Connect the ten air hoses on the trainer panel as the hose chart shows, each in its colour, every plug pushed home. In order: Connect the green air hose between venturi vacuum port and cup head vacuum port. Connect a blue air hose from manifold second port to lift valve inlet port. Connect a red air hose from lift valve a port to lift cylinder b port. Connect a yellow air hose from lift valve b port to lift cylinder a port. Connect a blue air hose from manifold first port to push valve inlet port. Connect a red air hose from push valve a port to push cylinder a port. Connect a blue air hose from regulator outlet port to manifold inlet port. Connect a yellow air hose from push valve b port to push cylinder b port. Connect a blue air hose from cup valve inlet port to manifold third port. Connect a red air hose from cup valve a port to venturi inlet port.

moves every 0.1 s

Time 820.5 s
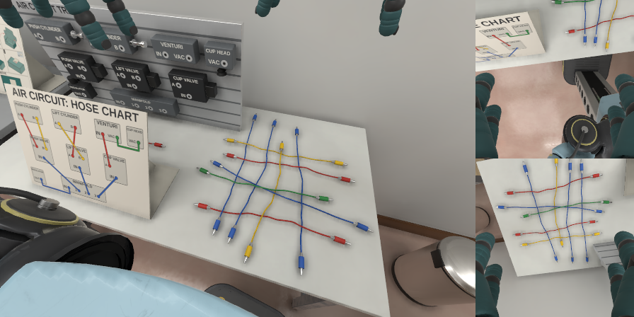C552 R523519319500600500409500542112t519434631i519566631m481566631r481434631e550501258 L452521315500600500591500458112t519566631i519434631m481434631r481566631e406497263 E525552

R501500498 L501499498
E490500
E465501
E435503
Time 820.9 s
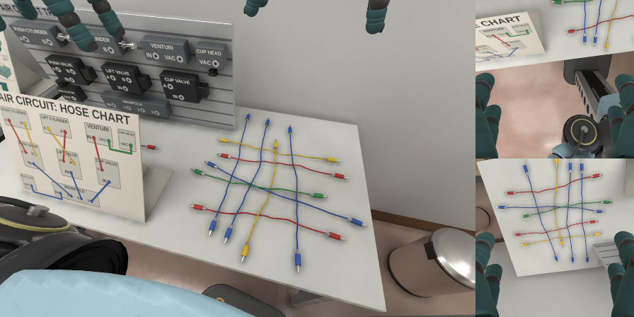C552 R517519320500600500406500535112t519434631i519566631m481566631r481434631e548501261 L447520311500600500594500465112t519566631i519434631m481434631r481566631e404497257 E521552

E414504
E414504
E436503
hold
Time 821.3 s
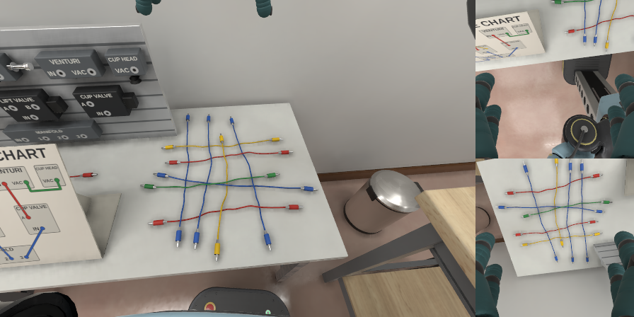C553 R488519322500600500400500503112t519434631i519566631m481566631r481434631e536501276 L424520291500600500600500497112t519566631i519434631m481434631r481566631e401497225 E502553

hold
hold
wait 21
Rt500502500i500498500m500498500r500502500 Lt500498500i500502500m500502500r500498500
R501499498t500512500i500488500m500488500r500512500 Lt500488500i500512500m500512500r500488500
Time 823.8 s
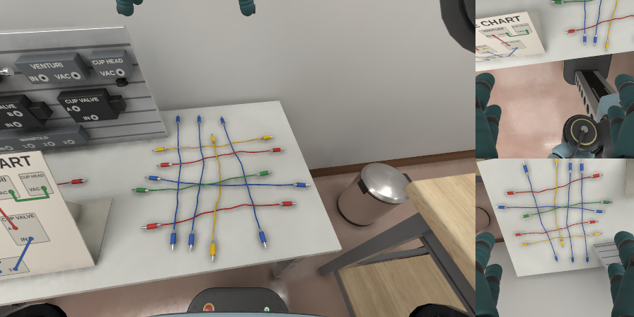C553 R485519321500600500400500500112t519435631i519565631m481565631r481435631e535501277 L422520288500600500600500500112t519566631i519434631m481434631r481566631e401497222 E500553

L501499499t500488500i500512500m500512500r500488500e495502503
Rt500511500i500489500m500489500r500511500 Lt500489500i500511500m500511500r500489500e495503504
R501499499t500511499i500490499m500490499r500510499 Lt500489500i500511500m500511500r500489500
Rt500511497i500489499m500489499r500511499 Lt500489497i500511499m500511499r500489499
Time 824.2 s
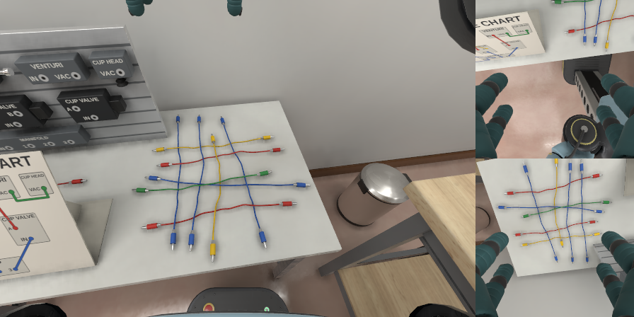C553 R485518321500600500400500500086t519449631i519552631m481552631r481448631e535501277 L422520288500600500600500500087t519551631i519448631m481448631r481552631e400497223 E500553

Rt500511491i500489494m500489494r500511494 Lt500489492i500511494m500511494r500489494
Rt500517483i500487487m500487487r500513487 Lt500485485i500512488m500512488r500488488
Rt500515484i500484483m500484483r500516483 Lt500485484i500516483m500516483r500484483
Rt500511488i500487485m500487485r500513485 Lt500488487i500514485m500514485r500486485
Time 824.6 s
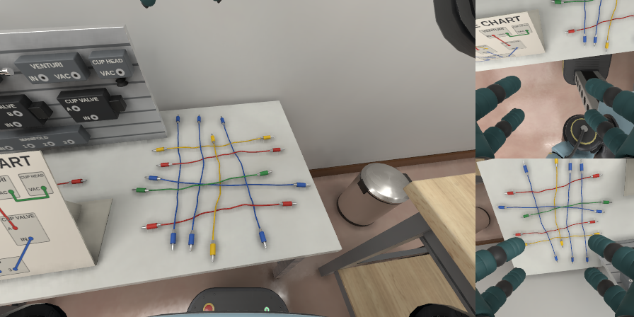C553 R485518321500600500400500500050t519469616i519535621m481535621r481465621e534501277 L422520288500600500600500500052t519532618i519464622m481464622r481536622e400497223 E500553

Rt500508493i500490489m500490489r500510489 Lt500492492i500510489m500510489r500490489
Rt500507496i500492493m500492493r500508493 Lt500493496i500508493m500508493r500492493
Rt500503498i500493496m500493496r500507496 Lt500498498i500507496m500507496r500493496
Rt500503499i500497498m500497498r500503498 Lt500498499i500502498m500502498r500498498
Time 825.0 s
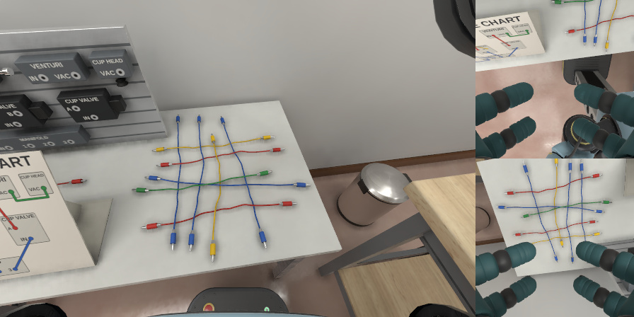C553 R485518321500600500400500500030t519478609i519524610m481524610r481476610e534501277 L422520288500600500600500500031t519523610i519476610m481476610r481524610e400497223 E500553

Ri500497499m500497499r500503499 Lt500498500i500502499m500502499r500498499
Rt500502499i500497498m500497498r500503498 Lt500497499i500503498m500503498r500497498
Rt500501500i500499500m500499500r500501500 Lt500499500i500502500m500502500r500498500
Ri500499500m500499500r500501500
Rt500500501
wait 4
R503499498 L502499498
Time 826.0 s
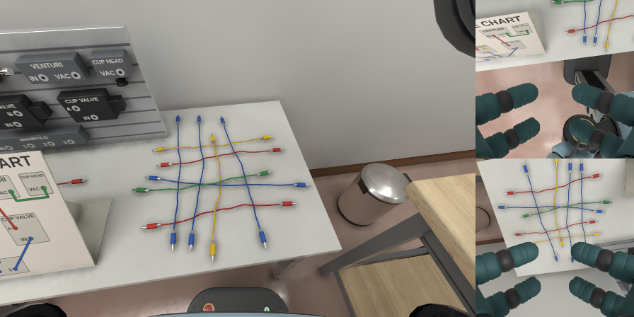C553 R485518321500600500400500500025t519480609i519521609m481521609r481479609e534501277 L422520288500600500600500500026t519521609i519479609m481479609r481521609e400497223 E500553

R503499497
L502499497
L502499498
hold
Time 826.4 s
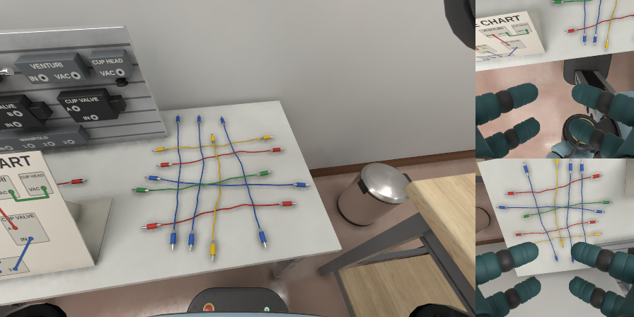C553 R485518321500600500400500500025t519480609i519521609m481521609r481479609e535501277 L423520288500600500600500500026t519521609i519479609m481479609r481521609e400498223 E500553

hold
L501498499
R502496499e500495499 L501495499e499496500
R502490498e500489499 L501490498e499490500
R501483498e500482499 L501483498e499483500
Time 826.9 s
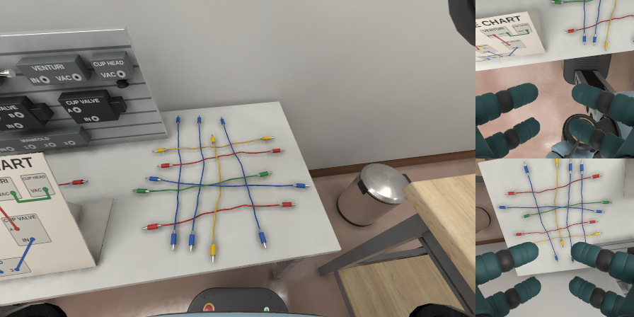C553 R485518321500600500400500500025t519480609i519521609m481521609r481479609e535501276 L423520288500600500600500500026t519521609i519479609m481479609r481521609e400498223 E500553

R501476498e498478500 L501476498e500477501
R501470499e494477500 L502470499e501473502
R501468499e492475498 L502468499e502471502
R501469499e494474498 L502468499e501471502
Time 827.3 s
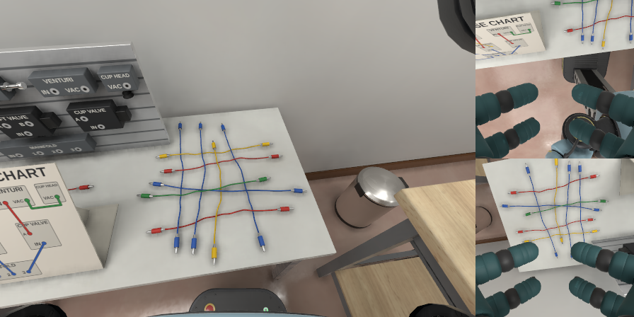C553 R485517321500600500400500500025t519480609i519521609m481521609r481479609e534502276 L423519288500600500600500500026t519521609i519479609m481479609r481521609e400498223 E500553

R501469499e496472497 L501469499e501472501
R502470498e499472499 L501470499e500472501
R502471498e500473500 L501471499e500472500
R502473498e501473501 L501472498e500473500
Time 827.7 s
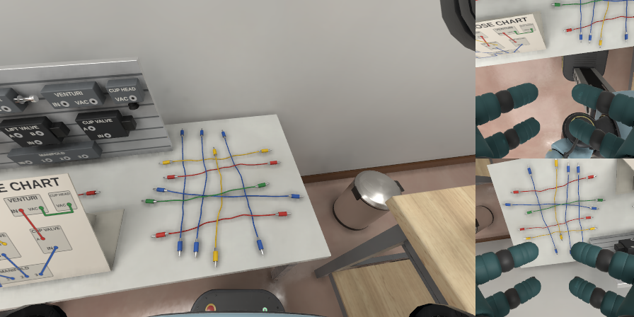C553 R485517321500600500400500500025t519480609i519521609m481521609r481479609e533502276 L423518288500600500600500500026t519521609i519479609m481479609r481521609e401498223 E500553

R501473499e500474501 L501473498e500473500
R501472499e499473500 L501472498e500473500
R501470499e498473500 L501471499e500472501
R502471499e499472500 L502470499e500472501
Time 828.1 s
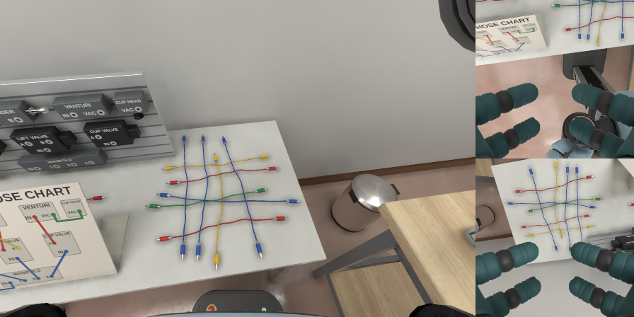C553 R485517321500600500400500500025t519480609i519521609m481521609r481479609e533502276 L423518288500600500600500500026t519521609i519479609m481479609r481521609e401498223 E500553

R502472498e501473501 L502472499e500472501
R502472498e500473501 L502472499e500473501
R501472498e500474501 L501472499e500473500
R501475499e503474503 L501475498e499473500
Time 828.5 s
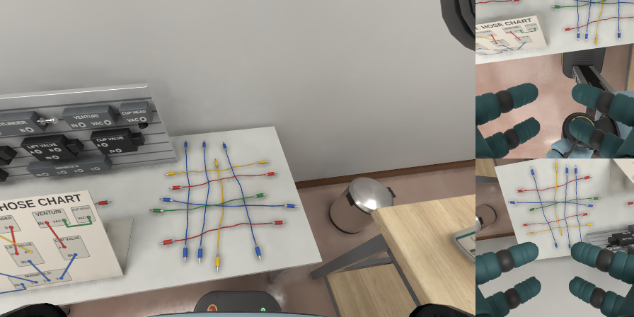C553 R485517321500600500400500500025t519480609i519521609m481521609r481479609e533502276 L423518288500600500600500500026t519521609i519479609m481479609r481521609e400498223 E500553

R501481499e508474504 L501480498e498477499
R502487499e507481503 L501487498e498484499
Re503490501
R502498498
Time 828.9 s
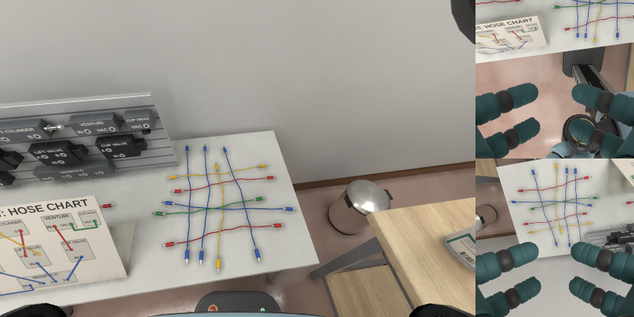C553 R485519321500600500400500500025t519480609i519521609m481521609r481479609e535500277 L423520288500600500600500500026t519521609i519479609m481479609r481521609e400498223 E500553

hold
L502499499
L502499499
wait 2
L501501499501499499500
L501504500501498496500
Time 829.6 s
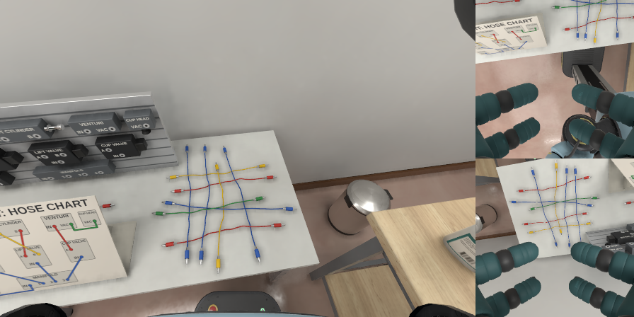C553 R485518321500600500400500500025t519480609i519521609m481521609r481479609e536500276 L423520288501600500600499500026t519521609i519479609m481479609r481521609e400498223 E500553

L502507502502497492500e496505496
L502511504502495488500e495506494
L503515506503494484500e494508491
L505518507503491480500e490512490
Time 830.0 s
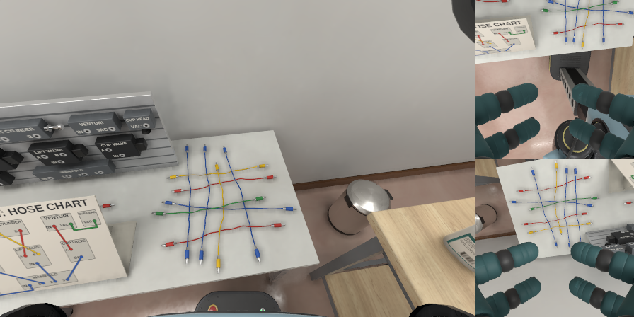C553 R485518321500600500400500500025t519480609i519521609m481521609r481479609e536500276 L423524290513599502599487505026t519521609i519479609m481479609r481521609e398500221 E500553

L507520510504489476500e488515488
L509521512505487472500e486519487
L510520515505484467500e484522485
L512519517504482463500e483525485
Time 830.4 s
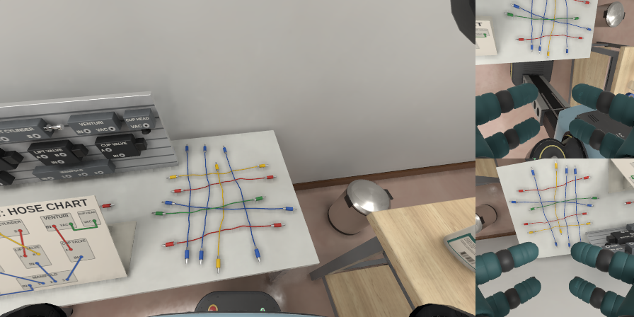C553 R485518321500600500400500500025t519480609i519521609m481521609r481479609e535500276 L426531294542590511588456518026t519521609i519479609m481479609r481521609e393506216 E500553

L513517521502479459500e482528485
L513515524501476455500e481532486
L512513527498473452500
L510512530494471449500
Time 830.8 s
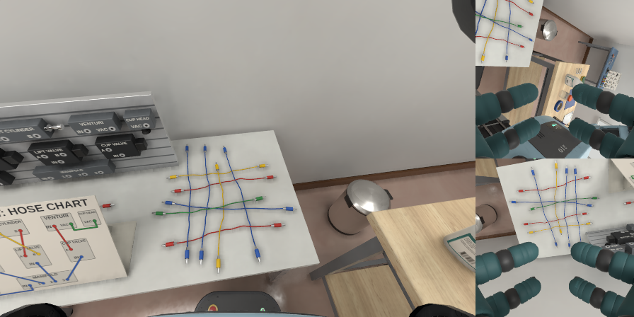C553 R485518321500600500400500500025t519480609i519521609m481521609r481479609e536500276 L431536303576558528548420536026t519521609i519479609m481479609r481521609e387516212 E500553

L508513532489469447500e482540492
L505517534483468446500e482543495
L504524535477468446500e482546498
L504526539474467448500e483546503
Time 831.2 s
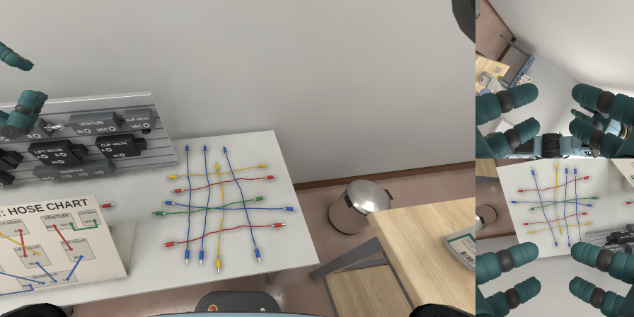C553 R485518321500600500400500500025t519480609i519521609m481521609r481479609e536500276 L434540316584512553476420556026t519521609i519479609m481479609r481521609e381530210 E500553

L502510545480465458500
L494479550491463474500
L485447546501462490500
L478426535507461498500e491512524
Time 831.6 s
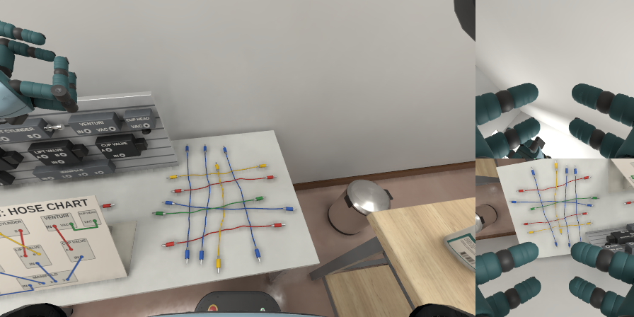C553 R485518321500600500400500500025t519480609i519521609m481521609r481479609e536500276 L431537333557494582429447546026t519521609i519479609m481479609r481521609e376541215 E500553

L474418518507461500500e491512523
L472422502505463499500e492512525
L473440490497467496500e493511528
L477479491483474492500e494508532
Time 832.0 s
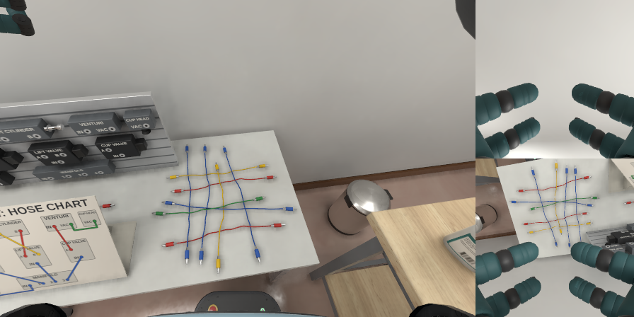C553 R485518321500600500400500500025t519480609i519521609m481521609r481479609e536500276 L421512338518490598416446510026t519521609i519479609m481479609r481521609e373545223 E500553

L490533498463485488500e494507536
L509580502447498486500e496506538
L528605494438509486500e498505538
L542608478436516488500
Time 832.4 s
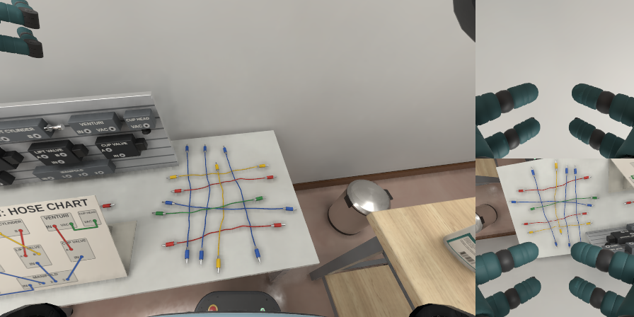C553 R485518321500600500400500500025t519480609i519521609m481521609r481479609e536500276 L421533338511538592408468525026t519521609i519479609m481479609r481521609e372547235 E500553

L547601461435519489500
Re498500500 L541590453436513490500e503503541
L524576458442500494500e505501540
L506562471453486501500e507499536
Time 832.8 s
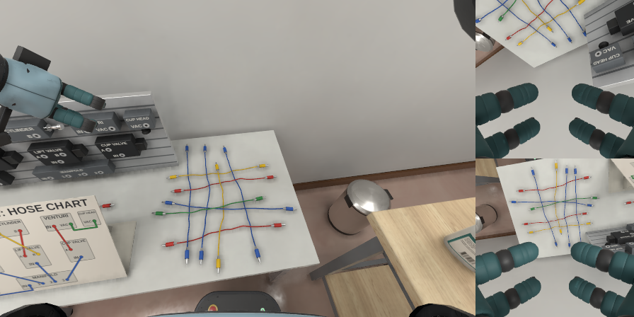C553 R485518321500600500400500500025t519480609i519521609m481521609r481479609e536500276 L434567323530586540412508547026t519521609i519479609m481479609r481521609e372548247 E500553

L493551482464478508500e507498530
L488541489473476512500e506498525
L487533491480477513500e506497521
L487526491484480513500e505496516
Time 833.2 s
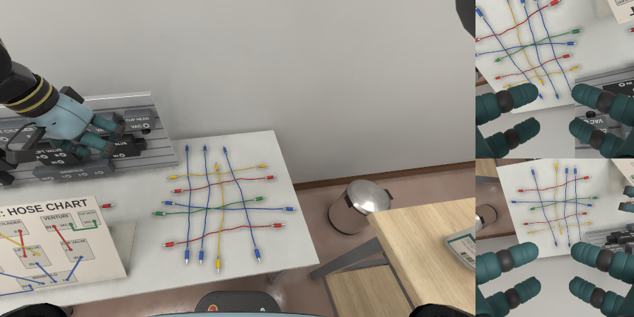C553 R485518321500600500400500500025t519480609i519521609m481521609r481479609e536500276 L431583317514598511402512519026t519521609i519479609m481479609r481521609e374547255 E500553

L489519492488484512500
L492513494492488509500
L495508496495492506500
hold
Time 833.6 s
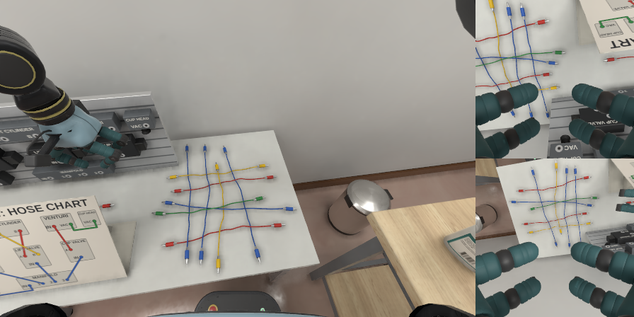C553 R485518321500600500400500500025t519480609i519521609m481521609r481479609e536500276 L427589315502600501400502501026t519521609i519479609m481479609r481521609e375547259 E500553

L499501498499499502500
hold
hold
hold
hold
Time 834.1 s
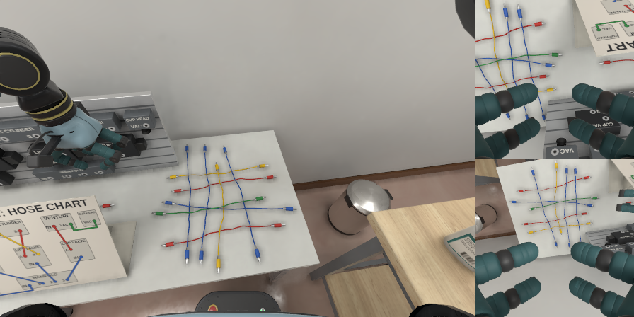C553 R485518321500600500400500500025t519480609i519521609m481521609r481479609e536500276 L426589315500600500400500501026t519521609i519479609m481479609r481521609e375547259 E500553

R505501501
R513505506499501500500
R524510512497501500500
R536517518495501500500e532504519 L502499499
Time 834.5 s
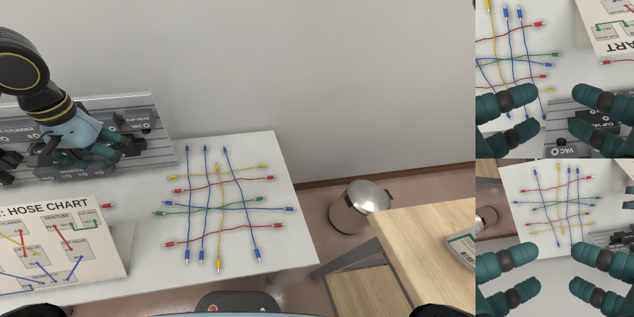C553 R490520324500600498400500501025t519480609i519521609m481521609r481479609e539500277 L426589315500600500400500501026t519521609i519479609m481479609r481521609e376547260 E500553

R548525523494501500500e543508524
R558533526493501500500e554513526
R567542525493501500500e563518524
R573550521494500501500e571525522
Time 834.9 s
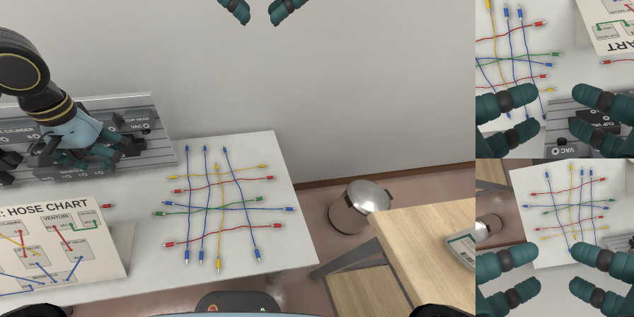C553 R509533332500599490400500502025t519480609i519521609m481521609r481479609e557503285 L426590315500600500400500501026t519521609i519479609m481479609r481521609e375547259 E500553

R578557515495499501500e577533516
R580563507496499501500e580541509
R579566499498498501500e580547500
R576568490500498501500e578551489
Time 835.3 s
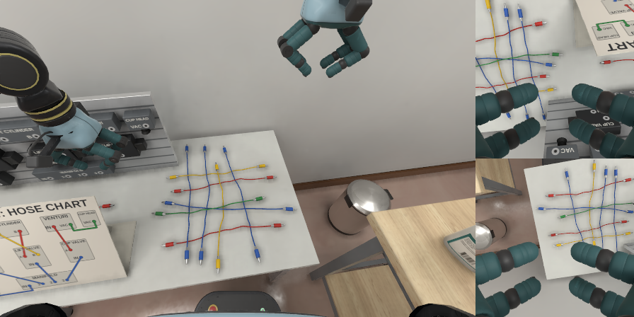C553 R536554335498599486400498501025t519480609i519521609m481521609r481479609e584516289 L426589315500600500400500501026t519521609i519479609m481479609r481521609e375547259 E500553

R571566482503499501500e573552478
R566562475504499501500e566551468
R558556470505500500500e557546461
R550549467506500499500e547542458
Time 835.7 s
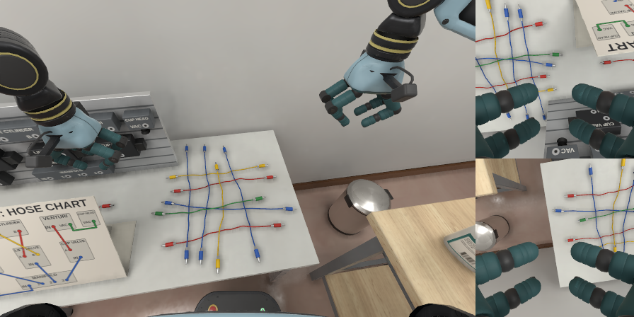C553 R558576327496600491400496500025t519480609i519521609m481521609r481479609e609533279 L426589315500600500400500501026t519521609i519479609m481479609r481521609e375547259 E500553

R541542466506500498500e537536458
R533534469506501498500
R526526473504501497500
R518518479503501498500
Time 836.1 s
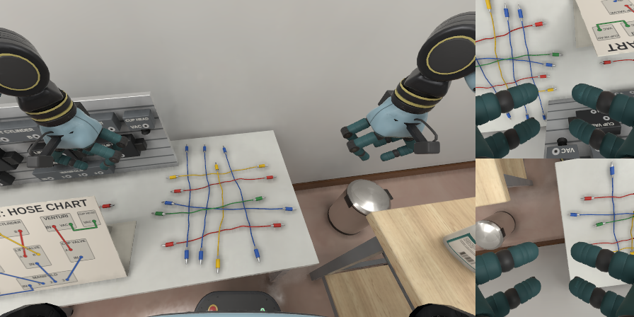C553 R569588318499600499400499500025t519480609i519521609m481521609r481479609e620544264 L426589315500600500400500501026t519521609i519479609m481479609r481521609e375547259 E500553

R511511485502500498500
hold
hold
hold
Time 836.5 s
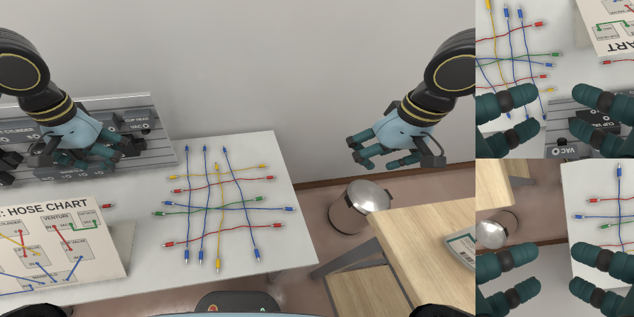C553 R571590315500600500400500500025t519480609i519521609m481521609r481479609e622546259 L426590315500600500400500501026t519521609i519479609m481479609r481521609e375547259 E500553

hold
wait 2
R499499498
hold
hold
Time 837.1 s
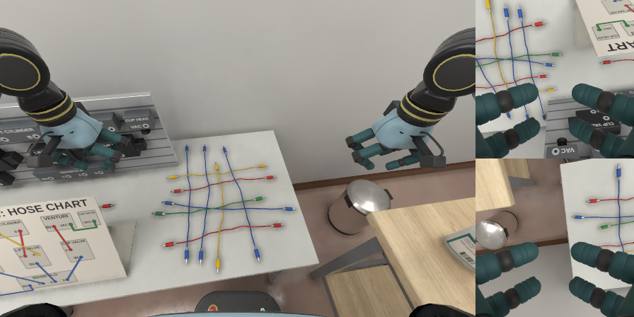C553 R571590315500600500400500500025t519480609i519521609m481521609r481479609e622546259 L426590315500600500400500501026t519521609i519479609m481479609r481521609e375547259 E500553

hold
L500499512
L500499525
L500500536
L500500538
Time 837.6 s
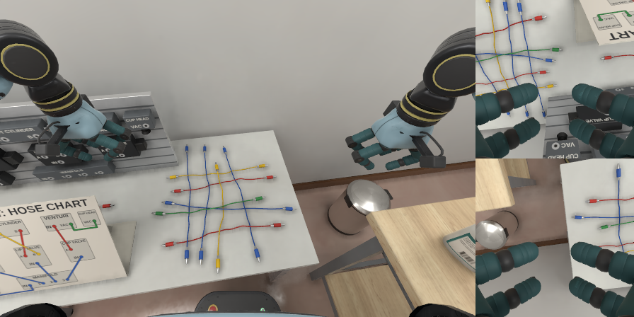C553 R571589315500600500400500500025t519480609i519521609m481521609r481479609e622546260 L426589322500600499400500500026t519521609i519479609m481479609r481521609e377546265 E500553

L500500533
L500499526e510496518
L500499515e506496510
Le504496506
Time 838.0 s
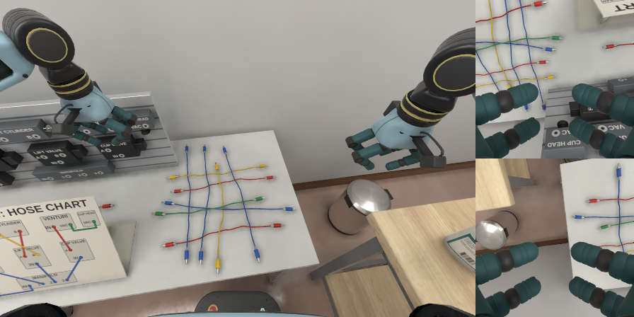C553 R571589315500600500400500500025t519480609i519521609m481521609r481479609e622546259 L426589332500600499400500501026t519521609i519479609m481479609r481521609e380545271 E500553

hold
hold
hold
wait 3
L499500499
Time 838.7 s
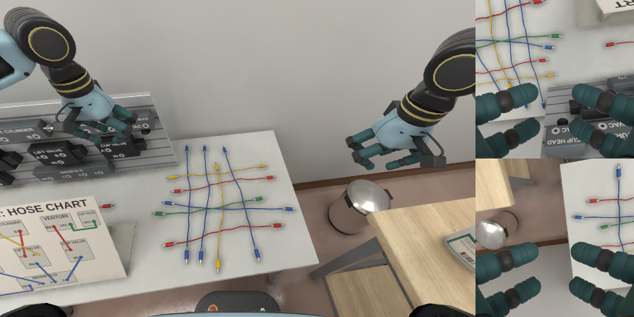C553 R571589315500600500400500500025t519480609i519521609m481521609r481479609e622546259 L426589332500600500400500501026t519521609i519479609m481479609r481521609e381545271 E500553

hold
hold
hold
hold
B505506503
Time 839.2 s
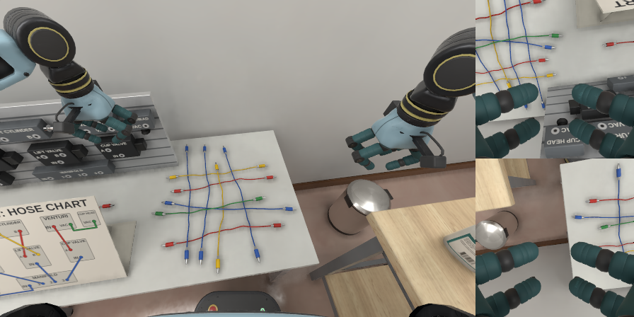C553 R571589315500600500400500500025t519480609i519521609m481521609r481479609e622546259 L426589333500600500400500501026t519521609i519479609m481479609r481521609e381545271 E500553

B513516508
B523527513
L493503503 B531536518
B537543522
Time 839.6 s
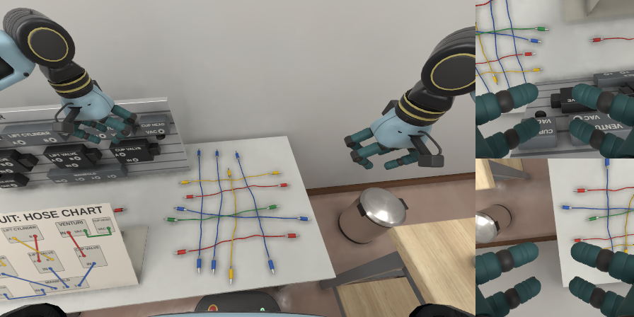C553 R570590315500600500400500500025t519480609i519521609m481521609r481479609e623546258 L425589333500600500400500501026t519521609i519479609m481479609r481521609e382545271 E500553

B540548524
B540549524
B538546523
B534541521
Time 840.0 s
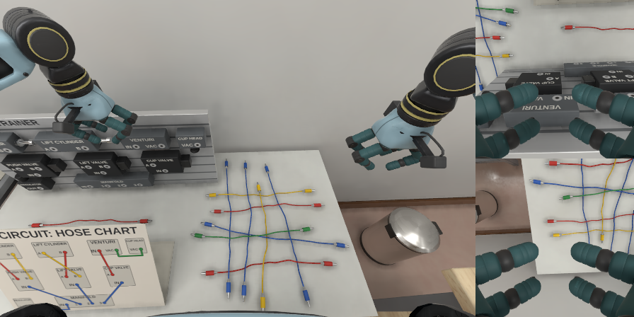C553 R571589314500600500400500500025t519480609i519521609m481521609r481479609e625546255 L426590332500600500400500501026t519521609i519479609m481479609r481521609e384545269 E500553

B528533517
B520523512
B510512506
R505500497
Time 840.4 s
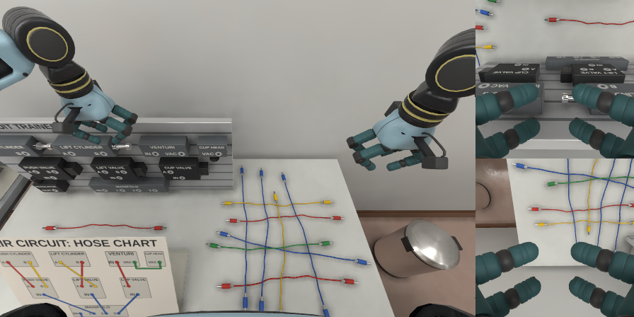C553 R572589314500600500400500500025t519480609i519521609m481521609r481479609e624546257 L427590332500600499400500501026t519521609i519479609m481479609r481521609e382544269 E500553

hold
hold
hold
hold
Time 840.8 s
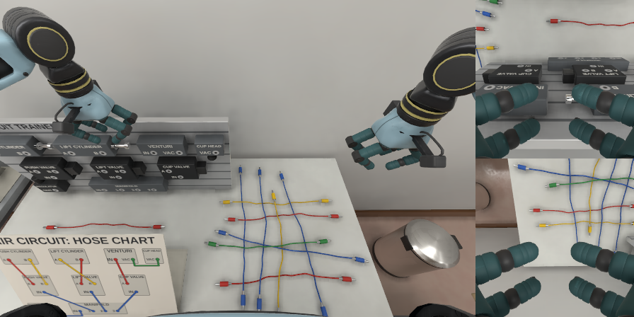C553 R571589315500600500400500500025t519480609i519521609m481521609r481479609e622546260 L426589333500600500400500501026t519521609i519479609m481479609r481521609e380545272 E500553

hold
hold
hold
hold
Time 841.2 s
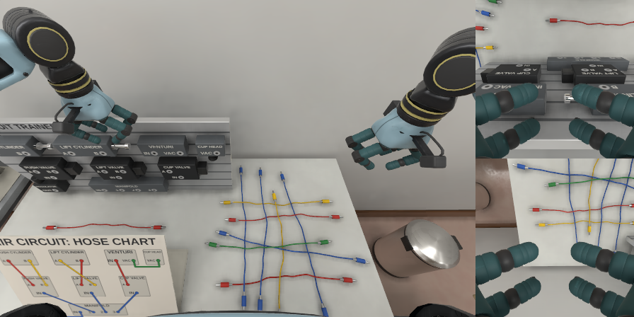C553 R571589315500600500400500500025t519480609i519521609m481521609r481479609e622546259 L426589332500600500400500501026t519521609i519479609m481479609r481521609e381545271 E500553

hold
hold
R499514496500508500500 L508513493500494500500
R498528491500517500500 L518526486500487500500
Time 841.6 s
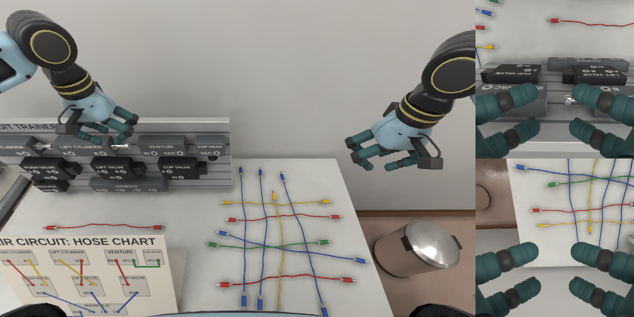C553 R571592314500600500400500505025t519480609i519521609m481521609r481479609e622546259 L427592332500600500400500497026t519521609i519479609m481479609r481521609e381545271 E500553

R498544486500525500500 L530542478500479500500
R499551485500529500500 L537550474500475500500
R499557484500530500500 L541556472500472500500
R499558484501530500500 L542559472500471499500
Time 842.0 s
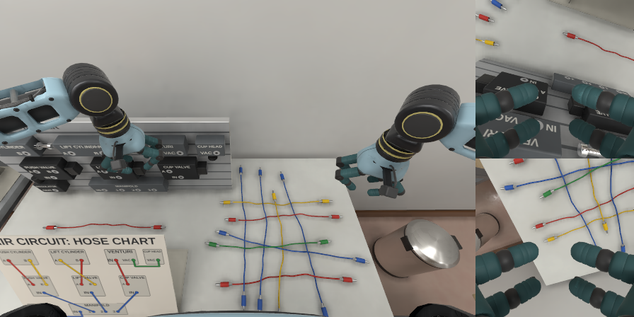C553 R570610310500600499407501538025t519480609i519521609m481521609r481479609e623550256 L439609324499600500405499468026t519521609i519479609m481479609r481521609e381549273 E500553

R499559484501530500500 L542560472501470499500e513517518
R499558485501530501500 L542561471501470499500e516518521
R499559485500531501500 L542560471500470499500
R499559486501530500500 L542560471500470499500
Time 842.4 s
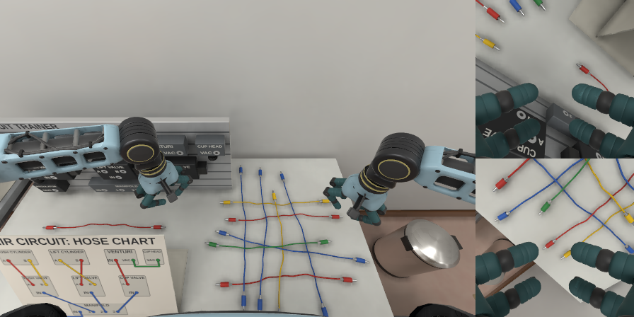C553 R570630305500600499427500568025t519480609i519521609m481521609r481479609e624554255 L454630314499600500423499437026t519521609i519479609m481479609r481521609e386555280 E500553

R499559487501530500500e496511510 L542560472501470499500
R499558488501530500500 L541561472501470499500
R500558489501530501500 L541562473501470499500
R500557490500530500500 L540561473501470499500
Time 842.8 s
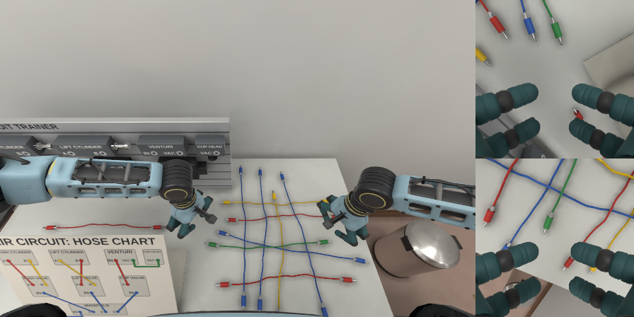C553 R569651301500600500456500590025t519480609i519521609m481521609r481479609e622559259 L468651305499600499450499414026t519521609i519479609m481479609r481521609e397567288 E500553

R501553492500528500500 L537556475501472499500
R500548493501525500500 L532549478501476499500
R500539494501521500500 L525539483501481499500
R500530495501516500500 L518529487501486499500
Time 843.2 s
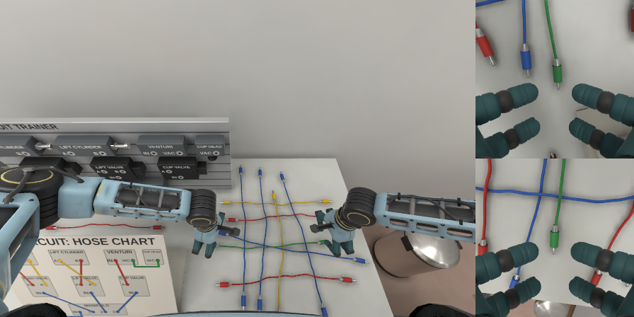C553 R570667299500600499484501599025t519480609i519521609m481521609r481479609e619565263 L479667298499600499475499403026t519521609i519479609m481479609r481521609e408581290 E500553

R500517497501510500500 L510517492501491499500e512511500
hold
hold
hold
hold
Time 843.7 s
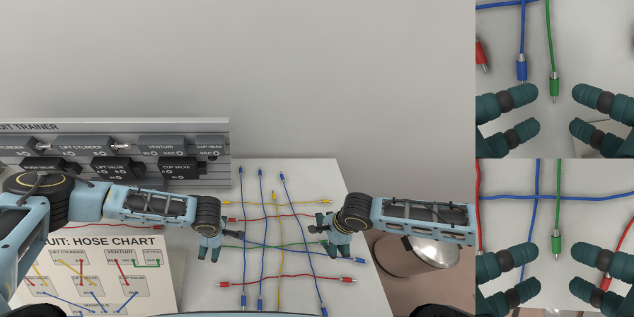C553 R570671299500600500490500599025t519480609i519521609m481521609r481479609e618567264 L481670297500600500481500402026t519521609i519479609m481479609r481521609e411584290 E500553

hold
hold
R499499500 L499500500
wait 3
R496515502500499500500 L501515497
R492530503500498500500e486515519 L503529496
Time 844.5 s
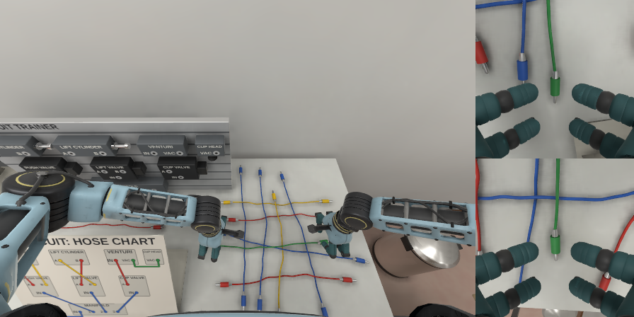C553 R569671299500600500489500599025t519480609i519521609m481521609r481479609e618568265 L481671297500600500481500402026t519521609i519479609m481479609r481521609e411585290 E500553

R490540503500498500500e481520523 L505539495
R491538502 L505538497
R494530500501499500500 L503529498
R497522498 L500519498
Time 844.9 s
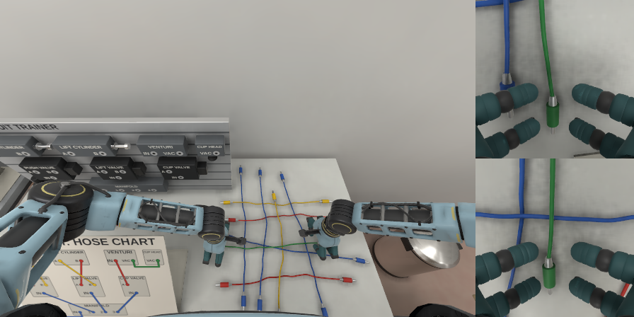C553 R567685300500600500488500599025t519480609i519521609m481521609r481479609e612575271 L482684296500600500481500402026t519521609i519479609m481479609r481521609e417591288 E500553

R499514498 L499510497
R500508499 L498506495
R499504499 L498504494500500500500
L498503494
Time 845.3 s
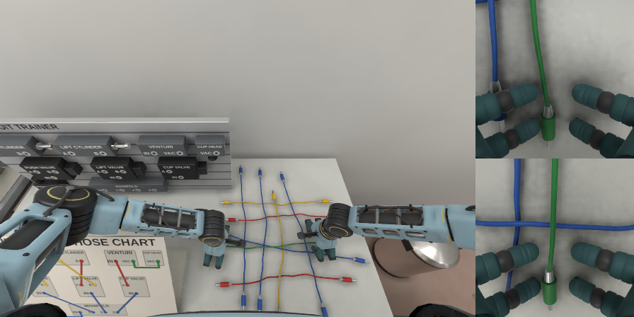C553 R567688300500600500487500599024t519480609i519521609m481521609r481479608e610577273 L482687295500600500481500402026t519521609i519479609m481479609r481521609e417593288 E500553

Rt500499501 L499504496
Rr500499501 L499504498
Ri500501501m500501501
Rt500498501
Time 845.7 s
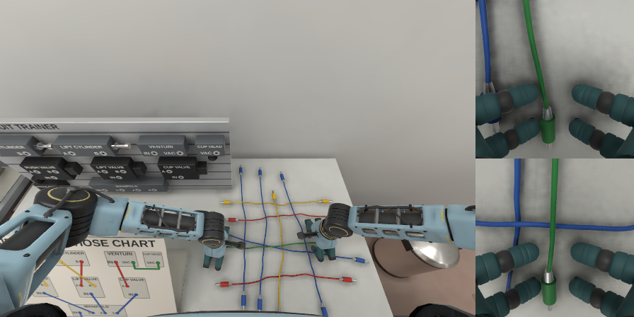C553 R567688300500600500487500599024t519480608i519520608m481520608r481480608e610577273 L482688295500600500481500402026t519521609i519479609m481479609r481521609e417593287 E500553

hold
L499503499
Rm500501502r500499502 Lt500499500
Rt500504501i500496501m500496501r500504501 Lt500495500i500505500m500505500r500495500
R500502499
R500502498t500504501i500495501m500495501r500504501 Lt500495500m500505500r500495500
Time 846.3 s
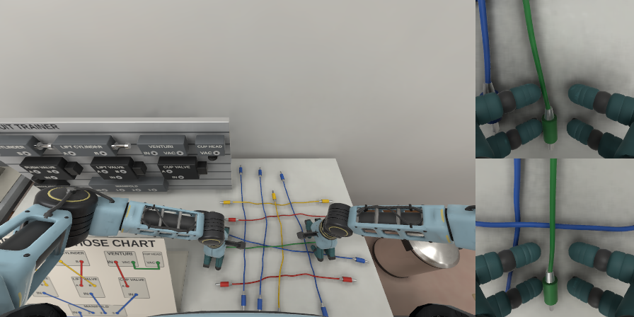C553 R566688301500600500487500599019t519483609i519518609m481518609r481482609e610577273 L482688295500600500481500402019t519517609i519482608m481482609r481518609e417593287 E500553

Rt500505500i500495500m500495500r500504500 Lt500496501i500504501m500504501r500496501
Ri500495500m500495500r500504500 Lt500496501i500504501m500504501r500496501
Rt500504500i500495500m500495500r500504500 Lt500496501i500504501m500504501r500496501
Rt500504501i500496501m500500501r500500501 Lt500496501i500504501m500502501r500498501
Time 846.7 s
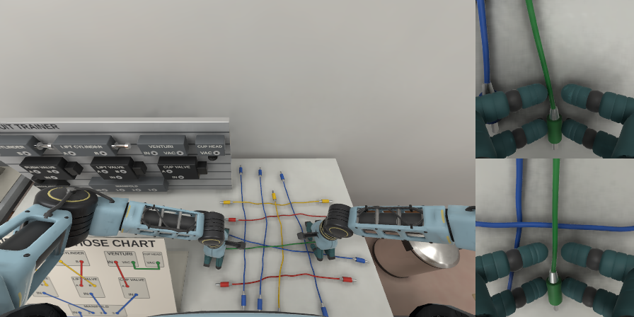C553 R567688300500600500487500599008t519488608i519512608m481513608r481486608e610577273 L482688294500600500481500402009t519512609i519487609m481486609r481514609e417593287 E500553

R500502500t500504501i500496501r500499501 L499503499t500495500i500505500m500499500r500501500
Rt500504501i500496501 Lt500495500i500505500
Rt500504501i500496501 Lt500495500i500505500
Rt500505501i500495501 Lt500495501i500504501
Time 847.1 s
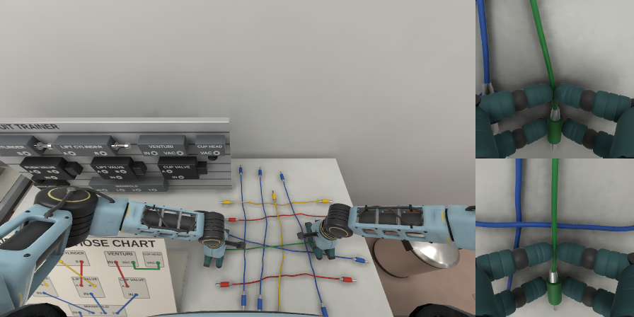C553 R567688300500600500487500599001t519492609i519509609m481513609r481485609e610577273 L482688294500600500481500402000t519507609i519491609m481486608r481514608e417593287 E500553

Rt500503498i500495497m500495497r500505497 Lt500498498i500504497m500504498r500496498
Rt500509492i500486488m500485489r500515489 Lt500492493i500514489m500514490r500486490
Rt500514486i500479478m500478480r500522480 Lt500487486i500521479m500521481r500479481
Rt500515486i500478477m500478479r500522479 Lt500485486i500522478m500521480r500478480
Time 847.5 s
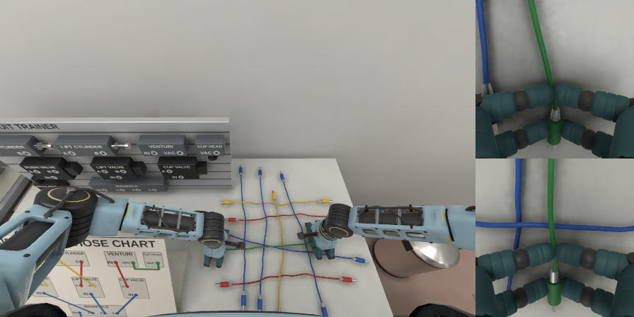C553 R566688300500600500487500599000t519493608i519508608m481511608r481488607e610577273 L482689294500600500481500402000t519505607i519493607m481489607r481512607e417593287 E500553

Ri500479478r500521480 Lt500487488i500520480
Rt500512489i500481481 Li500519481
hold
hold
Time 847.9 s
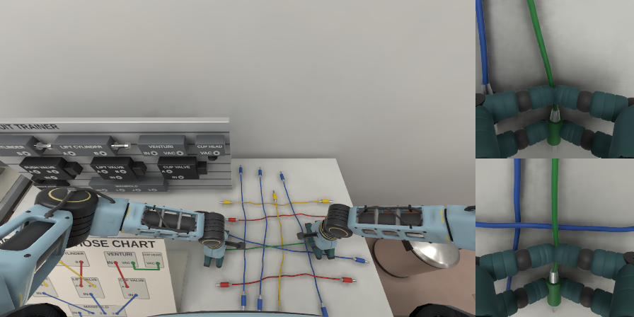C553 R567689300500600500487500599000t519495607i519505607m481510607r481488607e610577273 L482689294500600500481500402000t519504606i519494606m481489607r481511606e417593287 E500553

hold
hold
hold
hold
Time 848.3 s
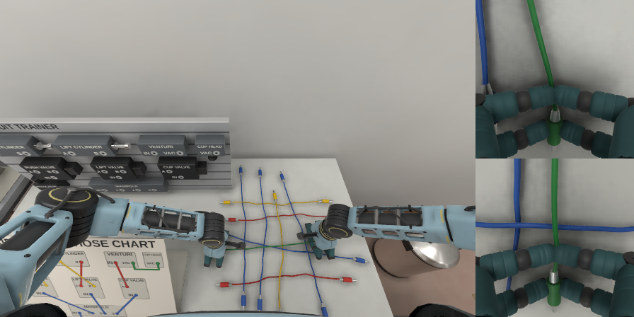C553 R567689300500600500487500599000t519495607i519505607m481510607r481488607e610577273 L482689294500600500481500402000t519504606i519494606m481489607r481511606e418593287 E500553

hold
hold
hold
hold
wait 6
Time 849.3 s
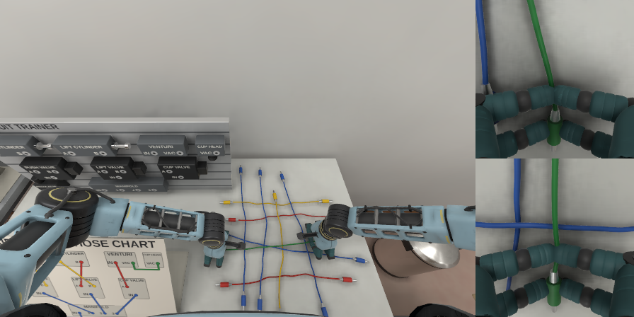C553 R567689300500600500487500599000t519495607i519505607m481510607r481488607e610577273 L482689294500600500481500402000t519504606i519495606m481489607r481511606e418593287 E500553

hold
R497486498 L503485499
R492470498500499500500 L506468499500501500500
R480453497500496500500 L508449500500506500500r500480481e492477513
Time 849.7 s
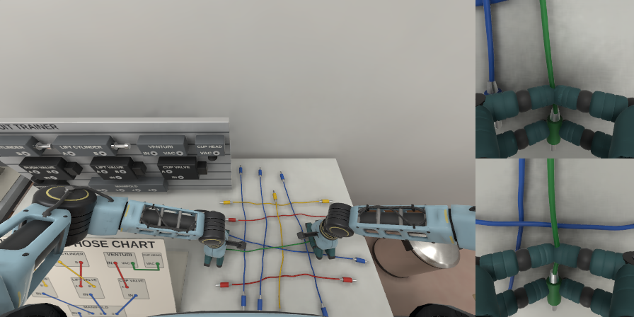C553 R566685300500600500487500599000t519495606i519505606m481510607r481488607e611575271 L483684294500600500480500402000t519504606i519495606m481489607r481511607e416592287 E500553

R468447496500491500500 L506440502500513500500e491471516
R456448495499483500500 L497440507500522500500e487465516
R449453495499476500500 L488444511500528500500e482463512
R445458496499471500500 L480449514499531501500
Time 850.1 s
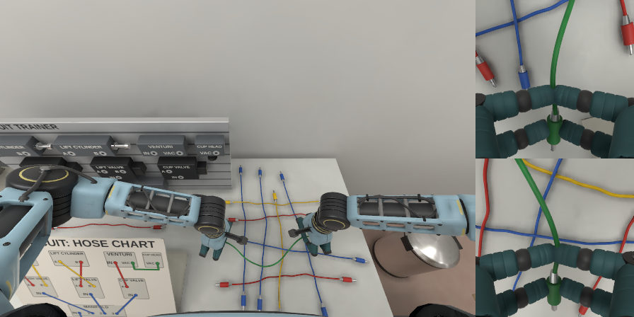C553 R553668299500600501471499596000t519495606i519505606m481510607r481488607e612571274 L483665296500600501460501408000t519504606i519495606m481489607r481511607e411581293 E500553

R444461496500469500500e475494533 L477452515499532501500
R444463497500468500500e469494536 L476454516500533501500
R444465496500468500500e465493537 L476454516500533501500
R444465497499468500500e461493536 L475454517500533501500
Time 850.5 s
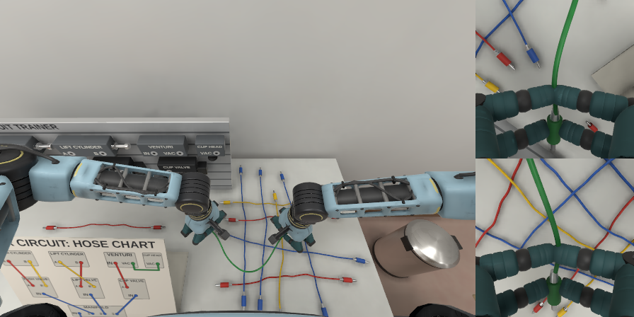C553 R534655298500600501438499578000t519495606i519505606m481510607r481488607e603568285 L475649301500600501429501430000t519504606i519495606m481489607r481511607e403568293 E500553

R444466497499469500500e458492534 L474454517500533501500
R444466498500469500500e455489532 L474455518500533501500
R444466498500469500500 L474455518500533501500
R445466498500469500500 L474455521500533501500
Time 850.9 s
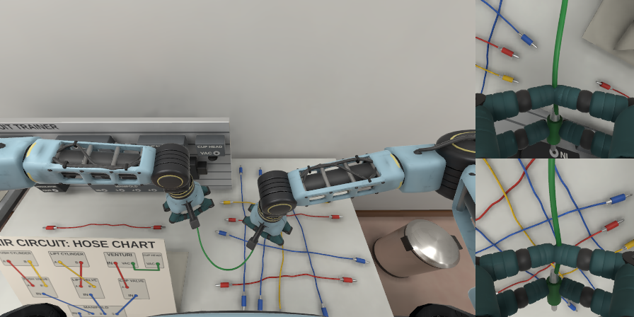C553 R515643297500600500414500550000t519495607i519504606m481510607r481488607e588565297 L466633308500600502407500462000t519504606i519495606m481489607r481511607e395558289 E500553

R446466498500469500500 L475456524500532501500
R450469499500471501500 L478463531500527500500
R456473499500473501500 L483473535500521500500
R465478500500477501500 L491486535500513500500
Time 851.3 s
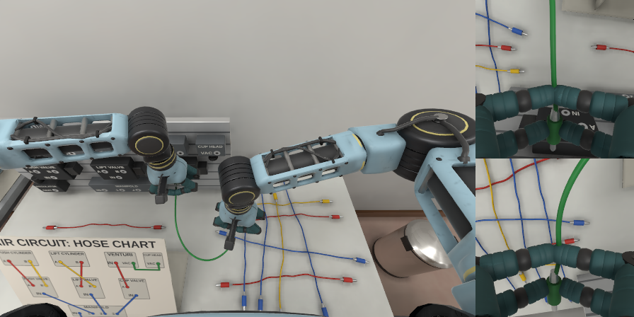C553 R498632297500600500401500517000t519495607i519504606m481510607r481488607e572561303 L459620318501600502400501495000t519504606i519495606m481489607r481511607e391552285 E500553

R474482500500482501500 L497495530
R485489500500489500500 L500500518
L501500508
hold
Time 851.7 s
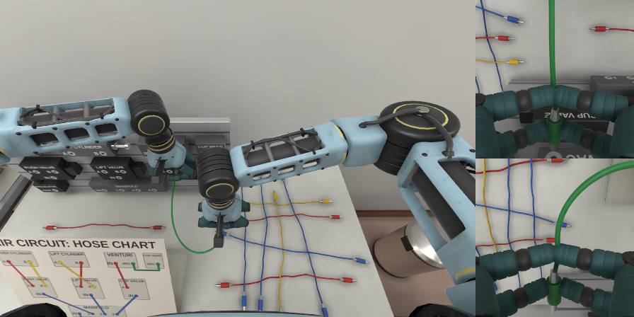C553 R490628297501600500400501500000t519495607i519504606m481510607r481488607e565559304 L458619326501600501400501500000t519504606i519495606m481489607r481511607e393551286 E500553

hold
hold
hold
hold
L502500499
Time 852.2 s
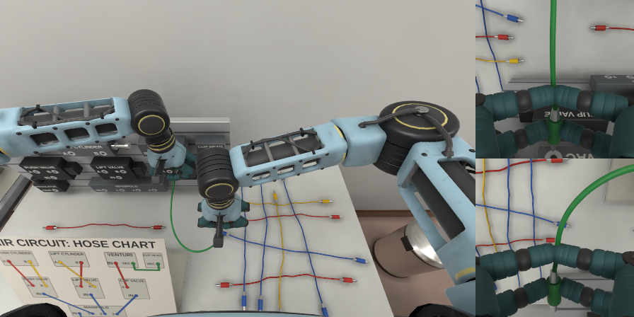C553 R490628297501600500400501500000t519495607i519504606m481510607r481488607e565559304 L458619326500600502400500500000t519504606i519495606m481489607r481511607e392551286 E500553

R502500499 L502500498
hold
R502500499
hold
L501499499
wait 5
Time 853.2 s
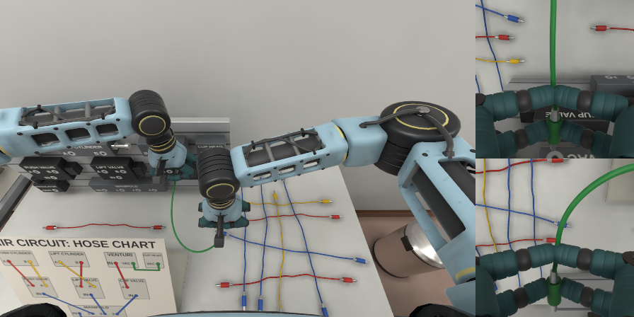C553 R491628297500600500400500500000t519495606i519504606m481510607r481488607e565560304 L458619326500600502400500500000t519504606i519495606m481489607r481511607e393551286 E500553

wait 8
L501499504500498501500
L501500510500496501500
L501500513500496501500e507498507
L501500512e507498506
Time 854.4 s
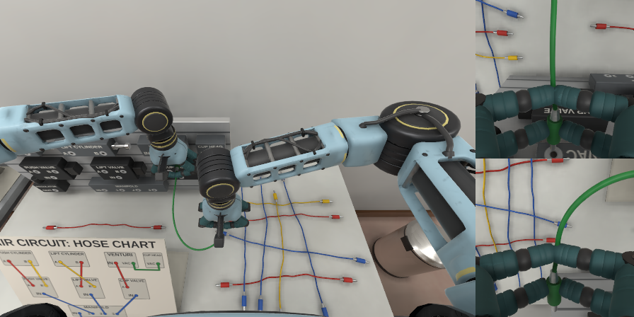C553 R491628297501600500400501500000t519495606i519504606m481510607r481488607e565560304 L458620329500600501400500497000t519504606i519495606m481489607r481511607e394552288 E500553

L501499511e506497504
L501499510
L501499511
L501499514
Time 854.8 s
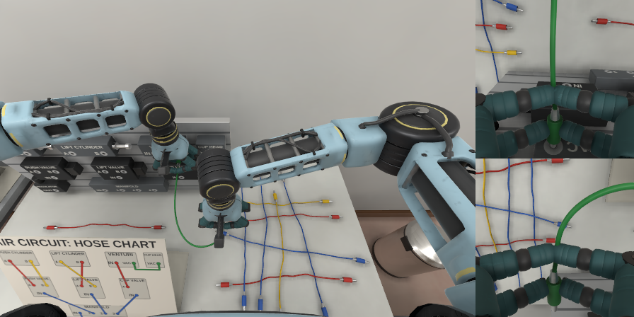C553 R491628298501600500400501500000t519495606i519504606m481510607r481488607e565560305 L458620333499600502400499496000t519504606i519495606m481489607r481511607e396551290 E500553

R501500501500499501500 L501500515
L501499515
L500499514
R501501502500500500500 L501500510
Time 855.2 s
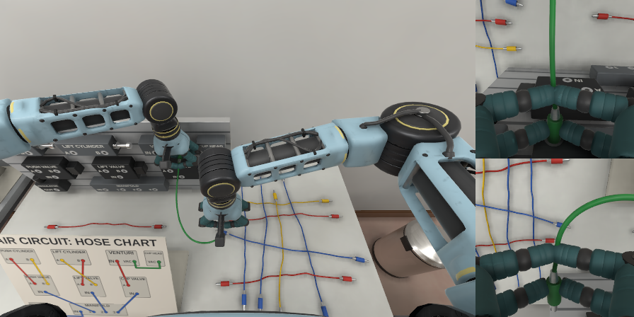C553 R491628299500600500400500499000t519495606i519504606m481510607r481488607e566560306 L458620336499600501400499496000t519504606i519495606m481489607r481511607e398552292 E500553

L501500506
L501500501
L501499499
L501499497
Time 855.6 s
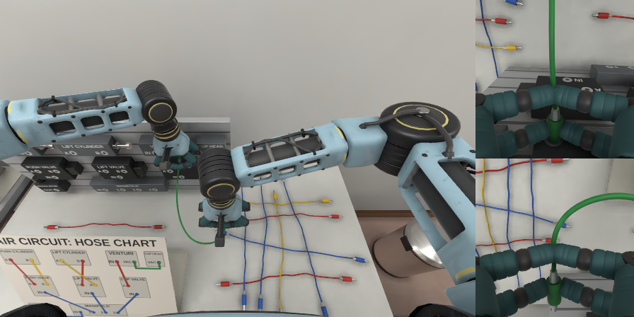C553 R491628298500600500400500500000t519495607i519504606m481510607r481488607e566560305 L458620335499600502400500496000t519504606i519495606m481489607r481511607e397552291 E500553

hold
hold
L501499498
R501499498
hold
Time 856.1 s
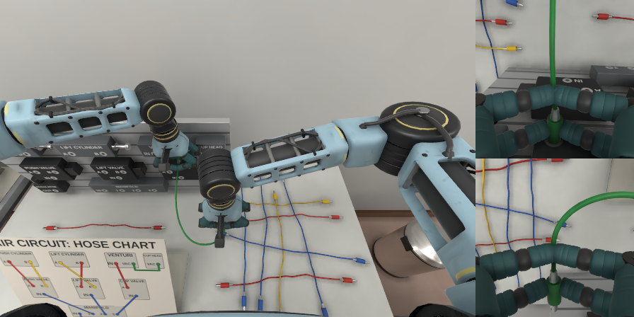C553 R491628297500600500400500500000t519495607i519504606m481510607r481488607e565560304 L458620334499600502400500496000t519504606i519495606m481489607r481511607e396551290 E500553

hold
hold
L501499497
hold
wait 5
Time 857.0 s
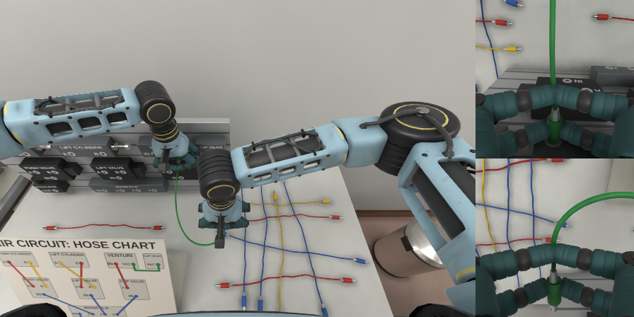C553 R491628297500600500400500500000t519495607i519504606m481510607r481488607e565560304 L458620334499600501400499496000t519504606i519495606m481489607r481511607e396551289 E500553

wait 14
L501499498
hold
hold
hold
R500497502 Lt500488490i500518482m500520481r500480482
R499495505 Lt500495495i500511490m500514489r500487489
R497493508 Lt500508500i500496499m500501498r500500498
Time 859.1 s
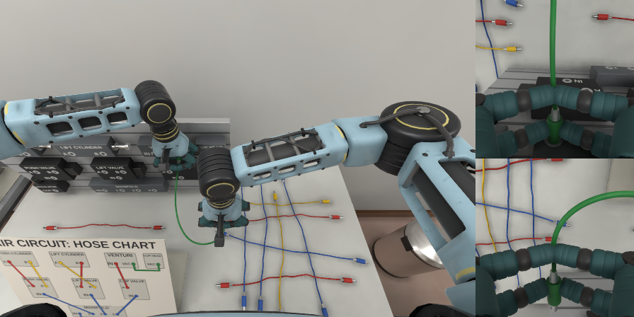C553 R490628298500600500400500500000t519495607i519504606m481510607r481488607e565559304 L458620334499600501400499496000t519504606i519494606m481489607r481511607e396551289 E500553

R497493510 L501497496t500515503i500486503m500491502r500509502
R496492511 L502489487t500516503i500484503m500490502r500510502
R496491512501500500500 L502476479t500513503i500486503m500490502r500509502
R495490514 L500456479500497500500t500505501i500494501m500495501r500504501
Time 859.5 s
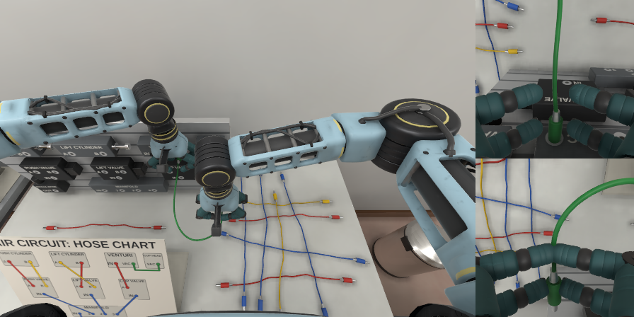C553 R489625302500600500400500500000t519495607i519504606m481510607r481488607e564558304 L458617331499600502400499496024t519521609i519481609m481480609r481520609e395550288 E500553

R495490515 L496442486500493501500t500501500m500499500
R494489517 L490445491499484501500t500499500
R494489519501500500500 L483460494499475500500e490485488
R495490520 L478478494499469500500e487490485
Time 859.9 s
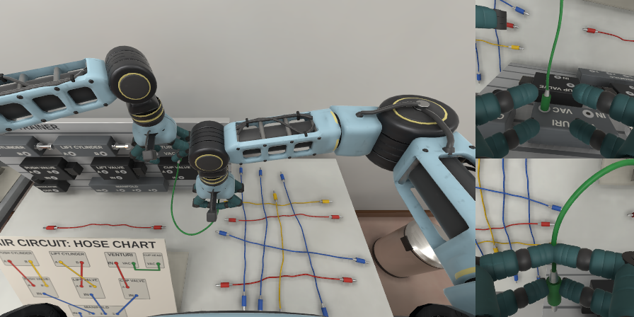C553 R486622308500600501400500500000t519495607i519504606m481510607r481488607e562557305 L455599327499600502402499481026t519521609i519479609m481479609r481521609e391544285 E500553

R495491519 L476489495499467500500
R496493518 L476495495499466500500
R497494517501501501500 L476498495499466500500
R499496516 L475498495500466500500
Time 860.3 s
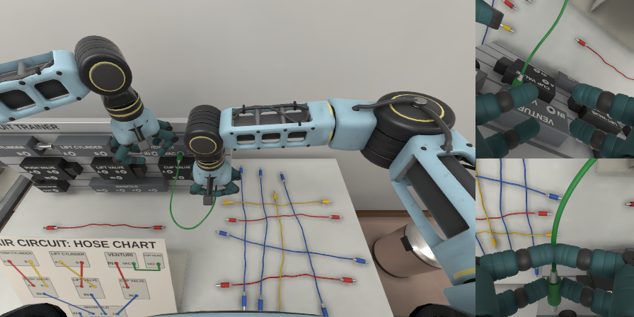C553 R485619315500600501400500500000t519495607i519504606m481510607r481488607e560556305 L447597326499600501417499444026t519521609i519479609m481479609r481521609e386543279 E500553

R500498515 L475499495500467500500
R500499513501500500500 L475498495500466500500
R500501512 L476499494500466500500
R500501511 L476498492500466501500
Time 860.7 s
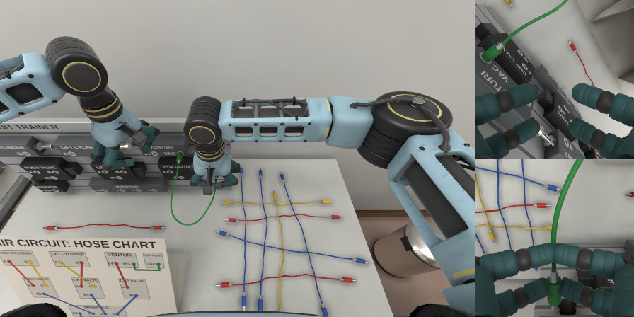C553 R484619320500600501400500500000t519495607i519504606m481510607r481488607e559556305 L438596324499600500446500416026t519521609i519479609m481479609r481521609e382545272 E500553

R501501509 L477498490500467501500
R502501508 L481498488500467500500
R502501507 L486498488500467500500
R501501507 L494498488500467500500e495498489
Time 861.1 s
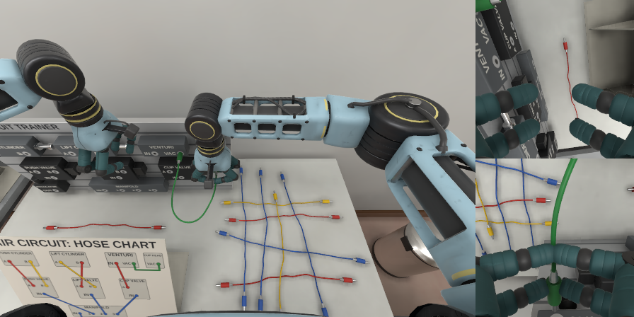C553 R485619324500600502400500500000t519495607i519504606m481510607r481488607e559556305 L430596321499600500483500401026t519521609i519479609m481479609r481521609e378546266 E500553

R501500506 L502498489500466500500
R501500504 L512498490500466500500
L519498490500467500500
L524498491500467500500
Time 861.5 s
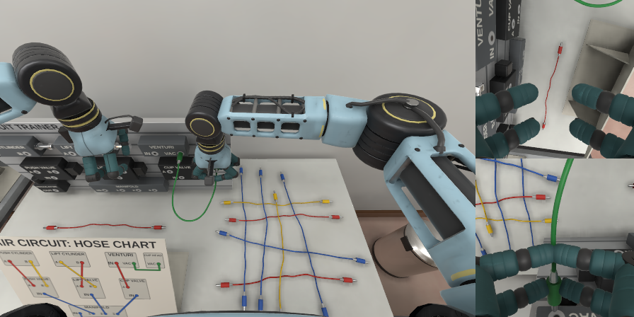C553 R484620326500600502400500500000t519495607i519504606m481510607r481488607e558557305 L433596318499600500524500403026t519521609i519479609m481479609r481521609e378545265 E500553

L524498492500470500500
L517499494500479500500
L509499496500489500500
hold
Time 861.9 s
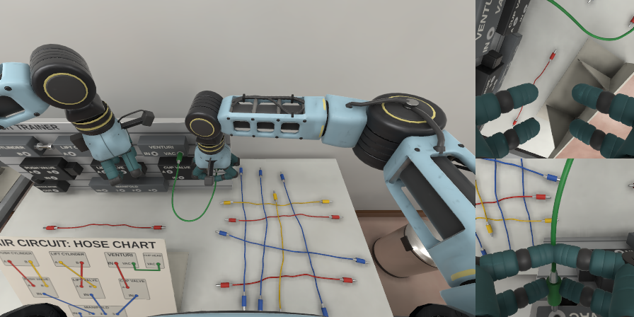C553 R484620326500600502400500500000t519495607i519504606m481510607r481488607e558557305 L438595316499600500550500413026t519521609i519479609m481479609r481521609e379545268 E500553

hold
hold
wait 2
R502499499
L502500500
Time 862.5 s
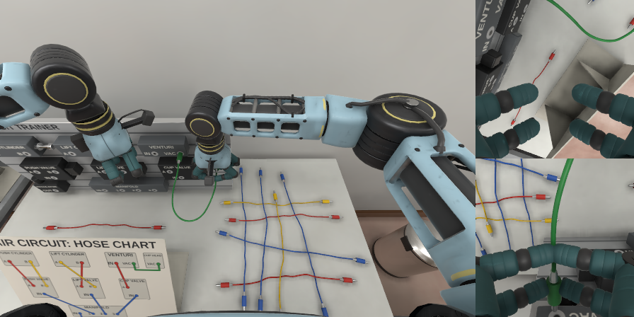C553 R484620326500600502400500500000t519495607i519504606m481510607r481488607e558557305 L439595316499600500550500414026t519521609i519479609m481479609r481521609e379545268 E500553

hold
hold
L501499499
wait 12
R500500503499501500500
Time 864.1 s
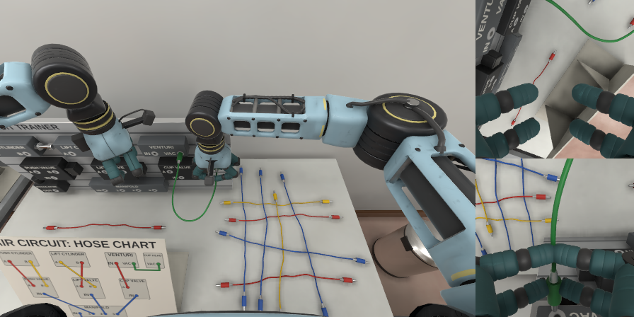C553 R485620326500600502400500500000t519495606i519504606m481510607r481488607e558556305 L439595316499600500550500413026t519521609i519479609m481479609r481521609e380545268 E500553

R499500507
R498500510499501500500
R499500510
R500500511
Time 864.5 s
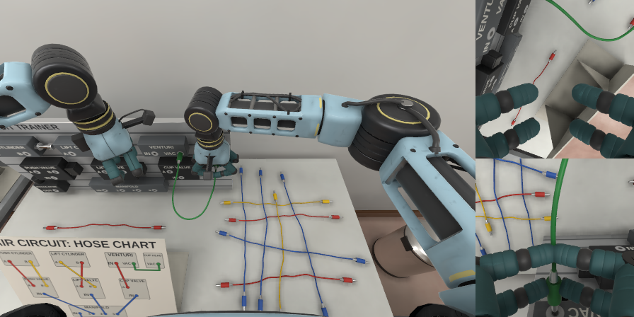C553 R484620329500600500400500501000t519495606i519504606m481510607r481488607e556557305 L439595316499600500550500413026t519521609i519479609m481479609r481521609e380545268 E500553

R501499511
R501499511501500500500
R502499513t500513488
R501500515e496497499
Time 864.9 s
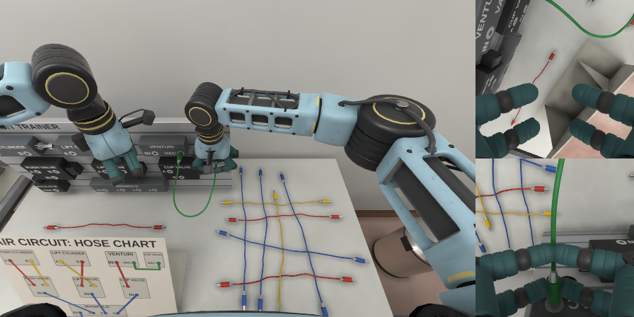C553 R484620333501600501400501501000t519494607i519504606m481510607r481488607e555557306 L439595316499600500550500413026t519521609i519479609m481479609r481521609e379545269 E500553

R502500515501500501500
R502500514
hold
R502500505
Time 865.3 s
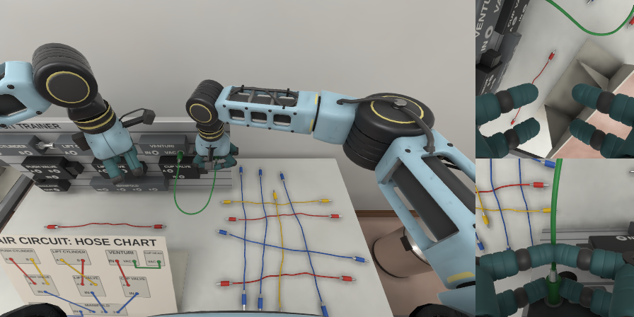C553 R483620336500600502400500501000t519494607i519505606m481510607r481488608e554557307 L439595317499600500550500413026t519521609i519479609m481479609r481521609e380545271 E500553

R502500501
R502500499
R502499497
R502499497
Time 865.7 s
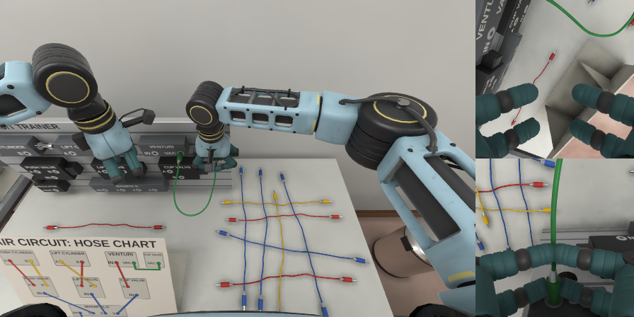C553 R484620334500600502400500501000t519494607i519505606m481510607r481488607e555556305 L439595317499600500550500413026t519521609i519479609m481479609r481521609e380545269 E500553

hold
hold
R501499498m500480480
Rt500507493i500488489m500485487r500516487
Rt500495499i500503498m500499496r500503496
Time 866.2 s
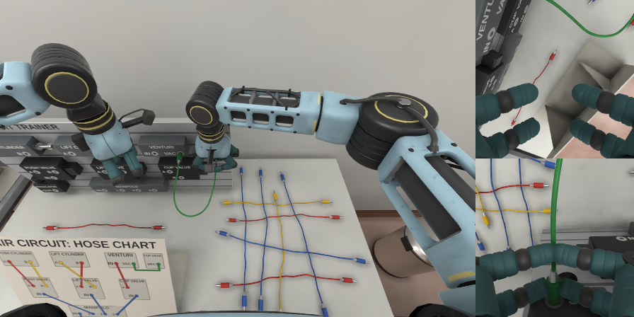C553 R484620333500600502400500501000t519494607i519505607m481510608r481488608e555556305 L439595316499600500550500413026t519521609i519479609m481479609r481521609e380545268 E500553

R501498497t500486502i500515502m500509501r500493501
R501491488t500485502i500516502m500511501r500491501
R501481480i500515503m500511502r500491502
R502463479t500496501i500507501m500505501r500495501
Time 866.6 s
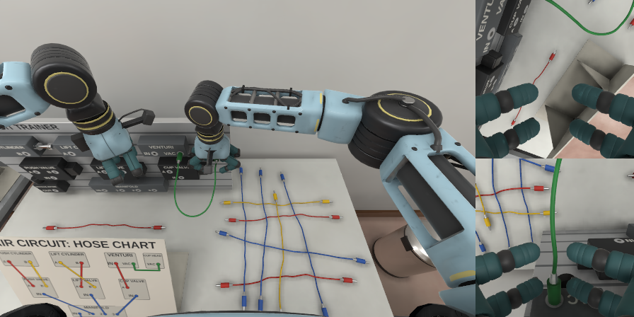C553 R484617330500600502400500501024t519479609i519519609m481520608r481480608e556555305 L439595316499600500550500413026t519521609i519479609m481479609r481521609e380545268 E500553

R506450482500499500500i500502501r500499501e510474500 L503499498
R519452476500497500500m500499500e523475499 L512499499
R533465466499496499500i500499500 L524499499e510494517
R544485457498495499500 L536499499e516491525
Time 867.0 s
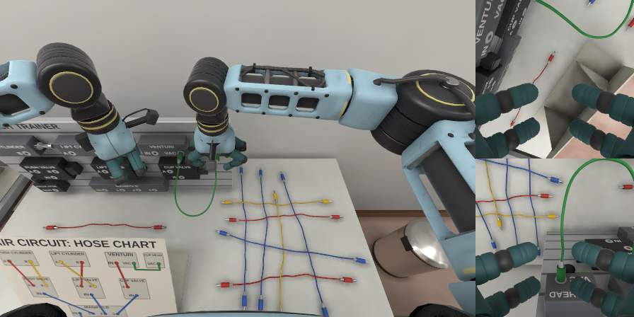C553 R489602322499600503400499499026t519479609i519521609m481521609r481479609e564547305 L442595316499600500550500413026t519521609i519479609m481479609r481521609e381544271 E500553

R549500454498495499500 L543499499
R546509456498495499500 L542499499
R539511462498495499500 L537499499
R530509469 L529500499
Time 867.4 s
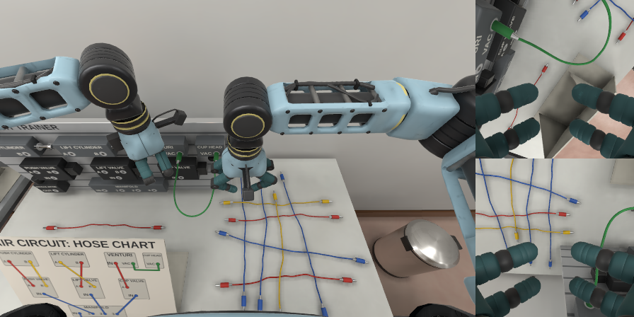C553 R503604308499600502400499493026t519479609i519521609m481521609r481479609e579548301 L455595316499600500550500414026t519521609i519479609m481479609r481521609e388541281 E500553

R522507477498497499500 L522500499
R514504485 L514500498
hold
hold
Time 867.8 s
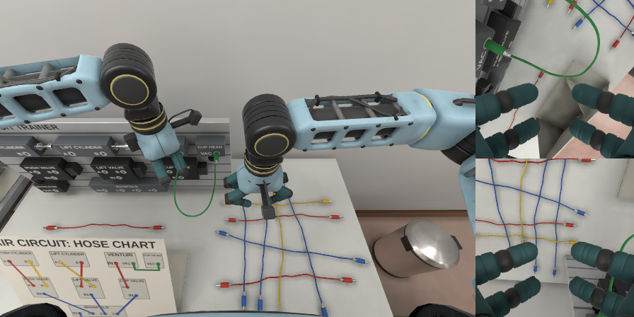C553 R509605302500600500401500490026t519479609i519521609m481521609r481479609e585549299 L461595316499600500550500414026t519521609i519479609m481479609r481521609e392541285 E500553

hold
hold
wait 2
R500500499 L500499499
hold
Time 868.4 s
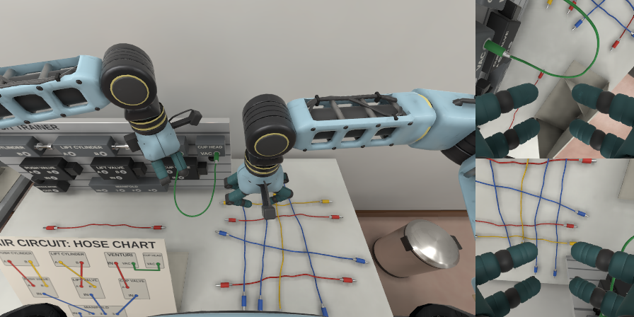C553 R509605302500600500401500490026t519479609i519521609m481521609r481479609e585549299 L461595316499600500550500413026t519521609i519479609m481479609r481521609e392541285 E500553

hold
B497498500
L500500499 B489491500
B478482500
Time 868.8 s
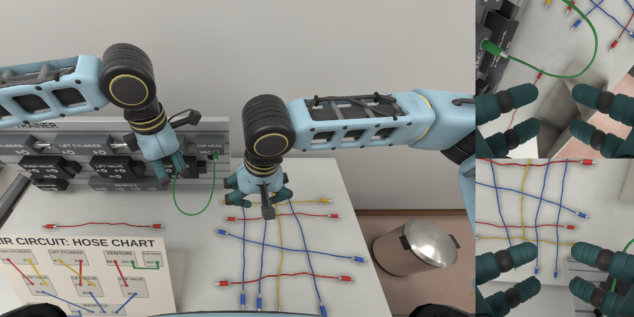C553 R509606301501600499401501490026t519479609i519521609m481521609r481479609e586549299 L461596315500600499550500414026t519521609i519479609m481479609r481521609e392541284 E500553

B467473500
B459466500
B453462501
B451461501
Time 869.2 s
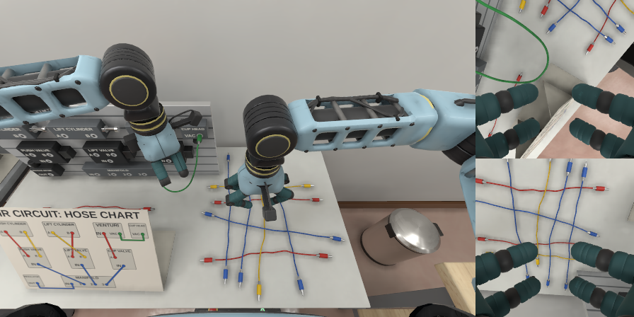C553 R509605302500600500401500490026t519479609i519521609m481521609r481479609e583549302 L461595315499600500550501413026t519521609i519479609m481479609r481521609e389541287 E500553

B453463500
B459467500
B468474500
B478482500
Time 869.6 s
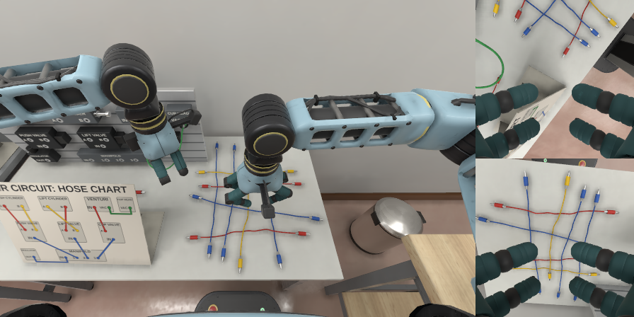C553 R509605303500600500401500490026t519479609i519521609m481521609r481479609e583550302 L461595317499600500550501413026t519521609i519479609m481479609r481521609e390541287 E500553

B490491500
hold
L496501502500500499500
hold
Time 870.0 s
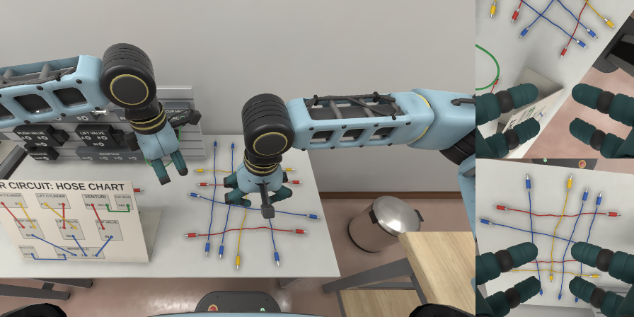C553 R509606302500600499401500490026t519479609i519521609m481521609r481479609e585549299 L461596316499600500550500414026t519521609i519479609m481479609r481521609e392541284 E500553

hold
hold
hold
hold
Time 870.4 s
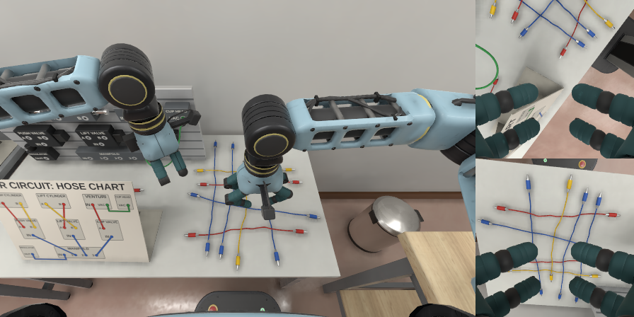C553 R509605302500600500401500490026t519479609i519521609m481521609r481479609e585549300 L461595316500600500550500413026t519521609i519479609m481479609r481521609e391541285 E500553

hold
hold
hold
hold
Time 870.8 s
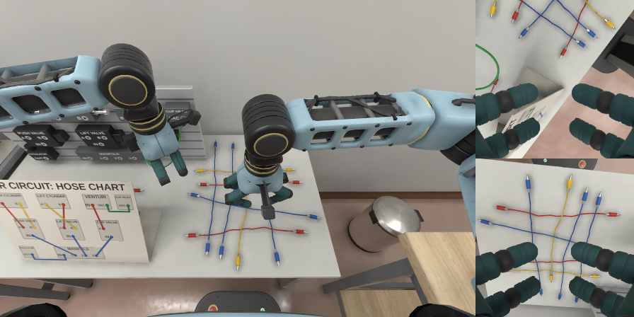C553 R509606302500600500401500490026t519479609i519521609m481521609r481479609e585549299 L461595316500600500550500413026t519521609i519479609m481479609r481521609e391541284 E500553

R505511495 L501514492500504500500
R509524492 L500531487500508500500
R514539489 L499550482500513500500
R517548486 L499561482500516500500
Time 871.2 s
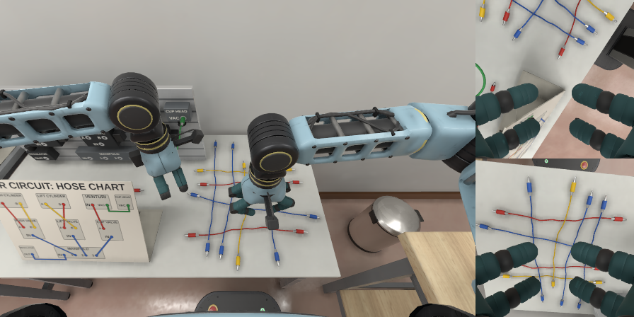C553 R512614300500600500401500490026t519479609i519521609m481521609r481479609e587553298 L461607312499600500541500409026t519521609i519479609m481479609r481521609e390545284 E500553

R520554484 L499568490500519500500e500526503
R521557483 L499571502500520500500
R522558483 L498570518501521500500
R521558483 L498568529501520499500e517525514
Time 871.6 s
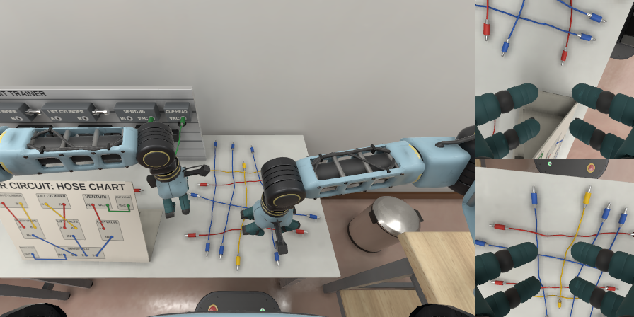C553 R519635295500600500401500490026t519479609i519521609m481521609r481479609e593562295 L460631314499600499518499402026t519521609i519479609m481479609r481521609e392554286 E500553

R521558483 L498565537501520499500e521524516
R521558483 L497562542501520499500e525525517
R521557483e508521487 L497560545501520500500e528526518
R520554483 L497557546502519500500e533527517
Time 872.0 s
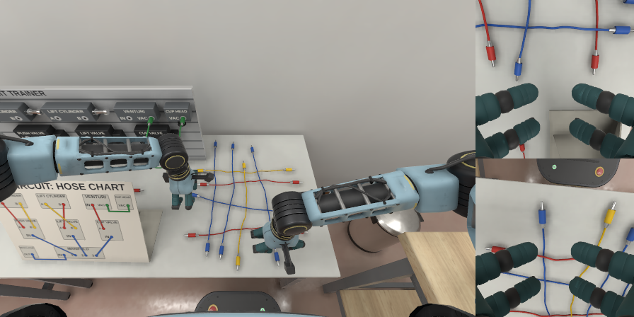C553 R526655289500600499400500490026t519479609i519521609m481521609r481479609e596570290 L459653328499600498495498400026t519521609i519479609m481479609r481521609e400563292 E500553

R517547485 L498551543502517499500
R514540487 L498544538502515499500
R511531490 L499534530502512499500
R509523492 L499525523502509500500
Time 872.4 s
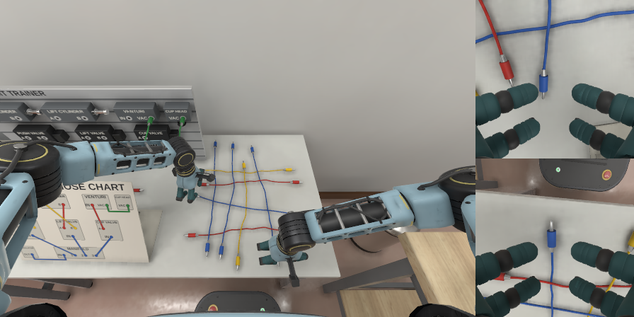C553 R530668285500600500401500490026t519479609i519521609m481521609r481479609e597576286 L459668340500600498477498403026t519521609i519479609m481479609r481521609e411572296 E500553

R506514495 L500514514
hold
hold
hold
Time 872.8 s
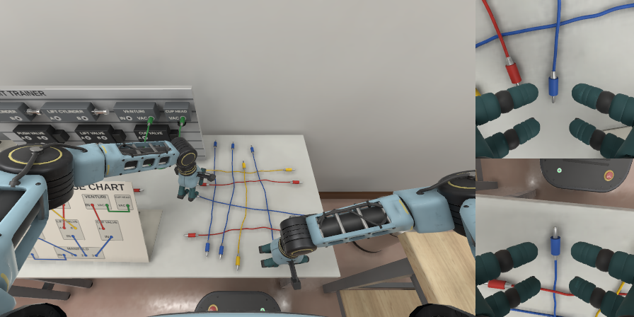C553 R532671284500600500401500490026t519479609i519521609m481521609r481479609e598578286 L459671343500600500475500403026t519521609i519479609m481479609r481521609e414574296 E500553

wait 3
R499499499 L499499500
hold
hold
L500499499500501500500
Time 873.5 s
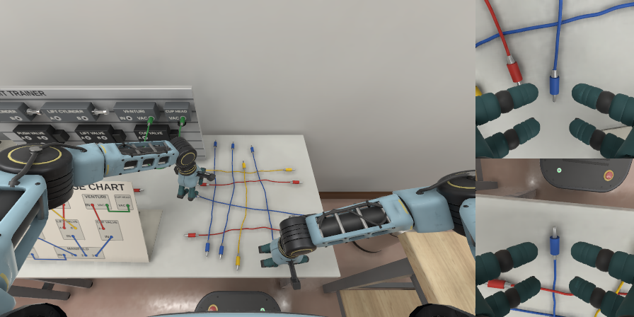C553 R531671284500600500401500490026t519479609i519521609m481521609r481479609e598578286 L458671344500600500475500403026t519521609i519479609m481479609r481521609e414574296 E500553

hold
hold
R500516497 L503515498
R500531494501501500500 L505530496
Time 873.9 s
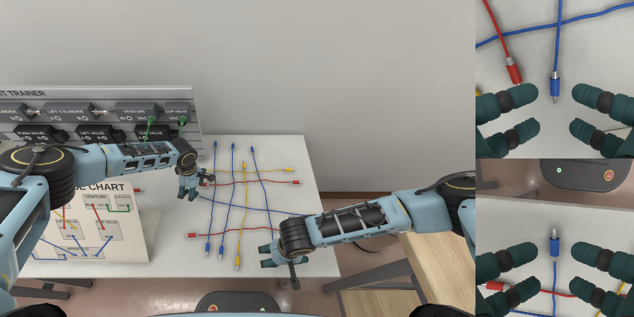C553 R531673284500600500400500490026t519479609i519521609m481521609r481479609e597578286 L459673344500600500474500403026t519521609i519479609m481479609r481521609e415575296 E500553

R501541493 L507541496500500499500
R501538493 L506539497
R500531495 L504531498
R500523497500500501500 L502523498501500500500
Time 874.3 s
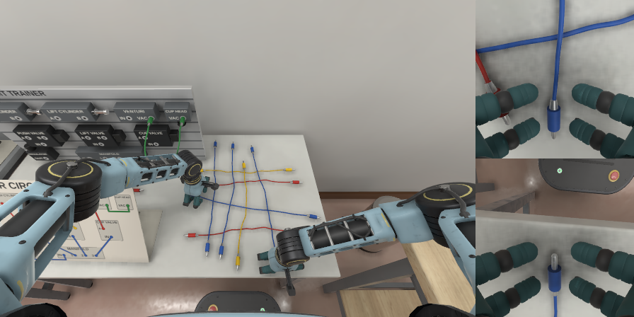C553 R531686282500600500400500491026t519479609i519521609m481521609r481479609e593586284 L461686343500600499474499403026t519521609i519479609m481479609r481521609e422583295 E500553

R500515499e494505501 L500515498
R500509499 L500509499
L500504499
L500503499
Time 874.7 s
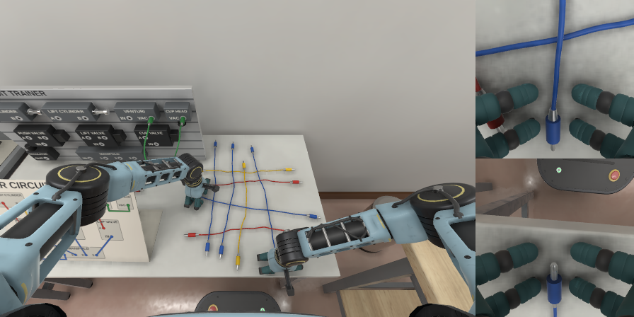C553 R531689283500600500400500491025t519479608i519520608m481521609r481480609e592587285 L461688343500600500474500403026t519521609i519479609m481479609r481521609e425586295 E500553

hold
Ri500501501m500500501 Lr500499500
Rt500500501
Rt500504501i500496501m500496501r500504501 Lt500495501i500505501m500505501r500495501
Lt500495500
Rt500504501i500496501m500495501r500504501 L500502500t500495500i500505500r500496500
R501502500t500504501i500496501m500495501r500504501 Lt500495500i500505500m500505500r500495500
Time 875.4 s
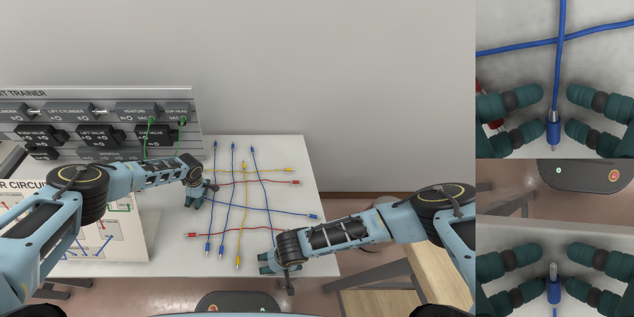C553 R531688283500600500400500491017t519483608i519517609m481517609r481483608e592587285 L461688344500600500474500403016t519516609i519484609m481484609r481516609e425586295 E500553

Rt500504501i500496501m500495501r500504501 Lt500495500i500505500m500505500
Rt500504501i500495501m500495501r500504501 L500502499t500496501r500496501
Rt500505500i500495500m500500501r500500501 Lt500496501i500504501m500499501r500501501
R500503499t500505500i500495500m500501500r500499500 Lt500496501i500504501
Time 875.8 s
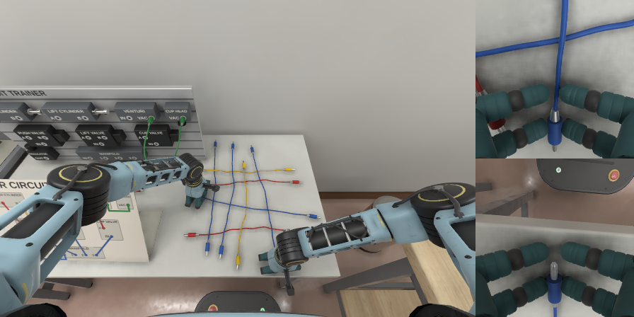C553 R531688283499600500400499491007t519489609i519512609m481513609r481486609e592587285 L461688344500600500474500403006t519510609i519489609m481487609r481514609e425586295 E500553

Rt500505500i500495500 Lt500495501i500504501
Rt500505500i500495500 Lt500495501i500505501
Ri500496501 Lt500495500i500505500
Rt500504497i500493495m500491495r500509495 Lt500500499i500501500
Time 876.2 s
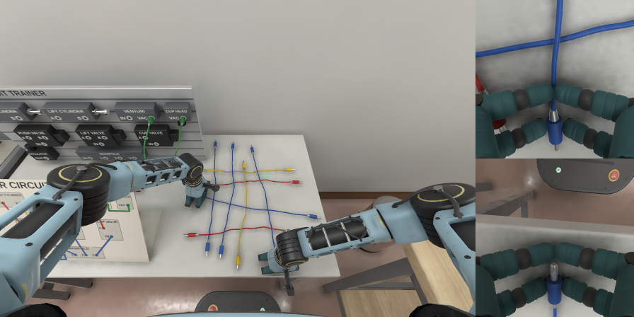C553 R531689283499600500400499491000t519494608i519507609m481513608r481486608e592587285 L461688344501600500474500403000t519506610i519492610m481486609r481515609e425586295 E500553

Rt500509491i500485486m500483486r500517487 Lt500494494i500510492m500511493r500489493
Rt500513486i500481478m500478478r500522479 Lt500488489i500518484m500519485r500481485
Rt500512488i500482480m500480480r500520481 Lt500485485i500522477m500522478r500478478
Rm500480481 Lt500486487i500520479m500521480r500479480
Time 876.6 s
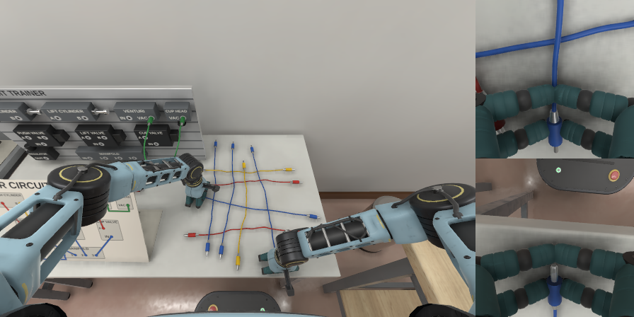C553 R531689283499600500400499491000t519496606i519505606m481511607r481488606e592587284 L461689343500600500474500403000t519505607i519495607m481489607r481512607e425586294 E500553

Rt500511490i500483482
Li500519480m500520481r500480481
hold
hold
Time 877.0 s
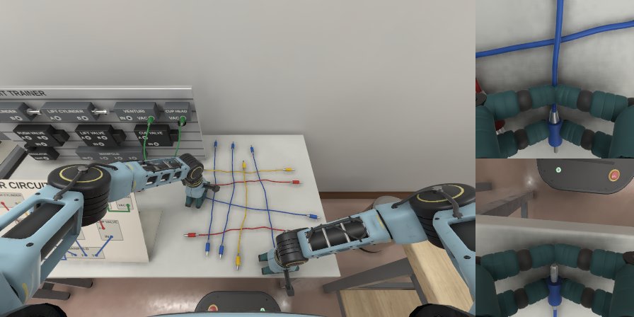C553 R531689283499600500400499491000t519496606i519505606m481511607r481488606e592587284 L461689343500600500474500403000t519504607i519495607m481489607r481511607e426586294 E500553

Rt500510491i500484483m500481483r500519483
R501496500t500507493i500487487m500484487r500516487 L499497498e499495502
R500485500t500504496i500492491m500487491r500512491 L500486497500499500500
R500483500t500501498i500496495m500491494r500508495 L500483497
R499487499t500498500i500501499m500495498r500504498 L500487497
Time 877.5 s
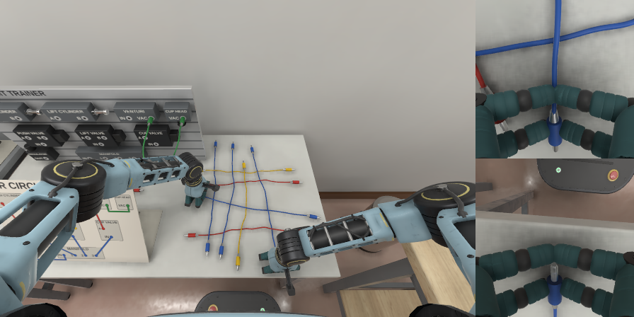C553 R531686282499600500400499491000t519494606i519505606m481512608r481488607e593585284 L461686343500600500475500403000t519504607i519495607m481489607r481511607e423583295 E500553

Rt500495502i500505502m500499500r500500501
Ri500505502m500499500
Rm500499499
Rt500506496i500492494m500489492r500511492
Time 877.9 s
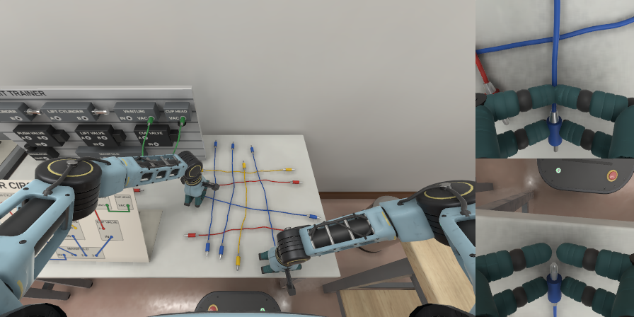C553 R531684283500600500400500491004t519490608i519510607m481513609r481486609e593585285 L461685342500600500475500403000t519504607i519495607m481489607r481511607e422583295 E500553

Rt500512490i500483484m500481483r500519483
Rt500514487i500481480m500479478r500521478
R500500499t500509492i500487487m500481481r500519482
R500505499t500505496i500492493m500484486r500515487
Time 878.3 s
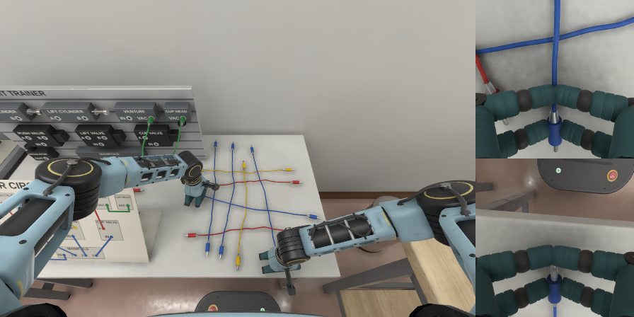C553 R531684283500600500400500491000t519495604i519504603m481511607r481488607e593585285 L461685342500600500475500403000t519504607i519495607m481489607r481511607e422583295 E500553

R500511499t500502499i500496497m500488491r500512492
R500513499t500499501i500500499m500492495r500508495
R500511499t500496502i500504502m500497497r500503498
Rt500494503i500507504m500500499r500500499
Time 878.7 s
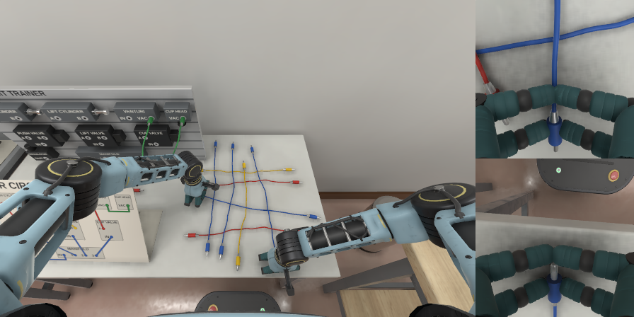C553 R531688282500600500400500491000t519492605i519506604m481512608r481487608e592587284 L461685342500600500475500403000t519504607i519495607m481489607r481511607e422583295 E500553

R500503499t500496503r500500499
Rt500503498i500496498m500491495r500509495
Rt500512491i500485487m500483486r500517486
Rt500515487i500480480m500479480r500521480
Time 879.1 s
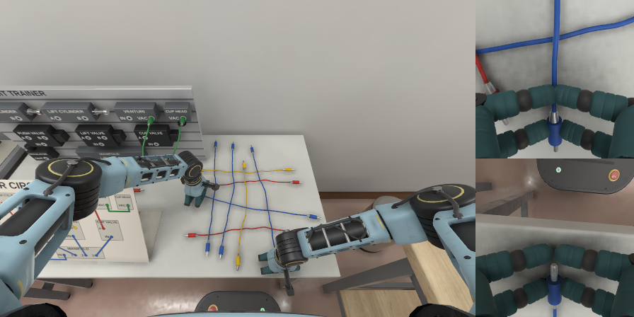C553 R531689283500600500400500491000t519493605i519505604m481511607r481488607e592587284 L461685343500600500475500403000t519504607i519495607m481489607r481511607e423583296 E500553

Rt500510491i500486486r500520481
Rt500506495i500491492m500483485r500517486
Rt500503498i500495496m500486490r500514490
Rt500500499i500499499m500490494r500510494
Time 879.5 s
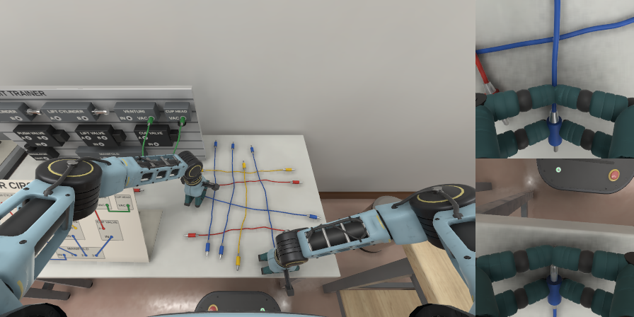C553 R531689283499600500400500491000t519494604i519504602m481511607r481488607e592587284 L461685342500600500475500403000t519504607i519495607m481489607r481511607e423583296 E500553

Rt500497502i500503502m500494497r500506497
Rt500495503i500507504m500499500r500501500
Rt500495503i500507504m500500501r500500501
Rt500501499i500499499m500494496r500506496
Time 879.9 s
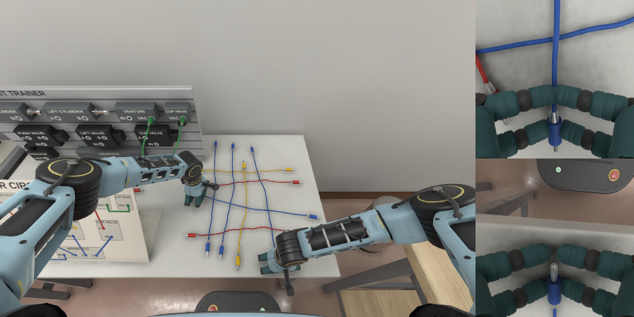C553 R531689283499600500400499491005t519489607i519510606m481512608r481487608e592587284 L461685343500600500475500403000t519504607i519495607m481489607r481511607e423583296 E500553

Rt500509493i500487490m500485488r500515488
Rt500515487i500480481m500479479r500521480
Rt500511492i500485487m500480481r500520482
Rt500506495i500491493m500484486r500516487
Rt500503498i500495497m500487490r500513491
Rt500500501i500499500m500491494r500509495
Rt500497502i500504502m500495498r500505498
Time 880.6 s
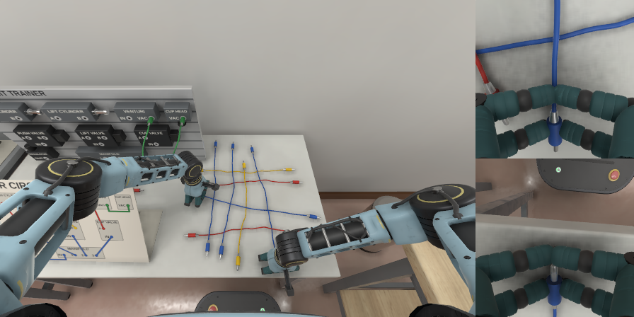C553 R531689283499600500400500491000t519493605i519504603m481511607r481488607e592587284 L461685342500600500475500403000t519504607i519495607m481489607r481511607e423583296 E500553

Rt500495504i500508505m500500501r500500501
Rt500495503
Rt500502498i500498498m500492495r500507496
Rt500510492i500486488m500484487r500516488
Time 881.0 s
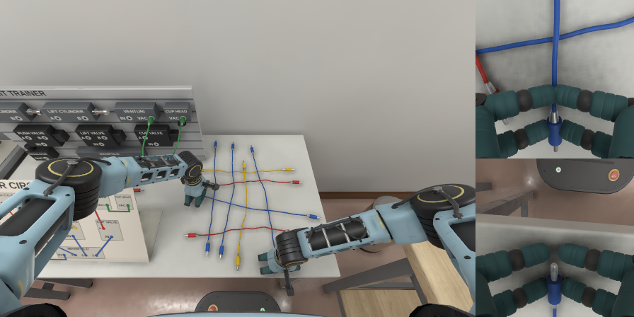C553 R531689283499600500400500491005t519489607i519510606m481512608r481487607e592587284 L461685343500600500475500403000t519504607i519495607m481489607r481511607e423583296 E500553

Rt500515487i500480480m500479480r500521480
Rt500511491i500485486r500520481
Rt500510493i500486489
hold
Rt500510493
R500499499t500511492i500485488 L500498498
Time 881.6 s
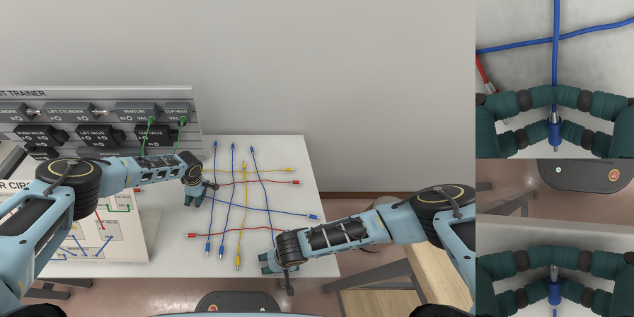C553 R531689283499600500400500491000t519494605i519504603m481511607r481488606e592587284 L461685342500600500475500403000t519504607i519495607m481489607r481511607e423583296 E500553

R500489500t500508494i500489491m500483485r500517486 L498491493500497500500
R500477501t500505496i500492494m500486489r500513490 L496482485500494500500
R500466503t500502498i500497497m500490493r500510494 L491475474500491500500
R499461504t500499500i500501500m500494497r500506497 L487473466500488500500
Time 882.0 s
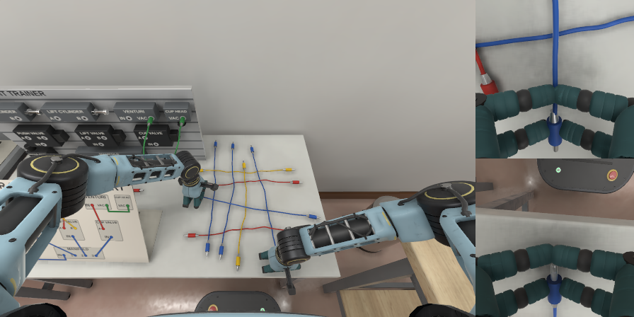C553 R531683283499600500400499491000t519494606i519504604m481511607r481488607e594584284 L460680338500600500480500402000t519504607i519495607m481489607r481511607e416579295 E500553

R499461506500500499500t500496502i500506503m500499500r500501500 L482471461500486500500
R498464508t500496502i500506503m500500499r500500501 L479468460499485500500
R499471507m500499499r500501500e504483506 L479465465499486500500e461475483
R499479506t500505496i500494495m500490492r500510492 L480463471499488500500
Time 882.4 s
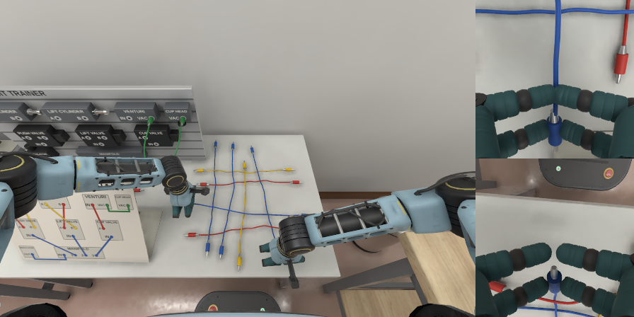C553 R531670286500600500400500491004t519490608i519510607m481512608r481487609e597578286 L454669326500600501497501400000t519504607i519495607m481489607r481511607e401571290 E500553

R500488504t500512490i500484486m500483485r500517484 L483466480499490500500
Rt500514487i500481481m500481482r500519481 L486470486499493500500
R500498500t500498505i500503506m500501506r500499506 L489475490499495500500
L491480493499496500500
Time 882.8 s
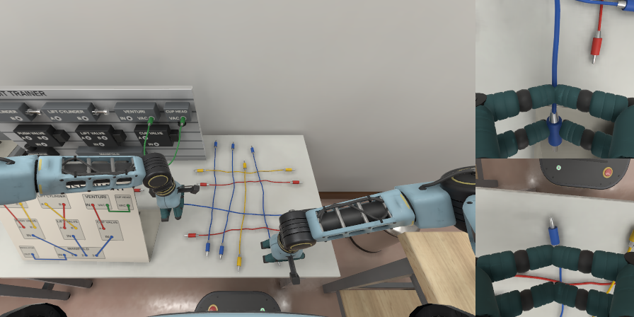C553 R531668287500600500400500491000t519494605i519504603m481505603r481494604e598576287 L448659321500600501506501400000t519504607i519495607m481489607r481511607e392565285 E500553

L495487495
Rt500499500i500503501r500501501
Rt500504494i500493493m500492492r500509492
Rt500511489i500484484m500484483r500516483
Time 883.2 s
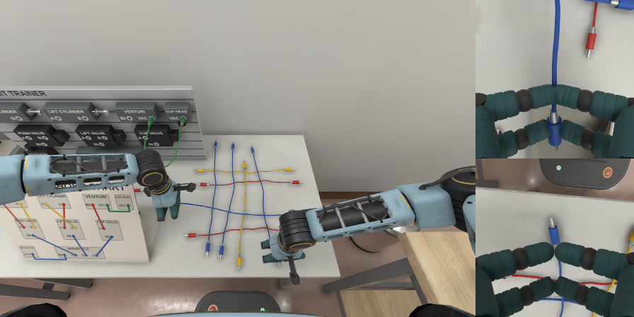C553 R531668287500600500400500491000t519492608i519507607m481506608r481493608e598576287 L447656320500600500509500400000t519504607i519495607m481489607r481511607e390563283 E500553

Rt500513487i500481480m500481478r500519478
Rt500508493i500487488m500485485r500514485
Rt500505496i500492492m500490490r500510490
Rt500502498i500496496m500494494r500506494
Rt500499501i500501500m500499498r500501498
Rt500496502i500505502m500503501r500496501
Rt500495503i500506503m500504502r500495502
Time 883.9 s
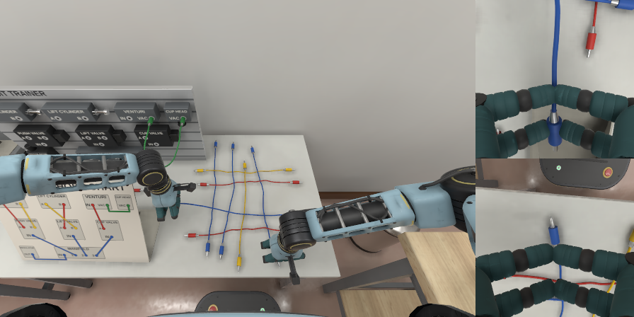C553 R531668287500600500400500491000t519492606i519506605m481506606r481493606e598576287 L447656320500600500509500400000t519504607i519495607m481489607r481511607e390564283 E500553

Rt500496503i500505504m500504503r500496503
Rt500499502i500502503m500501503r500499503
Rt500501501m500500502r500500502
Rt500502500i500499501m500498501r500502501
Rt500503500i500498500m500497500r500503500
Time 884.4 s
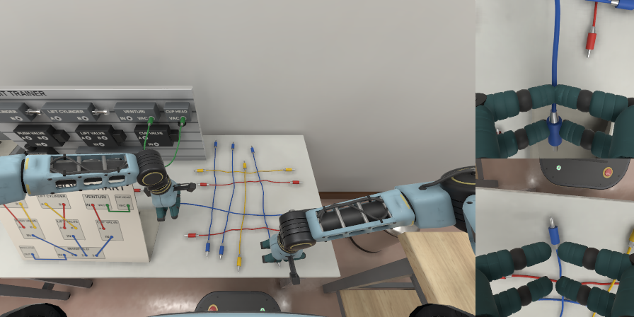C553 R531668287500600500400500491004t519490609i519510609m481508609r481491609e598576287 L447656320500600500509500400000t519504607i519495607m481489607r481511607e390564283 E500553

Rt500503500i500497500r500504500
Rt500500499i500499498m500499498r500501498
Rt500506494i500490491m500489490r500511490
Rt500512489i500482483m500482482r500518482
Rt500513488i500481481m500480479r500520479
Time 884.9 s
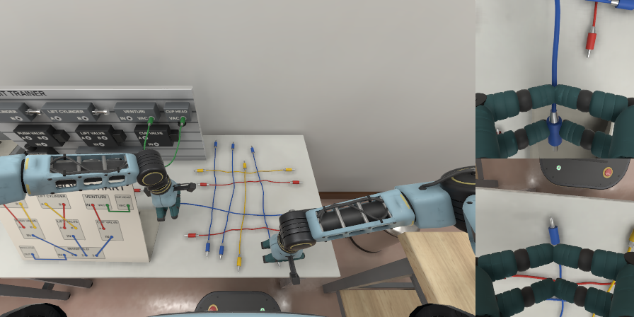C553 R531668287500600500400500491000t519494606i519504605m481504607r481494607e598576287 L447656320500600500509500400000t519504607i519495607m481489607r481511607e390564283 E500553

Rt500509492i500487488m500485485r500515485
Rt500505496i500492493m500489490r500511490
Rt500502498i500496497m500494494r500506494
Rt500499500i500501500m500498497r500502497
Rt500496502i500505503m500503501r500497501
Ri500505502m500504501r500497501
Rm500503501
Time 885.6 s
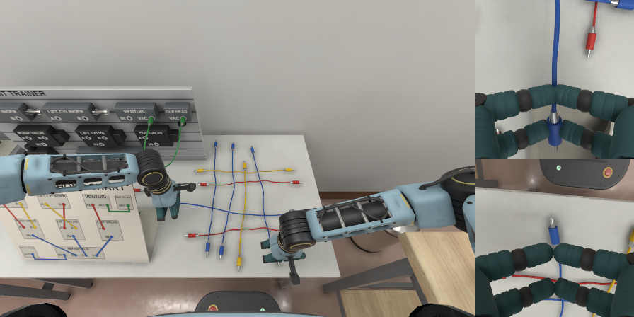C553 R531668287500600500400500491001t519491608i519508607m481507607r481492607e598576287 L447656320500600500509500400000t519504607i519495607m481489607r481511607e390564283 E500553

Rt500506496i500492494m500492493r500508493
Rt500512489i500483484m500483483r500516483
Rt500514487i500481481m500482480r500518480
Rt500509492i500487487m500486485r500514485
Rt500506495i500491492m500490490r500510490
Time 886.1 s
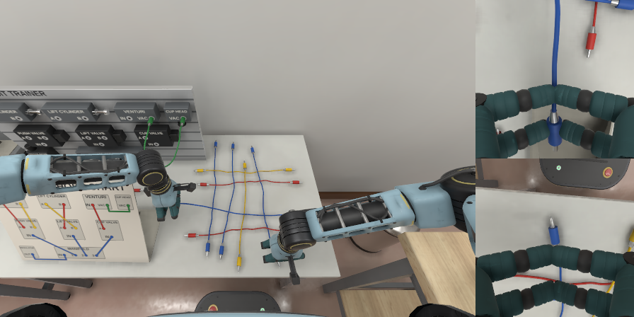C553 R531668287500600500400500491000t519494605i519504603m481505604r481494604e598576287 L447656320500600500509500400000t519504607i519495607m481489607r481511607e390564283 E500553

Rt500503498i500495496m500494495r500506495
Rt500499500i500500499m500498498r500502498
Rt500497502i500504502m500503501r500497501
Rt500495503i500507504m500506503r500494503
hold
Rt500503498i500497498m500496498r500504498
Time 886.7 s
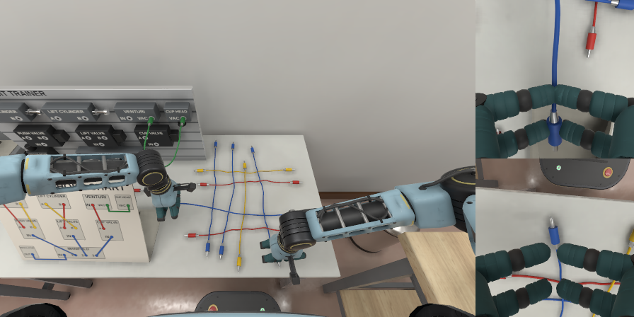C553 R531668287500600500400500491005t519489608i519510607m481509606r481489607e598576287 L447656320500600500509500400000t519504607i519495607m481489607r481511607e390564283 E500553

Rt500511492i500486488m500485488r500515488
Rt500515487i500480480m500480480r500520480
Rt500510491i500485486m500485485r500515485
Rt500506495i500491492m500489490r500511490
Rt500503498i500495496m500493494r500507494
Rt500499500i500499499m500498498r500503498
Rt500497502i500503502m500502501r500498501
Rt500494504i500507505m500506504r500494504
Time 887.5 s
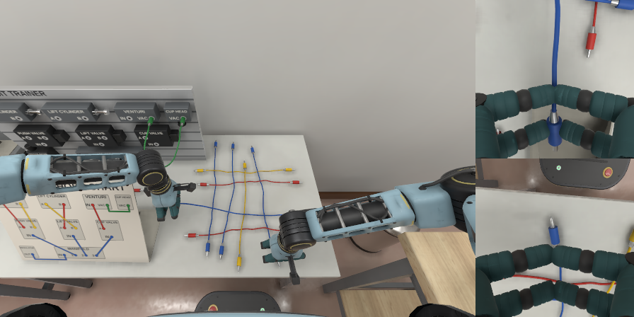C553 R531668287500600500400500491000t519492605i519505603m481506604r481493604e598576287 L447656320500600500509500400000t519504607i519495607m481489607r481511607e390564283 E500553

hold
Rt500502499i500498499m500498498r500502498
Rt500511491i500486488m500487487r500513487
Rt500515486i500480480m500481479r500520479
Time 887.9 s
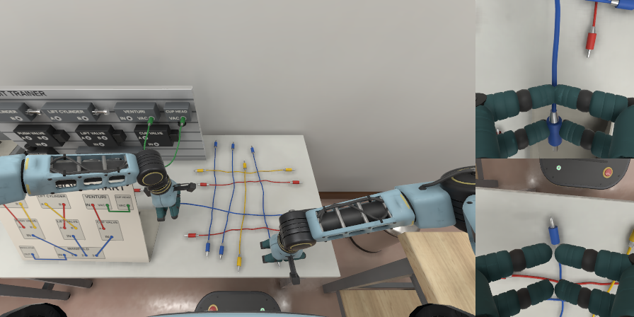C553 R531668287500600500400500491000t519493605i519505604m481505603r481493604e598576287 L447656320500600500509500400000t519504607i519495607m481489607r481511607e390564283 E500553

Rt500511490i500485485m500485485r500515485
Rt500507494i500490491m500490491r500511491
Rt500504497i500494495m500493495r500507495
Rt500501500i500498499m500497499r500503499
Rt500498501i500503501m500501501r500499501
Rt500495503i500507504m500505504r500495504
Rt500495503i500507504m500506504r500494504
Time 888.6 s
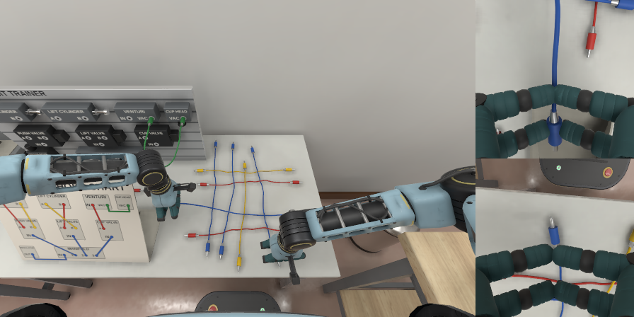C553 R531668287500600500400500491000t519491606i519507604m481507604r481492605e598576287 L447656320500600500509500400000t519504607i519495607m481489607r481511607e390564283 E500553

Rt500500501i500500501m500501500r500499500
Rt500509493i500488491m500489490r500511490
Rt500515487i500481481m500481480r500519480
Rt500512490i500484485m500484484r500517484
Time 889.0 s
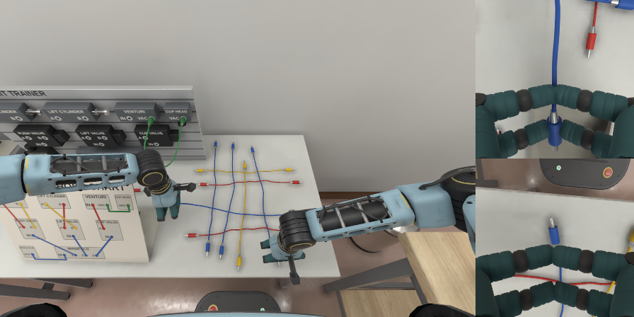C553 R531668287500600500400500491000t519494604i519504602m481504602r481494602e598576287 L447656320500600500509500400000t519504607i519495607m481489607r481511607e390564283 E500553

Rt500507495i500490492m500489491r500511491
Rt500504497i500494495m500493495r500507495
Rt500501500i500498499m500497499r500503498
Rt500498501i500502501m500501501r500499501
Rt500495503i500506504m500506504r500495503
Rt500494503i500507504m500507504r500494504
Rt500497502i500504503m500503502r500497502
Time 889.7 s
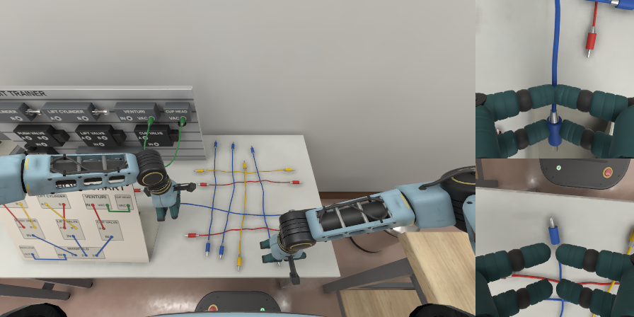C553 R531668287500600500400500491005t519488608i519510606m481510606r481489606e598576287 L447656320500600500509500400000t519504607i519495607m481489607r481511607e390564283 E500553

Rt500506495i500492494m500491493r500509493
Rt500514488i500482483m500482482r500518482
Rt500514488i500481482m500481482r500519482
Rt500508494i500489491m500487490r500513490
Rt500505497i500493495m500492494r500508494
Rt500501499i500497498m500496497r500504497
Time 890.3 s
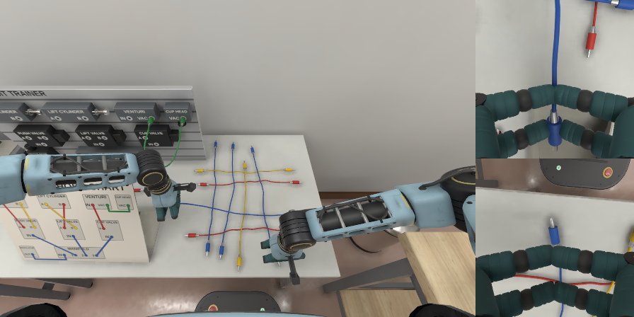C553 R531668287500600500400500491000t519493605i519504603m481505603r481494603e598576287 L447656320500600500509500400000t519504607i519495607m481489607r481511607e390564283 E500553

Rt500499501i500501501m500499500r500501500
Rt500496503i500506504m500504503r500496503
Rt500495504i500508505m500506504r500494504
Rt500496502i500505503m500504502r500496502
Rt500505495i500493494m500492493r500508493
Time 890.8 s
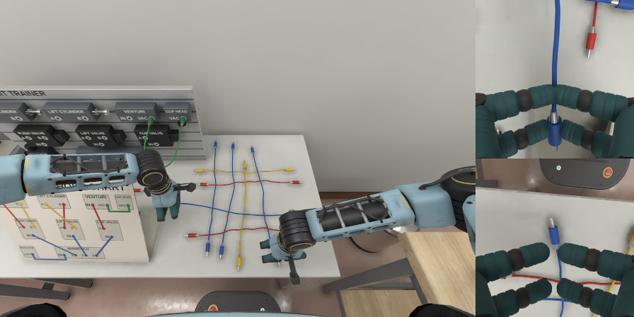C553 R531668287500600500400500491006t519488608i519510607m481509607r481490607e598576287 L447656320500600500509500400000t519504607i519495607m481489607r481511607e390564283 E500553

Rt500513488i500483483m500483483r500517483
Rt500514487i500481481m500481481r500519481
Rt500508494i500488491m500487489r500513489
Rt500505496i500493495m500491493r500509493
Rt500502499i500497498m500495497r500505497
Rt500499501i500501501m500499500r500501500
R501502498t500497502i500503502m500501501r500499501
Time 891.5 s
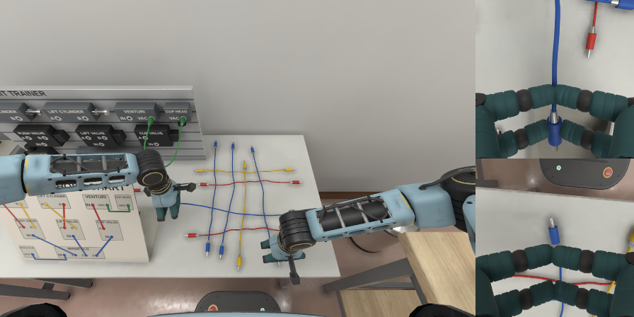C553 R531668287500600500400500491000t519492605i519505603m481505604r481493604e598576287 L447656320500600500509500400000t519504607i519495607m481489607r481511607e390564283 E500553

R502508494t500492502i500508503m500508502r500493502
R502512492t500486503i500516505m500517504r500484504
R502510493t500485503i500518505m500519504r500482504
Rt500490502i500513503m500514503r500487503
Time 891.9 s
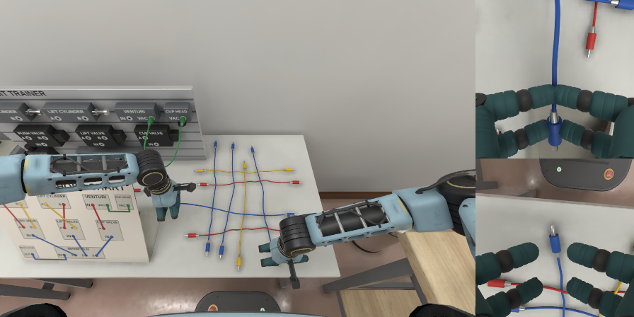C553 R531671285500600500400500491026t519478609i519520608m481521608r481479608e597578286 L447656320500600500509500400000t519504607i519495607m481489607r481511607e390564283 E500553

R501501498t500496500i500506501m500506501r500494501
Rt500500501r500499500
Rt500501500i500500501m500499500r500501500
Rt500502500i500499500
Rm500498500r500502500
hold
Rt500501500i500499500
R500502499500499500500r500501500
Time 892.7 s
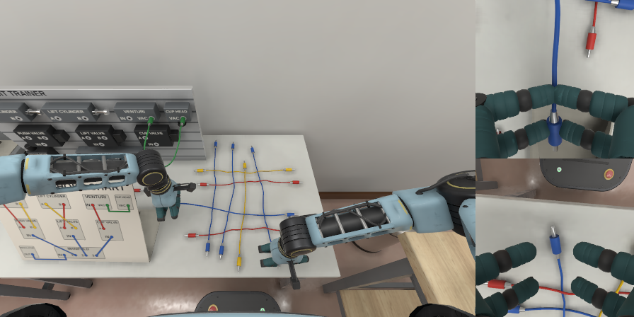C553 R531671285500600500400500491028t519478609i519522609m481522609r481478609e598578286 L447656320500600500509500400000t519504607i519495607m481489607r481511607e390564283 E500553

R501515496500495501500i500499500m500499500
R502529493500491501500
R503538491500489500500t500501500i500499500r500501500
R502538492500489500500
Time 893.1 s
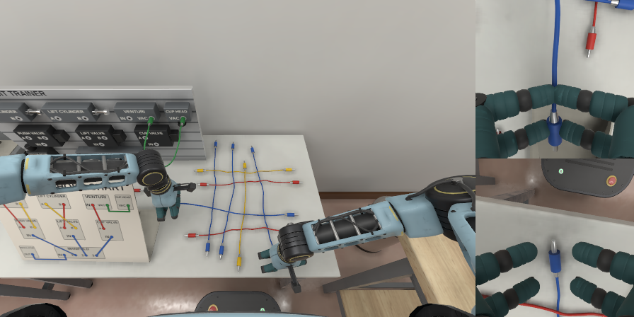C553 R532681283500600500402500481027t519479609i519522609m481522609r481478609e595582285 L447656320500600500509500400000t519504607i519495607m481489607r481511607e390563283 E500553

R502531494
R501523497
R500514499
R500509499
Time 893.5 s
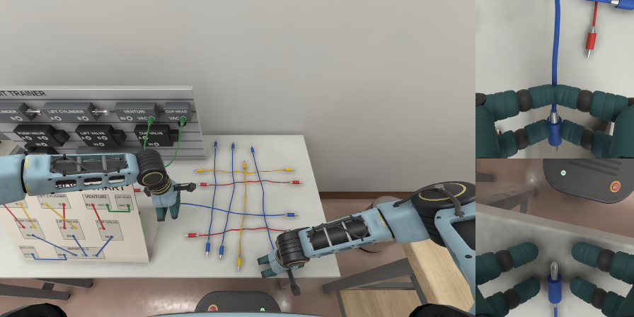C553 R532689282500600499403500477026t519479609i519521609m481522609r481479609e592586285 L447656320500600500509500400000t519504607i519495607m481489607r481511607e390564283 E500553

R500504499
Rm500499501r500500501
Ri500500501
hold
hold
Rt500499501
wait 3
Rt500499502m500500502r500500502
Ri500501502m500501502
Rt500501501i500498501m500498501r500502501
Rt500505500i500495500m500495500r500505500
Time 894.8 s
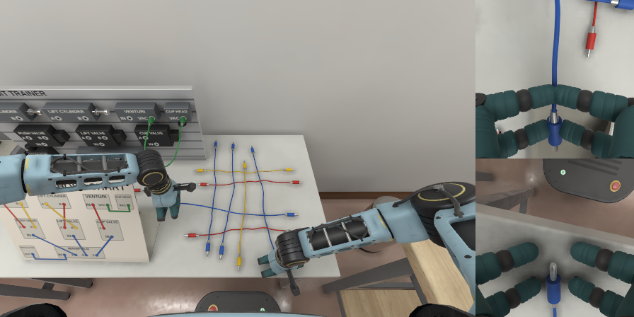C553 R532689282500600500403500477024t519480609i519520609m481520609r481480609e592586285 L447656320500600500509500400000t519504607i519495607m481489607r481511607e391564283 E500553

hold
Rt500505500i500495500m500495500r500505500
Rt500505500i500495500m500495500r500505500
Rt500504501i500496501m500496501r500504501
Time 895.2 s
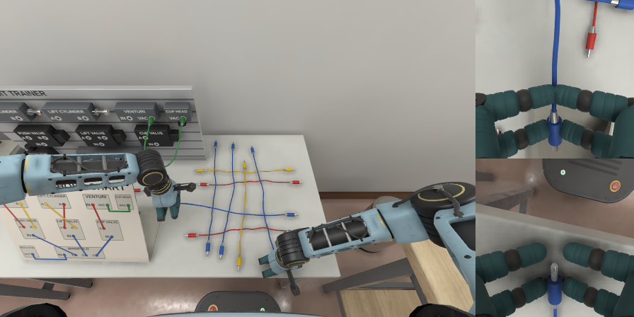C553 R532689282500600500403500477010t519487608i519514608m481514608r481486608e592586285 L447656320500600500509500400000t519504607i519495607m481489607r481511607e391564283 E500553

Rt500504501i500496501m500496501r500502501
Rt500504501i500496501m500501501r500499501
Rt500505500i500495500
Rt500505500i500495500
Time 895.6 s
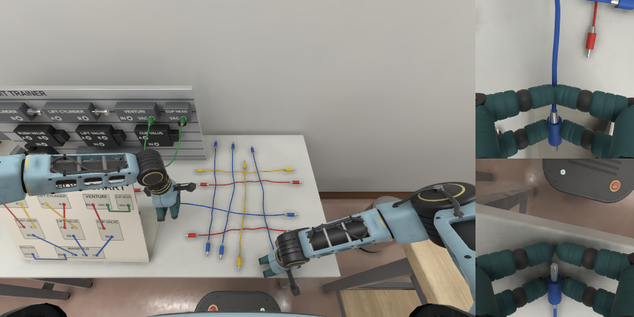C553 R532689282500600500403500477000t519493609i519508609m481513608r481486608e592586285 L447656320500600500509500400000t519504607i519495607m481489607r481511607e391564283 E500553

Rt500504500i500495500
Rt500503498i500495497m500494497r500506497
Rt500507492i500487488m500485489r500515489
Rt500512487i500481479m500479480r500521480
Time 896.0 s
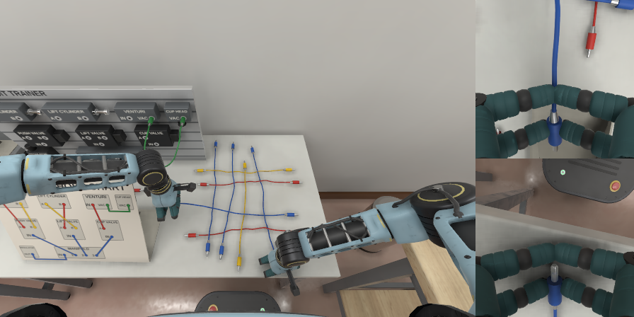C553 R532689282500600500403500477000t519495607i519505607m481512607r481488607e592587285 L447656320500600500509500400000t519504607i519495607m481489607r481511607e391564283 E500553

Ri500481479m500479479r500521480
Ri500482481m500480480r500520481
Rt500511490m500480481
Ri500483482
L500500499
R500500499 L500499499
Rt500510490
Ri500484482 L501499499
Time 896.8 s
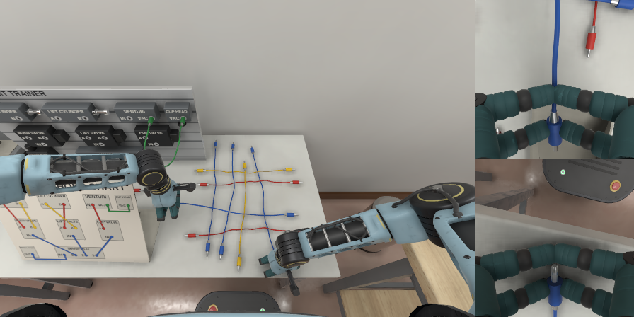C553 R532689282500600500403500477000t519496606i519505606m481511607r481489607e592587285 L447656320500600500509500400000t519504607i519495607m481489607r481511607e390563283 E500553

Rt500509490i500485482
Rt500508490
Rt500507492i500487485m500481483r500518484
R501499499t500504495i500492490m500484487r500515488
R501492500t500501498i500496494m500488491r500512492
R500482500t500498500i500500498m500491495r500508495
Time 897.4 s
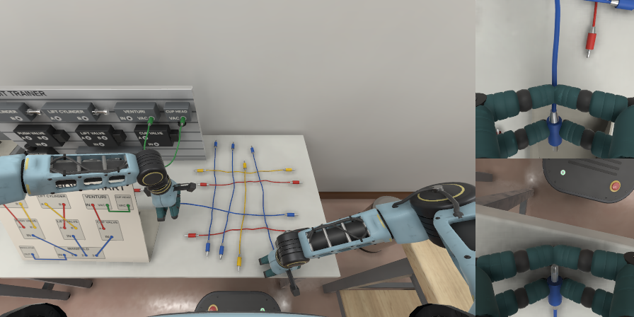C553 R532689282500600500403500477000t519494604i519505604m481512607r481488607e592586285 L447656320500600500509500400000t519504607i519495607m481489607r481511607e390564283 E500553

R500473502t500496502i500505502m500496498r500504498
R499467503t500494504i500508504m500499500r500500501
R499466505r500501500
R498466506t500503498i500496497m500491493r500509494
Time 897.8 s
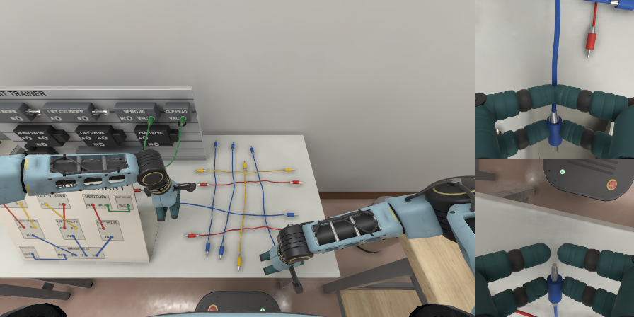C553 R532678283500600500403500477007t519488607i519511607m481513609r481487609e596581285 L447656320500600500509500400000t519504607i519495607m481489607r481511607e390564283 E500553

R498472506t500512491i500485487m500482485r500518485
R498478505t500515487i500480480m500478478r500521478
R500486503t500510492i500485486m500479479r500520479
Rt500506495i500490492m500482483r500518483
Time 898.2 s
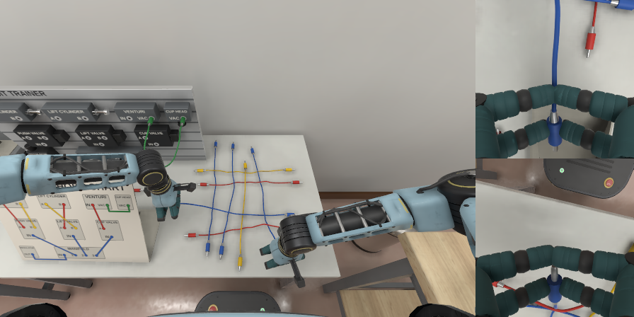C553 R531670285500600500403500477000t519495604i519504602m481511608r481489607e598577286 L447656320500600500509500400000t519504607i519495607m481489607r481511607e390564283 E500553

Rt500503497i500494496m500486488r500514488
Rt500500499i500498499m500489492r500510493
R500500499t500497502i500503502m500493496r500506496
Rt500495504i500507505m500498499r500502499
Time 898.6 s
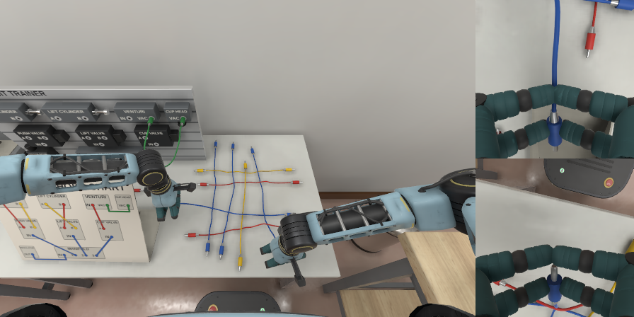C553 R531670285500600500403500477000t519492605i519505603m481511608r481488608e598577286 L447656320500600500509500400000t519504607i519495607m481489607r481511607e390564283 E500553

Rt500495504i500508505m500500499r500500499
Rt500499501i500503502m500497498r500503498
Rt500508495i500490493m500487490r500513491
Rt500514488i500481483m500480482r500520482
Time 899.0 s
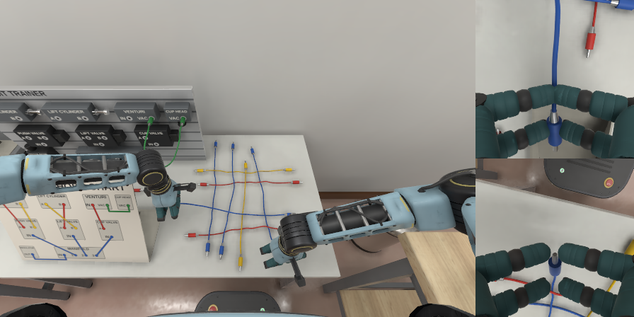C553 R531670285500600500403500477002t519491607i519509606m481508606r481491606e598577286 L447656320500600500509500400000t519504607i519495607m481489607r481511607e390564283 E500553

Rt500513488i500481482m500483483r500518483
Rt500497505i500504506m500501506r500499506
hold
Rt500497504m500501505r500499505
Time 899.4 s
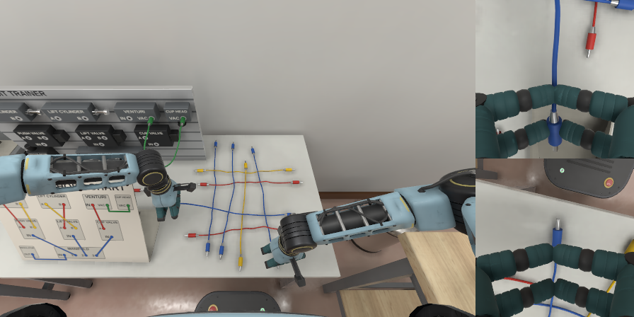C553 R531670285500600500403500477000t519492608i519506607m481506608r481493608e598577286 L447656320500600500509500400000t519504607i519495607m481489607r481511607e390564283 E500553

R500500499501501500500t500492501i500511502m500508501r500493501
R499500499501508500500t500484500i500517501m500516500r500485500
R497500498500517500500t500487501i500514501m500514500
R495500498500530500500t500493500i500508500r500491500e498508497
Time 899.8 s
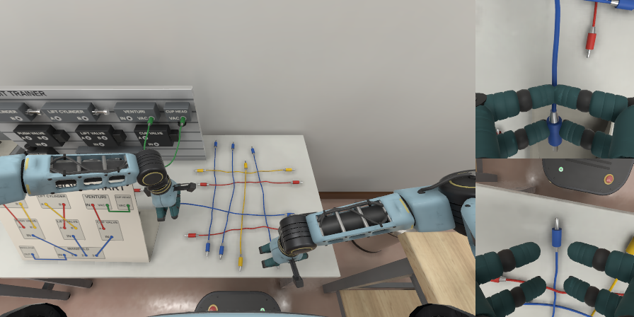C553 R531670285500600500401500485025t519479609i519520609m481518609r481482610e598578285 L447656320500600500509500400000t519504607i519495607m481489607r481511607e390564283 E500553

R493501498500540500500i500502500e498511495
R492501499501549500500e498514493
R492501500501554500500t500501500e499517490
R492501501501557501500i500499500e499517489
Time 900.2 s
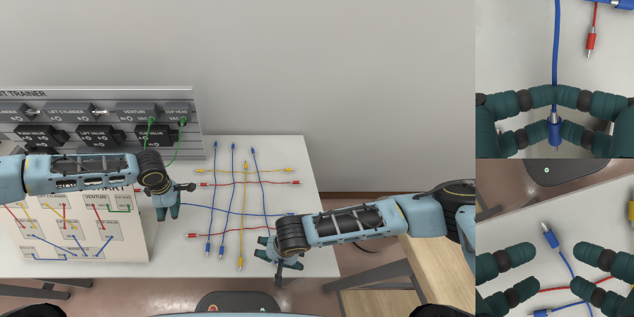C553 R528670285500600500407500537029t519477609i519523609m481522609r481478610e597583283 L447656320500600500509500400000t519504607i519495607m481489607r481511607e390564283 E500553

R493502502500559501500r500501500e499517489
R494502503500559501500m500499500e499516489
R495502505500559501500t500501500i500499500e499516488
R496501506501559500500e499515488
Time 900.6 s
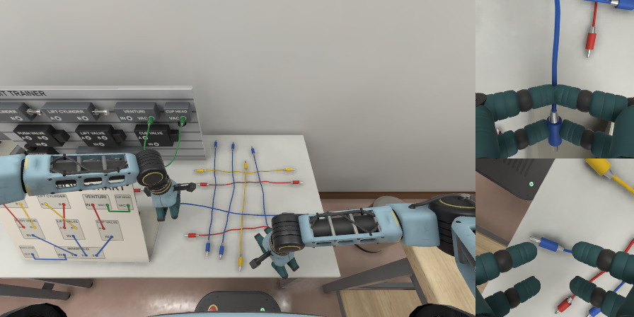C553 R526671287500600500453500588027t519478609i519522609m481521609r481479609e597588280 L447656320500600500509500400000t519504607i519495607m481489607r481511607e390563283 E500553

R498501506501559500500e499514488
R500501506501559500500e500513488
R501501506501559500500e501512487
R503501506501559501500e502511486
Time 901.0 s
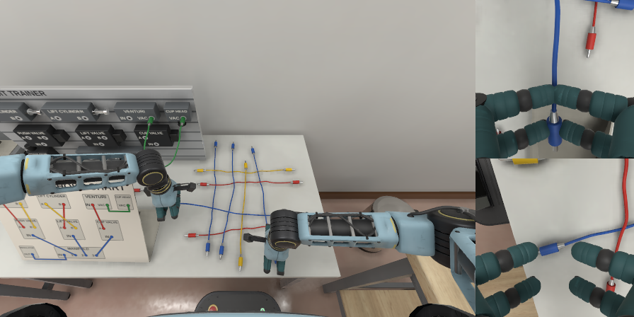C553 R525671289501600500522500598026t519479609i519521609m481521609r481479609e597593275 L447656320500600500509500400000t519504607i519495607m481489607r481511607e390563283 E500553

R504501505501559501500e502510485
R506502505501557501500e503509485
R507502504501555500500e503509485
R507501502500549500500e503508487
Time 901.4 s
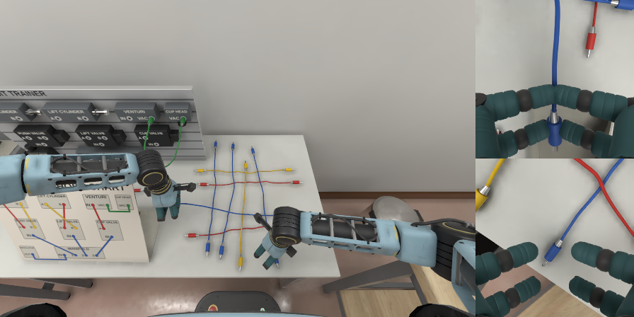C553 R527672291500600501579500562026t519479609i519521609m481521609r481479609e598596270 L447656320500600500509500400000t519504607i519495607m481489607r481511607e390564283 E500553

R506501501500543500500e502507488
R505500500500533500500e502505491
R504500500501524500500e501503493
R502500499501514500500
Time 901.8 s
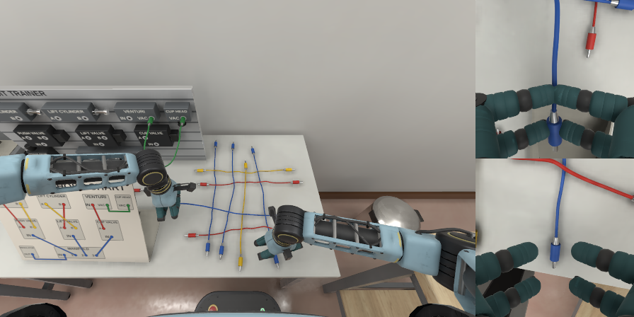C553 R529672292500600500598500522026t519479609i519521609m481521609r481479609e599598267 L447656320500600500509500400000t519504607i519495607m481489607r481511607e390563283 E500553

R501500499
hold
hold
R500513500
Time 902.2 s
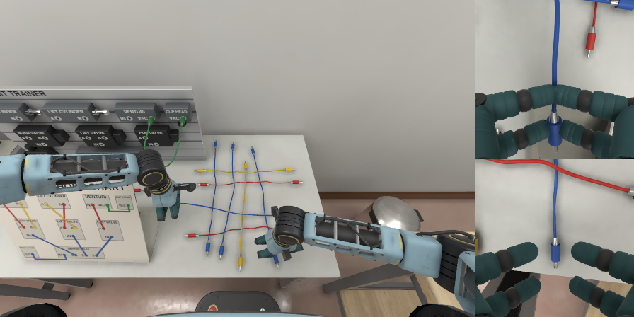C553 R529672292500600501599500516026t519479609i519521609m481521609r481479609e599598266 L447656320500600500509500400000t519504607i519495607m481489607r481511607e390564283 E500553

R501526500
R501536500499500500500
R501536500
R500530500
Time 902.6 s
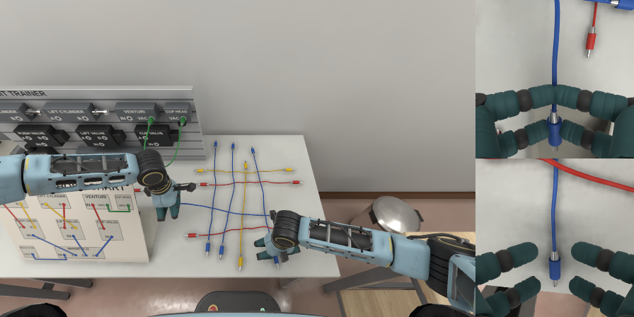C553 R529682292501600500599499516026t519479609i519521609m481521609r481479609e596601265 L447656320500600500509500400000t519504607i519495607m481489607r481511607e390564283 E500553

R500523499
R500515499
R500509499
hold
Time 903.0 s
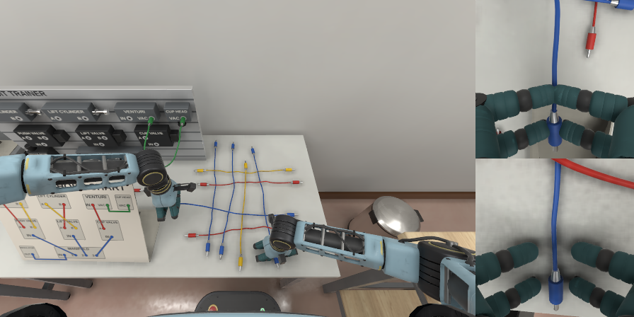C553 R529689292500600500599500516025t519480609i519521609m481521609r481480609e593603264 L447656320500600500509500400000t519504607i519495607m481489607r481511607e390564283 E500553

R501503499
hold
hold
Rt500504500i500495500m500495500r500505500
hold
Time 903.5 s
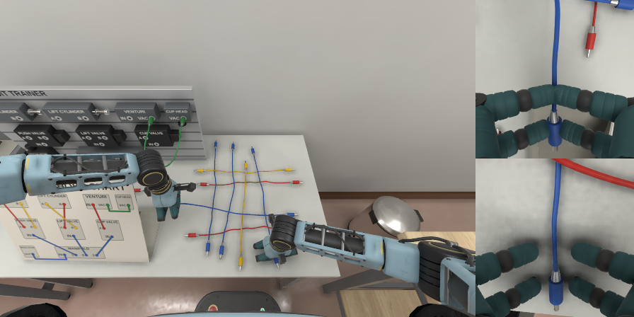C553 R529689292500600500599500516024t519480609i519520609m481520609r481480609e593603265 L447656320500600500509500400000t519504607i519495607m481489607r481511607e391564284 E500553

Rt500504500
Rt500504501i500496501m500496501r500504501
Rt500504501i500496501m500496501r500504501
Rt500504501i500496501m500496501r500504501
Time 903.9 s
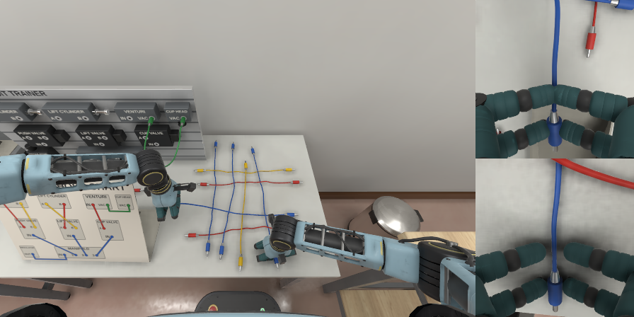C553 R529689292500600500599500516012t519486608i519514608m481514608r481486608e593603264 L447656320500600500509500400000t519504607i519495607m481489607r481511607e391564283 E500553

R502502499t500504501i500496501m500501501r500499501
Rt500504501i500496501
Rt500505500i500495500
Rt500505500i500495500
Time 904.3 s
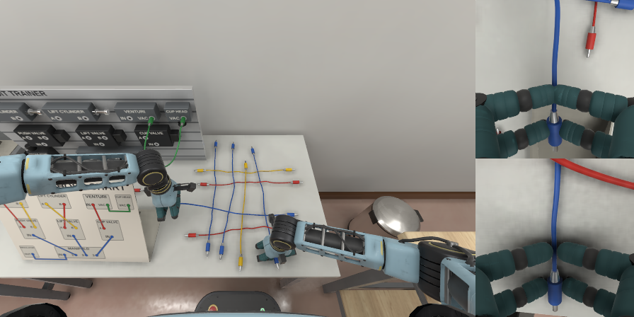C553 R529689292500600500599500516001t519492609i519509609m481514608r481486608e594603265 L447656320500600500509500400000t519504607i519495607m481489607r481511607e391564283 E500553

Rt500505501i500496501
Ri500495501
Rt500502498i500496497m500496498r500504498
Rt500508493i500486489m500485490r500515490
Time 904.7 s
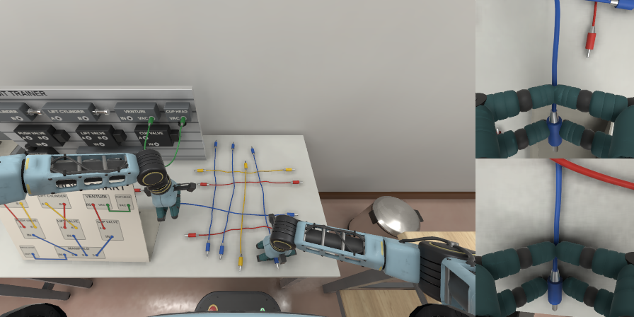C553 R529689293500600500599500516000t519494610i519508610m481514609r481486609e594603265 L447656320500600500509500400000t519504607i519495607m481489607r481511607e391564284 E500553

Rt500514486i500480479m500479481r500521481
Rt500515486i500478477m500479479r500522479
Ri500479478
Rm500480481
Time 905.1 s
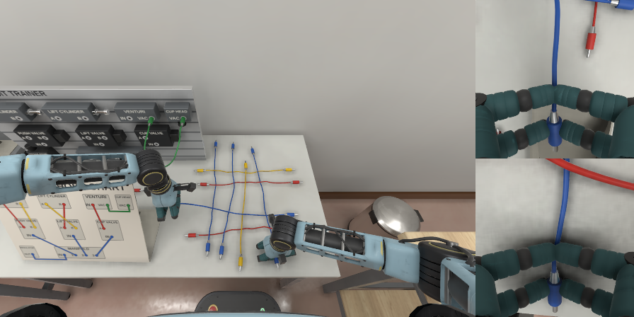C553 R529689292500600500599500516000t519495608i519506608m481511607r481489607e593603264 L447656320500600500509500400000t519504607i519495607m481489607r481511607e391564283 E500553

hold
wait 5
R501492499
R500482500e506493505
R500471502r500520480
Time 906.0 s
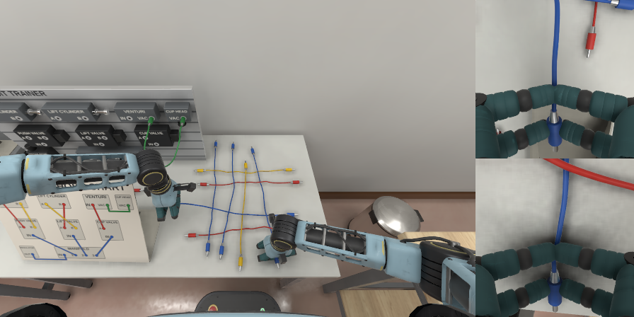C553 R529687292500600500599500516000t519495608i519506608m481511607r481489607e594603264 L447656320500600500509500400000t519504607i519495607m481489607r481511607e391564283 E500553

R499466503
R499465505
R499466506
R499472507
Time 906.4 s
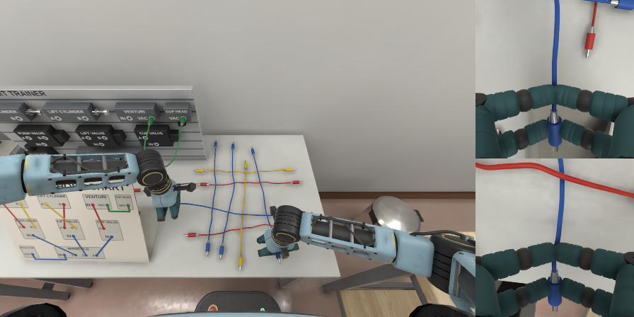C553 R529675294500600500599500516000t519495608i519506608m481511607r481489607e597599266 L447656320500600500509500400000t519504607i519495607m481489607r481511607e390564283 E500553

R500479506
R499487503
hold
hold
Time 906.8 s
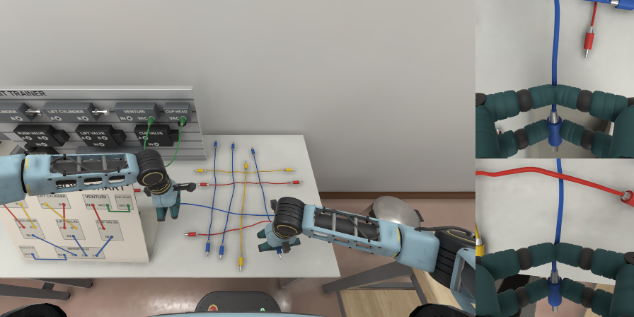C553 R529670296500600500599500516000t519495608i519506608m481511607r481489607e598598267 L447656320500600500509500400000t519504607i519495607m481489607r481511607e390564283 E500553

hold
hold
hold
hold
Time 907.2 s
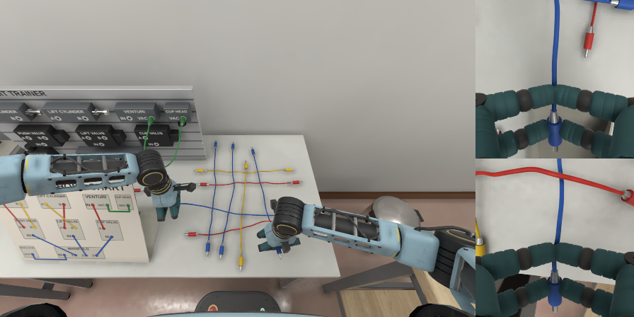C553 R529670296500600500599500516000t519495608i519506608m481511607r481489607e598598268 L447656320500600500509500400000t519504607i519495607m481489607r481511607e390564283 E500553

R500492501 L500495499
R500485503 L500489498
R500481505 L500480498
R500483504e502494507 L500474498
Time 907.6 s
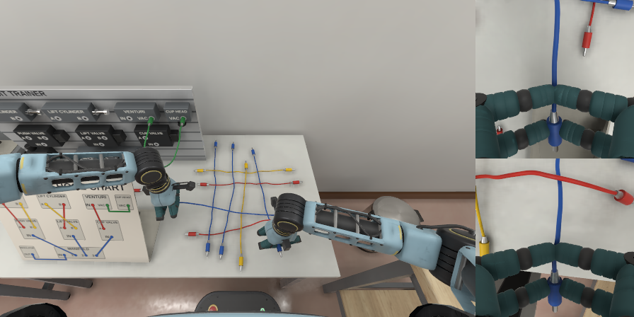C553 R528666297500600500599500516000t519495608i519506608m481511607r481489607e598597268 L447653319500600500509500400000t519504607i519495607m481489607r481511607e389562282 E500553

R500489502 L500469498
L500466498
L500465498
L499465498
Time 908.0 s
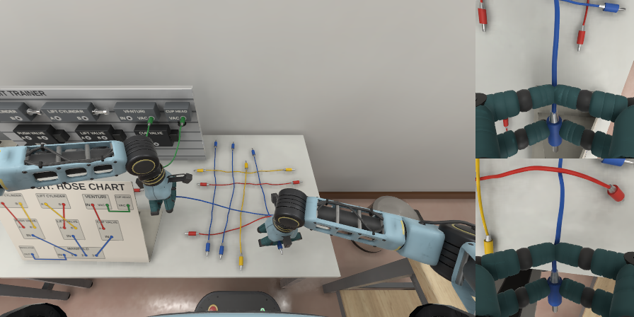C553 R528663297500600500599500516000t519495608i519506608m481511607r481489607e599596270 L447641319500600501509501400000t519504607i519495607m481489607r481511607e387558280 E500553

L498466498
L497466498e495485495
L498468498
L498468498
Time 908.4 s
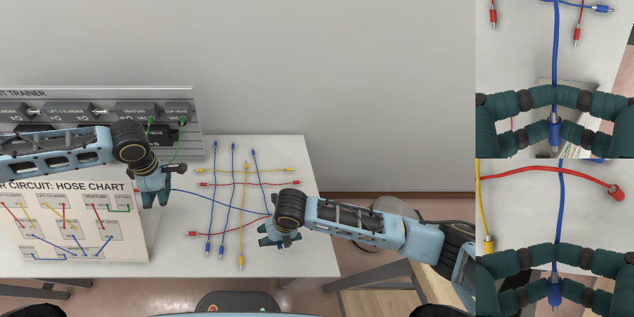C553 R528663297500600500599500516000t519495608i519506608m481511607r481489607e599596270 L446630319500600501509501400000t519504607i519495607m481489607r481511607e384553277 E500553

L498470498
L498470498
L498472498
L498473498
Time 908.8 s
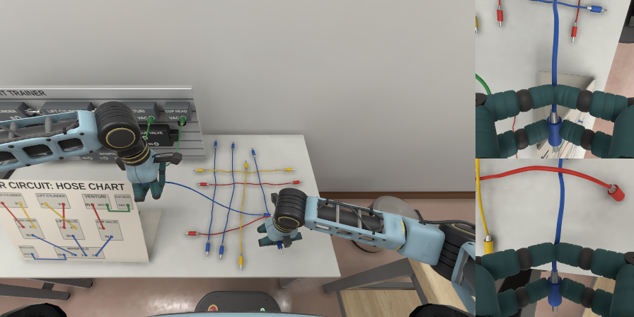C553 R528663297500600500599500516000t519495608i519506608m481511607r481489607e599596270 L445619318500600501509501400000t519504607i519495607m481489607r481511607e383550275 E500553

L498476498
L498479498
L499486498
hold
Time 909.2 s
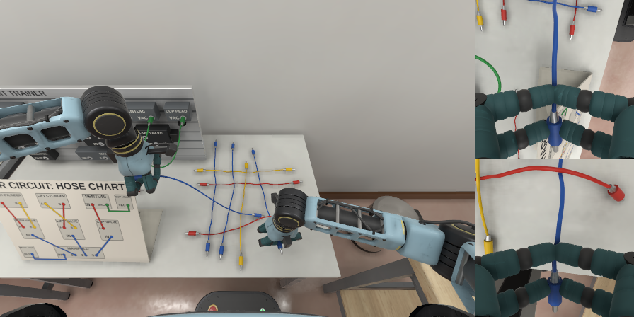C553 R528663297500600500599500516000t519495608i519506608m481511607r481489607e599596270 L444612318500600501509501400000t519504607i519495607m481489607r481511607e382548274 E500553

hold
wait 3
L501500498
hold
hold
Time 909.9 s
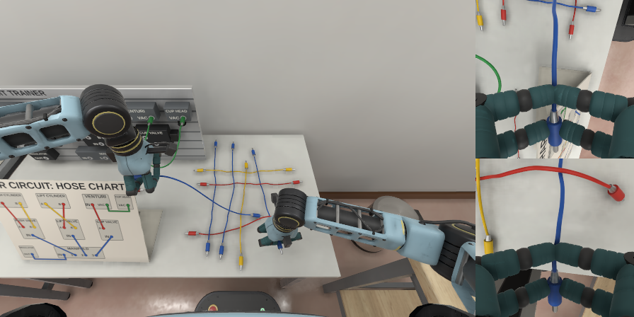C553 R528663297500600500599500516000t519495608i519506608m481511607r481489607e599596270 L444612318500600500509500400000t519504607i519495607m481489607r481511607e382548274 E500553

hold
R503508495500499500500
R506518491500498500500
R509531486
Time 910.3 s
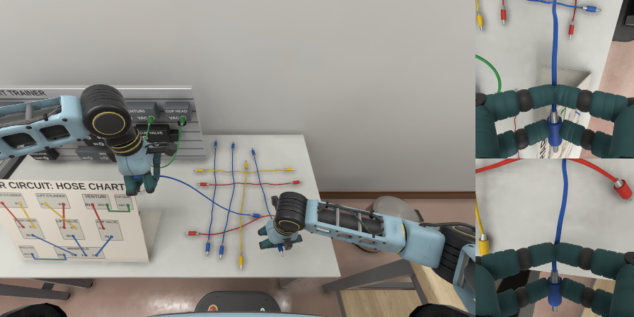C553 R530666296500600500598500518000t519495608i519506608m481511607r481489607e599596269 L444612318500600500509500400000t519504607i519495607m481489607r481511607e382548274 E500553

R510538484501498501500
R510540484501498501500
R510540485501497501500e500505490
R508535488
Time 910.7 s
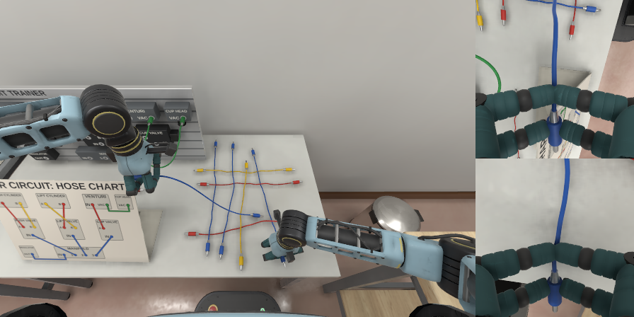C553 R533680291500600500598500520000t519495608i519506608m481511607r481489607e599599264 L444612318500600500509500400000t519504607i519495607m481489607r481511607e382548274 E500553

R506529491 L500500499
R503521494
R502514496
R500507498
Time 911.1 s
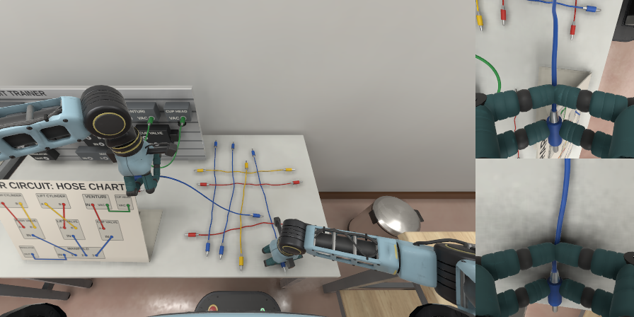C553 R534688289500600500598500521000t519495608i519506608m481511607r481489607e598600263 L444612318500600500509500400000t519504607i519495607m481489607r481511607e382548274 E500553

R501503499
hold
hold
hold
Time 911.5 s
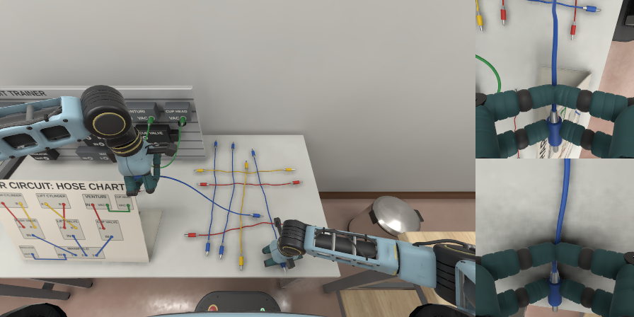C553 R534688289499600500598500521000t519495608i519506608m481511607r481489607e598601263 L444612318500600500509500400000t519504607i519495607m481489607r481511607e382548274 E500553

hold
hold
hold
hold
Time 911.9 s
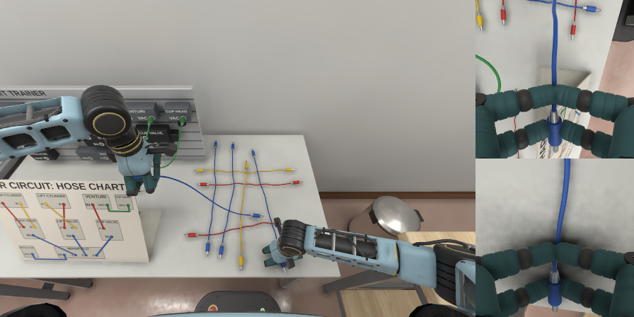C553 R534688289499600500598500521000t519495608i519506608m481511607r481489607e598601263 L444612318500600500509500400000t519504607i519495607m481489607r481511607e382548274 E500553

hold
hold
hold
hold
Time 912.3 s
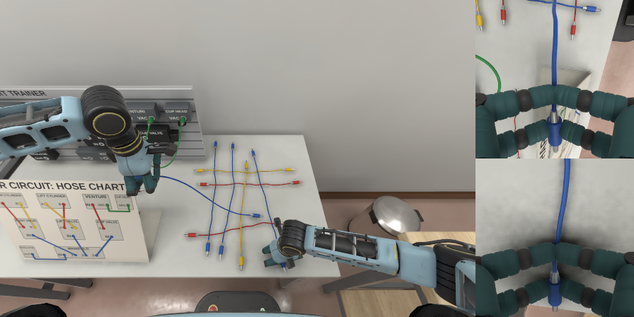C553 R534688289499600500598500521000t519495608i519506608m481511607r481489607e598601263 L444612318500600500509500400000t519504607i519495607m481489607r481511607e382548274 E500553

hold
hold
hold
Rt500512488i500481481m500481483r500519482 L501503499
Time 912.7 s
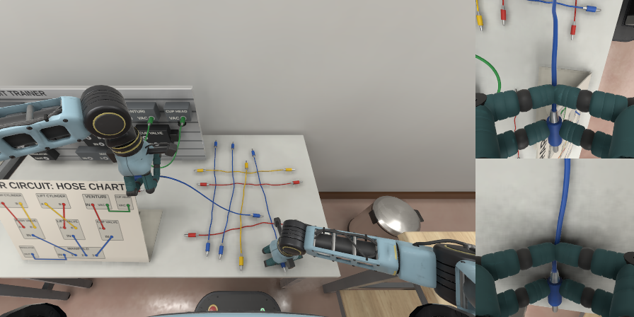C553 R534688289499600500598500521000t519495608i519506608m481511607r481489607e598601263 L444612318500600500509500400000t519504607i519495607m481489607r481511607e382548274 E500553

Rt500503494i500492491m500490492r500510491 L502507499
R499500500t500490500i500507499m500503500r500497499 L503510499
Rt500485501i500515502m500509502r500491502 L503511499
Rt500484503i500517503m500510502r500490502 L503512499
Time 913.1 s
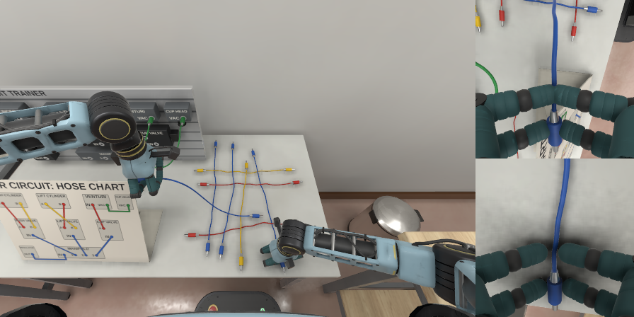C553 R534688289499600500598500521014t519484608i519514608m481516608r481484608e598601263 L445616318500600500509500400000t519504607i519495607m481489607r481511607e383549275 E500553

Rt500491501i500511502m500509502 L502513499
Rt500498501i500504501m500504501r500497501 L503513499
R501497499t500501500 L503513499
R501483499 L503512499
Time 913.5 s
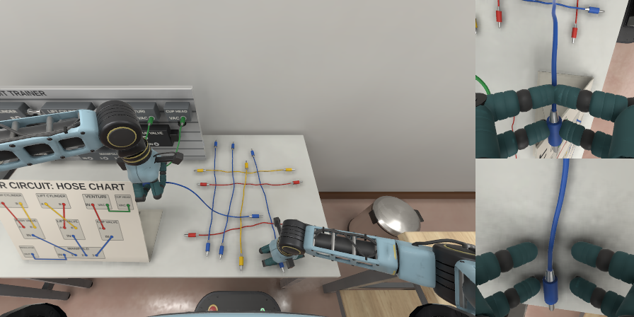C553 R534688289499600500598500521026t519479609i519521609m481521609r481479609e598601263 L446620318500600500509500400000t519504607i519495607m481489607r481511607e383551276 E500553

R500467500500498500500 L502511499
R496458507500491500500m500499500 L502509499
R490459515500483500500 L502509499500500500500
R485470524500475499500e491491526 L502508499
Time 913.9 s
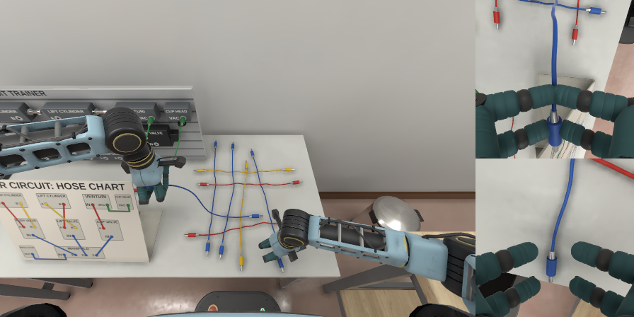C553 R532675293499600501595501532026t519479609i519521609m481521609r481479609e600597265 L447624318500600500509500400000t519504607i519495607m481489607r481511607e384552277 E500553

R482483528500469499500 L502507499
R480492530500466499500 L501506499
R480496530500466500500 L501506499
R480497529500466500500 L501504499
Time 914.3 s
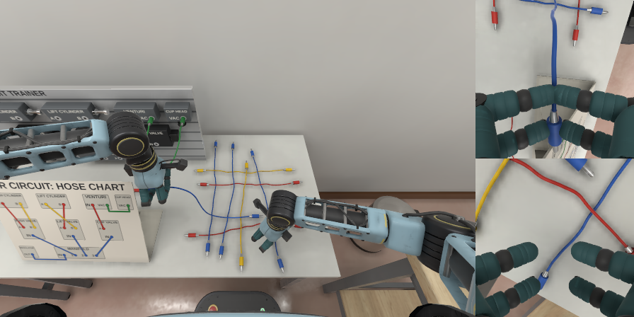C553 R525672303500600500575500566026t519479609i519521609m481521609r481479609e594596274 L447626318500600500509500400000t519504607i519495607m481489607r481511607e384553277 E500553

R481497529500466500500
R482498528500466500500
R482498528501467501500e478492523
R483498528501467501500
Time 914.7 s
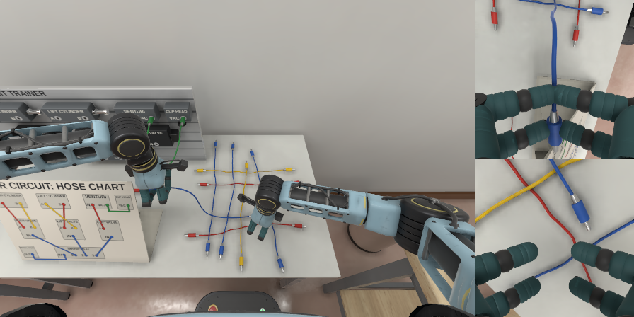C553 R518671313500600500543500590026t519479609i519521609m481521609r481479609e586595282 L447627318500600500509500400000t519504607i519495607m481489607r481511607e385553278 E500553

R483498528501467500500
R485497526501468500500
R486498523500471500500
R491498515500480501500
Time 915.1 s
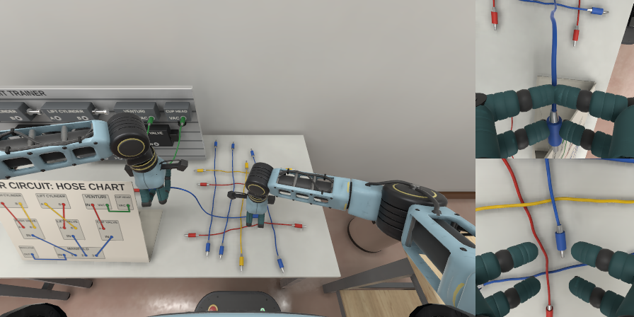C553 R513671322500600500507500600026t519479609i519521609m481521609r481479609e579592288 L447627318500600500509500400000t519504607i519495607m481489607r481511607e385553277 E500553

hold
R500499501501497500500
hold
hold
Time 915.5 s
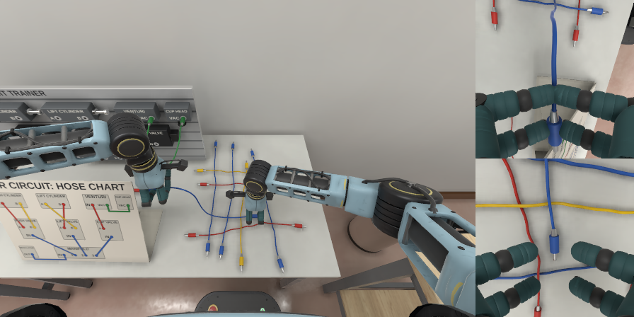C553 R513671323500600500502500600026t519479609i519521609m481521609r481479609e577591289 L447627318500600500509500400000t519504607i519495607m481489607r481511607e385553277 E500553

hold
R497515499500499500500
R494530499500498500500
R492540498
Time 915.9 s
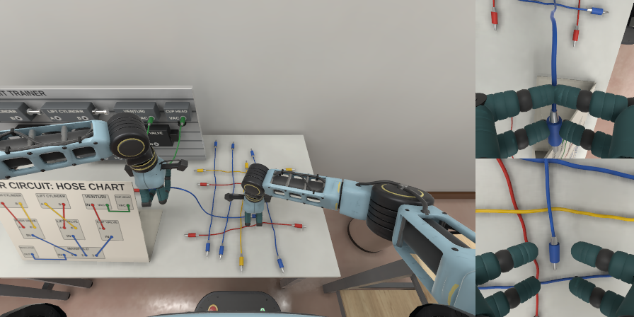C553 R511677323500600500500500600026t519479609i519521609m481521609r481479609e574593289 L447627318500600500509500400000t519504607i519495607m481489607r481511607e385553277 E500553

R494538499500498500500
R496531498
R499523499
R500515499
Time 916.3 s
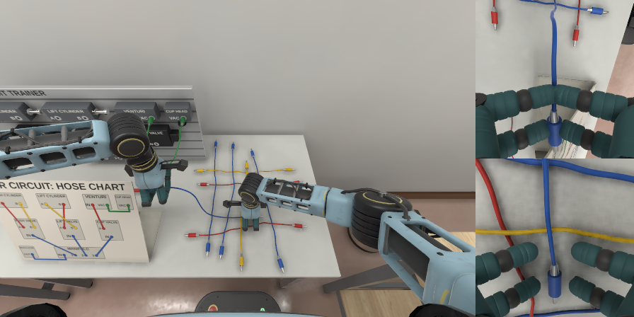C553 R510687323500600499499501600026t519479609i519521609m481521609r481479609e568597287 L447627318500600500509500400000t519504607i519495607m481489607r481511607e385553277 E500553

R501509499
R501505499
hold
hold
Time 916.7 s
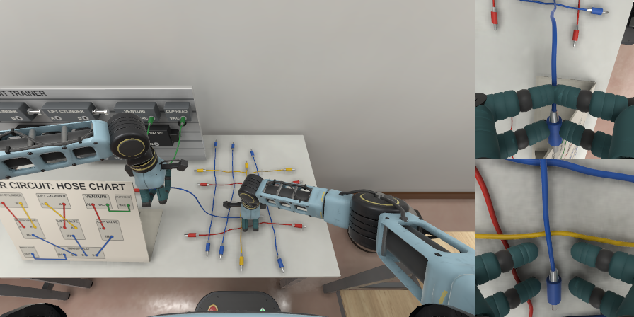C553 R510688323500600500499500600025t519479609i519521609m481520609r481479609e567598287 L447627318500600500509500400000t519504607i519495607m481489607r481511607e385553278 E500553

Rm500501500
hold
Rt500505500i500495500m500496500r500505500
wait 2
Rt500504501i500496501m500496501r500504501
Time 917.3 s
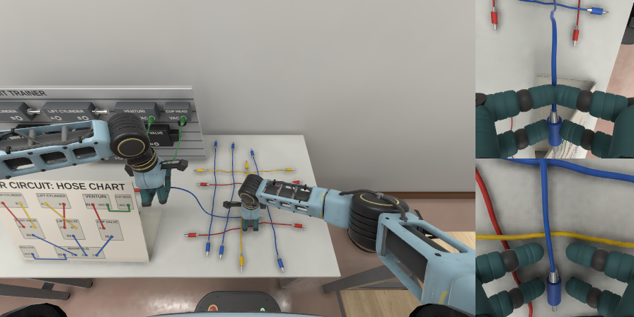C553 R510689323500600500499500600016t519484608i519516608m481517608r481484608e567598286 L447627318500600500509500400000t519504607i519495607m481489607r481511607e385553278 E500553

Rt500504501i500496501m500496501r500504501
Rt500504501i500496501m500496501r500504501
Rt500504501i500496501m500496501r500504501
Rt500505501i500496501m500501501r500499501
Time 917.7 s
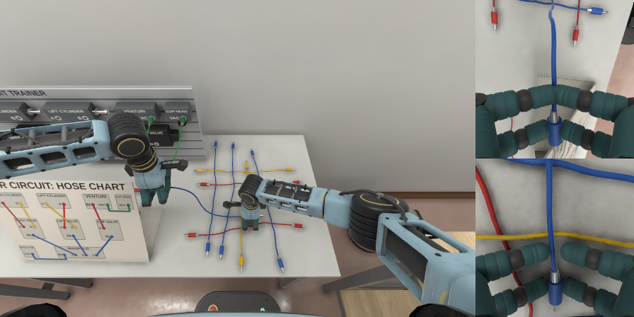C553 R509688323500600500499500600006t519489609i519512609m481514609r481487609e567598287 L447627318500600500509500400000t519504607i519495607m481489607r481511607e385553278 E500553

Rt500505500i500495500
Rt500505500i500495500
Rt500505500i500495500r500499500
Rt500502498i500496497m500496498r500504498
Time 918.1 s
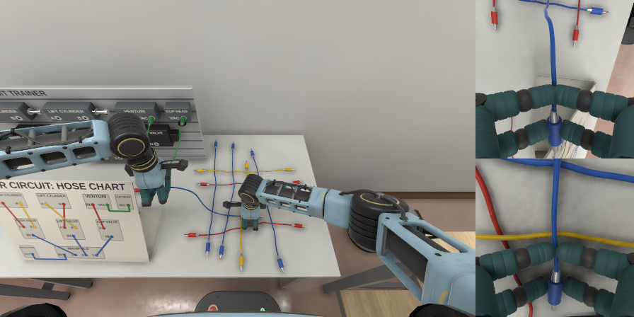C553 R509688323500600500499500600000t519493609i519509609m481514609r481486609e567598287 L447627318500600500509500400000t519504607i519495607m481489607r481511607e385553278 E500553

Rt500508493i500487489m500486490r500514490
Rt500513487i500480480m500478481r500521481
Rt500515486i500478478m500478479r500522479
Ri500481480m500479480
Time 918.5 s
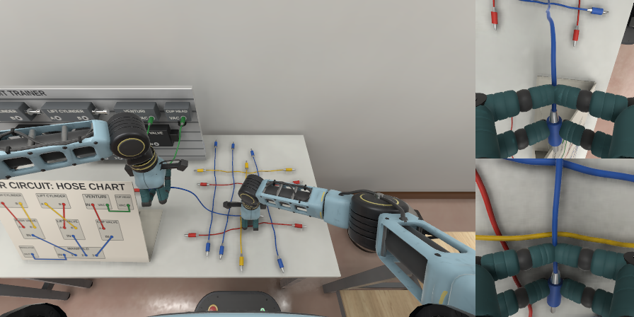C553 R510689323500600500499500600000t519495607i519505607m481511607r481489607e567598286 L447627318500600500509500400000t519504607i519495607m481489607r481511607e385553278 E500553

Rt500513488
hold
hold
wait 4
R498485499e505492505 L507495502500509500500e505495507
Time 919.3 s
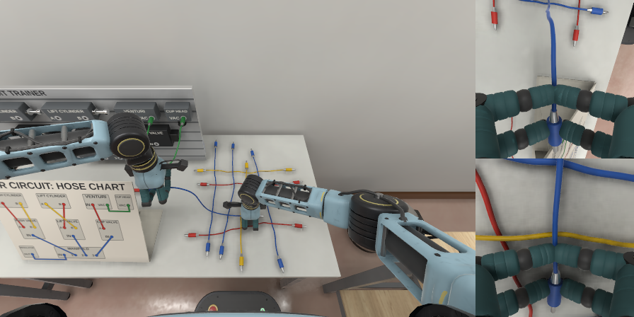C553 R510689323500600500499500600000t519496607i519505607m481511607r481489607e566598286 L447627318500600500508500400000t519504607i519495607m481489607r481511607e385553278 E500553

R495467499500499501500 L512491505500518500500e509494512
R495447500501494501500 L517488507500526500500e511493515
R500438501500487500500 L518488507500528500500e512495515
R513437503500479500500 L517487507500528500500
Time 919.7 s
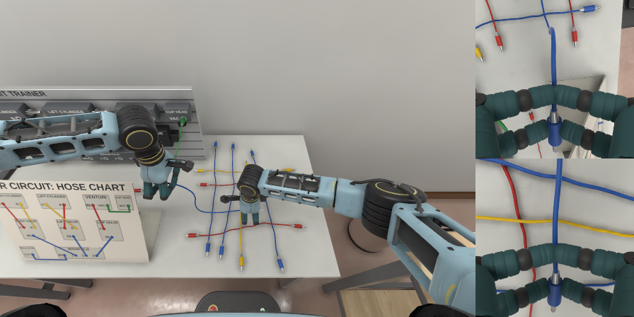C553 R508672323500600501490499599000t519496607i519505607m481511607r481489607e572593289 L452624321500600500479500402000t519504607i519495607m481489607r481511607e388552281 E500553

R525441505499472499500 L517487507500527500500
R535446506499468499500 L516487507500527500500
R539448507499467499500 L516487508501528500500
R541449507499467500500 L516487508501528500500
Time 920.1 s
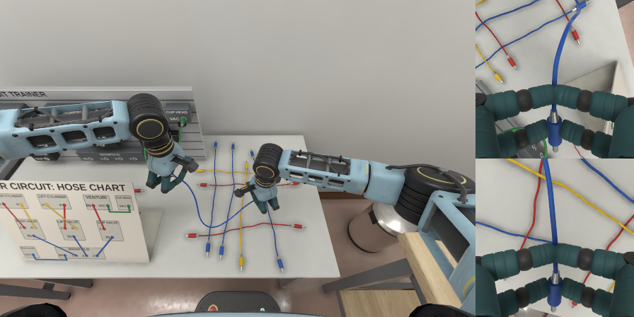C553 R519654326500600501455499589000t519496607i519505607m481511607r481489607e584583291 L458620323500600500449500414000t519504607i519495607m481489607r481511607e392551286 E500553

R541449507499467500500 L515487508500528500500
R542448507499467499500 L514487509500527500500e513493511
R542448507499467499500 L514487509500527500500
R543448508499467499500 L514487509501527500500
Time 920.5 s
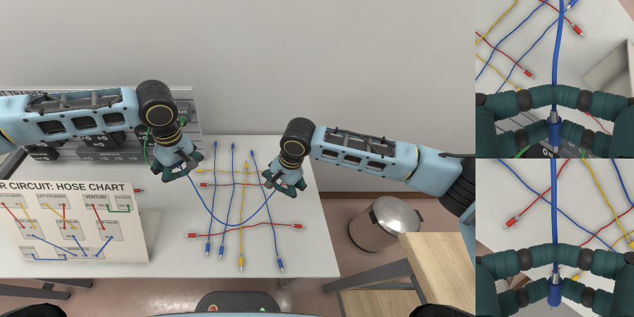C553 R533636328499600501424499566000t519496607i519505607m481511607r481489607e597572289 L462615327500600500424499435000t519504607i519495607m481489607r481511607e396548289 E500553

R543448509499466499500e527469488 L514486509501527500500
R543448509500466499500 L514487510500528500500
R543449509500467499500 L513487510500528500500
R540452509499469499500 L513487510500527500500
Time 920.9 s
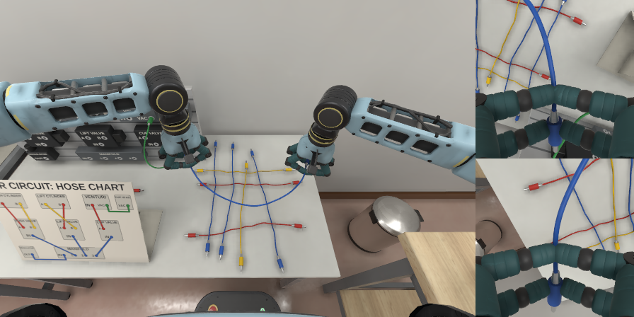C553 R548619332499600501405499531000t519496607i519505607m481511607r481489607e607562283 L467610331500600500407499464000t519504607i519495607m481489607r481511607e400547293 E500553

R537456509499471499500 L512487510501527500500
R530464507499475499500 L511489510500527500500e515495509
R523472505500480499500 L509490510500526500500e514495508
R513483502500487500500 L506493506500519500500
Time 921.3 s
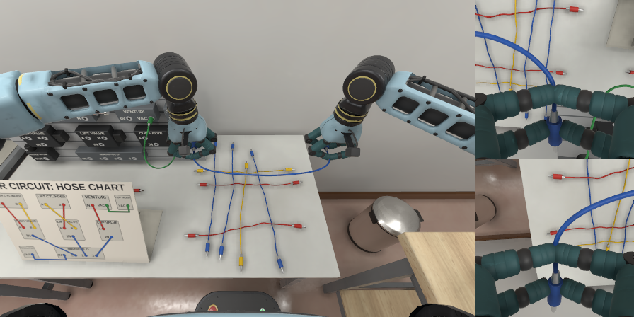C553 R558607334500600500400500503000t519496607i519505607m481511607r481489607e611557279 L471607334499600499400499495000t519504607i519495607m481489607r481511607e405545295 E500553

hold
hold
R500499499500500499500 L499499499
hold
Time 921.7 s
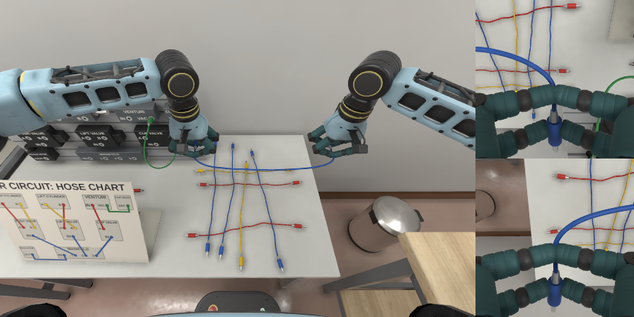C553 R559606335500600500400500500000t519496607i519505606m481511607r481489607e611556279 L471606335499600500400499500000t519504607i519495607m481489607r481511607e406545296 E500553

hold
B501505500
B503512500
B506522500
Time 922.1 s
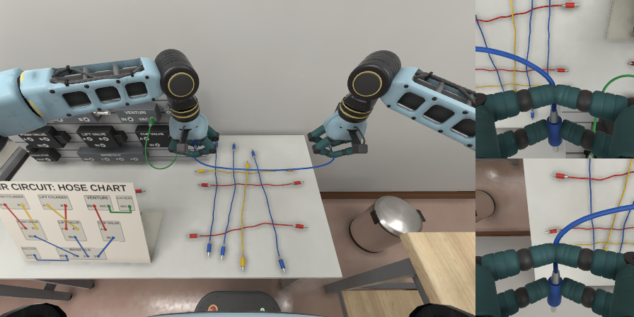C553 R558606335499600500400499500000t519496607i519505606m481511607r481489607e611556279 L471606335499600500400499500000t519504607i519495607m481489607r481511607e405545296 E500553

L495500500500500499500 B509531500
B511540500
R496499500 B513547500
B515554500
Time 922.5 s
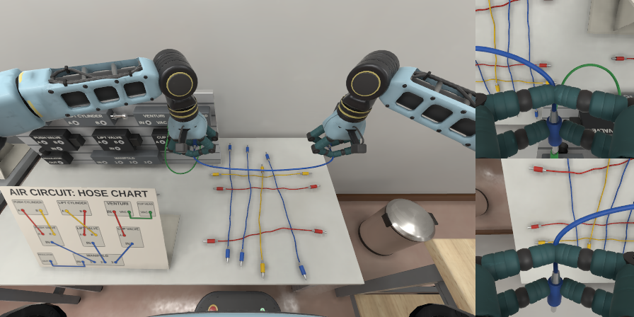C553 R558606335500600500400500500000t519496607i519505606m481511607r481489607e613556278 L471606335500600500400500500000t519504607i519495607m481489607r481511607e408545295 E500553

B516560499
B517564499
B518567500
B519569500
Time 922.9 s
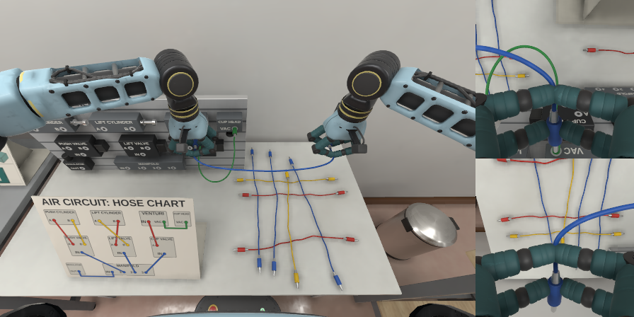C553 R558606335500600500400500500000t519496607i519505606m481511607r481489607e614556278 L471606335500600500400500500000t519504607i519495607m481489607r481511607e409545295 E500553

Ri500482481 L499500499 B519570500
B519570499
B519568499
B518565500
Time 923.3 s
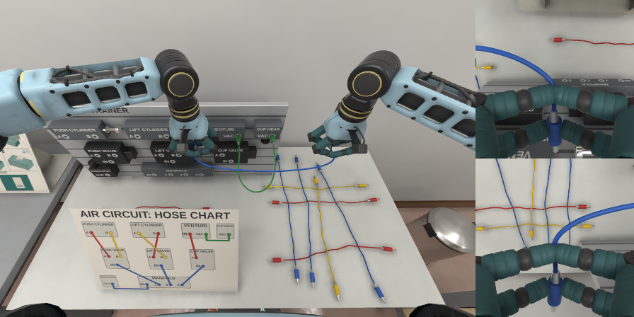C553 R559606335500600500400500500000t519496607i519505606m481511607r481489607e615556278 L472606335500600500400500500000t519504607i519495607m481489607r481511607e409545295 E500553

B516560500
B514554500
B513548500
Ri500480480 B511541500
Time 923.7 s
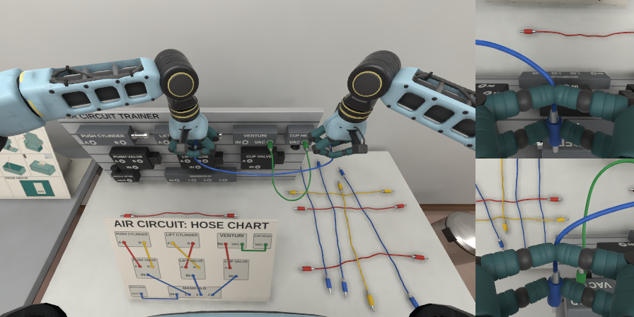C553 R559606334500600500400500500000t519495608i519506607m481511607r481489607e614556278 L472606335500600500400500500000t519504607i519495607m481489607r481511607e409545295 E500553

B509532500
B506523500
B504514500
hold
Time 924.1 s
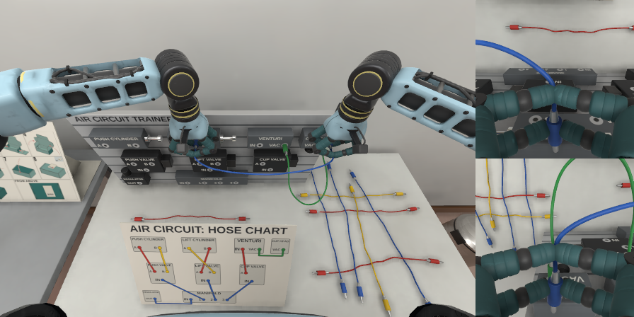C553 R559606334500600500400500500000t519495608i519506607m481511607r481489607e613556278 L472606335500600500400500500000t519504607i519495607m481489607r481511607e407545295 E500553

hold
hold
hold
hold
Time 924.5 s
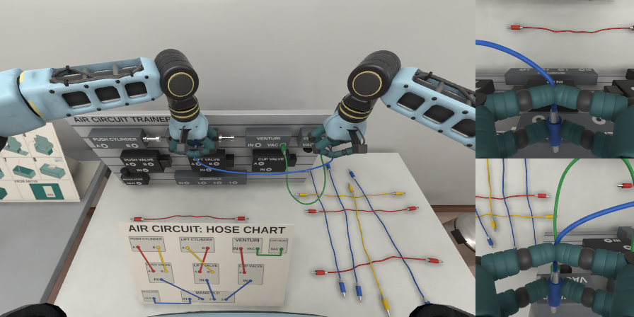C553 R559606335500600500400500500000t519495608i519506607m481511607r481489607e611556279 L471606335499600500400499500000t519504607i519495607m481489607r481511607e405545296 E500553

hold
hold
hold
Ri500480479
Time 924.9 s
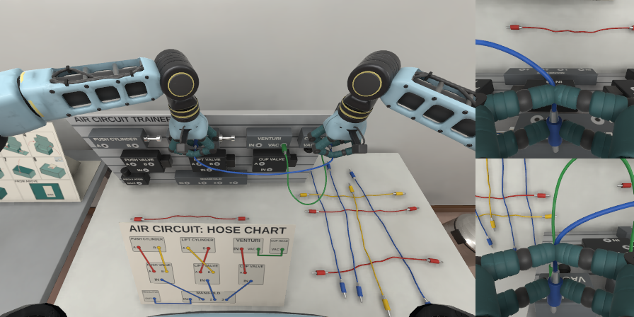C553 R559606335500600500400500500000t519495608i519506607m481511607r481489608e611556279 L471606335500600500400500500000t519504607i519495607m481489607r481511607e406545296 E500553

hold
hold
hold
hold
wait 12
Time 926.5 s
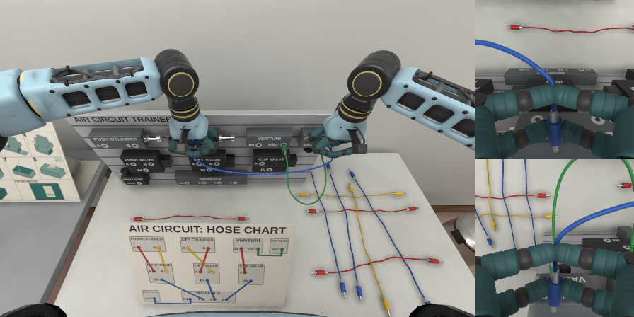C553 R559606335500600500400500500000t519495608i519506607m481511607r481489608e611556279 L471606335500600500400500500000t519504607i519495607m481489607r481511607e406545296 E500553

hold
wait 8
R490499495 L502516496
R479499490 L504533493501500500500
R466499486 L507554489
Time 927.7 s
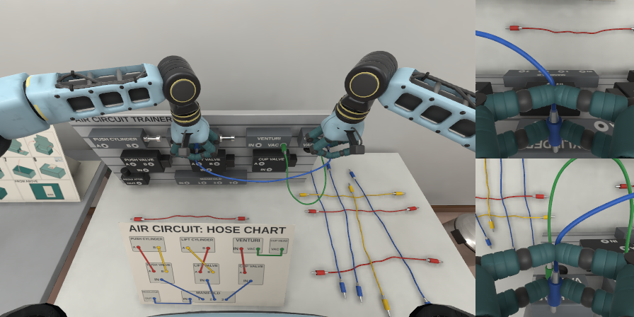C553 R556606334500600500400500500000t519495608i519506607m481511607r481489608e610557280 L472610334499600500400499500000t519504607i519495607m481489607r481511607e406547296 E500553

R458499483 L509565487
R452500480 L510573485502500499500e511531505
R449500479 L510576484e514531505
R448502478 L511576484503500499500
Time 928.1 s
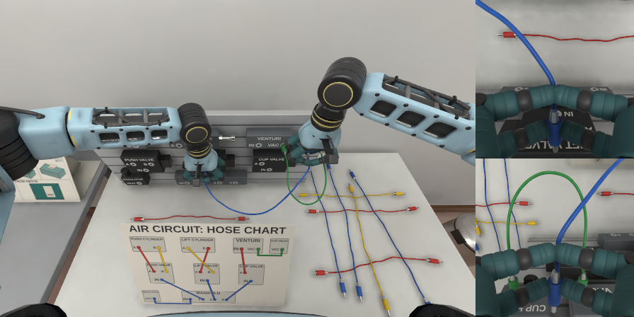C553 R541606328500600500400500500000t519495608i519506607m481511607r481489608e605558286 L476634330499600501400499500000t519504607i519495607m481489607r481511607e409557298 E500553

R449504478 L511576484
R452508479 L511576487
R456511481e471505519 L510575490502500499500
R463513484 L509566500i500520478
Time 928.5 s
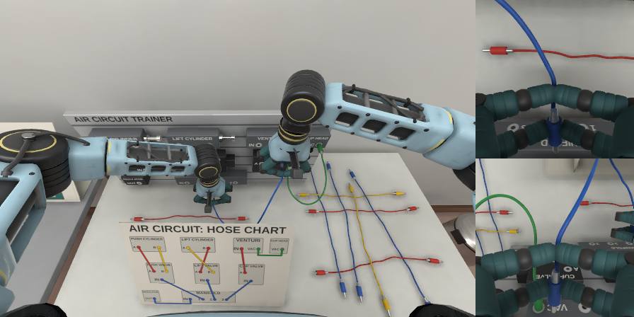C553 R524608321501600500400501500000t519495608i519506607m481511607r481489608e595560293 L479661326500600502400500500000t519505608i519494608m481489607r481511607e417570299 E500553

R470513487 L507553511503500499500
R478512490 L504533521
R483509492 L502517524
R490505495 L501505518
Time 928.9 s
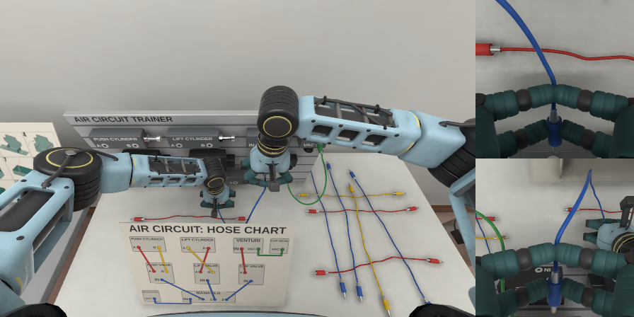C553 R515613317500600500400500500000t519495608i519506607m481511607r481489608e588562297 L481675331500600503400500500000t519505608i519494608m481489607r481511607e425579298 E500553

R495502497 L500501509
hold
hold
hold
hold
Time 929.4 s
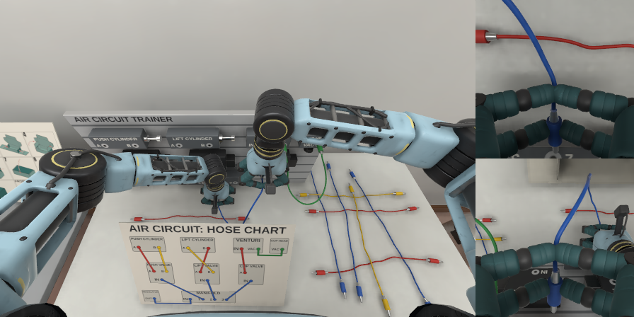C553 R514613317500600500400500500000t519495608i519506607m481511607r481489608e588562297 L481675334501600504400501500000t519505608i519494608m481489607r481511607e426579298 E500553

hold
L499499500
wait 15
L501500504498502501500
L501500508497504501500
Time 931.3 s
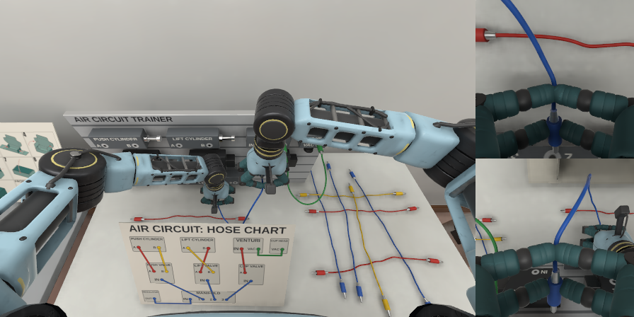C553 R514613317500600500400500500000t519495608i519506608m481511607r481489608e588562297 L481675334500600504400500500000t519505608i519494608m481489607r481511607e426579298 E500553

L501500511497504501500
L500499511e511499502
L500499511503501500500
L500499511507500500500
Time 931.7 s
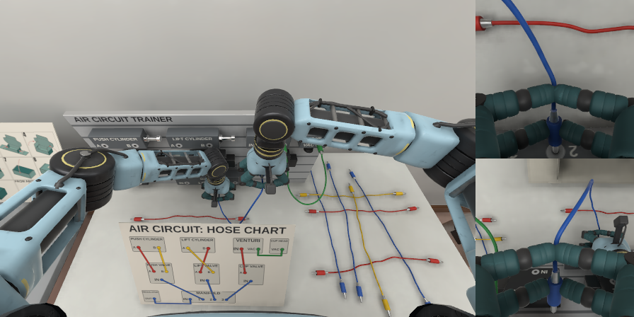C553 R514613317500600500400500500000t519495608i519506608m481511607r481489608e588562297 L482676338500600502400500504000t519505608i519494608m481489607r481511607e430579298 E500553

L500499512509500500500
L500499515508500500500
L500500515
L499499516
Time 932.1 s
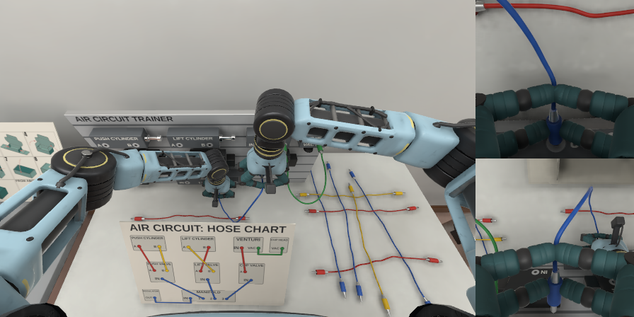C553 R514613317500600500400500500000t519495608i519506608m481511607r481489608e588562298 L482676342500600510400499504000t519505608i519494608m481489607r481511607e430579300 E500553

L499499516
L499499514
L500500505
L500500501
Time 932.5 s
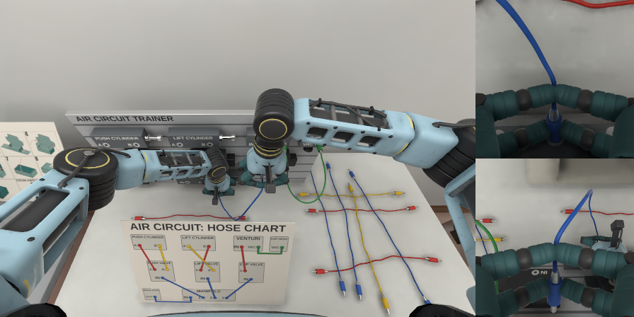C553 R514613318500600500400500500000t519495608i519506608m481511607r481489608e588562299 L482676344500599511400499504000t519505608i519494608m481489607r481511607e431580300 E500553

L500500498
L500500497
R500500499 L500500497
hold
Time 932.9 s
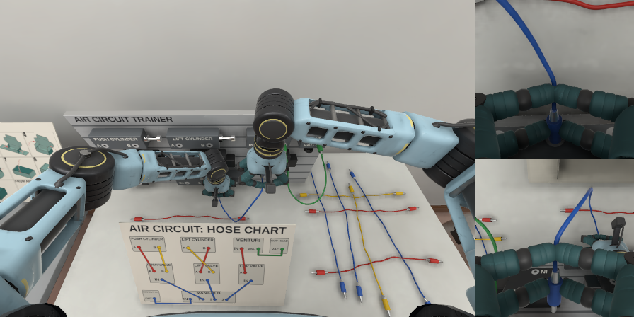C553 R514614317500600500400500500000t519495608i519506608m481511607r481489608e588562297 L482676342500599511400499504000t519505608i519494608m481489607r481511607e429579299 E500553

hold
hold
hold
hold
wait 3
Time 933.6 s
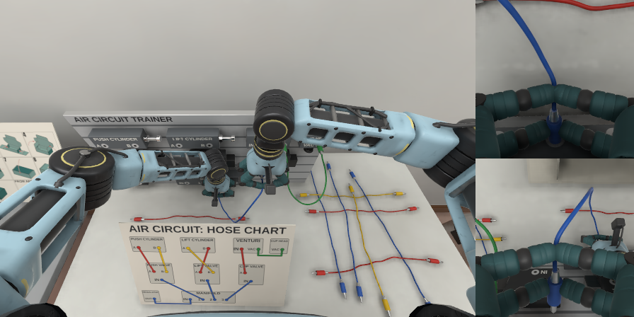C553 R514614317500600500400500500000t519495608i519506608m481511607r481489608e588562297 L482675342500599510400499504000t519505608i519494608m481489607r481511607e429579298 E500553

hold
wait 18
Li500519479m500519482r500481482
L500499499t500495493i500511488m500512490r500488490
Lt500508499i500495498m500499499r500501499
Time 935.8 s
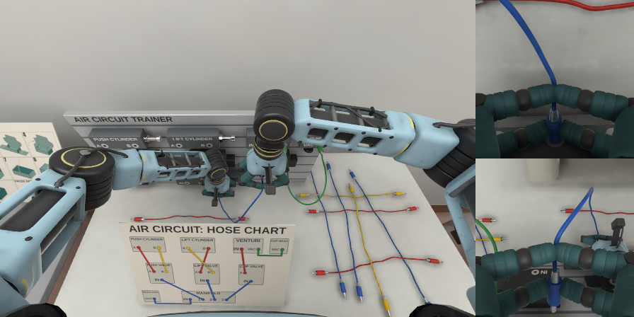C553 R514613317500600500400500500000t519495608i519506608m481511607r481489608e588562297 L482675342500599510400499504000t519505608i519494608m481489607r481511607e429579298 E500553

R502498499 L500498498t500514501i500486501m500491502r500509502
R511495499 L500492489t500515502i500483502m500490502r500510502
R521490500 L499481480t500510502i500487503m500490502r500510502
R529484502500500502500 L497462479500498500500t500504501i500494501m500496501r500504501e476475504
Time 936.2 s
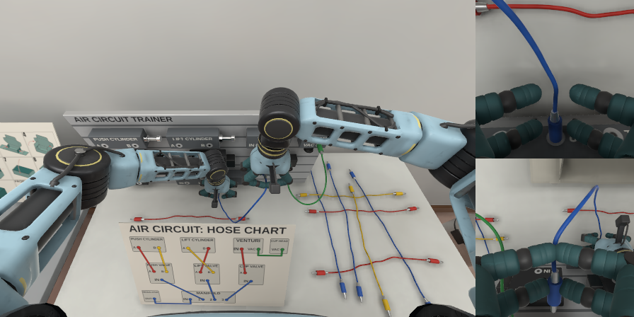C553 R517612317500600500400500500000t519495608i519506608m481511607r481489608e591562295 L482673339500599511400499504024t519520609i519480609m481480609r481520609e427577299 E500553

R528479505501499504500 L492448484500495500500i500499500e474468505
R504482510501499507500 L480452488499487500500r500499500
R475489514502500508500 L467466488498478500500
R451497515501500508500 L456486487497471500500
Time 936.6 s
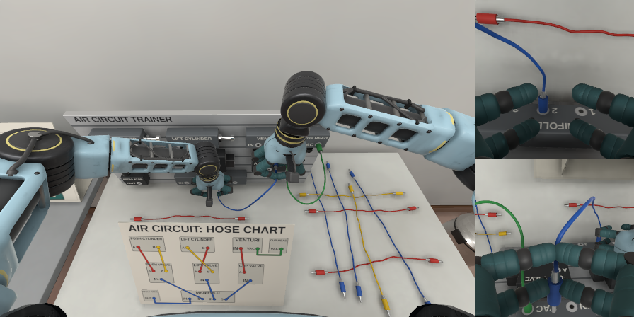C553 R520606320493600501400493499000t519495608i519506608m481511607r481489608e594560294 L476658335498599511400499491026t519521609i519479609m481479609r481521609e415568299 E500553

R442504514502500508500 L451499487497469500500
R442513511502500507500e462509517 L450507487497468499500
R447522509502500507500e462511514 L452510486498468499500
R452531506502500506500 L453511486498468499500
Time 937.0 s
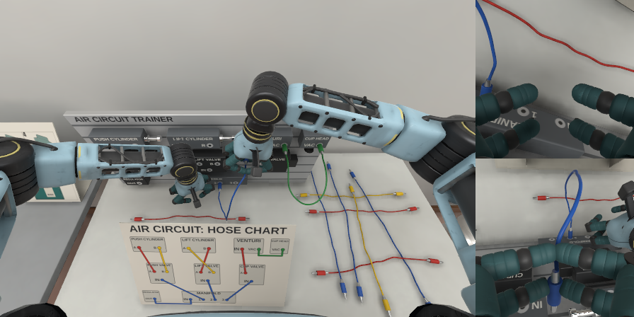C553 R501610325485599502401485499000t519495607i519506608m481511607r481489608e582563299 L460659330497600507410500455026t519521609i519479609m481479609r481521609e404567292 E500553

R457538504502500505500 L453511487498469499500
R462545502 L452511488498469499500
R466549501 L452511489498469499500e476498479
R469552500501500502500 L452511489499468499500
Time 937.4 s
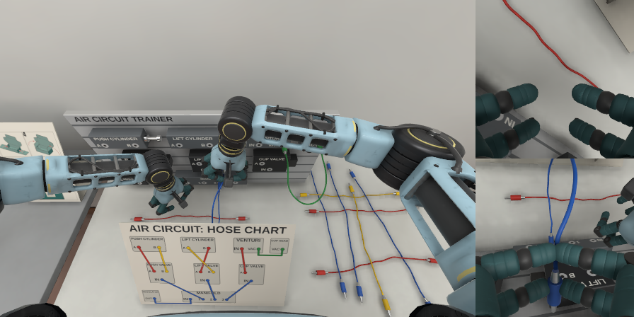C553 R487624327481598503402481499000t519495607i519506608m481511607r481489608e570569301 L444663326496600503433500426026t519521609i519479609m481479609r481521609e394568285 E500553

R472552501 L452511489499468499500
R474552502 L451511489499468499500
R477548504 L451511490499469498500
R482542507 L453511490499470498500
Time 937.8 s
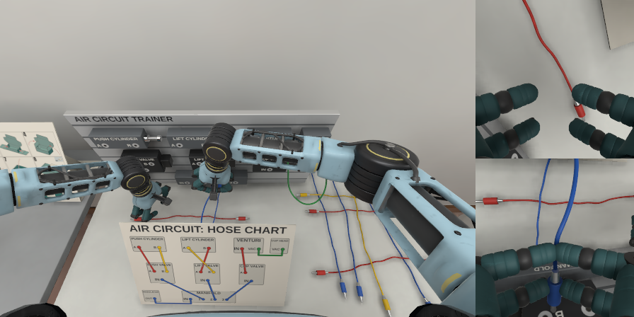C553 R478642328480598503402480499000t519495607i519506608m481511607r481489608e560577300 L427667323498600501466500406026t519521609i519479609m481479609r481521609e386567276 E500553

R487534511 L455510491500472499500
R493525513 L462508492500476499500
R496518513 L470506494500481499500
R499511508 L482503495500489500500
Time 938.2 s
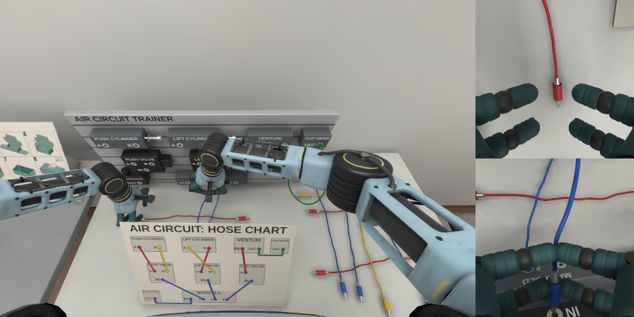C553 R474652332480598503402480499000t519495607i519506608m481511607r481489608e553581298 L413670321500600500495500400026t519521609i519479609m481479609r481521609e382567269 E500553

hold
hold
R501499499 L501499499500500500500
hold
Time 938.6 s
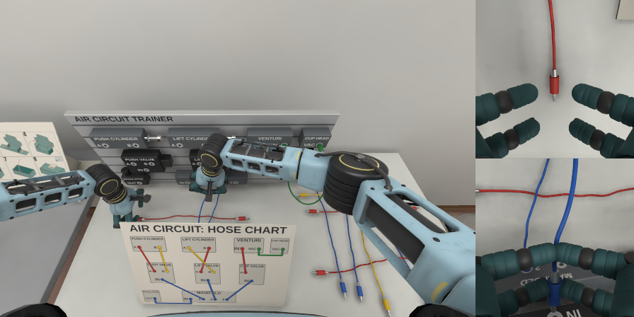C553 R474653334480598504402480499000t519495607i519506608m481511607r481489608e552582298 L411671320499600500500500400026t519521609i519479609m481479609r481521609e381567268 E500553

hold
hold
hold
L502499499
R502499499
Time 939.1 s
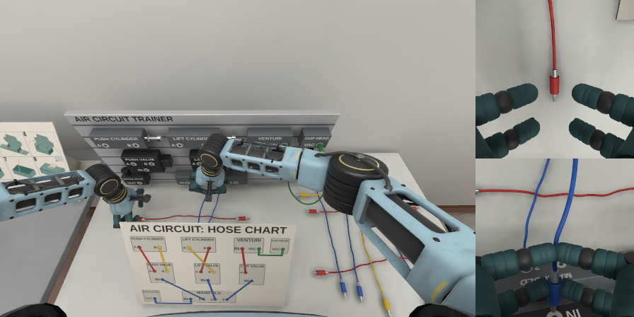C553 R474653334480598504402480499000t519495607i519506608m481511607r481489608e552582298 L411671320500600500500500400026t519521609i519479609m481479609r481521609e381567268 E500553

L502499499
hold
hold
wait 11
R501499504499499501500
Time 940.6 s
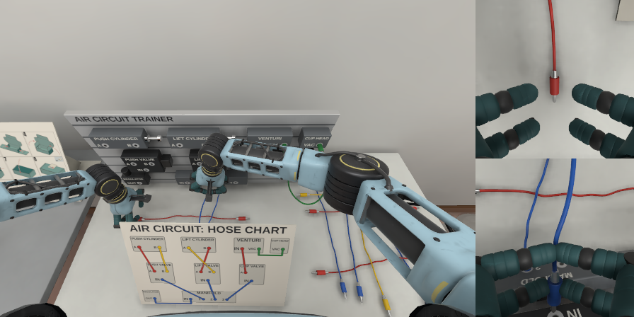C553 R474653334480598504402480499000t519495607i519506608m481511607r481488608e552582298 L411671320500600500500500400026t519521609i519479609m481479609r481521609e381567268 E500553

R500500509498498501500m500480481
R500500511498498501500
R500499511
R501499511502500500500
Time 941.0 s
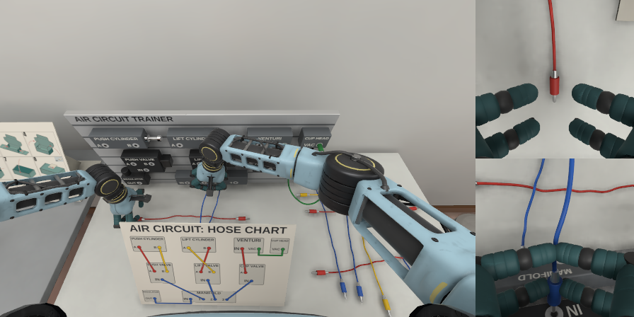C553 R474653337479598501402479498000t519495607i519506608m481511607r481488608e549581298 L411671320500600500500500400026t519521609i519479609m481479609r481521609e381567268 E500553

R501499511504501500500
R501499512505501500500
R502499514e494495501
R502500515e492494500
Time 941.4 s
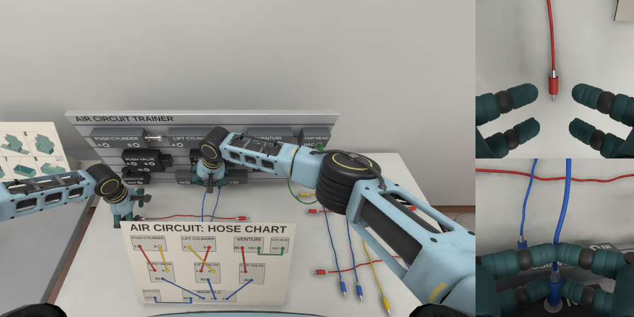C553 R473653341479598505402479497000t519495607i519506608m481511607r481488608e548581299 L411671321500600500500500400026t519521609i519479609m481479609r481521609e381567269 E500553

R502500515r500522478 L501500501
R502500515501500500500
hold
R501500506
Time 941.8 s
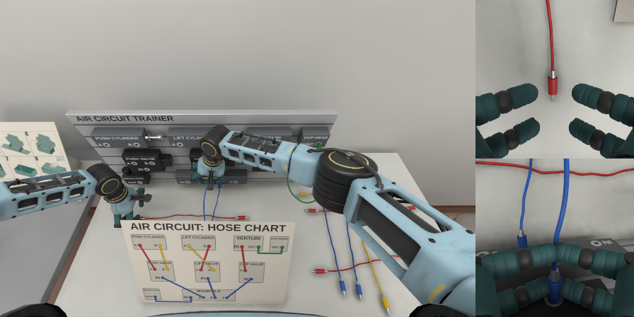C553 R473653344479598507402479497000t519495607i519506608m481511607r481488608e546580300 L411671321500600500500500400026t519521609i519479609m481479609r481521609e381568271 E500553

R501500501
R502500498
R502500497
R502500497
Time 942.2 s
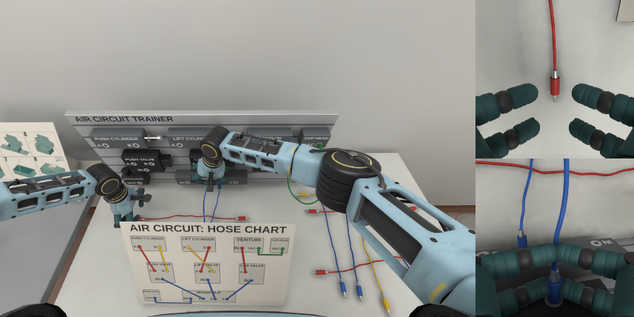C553 R474653342479597507402479497000t519495607i519506608m481511607r481488608e548580298 L411671321500600500500500400026t519521609i519479609m481479609r481521609e381567269 E500553

hold
hold
R501500498
hold
hold
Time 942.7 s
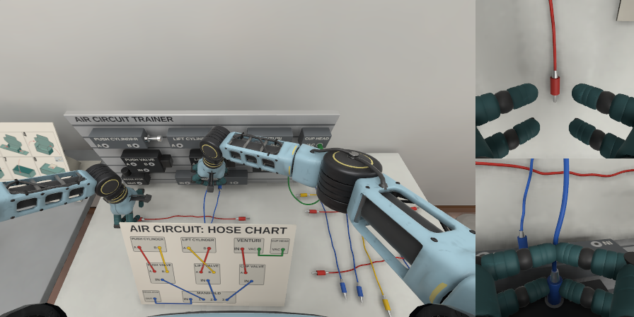C553 R474653341479598506402479497000t519495607i519506608m481511607r481488608e548580298 L411671320500600500500500400026t519521609i519479609m481479609r481521609e381567268 E500553

Rt500513488r500521479
R501499499t500507493i500486486m500486488r500516485
Rt500494499i500501496m500498497r500503495
R501498496t500485502i500513501m500509502r500492500
R502495484t500484503i500516502m500510503r500491501
R504490471t500486503m500511503r500491501
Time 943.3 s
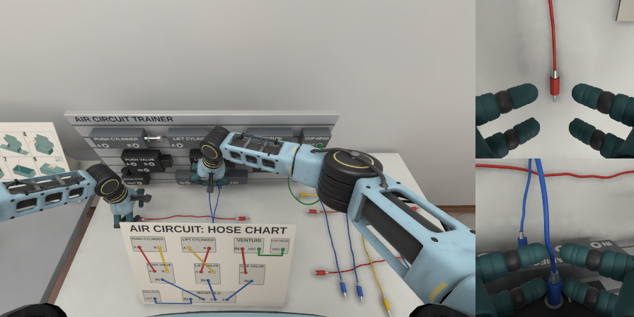C553 R474653340479598506402479497016t519483608i519515608m481516608r481483608e549580298 L411671320500600500500500400026t519521609i519479609m481479609r481521609e381567268 E500553

R506476460500502500500t500495501i500506501m500505501r500495501
R508462457500503500500t500499500r500499500
R508446466500506500500t500502500m500499500e525479509
R509438478499509499500m500499500
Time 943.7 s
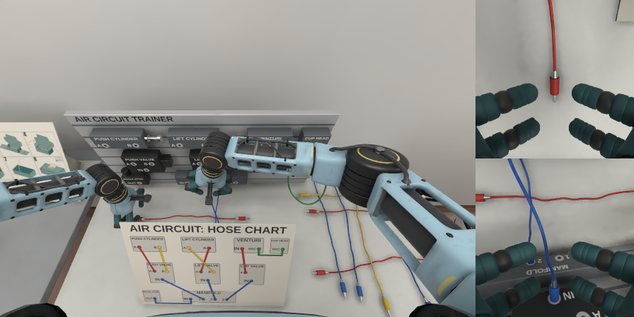C553 R476642327479597508402479500027t519478609i519521609m481521609r481479609e560577300 L411671320500600500500500400026t519521609i519479609m481479609r481521609e381567269 E500553

R513442487498517498500
R519455490497524496500
R523472491497528496500
R526485491496530496500
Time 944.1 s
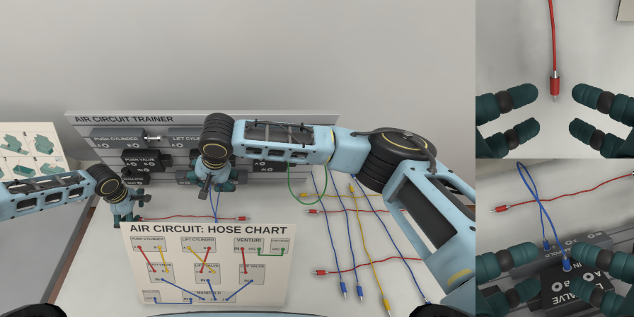C553 R481625324484598511405482524025t519479609i519521609m481521609r481479609e565570302 L411671320500600500500500400026t519521609i519479609m481479609r481521609e381567269 E500553

R526497491496531497500
R524506491496531497500
R522516493496531497500
R520523494496531497500
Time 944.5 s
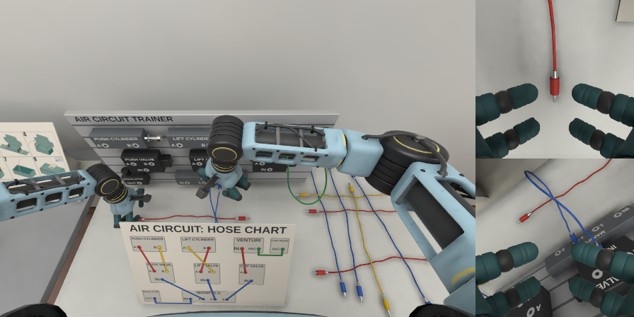C553 R489626321491599511419486557025t519479609i519521609m481521609r481479609e569572301 L411671320500600500500500400026t519521609i519479609m481479609r481521609e381567269 E500553

R517532495496531497500
R515539497496530498500e501517493
R512547498496530498500
R511553499496530499500
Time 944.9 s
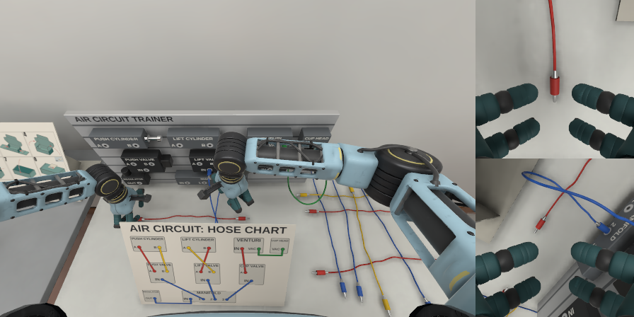C553 R494639320497600508445492583025t519479609i519521609m481521609r481479609e570578298 L411671320500600500500500400026t519521609i519479609m481479609r481521609e381567269 E500553

R510557498496531499500
R510557499496530500500
R510554499497529501500
R509549500497526501500
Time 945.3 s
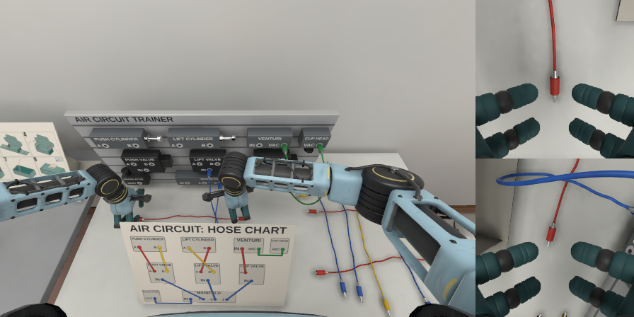C553 R498659320501600502478498598025t519479609i519521609m481521609r481479609e568588294 L411671320500600500500500400026t519521609i519479609m481479609r481521609e381567269 E500553

R507540499498521501500e495516490
R506531500499516501500e495511493
R504519500500510501500
hold
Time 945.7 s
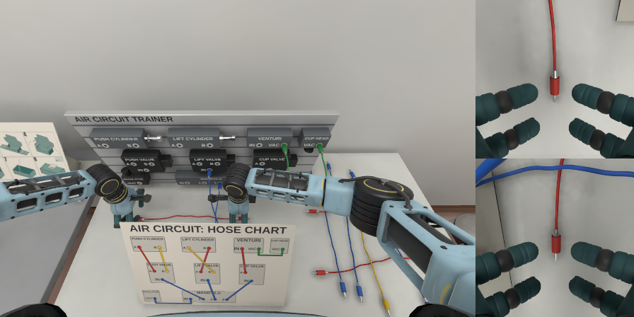C553 R500671320500600500500500600025t519479609i519521609m481521609r481479609e567593291 L411671320500600500500500400026t519521609i519479609m481479609r481521609e381567269 E500553

hold
hold
R498514499500499500500 L504515499
R495529500 L506530500
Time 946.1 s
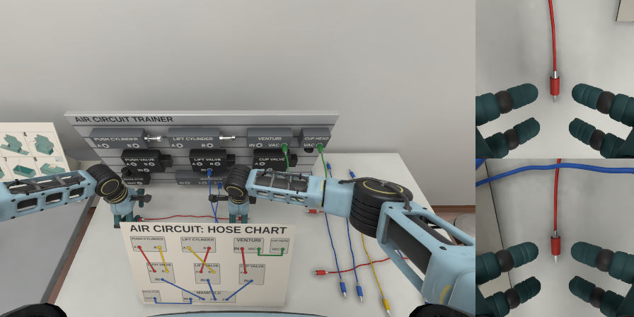C553 R499672320500600500501500600025t519479609i519521609m481521609r481479609e566593291 L411672320500600500500500400026t519521609i519479609m481479609r481521609e382568269 E500553

R493539500500499500500 L507540500e518520519
R493537501 L506538500501499500500
R496530500 L505531499
R499522499 L503522498
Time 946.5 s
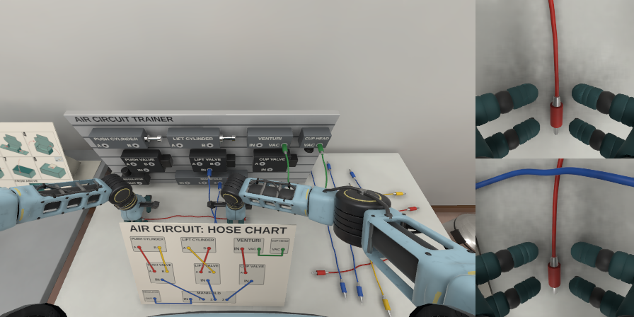C553 R497685320500600499500501600025t519479609i519521609m481521609r481479609e558597287 L413685320500600499500499400026t519521609i519479609m481479609r481521609e387574274 E500553

R501515498 L502514499
R501509499 L500508499
L501504500
hold
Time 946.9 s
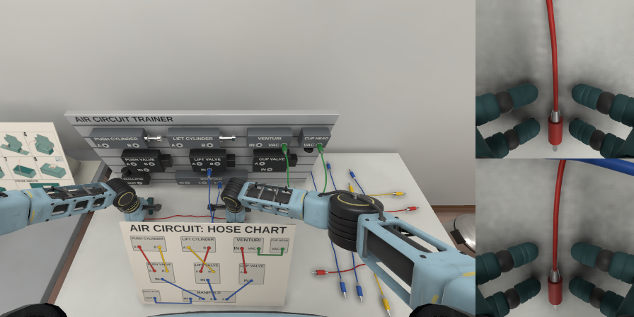C553 R497689321500600500500500600025t519479609i519521609m481520609r481479609e556599287 L413689321500600500500500400026t519521609i519479609m481479609r481521609e389577276 E500553

hold
Lt500500501i500500501
R501502499m500501500 Lr500500501
Lm500500501
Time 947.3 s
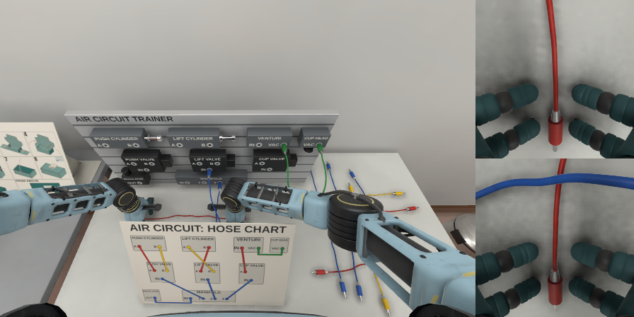C553 R497689321500600500500500600025t519480609i519521609m481520609r481479609e556599287 L413689321500600500500500400026t519521609i519479609m481479609r481521609e389577276 E500553

Rt500505500i500495500m500495500r500505500 Lt500495501i500505501m500505501r500496501
R501503500m500496500
Rm500496501 Lt500495500i500505500m500505500r500495500
Rt500504501i500496501m500496501r500504501 L500503499t500495500i500505500m500505500r500495500
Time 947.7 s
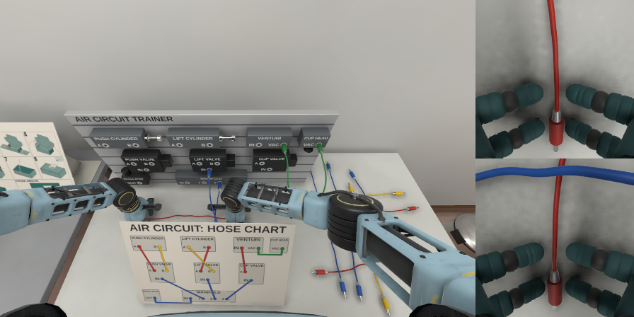C553 R497689321500600500500500600016t519484608i519516608m481517608r481484608e555599287 L413689321500600500500500400016t519516609i519484609m481484609r481517609e389577276 E500553

Rt500504501i500496501m500496501r500504501 Lt500495500i500505500m500505500r500495500
R501503499t500504501i500496501m500496501r500504501 Lt500496501r500496501
Rt500504501i500496501m500498501r500502501 Lt500496501i500504501m500499501r500501501
Rt500504501i500496501m500501501r500499501 Lt500496501i500504501
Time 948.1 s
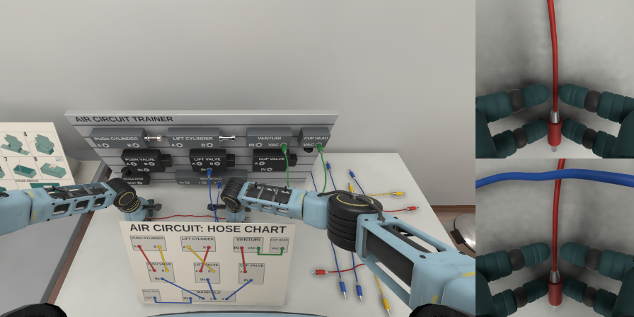C553 R497689321500600500500500600006t519489609i519512609m481513609r481487609e555599287 L413689321500600501500501400005t519510609i519489609m481487609r481513608e389577276 E500553

Rt500505500i500495500 Lt500496501i500504501
Rt500505500i500495500 Lt500496501i500504501
Rt500505501i500496501 Lt500496501i500504501
Ri500495501 Lt500495500i500505500
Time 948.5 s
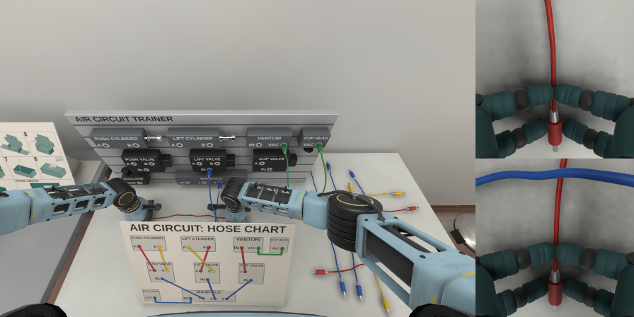C553 R497689322500600500500500600000t519494609i519508609m481514609r481486608e555599287 L413689322500600501500501400000t519506609i519492609m481486609r481514609e389577276 E500553

Rt500503497i500494496m500494497r500506497 Lt500496497i500506496m500506497r500494497
Rt500509491i500485487m500484488r500516488 Lt500490491i500515487m500516488r500484488
Rt500514485i500478477m500478479r500522479 Lt500486485i500522477m500522479r500478479
Rt500515486i500478477m500478479r500522479 Lt500486486i500522477m500522479r500479480
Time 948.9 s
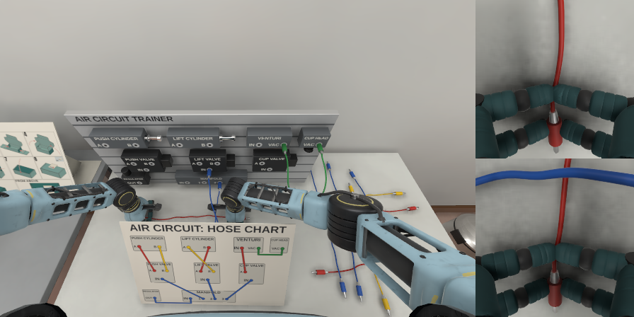C553 R497689321500600500500500600000t519495608i519507608m481511607r481488607e556599287 L413689321500600501501501400000t519505608i519493608m481488607r481511607e389577276 E500553

Ri500479478m500479480r500521480 Li500521478m500521480
Ri500479479
hold
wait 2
R503487499 L504487498
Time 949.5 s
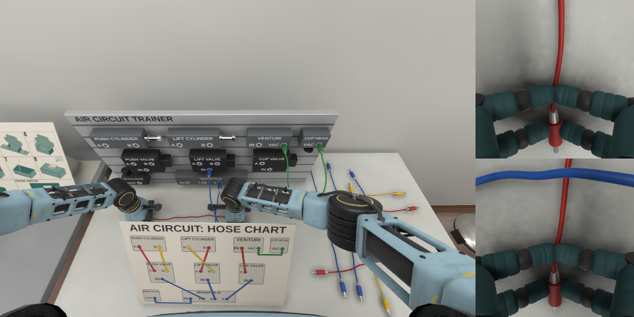C553 R497689321500600500500500600000t519495608i519507608m481511607r481489607e555599287 L413689321500600500501500400000t519505608i519493608m481489607r481511607e389577276 E500553

R506472499500499500500e519490509 L509472499
R512455499e532484513 L518456499500501500500
R519447498500498500500e537480513 L526448498
R522442497e538479511 L529443497500502500500
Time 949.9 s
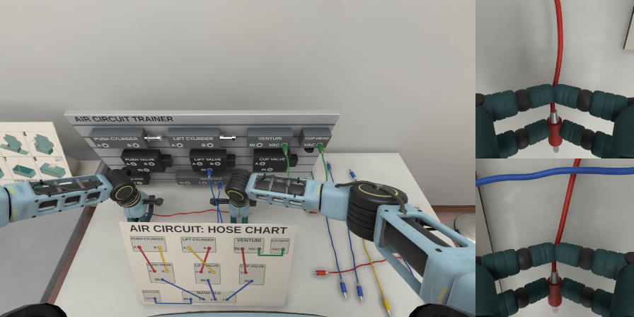C553 R501675321499600501499499600000t519495608i519506608m481511607r481489607e565594289 L419675320500600501500501400000t519505608i519493608m481489607r481511607e385571273 E500553

R521439497499498500500e534477509 L528440497
R517437498e528477509 L524438498499502500500
R513436499499498499500e522476509 L520436498
R510435499e517476509 L517435498499502500500
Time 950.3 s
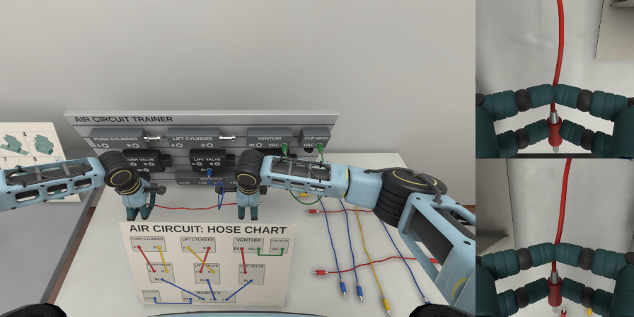C553 R506653320499600501497499600000t519495608i519506608m481511607r481489607e576587292 L427654320500600501498501400000t519505608i519494608m481489607r481511607e381563271 E500553

R508435498499498499500e513475509 L514434498
R506434497499498499500 L513434497499502500500
R504433496500496500500 L512434495499503500500
R503427490502492504500i500479478 L512434490499506500500
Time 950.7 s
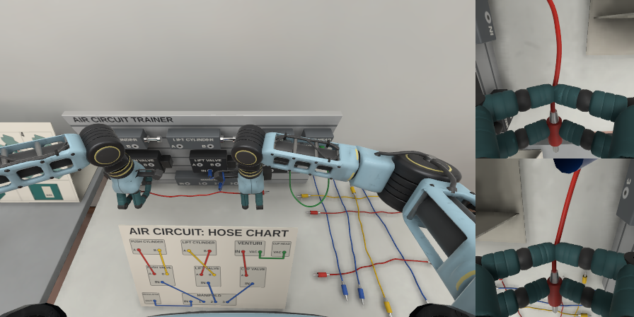C553 R510636318510599495497505600000t519495608i519506608m481511607r481489607e579579292 L432632317501600500495500400000t519505608i519494608m481489607r481511607e380556263 E500553

R503422482504488509500 L513434483500509501500
R503499489502499504500 L502513491501498501500
R504499492504499508500
hold
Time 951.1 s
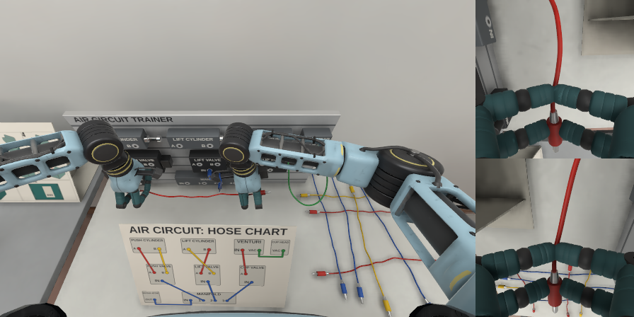C553 R510637318521597491501508600000t519495608i519506608m481511607r481489607e571578297 L431633318500600500495500400000t519505608i519494608m481489607r481511607e378556265 E500553

L498510501501499500500
hold
L501499497
hold
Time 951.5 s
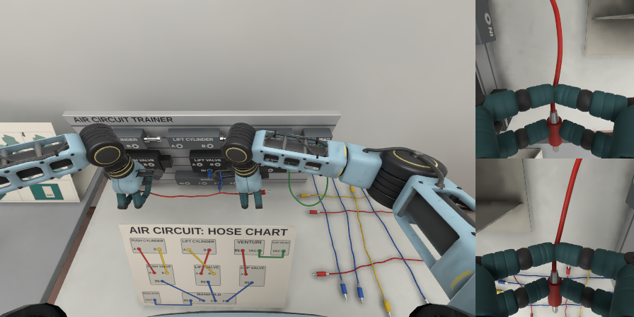C553 R510637319518598492501508600000t519495608i519506608m481511607r481489607e573578296 L431634318500600501496501400000t519504608i519494608m481489607r481511607e379557265 E500553

hold
hold
hold
R499500497505496506500 L503507497
R499510497506496501500 L504515497
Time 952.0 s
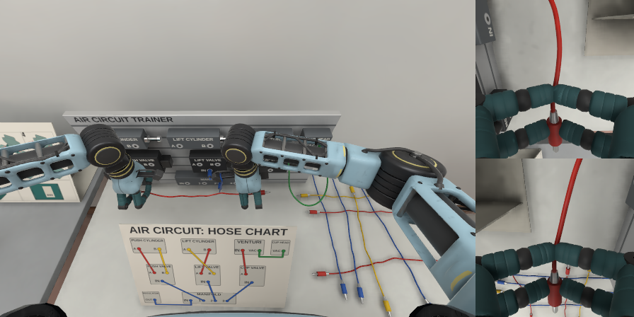C553 R510638319519598493500507600000t519495608i519506608m481511607r481489607e573579296 L431635318500600501495501400000t519504608i519494608m481489607r481511607e379557265 E500553

R499522498507496495500 L506525497500500500500
R500533500508496490500 L507530498
R502542502508497486500 L511535500e510510516
R506546503507499483500 L514536501
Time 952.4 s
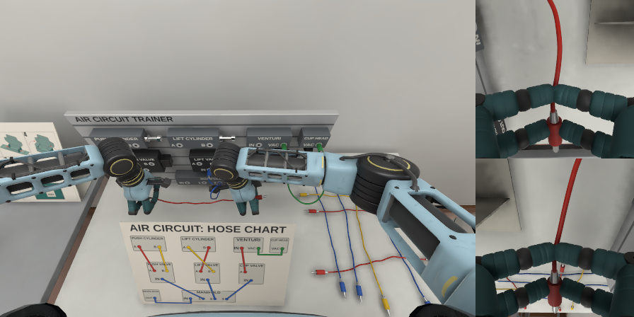C553 R510650321533594501497500600000t519495608i519506608m481511607r481489607e565582298 L433646320500600500496500400000t519504608i519494608m481489607r481511607e381561271 E500553

R512541503506500485500 L518531501
R518533502504500488500m500480481 L520524499
R521522501503500492500 L521516498
R523515500 L521510498
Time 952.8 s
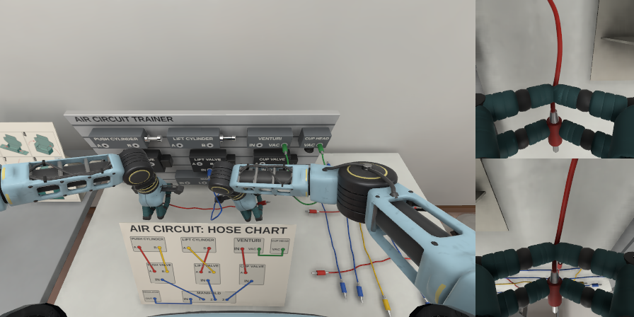C553 R516661322547588505497496600000t519495608i519506608m481511607r481489607e559586296 L440655319500600501496500400000t519504608i519494608m481489607r481511607e386565276 E500553

R521509500501500498500 L519506499
R518506500e511498501 L516504499
R511503500
L505500499
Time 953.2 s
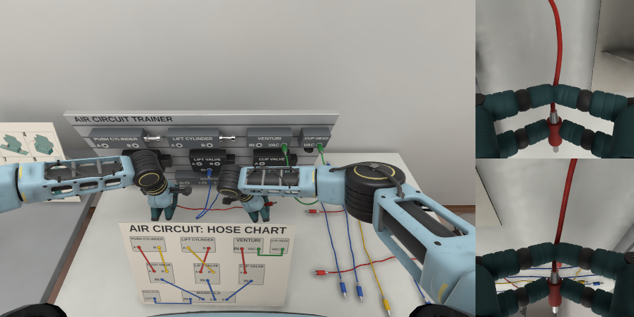C553 R521663322548588505497496600000t519495608i519506608m481511607r481489607e562586295 L444656319500600501496501400000t519504608i519494608m481489607r481511607e388567279 E500553

hold
R501499498
hold
L501499499500501500500
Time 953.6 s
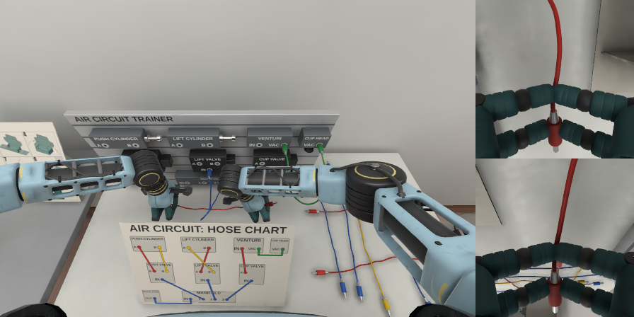C553 R521663322548588505497496600000t519495608i519506608m481511607r481489607e562586296 L445656320500600501495501400000t519504608i519494608m481489607r481511607e389567280 E500553

hold
hold
hold
hold
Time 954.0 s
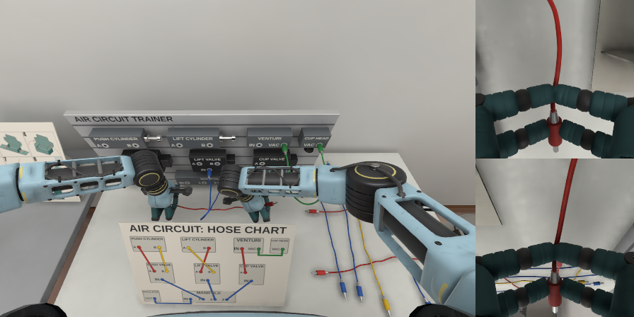C553 R521663322548588505497496600000t519495608i519506608m481511607r481489607e562586296 L445656320500600501495501400000t519504608i519494608m481489607r481511607e389567280 E500553

hold
hold
hold
hold
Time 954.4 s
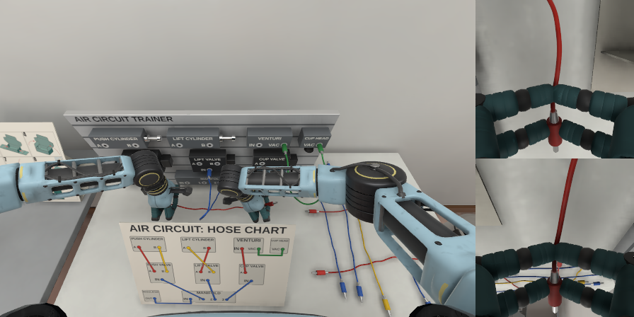C553 R521663322548588505497496600000t519495608i519506608m481511607r481489607e562586296 L445656320500600501495501400000t519504607i519494608m481489607r481511607e389567280 E500553

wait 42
R497490498499496506500 L495492499500502500500
R493480497497491513500 L488485499499505500500
R490469496495488520500 L482475500499508500500
R489461496494486523500 L480469499499510500500
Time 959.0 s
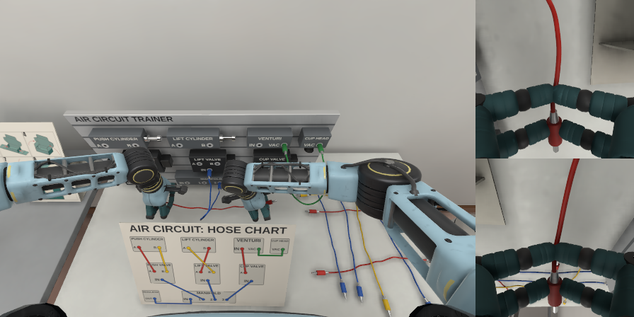C553 R519658321536593506489498599000t519495608i519506608m481511607r481489607e569583296 L441652319500600500490500401000t519504607i519494608m481489607r481511607e386565277 E500553

R490454496494487523500 L482462499500510500500
R490450497495489520500 L485456499500509500500
R492448497495491516500e525480500 L489452499500507501500e490481487
R494448497496493513500 L492451498499506501500e492481490
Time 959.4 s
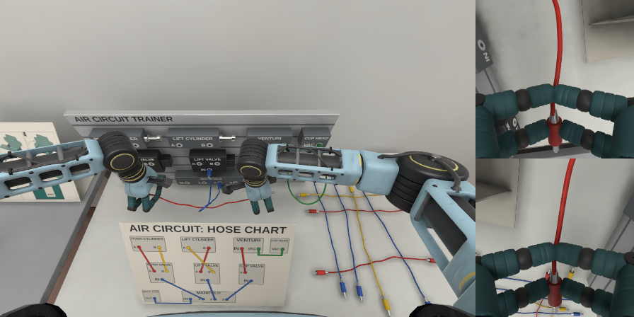C553 R514642320512599504476499597000t519495608i519506608m481511607r481489607e581578296 L435638320501600501479501402000t519504607i519494608m481489607r481511607e381559271 E500553

R496447496496494510500 L496451497499505501500
R498447495497495507500 L499451494499505500500
R500448489498494504500 L501452488499506500500
R500451482499493502500 L503455481499508500500
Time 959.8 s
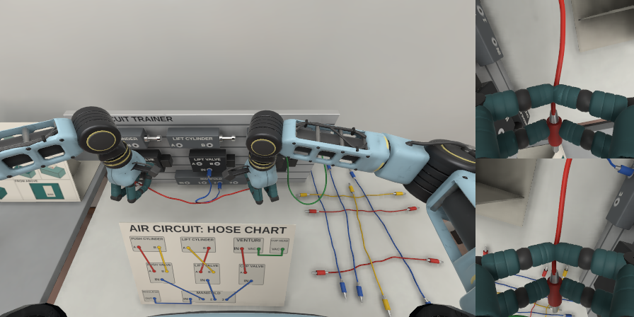C553 R513624318501600501469499595000t519495608i519506608m481511607r481489607e585571296 L434621318501600500473500404000t519504607i519494608m481489607r481511607e378553266 E500553

R501458475499492501500 L504463475499509501500
R500465472499491500500 L505470472500509501500
R501473473499491500500 L505477473499509501500
R501479475499491500500 L504482477499508500500
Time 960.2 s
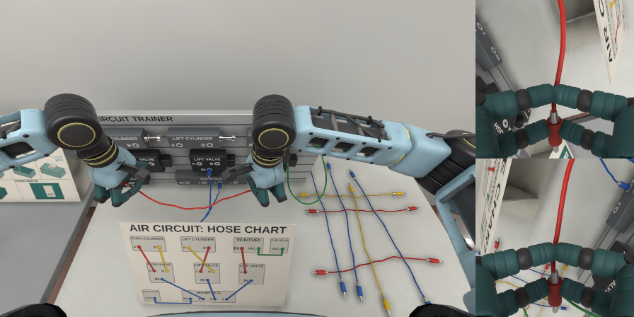C553 R513611310500600501460499591000t519495608i519506608m481511607r481489607e587567297 L435610310500600501463501407000t519504607i519494608m481489607r481511607e376551261 E500553

R501484479499493500500 L504486481499506500500
R501488483499494499500e500493502 L503489485499505500500
R501492489 L502493490
hold
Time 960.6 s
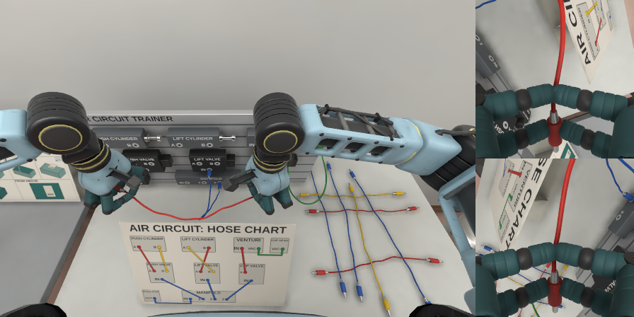C553 R513606304500600501453500588000t519495608i519506608m481511607r481489607e588565297 L436606304500600500457500410000t519504607i519494608m481489607r481511607e375550258 E500553

hold
hold
hold
L501499499
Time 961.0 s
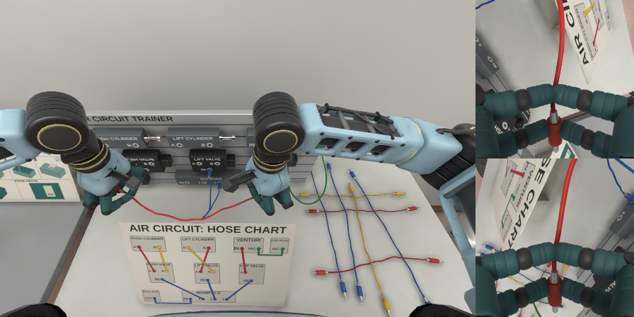C553 R513606304501600500453500588000t519495608i519506608m481511607r481489607e587565297 L436606304500600499456499410000t519504607i519494608m481489607r481511607e375550258 E500553

hold
hold
hold
hold
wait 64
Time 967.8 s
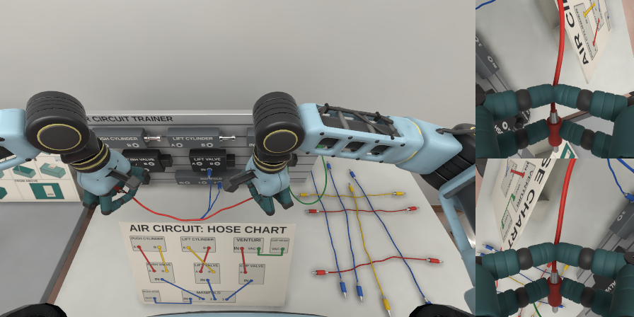C553 R513606304501600500453500588000t519495608i519506608m481511607r481489607e587565297 L436606304500600499456499410000t519505608i519494608m481489607r481511607e375550259 E500553

hold
hold
Li500520479
hold
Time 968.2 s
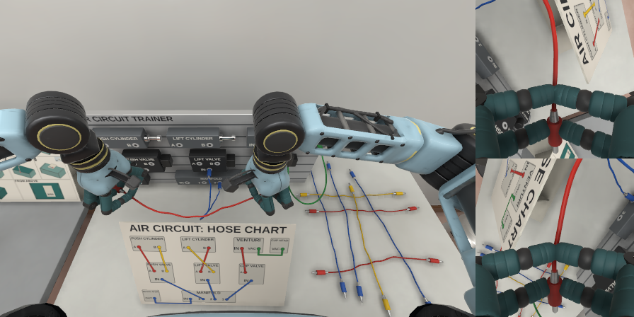C553 R513606304501600500453500588000t519495608i519506608m481511607r481489607e587565297 L436606304500600499456499410000t519504607i519495607m481489607r481511607e375550259 E500553

hold
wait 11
R493502513500491500500 L500501508501509500500
R485505527501481500500 L499502518501519500500
R478507540501473500500 L497504526500526500500
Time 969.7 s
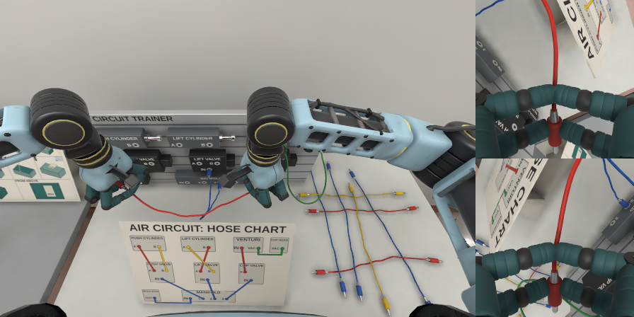C553 R510607310501600500442500581000t519495608i519506608m481511607r481489607e585565299 L436606308500600500445500416000t519504607i519495607m481489607r481511607e375550260 E500553

R474509544501469500500 L496505529500528500500
R471510544501467500500 L496505529501528500500e508497516
R467511539501466501500 L496505528501528500500
R462512531502466501500 L495506527501528501500
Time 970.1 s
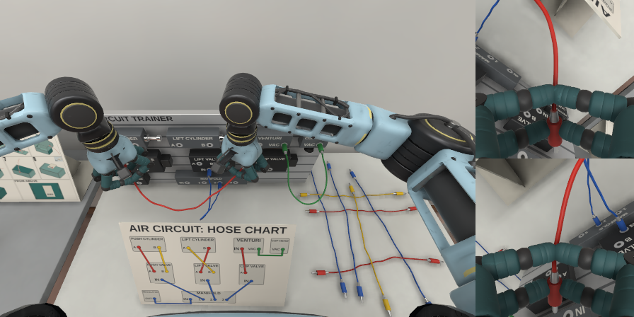C553 R499610324501600500416501554000t519495608i519506608m481511607r481489607e574564302 L434608318500600499421500439000t519504607i519495607m481489607r481511607e378550265 E500553

R458514523502466501500 L495508526501528501500t500487488
R456515509502467501500 L494510519501528500500
R457515497502467501500 L494512510501528500500
R462514496502471501500 L494511496501527500500
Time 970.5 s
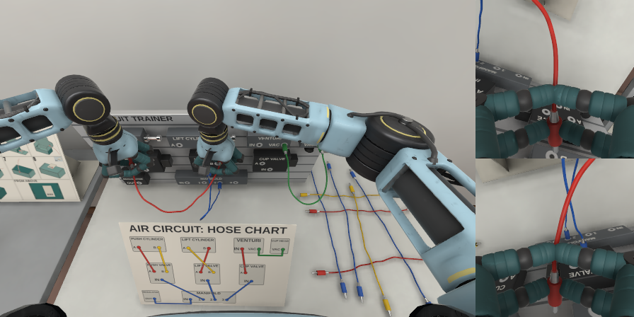C553 R485616327501600501401500517000t519495608i519506608m481511607r481489607e559564303 L432612324500600499405500469000t519504607i519495607m481489607r481511607e380550269 E500553

R470513504502476501500 L495510484501527500500
R482511515501485501500 L495508477501524500500
R492507520e483496499 L496506477501520500500
R499504516 L498503484500513500500
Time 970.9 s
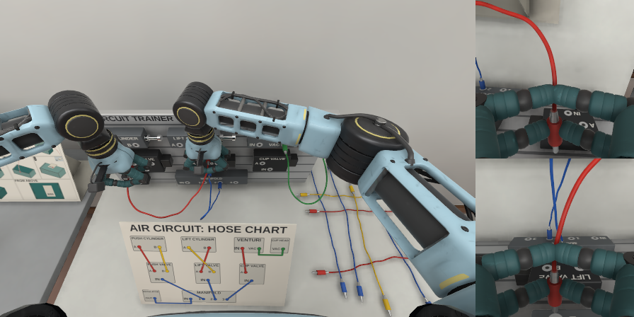C553 R478619333500600501400500500000t519495608i519506608m481511607r481489607e550565303 L430615318500600501400500496000t519504607i519495607m481489607r481511607e377552264 E500553

hold
R502500502 L501500497
hold
hold
hold
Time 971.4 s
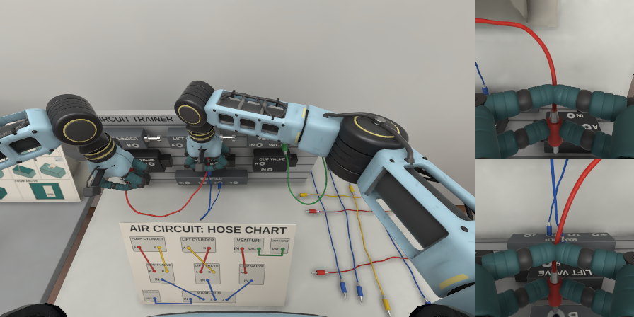C553 R478620334500600502400500500000t519495608i519506608m481511607r481489607e550564303 L430616317500600500400500500000t519504607i519495607m481489607r481511607e376552262 E500553

hold
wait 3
R501501503 L500499499
R501502507499500500500
R500501510
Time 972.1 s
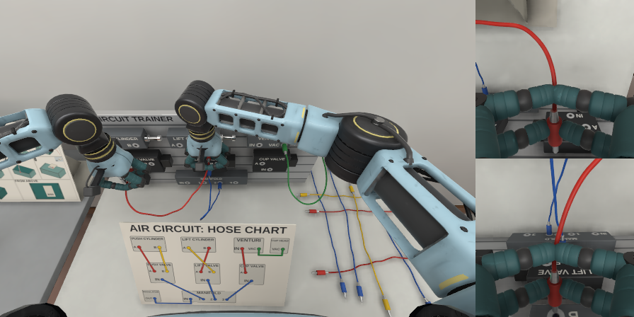C553 R478620335500600502400500500000t519495608i519506608m481511607r481489607e549564303 L430615317500600500400500499000t519504607i519495607m481489607r481511607e376552262 E500553

R500500511 L501500499
R501499511
R502499511501500500500
R502499512
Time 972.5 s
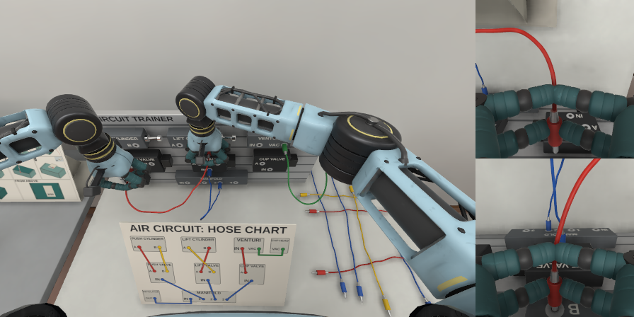C553 R478620339500600501400500500000t519495608i519506608m481511607r481489607e547564303 L430616317500600500400500499000t519504607i519495607m481489607r481511607e376552262 E500553

R501499514
R501500514
R502500515501500500500
R502501514
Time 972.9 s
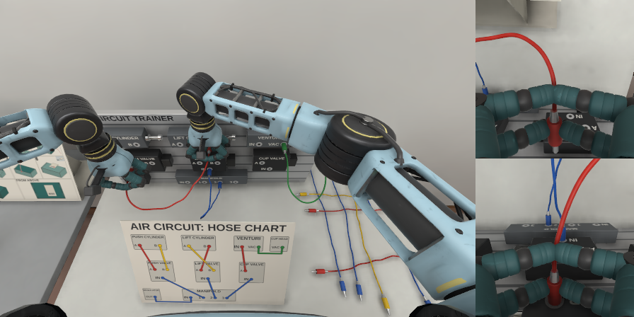C553 R478620343500600501400500500000t519495608i519506608m481511607r481488608e544563304 L430615318500600500400500499000t519504607i519495607m481489607r481511607e376552264 E500553

hold
R502501507
R502500502
R502500500
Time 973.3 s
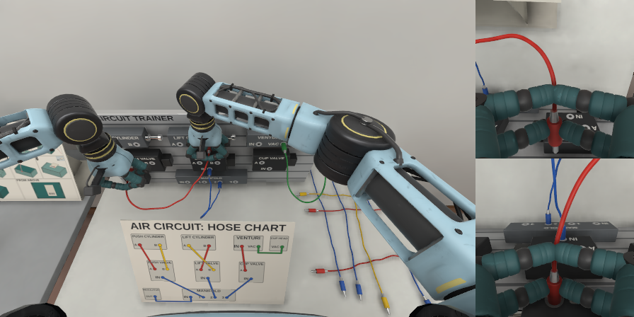C553 R478620344500600503400500500000t519495608i519506608m481511607r481488608e544563305 L429615318500600500400500499000t519504607i519495607m481489607r481511607e376552264 E500553

R502500498
hold
hold
R501500499
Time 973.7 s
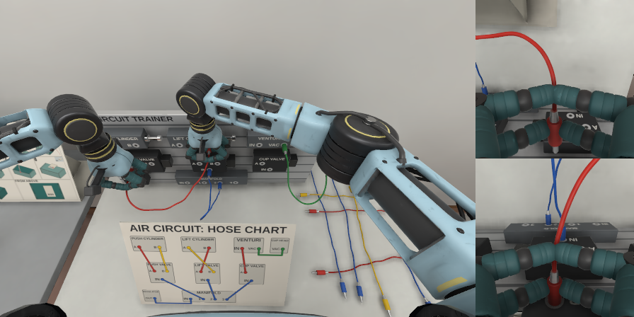C553 R478620342500600502400500500000t519495608i519506608m481511607r481488608e545563303 L430616317500600500400500499000t519504607i519495607m481489607r481511607e376552263 E500553

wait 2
Rt500514486i500480479 L501499499
R501499499t500508491i500486486m500486488r500516486
Rt500495497i500501496m500498497r500503496
R501498497t500486501i500513501m500509502r500492501
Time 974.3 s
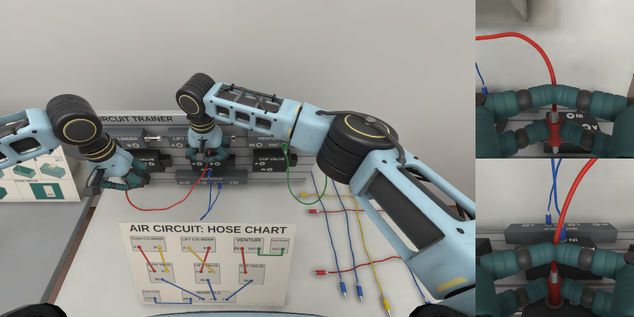C553 R478620341500600502400500500000t519493607i519506607m481511607r481488608e545563303 L430616317500600500400500499000t519504607i519495607m481489607r481511607e376552262 E500553

R501491489t500485502i500516502m500510502r500491501
R501480480m500510502r500491501
R502461479t500495501i500507502m500505501r500495501
R505450484t500499500i500502501r500499501
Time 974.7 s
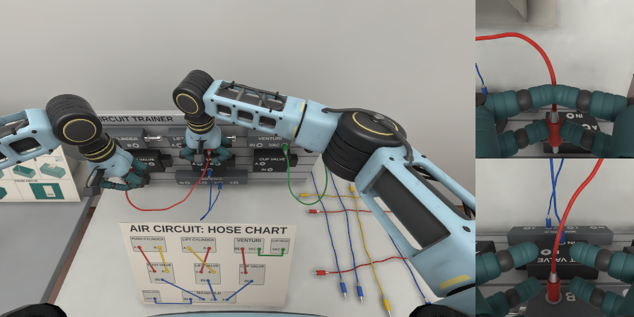C553 R478614337500600502400500500025t519479609i519520609m481521609r481479609e548562303 L430616317500600500400500499000t519504607i519495607m481489607r481511607e376552262 E500553

R517467489500502501500e520486504
R531497490500502503500r500501500
R542530491500497508500m500499500
R546547492500490513500
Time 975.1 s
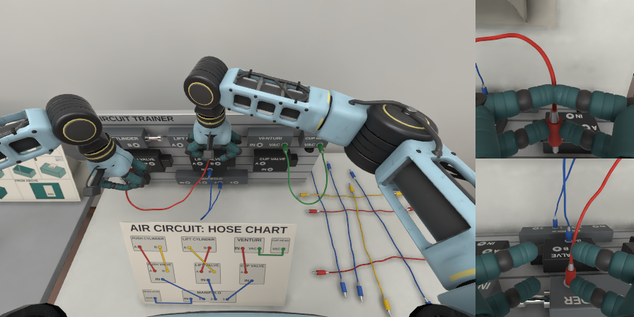C553 R486609334496600503400496500026t519479609i519521609m481521609r481479609e560561305 L430616317500600500400500499000t519504607i519495607m481489607r481511607e377552262 E500553

R542555493500485518500
R533555493500484522500
R511554490500490525500
R489551487500499527500
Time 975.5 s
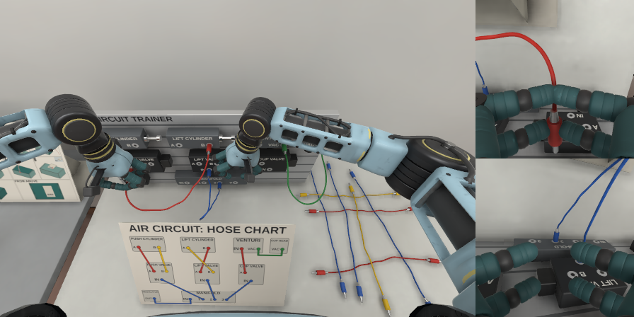C553 R496628331472596501405472484026t519479609i519521609m481520609r481479609e580574297 L429615317500600500400500499000t519504607i519495607m481489607r481511607e376552262 E500553

R465545486500509527500e507538479
R452539490501515525500e492535484
R453530502501515519500
R463523514501512513500
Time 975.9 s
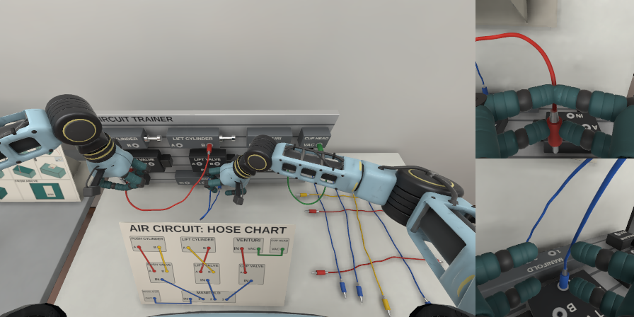C553 R482643329447584506416447495026t519479609i519521609m481520609r481479609e580586291 L429616317500600500400500499000t519504607i519495607m481489607r481511607e376552262 E500553

R477515522501507508500
R487510523
R495504516
hold
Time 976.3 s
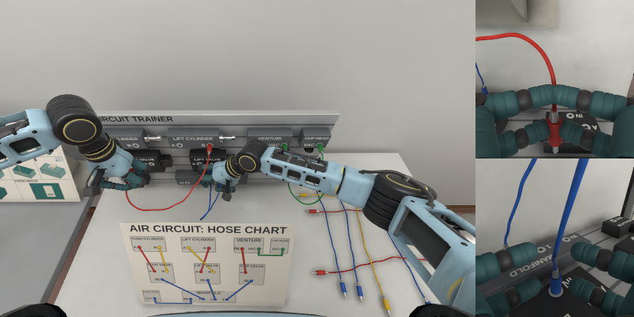C553 R476647336441580510419441499026t519479609i519521609m481520609r481479609e573589292 L430616317500600500400500499000t519504607i519495607m481489607r481511607e376552262 E500553

hold
hold
hold
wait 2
R500500500
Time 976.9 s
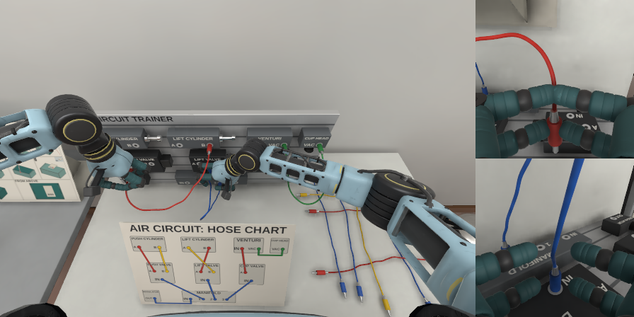C553 R476647337441580510419441499026t519479609i519521609m481520609r481479609e573589292 L429616317500600500400500499000t519504607i519495607m481489607r481511607e376552262 E500553

hold
hold
hold
R497505501
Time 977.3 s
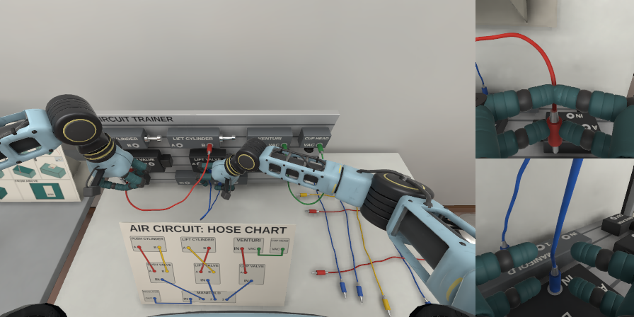C553 R476647337441580510419441499026t519479609i519521609m481520609r481479609e572589292 L430616317500600500400500499000t519504607i519495607m481489607r481511607e376552262 E500553

R492511504500501499500
R490514507
R491513510
R494509509500500500500
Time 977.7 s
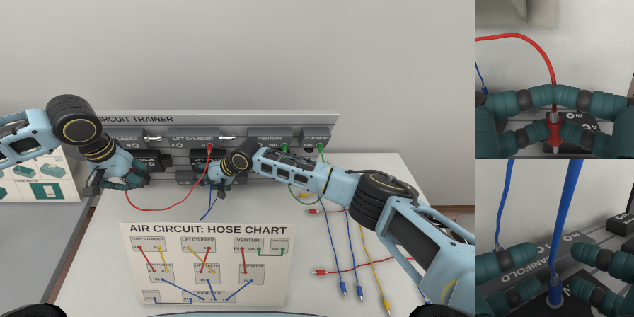C553 R472652340442581510419442500026t519479609i519521609m481520609r481479609e567591292 L430616317500600500400500499000t519504607i519495607m481489607r481511607e376552262 E500553

R497505507
R499502503
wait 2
R501499499
hold
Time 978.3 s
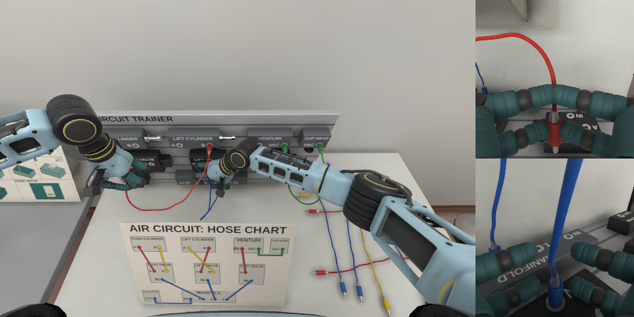C553 R471653342442581510419442500026t519479609i519521609m481520609r481479609e564591292 L430616317500600500400500499000t519504607i519495607m481489607r481511607e376552262 E500553

Rt500505500i500495500m500495500r500505500
R501499500
R501499501t500505500i500495500m500495500r500505500
Rt500505500i500495500m500495500r500505500
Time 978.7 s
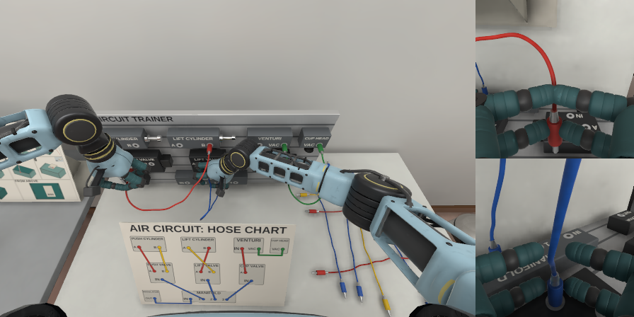C553 R471653342442581510419442500015t519484609i519516609m481516609r481484609e564591292 L430616317500600500400500499000t519504607i519495607m481489607r481511607e376552262 E500553

Rt500505500i500495500m500495500r500505500
Rt500505500i500495500m500495500r500505500
Rt500505500i500495500m500501500r500500499
Rt500505500i500495500m500501500r500499500
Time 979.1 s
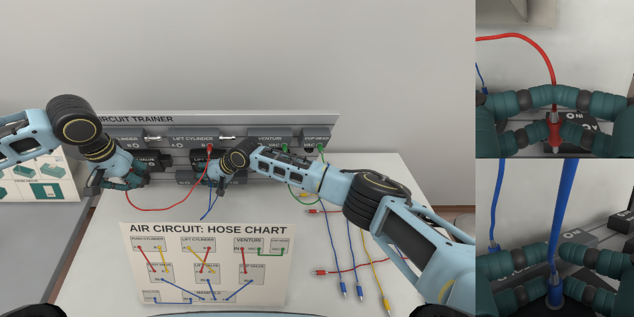C553 R471653342442581510419442500003t519491609i519510609m481514610r481486610e564591293 L430616317500600500400500499000t519504607i519495607m481489607r481511607e376552262 E500553

Rt500505500i500495500r500500499
Rt500505500i500495500
Rt500503497i500495495m500493495r500507495
Rt500504495i500493493m500490493r500510493
Rt500500497i500498496m500495497r500505497
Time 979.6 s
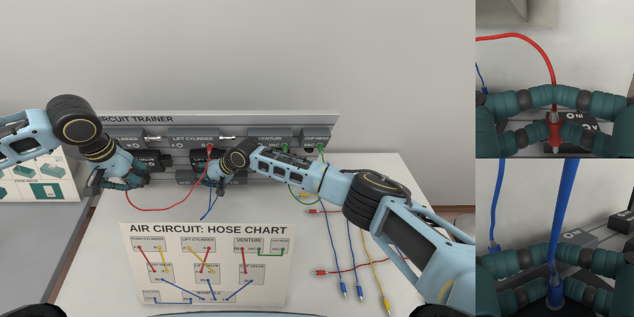C553 R471653342442581510419442500000t519494608i519506608m481512608r481488608e564591292 L430616317500600500400500499000t519504607i519495607m481489607r481511607e376552262 E500553

Rt500499500i500500499m500498499r500502499
Rt500498500i500501500
Rr500502499
Rt500501500
Rt500506497i500492494m500490493r500510493
Rt500511491i500484486m500482484r500518484
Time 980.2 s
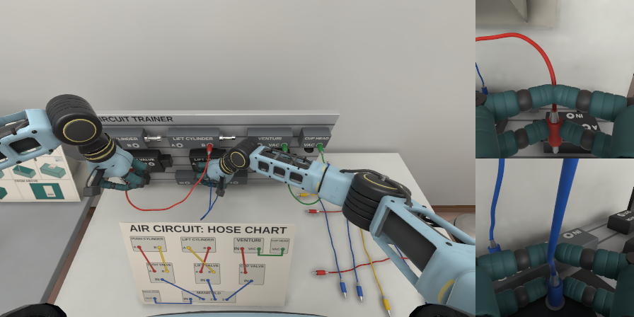C553 R471653342442581510419442500000t519494607i519507607m481512609r481488609e564591292 L430616317500600500400500499000t519504607i519495607m481489607r481511607e376552262 E500553

Rt500512489i500482482m500479480r500521480
Rt500508493i500487488m500483485r500517485
R502498501t500504496i500492492m500487490r500513490
R502498503t500501498i500496496m500492494r500509494
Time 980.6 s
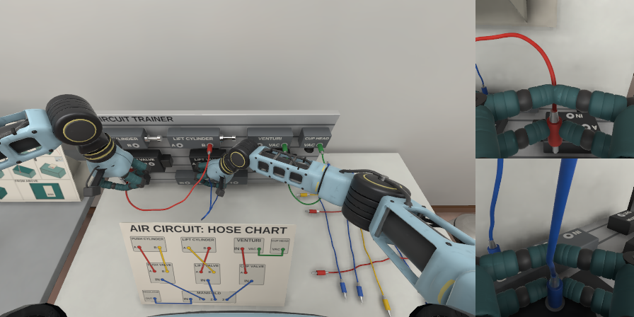C553 R471653342442581510419442500000t519494606i519505606m481511608r481489608e564591292 L430616317500600500400500499000t519504607i519495607m481489607r481511607e376552262 E500553

R502498505t500498500i500501499m500496497r500504497
R502498507t500496502i500505502m500499499r500501499
R502499508m500499499r500501499
Rt500499500i500500499m500495497r500505497
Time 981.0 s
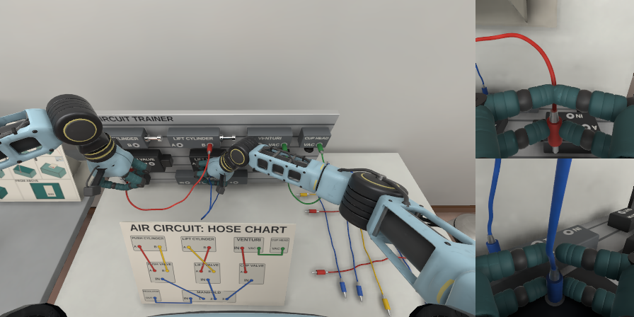C553 R471653344442581510419442500002t519491608i519509607m481513609r481487609e563591293 L430616317500600500400500499000t519504607i519495607m481489607r481511607e376552263 E500553

R502499499t500507494i500489491m500486489r500514489
R502498493t500513488i500482482m500479480r500521480
R502498493t500513489i500483483m500479478r500521478
R502498493t500511491i500485486
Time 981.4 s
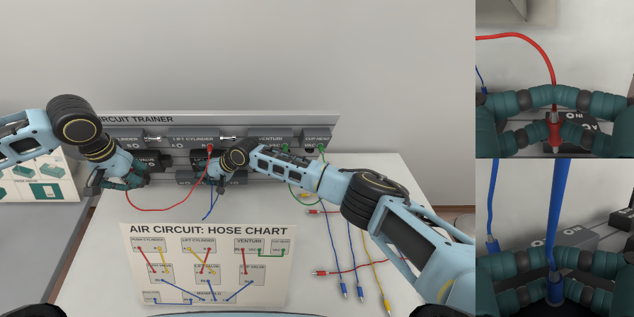C553 R472653343442581510419442500000t519494605i519504603m481511608r481489608e563591292 L430616316500600500400500499000t519504607i519495607m481489607r481511607e377552261 E500553

hold
Rm500480479
hold
Rt500511492i500485487
Ri500484487r500520479
R502498496t500507495i500490492m500484485r500516485
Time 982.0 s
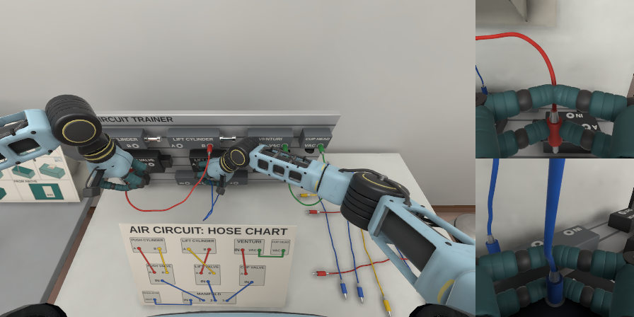C553 R472653343442581510419442500000t519495606i519504604m481511608r481489608e564590291 L430616316500600500400500499000t519504607i519495607m481489607r481511607e377552261 E500553

R502499499t500495500i500503500m500497495r500503495
Rt500486503i500515504m500508500r500492500
Rt500486503i500517505m500510501r500490501
R501499499500500500500i500514504m500510501r500490501
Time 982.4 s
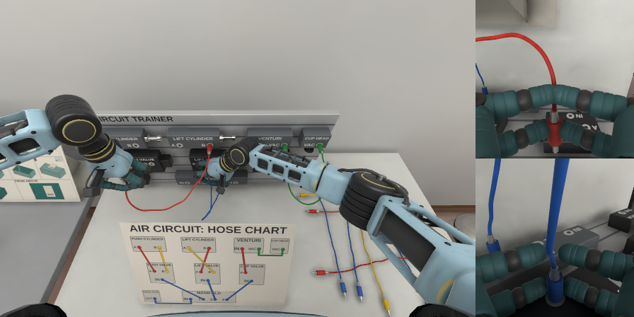C553 R471653344442581510419442500014t519483608i519514608m481516608r481484608e563591293 L430616317500600500400500499000t519504607i519495607m481489607r481511607e376552262 E500553

R501499498m500506501r500494501
R504495488m500502500r500498500
R508491474i500501500
R519491462500500498500m500499500
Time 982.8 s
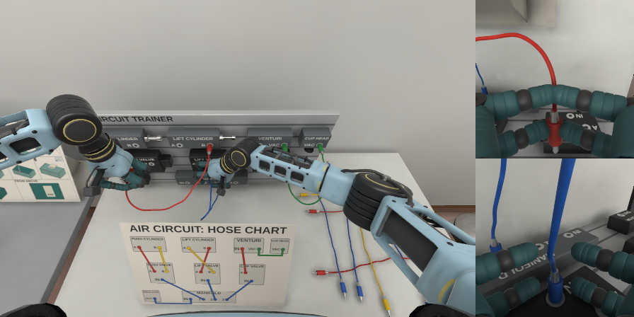C553 R472652340442581510419442500025t519480609i519521609m481522609r481479609e566591292 L430616317500600500400500499000t519504607i519495607m481489607r481511607e376552262 E500553

R527497458500500496500e538498493
R529520465500500492500
R524543477500500490500
R515552495500499490500
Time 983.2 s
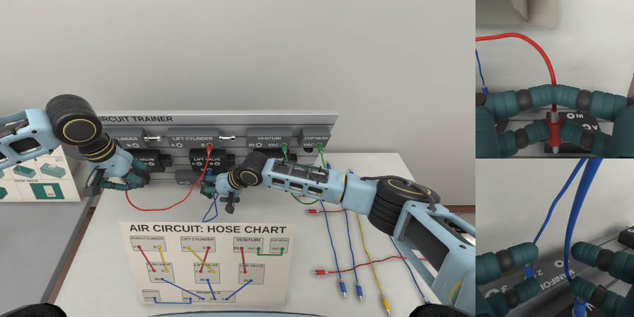C553 R480657329448585511415448500025t519479609i519521609m481521609r481479609e575592290 L429615317500600500400500499000t519504607i519495607m481489607r481511607e376552262 E500553

R508546511500499492500
R503531521
R500518523
R499508517
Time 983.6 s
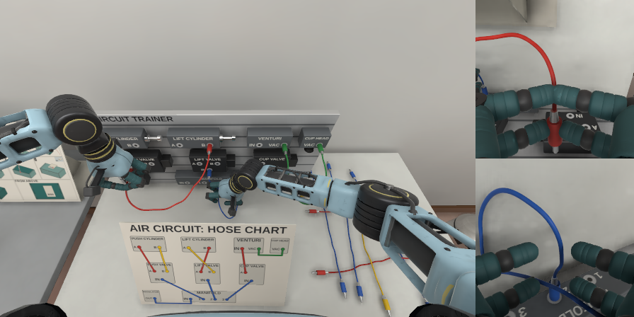C553 R483670334454588510411454499025t519479609i519521609m481521609r481479609e568594289 L430616317500600500400500499000t519504607i519495607m481489607r481511607e376552262 E500553

hold
hold
Rm500499500
hold
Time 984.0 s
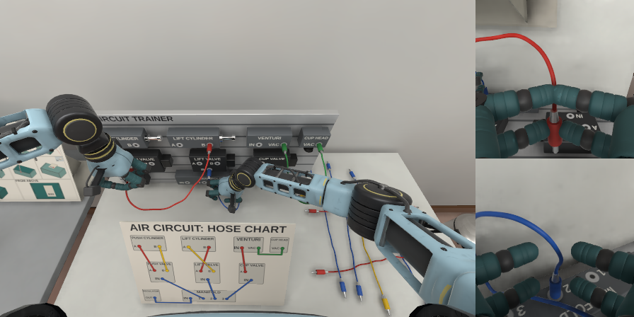C553 R482671337454588511411454498025t519479609i519521609m481521609r481479609e566594290 L429616317500600500400500499000t519504607i519495607m481489607r481511607e376552263 E500553

hold
hold
hold
hold
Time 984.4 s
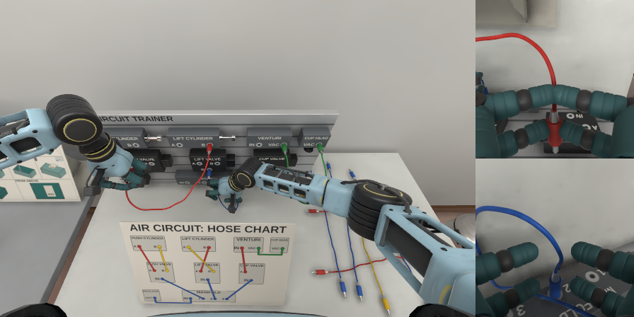C553 R482671337454588511411454498025t519479609i519521609m481521609r481479609e566595290 L429616317500600500400500499000t519504607i519495607m481489607r481511607e376552263 E500553

R498504506497502499500m500498500
R495509511
R494512514497502498500
R495511514
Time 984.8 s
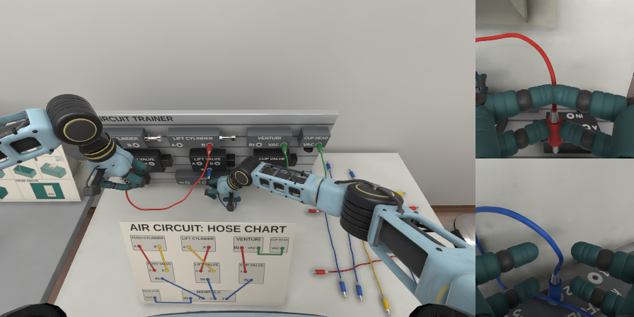C553 R481673340455588511411455499025t519479609i519521609m481521609r481479609e561595290 L429616317500600500400500499000t519504607i519495607m481489607r481511607e376552263 E500553

R496507511
R498503507
hold
hold
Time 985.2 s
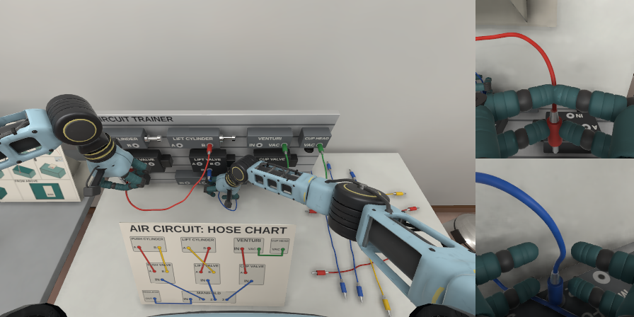C553 R480675342455589510411455501025t519479609i519521609m481520609r481479609e557595290 L430616317500600500400500499000t519504607i519495607m481489607r481511607e376552262 E500553

Rm500501500
hold
hold
Rt500505500i500495500m500495500r500505500
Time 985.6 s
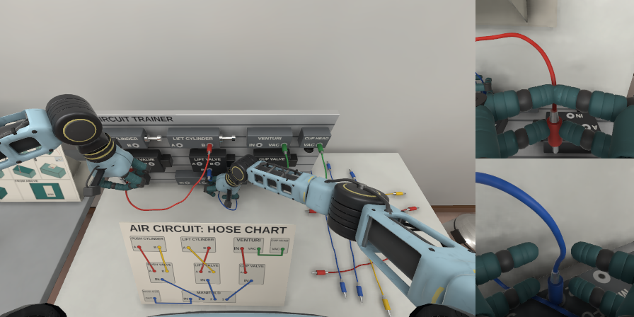C553 R480675342456589510411455501025t519479609i519521609m481520609r481479609e556595290 L430616317500600500400500499000t519504607i519495607m481489607r481511607e376552262 E500553

hold
R501499499t500505500i500495500m500495500r500505500
Rt500505500i500495500m500495500r500505500
Rt500505500i500495500m500495500r500505500
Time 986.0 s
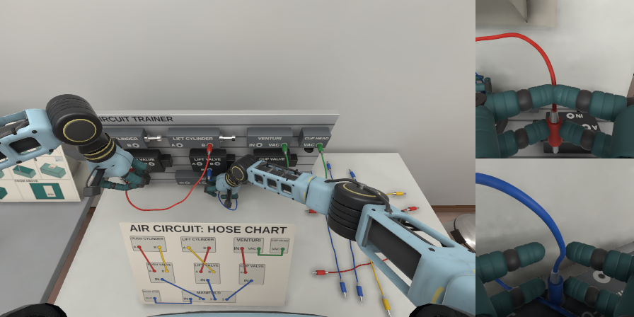C553 R480675342456589510411455501014t519485609i519515609m481515609r481484609e556595290 L430616317500600500400500499000t519504607i519495607m481489607r481511607e376552262 E500553

Rt500505500i500495500m500495500r500505500
Rt500505500i500495500m500501500r500505500
Rt500505500i500495500r500499500
Rt500505500i500495500m500501499
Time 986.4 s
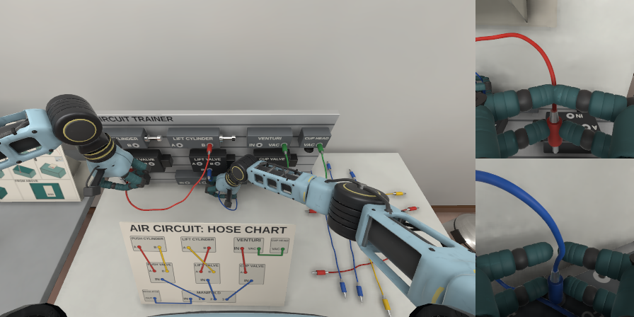C553 R480675342456589510410455501002t519492609i519510609m481515610r481487610e556595290 L430616317500600500400500499000t519504607i519495607m481489607r481511607e376552262 E500553

Rt500505500i500495500
Rt500505500i500495500
Rt500505500i500494500
Rt500505499i500494499
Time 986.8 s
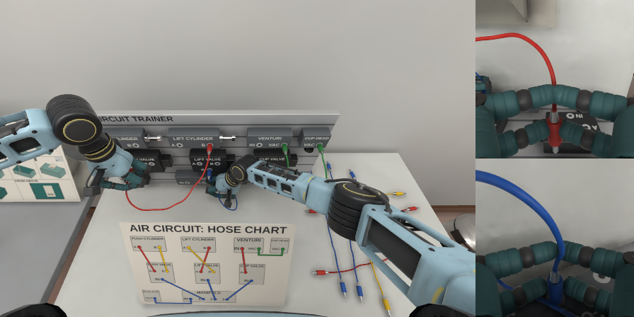C553 R480675342456589510410455501000t519496611i519507612m481515609r481485609e556595290 L430616317500600500400500499000t519504607i519495607m481489607r481511607e376552262 E500553

Ri500493498
Rt500508492i500488489m500490493r500510493
Rt500513486i500480479m500481485r500519485
Rt500517481i500475470m500477478r500523478
Rt500516483r500521479
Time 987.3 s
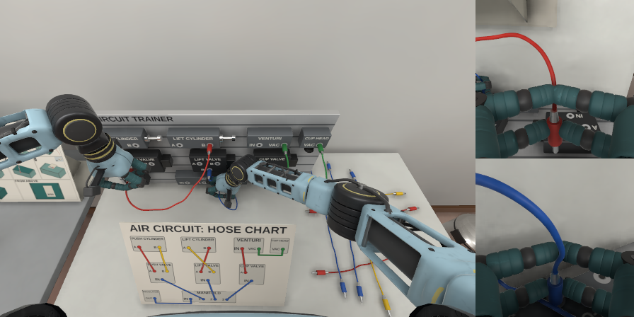C553 R480675342456589510410456501000t519497609i519506611m481512608r481489608e556595290 L430616317500600500400500499000t519504607i519495607m481489607r481511607e376552262 E500553

Rt500515485i500476472m500479479
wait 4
R502498499
hold
hold
R502498501
R502498503
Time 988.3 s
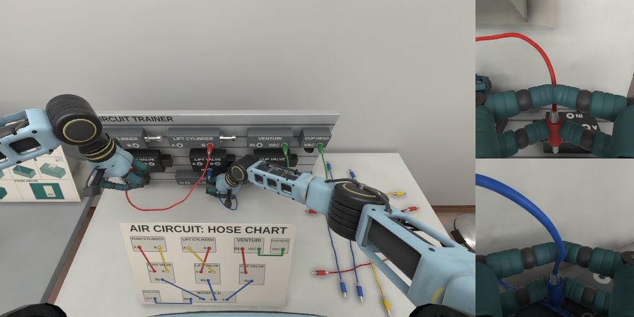C553 R480675342456589509410455501000t519498609i519506611m481512608r481489608e556595290 L430616317500600500400500499000t519504607i519495607m481489607r481511607e376552262 E500553

R502498505
R501498506
R501498506
hold
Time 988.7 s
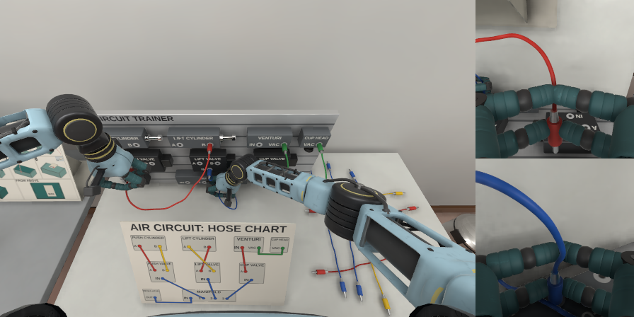C553 R480675344456589510410456501000t519498609i519506611m481512608r481489608e555595291 L430615317500600500400500499000t519504607i519495607m481489607r481511607e376552263 E500553

R502498503
R502498500
hold
R502498500
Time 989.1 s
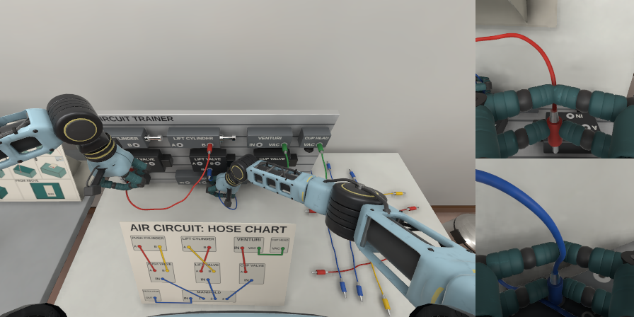C553 R480675343456589510410456501000t519498609i519506611m481512608r481489608e556595290 L430616317500600500400500499000t519504607i519495607m481489607r481511607e377552263 E500553

hold
R502498500
hold
R502498501
R502498503
R502498506
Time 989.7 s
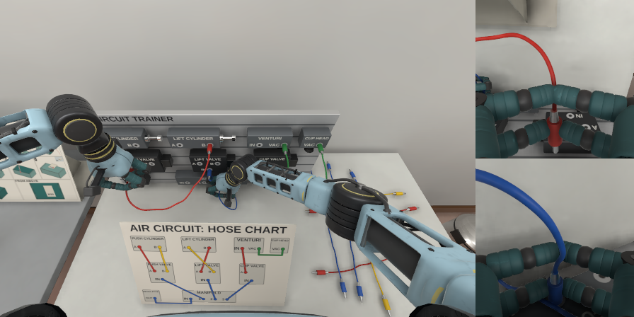C553 R480675343456589510410456501000t519498609i519506611m481512608r481489608e556595290 L430616317500600500400500499000t519504607i519495607m481489607r481511607e376552263 E500553

R502498508
R502498510
R502498510
hold
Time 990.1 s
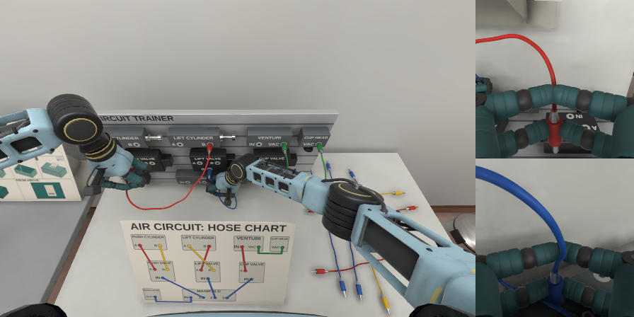C553 R480676345456589510410455501000t519498609i519506611m481512608r481489608e554595292 L430615318500600500400500499000t519504607i519495607m481489607r481511607e376552264 E500553

R502498506
R502498503
R502498502
R502498502499500500500
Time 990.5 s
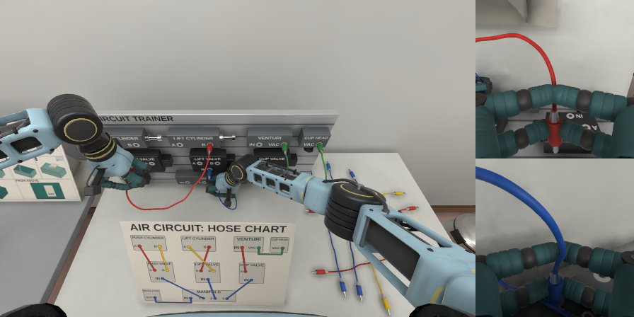C553 R480676344456589510411455501000t519498609i519506611m481512608r481489608e555595290 L430616317500600500400500499000t519504607i519495607m481489607r481511607e376552263 E500553

hold
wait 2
R502498501t500513487i500479475m500481482r500519482
R502498500500501500500t500501495i500491488m500490492r500509492
R501498499t500487499i500508496m500504499r500496499
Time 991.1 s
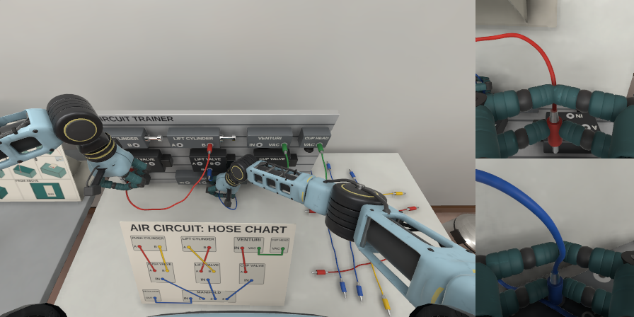C553 R480676343456589510411455501000t519497608i519506610m481512608r481489608e556595290 L430616317500600500400500499000t519504607i519495607m481489607r481511607e377552263 E500553

Rt500483501i500515499m500509501r500491501
Ri500516501m500510501r500490501
R501498497m500508501
R502497487i500504500m500506501r500497501
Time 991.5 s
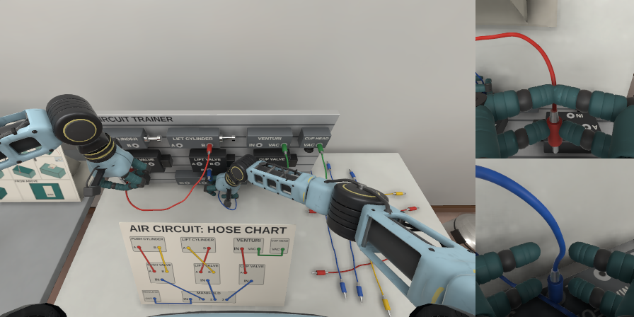C553 R480675343456589511411455502024t519480609i519520609m481521609r481480608e556595290 L430616317500600500400500499000t519504607i519495607m481489607r481511607e376552262 E500553

R503494475t500499500i500501500e522500500
R506488462
R509480455500499501500m500499500
R512468457500499504500m500497500
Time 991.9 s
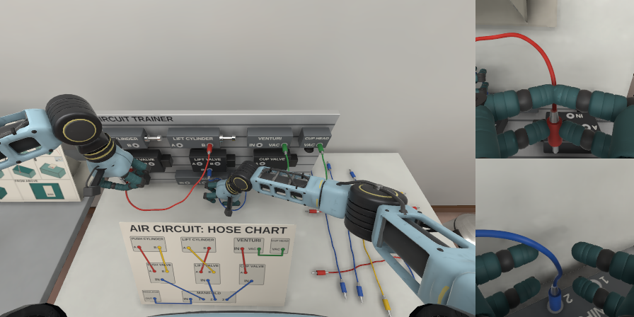C553 R481672333456589511410455502026t519479609i519521609m481524609r481479609e567595289 L430616317500600500400500499000t519504607i519495607m481489607r481511607e376552262 E500553

R512457465499499507500
R509449476499499509500
R503447485499498510500
R494454493500498509500
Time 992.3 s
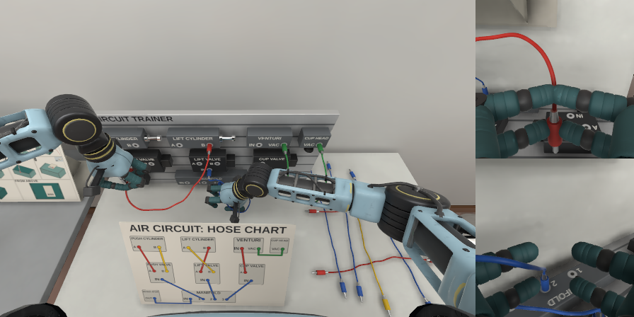C553 R484656323448585511415448501026t519479609i519521609m481521609r481479609e581592287 L429616317500600500400500499000t519504607i519495607m481489607r481511607e376552262 E500553

R488463499500499507500
R485473502500500505500e496492508
R486479503500500504500
R491487502
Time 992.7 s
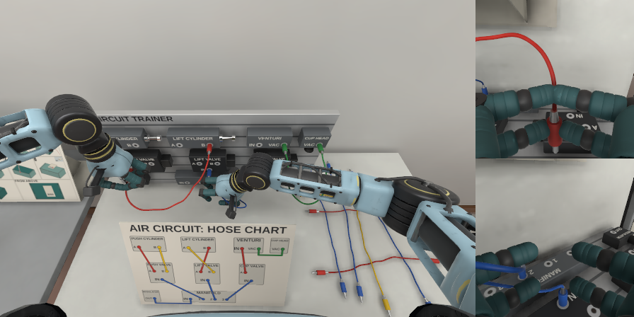C553 R479645324442581511419442500026t519479609i519521609m481521609r481479609e581589289 L429616317500600500400500499000t519504607i519495607m481489607r481511607e376552262 E500553

hold
hold
hold
R500501506t500500499
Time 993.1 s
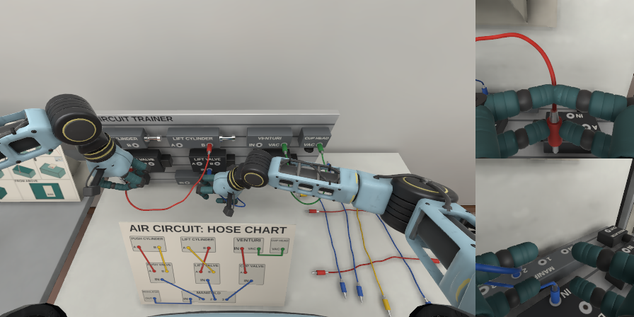C553 R478644324441580511419441500026t519479609i519521609m481521609r481479609e581589290 L429615317500600500400500499000t519504607i519495607m481489607r481511607e376552262 E500553

R499502514
R498503522
R498504525500500500500
R497505523
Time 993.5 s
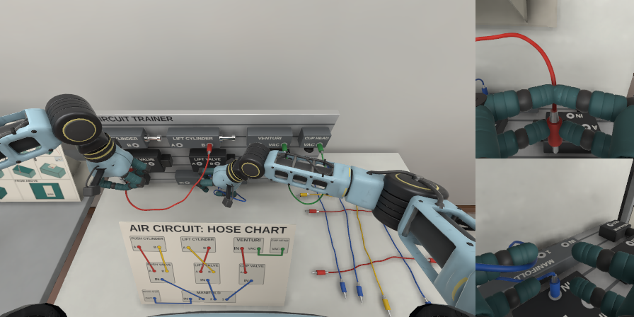C553 R477645332441580510419441500026t519479608i519521609m481521609r481479609e577588291 L429615317500600500400500499000t519504607i519495607m481489607r481511607e376552262 E500553

R497505520t500500501
R498504516500500500500
R498503513
R499502508
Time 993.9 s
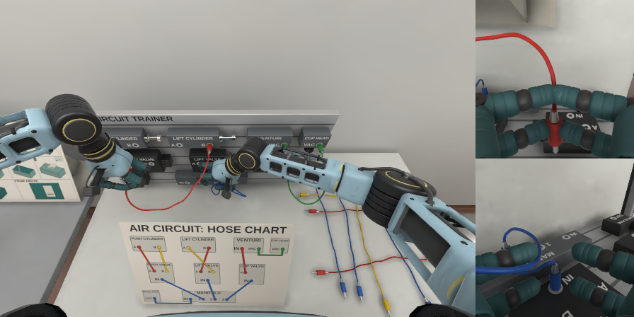C553 R476647337441580510419441500026t519479609i519521609m481521609r481479609e573588293 L430615317500600500400500499000t519504607i519495607m481489607r481511607e376552262 E500553

hold
R501499500
hold
hold
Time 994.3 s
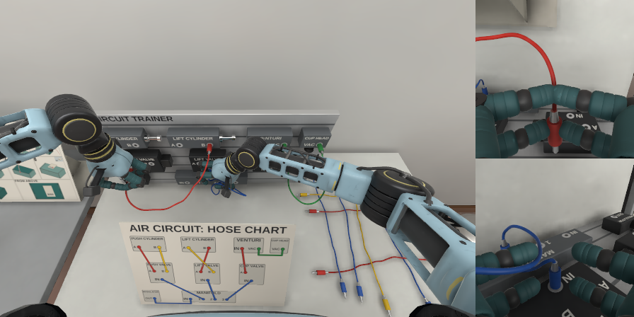C553 R476647338441580510419441500026t519479609i519521609m481521609r481479609e572588293 L430615317500600500400500499000t519504607i519495607m481489607r481511607e376552262 E500553

R498504502
R494509505
R492512507
R492511506501500500500
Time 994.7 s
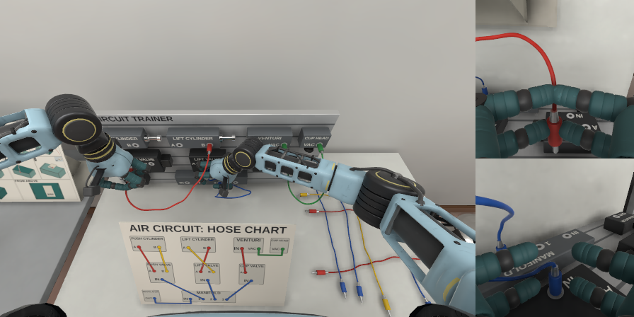C553 R474650340441580510419441500026t519479609i519521609m481521609r481479609e569589293 L429615317500600500400500499000t519504607i519495607m481489607r481511607e376552262 E500553

R494509505
R496507503
R498504502
hold
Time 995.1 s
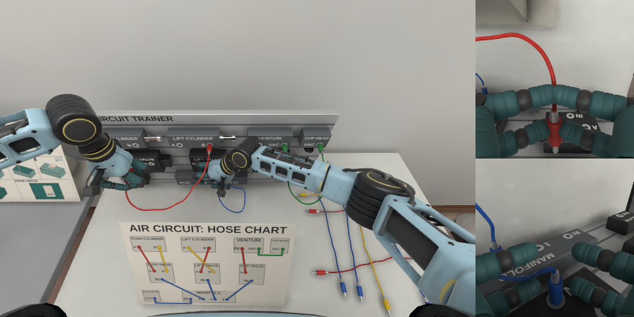C553 R472652341441580510419441500026t519479609i519521609m481521609r481479609e565590293 L430615317500600500400500499000t519504607i519495607m481489607r481511607e376552262 E500553

hold
R501499499
hold
hold
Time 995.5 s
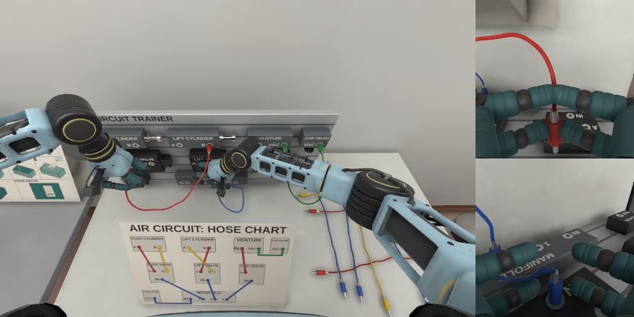C553 R472652342441580510419441500026t519479609i519521609m481521609r481479609e565590293 L430615317500600500400500499000t519504607i519495607m481489607r481511607e376552262 E500553

hold
hold
hold
Rt500505500i500495500m500495500r500505500
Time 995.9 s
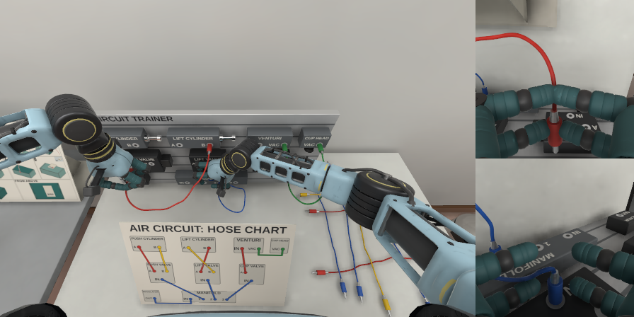C553 R472652342441580510419441500026t519479609i519521609m481521609r481479609e565590293 L430615317500600500400500499000t519504607i519495607m481489607r481511607e376552262 E500553

hold
Rt500505500i500495500m500495500r500505500
Rt500505500i500495500m500495500r500505500
Rt500505500i500495500m500495500r500505500
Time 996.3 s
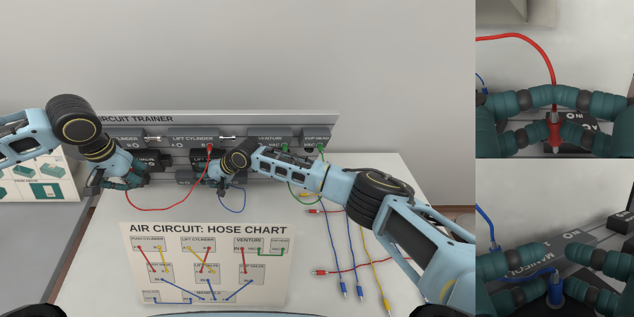C553 R472652342441580510419441500013t519486609i519515609m481515609r481485609e565590293 L430615317500600500400500499000t519504607i519495607m481489607r481511607e376552262 E500553

Rt500505500i500495500m500495500r500505500
Rt500505500i500495500m500500499r500503500
Rt500505499i500495500m500501499r500500499
R501499499t500505499i500495500r500499499
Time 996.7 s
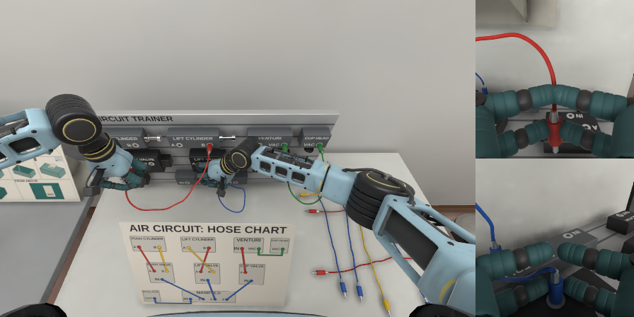C553 R472652342441580510419441500001t519492609i519509609m481515609r481487609e565590293 L430615317500600500400500499000t519504607i519495607m481489607r481511607e376552262 E500553

Rt500504500i500495501
Rt500501500i500499500m500499499r500501499
Rt500503497i500495495m500493496r500508496
Rt500500499i500499498m500497499r500504499
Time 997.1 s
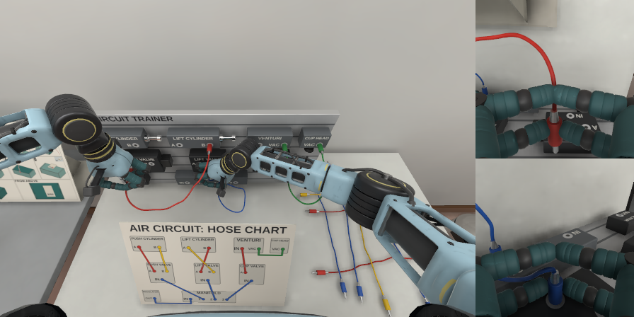C553 R472652342441580510419441500000t519495608i519507608m481513608r481487609e565590293 L430615317500600500400500499000t519504607i519495607m481489607r481511607e376552262 E500553

Rt500501499i500498498m500497499r500504499
hold
hold
Rr500503498
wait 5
R500500499
hold
hold
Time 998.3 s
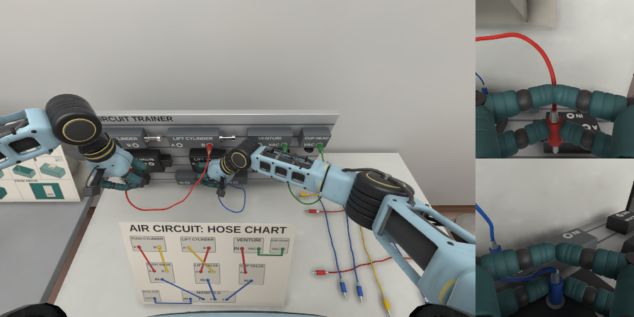C553 R472652342441580511419441500000t519494608i519507608m481514609r481488609e565590293 L429615317500600500400500499000t519504607i519495607m481489607r481511607e376552262 E500553

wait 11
R501500501
R501500503i500499499
R501500505
R501500506
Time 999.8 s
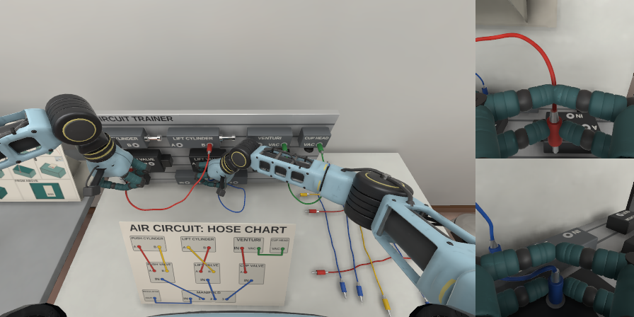C553 R472653343441580510419441500000t519494608i519507608m481514609r481488609e564590293 L429615317500600500400500499000t519504607i519495607m481489607r481511607e376552263 E500553

R501500506
R501499503
R501499499t500506495i500490492m500488492r500512492
R501499497t500511490i500482484m500481484r500519483
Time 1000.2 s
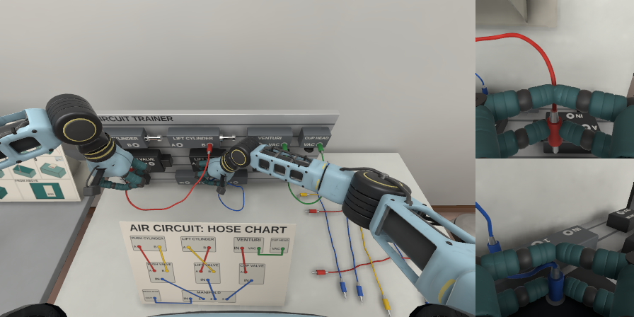C553 R472653344441580511419441500000t519495608i519507608m481513609r481488609e564590293 L430615317500600500400500499000t519504607i519495607m481489607r481511607e376552263 E500553

R501499496t500514486i500479478m500477477r500522477
R501499497t500513488i500481480m500478478
Rr500521478
hold
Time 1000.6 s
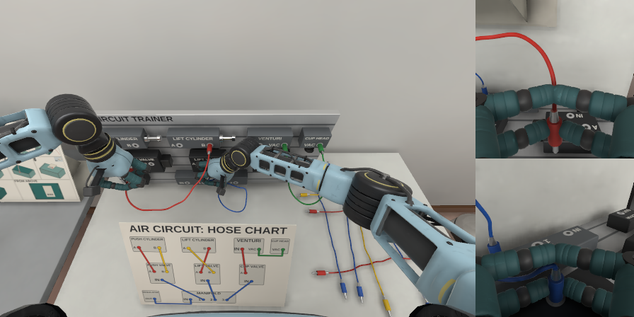C553 R472653343441580510419441500000t519496606i519505607m481512608r481489608e564590292 L430616317500600500400500499000t519504607i519495607m481489607r481511607e376552262 E500553

hold
hold
R501499500
R501500502
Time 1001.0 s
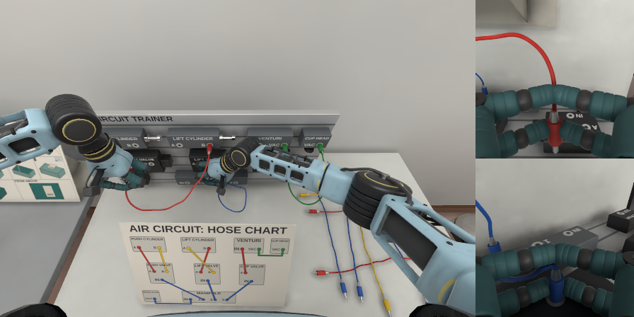C553 R472653343441580510419441500000t519496606i519505607m481512608r481489608e564590293 L430615317500600500400500499000t519504607i519495607m481489607r481511607e376552262 E500553

R501500504
R501500505r500521479
hold
R501499505
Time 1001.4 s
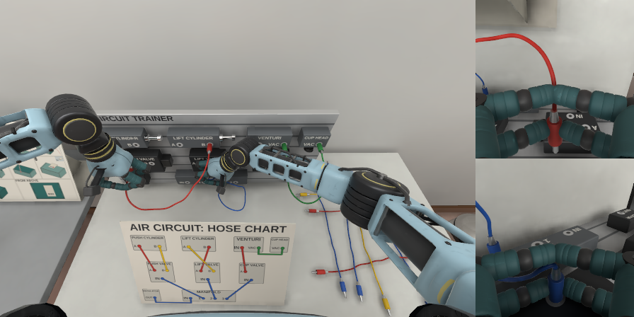C553 R471653344441580510419441499000t519496606i519505607m481512608r481489608e563590294 L430615317500600500400500499000t519504607i519495607m481489607r481511607e376552263 E500553

R501499505
hold
hold
hold
R501499501i500482481m500479479
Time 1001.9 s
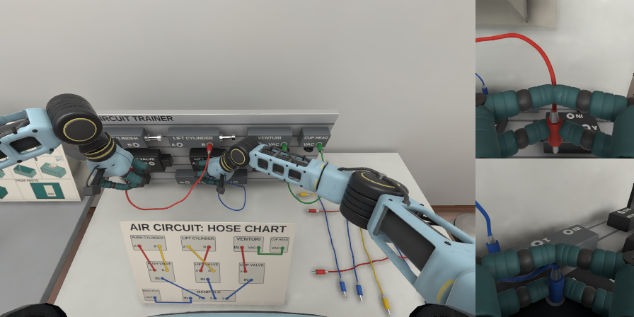C553 R471653345441580511419441500000t519496606i519505607m481512608r481489608e563590294 L429615317500600500400500499000t519504607i519495607m481489607r481511607e376552263 E500553

R501500498t500506494i500488488m500484486r500515486
R501500497t500494500i500503498m500497496r500502496
Rt500485503i500514502m500507501r500491501
Rt500484503i500516503m500509501r500490501
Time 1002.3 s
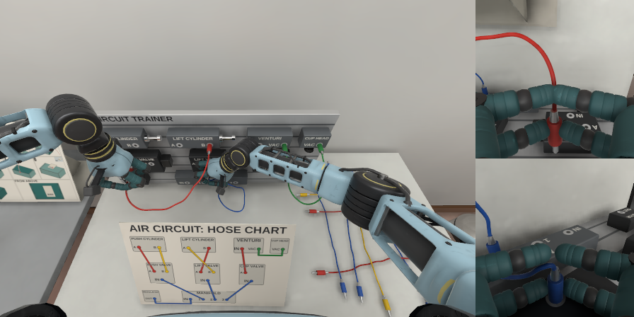C553 R471653343441580511419441500009t519486608i519511607m481515608r481485608e563590293 L430616317500600500400500499000t519504607i519495607m481489607r481511607e376552262 E500553

Rt500487502m500509502r500490502
Rt500495500m500505501r500495501
Rm500502500
Rt500501500i500501500
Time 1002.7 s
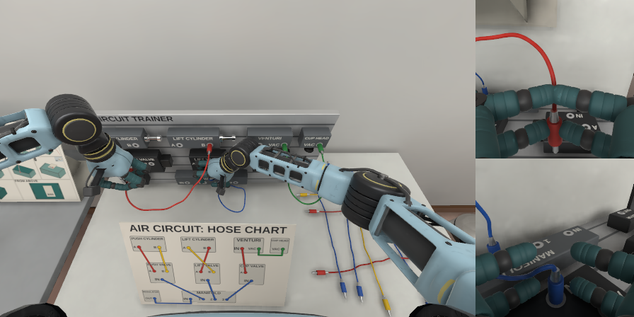C553 R471653343441580510419441500026t519478609i519521609m481521609r481479609e563590293 L430615317500600500400500499000t519504607i519495607m481489607r481511607e376552262 E500553

R502498498m500499500
R511489494
R522480488r500501500
R538473479e549488496
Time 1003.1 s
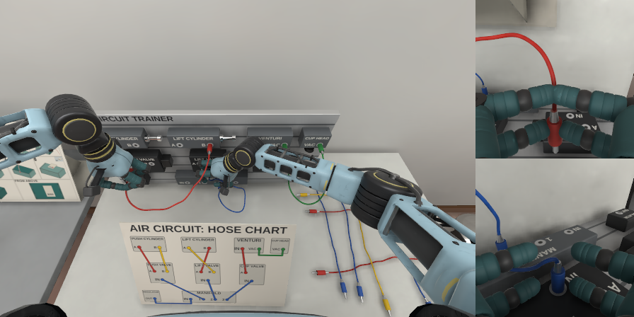C553 R476649341442580511419441500026t519479609i519521609m481521609r481479609e568590293 L430616317500600500400500499000t519504607i519495607m481489607r481511607e377552262 E500553

R548469472500500499500
R552463468
R548455467499501497500
R540447471498505493500
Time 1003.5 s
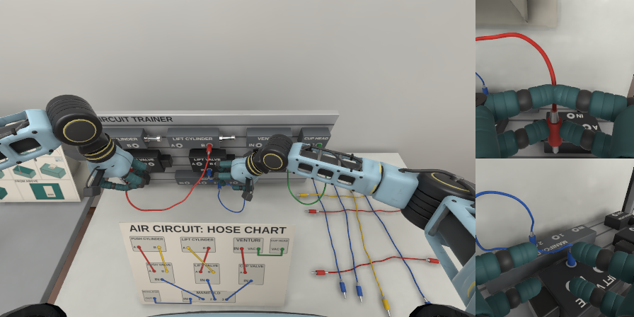C553 R492636331443582512418443501026t519479609i519521609m481521609r481480609e588584289 L429616317500600500400500499000t519504607i519495607m481489607r481511607e376552262 E500553

R531442474497511488500
R521444481495516484500
R513449486494520482500 L501500499
R507455491493523481500 L506503501501500499500
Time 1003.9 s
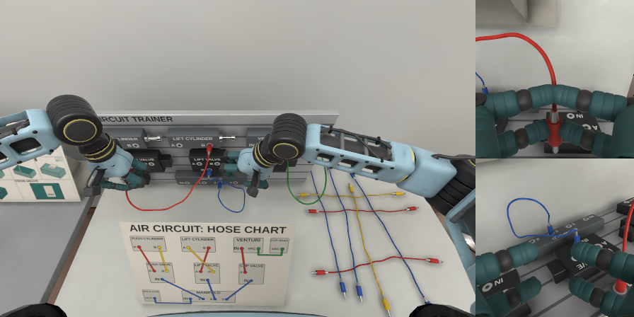C553 R500618325461591517411459520026t519479609i519521609m481520609r481480609e594575290 L430616317500600500400500499000t519504607i519495607m481489607r481511607e376552262 E500553

R504459492492525482500 L512507503501500498500
R504465491491527484500 L519511504501500497500
R504469490491528487500e473478519 L524513506501500497500
R504474489492529490500 L528515507501500496500
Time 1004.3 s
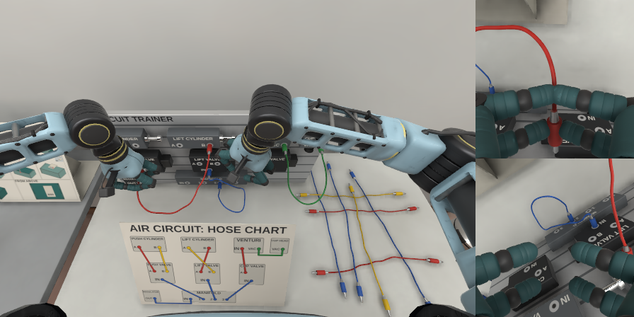C553 R502606322484597516417478551026t519479609i519521609m481520609r481480609e585567297 L436620319503600501400503499000t519504607i519495607m481489607r481511607e378553266 E500553

R504479487493529492500 L532517507501500495500
R504484486494530494500 L533518508502500494500e513505522
R504489485495531496500 L534519508502500494500
R505491485496532498500e493487504 L534519509502500494500
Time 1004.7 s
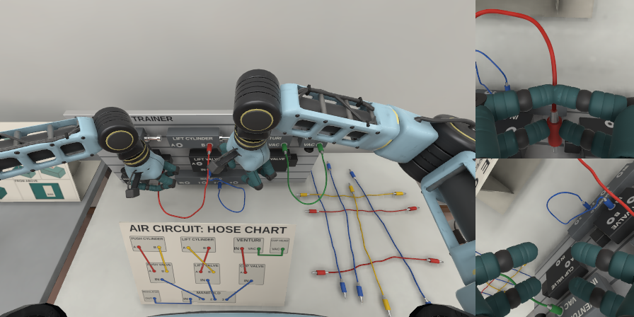C553 R503601318495599513439487578026t519479609i519521609m481520609r481480609e580563300 L447626322509600502400509499000t519504607i519495607m481489607r481511607e382555274 E500553

R506493485496532499500e497485503 L534519509502500494500
R506493485496531499500e501485502 L534519509502500494500
R506493485496531500500e502486501 L533520509502500494500
R507493485496531500500e501486501 L531520511502500495500
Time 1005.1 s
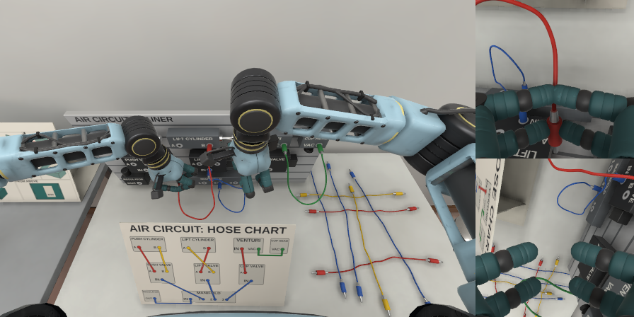C553 R504599313500600510472491596026t519479609i519521609m481520609r481480609e579559301 L459634325516599503401516500000t519504607i519495607m481489607r481511607e388559281 E500553

R507493485496532500500e505485500 L528520511502500495500
R508493486496532501500e505484499 L523519512
R508493486496532501500e507487498 L518516512501500497500
R508494485496531501500 L511515511
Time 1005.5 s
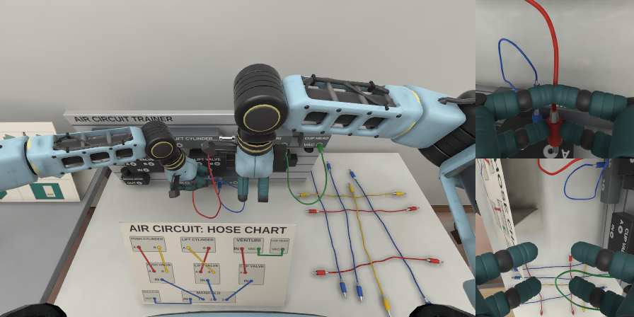C553 R507597308502600505510495599026t519479609i519521609m481520609r481480609e581553301 L466640330520598504402520500000t519504607i519495607m481489607r481511607e394562287 E500553

R508493485497531502500 L507512511
R509493485497531502500 L504510510
R509494486497530502500 L502508509
R507496490497521501500 L502505505
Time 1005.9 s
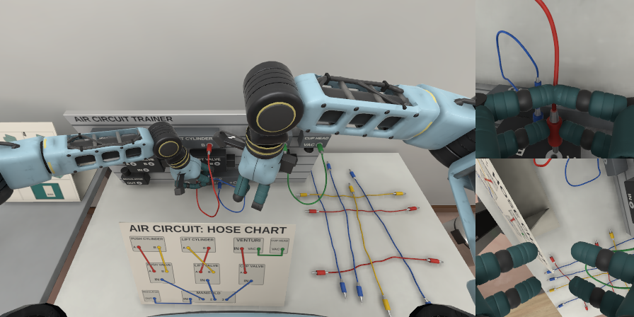C553 R510595303500600501545499589026t519479609i519521609m481520609r481480609e584553300 L468643334520598504402520500000t519504607i519495607m481489607r481511607e397565289 E500553

hold
R501499497
L500500499
hold
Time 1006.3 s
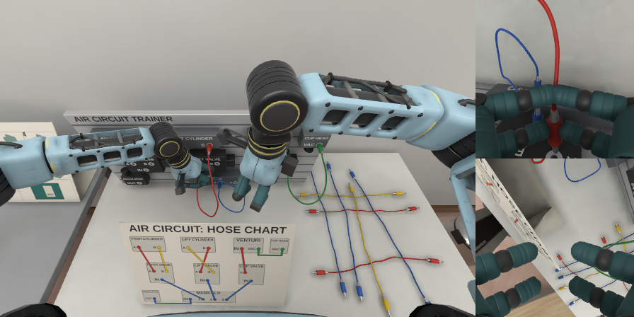C553 R510594303500600499550500587026t519479609i519521609m481520609r481480609e585553299 L468644334520598504402520500000t519504607i519495607m481489607r481511607e398565289 E500553

hold
hold
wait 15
L500499503498502500500
L500498508497504500500
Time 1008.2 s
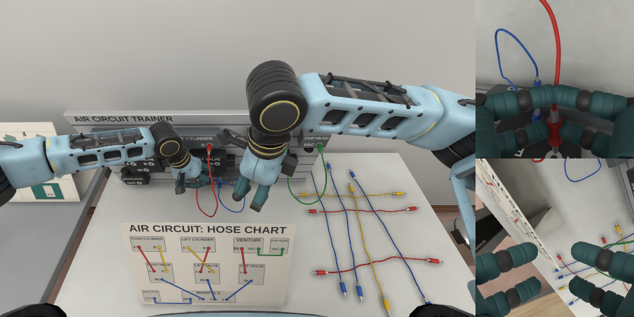C553 R510594303500600500550500587026t519479609i519521609m481520609r481480609e585553300 L468644335520598503402520501000t519504607i519495607m481489607r481511607e398565289 E500553

L500498511497504500500
L501498511
L500499511501501500500
L501499510503500499500
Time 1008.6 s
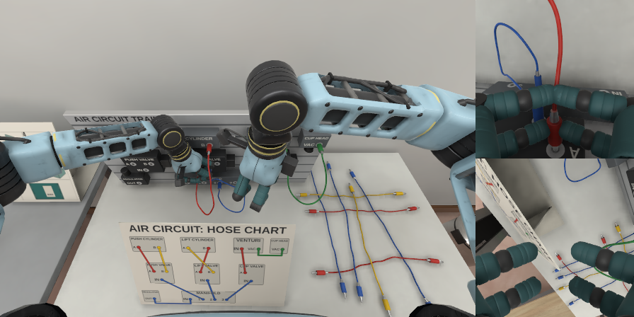C553 R510594303500600499550500587026t519479609i519521609m481520609r481480609e585553299 L468644338521598501402521503000t519504607i519495607m481489607r481511607e400565291 E500553

L500499512504500500500
L500499514504499500500
L500500515
L500499515
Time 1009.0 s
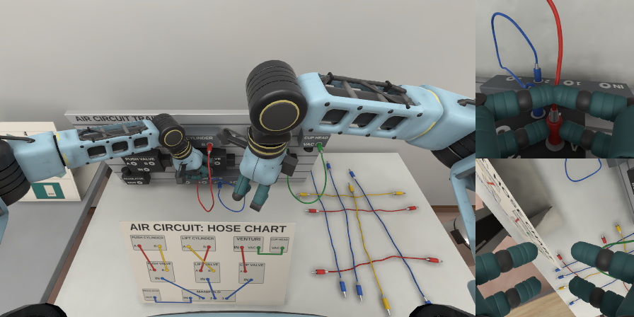C553 R510594303500600500550500587026t519479609i519521609m481520609r481480609e585553301 L468644343521598504402521504000t519504607i519495607m481489607r481511607e401566293 E500553

L500499514
hold
L500500505
L500500501
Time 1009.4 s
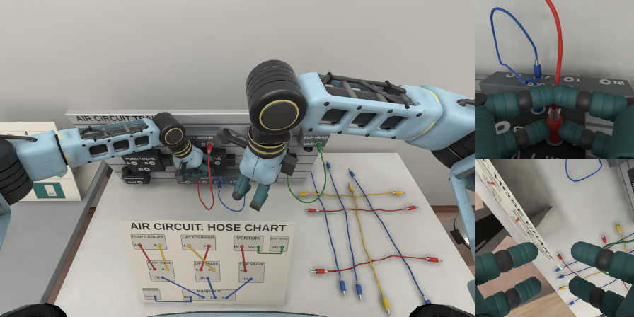C553 R510594304500600500550500587026t519479609i519521609m481520609r481480609e585553301 L468644344521598505402521504000t519504607i519495607m481489607r481511607e402566294 E500553

L500500498
L500500497
L501499497
L501499497
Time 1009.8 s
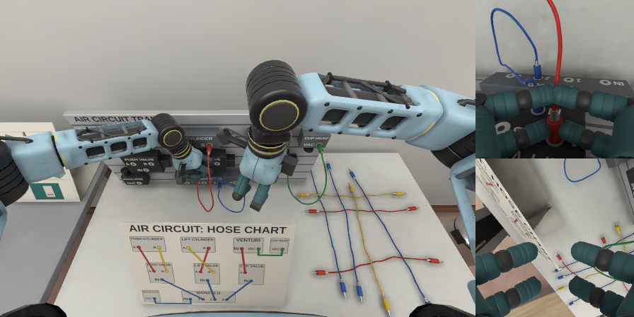C553 R510594303500600499550500587026t519479609i519521609m481520609r481480609e585553299 L468643342521598505402521503000t519504607i519495607m481489607r481511607e401566291 E500553

hold
hold
R496504497501504500500 Li500519480m500520481r500480482
R490508496501509500500 L500499499t500493493i500513487m500514487r500486488
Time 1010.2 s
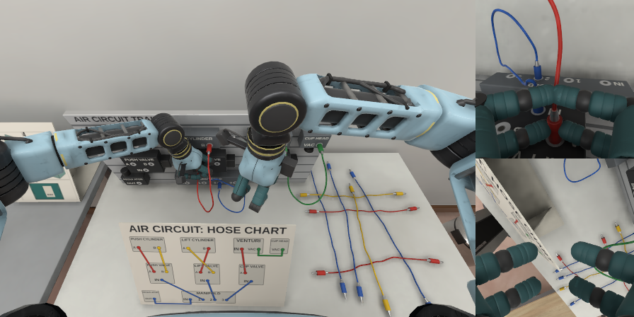C553 R509595302501600500552500586026t519479609i519521609m481520609r481480609e585553299 L468643341521598505402521503000t519504607i519495607m481489607r481511607e401566291 E500553

R484513495501513501500 Lt500506499i500498497m500502497r500498497
R482515494500515501500 L500498497t500514502i500486501m500491501r500508502
R481516494500515501500 L496491488t500516502i500485502m500490501r500510502
R483515494500514500500 L491481477m500490502r500510503e481487488
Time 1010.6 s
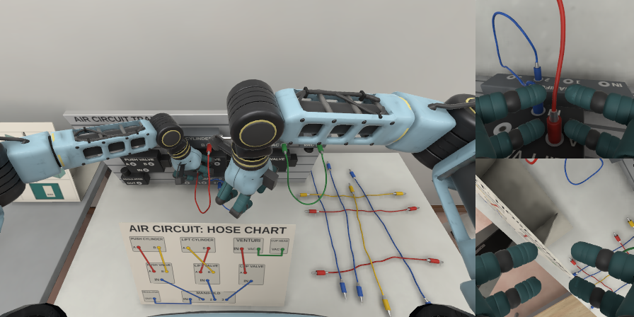C553 R503600301500600500566500576026t519479609i519521609m481520609r481480609e579555301 L467642340521598505402521503018t519518608i519483608m481482608r481518608e400565291 E500553

R485514495501512500500 L483465470t500505501m500495501r500505501
R486512495501511501500 L478451468i500497501m500499501
R488510495501509501500 L482441466
R491508496500508501500 L490438464
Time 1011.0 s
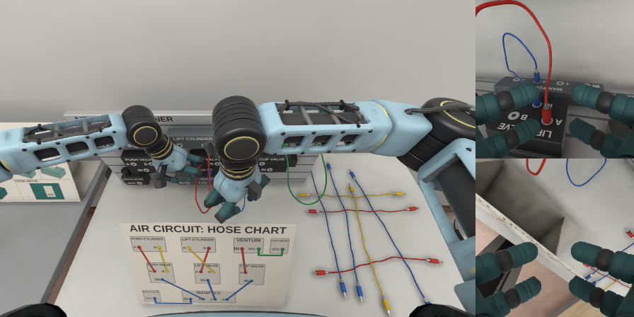C553 R498605300500600500575500567026t519479609i519521609m481520609r481480609e575557303 L461626329521598506402521503025t519521609i519479609m481479609r481521609e390558283 E500553

L497442465
R499502499 L501449468
R501500499 L501460474
R501500499501500500500e500501500 L501470481e495487493
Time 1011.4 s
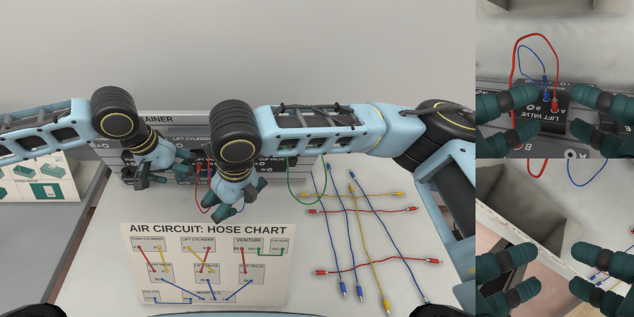C553 R497606300500600500577500564026t519479609i519521609m481520609r481480609e573558303 L460609319521598506402521503025t519521609i519479609m481479609r481521609e384553276 E500553

Re500498500 L501482488
L501491494
hold
hold
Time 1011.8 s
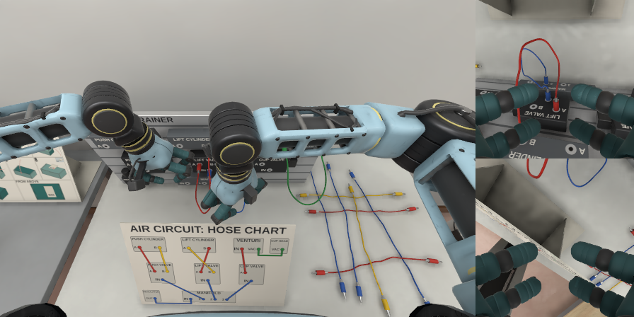C553 R497607300500600501577500564026t519479609i519521609m481520609r481480609e573558303 L460607317521598505402521503025t519521609i519479609m481479609r481521609e383550275 E500553

hold
B501499498
B502494490
B504488479
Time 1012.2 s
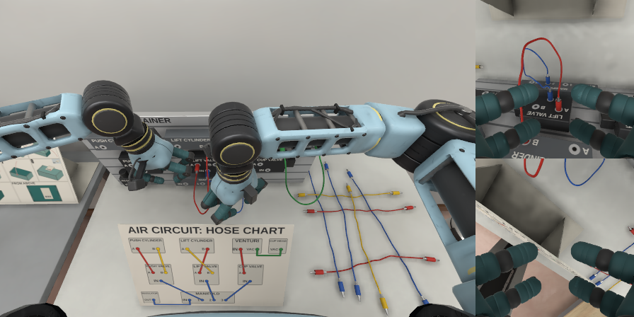C553 R498606300500600501577499564026t519479609i519521609m481520609r481480609e574558304 L460607317521598505402521503025t519521609i519479609m481479609r481521609e383550274 E500553

B505481466
B507474455
B508468445
B509463437
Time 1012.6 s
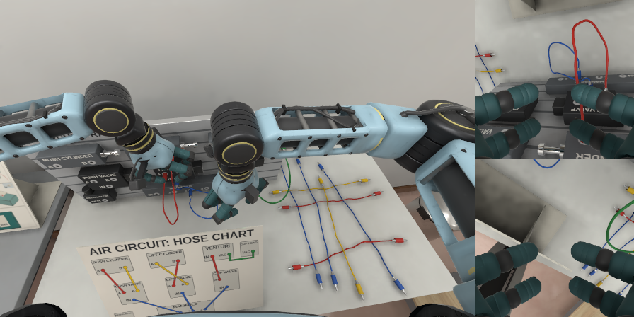C553 R498607300500600501577500564026t519479609i519521609m481520609r481480609e571558304 L461607317521598505402521503025t519521609i519479609m481479609r481521609e381550272 E500553

R501499498 B509459429
B510456424
B510454420
B511453418
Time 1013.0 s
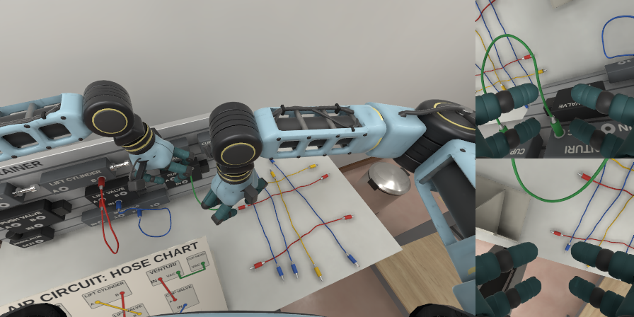C553 R498606300500600501577500564026t519479609i519521609m481520609r481480609e569558304 L460607317521598505402521503025t519521609i519479609m481479609r481521609e379550271 E500553

B511453418
B511454419
B510456423
B509458428
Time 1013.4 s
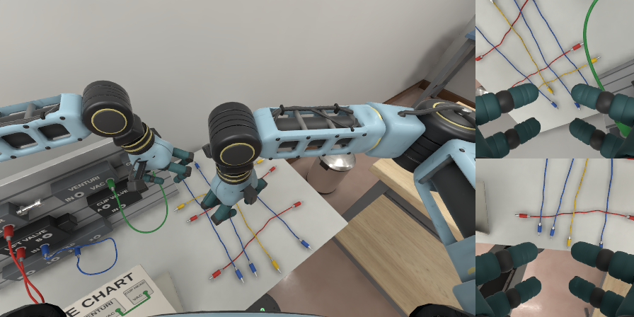C553 R497606299500600501577500564026t519479609i519521609m481520609r481480609e569558304 L460607317521598504402520503025t519521609i519479609m481479609r481521609e379550271 E500553

B509462435
L500499498 B508467443
B507473453
B505479463
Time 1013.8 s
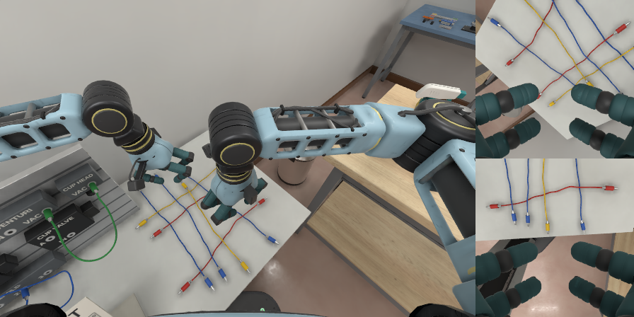C553 R497606299499600501577500564026t519479609i519521609m481520609r481480609e570558303 L460607317520598505402520503025t519521609i519479609m481479609r481521609e380550273 E500553

B504486475
B502493487
hold
hold
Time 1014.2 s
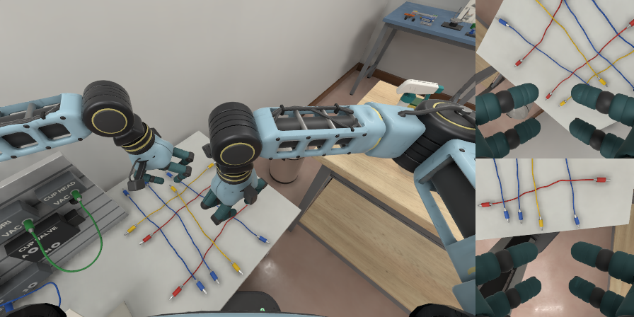C553 R497606300500600501577500564026t519479609i519521609m481520609r481480609e573558303 L460607317521598505402520503025t519521609i519479609m481479609r481521609e383550275 E500553

hold
hold
hold
hold
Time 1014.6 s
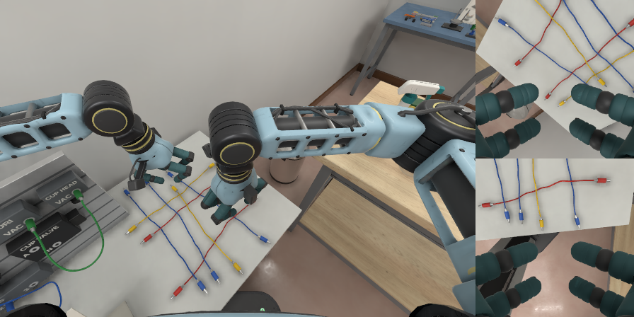C553 R497606300500600501577500564026t519479609i519521609m481520609r481480609e573558303 L460607317521598505402521503025t519521609i519479609m481479609r481521609e383550275 E500553

hold
hold
R500513495 L495513505500495501500
R500529491 L491529513499489503500
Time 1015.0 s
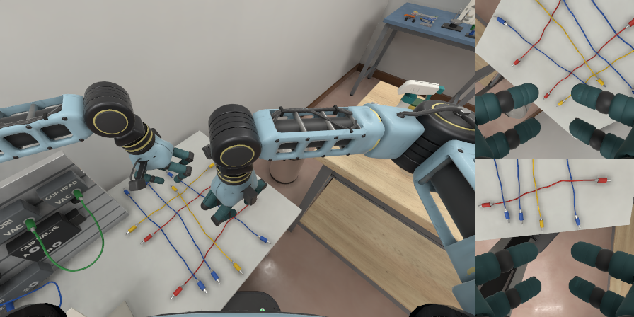C553 R497609299500600501577499564026t519479609i519521609m481520609r481480609e573558303 L459609318520598505402520501025t519521609i519479609m481479609r481521609e383551275 E500553

R500547486 L485547522499483504500
R500557484 L482556527498479505500
R500563482500499500500 L479563530498476506500
R500566480e497530493 L478565531498475506500e515519516
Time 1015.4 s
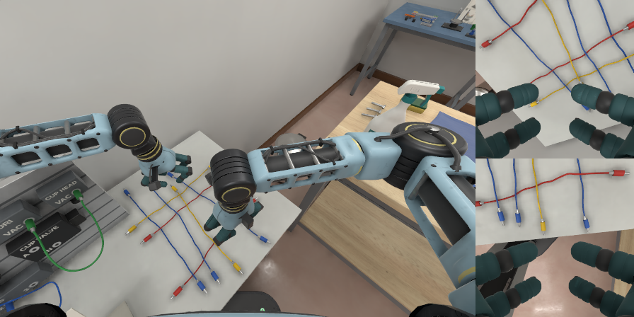C553 R497628294501600501576499565026t519479609i519521609m481520609r481480609e573567302 L453628328513599505404514476025t519521609i519479609m481479609r481521609e386556278 E500553

R500567479e495530492 L477566531498475506500
R500567479500499501500e494530491 L477566531498475506500
R500567480e493531489 L477566531497475506500
R500565481e492531488 L478564532497475505500
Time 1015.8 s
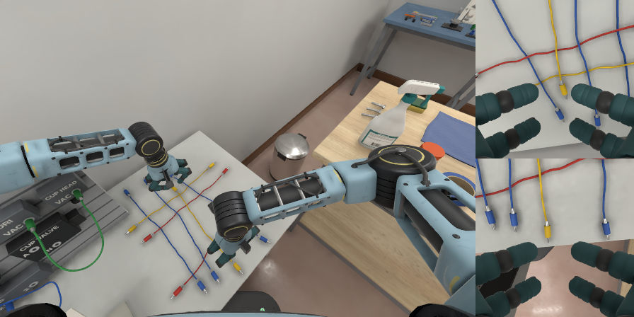C553 R496652288501600500576499565026t519479609i519521609m481520609r481480609e570578299 L445651339505600503414506449025t519521609i519479609m481479609r481521609e393564285 E500553

R500559483e492528488 L480559529497477504500
R500550485500499501500e493524488 L482551526498480503500
R500539488e494518490 L486540520499484503500
R501529491 L490529515500488502500
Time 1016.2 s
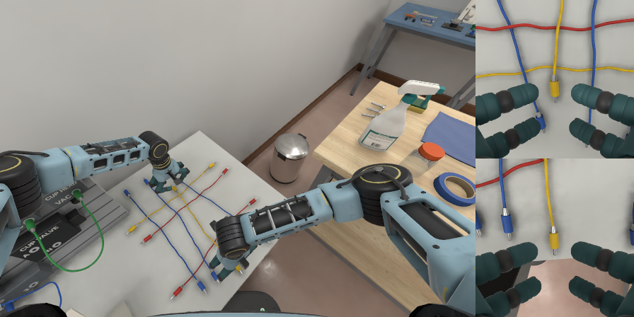C553 R496669283500600500575500566026t519479609i519521609m481520609r481480609e567587294 L439669348501600500428501430025t519521609i519479609m481479609r481521609e403574290 E500553

R501517494 L494517508
L497507503501497501500
R500502498
hold
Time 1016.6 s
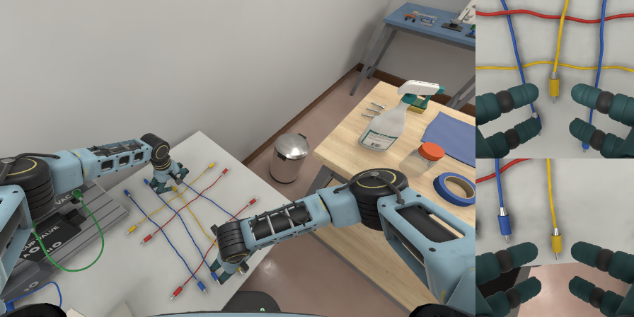C553 R496672282500600500575500566026t519479609i519521609m481520609r481480609e566589293 L437672349500600500431500428025t519521609i519479609m481479609r481521609e406576291 E500553

L501499499
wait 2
L501499500
R502499500 L502499500
hold
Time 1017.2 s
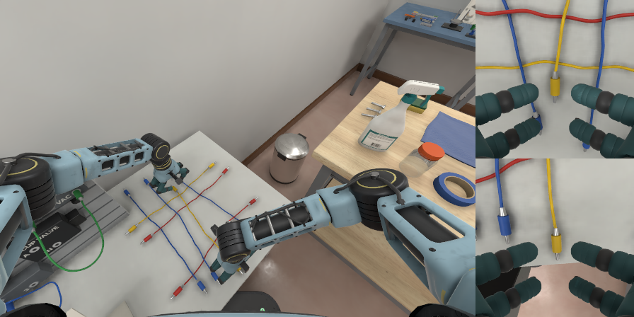C553 R496672282500600500575500566026t519479609i519521609m481520609r481480609e566589293 L438672349500600500431500428025t519521609i519479609m481479609r481521609e407576291 E500553

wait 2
R500500499
hold
R499508500 L501507498498500498500
R497523503500498500500 L503520495495500495500
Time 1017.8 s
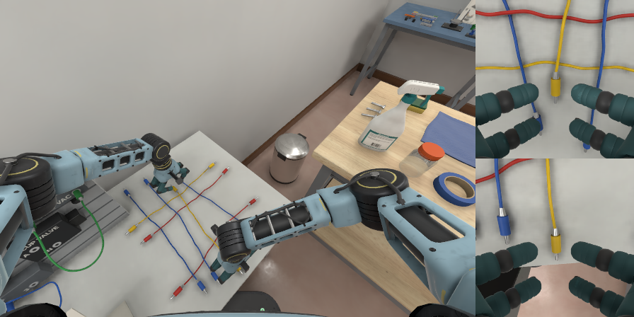C553 R496672282500600500575500566026t519479609i519521609m481520609r481480609e566589293 L438672350500600500431500428025t519521609i519479609m481479609r481521609e407577291 E500553

R495535506500497500500 L504532493492500492500
R495539506500496500500 L504536494492500492500
R496534505e485512493 L503533495494500493500
R499527502 L503526496
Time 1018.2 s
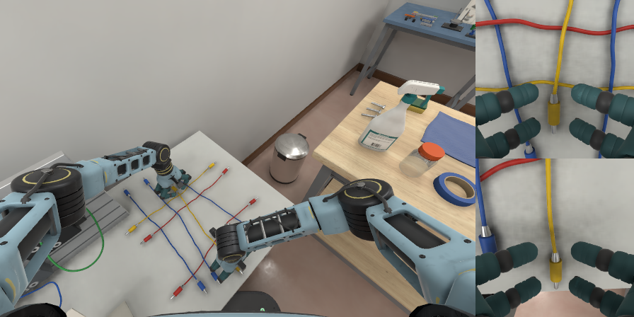C553 R494685284501600499573500569026t519479609i519521609m481520609r481480609e562594290 L439684348510599490431500428025t519521609i519479609m481479609r481521609e417586292 E500553

R500519500 L502518497
R501512499 L501511498
R500506499
R500503499 L500502499
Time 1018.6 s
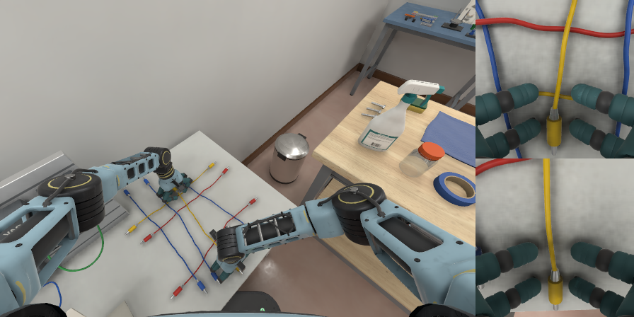C553 R494689285500600500572500569025t519479609i519521609m481520609r481480609e560596289 L439689348511599490431500428025t519521609i519479609m481480609r481521609e423589292 E500553

Rr500499500
hold
Rm500501501r500499501 L500501498r500500501
Rt500500501 Lm500499501
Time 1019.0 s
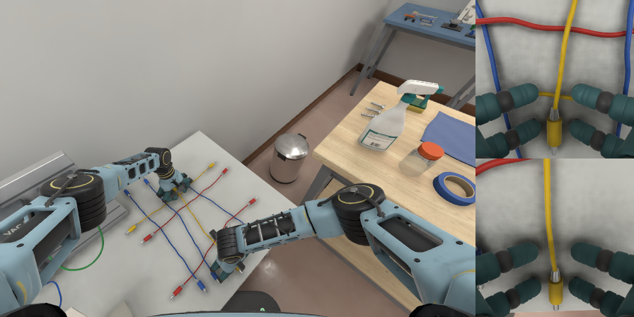C553 R494690285500600500572500569025t519479608i519521608m481520608r481480608e559596289 L439689348511599490431500428025t519521609i519479609m481480608r481521608e423589292 E500553

Rr500499501
hold
Rt500504501i500496501m500496501r500504501 Lt500495500i500505500m500504501r500496501
hold
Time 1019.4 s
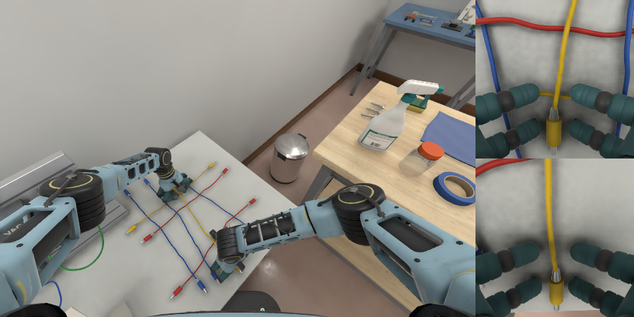C553 R494689285500600500572500569021t519482609i519519609m481519609r481481609e559596289 L439689348511599490431500428021t519518609i519481609m481481608r481519608e423589292 E500553

Rt500505500i500496500m500496500r500505500 L500500499t500495500i500505500m500504501r500496501
Rt500505500i500495500m500495500r500505500 Lt500495500i500505500m500504501r500496501
Rt500505501r500504501 Lt500495500i500505500m500504501r500496501
Rt500504501i500496501m500496501r500504501 L501500498t500495500i500505500m500504501r500496501
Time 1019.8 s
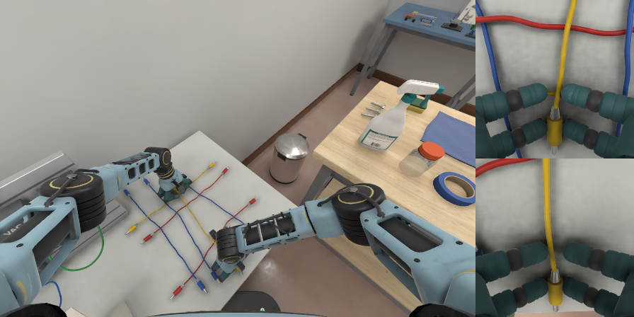C553 R494690285500600500572500569010t519488608i519514608m481514608r481487608e559596289 L439689348511599490431500428009t519512609i519487609m481486609r481514608e423589292 E500553

Rt500504501i500496501m500501501r500499501 Lt500495500i500505500m500504501r500496501
Rt500504501i500496501 Lt500495500i500505500m500499501r500501501
R502503500t500505500i500495500 Lt500495500i500505500m500499500
Rt500505501i500496501 Lt500495500i500505500
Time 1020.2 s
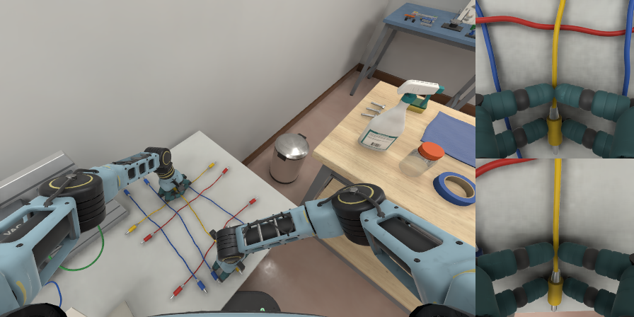C553 R494689285500600500572500569001t519493609i519510609m481514608r481486608e560596289 L439689348511599490431500428000t519507610i519492609m481487609r481514609e423589292 E500553

Ri500496501 Lt500495500i500505500
Rt500503498i500495497m500495498r500505498 Lt500494499i500506499
R502503500500500499500t500509492i500486488m500485489r500515489 Lt500498498i500507498
Rt500514486i500479479m500478480r500522480 Lt500495495i500508494m500505497r500495497
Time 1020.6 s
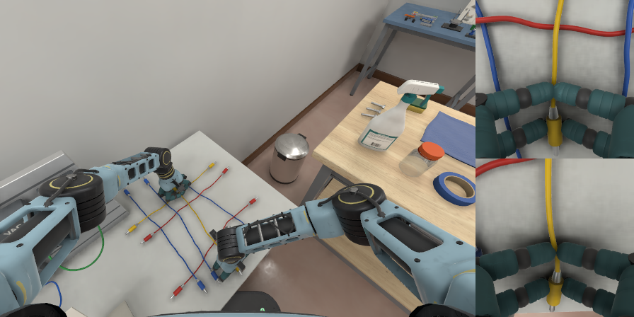C553 R494690285500600500572500569000t519494608i519509608m481512608r481489608e560596289 L439689348511599490431500428000t519506611i519493612m481486608r481514608e423589292 E500553

Rt500515486i500478478m500478479r500521479 Lt500489489i500516484m500515490r500485490
Rm500479480 Lt500483483i500522475m500521481r500479481
Rt500514487r500520481 Lt500483482i500523473m500521479r500479479
Ri500480480 Lt500483483m500521480r500479480
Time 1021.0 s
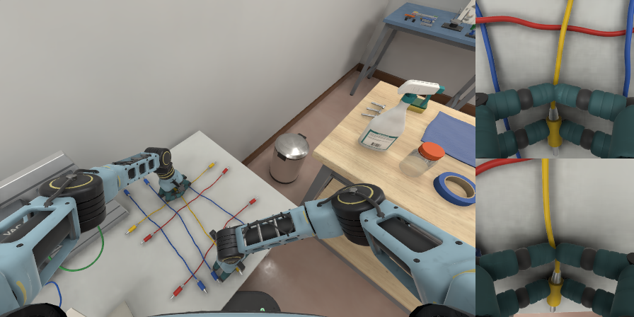C553 R494690285500600500572500569000t519494608i519508607m481512607r481489607e559596289 L439689348511599490431500428000t519505609i519494610m481489607r481511607e423589292 E500553

hold
hold
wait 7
R499486502 L502489499504500505500
R496469505500499500500 L503479497508500510500
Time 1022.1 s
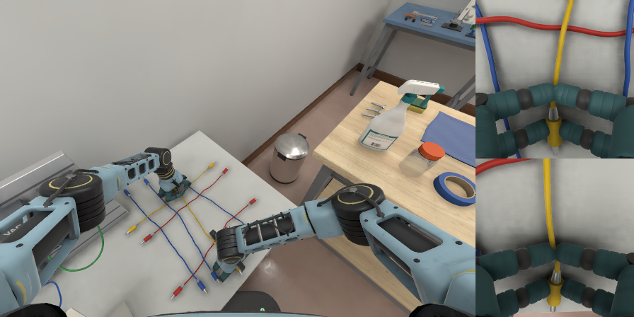C553 R494689285501600500572500569000t519494607i519507607m481512607r481489607e560596289 L439688348510599491431500428000t519505609i519494610m481489607r481511607e422589292 E500553

R490451511501494499500e500476517 L506467492509500510500t500484484e457468501
R487444516503488497500e493471520 L509460488507501506500
R486446518505480496500e487468520 L508454488504505503500
R488453518506474495500e485470518 L504450492501509501500
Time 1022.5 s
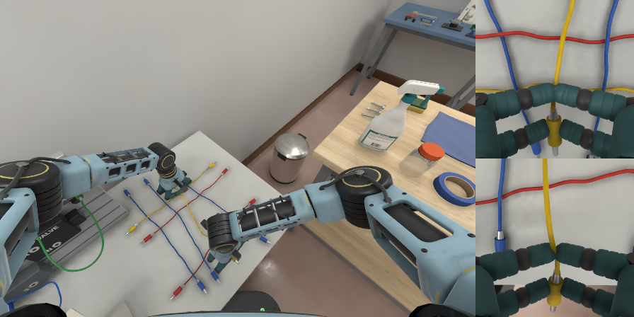C553 R490672290502600503564496577000t519494607i519507607m481512607r481489607e559587295 L441676345500600500430500429000t519505609i519494610m481489607r481511607e407578291 E500553

R491460516507470494500e486471515 L499447496500514500500
R493463515507469494500e488472513 L495446499499517500500
R494464514508469495500e491473511 L492446500499518500500
R495465514509470496500e494471511 L491446501499519500500
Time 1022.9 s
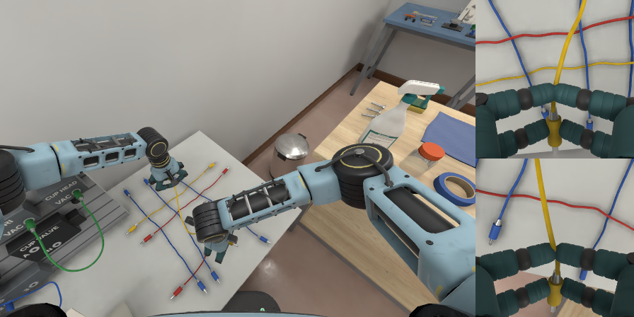C553 R487659296505599513532486594000t519494607i519507607m481512607r481489607e555577300 L440658344500600501418501442000t519505609i519494610m481489607r481511607e399568289 E500553

R495465514509470498500e498471510 L491446501499519500500i500522475
R495465514509470498500e501470509 L491446502499519500500
R496465514509469499500e504469508 L491446502499519501500
R496465514509469500500 L491446503499519500500
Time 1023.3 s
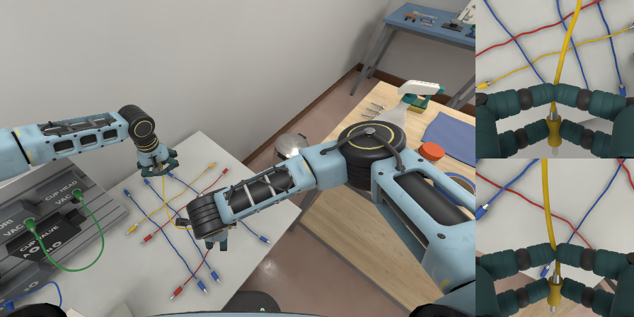C553 R485647301501597525496475597000t519494607i519507607m481512607r481489607e555567303 L436640345500600501408500462000t519505609i519494610m481489607r481511607e393559286 E500553

R497465514509470501500 L491446503500519500500
R497465514509470502500 L491446503500519500500
R497465514509470502500 L491446503500519500500
R497464514509470503500 L491446502499519501500
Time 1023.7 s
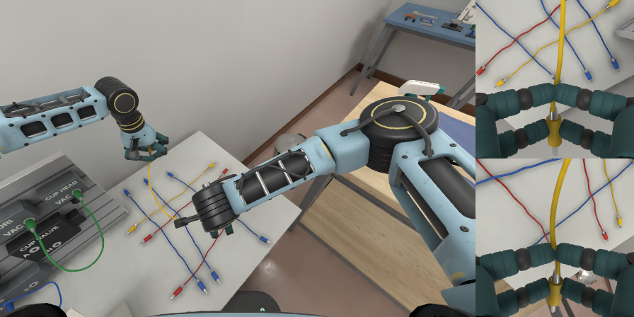C553 R483635307488593533463465586000t519494607i519507607m481512607r481489607e560557305 L433622346500600502401500483000t519505609i519494610m481489607r481511607e389553283 E500553

R498464515508470504500 L491446503499519500500e498481497
R498464515507469505500t500512489i500481481e530471497 L491447503499519500500
R499465515507469506500 L491450503500518500500
R499465515507470506500 L492454503500517500500
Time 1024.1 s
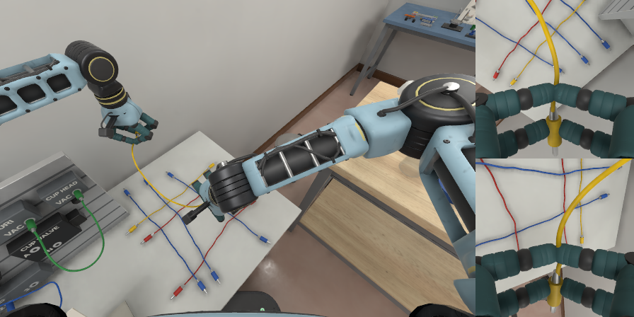C553 R482623312471589534437455564000t519496606i519506606m481512607r481489607e569548304 L429605347500600502400500505000t519505609i519494610m481489607r481511607e388547281 E500553

R499466515506470507500 L493461502500514500500
R499466514505470507500 L495467502500512500500
R500468513504471508500 L496474501500510501500
R501472511504473508500 L497480500500509501500
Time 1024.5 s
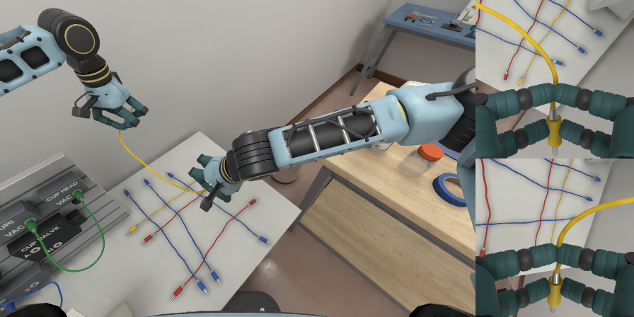C553 R481612317453584526424446535000t519496606i519506606m481512607r481489607e580542301 L427593348501600502402500521000t519505609i519494610m481489607r481511607e388544281 E500553

R501482507503481506500 L499487499
R501491503 L500493499500503500500
hold
hold
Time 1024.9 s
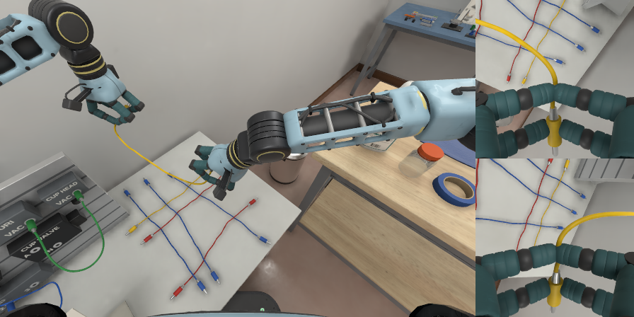C553 R481607319445581520422441521000t519496606i519506606m481512607r481489607e584541299 L426590348500600502403500526000t519505609i519494610m481489607r481511607e388543281 E500553

hold
hold
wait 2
R502500498
hold
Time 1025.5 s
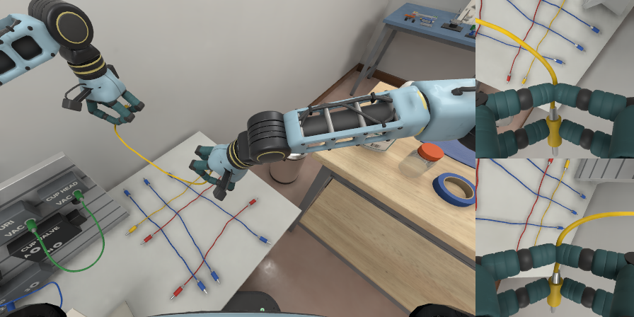C553 R481607319445581520422441521000t519496606i519506606m481512607r481489607e584541299 L426590348501600502403500526000t519505609i519494610m481489607r481511607e388543281 E500553

R501500498
hold
hold
R501500499
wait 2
B500500503
B501501511
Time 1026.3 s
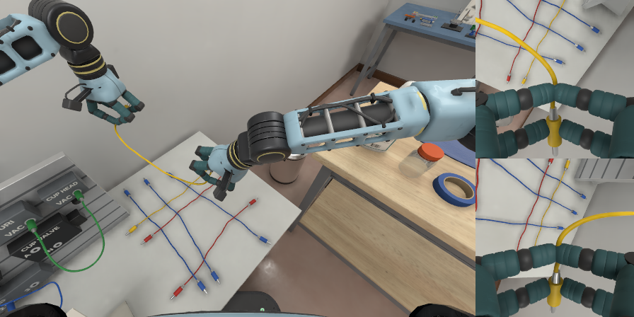C553 R481607319445581520422441521000t519496606i519506606m481512607r481489607e584541299 L426590348501600502403500526000t519505610i519494610m481489607r481511607e388543281 E500553

B502502521
B502503530
B503504539
Rr500521480 B504505548
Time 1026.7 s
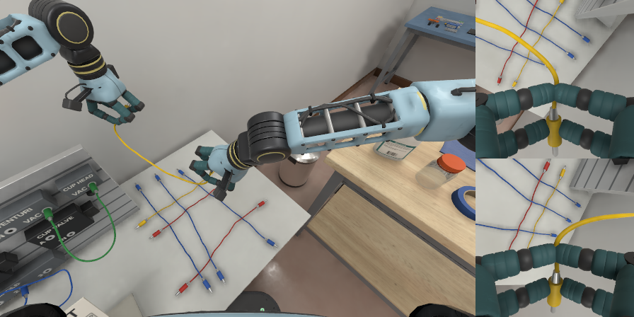C553 R481607319445581520422441521000t519496606i519506606m481511607r481489607e584542299 L426590348500600502403500526000t519505610i519494610m481489607r481511607e388543281 E500553

B504505556
B504506562
B505507568
B506507574
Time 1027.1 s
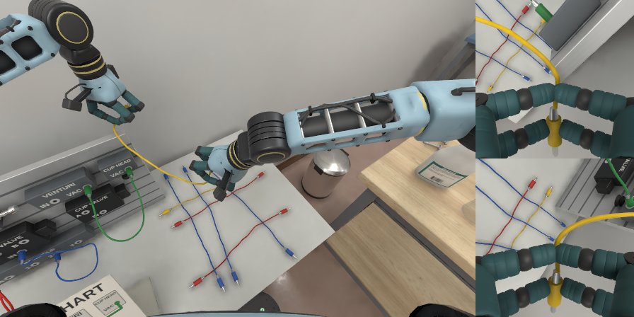C553 R481607319445581520422441521000t519496606i519506606m481512607r481489607e584541299 L426590348500600502403500526000t519505610i519494610m481489607r481511607e388543281 E500553

B506508579
B506508582
B506509584
B506508586
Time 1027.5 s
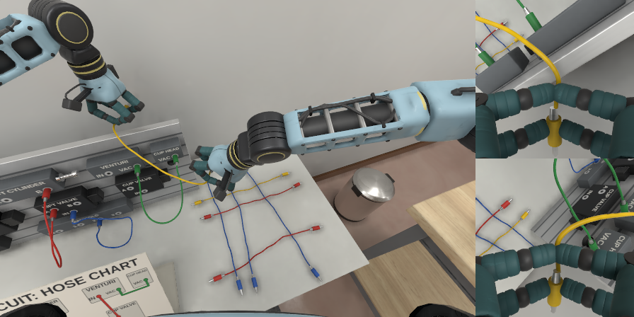C553 R481607319445581520422441521000t519496606i519505606m481512607r481489607e584541298 L426590348501600502403500526000t519505610i519494610m481489607r481511607e388543280 E500553

B506509586
B506508585
B506508582
B505508579
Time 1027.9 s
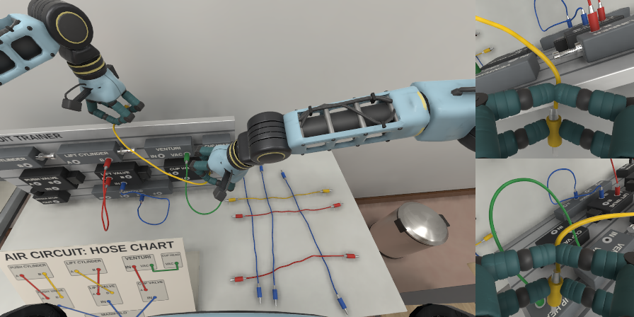C553 R481607319445581520422441521000t519496606i519505606m481512607r481489607e585541299 L426590348501600502403500526000t519505609i519494610m481489607r481511607e388543281 E500553

B505508575
B505507570
B505506564
B504505556
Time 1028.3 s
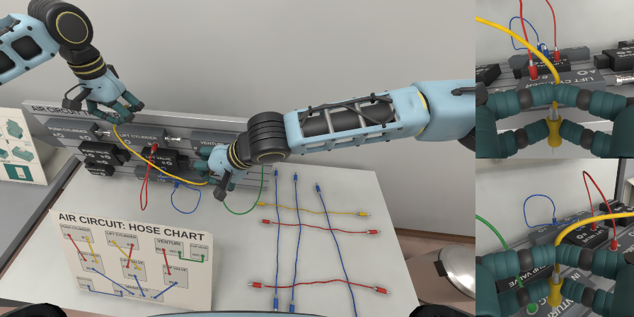C553 R481607319445581520422442521000t519496606i519505606m481511607r481489607e585541299 L426590348501600502403500526000t519505609i519494610m481489607r481511607e388543281 E500553

B504505548
B503504540
B502503532
B501502522
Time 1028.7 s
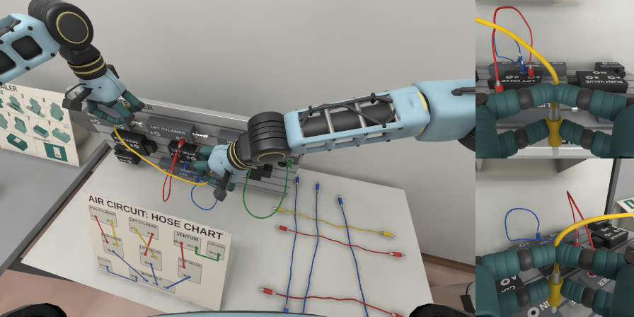C553 R481607319445581520422441521000t519496606i519505606m481511607r481489607e585541299 L426590348501600502403500526000t519505609i519494610m481489607r481511607e388543281 E500553

B501501512
hold
hold
hold
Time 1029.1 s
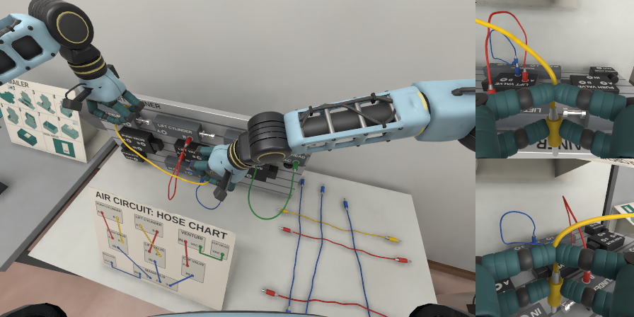C553 R481607319445581520422441521000t519496606i519505606m481511607r481489607e585541299 L426590348501600502403500526000t519505609i519494610m481489607r481511607e388543281 E500553

hold
hold
hold
hold
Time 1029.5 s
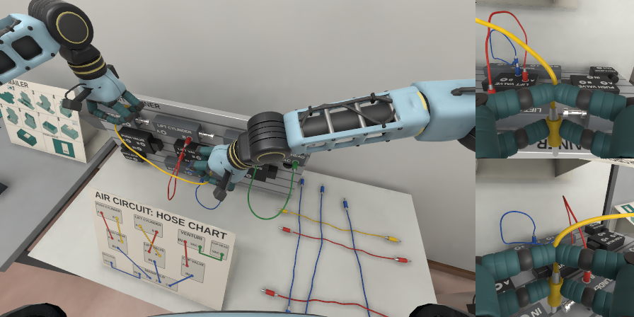C553 R481607319445581520422441521000t519496606i519505606m481511607r481489607e585542299 L426590348501600502403500526000t519505609i519494610m481489607r481511607e388543281 E500553

hold
hold
R498512505 L502507494
R494525511500501500500 L503516490
R489540518 L504526485500501500500
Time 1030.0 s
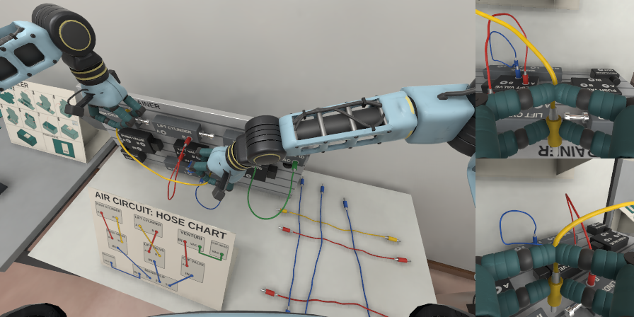C553 R479612321445581520422442522000t519496606i519505606m481511607r481489607e583544300 L427593347500600502403500526000t519505610i519494610m481489607r481511607e387544280 E500553

R486549523 L505532482
R484555527501502500500e471532509 L505538479e494509493
R483557528e467533508 L506540478500501500500e492513491
R478554529e461533506 L506538478e493512491
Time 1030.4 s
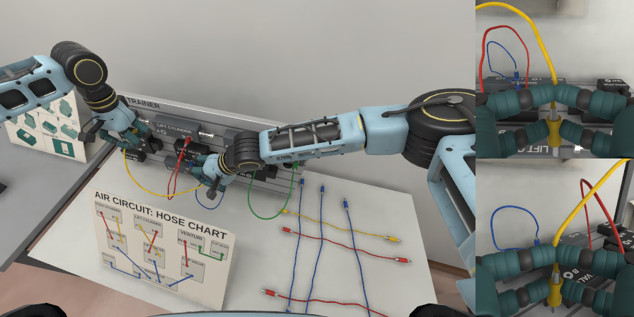C553 R474631331445581520422442523000t519496606i519505606m481511607r481489607e574554303 L428606340500600502404500527000t519505610i519494610m481489607r481511607e384547276 E500553

R473549529e457534503 L506534480500501500500
R470538527e457531500 L505529483
R469526524e457525498 L505524485
R472513519501501501500 L504519488500501500500
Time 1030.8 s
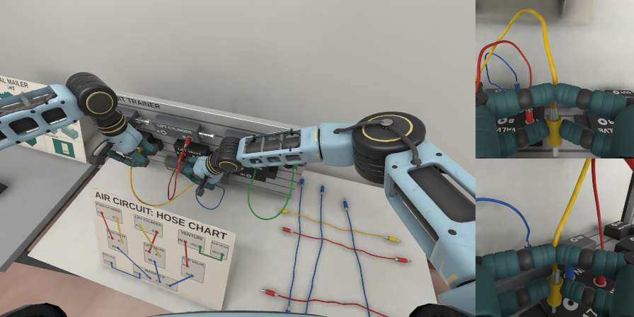C553 R463644340446581520422442523000t519496606i519505606m481511607r481489607e559565304 L430617334500600502404500528000t519505609i519494610m481489607r481511607e383551274 E500553

R477505513 L504515490
R486501508 L502509493
L502504496
R499499501
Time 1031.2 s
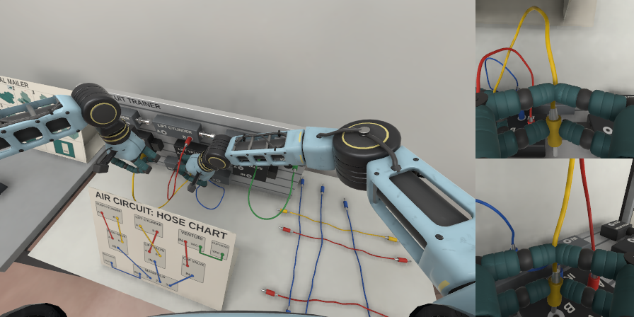C553 R459645343445581521422442523000t519496606i519505606m481511607r481489607e552568303 L431620333500600502404500529000t519505609i519494610m481489607r481511607e382553273 E500553

hold
hold
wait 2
R500498499
L500499499
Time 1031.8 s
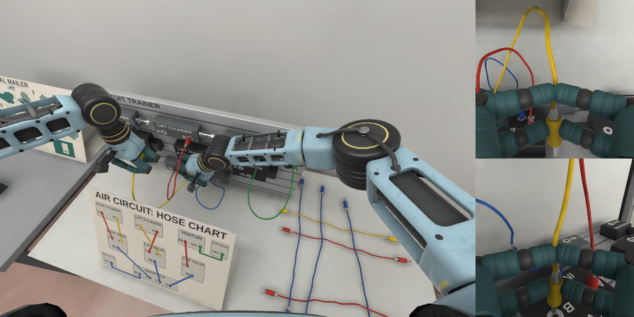C553 R458645343445581521422441523000t519496606i519505606m481511607r481489607e552568303 L430620333500600502404500529000t519505609i519494610m481489607r481511607e382553273 E500553

hold
hold
hold
hold
hold
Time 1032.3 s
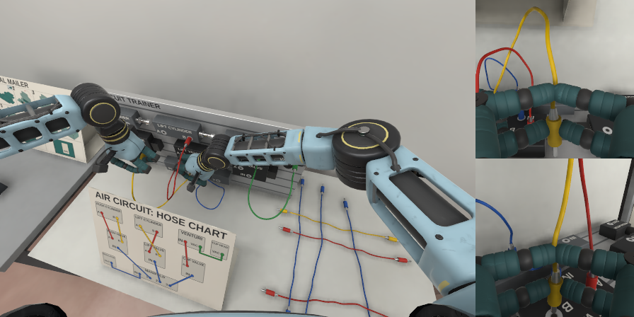C553 R458645343445581521422441523000t519496606i519505606m481511607r481489607e552568303 L430620333500600502404500529000t519505609i519494610m481489607r481511607e382553273 E500553

hold
hold
hold
hold
R503499502498496500500
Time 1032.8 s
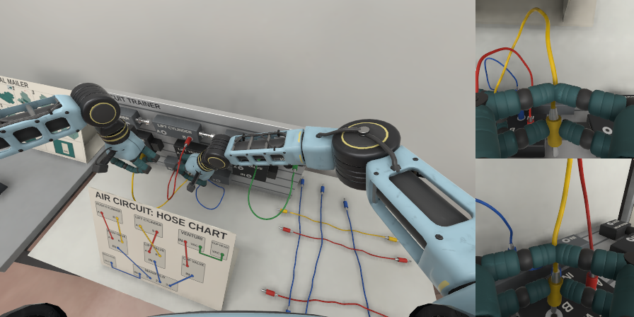C553 R458645343445581521422441523000t519496606i519506606m481511607r481489607e552568303 L430620333500600502404500529000t519505609i519494610m481489607r481511607e382553273 E500553

R505499505497492501500
R506500508497493501500
R505500509
R505500510501500500500
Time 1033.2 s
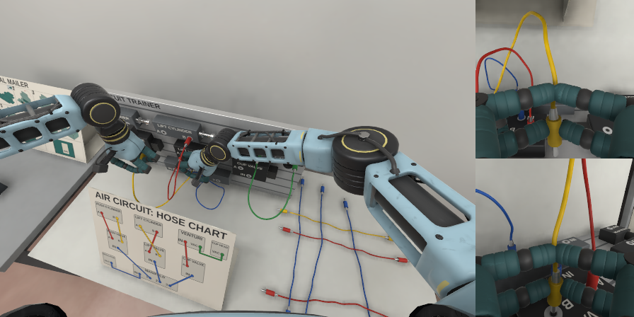C553 R459645346443581515421442520000t519496606i519505606m481511607r481489607e552571302 L430620333500600502404500529000t519505609i519494610m481489607r481511607e382553273 E500553

R504499510504502500500
R505500511505503499500
R505500513504503499500
R506500514 L502500500
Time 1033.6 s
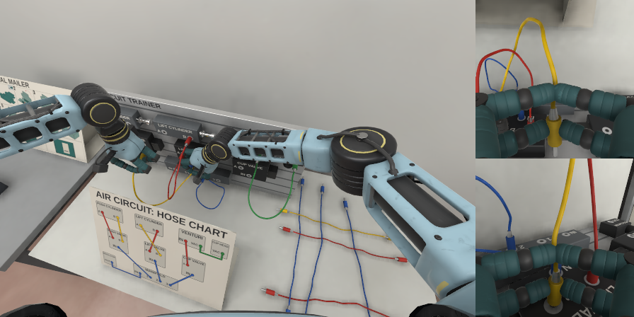C553 R460645349444581519421441519000t519496606i519505606m481511607r481489608e552571303 L430620333500600502404500529000t519505609i519494610m481489607r481511607e382553274 E500553

R506500514
R506500515
hold
R505499509
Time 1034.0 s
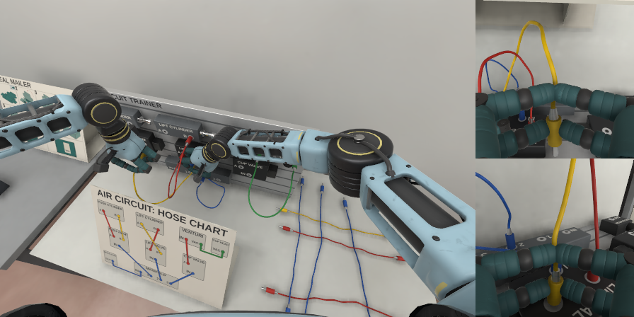C552 R461645352445581521421441519000t519496606i519505606m481511607r481489608e551572304 L430620334500600502404500528000t519505609i519494610m481489607r481511607e383553276 E500553

R504500505
R503499502
R502499501e500496501
R502499501e499497501
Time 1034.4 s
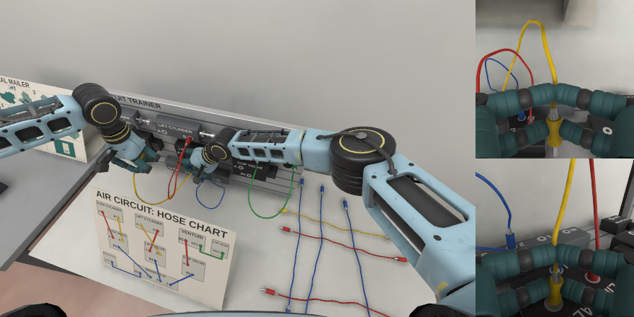C553 R460645350445581521421441519000t519496606i519505606m481511607r481489608e552571303 L430620333500600502404500529000t519505609i519494610m481489607r481511607e382553275 E500553

hold
hold
hold
hold
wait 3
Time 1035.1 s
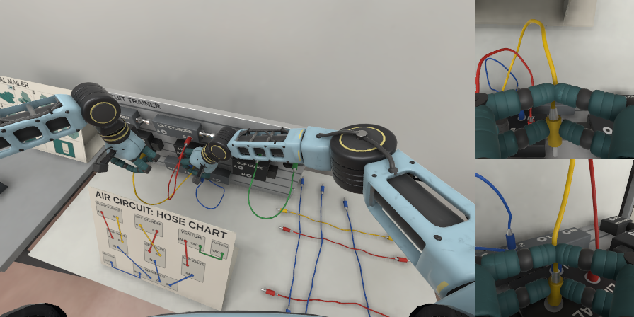C553 R460645350445581520421441519000t519496606i519505606m481511607r481489608e551570303 L430620333500600502404500529000t519505610i519494610m481489607r481511607e382553274 E500553

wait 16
R503499503
R504499506
R505499510
R506499513
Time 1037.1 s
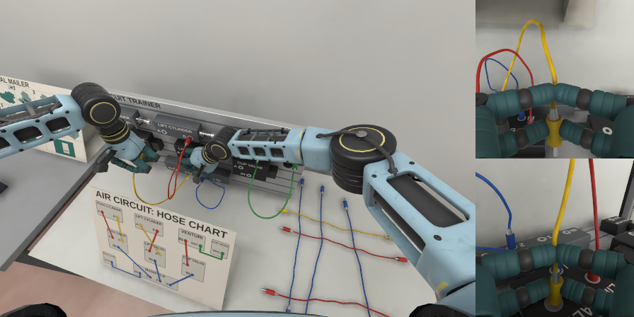C553 R460645350445581520421442519000t519496606i519505606m481511607r481489608e551570303 L430619333500600502404500529000t519505610i519494610m481489607r481511607e382553274 E500553

R506499514
hold
R503500506
R502500501
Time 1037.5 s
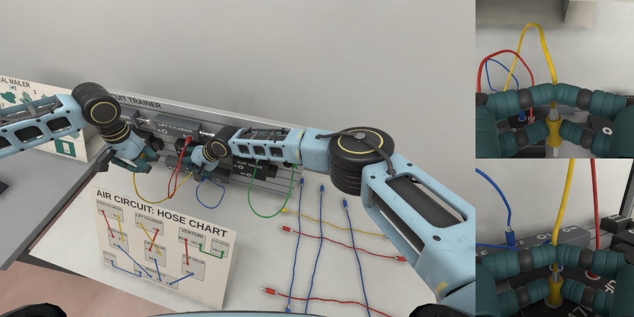C553 R461645352445581521421441519000t519496606i519505606m481511607r481489608e551571304 L430619334500600502404500529000t519505610i519494610m481489607r481511607e382553275 E500553

R502499498
R501499497
R501499497
hold
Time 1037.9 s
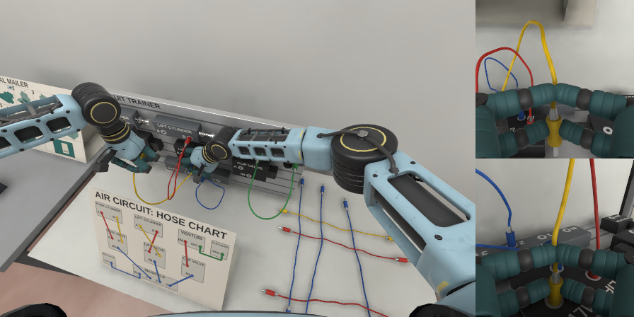C553 R461645350445581521421441519000t519496606i519505606m481511607r481489608e552570302 L430620333500600502404500529000t519505610i519494609m481489607r481511607e382553273 E500553

hold
hold
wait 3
R501499497
hold
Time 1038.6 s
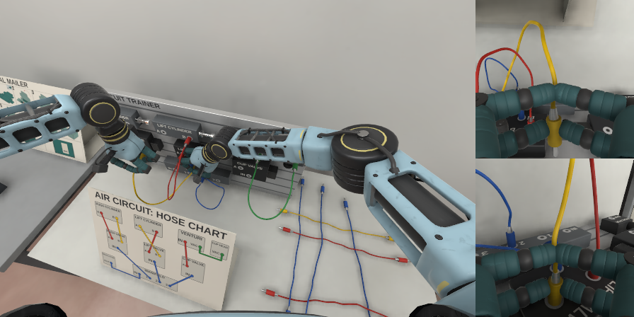C553 R461645349445581520421441519000t519496606i519505606m481511607r481489608e552570302 L430620333500600502404500529000t519505610i519495609m481489607r481511607e382552273 E500553

R501499496
hold
hold
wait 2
R501498498
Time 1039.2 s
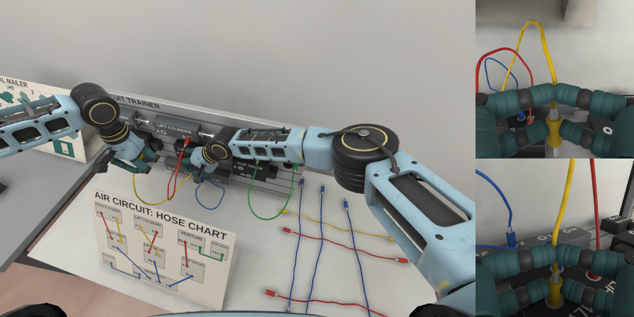C553 R461645349445581520421442519000t519496606i519505606m481511607r481489608e552569302 L430620332500600502404500529000t519505610i519495609m481489607r481511607e382552272 E500553

hold
hold
hold
R501499498
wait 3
R501499498500500500500t500512490i500482482m500480481r500520480 L501499500
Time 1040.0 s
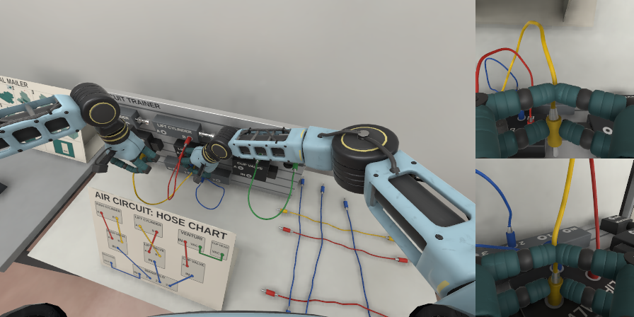C553 R461645350445581520421441519000t519496606i519505606m481511607r481489608e552570302 L430620332500600502404500529000t519505610i519495609m481489607r481511607e382552273 E500553

R501499497t500505495i500489490m500486489r500514488 L502499502
Rt500492501i500504499m500499498r500501497 L503499503
R502498496t500485503i500514503m500508502r500491501 L503499504
R512493489t500484503i500516503m500510502r500490501 L503499504
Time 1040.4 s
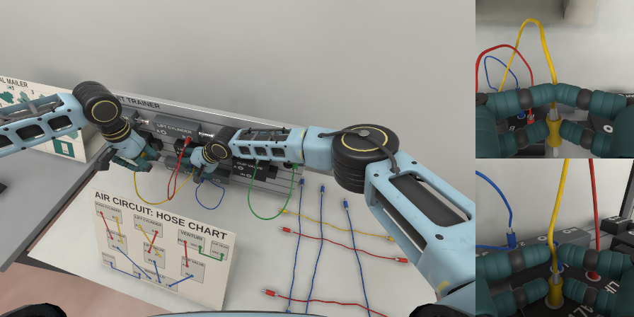C553 R461644349445581520421442519010t519486608i519512607m481515608r481485608e552570302 L431620334500600502404500529000t519505610i519495609m481489607r481511607e383553274 E500553

R523485479t500487503i500515503m500510502r500490502 L503499504
R532474467500500500500t500495501i500507501m500505501r500495501 L504499505
R535465456t500499500i500502500m500501500r500499500 L504499505
R530457447499500499500t500502500i500499500 L504499505
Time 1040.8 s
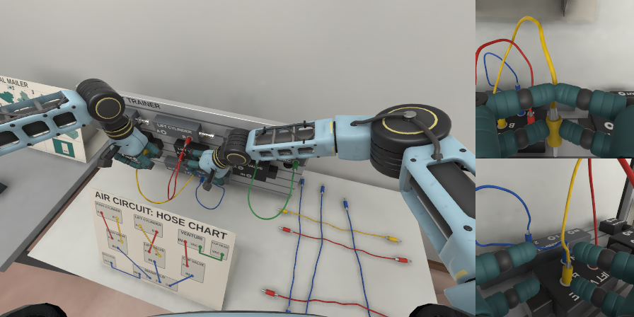C553 R471636338445581521421441519028t519478609i519522609m481522609r481478609e565561304 L431620336500600501404500529000t519505610i519495609m481489607r481511607e384553276 E500553

R522452442e536462497 L503499505
R515449440498499498500t500501500 L503499506
R515449440498499497500 L502500507
R524452444498500495500 L503500507
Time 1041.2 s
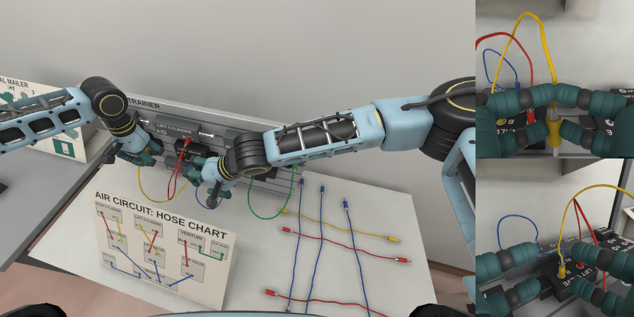C553 R477619319447582520420443520026t519479609i519521609m481521609r481479609e577549302 L432620339500600501404500529000t519505610i519495609m481489607r481511607e385553278 E500553

R537457451497500493500 L504500507
R554467463496500492500 L504500507
R566477476495500490500e550476470 L504500506
R574488488495501489500e553484464 L503500506
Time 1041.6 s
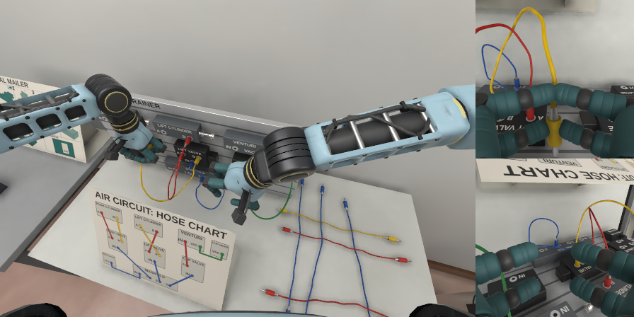C553 R495608307454587517415451522026t519479609i519521609m481521609r481479609e591539295 L433620341500600501404500529000t519505610i519495609m481489607r481511607e387553280 E500553

R577494497495501488500e551492460 L503500505
R578498501495501487500e549500457 L503500505
R578500503495501487500e546504454 L503500505
R578500503495501487500e541507452 L502500505
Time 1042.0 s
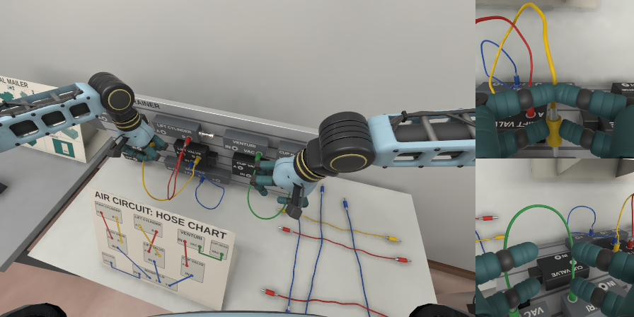C553 R521607307467593514410464525026t519479609i519521609m481521609r481479609e609538280 L434620344500600502404500529000t519505610i519495609m481489607r481511607e388553282 E500553

R579500503494502487500 L502500504
R579500504494502487500 L501500504
R579500504495502487500 L502500504
R578502505495501487500 L502500504
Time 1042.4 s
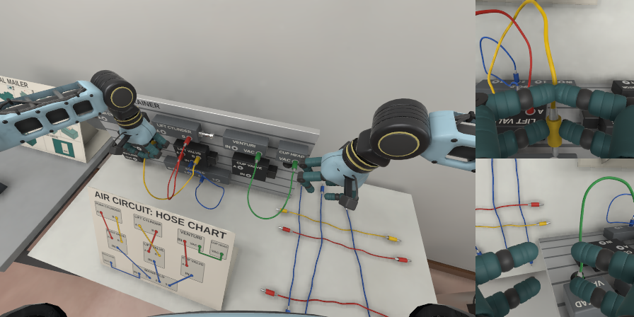C553 R548607309480598509407478529026t519479609i519521609m481521609r481479609e621543263 L434620346500600502404500529000t519505610i519495609m481489607r481511607e389553283 E500553

R577505506495502487500 L501501503
R574515512494502488500 L501501503
R568526518495502489500 L501501503
R554541526496501490500 L501500503
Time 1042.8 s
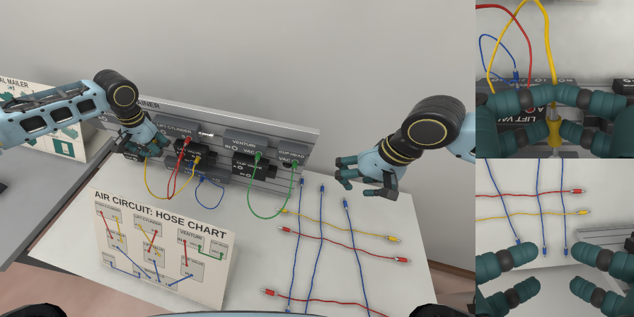C553 R573613314491600503405491531026t519479609i519521609m481521609r481479609e624548253 L434621347500600502404500529000t519505610i519495609m481489607r481511607e390554284 E500553

R540552532497501492500 L501500503
R525561536 L501500503
R514565538500501496500 L500501503
R508567538e477509550 L500500502
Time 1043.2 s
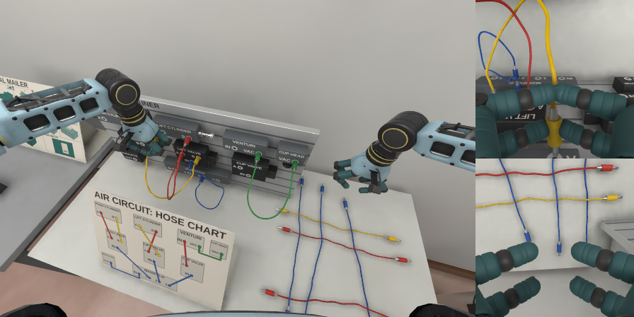C553 R581634326497600499405497532026t519479609i519521609m481521609r481479609e621549263 L435621348500600502404500529000t519505610i519495609m481489607r481511607e391554285 E500553

R505568538501500498500e471514551 L500500502
R505567538 L500500502500500499500
R505566537501500498500
R504561534 L501500501
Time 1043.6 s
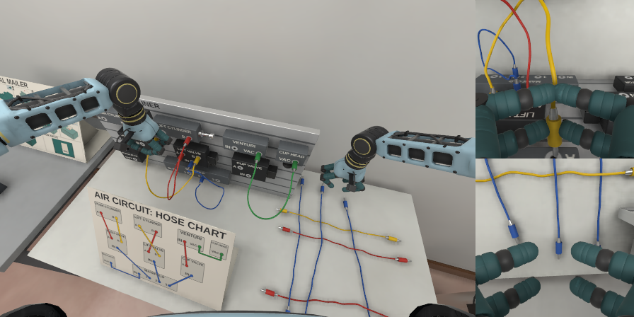C553 R583657339499600498405499532026t519479609i519521609m481521609r481479609e610556280 L435621349501600502404500528000t519505610i519495609m481489607r481511607e391554285 E500553

R503554530
R502543524
R502531517 L500499498
R501518510 Lt500483483
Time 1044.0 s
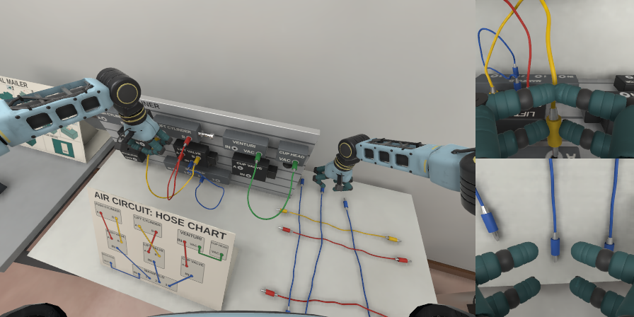C553 R584671347499600499405500532026t519479609i519521609m481521609r481479609e599568288 L435621349501600502404500529000t519505610i519495609m481489607r481511607e392554285 E500553

hold
R500502501
hold
hold
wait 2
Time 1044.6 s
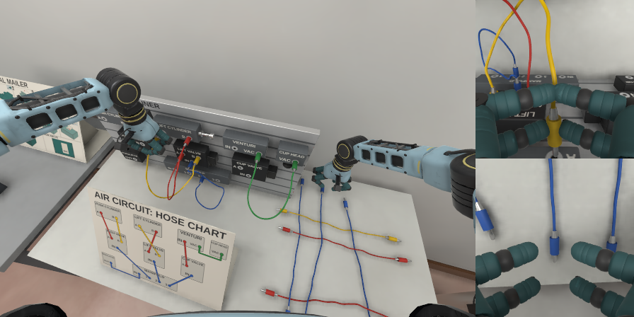C553 R584672348499600500405500532026t519479609i519521609m481521609r481479609e597570289 L435621349501600502404500529000t519505610i519495609m481489607r481511607e392554285 E500553

R500499500
hold
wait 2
L500502500500502501500
L500505502499504501500
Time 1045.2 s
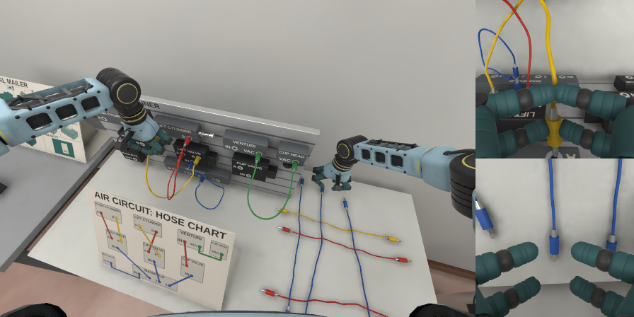C553 R584672348499600500405500533026t519479609i519521609m481521609r481479609e597570289 L435621349501600502404500529000t519505610i519495609m481489607r481511607e392554286 E500553

R500500499 L501505505499504501500
L502502508
L503499509
L503498510
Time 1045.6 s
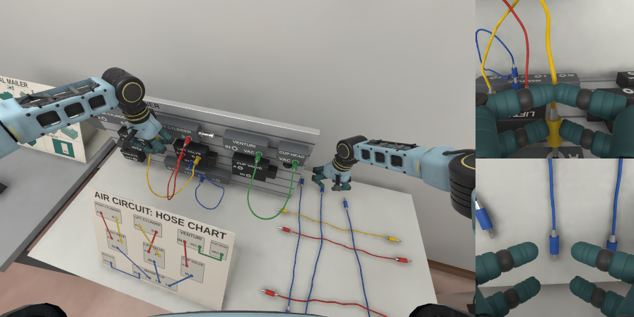C553 R584673349499600500405500533026t519479609i519521609m481521609r481479609e597570289 L436623352500600500405500532000t519505610i519495609m481489607r481511607e394555288 E500553

L503496509501500500500
L503495509
L503495511502500500500
L504496513
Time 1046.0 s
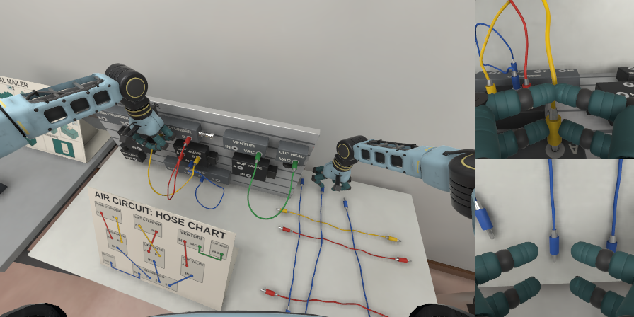C553 R584672349500600500405500533026t519479609i519521609m481521609r481479609e597570290 L437622355500600500405500532000t519505610i519495609m481488608r481511607e397555290 E500553

L505498515r500480480
L505499514
R500501501 L504499514m500521479
hold
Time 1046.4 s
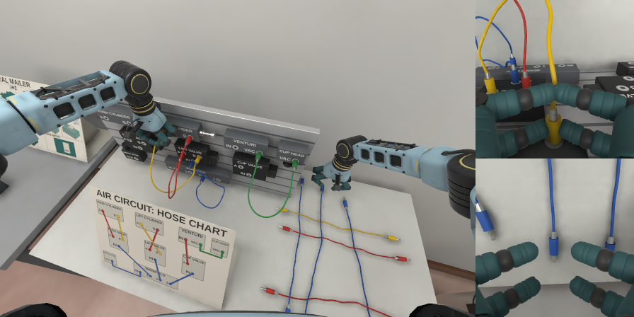C553 R584672350500600500405500532026t519479609i519521609m481521609r481479609e597571291 L438622360500600502405500533000t519505610i519495609m481488608r481510608e400555294 E500553

L501499505
L500499500e497495498
L500499498
L499499496
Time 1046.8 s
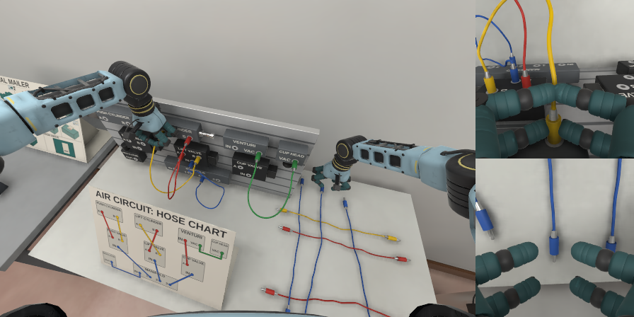C553 R584673349500600500405500533026t519479609i519521609m481521609r481479609e597571290 L437622358500600502405499533000t519505610i519495609m481488608r481511608e399555292 E500553

hold
hold
hold
R500498498 L500499499m500521480
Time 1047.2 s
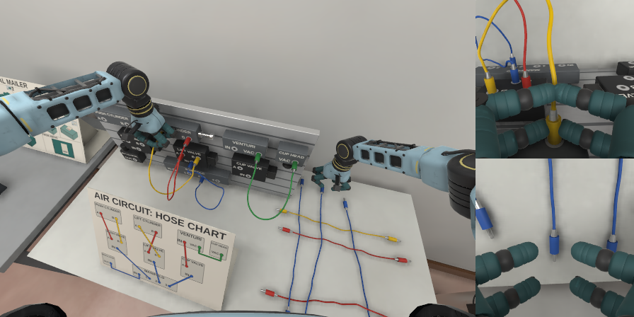C553 R584673348499600500405500533026t519479609i519521609m481521609r481479609e597570289 L437622357500600502405499532000t519505610i519495609m481488608r481511608e398554291 E500553

Lt500490489i500515484m500515487r500486487
R500498498 Lt500504496i500499495m500503496r500499497
R499498498500500499500 L499499498t500513499i500486499m500492501r500509501
R499498497 L497494490t500515500i500484501m500491501r500510501
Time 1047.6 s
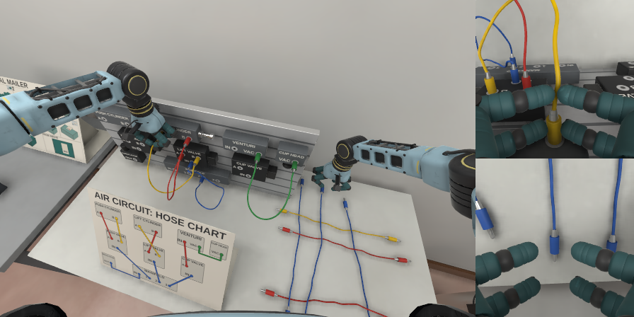C553 R584673348500600500405500533026t519479609i519521609m481521609r481479609e597570289 L437622357500600502405499532008t519513608i519489607m481485608r481515608e398554291 E500553

L494486482t500514502i500485503m500490502r500510502
L494470481t500506501i500493501m500495501r500505501
L495458486t500501500i500498500m500499500
R500499498 L498454493r500499500
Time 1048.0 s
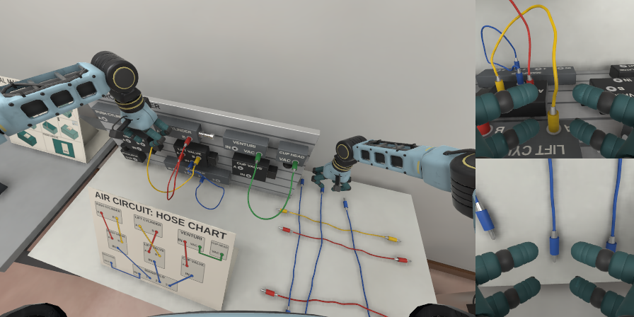C553 R584672348500600500405500533026t519479609i519521609m481521609r481479609e598570289 L435611352500600503405499532027t519522609i519479609m481478609r481521609e393551287 E500553

L500458497r500499500
L501466498
L500473499
L500484498
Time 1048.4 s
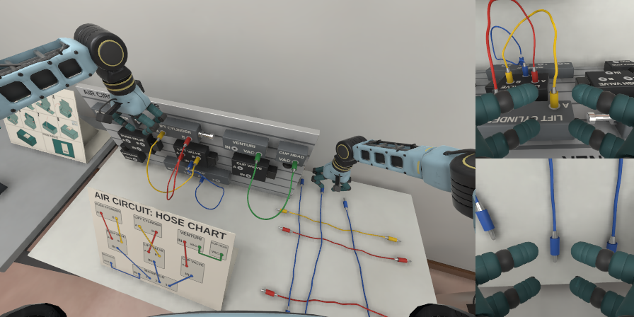C553 R584673348500600500405500533026t519479609i519521609m481521609r481479609e597570289 L435600351500600502405499532026t519521609i519479609m481479609r481521609e392547286 E500553

hold
hold
L500499499
hold
R500502499
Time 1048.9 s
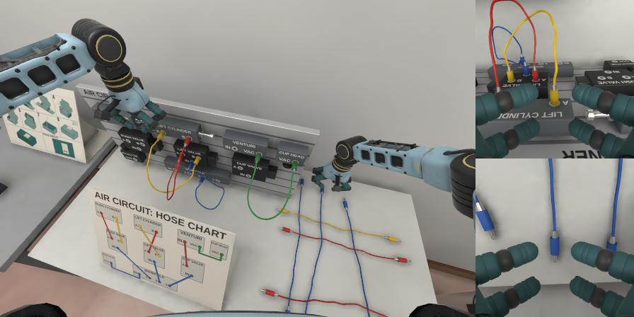C553 R584672348500600500405500533026t519479609i519521609m481521609r481479609e597570289 L435599351500600502405499532026t519521609i519479609m481479609r481521609e393547286 E500553

R499515497
R498529494
R498538493501500500500
R498538494
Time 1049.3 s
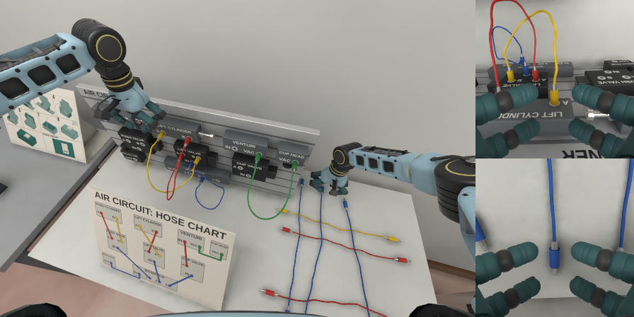C553 R584680347500600500405500533026t519479609i519521609m481521609r481479609e594575289 L435599352500600502405499532026t519521609i519479609m481479609r481521609e393547286 E500553

R499531496501500500500
R499523497
R500515498
R500509498
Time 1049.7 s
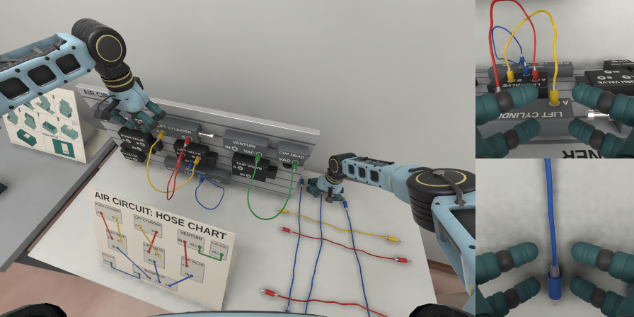C553 R583690346500600500406500533026t519479609i519521609m481521609r481479609e588583289 L435599351500600502405499532026t519521609i519479609m481479609r481521609e393547286 E500553

R500504499
hold
hold
hold
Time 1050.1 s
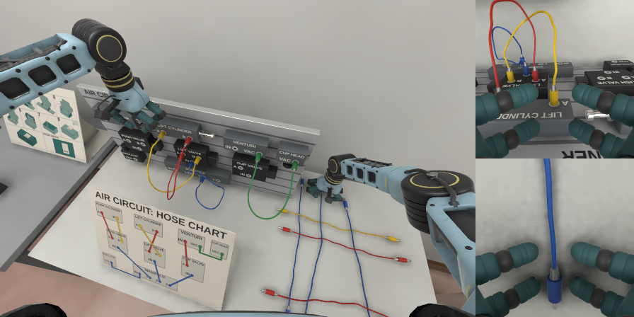C553 R584690347500600500405500533025t519480609i519521609m481521609r481479609e587584290 L435599352500600502405499532026t519521609i519479609m481479609r481521609e393547287 E500553

Rt500505500i500495500m500495500r500505500
hold
hold
R500502498t500504501i500496501m500496501r500504501
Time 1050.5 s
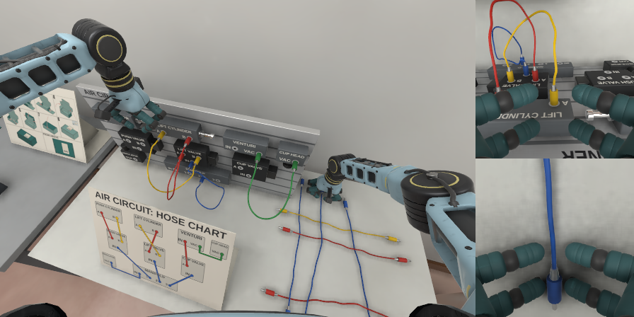C553 R584691347500600500405500533015t519485608i519516608m481516608r481484608e587584289 L435599352500600502405499532026t519521609i519479609m481479609r481521609e393547287 E500553

Rt500504501i500496501m500496501r500504501
Rt500504501i500496501m500496501r500504501
Rt500504501i500496501m500496501r500504501
Rt500504501i500496501m500501501r500499501
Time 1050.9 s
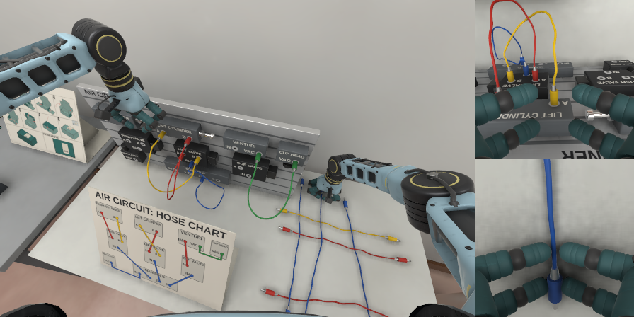C553 R584690347500600501405500533005t519490609i519511609m481513609r481487609e587584290 L435599352500600502405499532026t519521609i519479609m481479609r481521609e393547287 E500553

Rt500505500i500496500
Rt500505500i500495500
Rt500505500i500495500
Rt500505500
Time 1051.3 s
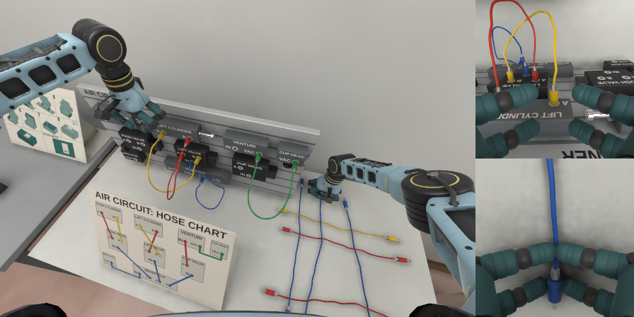C553 R584690347500600500405500533000t519494609i519508609m481514609r481486609e587584290 L435599352500600502405499532026t519521609i519479609m481479609r481521609e393547287 E500553

Rt500503498i500495497m500495497r500505497
Rt500509492i500486488m500485489r500515489
Rt500513486i500479479m500478480r500522480
Rt500514486i500478477m500478479r500522479
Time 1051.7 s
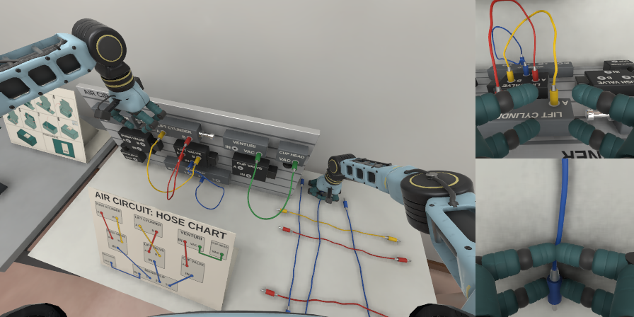C553 R584691347500600500406500533000t519495608i519507608m481511607r481488607e587584289 L435599352500600502405499532026t519521609i519479609m481479609r481521609e393547287 E500553

Ri500479479m500479480
hold
hold
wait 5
R499488496e511485503
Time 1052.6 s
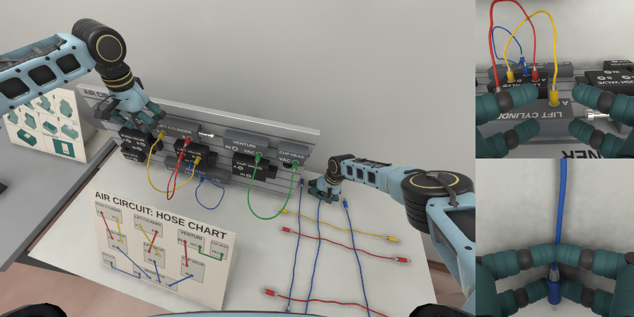C553 R584691347500600500405500533000t519495608i519506607m481511607r481488607e587584289 L435599352500600502405499532026t519521609i519479609m481479609r481521609e393547287 E500553

R498475493 Le501496500
R497464489 L500499499
R496462485
R496467485
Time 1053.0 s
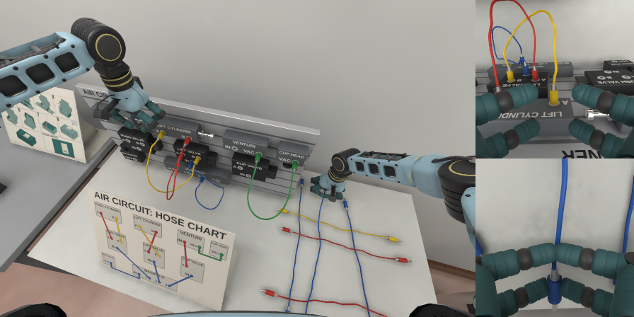C553 R582680343500600501405500533000t519495608i519506607m481511607r481489607e596573289 L435599351500600502405499532026t519521609i519479609m481479609r481521609e392545286 E500553

R496474487
R498484492
hold
hold
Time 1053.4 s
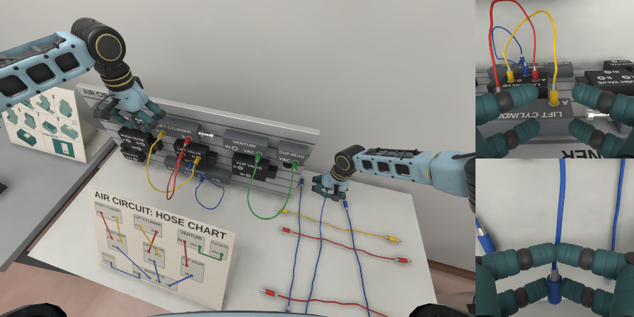C553 R582675341500600501405500533000t519495608i519506607m481511607r481489607e601568287 L435599352500600502405499532026t519521609i519479609m481479609r481521609e393545286 E500553

hold
hold
hold
hold
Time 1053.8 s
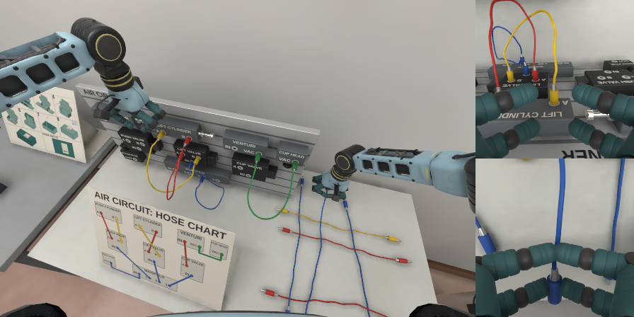C553 R582675341500600500405500533000t519495608i519506607m481511607r481489607e601568287 L435599352500600502405499532026t519521609i519479609m481479609r481521609e393545286 E500553

B498498500
B490493499
B479485498
B468476498
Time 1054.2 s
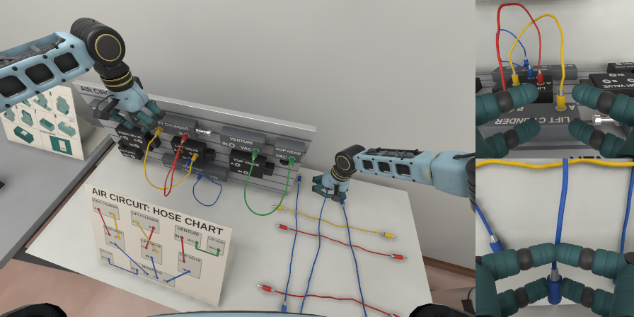C553 R582675339500600500405501533000t519495608i519506607m481511607r481489607e601567286 L436599350500600501405500532026t519521609i519479609m481479609r481521609e393545285 E500553

B459469497
B453464496
B450462496
B450463496
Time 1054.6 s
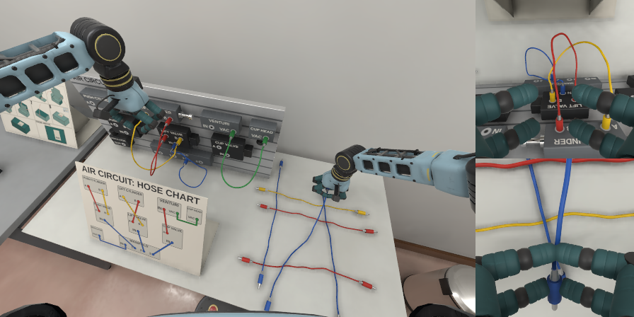C553 R581675341500600500405500533000t519495608i519506607m481511607r481489607e599567290 L435598351500600502405499532026t519521609i519479609m481479609r481521609e390545289 E500553

B454466496
B461471497
B471477498
B482486498
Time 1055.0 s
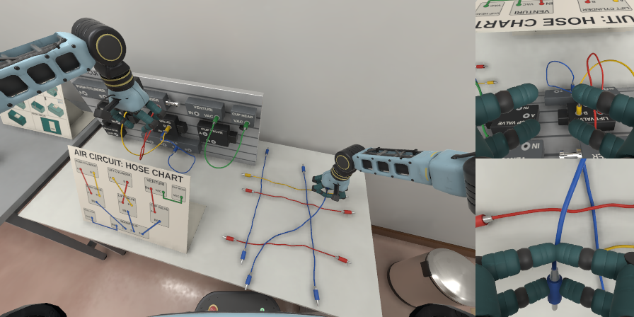C553 R581675342500600501405500533000t519495608i519506607m481511607r481489607e599568290 L435598352500600502405499532026t519521609i519479609m481479609r481521609e391546289 E500553

hold
hold
hold
hold
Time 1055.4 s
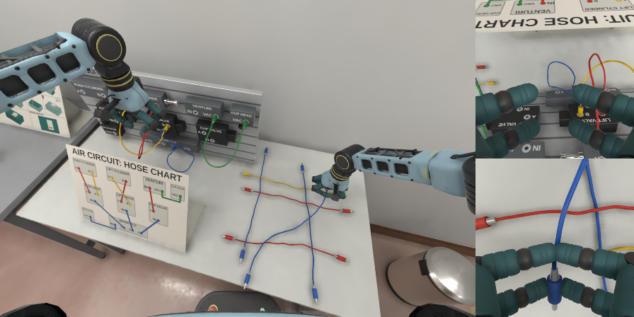C553 R582675341500600500405500533000t519495608i519506607m481511607r481489607e601568286 L435599352500600501405500532026t519521609i519479609m481479609r481521609e394546286 E500553

hold
hold
hold
hold
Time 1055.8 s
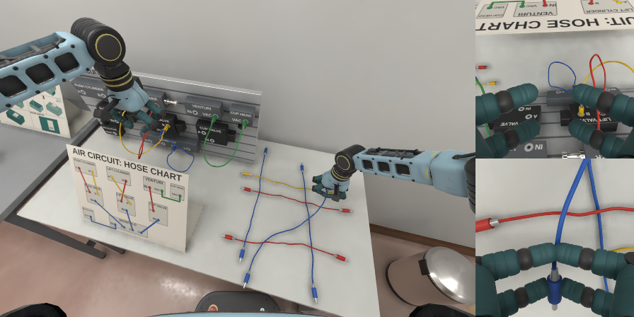C553 R581675341500600500405500533000t519495608i519506607m481511607r481489607e601568287 L435599352500600502405499532026t519521609i519479609m481479609r481521609e392545287 E500553

hold
hold
hold
hold
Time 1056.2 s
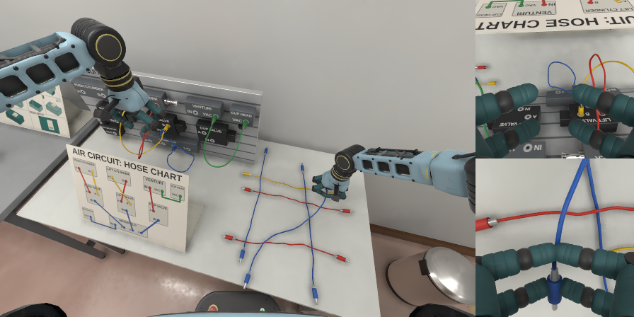C553 R582675341500600500405500533000t519495608i519506607m481511607r481489607e601568287 L435599351500600502405499532026t519521609i519479609m481479609r481521609e393545286 E500553

hold
hold
R497499500 L508506490500489500500
R495498501500499500500 L518512480500478500500
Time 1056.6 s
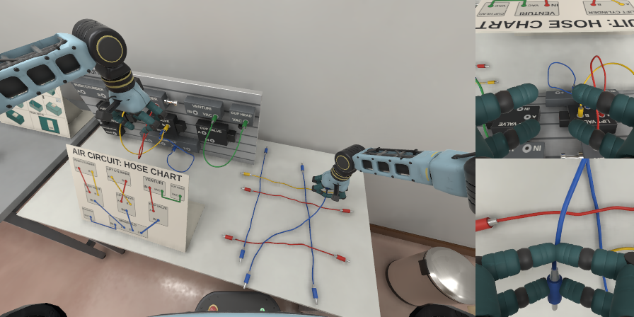C553 R581675341500600500405500533000t519495608i519506607m481511607r481489607e601568287 L437600350500600502404499527026t519521609i519479609m481479609r481521609e392546286 E500553

R494497502 L528516470500469500500
R494496503500498500500 L532516465500467500500
R493496503 L535515462499467499500
R492496504500498500500 L537516460499467499500
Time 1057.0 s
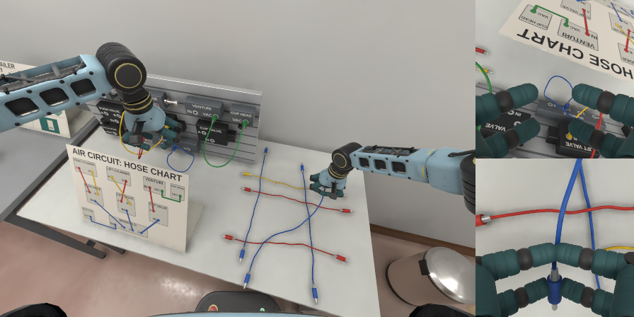C553 R579674342500600500405500531000t519495608i519506607m481511607r481489607e600568288 L447605339499600502401499488026t519521609i519479609m481479609r481521609e391548285 E500553

R492496504 L538516460499467499500e505502505
R492496504500498500500 L538516460499467499500
R491496504500498500500 L537516461499467499500
R490496504500498500500 L537516461499467499500
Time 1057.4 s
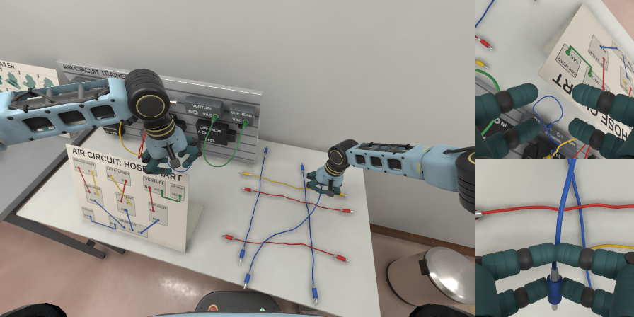C553 R576672344500600500404500529000t519495608i519506607m481511607r481489607e598567289 L460611326499600501413499451026t519521609i519479609m481479609r481521609e394548287 E500553

R489495505501498500500 L537516462499466499500
R488495505501497500500 L537516462500466499500
R488495506 L536516462500467499500
R489495505500497500500 L535516463500467499500e524506516
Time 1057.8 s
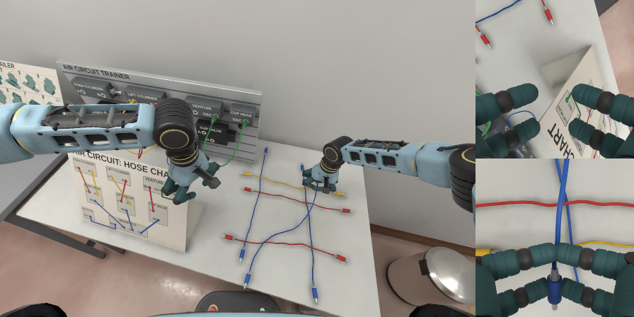C553 R572671346500600501403500526000t519495608i519506607m481511607r481489607e596567291 L473617313499600501439500421026t519521609i519479609m481479609r481521609e399551292 E500553

R489495505 L535516464499467499500
R490496505500498500500 L534517465500467499500
R490496505500498500500 L532520466500467499500
R491496504500498500500 L529523468500466499500
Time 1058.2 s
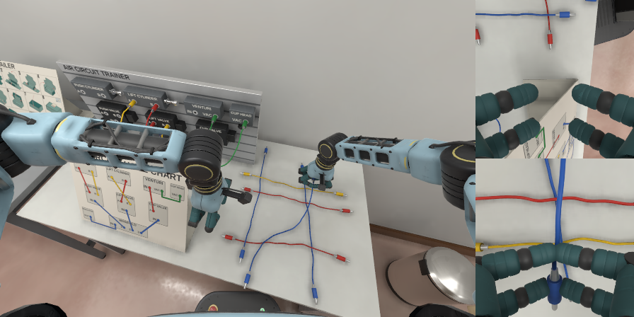C553 R569670348500600500403500523000t519495608i519506607m481511607r481489607e593568292 L485623301499600501474500403026t519521609i519479609m481479609r481521609e409554298 E500553

R491496503500498500500 L527527471500466499500
R491496503500498500500 L525530473500467499500
R492496503 L522534476500467499500
R493496503500498500500 L520537479500467499500
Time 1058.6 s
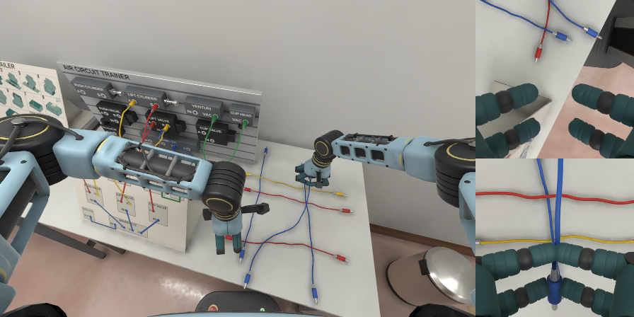C553 R566669350500600500402500521000t519495608i519506607m481511607r481489607e592568293 L493634293499600500514500401026t519521609i519479609m481479609r481521609e418563301 E500553

R494497503 L517539480500467499500e521527500
R493497503 L516541481500467499500
R493497502500499500500 L515542481501467499500
R494497502 L515542481501466499500
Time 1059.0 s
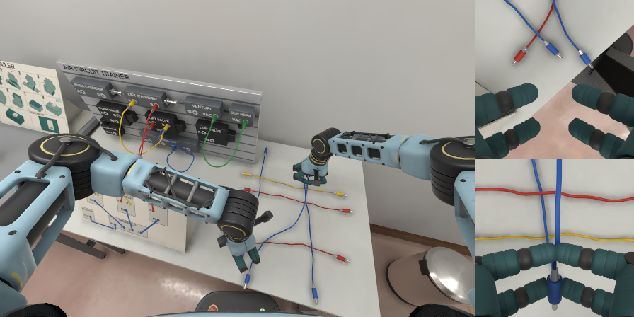C553 R564668351500600500402500520000t519495608i519506608m481511607r481489607e590568294 L499648286499600499551500414026t519521609i519479609m481479609r481521609e426573300 E500553

R495497501500499500500 L514542481501466499500
R495497501 L513542480501467499500
R495497501501499499500 L513542480501468499500
R495497502 L512541480501469500500e511541475
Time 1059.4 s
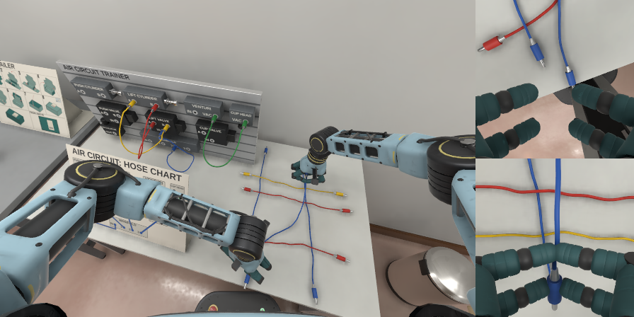C553 R563667352500600500402500519000t519495608i519506608m481511607r481489607e589568295 L505663280500600500580500440026t519521609i519479609m481479609r481521609e432585296 E500553

R495498502500499500500 L510536482501472500500e506542471
R496498501500499500500 L507529485501477500500e503537471
L504518491501485499500e500524480
R498498500
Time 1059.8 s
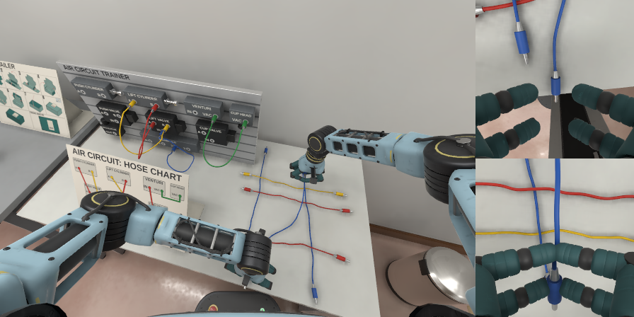C553 R562667353500600500402500518000t519495608i519506608m481511607r481489607e588568296 L508672275500600500593500462026t519521609i519479609m481479609r481521609e434598287 E500553

hold
hold
hold
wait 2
R499499498 L498500499
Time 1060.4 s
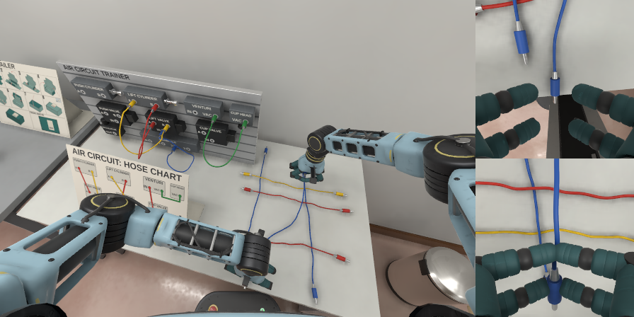C553 R561667353500600500402500518000t519495607i519506608m481511607r481489607e588568296 L507672275500600500593500463026t519521609i519479609m481479609r481521609e434599286 E500553

L497500500
hold
hold
hold
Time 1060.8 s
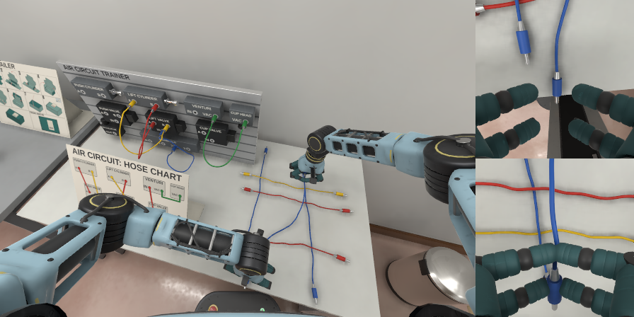C553 R561667353500600500402500518000t519496607i519506607m481511607r481489607e588568296 L507672276500600500593500463026t519521609i519479609m481479609r481521609e433599286 E500553

L503515501e503511489
L505530502500499500500e507521478
L505540503e508527470
L503538503500499500500e507525470
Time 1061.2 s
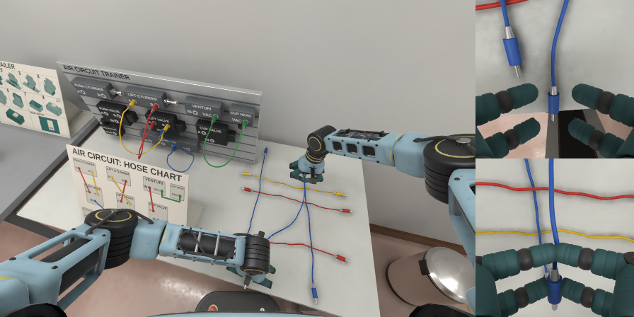C553 R561667353500600500402500518000t519496607i519506607m481511607r481489607e588568296 L509682277500600500593500464026t519521609i519479609m481479609r481521609e435604280 E500553

L501529502e505519475
L500519500e503513482
L500511499e502508488
L500507498e502506491
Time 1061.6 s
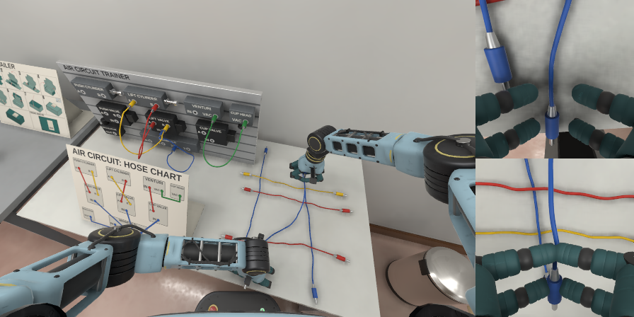C553 R561667353500600500402500518000t519496607i519506607m481511607r481489607e588568296 L509689277500600499593500464026t519521609i519479609m481479609r481521609e437610273 E500553

L501504498e503504493
L502504498e503503496
L501504499
L500504499
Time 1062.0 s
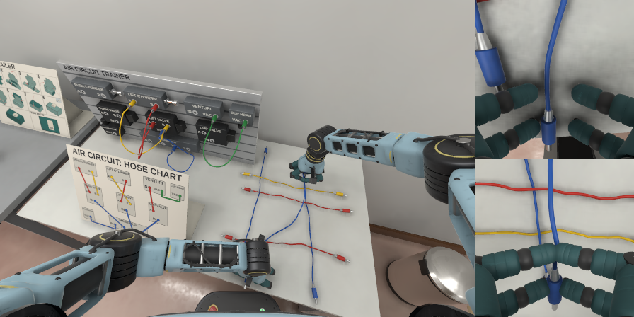C553 R561667353500600500402500518000t519496607i519506607m481511607r481489607e588568296 L510690277500600500593500464025t519521608i519479609m481479609r481520609e437611272 E500553

hold
R499499499 L499503499t500500501i500500501r500501501
Rt500513488 Lm500500501
hold
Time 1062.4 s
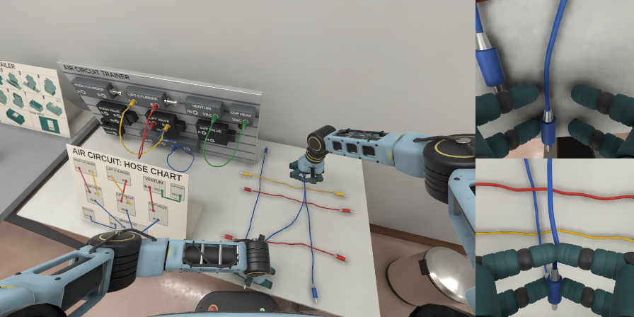C553 R561667353500600500402500518000t519496607i519506607m481511607r481489607e588568296 L510690277500600500593500464025t519520608i519479608m481479608r481520608e437611272 E500553

hold
Lt500496501i500504501m500504501r500496501
hold
L499503499t500495501i500505501m500505501r500496501
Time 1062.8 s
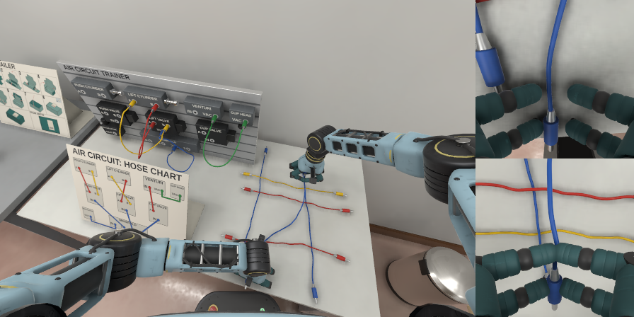C553 R561667353500600500402500518000t519496607i519506607m481511607r481489607e588568296 L510690277500600500593500464018t519517609i519483609m481483609r481517609e437611272 E500553

Lt500495500i500505500m500505500r500495500
Lt500495500i500505500m500505500r500495500
Lt500496501i500504501m500504501
Lt500496501i500504501m500499501r500501501
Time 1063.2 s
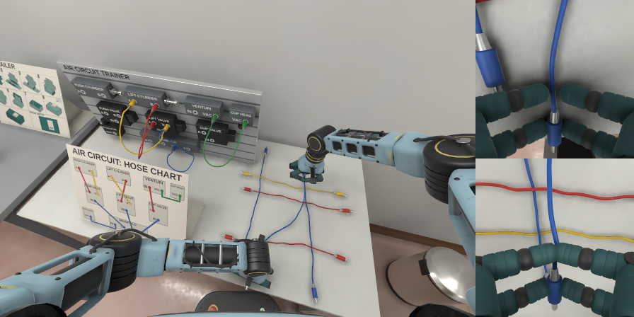C553 R561667353500600500402500518000t519496607i519506607m481511607r481489607e588568296 L510690277500600500593500464007t519511608i519488608m481487609r481513608e437611272 E500553

Lt500496501i500504501
Lt500496501i500504501
Lt500496501i500504501
Lt500495501i500504501
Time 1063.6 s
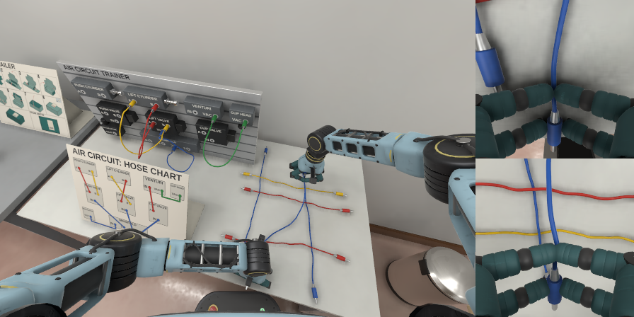C553 R561667353500600500402500518000t519496607i519506607m481511607r481489607e588568296 L510690277500600500593500464000t519507609i519491609m481486609r481514609e437611272 E500553

R499499499 Lt500495500i500505500
Lt500497497i500505496m500506497r500494497
Lt500491492i500515488m500516489r500484489
Lt500486486i500521478m500522480r500478480
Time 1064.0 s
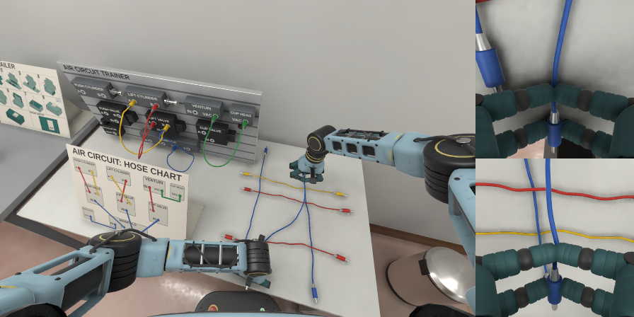C553 R561667353500600500402500518000t519496607i519506607m481511607r481489607e588568296 L510690277500600500593500464000t519505608i519493608m481488608r481512608e437611272 E500553

Lt500486486i500522478m500522479r500479479
Lm500521480r500479480
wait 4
L499502499
hold
hold
R499493498 L500486502
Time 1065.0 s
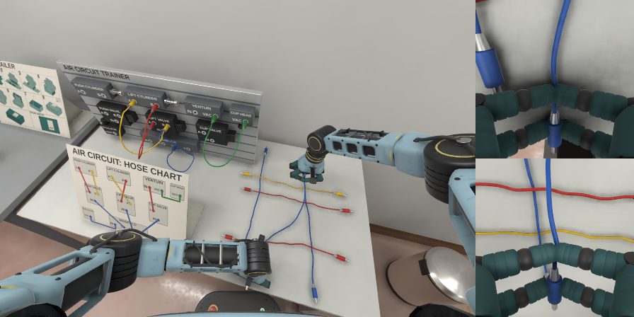C553 R561667353500600500402500518000t519496607i519506607m481511607r481489607e588568296 L510690277500600500593500464000t519504607i519494607m481489607r481511607e438611272 E500553

R499487496e505489500 L501469507500501500500
R498480495 L502452516500506500500
R498477494 L500447523500513500500
R498473493500501500500 L497451526500521500500e494479528
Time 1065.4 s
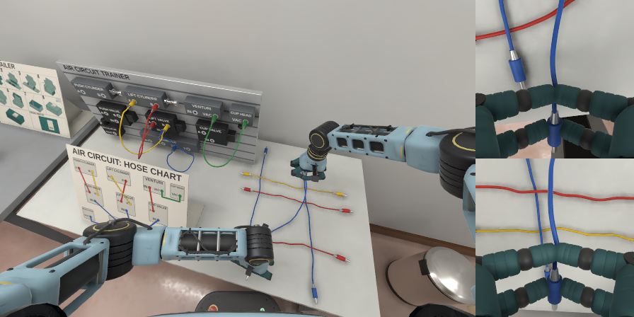C553 R561661351500600501402500518000t519496607i519506607m481511607r481489607e591563295 L510675283500600500590500456000t519504607i519494607m481489607r481511607e435608276 E500553

R498470492 L493459525500528500500e492477528
R498467491499501500500 L490466524500531501500e491476526
R498466491499501500500 L488470522500532501500e490477522
R498465491499501500500 L488472521499532501500
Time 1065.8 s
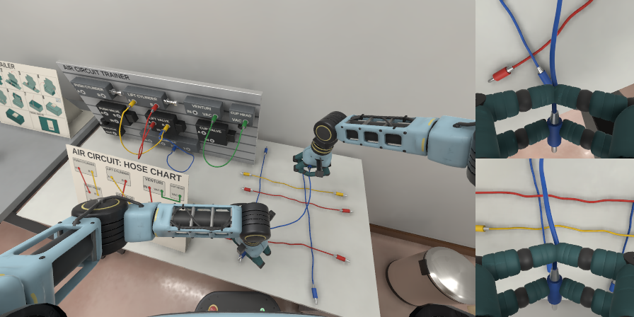C553 R560650349500600501402500519000t519496607i519506607m481511607r481489607e596557293 L507664291500600500568500427000t519504607i519494607m481489607r481511607e432600285 E500553

R498465491 L487472520499532500500
R497465491499501500500 L487472520499532500500
R497465491499501500500 L486472520500532500500
R497465491e508483493 L485472520500532500500
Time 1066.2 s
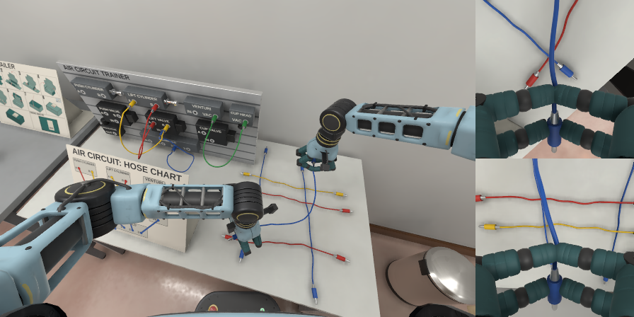C553 R560638346500600500402500520000t519496607i519506608m481511607r481489607e600551290 L503654298500600500536500407000t519504607i519494607m481489607r481511607e428593290 E500553

R498466491500502500500e507482493 L484472520500532500500
R498466491 L484472519500532500500e486475513
R498465491 L484472519500532500500
R498464491499501500500 L484472519500532500500
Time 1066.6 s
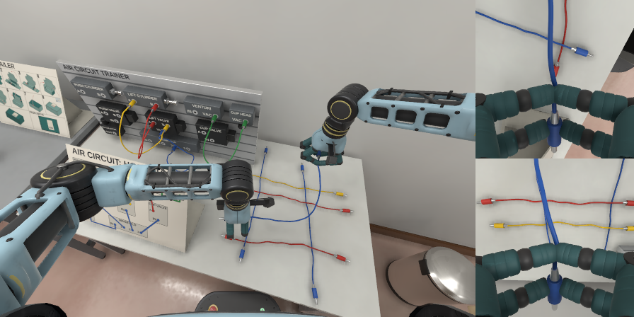C553 R559626343500600501402500522000t519496607i519506608m481511607r481489607e604544287 L498644305500600500498500400000t519504607i519494607m481489607r481511607e422584294 E500553

R498465491 L483472520499532500500
R497465491499501500500 L482472520499532501500
R497466491499501500500 L482472520500532500500
R497465492 L481472520500532500500
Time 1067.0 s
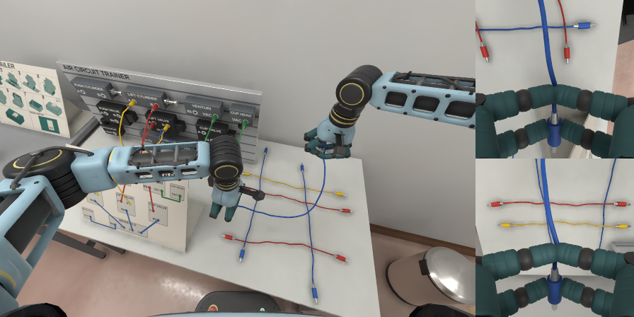C553 R559614340500600500403500523000t519496607i519506608m481511607r481489607e606540283 L492635312500600500461500408000t519504607i519495607m481489607r481511607e417577297 E500553

R498465491 L481472520500532500500
R498466491499501500500 L480471520500532501500
R498467491 L480471520500532500500
R498470492500501499500 L480472521500532500500e488478501
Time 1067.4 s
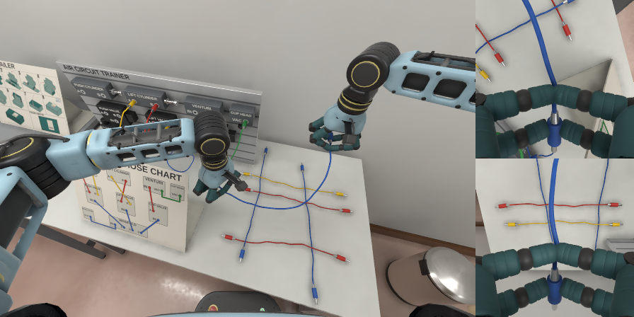C553 R558603338499600500403499524000t519496607i519506608m481511607r481489607e608537280 L485625320500600500429500429000t519504607i519495607m481489607r481511607e412570297 E500553

R498472493500501499500 L480472521500532500500
R498476494e499489497 L479472522500532501500i500519480
R498479494499501500500 L479472522500532501500
R498482495 L479472522500532500500t500487488
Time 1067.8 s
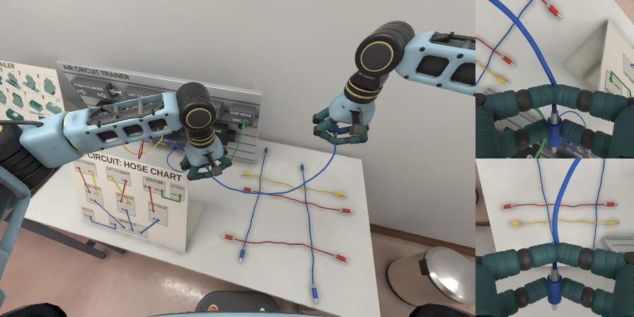C553 R558594336500600500403500525000t519496607i519506608m481511607r481489607e609534279 L478616328500600500408500461000t519504607i519495607m481489607r481511607e409563297 E500553

R499484495 L480473521500532500500
R499487496 L481476519500531500500
R499488496 L484481516500527500500
L489488510500519500500
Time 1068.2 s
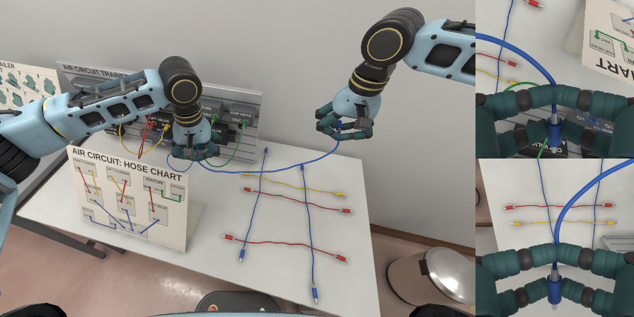C553 R558590335500600500403500525000t519496607i519506608m481511607r481489607e609532278 L472608334500600499400500495000t519504607i519495607m481489607r481511607e406559296 E500553

hold
L498498500
L500499499501500501500
hold
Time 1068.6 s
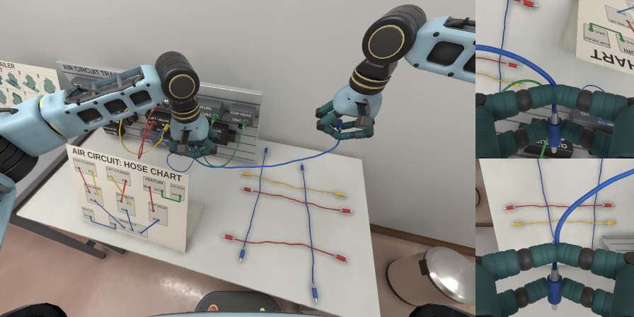C553 R558590335500600500403500525000t519496607i519506608m481511607r481489607e609532278 L472607335500600500400500500000t519504607i519495607m481489607r481511607e406558296 E500553

hold
hold
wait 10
B501502500
B504507500
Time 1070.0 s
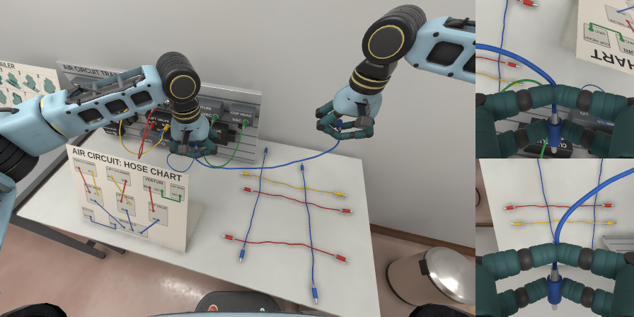C553 R558590335500600500403500525000t519496607i519506608m481511607r481489607e608532278 L472607335499600500400499500000t519504607i519495607m481489607r481511607e406558296 E500553

B508514500
B512522500
B517529500
L496501500500500499500 B521536500
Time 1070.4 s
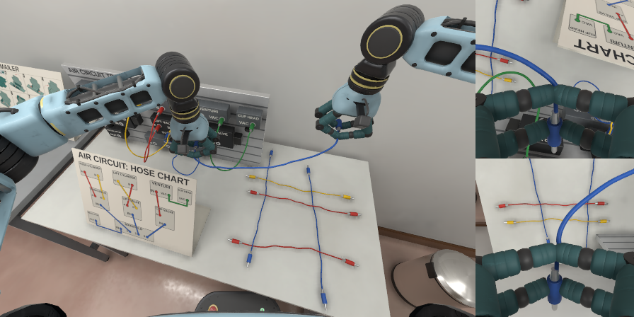C553 R557590335500600500403500525000t519496607i519506608m481511607r481488607e607532279 L471607336499600500400499500000t519504607i519495607m481489607r481511607e405558297 E500553

B524542501
R499499499 B526548501
L499499498 B529553500
B532557500
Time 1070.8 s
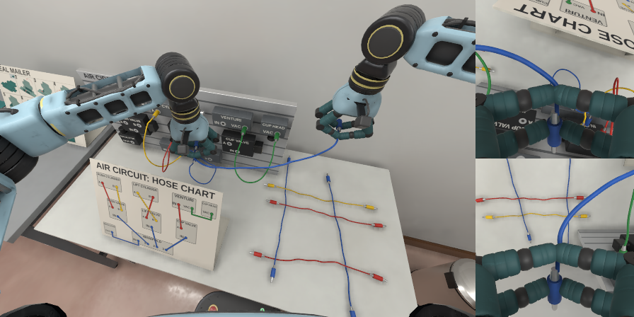C553 R557590335500600500403500525000t519496607i519506608m481511607r481488607e608532278 L471607335500600500400500500000t519504607i519495607m481489607r481511607e405558296 E500553

B534560500
B535562501
B536564500
B537565500
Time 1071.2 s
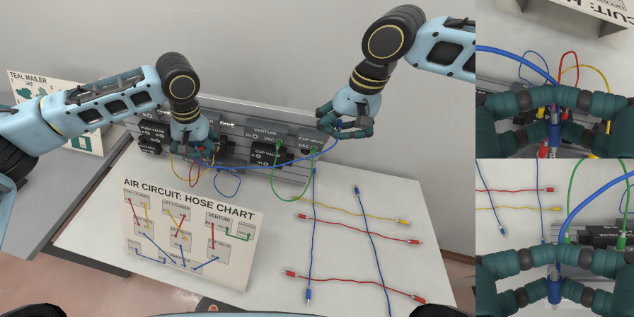C553 R558590335500600500403500525000t519496607i519506608m481511607r481488607e609532278 L472607335500600500400500500000t519504607i519495607m481489607r481511607e406558296 E500553

B537565500
B536564501
B535562501
B533559500
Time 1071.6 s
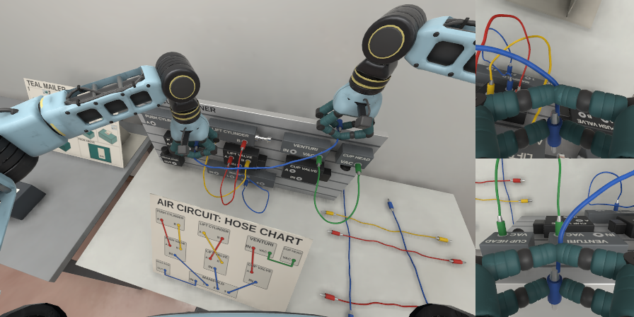C553 R558590335500600500403500525000t519496607i519506608m481511607r481488607e609532277 L472607335500600500400500500000t519504607i519495607m481489607r481511607e406558296 E500553

B531555500
B529551500
B526546501
B522540500
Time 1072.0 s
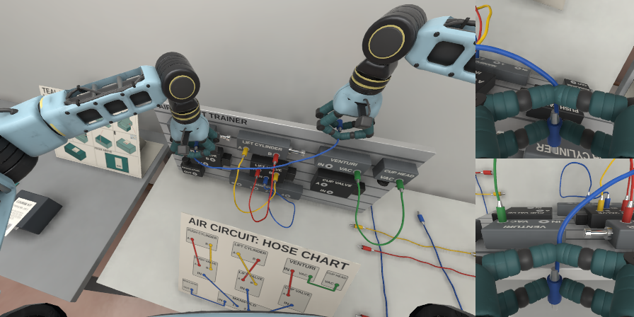C553 R558589335500600500403500525000t519496607i519506608m481511607r481488607e609532277 L472607335500600500400500500000t519504607i519495607m481489607r481511607e406558296 E500553

B519534500
B516527500
B512520501
B507513500
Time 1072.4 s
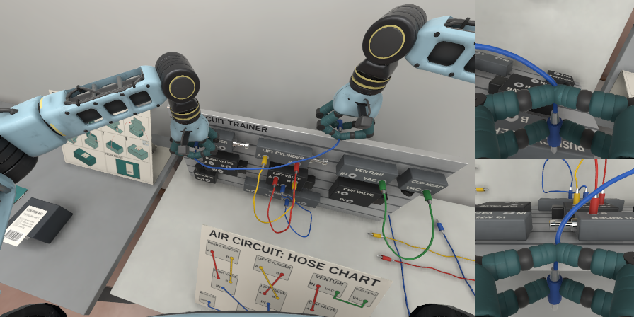C553 R558589335500600500403500525000t519496607i519506608m481511607r481488607e610532277 L472607335500600500400500500000t519504607i519495607m481489607r481511607e407558296 E500553

hold
hold
hold
hold
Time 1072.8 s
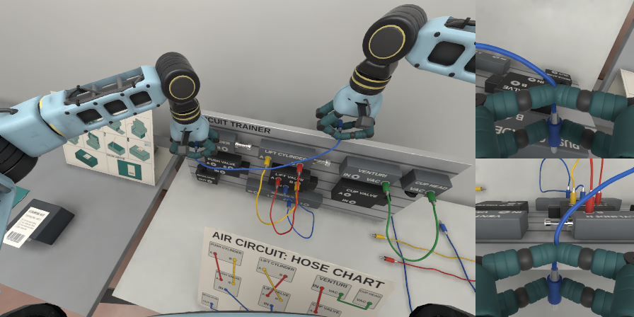C553 R558589335500600500403500525000t519496607i519506608m481511607r481488607e609532278 L472607335500600500400500500000t519504607i519495607m481489607r481511607e406558296 E500553

hold
hold
hold
hold
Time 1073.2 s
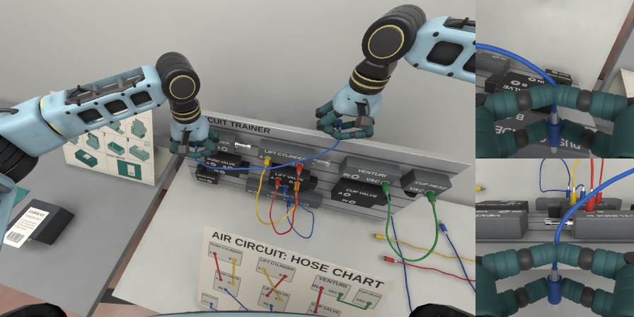C553 R558590335500600500403500525000t519496607i519506608m481511607r481488607e609532277 L472607335500600500400500500000t519504607i519495607m481489607r481511607e406558296 E500553

hold
hold
hold
hold
hold
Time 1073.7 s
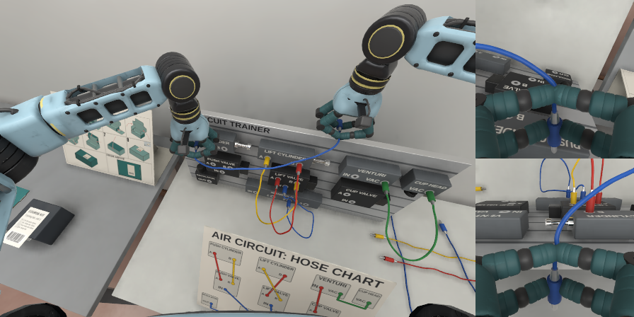C553 R558590335500600500403500525000t519496607i519506608m481511607r481488607e609532278 L472607335500600500400500500000t519504607i519495607m481489607r481511607e406558296 E500553

hold
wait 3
R489506491 L501513495501502500500
R477513483 L503528491501505500500
R463521473 L505546486501508500500
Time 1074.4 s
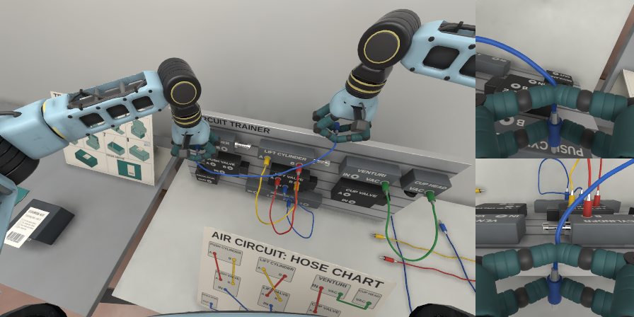C553 R555591333500600500403500525000t519496607i519506608m481511607r481488607e608532278 L472611334500600501400499502000t519504607i519495607m481489607r481511607e406560296 E500553

R454526467 L506556483501509500500
R449529464e483500518 L507563481502510499500
R447530462500501501500e478498521 L508566481502511499500
R447531462 L509566483502511499500
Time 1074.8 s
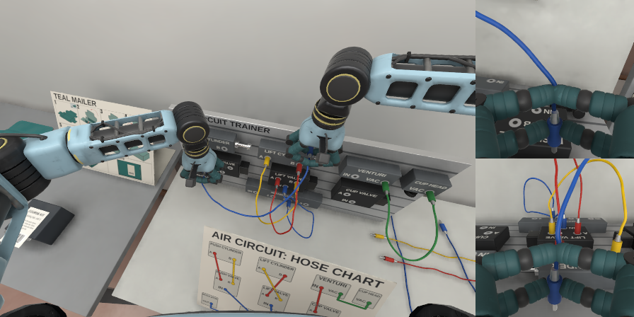C553 R539601322501600500403501526000t519496607i519506608m481511607r481488607e603532284 L475631329500600502401500514000t519504607i519495607m481489607r481511607e406569294 E500553

R448531462 L510564488502511499500
R454528465 L511554499502509499500
R460524470 L511541510502507499500e519514504
R469518476500500501500 L510524518
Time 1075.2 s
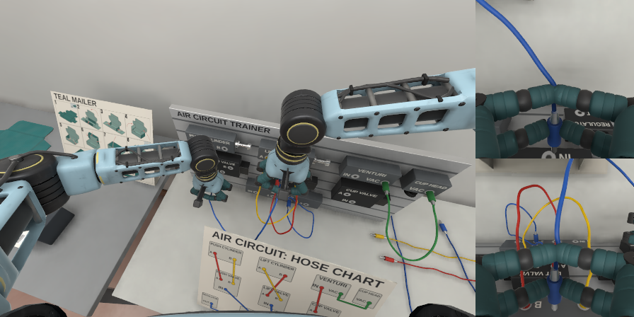C553 R523611310501600500403501526000t519496607i519506608m481511607r481488607e593533292 L479651327501600503403500525000t519504607i519495607m481489607r481511607e411577294 E500553

R476513482 L508511521
R486508489 L505503516
hold
hold
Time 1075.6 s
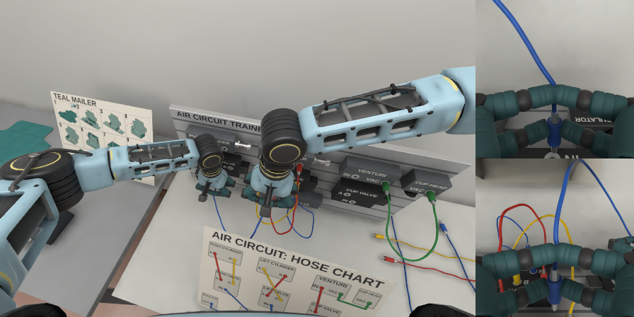C553 R516615306500600500404500526000t519496607i519506608m481511607r481488607e588534296 L481654333501600504404500527000t519504607i519495607m481489607r481511607e416578295 E500553

hold
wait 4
R500500499
hold
hold
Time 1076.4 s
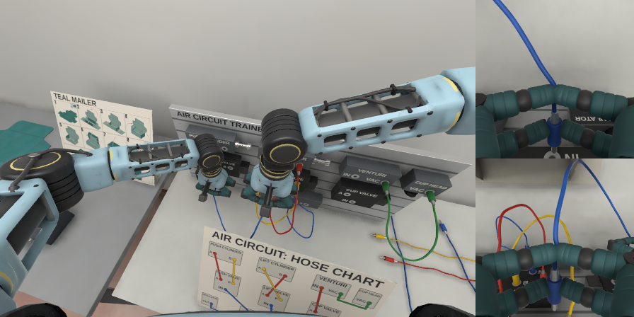C553 R516615306500600500404500526000t519496607i519506608m481511607r481488607e588534296 L481654333501600504404500526000t519504607i519495607m481489607r481511607e416578295 E500553

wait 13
L502499503
L504500507499501501500
L505500510
L505500511
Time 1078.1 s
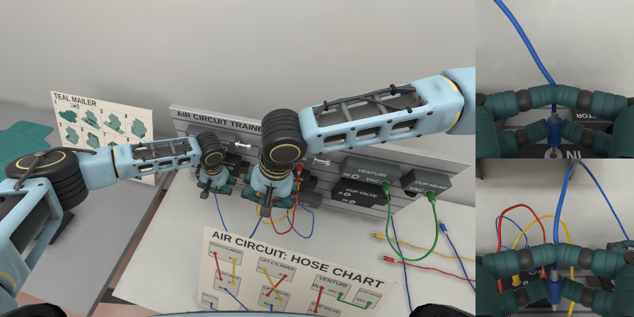C553 R516615306500600500404500526000t519496607i519506608m481511607r481488607e588534296 L482654335501600503404500527000t519504607i519495607m481489607r481511607e418578296 E500553

L503499511501500500500
L503498510502500499500
L503498511
L504499513502500499500
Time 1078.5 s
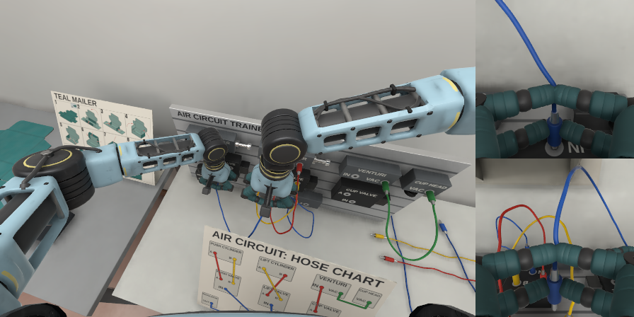C553 R516615306500600500404500526000t519496607i519506608m481511607r481488607e588534296 L483654339501600504404500527000t519504607i519495607m481489607r481511607e420578298 E500553

L504500514
L505499514
L504499514
hold
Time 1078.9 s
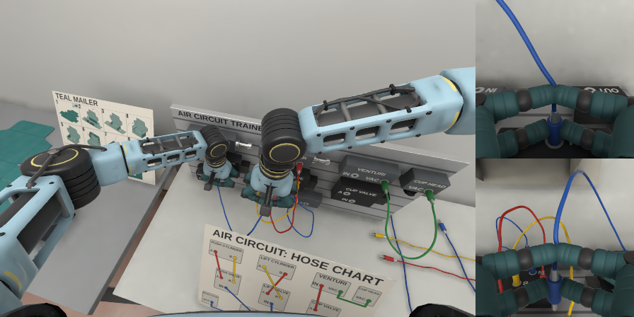C553 R516615307500600500404500526000t519496607i519506608m481511607r481488607e588535297 L484654343501600505404500527000t519504607i519495607m481489607r481511607e423578299 E500553

L502499506
R502501503 L501499502
L500499499
L500499498
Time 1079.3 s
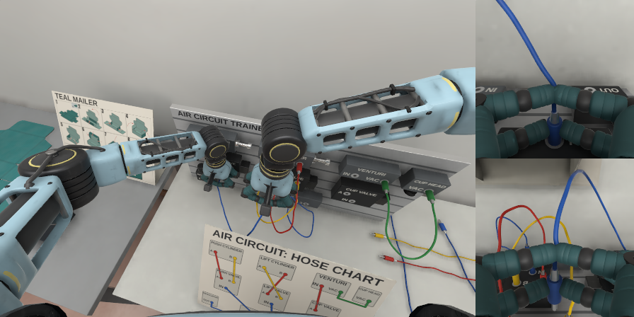C553 R516615307500600500404500526000t519496607i519506608m481511607r481488607e588535297 L484654342502600506404500527000t519504607i519495607m481489607r481511607e422578298 E500553

L500499498
hold
hold
hold
hold
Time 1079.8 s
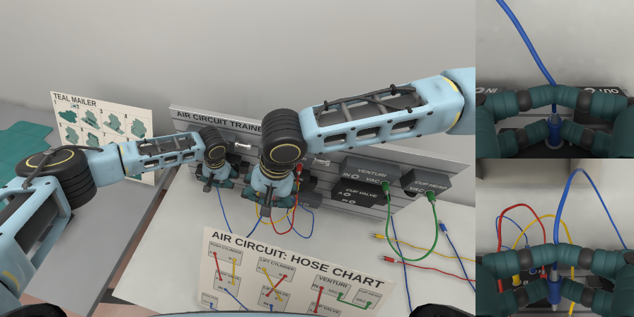C553 R516615306500600500404500526000t519496607i519506608m481511607r481488607e588534296 L483654340501600505404500527000t519504607i519495607m481489607r481511607e421578297 E500553

hold
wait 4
L500499499501500500500t500493493i500513487m500515487r500485487
Lt500506499i500498497m500502497r500498497
L500498497t500514501i500486501m500492501r500508501
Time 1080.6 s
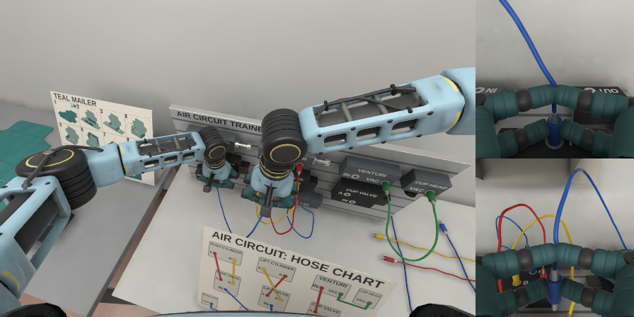C553 R516615306500600500404500526000t519496607i519506608m481511607r481488607e588534296 L483654340501600506404500527000t519506606i519494607m481488608r481512608e421578297 E500553

L497491489t500516503i500484502m500490502r500510502
L495480480t500514503i500484503m500490502r500510502
L492461480500499500500t500506501i500493501m500495501r500505501
L489447484499497500500t500501500i500498500m500499500r500501500e479477500
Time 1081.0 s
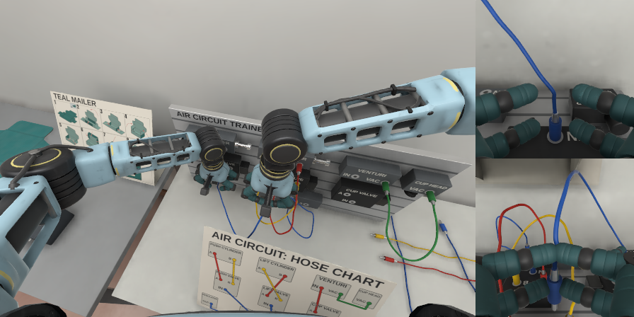C553 R516615306500600500404500526000t519496607i519506608m481511607r481488607e588534295 L482648336502600506404500527028t519522609i519478609m481479609r481522609e416576296 E500553

L475445486498489500500i500501500e470474495
R498500500500501500500 L460454483497481501500t500499500
R489502504500504499500 L446469479496474501500
R478504508500508498500 L441482477496470501500
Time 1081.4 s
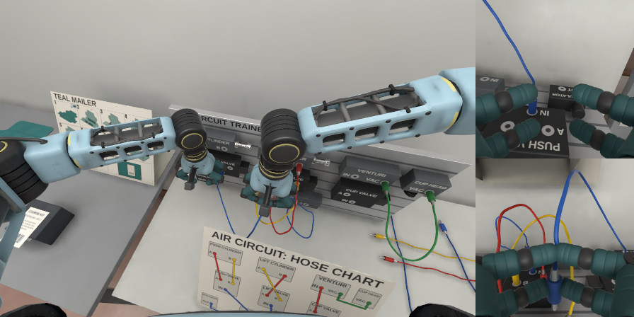C553 R515615306500600500404500528000t519496607i519506608m481511607r481488607e586535296 L471632331501600505400500509026t519521609i519479609m481479609r481521609e403568292 E500553

R465508514499512497500e458503517 L445490478496468500500
R458512518499514496500 L452495479497468500500
R457521520498515494500 L463496481497468500500
R461531520497513492500 L473496483498468500500
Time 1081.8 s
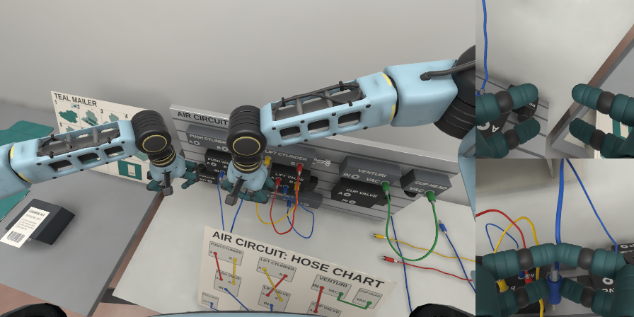C553 R503619312505600497409506542000t519496607i519506608m481511607r481488607e571537302 L454630324500600502404501472026t519521609i519479609m481479609r481521609e390566282 E500553

R471542519496510489500 L483495485498468500500
R481550518495506488500 L490496486499469500500
R493555514495503486500 L494496487499469500500
R502557510494500486500e455542495 L496496488500469500500
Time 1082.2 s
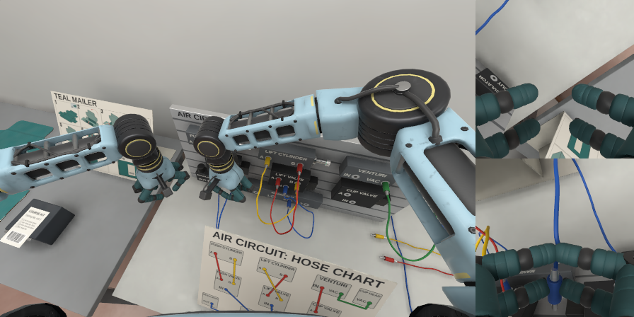C553 R495635319519598489416522549000t519496607i519506608m481511607r481488607e552550305 L449628319500600501421501438026t519521609i519479609m481479609r481521609e386565276 E500553

R511557505494497485500e460544491 L497496488500468500500e495497494
R518555501494494484500e469550487 L497496489500470500500
R526552496494492484500e478554485 L498497492499479500500
R533550493494490484500e486553482
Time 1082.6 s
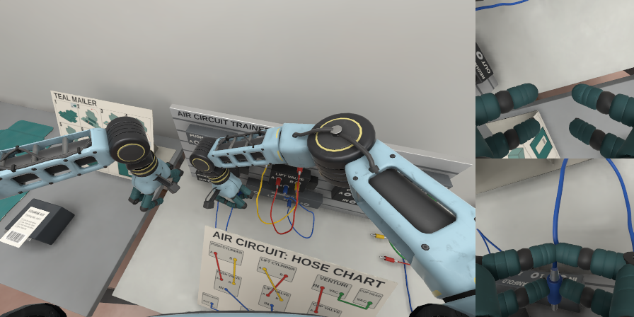C553 R500654320538591482419542542000t519496607i519506608m481511607r481488607e540566301 L448627316500600501447501415026t519521609i519479609m481479609r481521609e384564274 E500553

R540546491495489484500e491546483
R544541491495488485500e498541483
R547534493497488486500
R548528494497489488500
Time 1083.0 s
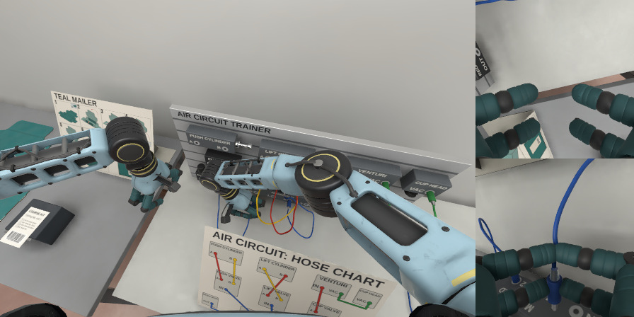C553 R514669317555581482424558529000t519496607i519506608m481511607r481488607e539581295 L448627315500600500449500414026t519521609i519479609m481479609r481521609e384564274 E500553

R543521498498491491500
R536516501499493493500
R527510506e510510498
R520506508500497498500e508508498
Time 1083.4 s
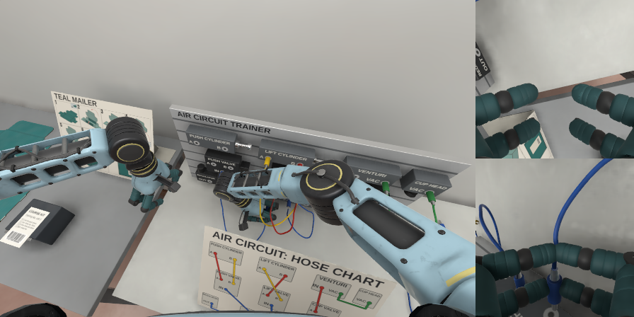C553 R527675318564576486427565521000t519496607i519506608m481511607r481488607e543585294 L448627315500600500449500414026t519521609i519479609m481479609r481521609e384564274 E500553

R512502506
hold
hold
hold
hold
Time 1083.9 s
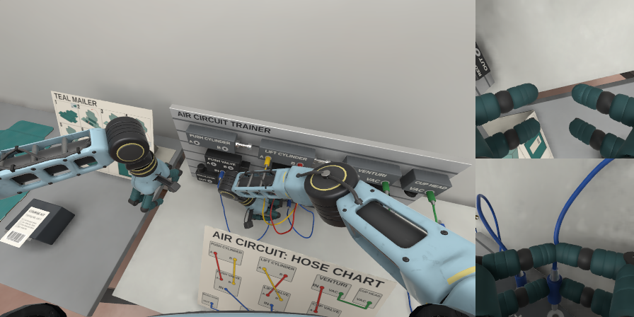C553 R530675320565575487427566520000t519496607i519506608m481511607r481488607e545586294 L448627315500600500449500414026t519521609i519479609m481479609r481521609e384564274 E500553

hold
R502500499 L502499499
L503499499
R502499499
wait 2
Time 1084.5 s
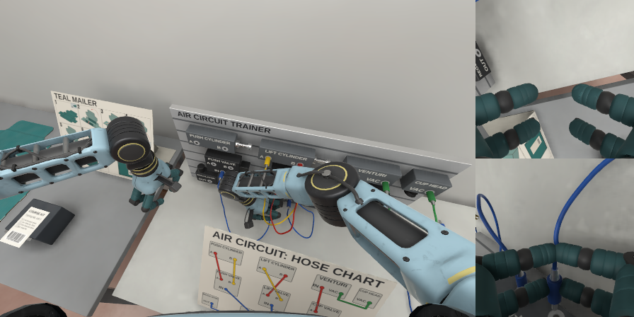C553 R530675320565575487427566520000t519496607i519506608m481511607r481488607e545586294 L448627315500600500449500414026t519521609i519479609m481479609r481521609e384564274 E500553

hold
hold
Re495497501
R501500499e492492503
Re489489504
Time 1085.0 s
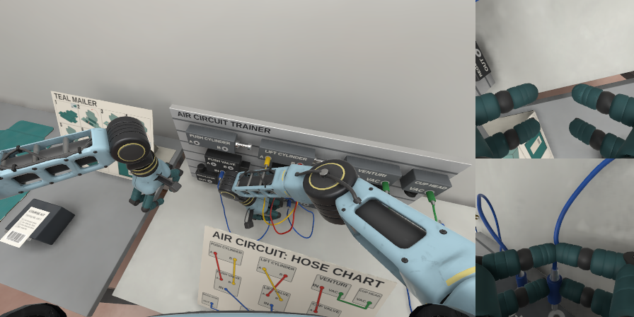C553 R530676320565575487427566520000t519496607i519506608m481511607r481488607e544585295 L448627316500600500449500414026t519521609i519479609m481479609r481521609e384564274 E500553

Re488489503
hold
hold
hold
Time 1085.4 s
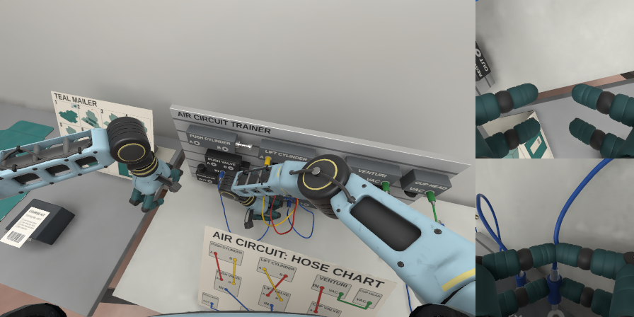C553 R530676320565575487427566520000t519496607i519506608m481511607r481488607e541582296 L448627315500600500449500414026t519521609i519479609m481479609r481521609e384564274 E500553

hold
R502500505499501500500
R504500510499501501500
R504500512
R505500511
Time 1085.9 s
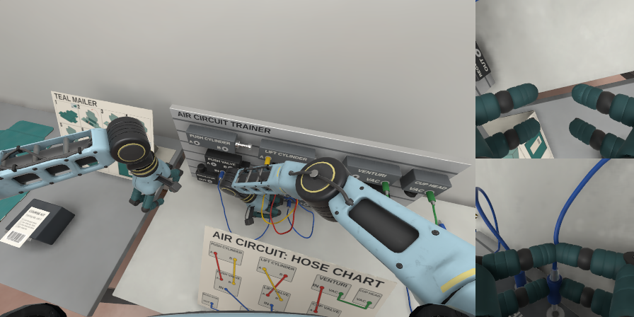C553 R531676323564575485427566520000t519496607i519506608m481511607r481488607e541583295 L448627315500600500449500414026t519521609i519479609m481479609r481521609e384564274 E500553

R504500511502498500500e499506497
R505499511504496499500e501505499
R505500511505496499500e501505499
R506499513505496499500t500514487i500480478e501504498
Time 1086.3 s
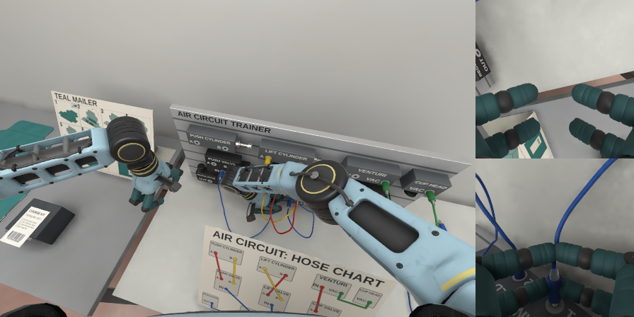C553 R532676327565575490427566520000t519495608i519506608m481511607r481488608e541584295 L448627316500600500449500414026t519521609i519479609m481479609r481521609e384564275 E500553

R505500514e497506496
R506499514e497506496
R506499513e497506496
hold
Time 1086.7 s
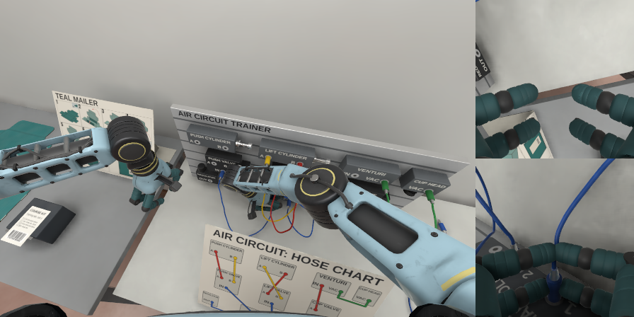C553 R533676330565575493427565519000t519495608i519506608m481511607r481488608e541586295 L448627316500600500449500414026t519521609i519479609m481479609r481521609e385565276 E500553

R504499505
R503499501
R502499499
R501499497e505503501
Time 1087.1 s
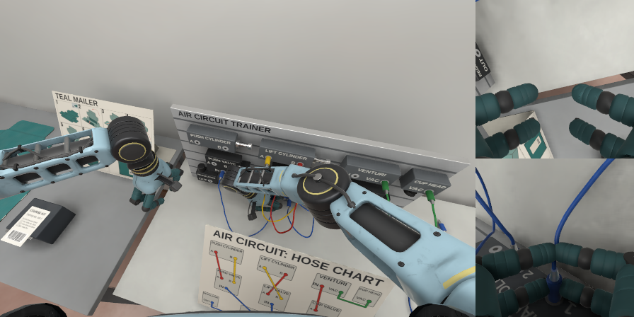C553 R533676329566575494427565520000t519495608i519506608m481511607r481488608e542586294 L448627316500600500449500414026t519521609i519479609m481479609r481521609e385565275 E500553

R501499497
hold
hold
hold
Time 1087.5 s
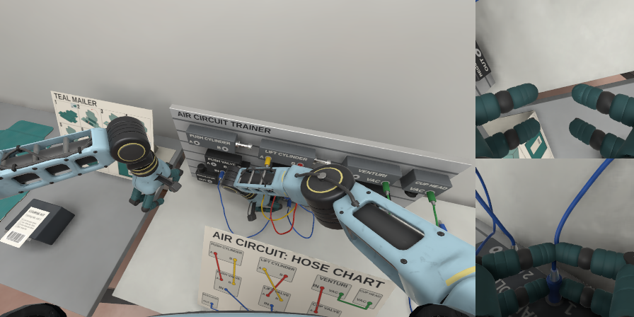C553 R532676328566575493427565520000t519495608i519506608m481511607r481488608e543587293 L448627315500600500449500414026t519521609i519479609m481479609r481521609e384564274 E500553

Rm500480481
R502499499t500507492i500486486m500485487r500516486
Rt500495498i500501496m500498497r500503496
R499498499t500486501i500513500m500509501r500492500
R488493497500500501500t500484502i500516501m500510501r500490501
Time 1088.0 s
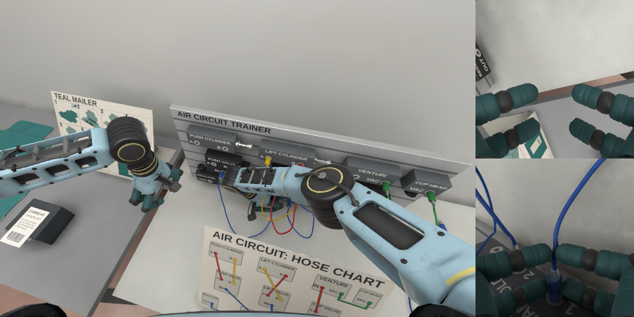C553 R532675328566575493427565520009t519487607i519512607m481515608r481485608e543587294 L448627315500600500449500414026t519521609i519479609m481479609r481521609e384564274 E500553

R473485496500500502500i500516503m500510502r500490502
R457476500500501506500t500495501i500507501m500505501r500495501
R446467505501503510500i500502501m500501501r500499501
R445457503502508516500i500499500r500501500
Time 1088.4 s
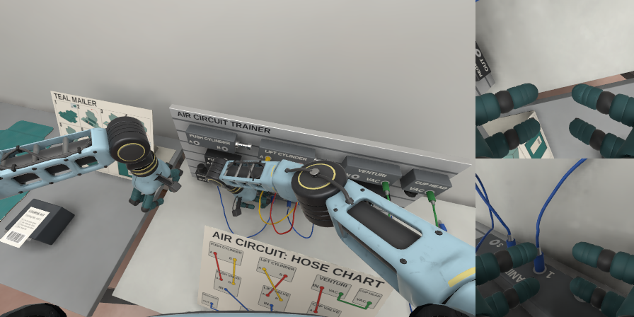C553 R517667329559580492423560522027t519479609i519522609m481521609r481478609e537584293 L448627315500600500449500414026t519521609i519479609m481479609r481521609e384564274 E500553

R450447496504512520500e518466521
R457439489506515524500i500499500e539462526
R464433485507516525500e546462523
R470430483507515525500e548466517
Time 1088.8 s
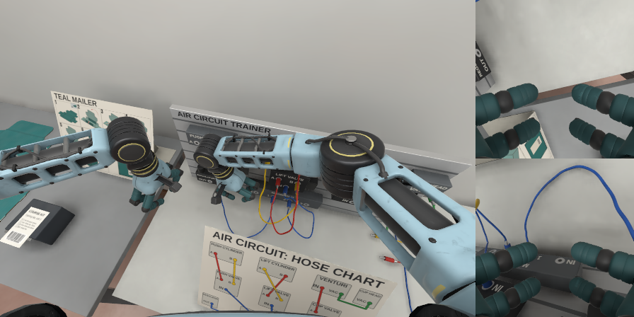C553 R501647325534594491415535539026t519479609i519521609m481521609r481479609e547572301 L448627315500600500449500414026t519521609i519479609m481479609r481521609e384564274 E500553

R475427483507511524500e544468512 L501497498
R483425483506505522500 L501484498
R492424484505499518500 L503467499
R506427486503493514500 L509450499
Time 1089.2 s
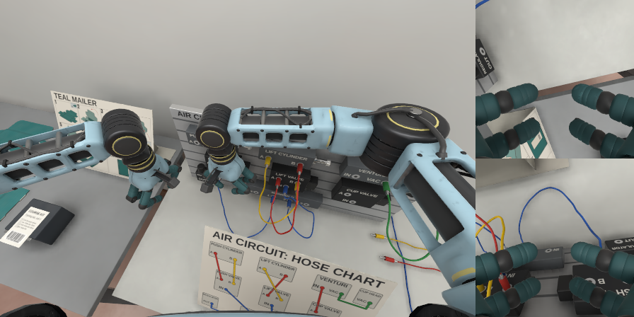C553 R494621320509600498411509545026t519479609i519521609m481521609r481479609e562561304 L449620315501600500449500414026t519521609i519479609m481479609r481521609e384563274 E500553

R521435488501488510500 L519441499
R543455490500481506500 L535443499
R561476491499475504500e564490482 L548450499
R568492491499474502500e566493476 L550457499
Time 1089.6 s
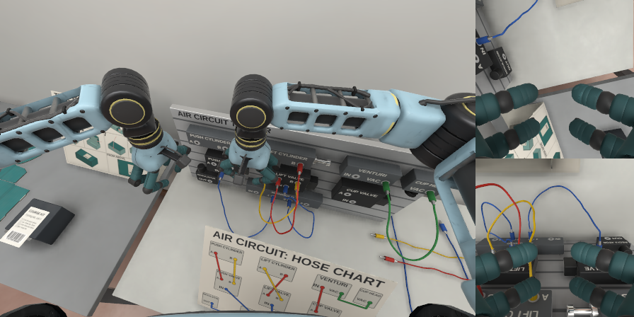C553 R508607317501600500403501523026t519479609i519521609m481521609r481479609e580554302 L460602315500600500449500414026t519521609i519479609m481479609r481521609e389559282 E500553

R564498492499476501500e559496473 L544460499
R551500493499482500500 L531465498
R537500494499487500500 L520472498e517481515
R521500495 L510483498
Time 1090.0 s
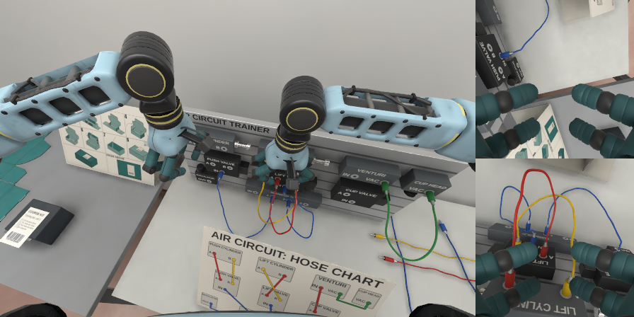C553 R524607315499600500400499502026t519479609i519521609m481521609r481479609e596553293 L470590315500600500449500414026t519521609i519479609m481479609r481521609e398554292 E500553

R510500497500496499500
R503500499500499499500
hold
hold
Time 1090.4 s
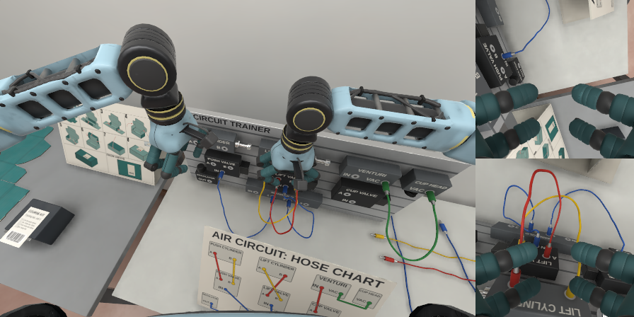C553 R526607315500600500400500501026t519479609i519521609m481521609r481479609e599553291 L471589315500600500449500414026t519521609i519479609m481479609r481521609e400552292 E500553

hold
hold
L499500498
R499500498
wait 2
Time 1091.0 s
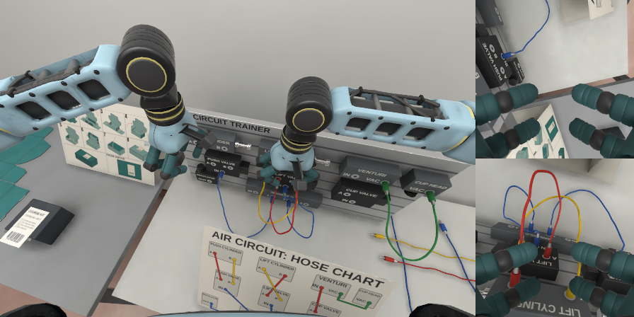C553 R526607315500600500400500501026t519479609i519521609m481521609r481479609e599553291 L470589315500600500449500414026t519521609i519479609m481479609r481521609e399552292 E500553

hold
hold
Le498490498
Le497480497
Le498471496
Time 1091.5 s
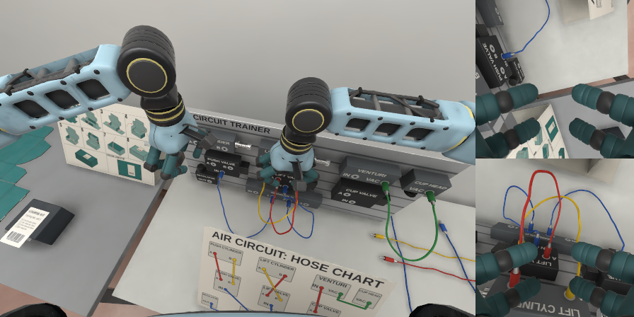C553 R526607315500600500400500501026t519479609i519521609m481521609r481479609e599553291 L470590315500600500449500414026t519521609i519479609m481479609r481521609e399549292 E500553

Le498471495
hold
hold
hold
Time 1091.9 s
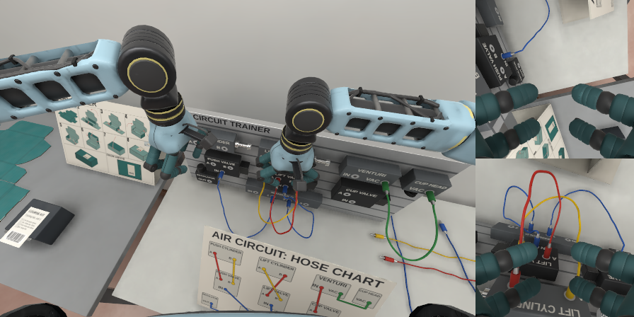C553 R526607315500600500400500501026t519479609i519521609m481521609r481479609e599553291 L470590315500600500449500414026t519521609i519479609m481479609r481521609e398542291 E500553

hold
R500499499
B499496500
B496489500
B494481500
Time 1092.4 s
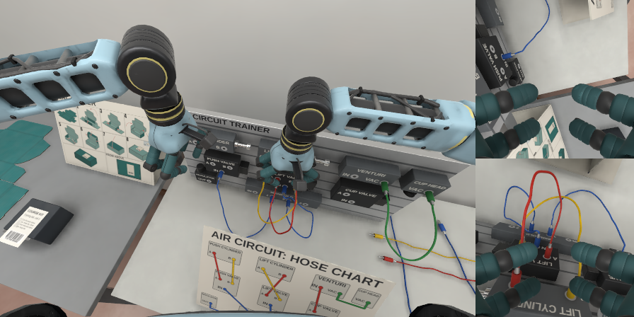C553 R526607315500600500400500501026t519479609i519521609m481521609r481479609e600553291 L471590315500600500449500414026t519521609i519479609m481479609r481521609e399542290 E500553

B491474500
B489467500
B487461500
B485454499
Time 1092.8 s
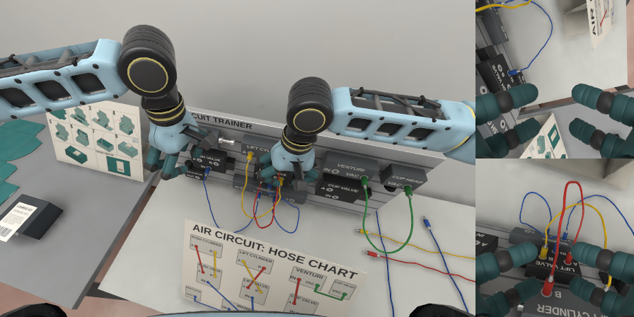C553 R526607315500600500400500501026t519479609i519521609m481521609r481479609e599553291 L471590315500600500449500414026t519521609i519479609m481479609r481521609e399542290 E500553

B483449499
B481444500
B480440500
B479436500
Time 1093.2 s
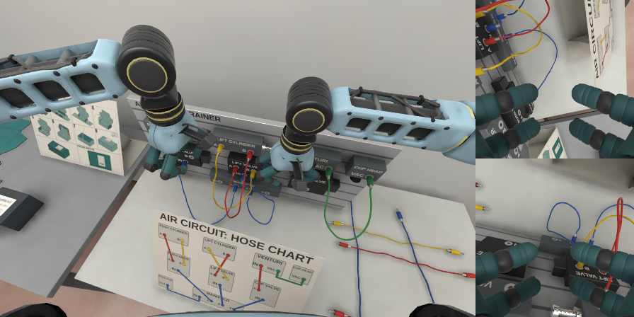C553 R526607315500600500400500501026t519479609i519521609m481521609r481479609e599553291 L471590315500600500449500414026t519521609i519479609m481479609r481521609e399542290 E500553

B478433499
B477431499
B476430499
B476430500
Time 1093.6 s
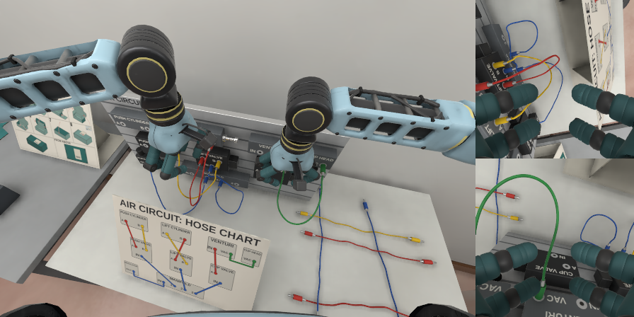C553 R526607315500600500400500501026t519479609i519521609m481521609r481479609e599553291 L470590315500600500449500414026t519521609i519479609m481479609r481521609e398542290 E500553

B477430500
B478431500
B478434499
B479437499
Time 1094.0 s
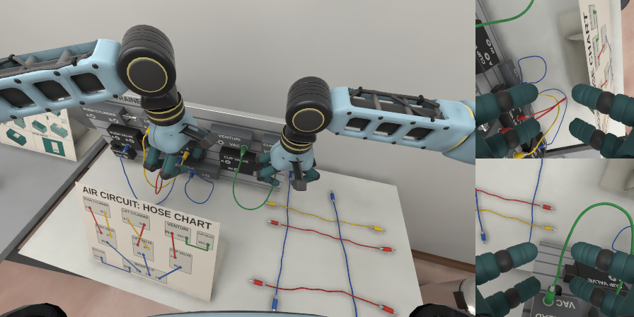C553 R526607315500600500400500501026t519479609i519521609m481521609r481479609e598553291 L470590315500600500449500414026t519521609i519479609m481479609r481521609e398542291 E500553

B480441500
B482445500
B483450500
B485455500
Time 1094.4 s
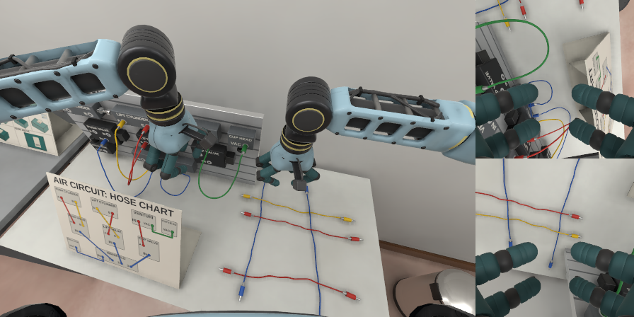C553 R526607315500600500400500501026t519479609i519521609m481521609r481479609e598553292 L470589315500600500449500414026t519521609i519479609m481479609r481521609e397542291 E500553

B487461500
B490468499
B492476499
B494483500
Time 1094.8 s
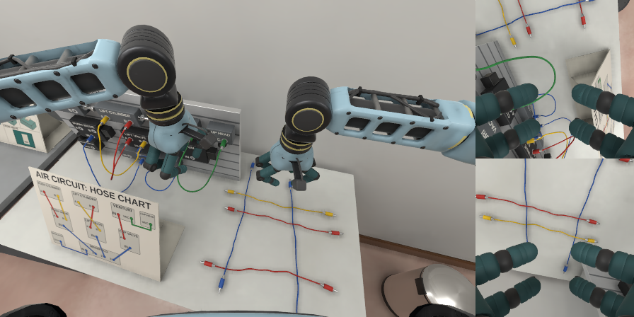C553 R525607315500600500400500501026t519479609i519521609m481521609r481479609e597553292 L470589315500600500449500414026t519521609i519479609m481479609r481521609e397542291 E500553

B496490500
hold
hold
hold
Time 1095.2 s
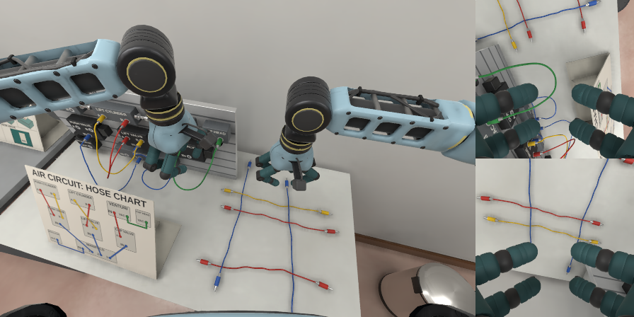C553 R526607315500600500400500501026t519479609i519521609m481521609r481479609e598553292 L470590315500600500449500414026t519521609i519479609m481479609r481521609e398542291 E500553

hold
hold
hold
R509511497500508500500 L510509500500499500500
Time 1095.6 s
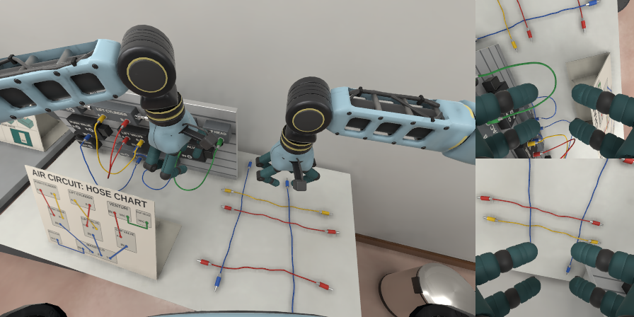C553 R526607315500600500400500501026t519479609i519521609m481521609r481479609e599553291 L470590315500600500449500414026t519521609i519479609m481479609r481521609e398542290 E500553

R518523496500517500500 L519519503500498500500
R527534494500525500500 L530531505500497500500
R531539494500529500500 L538538507500496500500
R533540494500530500500 L542544508501496500500
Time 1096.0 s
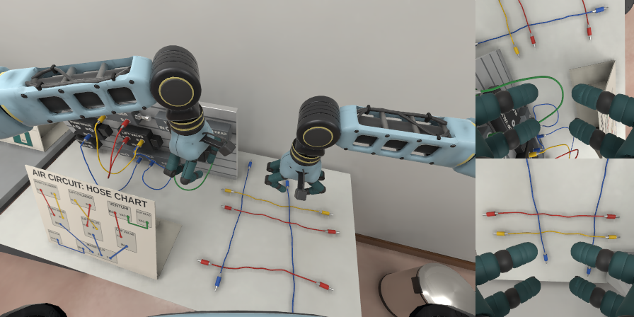C553 R533617314500600500403500525026t519479609i519521609m481521609r481479609e605557286 L479598317500600499452499412026t519521609i519479609m481479609r481521609e406545296 E500553

R533541494500530500500 L542548508501495500500
R532540494500530500500 L539551509501495499500e537521517
R532541494500531500500 L535554509501495499500
R532540495501531500500 L529557510501495499500
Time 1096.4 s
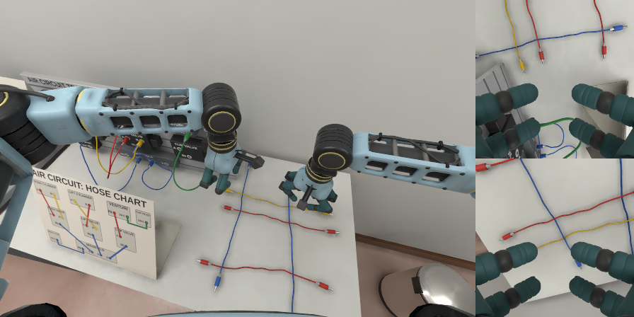C553 R544631312500600499419500558026t519479609i519521609m481521609r481479609e611562278 L492615320499600499457498410026t519521609i519479609m481479609r481521609e419552302 E500553

R533541496501531500500 L524559510502495499500
R533540496501530499500e511506481 L519561511502495499500
R534541496500530499500 L513562511502495499500
R534540496500530500500 L506563512501495499500
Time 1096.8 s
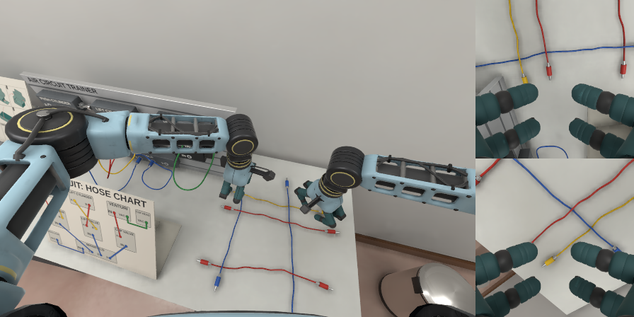C553 R556645311500600500445500583026t519479609i519521609m481521609r481479609e615565270 L500636324499600499462499407026t519521609i519479609m481479609r481521609e429562304 E500553

R534541497500531500500 L499564512501495499500e515530495
R534540497501531500500 L491562511501495499500e511528494
R534540497501530499500 L484559510502495499500
R533538497500528500500 L481551509502496499500
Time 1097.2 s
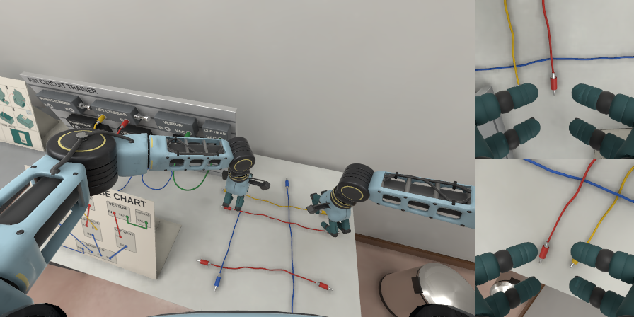C553 R568660310500600500479500598026t519479609i519521609m481521609r481479609e617568265 L499657328499600499468499405026t519521609i519479609m481479609r481521609e433572302 E500553

R531534498500526500500 L481543507501497499500
R526528498501522500500 L484533506501498499500
R521522498501517499500 L487525504501498500500
R512513498501510499500 L492514502
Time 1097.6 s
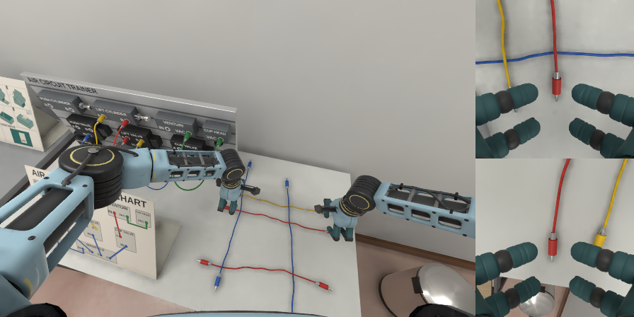C553 R578671310500600500507500600026t519479609i519521609m481521609r481479609e618570263 L493670331500600499471499404026t519521609i519479609m481479609r481521609e433579299 E500553

hold
hold
hold
R499499500500500500500 L499500499
hold
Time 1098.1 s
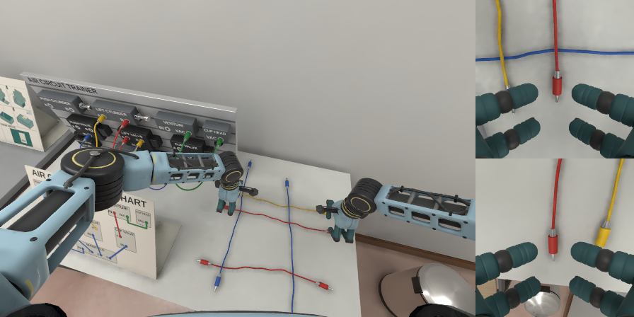C553 R579672310500600500510500599026t519479609i519521609m481521609r481479609e618570263 L493672331500600500472500404026t519521609i519479609m481479609r481521609e433580299 E500553

hold
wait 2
L498499499
R498499499
hold
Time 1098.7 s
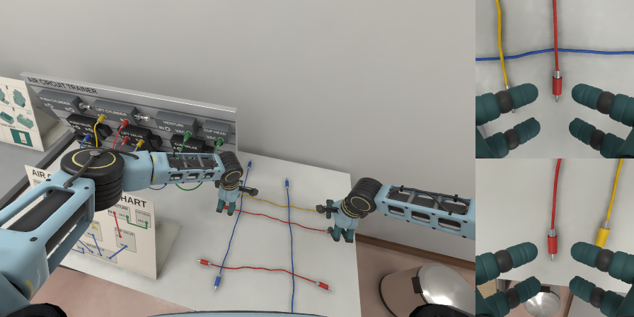C553 R579672310500600500511500599026t519479609i519521609m481521609r481479609e618571263 L492672331500600500472500404026t519521609i519479609m481479609r481521609e433580299 E500553

hold
hold
R496514499 L502514498499500495500
R493529498 L504528496497500490500
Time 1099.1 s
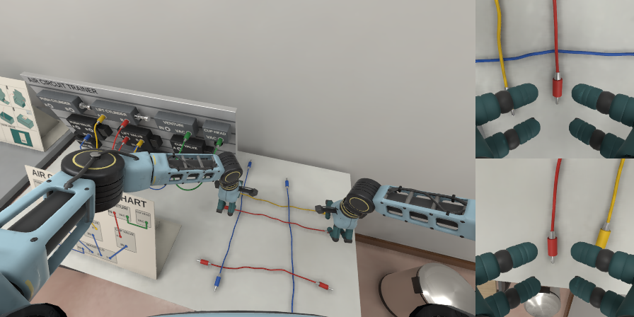C553 R579675310500600500511500599026t519479609i519521609m481521609r481479609e617571264 L493674331502600499472500404026t519521609i519479609m481479609r481521609e433580299 E500553

R490539498 L505537495496500488500
R491538497 L504536496497500489500
R494530498e487515511 L503530496499501492500
R497522498 L501523497
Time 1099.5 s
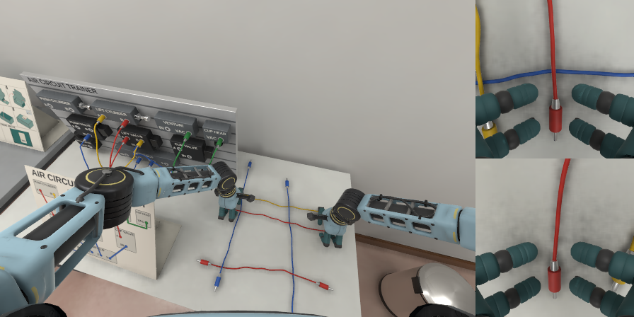C553 R576687309500600499510501599026t519479609i519521609m481521609r481479609e612578267 L495686330514599495471499404026t519521609i519479609m481479609r481521609e436589294 E500553

R499514499 L500515498
R499509498 L499509499
R499504499 L499504500
L499502499
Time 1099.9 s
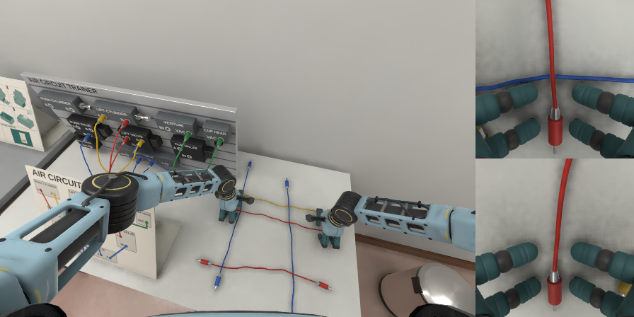C553 R576690310500600500511500599025t519479609i519521609m481521609r481480609e611580269 L495689330515599496471500404026t519521609i519479609m481479608r481521608e437591293 E500553

hold
Rt500500501 Lr500500501
hold
Rt500505501i500496501m500496501r500504501 Lt500495500i500505500m500504501r500496501
R499502499
Rt500505500i500495500m500495500r500505500 L499501499t500495500i500505500m500504501r500496501
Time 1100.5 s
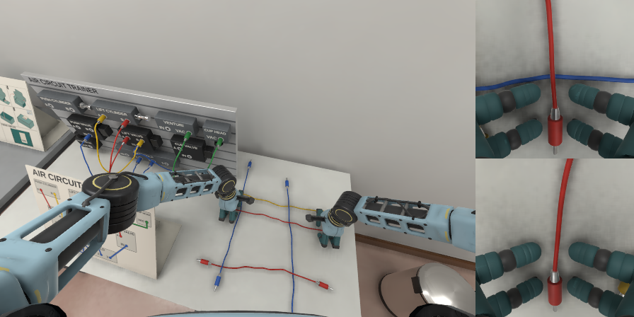C553 R576690310500600500510500599019t519483609i519518609m481518609r481482609e611580270 L495689330514599496471501404019t519518609i519482609m481482608r481518608e438591293 E500553

Rt500505500i500495500m500495500r500505500 Lt500495500i500505500m500504501r500496501
Rt500505500i500495500m500495500r500505500 Lt500495500i500505500m500504501r500496501
Rt500504501i500496501m500496501r500504501 Lt500495500i500505500m500504501r500496501
Rt500504501i500496501m500501501r500499501 Lt500495500i500505500m500504501r500496501
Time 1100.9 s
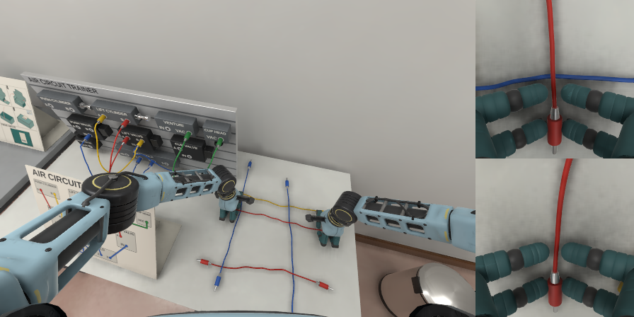C553 R576690310500600500510500599008t519489609i519512608m481513608r481487608e611580269 L495689330514599496471501404008t519512609i519487609m481486609r481514608e438591293 E500553

Rt500504501i500496501 Lt500495500i500505500m500499500r500501500
Rt500505500i500495500 Lt500495500i500505500m500499500r500502500
Rt500505500i500495500 Lt500495500i500505500
Rt500505501i500495501 Lt500500499i500500499m500500501r500500501
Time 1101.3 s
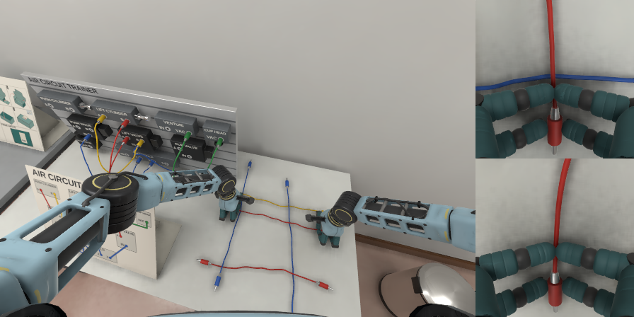C553 R576690310500600500510500599000t519494609i519508609m481514608r481486608e611580269 L495689330514599496471501404000t519506609i519492609m481486608r481514608e438591293 E500553

Rt500505500i500495500 Lt500499498i500502498m500503499r500497499
Rt500505495i500491493m500490494r500510494 Lt500493494i500511491m500512493r500488493
Rt500511489i500482483m500481485r500519485 Lt500488489i500518483m500520484r500480484
Rt500515484i500477475m500477478r500523478 Lt500486487i500520478m500522479r500478479
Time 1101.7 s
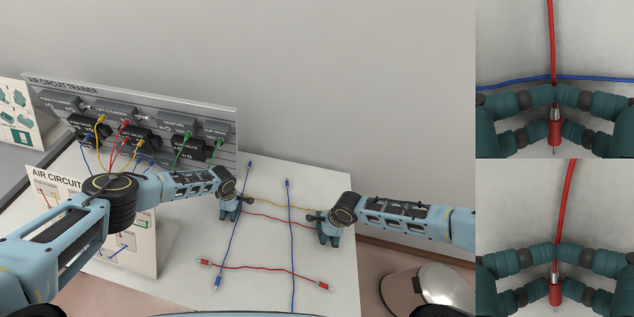C553 R576690310500600500511500599000t519495608i519507608m481512608r481488608e611580269 L495689330514599496471500404000t519505607i519494608m481488608r481512607e438591293 E500553

Ri500478477 Li500520479
Rt500514486i500479478m500479480r500521480 Lr500479480
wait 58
Li500519480
hold
hold
hold
hold
hold
hold
hold
hold
hold
hold
hold
hold
hold
hold
hold
hold
hold
hold
hold
hold
hold
hold
hold
hold
hold
hold
hold
hold
hold
hold
hold
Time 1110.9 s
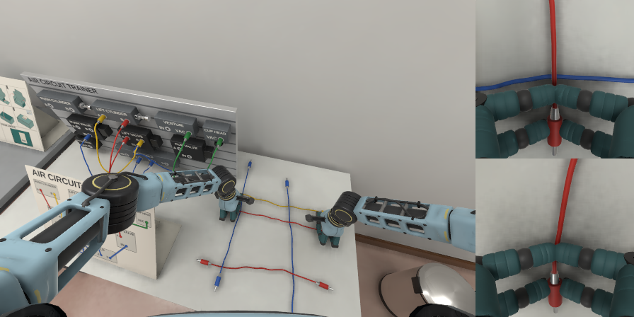C553 R576690310500600500511500599000t519495608i519506608m481511607r481489607e611580269 L495689330514599496471500404000t519504607i519495607m481489608r481511607e438591293 E500553

R498489499 L504484498502500508500e507487509
R495476499 L508467497504500514500e510476515
R488462500500498500500 L512445496504500514500e503465520
R480456500500496500500 L511433496e493463519
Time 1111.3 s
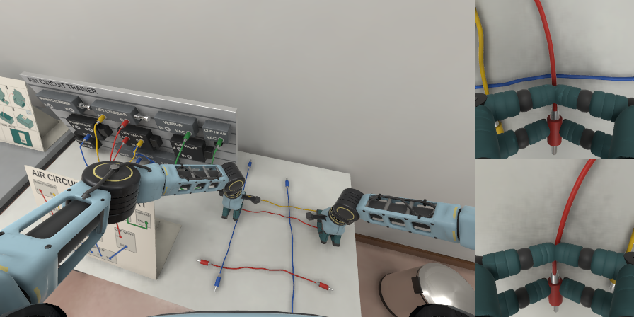C553 R575684310500600500510500599000t519495608i519506608m481511607r481489607e613577268 L497681329503600499471500404000t519504607i519495607m481489608r481511607e439585296 E500553

R471453501501491500500 L507425496501501503500e483461517
R464454502502487499500 L502422498500502501500e480460514
R459456503503482499500 L499421499e480460511
R457457503503479499500 L497421499499503501500e483461509
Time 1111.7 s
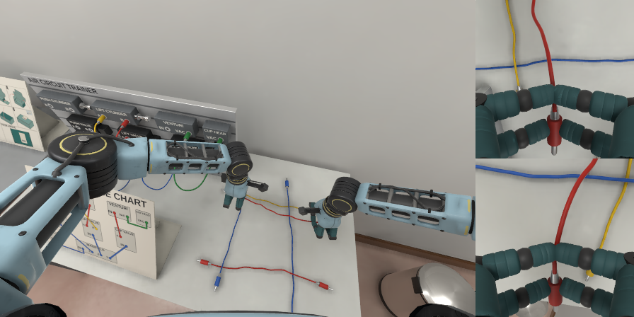C553 R564669311500600502497498600000t519495608i519506608m481511607r481489607e614573269 L499655329501600501469501405000t519504607i519495607m481489608r481511607e432571302 E500553

R456458503503477500500 L497420499e483462506
R455458502503476500500 L496420499499504500500e487462505
R456459502503476500500 L492420500499506500500
R455459502503476501500 L486423500499510500500t500489490i500517482m500520482r500480482
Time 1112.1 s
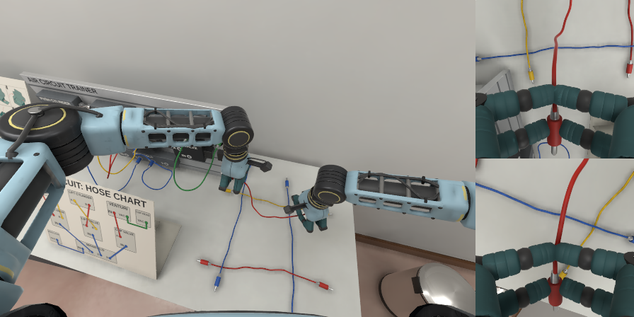C553 R549654312499600506469494595000t519495608i519506608m481511607r481489607e611570274 L498628328501600501465501406000t519504607i519495607m481489608r481511607e426558304 E500553

R456459503503476501500 L475433500499518501500t500492492i500514486m500517486r500483486
R456460503503476501500 L466447501499525501500t500495495i500510490m500514490r500487490
R456459503504476501500e481489525 L458466502499531501500t500498497i500505494m500510493r500491494
R456459503504476502500 L454482502499533500500t500501500i500500498m500505497r500495498
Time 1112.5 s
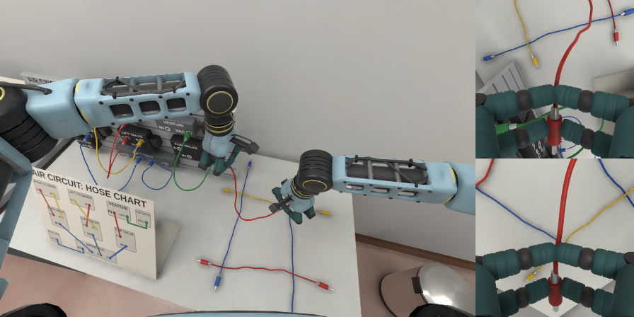C553 R534640313496599510444490582000t519495608i519506608m481511607r481489607e606568282 L488609329500600500442501418000t519505607i519495607m481488608r481511608e416549301 E500553

R457459503503476502500 L452493502500533500500t500503501i500496501m500502499r500499500
R457459504503475502500 L452497503500533500500t500503501r500498499e465498482
R457459503503475502500 L452499503500534501500t500502501e467499481
R457459504503476503500 L450499504500534501500t500495496i500508494m500512492r500488492e468499479
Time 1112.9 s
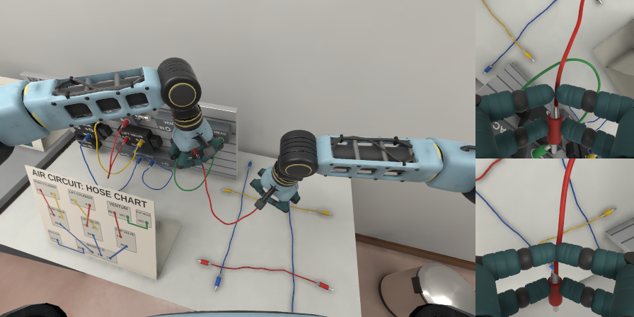C553 R519626315491599512422485561000t519495608i519506608m481511607r481489607e598564290 L472607330501600500415501447001t519508608i519491608m481487609r481513609e403549295 E500553

R460461503502477503500 L446500505500534501500t500489490i500517485m500519483r500481483e466500475
R462463504502478503500 L443500506500532501500t500487488i500519480m500523477r500478478
R467468503502481503500 L442499507500528501500t500491492i500513487m500519481r500481482
R472473502502484502500 L445499507500523501500t500495496i500508492m500516486r500485487
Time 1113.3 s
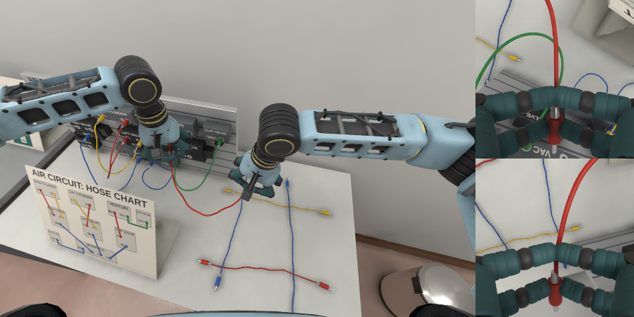C553 R506613316485598511410482539000t519495608i519506608m481511607r481489607e590559297 L453607333501600500401501483000t519505605i519496604m481489609r481511608e392549286 E500553

R479479501501487502500 L454499506500517501500t500498498i500504496m500512491r500489492
R484483501501490502500 L465499504500512501500t500501500i500500499m500507494r500493495
R491489501 L480499502t500504503i500495503m500503498r500497499
R497495500 Lt500504503i500494503m500502499r500498499
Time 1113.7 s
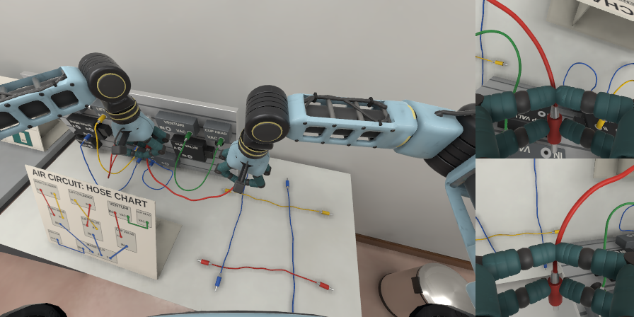C553 R500607317482598510406480526000t519495608i519506608m481511607r481489607e585557299 L439607335501600500400501500000t519507606i519494605m481488609r481512609e386550279 E500553

Li500496502r500498499
L501499499t500495497i500507495m500511492r500489492
L501499499500500500500t500488490i500517485m500519483r500481483
Lt500485487i500520480m500522477r500478477
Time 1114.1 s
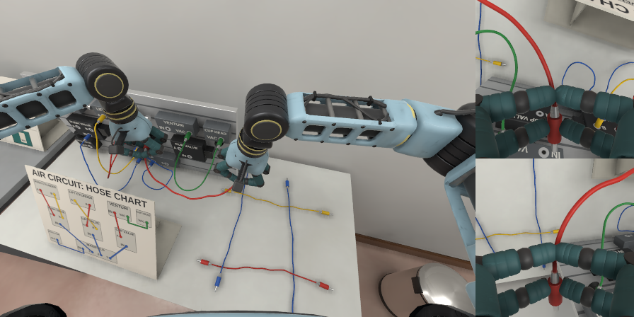C553 R499607317481598510406479526000t519495608i519506608m481511607r481489607e585557299 L439607335500600500400500500000t519506605i519495604m481489609r481511608e386550279 E500553

Lt500490491i500514487m500520480r500480480
Lt500494495i500509492m500517485r500483485
Lt500497498i500505496m500513490r500487490
R502500499 L502499499t500500499i500501499m500509493r500491493
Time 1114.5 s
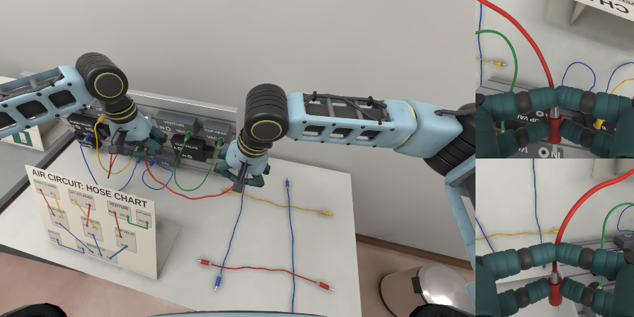C553 R499607317481598510406479526000t519495608i519506608m481511607r481489607e585557299 L439607335500600500400500500000t519506605i519495603m481489608r481511608e386550279 E500553

R503500498 L503499499t500503501i500496502m500505497r500495497
Lt500505503i500493504m500501499r500499499
hold
Lt500496498i500504497m500510493r500490493
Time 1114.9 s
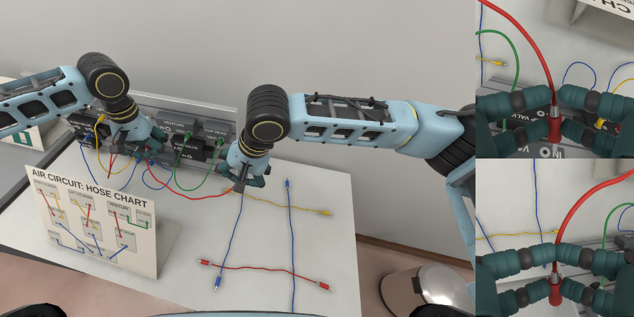C553 R500607317481598510406479526000t519495608i519506608m481511607r481489607e585557299 L439607335500600500400500500005t519510608i519490607m481488609r481512609e386550279 E500553

Lt500488491i500515487m500518484r500482484
Lt500485486i500520480m500522477r500478477
Lt500491492i500514488m500520481r500480481
Lt500494496i500509493m500510492r500490492
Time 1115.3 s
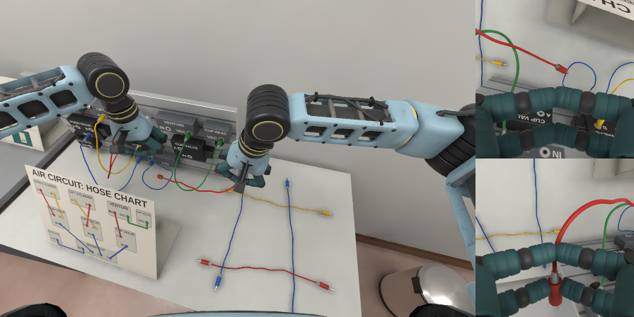C553 R500607317481598510406479526000t519495608i519506608m481511607r481489607e586557299 L439607335500600500400500500000t519505604i519496602m481495603r481505603e386550279 E500553

Lt500497498i500505497m500504497r500495497
R501499499 Lt500505505i500493506m500498506r500502506
Lm500498505
Lt500504504i500494505
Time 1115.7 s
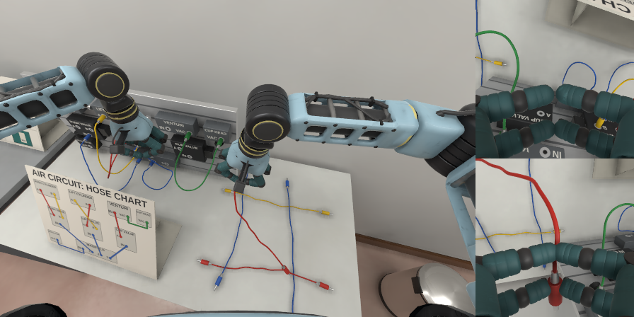C553 R500607317481598510406479526000t519495608i519506608m481511607r481489607e586557299 L439607335500600500400500500003t519509609i519490607m481493608r481507609e386550279 E500553

Lt500501501m500501501
Lt500499500i500500501r500499500
Lt500498500
Lt500500498i500501498m500502497r500498497
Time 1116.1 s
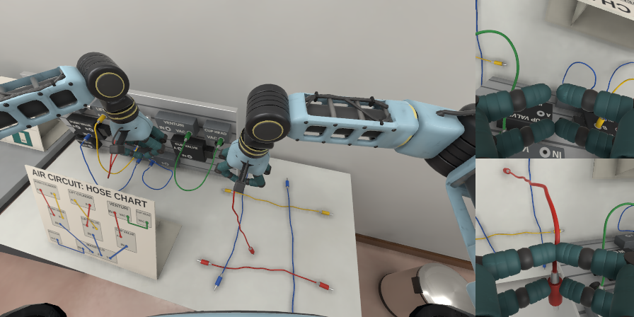C553 R500607317481598510406479526000t519495608i519506608m481511607r481489607e586557299 L439607335500600500400500500003t519509609i519489609m481493609r481507609e386550279 E500553

Lt500494493i500511490m500511489r500488489
Lt500488488i500518482m500518481r500481480
Lt500488488i500518481m500519479r500481478
Lt500492494i500511490m500515484r500485483
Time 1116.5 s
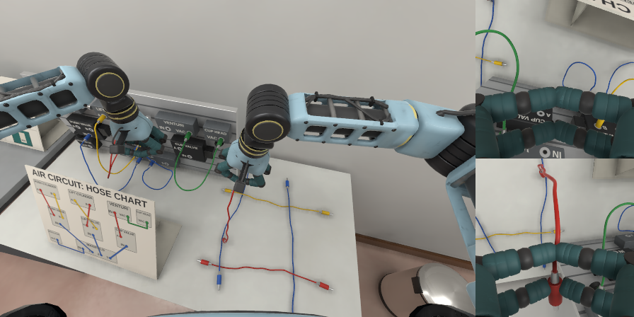C553 R500607317481598510406479526000t519495608i519506608m481511607r481489607e586557299 L439607335500600500400500500000t519505604i519496602m481495606r481504606e386550279 E500553

Lt500496497i500507495m500511489r500489488
Lt500499499i500503498m500507493r500493492
Lt500502501i500498501m500502497r500497496
Lt500505503i500494503m500498500r500502500
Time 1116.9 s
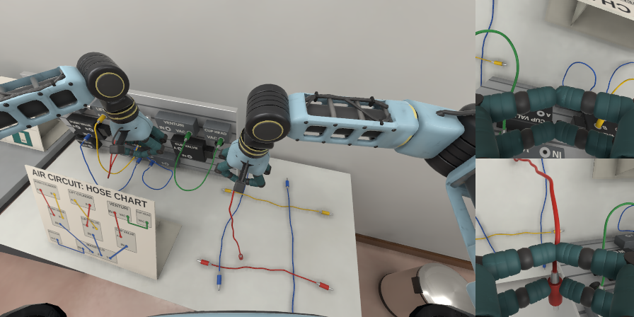C553 R500607317481598510406479526000t519496608i519506608m481511607r481489607e586557299 L439607335500600500400500500000t519507605i519494604m481494606r481506606e386550279 E500553

Lt500505503i500492504m500495502r500504502
hold
Lt500495496i500506495m500506494r500493493
Lt500488490i500517485m500516484r500484484
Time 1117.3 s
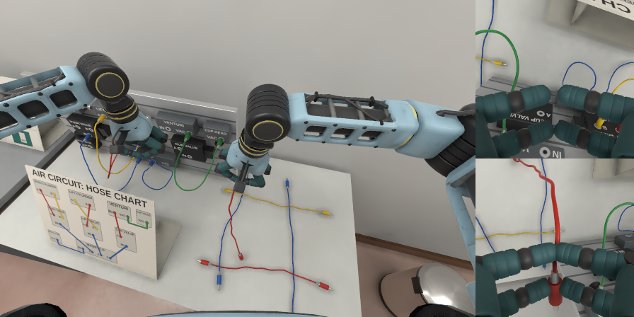C553 R500607317481598510406479526000t519495608i519506608m481511607r481489607e586557299 L439607335500600500400500500000t519508605i519492604m481493605r481506605e386550279 E500553

Lt500486488i500520481m500519480r500481480
Lt500491493i500513488m500515485r500485485
Lt500495496i500508494m500511490r500489490
Lt500498498i500504497m500507494r500493494
Lt500501501i500499500m500503498r500497498
Lt500504503i500495503m500499501r500502501
Lt500506504i500492505m500494504r500506504
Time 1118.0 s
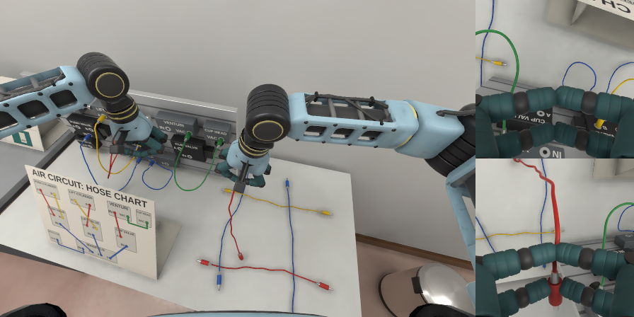C553 R500607317481598510406479526000t519495608i519506608m481511607r481489607e586557299 L439607335500600500400500500000t519507605i519493603m481494604r481506604e386550279 E500553

Lr500506503
Lt500498498i500502498m500502497r500498497
Lt500490491i500514488m500513487r500487487
Lt500485487i500520481m500520480r500480480
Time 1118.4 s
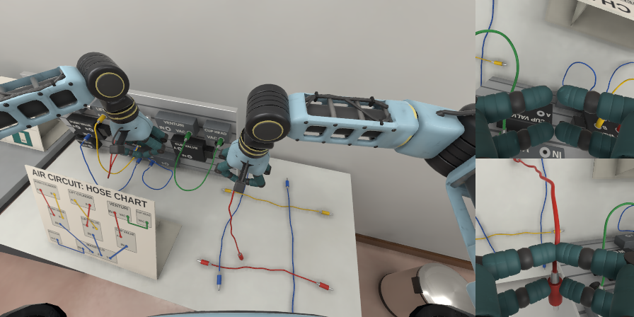C553 R500607317481598510406479526000t519495608i519506608m481511607r481489607e586557299 L439607335500600500400500500000t519507604i519493603m481494603r481506603e386550279 E500553

Lt500490492i500515487m500515486r500485486
Lt500494495i500509494m500511491r500489491
Lt500497498i500505497m500507495r500493495
Lt500499500i500501500m500503498r500497498
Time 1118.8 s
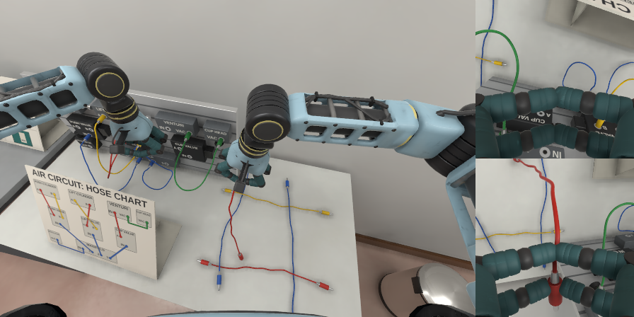C553 R500607317481598510406479526000t519495608i519506608m481511607r481489607e586557299 L439607335500600500400500500000t519506604i519496602m481495603r481505603e386550279 E500553

Lt500503502i500497502m500499501r500501501
Lt500505503i500492504m500495503r500505503
Lt500506503i500492505m500494504r500506504 B501503500
Lt500500501i500498502m500499501r500501501 B503509500
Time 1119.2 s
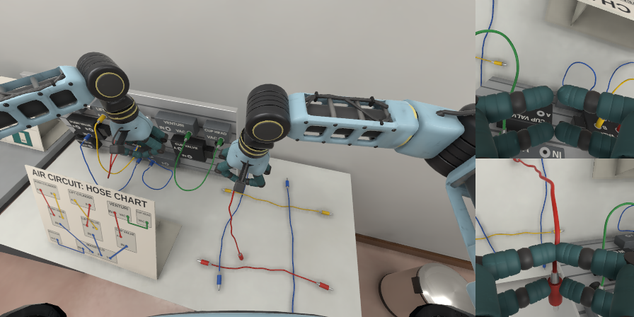C553 R500607317481598510406479526000t519495608i519506608m481511607r481489607e585557299 L439607335500600500400500500005t519511607i519490605m481491605r481509606e386550279 E500553

Lt500492494i500511492m500510491r500490491 B505517500
Lt500486487i500519482m500519481r500481481 B507524500
Lt500488489i500517483m500517483r500483483 B508531500
Lt500493494i500511491m500512489r500488489 B510537501
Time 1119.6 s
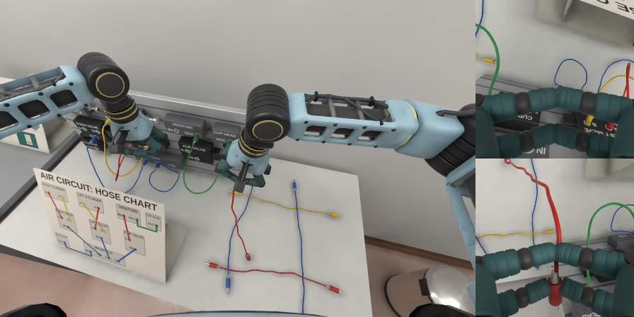C553 R499607317481598510406479526000t519495608i519506608m481511607r481489607e585557299 L439607335500600500400500500000t519505604i519496602m481495602r481505602e385550280 E500553

Lt500496496i500507495m500508493r500492493 B512542501
Lt500499499i500503498m500504497r500496497 B514547501
Lt500502501i500498501m500501500r500499500 B515553500
Lt500504503i500494504m500496503r500504503 B516557500
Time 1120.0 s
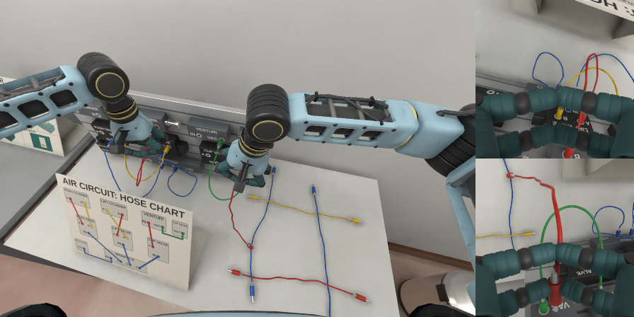C553 R499607317481598510406479526000t519495608i519506608m481511607r481489607e585557299 L439607335500600500400500500000t519507604i519495602m481494603r481505603e385550280 E500553

Lt500506504i500491505m500493505r500507505 B517560501
Lt500502501i500497502m500498501r500502501 B518563501
Lt500493495i500509493m500510492r500490492 B519566501
Lt500486488i500518482m500519481r500481481 B519567501
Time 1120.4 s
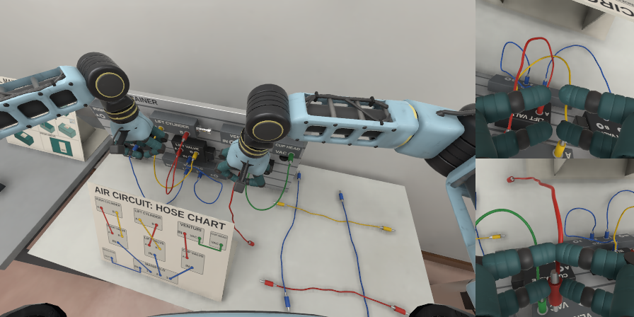C553 R500607317481598510406479526000t519495608i519506608m481511607r481489607e585557299 L439607335500600500400500500002t519509606i519491605m481492604r481507605e386550280 E500553

Li500517484m500517483r500483483 B520568501
Lt500493494i500510491m500512488r500488488 B520568500
Lt500496497i500506496m500508493r500492493 B519567500
Lt500499499i500502499m500504497r500496497 B518565501
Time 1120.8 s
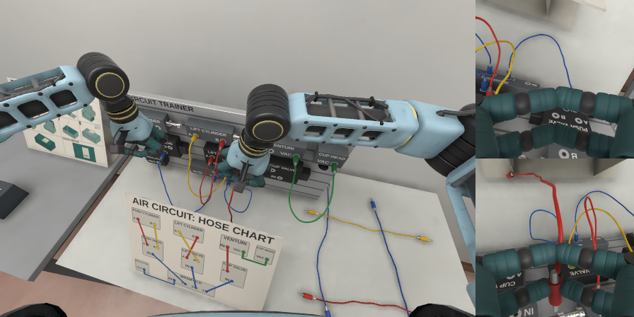C553 R500607317481598510406479526000t519495608i519506608m481511607r481489607e586557299 L439607335500600500400500500000t519505604i519495602m481495602r481505602e386550279 E500553

Lt500502501i500498501m500501500r500499500 B518562501
Lt500505503i500494504m500496503r500504503 B517559501
Lt500506504i500491505m500493504r500507504 B516556501
Lt500502501i500497502m500498501r500502501 B515552500
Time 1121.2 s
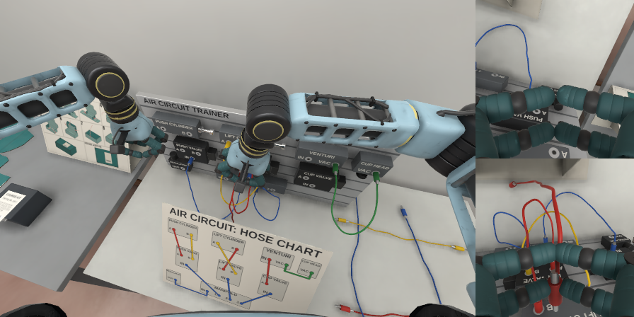C553 R500607317481598510406479526000t519495608i519506608m481511607r481489607e586557299 L439607335500600500400500500003t519510607i519491605m481491605r481508605e387550279 E500553

Lt500493495i500509493m500510492r500490492 B513546500
Lt500487488i500518483m500519482r500481482 B511540500
Lt500488489i500517484m500518483r500482483 B510535501
Lt500493494i500510492m500513489r500487488 B508529501
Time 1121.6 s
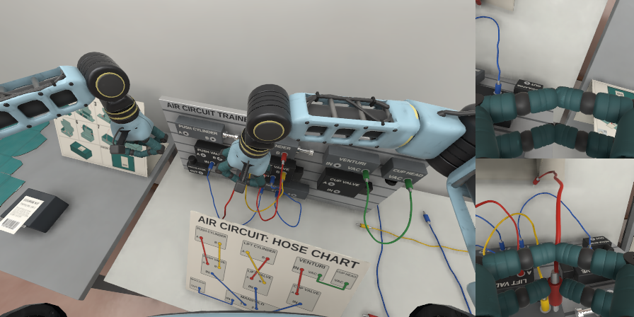C553 R500607317481598510406479526000t519496608i519506608m481511607r481489607e587557299 L440607335501600500400501500000t519506604i519496601m481495602r481505603e387550279 E500553

Lt500496497i500506496m500509493r500491493 B506522500
Lt500499499i500502499m500505496r500495496 B504514500
L502499498t500502501i500498501m500501499r500499499 B503507500
Lt500505503i500494504m500497502r500503502
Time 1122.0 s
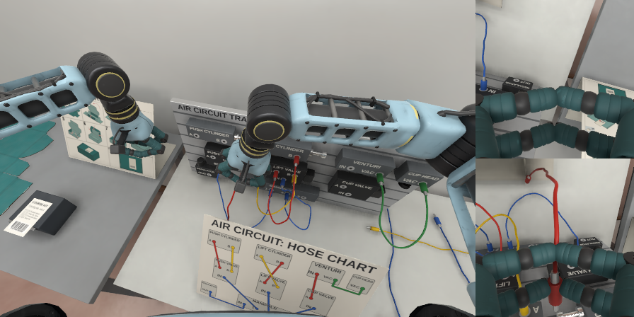C553 R500607317481598510406479526000t519496608i519506608m481511607r481489607e587557299 L440607335501600500400501500000t519507605i519495602m481494603r481505604e387550279 E500553

Lt500506504i500491505m500494504r500506504
hold
Lt500495496i500505496m500506495r500494495
Lt500487490i500516486m500516485r500483485
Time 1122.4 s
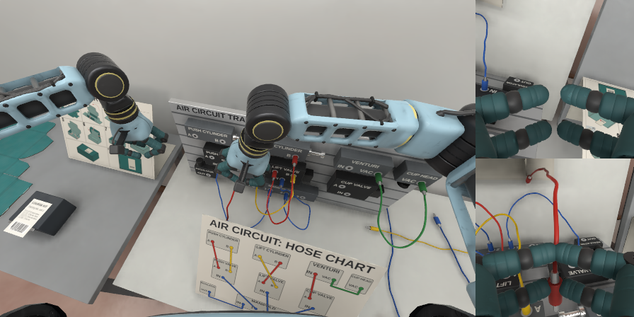C553 R500607317481598510406479526000t519496608i519506608m481511607r481489607e585557299 L439607335500600500400500500006t519511607i519488606m481491606r481509606e386550279 E500553

Lt500485487i500520481m500520480r500480480
Lt500491493i500513489m500515487r500485486
Lt500495496i500508494m500511491r500489490
Lt500498499i500504498m500507495r500493495
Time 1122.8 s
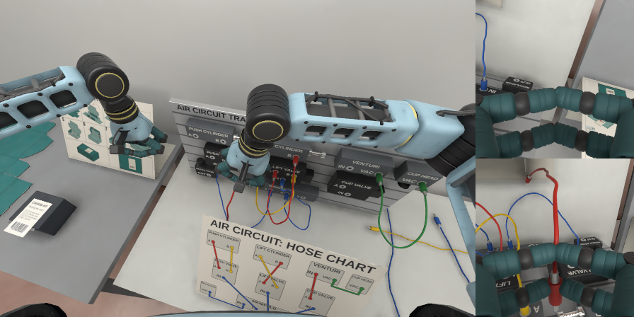C553 R500607317481598510406479526000t519496608i519506608m481511607r481489607e586557299 L439607335500600500400500500000t519505604i519495601m481495603r481505603e386550279 E500553

Lt500501501i500500501m500503498r500497498
Lt500504502i500496503m500498501r500502501
Lt500506503i500492504m500494503r500506503
R500498500 L500500498500498500500t500506503i500492504m500494503r500506503
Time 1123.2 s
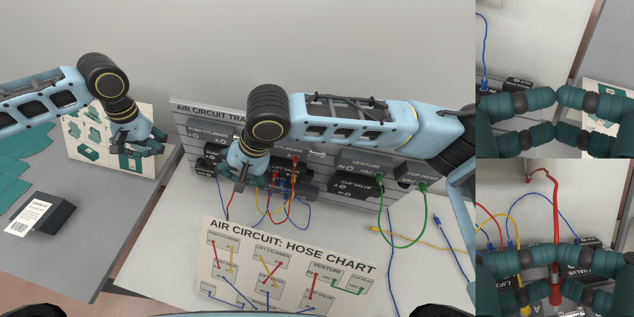C553 R500607317481598510406479526000t519496608i519506608m481511607r481489607e586557299 L439607335500600500400500500001t519509606i519492604m481492605r481507605e386550279 E500553

R495494502499503499500 L498502494500491500500t500506503i500492504m500491504r500509504
R490490505498505499500 L496504489500483500500t500509502i500490503m500487503r500513503
R483485508497508498500 L494506487500477500500t500510501i500490502m500486502r500514502
R478483510496511497500 L493507486500475500500m500491501r500510501
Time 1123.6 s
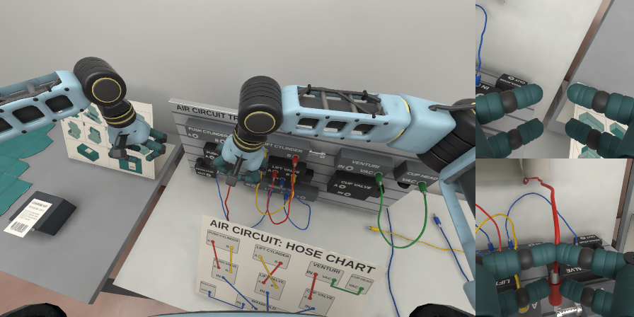C553 R497604319483598509407481531000t519496608i519506608m481511607r481489607e581555301 L438608332500600500401500484022t519519609i519481608m481480609r481520609e384551277 E500553

R472482510496516496500 L493507486500475500500i500496501r500504500
R467482508495521495500 L493506486500475500500t500501500m500500501
R464484502496525494500 L493506487500475500500t500499500i500500501m500501500r500499500
R464486494496527494500 L493506487500475500500i500501500r500498500
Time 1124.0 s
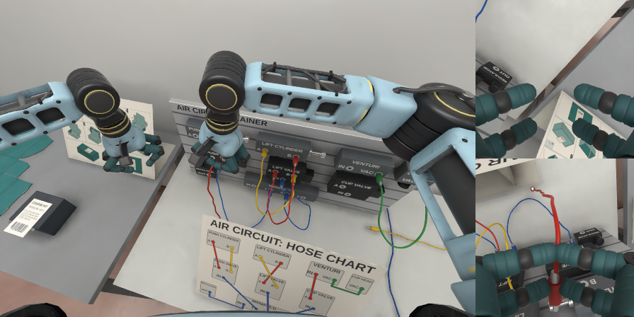C553 R486598322491599505415489552000t519496608i519506608m481511607r481489607e566552304 L435611328500600500411501455029t519523609i519477609m481476609r481524609e382552273 E500553

R467490485497526495500 L493506487500475500500m500502500
R471492479497524496500 L493506488500475500500
R477495476497521497500 L493506488500475500500r500499500
R482496477498518498500e477494498 L493506488499475500500
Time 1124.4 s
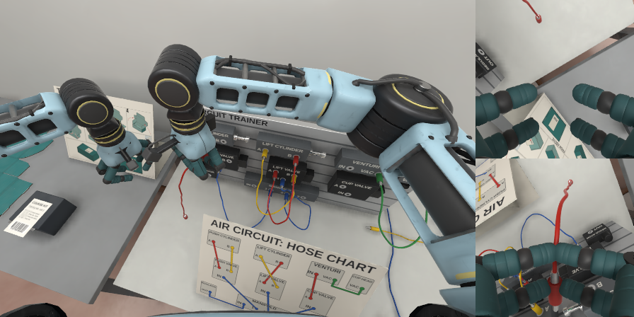C553 R476595317498600503434497575000t519496608i519506608m481511607r481489607e553549305 L433613324500600501428501431027t519522609i519478609m481478609r481522609e380553269 E500553

R486497480498514499500 L493507488499475500500
R489497483499511500500 L493506489499475500500t500499500i500501500m500501500r500499500
R491498486498509500500 L492507489500475501500
R493498488499508500500 L493506490500477501500
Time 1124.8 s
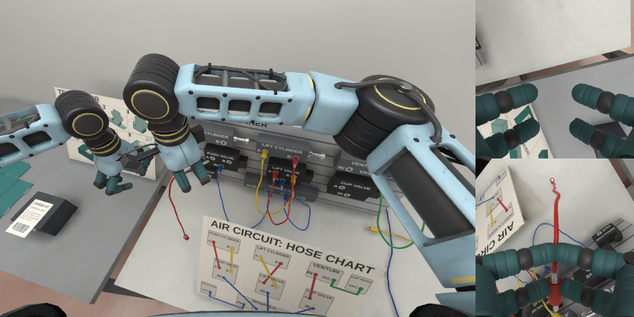C553 R471596311500600501446499584000t519496608i519506608m481511607r481489607e547549304 L430617321500600500452500412026t519521609i519479609m481479609r481521609e378554265 E500553

R496498492 L495504493500484500500
L498501496500492500500
hold
hold
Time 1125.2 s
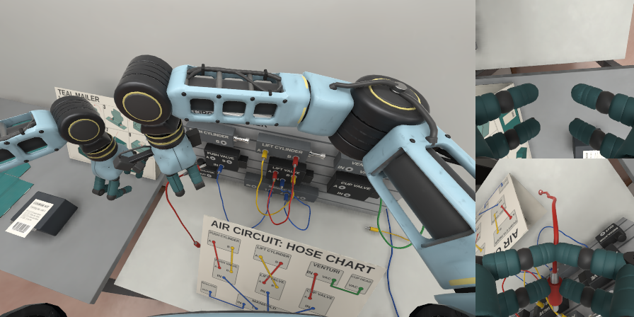C553 R470596309500600500450500587000t519496608i519506608m481511607r481489607e546549304 L428618319500600500465500406025t519521609i519479609m481479609r481521609e377554263 E500553

hold
hold
hold
hold
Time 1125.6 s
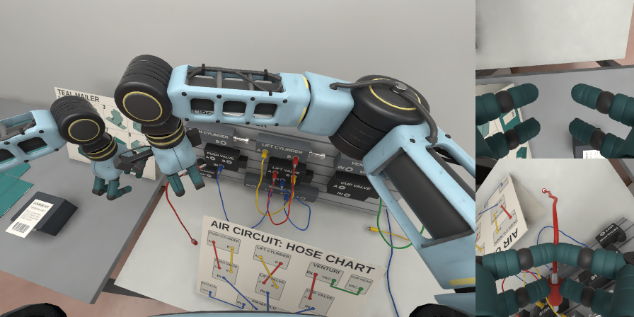C553 R470596309500600500450500587000t519496608i519506608m481511607r481489607e546549304 L428618319500600500465500406025t519521609i519479609m481479609r481521609e377554263 E500553

hold
hold
hold
hold
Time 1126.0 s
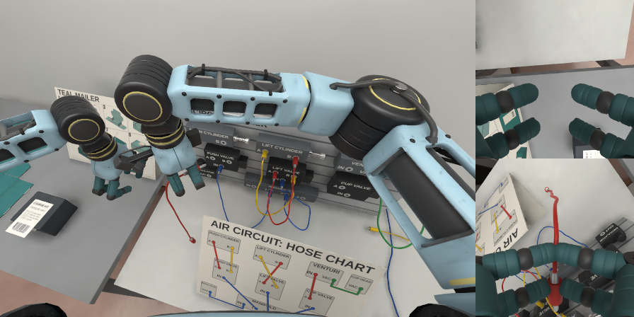C553 R470596309500600500450500587000t519496608i519506608m481511607r481489607e546549304 L428618319500600500465500406025t519521609i519479609m481479609r481521609e377554263 E500553

hold
hold
hold
hold
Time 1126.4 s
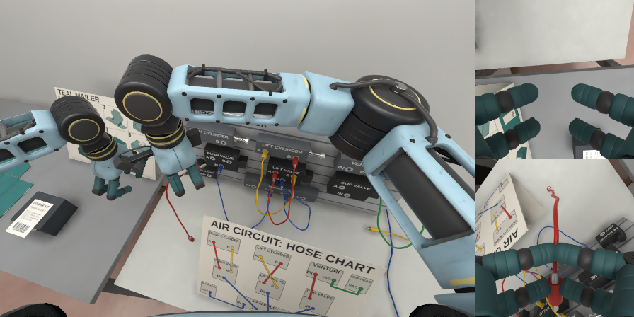C553 R470596309500600500450500587000t519496608i519506608m481511607r481489607e546549304 L428618319500600500465500406025t519521609i519479609m481479609r481521609e377554263 E500553

hold
hold
hold
hold
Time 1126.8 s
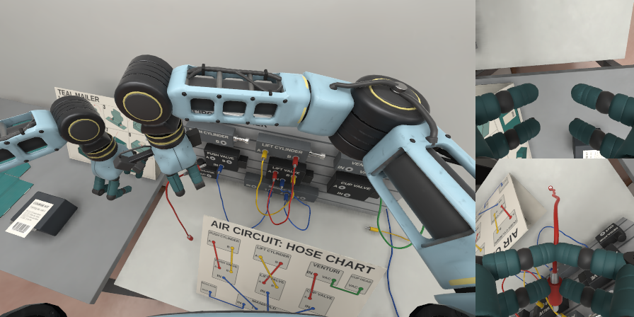C553 R470596309500600500450500587000t519496608i519506608m481511607r481489607e546549304 L428618319500600500465500406025t519521609i519479609m481479609r481521609e377554263 E500553

hold
hold
hold
hold
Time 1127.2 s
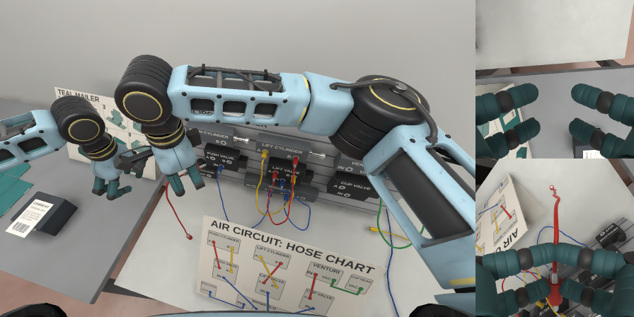C553 R470596309500600500450500587000t519496608i519506608m481511607r481489607e546549304 L428618319500600500465500406025t519521609i519479609m481479609r481521609e377554263 E500553

hold
hold
hold
hold
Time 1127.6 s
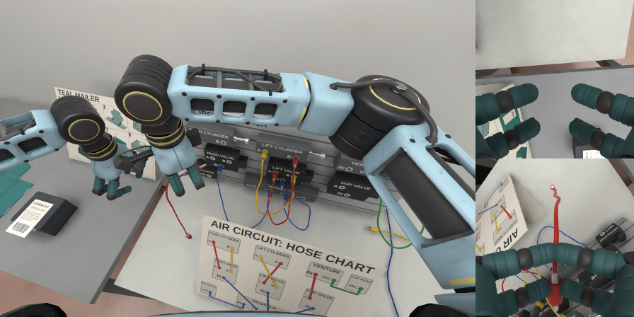C553 R470596309500600500450500587000t519496608i519506608m481511607r481489607e546549304 L428618319500600500465500406025t519521609i519479609m481479609r481521609e377554263 E500553

hold
hold
hold
hold
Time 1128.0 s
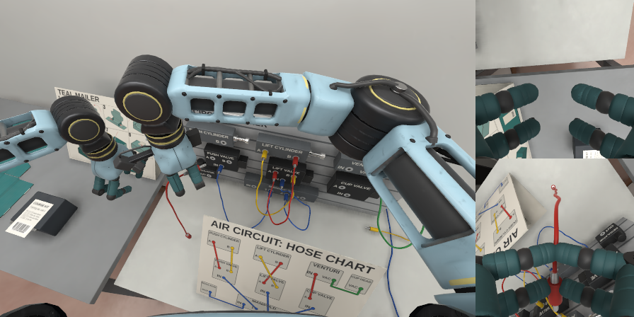C553 R470596309500600500450500587000t519496608i519506608m481511607r481489607e546549304 L428618319500600500465500406025t519521609i519479609m481479609r481521609e377554263 E500553

hold
hold
hold
B500501504
B500504516
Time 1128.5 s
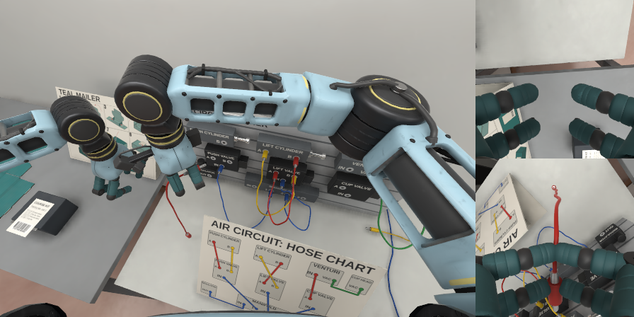C553 R470596309500600500450500587000t519496608i519506608m481511607r481489607e546549304 L428618319500600500465500406025t519521609i519479609m481479609r481521609e377554264 E500553

B500508534
L499500498 B501511551
B501513561
B501514562
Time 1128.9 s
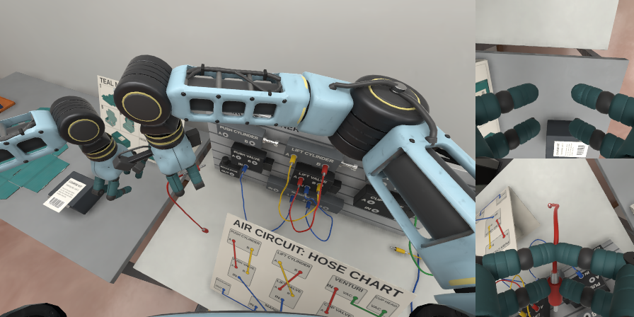C553 R470596309500600500450500587000t519496608i519506608m481511607r481489607e549549303 L428618319500600500465500406025t519521609i519479609m481479609r481521609e379554266 E500553

B500512554
B500509540
B500505522
hold
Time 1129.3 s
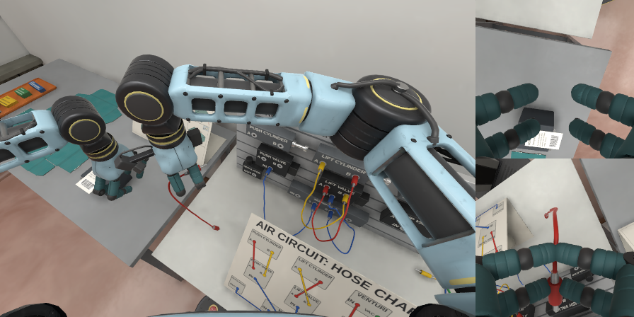C553 R471596309500600500450500587000t519496608i519506608m481511607r481489607e548549304 L429618319500600500465500406025t519521609i519479609m481479609r481521609e378554264 E500553

hold
hold
hold
hold
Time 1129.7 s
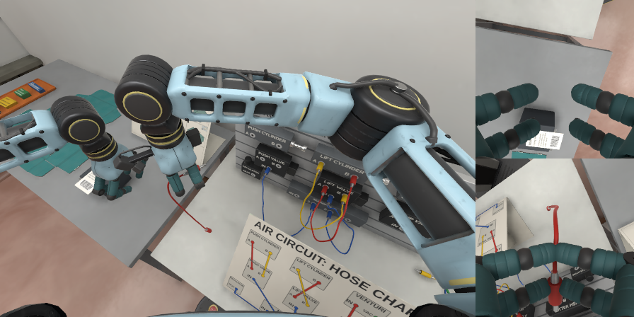C553 R470596309500600500450500587000t519496608i519506608m481511607r481489607e546549304 L428618319500600500465500406025t519521609i519479609m481479609r481521609e377554263 E500553

hold
hold
hold
hold
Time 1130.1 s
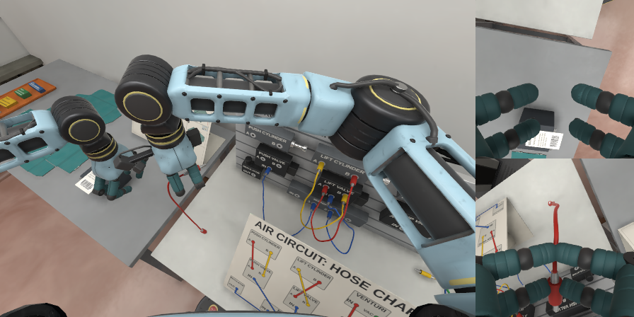C553 R470596309500600500450500587000t519496608i519506608m481511607r481489607e546549304 L428618319500600500465500406025t519521609i519479609m481479609r481521609e377554263 E500553

hold
hold
hold
hold
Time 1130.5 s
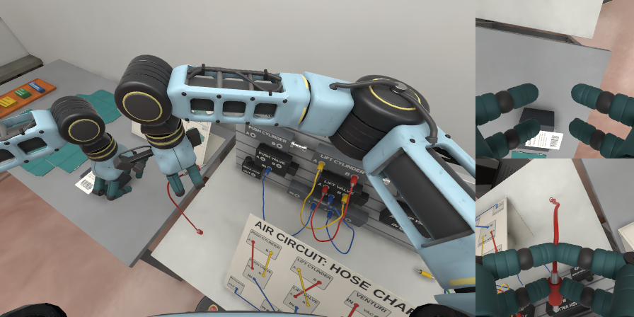C553 R470596309500600500450500587000t519496608i519506608m481511607r481489607e546549304 L428618319500600500465500406025t519521609i519479609m481479609r481521609e377554263 E500553

hold
hold
hold
hold
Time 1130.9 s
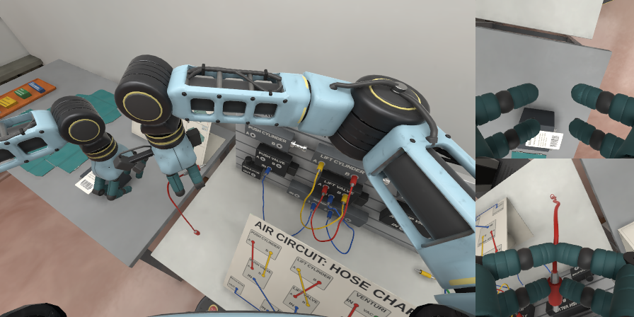C553 R470596309500600500450500587000t519496608i519506608m481511607r481489607e546549304 L428618319500600500465500406025t519521609i519479609m481479609r481521609e377554263 E500553

hold
hold
hold
hold
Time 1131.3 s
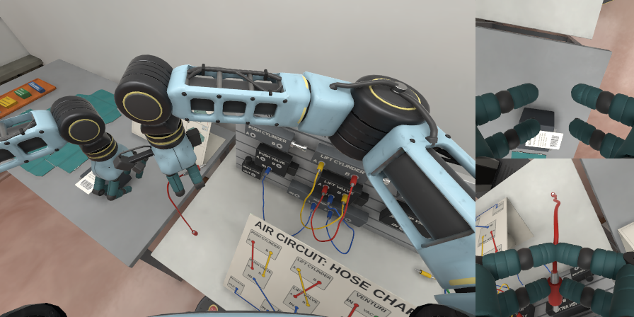C553 R470596309500600500450500587000t519496608i519506608m481511607r481489607e546549304 L428618319500600500465500406025t519521609i519479609m481479609r481521609e377554263 E500553

hold
hold
hold
hold
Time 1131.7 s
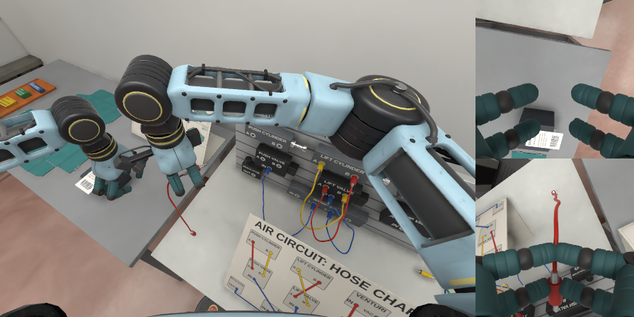C553 R470596309500600500450500587000t519496608i519506608m481511607r481489607e546549304 L428618319500600500465500406025t519521609i519479609m481479609r481521609e377554263 E500553

hold
hold
hold
hold
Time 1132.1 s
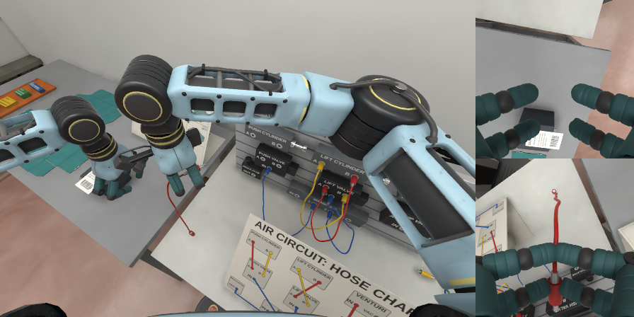C553 R470596309500600500450500587000t519496608i519506608m481511607r481489607e546549304 L428618319500600500465500406025t519521609i519479609m481479609r481521609e377554263 E500553

R501502499
R501505499
R501508499
R501508499
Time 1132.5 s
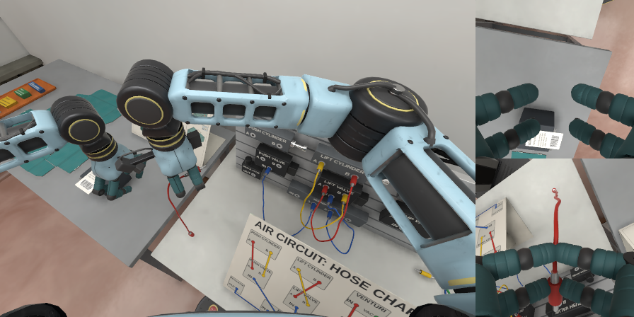C553 R470598309500600500450500587000t519496608i519506608m481511607r481489607e546550304 L428618319500600500465500406025t519521609i519479609m481479609r481521609e377554263 E500553

R502508498
R503509499
R507514502
R514520506500499500500
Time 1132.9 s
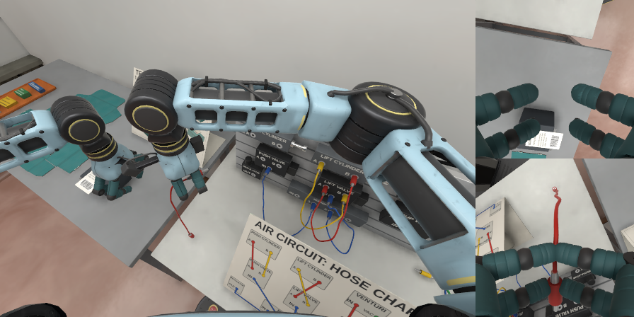C553 R471602310500600500450500587000t519496608i519506608m481511607r481489607e547552304 L428618319500600500465500406025t519521609i519479609m481479609r481521609e377554263 E500553

R524524512501497501500
R533526517502495501500
R541527521503493502500
R545527522503491502500
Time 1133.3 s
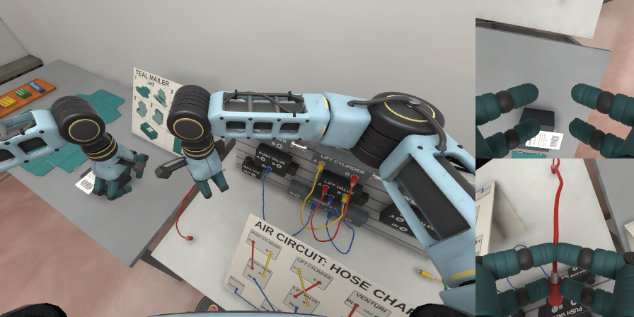C553 R482611316498600503445497583000t519496608i519506608m481511607r481489607e557556305 L428618319500600500465500406025t519521609i519479609m481479609r481521609e377554263 E500553

R545529523503489502500
R543531524504487502500e541510494
R538535525505485502500e535510493
R535538525507483503500
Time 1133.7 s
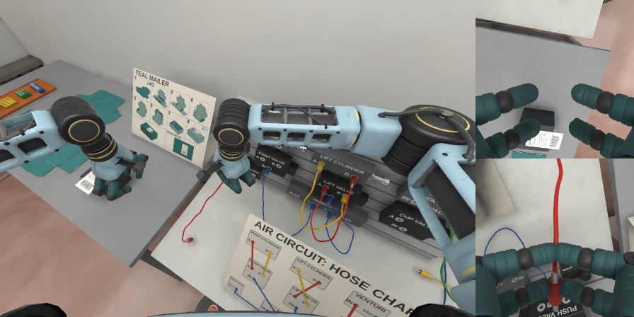C553 R495622325494600507432491573000t519496608i519506608m481511607r481489607e571560303 L428618319500600500465500406025t519521609i519479609m481479609r481521609e377554263 E500553

R532541524507482504500m500480480
R529542525508481505500
R527542525507482504500
R525539525506485504500
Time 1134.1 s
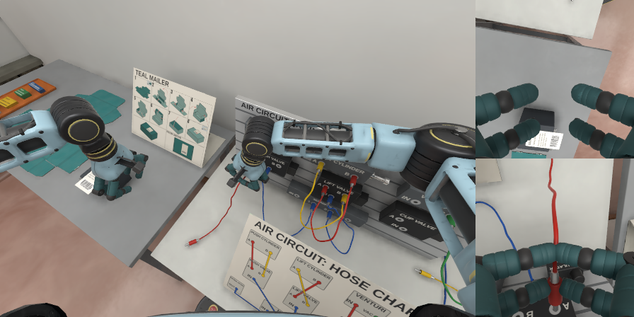C553 R505637334487598513419482556000t519496608i519506608m481511607r481489607e581566300 L428618319500600500465500406025t519521609i519479609m481479609r481521609e376554263 E500553

R521531524504490503500
R517523523502494502500
R512516519
R510511515
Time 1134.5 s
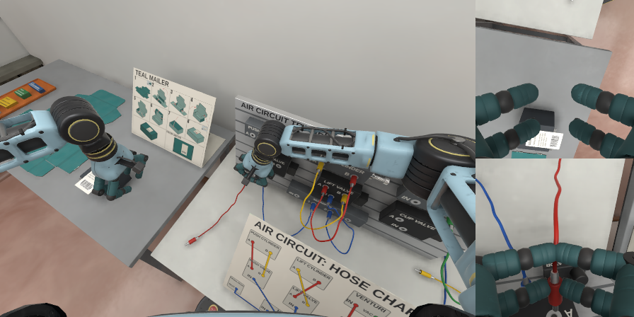C553 R510645342484598513415479549000t519496608i519506608m481511607r481489607e583570298 L428618319500600500465500406025t519521609i519479609m481479609r481521609e376554263 E500553

R506507509
hold
hold
R501499499501500500500
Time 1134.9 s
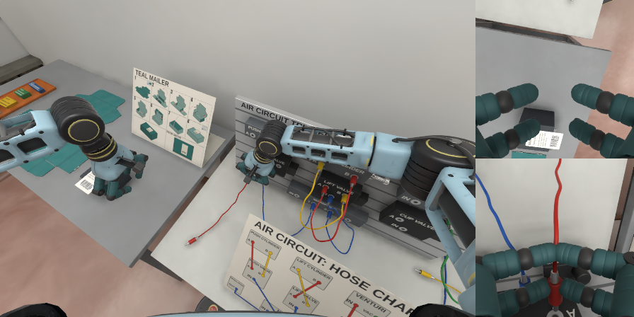C553 R511646344484598514415479549000t519496608i519506608m481511607r481489607e583571297 L428618319500600500465500406025t519521609i519479609m481479609r481521609e376554263 E500553

hold
hold
R503500503501501500500
R505500506
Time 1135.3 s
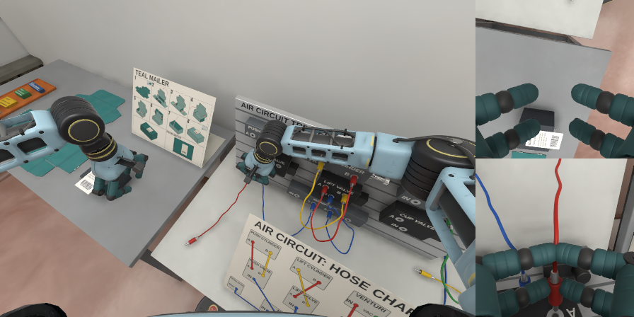C553 R512646344484598515416479549000t519496608i519506608m481511607r481489607e583571297 L428618319500600500465500406025t519521609i519479609m481479609r481521609e377554263 E500553

R507500509
R507499509e498496502
R507499509
R507498509
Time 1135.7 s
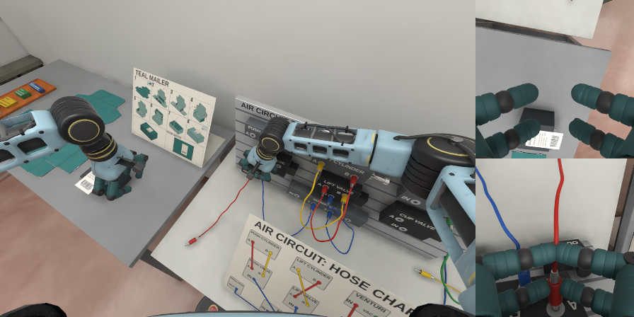C553 R514647347484598515416479549000t519496608i519506608m481511607r481489607e583570298 L428618319500600500465500406025t519521609i519479609m481479609r481521609e377554263 E500553

R507499510
R509499512
R508500512
R510499513
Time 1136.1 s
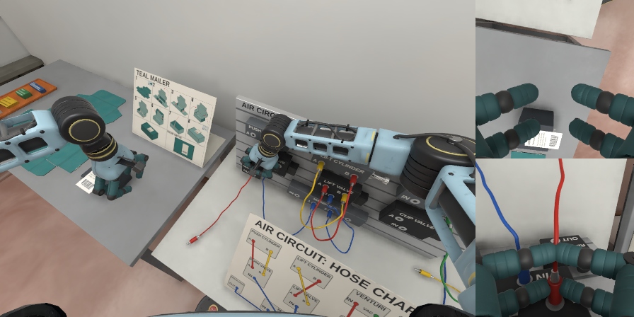C553 R516646351485598515416479549000t519496608i519506608m481511607r481489607e583570299 L428618320500600500465500406025t519521609i519479609m481479609r481521609e377554265 E500553

R509500513
hold
R505500506
R503500502500501500500
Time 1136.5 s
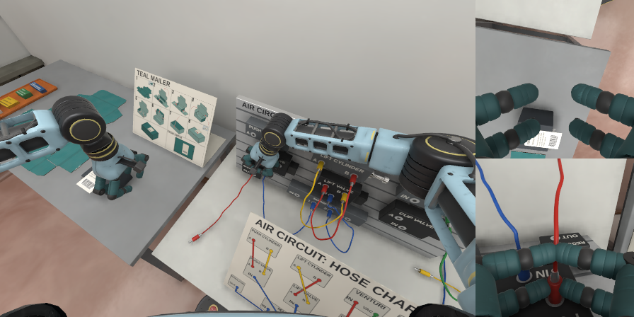C553 R516646352485598516416479549000t519496608i519506608m481511607r481489607e583570300 L429618320500600500465500406025t519521609i519479609m481479609r481521609e378554265 E500553

R502500500t500514487
R501500498
R501500498
hold
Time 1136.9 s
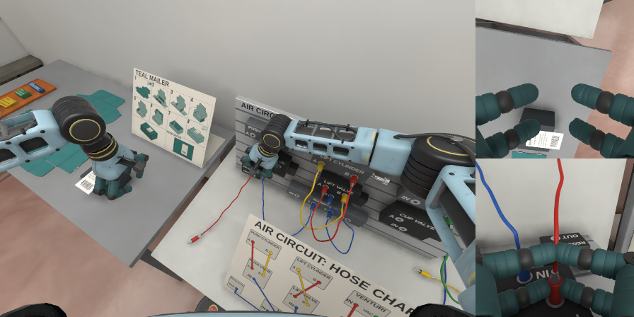C553 R515646350485598516416479550000t519496608i519506608m481511607r481489607e583570298 L428618320500600500465500406025t519521609i519479609m481479609r481521609e377554264 E500553

hold
hold
Ri500480479m500480481r500520481 L508509496500495500500
R501499499t500507492i500487486m500485487r500515487 L515520494500490500500
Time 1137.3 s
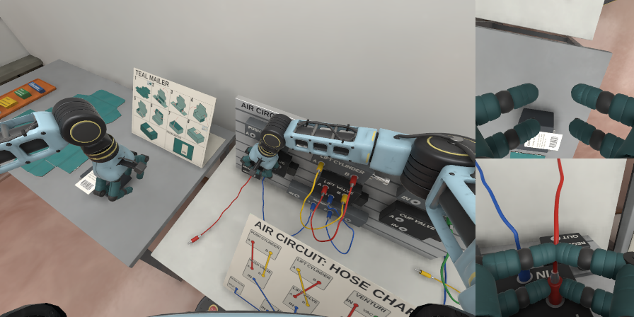C553 R515646350485598516416479550000t519496608i519506608m481511607r481489607e583570298 L429620319500600500467500406025t519521609i519479609m481479609r481521609e377554263 E500553

Rt500494499i500502497m500498497r500502497 L524532490500484500500
R500499497501500500500t500486501i500513501m500508501r500491501 L529539489500480500500
R495496487t500484503i500516502m500510502r500490502 L532544487501477500500
R489491474t500487502i500514502m500510502r500490502 L533548486501476500500
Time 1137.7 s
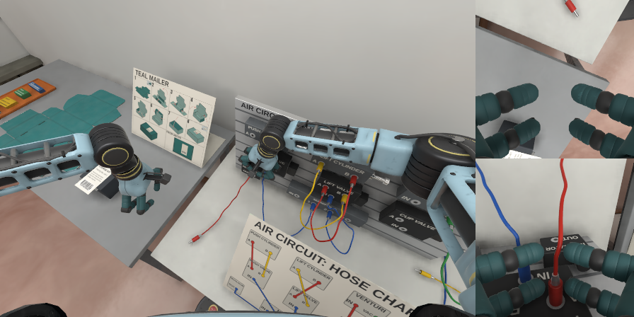C553 R514646348485598516416479550020t519482609i519517609m481518608r481482608e583570297 L438634315499600500490500400025t519521609i519479609m481479609r481521609e380559269 E500553

R487480461499502500500t500495501i500507501m500505501r500495501 L533549485501475500500
R491469453498504499500i500502500r500499500 L533550485501475499500
R501460450497508498500e519481496 L533549486501474499500e522526521
R513456449496511497500i500499500m500499500e522478494 L533550486501474499500e524527520
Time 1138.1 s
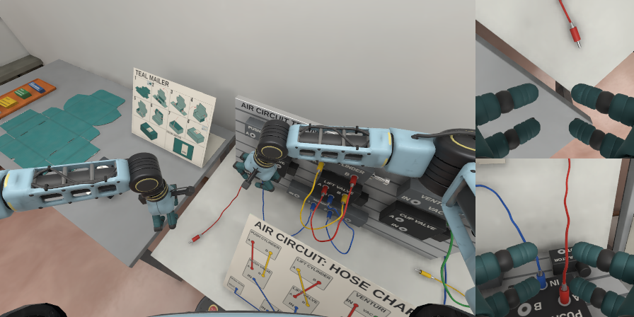C553 R512635333487598516419480555027t519479609i519521609m481521609r481479609e588566297 L450651311500600500521500402025t519521609i519479609m481479609r481521609e386567276 E500553

R522455451495514496500e525476491 L532548486501475500500
R526455453493515496500 L531546486501477500500
R528454454492516496500 L527540488501480500500
R529454454492517496500 L522534490501483499500
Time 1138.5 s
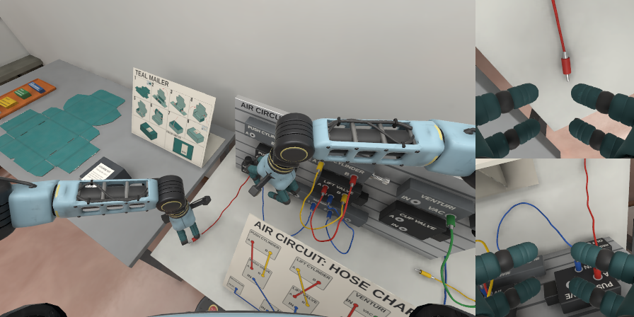C553 R520619317493599511429487569026t519479609i519521609m481521609r481479609e597558292 L459666307499600499546500411025t519521609i519479609m481479609r481521609e394577282 E500553

R529454454492517496500 L517526492501486499500
R528456455492516496500 L512520493501489499500
R525460460493514496500 L507512495
R522466466494512497500
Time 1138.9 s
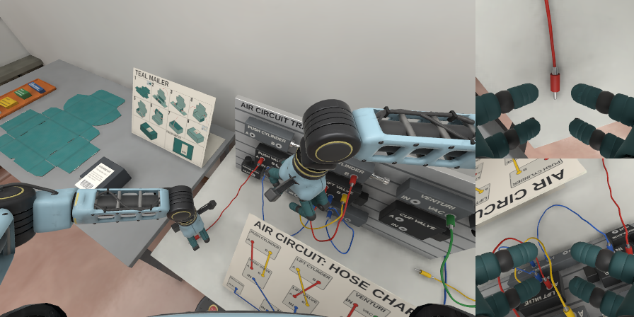C553 R529605302498600505443495582026t519479609i519521609m481520609r481479609e605552286 L463673305500600500556500417025t519521609i519479609m481479609r481521609e399583282 E500553

R517473474495510498500 L501501499
R513480480495508498500
R508488488
hold
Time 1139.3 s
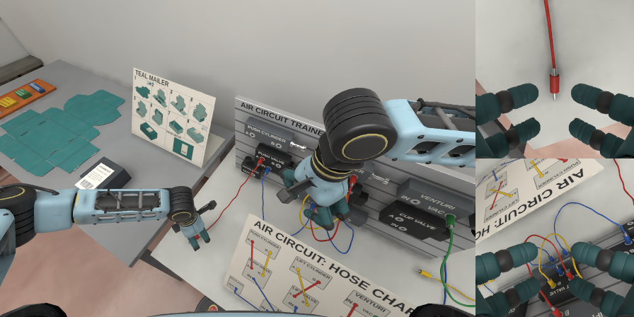C553 R534598296500600501450499587026t519479609i519521609m481520609r481479609e609549282 L464673305500600500556500417025t519521609i519479609m481479609r481521609e399583282 E500553

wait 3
R500499498
L499500499
hold
hold
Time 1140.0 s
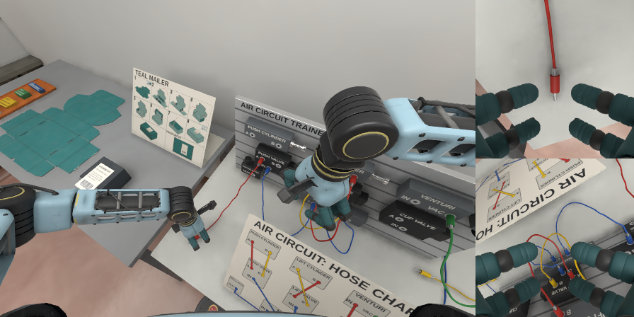C553 R534598296500600500450500587026t519479609i519521609m481520609r481479609e609549282 L463673305500600500556500417025t519521609i519479609m481479609r481521609e399583282 E500553

hold
L502515502500499500500
L505530505500498501500
L507539506
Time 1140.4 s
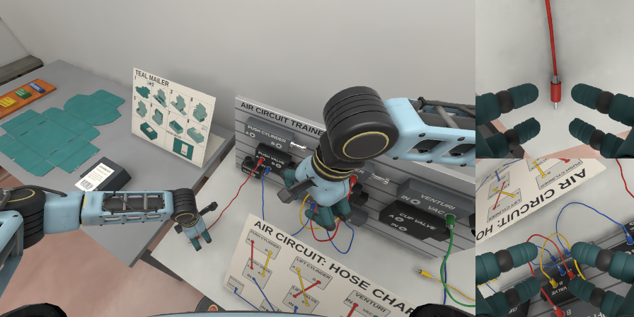C553 R534598296500600500450500587026t519479609i519521609m481520609r481479609e609549282 L464680306500600500557500418025t519521609i519479609m481479609r481521609e401586283 E500553

L507538506500498500500e523517504
L505531503
L502523501
L500514499
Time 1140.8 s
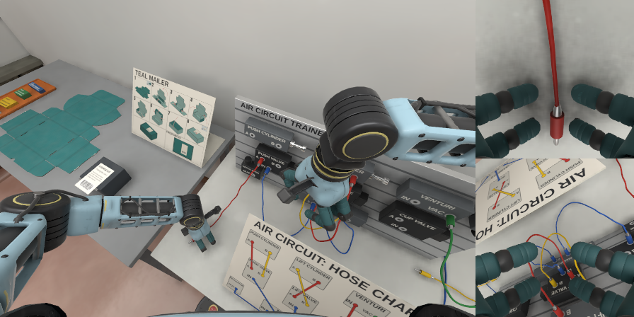C553 R534598296500600500450500587026t519479609i519521609m481520609r481479609e609549282 L466690307500600499558500419025t519521609i519479609m481479609r481521609e408591283 E500553

L499509499
hold
hold
hold
R499500500
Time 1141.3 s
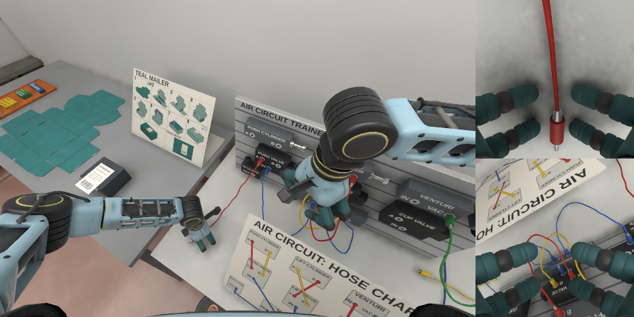C553 R534598296500600500450500587026t519479609i519521609m481520609r481479609e609549283 L466691308500600500558500419025t519520609i519479609m481479609r481521609e408592283 E500553

hold
Lt500496501i500504501m500504501r500495501
hold
L500503499t500495500i500504500m500505500
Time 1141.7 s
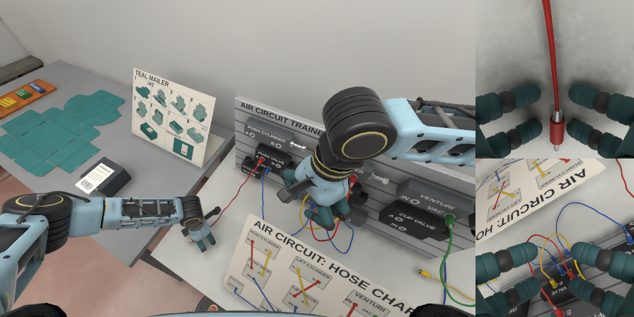C553 R534598296500600500450500587026t519479609i519521609m481520609r481479609e609549283 L466691308500600500558500419019t519517609i519482609m481482609r481518609e408592283 E500553

Lt500495500i500505500m500505500r500495500
Lt500495500m500505500r500495500
Lt500496501i500504501m500504501
Lt500496501i500504501m500499501r500501501
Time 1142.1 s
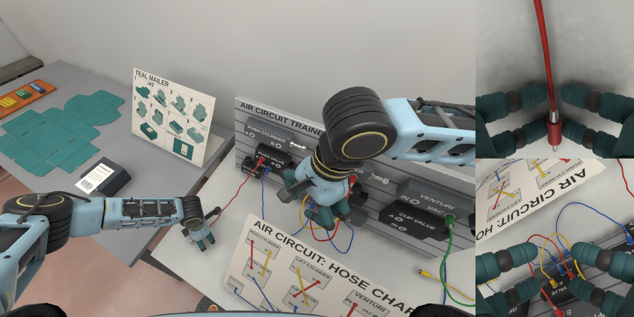C553 R534598296500600500450500587026t519479609i519521609m481520609r481479609e609549283 L466691308500600500558500419008t519511608i519487608m481487608r481513608e408592283 E500553

Lt500496501i500504501
Lt500496501i500504501
Lt500496501i500504501
Lt500496501i500504501
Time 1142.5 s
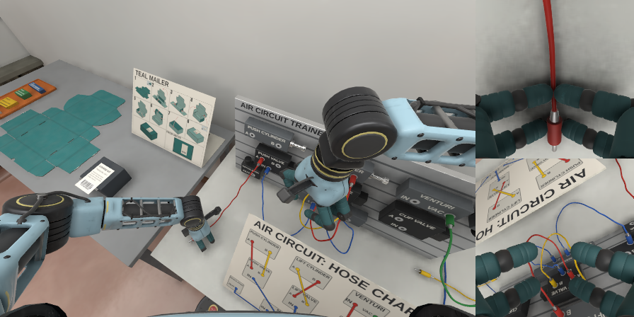C553 R534598296500600500450500587026t519479609i519521609m481520609r481479609e609549283 L466691308500600500558500419000t519507609i519491609m481486608r481514608e408592283 E500553

Lt500495500i500505500
Lt500497498i500505497m500505498r500495498
L499503499t500492492i500514488m500515489r500485489
Lt500487486i500521479m500522480r500479480
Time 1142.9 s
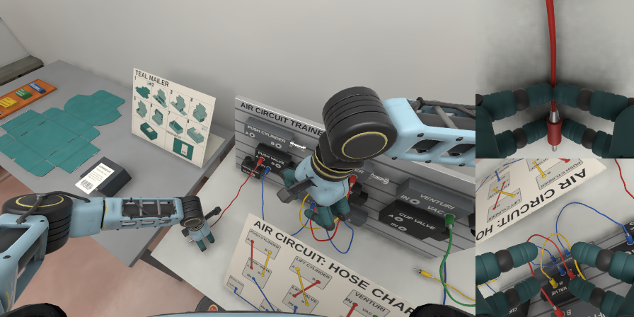C553 R534598296500600500450500587026t519479609i519521609m481520609r481479609e609549283 L466691308500600500558500419000t519505608i519492608m481488608r481512608e408592283 E500553

Lt500486486i500521478m500522479r500479479
Li500520480m500521480
Lm500520481r500480481
Lt500487488
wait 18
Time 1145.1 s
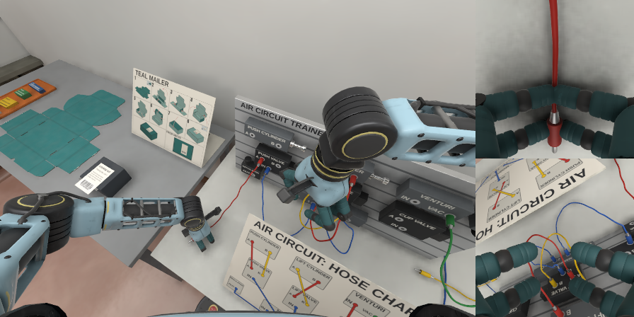C553 R534598296500600500450500587026t519479609i519521609m481520609r481479609e609549282 L466692307500600500558500419000t519504607i519495607m481489607r481511607e409592283 E500553

L502485501
L506469504500501500500
L513454511500506500500
L518451517500513500500e502479517
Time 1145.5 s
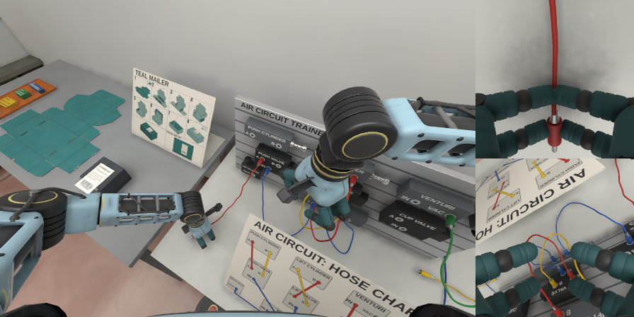C553 R534598296500600500450500587026t519479609i519521609m481520609r481479609e609549282 L468684309500600500557500418000t519504607i519495607m481489607r481511607e407589284 E500553

L519458521500521500500e509480520
L517467522500527500500
L514475522499531501500
L512479522499532500500
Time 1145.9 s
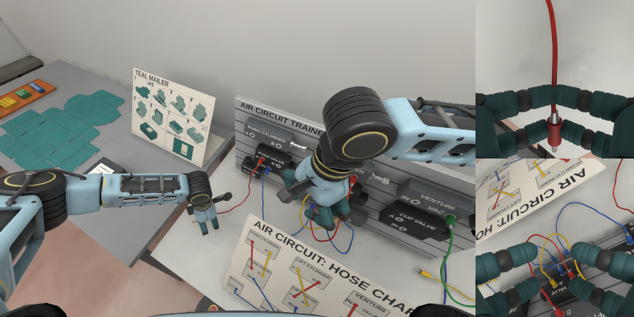C553 R534598296500600500450500587026t519479609i519521609m481520609r481479609e609549282 L474671316500600500531500405000t519504607i519495607m481489607r481511607e410583290 E500553

L511481521500532500500
L510482521500532500500
L510483520500532500500
L510482520500532500500e514487512
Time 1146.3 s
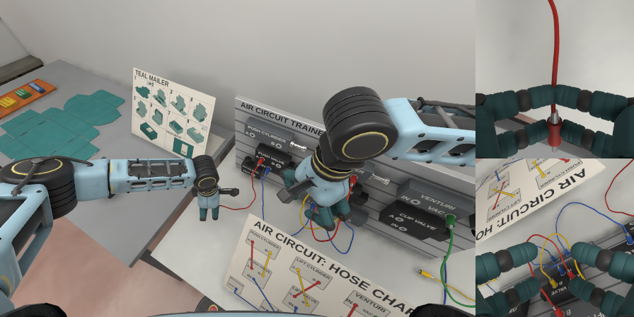C553 R534598296500600500450500587026t519479609i519521609m481520609r481479609e609549282 L477665324499600500493500400000t519504607i519495607m481489607r481511607e414579294 E500553

L510481519500531500500e513486511
L510480518501532500500e512486510
L509479517501532500500e511488509
L509478515500532500500e510488508
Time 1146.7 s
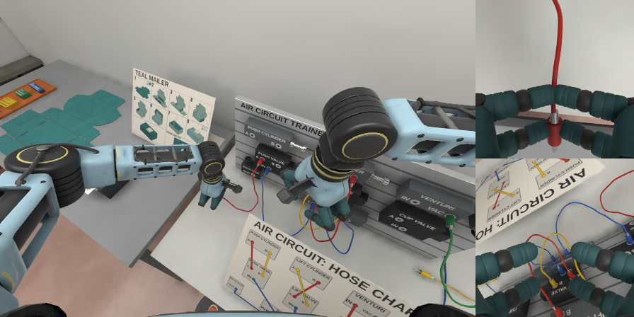C553 R534599296500600500450500587026t519479609i519521609m481520609r481479609e609549282 L481659330499600500456500410000t519504607i519495607m481489607r481511607e418574298 E500553

L509477514500531500500e511488508
L510476513500532500500
L510476512500532500500
L510475512500532500500
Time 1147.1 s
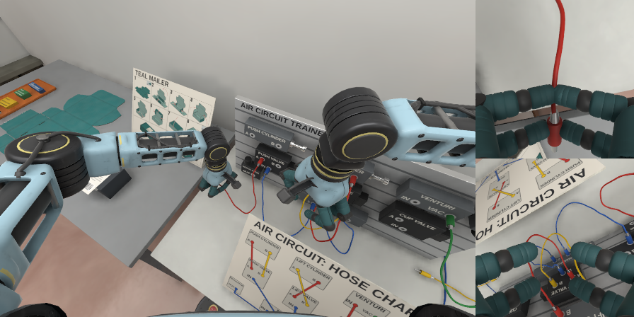C553 R534598296500600500450500587026t519479609i519521609m481520609r481479609e609549282 L484651335499600500426500433000t519504607i519495607m481489607r481511607e421570300 E500553

L511475512500532500500
L510474512501531500500
L510474510501532500500
L509473508501532500500
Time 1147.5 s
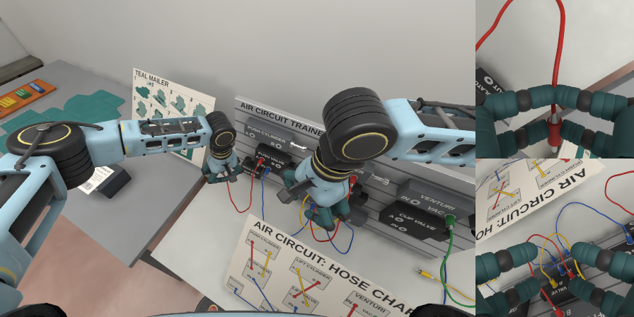C553 R534599296500600500450500587026t519479609i519521609m481520609r481479609e609549282 L488642340499600501406500465000t519504607i519495607m481489607r481511607e424566302 E500553

L509474505500532500500e508485505
L510473503500532500500
L510473499500531500500
L510472497500531500500
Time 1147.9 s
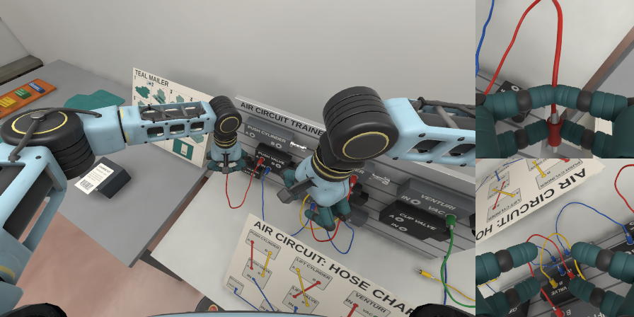C553 R534598295500600500450500587026t519479609i519521609m481520609r481479609e609549282 L491633341500600501400500503000t519504607i519495607m481489607r481511607e426561303 E500553

L511472497500532500500
L513473499500531500500
L517478507500528500500
L519484515500522500500
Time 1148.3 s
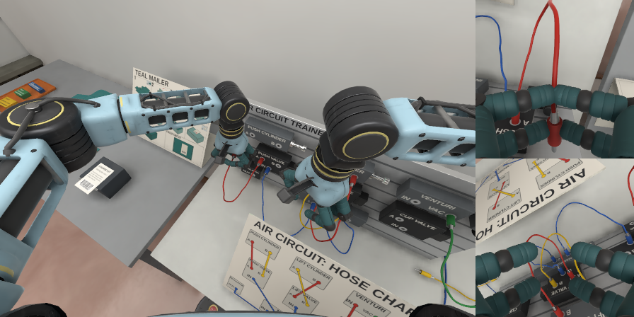C553 R534598296500600500450500587026t519479609i519521609m481520609r481479609e609549282 L496624342500600501408500539000t519504607i519495607m481489607r481511607e429557304 E500553

L519492521500514500500
L515498521
L509501514
hold
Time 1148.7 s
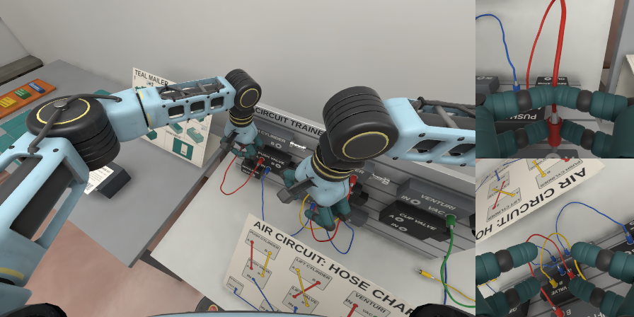C553 R534598295500600500450500587026t519479609i519521609m481520609r481479609e608549282 L501622348500600500413500550000t519504607i519495607m481489607r481511607e438557305 E500553

L500500501
hold
hold
hold
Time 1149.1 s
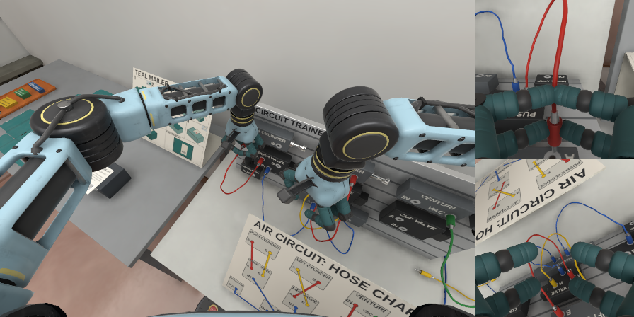C553 R534598295500600500450500587026t519479609i519521609m481520609r481479609e609549282 L502622349500600501413500550000t519504607i519495607m481489607r481511607e439558305 E500553

L502500502501501500500
L504500505501501499500
L506500508
L506499508
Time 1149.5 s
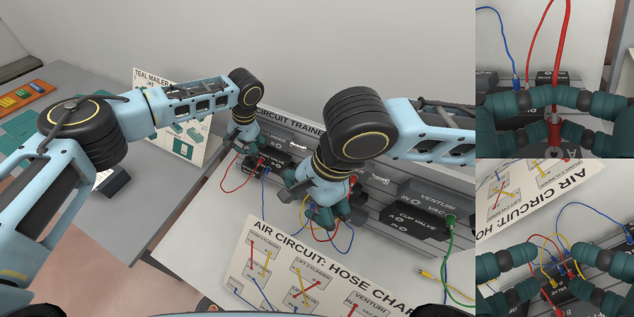C553 R534598295500600500450500587026t519479609i519521609m481520609r481479609e609549282 L504623351501600502414500550000t519504607i519495607m481489607r481511607e441558305 E500553

L505499509
L505499509
L505499510
L506500511
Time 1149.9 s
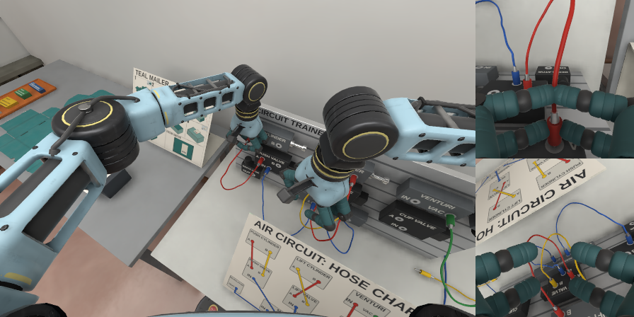C553 R534598296500600500450500587026t519479609i519521609m481520609r481479609e609549283 L506622355501600502414500550000t519504607i519494607m481489607r481511607e446558305 E500553

L506500511
L506500512
L506500511
hold
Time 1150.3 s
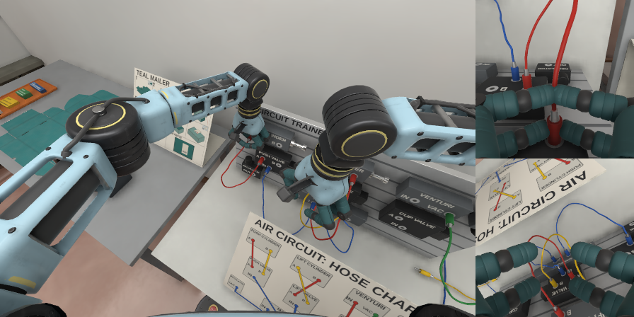C553 R534598297500600500450500587026t519479609i519521609m481520609r481479609e609549284 L507623358502600502414500550000t519504607i519494607m481489607r481511607e451559306 E500553

L502500505
L500499501
L499499499
L498499497e493496501
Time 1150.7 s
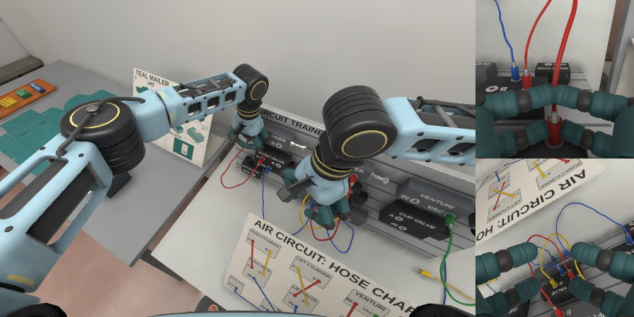C553 R534598296500600500450500587026t519479609i519521609m481520609r481479609e609549283 L506623356502600503414500550000t519504607i519494607m481489607r481511607e448559305 E500553

L498499497e497494501
Le501496501
hold
hold
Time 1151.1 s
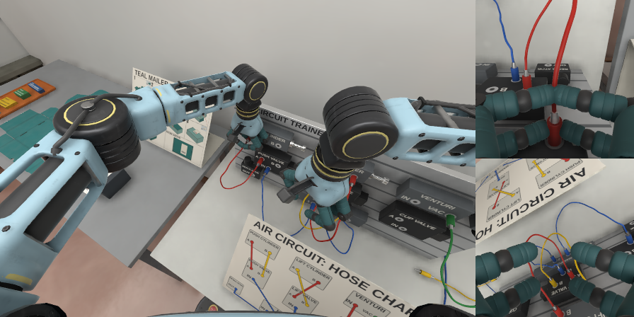C553 R534598296500600500450500587026t519479609i519521609m481520609r481479609e608549282 L506622355501600502414500550000t519504607i519495607m481489607r481511607e447557305 E500553

hold
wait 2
L498499497
L497499497
hold
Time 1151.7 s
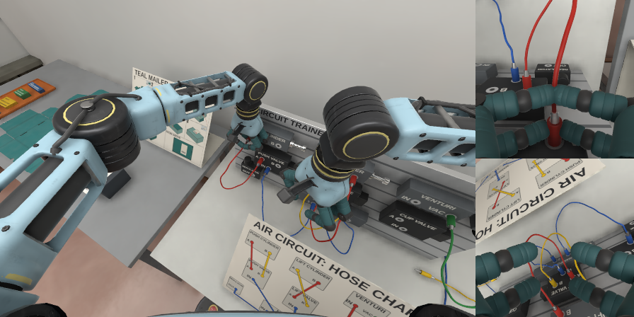C553 R534598295500600500450500587026t519479609i519521609m481520609r481479609e608549282 L506622355501600502414500550000t519504607i519495607m481489607r481511607e446557304 E500553

hold
hold
R498487506 Lt500489490i500517483m500518483r500482483
R498474515e497487503 L498499498t500499497i500506493m500509493r500491493
R498460525 Lt500512501i500491500m500496500r500504500
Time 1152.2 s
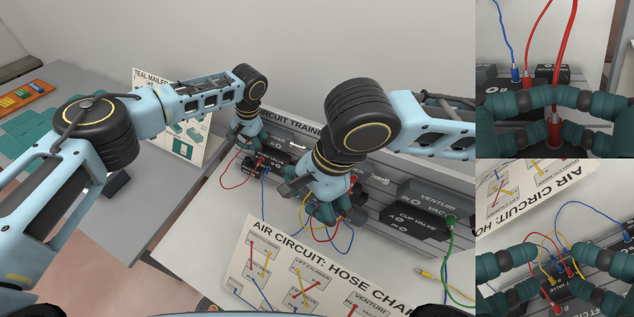C553 R534595297500600500450500587026t519479609i519521609m481520609r481479609e607547282 L505622355501600502414500550000t519505607i519494607m481488607r481511607e446557304 E500553

R498453530 L497498496t500515502i500485502m500491502r500509502
R499453530 L492490489t500516502i500484502m500490502r500510502
R499458528 L489478482t500509501i500489502m500492502r500508502
R499466522 L489458483t500503501i500496501m500497501r500503501
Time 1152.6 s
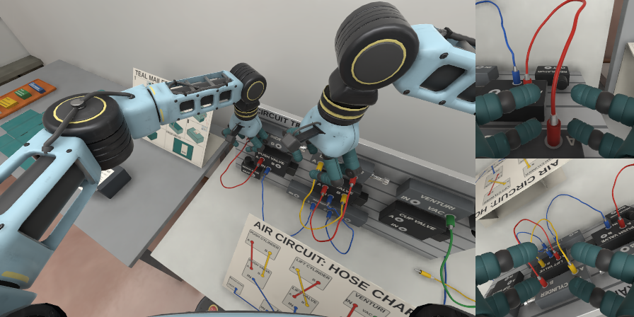C553 R534580308500600500450500587026t519479609i519521609m481520609r481479609e604541285 L504620353501600502414500550026t519522609i519479609m481479609r481520609e442556305 E500553

R499474516 L493442488
R499484509 L496436494t500499500
L499440496
L499452498
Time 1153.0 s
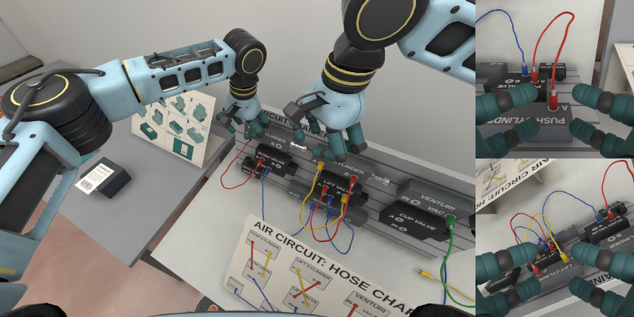C553 R534573313500600500450500587026t519479609i519521609m481520609r481479609e602539287 L503600350502600503414500550026t519521609i519479609m481479609r481521609e438547305 E500553

L500463498
L499478499500501500500
hold
hold
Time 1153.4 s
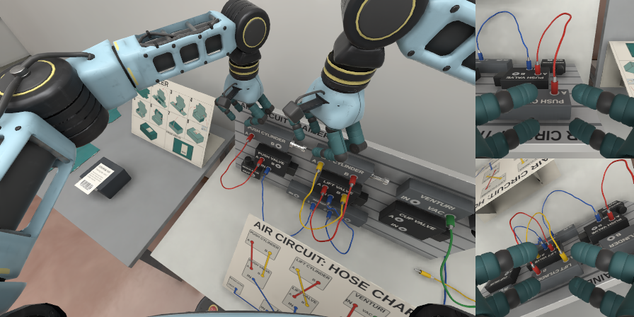C553 R534573313500600500450500587026t519479609i519521609m481520609r481479609e602539287 L503591350501600502414500551026t519521609i519479609m481479609r481521609e439544305 E500553

hold
hold
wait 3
R497500498 L500500499
hold
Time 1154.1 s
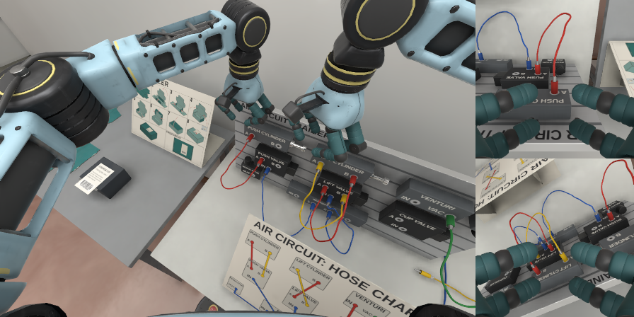C553 R534573313500600500450500587026t519479609i519521609m481520609r481479609e602539287 L503591350501600502414500551026t519521609i519479609m481479609r481521609e439543305 E500553

hold
R499499499
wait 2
B500499498
B501495493
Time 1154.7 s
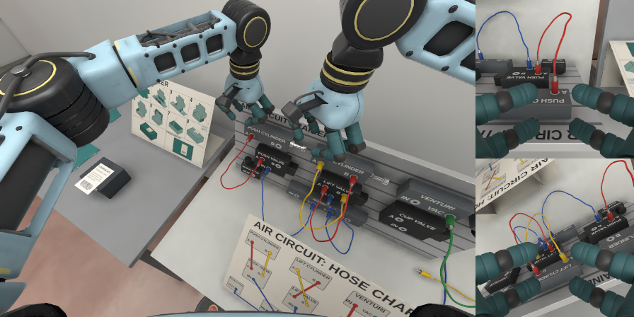C553 R533573313500600500450500587026t519479609i519521609m481520609r481479609e602539287 L503591350501600502414500551026t519521609i519479609m481479609r481521609e439544305 E500553

L499499499 B501490485
B502484477
B502479469
B502473462
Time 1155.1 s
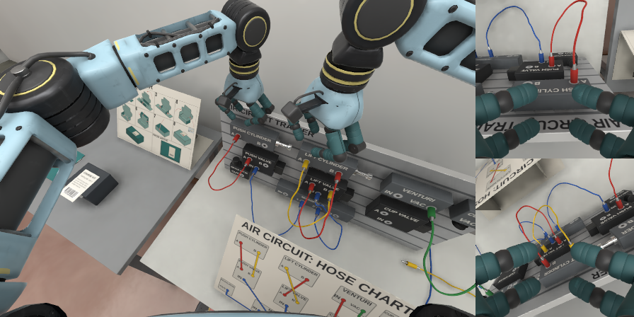C553 R534573313500600500450500587026t519479609i519521609m481520609r481479609e603539287 L503591350502600502414500551026t519521609i519479609m481479609r481521609e440544305 E500553

B502468454
B503463447
B503459441
B503455435
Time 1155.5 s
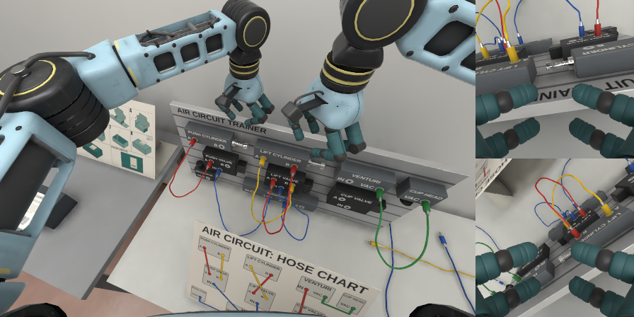C553 R534573313500600500450500587026t519479609i519521609m481520609r481479609e603539287 L503591350502600502414500551026t519521609i519479609m481479609r481521609e440543304 E500553

B503452430
B503449425
B503446421
B503443418
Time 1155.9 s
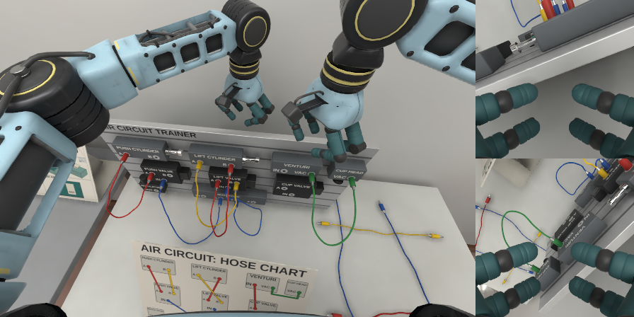C553 R534573312500600500450500587026t519479609i519521609m481520609r481479609e603539286 L503591350501600502414500551026t519521609i519479609m481479609r481521609e440543304 E500553

B503441415
B503440414
B503440413
B503440413
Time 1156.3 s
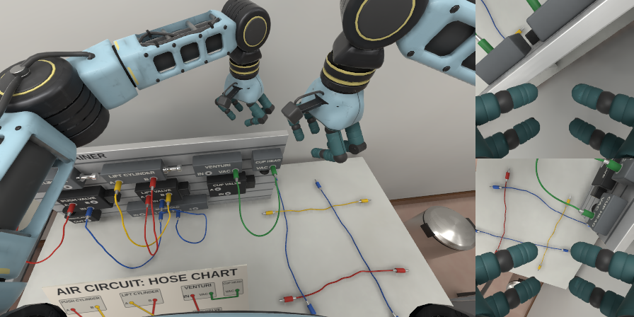C553 R533573312500600500450500587026t519479609i519521609m481520609r481479609e602539286 L503591350501600502414500551026t519521609i519479609m481479609r481521609e439543304 E500553

B502440413
B502441414
B503443416
B503445420
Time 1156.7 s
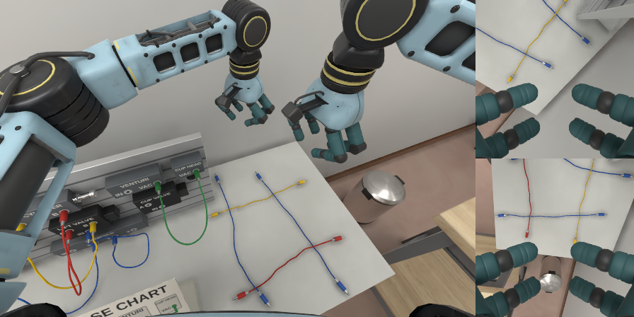C553 R533573312500600500450500587026t519479609i519521609m481520609r481479609e602539286 L503591350501600502414500551026t519521609i519479609m481479609r481521609e439543304 E500553

B503447424
B503450428
B503453432
B503457438
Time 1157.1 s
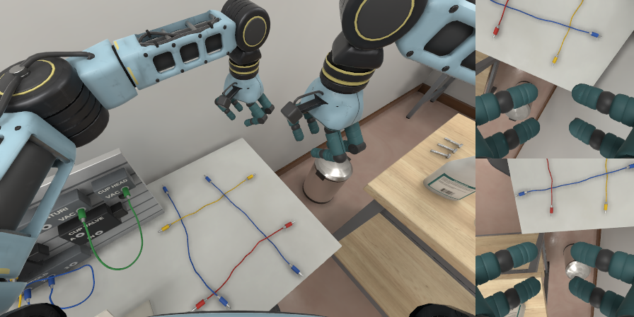C553 R533573312500600500450500587026t519479609i519521609m481520609r481479609e601539286 L502591350501600502414500551026t519521609i519479609m481479609r481521609e438543304 E500553

B503462444
B503467451
B502471458
B502476466
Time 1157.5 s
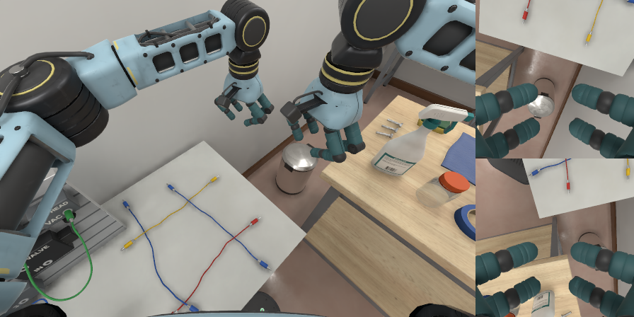C553 R533573313500600500450500587026t519479609i519521609m481520609r481479609e601539287 L502591350501600502414500551026t519521609i519479609m481479609r481521609e438543304 E500553

B502482474
B502487481
B501493489
hold
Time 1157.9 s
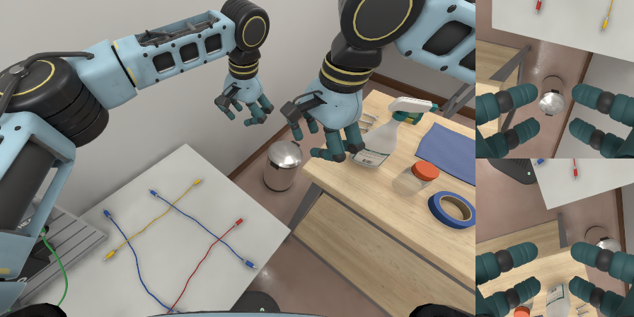C553 R533573313500600500450500587026t519479609i519521609m481520609r481479609e601539287 L502591350501600502414500551026t519521609i519479609m481479609r481521609e438543305 E500553

hold
hold
hold
hold
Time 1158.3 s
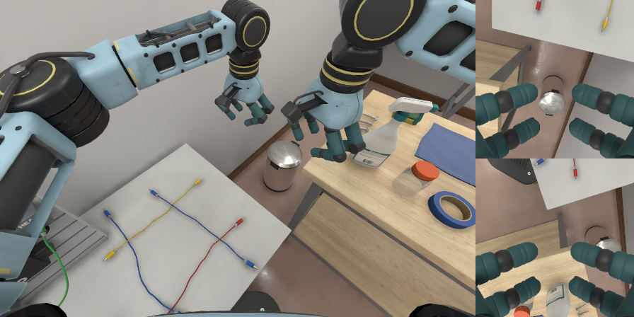C553 R534573313500600500450500587026t519479609i519521609m481520609r481479609e603539287 L503591350502600502414500551026t519521609i519479609m481479609r481521609e440544305 E500553

L500515493500502500500
L498531486500504500500
L495550479500506500500
L494560474500508500500
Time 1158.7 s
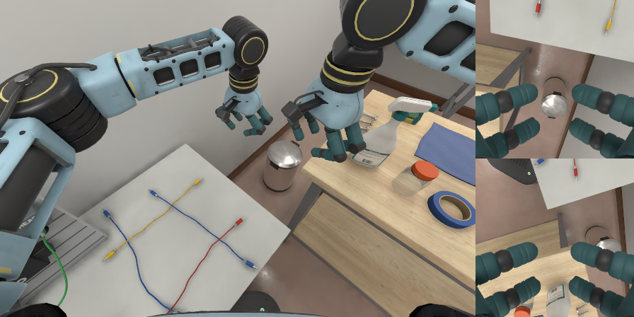C553 R533573313500600500450500587026t519479609i519521609m481520609r481479609e602539287 L502600347501600502416500554026t519521609i519479609m481479609r481521609e436548305 E500553

L494568472499509500500e485529499
L496570470499509500500
L496571470499509501500
L496571470499509501500
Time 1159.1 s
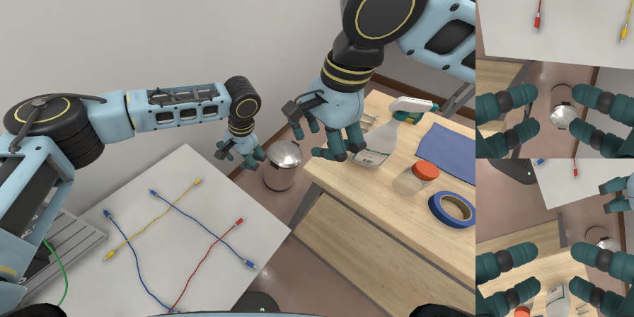C553 R533573313500600500450500587026t519479609i519521609m481520609r481479609e602539287 L501623337501600502422500563026t519521609i519479609m481479609r481521609e431558304 E500553

L496571470499510501500
L496571470499510500500
L495570470500509500500e502531492
L495569471500509500500e504530491
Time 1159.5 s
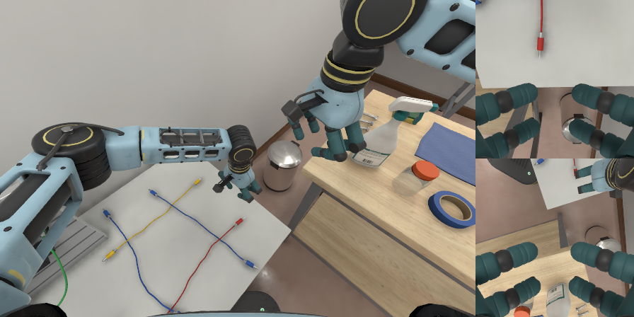C553 R533573313500600500450500587026t519479609i519521609m481520609r481479609e602539287 L500648327500600500430500571026t519521609i519479609m481479609r481521609e431570302 E500553

L496563473500508500500e506528491
L497556476500507500500e506527490
L497543482500506500500e506521492
L498532486e505515493
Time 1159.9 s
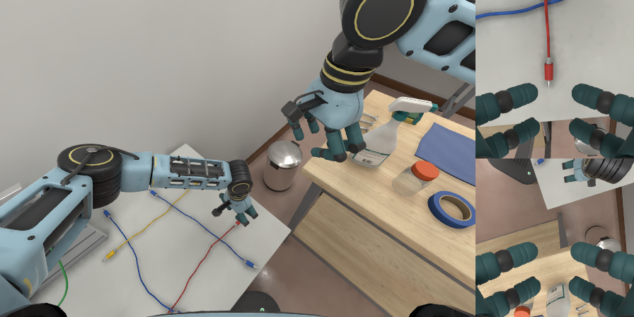C553 R533573313500600500450500587026t519479609i519521609m481520609r481479609e602539287 L499669319500600500436500577026t519521609i519479609m481479609r481521609e433579299 E500553

L498518491500503500500
hold
L499502498
hold
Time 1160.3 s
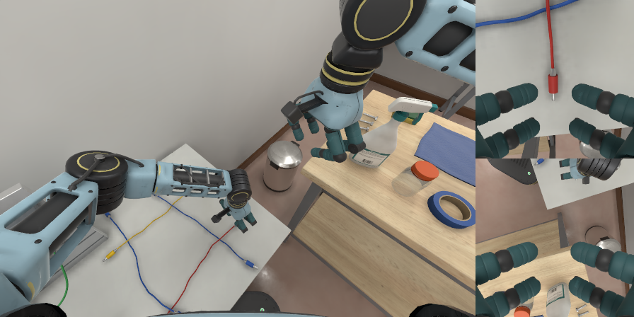C553 R533573313500600500450500587026t519479609i519521609m481520609r481479609e602539287 L498674317499600500439500579026t519521609i519479609m481479609r481521609e434581298 E500553

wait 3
L500499500
hold
L500499500
hold
hold
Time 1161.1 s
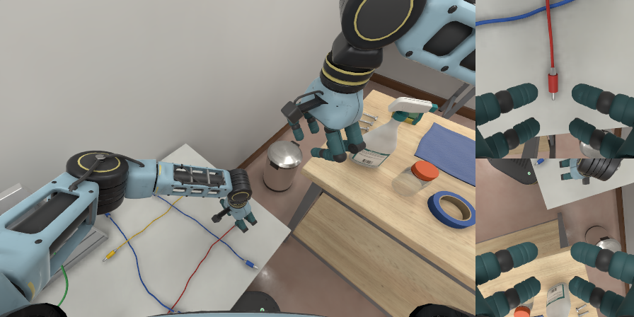C553 R533573313500600500450500587026t519479609i519521609m481520609r481479609e602539287 L499674318499600500439500579026t519521609i519479609m481479609r481521609e434582298 E500553

L496514496501499499500
L493529492501498499500
L491540490501497499500
L492539491
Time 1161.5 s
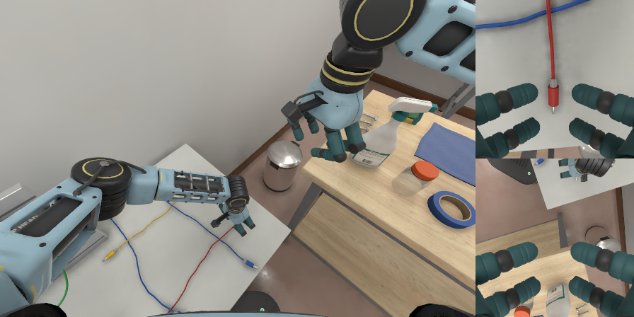C553 R533573313500600500450500587026t519479609i519521609m481520609r481479609e602539287 L497681316500600500437500578026t519521609i519479609m481479609r481521609e435586296 E500553

L495531493
L498523496500499500500
L499515498
L499509499
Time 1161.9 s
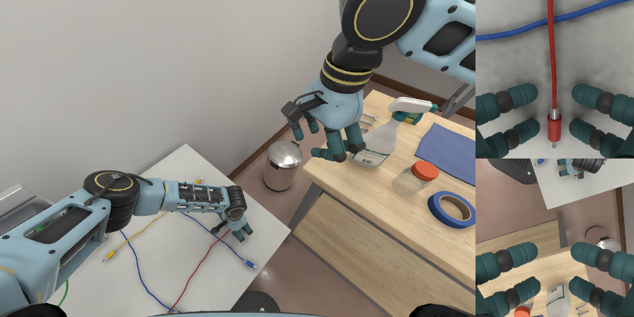C553 R533573313500600500450500587026t519479609i519521609m481520609r481479609e602539287 L496691315500600500436500577026t519521609i519479609m481479609r481521609e438591293 E500553

hold
hold
hold
Lt500495500i500505500m500505500r500495500
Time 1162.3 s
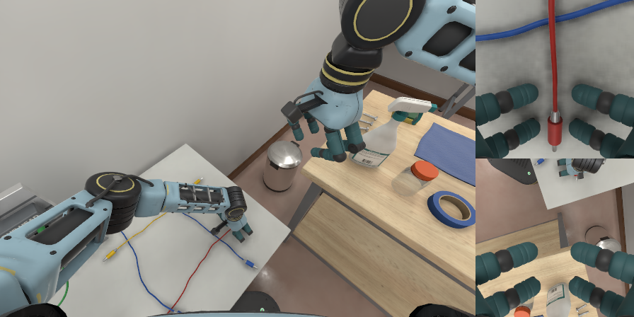C553 R533573313500600500450500587026t519479609i519521609m481520609r481479609e602539287 L496691315500600500436500577026t519521609i519479609m481479609r481521609e438591293 E500553

L499503499
hold
Lt500496501i500504501m500504501r500496501
Lt500496501i500504501m500504501r500496501
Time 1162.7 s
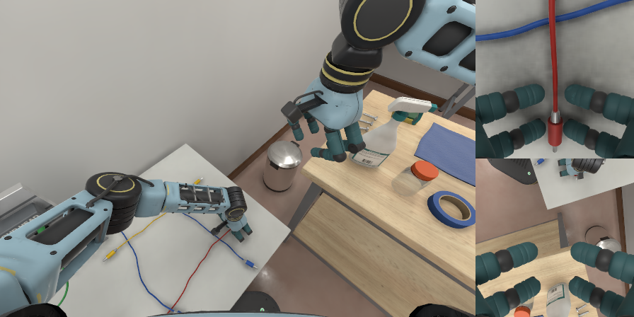C553 R533573313500600500450500587026t519479609i519521609m481520609r481479609e602539287 L496691315500600500436500577013t519514608i519485608m481485608r481515608e438591293 E500553

Lt500496501i500504501m500504501r500496501
Lt500496501i500504501m500502501r500498501
Lt500496501i500504501m500499501r500501501
Lt500496501i500504501
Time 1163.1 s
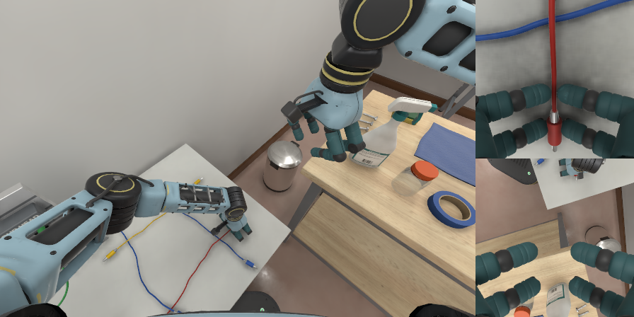C553 R533573313500600500450500587026t519479609i519521609m481520609r481479609e602539287 L496691315500600500436500577003t519509609i519490608m481486609r481513609e438591293 E500553

Lt500495501i500504501
Lt500496501i500504501
Lt500495500i500505500
Lt500497498i500504497m500505498r500495498
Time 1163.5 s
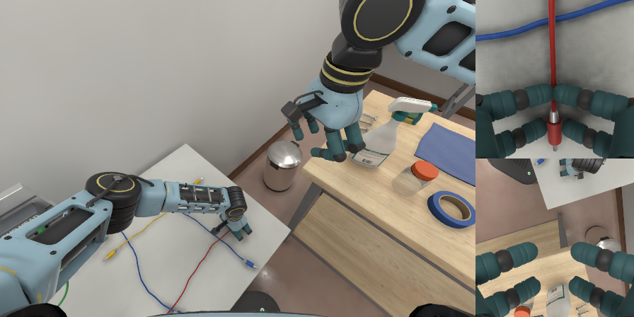C553 R533573313500600500450500587026t519479609i519521609m481520609r481479609e602539288 L496691315500600500436500577000t519506609i519492609m481486609r481514609e438591293 E500553

Lt500492493i500513489m500514490r500486490
Lt500487487i500520480m500521481r500479481
Lt500486486i500522478m500522479r500478479
Lr500479480
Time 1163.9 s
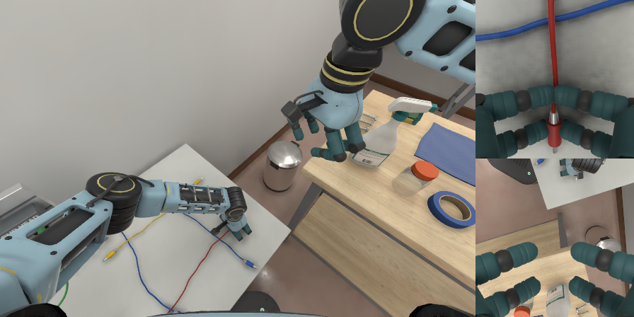C553 R533573313500600500450500587026t519479609i519521609m481520609r481479609e602539287 L496692315500600500436500577000t519505607i519494607m481488607r481511607e438591293 E500553

Li500519480
Li500519480
hold
hold
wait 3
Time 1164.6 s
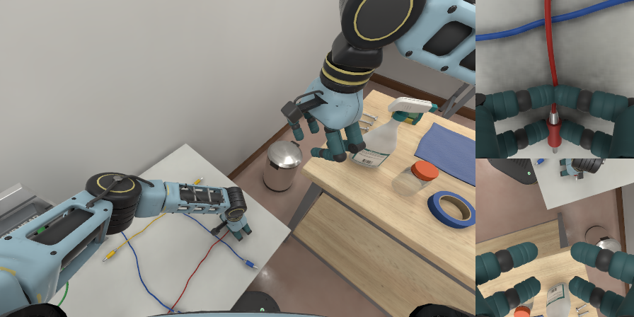C553 R533573313500600500450500587026t519479609i519521609m481520609r481479609e602539287 L496692315500600500436500577000t519505607i519494607m481489607r481511607e438591293 E500553

L499494499
L498486499501499500500
L496479499501496499500
L492476498500492499500e483486508
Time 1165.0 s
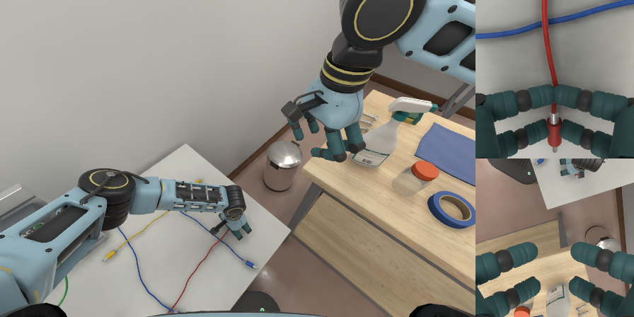C553 R533573313500600500450500587026t519479609i519521609m481520609r481479609e602539287 L495687314501600501434500575000t519505607i519494607m481489607r481511607e435589294 E500553

L486475498499486500500
L481475498499480500500
L476478498499476500500
L473483498499474500500
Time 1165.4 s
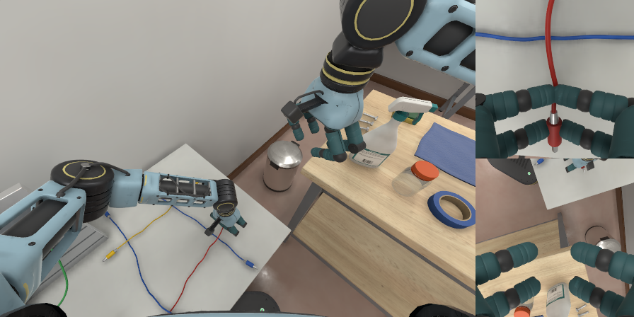C553 R533573313500600500450500587026t519479609i519521609m481520609r481479609e602539287 L489679314501600501418500558000t519505607i519494607m481489607r481511607e427585295 E500553

L470488499499474500500
R498502498500501500500 L470491499500474500500
R496512495500505500500 L469493499500474500500
R494525491500511500500 L469494499500474501500
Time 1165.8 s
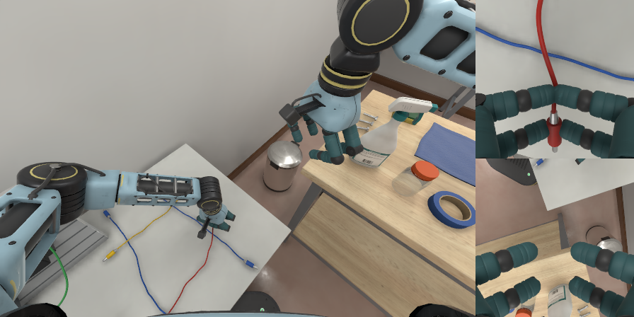C553 R533575312500600500453500588026t519479609i519521609m481520609r481479609e602539287 L479676314501600501405501530000t519505607i519494607m481489607r481511607e416583293 E500553

R491540487500518500500 L469496499499473501500
R489551484500523500500 L470497498499473500500e477495491
R488557482500525500500 L470499497499474500500
R487560480500527500500 L470500496500474500500
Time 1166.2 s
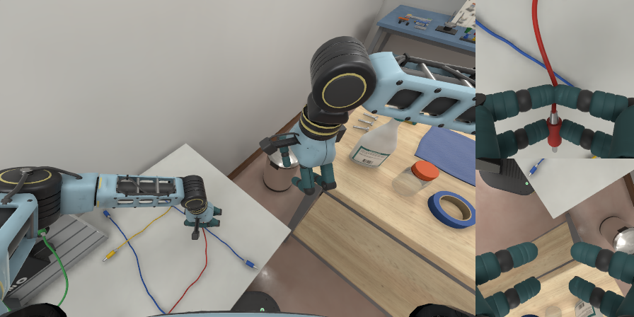C553 R529593308500600500478500597026t519479609i519521609m481520609r481479609e602545288 L469675314501600500400501498000t519505607i519495607m481489607r481511607e408581290 E500553

R487561480500527500500 L469502495500474500500
R487561480501527501500e494523505 L470503494500474500500
R488562480501527501500 L470505493500474500500
R489562480501527501500 L471506492500474500500
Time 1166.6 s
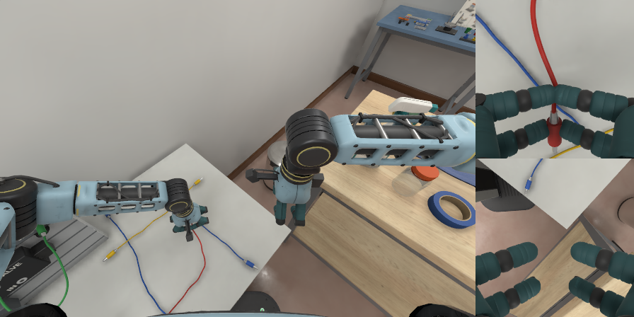C553 R525614301501600500510500599026t519479609i519521609m481520609r481479609e600553290 L458676312501600501405501467000t519505607i519495607m481489607r481511607e400581284 E500553

R489562480500526501500 L470508491500474500500
R488562481500525501500 L471509491500474500500
R486561481500522501500e484534504 L472510491500474500500
R485561482501519500500e480535504 L474511490499474500500
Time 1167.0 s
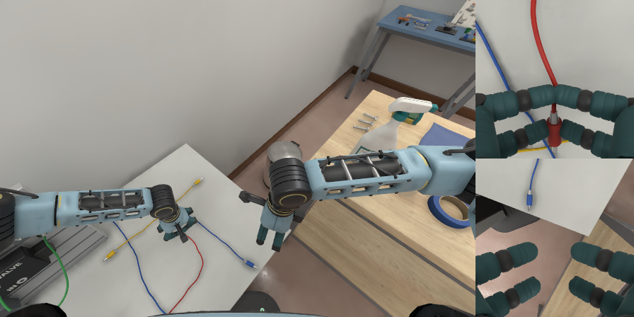C553 R520636295500600499538501592026t519479609i519521609m481520609r481479609e596565292 L449680309501600501420501440000t519505607i519495607m481489607r481511607e394581278 E500553

R483561483501514500500e477534504 L476513490499474501500
R481561483501510500500e475535502 L479514490500475500500
R479560484501506501500e472534501 L482515491500478500500
R478557485 L486515493500482500500
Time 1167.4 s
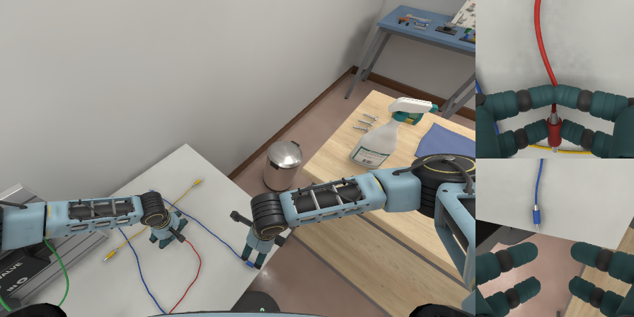C553 R514657289501600499549500587026t519479609i519521609m481520609r481479609e587577293 L441685306501600500441501419000t519505607i519495607m481489607r481511607e391582274 E500553

R480550488 L491516495500488501500
R483541490 L495514497500493500500
R487532492 L498513498
R490525494 L500510498
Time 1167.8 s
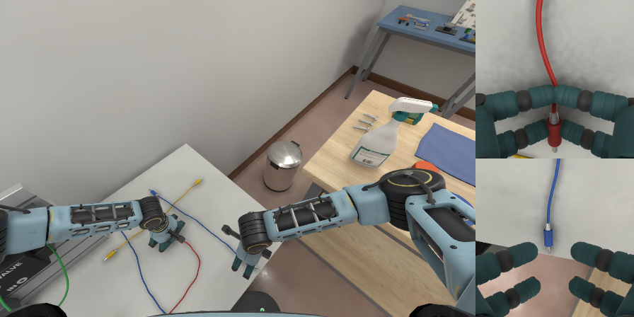C553 R508671286501600500549500587026t519479609i519521609m481520609r481479609e579586292 L439690306501600500448500415000t519505607i519495607m481489607r481511607e391584272 E500553

R494515496 L501507499
hold
hold
hold
hold
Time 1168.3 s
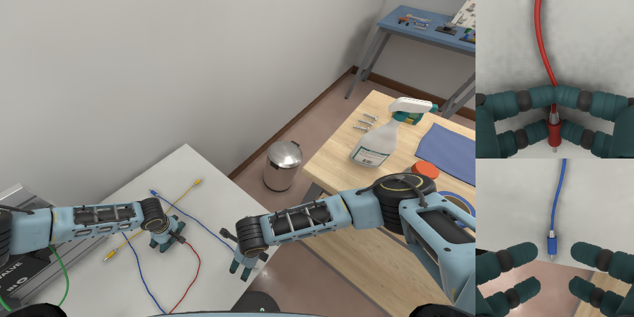C553 R507674286500600500549500587026t519479609i519521609m481520609r481479609e577589291 L440691306501600500448500415000t519505607i519495607m481489607r481511607e392585273 E500553

hold
R501500500 L501499499
R502500500
hold
hold
L501500499
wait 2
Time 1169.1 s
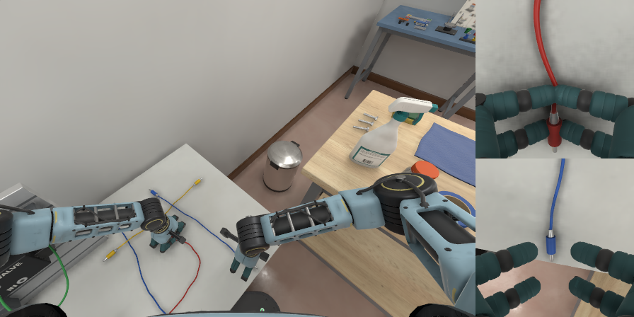C553 R507674286500600500549500587026t519479609i519521609m481520609r481479609e577589291 L440691305501600500448500415000t519505607i519495607m481489607r481511607e392585273 E500553

hold
Lt500489489i500517483m500519483r500482483
Lt500499496i500506493m500509492r500491492
L501500499t500511501i500491501m500496500r500504500
Lt500515502i500485503m500491502r500509502
Lt500515502i500483503m500490502r500510502
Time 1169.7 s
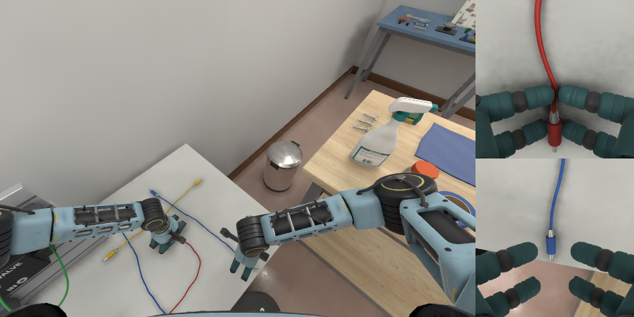C553 R507674286500600500549500587026t519479609i519521609m481520609r481479609e577589291 L440692305501600500448500415009t519514608i519489607m481485608r481515608e392586273 E500553

L501497499t500509501i500489502r500508502
L500485499t500505501m500495501r500506501
L498470502t500501501m500498501r500504501
L491460514t500499500i500501500m500501500r500500501
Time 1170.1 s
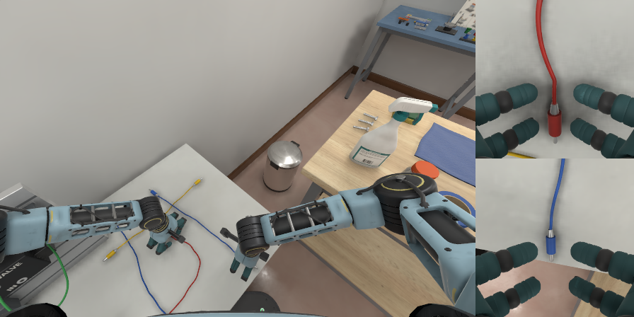C553 R507674286500600500549500587026t519479609i519521609m481520609r481479609e577589291 L440687306501600500448501415028t519523609i519478609m481478609r481523609e390583272 E500553

L483460529500501500500i500501500r500498500e488476503
L474470545500502500500e496481509
L468480556500502500500t500499500e503487513
L465489561500502500500e510495517
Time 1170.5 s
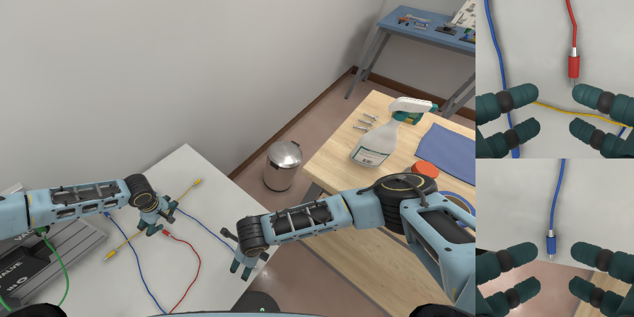C553 R507674286500600500549500587026t519479609i519521609m481520609r481479609e577589291 L432676319501600500446501416026t519521609i519479609m481479609r481521609e388577274 E500553

L465492561500503500500
L468494555
L472494547501502501500
L478496537
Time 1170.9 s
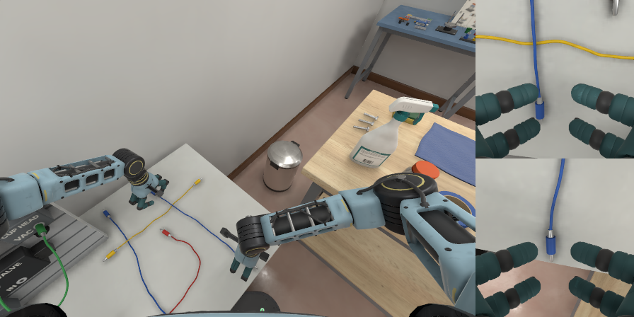C553 R507673286500600500549500587026t519479609i519521609m481520609r481479609e577589291 L421674338501600499444500417025t519521609i519479609m481479609r481521609e393577280 E500553

L484497528501501501500
L491498516501501501500
hold
hold
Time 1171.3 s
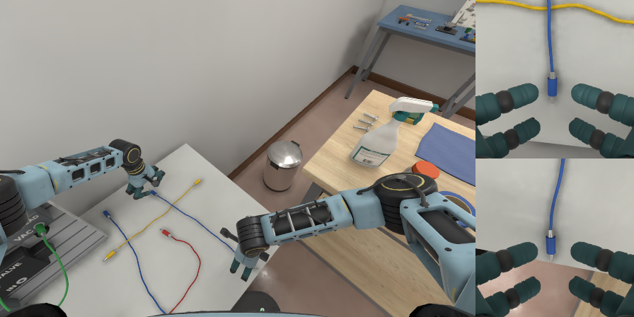C553 R507673286500600500549500587026t519479609i519521609m481520609r481479609e577589291 L416674346501600500443500418025t519521609i519479609m481479609r481521609e397578283 E500553

hold
R497515499 L503514498
R494530499e485512496 L506529498
R492540499e480516494 L507539497
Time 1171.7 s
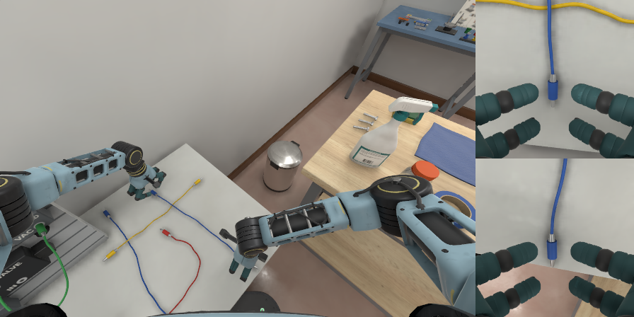C553 R506678286500600500549500587026t519479609i519521609m481520609r481479609e575591290 L417678346501600500443500418025t519521609i519479609m481479609r481521609e399580284 E500553

R493538500 L507538497501501501500
R496531499 L505531497
R499523499 L503523498
R500514499 L501514499
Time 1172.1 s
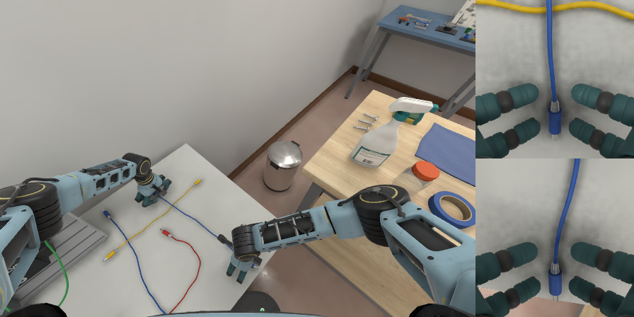C553 R504689286500600500549500587026t519479609i519521609m481520609r481479609e570596288 L419689345500600500442500418025t519521609i519479609m481479609r481521609e407587285 E500553

R501509499 L501509499
hold
hold
hold
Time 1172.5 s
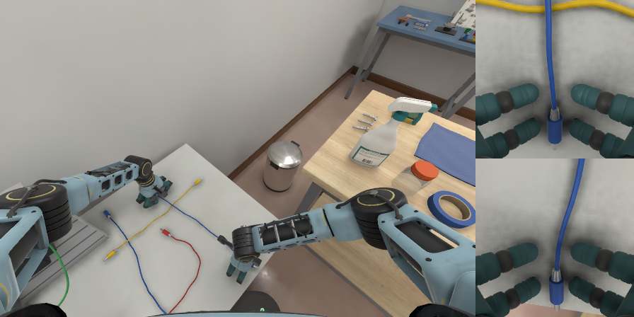C553 R504691286500600500549500587025t519479609i519520609m481520609r481479609e569596288 L418691346500600501442501418025t519520608i519479609m481479609r481520609e409589286 E500553

Rt500505501i500495501m500496501r500504501 Lt500496500i500505500m500505500r500495500
R501503500
Rt500505500m500496500r500504500 L500502498t500496501
Rt500505500i500495500m500495500r500505500 L500502498t500496501i500504501m500504501r500496501
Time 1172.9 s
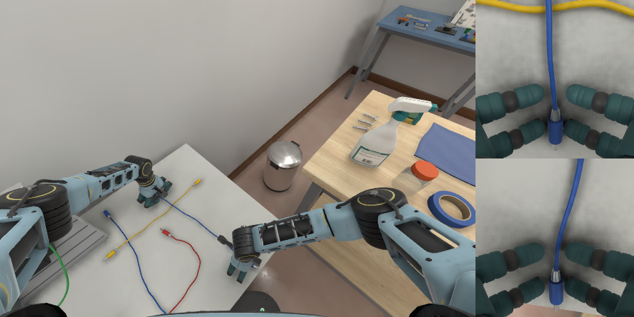C553 R504691286500600500549500587015t519485609i519516609m481516608r481483608e569596288 L418691346500600501442501418015t519516608i519484608m481484608r481516608e409589286 E500553

Rt500505500i500495500 Lt500496501i500504501m500504501r500496501
Rt500504501m500496501r500504501 Lt500496501i500504501m500504501r500496501
Rt500504501i500496501m500501501r500499501 Lt500496501i500504501m500500501r500501501
Rt500504501i500496501 Lt500496500i500504500m500499500
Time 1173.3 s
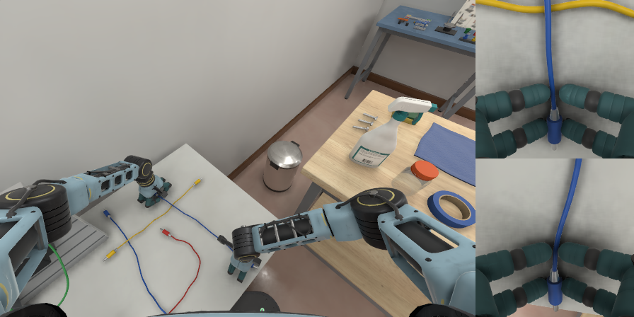C553 R504691286500600500549500587003t519491608i519510608m481513608r481486608e569597288 L418691346500600501442501418005t519510609i519489609m481486609r481513609e409589286 E500553

Rt500504501i500496501 Lt500496500i500505500
Rt500504501i500496501 Lt500496501i500504501
Rt500505501i500496501 Lt500496501i500504501r500501501
Rt500502498i500496497m500496498r500504498 Lt500496501i500504501
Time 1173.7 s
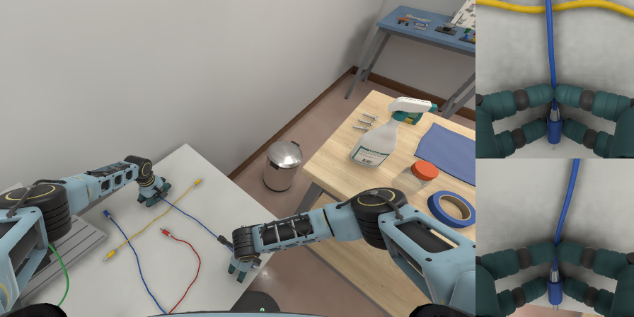C553 R503691286499600500549500587000t519494610i519508609m481514609r481485609e569596288 L418691346500600501442501418000t519507609i519492609m481485609r481514609e409589286 E500553

Rt500508492i500487489m500486490r500514490 Lt500498498i500504497m500505498r500496498
Rt500513487i500480480m500479482r500521482 Lt500492493i500514489m500514490r500485490
R501502500t500514486i500479478m500479480r500521480 Lt500487487i500520480m500521481r500479481
Rt500513488i500480480m500480481 Lt500486486i500521478m500521479r500478479
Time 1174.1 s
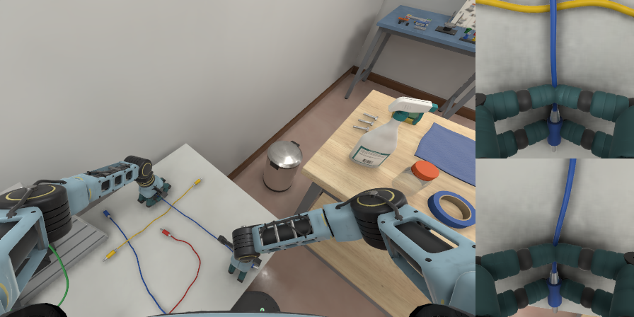C553 R504692286500600500549500587000t519496607i519505607m481511607r481488607e569597287 L418692346500600501442501418000t519505607i519495607m481489607r481511607e409589286 E500553

Rt500513488 Lt500487488i500519480m500520481
hold
Lr500480481
hold
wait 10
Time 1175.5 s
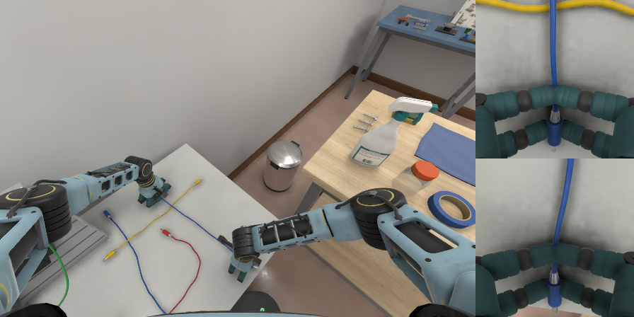C553 R504692286500600500549500587000t519496607i519505607m481511607r481488607e569597287 L418692346500600501442501418000t519505607i519495607m481489607r481511607e409589286 E500553

hold
hold
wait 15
R498486501 L503487497
R495469504500499500500e505486510 L506473495
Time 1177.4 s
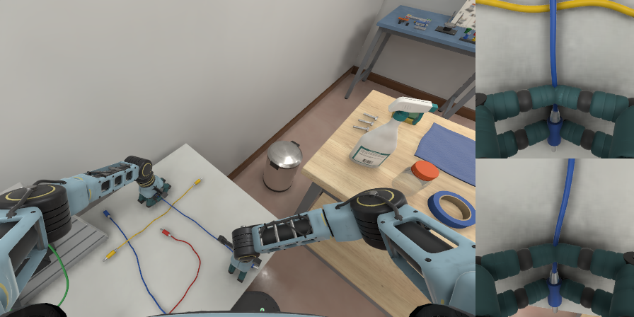C553 R504691286500600500549500587000t519496607i519505607m481511607r481488607e569596287 L418691345500600501442501418000t519505607i519495607m481489607r481511607e408588285 E500553

R492450509500495500500e506476517 L511457491500501500500
R491440514500490500500e505470521 L517449486501504499500e464467491
R496434520500483500500e508464522 L523444482503509497500
R503433524500476500500e512459521 L527443479505514495500
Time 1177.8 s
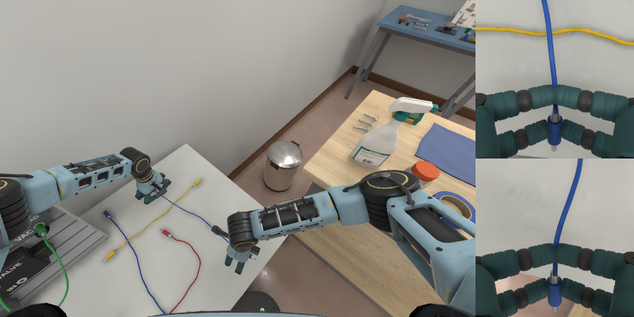C553 R501672290499600501541500591000t519496607i519505607m481511607r481488607e572587293 L423676342500600503439503421000t519505607i519495607m481489606r481511607e396578282 E500553

R510434526499471499500 L529443478507518493500
R513435527499469499500 L530443478507521493500
R515436527500468499500 L530444477507523492500
R515436527500468500500 L530444478507523491500
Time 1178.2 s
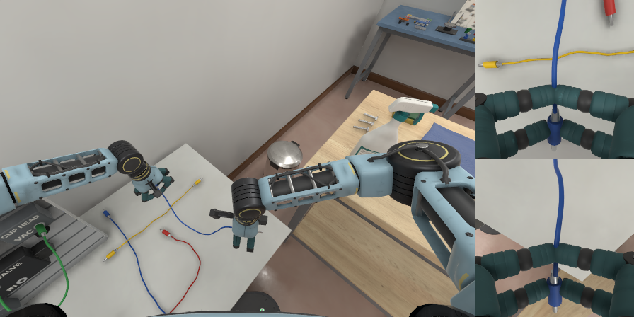C553 R504650300500600500507500600000t519496607i519505607m481511607r481488607e578573299 L433656335509599511423514438000t519505607i519495607m481489606r481511607e385569274 E500553

R516436527500468500500e518458504 L530444478506523490500
R516435527499468499500e517459502 L530444478505523490500
R517435527500468499500e517461499 L530443478505523490500
R517435527500467499500e516465497 L530444478504523489500
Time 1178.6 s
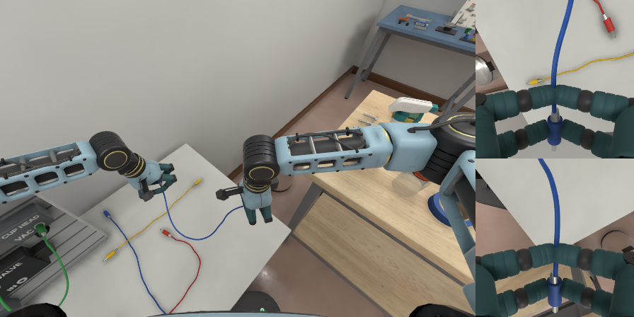C553 R510629309499600500469499595000t519496607i519505607m481511607r481488607e585559299 L443638328524596514412527461000t519505607i519495607m481489606r481511607e379563267 E500553

R518435528500468499500 L530444478504523489500
R518435528500468499500 L530444479503523488500
R519435528499468499500 L529444479502522488500
R519435528499468499500 L529443479501522488500
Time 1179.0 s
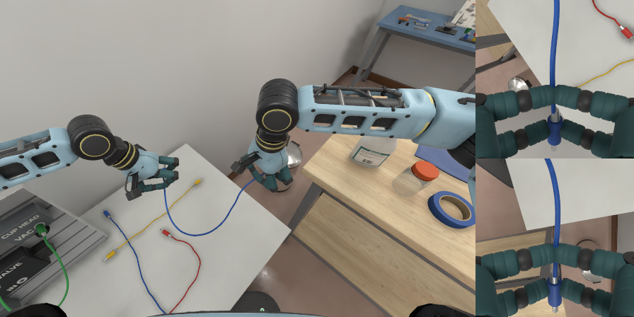C553 R515607319499600500436499577000t519496607i519505607m481511607r481488607e589549298 L453618321539591510409540487000t519505607i519495607m481489606r481511607e377558263 E500553

R520435529500468499500e503474496 L529444479500522489500
R519437528500468500500e501474496 L528446480500522489500
R518442526500471500500 L525453482500520489500
R516450522500474500500 L521460484499518490500
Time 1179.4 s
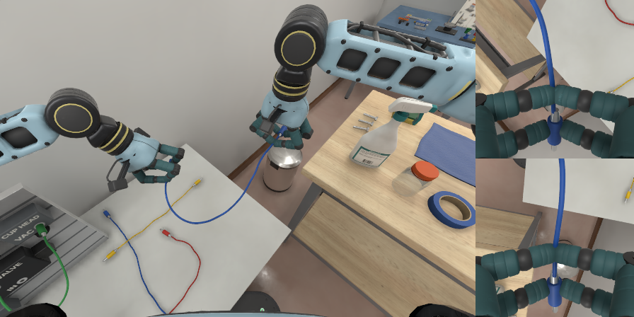C553 R522585329499600500413499549000t519496607i519505607m481511607r481488607e590540296 L463600314551586500414551509000t519505607i519495607m481489606r481511607e377555264 E500553

R513461517500478499500 L516468487499515492500
R510471512500482499500 L513475490499512494500e503494509
R506482507501489499500 L508485494499508496500
hold
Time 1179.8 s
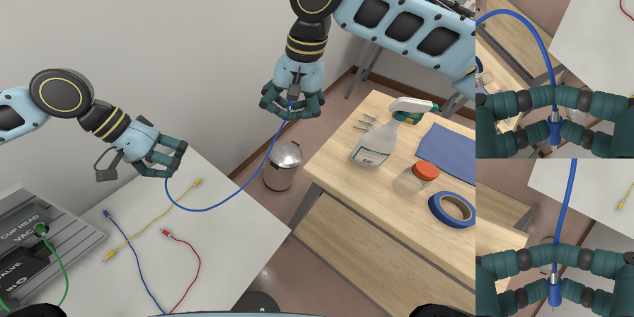C553 R525574334500600499404500528000t519496607i519505607m481511607r481488607e589537296 L467591311557582491421557521000t519505607i519495607m481489606r481511607e378553266 E500553

hold
hold
R501499499500500500500
hold
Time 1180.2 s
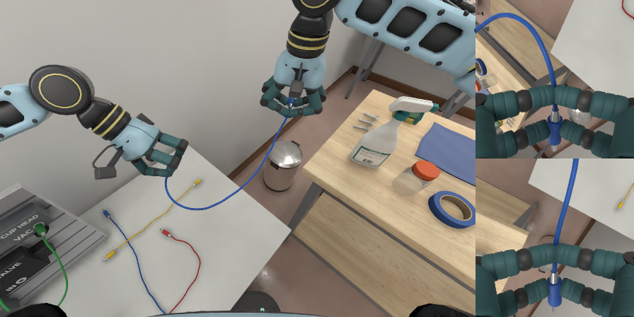C553 R525573335500600500404500527000t519496607i519505607m481511607r481488607e589536296 L468590311557581489422558521000t519505607i519495607m481489606r481511607e378553267 E500553

hold
R500500498
hold
B499503504
B498510512
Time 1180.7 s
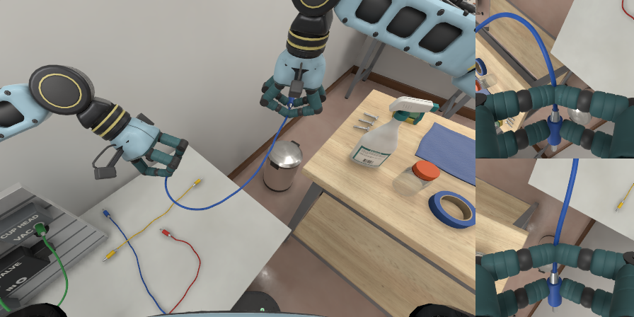C553 R525573335500600500404500527000t519496607i519505607m481511607r481488607e588536296 L467590311557581489422558521000t519505607i519495607m481489606r481511607e378553267 E500553

L499499498 B497517521
L496499498500500499500 B495525529
B493531537
B491538545
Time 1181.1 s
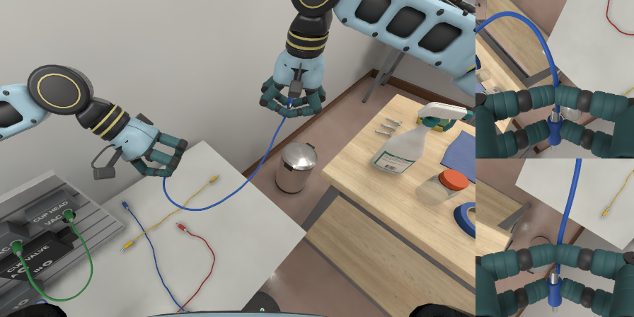C553 R525573334500600500404500527000t519496607i519505607m481511607r481488607e587536295 L467590310557581489422558521000t519505607i519495607m481489606r481511607e377553266 E500553

B490543553
R500499498 B488549559
B486553565
B485557570
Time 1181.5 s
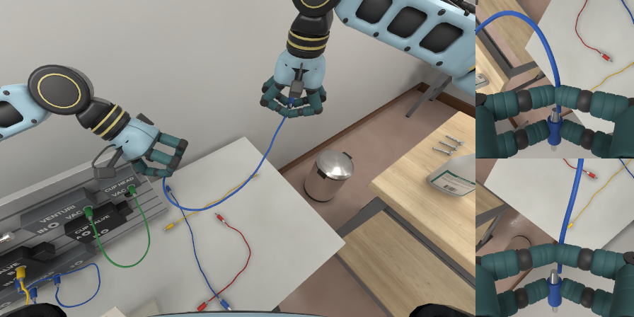C553 R525573334500600500404500527000t519496607i519505607m481511607r481488607e588536295 L467590310558581489422558521000t519505607i519495607m481489606r481511607e377553266 E500553

B484561574
B484564577
B483565579
B482566581
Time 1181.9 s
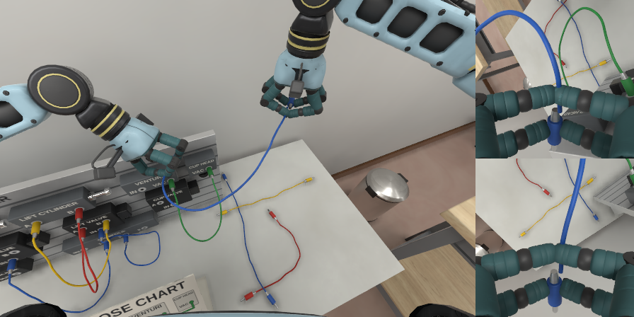C553 R525573334500600500404500527000t519496607i519505607m481511607r481488607e589536295 L468590310558581489422559521000t519505607i519495607m481489606r481511607e378553266 E500553

B482566581
B483566580
B483564579
B483562576
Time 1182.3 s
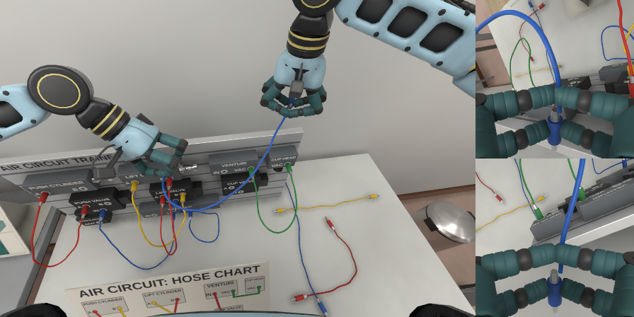C553 R525573334500600500404500527000t519496607i519505607m481511607r481488607e589536295 L468590310558581489422559521000t519505607i519495607m481489606r481511607e378553266 E500553

B484559572
B486556568
B487552563
B489547557
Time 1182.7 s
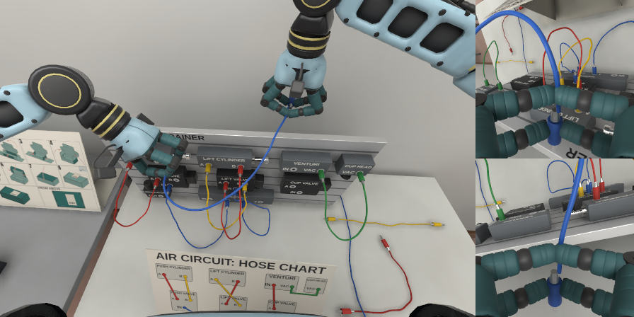C553 R526573335500600500404500527000t519496607i519505607m481511607r481488607e590536295 L468590310558581489422559521000t519505607i519495607m481489606r481511607e379553266 E500553

B490541550
B492535542
B494528534
B496522526
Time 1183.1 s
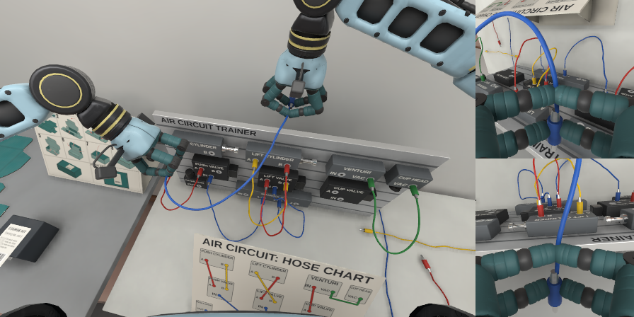C553 R526573335500600500404500527000t519496607i519505607m481511607r481488607e590536296 L468590311558581489422559521000t519505607i519495607m481489606r481511607e379553267 E500553

B497515518
B498507509
hold
hold
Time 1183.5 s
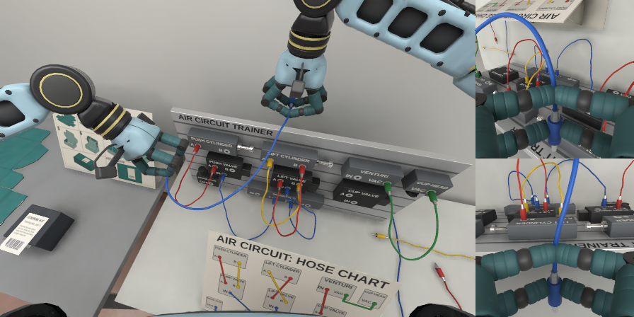C553 R526573335500600500404500527000t519496607i519505607m481511607r481488607e590536296 L468590311558581489422559521000t519505607i519495607m481489606r481511607e379553267 E500553

hold
hold
hold
hold
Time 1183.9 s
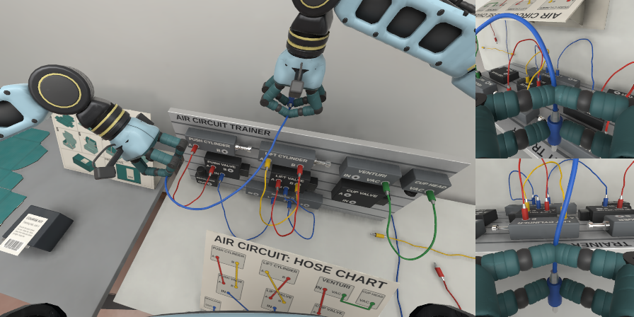C553 R525573335500600500404500527000t519496607i519505607m481511607r481488607e589536296 L467590311558581489422559521000t519505607i519495607m481489606r481511607e378553266 E500553

hold
hold
hold
hold
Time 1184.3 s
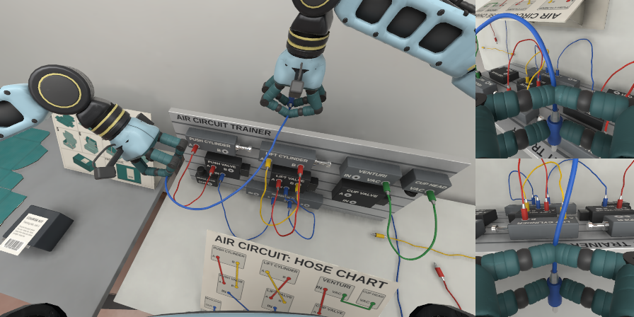C553 R525573335500600500404500527000t519496607i519505607m481511607r481488607e589536296 L468590311558581489422559521000t519505607i519495607m481489606r481511607e378553267 E500553

hold
R498503495 L495508500
R495507492 L488517503500499500500
R493510489 L481528505
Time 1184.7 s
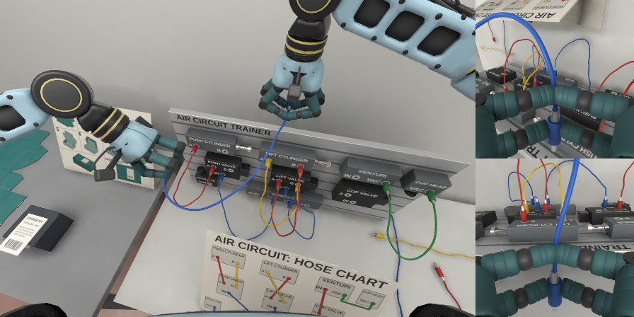C553 R524574333500600500404500527000t519496607i519505607m481511607r481488607e589537296 L465593311558581489422559521000t519505607i519495607m481489606r481511607e377554266 E500553

R491512487 L477534507500498501500
R489514485 L473539508500497501500
R488516484500499500500 L471542508
R486518482 L470544509500497501500
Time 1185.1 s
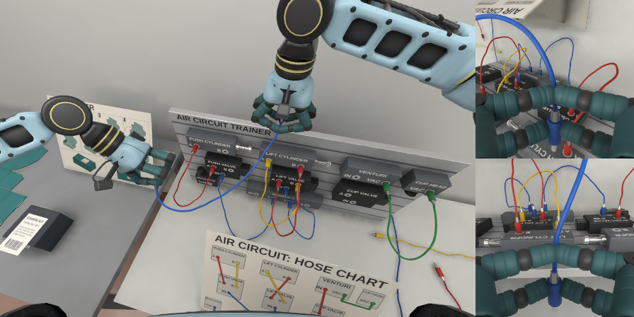C553 R520579329500600500403500526000t519496607i519505607m481511607r481488607e589538296 L456607315558581490421559519000t519505607i519495607m481489606r481511607e376556261 E500553

R486519481 L471544509
R485520481 L472545510500497501500
R485520481 L474546510500497501500
R485520481 L476546512501497502500
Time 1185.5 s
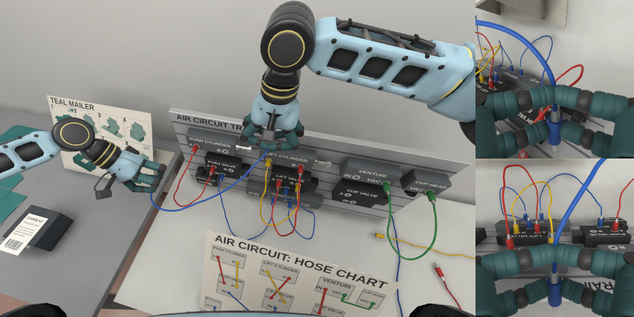C553 R515586323500600500403500526000t519496607i519505607m481511607r481488607e587541298 L446623319558581492421559516000t519505607i519495606m481489606r481511607e375559259 E500553

R486520481 L478547513501497502500
R486521482 L482548514501497502500e507512513
R486521482499499501500 L486549515501497501500e509513516
R486522483 L491550515501497501500
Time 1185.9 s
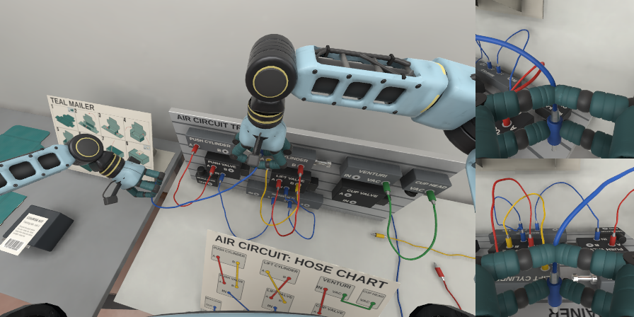C553 R510594317500600500403500525000t519496607i519505607m481511607r481488607e585544299 L440640324558581494420558514000t519505607i519495606m481489606r481511607e378564263 E500553

R486523484 L497551514501496502500
R486524486500499500500e489507505 L505551511501496503500
R486524487 L512550508502496503500
R487524489 L521548505502497503500
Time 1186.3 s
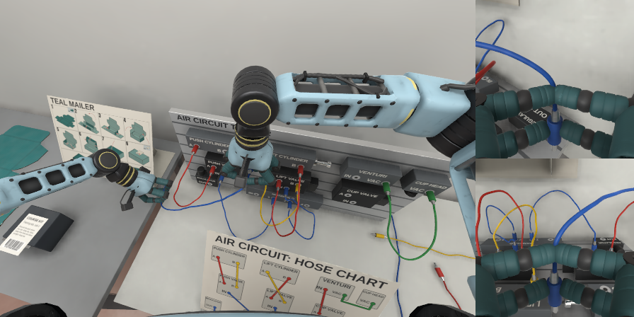C553 R505603312501600500403501524000t519496607i519505607m481511607r481488607e581547301 L441658328556583496418556511000t519505607i519495606m481489606r481511607e383571269 E500553

R489524490 L528546503502498503500
R491522493 L536540504501500502500
R492520495 L541534506501503501500
R493517496 L544524509501505499500e533521524
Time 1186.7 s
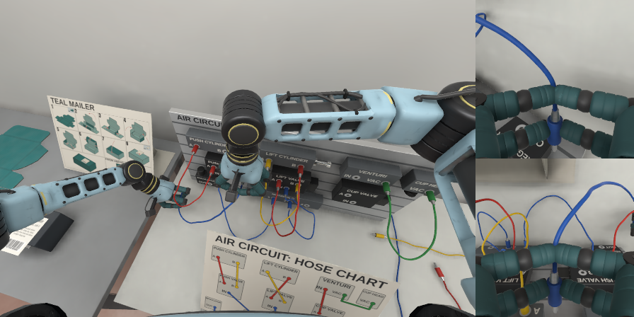C553 R501610310501600500403501524000t519496607i519505607m481511607r481488607e577551302 L453672330555583496417555512000t519505607i519495606m481489606r481511607e392580276 E500553

R494515496 L544516509500506498500
R495513496 L539509509500506497500
R496511497 L533506508500505497500
R496509497 L526504506500504498500
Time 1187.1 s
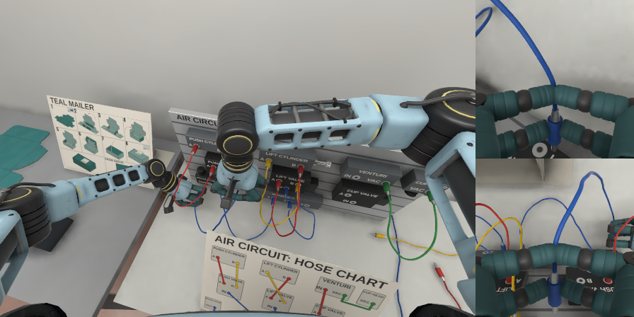C553 R499615309500600500403501524000t519496607i519505607m481511607r481488607e574553303 L466676333558581491421558518000t519505607i519495606m481489606r481511607e402586282 E500553

R497508497 L521503505500503499500
R498505498 L513502502500502499500
hold
L502499500
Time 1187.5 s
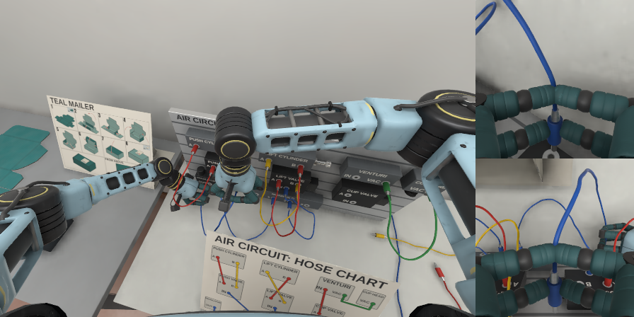C553 R498617309500600500403500524000t519496607i519505607m481511607r481488607e573554303 L470677334558581490422559519000t519505607i519495606m481489606r481511607e407588284 E500553

hold
hold
hold
L503500500500500501500
L505500501499500501500
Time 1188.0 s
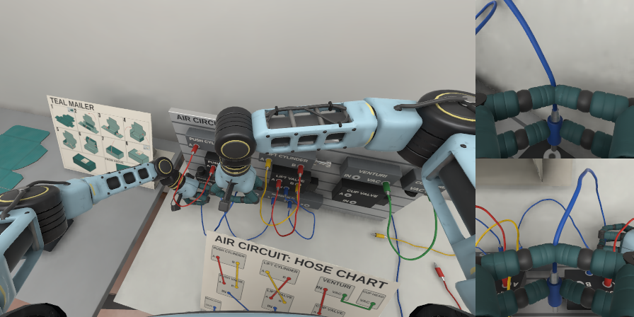C553 R498616309500600500403500524000t519496607i519505607m481511607r481488607e574554303 L470677334558581490422559519000t519505607i519495606m481489606r481511607e407588284 E500553

L506499504
L505499507
L503499510
L503499510
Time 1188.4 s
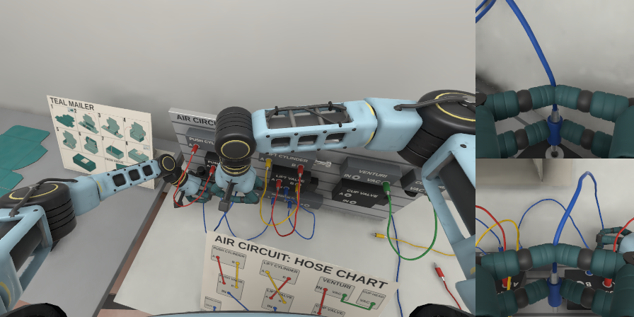C553 R498616309500600500403500524000t519496607i519505607m481511607r481488607e573554303 L472677337558581489421559519000t519505607i519495606m481489606r481511607e410589286 E500553

L503498511501499500500
L504498510502499500500
L503498511502498500500
L504498513
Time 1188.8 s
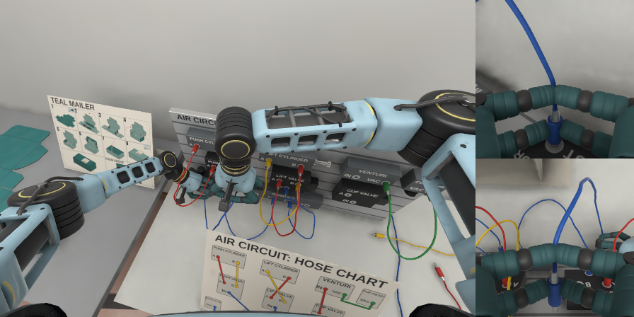C553 R498616309500600500403500524000t519496607i519505607m481511607r481488607e574554304 L473677341558581491421559519000t519505607i519495606m481489606r481511607e413589288 E500553

L505499514501499500500
L505499514
L504498514
hold
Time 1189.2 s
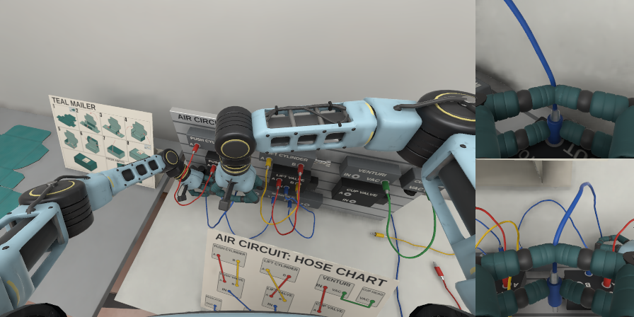C553 R498616310500600500403500524000t519496607i519505607m481511607r481488607e574554305 L473677344558581492421559519000t519505607i519495606m481489606r481511607e417590290 E500553

L502499506
L501499502
L501499499
L500499497e495495501
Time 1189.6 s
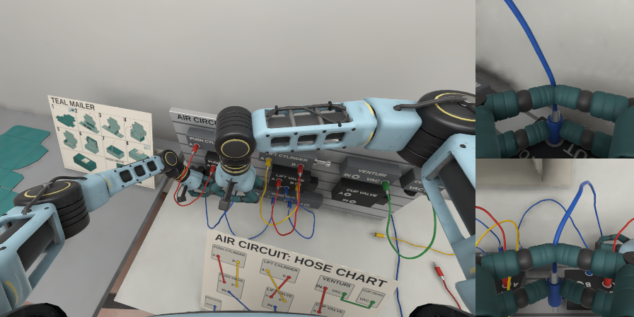C553 R498617310500600500403500524000t519496607i519505607m481511607r481488607e574554304 L473677343558581493421559519000t519505607i519495606m481489606r481511607e415590289 E500553

Le498496502
R501500498
hold
hold
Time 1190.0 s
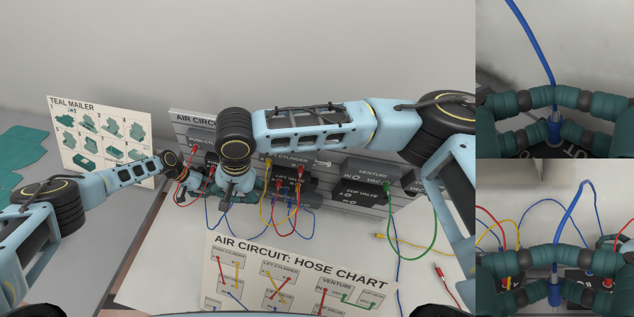C553 R498617309500600500403500524000t519496607i519505607m481511607r481488607e574554303 L473676342558581492421559519000t519505607i519495606m481489606r481511607e414589288 E500553

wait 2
L501499498
Lt500490490i500516484m500518484r500481483
L501499499t500499497i500505494m500508493r500491492
Lt500511501i500490501m500495501r500504500
Lt500515503i500484503m500490503r500509502
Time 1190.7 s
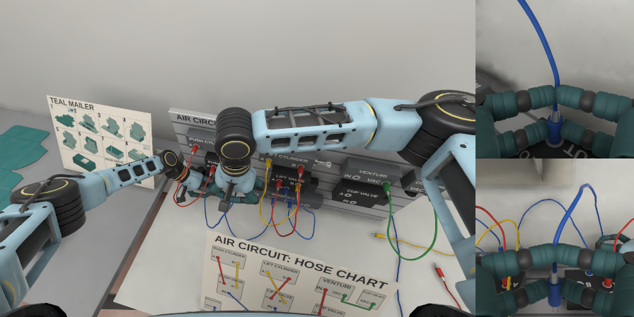C553 R498617309500600500403500524000t519496607i519505607m481511607r481488607e574554303 L473676342558581492421559519000t519508607i519494606m481488607r481513607e414589288 E500553

Lt500515503i500482504m500489503r500510502
Lt500508501i500488502m500492502
L495497496500499500500i500496501m500497501r500503501
L486492490500496499500t500499500
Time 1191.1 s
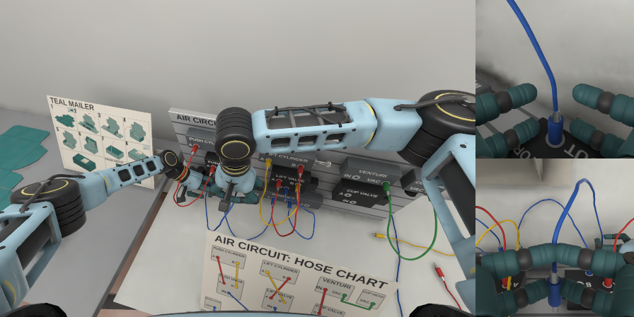C553 R498617309500600500403500524000t519495607i519505607m481511607r481488607e573554303 L473676342558581492421559518028t519522609i519478609m481478609r481522609e414589288 E500553

R499503502 L473487484500492500500t500499500m500501500r500499500
R496509506 L460485480500487503500i500501500
R492517512501500500500 L451485480500485510500
R489523517e486509502 L446486482500486518500
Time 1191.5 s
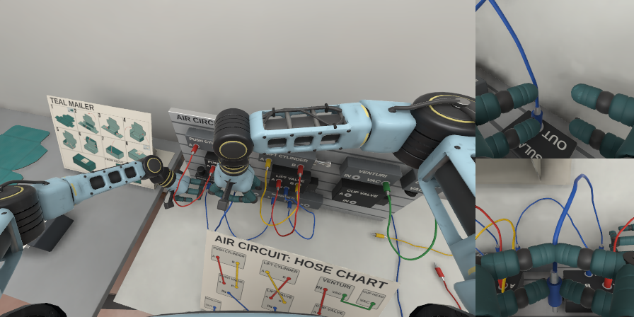C553 R497619311500600500403500524000t519495607i519505607m481511607r481488607e572556303 L461672336555583500417555508026t519521609i519479609m481479609r481521609e398583281 E500553

R488528521502500500500e483511502 L447481485500490523500
R489533524e480512502 L449473488499494524500
R491537524502500500500e482517501 L455463491499497520500e477464490
R494539523e484519499 L462453493499501514500e479467487
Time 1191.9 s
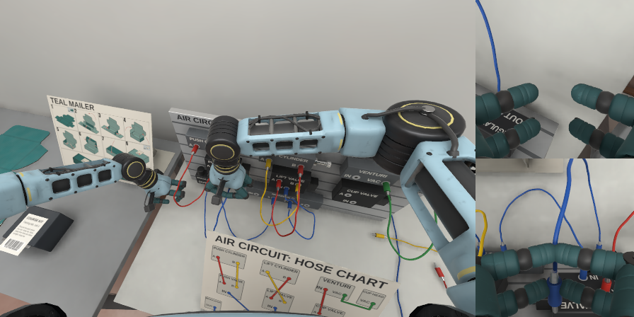C553 R493630319501600500403501524000t519495607i519505607m481511607r481488607e566560304 L442664332532595505405532499026t519521609i519479609m481479609r481521609e387570277 E500553

R500540519503500501500e490520498 L470446495499504507500
R509542515503500500500e496519497 L478441497499507501500
R517542509502500499500 L484439497499508498500
R524541505501500497500 L489437496498508498500
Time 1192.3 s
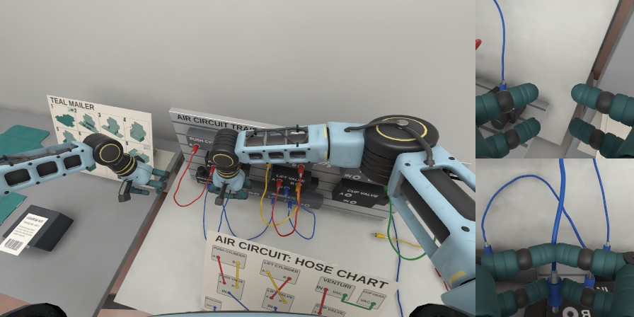C553 R494645325502600502403501525000t519495607i519505607m481511607r481488607e564566303 L433645331528596503404528505025t519521609i519479609m481479609r481521609e381561270 E500553

R528538500500500495500 L494437493498507500500
R531534494499500492500 L499437490498506502500
R532533491498500489500 L506438485499505505500
R530534491498500486500 L512439481499503509500
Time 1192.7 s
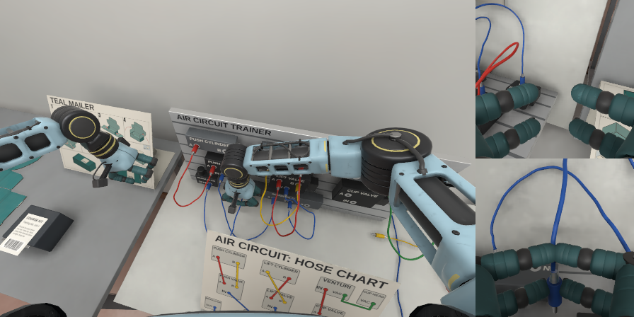C553 R504657324510599501404510524000t519495607i519505607m481511607r481488607e565572302 L432624328527596500404527511025t519521609i519479609m481479609r481521609e377555264 E500553

R525535494497500485500 L518443477499502512500e500483504
R519535496497500485500 L522446475499500514500e504482509
R514531499498500487500 L523453476499499514500
R510526499498500489500 L521460478500499513500
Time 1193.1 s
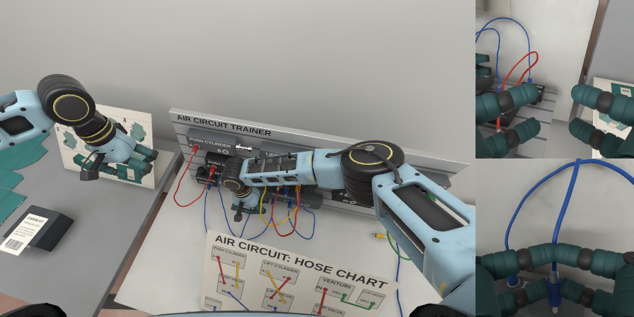C553 R512670323527596497407527524000t519495607i519505607m481511607r481488607e558578300 L438606320512599501401512511025t519521609i519479609m481479609r481521609e377550265 E500553

R507521500499500491500 L518468482499499511500
R506517499499500493500 L514474485499499509500
R504513500500500495500 L510482489499499506500
R503507499 L506489494
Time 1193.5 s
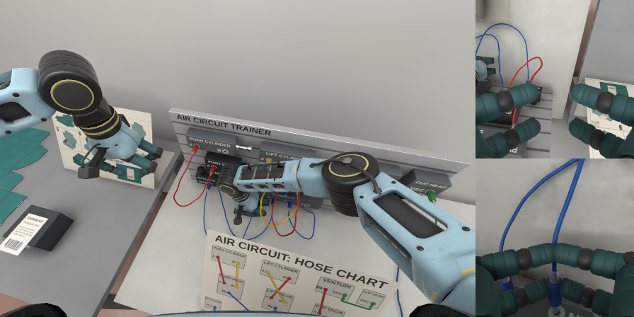C553 R514676323536593495410536523000t519495607i519505607m481511607r481488607e551583297 L442596315501600501400501510025t519521609i519479609m481479609r481521609e380546269 E500553

hold
hold
hold
hold
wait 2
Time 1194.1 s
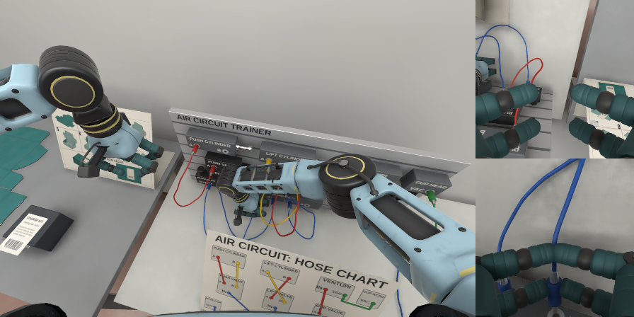C553 R514677323537593495410537523000t519495607i519505607m481511607r481488607e550583297 L443595314500600500400500510025t519521609i519479609m481479609r481521609e380546270 E500553

L502500498
hold
hold
hold
R502500503498501500500 L501499499
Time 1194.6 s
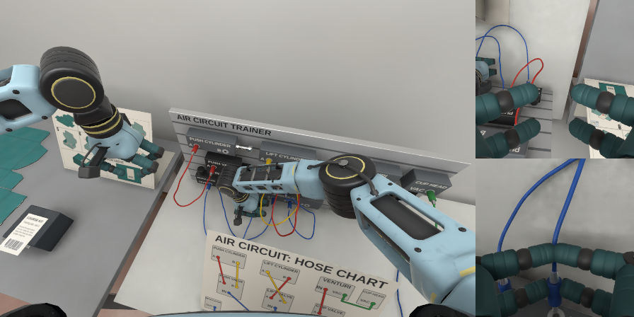C553 R514677323537593495410537523000t519495607i519505607m481511607r481488607e550583297 L443595314500600500400500510025t519521609i519479609m481479609r481521609e380546270 E500553

R502501506497502500500
R503500509497502500500
R503500510
R504499511503499500500
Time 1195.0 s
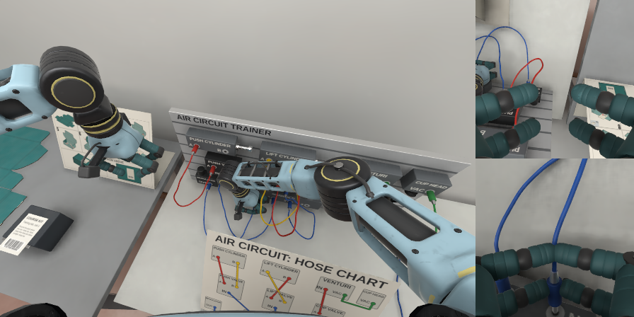C553 R515677327537592491411538524000t519495607i519505607m481511607r481488607e548584296 L443595314500600500400500510025t519521609i519479609m481479609r481521609e380546270 E500553

R504500511506497499500
R504500511507497498500
R505500513506498498500
R505500513504499499500
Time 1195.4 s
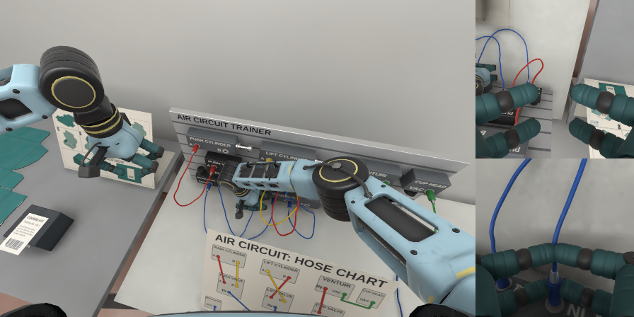C553 R516678330539592498411538524000t519495607i519505607m481511607r481488607e548584297 L443595315500600500400500510025t519521609i519479609m481479609r481521609e381546271 E500553

R505499514
R505499513
hold
R503499505r500520481e498496502
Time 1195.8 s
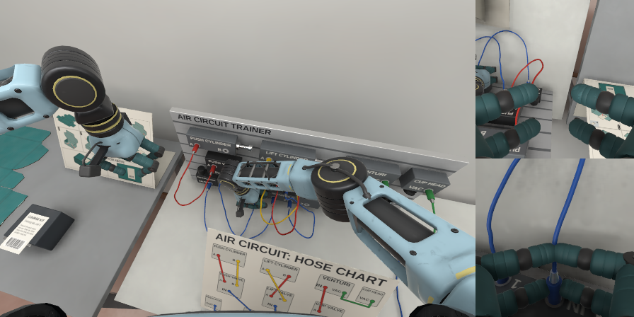C553 R516678333539592500411538524000t519495607i519505607m481511607r481488607e547584297 L443595315500600501400500510025t519521609i519479609m481479609r481521609e381546272 E500553

R502499501
R501499498
R501499496
hold
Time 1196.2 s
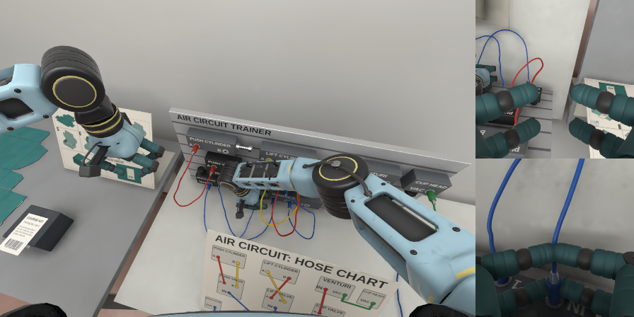C553 R516677331539592500411538524000t519495607i519505607m481511607r481488607e548583297 L443595315500600500400500510025t519521609i519479609m481479609r481521609e381546271 E500553

hold
hold
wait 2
Rt500511490i500483483m500482484r500518484
R501499499t500501496i500494493m500492493r500509493
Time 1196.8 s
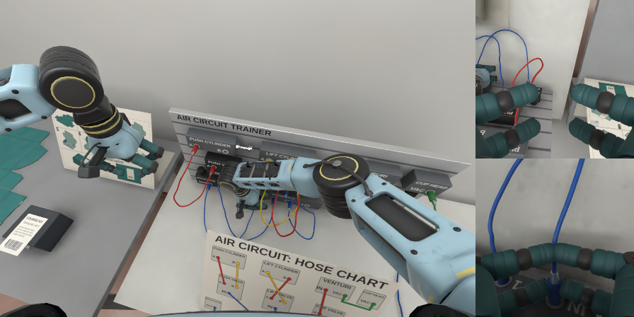C553 R516677330539592500411538524000t519495607i519505607m481511607r481488607e548583296 L443595314500600500400500510025t519521609i519479609m481479609r481521609e380546270 E500553

Rt500489501i500509500m500505500r500496500
Rt500485502i500515502m500510502r500491502
R501500499t500485503i500517503m500510502r500490502
R500499498t500492501i500511502
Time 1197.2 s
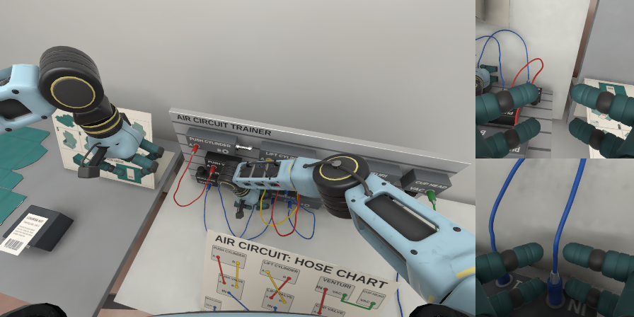C553 R516677330539592500411538524020t519481609i519517608m481518608r481482608e548583297 L443595314500600500400500510025t519521609i519479609m481479609r481521609e380546270 E500553

R496491493500499501500t500498500i500504501m500503501r500497501
R492479488500499504500
R489463489500499509500m500499500r500501500
R488451494499499514500
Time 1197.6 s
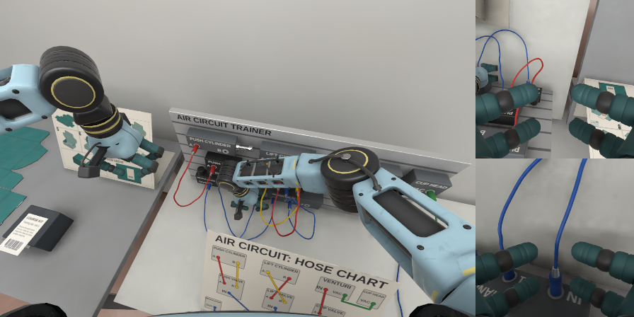C553 R514672328535594501409534523026t519479609i519521609m481521609r481479609e552579299 L443595314500600500400500510025t519521609i519479609m481479609r481521609e381546270 E500553

R481444501500499518500e535468512
R474443505500500521500e529471509
R467445507501501521500e520475506
R465446506502501520500e516479504
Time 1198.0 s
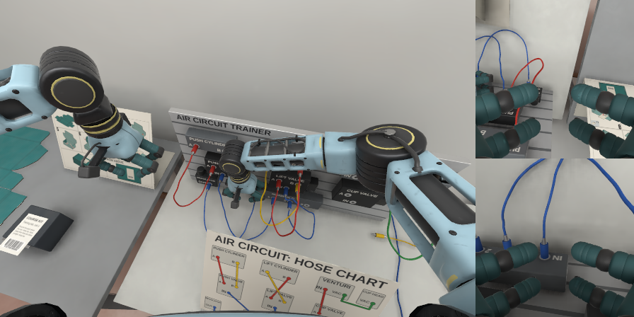C553 R505653329514599502403513523026t519479609i519521609m481521609r481479609e563569303 L443595314500600500400500510025t519521609i519479609m481479609r481521609e380546270 E500553

R469444504502499517500e514478503
R475441500501498514500
R483438494500498510500
R490437487499498506500
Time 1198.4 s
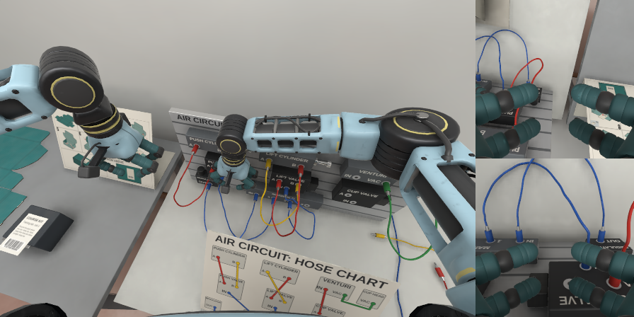C553 R495633330496600504402495522026t519479609i519521609m481521609r481479609e568561304 L443595314500600500400500510025t519521609i519479609m481479609r481521609e380546270 E500553

R499438480498500502500
R507441474498501498500
R518446470497502496500e516472497 Le500500501
R528452468497502495500
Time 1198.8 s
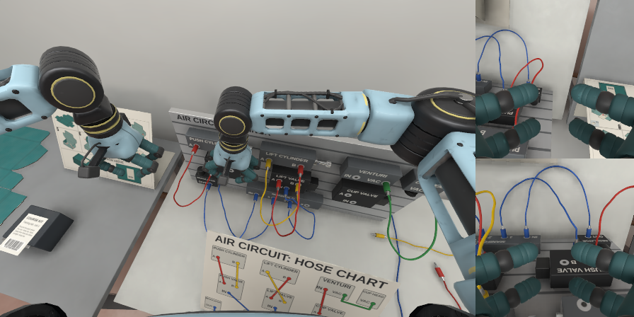C553 R496613322496600503403495522026t519479609i519521609m481521609r481479609e573552303 L443595314500600500400500510025t519521609i519479609m481479609r481521609e380546270 E500553

R539462471497502496500
R548472475498502496500
R549482481
R544489485
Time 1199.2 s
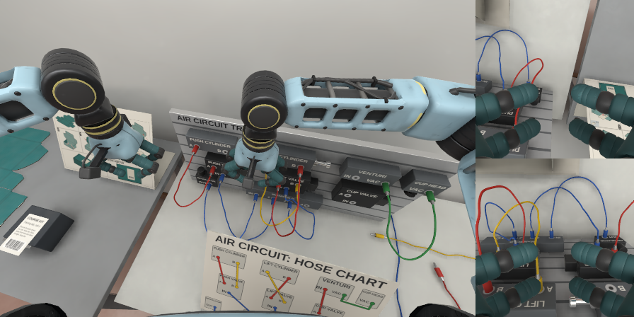C553 R510603313499600501403499524026t519479609i519521609m481521609r481479609e586547299 L443596314500600500400500510025t519521609i519479609m481479609r481521609e380546270 E500553

R535493490
R527495492
R517497495
hold
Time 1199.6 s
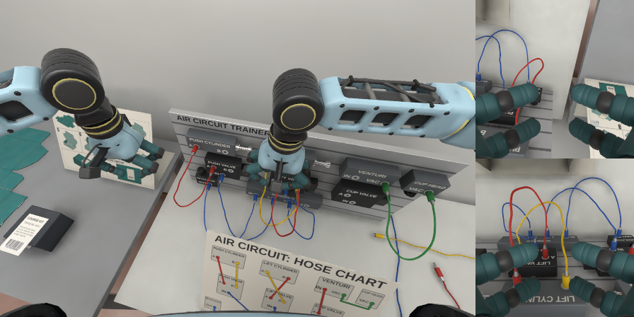C553 R520601311500600501403500525026t519479609i519521609m481521609r481479609e595547294 L443596314500600500400500510025t519521609i519479609m481479609r481521609e380546270 E500553

hold
hold
hold
B499498500
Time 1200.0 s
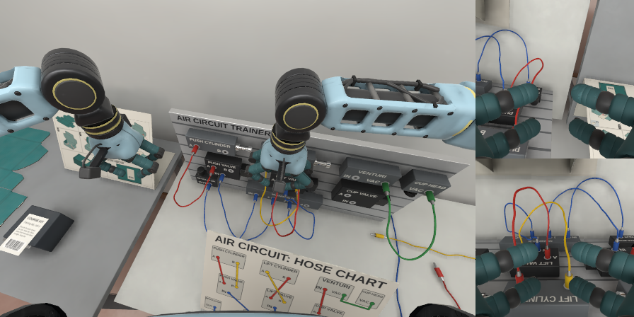C553 R520601310500600500403500525026t519479609i519521609m481521609r481479609e595547294 L443596314500600500400500510025t519521609i519479609m481479609r481521609e380546270 E500553

B497494500
B493487500
B490480500
B486473500
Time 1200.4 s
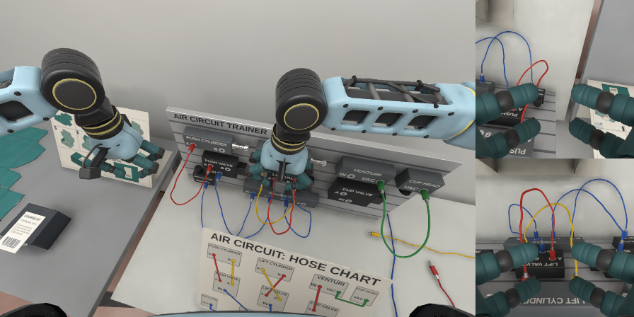C553 R521601310501600500403501525026t519479609i519521609m481521609r481479609e597547293 L444596314501600500400501510025t519521609i519479609m481479609r481521609e382546270 E500553

B482467501
B479461501
B477455501
B474450500
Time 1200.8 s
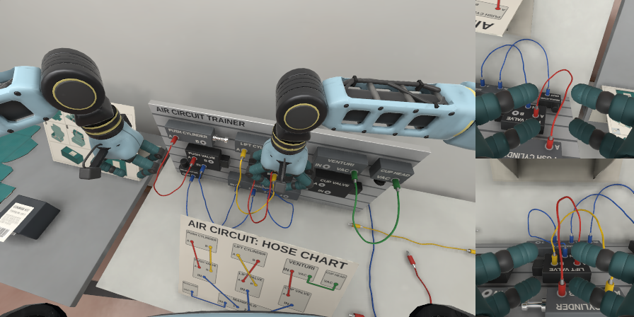C553 R521601310501600500403501525026t519479609i519521609m481521609r481479609e596547294 L443596314500600500400500510025t519521609i519479609m481479609r481521609e381546270 E500553

B471446500
B469442500
B468439501
B467436501
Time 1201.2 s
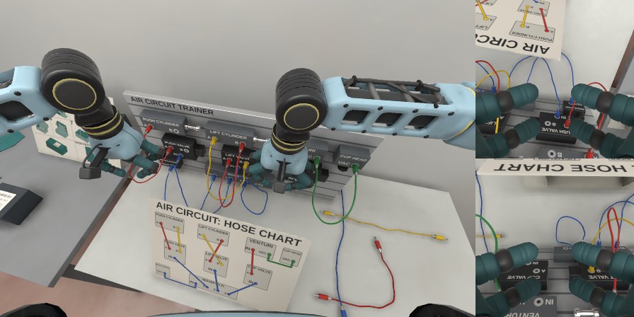C553 R521601310501600500403501525026t519479609i519521609m481521609r481479609e595547294 L443596314500600500400500510025t519521609i519479609m481479609r481521609e380546270 E500553

B466434501
B465433501
B465433501
B465434500
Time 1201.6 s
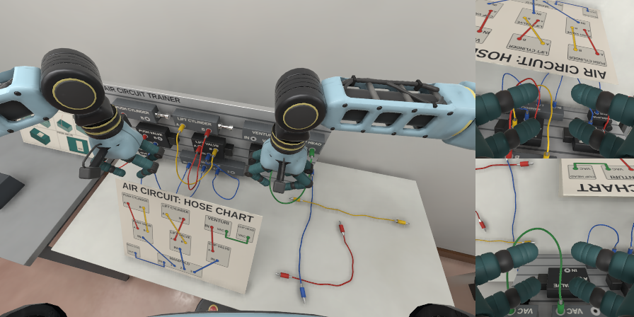C553 R520601310501600500403501525026t519479609i519521609m481521609r481479609e595547294 L443596314500600500400500510025t519521609i519479609m481479609r481521609e380546270 E500553

B466435500
B467438500
B468440501
B470444501
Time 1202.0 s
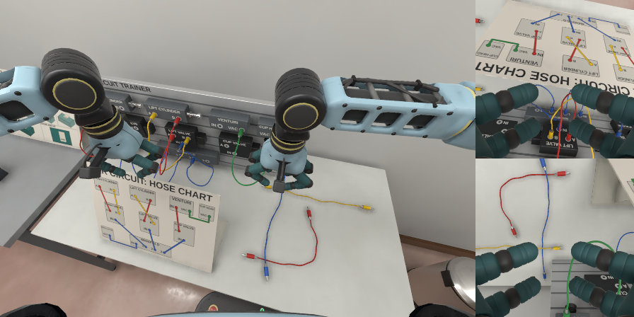C553 R520601311500600500403500525026t519479609i519521609m481521609r481479609e594547294 L443596314500600500400500510025t519521609i519479609m481479609r481521609e380546271 E500553

B473448501
B475453500
B478457500
B481463500
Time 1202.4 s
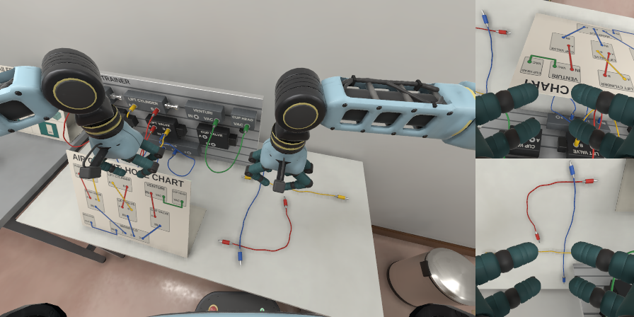C553 R520601311500600500403500525026t519479609i519521609m481521609r481479609e594547294 L443596315500600500400500510025t519521609i519479609m481479609r481521609e380546271 E500553

B484470501
B487477501
B491483500
B495490500
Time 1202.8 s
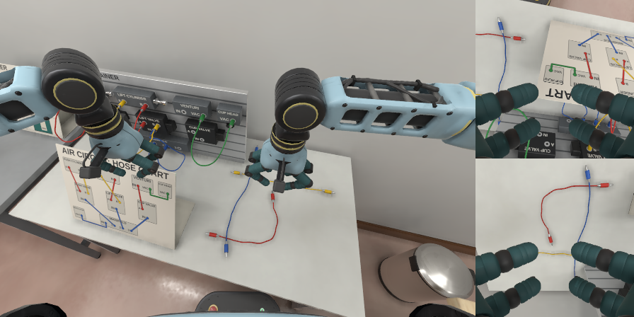C553 R520601311500600500403500525026t519479609i519521609m481521609r481479609e594547295 L443596315500600500400500510025t519521609i519479609m481479609r481521609e379546271 E500553

hold
hold
hold
hold
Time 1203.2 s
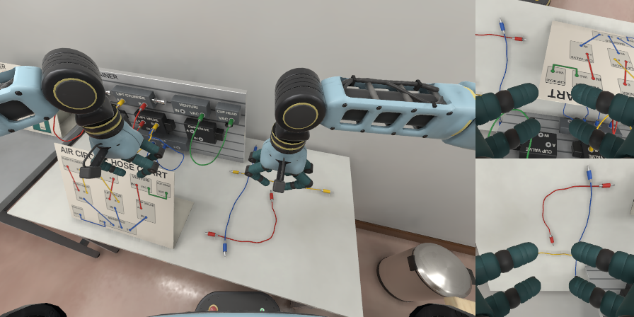C553 R520601310501600500403501525026t519479609i519521609m481521609r481479609e595547294 L443596314500600500400500510025t519521609i519479609m481479609r481521609e380546270 E500553

hold
hold
hold
hold
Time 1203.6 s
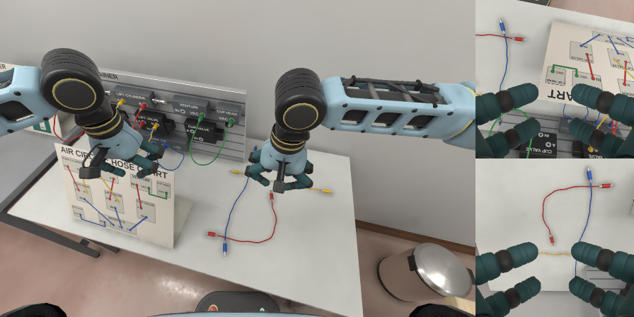C553 R520601310501600500403500525026t519479609i519521609m481521609r481479609e595547294 L443596314500600500400500510025t519521609i519479609m481479609r481521609e380546271 E500553

hold
hold
hold
R510510504500508500500
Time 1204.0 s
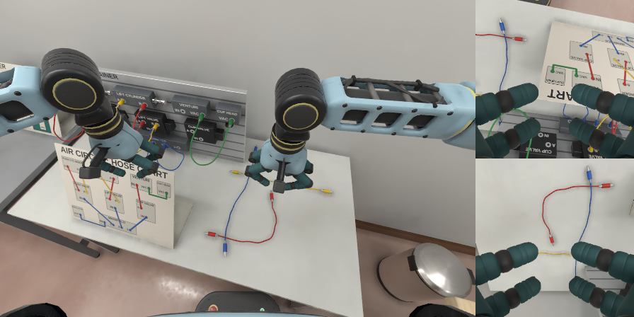C553 R520601310501600500403501525026t519479609i519521609m481521609r481479609e595547294 L443596314500600500400500510025t519521609i519479609m481479609r481521609e380546270 E500553

R519522510500516500500
R531535517500524500500
R538542521500528500500
R543547524501530500500
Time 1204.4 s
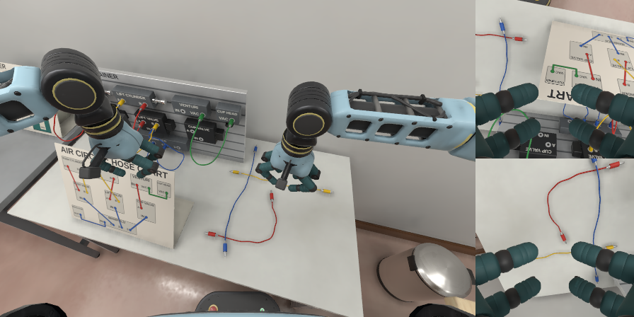C553 R529611316500600499411501546026t519479609i519521609m481521609r481479609e601552290 L443596314500600500400500510025t519521609i519479609m481479609r481521609e380546270 E500553

R544548525501531500500
R545549526501531500500
R545549526501531500500e512516486
R545549526501530500500e509513489
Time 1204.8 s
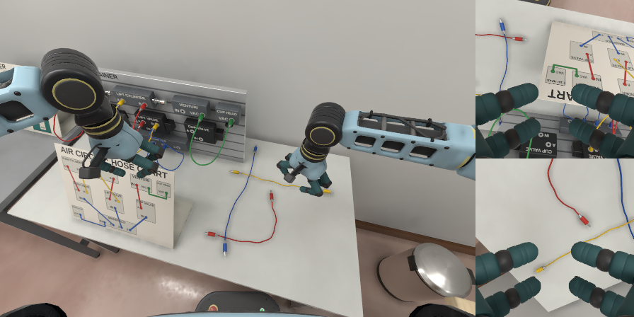C553 R543628325500600499434501575026t519479609i519521609m481521609r481479609e607558284 L443596314500600500400500510025t519521609i519479609m481479609r481521609e380546270 E500553

R545549527501530500500
R546549527501530500500
R546548527501530500500
R546548527501530499500
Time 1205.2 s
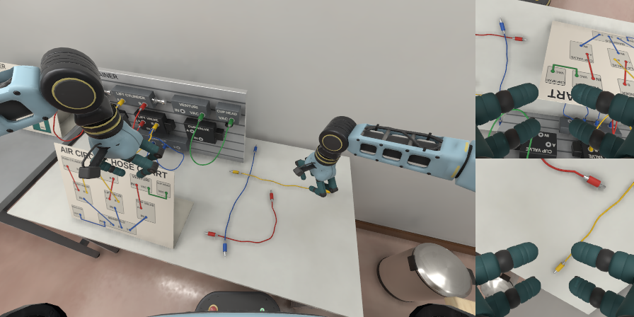C553 R559645334500600499465501594026t519479609i519521609m481521609r481479609e608563282 L443596314500600500400500510025t519521609i519479609m481479609r481521609e380546270 E500553

R546548527502530499500
R546548527502530499500
R545546526502530500500
R540541524502527500500
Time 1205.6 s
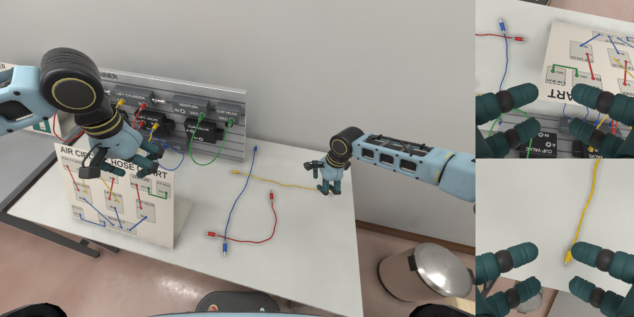C553 R575661344500600499500501600026t519479609i519521609m481521609r481479609e604570283 L443596314500600500400500510025t519521609i519479609m481479609r481521609e380546270 E500553

R534535520502523500500
R527527516501518499500
R520520512501513499500
R512511507501508499500
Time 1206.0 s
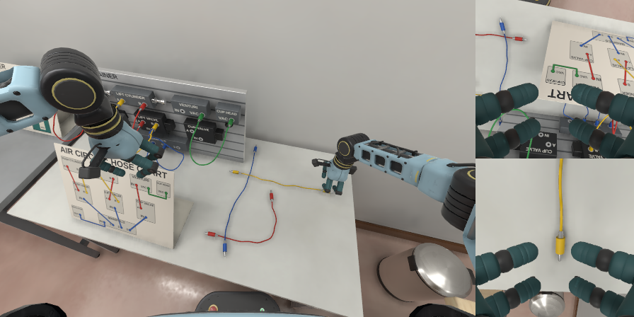C553 R585672350500600499523501597026t519479609i519521609m481521609r481479609e598577286 L443596314500600500400500510025t519521609i519479609m481479609r481521609e380546270 E500553

hold
hold
R500500499501500500500
hold
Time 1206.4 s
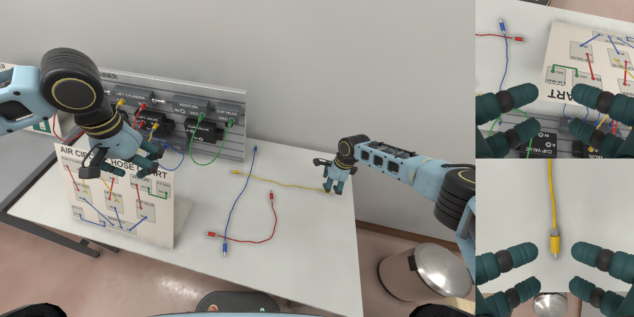C553 R587673351500600500527500596026t519479609i519521609m481521609r481479609e597578286 L443596314500600500400500510025t519521609i519479609m481479609r481521609e380546270 E500553

hold
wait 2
R499498499
hold
hold
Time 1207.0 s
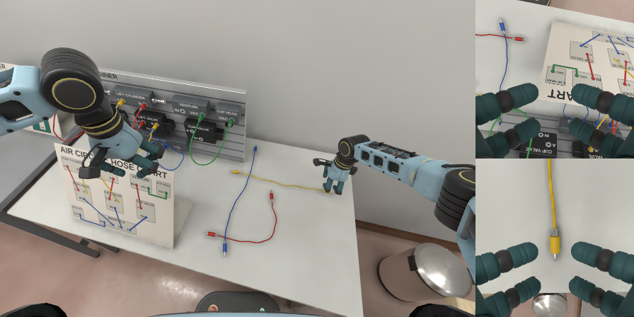C553 R587673351500600500526500596026t519479609i519521609m481521609r481479609e597578286 L443596314500600500400500510025t519521609i519479609m481479609r481521609e380546270 E500553

R499499499
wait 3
R500502499 L500502499
R500508499e497507503 L500508499e501508501
R500516499e498515503 L500516499e501517501
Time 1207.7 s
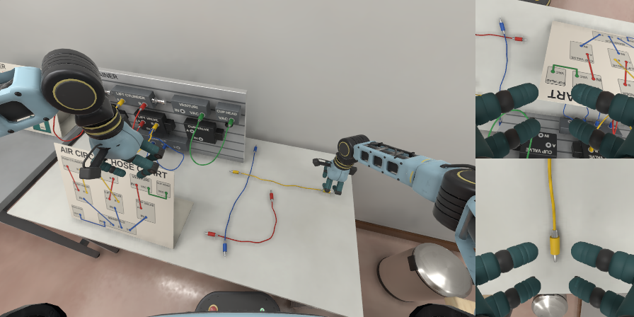C553 R586674351500600500526500596026t519479609i519521609m481521609r481479609e596578286 L443596314500600500400500510025t519521609i519479609m481479609r481521609e380546270 E500553

R500521499e499521502 L500522499e501523501
R500520499e499522501 L500521499e501522501
R500513499e499515501 L500514499e501515501
hold
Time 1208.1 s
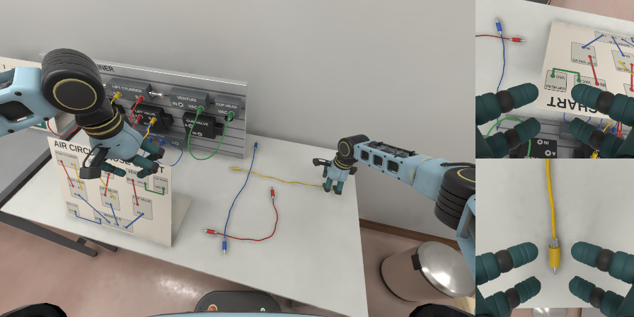C553 R586674351500600500526500596026t519479609i519521609m481521609r481479609e597577286 L443596314500600500400500510025t519521609i519479609m481479609r481521609e380546270 E500553

hold
hold
hold
hold
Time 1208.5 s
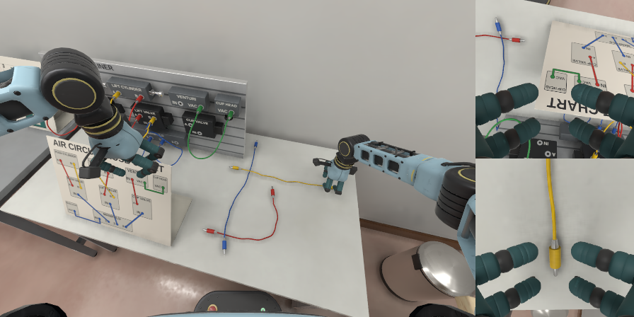C553 R586673351500600500526500596026t519479609i519521609m481521609r481479609e597577287 L443596314500600500400500510025t519521609i519479609m481479609r481521609e380546270 E500553

R496499500
R494501500500499500500
R492512501
R493523500500498500500
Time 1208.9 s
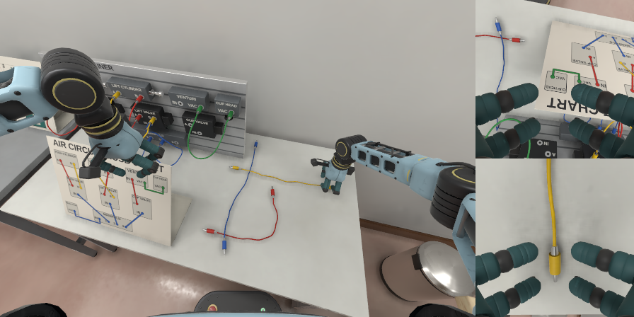C553 R585676352500600500526500597026t519479609i519521609m481521609r481479609e595578287 L443596314500600500400500510025t519521609i519479609m481479609r481521609e380546270 E500553

R495527500
R498522499
R499515499
R500509499
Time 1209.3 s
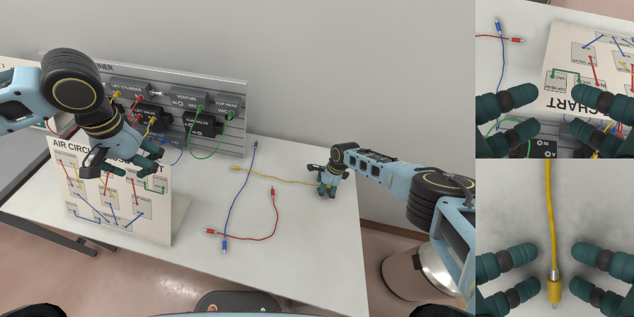C553 R584683352500600499525501597025t519479609i519521609m481520609r481479609e588584289 L443596314500600500400500510025t519521609i519479609m481479609r481521609e380546270 E500553

hold
hold
Rm500501501
Rt500500501r500499501
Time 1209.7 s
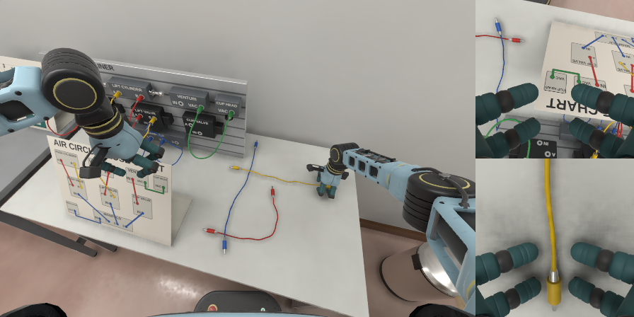C553 R584683352500600500525500597025t519479608i519521608m481520608r481480608e587584289 L443596315500600500400500510025t519521609i519479609m481479609r481521609e380546271 E500553

hold
Rt500504501i500496501m500496501r500504501
hold
Rt500505501i500496501m500496501r500504501
Rt500505500i500495500m500495500r500505500
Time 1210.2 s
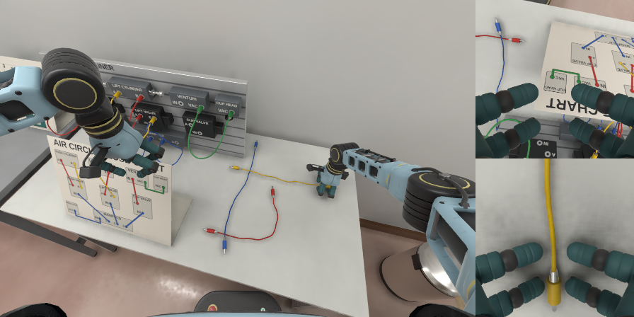C553 R584683352500600500525500597017t519484609i519517609m481517609r481483609e587584289 L443596315500600500400500510025t519521609i519479609m481479609r481521609e380546271 E500553

Rt500505500r500505500
Rt500505501i500496501m500496501
Rt500504501i500496501m500501501r500499501
Rt500504501i500496501
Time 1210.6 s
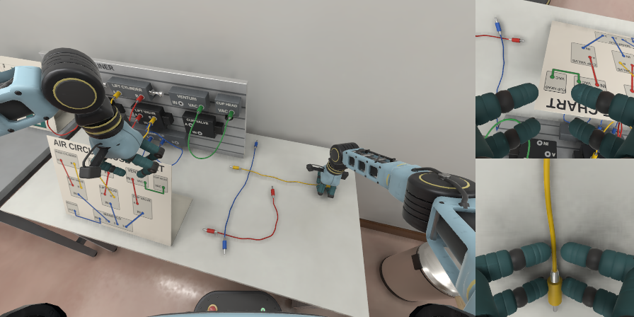C553 R584683352500600500525500597006t519490609i519512609m481513609r481487609e587584289 L443596315500600500400500510025t519521609i519479609m481479609r481521609e380546271 E500553

Rt500505501i500496501
Rt500505501i500496501
Rt500505501i500496501
Rt500505500i500495500
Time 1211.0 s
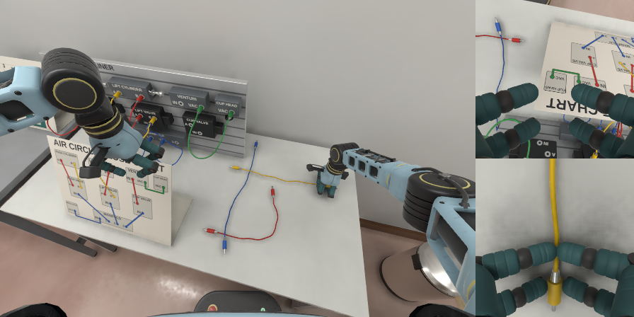C553 R584683352500600500525500597000t519495609i519509609m481514609r481486609e588584289 L443596315500600500400500510025t519521609i519479609m481479609r481521609e380546271 E500553

Rt500503498i500495497m500495498r500505498
Rt500509492i500486489m500485490r500515490
Rt500514486i500479479m500479481r500521481
Rt500515485i500478477m500479479r500522479
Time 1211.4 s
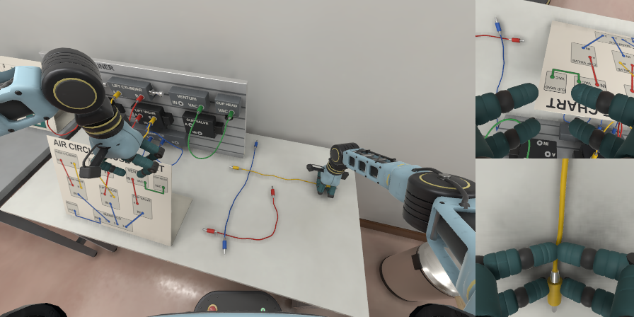C553 R584683352500600500525500597000t519496609i519508608m481511608r481488608e587584289 L443596315500600500400500510025t519521609i519479609m481479609r481521609e380546271 E500553

hold
hold
Rr500520480
hold
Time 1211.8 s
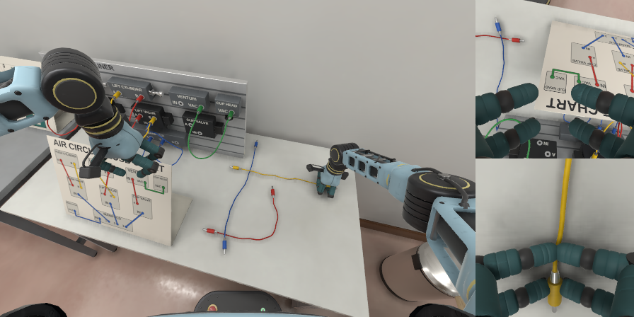C553 R584683352500600500525500597000t519496608i519508608m481511607r481489607e587585289 L443596315500600500400500510025t519521609i519479609m481479609r481521609e380546271 E500553

hold
hold
hold
hold
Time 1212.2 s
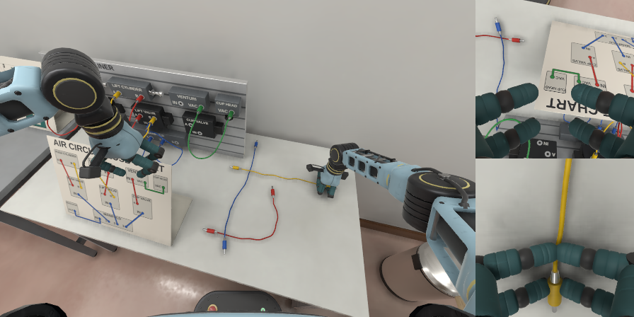C553 R584683352500600500525500597000t519496608i519508608m481511607r481489607e587585289 L443596315500600500400500510025t519521609i519479609m481479609r481521609e380546271 E500553

R499487499
R496472500
R490454502
R483444502e525468499
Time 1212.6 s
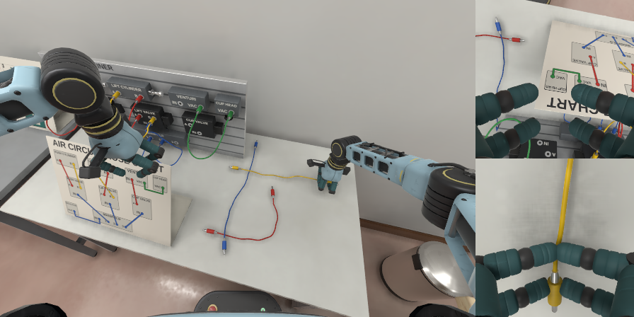C553 R582674352500600500524500597000t519496608i519508608m481511607r481489607e593580288 L443596314500600500400500510025t519521609i519479609m481479609r481521609e380546270 E500553

R478439503500500500500e519467501
R475437504e513469503
R473437505e507471505
R472437506
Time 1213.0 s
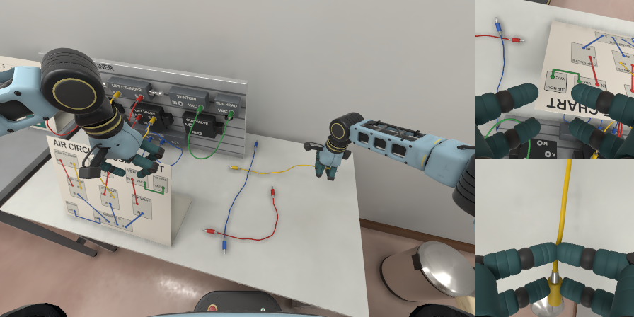C553 R573653354500600501524499597000t519496608i519508608m481511607r481489607e599569288 L443596314500600500400500510025t519521609i519479609m481479609r481521609e380546270 E500553

R470438506
R468439506
R465440507
R463442508
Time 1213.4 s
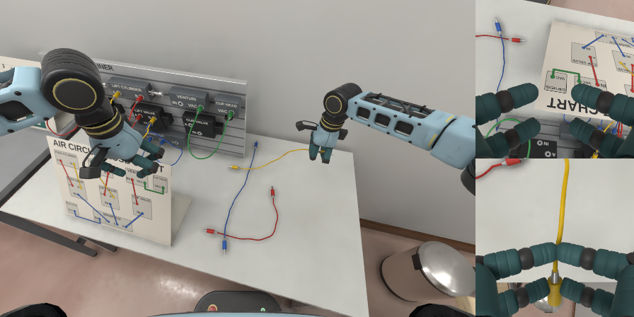C553 R562632357500600501525499597000t519496608i519508608m481511607r481489607e599561290 L443596314500600500400500510025t519521609i519479609m481479609r481521609e380546270 E500553

R460444509
R458446509
R456448510e470479519
R454450510e466479518
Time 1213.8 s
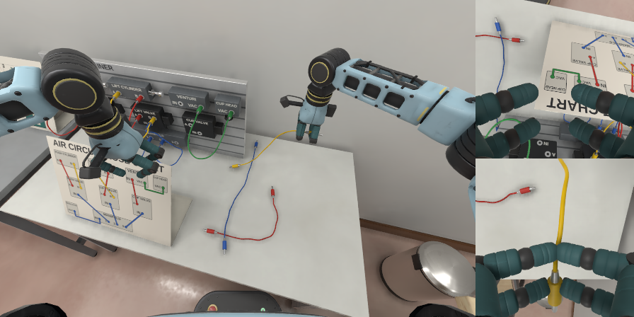C553 R548614361500600500524500597000t519496608i519508608m481511607r481489607e592555296 L443596314500600500400500510025t519521609i519479609m481479609r481521609e380546270 E500553

R452453510e460479519
R450455510e456481517
R448459510e450482516
R446461508
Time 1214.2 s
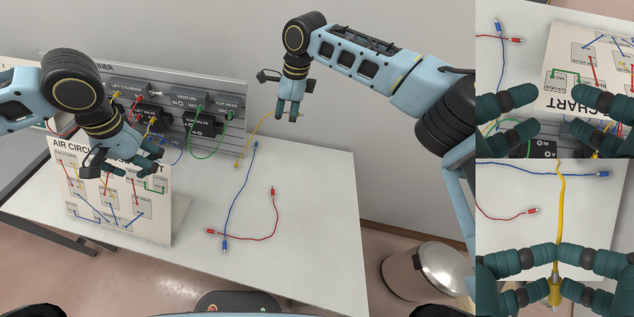C553 R531599365500600500525500597000t519496608i519508608m481511607r481489607e578547302 L443596314500600500400500510025t519521609i519479609m481479609r481521609e380546270 E500553

R446465497
R448469482
R456477463
R465484449
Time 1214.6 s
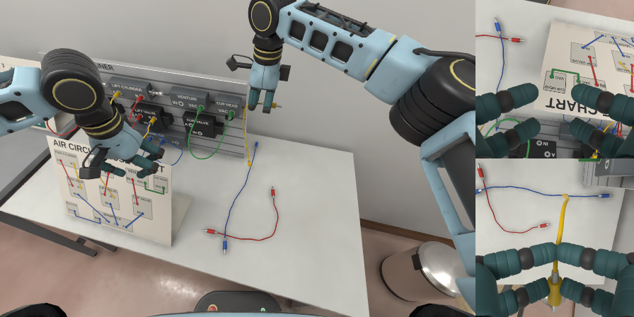C553 R513589358501600500524500597000t519496608i519508608m481511607r481489607e567543304 L443596314500600500400500510025t519521609i519479609m481479609r481521609e381546270 E500553

R476492439e519493496
R483496435
R487499434
R488500435499501501500
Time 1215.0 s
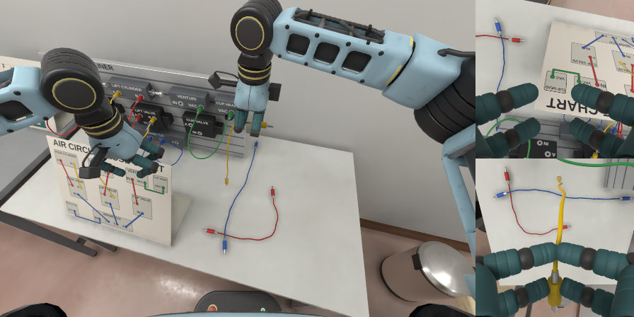C553 R506587337500600502524498597000t519496608i519508608m481511607r481489607e573541302 L443596314500600500400500510025t519521609i519479609m481479609r481521609e380546270 E500553

R490500442
R492500450
R494501461
R496501470
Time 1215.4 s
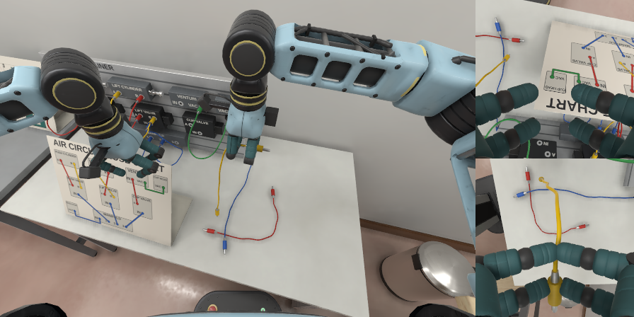C553 R503588321500600501525499597000t519496608i519508608m481511607r481489607e577541302 L443596314500600500400500510025t519521609i519479609m481479609r481521609e380546270 E500553

R498501481
R500500490
R501500496499500500500
hold
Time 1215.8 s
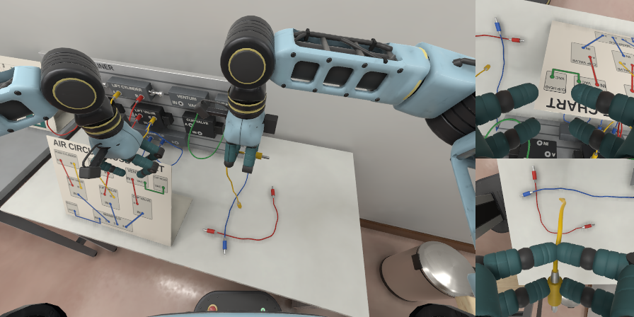C553 R502588318500600500525500597000t519496608i519508608m481511607r481489607e577541302 L443596314500600500400500510025t519521609i519479609m481479609r481521609e380546270 E500553

R501499499
hold
hold
hold
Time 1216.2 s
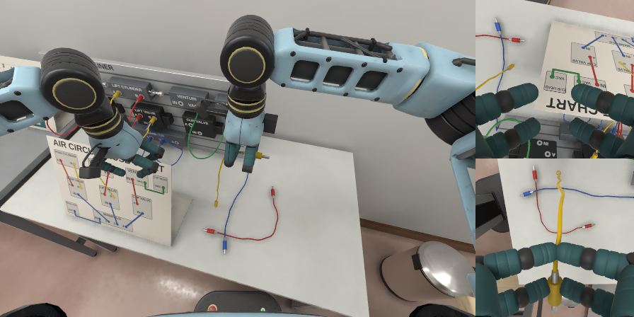C553 R502588318500600500525500597000t519496608i519508608m481511607r481489607e577541302 L443596314500600500400500510025t519521609i519479609m481479609r481521609e380546270 E500553

hold
hold
hold
hold
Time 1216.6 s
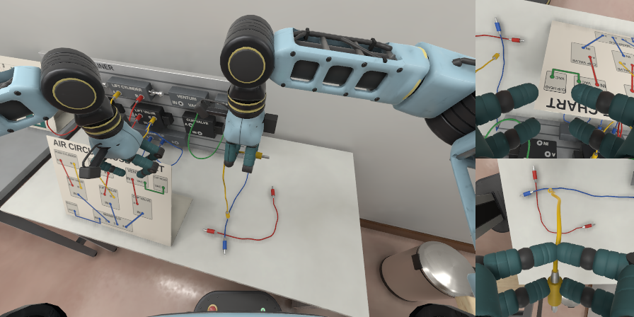C553 R502588318500600500525500597000t519496608i519508608m481511607r481489607e577541302 L443596314500600500400500510025t519521609i519479609m481479609r481521609e380546270 E500553

hold
hold
hold
hold
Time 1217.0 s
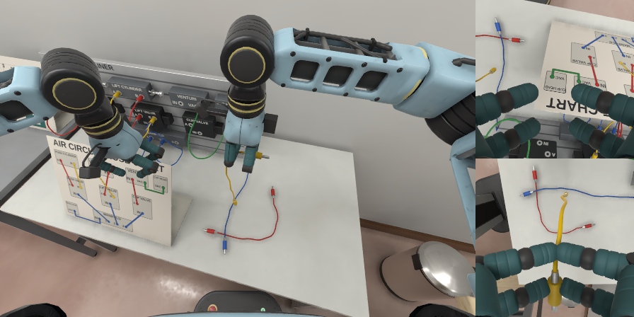C553 R502588318500600500525500597000t519496608i519508608m481511607r481489607e577541302 L443596314500600500400500510025t519521609i519479609m481479609r481521609e380546270 E500553

hold
hold
hold
hold
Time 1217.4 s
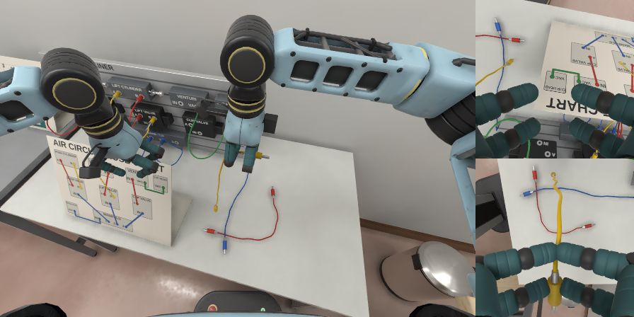C553 R502588318500600500525500597000t519496608i519508608m481511607r481489607e577541302 L443596314500600500400500510025t519521609i519479609m481479609r481521609e380546270 E500553

hold
hold
hold
hold
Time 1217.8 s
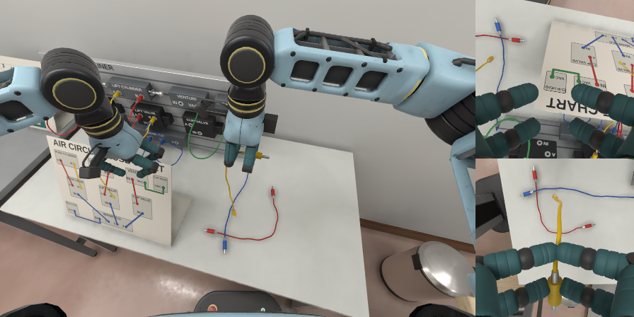C553 R502588318500600500525500597000t519496608i519508608m481511607r481489607e577541302 L443596314500600500400500510025t519521609i519479609m481479609r481521609e380546270 E500553

hold
hold
hold
hold
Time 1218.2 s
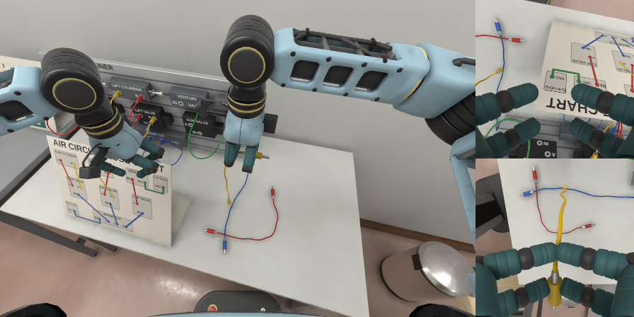C553 R502588318500600500525500597000t519496608i519508608m481511607r481489607e577541302 L443596314500600500400500510025t519521609i519479609m481479609r481521609e380546270 E500553

hold
hold
hold
hold
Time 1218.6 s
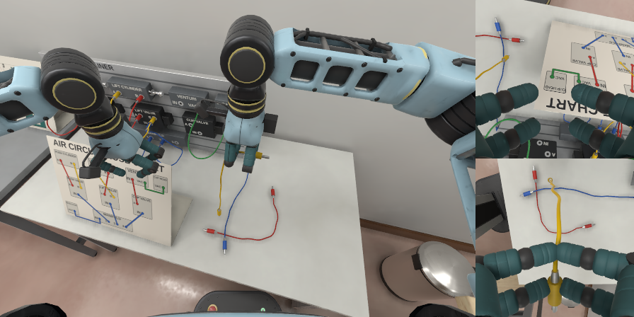C553 R502588318500600500525500597000t519496608i519508608m481511607r481489607e577541302 L443596314500600500400500510025t519521609i519479609m481479609r481521609e380546270 E500553

hold
hold
hold
hold
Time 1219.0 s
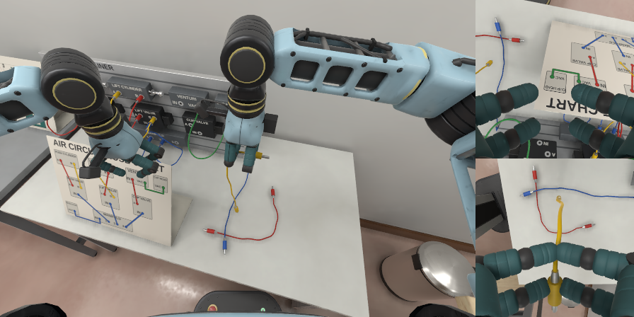C553 R502588318500600500525500597000t519496608i519508608m481511607r481489607e577541302 L443596314500600500400500510025t519521609i519479609m481479609r481521609e380546270 E500553

hold
hold
hold
hold
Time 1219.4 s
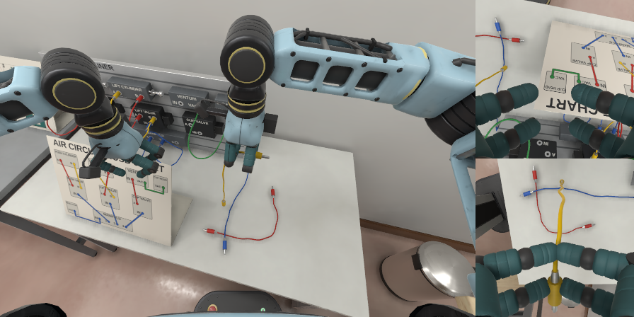C553 R502588318500600500525500597000t519496608i519508608m481511607r481489607e577541302 L443596314500600500400500510025t519521609i519479609m481479609r481521609e380546270 E500553

hold
hold
hold
hold
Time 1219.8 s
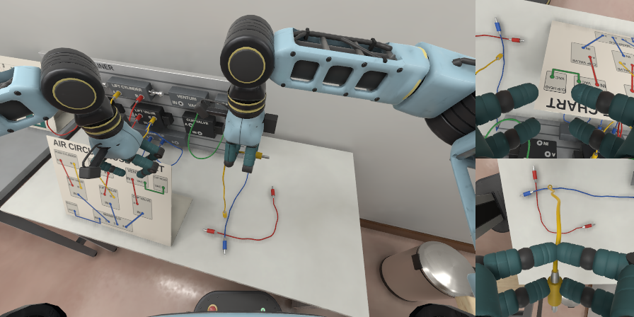C553 R502588318500600500525500597000t519496608i519508608m481511607r481489607e577541302 L443596314500600500400500510025t519521609i519479609m481479609r481521609e380546270 E500553

hold
hold
hold
hold
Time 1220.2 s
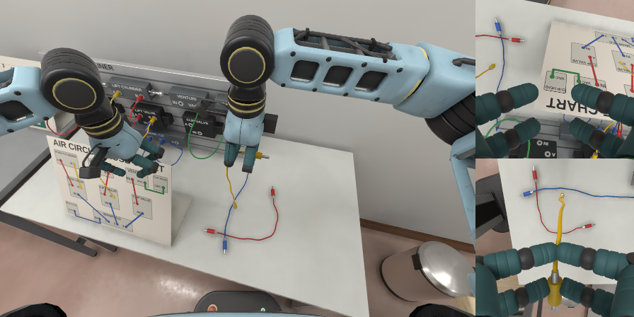C553 R502588318500600500525500597000t519496608i519508608m481511607r481489607e577541302 L443596314500600500400500510025t519521609i519479609m481479609r481521609e380546270 E500553

hold
hold
hold
hold
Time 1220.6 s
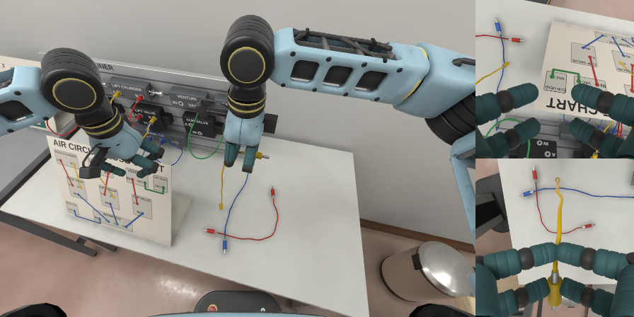C553 R502588318500600500525500597000t519496608i519508608m481511607r481489607e577541302 L443596314500600500400500510025t519521609i519479609m481479609r481521609e380546270 E500553

hold
hold
hold
hold
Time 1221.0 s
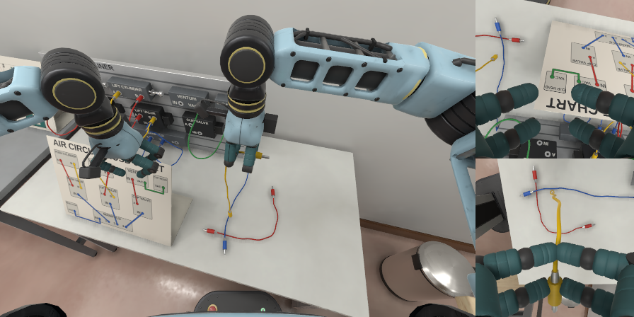C553 R502588318500600500525500597000t519496608i519508608m481511607r481489607e577541302 L443596314500600500400500510025t519521609i519479609m481479609r481521609e380546270 E500553

hold
hold
hold
hold
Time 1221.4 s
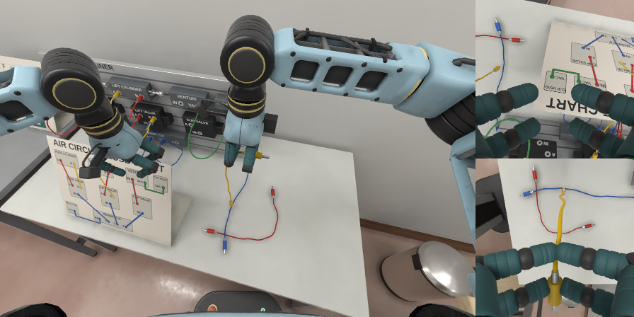C553 R502588318500600500525500597000t519496608i519508608m481511607r481489607e577541302 L443596314500600500400500510025t519521609i519479609m481479609r481521609e380546270 E500553

hold
hold
hold
hold
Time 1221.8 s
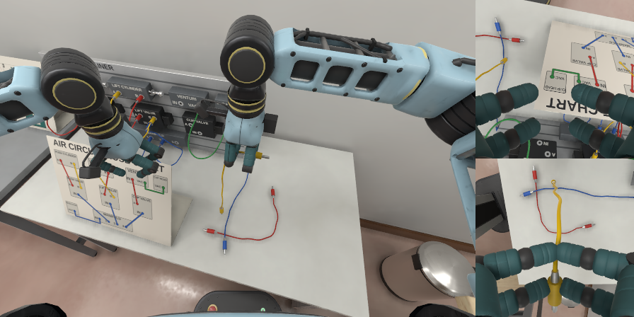C553 R502588318500600500525500597000t519496608i519508608m481511607r481489607e577541302 L443596314500600500400500510025t519521609i519479609m481479609r481521609e380546270 E500553

hold
hold
hold
hold
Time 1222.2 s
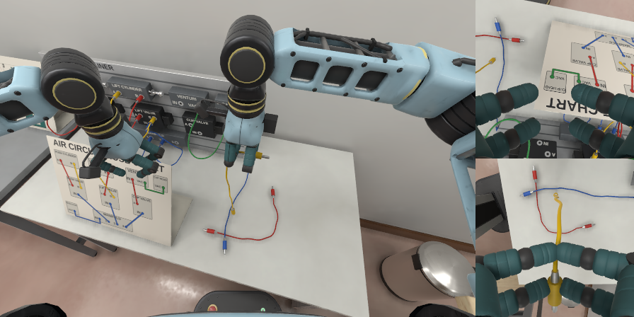C553 R502588318500600500525500597000t519496608i519508608m481511607r481489607e577541302 L443596314500600500400500510025t519521609i519479609m481479609r481521609e380546270 E500553

hold
hold
hold
hold
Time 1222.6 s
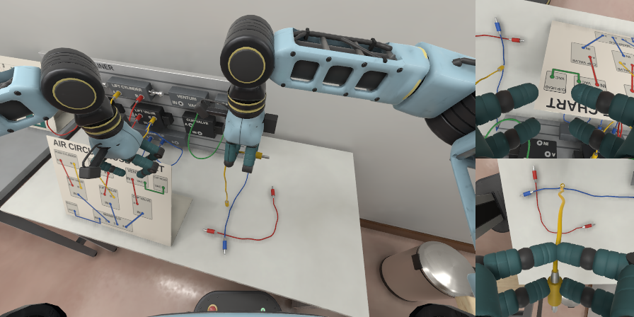C553 R502588318500600500525500597000t519496608i519508608m481511607r481489607e577541302 L443596314500600500400500510025t519521609i519479609m481479609r481521609e380546270 E500553

hold
hold
hold
hold
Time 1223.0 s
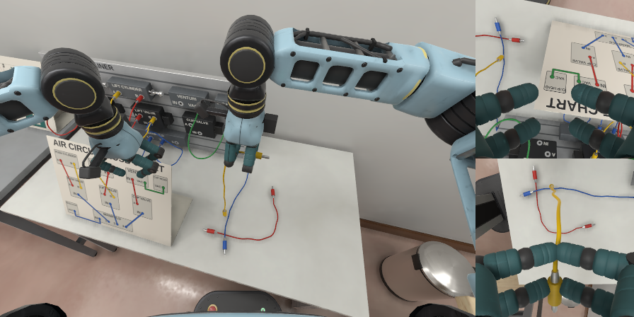C553 R502588318500600500525500597000t519496608i519508608m481511607r481489607e577541302 L443596314500600500400500510025t519521609i519479609m481479609r481521609e380546270 E500553

hold
hold
hold
hold
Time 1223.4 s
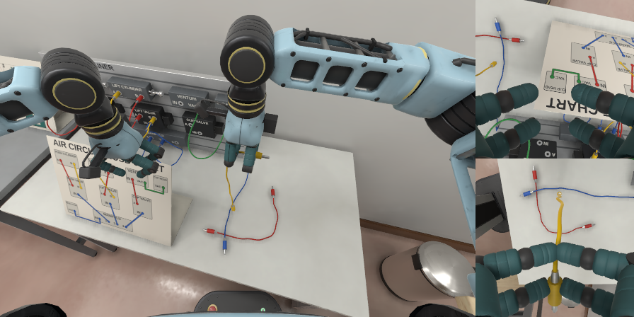C553 R502588318500600500525500597000t519496608i519508608m481511607r481489607e577541302 L443596314500600500400500510025t519521609i519479609m481479609r481521609e380546270 E500553

hold
hold
hold
hold
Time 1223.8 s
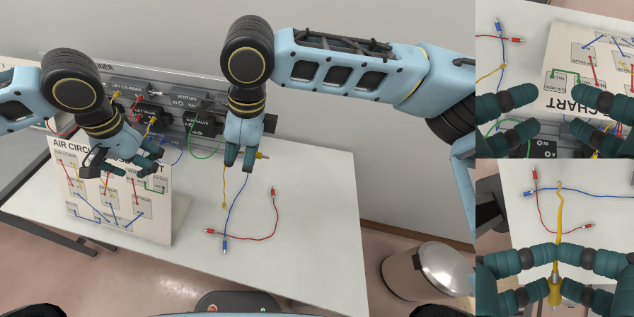C553 R502588318500600500525500597000t519496608i519508608m481511607r481489607e577541302 L443596314500600500400500510025t519521609i519479609m481479609r481521609e380546270 E500553

hold
hold
hold
hold
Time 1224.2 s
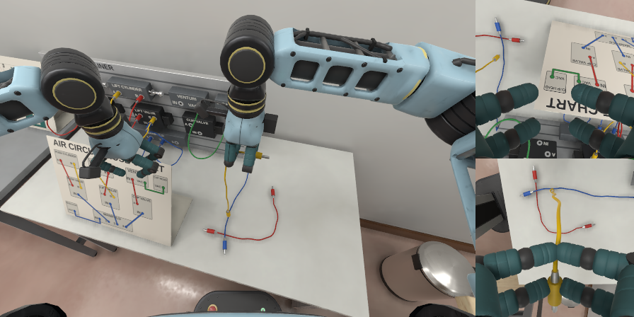C553 R502588318500600500525500597000t519496608i519508608m481511607r481489607e577541302 L443596314500600500400500510025t519521609i519479609m481479609r481521609e380546270 E500553

hold
hold
hold
hold
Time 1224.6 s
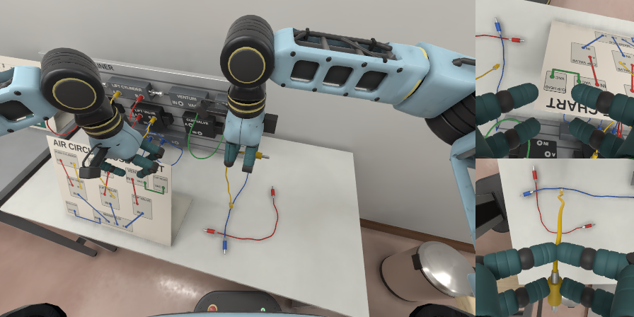C553 R502588318500600500525500597000t519496608i519508608m481511607r481489607e577541302 L443596314500600500400500510025t519521609i519479609m481479609r481521609e380546270 E500553

hold
hold
R502500498
R511504496
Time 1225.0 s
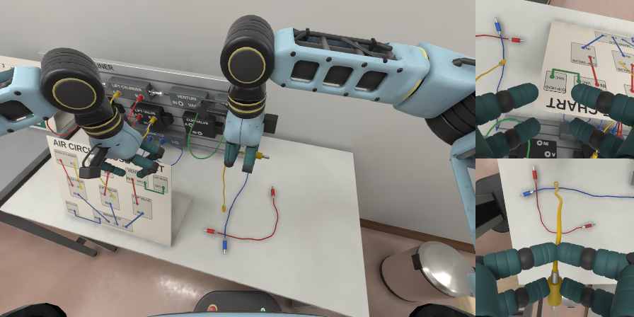C553 R502588317500600500525500597000t519496608i519508608m481511607r481489607e577541302 L443596314500600500400500510025t519521609i519479609m481479609r481521609e380546270 E500553

R520510495
R526523494e524510493
R528535493e525515492
R535539490e533516487
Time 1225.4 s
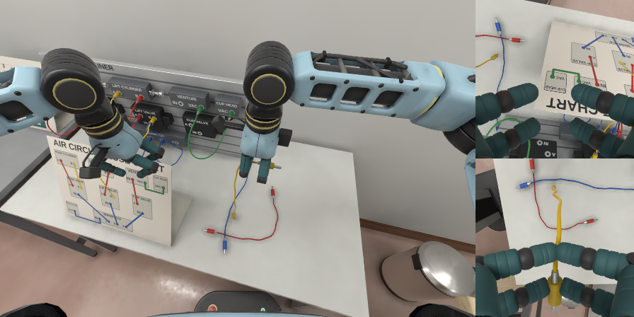C553 R511596316500600500525500597000t519496608i519508608m481511607r481489607e584544300 L443596314500600500400500510025t519521609i519479609m481479609r481521609e380546270 E500553

R542537488e538517482
R549532486e545515475
R552529485e545512470
R553530485
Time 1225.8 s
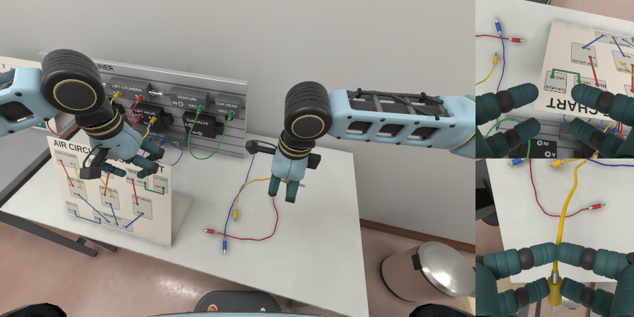C553 R527608311499600501525500597000t519496608i519508608m481511607r481489607e599549292 L443596314500600500400500510025t519521609i519479609m481479609r481521609e380546270 E500553

R551531485
R549532486
R548534486499500499500
R547536486
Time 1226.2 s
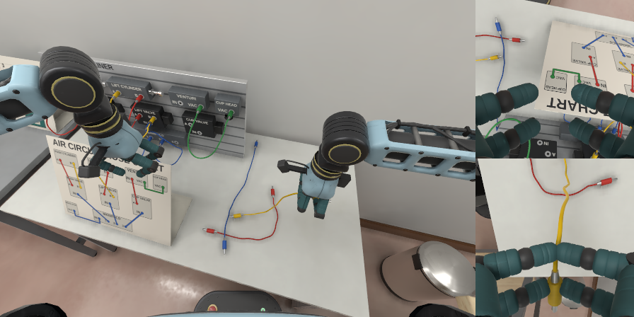C553 R544619307499600500525500597000t519496608i519508608m481511607r481489607e612553278 L443595315500600500400500510025t519521609i519479609m481479609r481521609e380546270 E500553

R547537487
R545538487
R544540487
R540541488
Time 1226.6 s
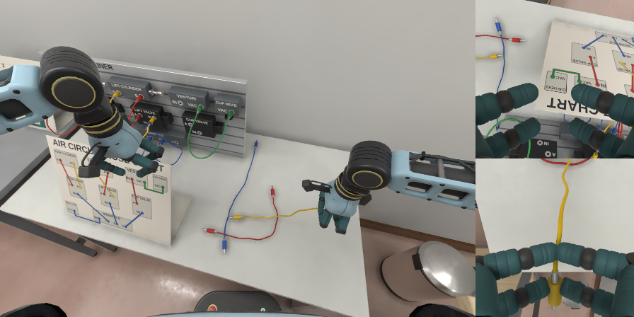C553 R559633303500600500525501597000t519496608i519508608m481511607r481489607e620557264 L443595315500600500400500510025t519521609i519479609m481479609r481521609e380546271 E500553

R537540489
R531536491
R525530492
R519524494e501500494
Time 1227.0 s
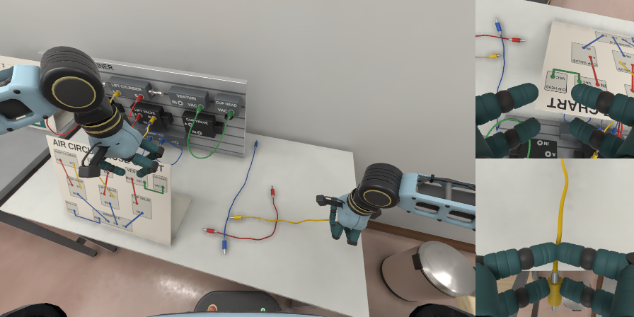C553 R569645300500600499525501597000t519496608i519508608m481511607r481489607e623559256 L443595315500600500400500510025t519521609i519479609m481479609r481521609e380546271 E500553

R514518495
R509511497
hold
hold
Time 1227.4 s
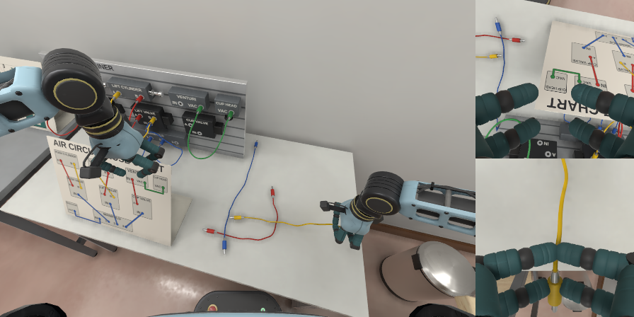C553 R573649299500600500525500597000t519496608i519508608m481511607r481489607e623559255 L443596315500600500400500510025t519521609i519479609m481479609r481521609e380546271 E500553

hold
L510510499500491500500
L520522499500481500500
L531534499500473500500
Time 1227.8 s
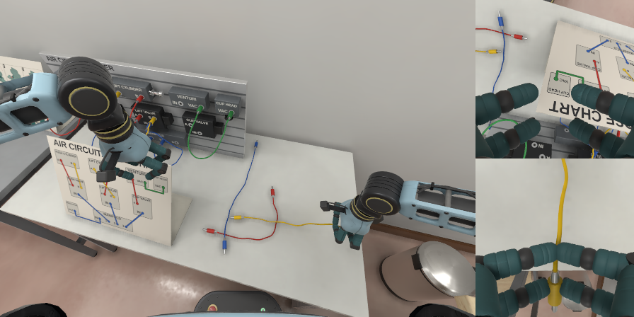C553 R573649300500600500525500597000t519496608i519508608m481511607r481489607e624559255 L447600315500600500400500497025t519521609i519479609m481479609r481521609e381547273 E500553

L536540500500470500500
L539542500500469500500
L539544500501468499500
L539544500501468499500
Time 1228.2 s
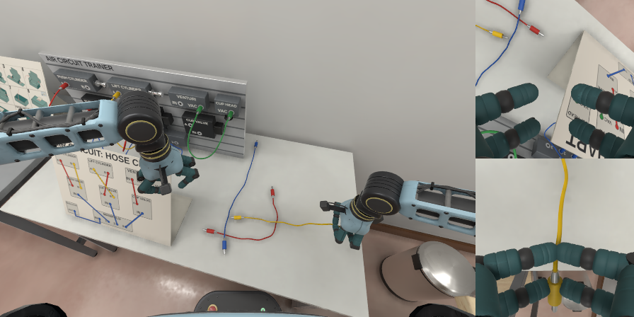C553 R572649299500600500525500597000t519496608i519508608m481511607r481489607e623559255 L460615315499600500408499461025t519521609i519479609m481479609r481521609e389551283 E500553

L539545501501468499500e531518528
L539544502501469499500
L539545503501469499500
L538545502501469499500
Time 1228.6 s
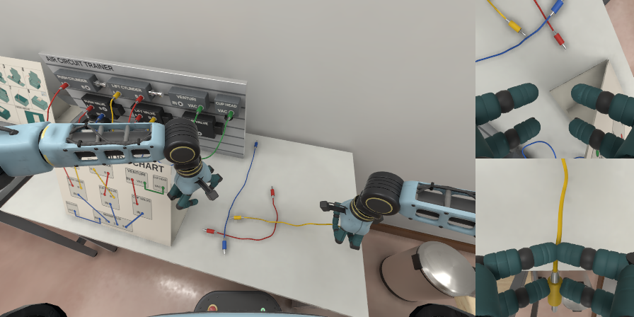C553 R572650299500600500525500597000t519496608i519508608m481511607r481489607e623559255 L473631316499600499429499430025t519521609i519479609m481479609r481521609e400558293 E500553

L538545503501468499500
L537544503501468499500
L536544503501468499500
L535544504502469499500
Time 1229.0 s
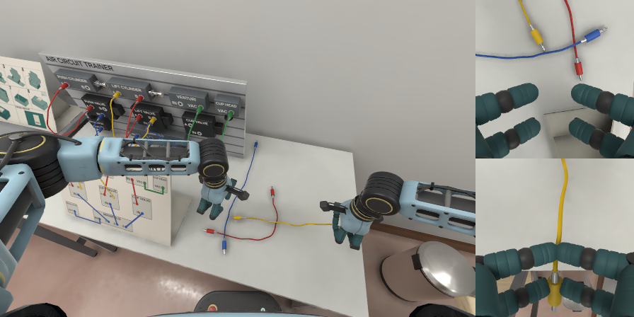C553 R572650299500600500525500597000t519496608i519508608m481511607r481489607e623559255 L486646317499600499460499408025t519521609i519479609m481479609r481521609e414568298 E500553

L535543504502469500500e541527505
L533541504501470499500e539525502
L530538503501472499500
L524532503501476499500
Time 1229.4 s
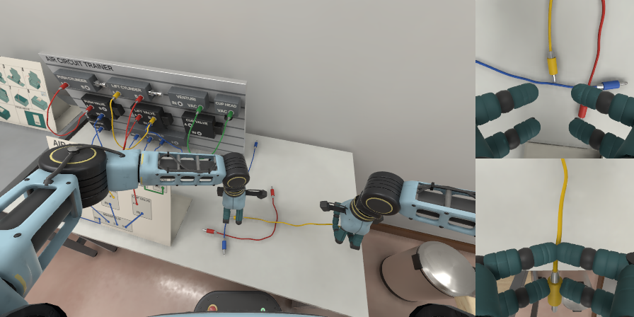C553 R572649299500600500525500597000t519496608i519508608m481511607r481489607e623559255 L497660319499600499494499400025t519521609i519479609m481479609r481521609e427578299 E500553

L518525502502482499500
L511515501501489499500
hold
hold
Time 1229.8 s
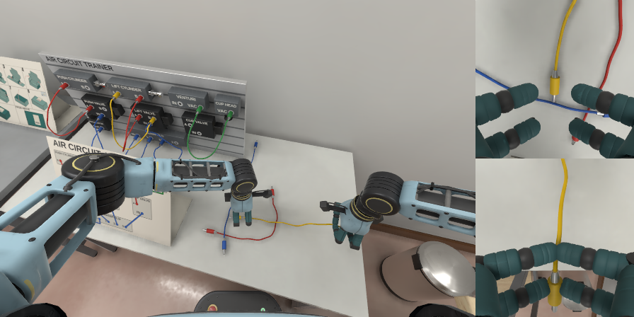C553 R572649299500600500525500597000t519496608i519508608m481511607r481489607e623559255 L501665320500600499507499400025t519521609i519479609m481479609r481521609e433582298 E500553

hold
L499499499501500500500
hold
L501508499
L503523500500502500500
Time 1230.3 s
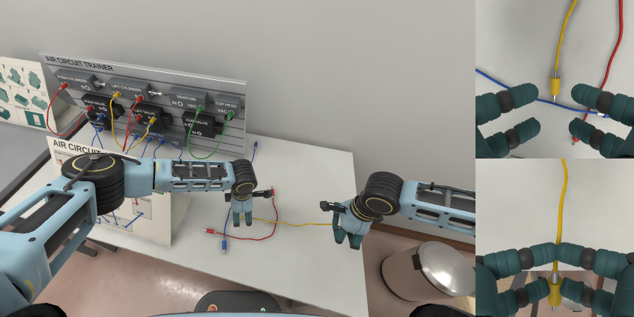C553 R572649299500600500525500597000t519496608i519508608m481511607r481489607e623559255 L502666320500600500507500400025t519521609i519479609m481479609r481521609e434582298 E500553

L505536500500503500500
L505539500501504500500
L504535499
L502527499501502499500
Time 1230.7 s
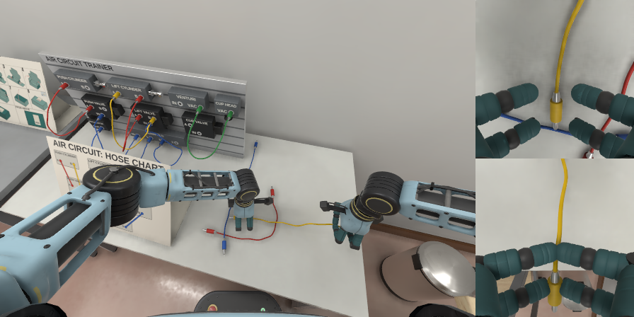C553 R572649299500600500525500597000t519496608i519508608m481511607r481489607e623559255 L503678320499600500503500400025t519521609i519479609m481479609r481521609e440588295 E500553

L500519499
L499512499
L499506499
L499503499
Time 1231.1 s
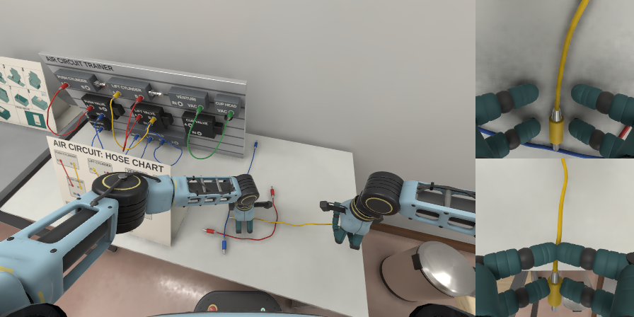C553 R572649299500600500525500597000t519496608i519508608m481511607r481489607e623559255 L504683320500600500502500400025t519521609i519479609m481480609r481521609e442591293 E500553

hold
hold
Lt500496500i500505500m500505500r500495500
hold
L499503498t500496500
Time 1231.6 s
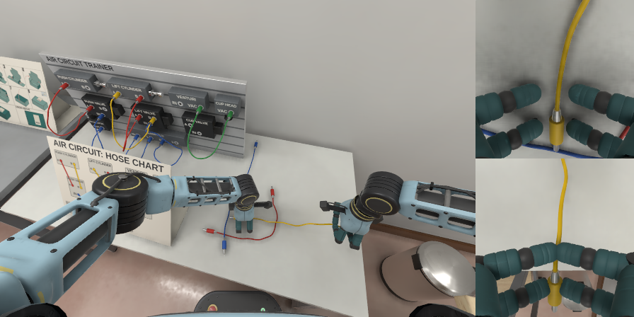C553 R572650300500600500525500597000t519496608i519508608m481511607r481489607e623559255 L504683320500600501502501400019t519517608i519483608m481483608r481517608e442591293 E500553

Lt500496501i500504501m500504501r500496501
Lt500496501i500504501m500504501r500496501
Lt500496501i500504501m500504501r500496501
Lt500496501i500504501m500499501r500501501
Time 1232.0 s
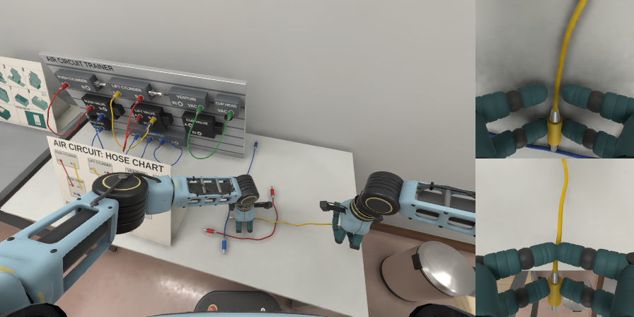C553 R572649300500600500525500597000t519496608i519508608m481511607r481489607e623559255 L504683320500600501502501400009t519513609i519487609m481487609r481513608e442591293 E500553

Lt500496501i500504501
Lt500495500i500505500
Lt500495501i500505501
Lt500496501i500504501
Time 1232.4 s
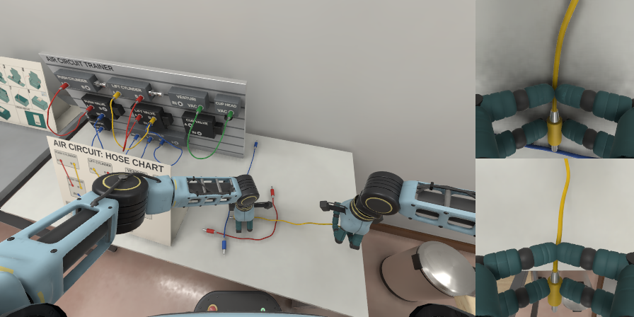C553 R572649300500600500525500597000t519496608i519508608m481511607r481489607e623559255 L504683320500600501502501400000t519507609i519492609m481486608r481514608e442591293 E500553

Lt500495501i500505501
Lt500497498i500505497m500505498r500495498
Lt500491492i500514488m500515489r500485489
Lt500486485i500521478m500522480r500478480
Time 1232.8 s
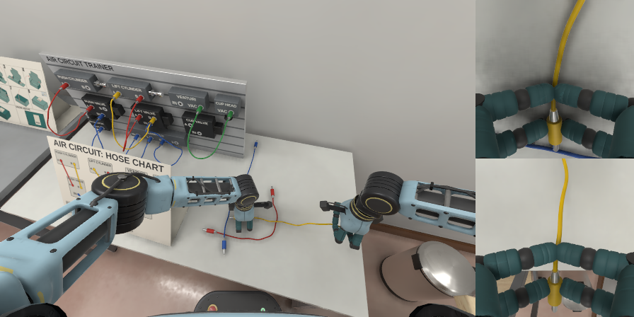C553 R572650300500600500525500597000t519496608i519508608m481511607r481489607e623559255 L504683320501600501502501400000t519506609i519493609m481488608r481512608e442591293 E500553

Lt500485485i500522476m500522478r500478478
Li500521478m500521480r500479480
Lt500486487
Lr500480481
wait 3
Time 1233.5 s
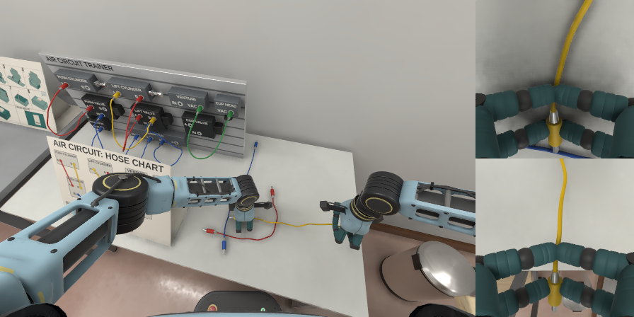C553 R572649300500600500525500597000t519496608i519508608m481511607r481489607e623559255 L504684320500600501502501400000t519505608i519494608m481489607r481511607e442591293 E500553

hold
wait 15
R497498500 L499499499
R491490502501495499500 L502486499e498491506
R482481505502490499500 L505469499
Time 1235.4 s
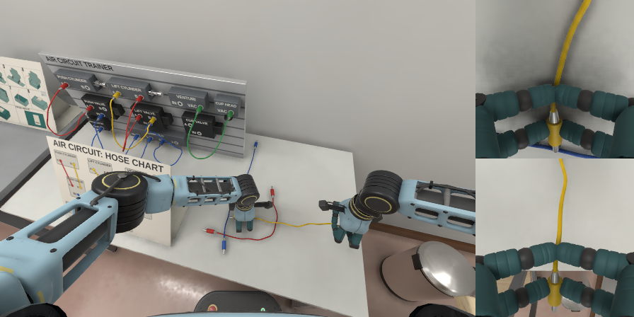C553 R571648300500600500523500597000t519496608i519508608m481511607r481489607e623559255 L504681320500600500502500400000t519505608i519494608m481489607r481511607e442590293 E500553

R473470508504484499500 L507449501500504500500
R466463510505481499500 L505437503500509500500
R461457512505478499500 L496431505500516500500
R458456513505476499500 L487429508500522500500e475462516
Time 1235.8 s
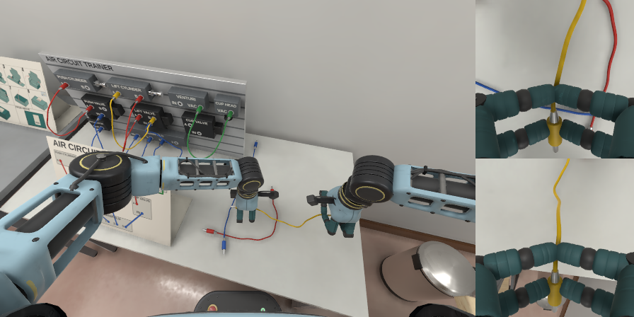C553 R560635304501600506500494600000t519496608i519508608m481511607r481489607e621558261 L505661321501600501490501400000t519505608i519494608m481489607r481511607e437582299 E500553

R456457514505475500500 L478430509499526501500
R454459515506475500500 L473431511499528501500
R452463516506475501500e480489537 L470432511499528501500i500520479
R450466517506475501500 L468432512499529501500
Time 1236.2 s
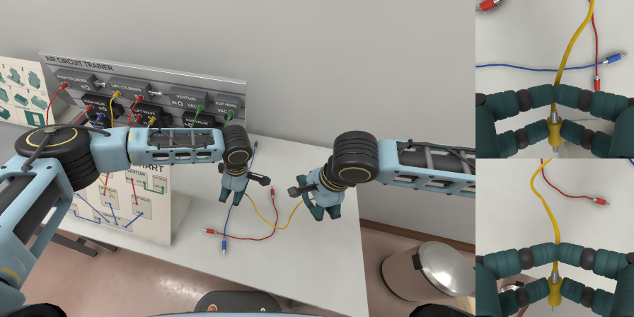C553 R544621310498599512471488595000t519496608i519507608m481511607r481489607e616555272 L497637325501600501459502409000t519505608i519494608m481489607r481511607e426568302 E500553

R448471518506475502500 L464435514499529501500
R446474519505475502500 L460439517499529501500
R444479520505475503500 L456443520499529501500
R443482521505476503500e462493535 L452446522500529501500e468473489
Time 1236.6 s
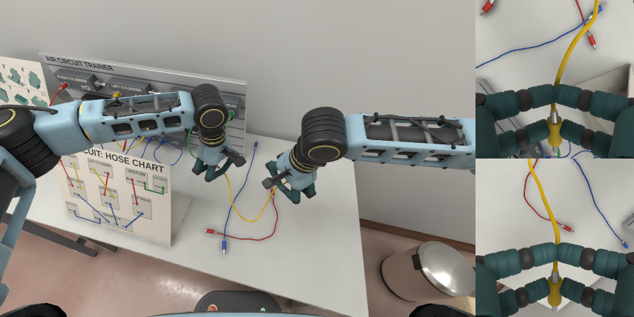C553 R526613317492598516444482581000t519496608i519507608m481511607r481489607e605552286 L483617331501600501431501428000t519505608i519494608m481489607r481511607e414558300 E500553

R443484521505476503500 L448451524500529501500e470475488
R444484521505476504500 L446455526500528501500e471478485
R444484522505476504500 L444458528500527501500
R444484522505476505500 L443459529500527501500
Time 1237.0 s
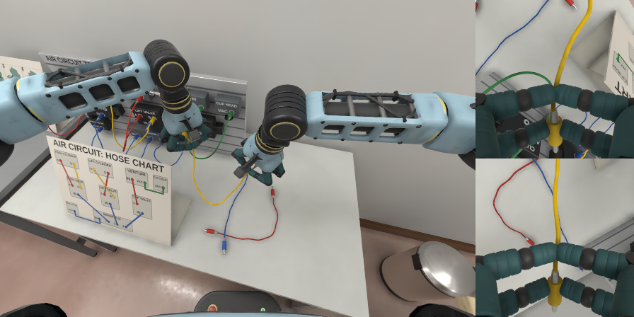C553 R506607324483597518424476561000t519496608i519507608m481511607r481489607e592550296 L465602340501600501411501454000t519505608i519494608m481489607r481511607e404550295 E500553

R446485522505476505500 L443460529500527501500
R448486521504477505500 L444461528500526501500
R455487519503479505500 L450464525500524501500
R463488515503482505500e471499508 L457469521500522501500
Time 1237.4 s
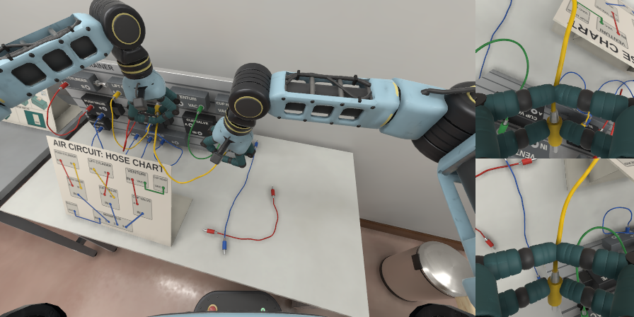C553 R489603331474595515412470538000t519496608i519507608m481511607r481489607e578550302 L447589350501600501401501483000t519505608i519494608m481489607r481511607e399546291 E500553

R473490512503485505500 L468474516500519501500
R481491509502488504500 L477479511500515501500
R489494505502492503500 L487486506501510501500
hold
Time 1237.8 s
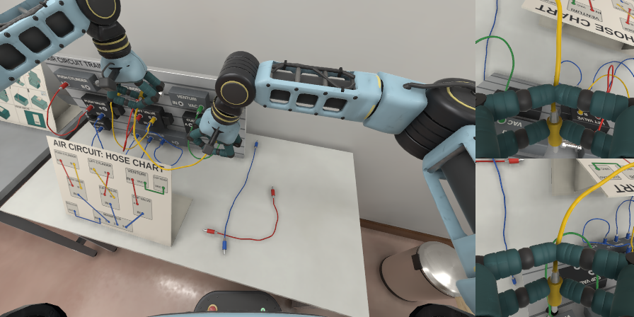C553 R482600334469594513409466525000t519496608i519507608m481511607r481489607e572550303 L439583354501600500400501500000t519505608i519494608m481489607r481511607e398544290 E500553

Ri500479479
hold
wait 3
R502500499
R503500499
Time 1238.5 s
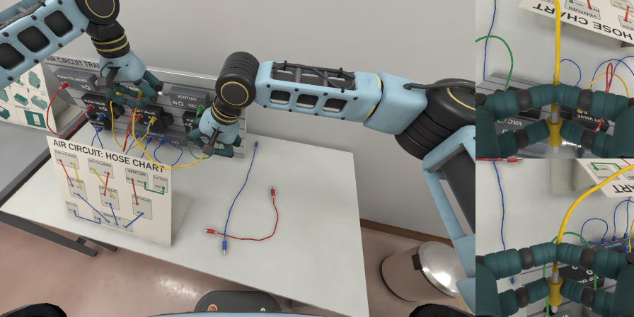C553 R482600335468594514409465524000t519496608i519507608m481511607r481489607e572550303 L439583354500600501400500500000t519505608i519494608m481489607r481511607e398543290 E500553

hold
hold
hold
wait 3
B501501500
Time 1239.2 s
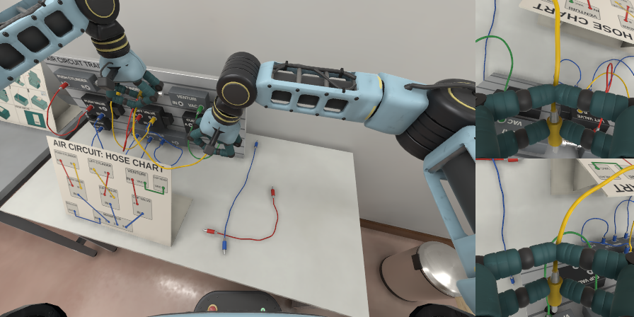C553 R482600335468594514409465524000t519496608i519507608m481511607r481489607e573550303 L439583354500600501400500500000t519505608i519494608m481489607r481511607e398543290 E500553

B501503500
B502504500
B503505500
B504507500
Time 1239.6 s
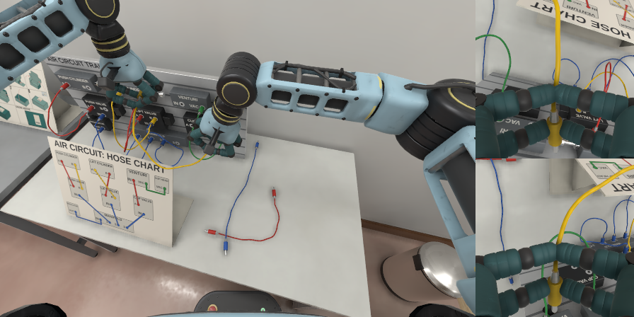C553 R482600335468594514409465524000t519496608i519507608m481511607r481489607e573550303 L439583354500600501400500500000t519505608i519494608m481489607r481511607e398543290 E500553

B504508500
B504509500
R500499498 B504509500
B504509500
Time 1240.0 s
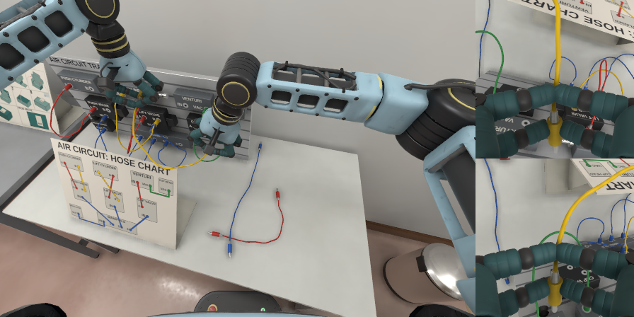C553 R482600335468594514409465524000t519496608i519507608m481511607r481489607e573550303 L439583354500600501400500500000t519505608i519494608m481489607r481511607e398543290 E500553

B505509500
B505510500
B505510500
B504509500
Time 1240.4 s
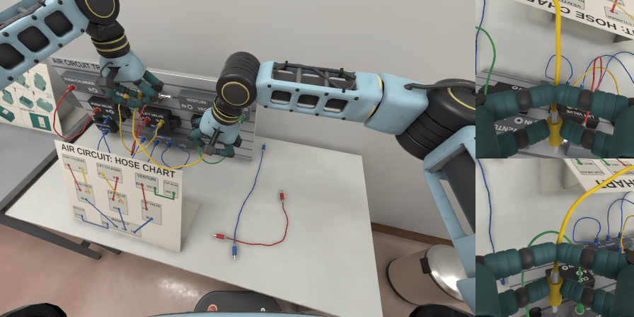C553 R482600335468594514409465524000t519496608i519507608m481511607r481489607e572550303 L439583354500600501400500500000t519505608i519494608m481489607r481511607e398543290 E500553

B504507501
B503506501
R502499498500500500500 B503505500
B502504499
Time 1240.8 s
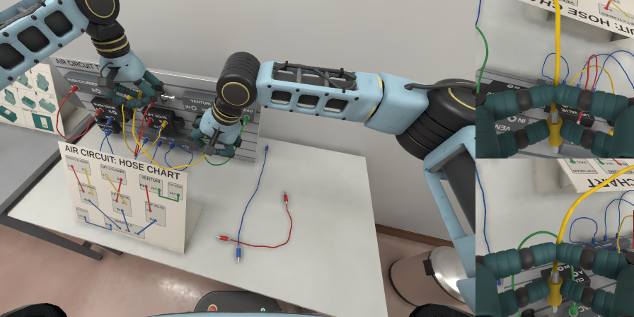C553 R482600335468594514409466524000t519496608i519507608m481511607r481489607e573550303 L439583354500600501400500500000t519505608i519494608m481489607r481511607e398543290 E500553

B501503500
hold
B500501500
B501502500
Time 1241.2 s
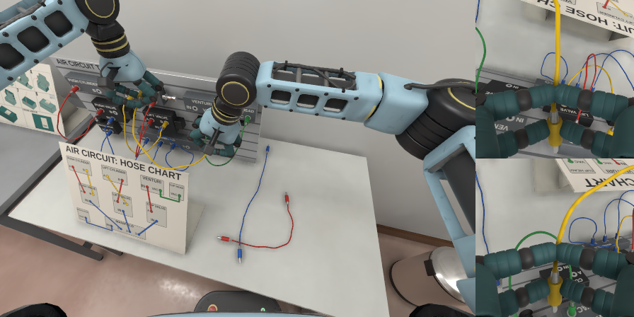C553 R482600334468594513409466525000t519496608i519507608m481511607r481489607e573550303 L439583354500600501400500500000t519505608i519494608m481489607r481511607e398543290 E500553

B502504500
R501500500 B503505500
B503506500
B504507500
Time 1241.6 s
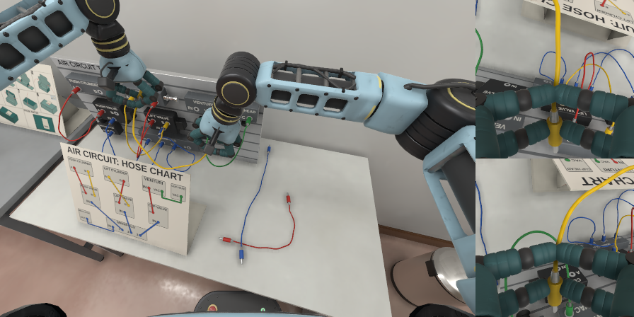C553 R482600335468594513409466525000t519496609i519507608m481511607r481489607e572550303 L439583354500600501400500500000t519505608i519494608m481489607r481511607e398543290 E500553

B504508500
B504509500
B504510500
B505510500
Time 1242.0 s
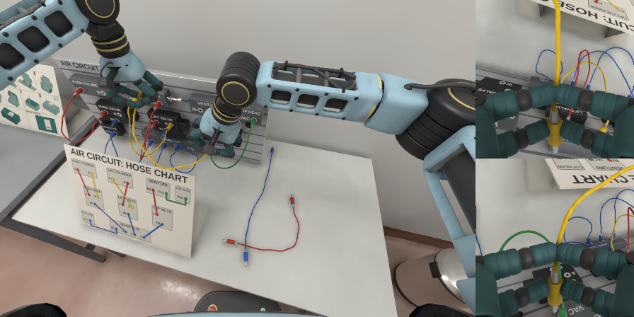C553 R482600335468594514409466525000t519496609i519507608m481511607r481489607e572550303 L439583354500600501400500500000t519505608i519494608m481489607r481511607e398543290 E500553

B505509500
B505509500
B504509500
B504508500
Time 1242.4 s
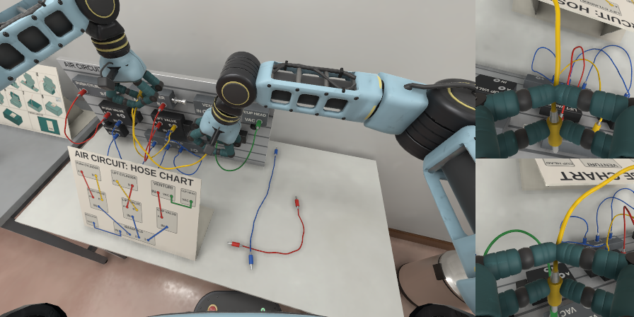C553 R482600335468594513409466525000t519496609i519507608m481511607r481489607e572550303 L439583354500600501400500500000t519505608i519494608m481489607r481511607e398543290 E500553

B503506500
B503505500
B502504500
B501503500
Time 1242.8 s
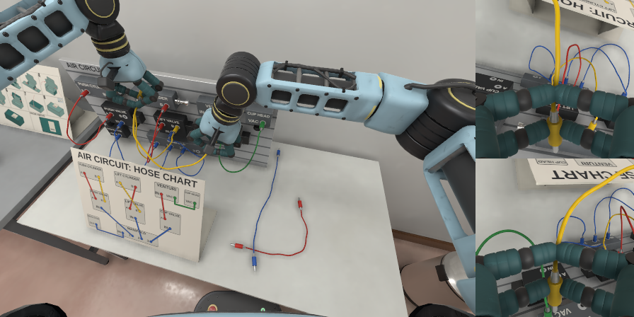C553 R482600335468594514409466524000t519496609i519507608m481511607r481489607e573550303 L439583354500600501400500500000t519505608i519494608m481489607r481511607e398543290 E500553

hold
B501501501
B501502501
B502504500
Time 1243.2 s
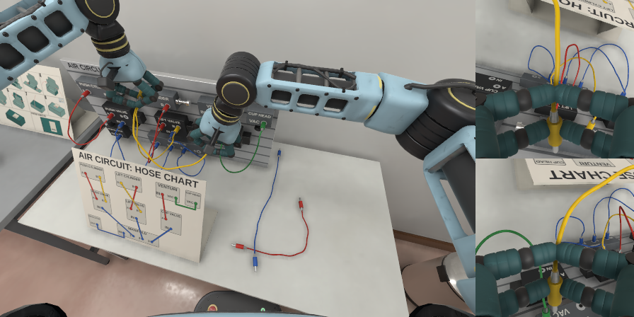C553 R482600335468594514409466524000t519496609i519507608m481511607r481489607e572550303 L439582354500600501400500500000t519505608i519494608m481489607r481511607e398543290 E500553

B502505499
B503506500
B504507500
B505508500
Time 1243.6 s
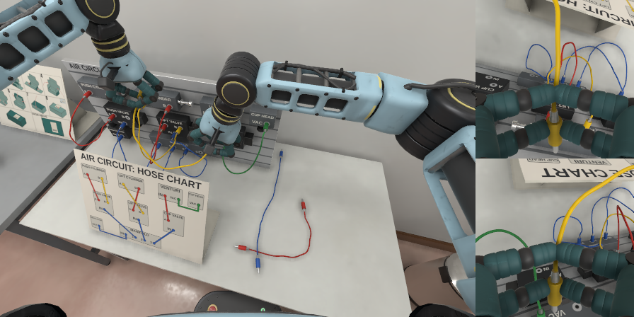C553 R482600335468594514409466525000t519496609i519507608m481511607r481489607e572550303 L439583354500600501400500500000t519505608i519494608m481489607r481511607e398543290 E500553

L501499499 B505509500
B504510500
B504510500
B505510500
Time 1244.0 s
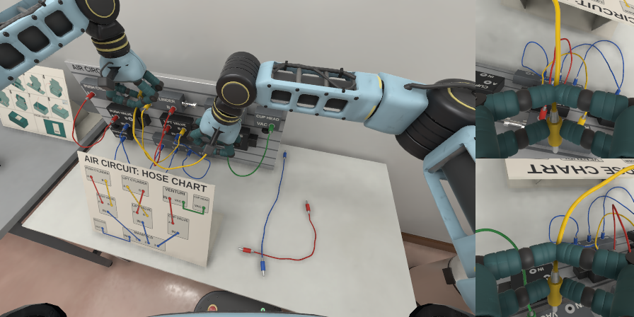C553 R482600335468594513409466525000t519496609i519507608m481511607r481489607e572550303 L439583354500600501400500500000t519505608i519494608m481489607r481511607e398543290 E500553

B505509501
B504508500
B504507500
B503507500
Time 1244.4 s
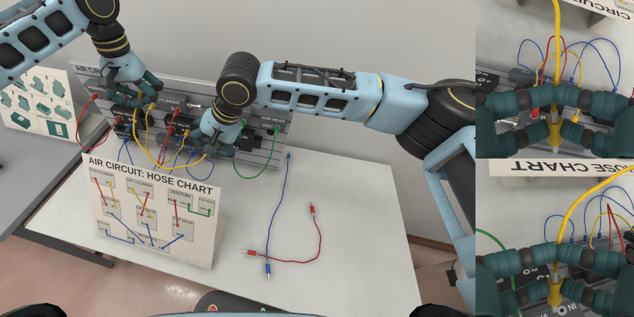C553 R482600335468594513409466525000t519496609i519507608m481511607r481489607e573550303 L439583354500600501400500500000t519505608i519494608m481489607r481511607e398543290 E500553

B503506500
B502504500
hold
hold
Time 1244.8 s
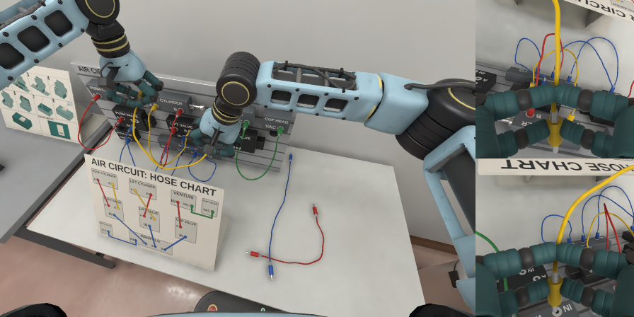C553 R482600335468594514409466525000t519496609i519507608m481511607r481489607e573550303 L439583354501600501400501500000t519505608i519494608m481489607r481511607e399543290 E500553

B500501500
B501503500
B502504500
B503505500
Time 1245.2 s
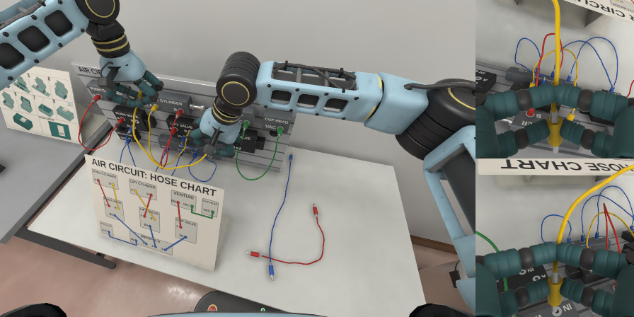C553 R482600335468594514409466524000t519496609i519507608m481511607r481489607e572550304 L439582354500600501400500500000t519505608i519494608m481489607r481511607e398543291 E500553

B503507500
B504508500
B504509500
B505509500
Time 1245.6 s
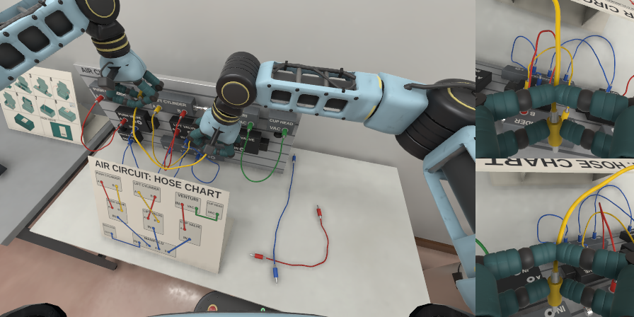C553 R482600335468594514409466525000t519496609i519507608m481511607r481489607e572550303 L439583354500600501400500500000t519505608i519494608m481489607r481511607e398543290 E500553

B505509500
B505509500
B504510500
B504509500
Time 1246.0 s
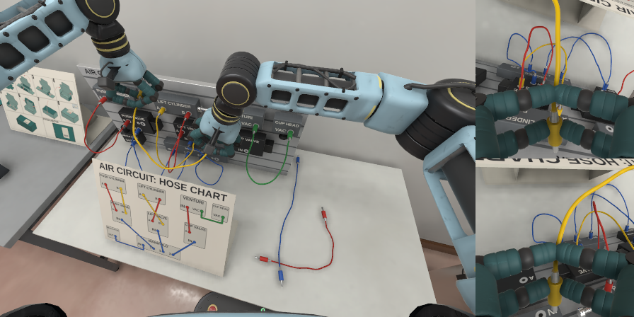C553 R482600335468594513409466525000t519496609i519507608m481511607r481489607e572550303 L439583354500600501400500500000t519505608i519494608m481489607r481511607e398543290 E500553

B504508501
B504507501
B503507500
B503505499
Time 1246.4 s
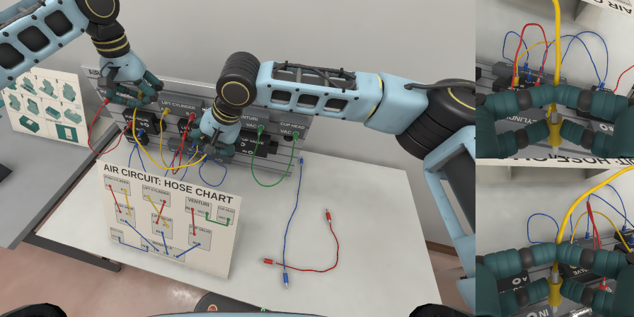C553 R482600335468594514409466525000t519496609i519507608m481511607r481489607e573550303 L439583354500600501400500500000t519505608i519494608m481489607r481511607e398543290 E500553

B502504500
hold
hold
B501501500
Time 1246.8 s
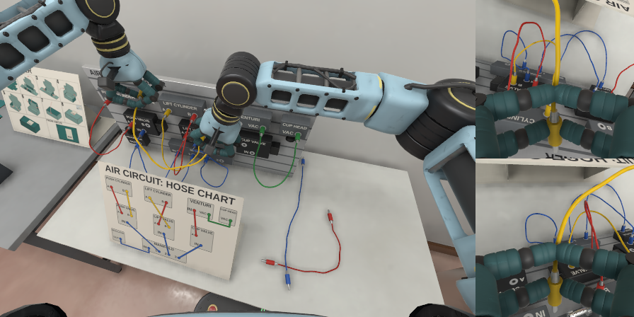C553 R482600334468594514409466525000t519496609i519507608m481511607r481489607e573550303 L439583354500600501400500500000t519505608i519494608m481489607r481511607e398543290 E500553

B501503500
B502504500
B503505500
B504507500
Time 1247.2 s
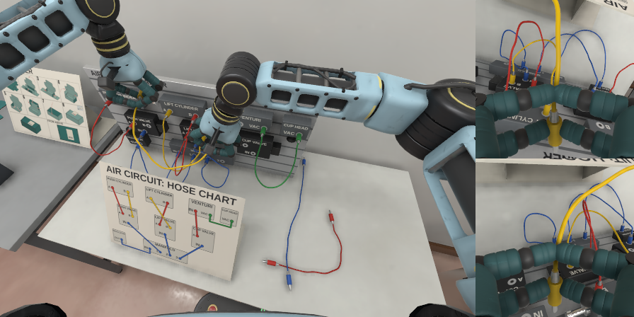C553 R482600335468594514409466525000t519496609i519507608m481511607r481489607e572550303 L439582354500600501400500500000t519505608i519494608m481489607r481511607e398543291 E500553

B504508500
B504509500
B504509500
B505510500
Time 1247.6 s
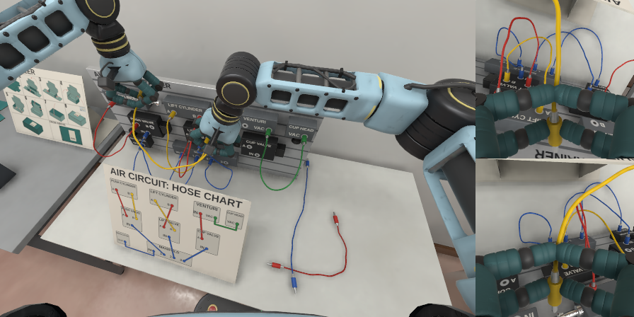C553 R482600335468594514409466525000t519496609i519507608m481511607r481489607e572550303 L439583354500600501400500500000t519505608i519494608m481489607r481511607e398543290 E500553

B505509500
B505509500
Li500521477 B504509500
B504509500
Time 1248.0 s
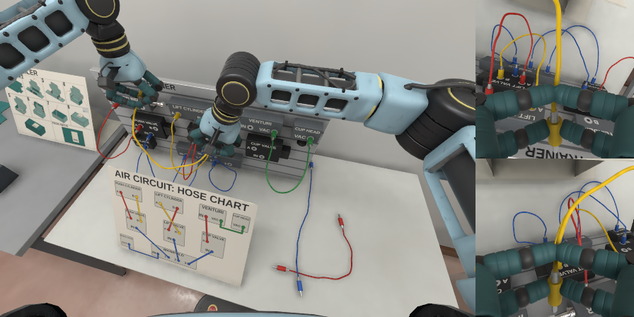C553 R482600335468594513409466525000t519496609i519507608m481511607r481489607e572550303 L439583354500600501400500500000t519505608i519494608m481489607r481511607e398543290 E500553

B503507500
B503506500
B503505500
hold
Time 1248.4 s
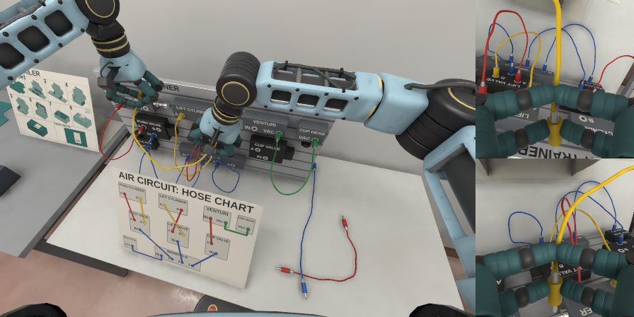C553 R482600335468594514409466524000t519496609i519507608m481511607r481489607e573550303 L439582354500600501400500500000t519505608i519494608m481489607r481511607e398543290 E500553

B501502500
hold
B501502500
B501502500
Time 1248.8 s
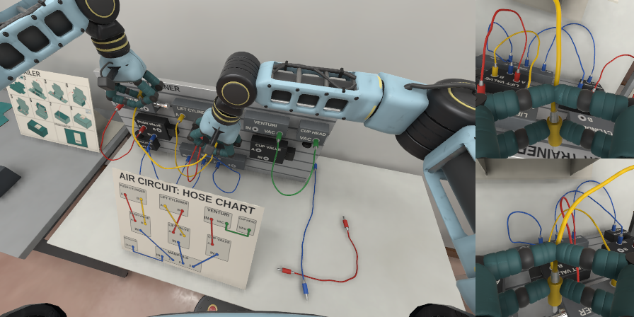C553 R482600335468594514409466525000t519496609i519507608m481511607r481489607e572550303 L439582354500600501400500500000t519505608i519494608m481489607r481511607e398543290 E500553

B502504500
B503506500
B504507500
B504508500
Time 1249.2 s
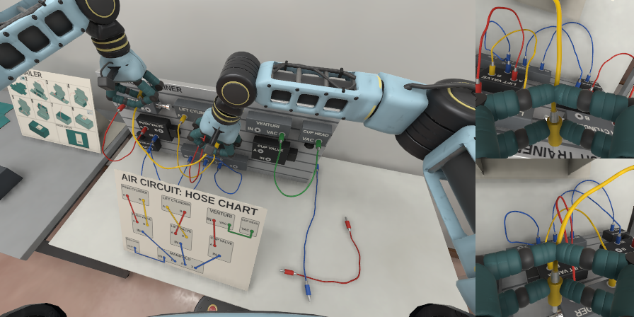C553 R482600335468594514409466525000t519496609i519507608m481511607r481489607e572550303 L439582354500600501400500500000t519505608i519494608m481489607r481511607e398543290 E500553

B504509501
B504509500
B504509500
B505510500
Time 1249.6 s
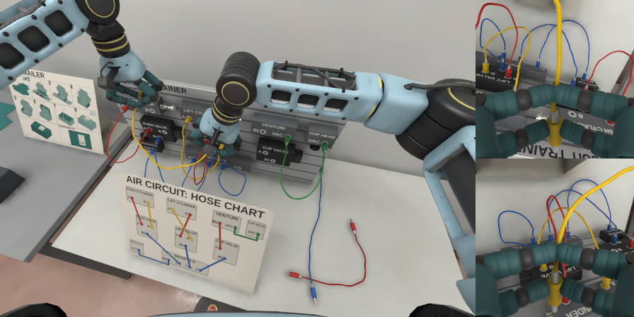C553 R482600335468594514409466525000t519496609i519507608m481511607r481489607e573550303 L439582354500600501400500500000t519505608i519494608m481489607r481511607e398543290 E500553

B505510500
B505509500
B504508500
B503507500
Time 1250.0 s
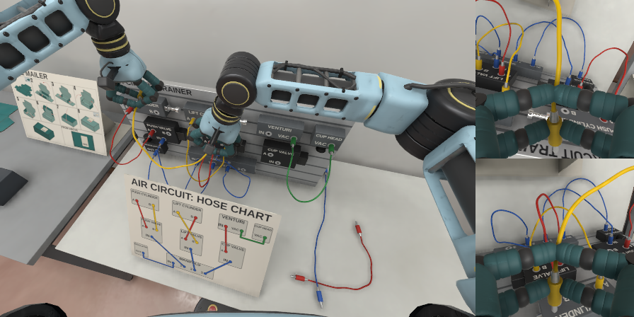C553 R482600335468594513409466525000t519496609i519507608m481511607r481489607e573550303 L439583354500600501400500500000t519505608i519494608m481489607r481511607e398543290 E500553

B503506500
B502504500
B502503500
hold
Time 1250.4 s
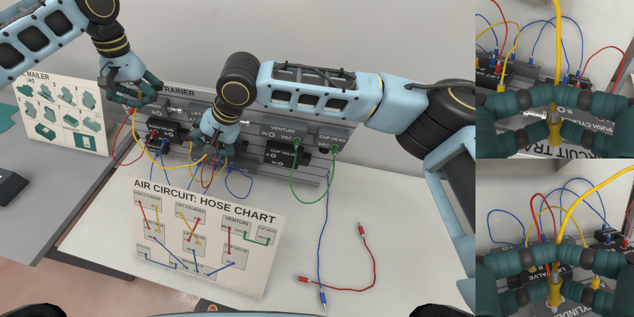C553 R482600335468594514409466525000t519496609i519507608m481511607r481489607e573550303 L439583354500600501400500500000t519505608i519494608m481489607r481511607e398543290 E500553

hold
B500501500
B501503500
B502505500
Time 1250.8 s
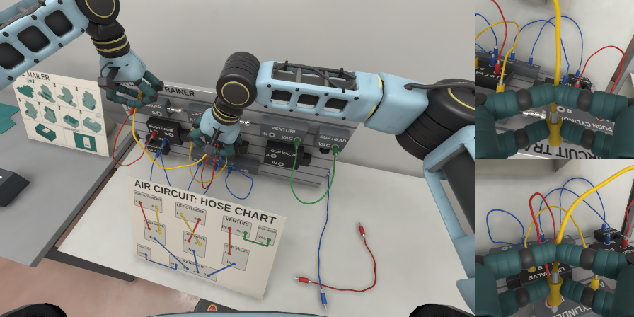C553 R482600335468594514409466525000t519496609i519507608m481511607r481489607e572550303 L439582354500600501400500500000t519505607i519494608m481489607r481511607e398543290 E500553

B503506501
B504507501
B504508500
B504509500
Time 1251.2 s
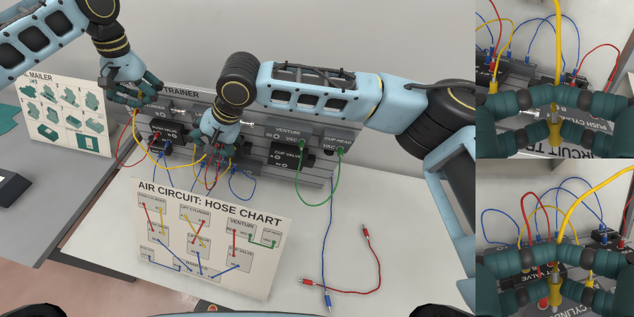C553 R482600335468594513409466525000t519496609i519507608m481511607r481489607e573550303 L439583354500600501400500500000t519505607i519494608m481489607r481511607e398543290 E500553

B505510500
B505510500
B505509500
B504509500
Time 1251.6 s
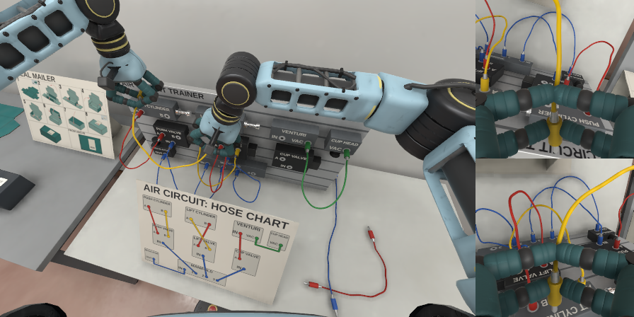C553 R482600335468594514409466525000t519496609i519507608m481511607r481489607e573550303 L439583354500600501400500500000t519505607i519494608m481489607r481511607e398543290 E500553

B504509500
B504508500
B504507500
B503506500
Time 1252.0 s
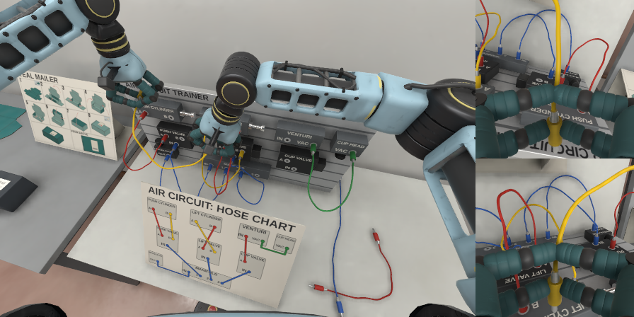C553 R482600335468594514409466525000t519496609i519507608m481511607r481489607e573550303 L439582354500600501400500500000t519505607i519494608m481489607r481511607e398543290 E500553

B502505500
hold
hold
B501501500
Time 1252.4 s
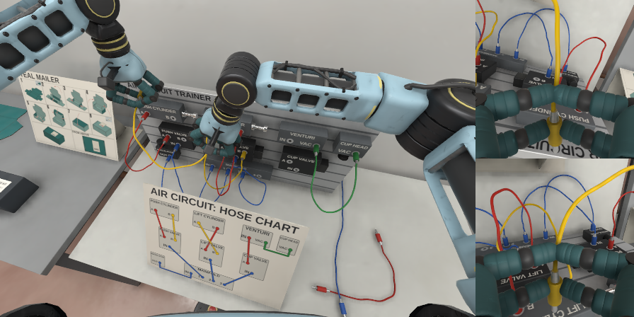C553 R482600334468594514409466525000t519496609i519507608m481511607r481489607e573550303 L439583354500600501400500500000t519505607i519494608m481489607r481511607e398543290 E500553

B501502500
B502503500
B502505500
B503506500
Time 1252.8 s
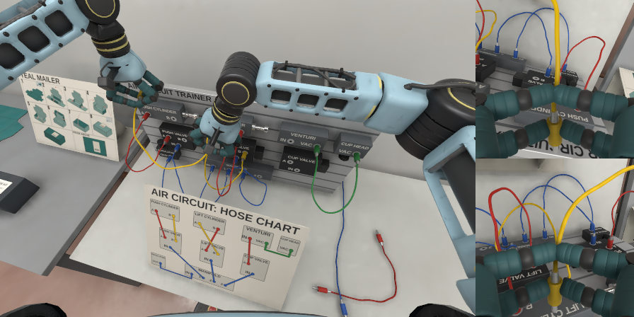C553 R482600335468594514409466525000t519496609i519507608m481511607r481489607e572550303 L439582354500600501400500500000t519505607i519494608m481489607r481511607e398543290 E500553

B504507500
B504508500
B504509500
B505510500
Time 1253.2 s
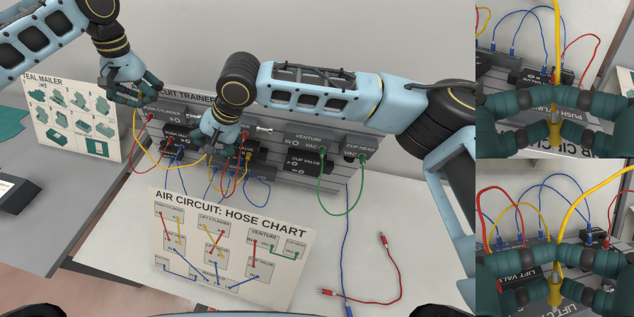C553 R482600335468594514409466525000t519496609i519507608m481511607r481489607e572550303 L439583354500600501400500500000t519505607i519494608m481489607r481511607e398543290 E500553

B505510500
B505510500
B504509501
B504508501
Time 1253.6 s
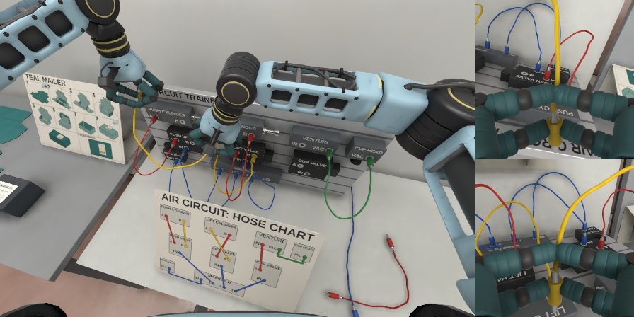C553 R482600335468594513409466525000t519496609i519507608m481511607r481489607e573550303 L439583354500600501400500500000t519505607i519494608m481489607r481511607e398543290 E500553

B504507500
B504507500
B503506500
B502504500
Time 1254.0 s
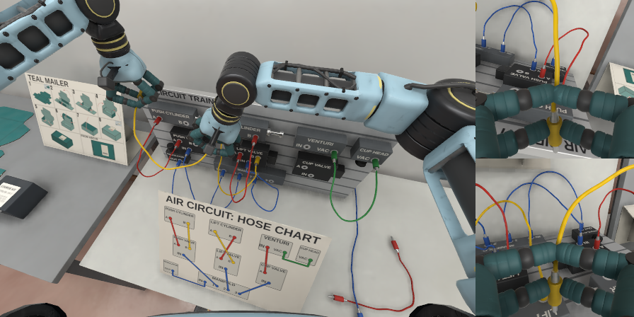C553 R482600335468594514409466525000t519496609i519507608m481511607r481489607e572550303 L439583354500600501400500500000t519505607i519494608m481489607r481511607e398543290 E500553

B501503500
hold
B501501500
B502503500
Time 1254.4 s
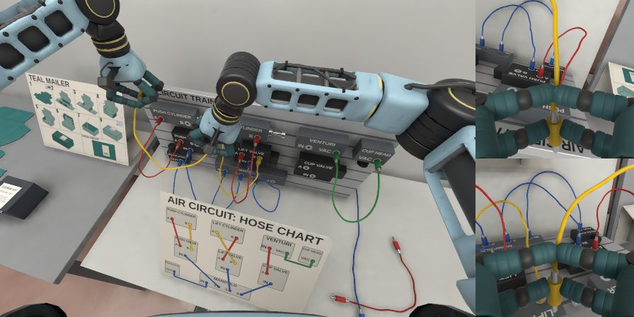C553 R482600335468594514409466524000t519496609i519507608m481511607r481489607e573550303 L439582354500600501400500500000t519505607i519494609m481489607r481511607e398543290 E500553

B503506500
B504508500
B505510500
B506512500
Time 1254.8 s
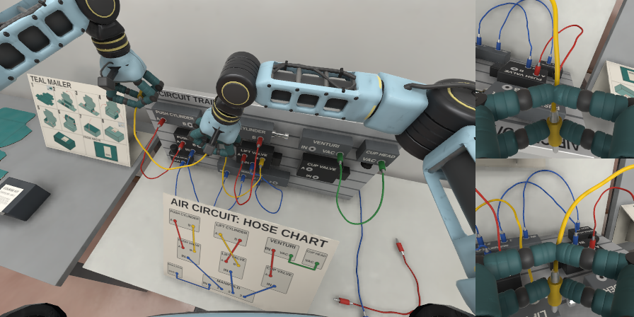C553 R482600335468594514409466525000t519496609i519507608m481511607r481489607e572550303 L439583354500600501400500500000t519505607i519494608m481489607r481511607e398543290 E500553

B507514500
B507515500
B507515500
B507515500
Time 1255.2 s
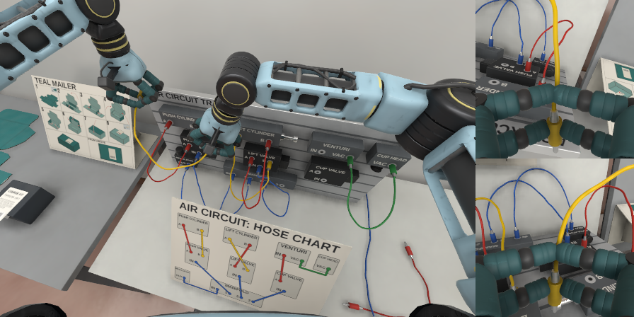C553 R482600335468594514409466525000t519496609i519507608m481511607r481489607e572550303 L439583354500600501400500500000t519505607i519494608m481489607r481511607e398543290 E500553

B508515500
B507514500
B507513500
B506511501
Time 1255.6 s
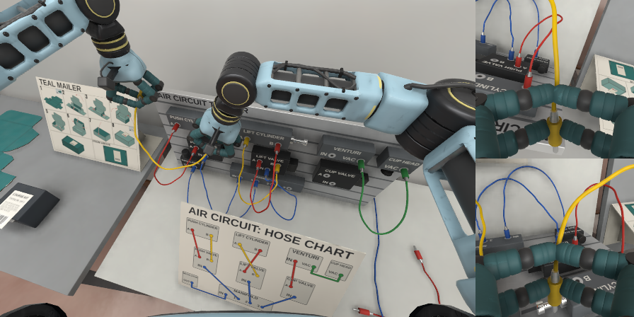C553 R482600335468594513409466525000t519496609i519507608m481511607r481489607e573550303 L439583354500600501400500500000t519505607i519494608m481489607r481511607e398543290 E500553

B505510500
B503507500
B502505500
hold
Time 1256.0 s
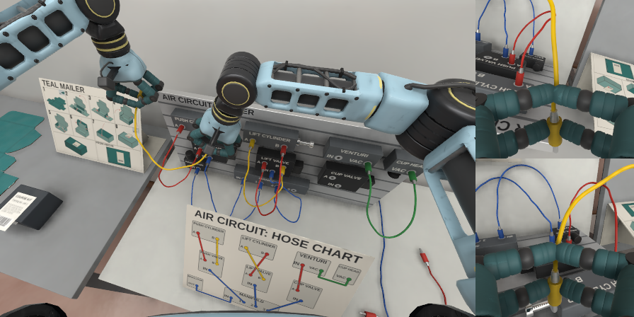C553 R482600334468594514409466525000t519496609i519507608m481511607r481489607e573550303 L439583354500600501400500500000t519504607i519494608m481489607r481511607e398543290 E500553

hold
hold
hold
hold
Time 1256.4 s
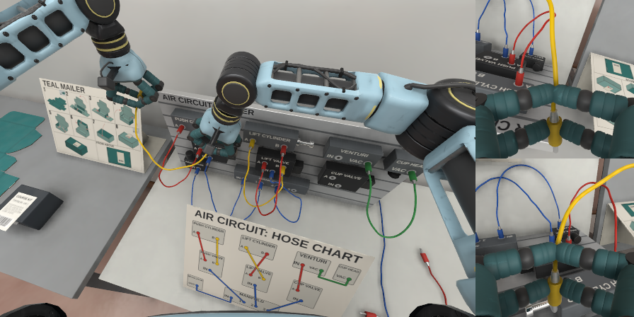C553 R482600335468594514409466525000t519496609i519507608m481511607r481489607e572550303 L439582354500600501400500500000t519504607i519494609m481489607r481511607e398543290 E500553

hold
hold
hold
hold
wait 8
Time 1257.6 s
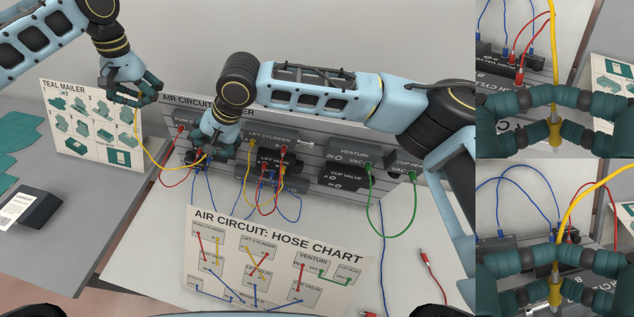C553 R482600335468594514409466525000t519496609i519507608m481511607r481489607e572550303 L439583354500600501400500500000t519504607i519494609m481489607r481511607e398543290 E500553

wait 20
R499510500 L502504494500502500500
R497521501 L503509490500505500500
R494534502 L503515486500507500500
R492541503 L503518485500509500500
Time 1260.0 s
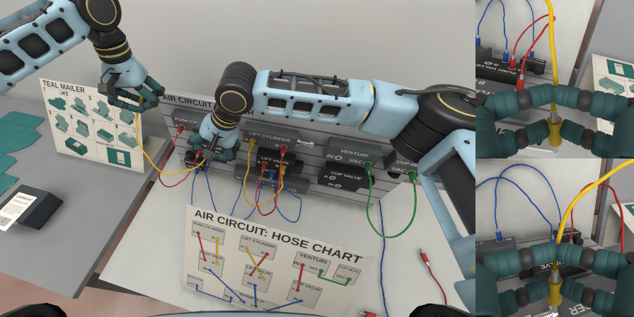C553 R481606335468594513409466524000t519496609i519507608m481511607r481489607e571553304 L440585352500600501400500505000t519504607i519494609m481489607r481511607e396545289 E500553

R492548504 L504520483499509500500
R492551505500500501500 L504521482499510500500
R493550506e486523499 L505519483499509500500
R494546507e485520499 L504517485500509500500
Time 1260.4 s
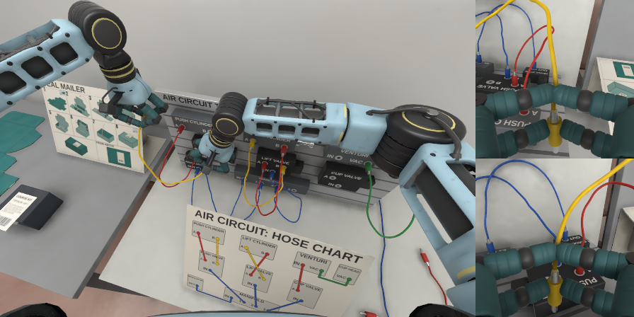C553 R478623337468594513409466525000t519496609i519507608m481511607r481489607e567562304 L441593346500600500401500516000t519504607i519494609m481489607r481511607e393548286 E500553

R497539508 L504514487500507500500
R498532508 L503513489500506500500
R500524508 L503511490499505500500
R501518508 L503509491499504500500
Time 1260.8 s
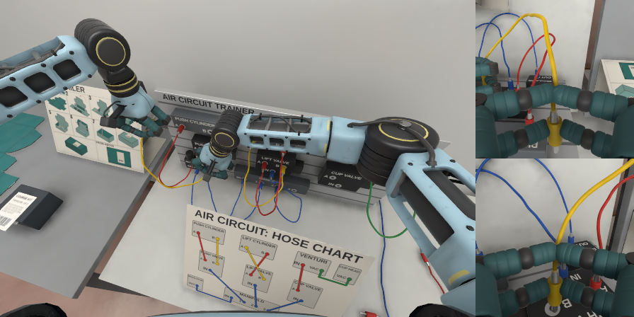C553 R476635340468594513409466525000t519496609i519507608m481511607r481489607e563567303 L442597343500600500403500524000t519504607i519494609m481489607r481511607e391550285 E500553

R502511505 L502505494499503500500
hold
hold
hold
hold
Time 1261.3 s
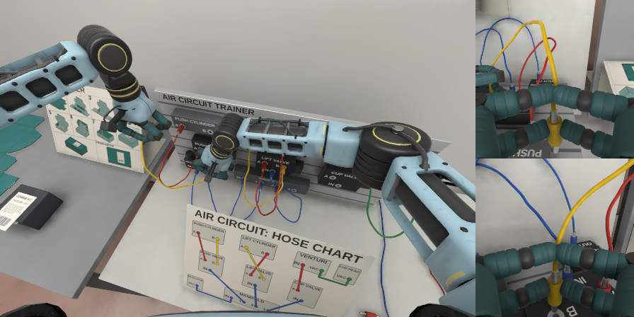C553 R477638342468594513409465525000t519496609i519507608m481511607r481489607e562568303 L442599342500600499403501526000t519504607i519494609m481489607r481511607e391550284 E500553

hold
hold
R500498500
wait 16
R503501502500499500500
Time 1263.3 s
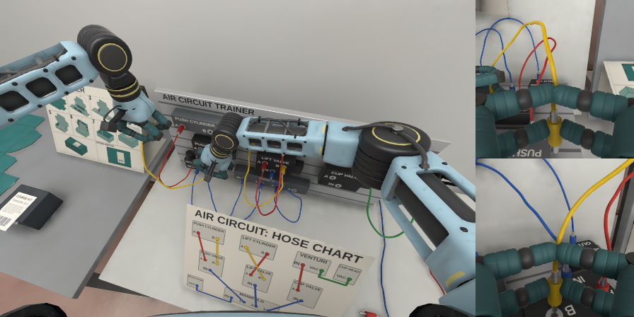C553 R476638342468594513409465525000t519496609i519507608m481511607r481489607e562568303 L442599342500600499403501526000t519504607i519494609m481489607r481511607e391550284 E500553

R504501505499498500500
R505501508
R504500509
R504499510501500499500
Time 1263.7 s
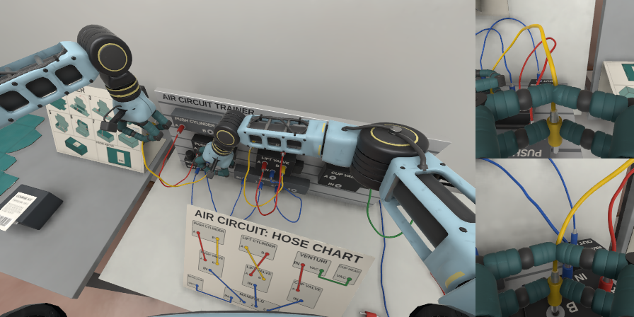C553 R477638345468594511409466523000t519496609i519507608m481511607r481489607e561569303 L442599342500600499403501526000t519504607i519494609m481489607r481511607e391550284 E500553

R504499510502500499500
R505499511
R506499513502501500500
R506500514
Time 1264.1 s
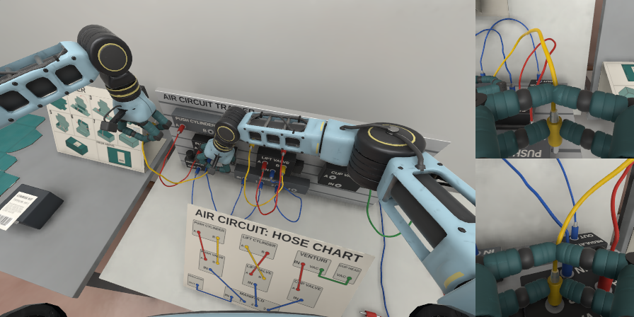C553 R478638349469594513409466523000t519496609i519507608m481511607r481489607e560569303 L442599342500600500403501526000t519504607i519494609m481489607r481511607e391550285 E500553

R505500514
R505500513
hold
R503500505m500480481
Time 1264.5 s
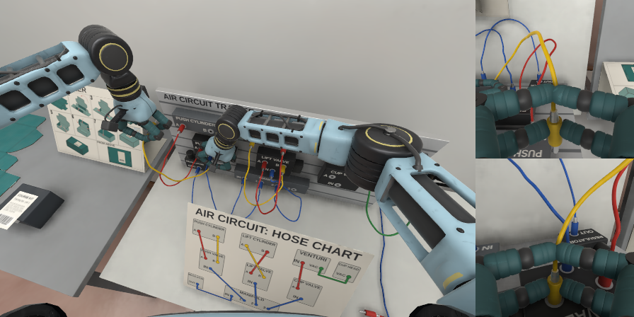C553 R479638351469594514409466523000t519496609i519507608m481511607r481489607e559569304 L442598343500600500403500526000t519504607i519494609m481489607r481511607e391551287 E500553

R502500501
R502500498
R501500497
R501500497
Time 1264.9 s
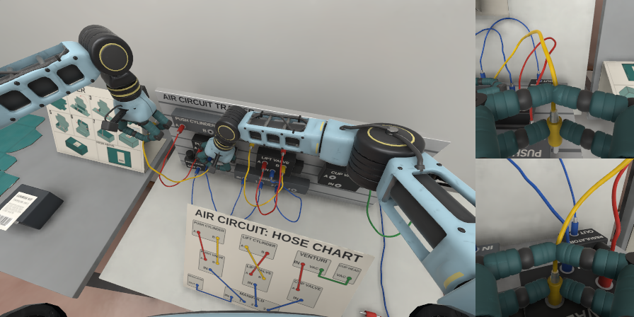C553 R479638350469594514409466523000t519496609i519507608m481511607r481489607e560569303 L442599342500600499403501526000t519504607i519494609m481489607r481511607e391551285 E500553

hold
hold
L501499498
hold
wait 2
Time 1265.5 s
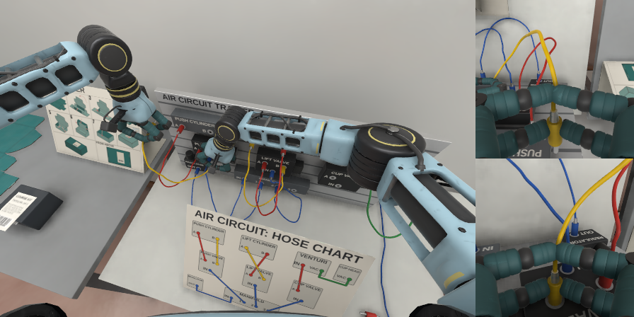C553 R478638349469594514409466523000t519496609i519507608m481511607r481489607e560569302 L442599341500600499403501526000t519504607i519494609m481489607r481511607e391550284 E500553

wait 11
R501499498
Rt500510489i500484484m500484486r500517485
Rt500498496i500497495m500495495r500505495
R501498497t500486500i500511501m500507501r500493501
R502491490t500485501i500515502m500510502r500490502
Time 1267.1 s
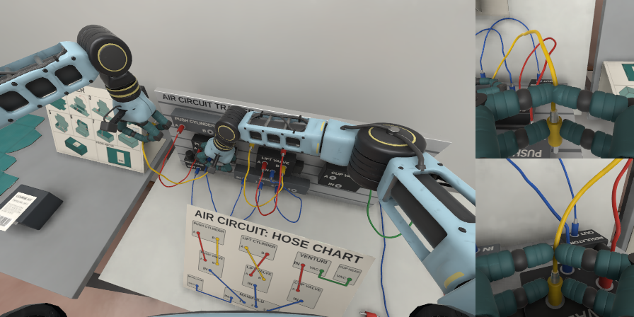C553 R478638348469594514409466523006t519488608i519511607m481514608r481486608e560569302 L442599341500600499403501526000t519504607i519494609m481489607r481511607e391550284 E500553

R502481482500500499500t500486502i500516503m500510502r500490502e508487503
R504466478499501497500t500494500i500508501m500506501r500494501
R506453477498501496500t500498500m500502500r500498500
R510445478496501494500i500499500
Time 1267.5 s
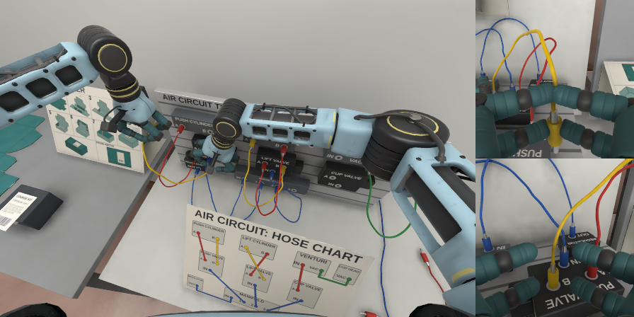C553 R480626342471595513408469524027t519479609i519522609m481522609r481478609e564563304 L442599341500600499403501526000t519505607i519494609m481489607r481511607e391550284 E500553

R513441479495500493500i500499500m500499500r500501500
R517441478494500491500e507467502
R521443477495499491500e509468500 Le501499501
R528449473495499491500e514471498
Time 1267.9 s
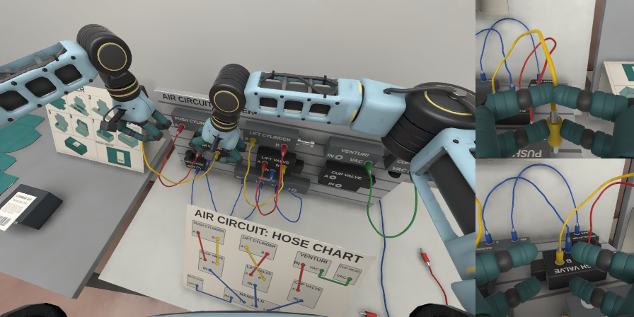C553 R486607334480598508406479526026t519479609i519521609m481521609r481479609e568552304 L442599342500600499403501526000t519505607i519494609m481489607r481511607e391551284 E500553

R535455470495499492500e522474495 L503499498501500501500
R542464467496500492500 L511501495
R547470466496500493500 L522502492501500502500
R550476465497500493500 L534504489
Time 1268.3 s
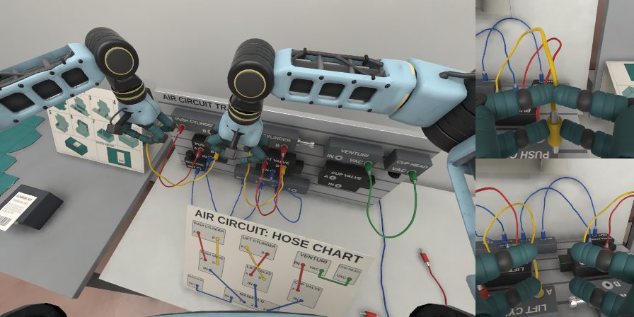C553 R500595323488599504404487526026t519479609i519521609m481521609r481479609e578545302 L446599340499600500403499526000t519505607i519494609m481489607r481511607e392550285 E500553

R552480465497500494500 L543506487501500502500
R553483464497500494500 L549510487501500502500e525502522
R553484464497500495500 L551515490502500503500e530502524
R552485465498500495500 L547521496502500503500e533505523
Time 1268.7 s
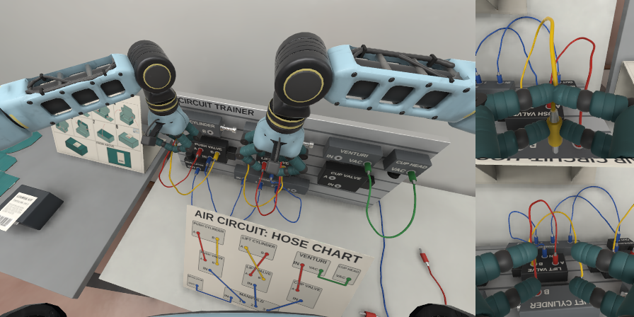C553 R517589311494600503404493526026t519479609i519521609m481521609r481479609e593542295 L462604337496600502404495526000t519505607i519494609m481489607r481511607e399551292 E500553

R550486466498500495500 L540525502502500503500e533508521
R544488470498500495500 L530524508502500502500
R536489475498500495500e526496476 L522522511
R527491481 L514517512
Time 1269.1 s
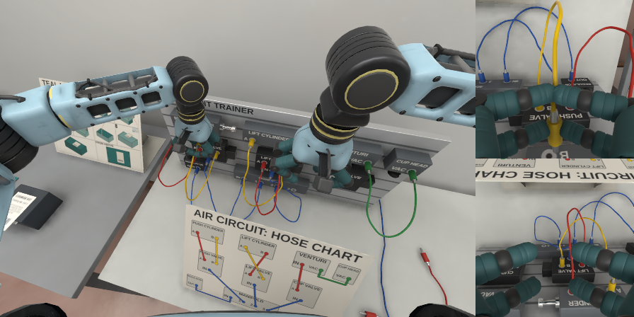C553 R531585302498600502404498526026t519479609i519521609m481521609r481479609e605541285 L472611340493600503404492526000t519505607i519494609m481489607r481511607e409553298 E500553

R520493485498500497500 L508513512
R512496490 L504507508
R506498494 L501503504
hold
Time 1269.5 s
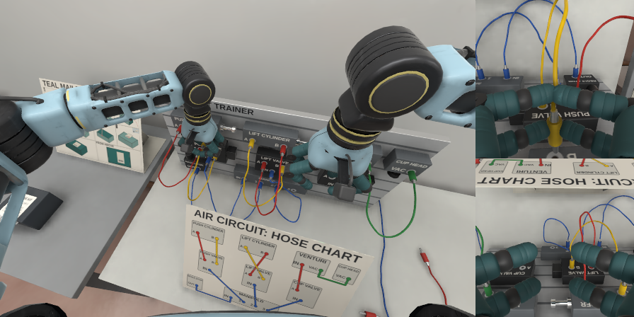C553 R536584299500600500403500526026t519479609i519521609m481521609r481479609e609540280 L474614343493600503404492526000t519505607i519494609m481489607r481511607e413555300 E500553

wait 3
R500499499
L499499499
L498499499
hold
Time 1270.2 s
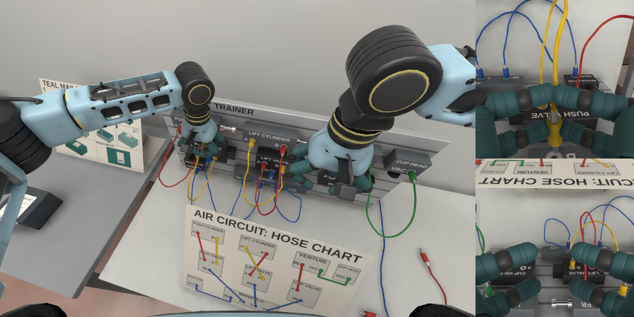C553 R536584299500600500403500526026t519479609i519521609m481521609r481479609e609540280 L474614343493600504404493526000t519505607i519494609m481489607r481511607e412555300 E500553

hold
hold
L500500503500503500500
L502501508499505500500
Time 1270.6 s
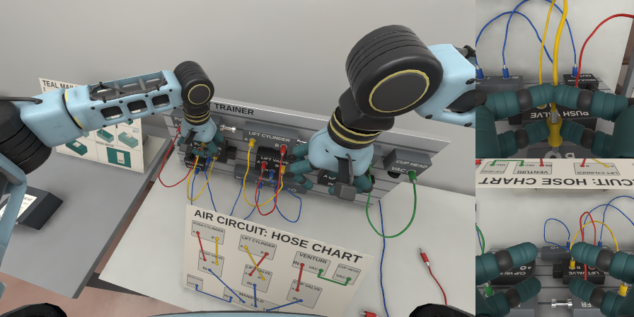C553 R536584299500600500403500526026t519479609i519521609m481521609r481479609e609540280 L473614343493600504404493528000t519505607i519494609m481489607r481511607e412555300 E500553

L503501511
L503500511
L503499510
L503498510501500499500
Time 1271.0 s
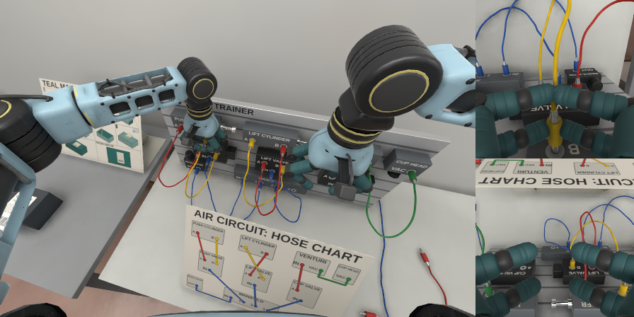C553 R536584299500600500403500526026t519479609i519521609m481521609r481479609e609540280 L475615347493600502405493530000t519505607i519494609m481489607r481511607e415555301 E500553

L503498511
L503499513502500499500
L503500514
L503500514
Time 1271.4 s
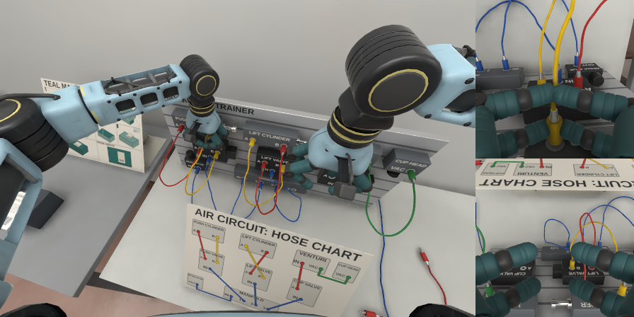C553 R536584300500600500403500526026t519479609i519521609m481521609r481479609e609541282 L476614352494600504405493531000t519505607i519494609m481489607r481511607e418556303 E500553

hold
L502500509
L500499505
L499499501
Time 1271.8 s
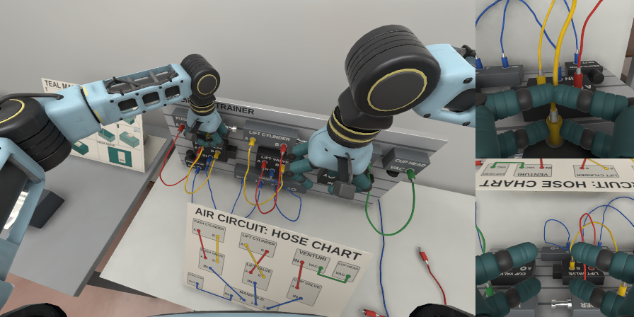C553 R536584300500600500403500526026t519479609i519521609m481521609r481479609e609541282 L476615352494600505405493531000t519505607i519494609m481489607r481511607e419556304 E500553

L499499498
L499499497
L499499497
L499499497
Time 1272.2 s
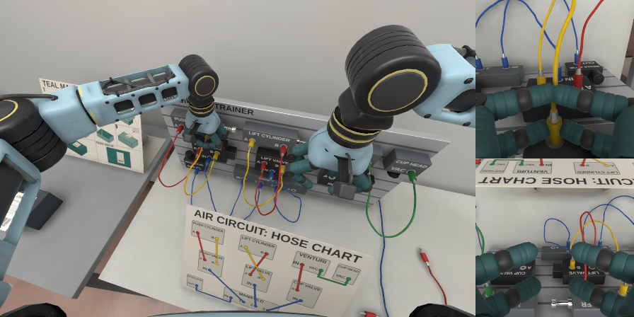C553 R536584299500600500403500526026t519479609i519521609m481521609r481479609e609540281 L475614350494600504405493530000t519505607i519494609m481489607r481511607e417556301 E500553

hold
hold
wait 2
Lt500489489i500519479m500518483r500481482
L499500499t500499496i500507490m500509493r500491492
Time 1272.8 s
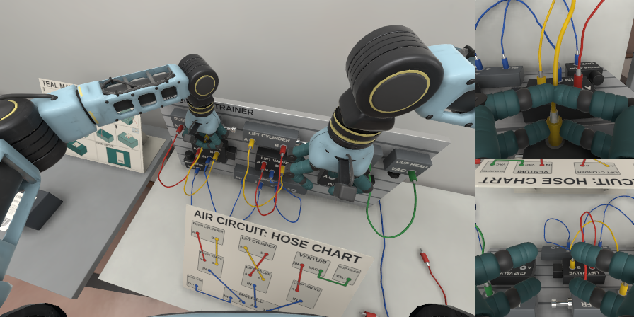C553 R536584299500600500403500526026t519479609i519521609m481521609r481479609e609540280 L475614350494600504405493530000t519505607i519494609m481489607r481511607e417555301 E500553

Lt500511501i500492498m500496500r500504500
L499498497t500515502i500485500m500491501r500509501
L495491490t500516503i500483502m500490502r500510502
L491482481500500499500t500508502i500490502m500492502
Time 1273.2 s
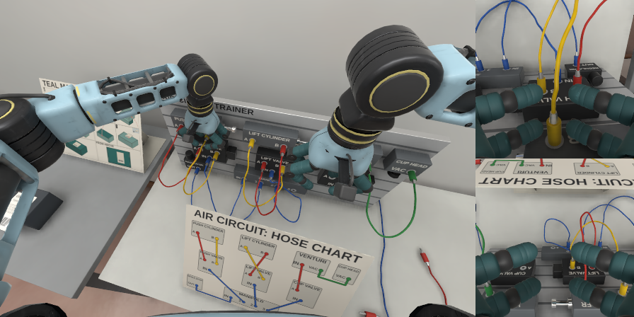C553 R536584299500600500403500526026t519479609i519521609m481521609r481479609e609540280 L475613349494600504405493530024t519520609i519481609m481481608r481520609e416555301 E500553

L483469474499498497500m500497501r500503501
L476460470497496496500e465485485
L467456467497494496500e461483479
L460459465497492497500e457485473
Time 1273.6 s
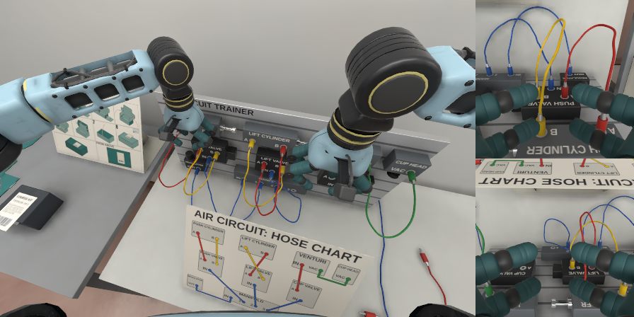C553 R536584299500600500403500526026t519479609i519521609m481521609r481479609e609541280 L466601339498600503403498526026t519521610i519479609m481479609r481521609e405551296 E500553

L454465464497490498500e457489469
L451469464498489499500e457492464
L450473464498489499500e459492460
L450475464498489500500
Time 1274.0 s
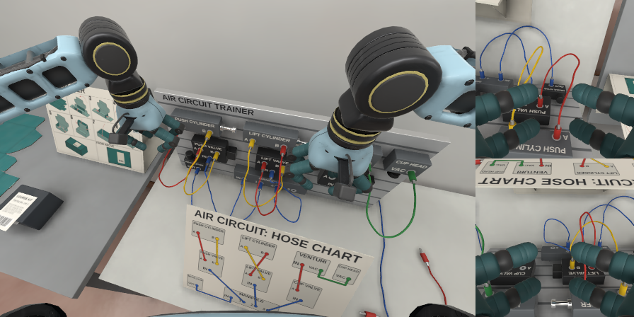C553 R536584299500600500403500526026t519479609i519521609m481521609r481479609e609541280 L450590327501600502401500513026t519521610i519479609m481479609r481521609e390548284 E500553

L456478468498490500500
L462482473499492501500
L471486479499493501500
L478489484499495501500
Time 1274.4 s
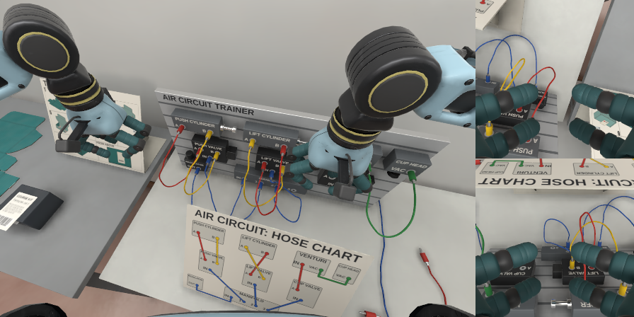C553 R536584299500600500403500526026t519479609i519521609m481521609r481479609e609541281 L438584318500600501400500504026t519521610i519479609m481479609r481521609e380547271 E500553

L487493490
L494496494499499500500
hold
hold
hold
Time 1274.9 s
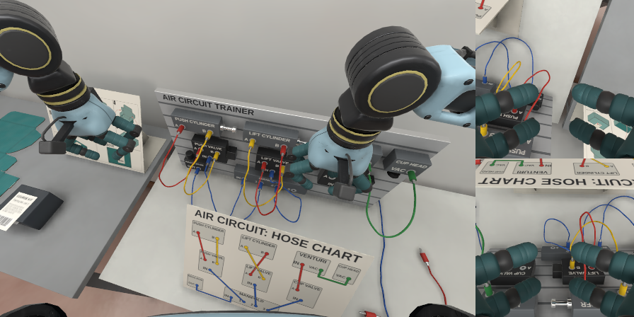C553 R536584299500600500403500526026t519479609i519521609m481521609r481479609e609541281 L435583316500600500400500502026t519521610i519479609m481479609r481521609e379547268 E500553

hold
L500500499 B498496497
B495488492
B491478486
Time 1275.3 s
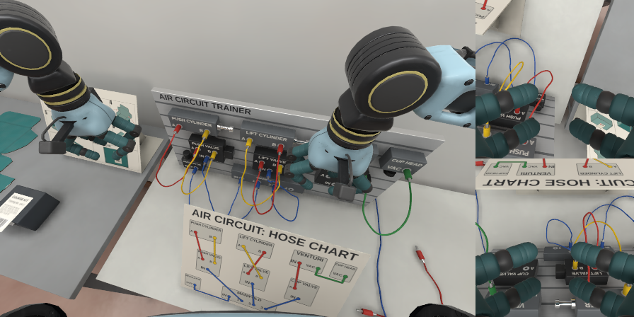C553 R537584299501600500403501526026t519479609i519521609m481521609r481479609e610540281 L436583316501600500400501502026t519521610i519479609m481479609r481521609e379546267 E500553

B488468481
B484460476
B481453471
B478447467
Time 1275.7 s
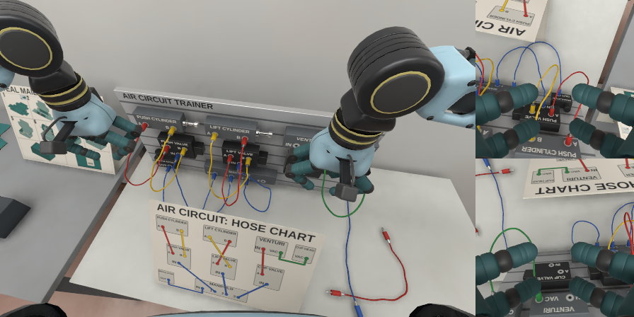C553 R537584299500600500403500526026t519479609i519521609m481521609r481479609e606541282 L435583316500600500400500502026t519521610i519479609m481479609r481521609e375546267 E500553

B475442464
B473438461
B472435459
B472433458
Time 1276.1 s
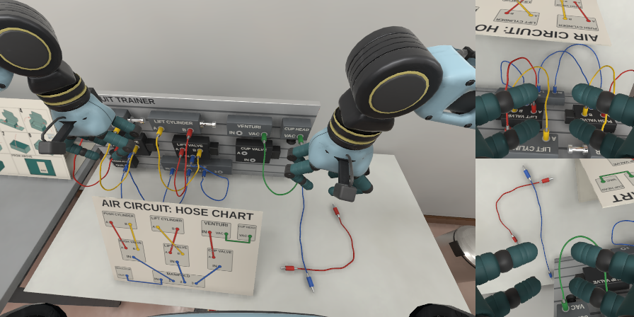C553 R536584299500600500403500526026t519479609i519521609m481521609r481479609e605540283 L435583316500600500400500502026t519521610i519479609m481479609r481521609e375546267 E500553

L502499499 B472434459
B473435460
B474438461
B475442464
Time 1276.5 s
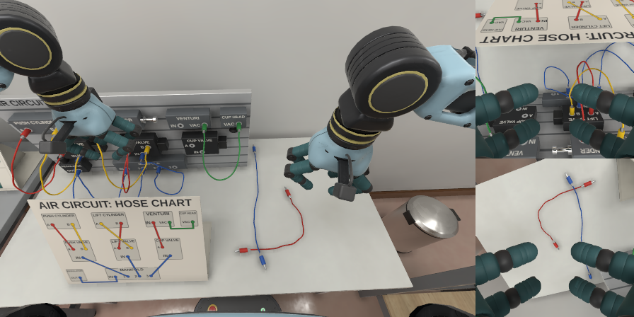C553 R536584299500600500403500526026t519479609i519521609m481521609r481479609e605541283 L435583316500600500400500502026t519521610i519479609m481479609r481521609e374546267 E500553

B478448467
B481454471
B484461476
B488469481
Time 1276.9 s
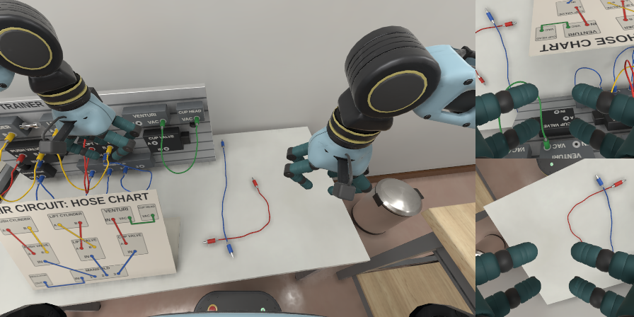C553 R536584299500600500403500526026t519479609i519521609m481521609r481479609e606541282 L435583317500600500400500502026t519521610i519479609m481479609r481521609e375547268 E500553

B492478487
B495488492
hold
hold
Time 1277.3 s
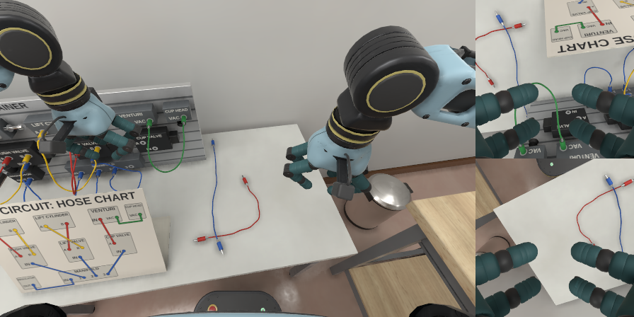C553 R536584299500600500403500526026t519479609i519521609m481521609r481479609e608541281 L435583317500600500400500502026t519521610i519479609m481479609r481521609e378547268 E500553

hold
hold
hold
hold
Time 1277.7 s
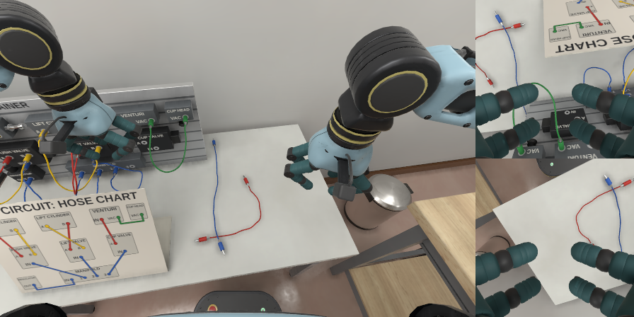C553 R536584299500600500403500526026t519479609i519521609m481521609r481479609e609541281 L435583316500600500400500502026t519521610i519479609m481479609r481521609e379547268 E500553

hold
hold
hold
R492510498500511500500
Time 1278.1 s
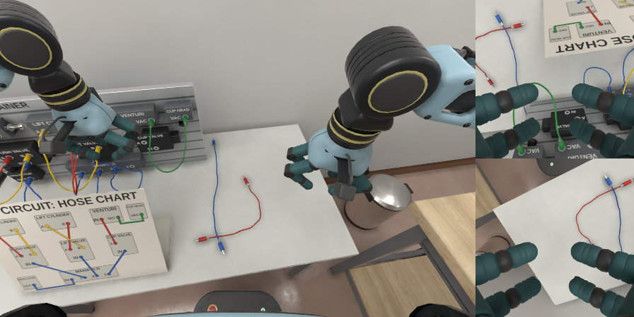C553 R536584299500600500404500526026t519479609i519521609m481521609r481479609e609541281 L435583316500600500400500502026t519521610i519479609m481479609r481521609e379547268 E500553

R484520497500521500500
R477530497500529500500
R474534497500532500500
R473536497500532500500
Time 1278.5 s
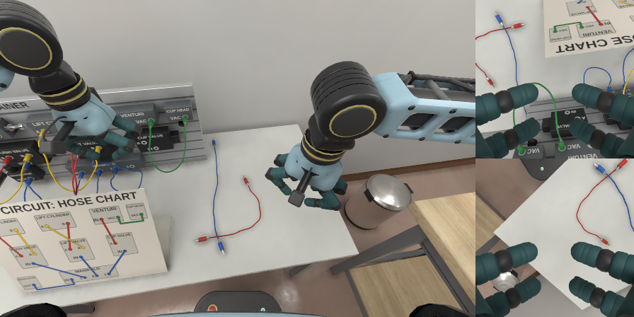C553 R528594299501600499418501557026t519479609i519521609m481521609r481479609e604542286 L435583317500600500400500502026t519521610i519479609m481479609r481521609e379547268 E500553

R472537497501532501500
R472538498501532501500e476510520
R473538498501533501500
R473538498501533501500
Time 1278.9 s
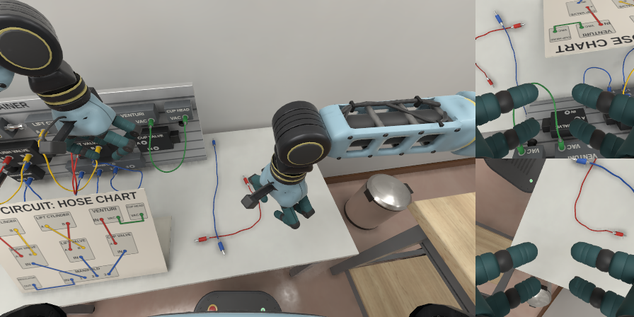C553 R519607298501600499445501584026t519479609i519521609m481521609r481479609e595546294 L435583316500600500400500502026t519521610i519479609m481479609r481521609e379546268 E500553

R473538498501532501500
R474539499501532501500
R475539499501532501500
R475538499501532501500
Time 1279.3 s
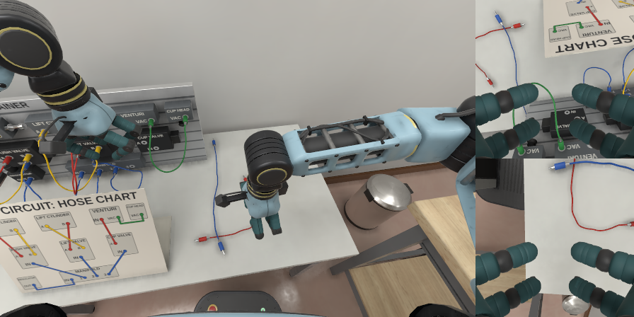C553 R510621298501600499480501598026t519479609i519521609m481521609r481479609e586553299 L435583316500600500400500502026t519521610i519479609m481479609r481521609e379546268 E500553

R476538499501532501500
R476538499501532501500
R477538499501533501500e474523505
R477538499501533501500
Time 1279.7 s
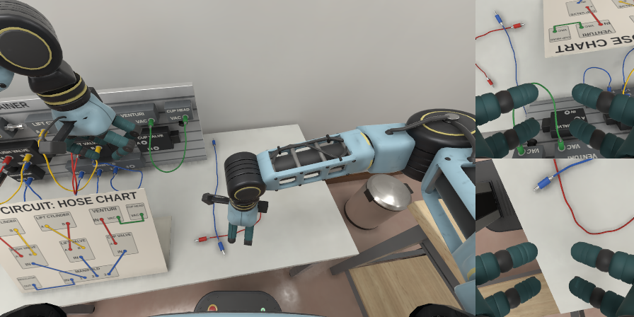C553 R501634298501600499519500598026t519479609i519521609m481521609r481479609e576561302 L435583316500600500400500502026t519521610i519479609m481479609r481521609e379546268 E500553

R478538499501533501500
R479538499501532501500
R479537499501532501500
R480537499501532501500
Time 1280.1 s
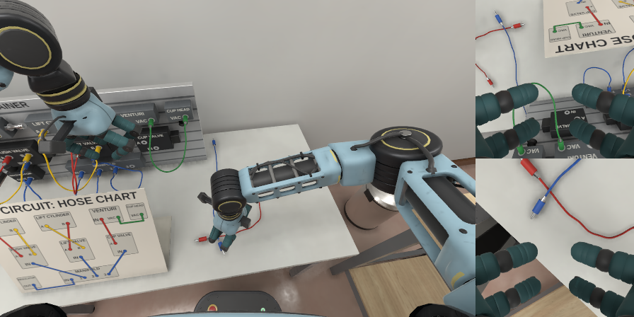C553 R493647298501600499554500584026t519479609i519521609m481521609r481479609e568570302 L435583316500600500400500502026t519521610i519479609m481479609r481521609e379546268 E500553

R480537499501532501500
R481537499501532501500e478525492
R482536498501531501500
R484532498501528501500
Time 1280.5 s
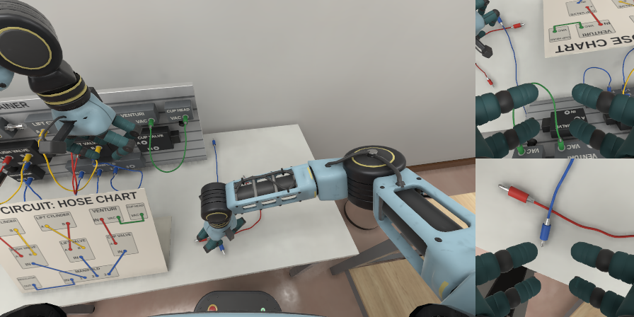C553 R487660298501600499581500558026t519479609i519521609m481521609r481479609e560579299 L435583316500600500400500502026t519521610i519479609m481479609r481521609e379546268 E500553

R487527498501524501500
R492517498501515500500
hold
R500502499501502500500
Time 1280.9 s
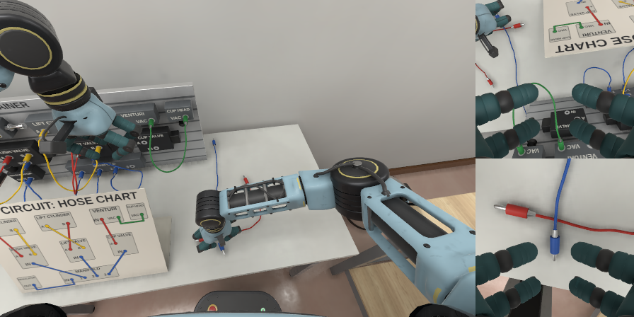C553 R484666298501600500590499543026t519479609i519521609m481521609r481479609e556585297 L435583316500600500400500502026t519521610i519479609m481479609r481521609e379546268 E500553

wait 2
R501499499
hold
R501506501502500502500
R501520505507501504500
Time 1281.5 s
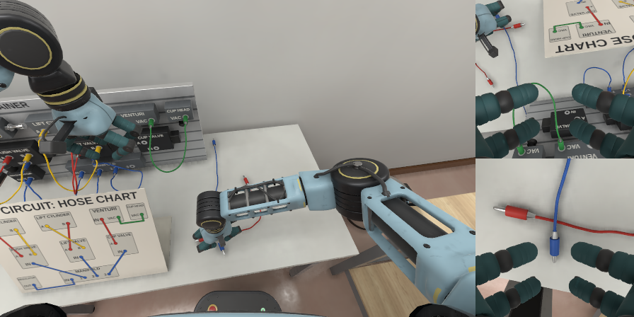C553 R484667298500600501590500543026t519479609i519521609m481521609r481479609e556585297 L435583316500600500400500502026t519521610i519479609m481479609r481521609e379546268 E500553

R501531507510502506500
R500536507511502506500
R499531504509501505500e501522485
R500523502e501520486
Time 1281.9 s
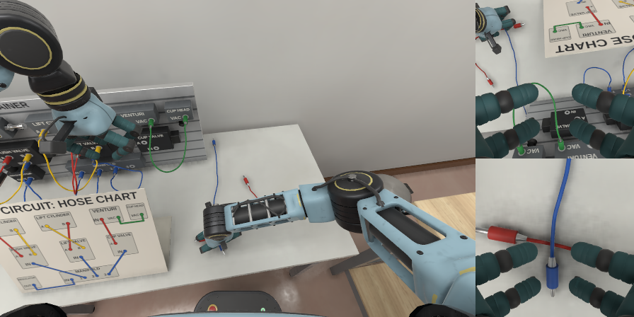C553 R483678301494599512591500541026t519479609i519521609m481521609r481479609e556590293 L435583316500600500400500502026t519521610i519479609m481479609r481521609e379547268 E500553

R501514500e502516488
R502509500e503511491
R503505501e503508494
R504504501
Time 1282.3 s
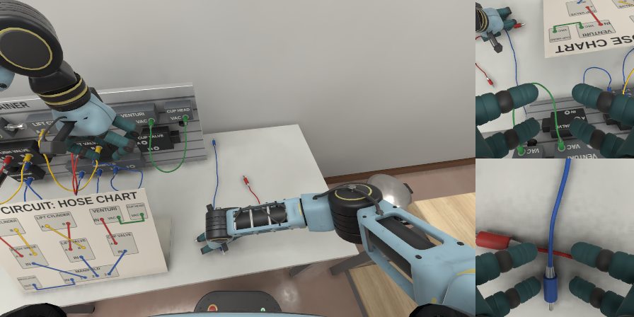C553 R484681302493599513591500541026t519479609i519521609m481521609r481479609e557595290 L435583316500600500400500502026t519521610i519479609m481479609r481521609e379546268 E500553

R503503500
R502504499
R501504499
hold
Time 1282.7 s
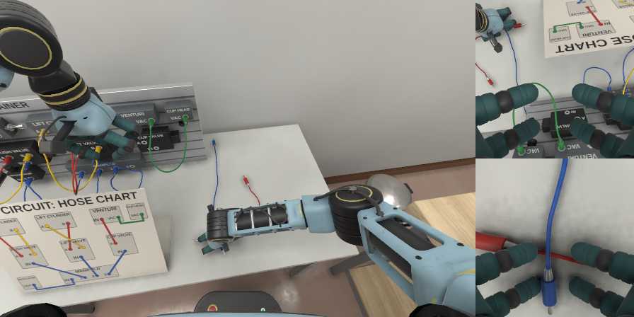C553 R484682302493599513591501541026t519479609i519521609m481520608r481480609e557596289 L435583316500600500400500502026t519521610i519479609m481479609r481521609e379547268 E500553

hold
hold
Rt500505500i500495500m500496501r500504501
hold
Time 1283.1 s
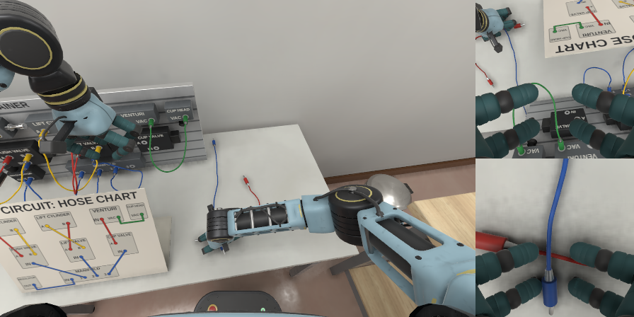C553 R484682302493599513591501541021t519481609i519519609m481519608r481481608e557596289 L435583317500600500400500502026t519521610i519479609m481479609r481521609e379547268 E500553

R501501499t500505500m500496501r500504501
Rt500505500i500495500m500496501r500504501
Rt500505500i500495500m500496501r500504501
Rt500505500m500496501r500504501
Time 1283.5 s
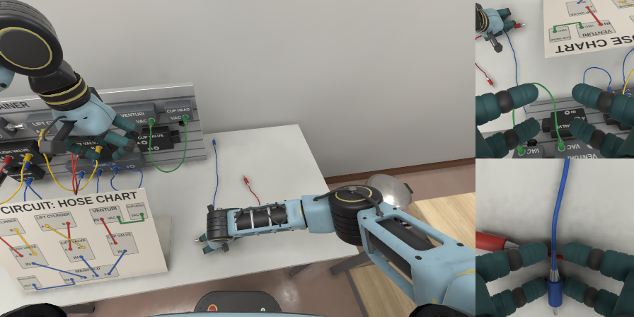C553 R484682302493599513591501541010t519487609i519513609m481514608r481486609e557596289 L435583317500600500400500502026t519521610i519479609m481479609r481521609e379546268 E500553

Rt500505500i500495500m500496501r500502501
Rt500505500i500495500m500501500r500499500
R502501500t500505500r500499500
Rt500505500i500495500m500502500
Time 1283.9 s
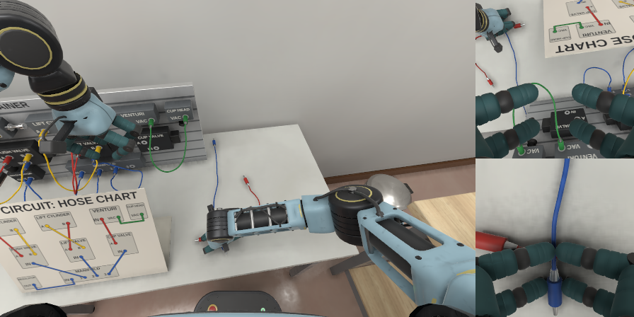C553 R484682302493599513591501541000t519493609i519508609m481514608r481486608e557596289 L435583317500600500400500502026t519521610i519479609m481479609r481521609e379546268 E500553

Rt500502500i500497500m500500501
Rt500503497i500495496m500494497r500506497
Rt500509492i500486488m500484490r500516490
Rt500513486i500480479m500479481r500522481
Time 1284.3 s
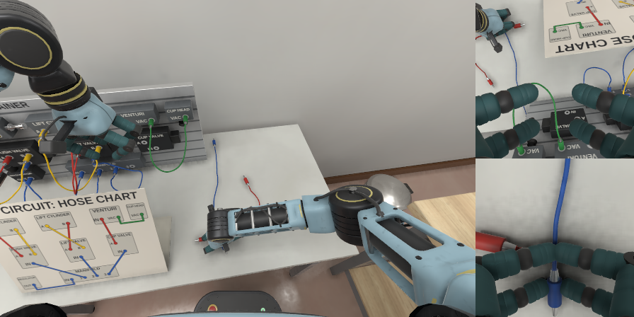C553 R484683302493599513591501541000t519496608i519506608m481511608r481488608e557596289 L435583316500600500400500502026t519521610i519479609m481479609r481521609e379546268 E500553

Rt500514486i500480478m500478479r500522479
Rt500513487i500481479
Rt500513488i500481480
hold
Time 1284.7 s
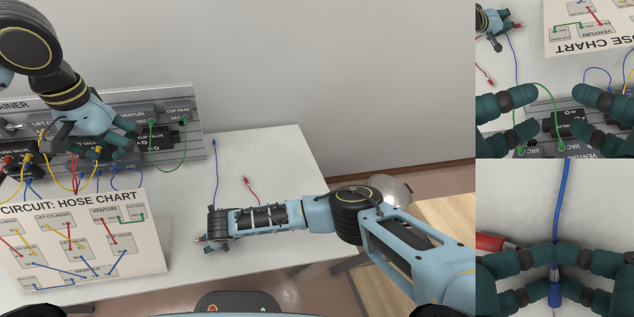C553 R484683302493599513591501541000t519496607i519505607m481511607r481489608e557596289 L435583316500600500400500502026t519521610i519479609m481479609r481521609e379546268 E500553

Rt500512488i500482480
Rt500509491i500485484m500482484r500519484
Rt500506494i500489489m500485488r500515488
Rt500503496i500493493m500489492r500512492
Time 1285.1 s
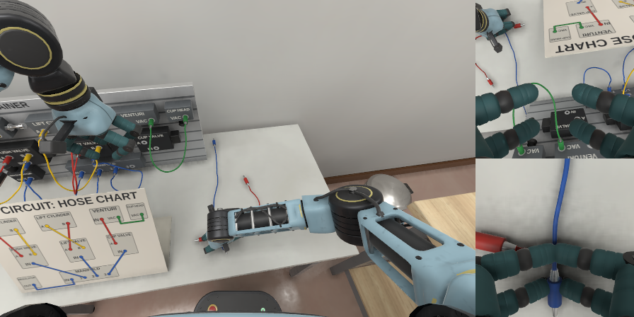C553 R484683302493599513591501541000t519495607i519505607m481511608r481488608e557596289 L435583316500600500400500502026t519521610i519479609m481479609r481521609e379546268 E500553

Rt500500499i500498497m500493496r500507496
Rt500497501i500503500m500497499r500503499
Rt500497501i500504501m500498499r500502499
Rm500498499r500502499
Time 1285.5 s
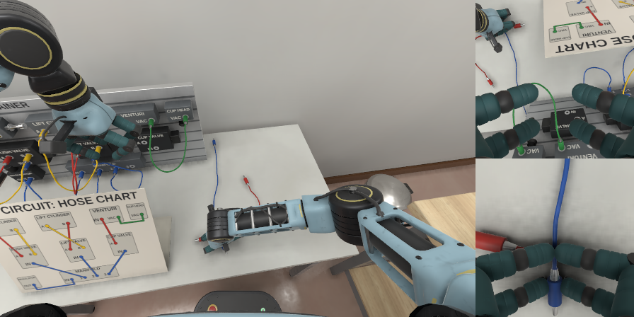C553 R484682302493599513591501541000t519492607i519508607m481512608r481487609e557596289 L435583317500600500400500502026t519521610i519479609m481479609r481521609e379546268 E500553

Rt500503498i500496497m500493495r500507495
Rt500510493i500486489m500484488r500516488
Rt500514487i500480480m500478478r500522478
Rt500510491i500485485m500480481r500521481
Rt500507494i500489490m500483486r500517486
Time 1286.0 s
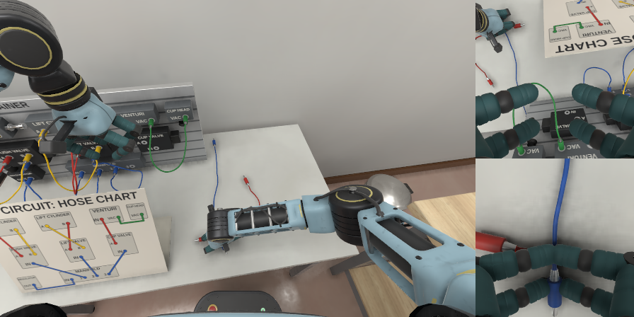C553 R484683302493599513591501541000t519495605i519505605m481511608r481488608e557596289 L435583316500600500400500502026t519521610i519479609m481479609r481521609e379546268 E500553

Rt500503497i500494494m500487490r500513490
R500498499t500500499i500498498m500491494r500509494
R500493499t500497501i500503501m500495497r500505497
R500487499499500500500t500496503i500506503m500499500r500502500
R501480499497500499500m500498499r500502499
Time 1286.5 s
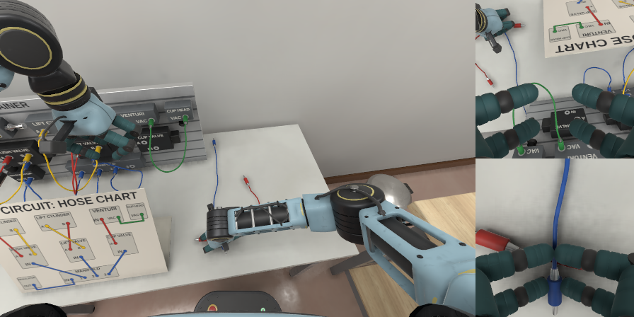C553 R484680302493599513591501541001t519491607i519509606m481512609r481487609e558595289 L435583316500600500400500502026t519521610i519479609m481479609r481521609e379546268 E500553

R502474500494500498500t500502499i500498498m500493495r500507495
R503469501492500497500t500510492i500487489m500484486r500516486
R504467502492500496500t500515486i500480480m500478477r500523477e502485511
R505469501492500496500t500511490i500484484m500478478r500522478e501485510
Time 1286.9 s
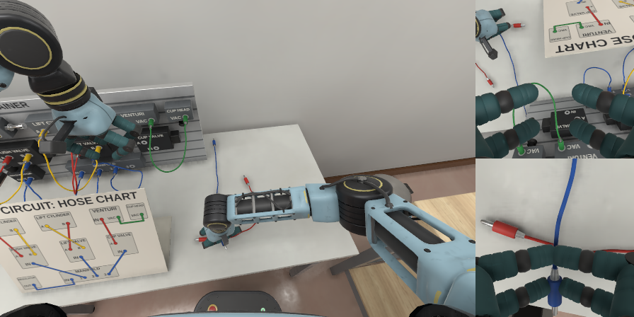C553 R485670302497600505591501541000t519495604i519504603m481511607r481489608e559592292 L435583316500600500400500502026t519521610i519479609m481479609r481521609e379546268 E500553

R504476501493500497500t500507494i500489490m500482484r500518483
Rt500504497i500493495m500485489r500514488
R502495499t500501499i500497498m500489492r500511492
Rt500498501i500502501m500493496r500506496
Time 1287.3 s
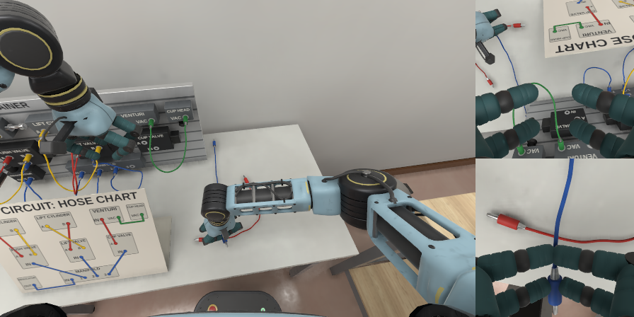C553 R486665302499600500591501541000t519494605i519505604m481511608r481489608e560589294 L435583316500600500400500502026t519521610i519479609m481479609r481521609e379547268 E500553

Rt500496503i500506504m500498499r500502499
Rt500496503i500506504m500499499r500501499
hold
Rt500506495i500492494m500488491r500512491
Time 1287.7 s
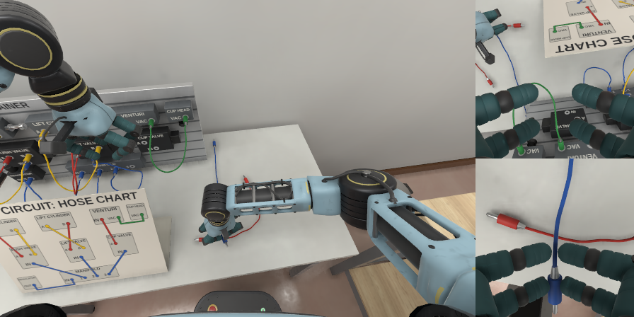C553 R486665302499600499591501541004t519490608i519510607m481512609r481488609e560589294 L435583316500600500400500502026t519521610i519479609m481479609r481521609e379547268 E500553

R501500499t500513489i500483484m500480482r500520482
Rt500514487i500480480m500479479r500521479
Rt500509493i500487488m500488489r500512489
Rt500496506i500505507m500501506r500499506
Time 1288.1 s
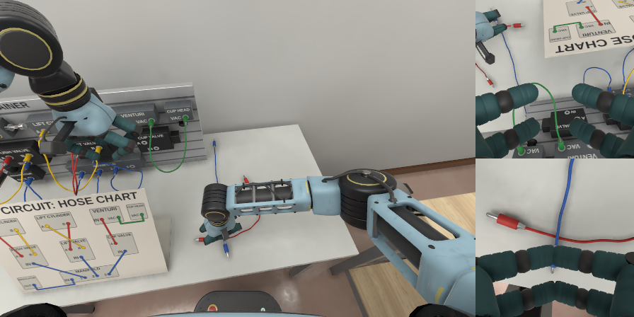C553 R486665302499600499591501541000t519495604i519505603m481505604r481495604e560589294 L435583316500600500400500502026t519521610i519479609m481479609r481521609e379547268 E500553

Rt500495506i500506507m500502506r500498506
Rt500496504i500505505
Rt500499501i500501502
Rt500501500m500499500r500501500
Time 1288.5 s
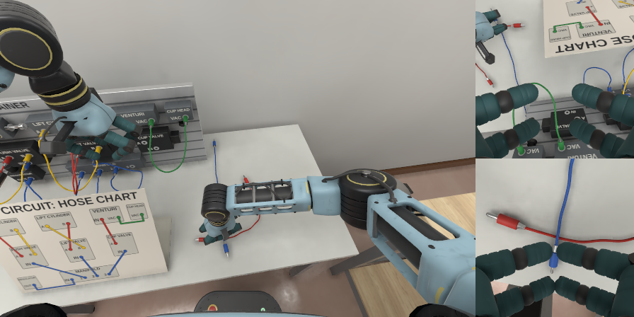C553 R486666302499600499591501541002t519491609i519509609m481507609r481493609e560589294 L435583316500600500400500502026t519521610i519479609m481479609r481521609e379547268 E500553

Rt500502500i500498500
Rt500502497i500496496m500495495r500505495
Rt500508492i500487488m500486487r500514487
Rt500513487i500482480m500480478r500520478
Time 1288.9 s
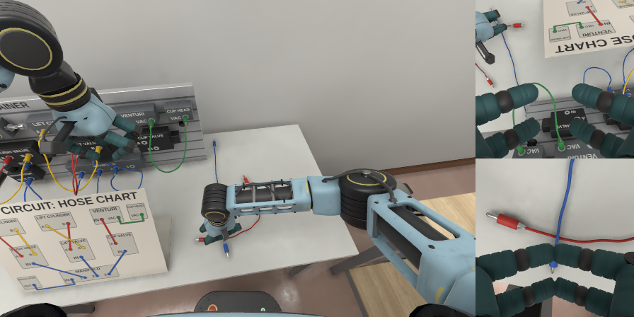C553 R486665302499600499591501541000t519494606i519505605m481505607r481495607e560589294 L435583316500600500400500502026t519521610i519479609m481479609r481521609e379547268 E500553

Rt500511490i500484484m500482481r500518481
Rt500507494i500490490m500487486r500513486
Rt500503497i500494495m500491491r500509491
Rt500500499i500498498m500495495r500505495
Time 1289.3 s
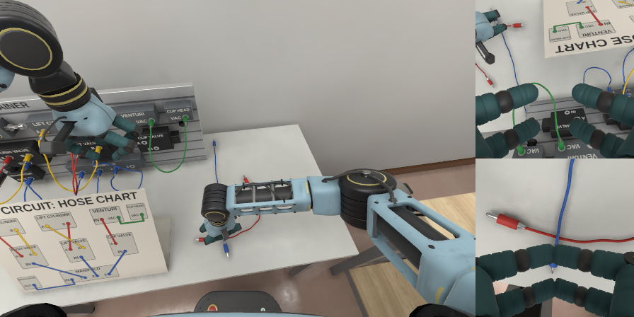C553 R486665302499600499591501541000t519494606i519504604m481505607r481495606e560589294 L435583316500600500400500502026t519521610i519479609m481479609r481521609e379547268 E500553

Rt500497501i500503501m500500498r500500498
Rt500495502i500506503m500504501r500496501
Rt500496502
Rt500501499i500499499m500499498r500501498
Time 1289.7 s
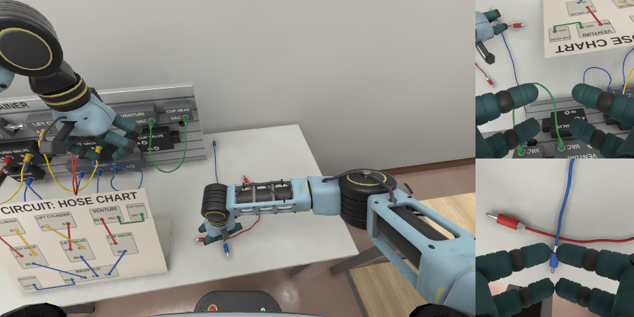C553 R486665302499600499591501541004t519489607i519509607m481508607r481492607e560589294 L435583316500600500400500502026t519521610i519479609m481479609r481521609e379547268 E500553

R501500498t500503499m500497498r500503498
R502501496501503500500t500497500i500503500m500503500r500497500
R504502494501505499500t500489503i500512503m500513503r500487503
R505503493501506499500t500487503i500515504m500517503r500484503
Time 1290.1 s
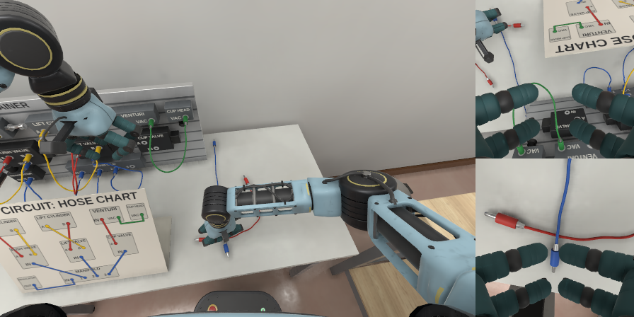C553 R486666301499600500593501538013t519484608i519514607m481514608r481486608e560590294 L435583316500600500400500502026t519521610i519479609m481479609r481521609e379547268 E500553

R505503492500506499500m500513502
R504502492500506500500t500496500i500506501m500506501r500494501
R504502493500505500500i500502500
R503501495500504500500
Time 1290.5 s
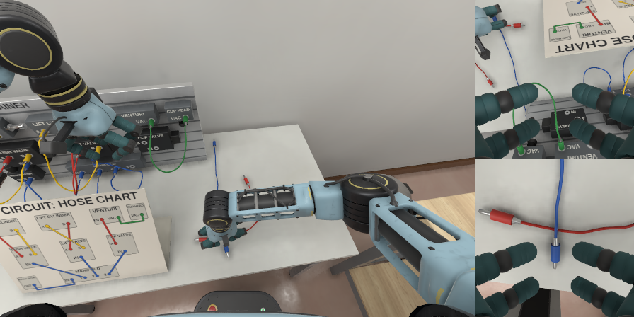C553 R488667299500600500595500531028t519478609i519522609m481522609r481478609e561591293 L435583316500600500400500502026t519521610i519479609m481479609r481521609e379547268 E500553

R503501496500503499500m500499500
Ri500499500r500501500
Rt500501500
hold
Rm500499500r500501500
hold
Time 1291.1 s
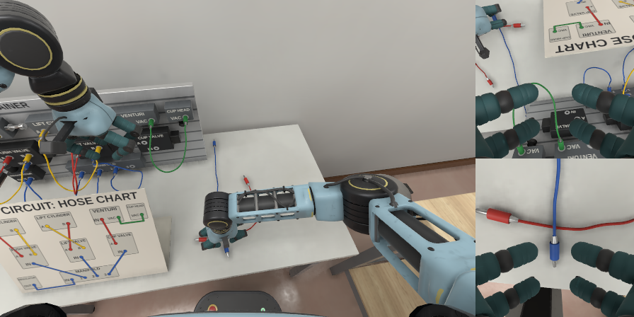C553 R488667298501600500596499530026t519479609i519521609m481521609r481479609e561591292 L435583316500600500400500502026t519521610i519479609m481479609r481521609e379547268 E500553

hold
R500512501
R499525503500501501500
R499535504e489511493
R499536504
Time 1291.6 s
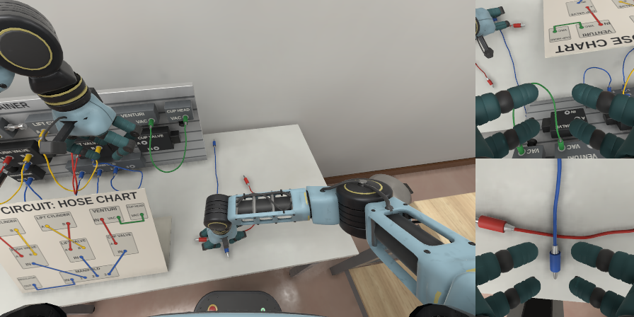C553 R488674299500600500596500529026t519479609i519521609m481521609r481479609e559594291 L435583316500600500400500502026t519521610i519479609m481479609r481521609e379547268 E500553

R500530503
R501523501
R501515499
R501509499
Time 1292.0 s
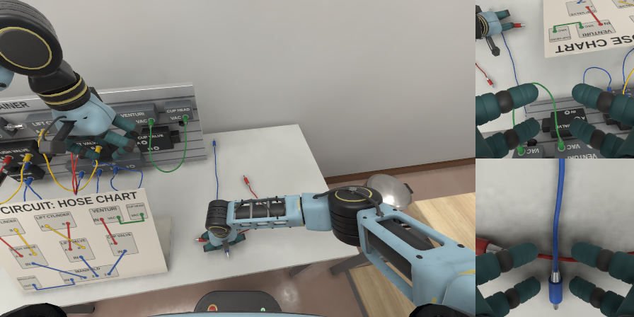C553 R487683300500600500596500529026t519479609i519521609m481521609r481479609e556596288 L435583316500600500400500502026t519521610i519479609m481479609r481521609e379546268 E500553

hold
hold
hold
R501503499t500504501i500496501m500496501r500504501
hold
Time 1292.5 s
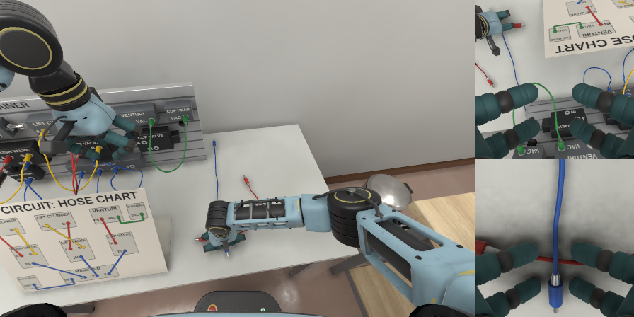C553 R487683300500600500596500529024t519480609i519520608m481520608r481480608e556597289 L435583317500600500400500502026t519521610i519479609m481479609r481521609e379547268 E500553

Rt500504501i500496501m500496501r500504501
Rt500505501i500496501m500496501r500504501
Ri500496501m500496501r500504501
Rt500505501i500496501m500496501r500504501
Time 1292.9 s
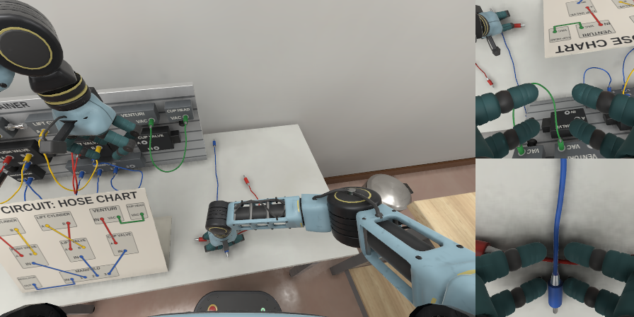C553 R487683300500600500596500529012t519487609i519515609m481514608r481486609e556597289 L435583317500600500400500502026t519521610i519479609m481479609r481521609e379547268 E500553

Rt500505500i500496500m500496500r500504500
Rt500505500i500495500m500501500r500499500
Rt500505500i500495500
Rt500505501i500496501
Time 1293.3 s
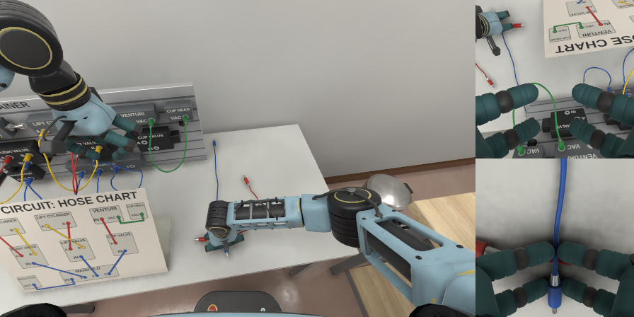C553 R487683300500600500596500529000t519493608i519509608m481514608r481486608e556597289 L435583317500600500400500502026t519521610i519479609m481479609r481521609e379547268 E500553

Rt500504501i500496501m500501501r500499501
Rt500501501i500498501
Rt500505495i500491493m500491494r500510494
Rt500511490i500483485m500482486r500518486
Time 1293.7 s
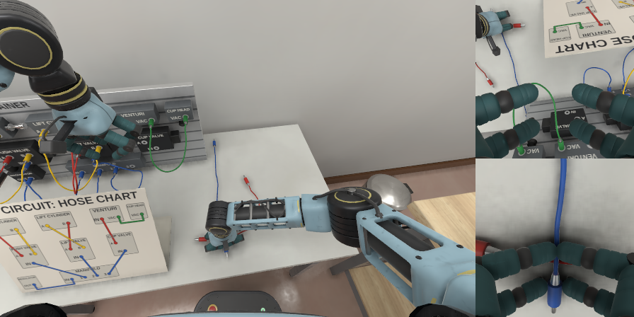C553 R487683300500600501596500529000t519495609i519508609m481513608r481487608e556597289 L435583317500600500400500502026t519521610i519479609m481479609r481521609e379547268 E500553

Rt500515485i500478477m500478479r500522479
Rt500514487i500479479
Rm500480481r500520481
hold
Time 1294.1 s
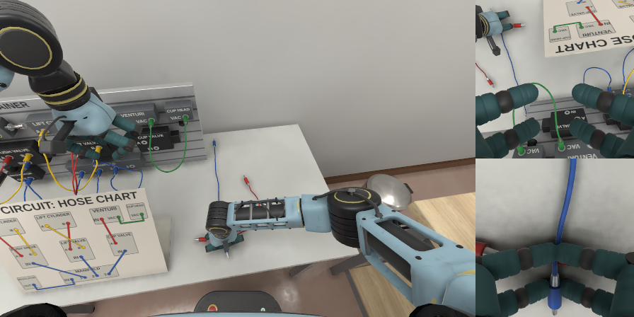C553 R487684300500600500596500529000t519496607i519507607m481511607r481489607e556597288 L435583317500600500400500502026t519521610i519479609m481479609r481521609e379547268 E500553

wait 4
R501497499
R501492499
R500484499
R501479499
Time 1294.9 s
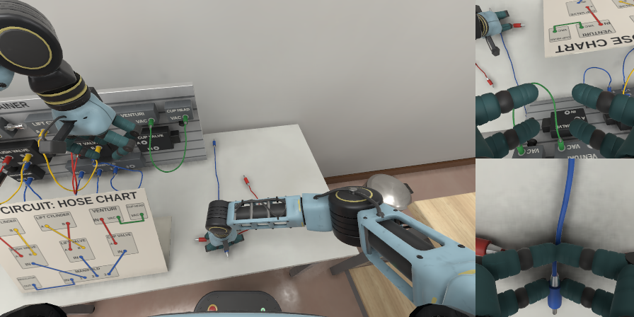C553 R487681300500600500596500529000t519496607i519507607m481511607r481489607e557596289 L435583316500600500400500502026t519521610i519479609m481479609r481521609e379546268 E500553

R501473500e507489509
R502469502e507486510
R502468504e507486510
R502471504e507488508
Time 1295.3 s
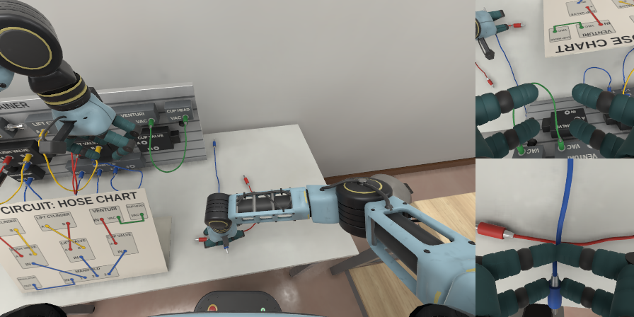C553 R488672301499600500596500529000t519496607i519507607m481511607r481489607e560592292 L435583316500600500400500502026t519521610i519479609m481479609r481521609e379547268 E500553

R502480502500500500500
hold
hold
hold
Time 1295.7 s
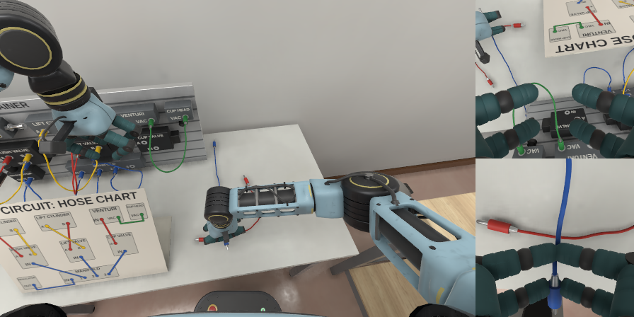C553 R488667301499600500596500529000t519496607i519507607m481511607r481489607e561590293 L435583316500600500400500502026t519521610i519479609m481479609r481521609e379546268 E500553

hold
R500489500500499500500
R501477501500497500500
R501464503500495500500
R501457503500494500500
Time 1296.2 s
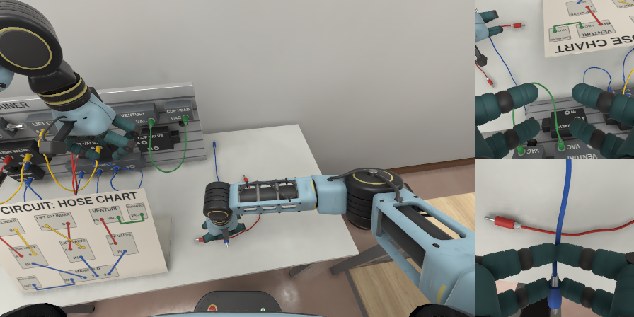C553 R488661302499600500595500531000t519496607i519507607m481511607r481489607e562588294 L435583316500600500400500502026t519521610i519479609m481479609r481521609e379546268 E500553

R501450503500494500500e504478512
R502447503500493499500e504475513
R502444502499492499500e503474512
R502444501499492499500e502475511
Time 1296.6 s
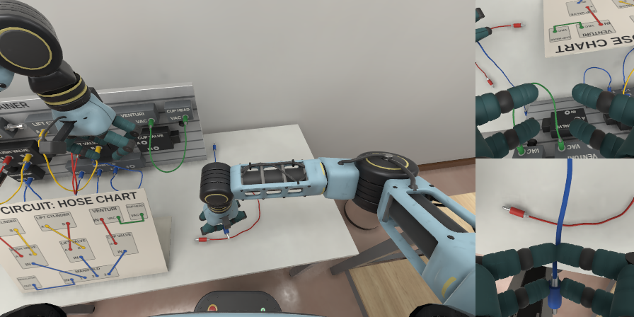C553 R488643303499600501592500539000t519496607i519507607m481511607r481489607e564580299 L435583316500600500400500502026t519521610i519479609m481479609r481521609e379547268 E500553

R503444500499492499500
R504444500500492499500
R504444499499491499500
R504444498499491500500
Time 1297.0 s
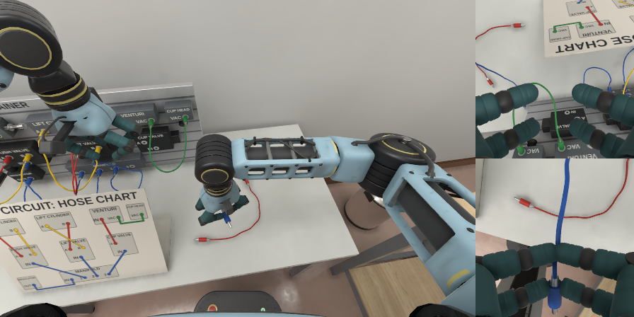C553 R489624304500600501588500548000t519496607i519507607m481511607r481489607e565572302 L435583316500600500400500502026t519521610i519479609m481479609r481521609e379546268 E500553

R504444497499491500500
R505444497500492500500e499473506
R505447497500492499500e500462507
R505451497500492499500e501455506
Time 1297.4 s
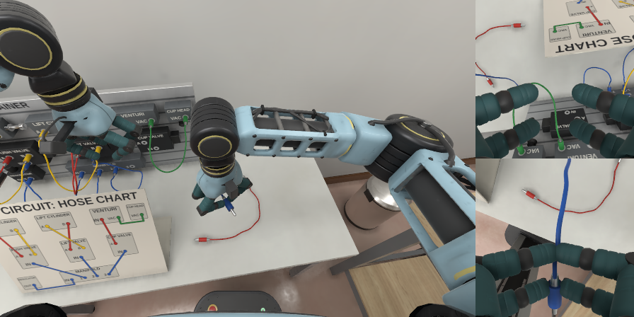C553 R490605303499600500583500556000t519496607i519507607m481511607r481489607e566563304 L435583316500600500400500502026t519521610i519479609m481479609r481521609e379547268 E500553

R504458497499494499500e502456504
R503464497499495500500e501466501 Le500499500
R503472498499496500500e500473500
R503478498500497500500e501476499 Le500500500
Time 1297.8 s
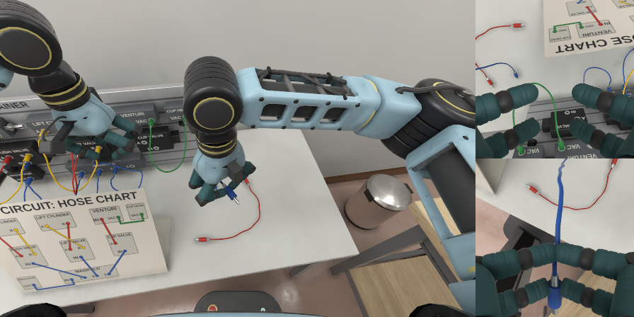C553 R491592302500600500578500562000t519496607i519507607m481511607r481489607e567550305 L435583316500600500400500502026t519521610i519479609m481479609r481521609e379546268 E500553

R502486499e501482499
R501493499500499500500e500489499
R501497499e500498500
hold
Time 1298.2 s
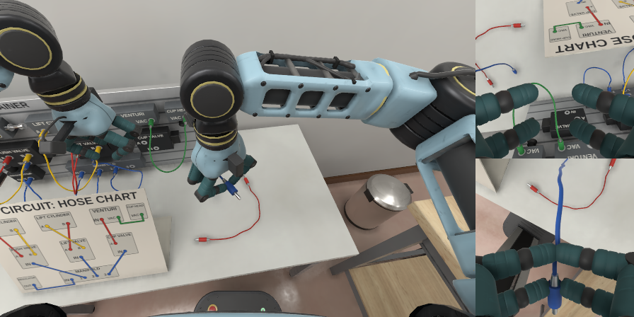C553 R491588302500600500577500563000t519496607i519507607m481511607r481489607e567545304 L435583316500600500400500502026t519521610i519479609m481479609r481521609e379546268 E500553

hold
hold
R512503499500498500500
R524508499500495500500
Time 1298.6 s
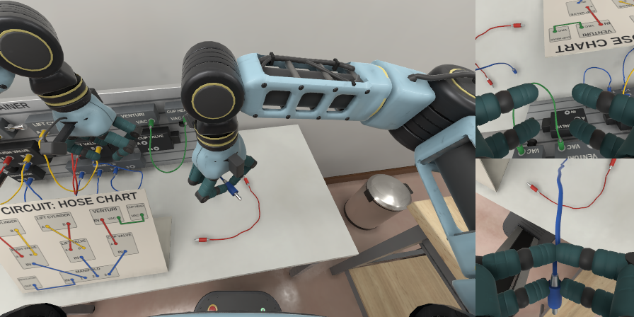C553 R492589302500600500577500564000t519496607i519507607m481511607r481489607e568546304 L435583316500600500400500502026t519521610i519479609m481479609r481521609e379546267 E500553

R538513500500493500500
R547516501500491500500
R553520502500490500500
R554524502500488499500
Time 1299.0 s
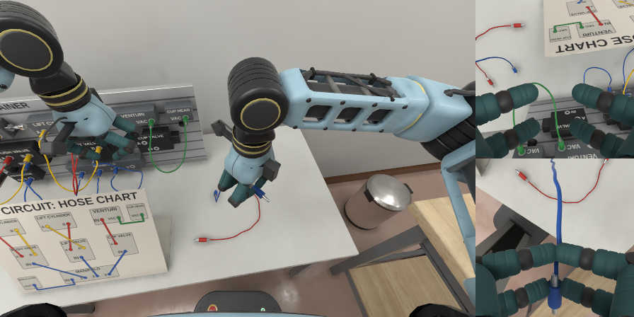C553 R506594303499600500570500571000t519496607i519507607m481511607r481489607e582550301 L435583316500600500400500502026t519521610i519479609m481479609r481521609e379546267 E500553

R553528503500488499500
R552531504499488499500
R551533506499488499500e545511469
R550535506500488499500
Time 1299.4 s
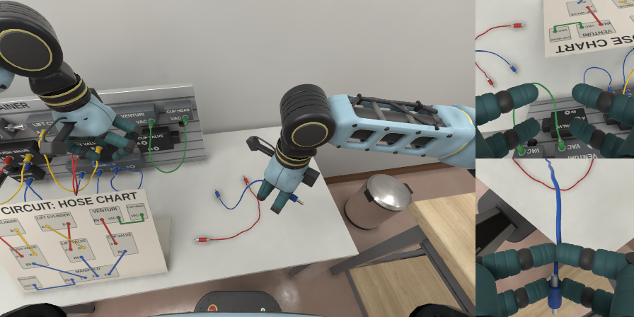C553 R524605305500600500559501581000t519496607i519507607m481511607r481489607e599556291 L435583316500600500400500502026t519521610i519479609m481479609r481521609e379546267 E500553

R548536507500489499500
R546537507500489500500
R545538508500490500500
R544540508501491500500
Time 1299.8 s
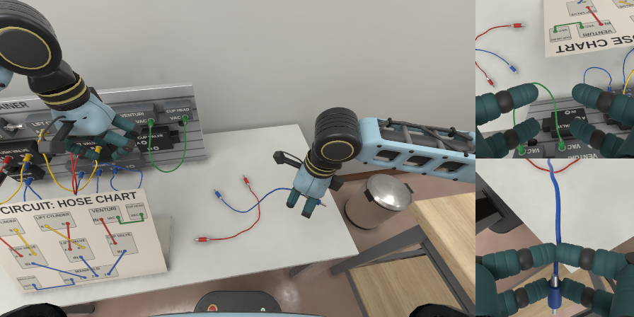C553 R540617308500600499548501588000t519496607i519507607m481511607r481489607e611559279 L435583316500600500400500502026t519521610i519479609m481479609r481521609e378546268 E500553

R543541508501492499500
R541542509501492499500
R539541509500493499500
R536540509500493500500
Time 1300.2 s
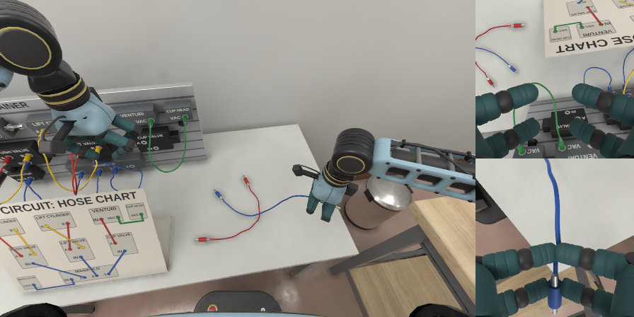C553 R554632311500600499539501592000t519496607i519507607m481511607r481489607e617562270 L435583316500600500400500502026t519521610i519479609m481479609r481521609e378546268 E500553

R532534507501495500500
R526528506501495500500
R520522504
R515517503501497500500
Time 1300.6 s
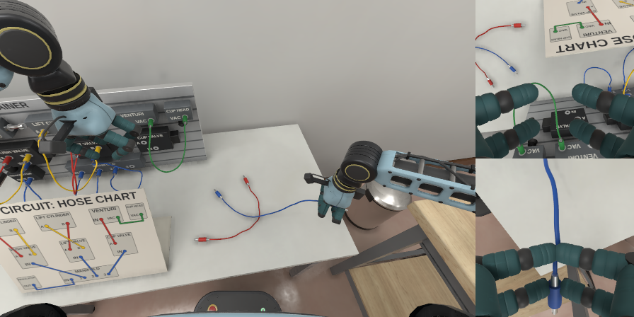C553 R564643313500600499534501594000t519496607i519507607m481511607r481489607e619563266 L435583316500600500400500502026t519521610i519479609m481479609r481521609e378546268 E500553

R509510502
hold
R501501500
hold
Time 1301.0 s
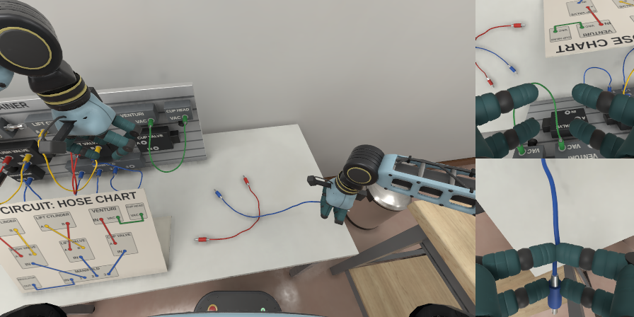C553 R566645314500600500532500595000t519496607i519507607m481511607r481489607e619564265 L435583316500600500400500502026t519521610i519479609m481479609r481521609e378546268 E500553

hold
R500499499
hold
hold
R499499499
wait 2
R500499499
L509501499
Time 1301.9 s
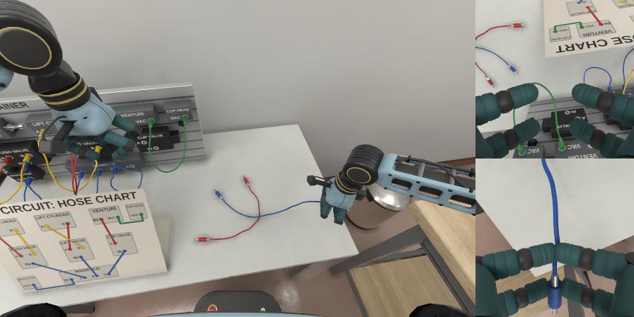C553 R566645314500600500532500595000t519496607i519507607m481511607r481489607e619564265 L435583316500600500400500502026t519521610i519479609m481479609r481521609e378546268 E500553

L524504500500499500500
L542510502500496500500
L557518506500493500500
L563529511500489500500
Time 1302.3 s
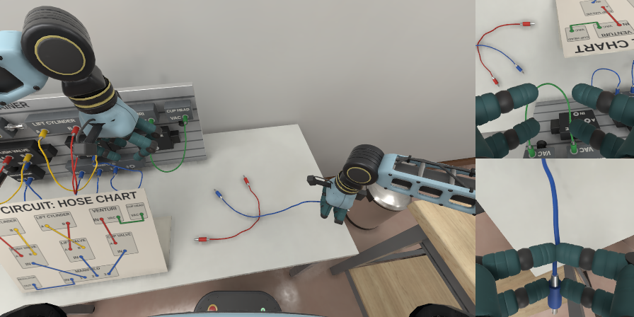C553 R566645314500600500532500595000t519496607i519507607m481511607r481489607e619564265 L447586318500600500400500498026t519521610i519479609m481479609r481521609e384546277 E500553

L562539515500486499500
L558547518501483499500
L553551520501481499500
L551553522501480499500
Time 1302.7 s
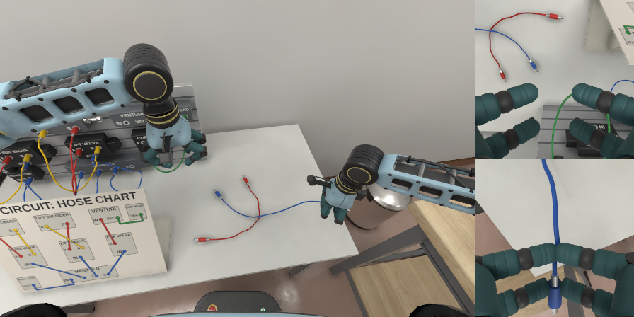C553 R566645314500600500532500595000t519496607i519507607m481511607r481489607e619564265 L467601324499600499402499480026t519521610i519479609m481479609r481521609e398551291 E500553

L549555522501480499500e547521528
L548557523501480499500
L546558523502481499500
L539561522502481499500
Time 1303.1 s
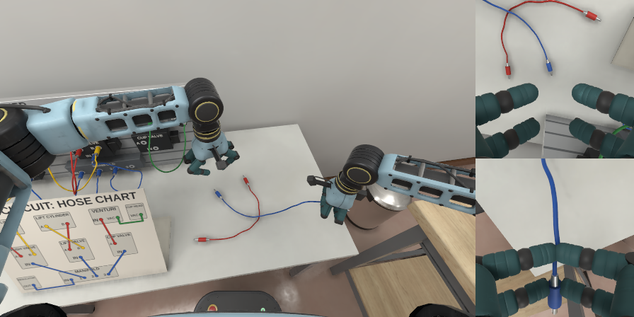C553 R566645314500600500532500595000t519496607i519507607m481511607r481489607e619564265 L484620332499600498409499458026t519521610i519479609m481479609r481521609e415559300 E500553

L530566521502482499500
L515570517502485499500
L498572513502489499500e518531496
L483569508502492499500
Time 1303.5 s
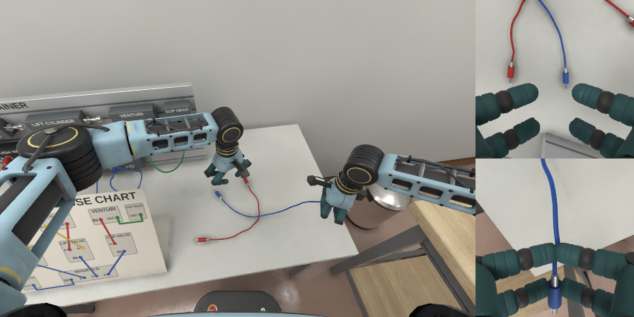C553 R566645314500600500532500595000t519496607i519507607m481511607r481489607e618564265 L491643338499600498419499442026t519521610i519479609m481479609r481521609e427570301 E500553

L475561504
L474550501502497500500
L478538500
L485525500501499500500
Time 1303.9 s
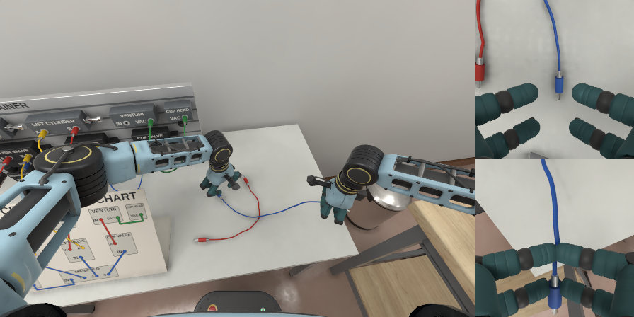C553 R566645314500600500532500595000t519496607i519507607m481511607r481489607e619564265 L484662340500600499422499438026t519521610i519479609m481479609r481521609e426578299 E500553

L492513500
L496505500
hold
hold
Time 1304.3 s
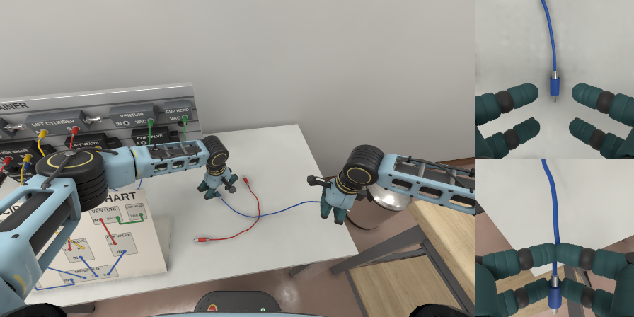C553 R566645314500600500532500595000t519496607i519507607m481511607r481489607e619564265 L482666340500600500422500437026t519521610i519479609m481479609r481521609e426580298 E500553

hold
L501514496
L502529494
L503539493
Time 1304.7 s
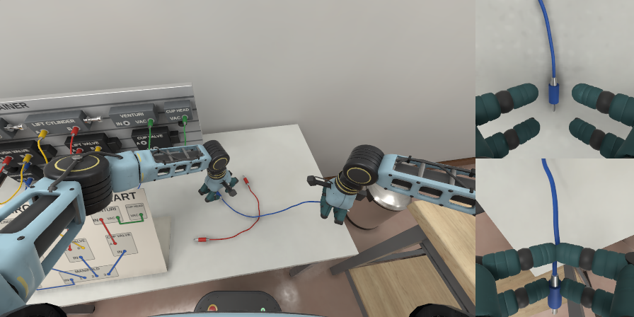C553 R566645314500600500532500595000t519496607i519507607m481511607r481489607e619564265 L483672339500600500422499438026t519521610i519479609m481479609r481521609e427582297 E500553

L503538494
L501531496501499499500
L500523497e513509497
L499515498e509505498
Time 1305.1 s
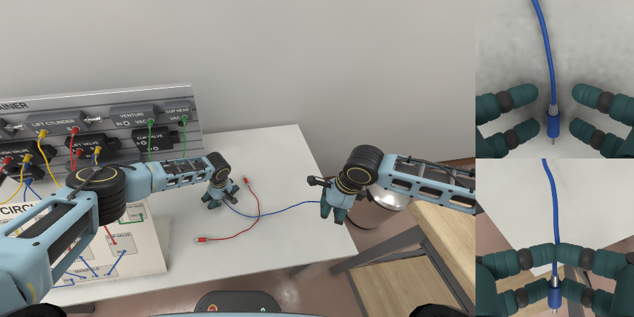C553 R566645314500600500532500595000t519496607i519507607m481511607r481489607e618564265 L483682338500600500423500437026t519521610i519479609m481479609r481521609e433587295 E500553

L499509499
hold
hold
hold
hold
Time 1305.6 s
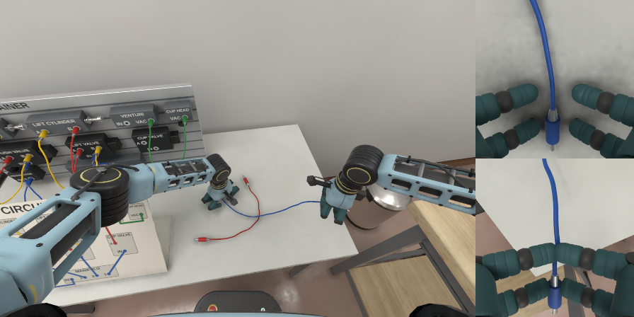C553 R566645314500600500532500595000t519496607i519507607m481511607r481489607e618564266 L483683338500600500422500437026t519521609i519479609m481479609r481521609e434588295 E500553

L500503499t500495500i500505500m500505500r500495500
hold
Lt500495500i500505500m500505500
Lt500496501i500504501m500504501r500496501
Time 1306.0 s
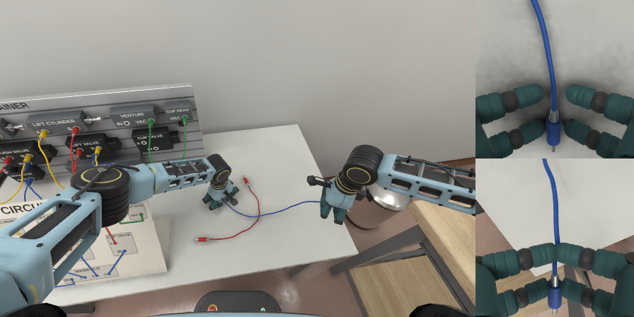C553 R566645314500600500532500595000t519496607i519507607m481511607r481489607e618564266 L483684338500600500423500437015t519516608i519484608m481484608r481516608e434588295 E500553

Lt500496501i500504501m500504501r500496501
Lt500496501i500504501m500504501r500496501
Lt500496501i500504501m500504501r500496501
Lt500495500i500505500m500499500r500501500
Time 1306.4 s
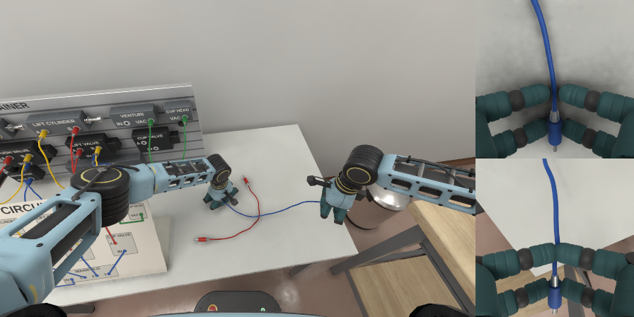C553 R566645314500600500532500595000t519496607i519507607m481511607r481489607e618564266 L484683338500600500423501437005t519510609i519489609m481487609r481513609e434588295 E500553

Lt500495500i500505500
Lt500495500i500505500
Lt500496501i500504501m500499501r500501501
Lt500496501i500504501
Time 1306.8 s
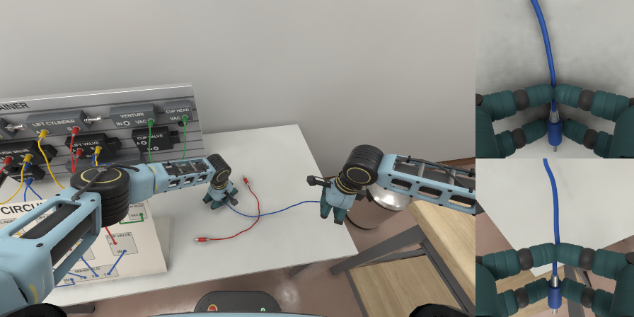C553 R566645314500600500532500595000t519496607i519507607m481511607r481489607e618564266 L484683338501600500422501437000t519506609i519492609m481486609r481514609e434588295 E500553

Lt500497498i500505497m500505498r500495498
Lt500491492i500514488m500515489r500485489
Lt500486486i500521478m500522480r500478480
Lt500486486i500522477m500522479r500479479
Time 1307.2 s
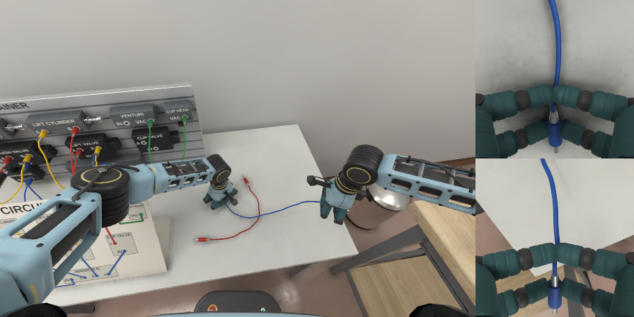C553 R566645314500600500532500595000t519496607i519507607m481511607r481489607e618564265 L484684338501600500423500437000t519505608i519494608m481489607r481511607e434588295 E500553

Lm500521480r500480481
Li500520479
hold
hold
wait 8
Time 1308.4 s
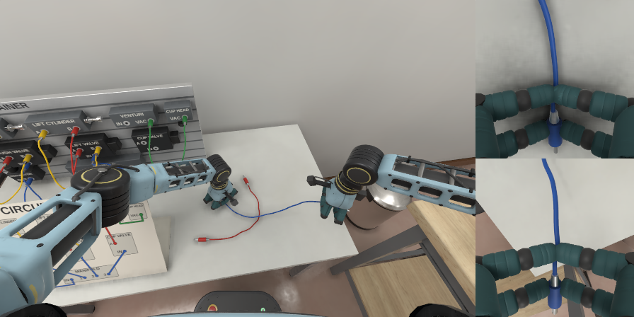C553 R566645314500600500532500595000t519496607i519507607m481511607r481489607e618564265 L484684338500600500423501437000t519505607i519494607m481489607r481511607e434588295 E500553

hold
hold
hold
hold
hold
hold
hold
hold
hold
hold
hold
hold
hold
hold
hold
hold
hold
hold
hold
hold
hold
hold
Li500520479
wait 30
R494492499500493500500 L500488497
R489483499500486500500 L503474495
R484475499500479500500 L508457491500501500500
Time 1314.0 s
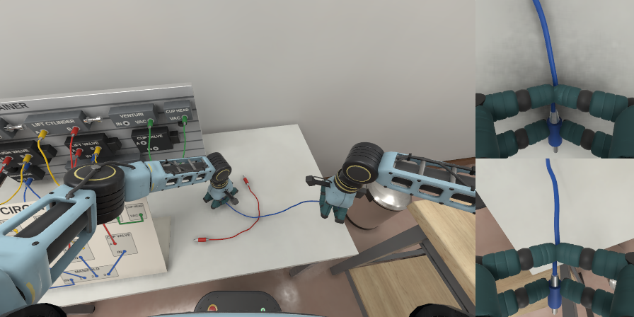C553 R564642314500600500523500597000t519496607i519507607m481511607r481489607e618563265 L484679337500600500422501437000t519505607i519494607m481489607r481511607e432587295 E500553

R482472498500475499500e497491510 L512449486500502500500
R482470498500474499500 L514443482500502500500
R481469498499473500500 L514440481499503500500e485473509
R481468498499473500500 L510438482499504500500e485471508
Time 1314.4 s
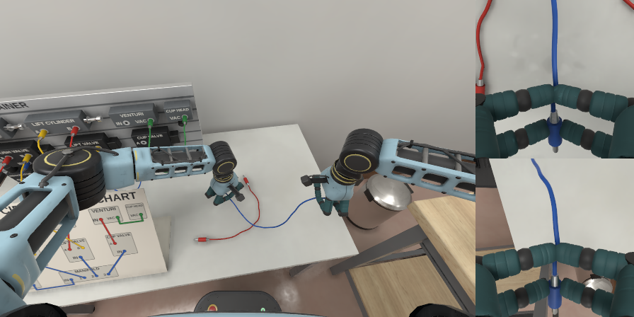C553 R558632314500600500492500600000t519496607i519507607m481511607r481489607e618560268 L489660332501600501421501439000t519505607i519494607m481489607r481511607e425579298 E500553

R481467498499473500500 L505437482499505500500e485470507
R480465497500474500500 L500437482499505501500e483471505
R480463496500474500500 L496437482499506501500e483472503
R480462495500474500500 L493437483499507501500e482473501
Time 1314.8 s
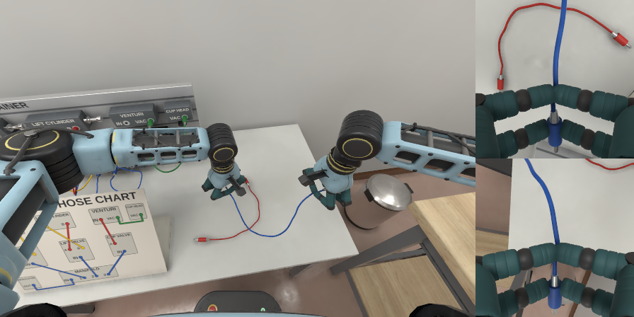C553 R551620313500600500461500592000t519496607i519507607m481511607r481489607e616557272 L489638326501600501417501444000t519505607i519494607m481489607r481511607e419568300 E500553

R480461496500473500500 L490437483499508500500e481472499
R478462496499473500500 L486438483499508500500
R475461496499473500500 L481440483499508501500
R471462495500474500500 L475442483499508501500
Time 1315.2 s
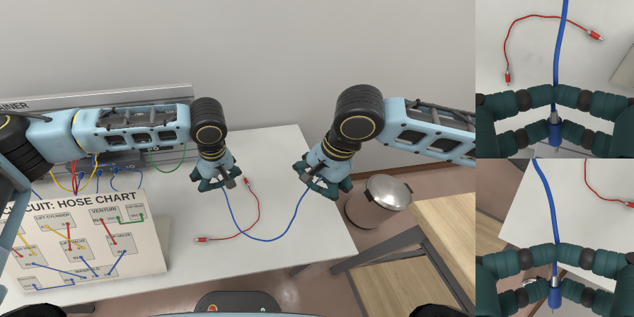C553 R544607312500600500434500575000t519496607i519507607m481511607r481489607e613553277 L485618321501600501412501452000t519505607i519494607m481489607r481511607e411559299 E500553

R468463494500475500500 L469445483499509501500
R464466494500476500500 L462450484499509501500
R461469494499477500500 L455455484499510501500
R458472494499479500500 L449461486499510501500
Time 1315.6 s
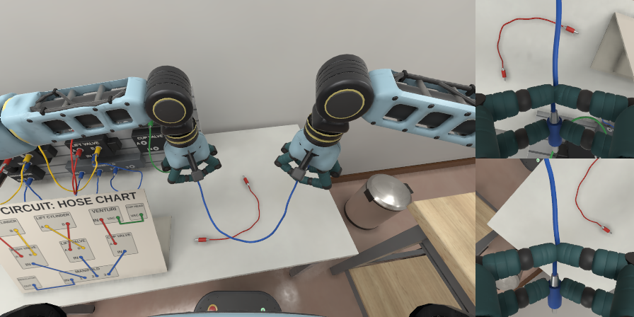C553 R532595310500600500415500553000t519496607i519507607m481511607r481489607e605549286 L472601315501600501407501462000t519505607i519494607m481489607r481511607e400552293 E500553

R457474494500480500500 L446465486499510501500e460484465
R456476494500482500500e462486526 L444469487499510501500
R456478494500483500500 L443471486499510501500
R459481495500484501500 L443472487499509501500
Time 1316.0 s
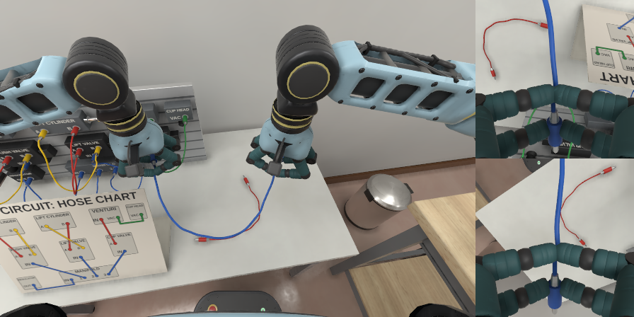C553 R517587309501600499406501533000t519496607i519507607m481511607r481489607e593544295 L453590311501600501404501474000t519505607i519494607m481489607r481511607e386547279 E500553

R463484495500486501500 L445473487499509501500
R470486496500488501500 L452477489499508501500
R475488496500490501500 L461480490499507501500
R481490497500492501500 L470484492500505501500
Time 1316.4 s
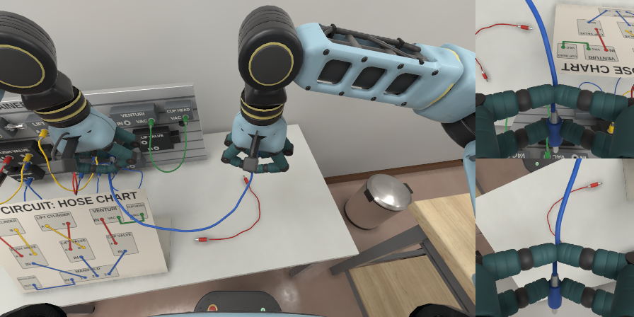C553 R506582308501600499402501520000t519496607i519507607m481511607r481489607e582542300 L437583308501600500402501482000t519505607i519494607m481489607r481511607e378547265 E500553

R486492498501494501500 L477488494500504501500
R492495498 L486492496
hold
R500499498500499500500
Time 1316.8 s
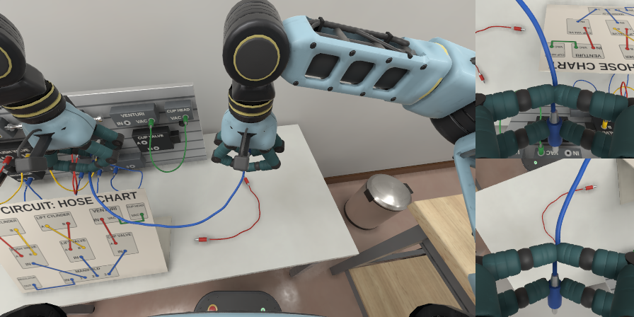C553 R503580308500600500401500515000t519496607i519507607m481511607r481489607e578541301 L432581307501600501401501485000t519505607i519494607m481489607r481511607e376547260 E500553

hold
hold
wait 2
R501500499 L502499498
hold
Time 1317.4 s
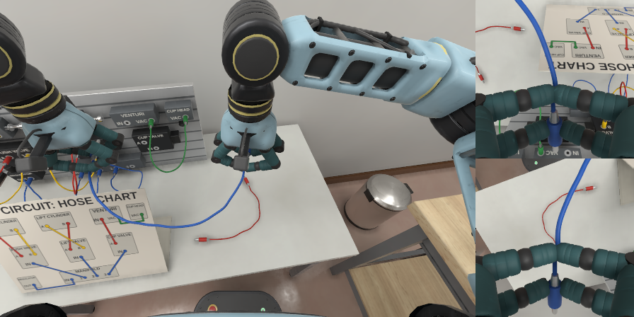C553 R503581308501600500401501515000t519496607i519507607m481511607r481489607e578541301 L432580307501600500401501485000t519505607i519494607m481489607r481511607e375547260 E500553

hold
R502500499 L502500499
hold
hold
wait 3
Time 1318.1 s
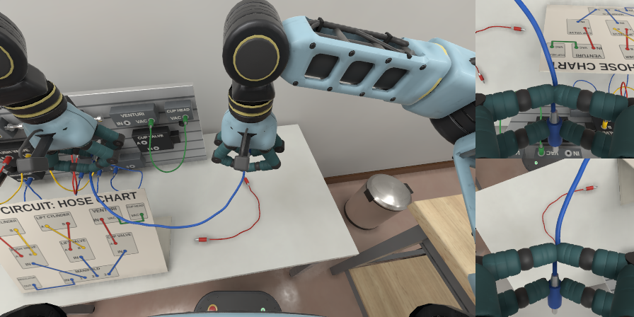C553 R503581308500600500401501515000t519496607i519507607m481511607r481489607e578541301 L432581307501600500401501485000t519504607i519494608m481489607r481511607e376547260 E500553

B503506502
B507516506
B513529510
B518539514
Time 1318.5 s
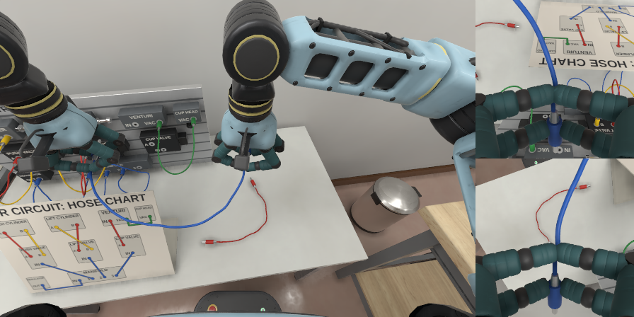C553 R503581308500600500401500515000t519496607i519507607m481511607r481489607e578541301 L432580308500600501401500485000t519504607i519494608m481489607r481511607e375547261 E500553

B522548517
B524554519
B525558521
B526559521
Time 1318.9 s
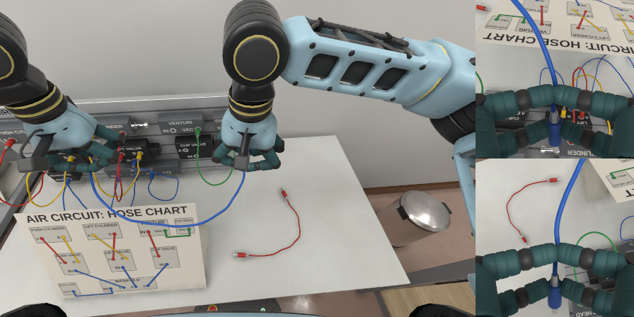C553 R503581308500600500401500515000t519496607i519507607m481511607r481489607e582541299 L432581307501600500401501485000t519504607i519494608m481489607r481511607e379547259 E500553

B525557521
B523553519
B520546516
B517536513
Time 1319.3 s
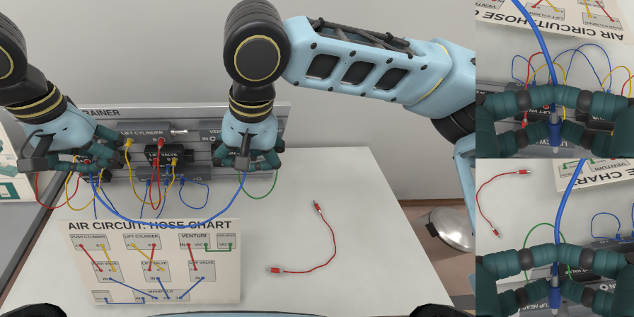C553 R504581307501600500401501515000t519496607i519507607m481511607r481489607e582541299 L433581307501600500401501485000t519504607i519494608m481489607r481511607e379547259 E500553

B512525509
B506513505
hold
hold
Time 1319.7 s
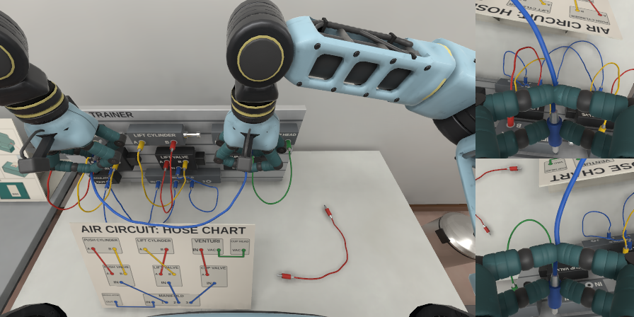C553 R504581307500600500401501515000t519496607i519506607m481511607r481489607e579541301 L433581307501600500401501485000t519504607i519494608m481489607r481511607e376547260 E500553

hold
L499500500
hold
hold
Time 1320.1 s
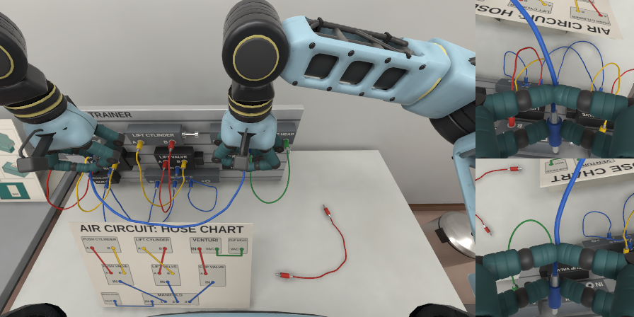C553 R503581308501600500401501515000t519496607i519506607m481511607r481489607e578541301 L432581307501600500401501485000t519504607i519494608m481489607r481511607e376547260 E500553

hold
hold
hold
hold
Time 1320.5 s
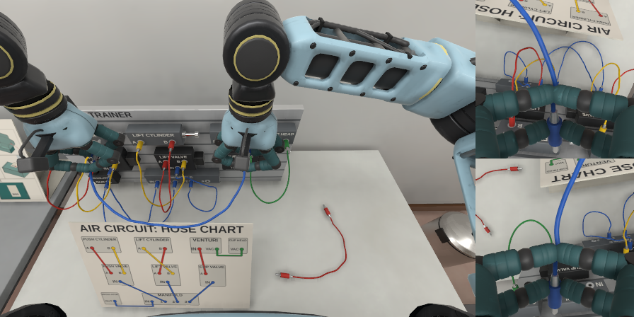C553 R503581308500600500401500515000t519496607i519506607m481511607r481489607e578541301 L432580307500600500401501485000t519504607i519494608m481489607r481511607e375547260 E500553

hold
R495508504500498499500
R489517508500496498500
R482527514500494496500
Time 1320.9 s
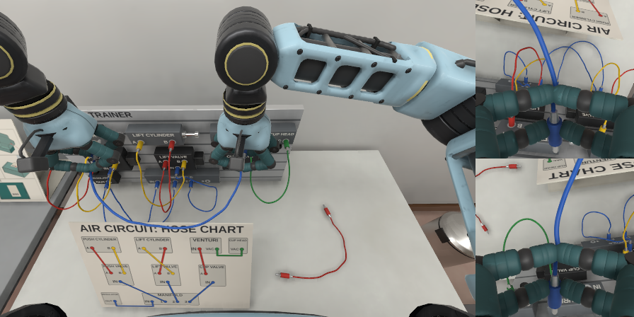C553 R501584310502600499401502512000t519496607i519506607m481511607r481489607e576542302 L432581307500600500401501485000t519504607i519494608m481489607r481511607e375547260 E500553

R478534518500493496500 L501500499
R475539521500492495500 L502503501500501500500
R475543522501492495500 L504507503500502500500
R478546522502493495500 L506511505500503500500
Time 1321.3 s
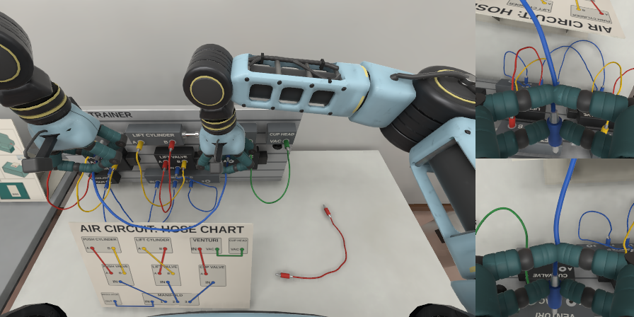C553 R493598317509600499400509503000t519496607i519506607m481511607r481489607e565546305 L433582308500600500401500487000t519504607i519494608m481489607r481511607e376547261 E500553

R482549521502495495500 L506514505500503500500
R487551520503496495500e473518500 L507515506500503500500
R491553518503497494500e472517499 L507516507500504500500
R496554517504498494500 L507517508500504500500
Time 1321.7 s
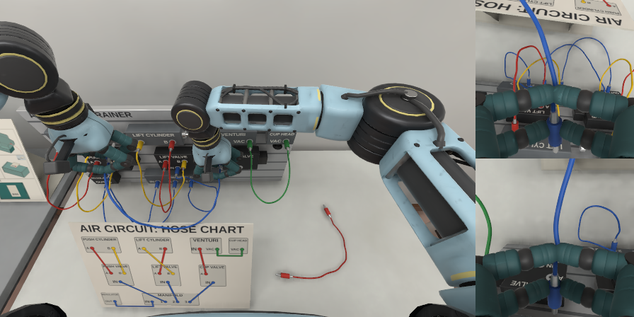C553 R488615324516599501401516499000t519496607i519506607m481511607r481489607e554553305 L435587311500600500400500491000t519504607i519494608m481489607r481511607e377548263 E500553

R500554516504499493500 L507517507500504500500
R505554513503500492500 L507516507501504500500
R510554511502500491500 L507514506501504500500
R518549508502500491500 L505512505
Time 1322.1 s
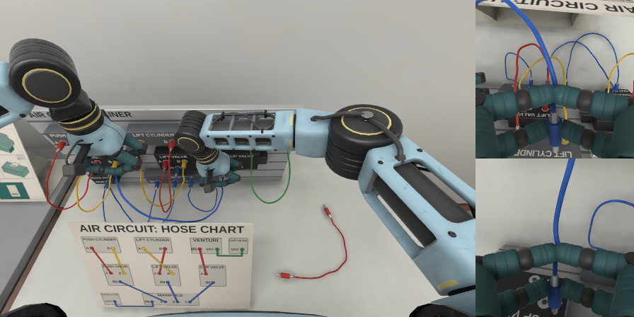C553 R490634329526596503404526499000t519496607i519506607m481511607r481489607e547561303 L437593313500600500400500495000t519504607i519494608m481489607r481511607e378550266 E500553

R524543506502499491500 L505511505500502500500
R527533504501500492500 L505509504500502500500
R527524502501500493500 L505508504500502500500
R524516502501500495500 L504507503501502500500
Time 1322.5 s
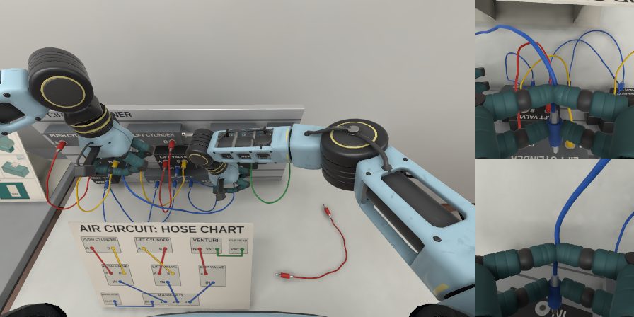C553 R498645331535594504406535499000t519496607i519506607m481511607r481489607e546567302 L438597315500600500400500498000t519504607i519494608m481489607r481511607e379551268 E500553

R519510503501500496500 L503506502
R512505502 L502504501
L502502500500501500500
hold
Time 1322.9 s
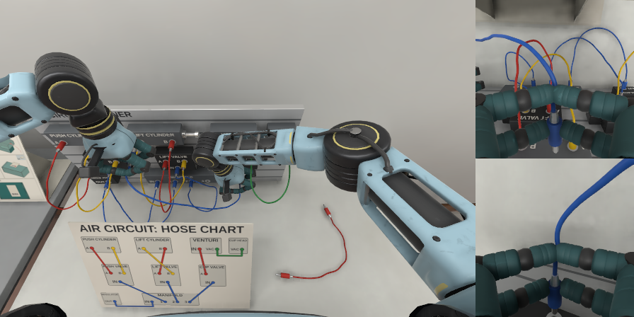C553 R502647332538593504407538499000t519496607i519506607m481511607r481489607e548568302 L439598316500600500400500499000t519504607i519494608m481489607r481511607e379551268 E500553

hold
L501499498
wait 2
R501500499
R502500500500499500500
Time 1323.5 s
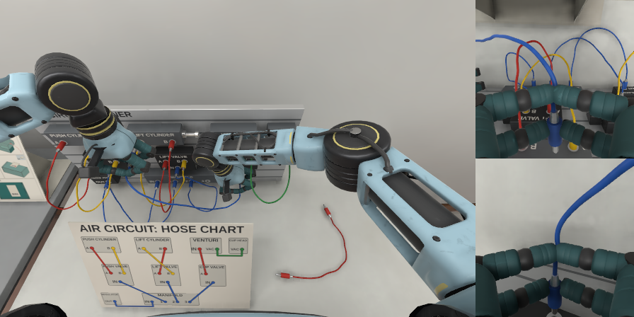C553 R502647332538593504407538499000t519496607i519506607m481511607r481489607e548568302 L439598316500600500400500499000t519504607i519494608m481489607r481511607e379551268 E500553

R503501505501497500500
R504501509501496501500e497497501
R503500511
R502499511
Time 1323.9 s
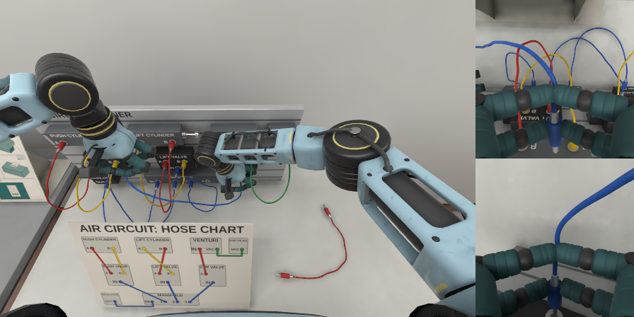C553 R503648334537593506407537497000t519496607i519506607m481511607r481489607e547567302 L439598316500600500400500499000t519504607i519494608m481489607r481511607e379551268 E500553

R501498511502499500500
R501498511503498500500
R501499512504498500500
R501499514
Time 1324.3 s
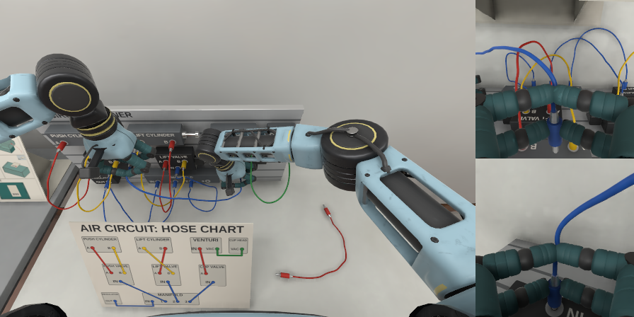C553 R503648339537592509407537496000t519496607i519506607m481511607r481489607e546567303 L439598316500600500400500499000t519504607i519494608m481489607r481511607e379552269 E500553

R501500514
R501499514
R501500513
R502500508
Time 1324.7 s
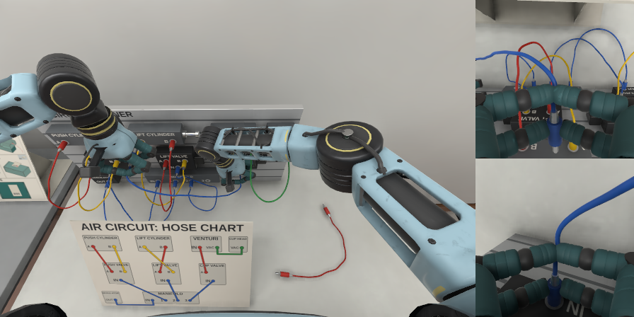C553 R503648342537592510407537496000t519496607i519506607m481511607r481489607e545568303 L439598317500600500400500499000t519504607i519494608m481489607r481511607e379552270 E500553

R502500504
R502500500
R502500498
R502499497
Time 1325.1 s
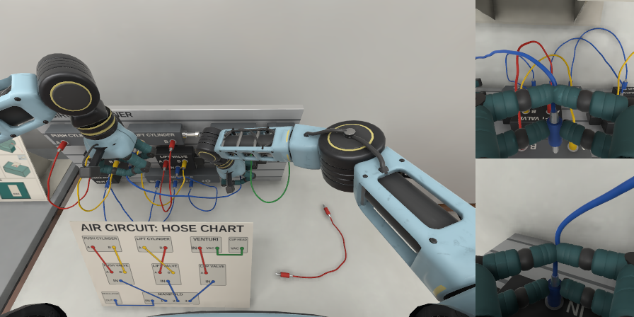C553 R503648341537592511407537496000t519496607i519506607m481511607r481489607e546568303 L439599317501600500400501499000t519504607i519494608m481489607r481511607e379552269 E500553

R502499497
R502499497500500500500
hold
hold
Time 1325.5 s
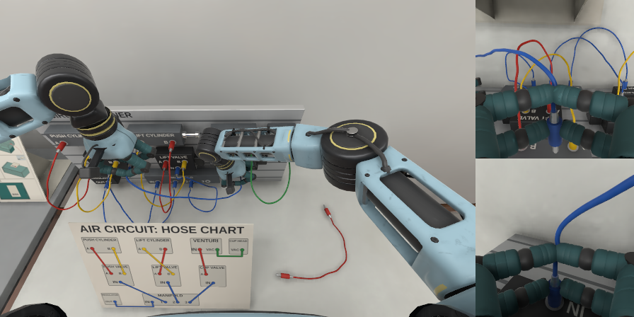C553 R503648339537592511407537496000t519496607i519506607m481511607r481489607e547567302 L439599316501600500400501499000t519504607i519494608m481489607r481511607e379551268 E500553

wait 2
R501500498t500512489i500481481m500481482r500520482
R501500499t500504494i500489489m500488489r500513489
Rt500491500i500504498m500501498r500499498
R501499498t500484502i500514502m500509502r500491502
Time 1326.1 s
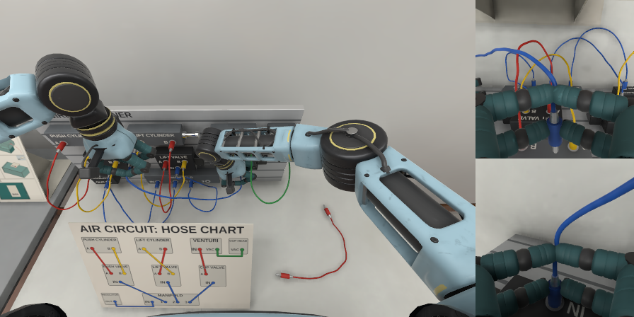C553 R503648340537592510407537496000t519494606i519507607m481512607r481488607e546567302 L439598316500600500400500499000t519504607i519494608m481489607r481511607e379551268 E500553

R500496494t500483503i500516502m500510502r500490502
R498493489i500515503m500510503r500490503
R494488487500500501500t500496501i500507501m500504501r500496501
R490485488499501502500i500501500
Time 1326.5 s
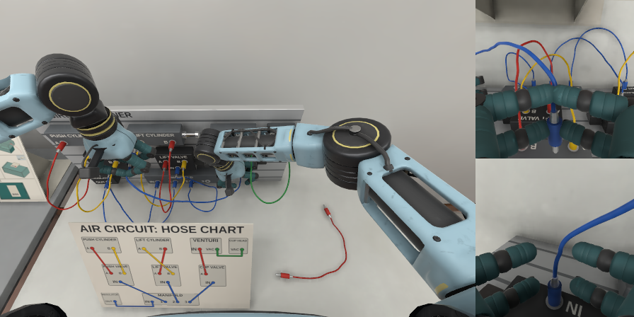C553 R502646337537592511407537496028t519478609i519523609m481522609r481478609e547566302 L439599316500600500400500499000t519504607i519494608m481489607r481511607e379552268 E500553

R485481490499502502500t500501500m500499500r500501500
R481479493498503503500i500498500
R480475494498503504500
R481472496498502506500e496487501
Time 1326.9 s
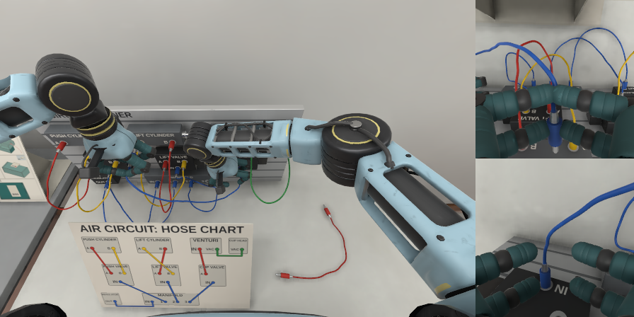C553 R496639335534594508406534498026t519479609i519521609m481521609r481479609e545564303 L439599316500600500400500499000t519504607i519494608m481489607r481511607e379552268 E500553

R484470495498501508500e501485503 Lt500487488
R487468495498501509500
R491467494498501509500
R493465494499501509500
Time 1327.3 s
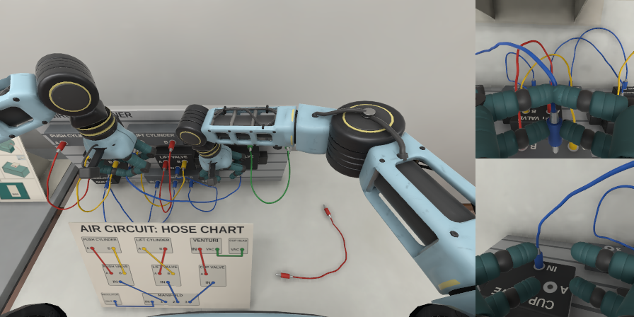C553 R490628333525597506403525498026t519479609i519521609m481521609r481479609e547559304 L439598316501600500400501499000t519504607i519494608m481489607r481511607e379551268 E500553

R496465493499501509500
R499465492498500509500
R502466491498500509500
R505466490498500508500
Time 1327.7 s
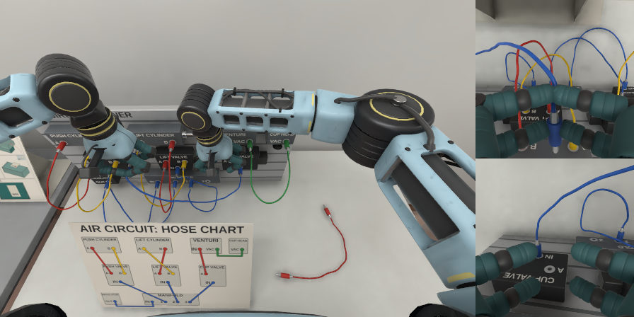C553 R489617331514599505401514498026t519479609i519521609m481521609r481479609e554554305 L439599316501600500400501499000t519504607i519494608m481489607r481511607e379552268 E500553

R507467488498501507500e522487501
R510468488497501507500e522487500 L501499499500500501500e500499502
R514470487497501506500
R519473487498501505500 L503499499
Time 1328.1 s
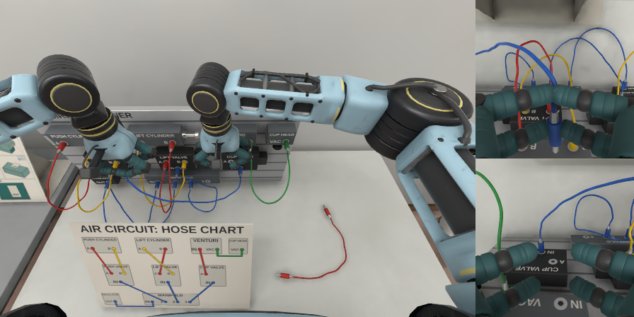C553 R491606327505600502400505499026t519479609i519521609m481521609r481479609e562550305 L439599316500600500400500499000t519504607i519494608m481489607r481511607e379552268 E500553

R525477487499501504500 L513499500
R528480487499502503500 L525500501
R531483487498503502500 L538500503
R532485488498503501500 L548501504
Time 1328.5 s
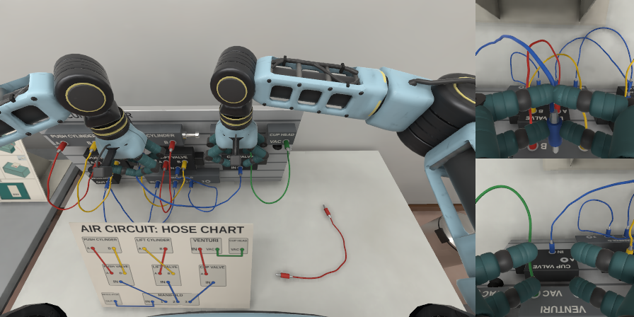C553 R500598323501600502400501501026t519479609i519521609m481521609r481479609e574548303 L445599317500600500400500499000t519504607i519494608m481489607r481511607e382552274 E500553

R533488488498503501500 L554503506e532500541
R534490489499503500500 L556507507e537500541
R534491488499503500500 L555513509501500500500
R534492489500503500500e531496486 L552521511
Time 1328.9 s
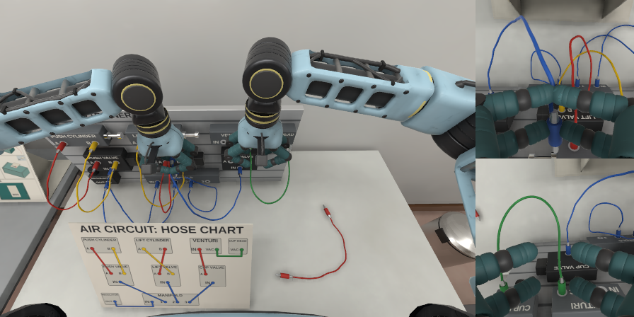C553 R510594319500600501400500505026t519479609i519521609m481521609r481479609e584547299 L463601319499600500400499499000t519504607i519494608m481489607r481511607e394552288 E500553

R534492489500504500500 L545531514502500500500
R534493489499504499500 L537540515
R534493489499504499500 L528547516502500502500
R534493490499503499500 L519552514502500504500
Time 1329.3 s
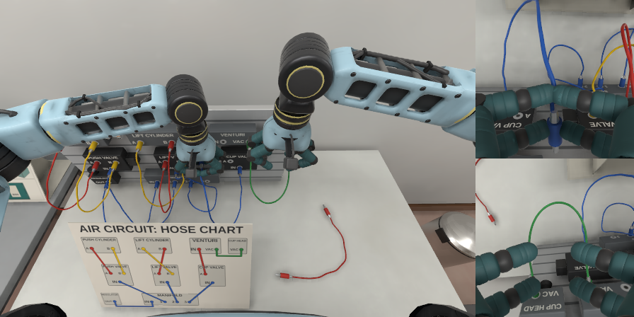C553 R522592316499600501400499509026t519479609i519521609m481521609r481479609e595546294 L477613325498600500400498499000t519504607i519494608m481489607r481511607e407557297 E500553

R534493489499503499500 L510556511503500507500
R534493489499503499500 L503557508503500509500
R533493489500503500500 L496558506503501512500e524519506
R532493490500503500500 L492558505502501514500e526520505
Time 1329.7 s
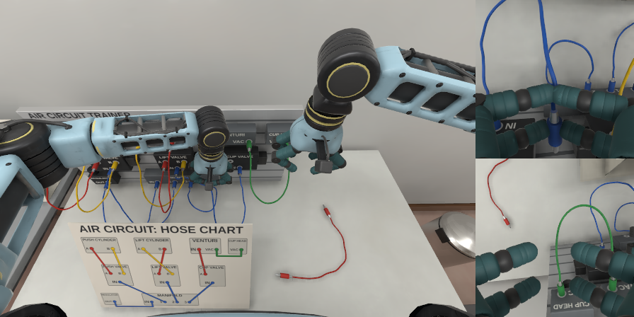C553 R534589312499600501401499513026t519479609i519521609m481521609r481479609e605546286 L479633329487599502401487499000t519504607i519494608m481489607r481511607e416565300 E500553

R529493491500503500500 L488558505502501516500e530519505
R527494492499503499500 L485557504501500517500
R523495493499503499500 L483554504501500517500i500521477
R519496493 L483551503501500516500
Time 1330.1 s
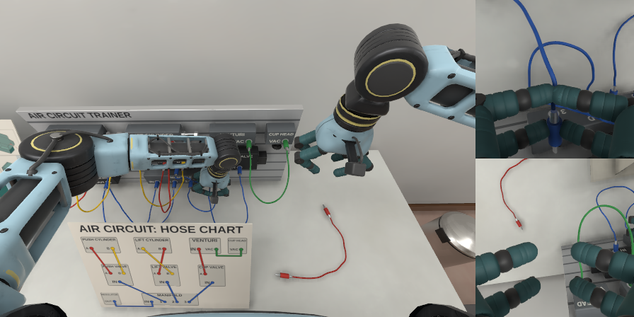C553 R543587310499600500401499516026t519479609i519521609m481521609r481479609e612546278 L474652331468595503405468499000t519504607i519494608m481489607r481511607e426572301 E500553

R516496494 L485544503501500513500
R514496494500501499500 L487537503501501510500
R512497495500502500500 L490529502501501506500
R510497496 L491522502501501504500
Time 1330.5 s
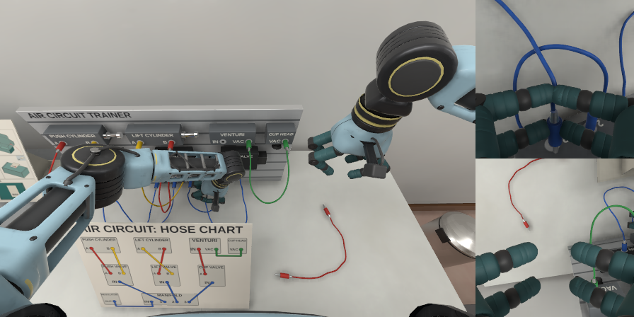C553 R549586308500600500402500518026t519479609i519521609m481521609r481479609e615547273 L470666332456590503410456500000t519504607i519494609m481489607r481511607e435579299 E500553

R506498497 L494514501
L496506500
L498502499501500500500
hold
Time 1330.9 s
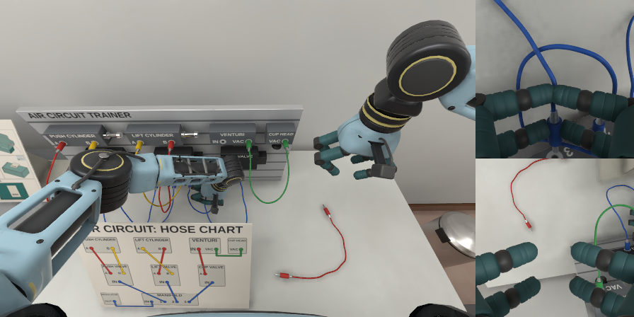C553 R550586308499600500402499519026t519479609i519521609m481521609r481479609e616547272 L469669333454589504411454500000t519504607i519494609m481489607r481511607e436581299 E500553

hold
L499499499
hold
R498499499
R497499499
hold
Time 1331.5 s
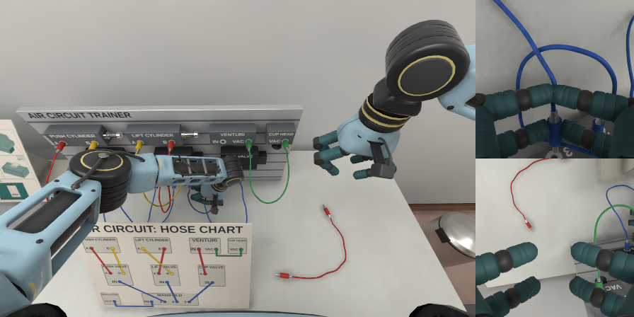C553 R550586308499600500402499519026t519479609i519521609m481521609r481479609e616547272 L469669333454589504411454499000t519504607i519494609m481489607r481511607e436581299 E500553

hold
hold
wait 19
L500499502500501500500
L501498504499502499500
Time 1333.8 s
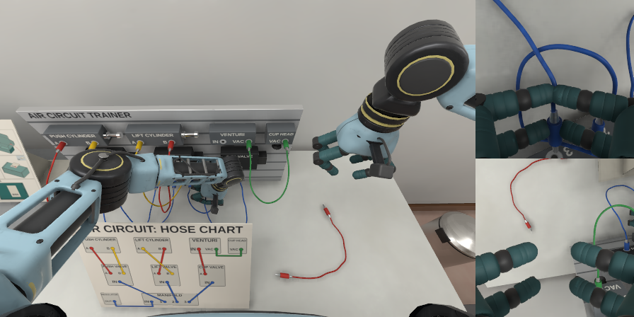C553 R550585308499600500402499519026t519479609i519521609m481521609r481479609e616547272 L469669333454589504411454500000t519504607i519494609m481489607r481511607e436581299 E500553

L501498507
L501498508
L500500507500501500500
L499500504
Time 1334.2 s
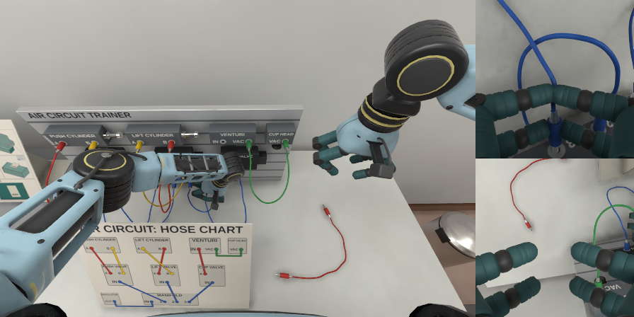C553 R550585308499600500402499519026t519479609i519521609m481521609r481479609e616547272 L469669336455589504411455502000t519504607i519494609m481489607r481511607e438581299 E500553

L498501502
L497502500
L497502500
L497501501
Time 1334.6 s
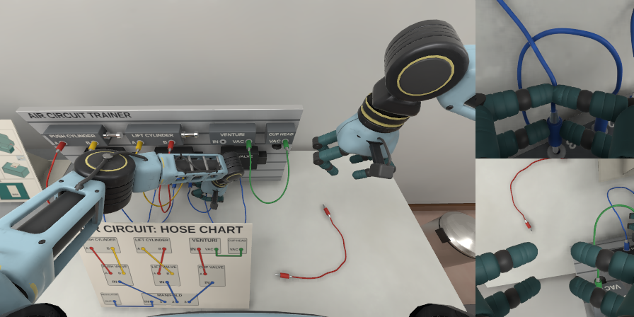C553 R550585308499600500402499519026t519479609i519521609m481521609r481479609e616547272 L469670336455589504411455502000t519504607i519494609m481489607r481511607e438581299 E500553

L498500503501500500500
L499499504
hold
L499499501501501500500
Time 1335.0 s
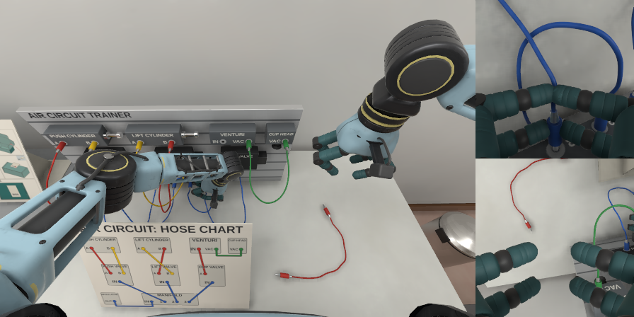C553 R550585308499600500402499519026t519479609i519521609m481521609r481479609e616547272 L468670338455589505411454502000t519504607i519494609m481489607r481511607e438581299 E500553

hold
hold
hold
L500499502501500500500
L500499504502500500500
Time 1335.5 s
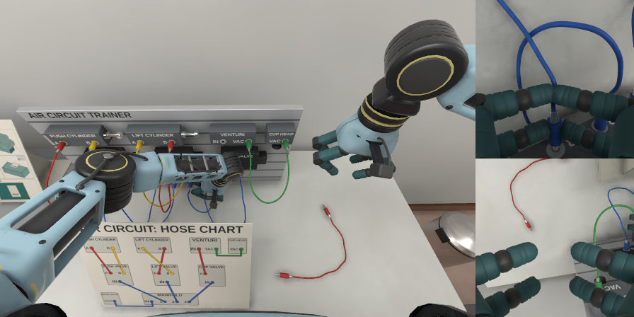C553 R550585308499600500402499519026t519479609i519521609m481521609r481479609e616547272 L468670338455589506411454502000t519504607i519494609m481489607r481511607e438581299 E500553

L499499509504501499500
R499500499 L498500514505502499500
L498499516
L499499516
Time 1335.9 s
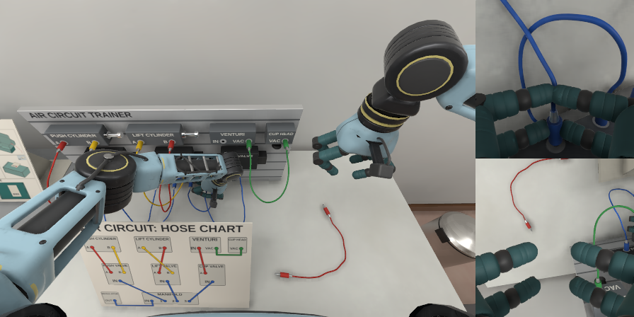C553 R550585308499600500402499519026t519479609i519521609m481521609r481479609e616547273 L469670341455589510411455502000t519504607i519494609m481489607r481511607e438581300 E500553

L499499516501501500500
L499500512
L499500506
L499499502
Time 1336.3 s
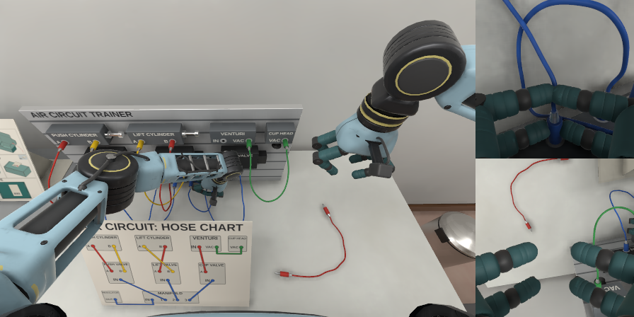C553 R550585309499600501402499519026t519479609i519521609m481521609r481479609e616547274 L469670343455589512411455502000t519504607i519494609m481489607r481511607e439581300 E500553

L499499499e499496502
L499499497
hold
hold
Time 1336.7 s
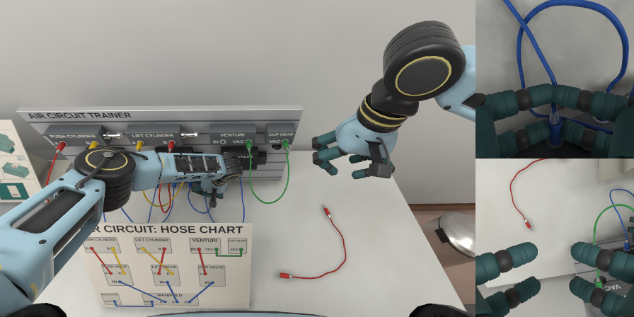C553 R550586308499600500402499519026t519479609i519521609m481521609r481479609e616547272 L468670341455589512411455502000t519504607i519494609m481489607r481511607e438580299 E500553

hold
hold
hold
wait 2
L499500498
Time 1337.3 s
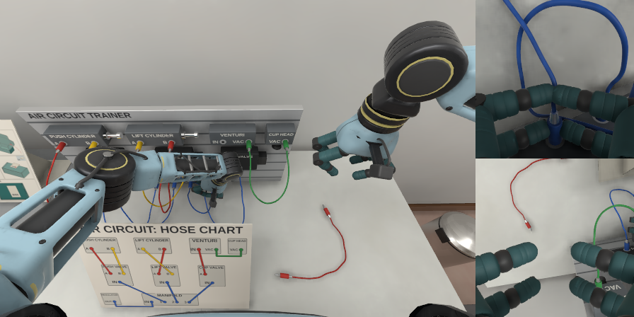C553 R550586308499600500402499519026t519479609i519521609m481521609r481479609e616547272 L468670340455589511411455502000t519504607i519494609m481489607r481511607e438580299 E500553

L498500498
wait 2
Li500520478m500520481
Lt500493493i500514485m500515487r500485487
Lt500506500i500499496m500502497r500498497
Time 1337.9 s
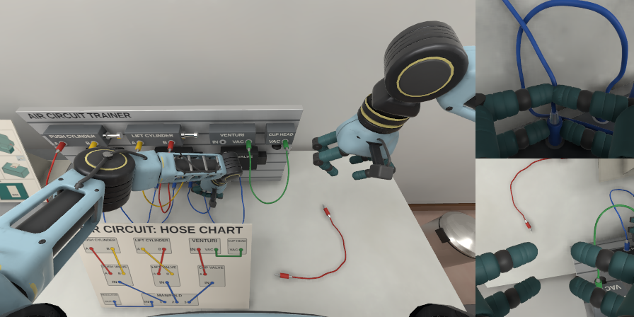C553 R550586308499600500402499519026t519479609i519521609m481521609r481479609e616547272 L468670340455589511411455502000t519505606i519493609m481489607r481512607e438580299 E500553

Lt500515502i500487500m500492501r500508501
Lt500516503i500485501m500490502r500510502
L499498497500500499500t500513503i500485502m500490502r500510502
L503490493500499497500t500505501i500493501m500495501r500505501
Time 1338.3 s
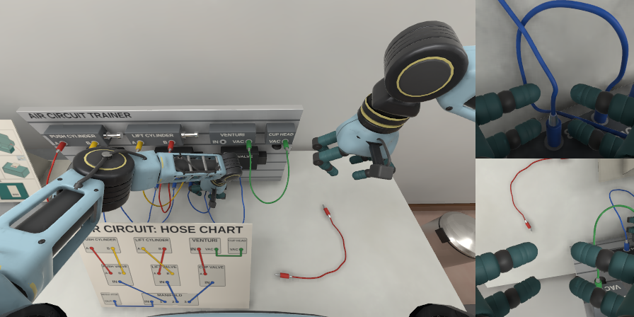C553 R550586308499600500402499519026t519479609i519521609m481521609r481479609e616547272 L468670340456589511411455502026t519521609i519479609m481479609r481521609e437580299 E500553

L508478488499499493500t500501500i500498500r500501500
L512463484498497487500i500501500r500499500
L514451483497497483500m500501500
L514443484497497483500
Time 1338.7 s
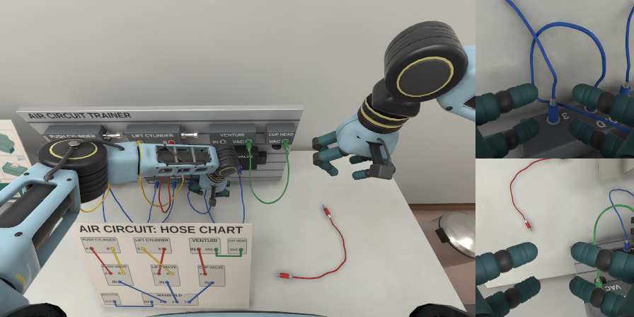C553 R550586308499600500402499519026t519479609i519521609m481521609r481479609e616547272 L473657335469595509405469500026t519521609i519479609m481479609r481521609e428575300 E500553

L513439484497498486500e470472502
L511438484497498489500
L510437483497499491500
L507436483497499491500
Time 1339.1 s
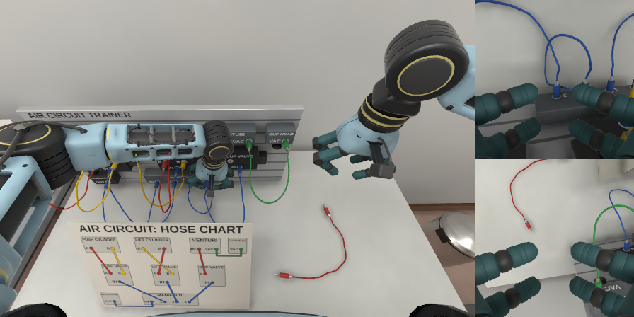C553 R550585308499600500402499519026t519479609i519521609m481521609r481479609e616547272 L477636330482598506402482499026t519521609i519479609m481479609r481521609e418565300 E500553

L504436483497499491500
L503436481497497491500
L504438478497495491500e483477495
L509441474497492493500
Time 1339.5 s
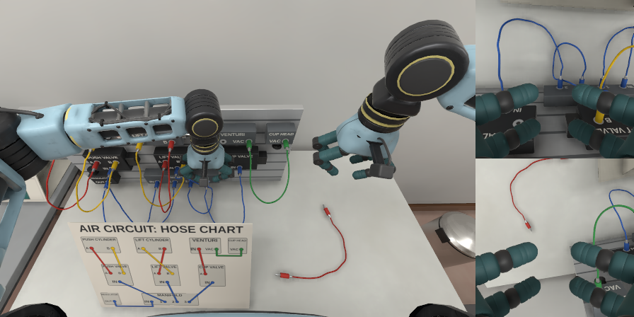C553 R550586308499600500402499519026t519479609i519521609m481521609r481479609e616547272 L479615323493600503400493496026t519521609i519479609m481479609r481521609e410558299 E500553

L513444470498489494500
L517447466498487496500
L518451465498486497500
L516457468498487498500
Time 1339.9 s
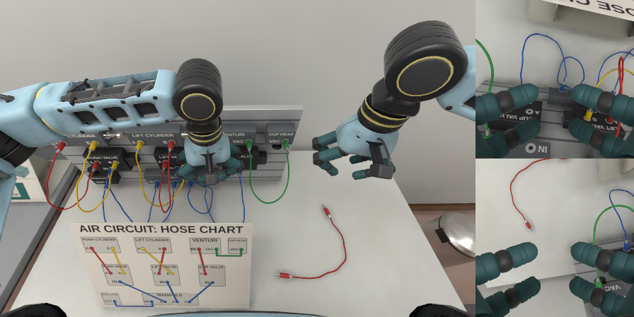C553 R550586308499600500402499519026t519479609i519521609m481521609r481479609e616547272 L485597312498600502402498481026t519521609i519479609m481479609r481521609e410551299 E500553

L514464473498488498500
L511472478499491498500
L508479483499493498500e508488502
L505487489
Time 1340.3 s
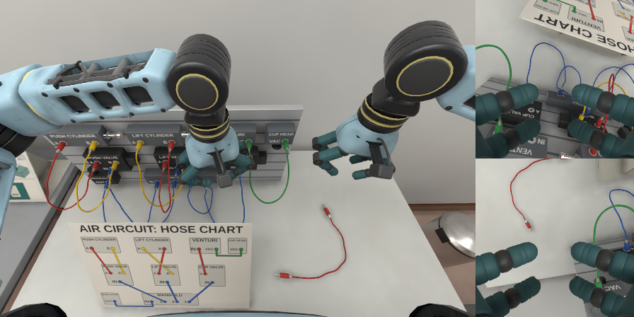C553 R550586308499600500402499519026t519479609i519521609m481521609r481479609e616547272 L489588305500600501404500471026t519521609i519479609m481479609r481521609e413547300 E500553

hold
hold
hold
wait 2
B499497503
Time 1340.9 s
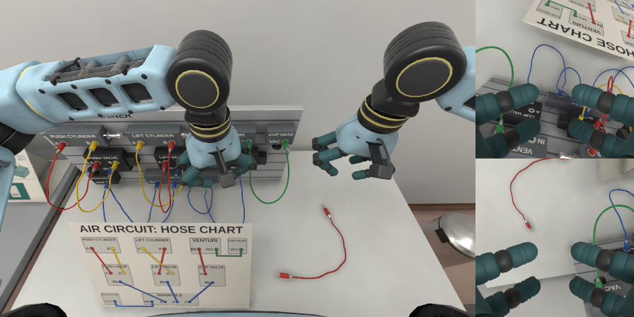C553 R550586308499600500402499519026t519479609i519521609m481521609r481479609e616547272 L489587305500600500405500470026t519521609i519479609m481479609r481521609e414546300 E500553

B498490514
B496479529
B494468544
R504500498500500500500 B492458557
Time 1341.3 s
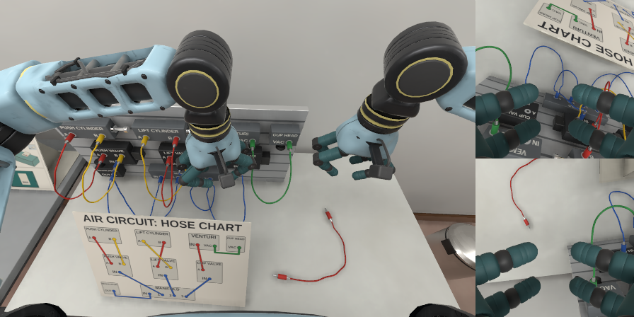C553 R550586308500600500402500519026t519479609i519521609m481521609r481479609e618547272 L489587304501600500405501470026t519521609i519479609m481479609r481521609e415545300 E500553

R504500498 B492451566
B492446572
B491444575
B491445575
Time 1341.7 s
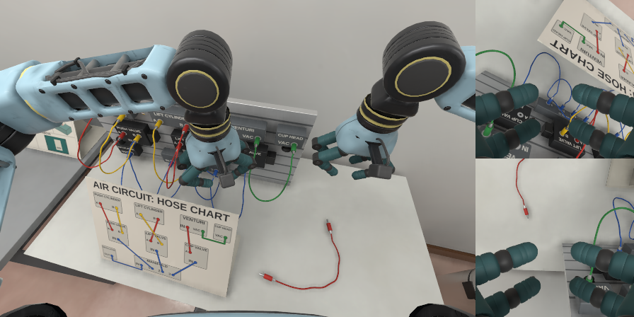C553 R550586308500600500402500519026t519479609i519521609m481521609r481479609e616547273 L489587305500600500405500470026t519521609i519479609m481479609r481521609e414546301 E500553

B492449570
B493455561
B493463550
B495473537
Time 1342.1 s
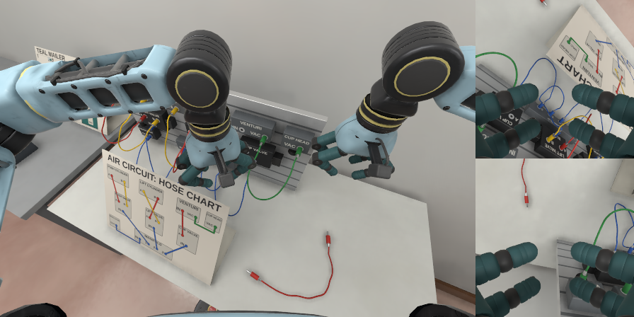C553 R550586308499600500402499519026t519479609i519521609m481521609r481479609e615547273 L489587305500600500405500470026t519521609i519479609m481479609r481521609e412546300 E500553

B497485521
hold
hold
hold
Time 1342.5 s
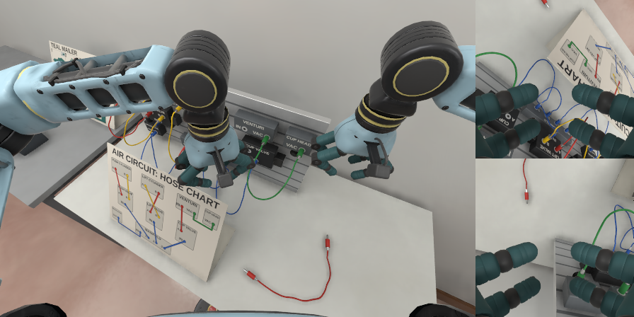C553 R549586308500600500402500519026t519479609i519521609m481521609r481479609e615547273 L489587305500600500405500470026t519521609i519479609m481479609r481521609e413546300 E500553

hold
hold
hold
hold
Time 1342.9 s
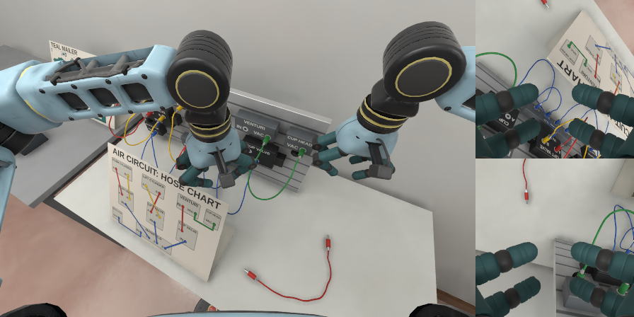C553 R550586308500600500402500519026t519479609i519521609m481521609r481479609e616547272 L489587305500600500405500470026t519521609i519479609m481479609r481521609e413546300 E500553

hold
hold
hold
hold
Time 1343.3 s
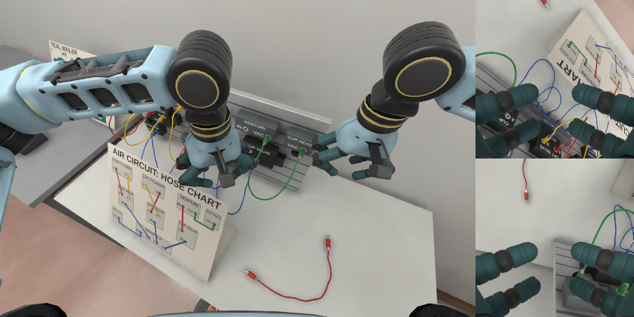C553 R550586308500600500402500519026t519479609i519521609m481521609r481479609e616547272 L489587305500600500405500470026t519521609i519479609m481479609r481521609e414546300 E500553

R504514496 L505512490500496500500
R508530494500501500500 L512527481500492500500
R513548491 L520542470500488500500
R516558489500502500500 L525550463500486500500
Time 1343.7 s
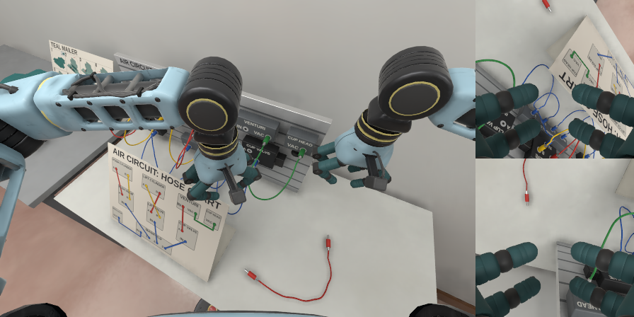C553 R552594307500600500402500519026t519479609i519521609m481521609r481479609e618550269 L493595300500600500407500463026t519521609i519479609m481479609r481521609e417548301 E500553

R519565487500502500500 L527555459500485500500
R519568487501502500500 L527559458500484500500
R519569487501502500500 L525563461500484499500
R519569487501502500500 L522566465500484499500
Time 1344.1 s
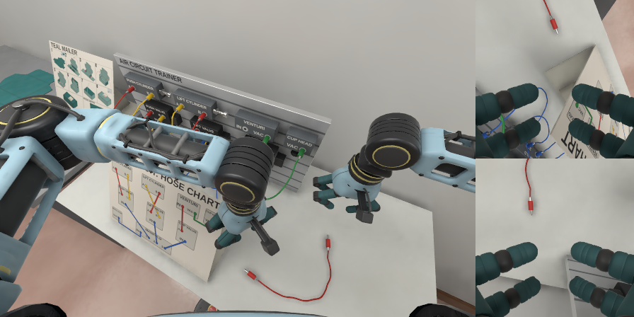C553 R559618303499600500402500522026t519479609i519521609m481521609r481479609e621556260 L502615286499600500416499446026t519521609i519479609m481479609r481521609e428558304 E500553

R519569487500502499500 L518569471500484499500e528537497
R519569487501502499500 L515572476500484499500e524537494
R518569487501503500500 L513574480500484499500
R518567487 L512574482500484499500
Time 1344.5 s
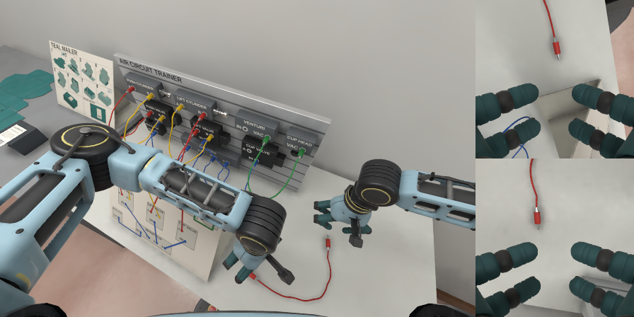C553 R565642299500600500403500524026t519479609i519521609m481521609r481479609e622561256 L508639278499600500427499431026t519521609i519479609m481479609r481521609e437571303 E500553

R517560488501502500500 L510568485501485499500
R515552490e496511505 L508560488501487499500
R511541492500501499500 L505547491501490499500
R508530494 L503535493501492498500
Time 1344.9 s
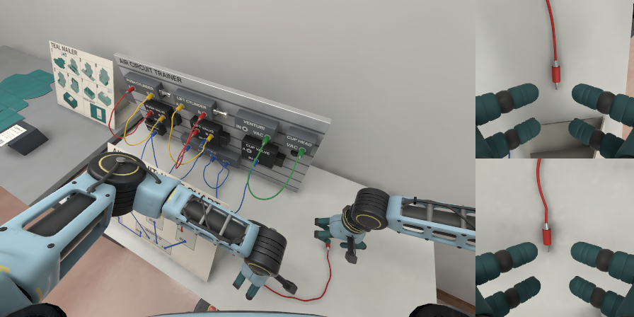C553 R571661296500600500403500526026t519479609i519521609m481521609r481479609e621565257 L511660273499600500439499420026t519521609i519479609m481479609r481521609e443583298 E500553

R504517496500501500500 L501521495
R502508498
R500502499
L499500500500500500500
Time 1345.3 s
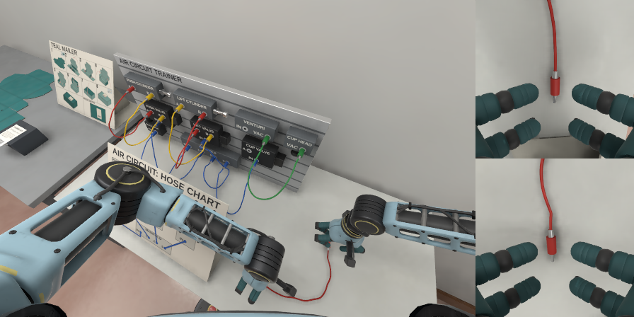C553 R572666295500600500404500527026t519479609i519521609m481521609r481479609e621566257 L512666272500600500443500418026t519521609i519479609m481479609r481521609e443587296 E500553

R499499499 L499500500
hold
R499501499 L500502499
R500514496501499499500 L501515497e506504497
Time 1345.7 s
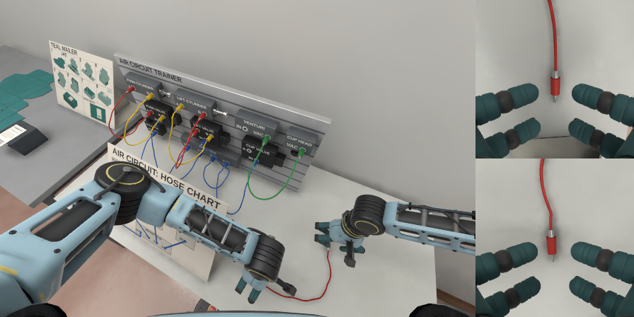C553 R572666295500600500404500527026t519479609i519521609m481521609r481479609e621566257 L512666272500600500443500418026t519521609i519479609m481479609r481521609e443587296 E500553

R501529493501498499500 L503530496
R501538491501497500500 L504538496
R501538492500497500500 L503538496
R500530495 L502530497
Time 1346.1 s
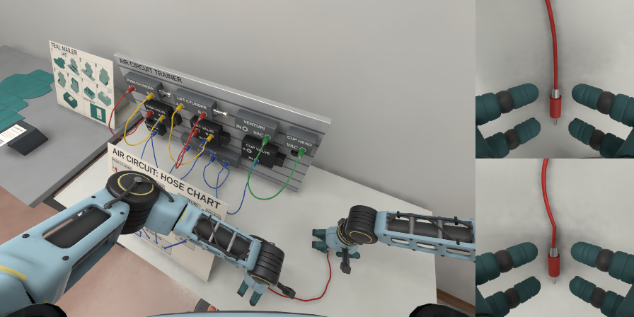C553 R573677293500600500403500524026t519479609i519521609m481521609r481479609e619571260 L513677271499600500443500418026t519521609i519479609m481479609r481521609e447591292 E500553

R499522497 L500523498
R499514499 L499515499
R500509499 L499509500
L499504499
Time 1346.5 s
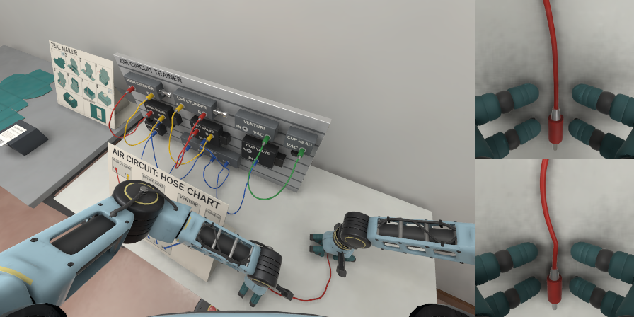C553 R573684292500600500403500523025t519479609i519521609m481521609r481479609e617574262 L514684271500600500443500418025t519521609i519480609m481480609r481521609e448594290 E500553

L499503499
Lt500500501
Lm500499501r500501501
Rt500500501i500501501 Li500499501
Rt500505501i500496501m500496501r500505501 Lt500496501i500504501m500504501r500496501
hold
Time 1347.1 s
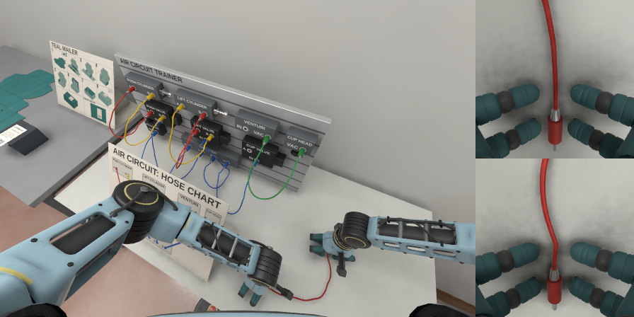C553 R573684292500600500403500523021t519482609i519519609m481519609r481481609e617574262 L514684272500600500443500418021t519519609i519481609m481481609r481519609e448594290 E500553

Rt500505500i500496500m500495500r500505500 Lt500496501i500504501m500504501r500496501
Rt500505500i500495500m500495500r500505500 Lt500495501i500504501m500504501r500496501
Rt500505500m500495500r500505500 Li500504501m500504501r500496501
Rt500504501i500496501m500496501 Lt500495501i500504501m500504501r500496501
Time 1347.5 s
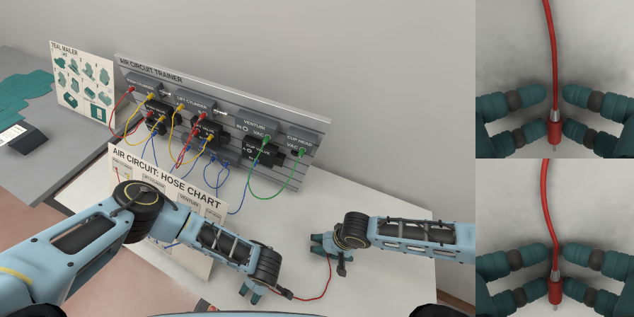C553 R573684293500600500403500523009t519488608i519514608m481514608r481487608e617574262 L514684272500600500443500418010t519513609i519486609m481486609r481514609e448594290 E500553

Rt500504501i500496501m500501501r500499501 Lt500495500i500504500m500504500
Rt500504501i500496501 Lt500495500i500505500m500499500r500501500
Rt500505501i500496501 Lt500495500i500505500
Rt500504501i500496501 Lt500495500i500504500
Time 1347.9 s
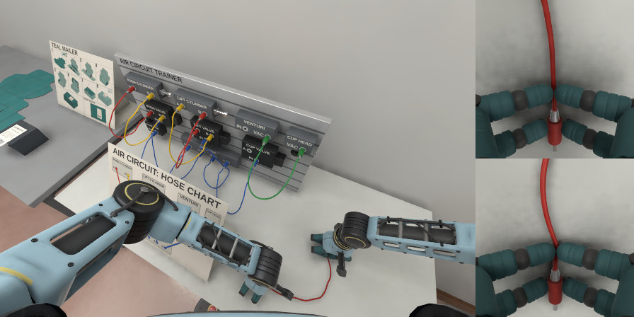C553 R573684292500600500403500523000t519493609i519509609m481514608r481486608e617574262 L514684272500600500443500418000t519507608i519491608m481486608r481514608e448594290 E500553

Rt500504501i500496501 L498502499t500496501i500504501
Rt500505500i500495500 Lt500496501i500504501
Rt500501500i500499500 Lt500498498i500505497m500505498r500495498
Rt500506494i500490492m500489493r500510493 Lt500492492i500514488m500515490r500485490
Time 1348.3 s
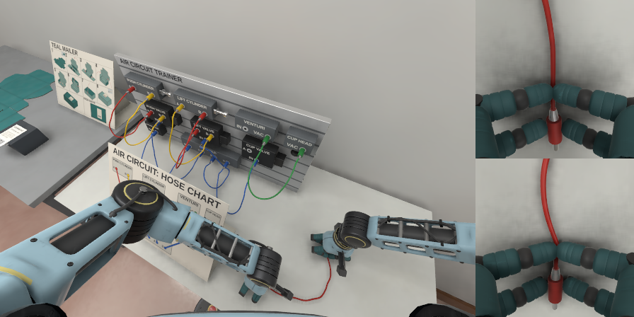C553 R573684292500600500403500523000t519495609i519509609m481515609r481486609e617574262 L514684271500600500443500418000t519505609i519492609m481487608r481513608e448594290 E500553

Rt500511489i500482484m500481485r500519485 Lt500487486i500521479m500521481r500479481
Rt500515484i500478476m500478478r500522478 Lt500486486i500522478m500521479r500479479
Rt500514486i500479478m500479480r500521480 Lm500521480r500480480
Rt500514487i500480479m500480481 Li500520479r500480481
Lm500520481
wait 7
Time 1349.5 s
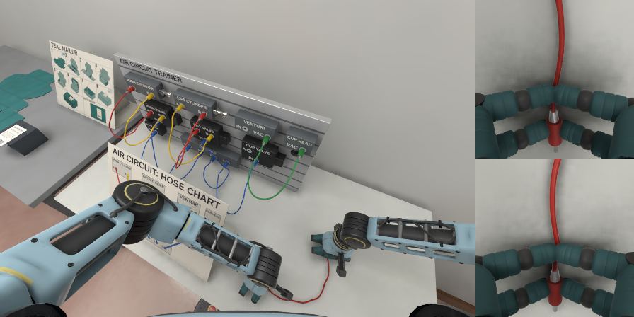C553 R573684292500600500403500523000t519496607i519507607m481511607r481489607e617574262 L514684271500600500443500418000t519505607i519494607m481489607r481511607e448595290 E500553

hold
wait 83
R499493498 L500490499
R499484498 L501478499e499489508
R498475499 L501463500500501500500i500519480e497483513
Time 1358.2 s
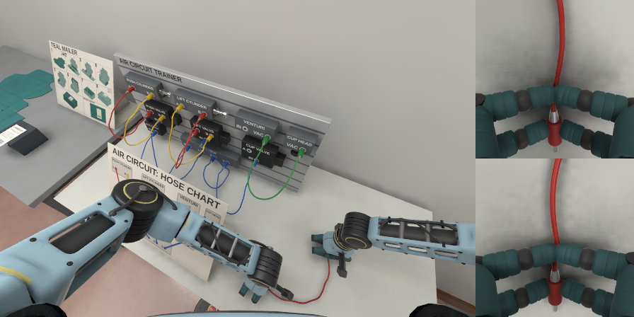C553 R573682292500600500403500523000t519496607i519507607m481511607r481489607e617573261 L514681271500600500443500418000t519505607i519494607m481489607r481511607e447593291 E500553

R497470499 L499455501500503500500e495478516
R496466501500499500500 L497450503500504500500
R495463503 L495447505500506500500
R492461505500499500500 L493445508500508500500
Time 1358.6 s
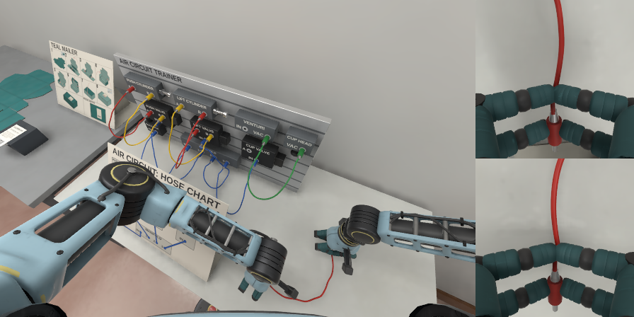C553 R572671292500600500403500523000t519496607i519507607m481511607r481489607e620568258 L513665272501600500439500420000t519505607i519494607m481489607r481511607e444586296 E500553

R490461506500498500500 L492445509500509501500
R488461507 L490445511500510501500
R488461508 L489446512500511501500e487468513
R486461507500499500500 L488446513500512501500e485466512
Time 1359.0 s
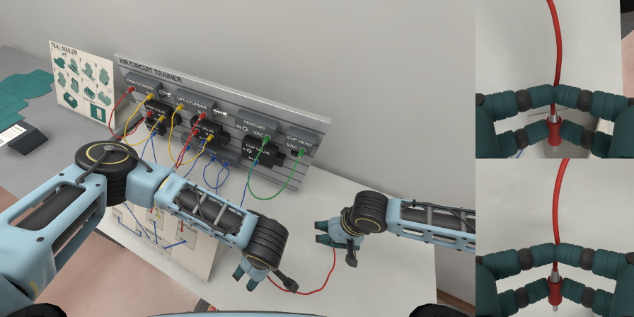C553 R568658295500600501402500521000t519496607i519507607m481511607r481489607e622564256 L510646276501600500431501428000t519505607i519494607m481489607r481511607e440576301 E500553

R486462508 L487447515500513501500e484466510
R485462508500498500500 L487448517500513501500
R485462508 L487449519499514501500
R484462508 L486450521500514501500
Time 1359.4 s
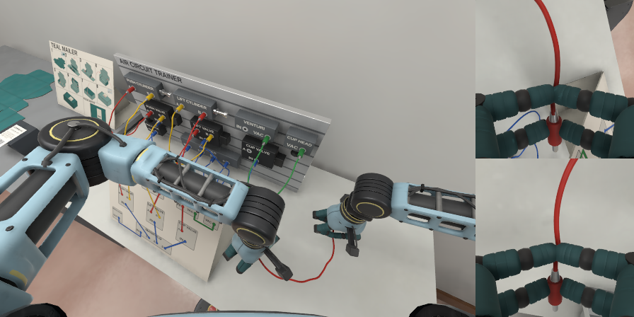C553 R564645298500600501402500519000t519496607i519507607m481511607r481489607e622562257 L506629281500600500420500440000t519504607i519494607m481489607r481511607e434565304 E500553

R484462508 L485451524500515500500
R483462507 L484453527500516500500
R483462508 L483455530500517500500
R483463508e494492517 L482460535500519500500
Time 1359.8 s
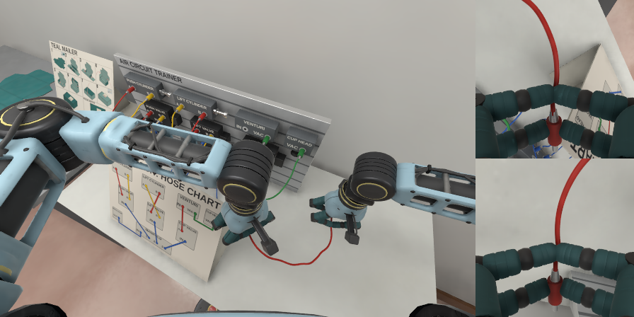C553 R559632301500600501402500519000t519496607i519507607m481511607r481489607e621560260 L502612290501600500411501455000t519504607i519494607m481489607r481511607e426556304 E500553

R483463508499501499500 L480465539500521500500
R482463508 L479473543501522499500
R481463508500502500500 L478480547501523498500
R480464508500502500500 L479489549501524497500
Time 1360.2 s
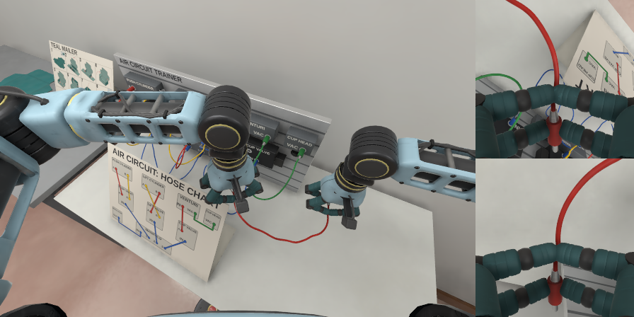C553 R553619304501600501402501520000t519496607i519507607m481511607r481489607e619557266 L495602305502600500402502479000t519504607i519494607m481489607r481511607e417552302 E500553

R478465508500503500500 L480498551501524497500e483500494
R477467509500504500500 L483508550501524496500e487503495
R475468510500504500500 L485517549501523495500
R473471511500505500500 L489525547501521494500
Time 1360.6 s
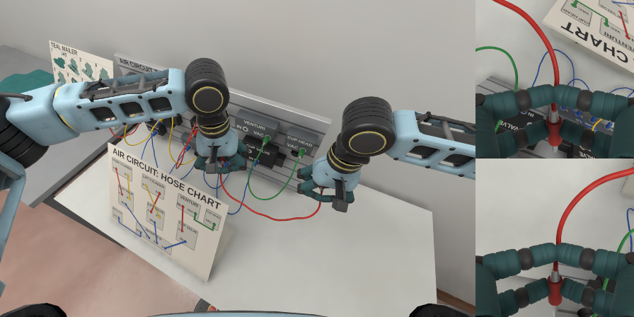C553 R546608307501600501403501525000t519496608i519507607m481511607r481489607e615555274 L489603322507600498401507508000t519504607i519494607m481489607r481511607e413553300 E500553

R471472512500506500500 L492532544500520494500
R469475512500507500500 L496538539500518494500
R467478512500507501500 L499543535499517493500
R467482511500507501500e472492527 L505547528499515492500
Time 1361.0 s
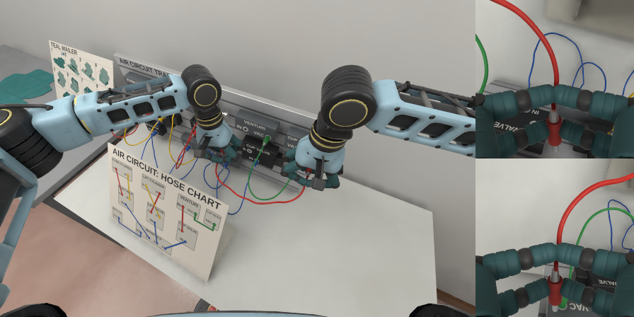C553 R536599311501600500405501532000t519496608i519507607m481511607r481489607e606552285 L488615337513599494406515530000t519504607i519494607m481489607r481511607e415560300 E500553

R468486511500506501500e472490524 L510548522499513491500
R471490509500506500500e474493521 L516546516499510491500
R474493508501505500500e475496518 L521542511499507492500
R478495507501505500500e480498514 L524533507500504493500
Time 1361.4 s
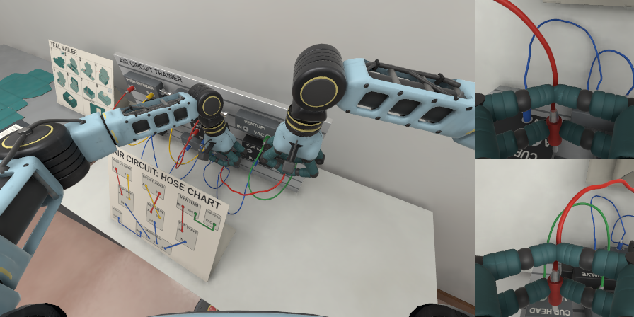C553 R526595315501600500408501539000t519496608i519507608m481511607r481489607e597549292 L493631344522597489413525542000t519505608i519494607m481489607r481511607e422568301 E500553

R481497505501504501500 L525524503501502494500
R484498504501503501500 L522516501502501495500
R487498503501502501500 L519511500502500495500
R491499502 L512506500
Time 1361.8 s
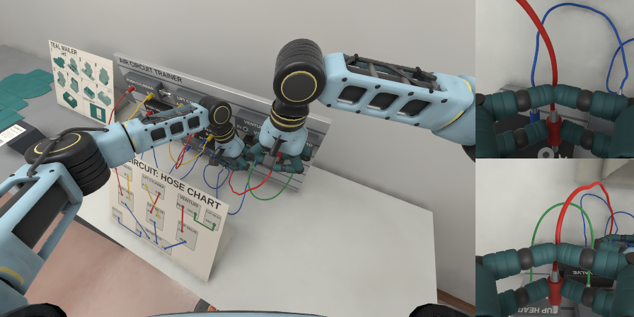C553 R519594317501600500409500543000t519496608i519507608m481511607r481489607e592549296 L500638345528595489415530544000t519505608i519494607m481489607r481511607e428572301 E500553

R495499500500501500500 L506502499
L502500499
hold
hold
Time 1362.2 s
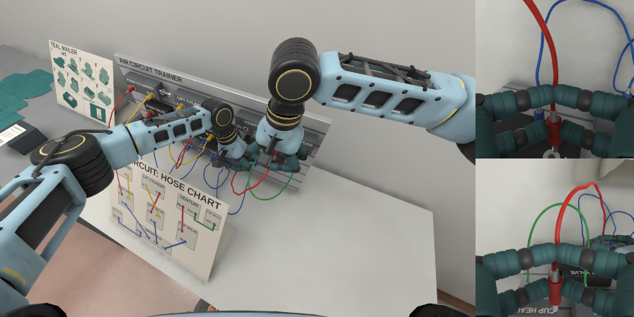C553 R518594317501600500410501543000t519496608i519507608m481511607r481489607e591549296 L502639345530595489416531544000t519505608i519494607m481489607r481511607e429573301 E500553

hold
hold
R501500499
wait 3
L502499502499503501500
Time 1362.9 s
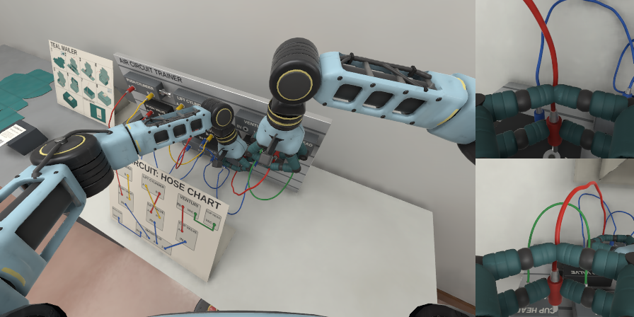C553 R519594317501600500410500543000t519496608i519507608m481511607r481489607e591549296 L502639345530595489416531544000t519505608i519494607m481489607r481511607e429573301 E500553

L505499505499505502500
L507498508
L506498508
L505498509501500499500
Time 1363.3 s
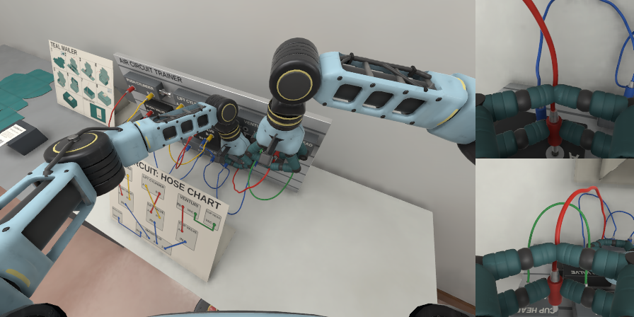C553 R519594317501600500410500543000t519496608i519507608m481511607r481489607e591549296 L504638348527595487417530547000t519505608i519494607m481489607r481511607e435572302 E500553

L504499509502499499500
L505500510
L506499511502499499500
L507499513502500499500
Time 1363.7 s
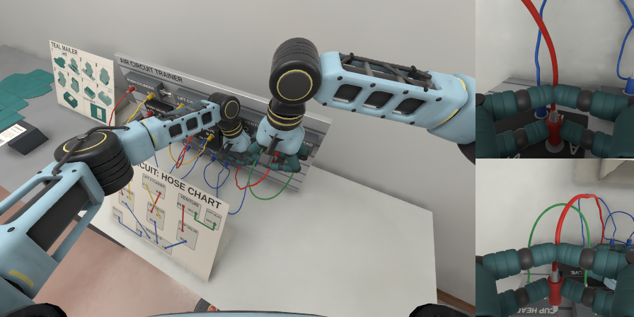C553 R519594318501600500410500543000t519496608i519507608m481511607r481489607e591549297 L506639351528595488417531547000t519505608i519494607m481489607r481511607e439572303 E500553

L507499512
L506499511
hold
L502499504
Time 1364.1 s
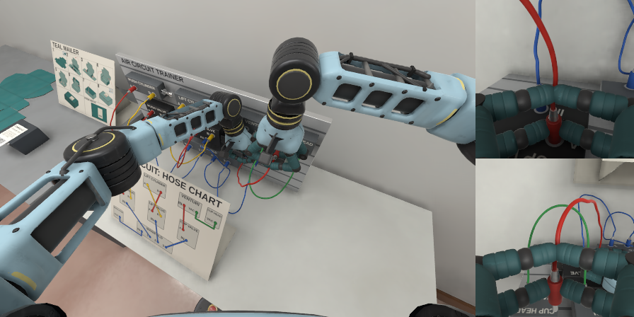C553 R519594318501600500410501543000t519496608i519507608m481511607r481489607e592549298 L507639354529595490418531548000t519505608i519494607m481489607r481511607e443573304 E500553

L500499500
L499499498
L498499496
hold
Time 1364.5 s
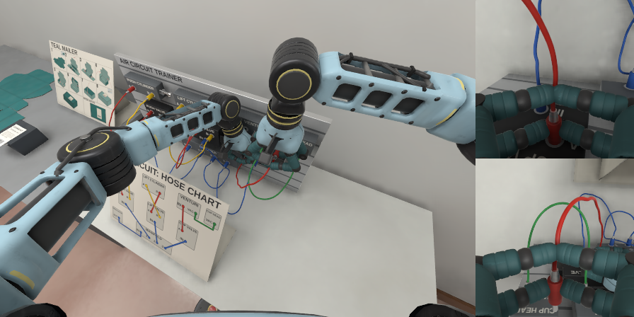C553 R519594318501600500410501543000t519496608i519507608m481511607r481489607e591549296 L506639352529595490418530548000t519505608i519494607m481489607r481511607e439573302 E500553

hold
L499498497
hold
hold
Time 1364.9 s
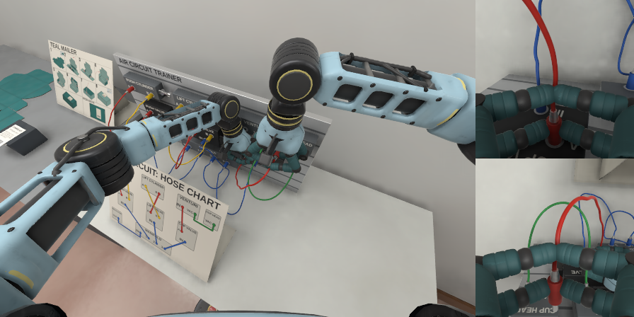C553 R519594317501600500410500543000t519496608i519507608m481511607r481489607e591549296 L506639352529595489417530548000t519505608i519494607m481489607r481511607e438572302 E500553

hold
L499499498t500486487
Lt500492492i500513487m500515487r500486487
L495498492501500500500t500505498i500498497m500502497r500498497e492497501
L490495485t500514501i500487501m500492501r500508501
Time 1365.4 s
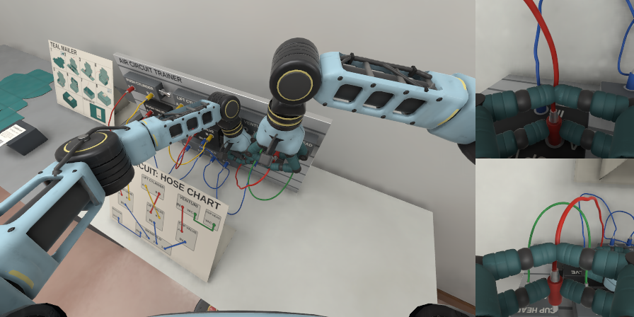C553 R519594317501600500410500543000t519496608i519507608m481511607r481489607e591549296 L506638351529595490417530548000t519506607i519494606m481488607r481512607e438572302 E500553

L482491477501499500500t500516502i500484503m500490502r500510502
L477485475501497500500m500489503r500510503
L475477479501497501500t500505501i500494502m500495502r500505502
L474469485500497503500
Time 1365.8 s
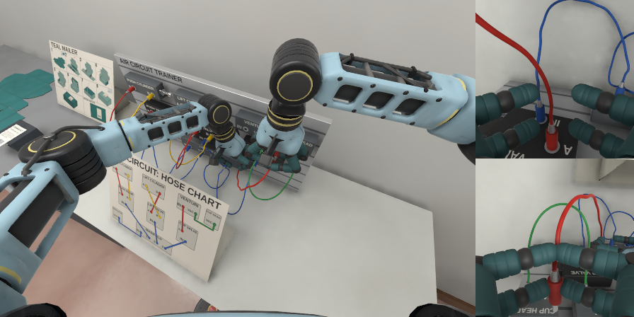C553 R519594317501600500410500543000t519496608i519507608m481511607r481489607e591549296 L499634345529596492416529546026t519521609i519479609m481478609r481521609e425570301 E500553

L475463492499499505500m500501500
L476460497498500506500
L477459500498500507500
L478458502499500507500e493474502
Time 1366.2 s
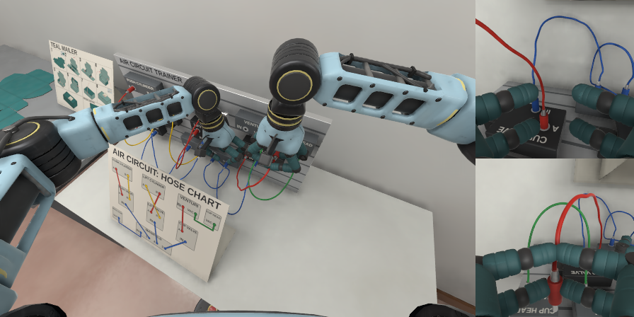C553 R519594318501600500410500543000t519496608i519507608m481511607r481489607e591549296 L491622343523597492414524545026t519521609i519479609m481479609r481521609e418564300 E500553

L478457503500499507500e493475501
R500499499 L478457503501498507500e493475500
L477458503502498507500
R499499500 L475459503502497507500
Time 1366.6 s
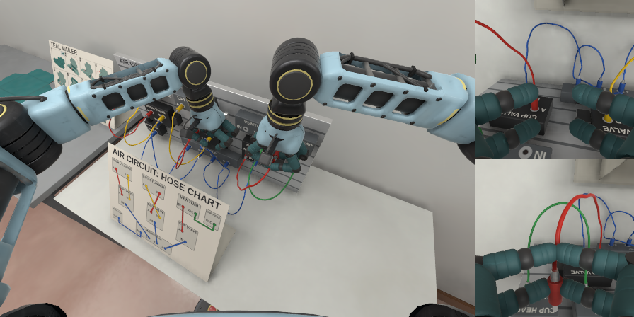C553 R519594318501600500410500543000t519496608i519507608m481511607r481489607e591549296 L483607345515599494411517543026t519521609i519479609m481479609r481521609e414556300 E500553

R492501505 L472462503502497506500
R483502511499500499500 L469465503502496506500
R473504519499501498500 L465468503502496506500
R467505524499501497500 L462472503502495507500
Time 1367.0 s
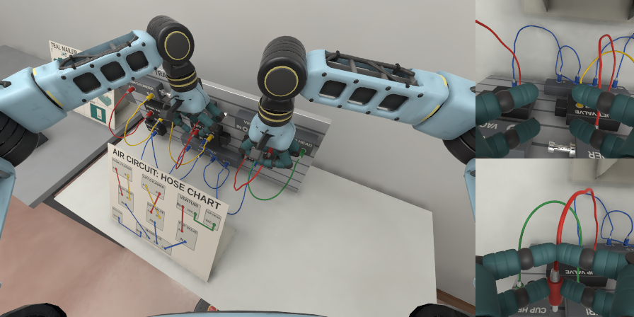C553 R514595321502600499410502544000t519496608i519507608m481511607r481489607e585549299 L473595346509600497409509540026t519521609i519479609m481479609r481521609e410550298 E500553

R464509529499501496500 L459476502502495506500
R463513531498501495500 L458479502502495506500
R465519533498501494500 L457483501501495505500e482489488
R469524533498501494500 L458486501501495504500
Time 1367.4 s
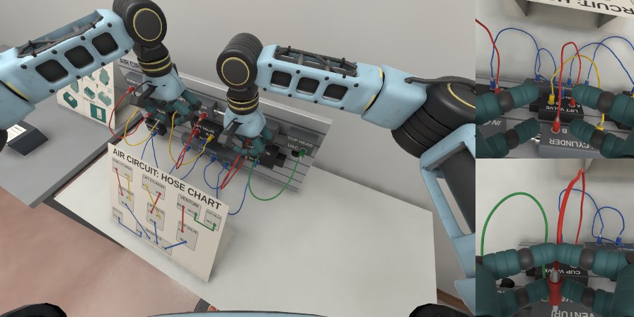C553 R502599332508600495411509545000t519496608i519507608m481511607r481489607e568550304 L459588347502600500406502535026t519521609i519479609m481479609r481521609e403546294 E500553

R476528531498501494500e448508503 L461490501501495503500
R484529528498501494500e454508499 L465492501500496502500
R493528523499500495500 L471495501500496501500
R501524518501500496500 L476496501
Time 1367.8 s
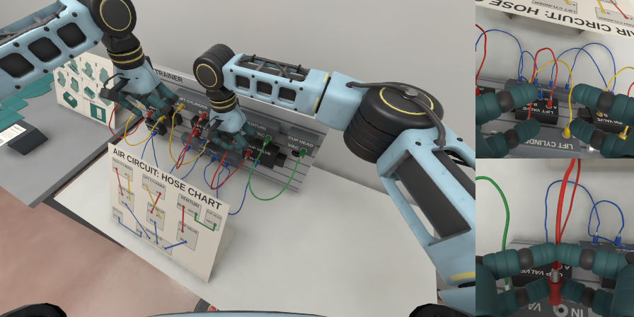C553 R496609342515598491413518545000t519496608i519507607m481511607r481489607e552553304 L446585348500600500405500530026t519521609i519479609m481479609r481521609e398544290 E500553

R506519514 L481497501500497501500
R508513511502500498500 L485497500
R507507507 L491498499
L496499499500499500500
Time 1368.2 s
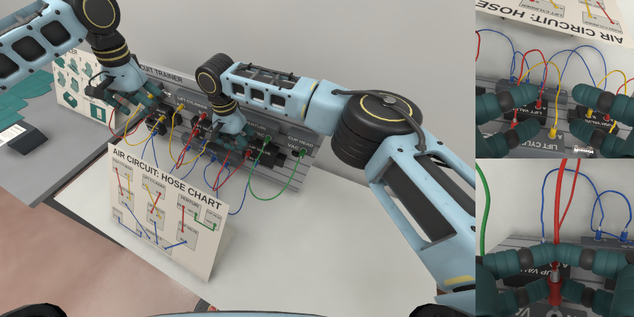C553 R498614347518598492413520545000t519496608i519507607m481511607r481489607e548555304 L440584349500600500404500527026t519521609i519479609m481479609r481521609e395544288 E500553

hold
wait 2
R501500498
hold
L503499499
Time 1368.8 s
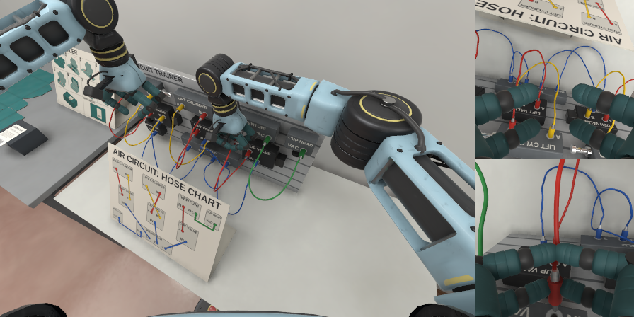C553 R498615347518598492413520545000t519496608i519507607m481511607r481489607e549555304 L439584349500600500404500527026t519521609i519479609m481479609r481521609e395545288 E500553

hold
L503499499
hold
hold
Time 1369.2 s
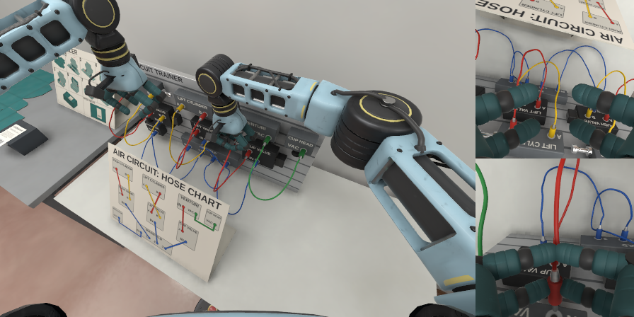C553 R498615347518598492413520545000t519496608i519507607m481511607r481489607e549555304 L440584349500600500404500527026t519521609i519479609m481479609r481521609e395545288 E500553

R505500503500499501500
R508501507
R509501510
R508500510500500501500
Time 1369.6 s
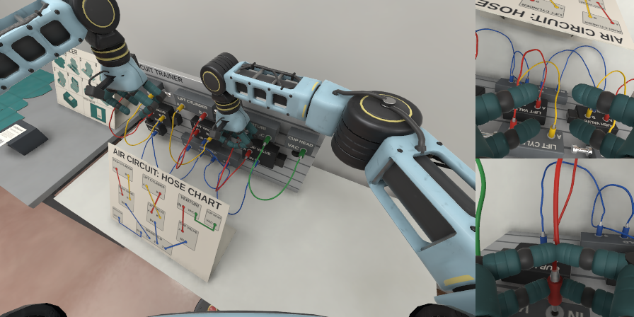C553 R500615350517598492413519545000t519496608i519507607m481511607r481489607e549555304 L440584349500600500404500527026t519521609i519479609m481479609r481521609e395545288 E500553

R507499509
R507499509501500500500
R507499509
R508500511
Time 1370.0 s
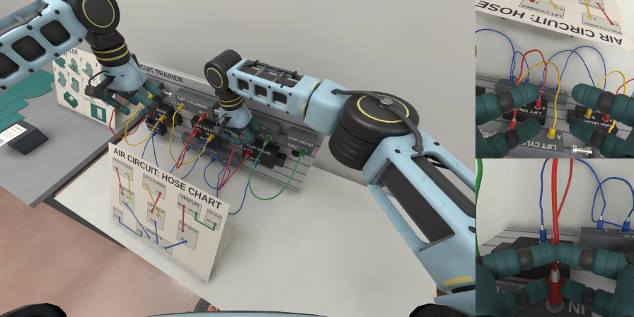C553 R501615353517598493412518545000t519496608i519507607m481511607r481489607e548555305 L440584349500600500404500527026t519521609i519479609m481479609r481521609e396545289 E500553

R508500512
R509500512
R509500511
hold
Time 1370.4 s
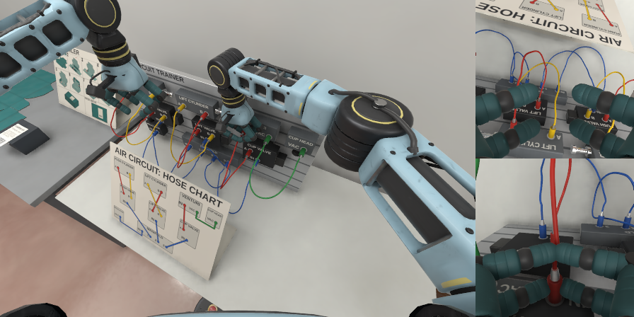C553 R503615356517598493412518544000t519496608i519507607m481511607r481489607e547556305 L440584350500600500404500527026t519521609i519479609m481479609r481521609e397545290 E500553

R504500504
R503500500
R501500498
R501499496
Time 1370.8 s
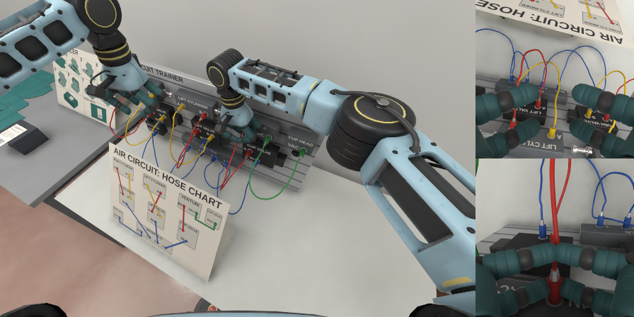C553 R502615355517598494412518545000t519496608i519507607m481511607r481489607e547556304 L440584350500600500404500527026t519521609i519479609m481479609r481521609e396545289 E500553

hold
R501499497 L501499498
R501499497500500500500
hold
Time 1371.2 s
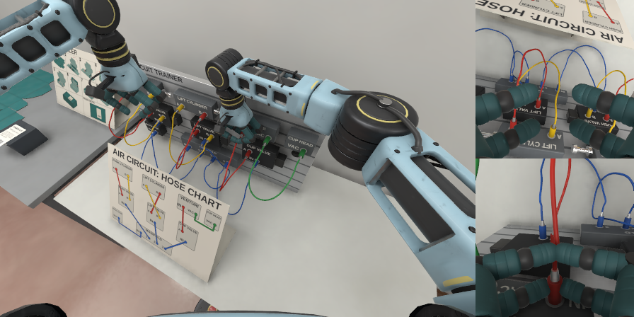C553 R502615354517598493412518545000t519496608i519507607m481511607r481489607e548555304 L440584349500600500404500527026t519521609i519479609m481479609r481521609e395545288 E500553

hold
R501499498
R500499497t500507492i500486487m500486487r500515487
R496496489501500501500t500494498i500501497m500498497r500502497
R490491479t500486501i500513501m500508501r500492501
R484480468t500484502i500516503m500510502r500490502e509489502
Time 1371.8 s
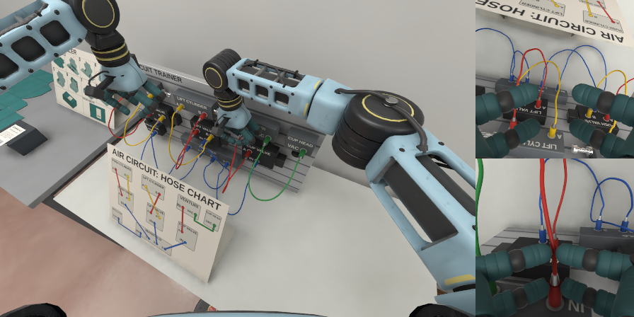C553 R499613350516598494412517545009t519487608i519512607m481514607r481486607e549555303 L440584349500600500404500527026t519521609i519479609m481479609r481521609e395544287 E500553

R483470462501500502500i500513503m500510502r500489502
R490460462501499504500t500495501i500506501m500505501r500495501
R500455464501497506500
R514454464501495507500r500501500
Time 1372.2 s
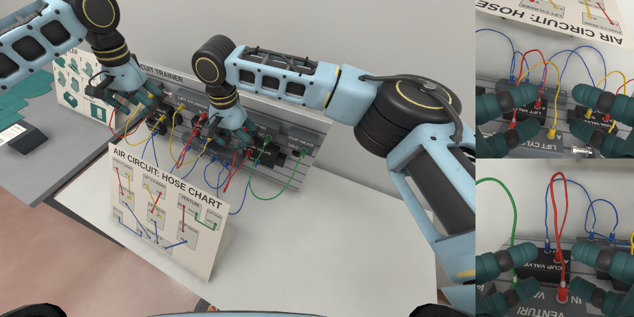C553 R496600338512599497411512543026t519479609i519521609m481521609r481478609e557550305 L440584349500600500404500527026t519521609i519479609m481479609r481521609e396545288 E500553

R525458463501494508500
R535465461501494507500
R541472461501493506500e556493488
R546479461500493505500e558496483
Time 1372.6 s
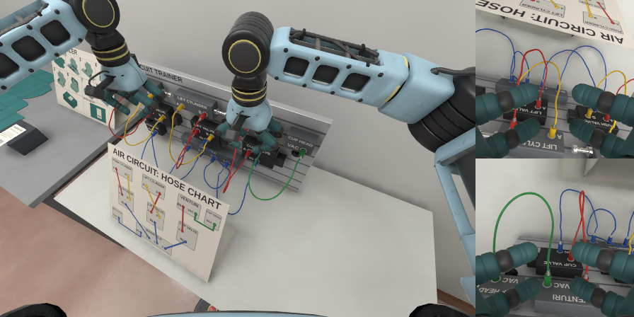C553 R507589325504600500407503536026t519479609i519521609m481521609r481479609e575546303 L440584349500600500404500527026t519521609i519479609m481479609r481521609e395545288 E500553

R549484462500492504500e556499479
R551488464499492503500e554501475
R553491466499492502500e551503471
R553494468499492501500e549503467
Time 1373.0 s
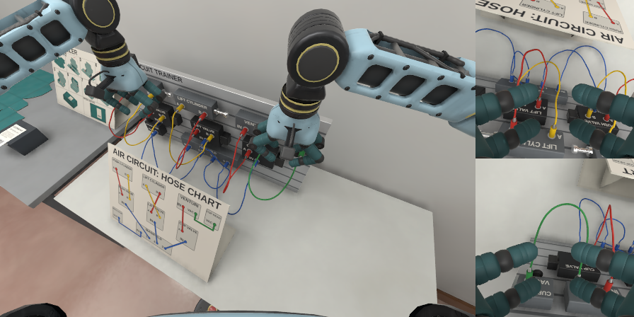C553 R524585314499600501404499527026t519479609i519521609m481521609r481479609e594546294 L440584349500600500404500527026t519521609i519479609m481479609r481521609e395545288 E500553

R551496471499493500500e544502465
R544498475499494499500
R537499479499495499500
R529499484499496499500
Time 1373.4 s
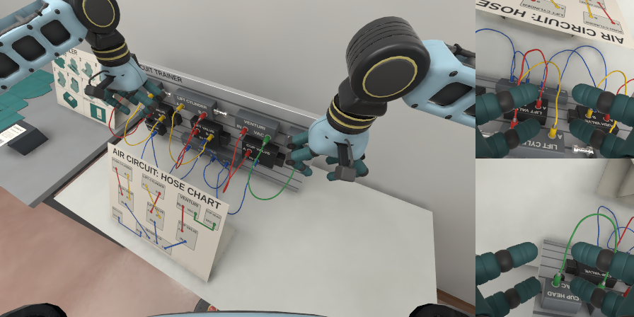C553 R539584306499600502402499520026t519479609i519521609m481521609r481479609e608547282 L440584349500600500404500527026t519521609i519479609m481479609r481521609e395545289 E500553

R523499488499497499500
R514499493
hold
hold
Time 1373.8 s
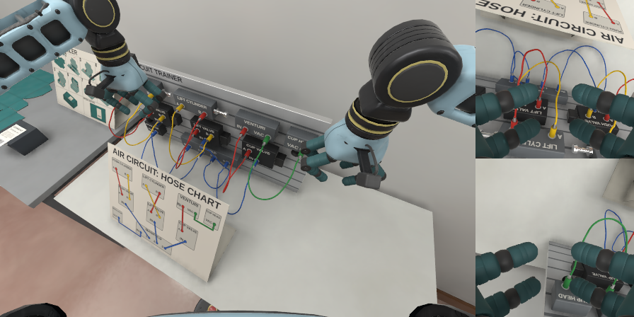C553 R543584304499600501402499518026t519479609i519521609m481521609r481479609e613547277 L440584349500600500404500527026t519521609i519479609m481479609r481521609e395545289 E500553

hold
R487504508499502499500
R473508518499504497500
R457514530499507495500
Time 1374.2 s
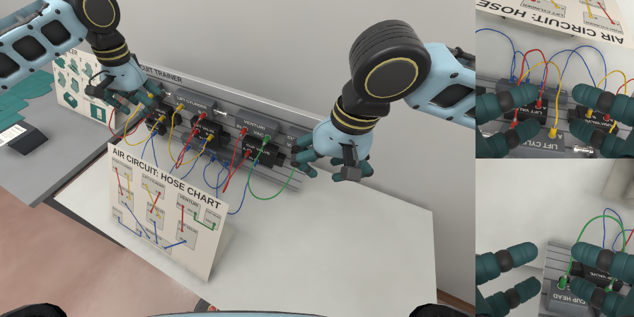C553 R538586308502600499402502521026t519479609i519521609m481521609r481479609e609547282 L440584349500600500404500527026t519521609i519479609m481479609r481521609e395545289 E500553

R446517538500508494500
R440519542500509494500
R438520542500510494500e431500540
R438520542500510494500e425498533
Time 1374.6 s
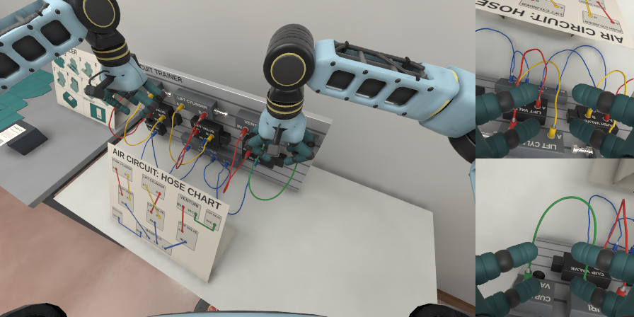C553 R519592322510599496406510532026t519479609i519521609m481521609r481479609e589548297 L440584349500600500404500527026t519521609i519479609m481479609r481521609e395545288 E500553

R439520543500510494500
R441521545500510495500
R446523547500509495500
R462525546500508496500
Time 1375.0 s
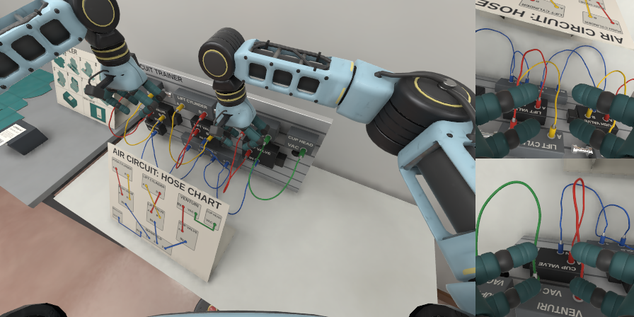C553 R499599338517598492411519542026t519479609i519521609m481521609r481479609e561548305 L440584349500600500404500527026t519521609i519479609m481479609r481521609e395544288 E500553

R480526542
R498523534502503499500
R508518525
R510511515
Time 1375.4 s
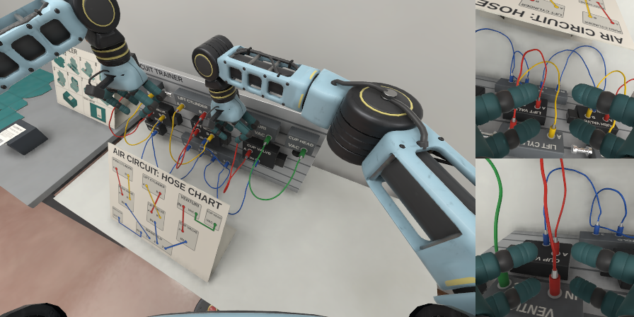C553 R498607349518598491413521545026t519479609i519521609m481521609r481479609e546552304 L440584349500600500404500527026t519521609i519479609m481479609r481521609e396544288 E500553

hold
hold
hold
hold
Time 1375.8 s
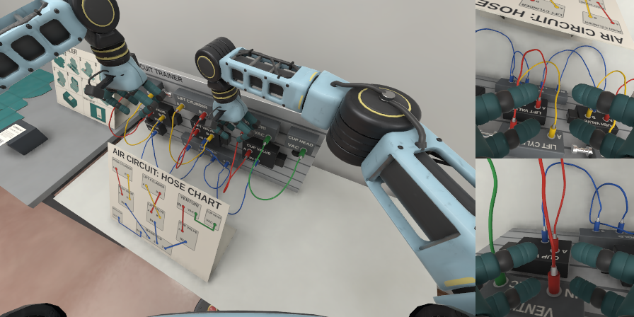C553 R498608350518598492413520545026t519479609i519521609m481521609r481479609e546552304 L440584349500600500404500527026t519521609i519479609m481479609r481521609e395544288 E500553

hold
hold
R503499498
hold
hold
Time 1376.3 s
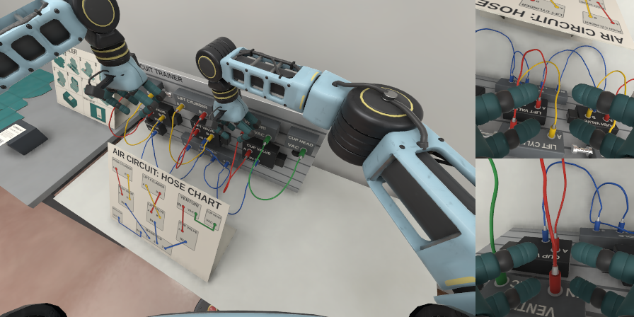C553 R498608350518598492413520545026t519479609i519521609m481521609r481479609e547552304 L440584349500600500404500527026t519521609i519479609m481479609r481521609e395544288 E500553

hold
R504507500
R506514502501500501500
R509518505
R509516506
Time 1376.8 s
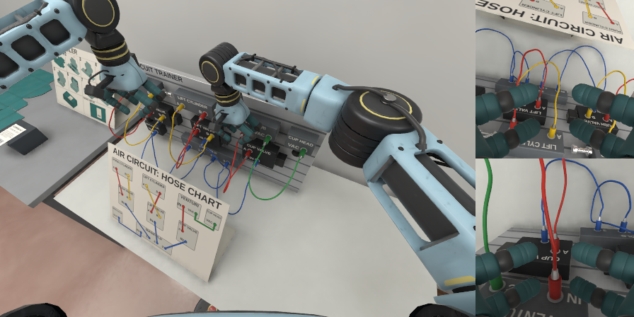C553 R500612351518598493413519545026t519479609i519521609m481521609r481479609e548554304 L440584349500600500404500527026t519521609i519479609m481479609r481521609e395544288 E500553

R508511506
R506507504
R504503502
hold
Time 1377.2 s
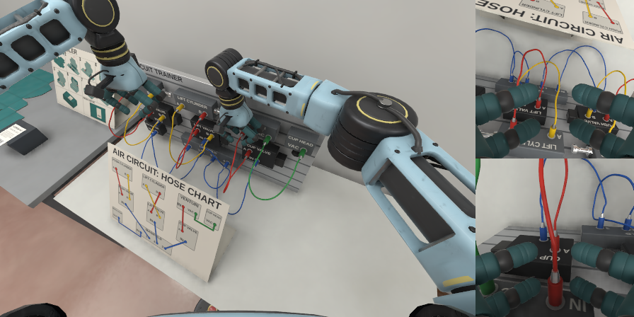C553 R502615353517598493413519545026t519479609i519521609m481521609r481479609e548556304 L440584349500600500404500527026t519521609i519479609m481479609r481521609e395544288 E500553

hold
hold
Rt500505500i500495500m500495500r500505500
hold
Rt500505500m500495500r500505500
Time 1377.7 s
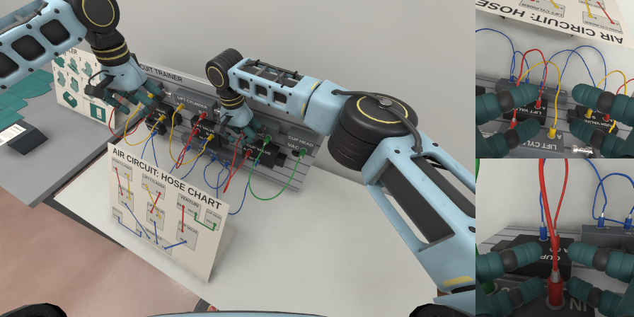C553 R502615354517598493413519545018t519483609i519517609m481517609r481483609e548556304 L440584349500600500404500527026t519521609i519479609m481479609r481521609e395544288 E500553

Rt500505500i500495500m500495500r500505500
Rt500505500i500495500m500495500r500505500
Rt500505500i500495500m500495500r500505500
Rt500505500i500495500m500501500r500500501
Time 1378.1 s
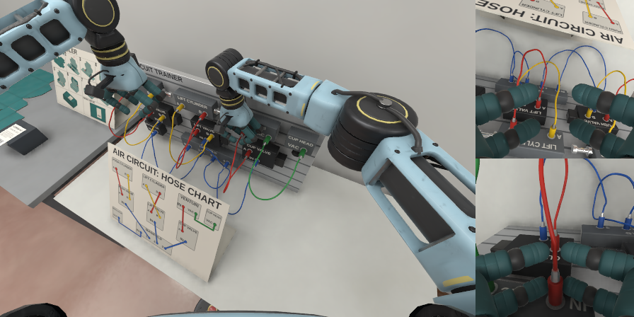C553 R502615354517598493413519545007t519489609i519512609m481514609r481487610e548556304 L440584349500600500404500527026t519521609i519479609m481479609r481521609e395544288 E500553

Rt500505500i500495500m500501500r500499500
Rt500505500i500495501
Rt500505500i500495501
Rt500506500i500495500
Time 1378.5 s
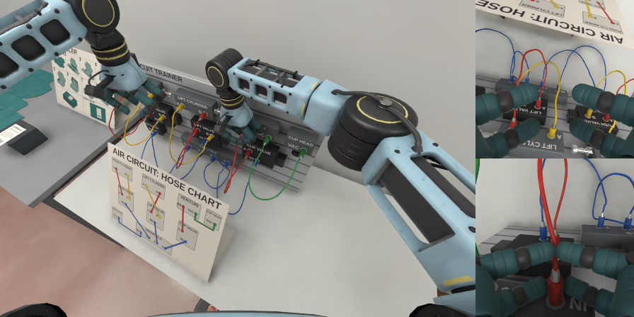C553 R502615354517598493413519545000t519493611i519508610m481515609r481486609e548556304 L440584349500600500404500527026t519521609i519479609m481479609r481521609e395544288 E500553

Rt500502499i500494499
Rt500507493i500489491m500489493r500511493
Rt500513487i500481482m500481485r500519485
Rt500517482i500477473m500477477r500523477
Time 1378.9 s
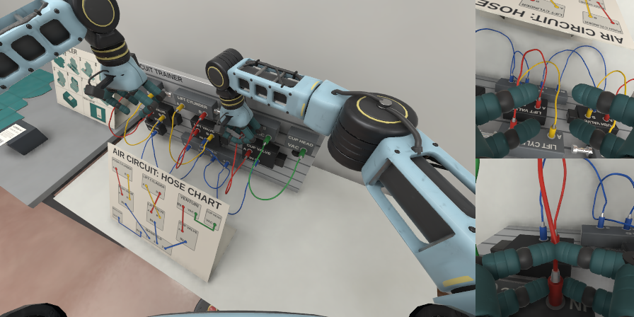C553 R502615354517598493413519545000t519495609i519506609m481512608r481489608e548556304 L440584349500600500404500527026t519521609i519479609m481479609r481521609e395544288 E500553

Rt500516484i500478475m500478478r500522478
Rt500515485i500479476
Ri500479477r500521479
hold
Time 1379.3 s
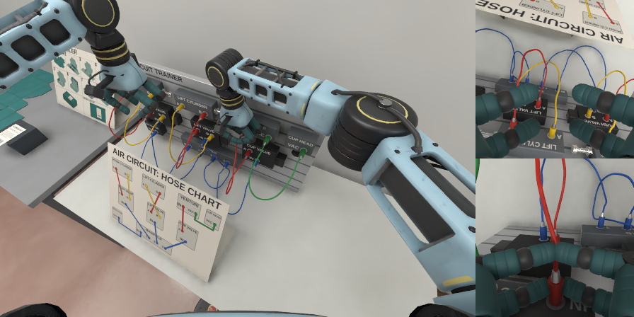C553 R502615354517598493413519545000t519495608i519506609m481512608r481489608e548556304 L440584349500600500404500527026t519521609i519479609m481479609r481521609e395544288 E500553

hold
hold
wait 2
R502500500
R503500502
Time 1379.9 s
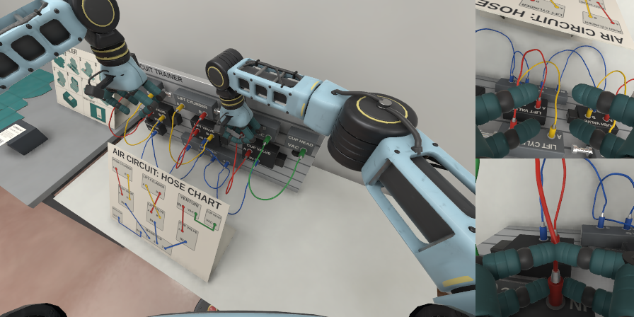C553 R502615354517598493413519545000t519495608i519506609m481512608r481489608e547556304 L440584349500600500404500527026t519521609i519479609m481479609r481521609e395544288 E500553

R504499503
R505499505
hold
hold
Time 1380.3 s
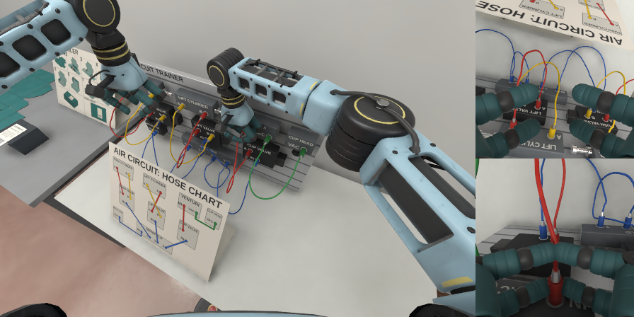C553 R502615355517598493413519545000t519495608i519506609m481512608r481489608e547556305 L440584349500600500404500527026t519521609i519479609m481479609r481521609e396545289 E500553

R503500502
R502500500
R502500499
hold
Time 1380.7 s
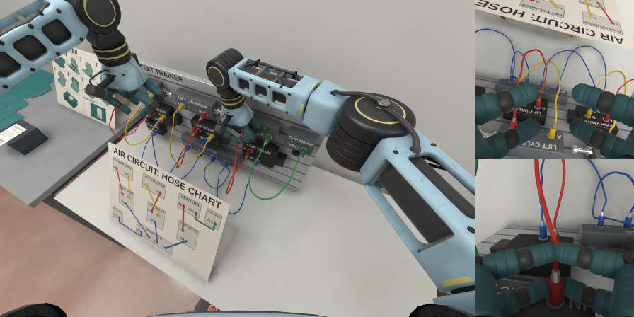C553 R502615355517598493413519545000t519495608i519506609m481512608r481489608e547556304 L440584349500600500404500527026t519521609i519479609m481479609r481521609e396545289 E500553

hold
hold
R502499499t500515486m500479479
R501500499t500508491i500486485m500484486r500515486
Rt500495498i500501496m500497496r500502496
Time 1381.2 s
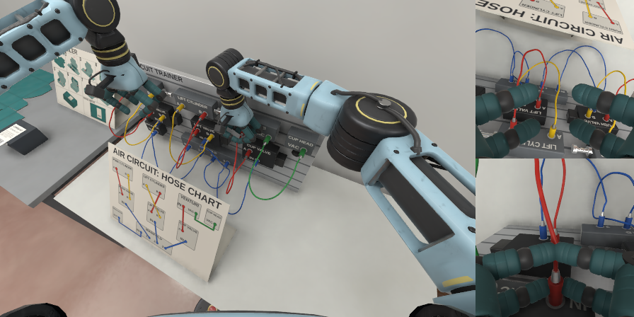C553 R502615354517598493413519545000t519495608i519506609m481512608r481489608e547556304 L440584349500600500404500527026t519521609i519479609m481479609r481521609e396544289 E500553

Rt500486500i500514500m500507500r500491500
R501499498t500484501i500516501m500509501r500490501
R501498497t500486502i500516502m500510502r500490502
R496493490t500495501i500507501m500505501r500495501
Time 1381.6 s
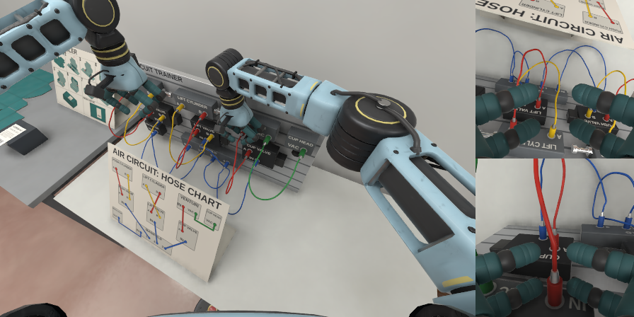C553 R502615354517598493413519545024t519479609i519519609m481520609r481480608e547556304 L440584349500600500404500527026t519521609i519479609m481479609r481521609e395544288 E500553

R491487482i500502501r500499501e503491501
R487477474501500501500i500499500m500499500 L498498496
R487469469501500502500t500501500m500499500r500501500 L496497493501499500500
R492461467501499504500 L493496491
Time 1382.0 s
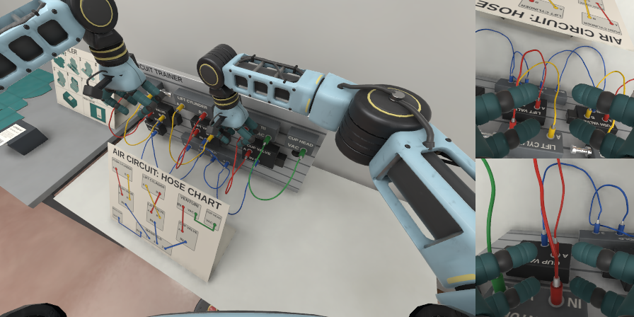C553 R498609347517598494413517545027t519479609i519521609m481521609r481479609e551552304 L439584348500600500404500526026t519521609i519479609m481479609r481521609e395545287 E500553

R500456466501497506500 L493496490500498500500
R511456465501496507500 L491496490500498500500
R521459463501495507500 L491496490500497500500
R531466462500494506500 L490495489500497500500
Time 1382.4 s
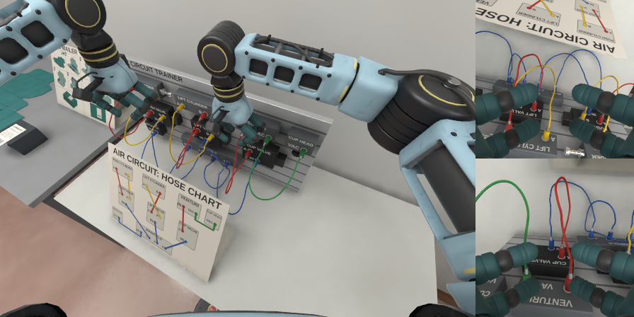C553 R499594336509600497410510542026t519479609i519521609m481521609r481479609e564547304 L436583345500600501403500524026t519521609i519479609m481479609r481521609e392545284 E500553

R537472462500493505500 L489494488500497500500
R542479463500492504500e554494486 L488494487500497500500
R545483464500492504500e552497483 L488495487500497501500
R548486465500493503500e554499478 L488495488499497501500
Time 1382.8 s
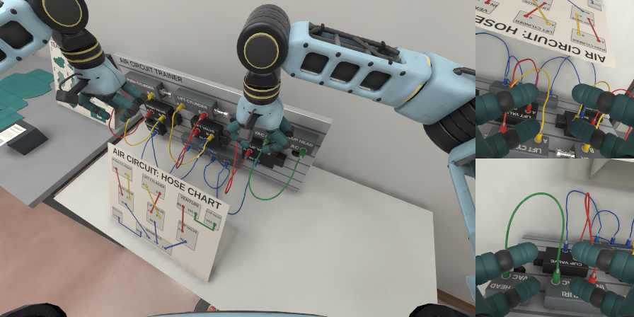C553 R512586323503600500406503534026t519479609i519521609m481521609r481479609e582545300 L432581342500600501402500521026t519521609i519479609m481479609r481521609e388545281 E500553

R550487467499493502500 L489495488499497500500
R551490469499493501500 L490495489
R552491471499493501500 L491496490500498500500
R552492473499493500500 L492496491500498501500
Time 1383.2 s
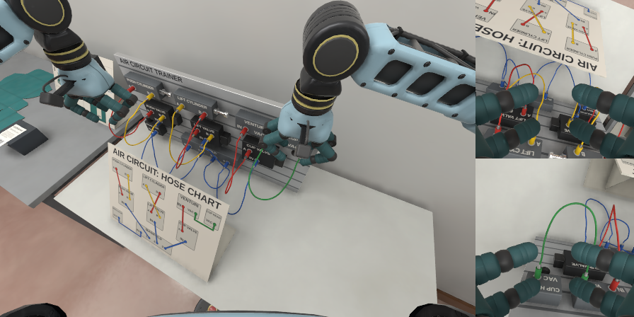C553 R529583313500600501403500526026t519479609i519521609m481521609r481479609e599546291 L428580338500600500402500518026t519521609i519479609m481479609r481521609e385545277 E500553

R553493474499493500500 L492497492500498501500
R552494476499494499500 L493497492500498500500
R549495477499494499500 L493497493500498500500
R542496481499495499500 L494497494
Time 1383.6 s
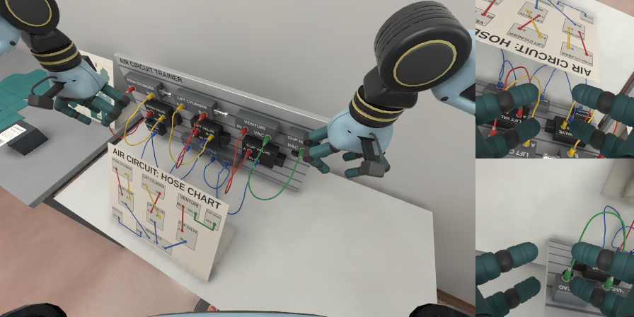C553 R546580305499600501402499519026t519479609i519521609m481521609r481479609e614548276 L425579336500600501401500515026t519521609i519479609m481479609r481521609e383545275 E500553

R535496484499496499500 L495497494500499500500
R528497487499497499500 L495498495500499500500
R522497490499498499500 L495498495
R513499493 L497499496500499500500
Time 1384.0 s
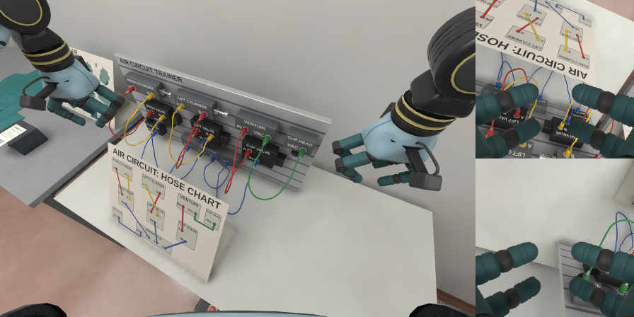C553 R556579300500600501401500514026t519479609i519521609m481521609r481479609e620548265 L423578335500600501401500514026t519521609i519479609m481479609r481521609e382545273 E500553

R506499496 L498499497
hold
hold
hold
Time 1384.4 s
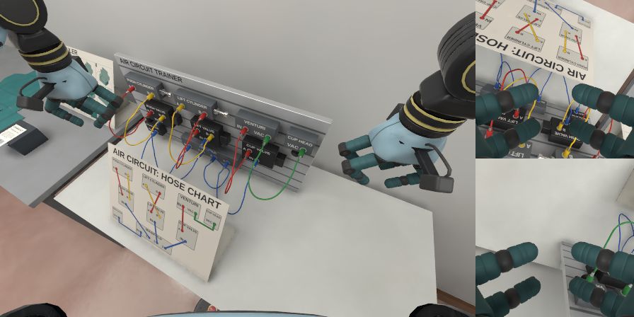C553 R558579300500600500401500514026t519479609i519521609m481521609r481479609e621548263 L422578334500600501401500513026t519521609i519479609m481479609r481521609e381545273 E500553

hold
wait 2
R499500499 L499499499
hold
hold
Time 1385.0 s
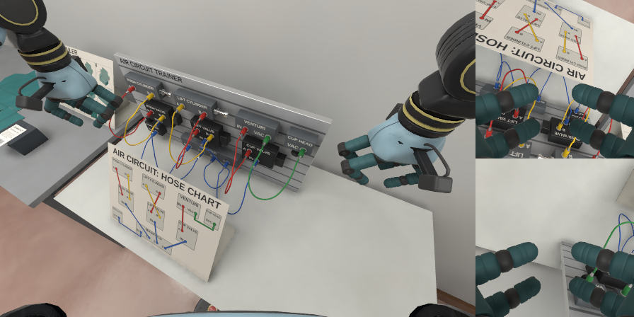C553 R558579300500600500401500514026t519479609i519521609m481521609r481479609e621548264 L422578334500600500401500513026t519521609i519479609m481479609r481521609e381545273 E500553

hold
hold
hold
hold
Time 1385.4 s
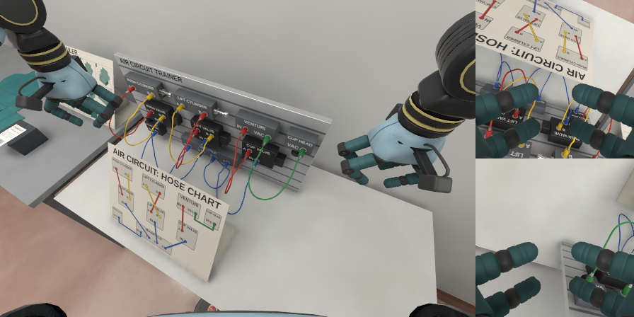C553 R558579300500600500401500514026t519479609i519521609m481521609r481479609e621548264 L422578334500600500401500513026t519521609i519479609m481479609r481521609e381545273 E500553

hold
hold
hold
hold
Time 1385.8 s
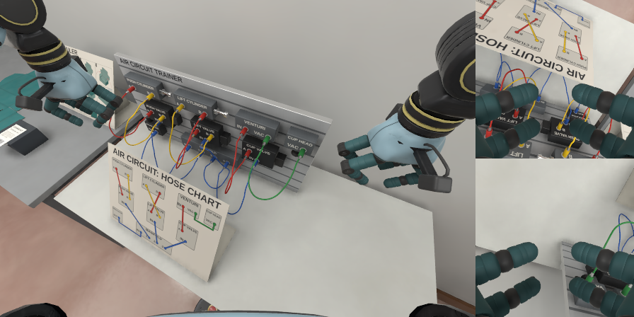C553 R558579300500600500401500514026t519479609i519521609m481521609r481479609e621548264 L422578334500600500401500513026t519521609i519479609m481479609r481521609e381545273 E500553

done
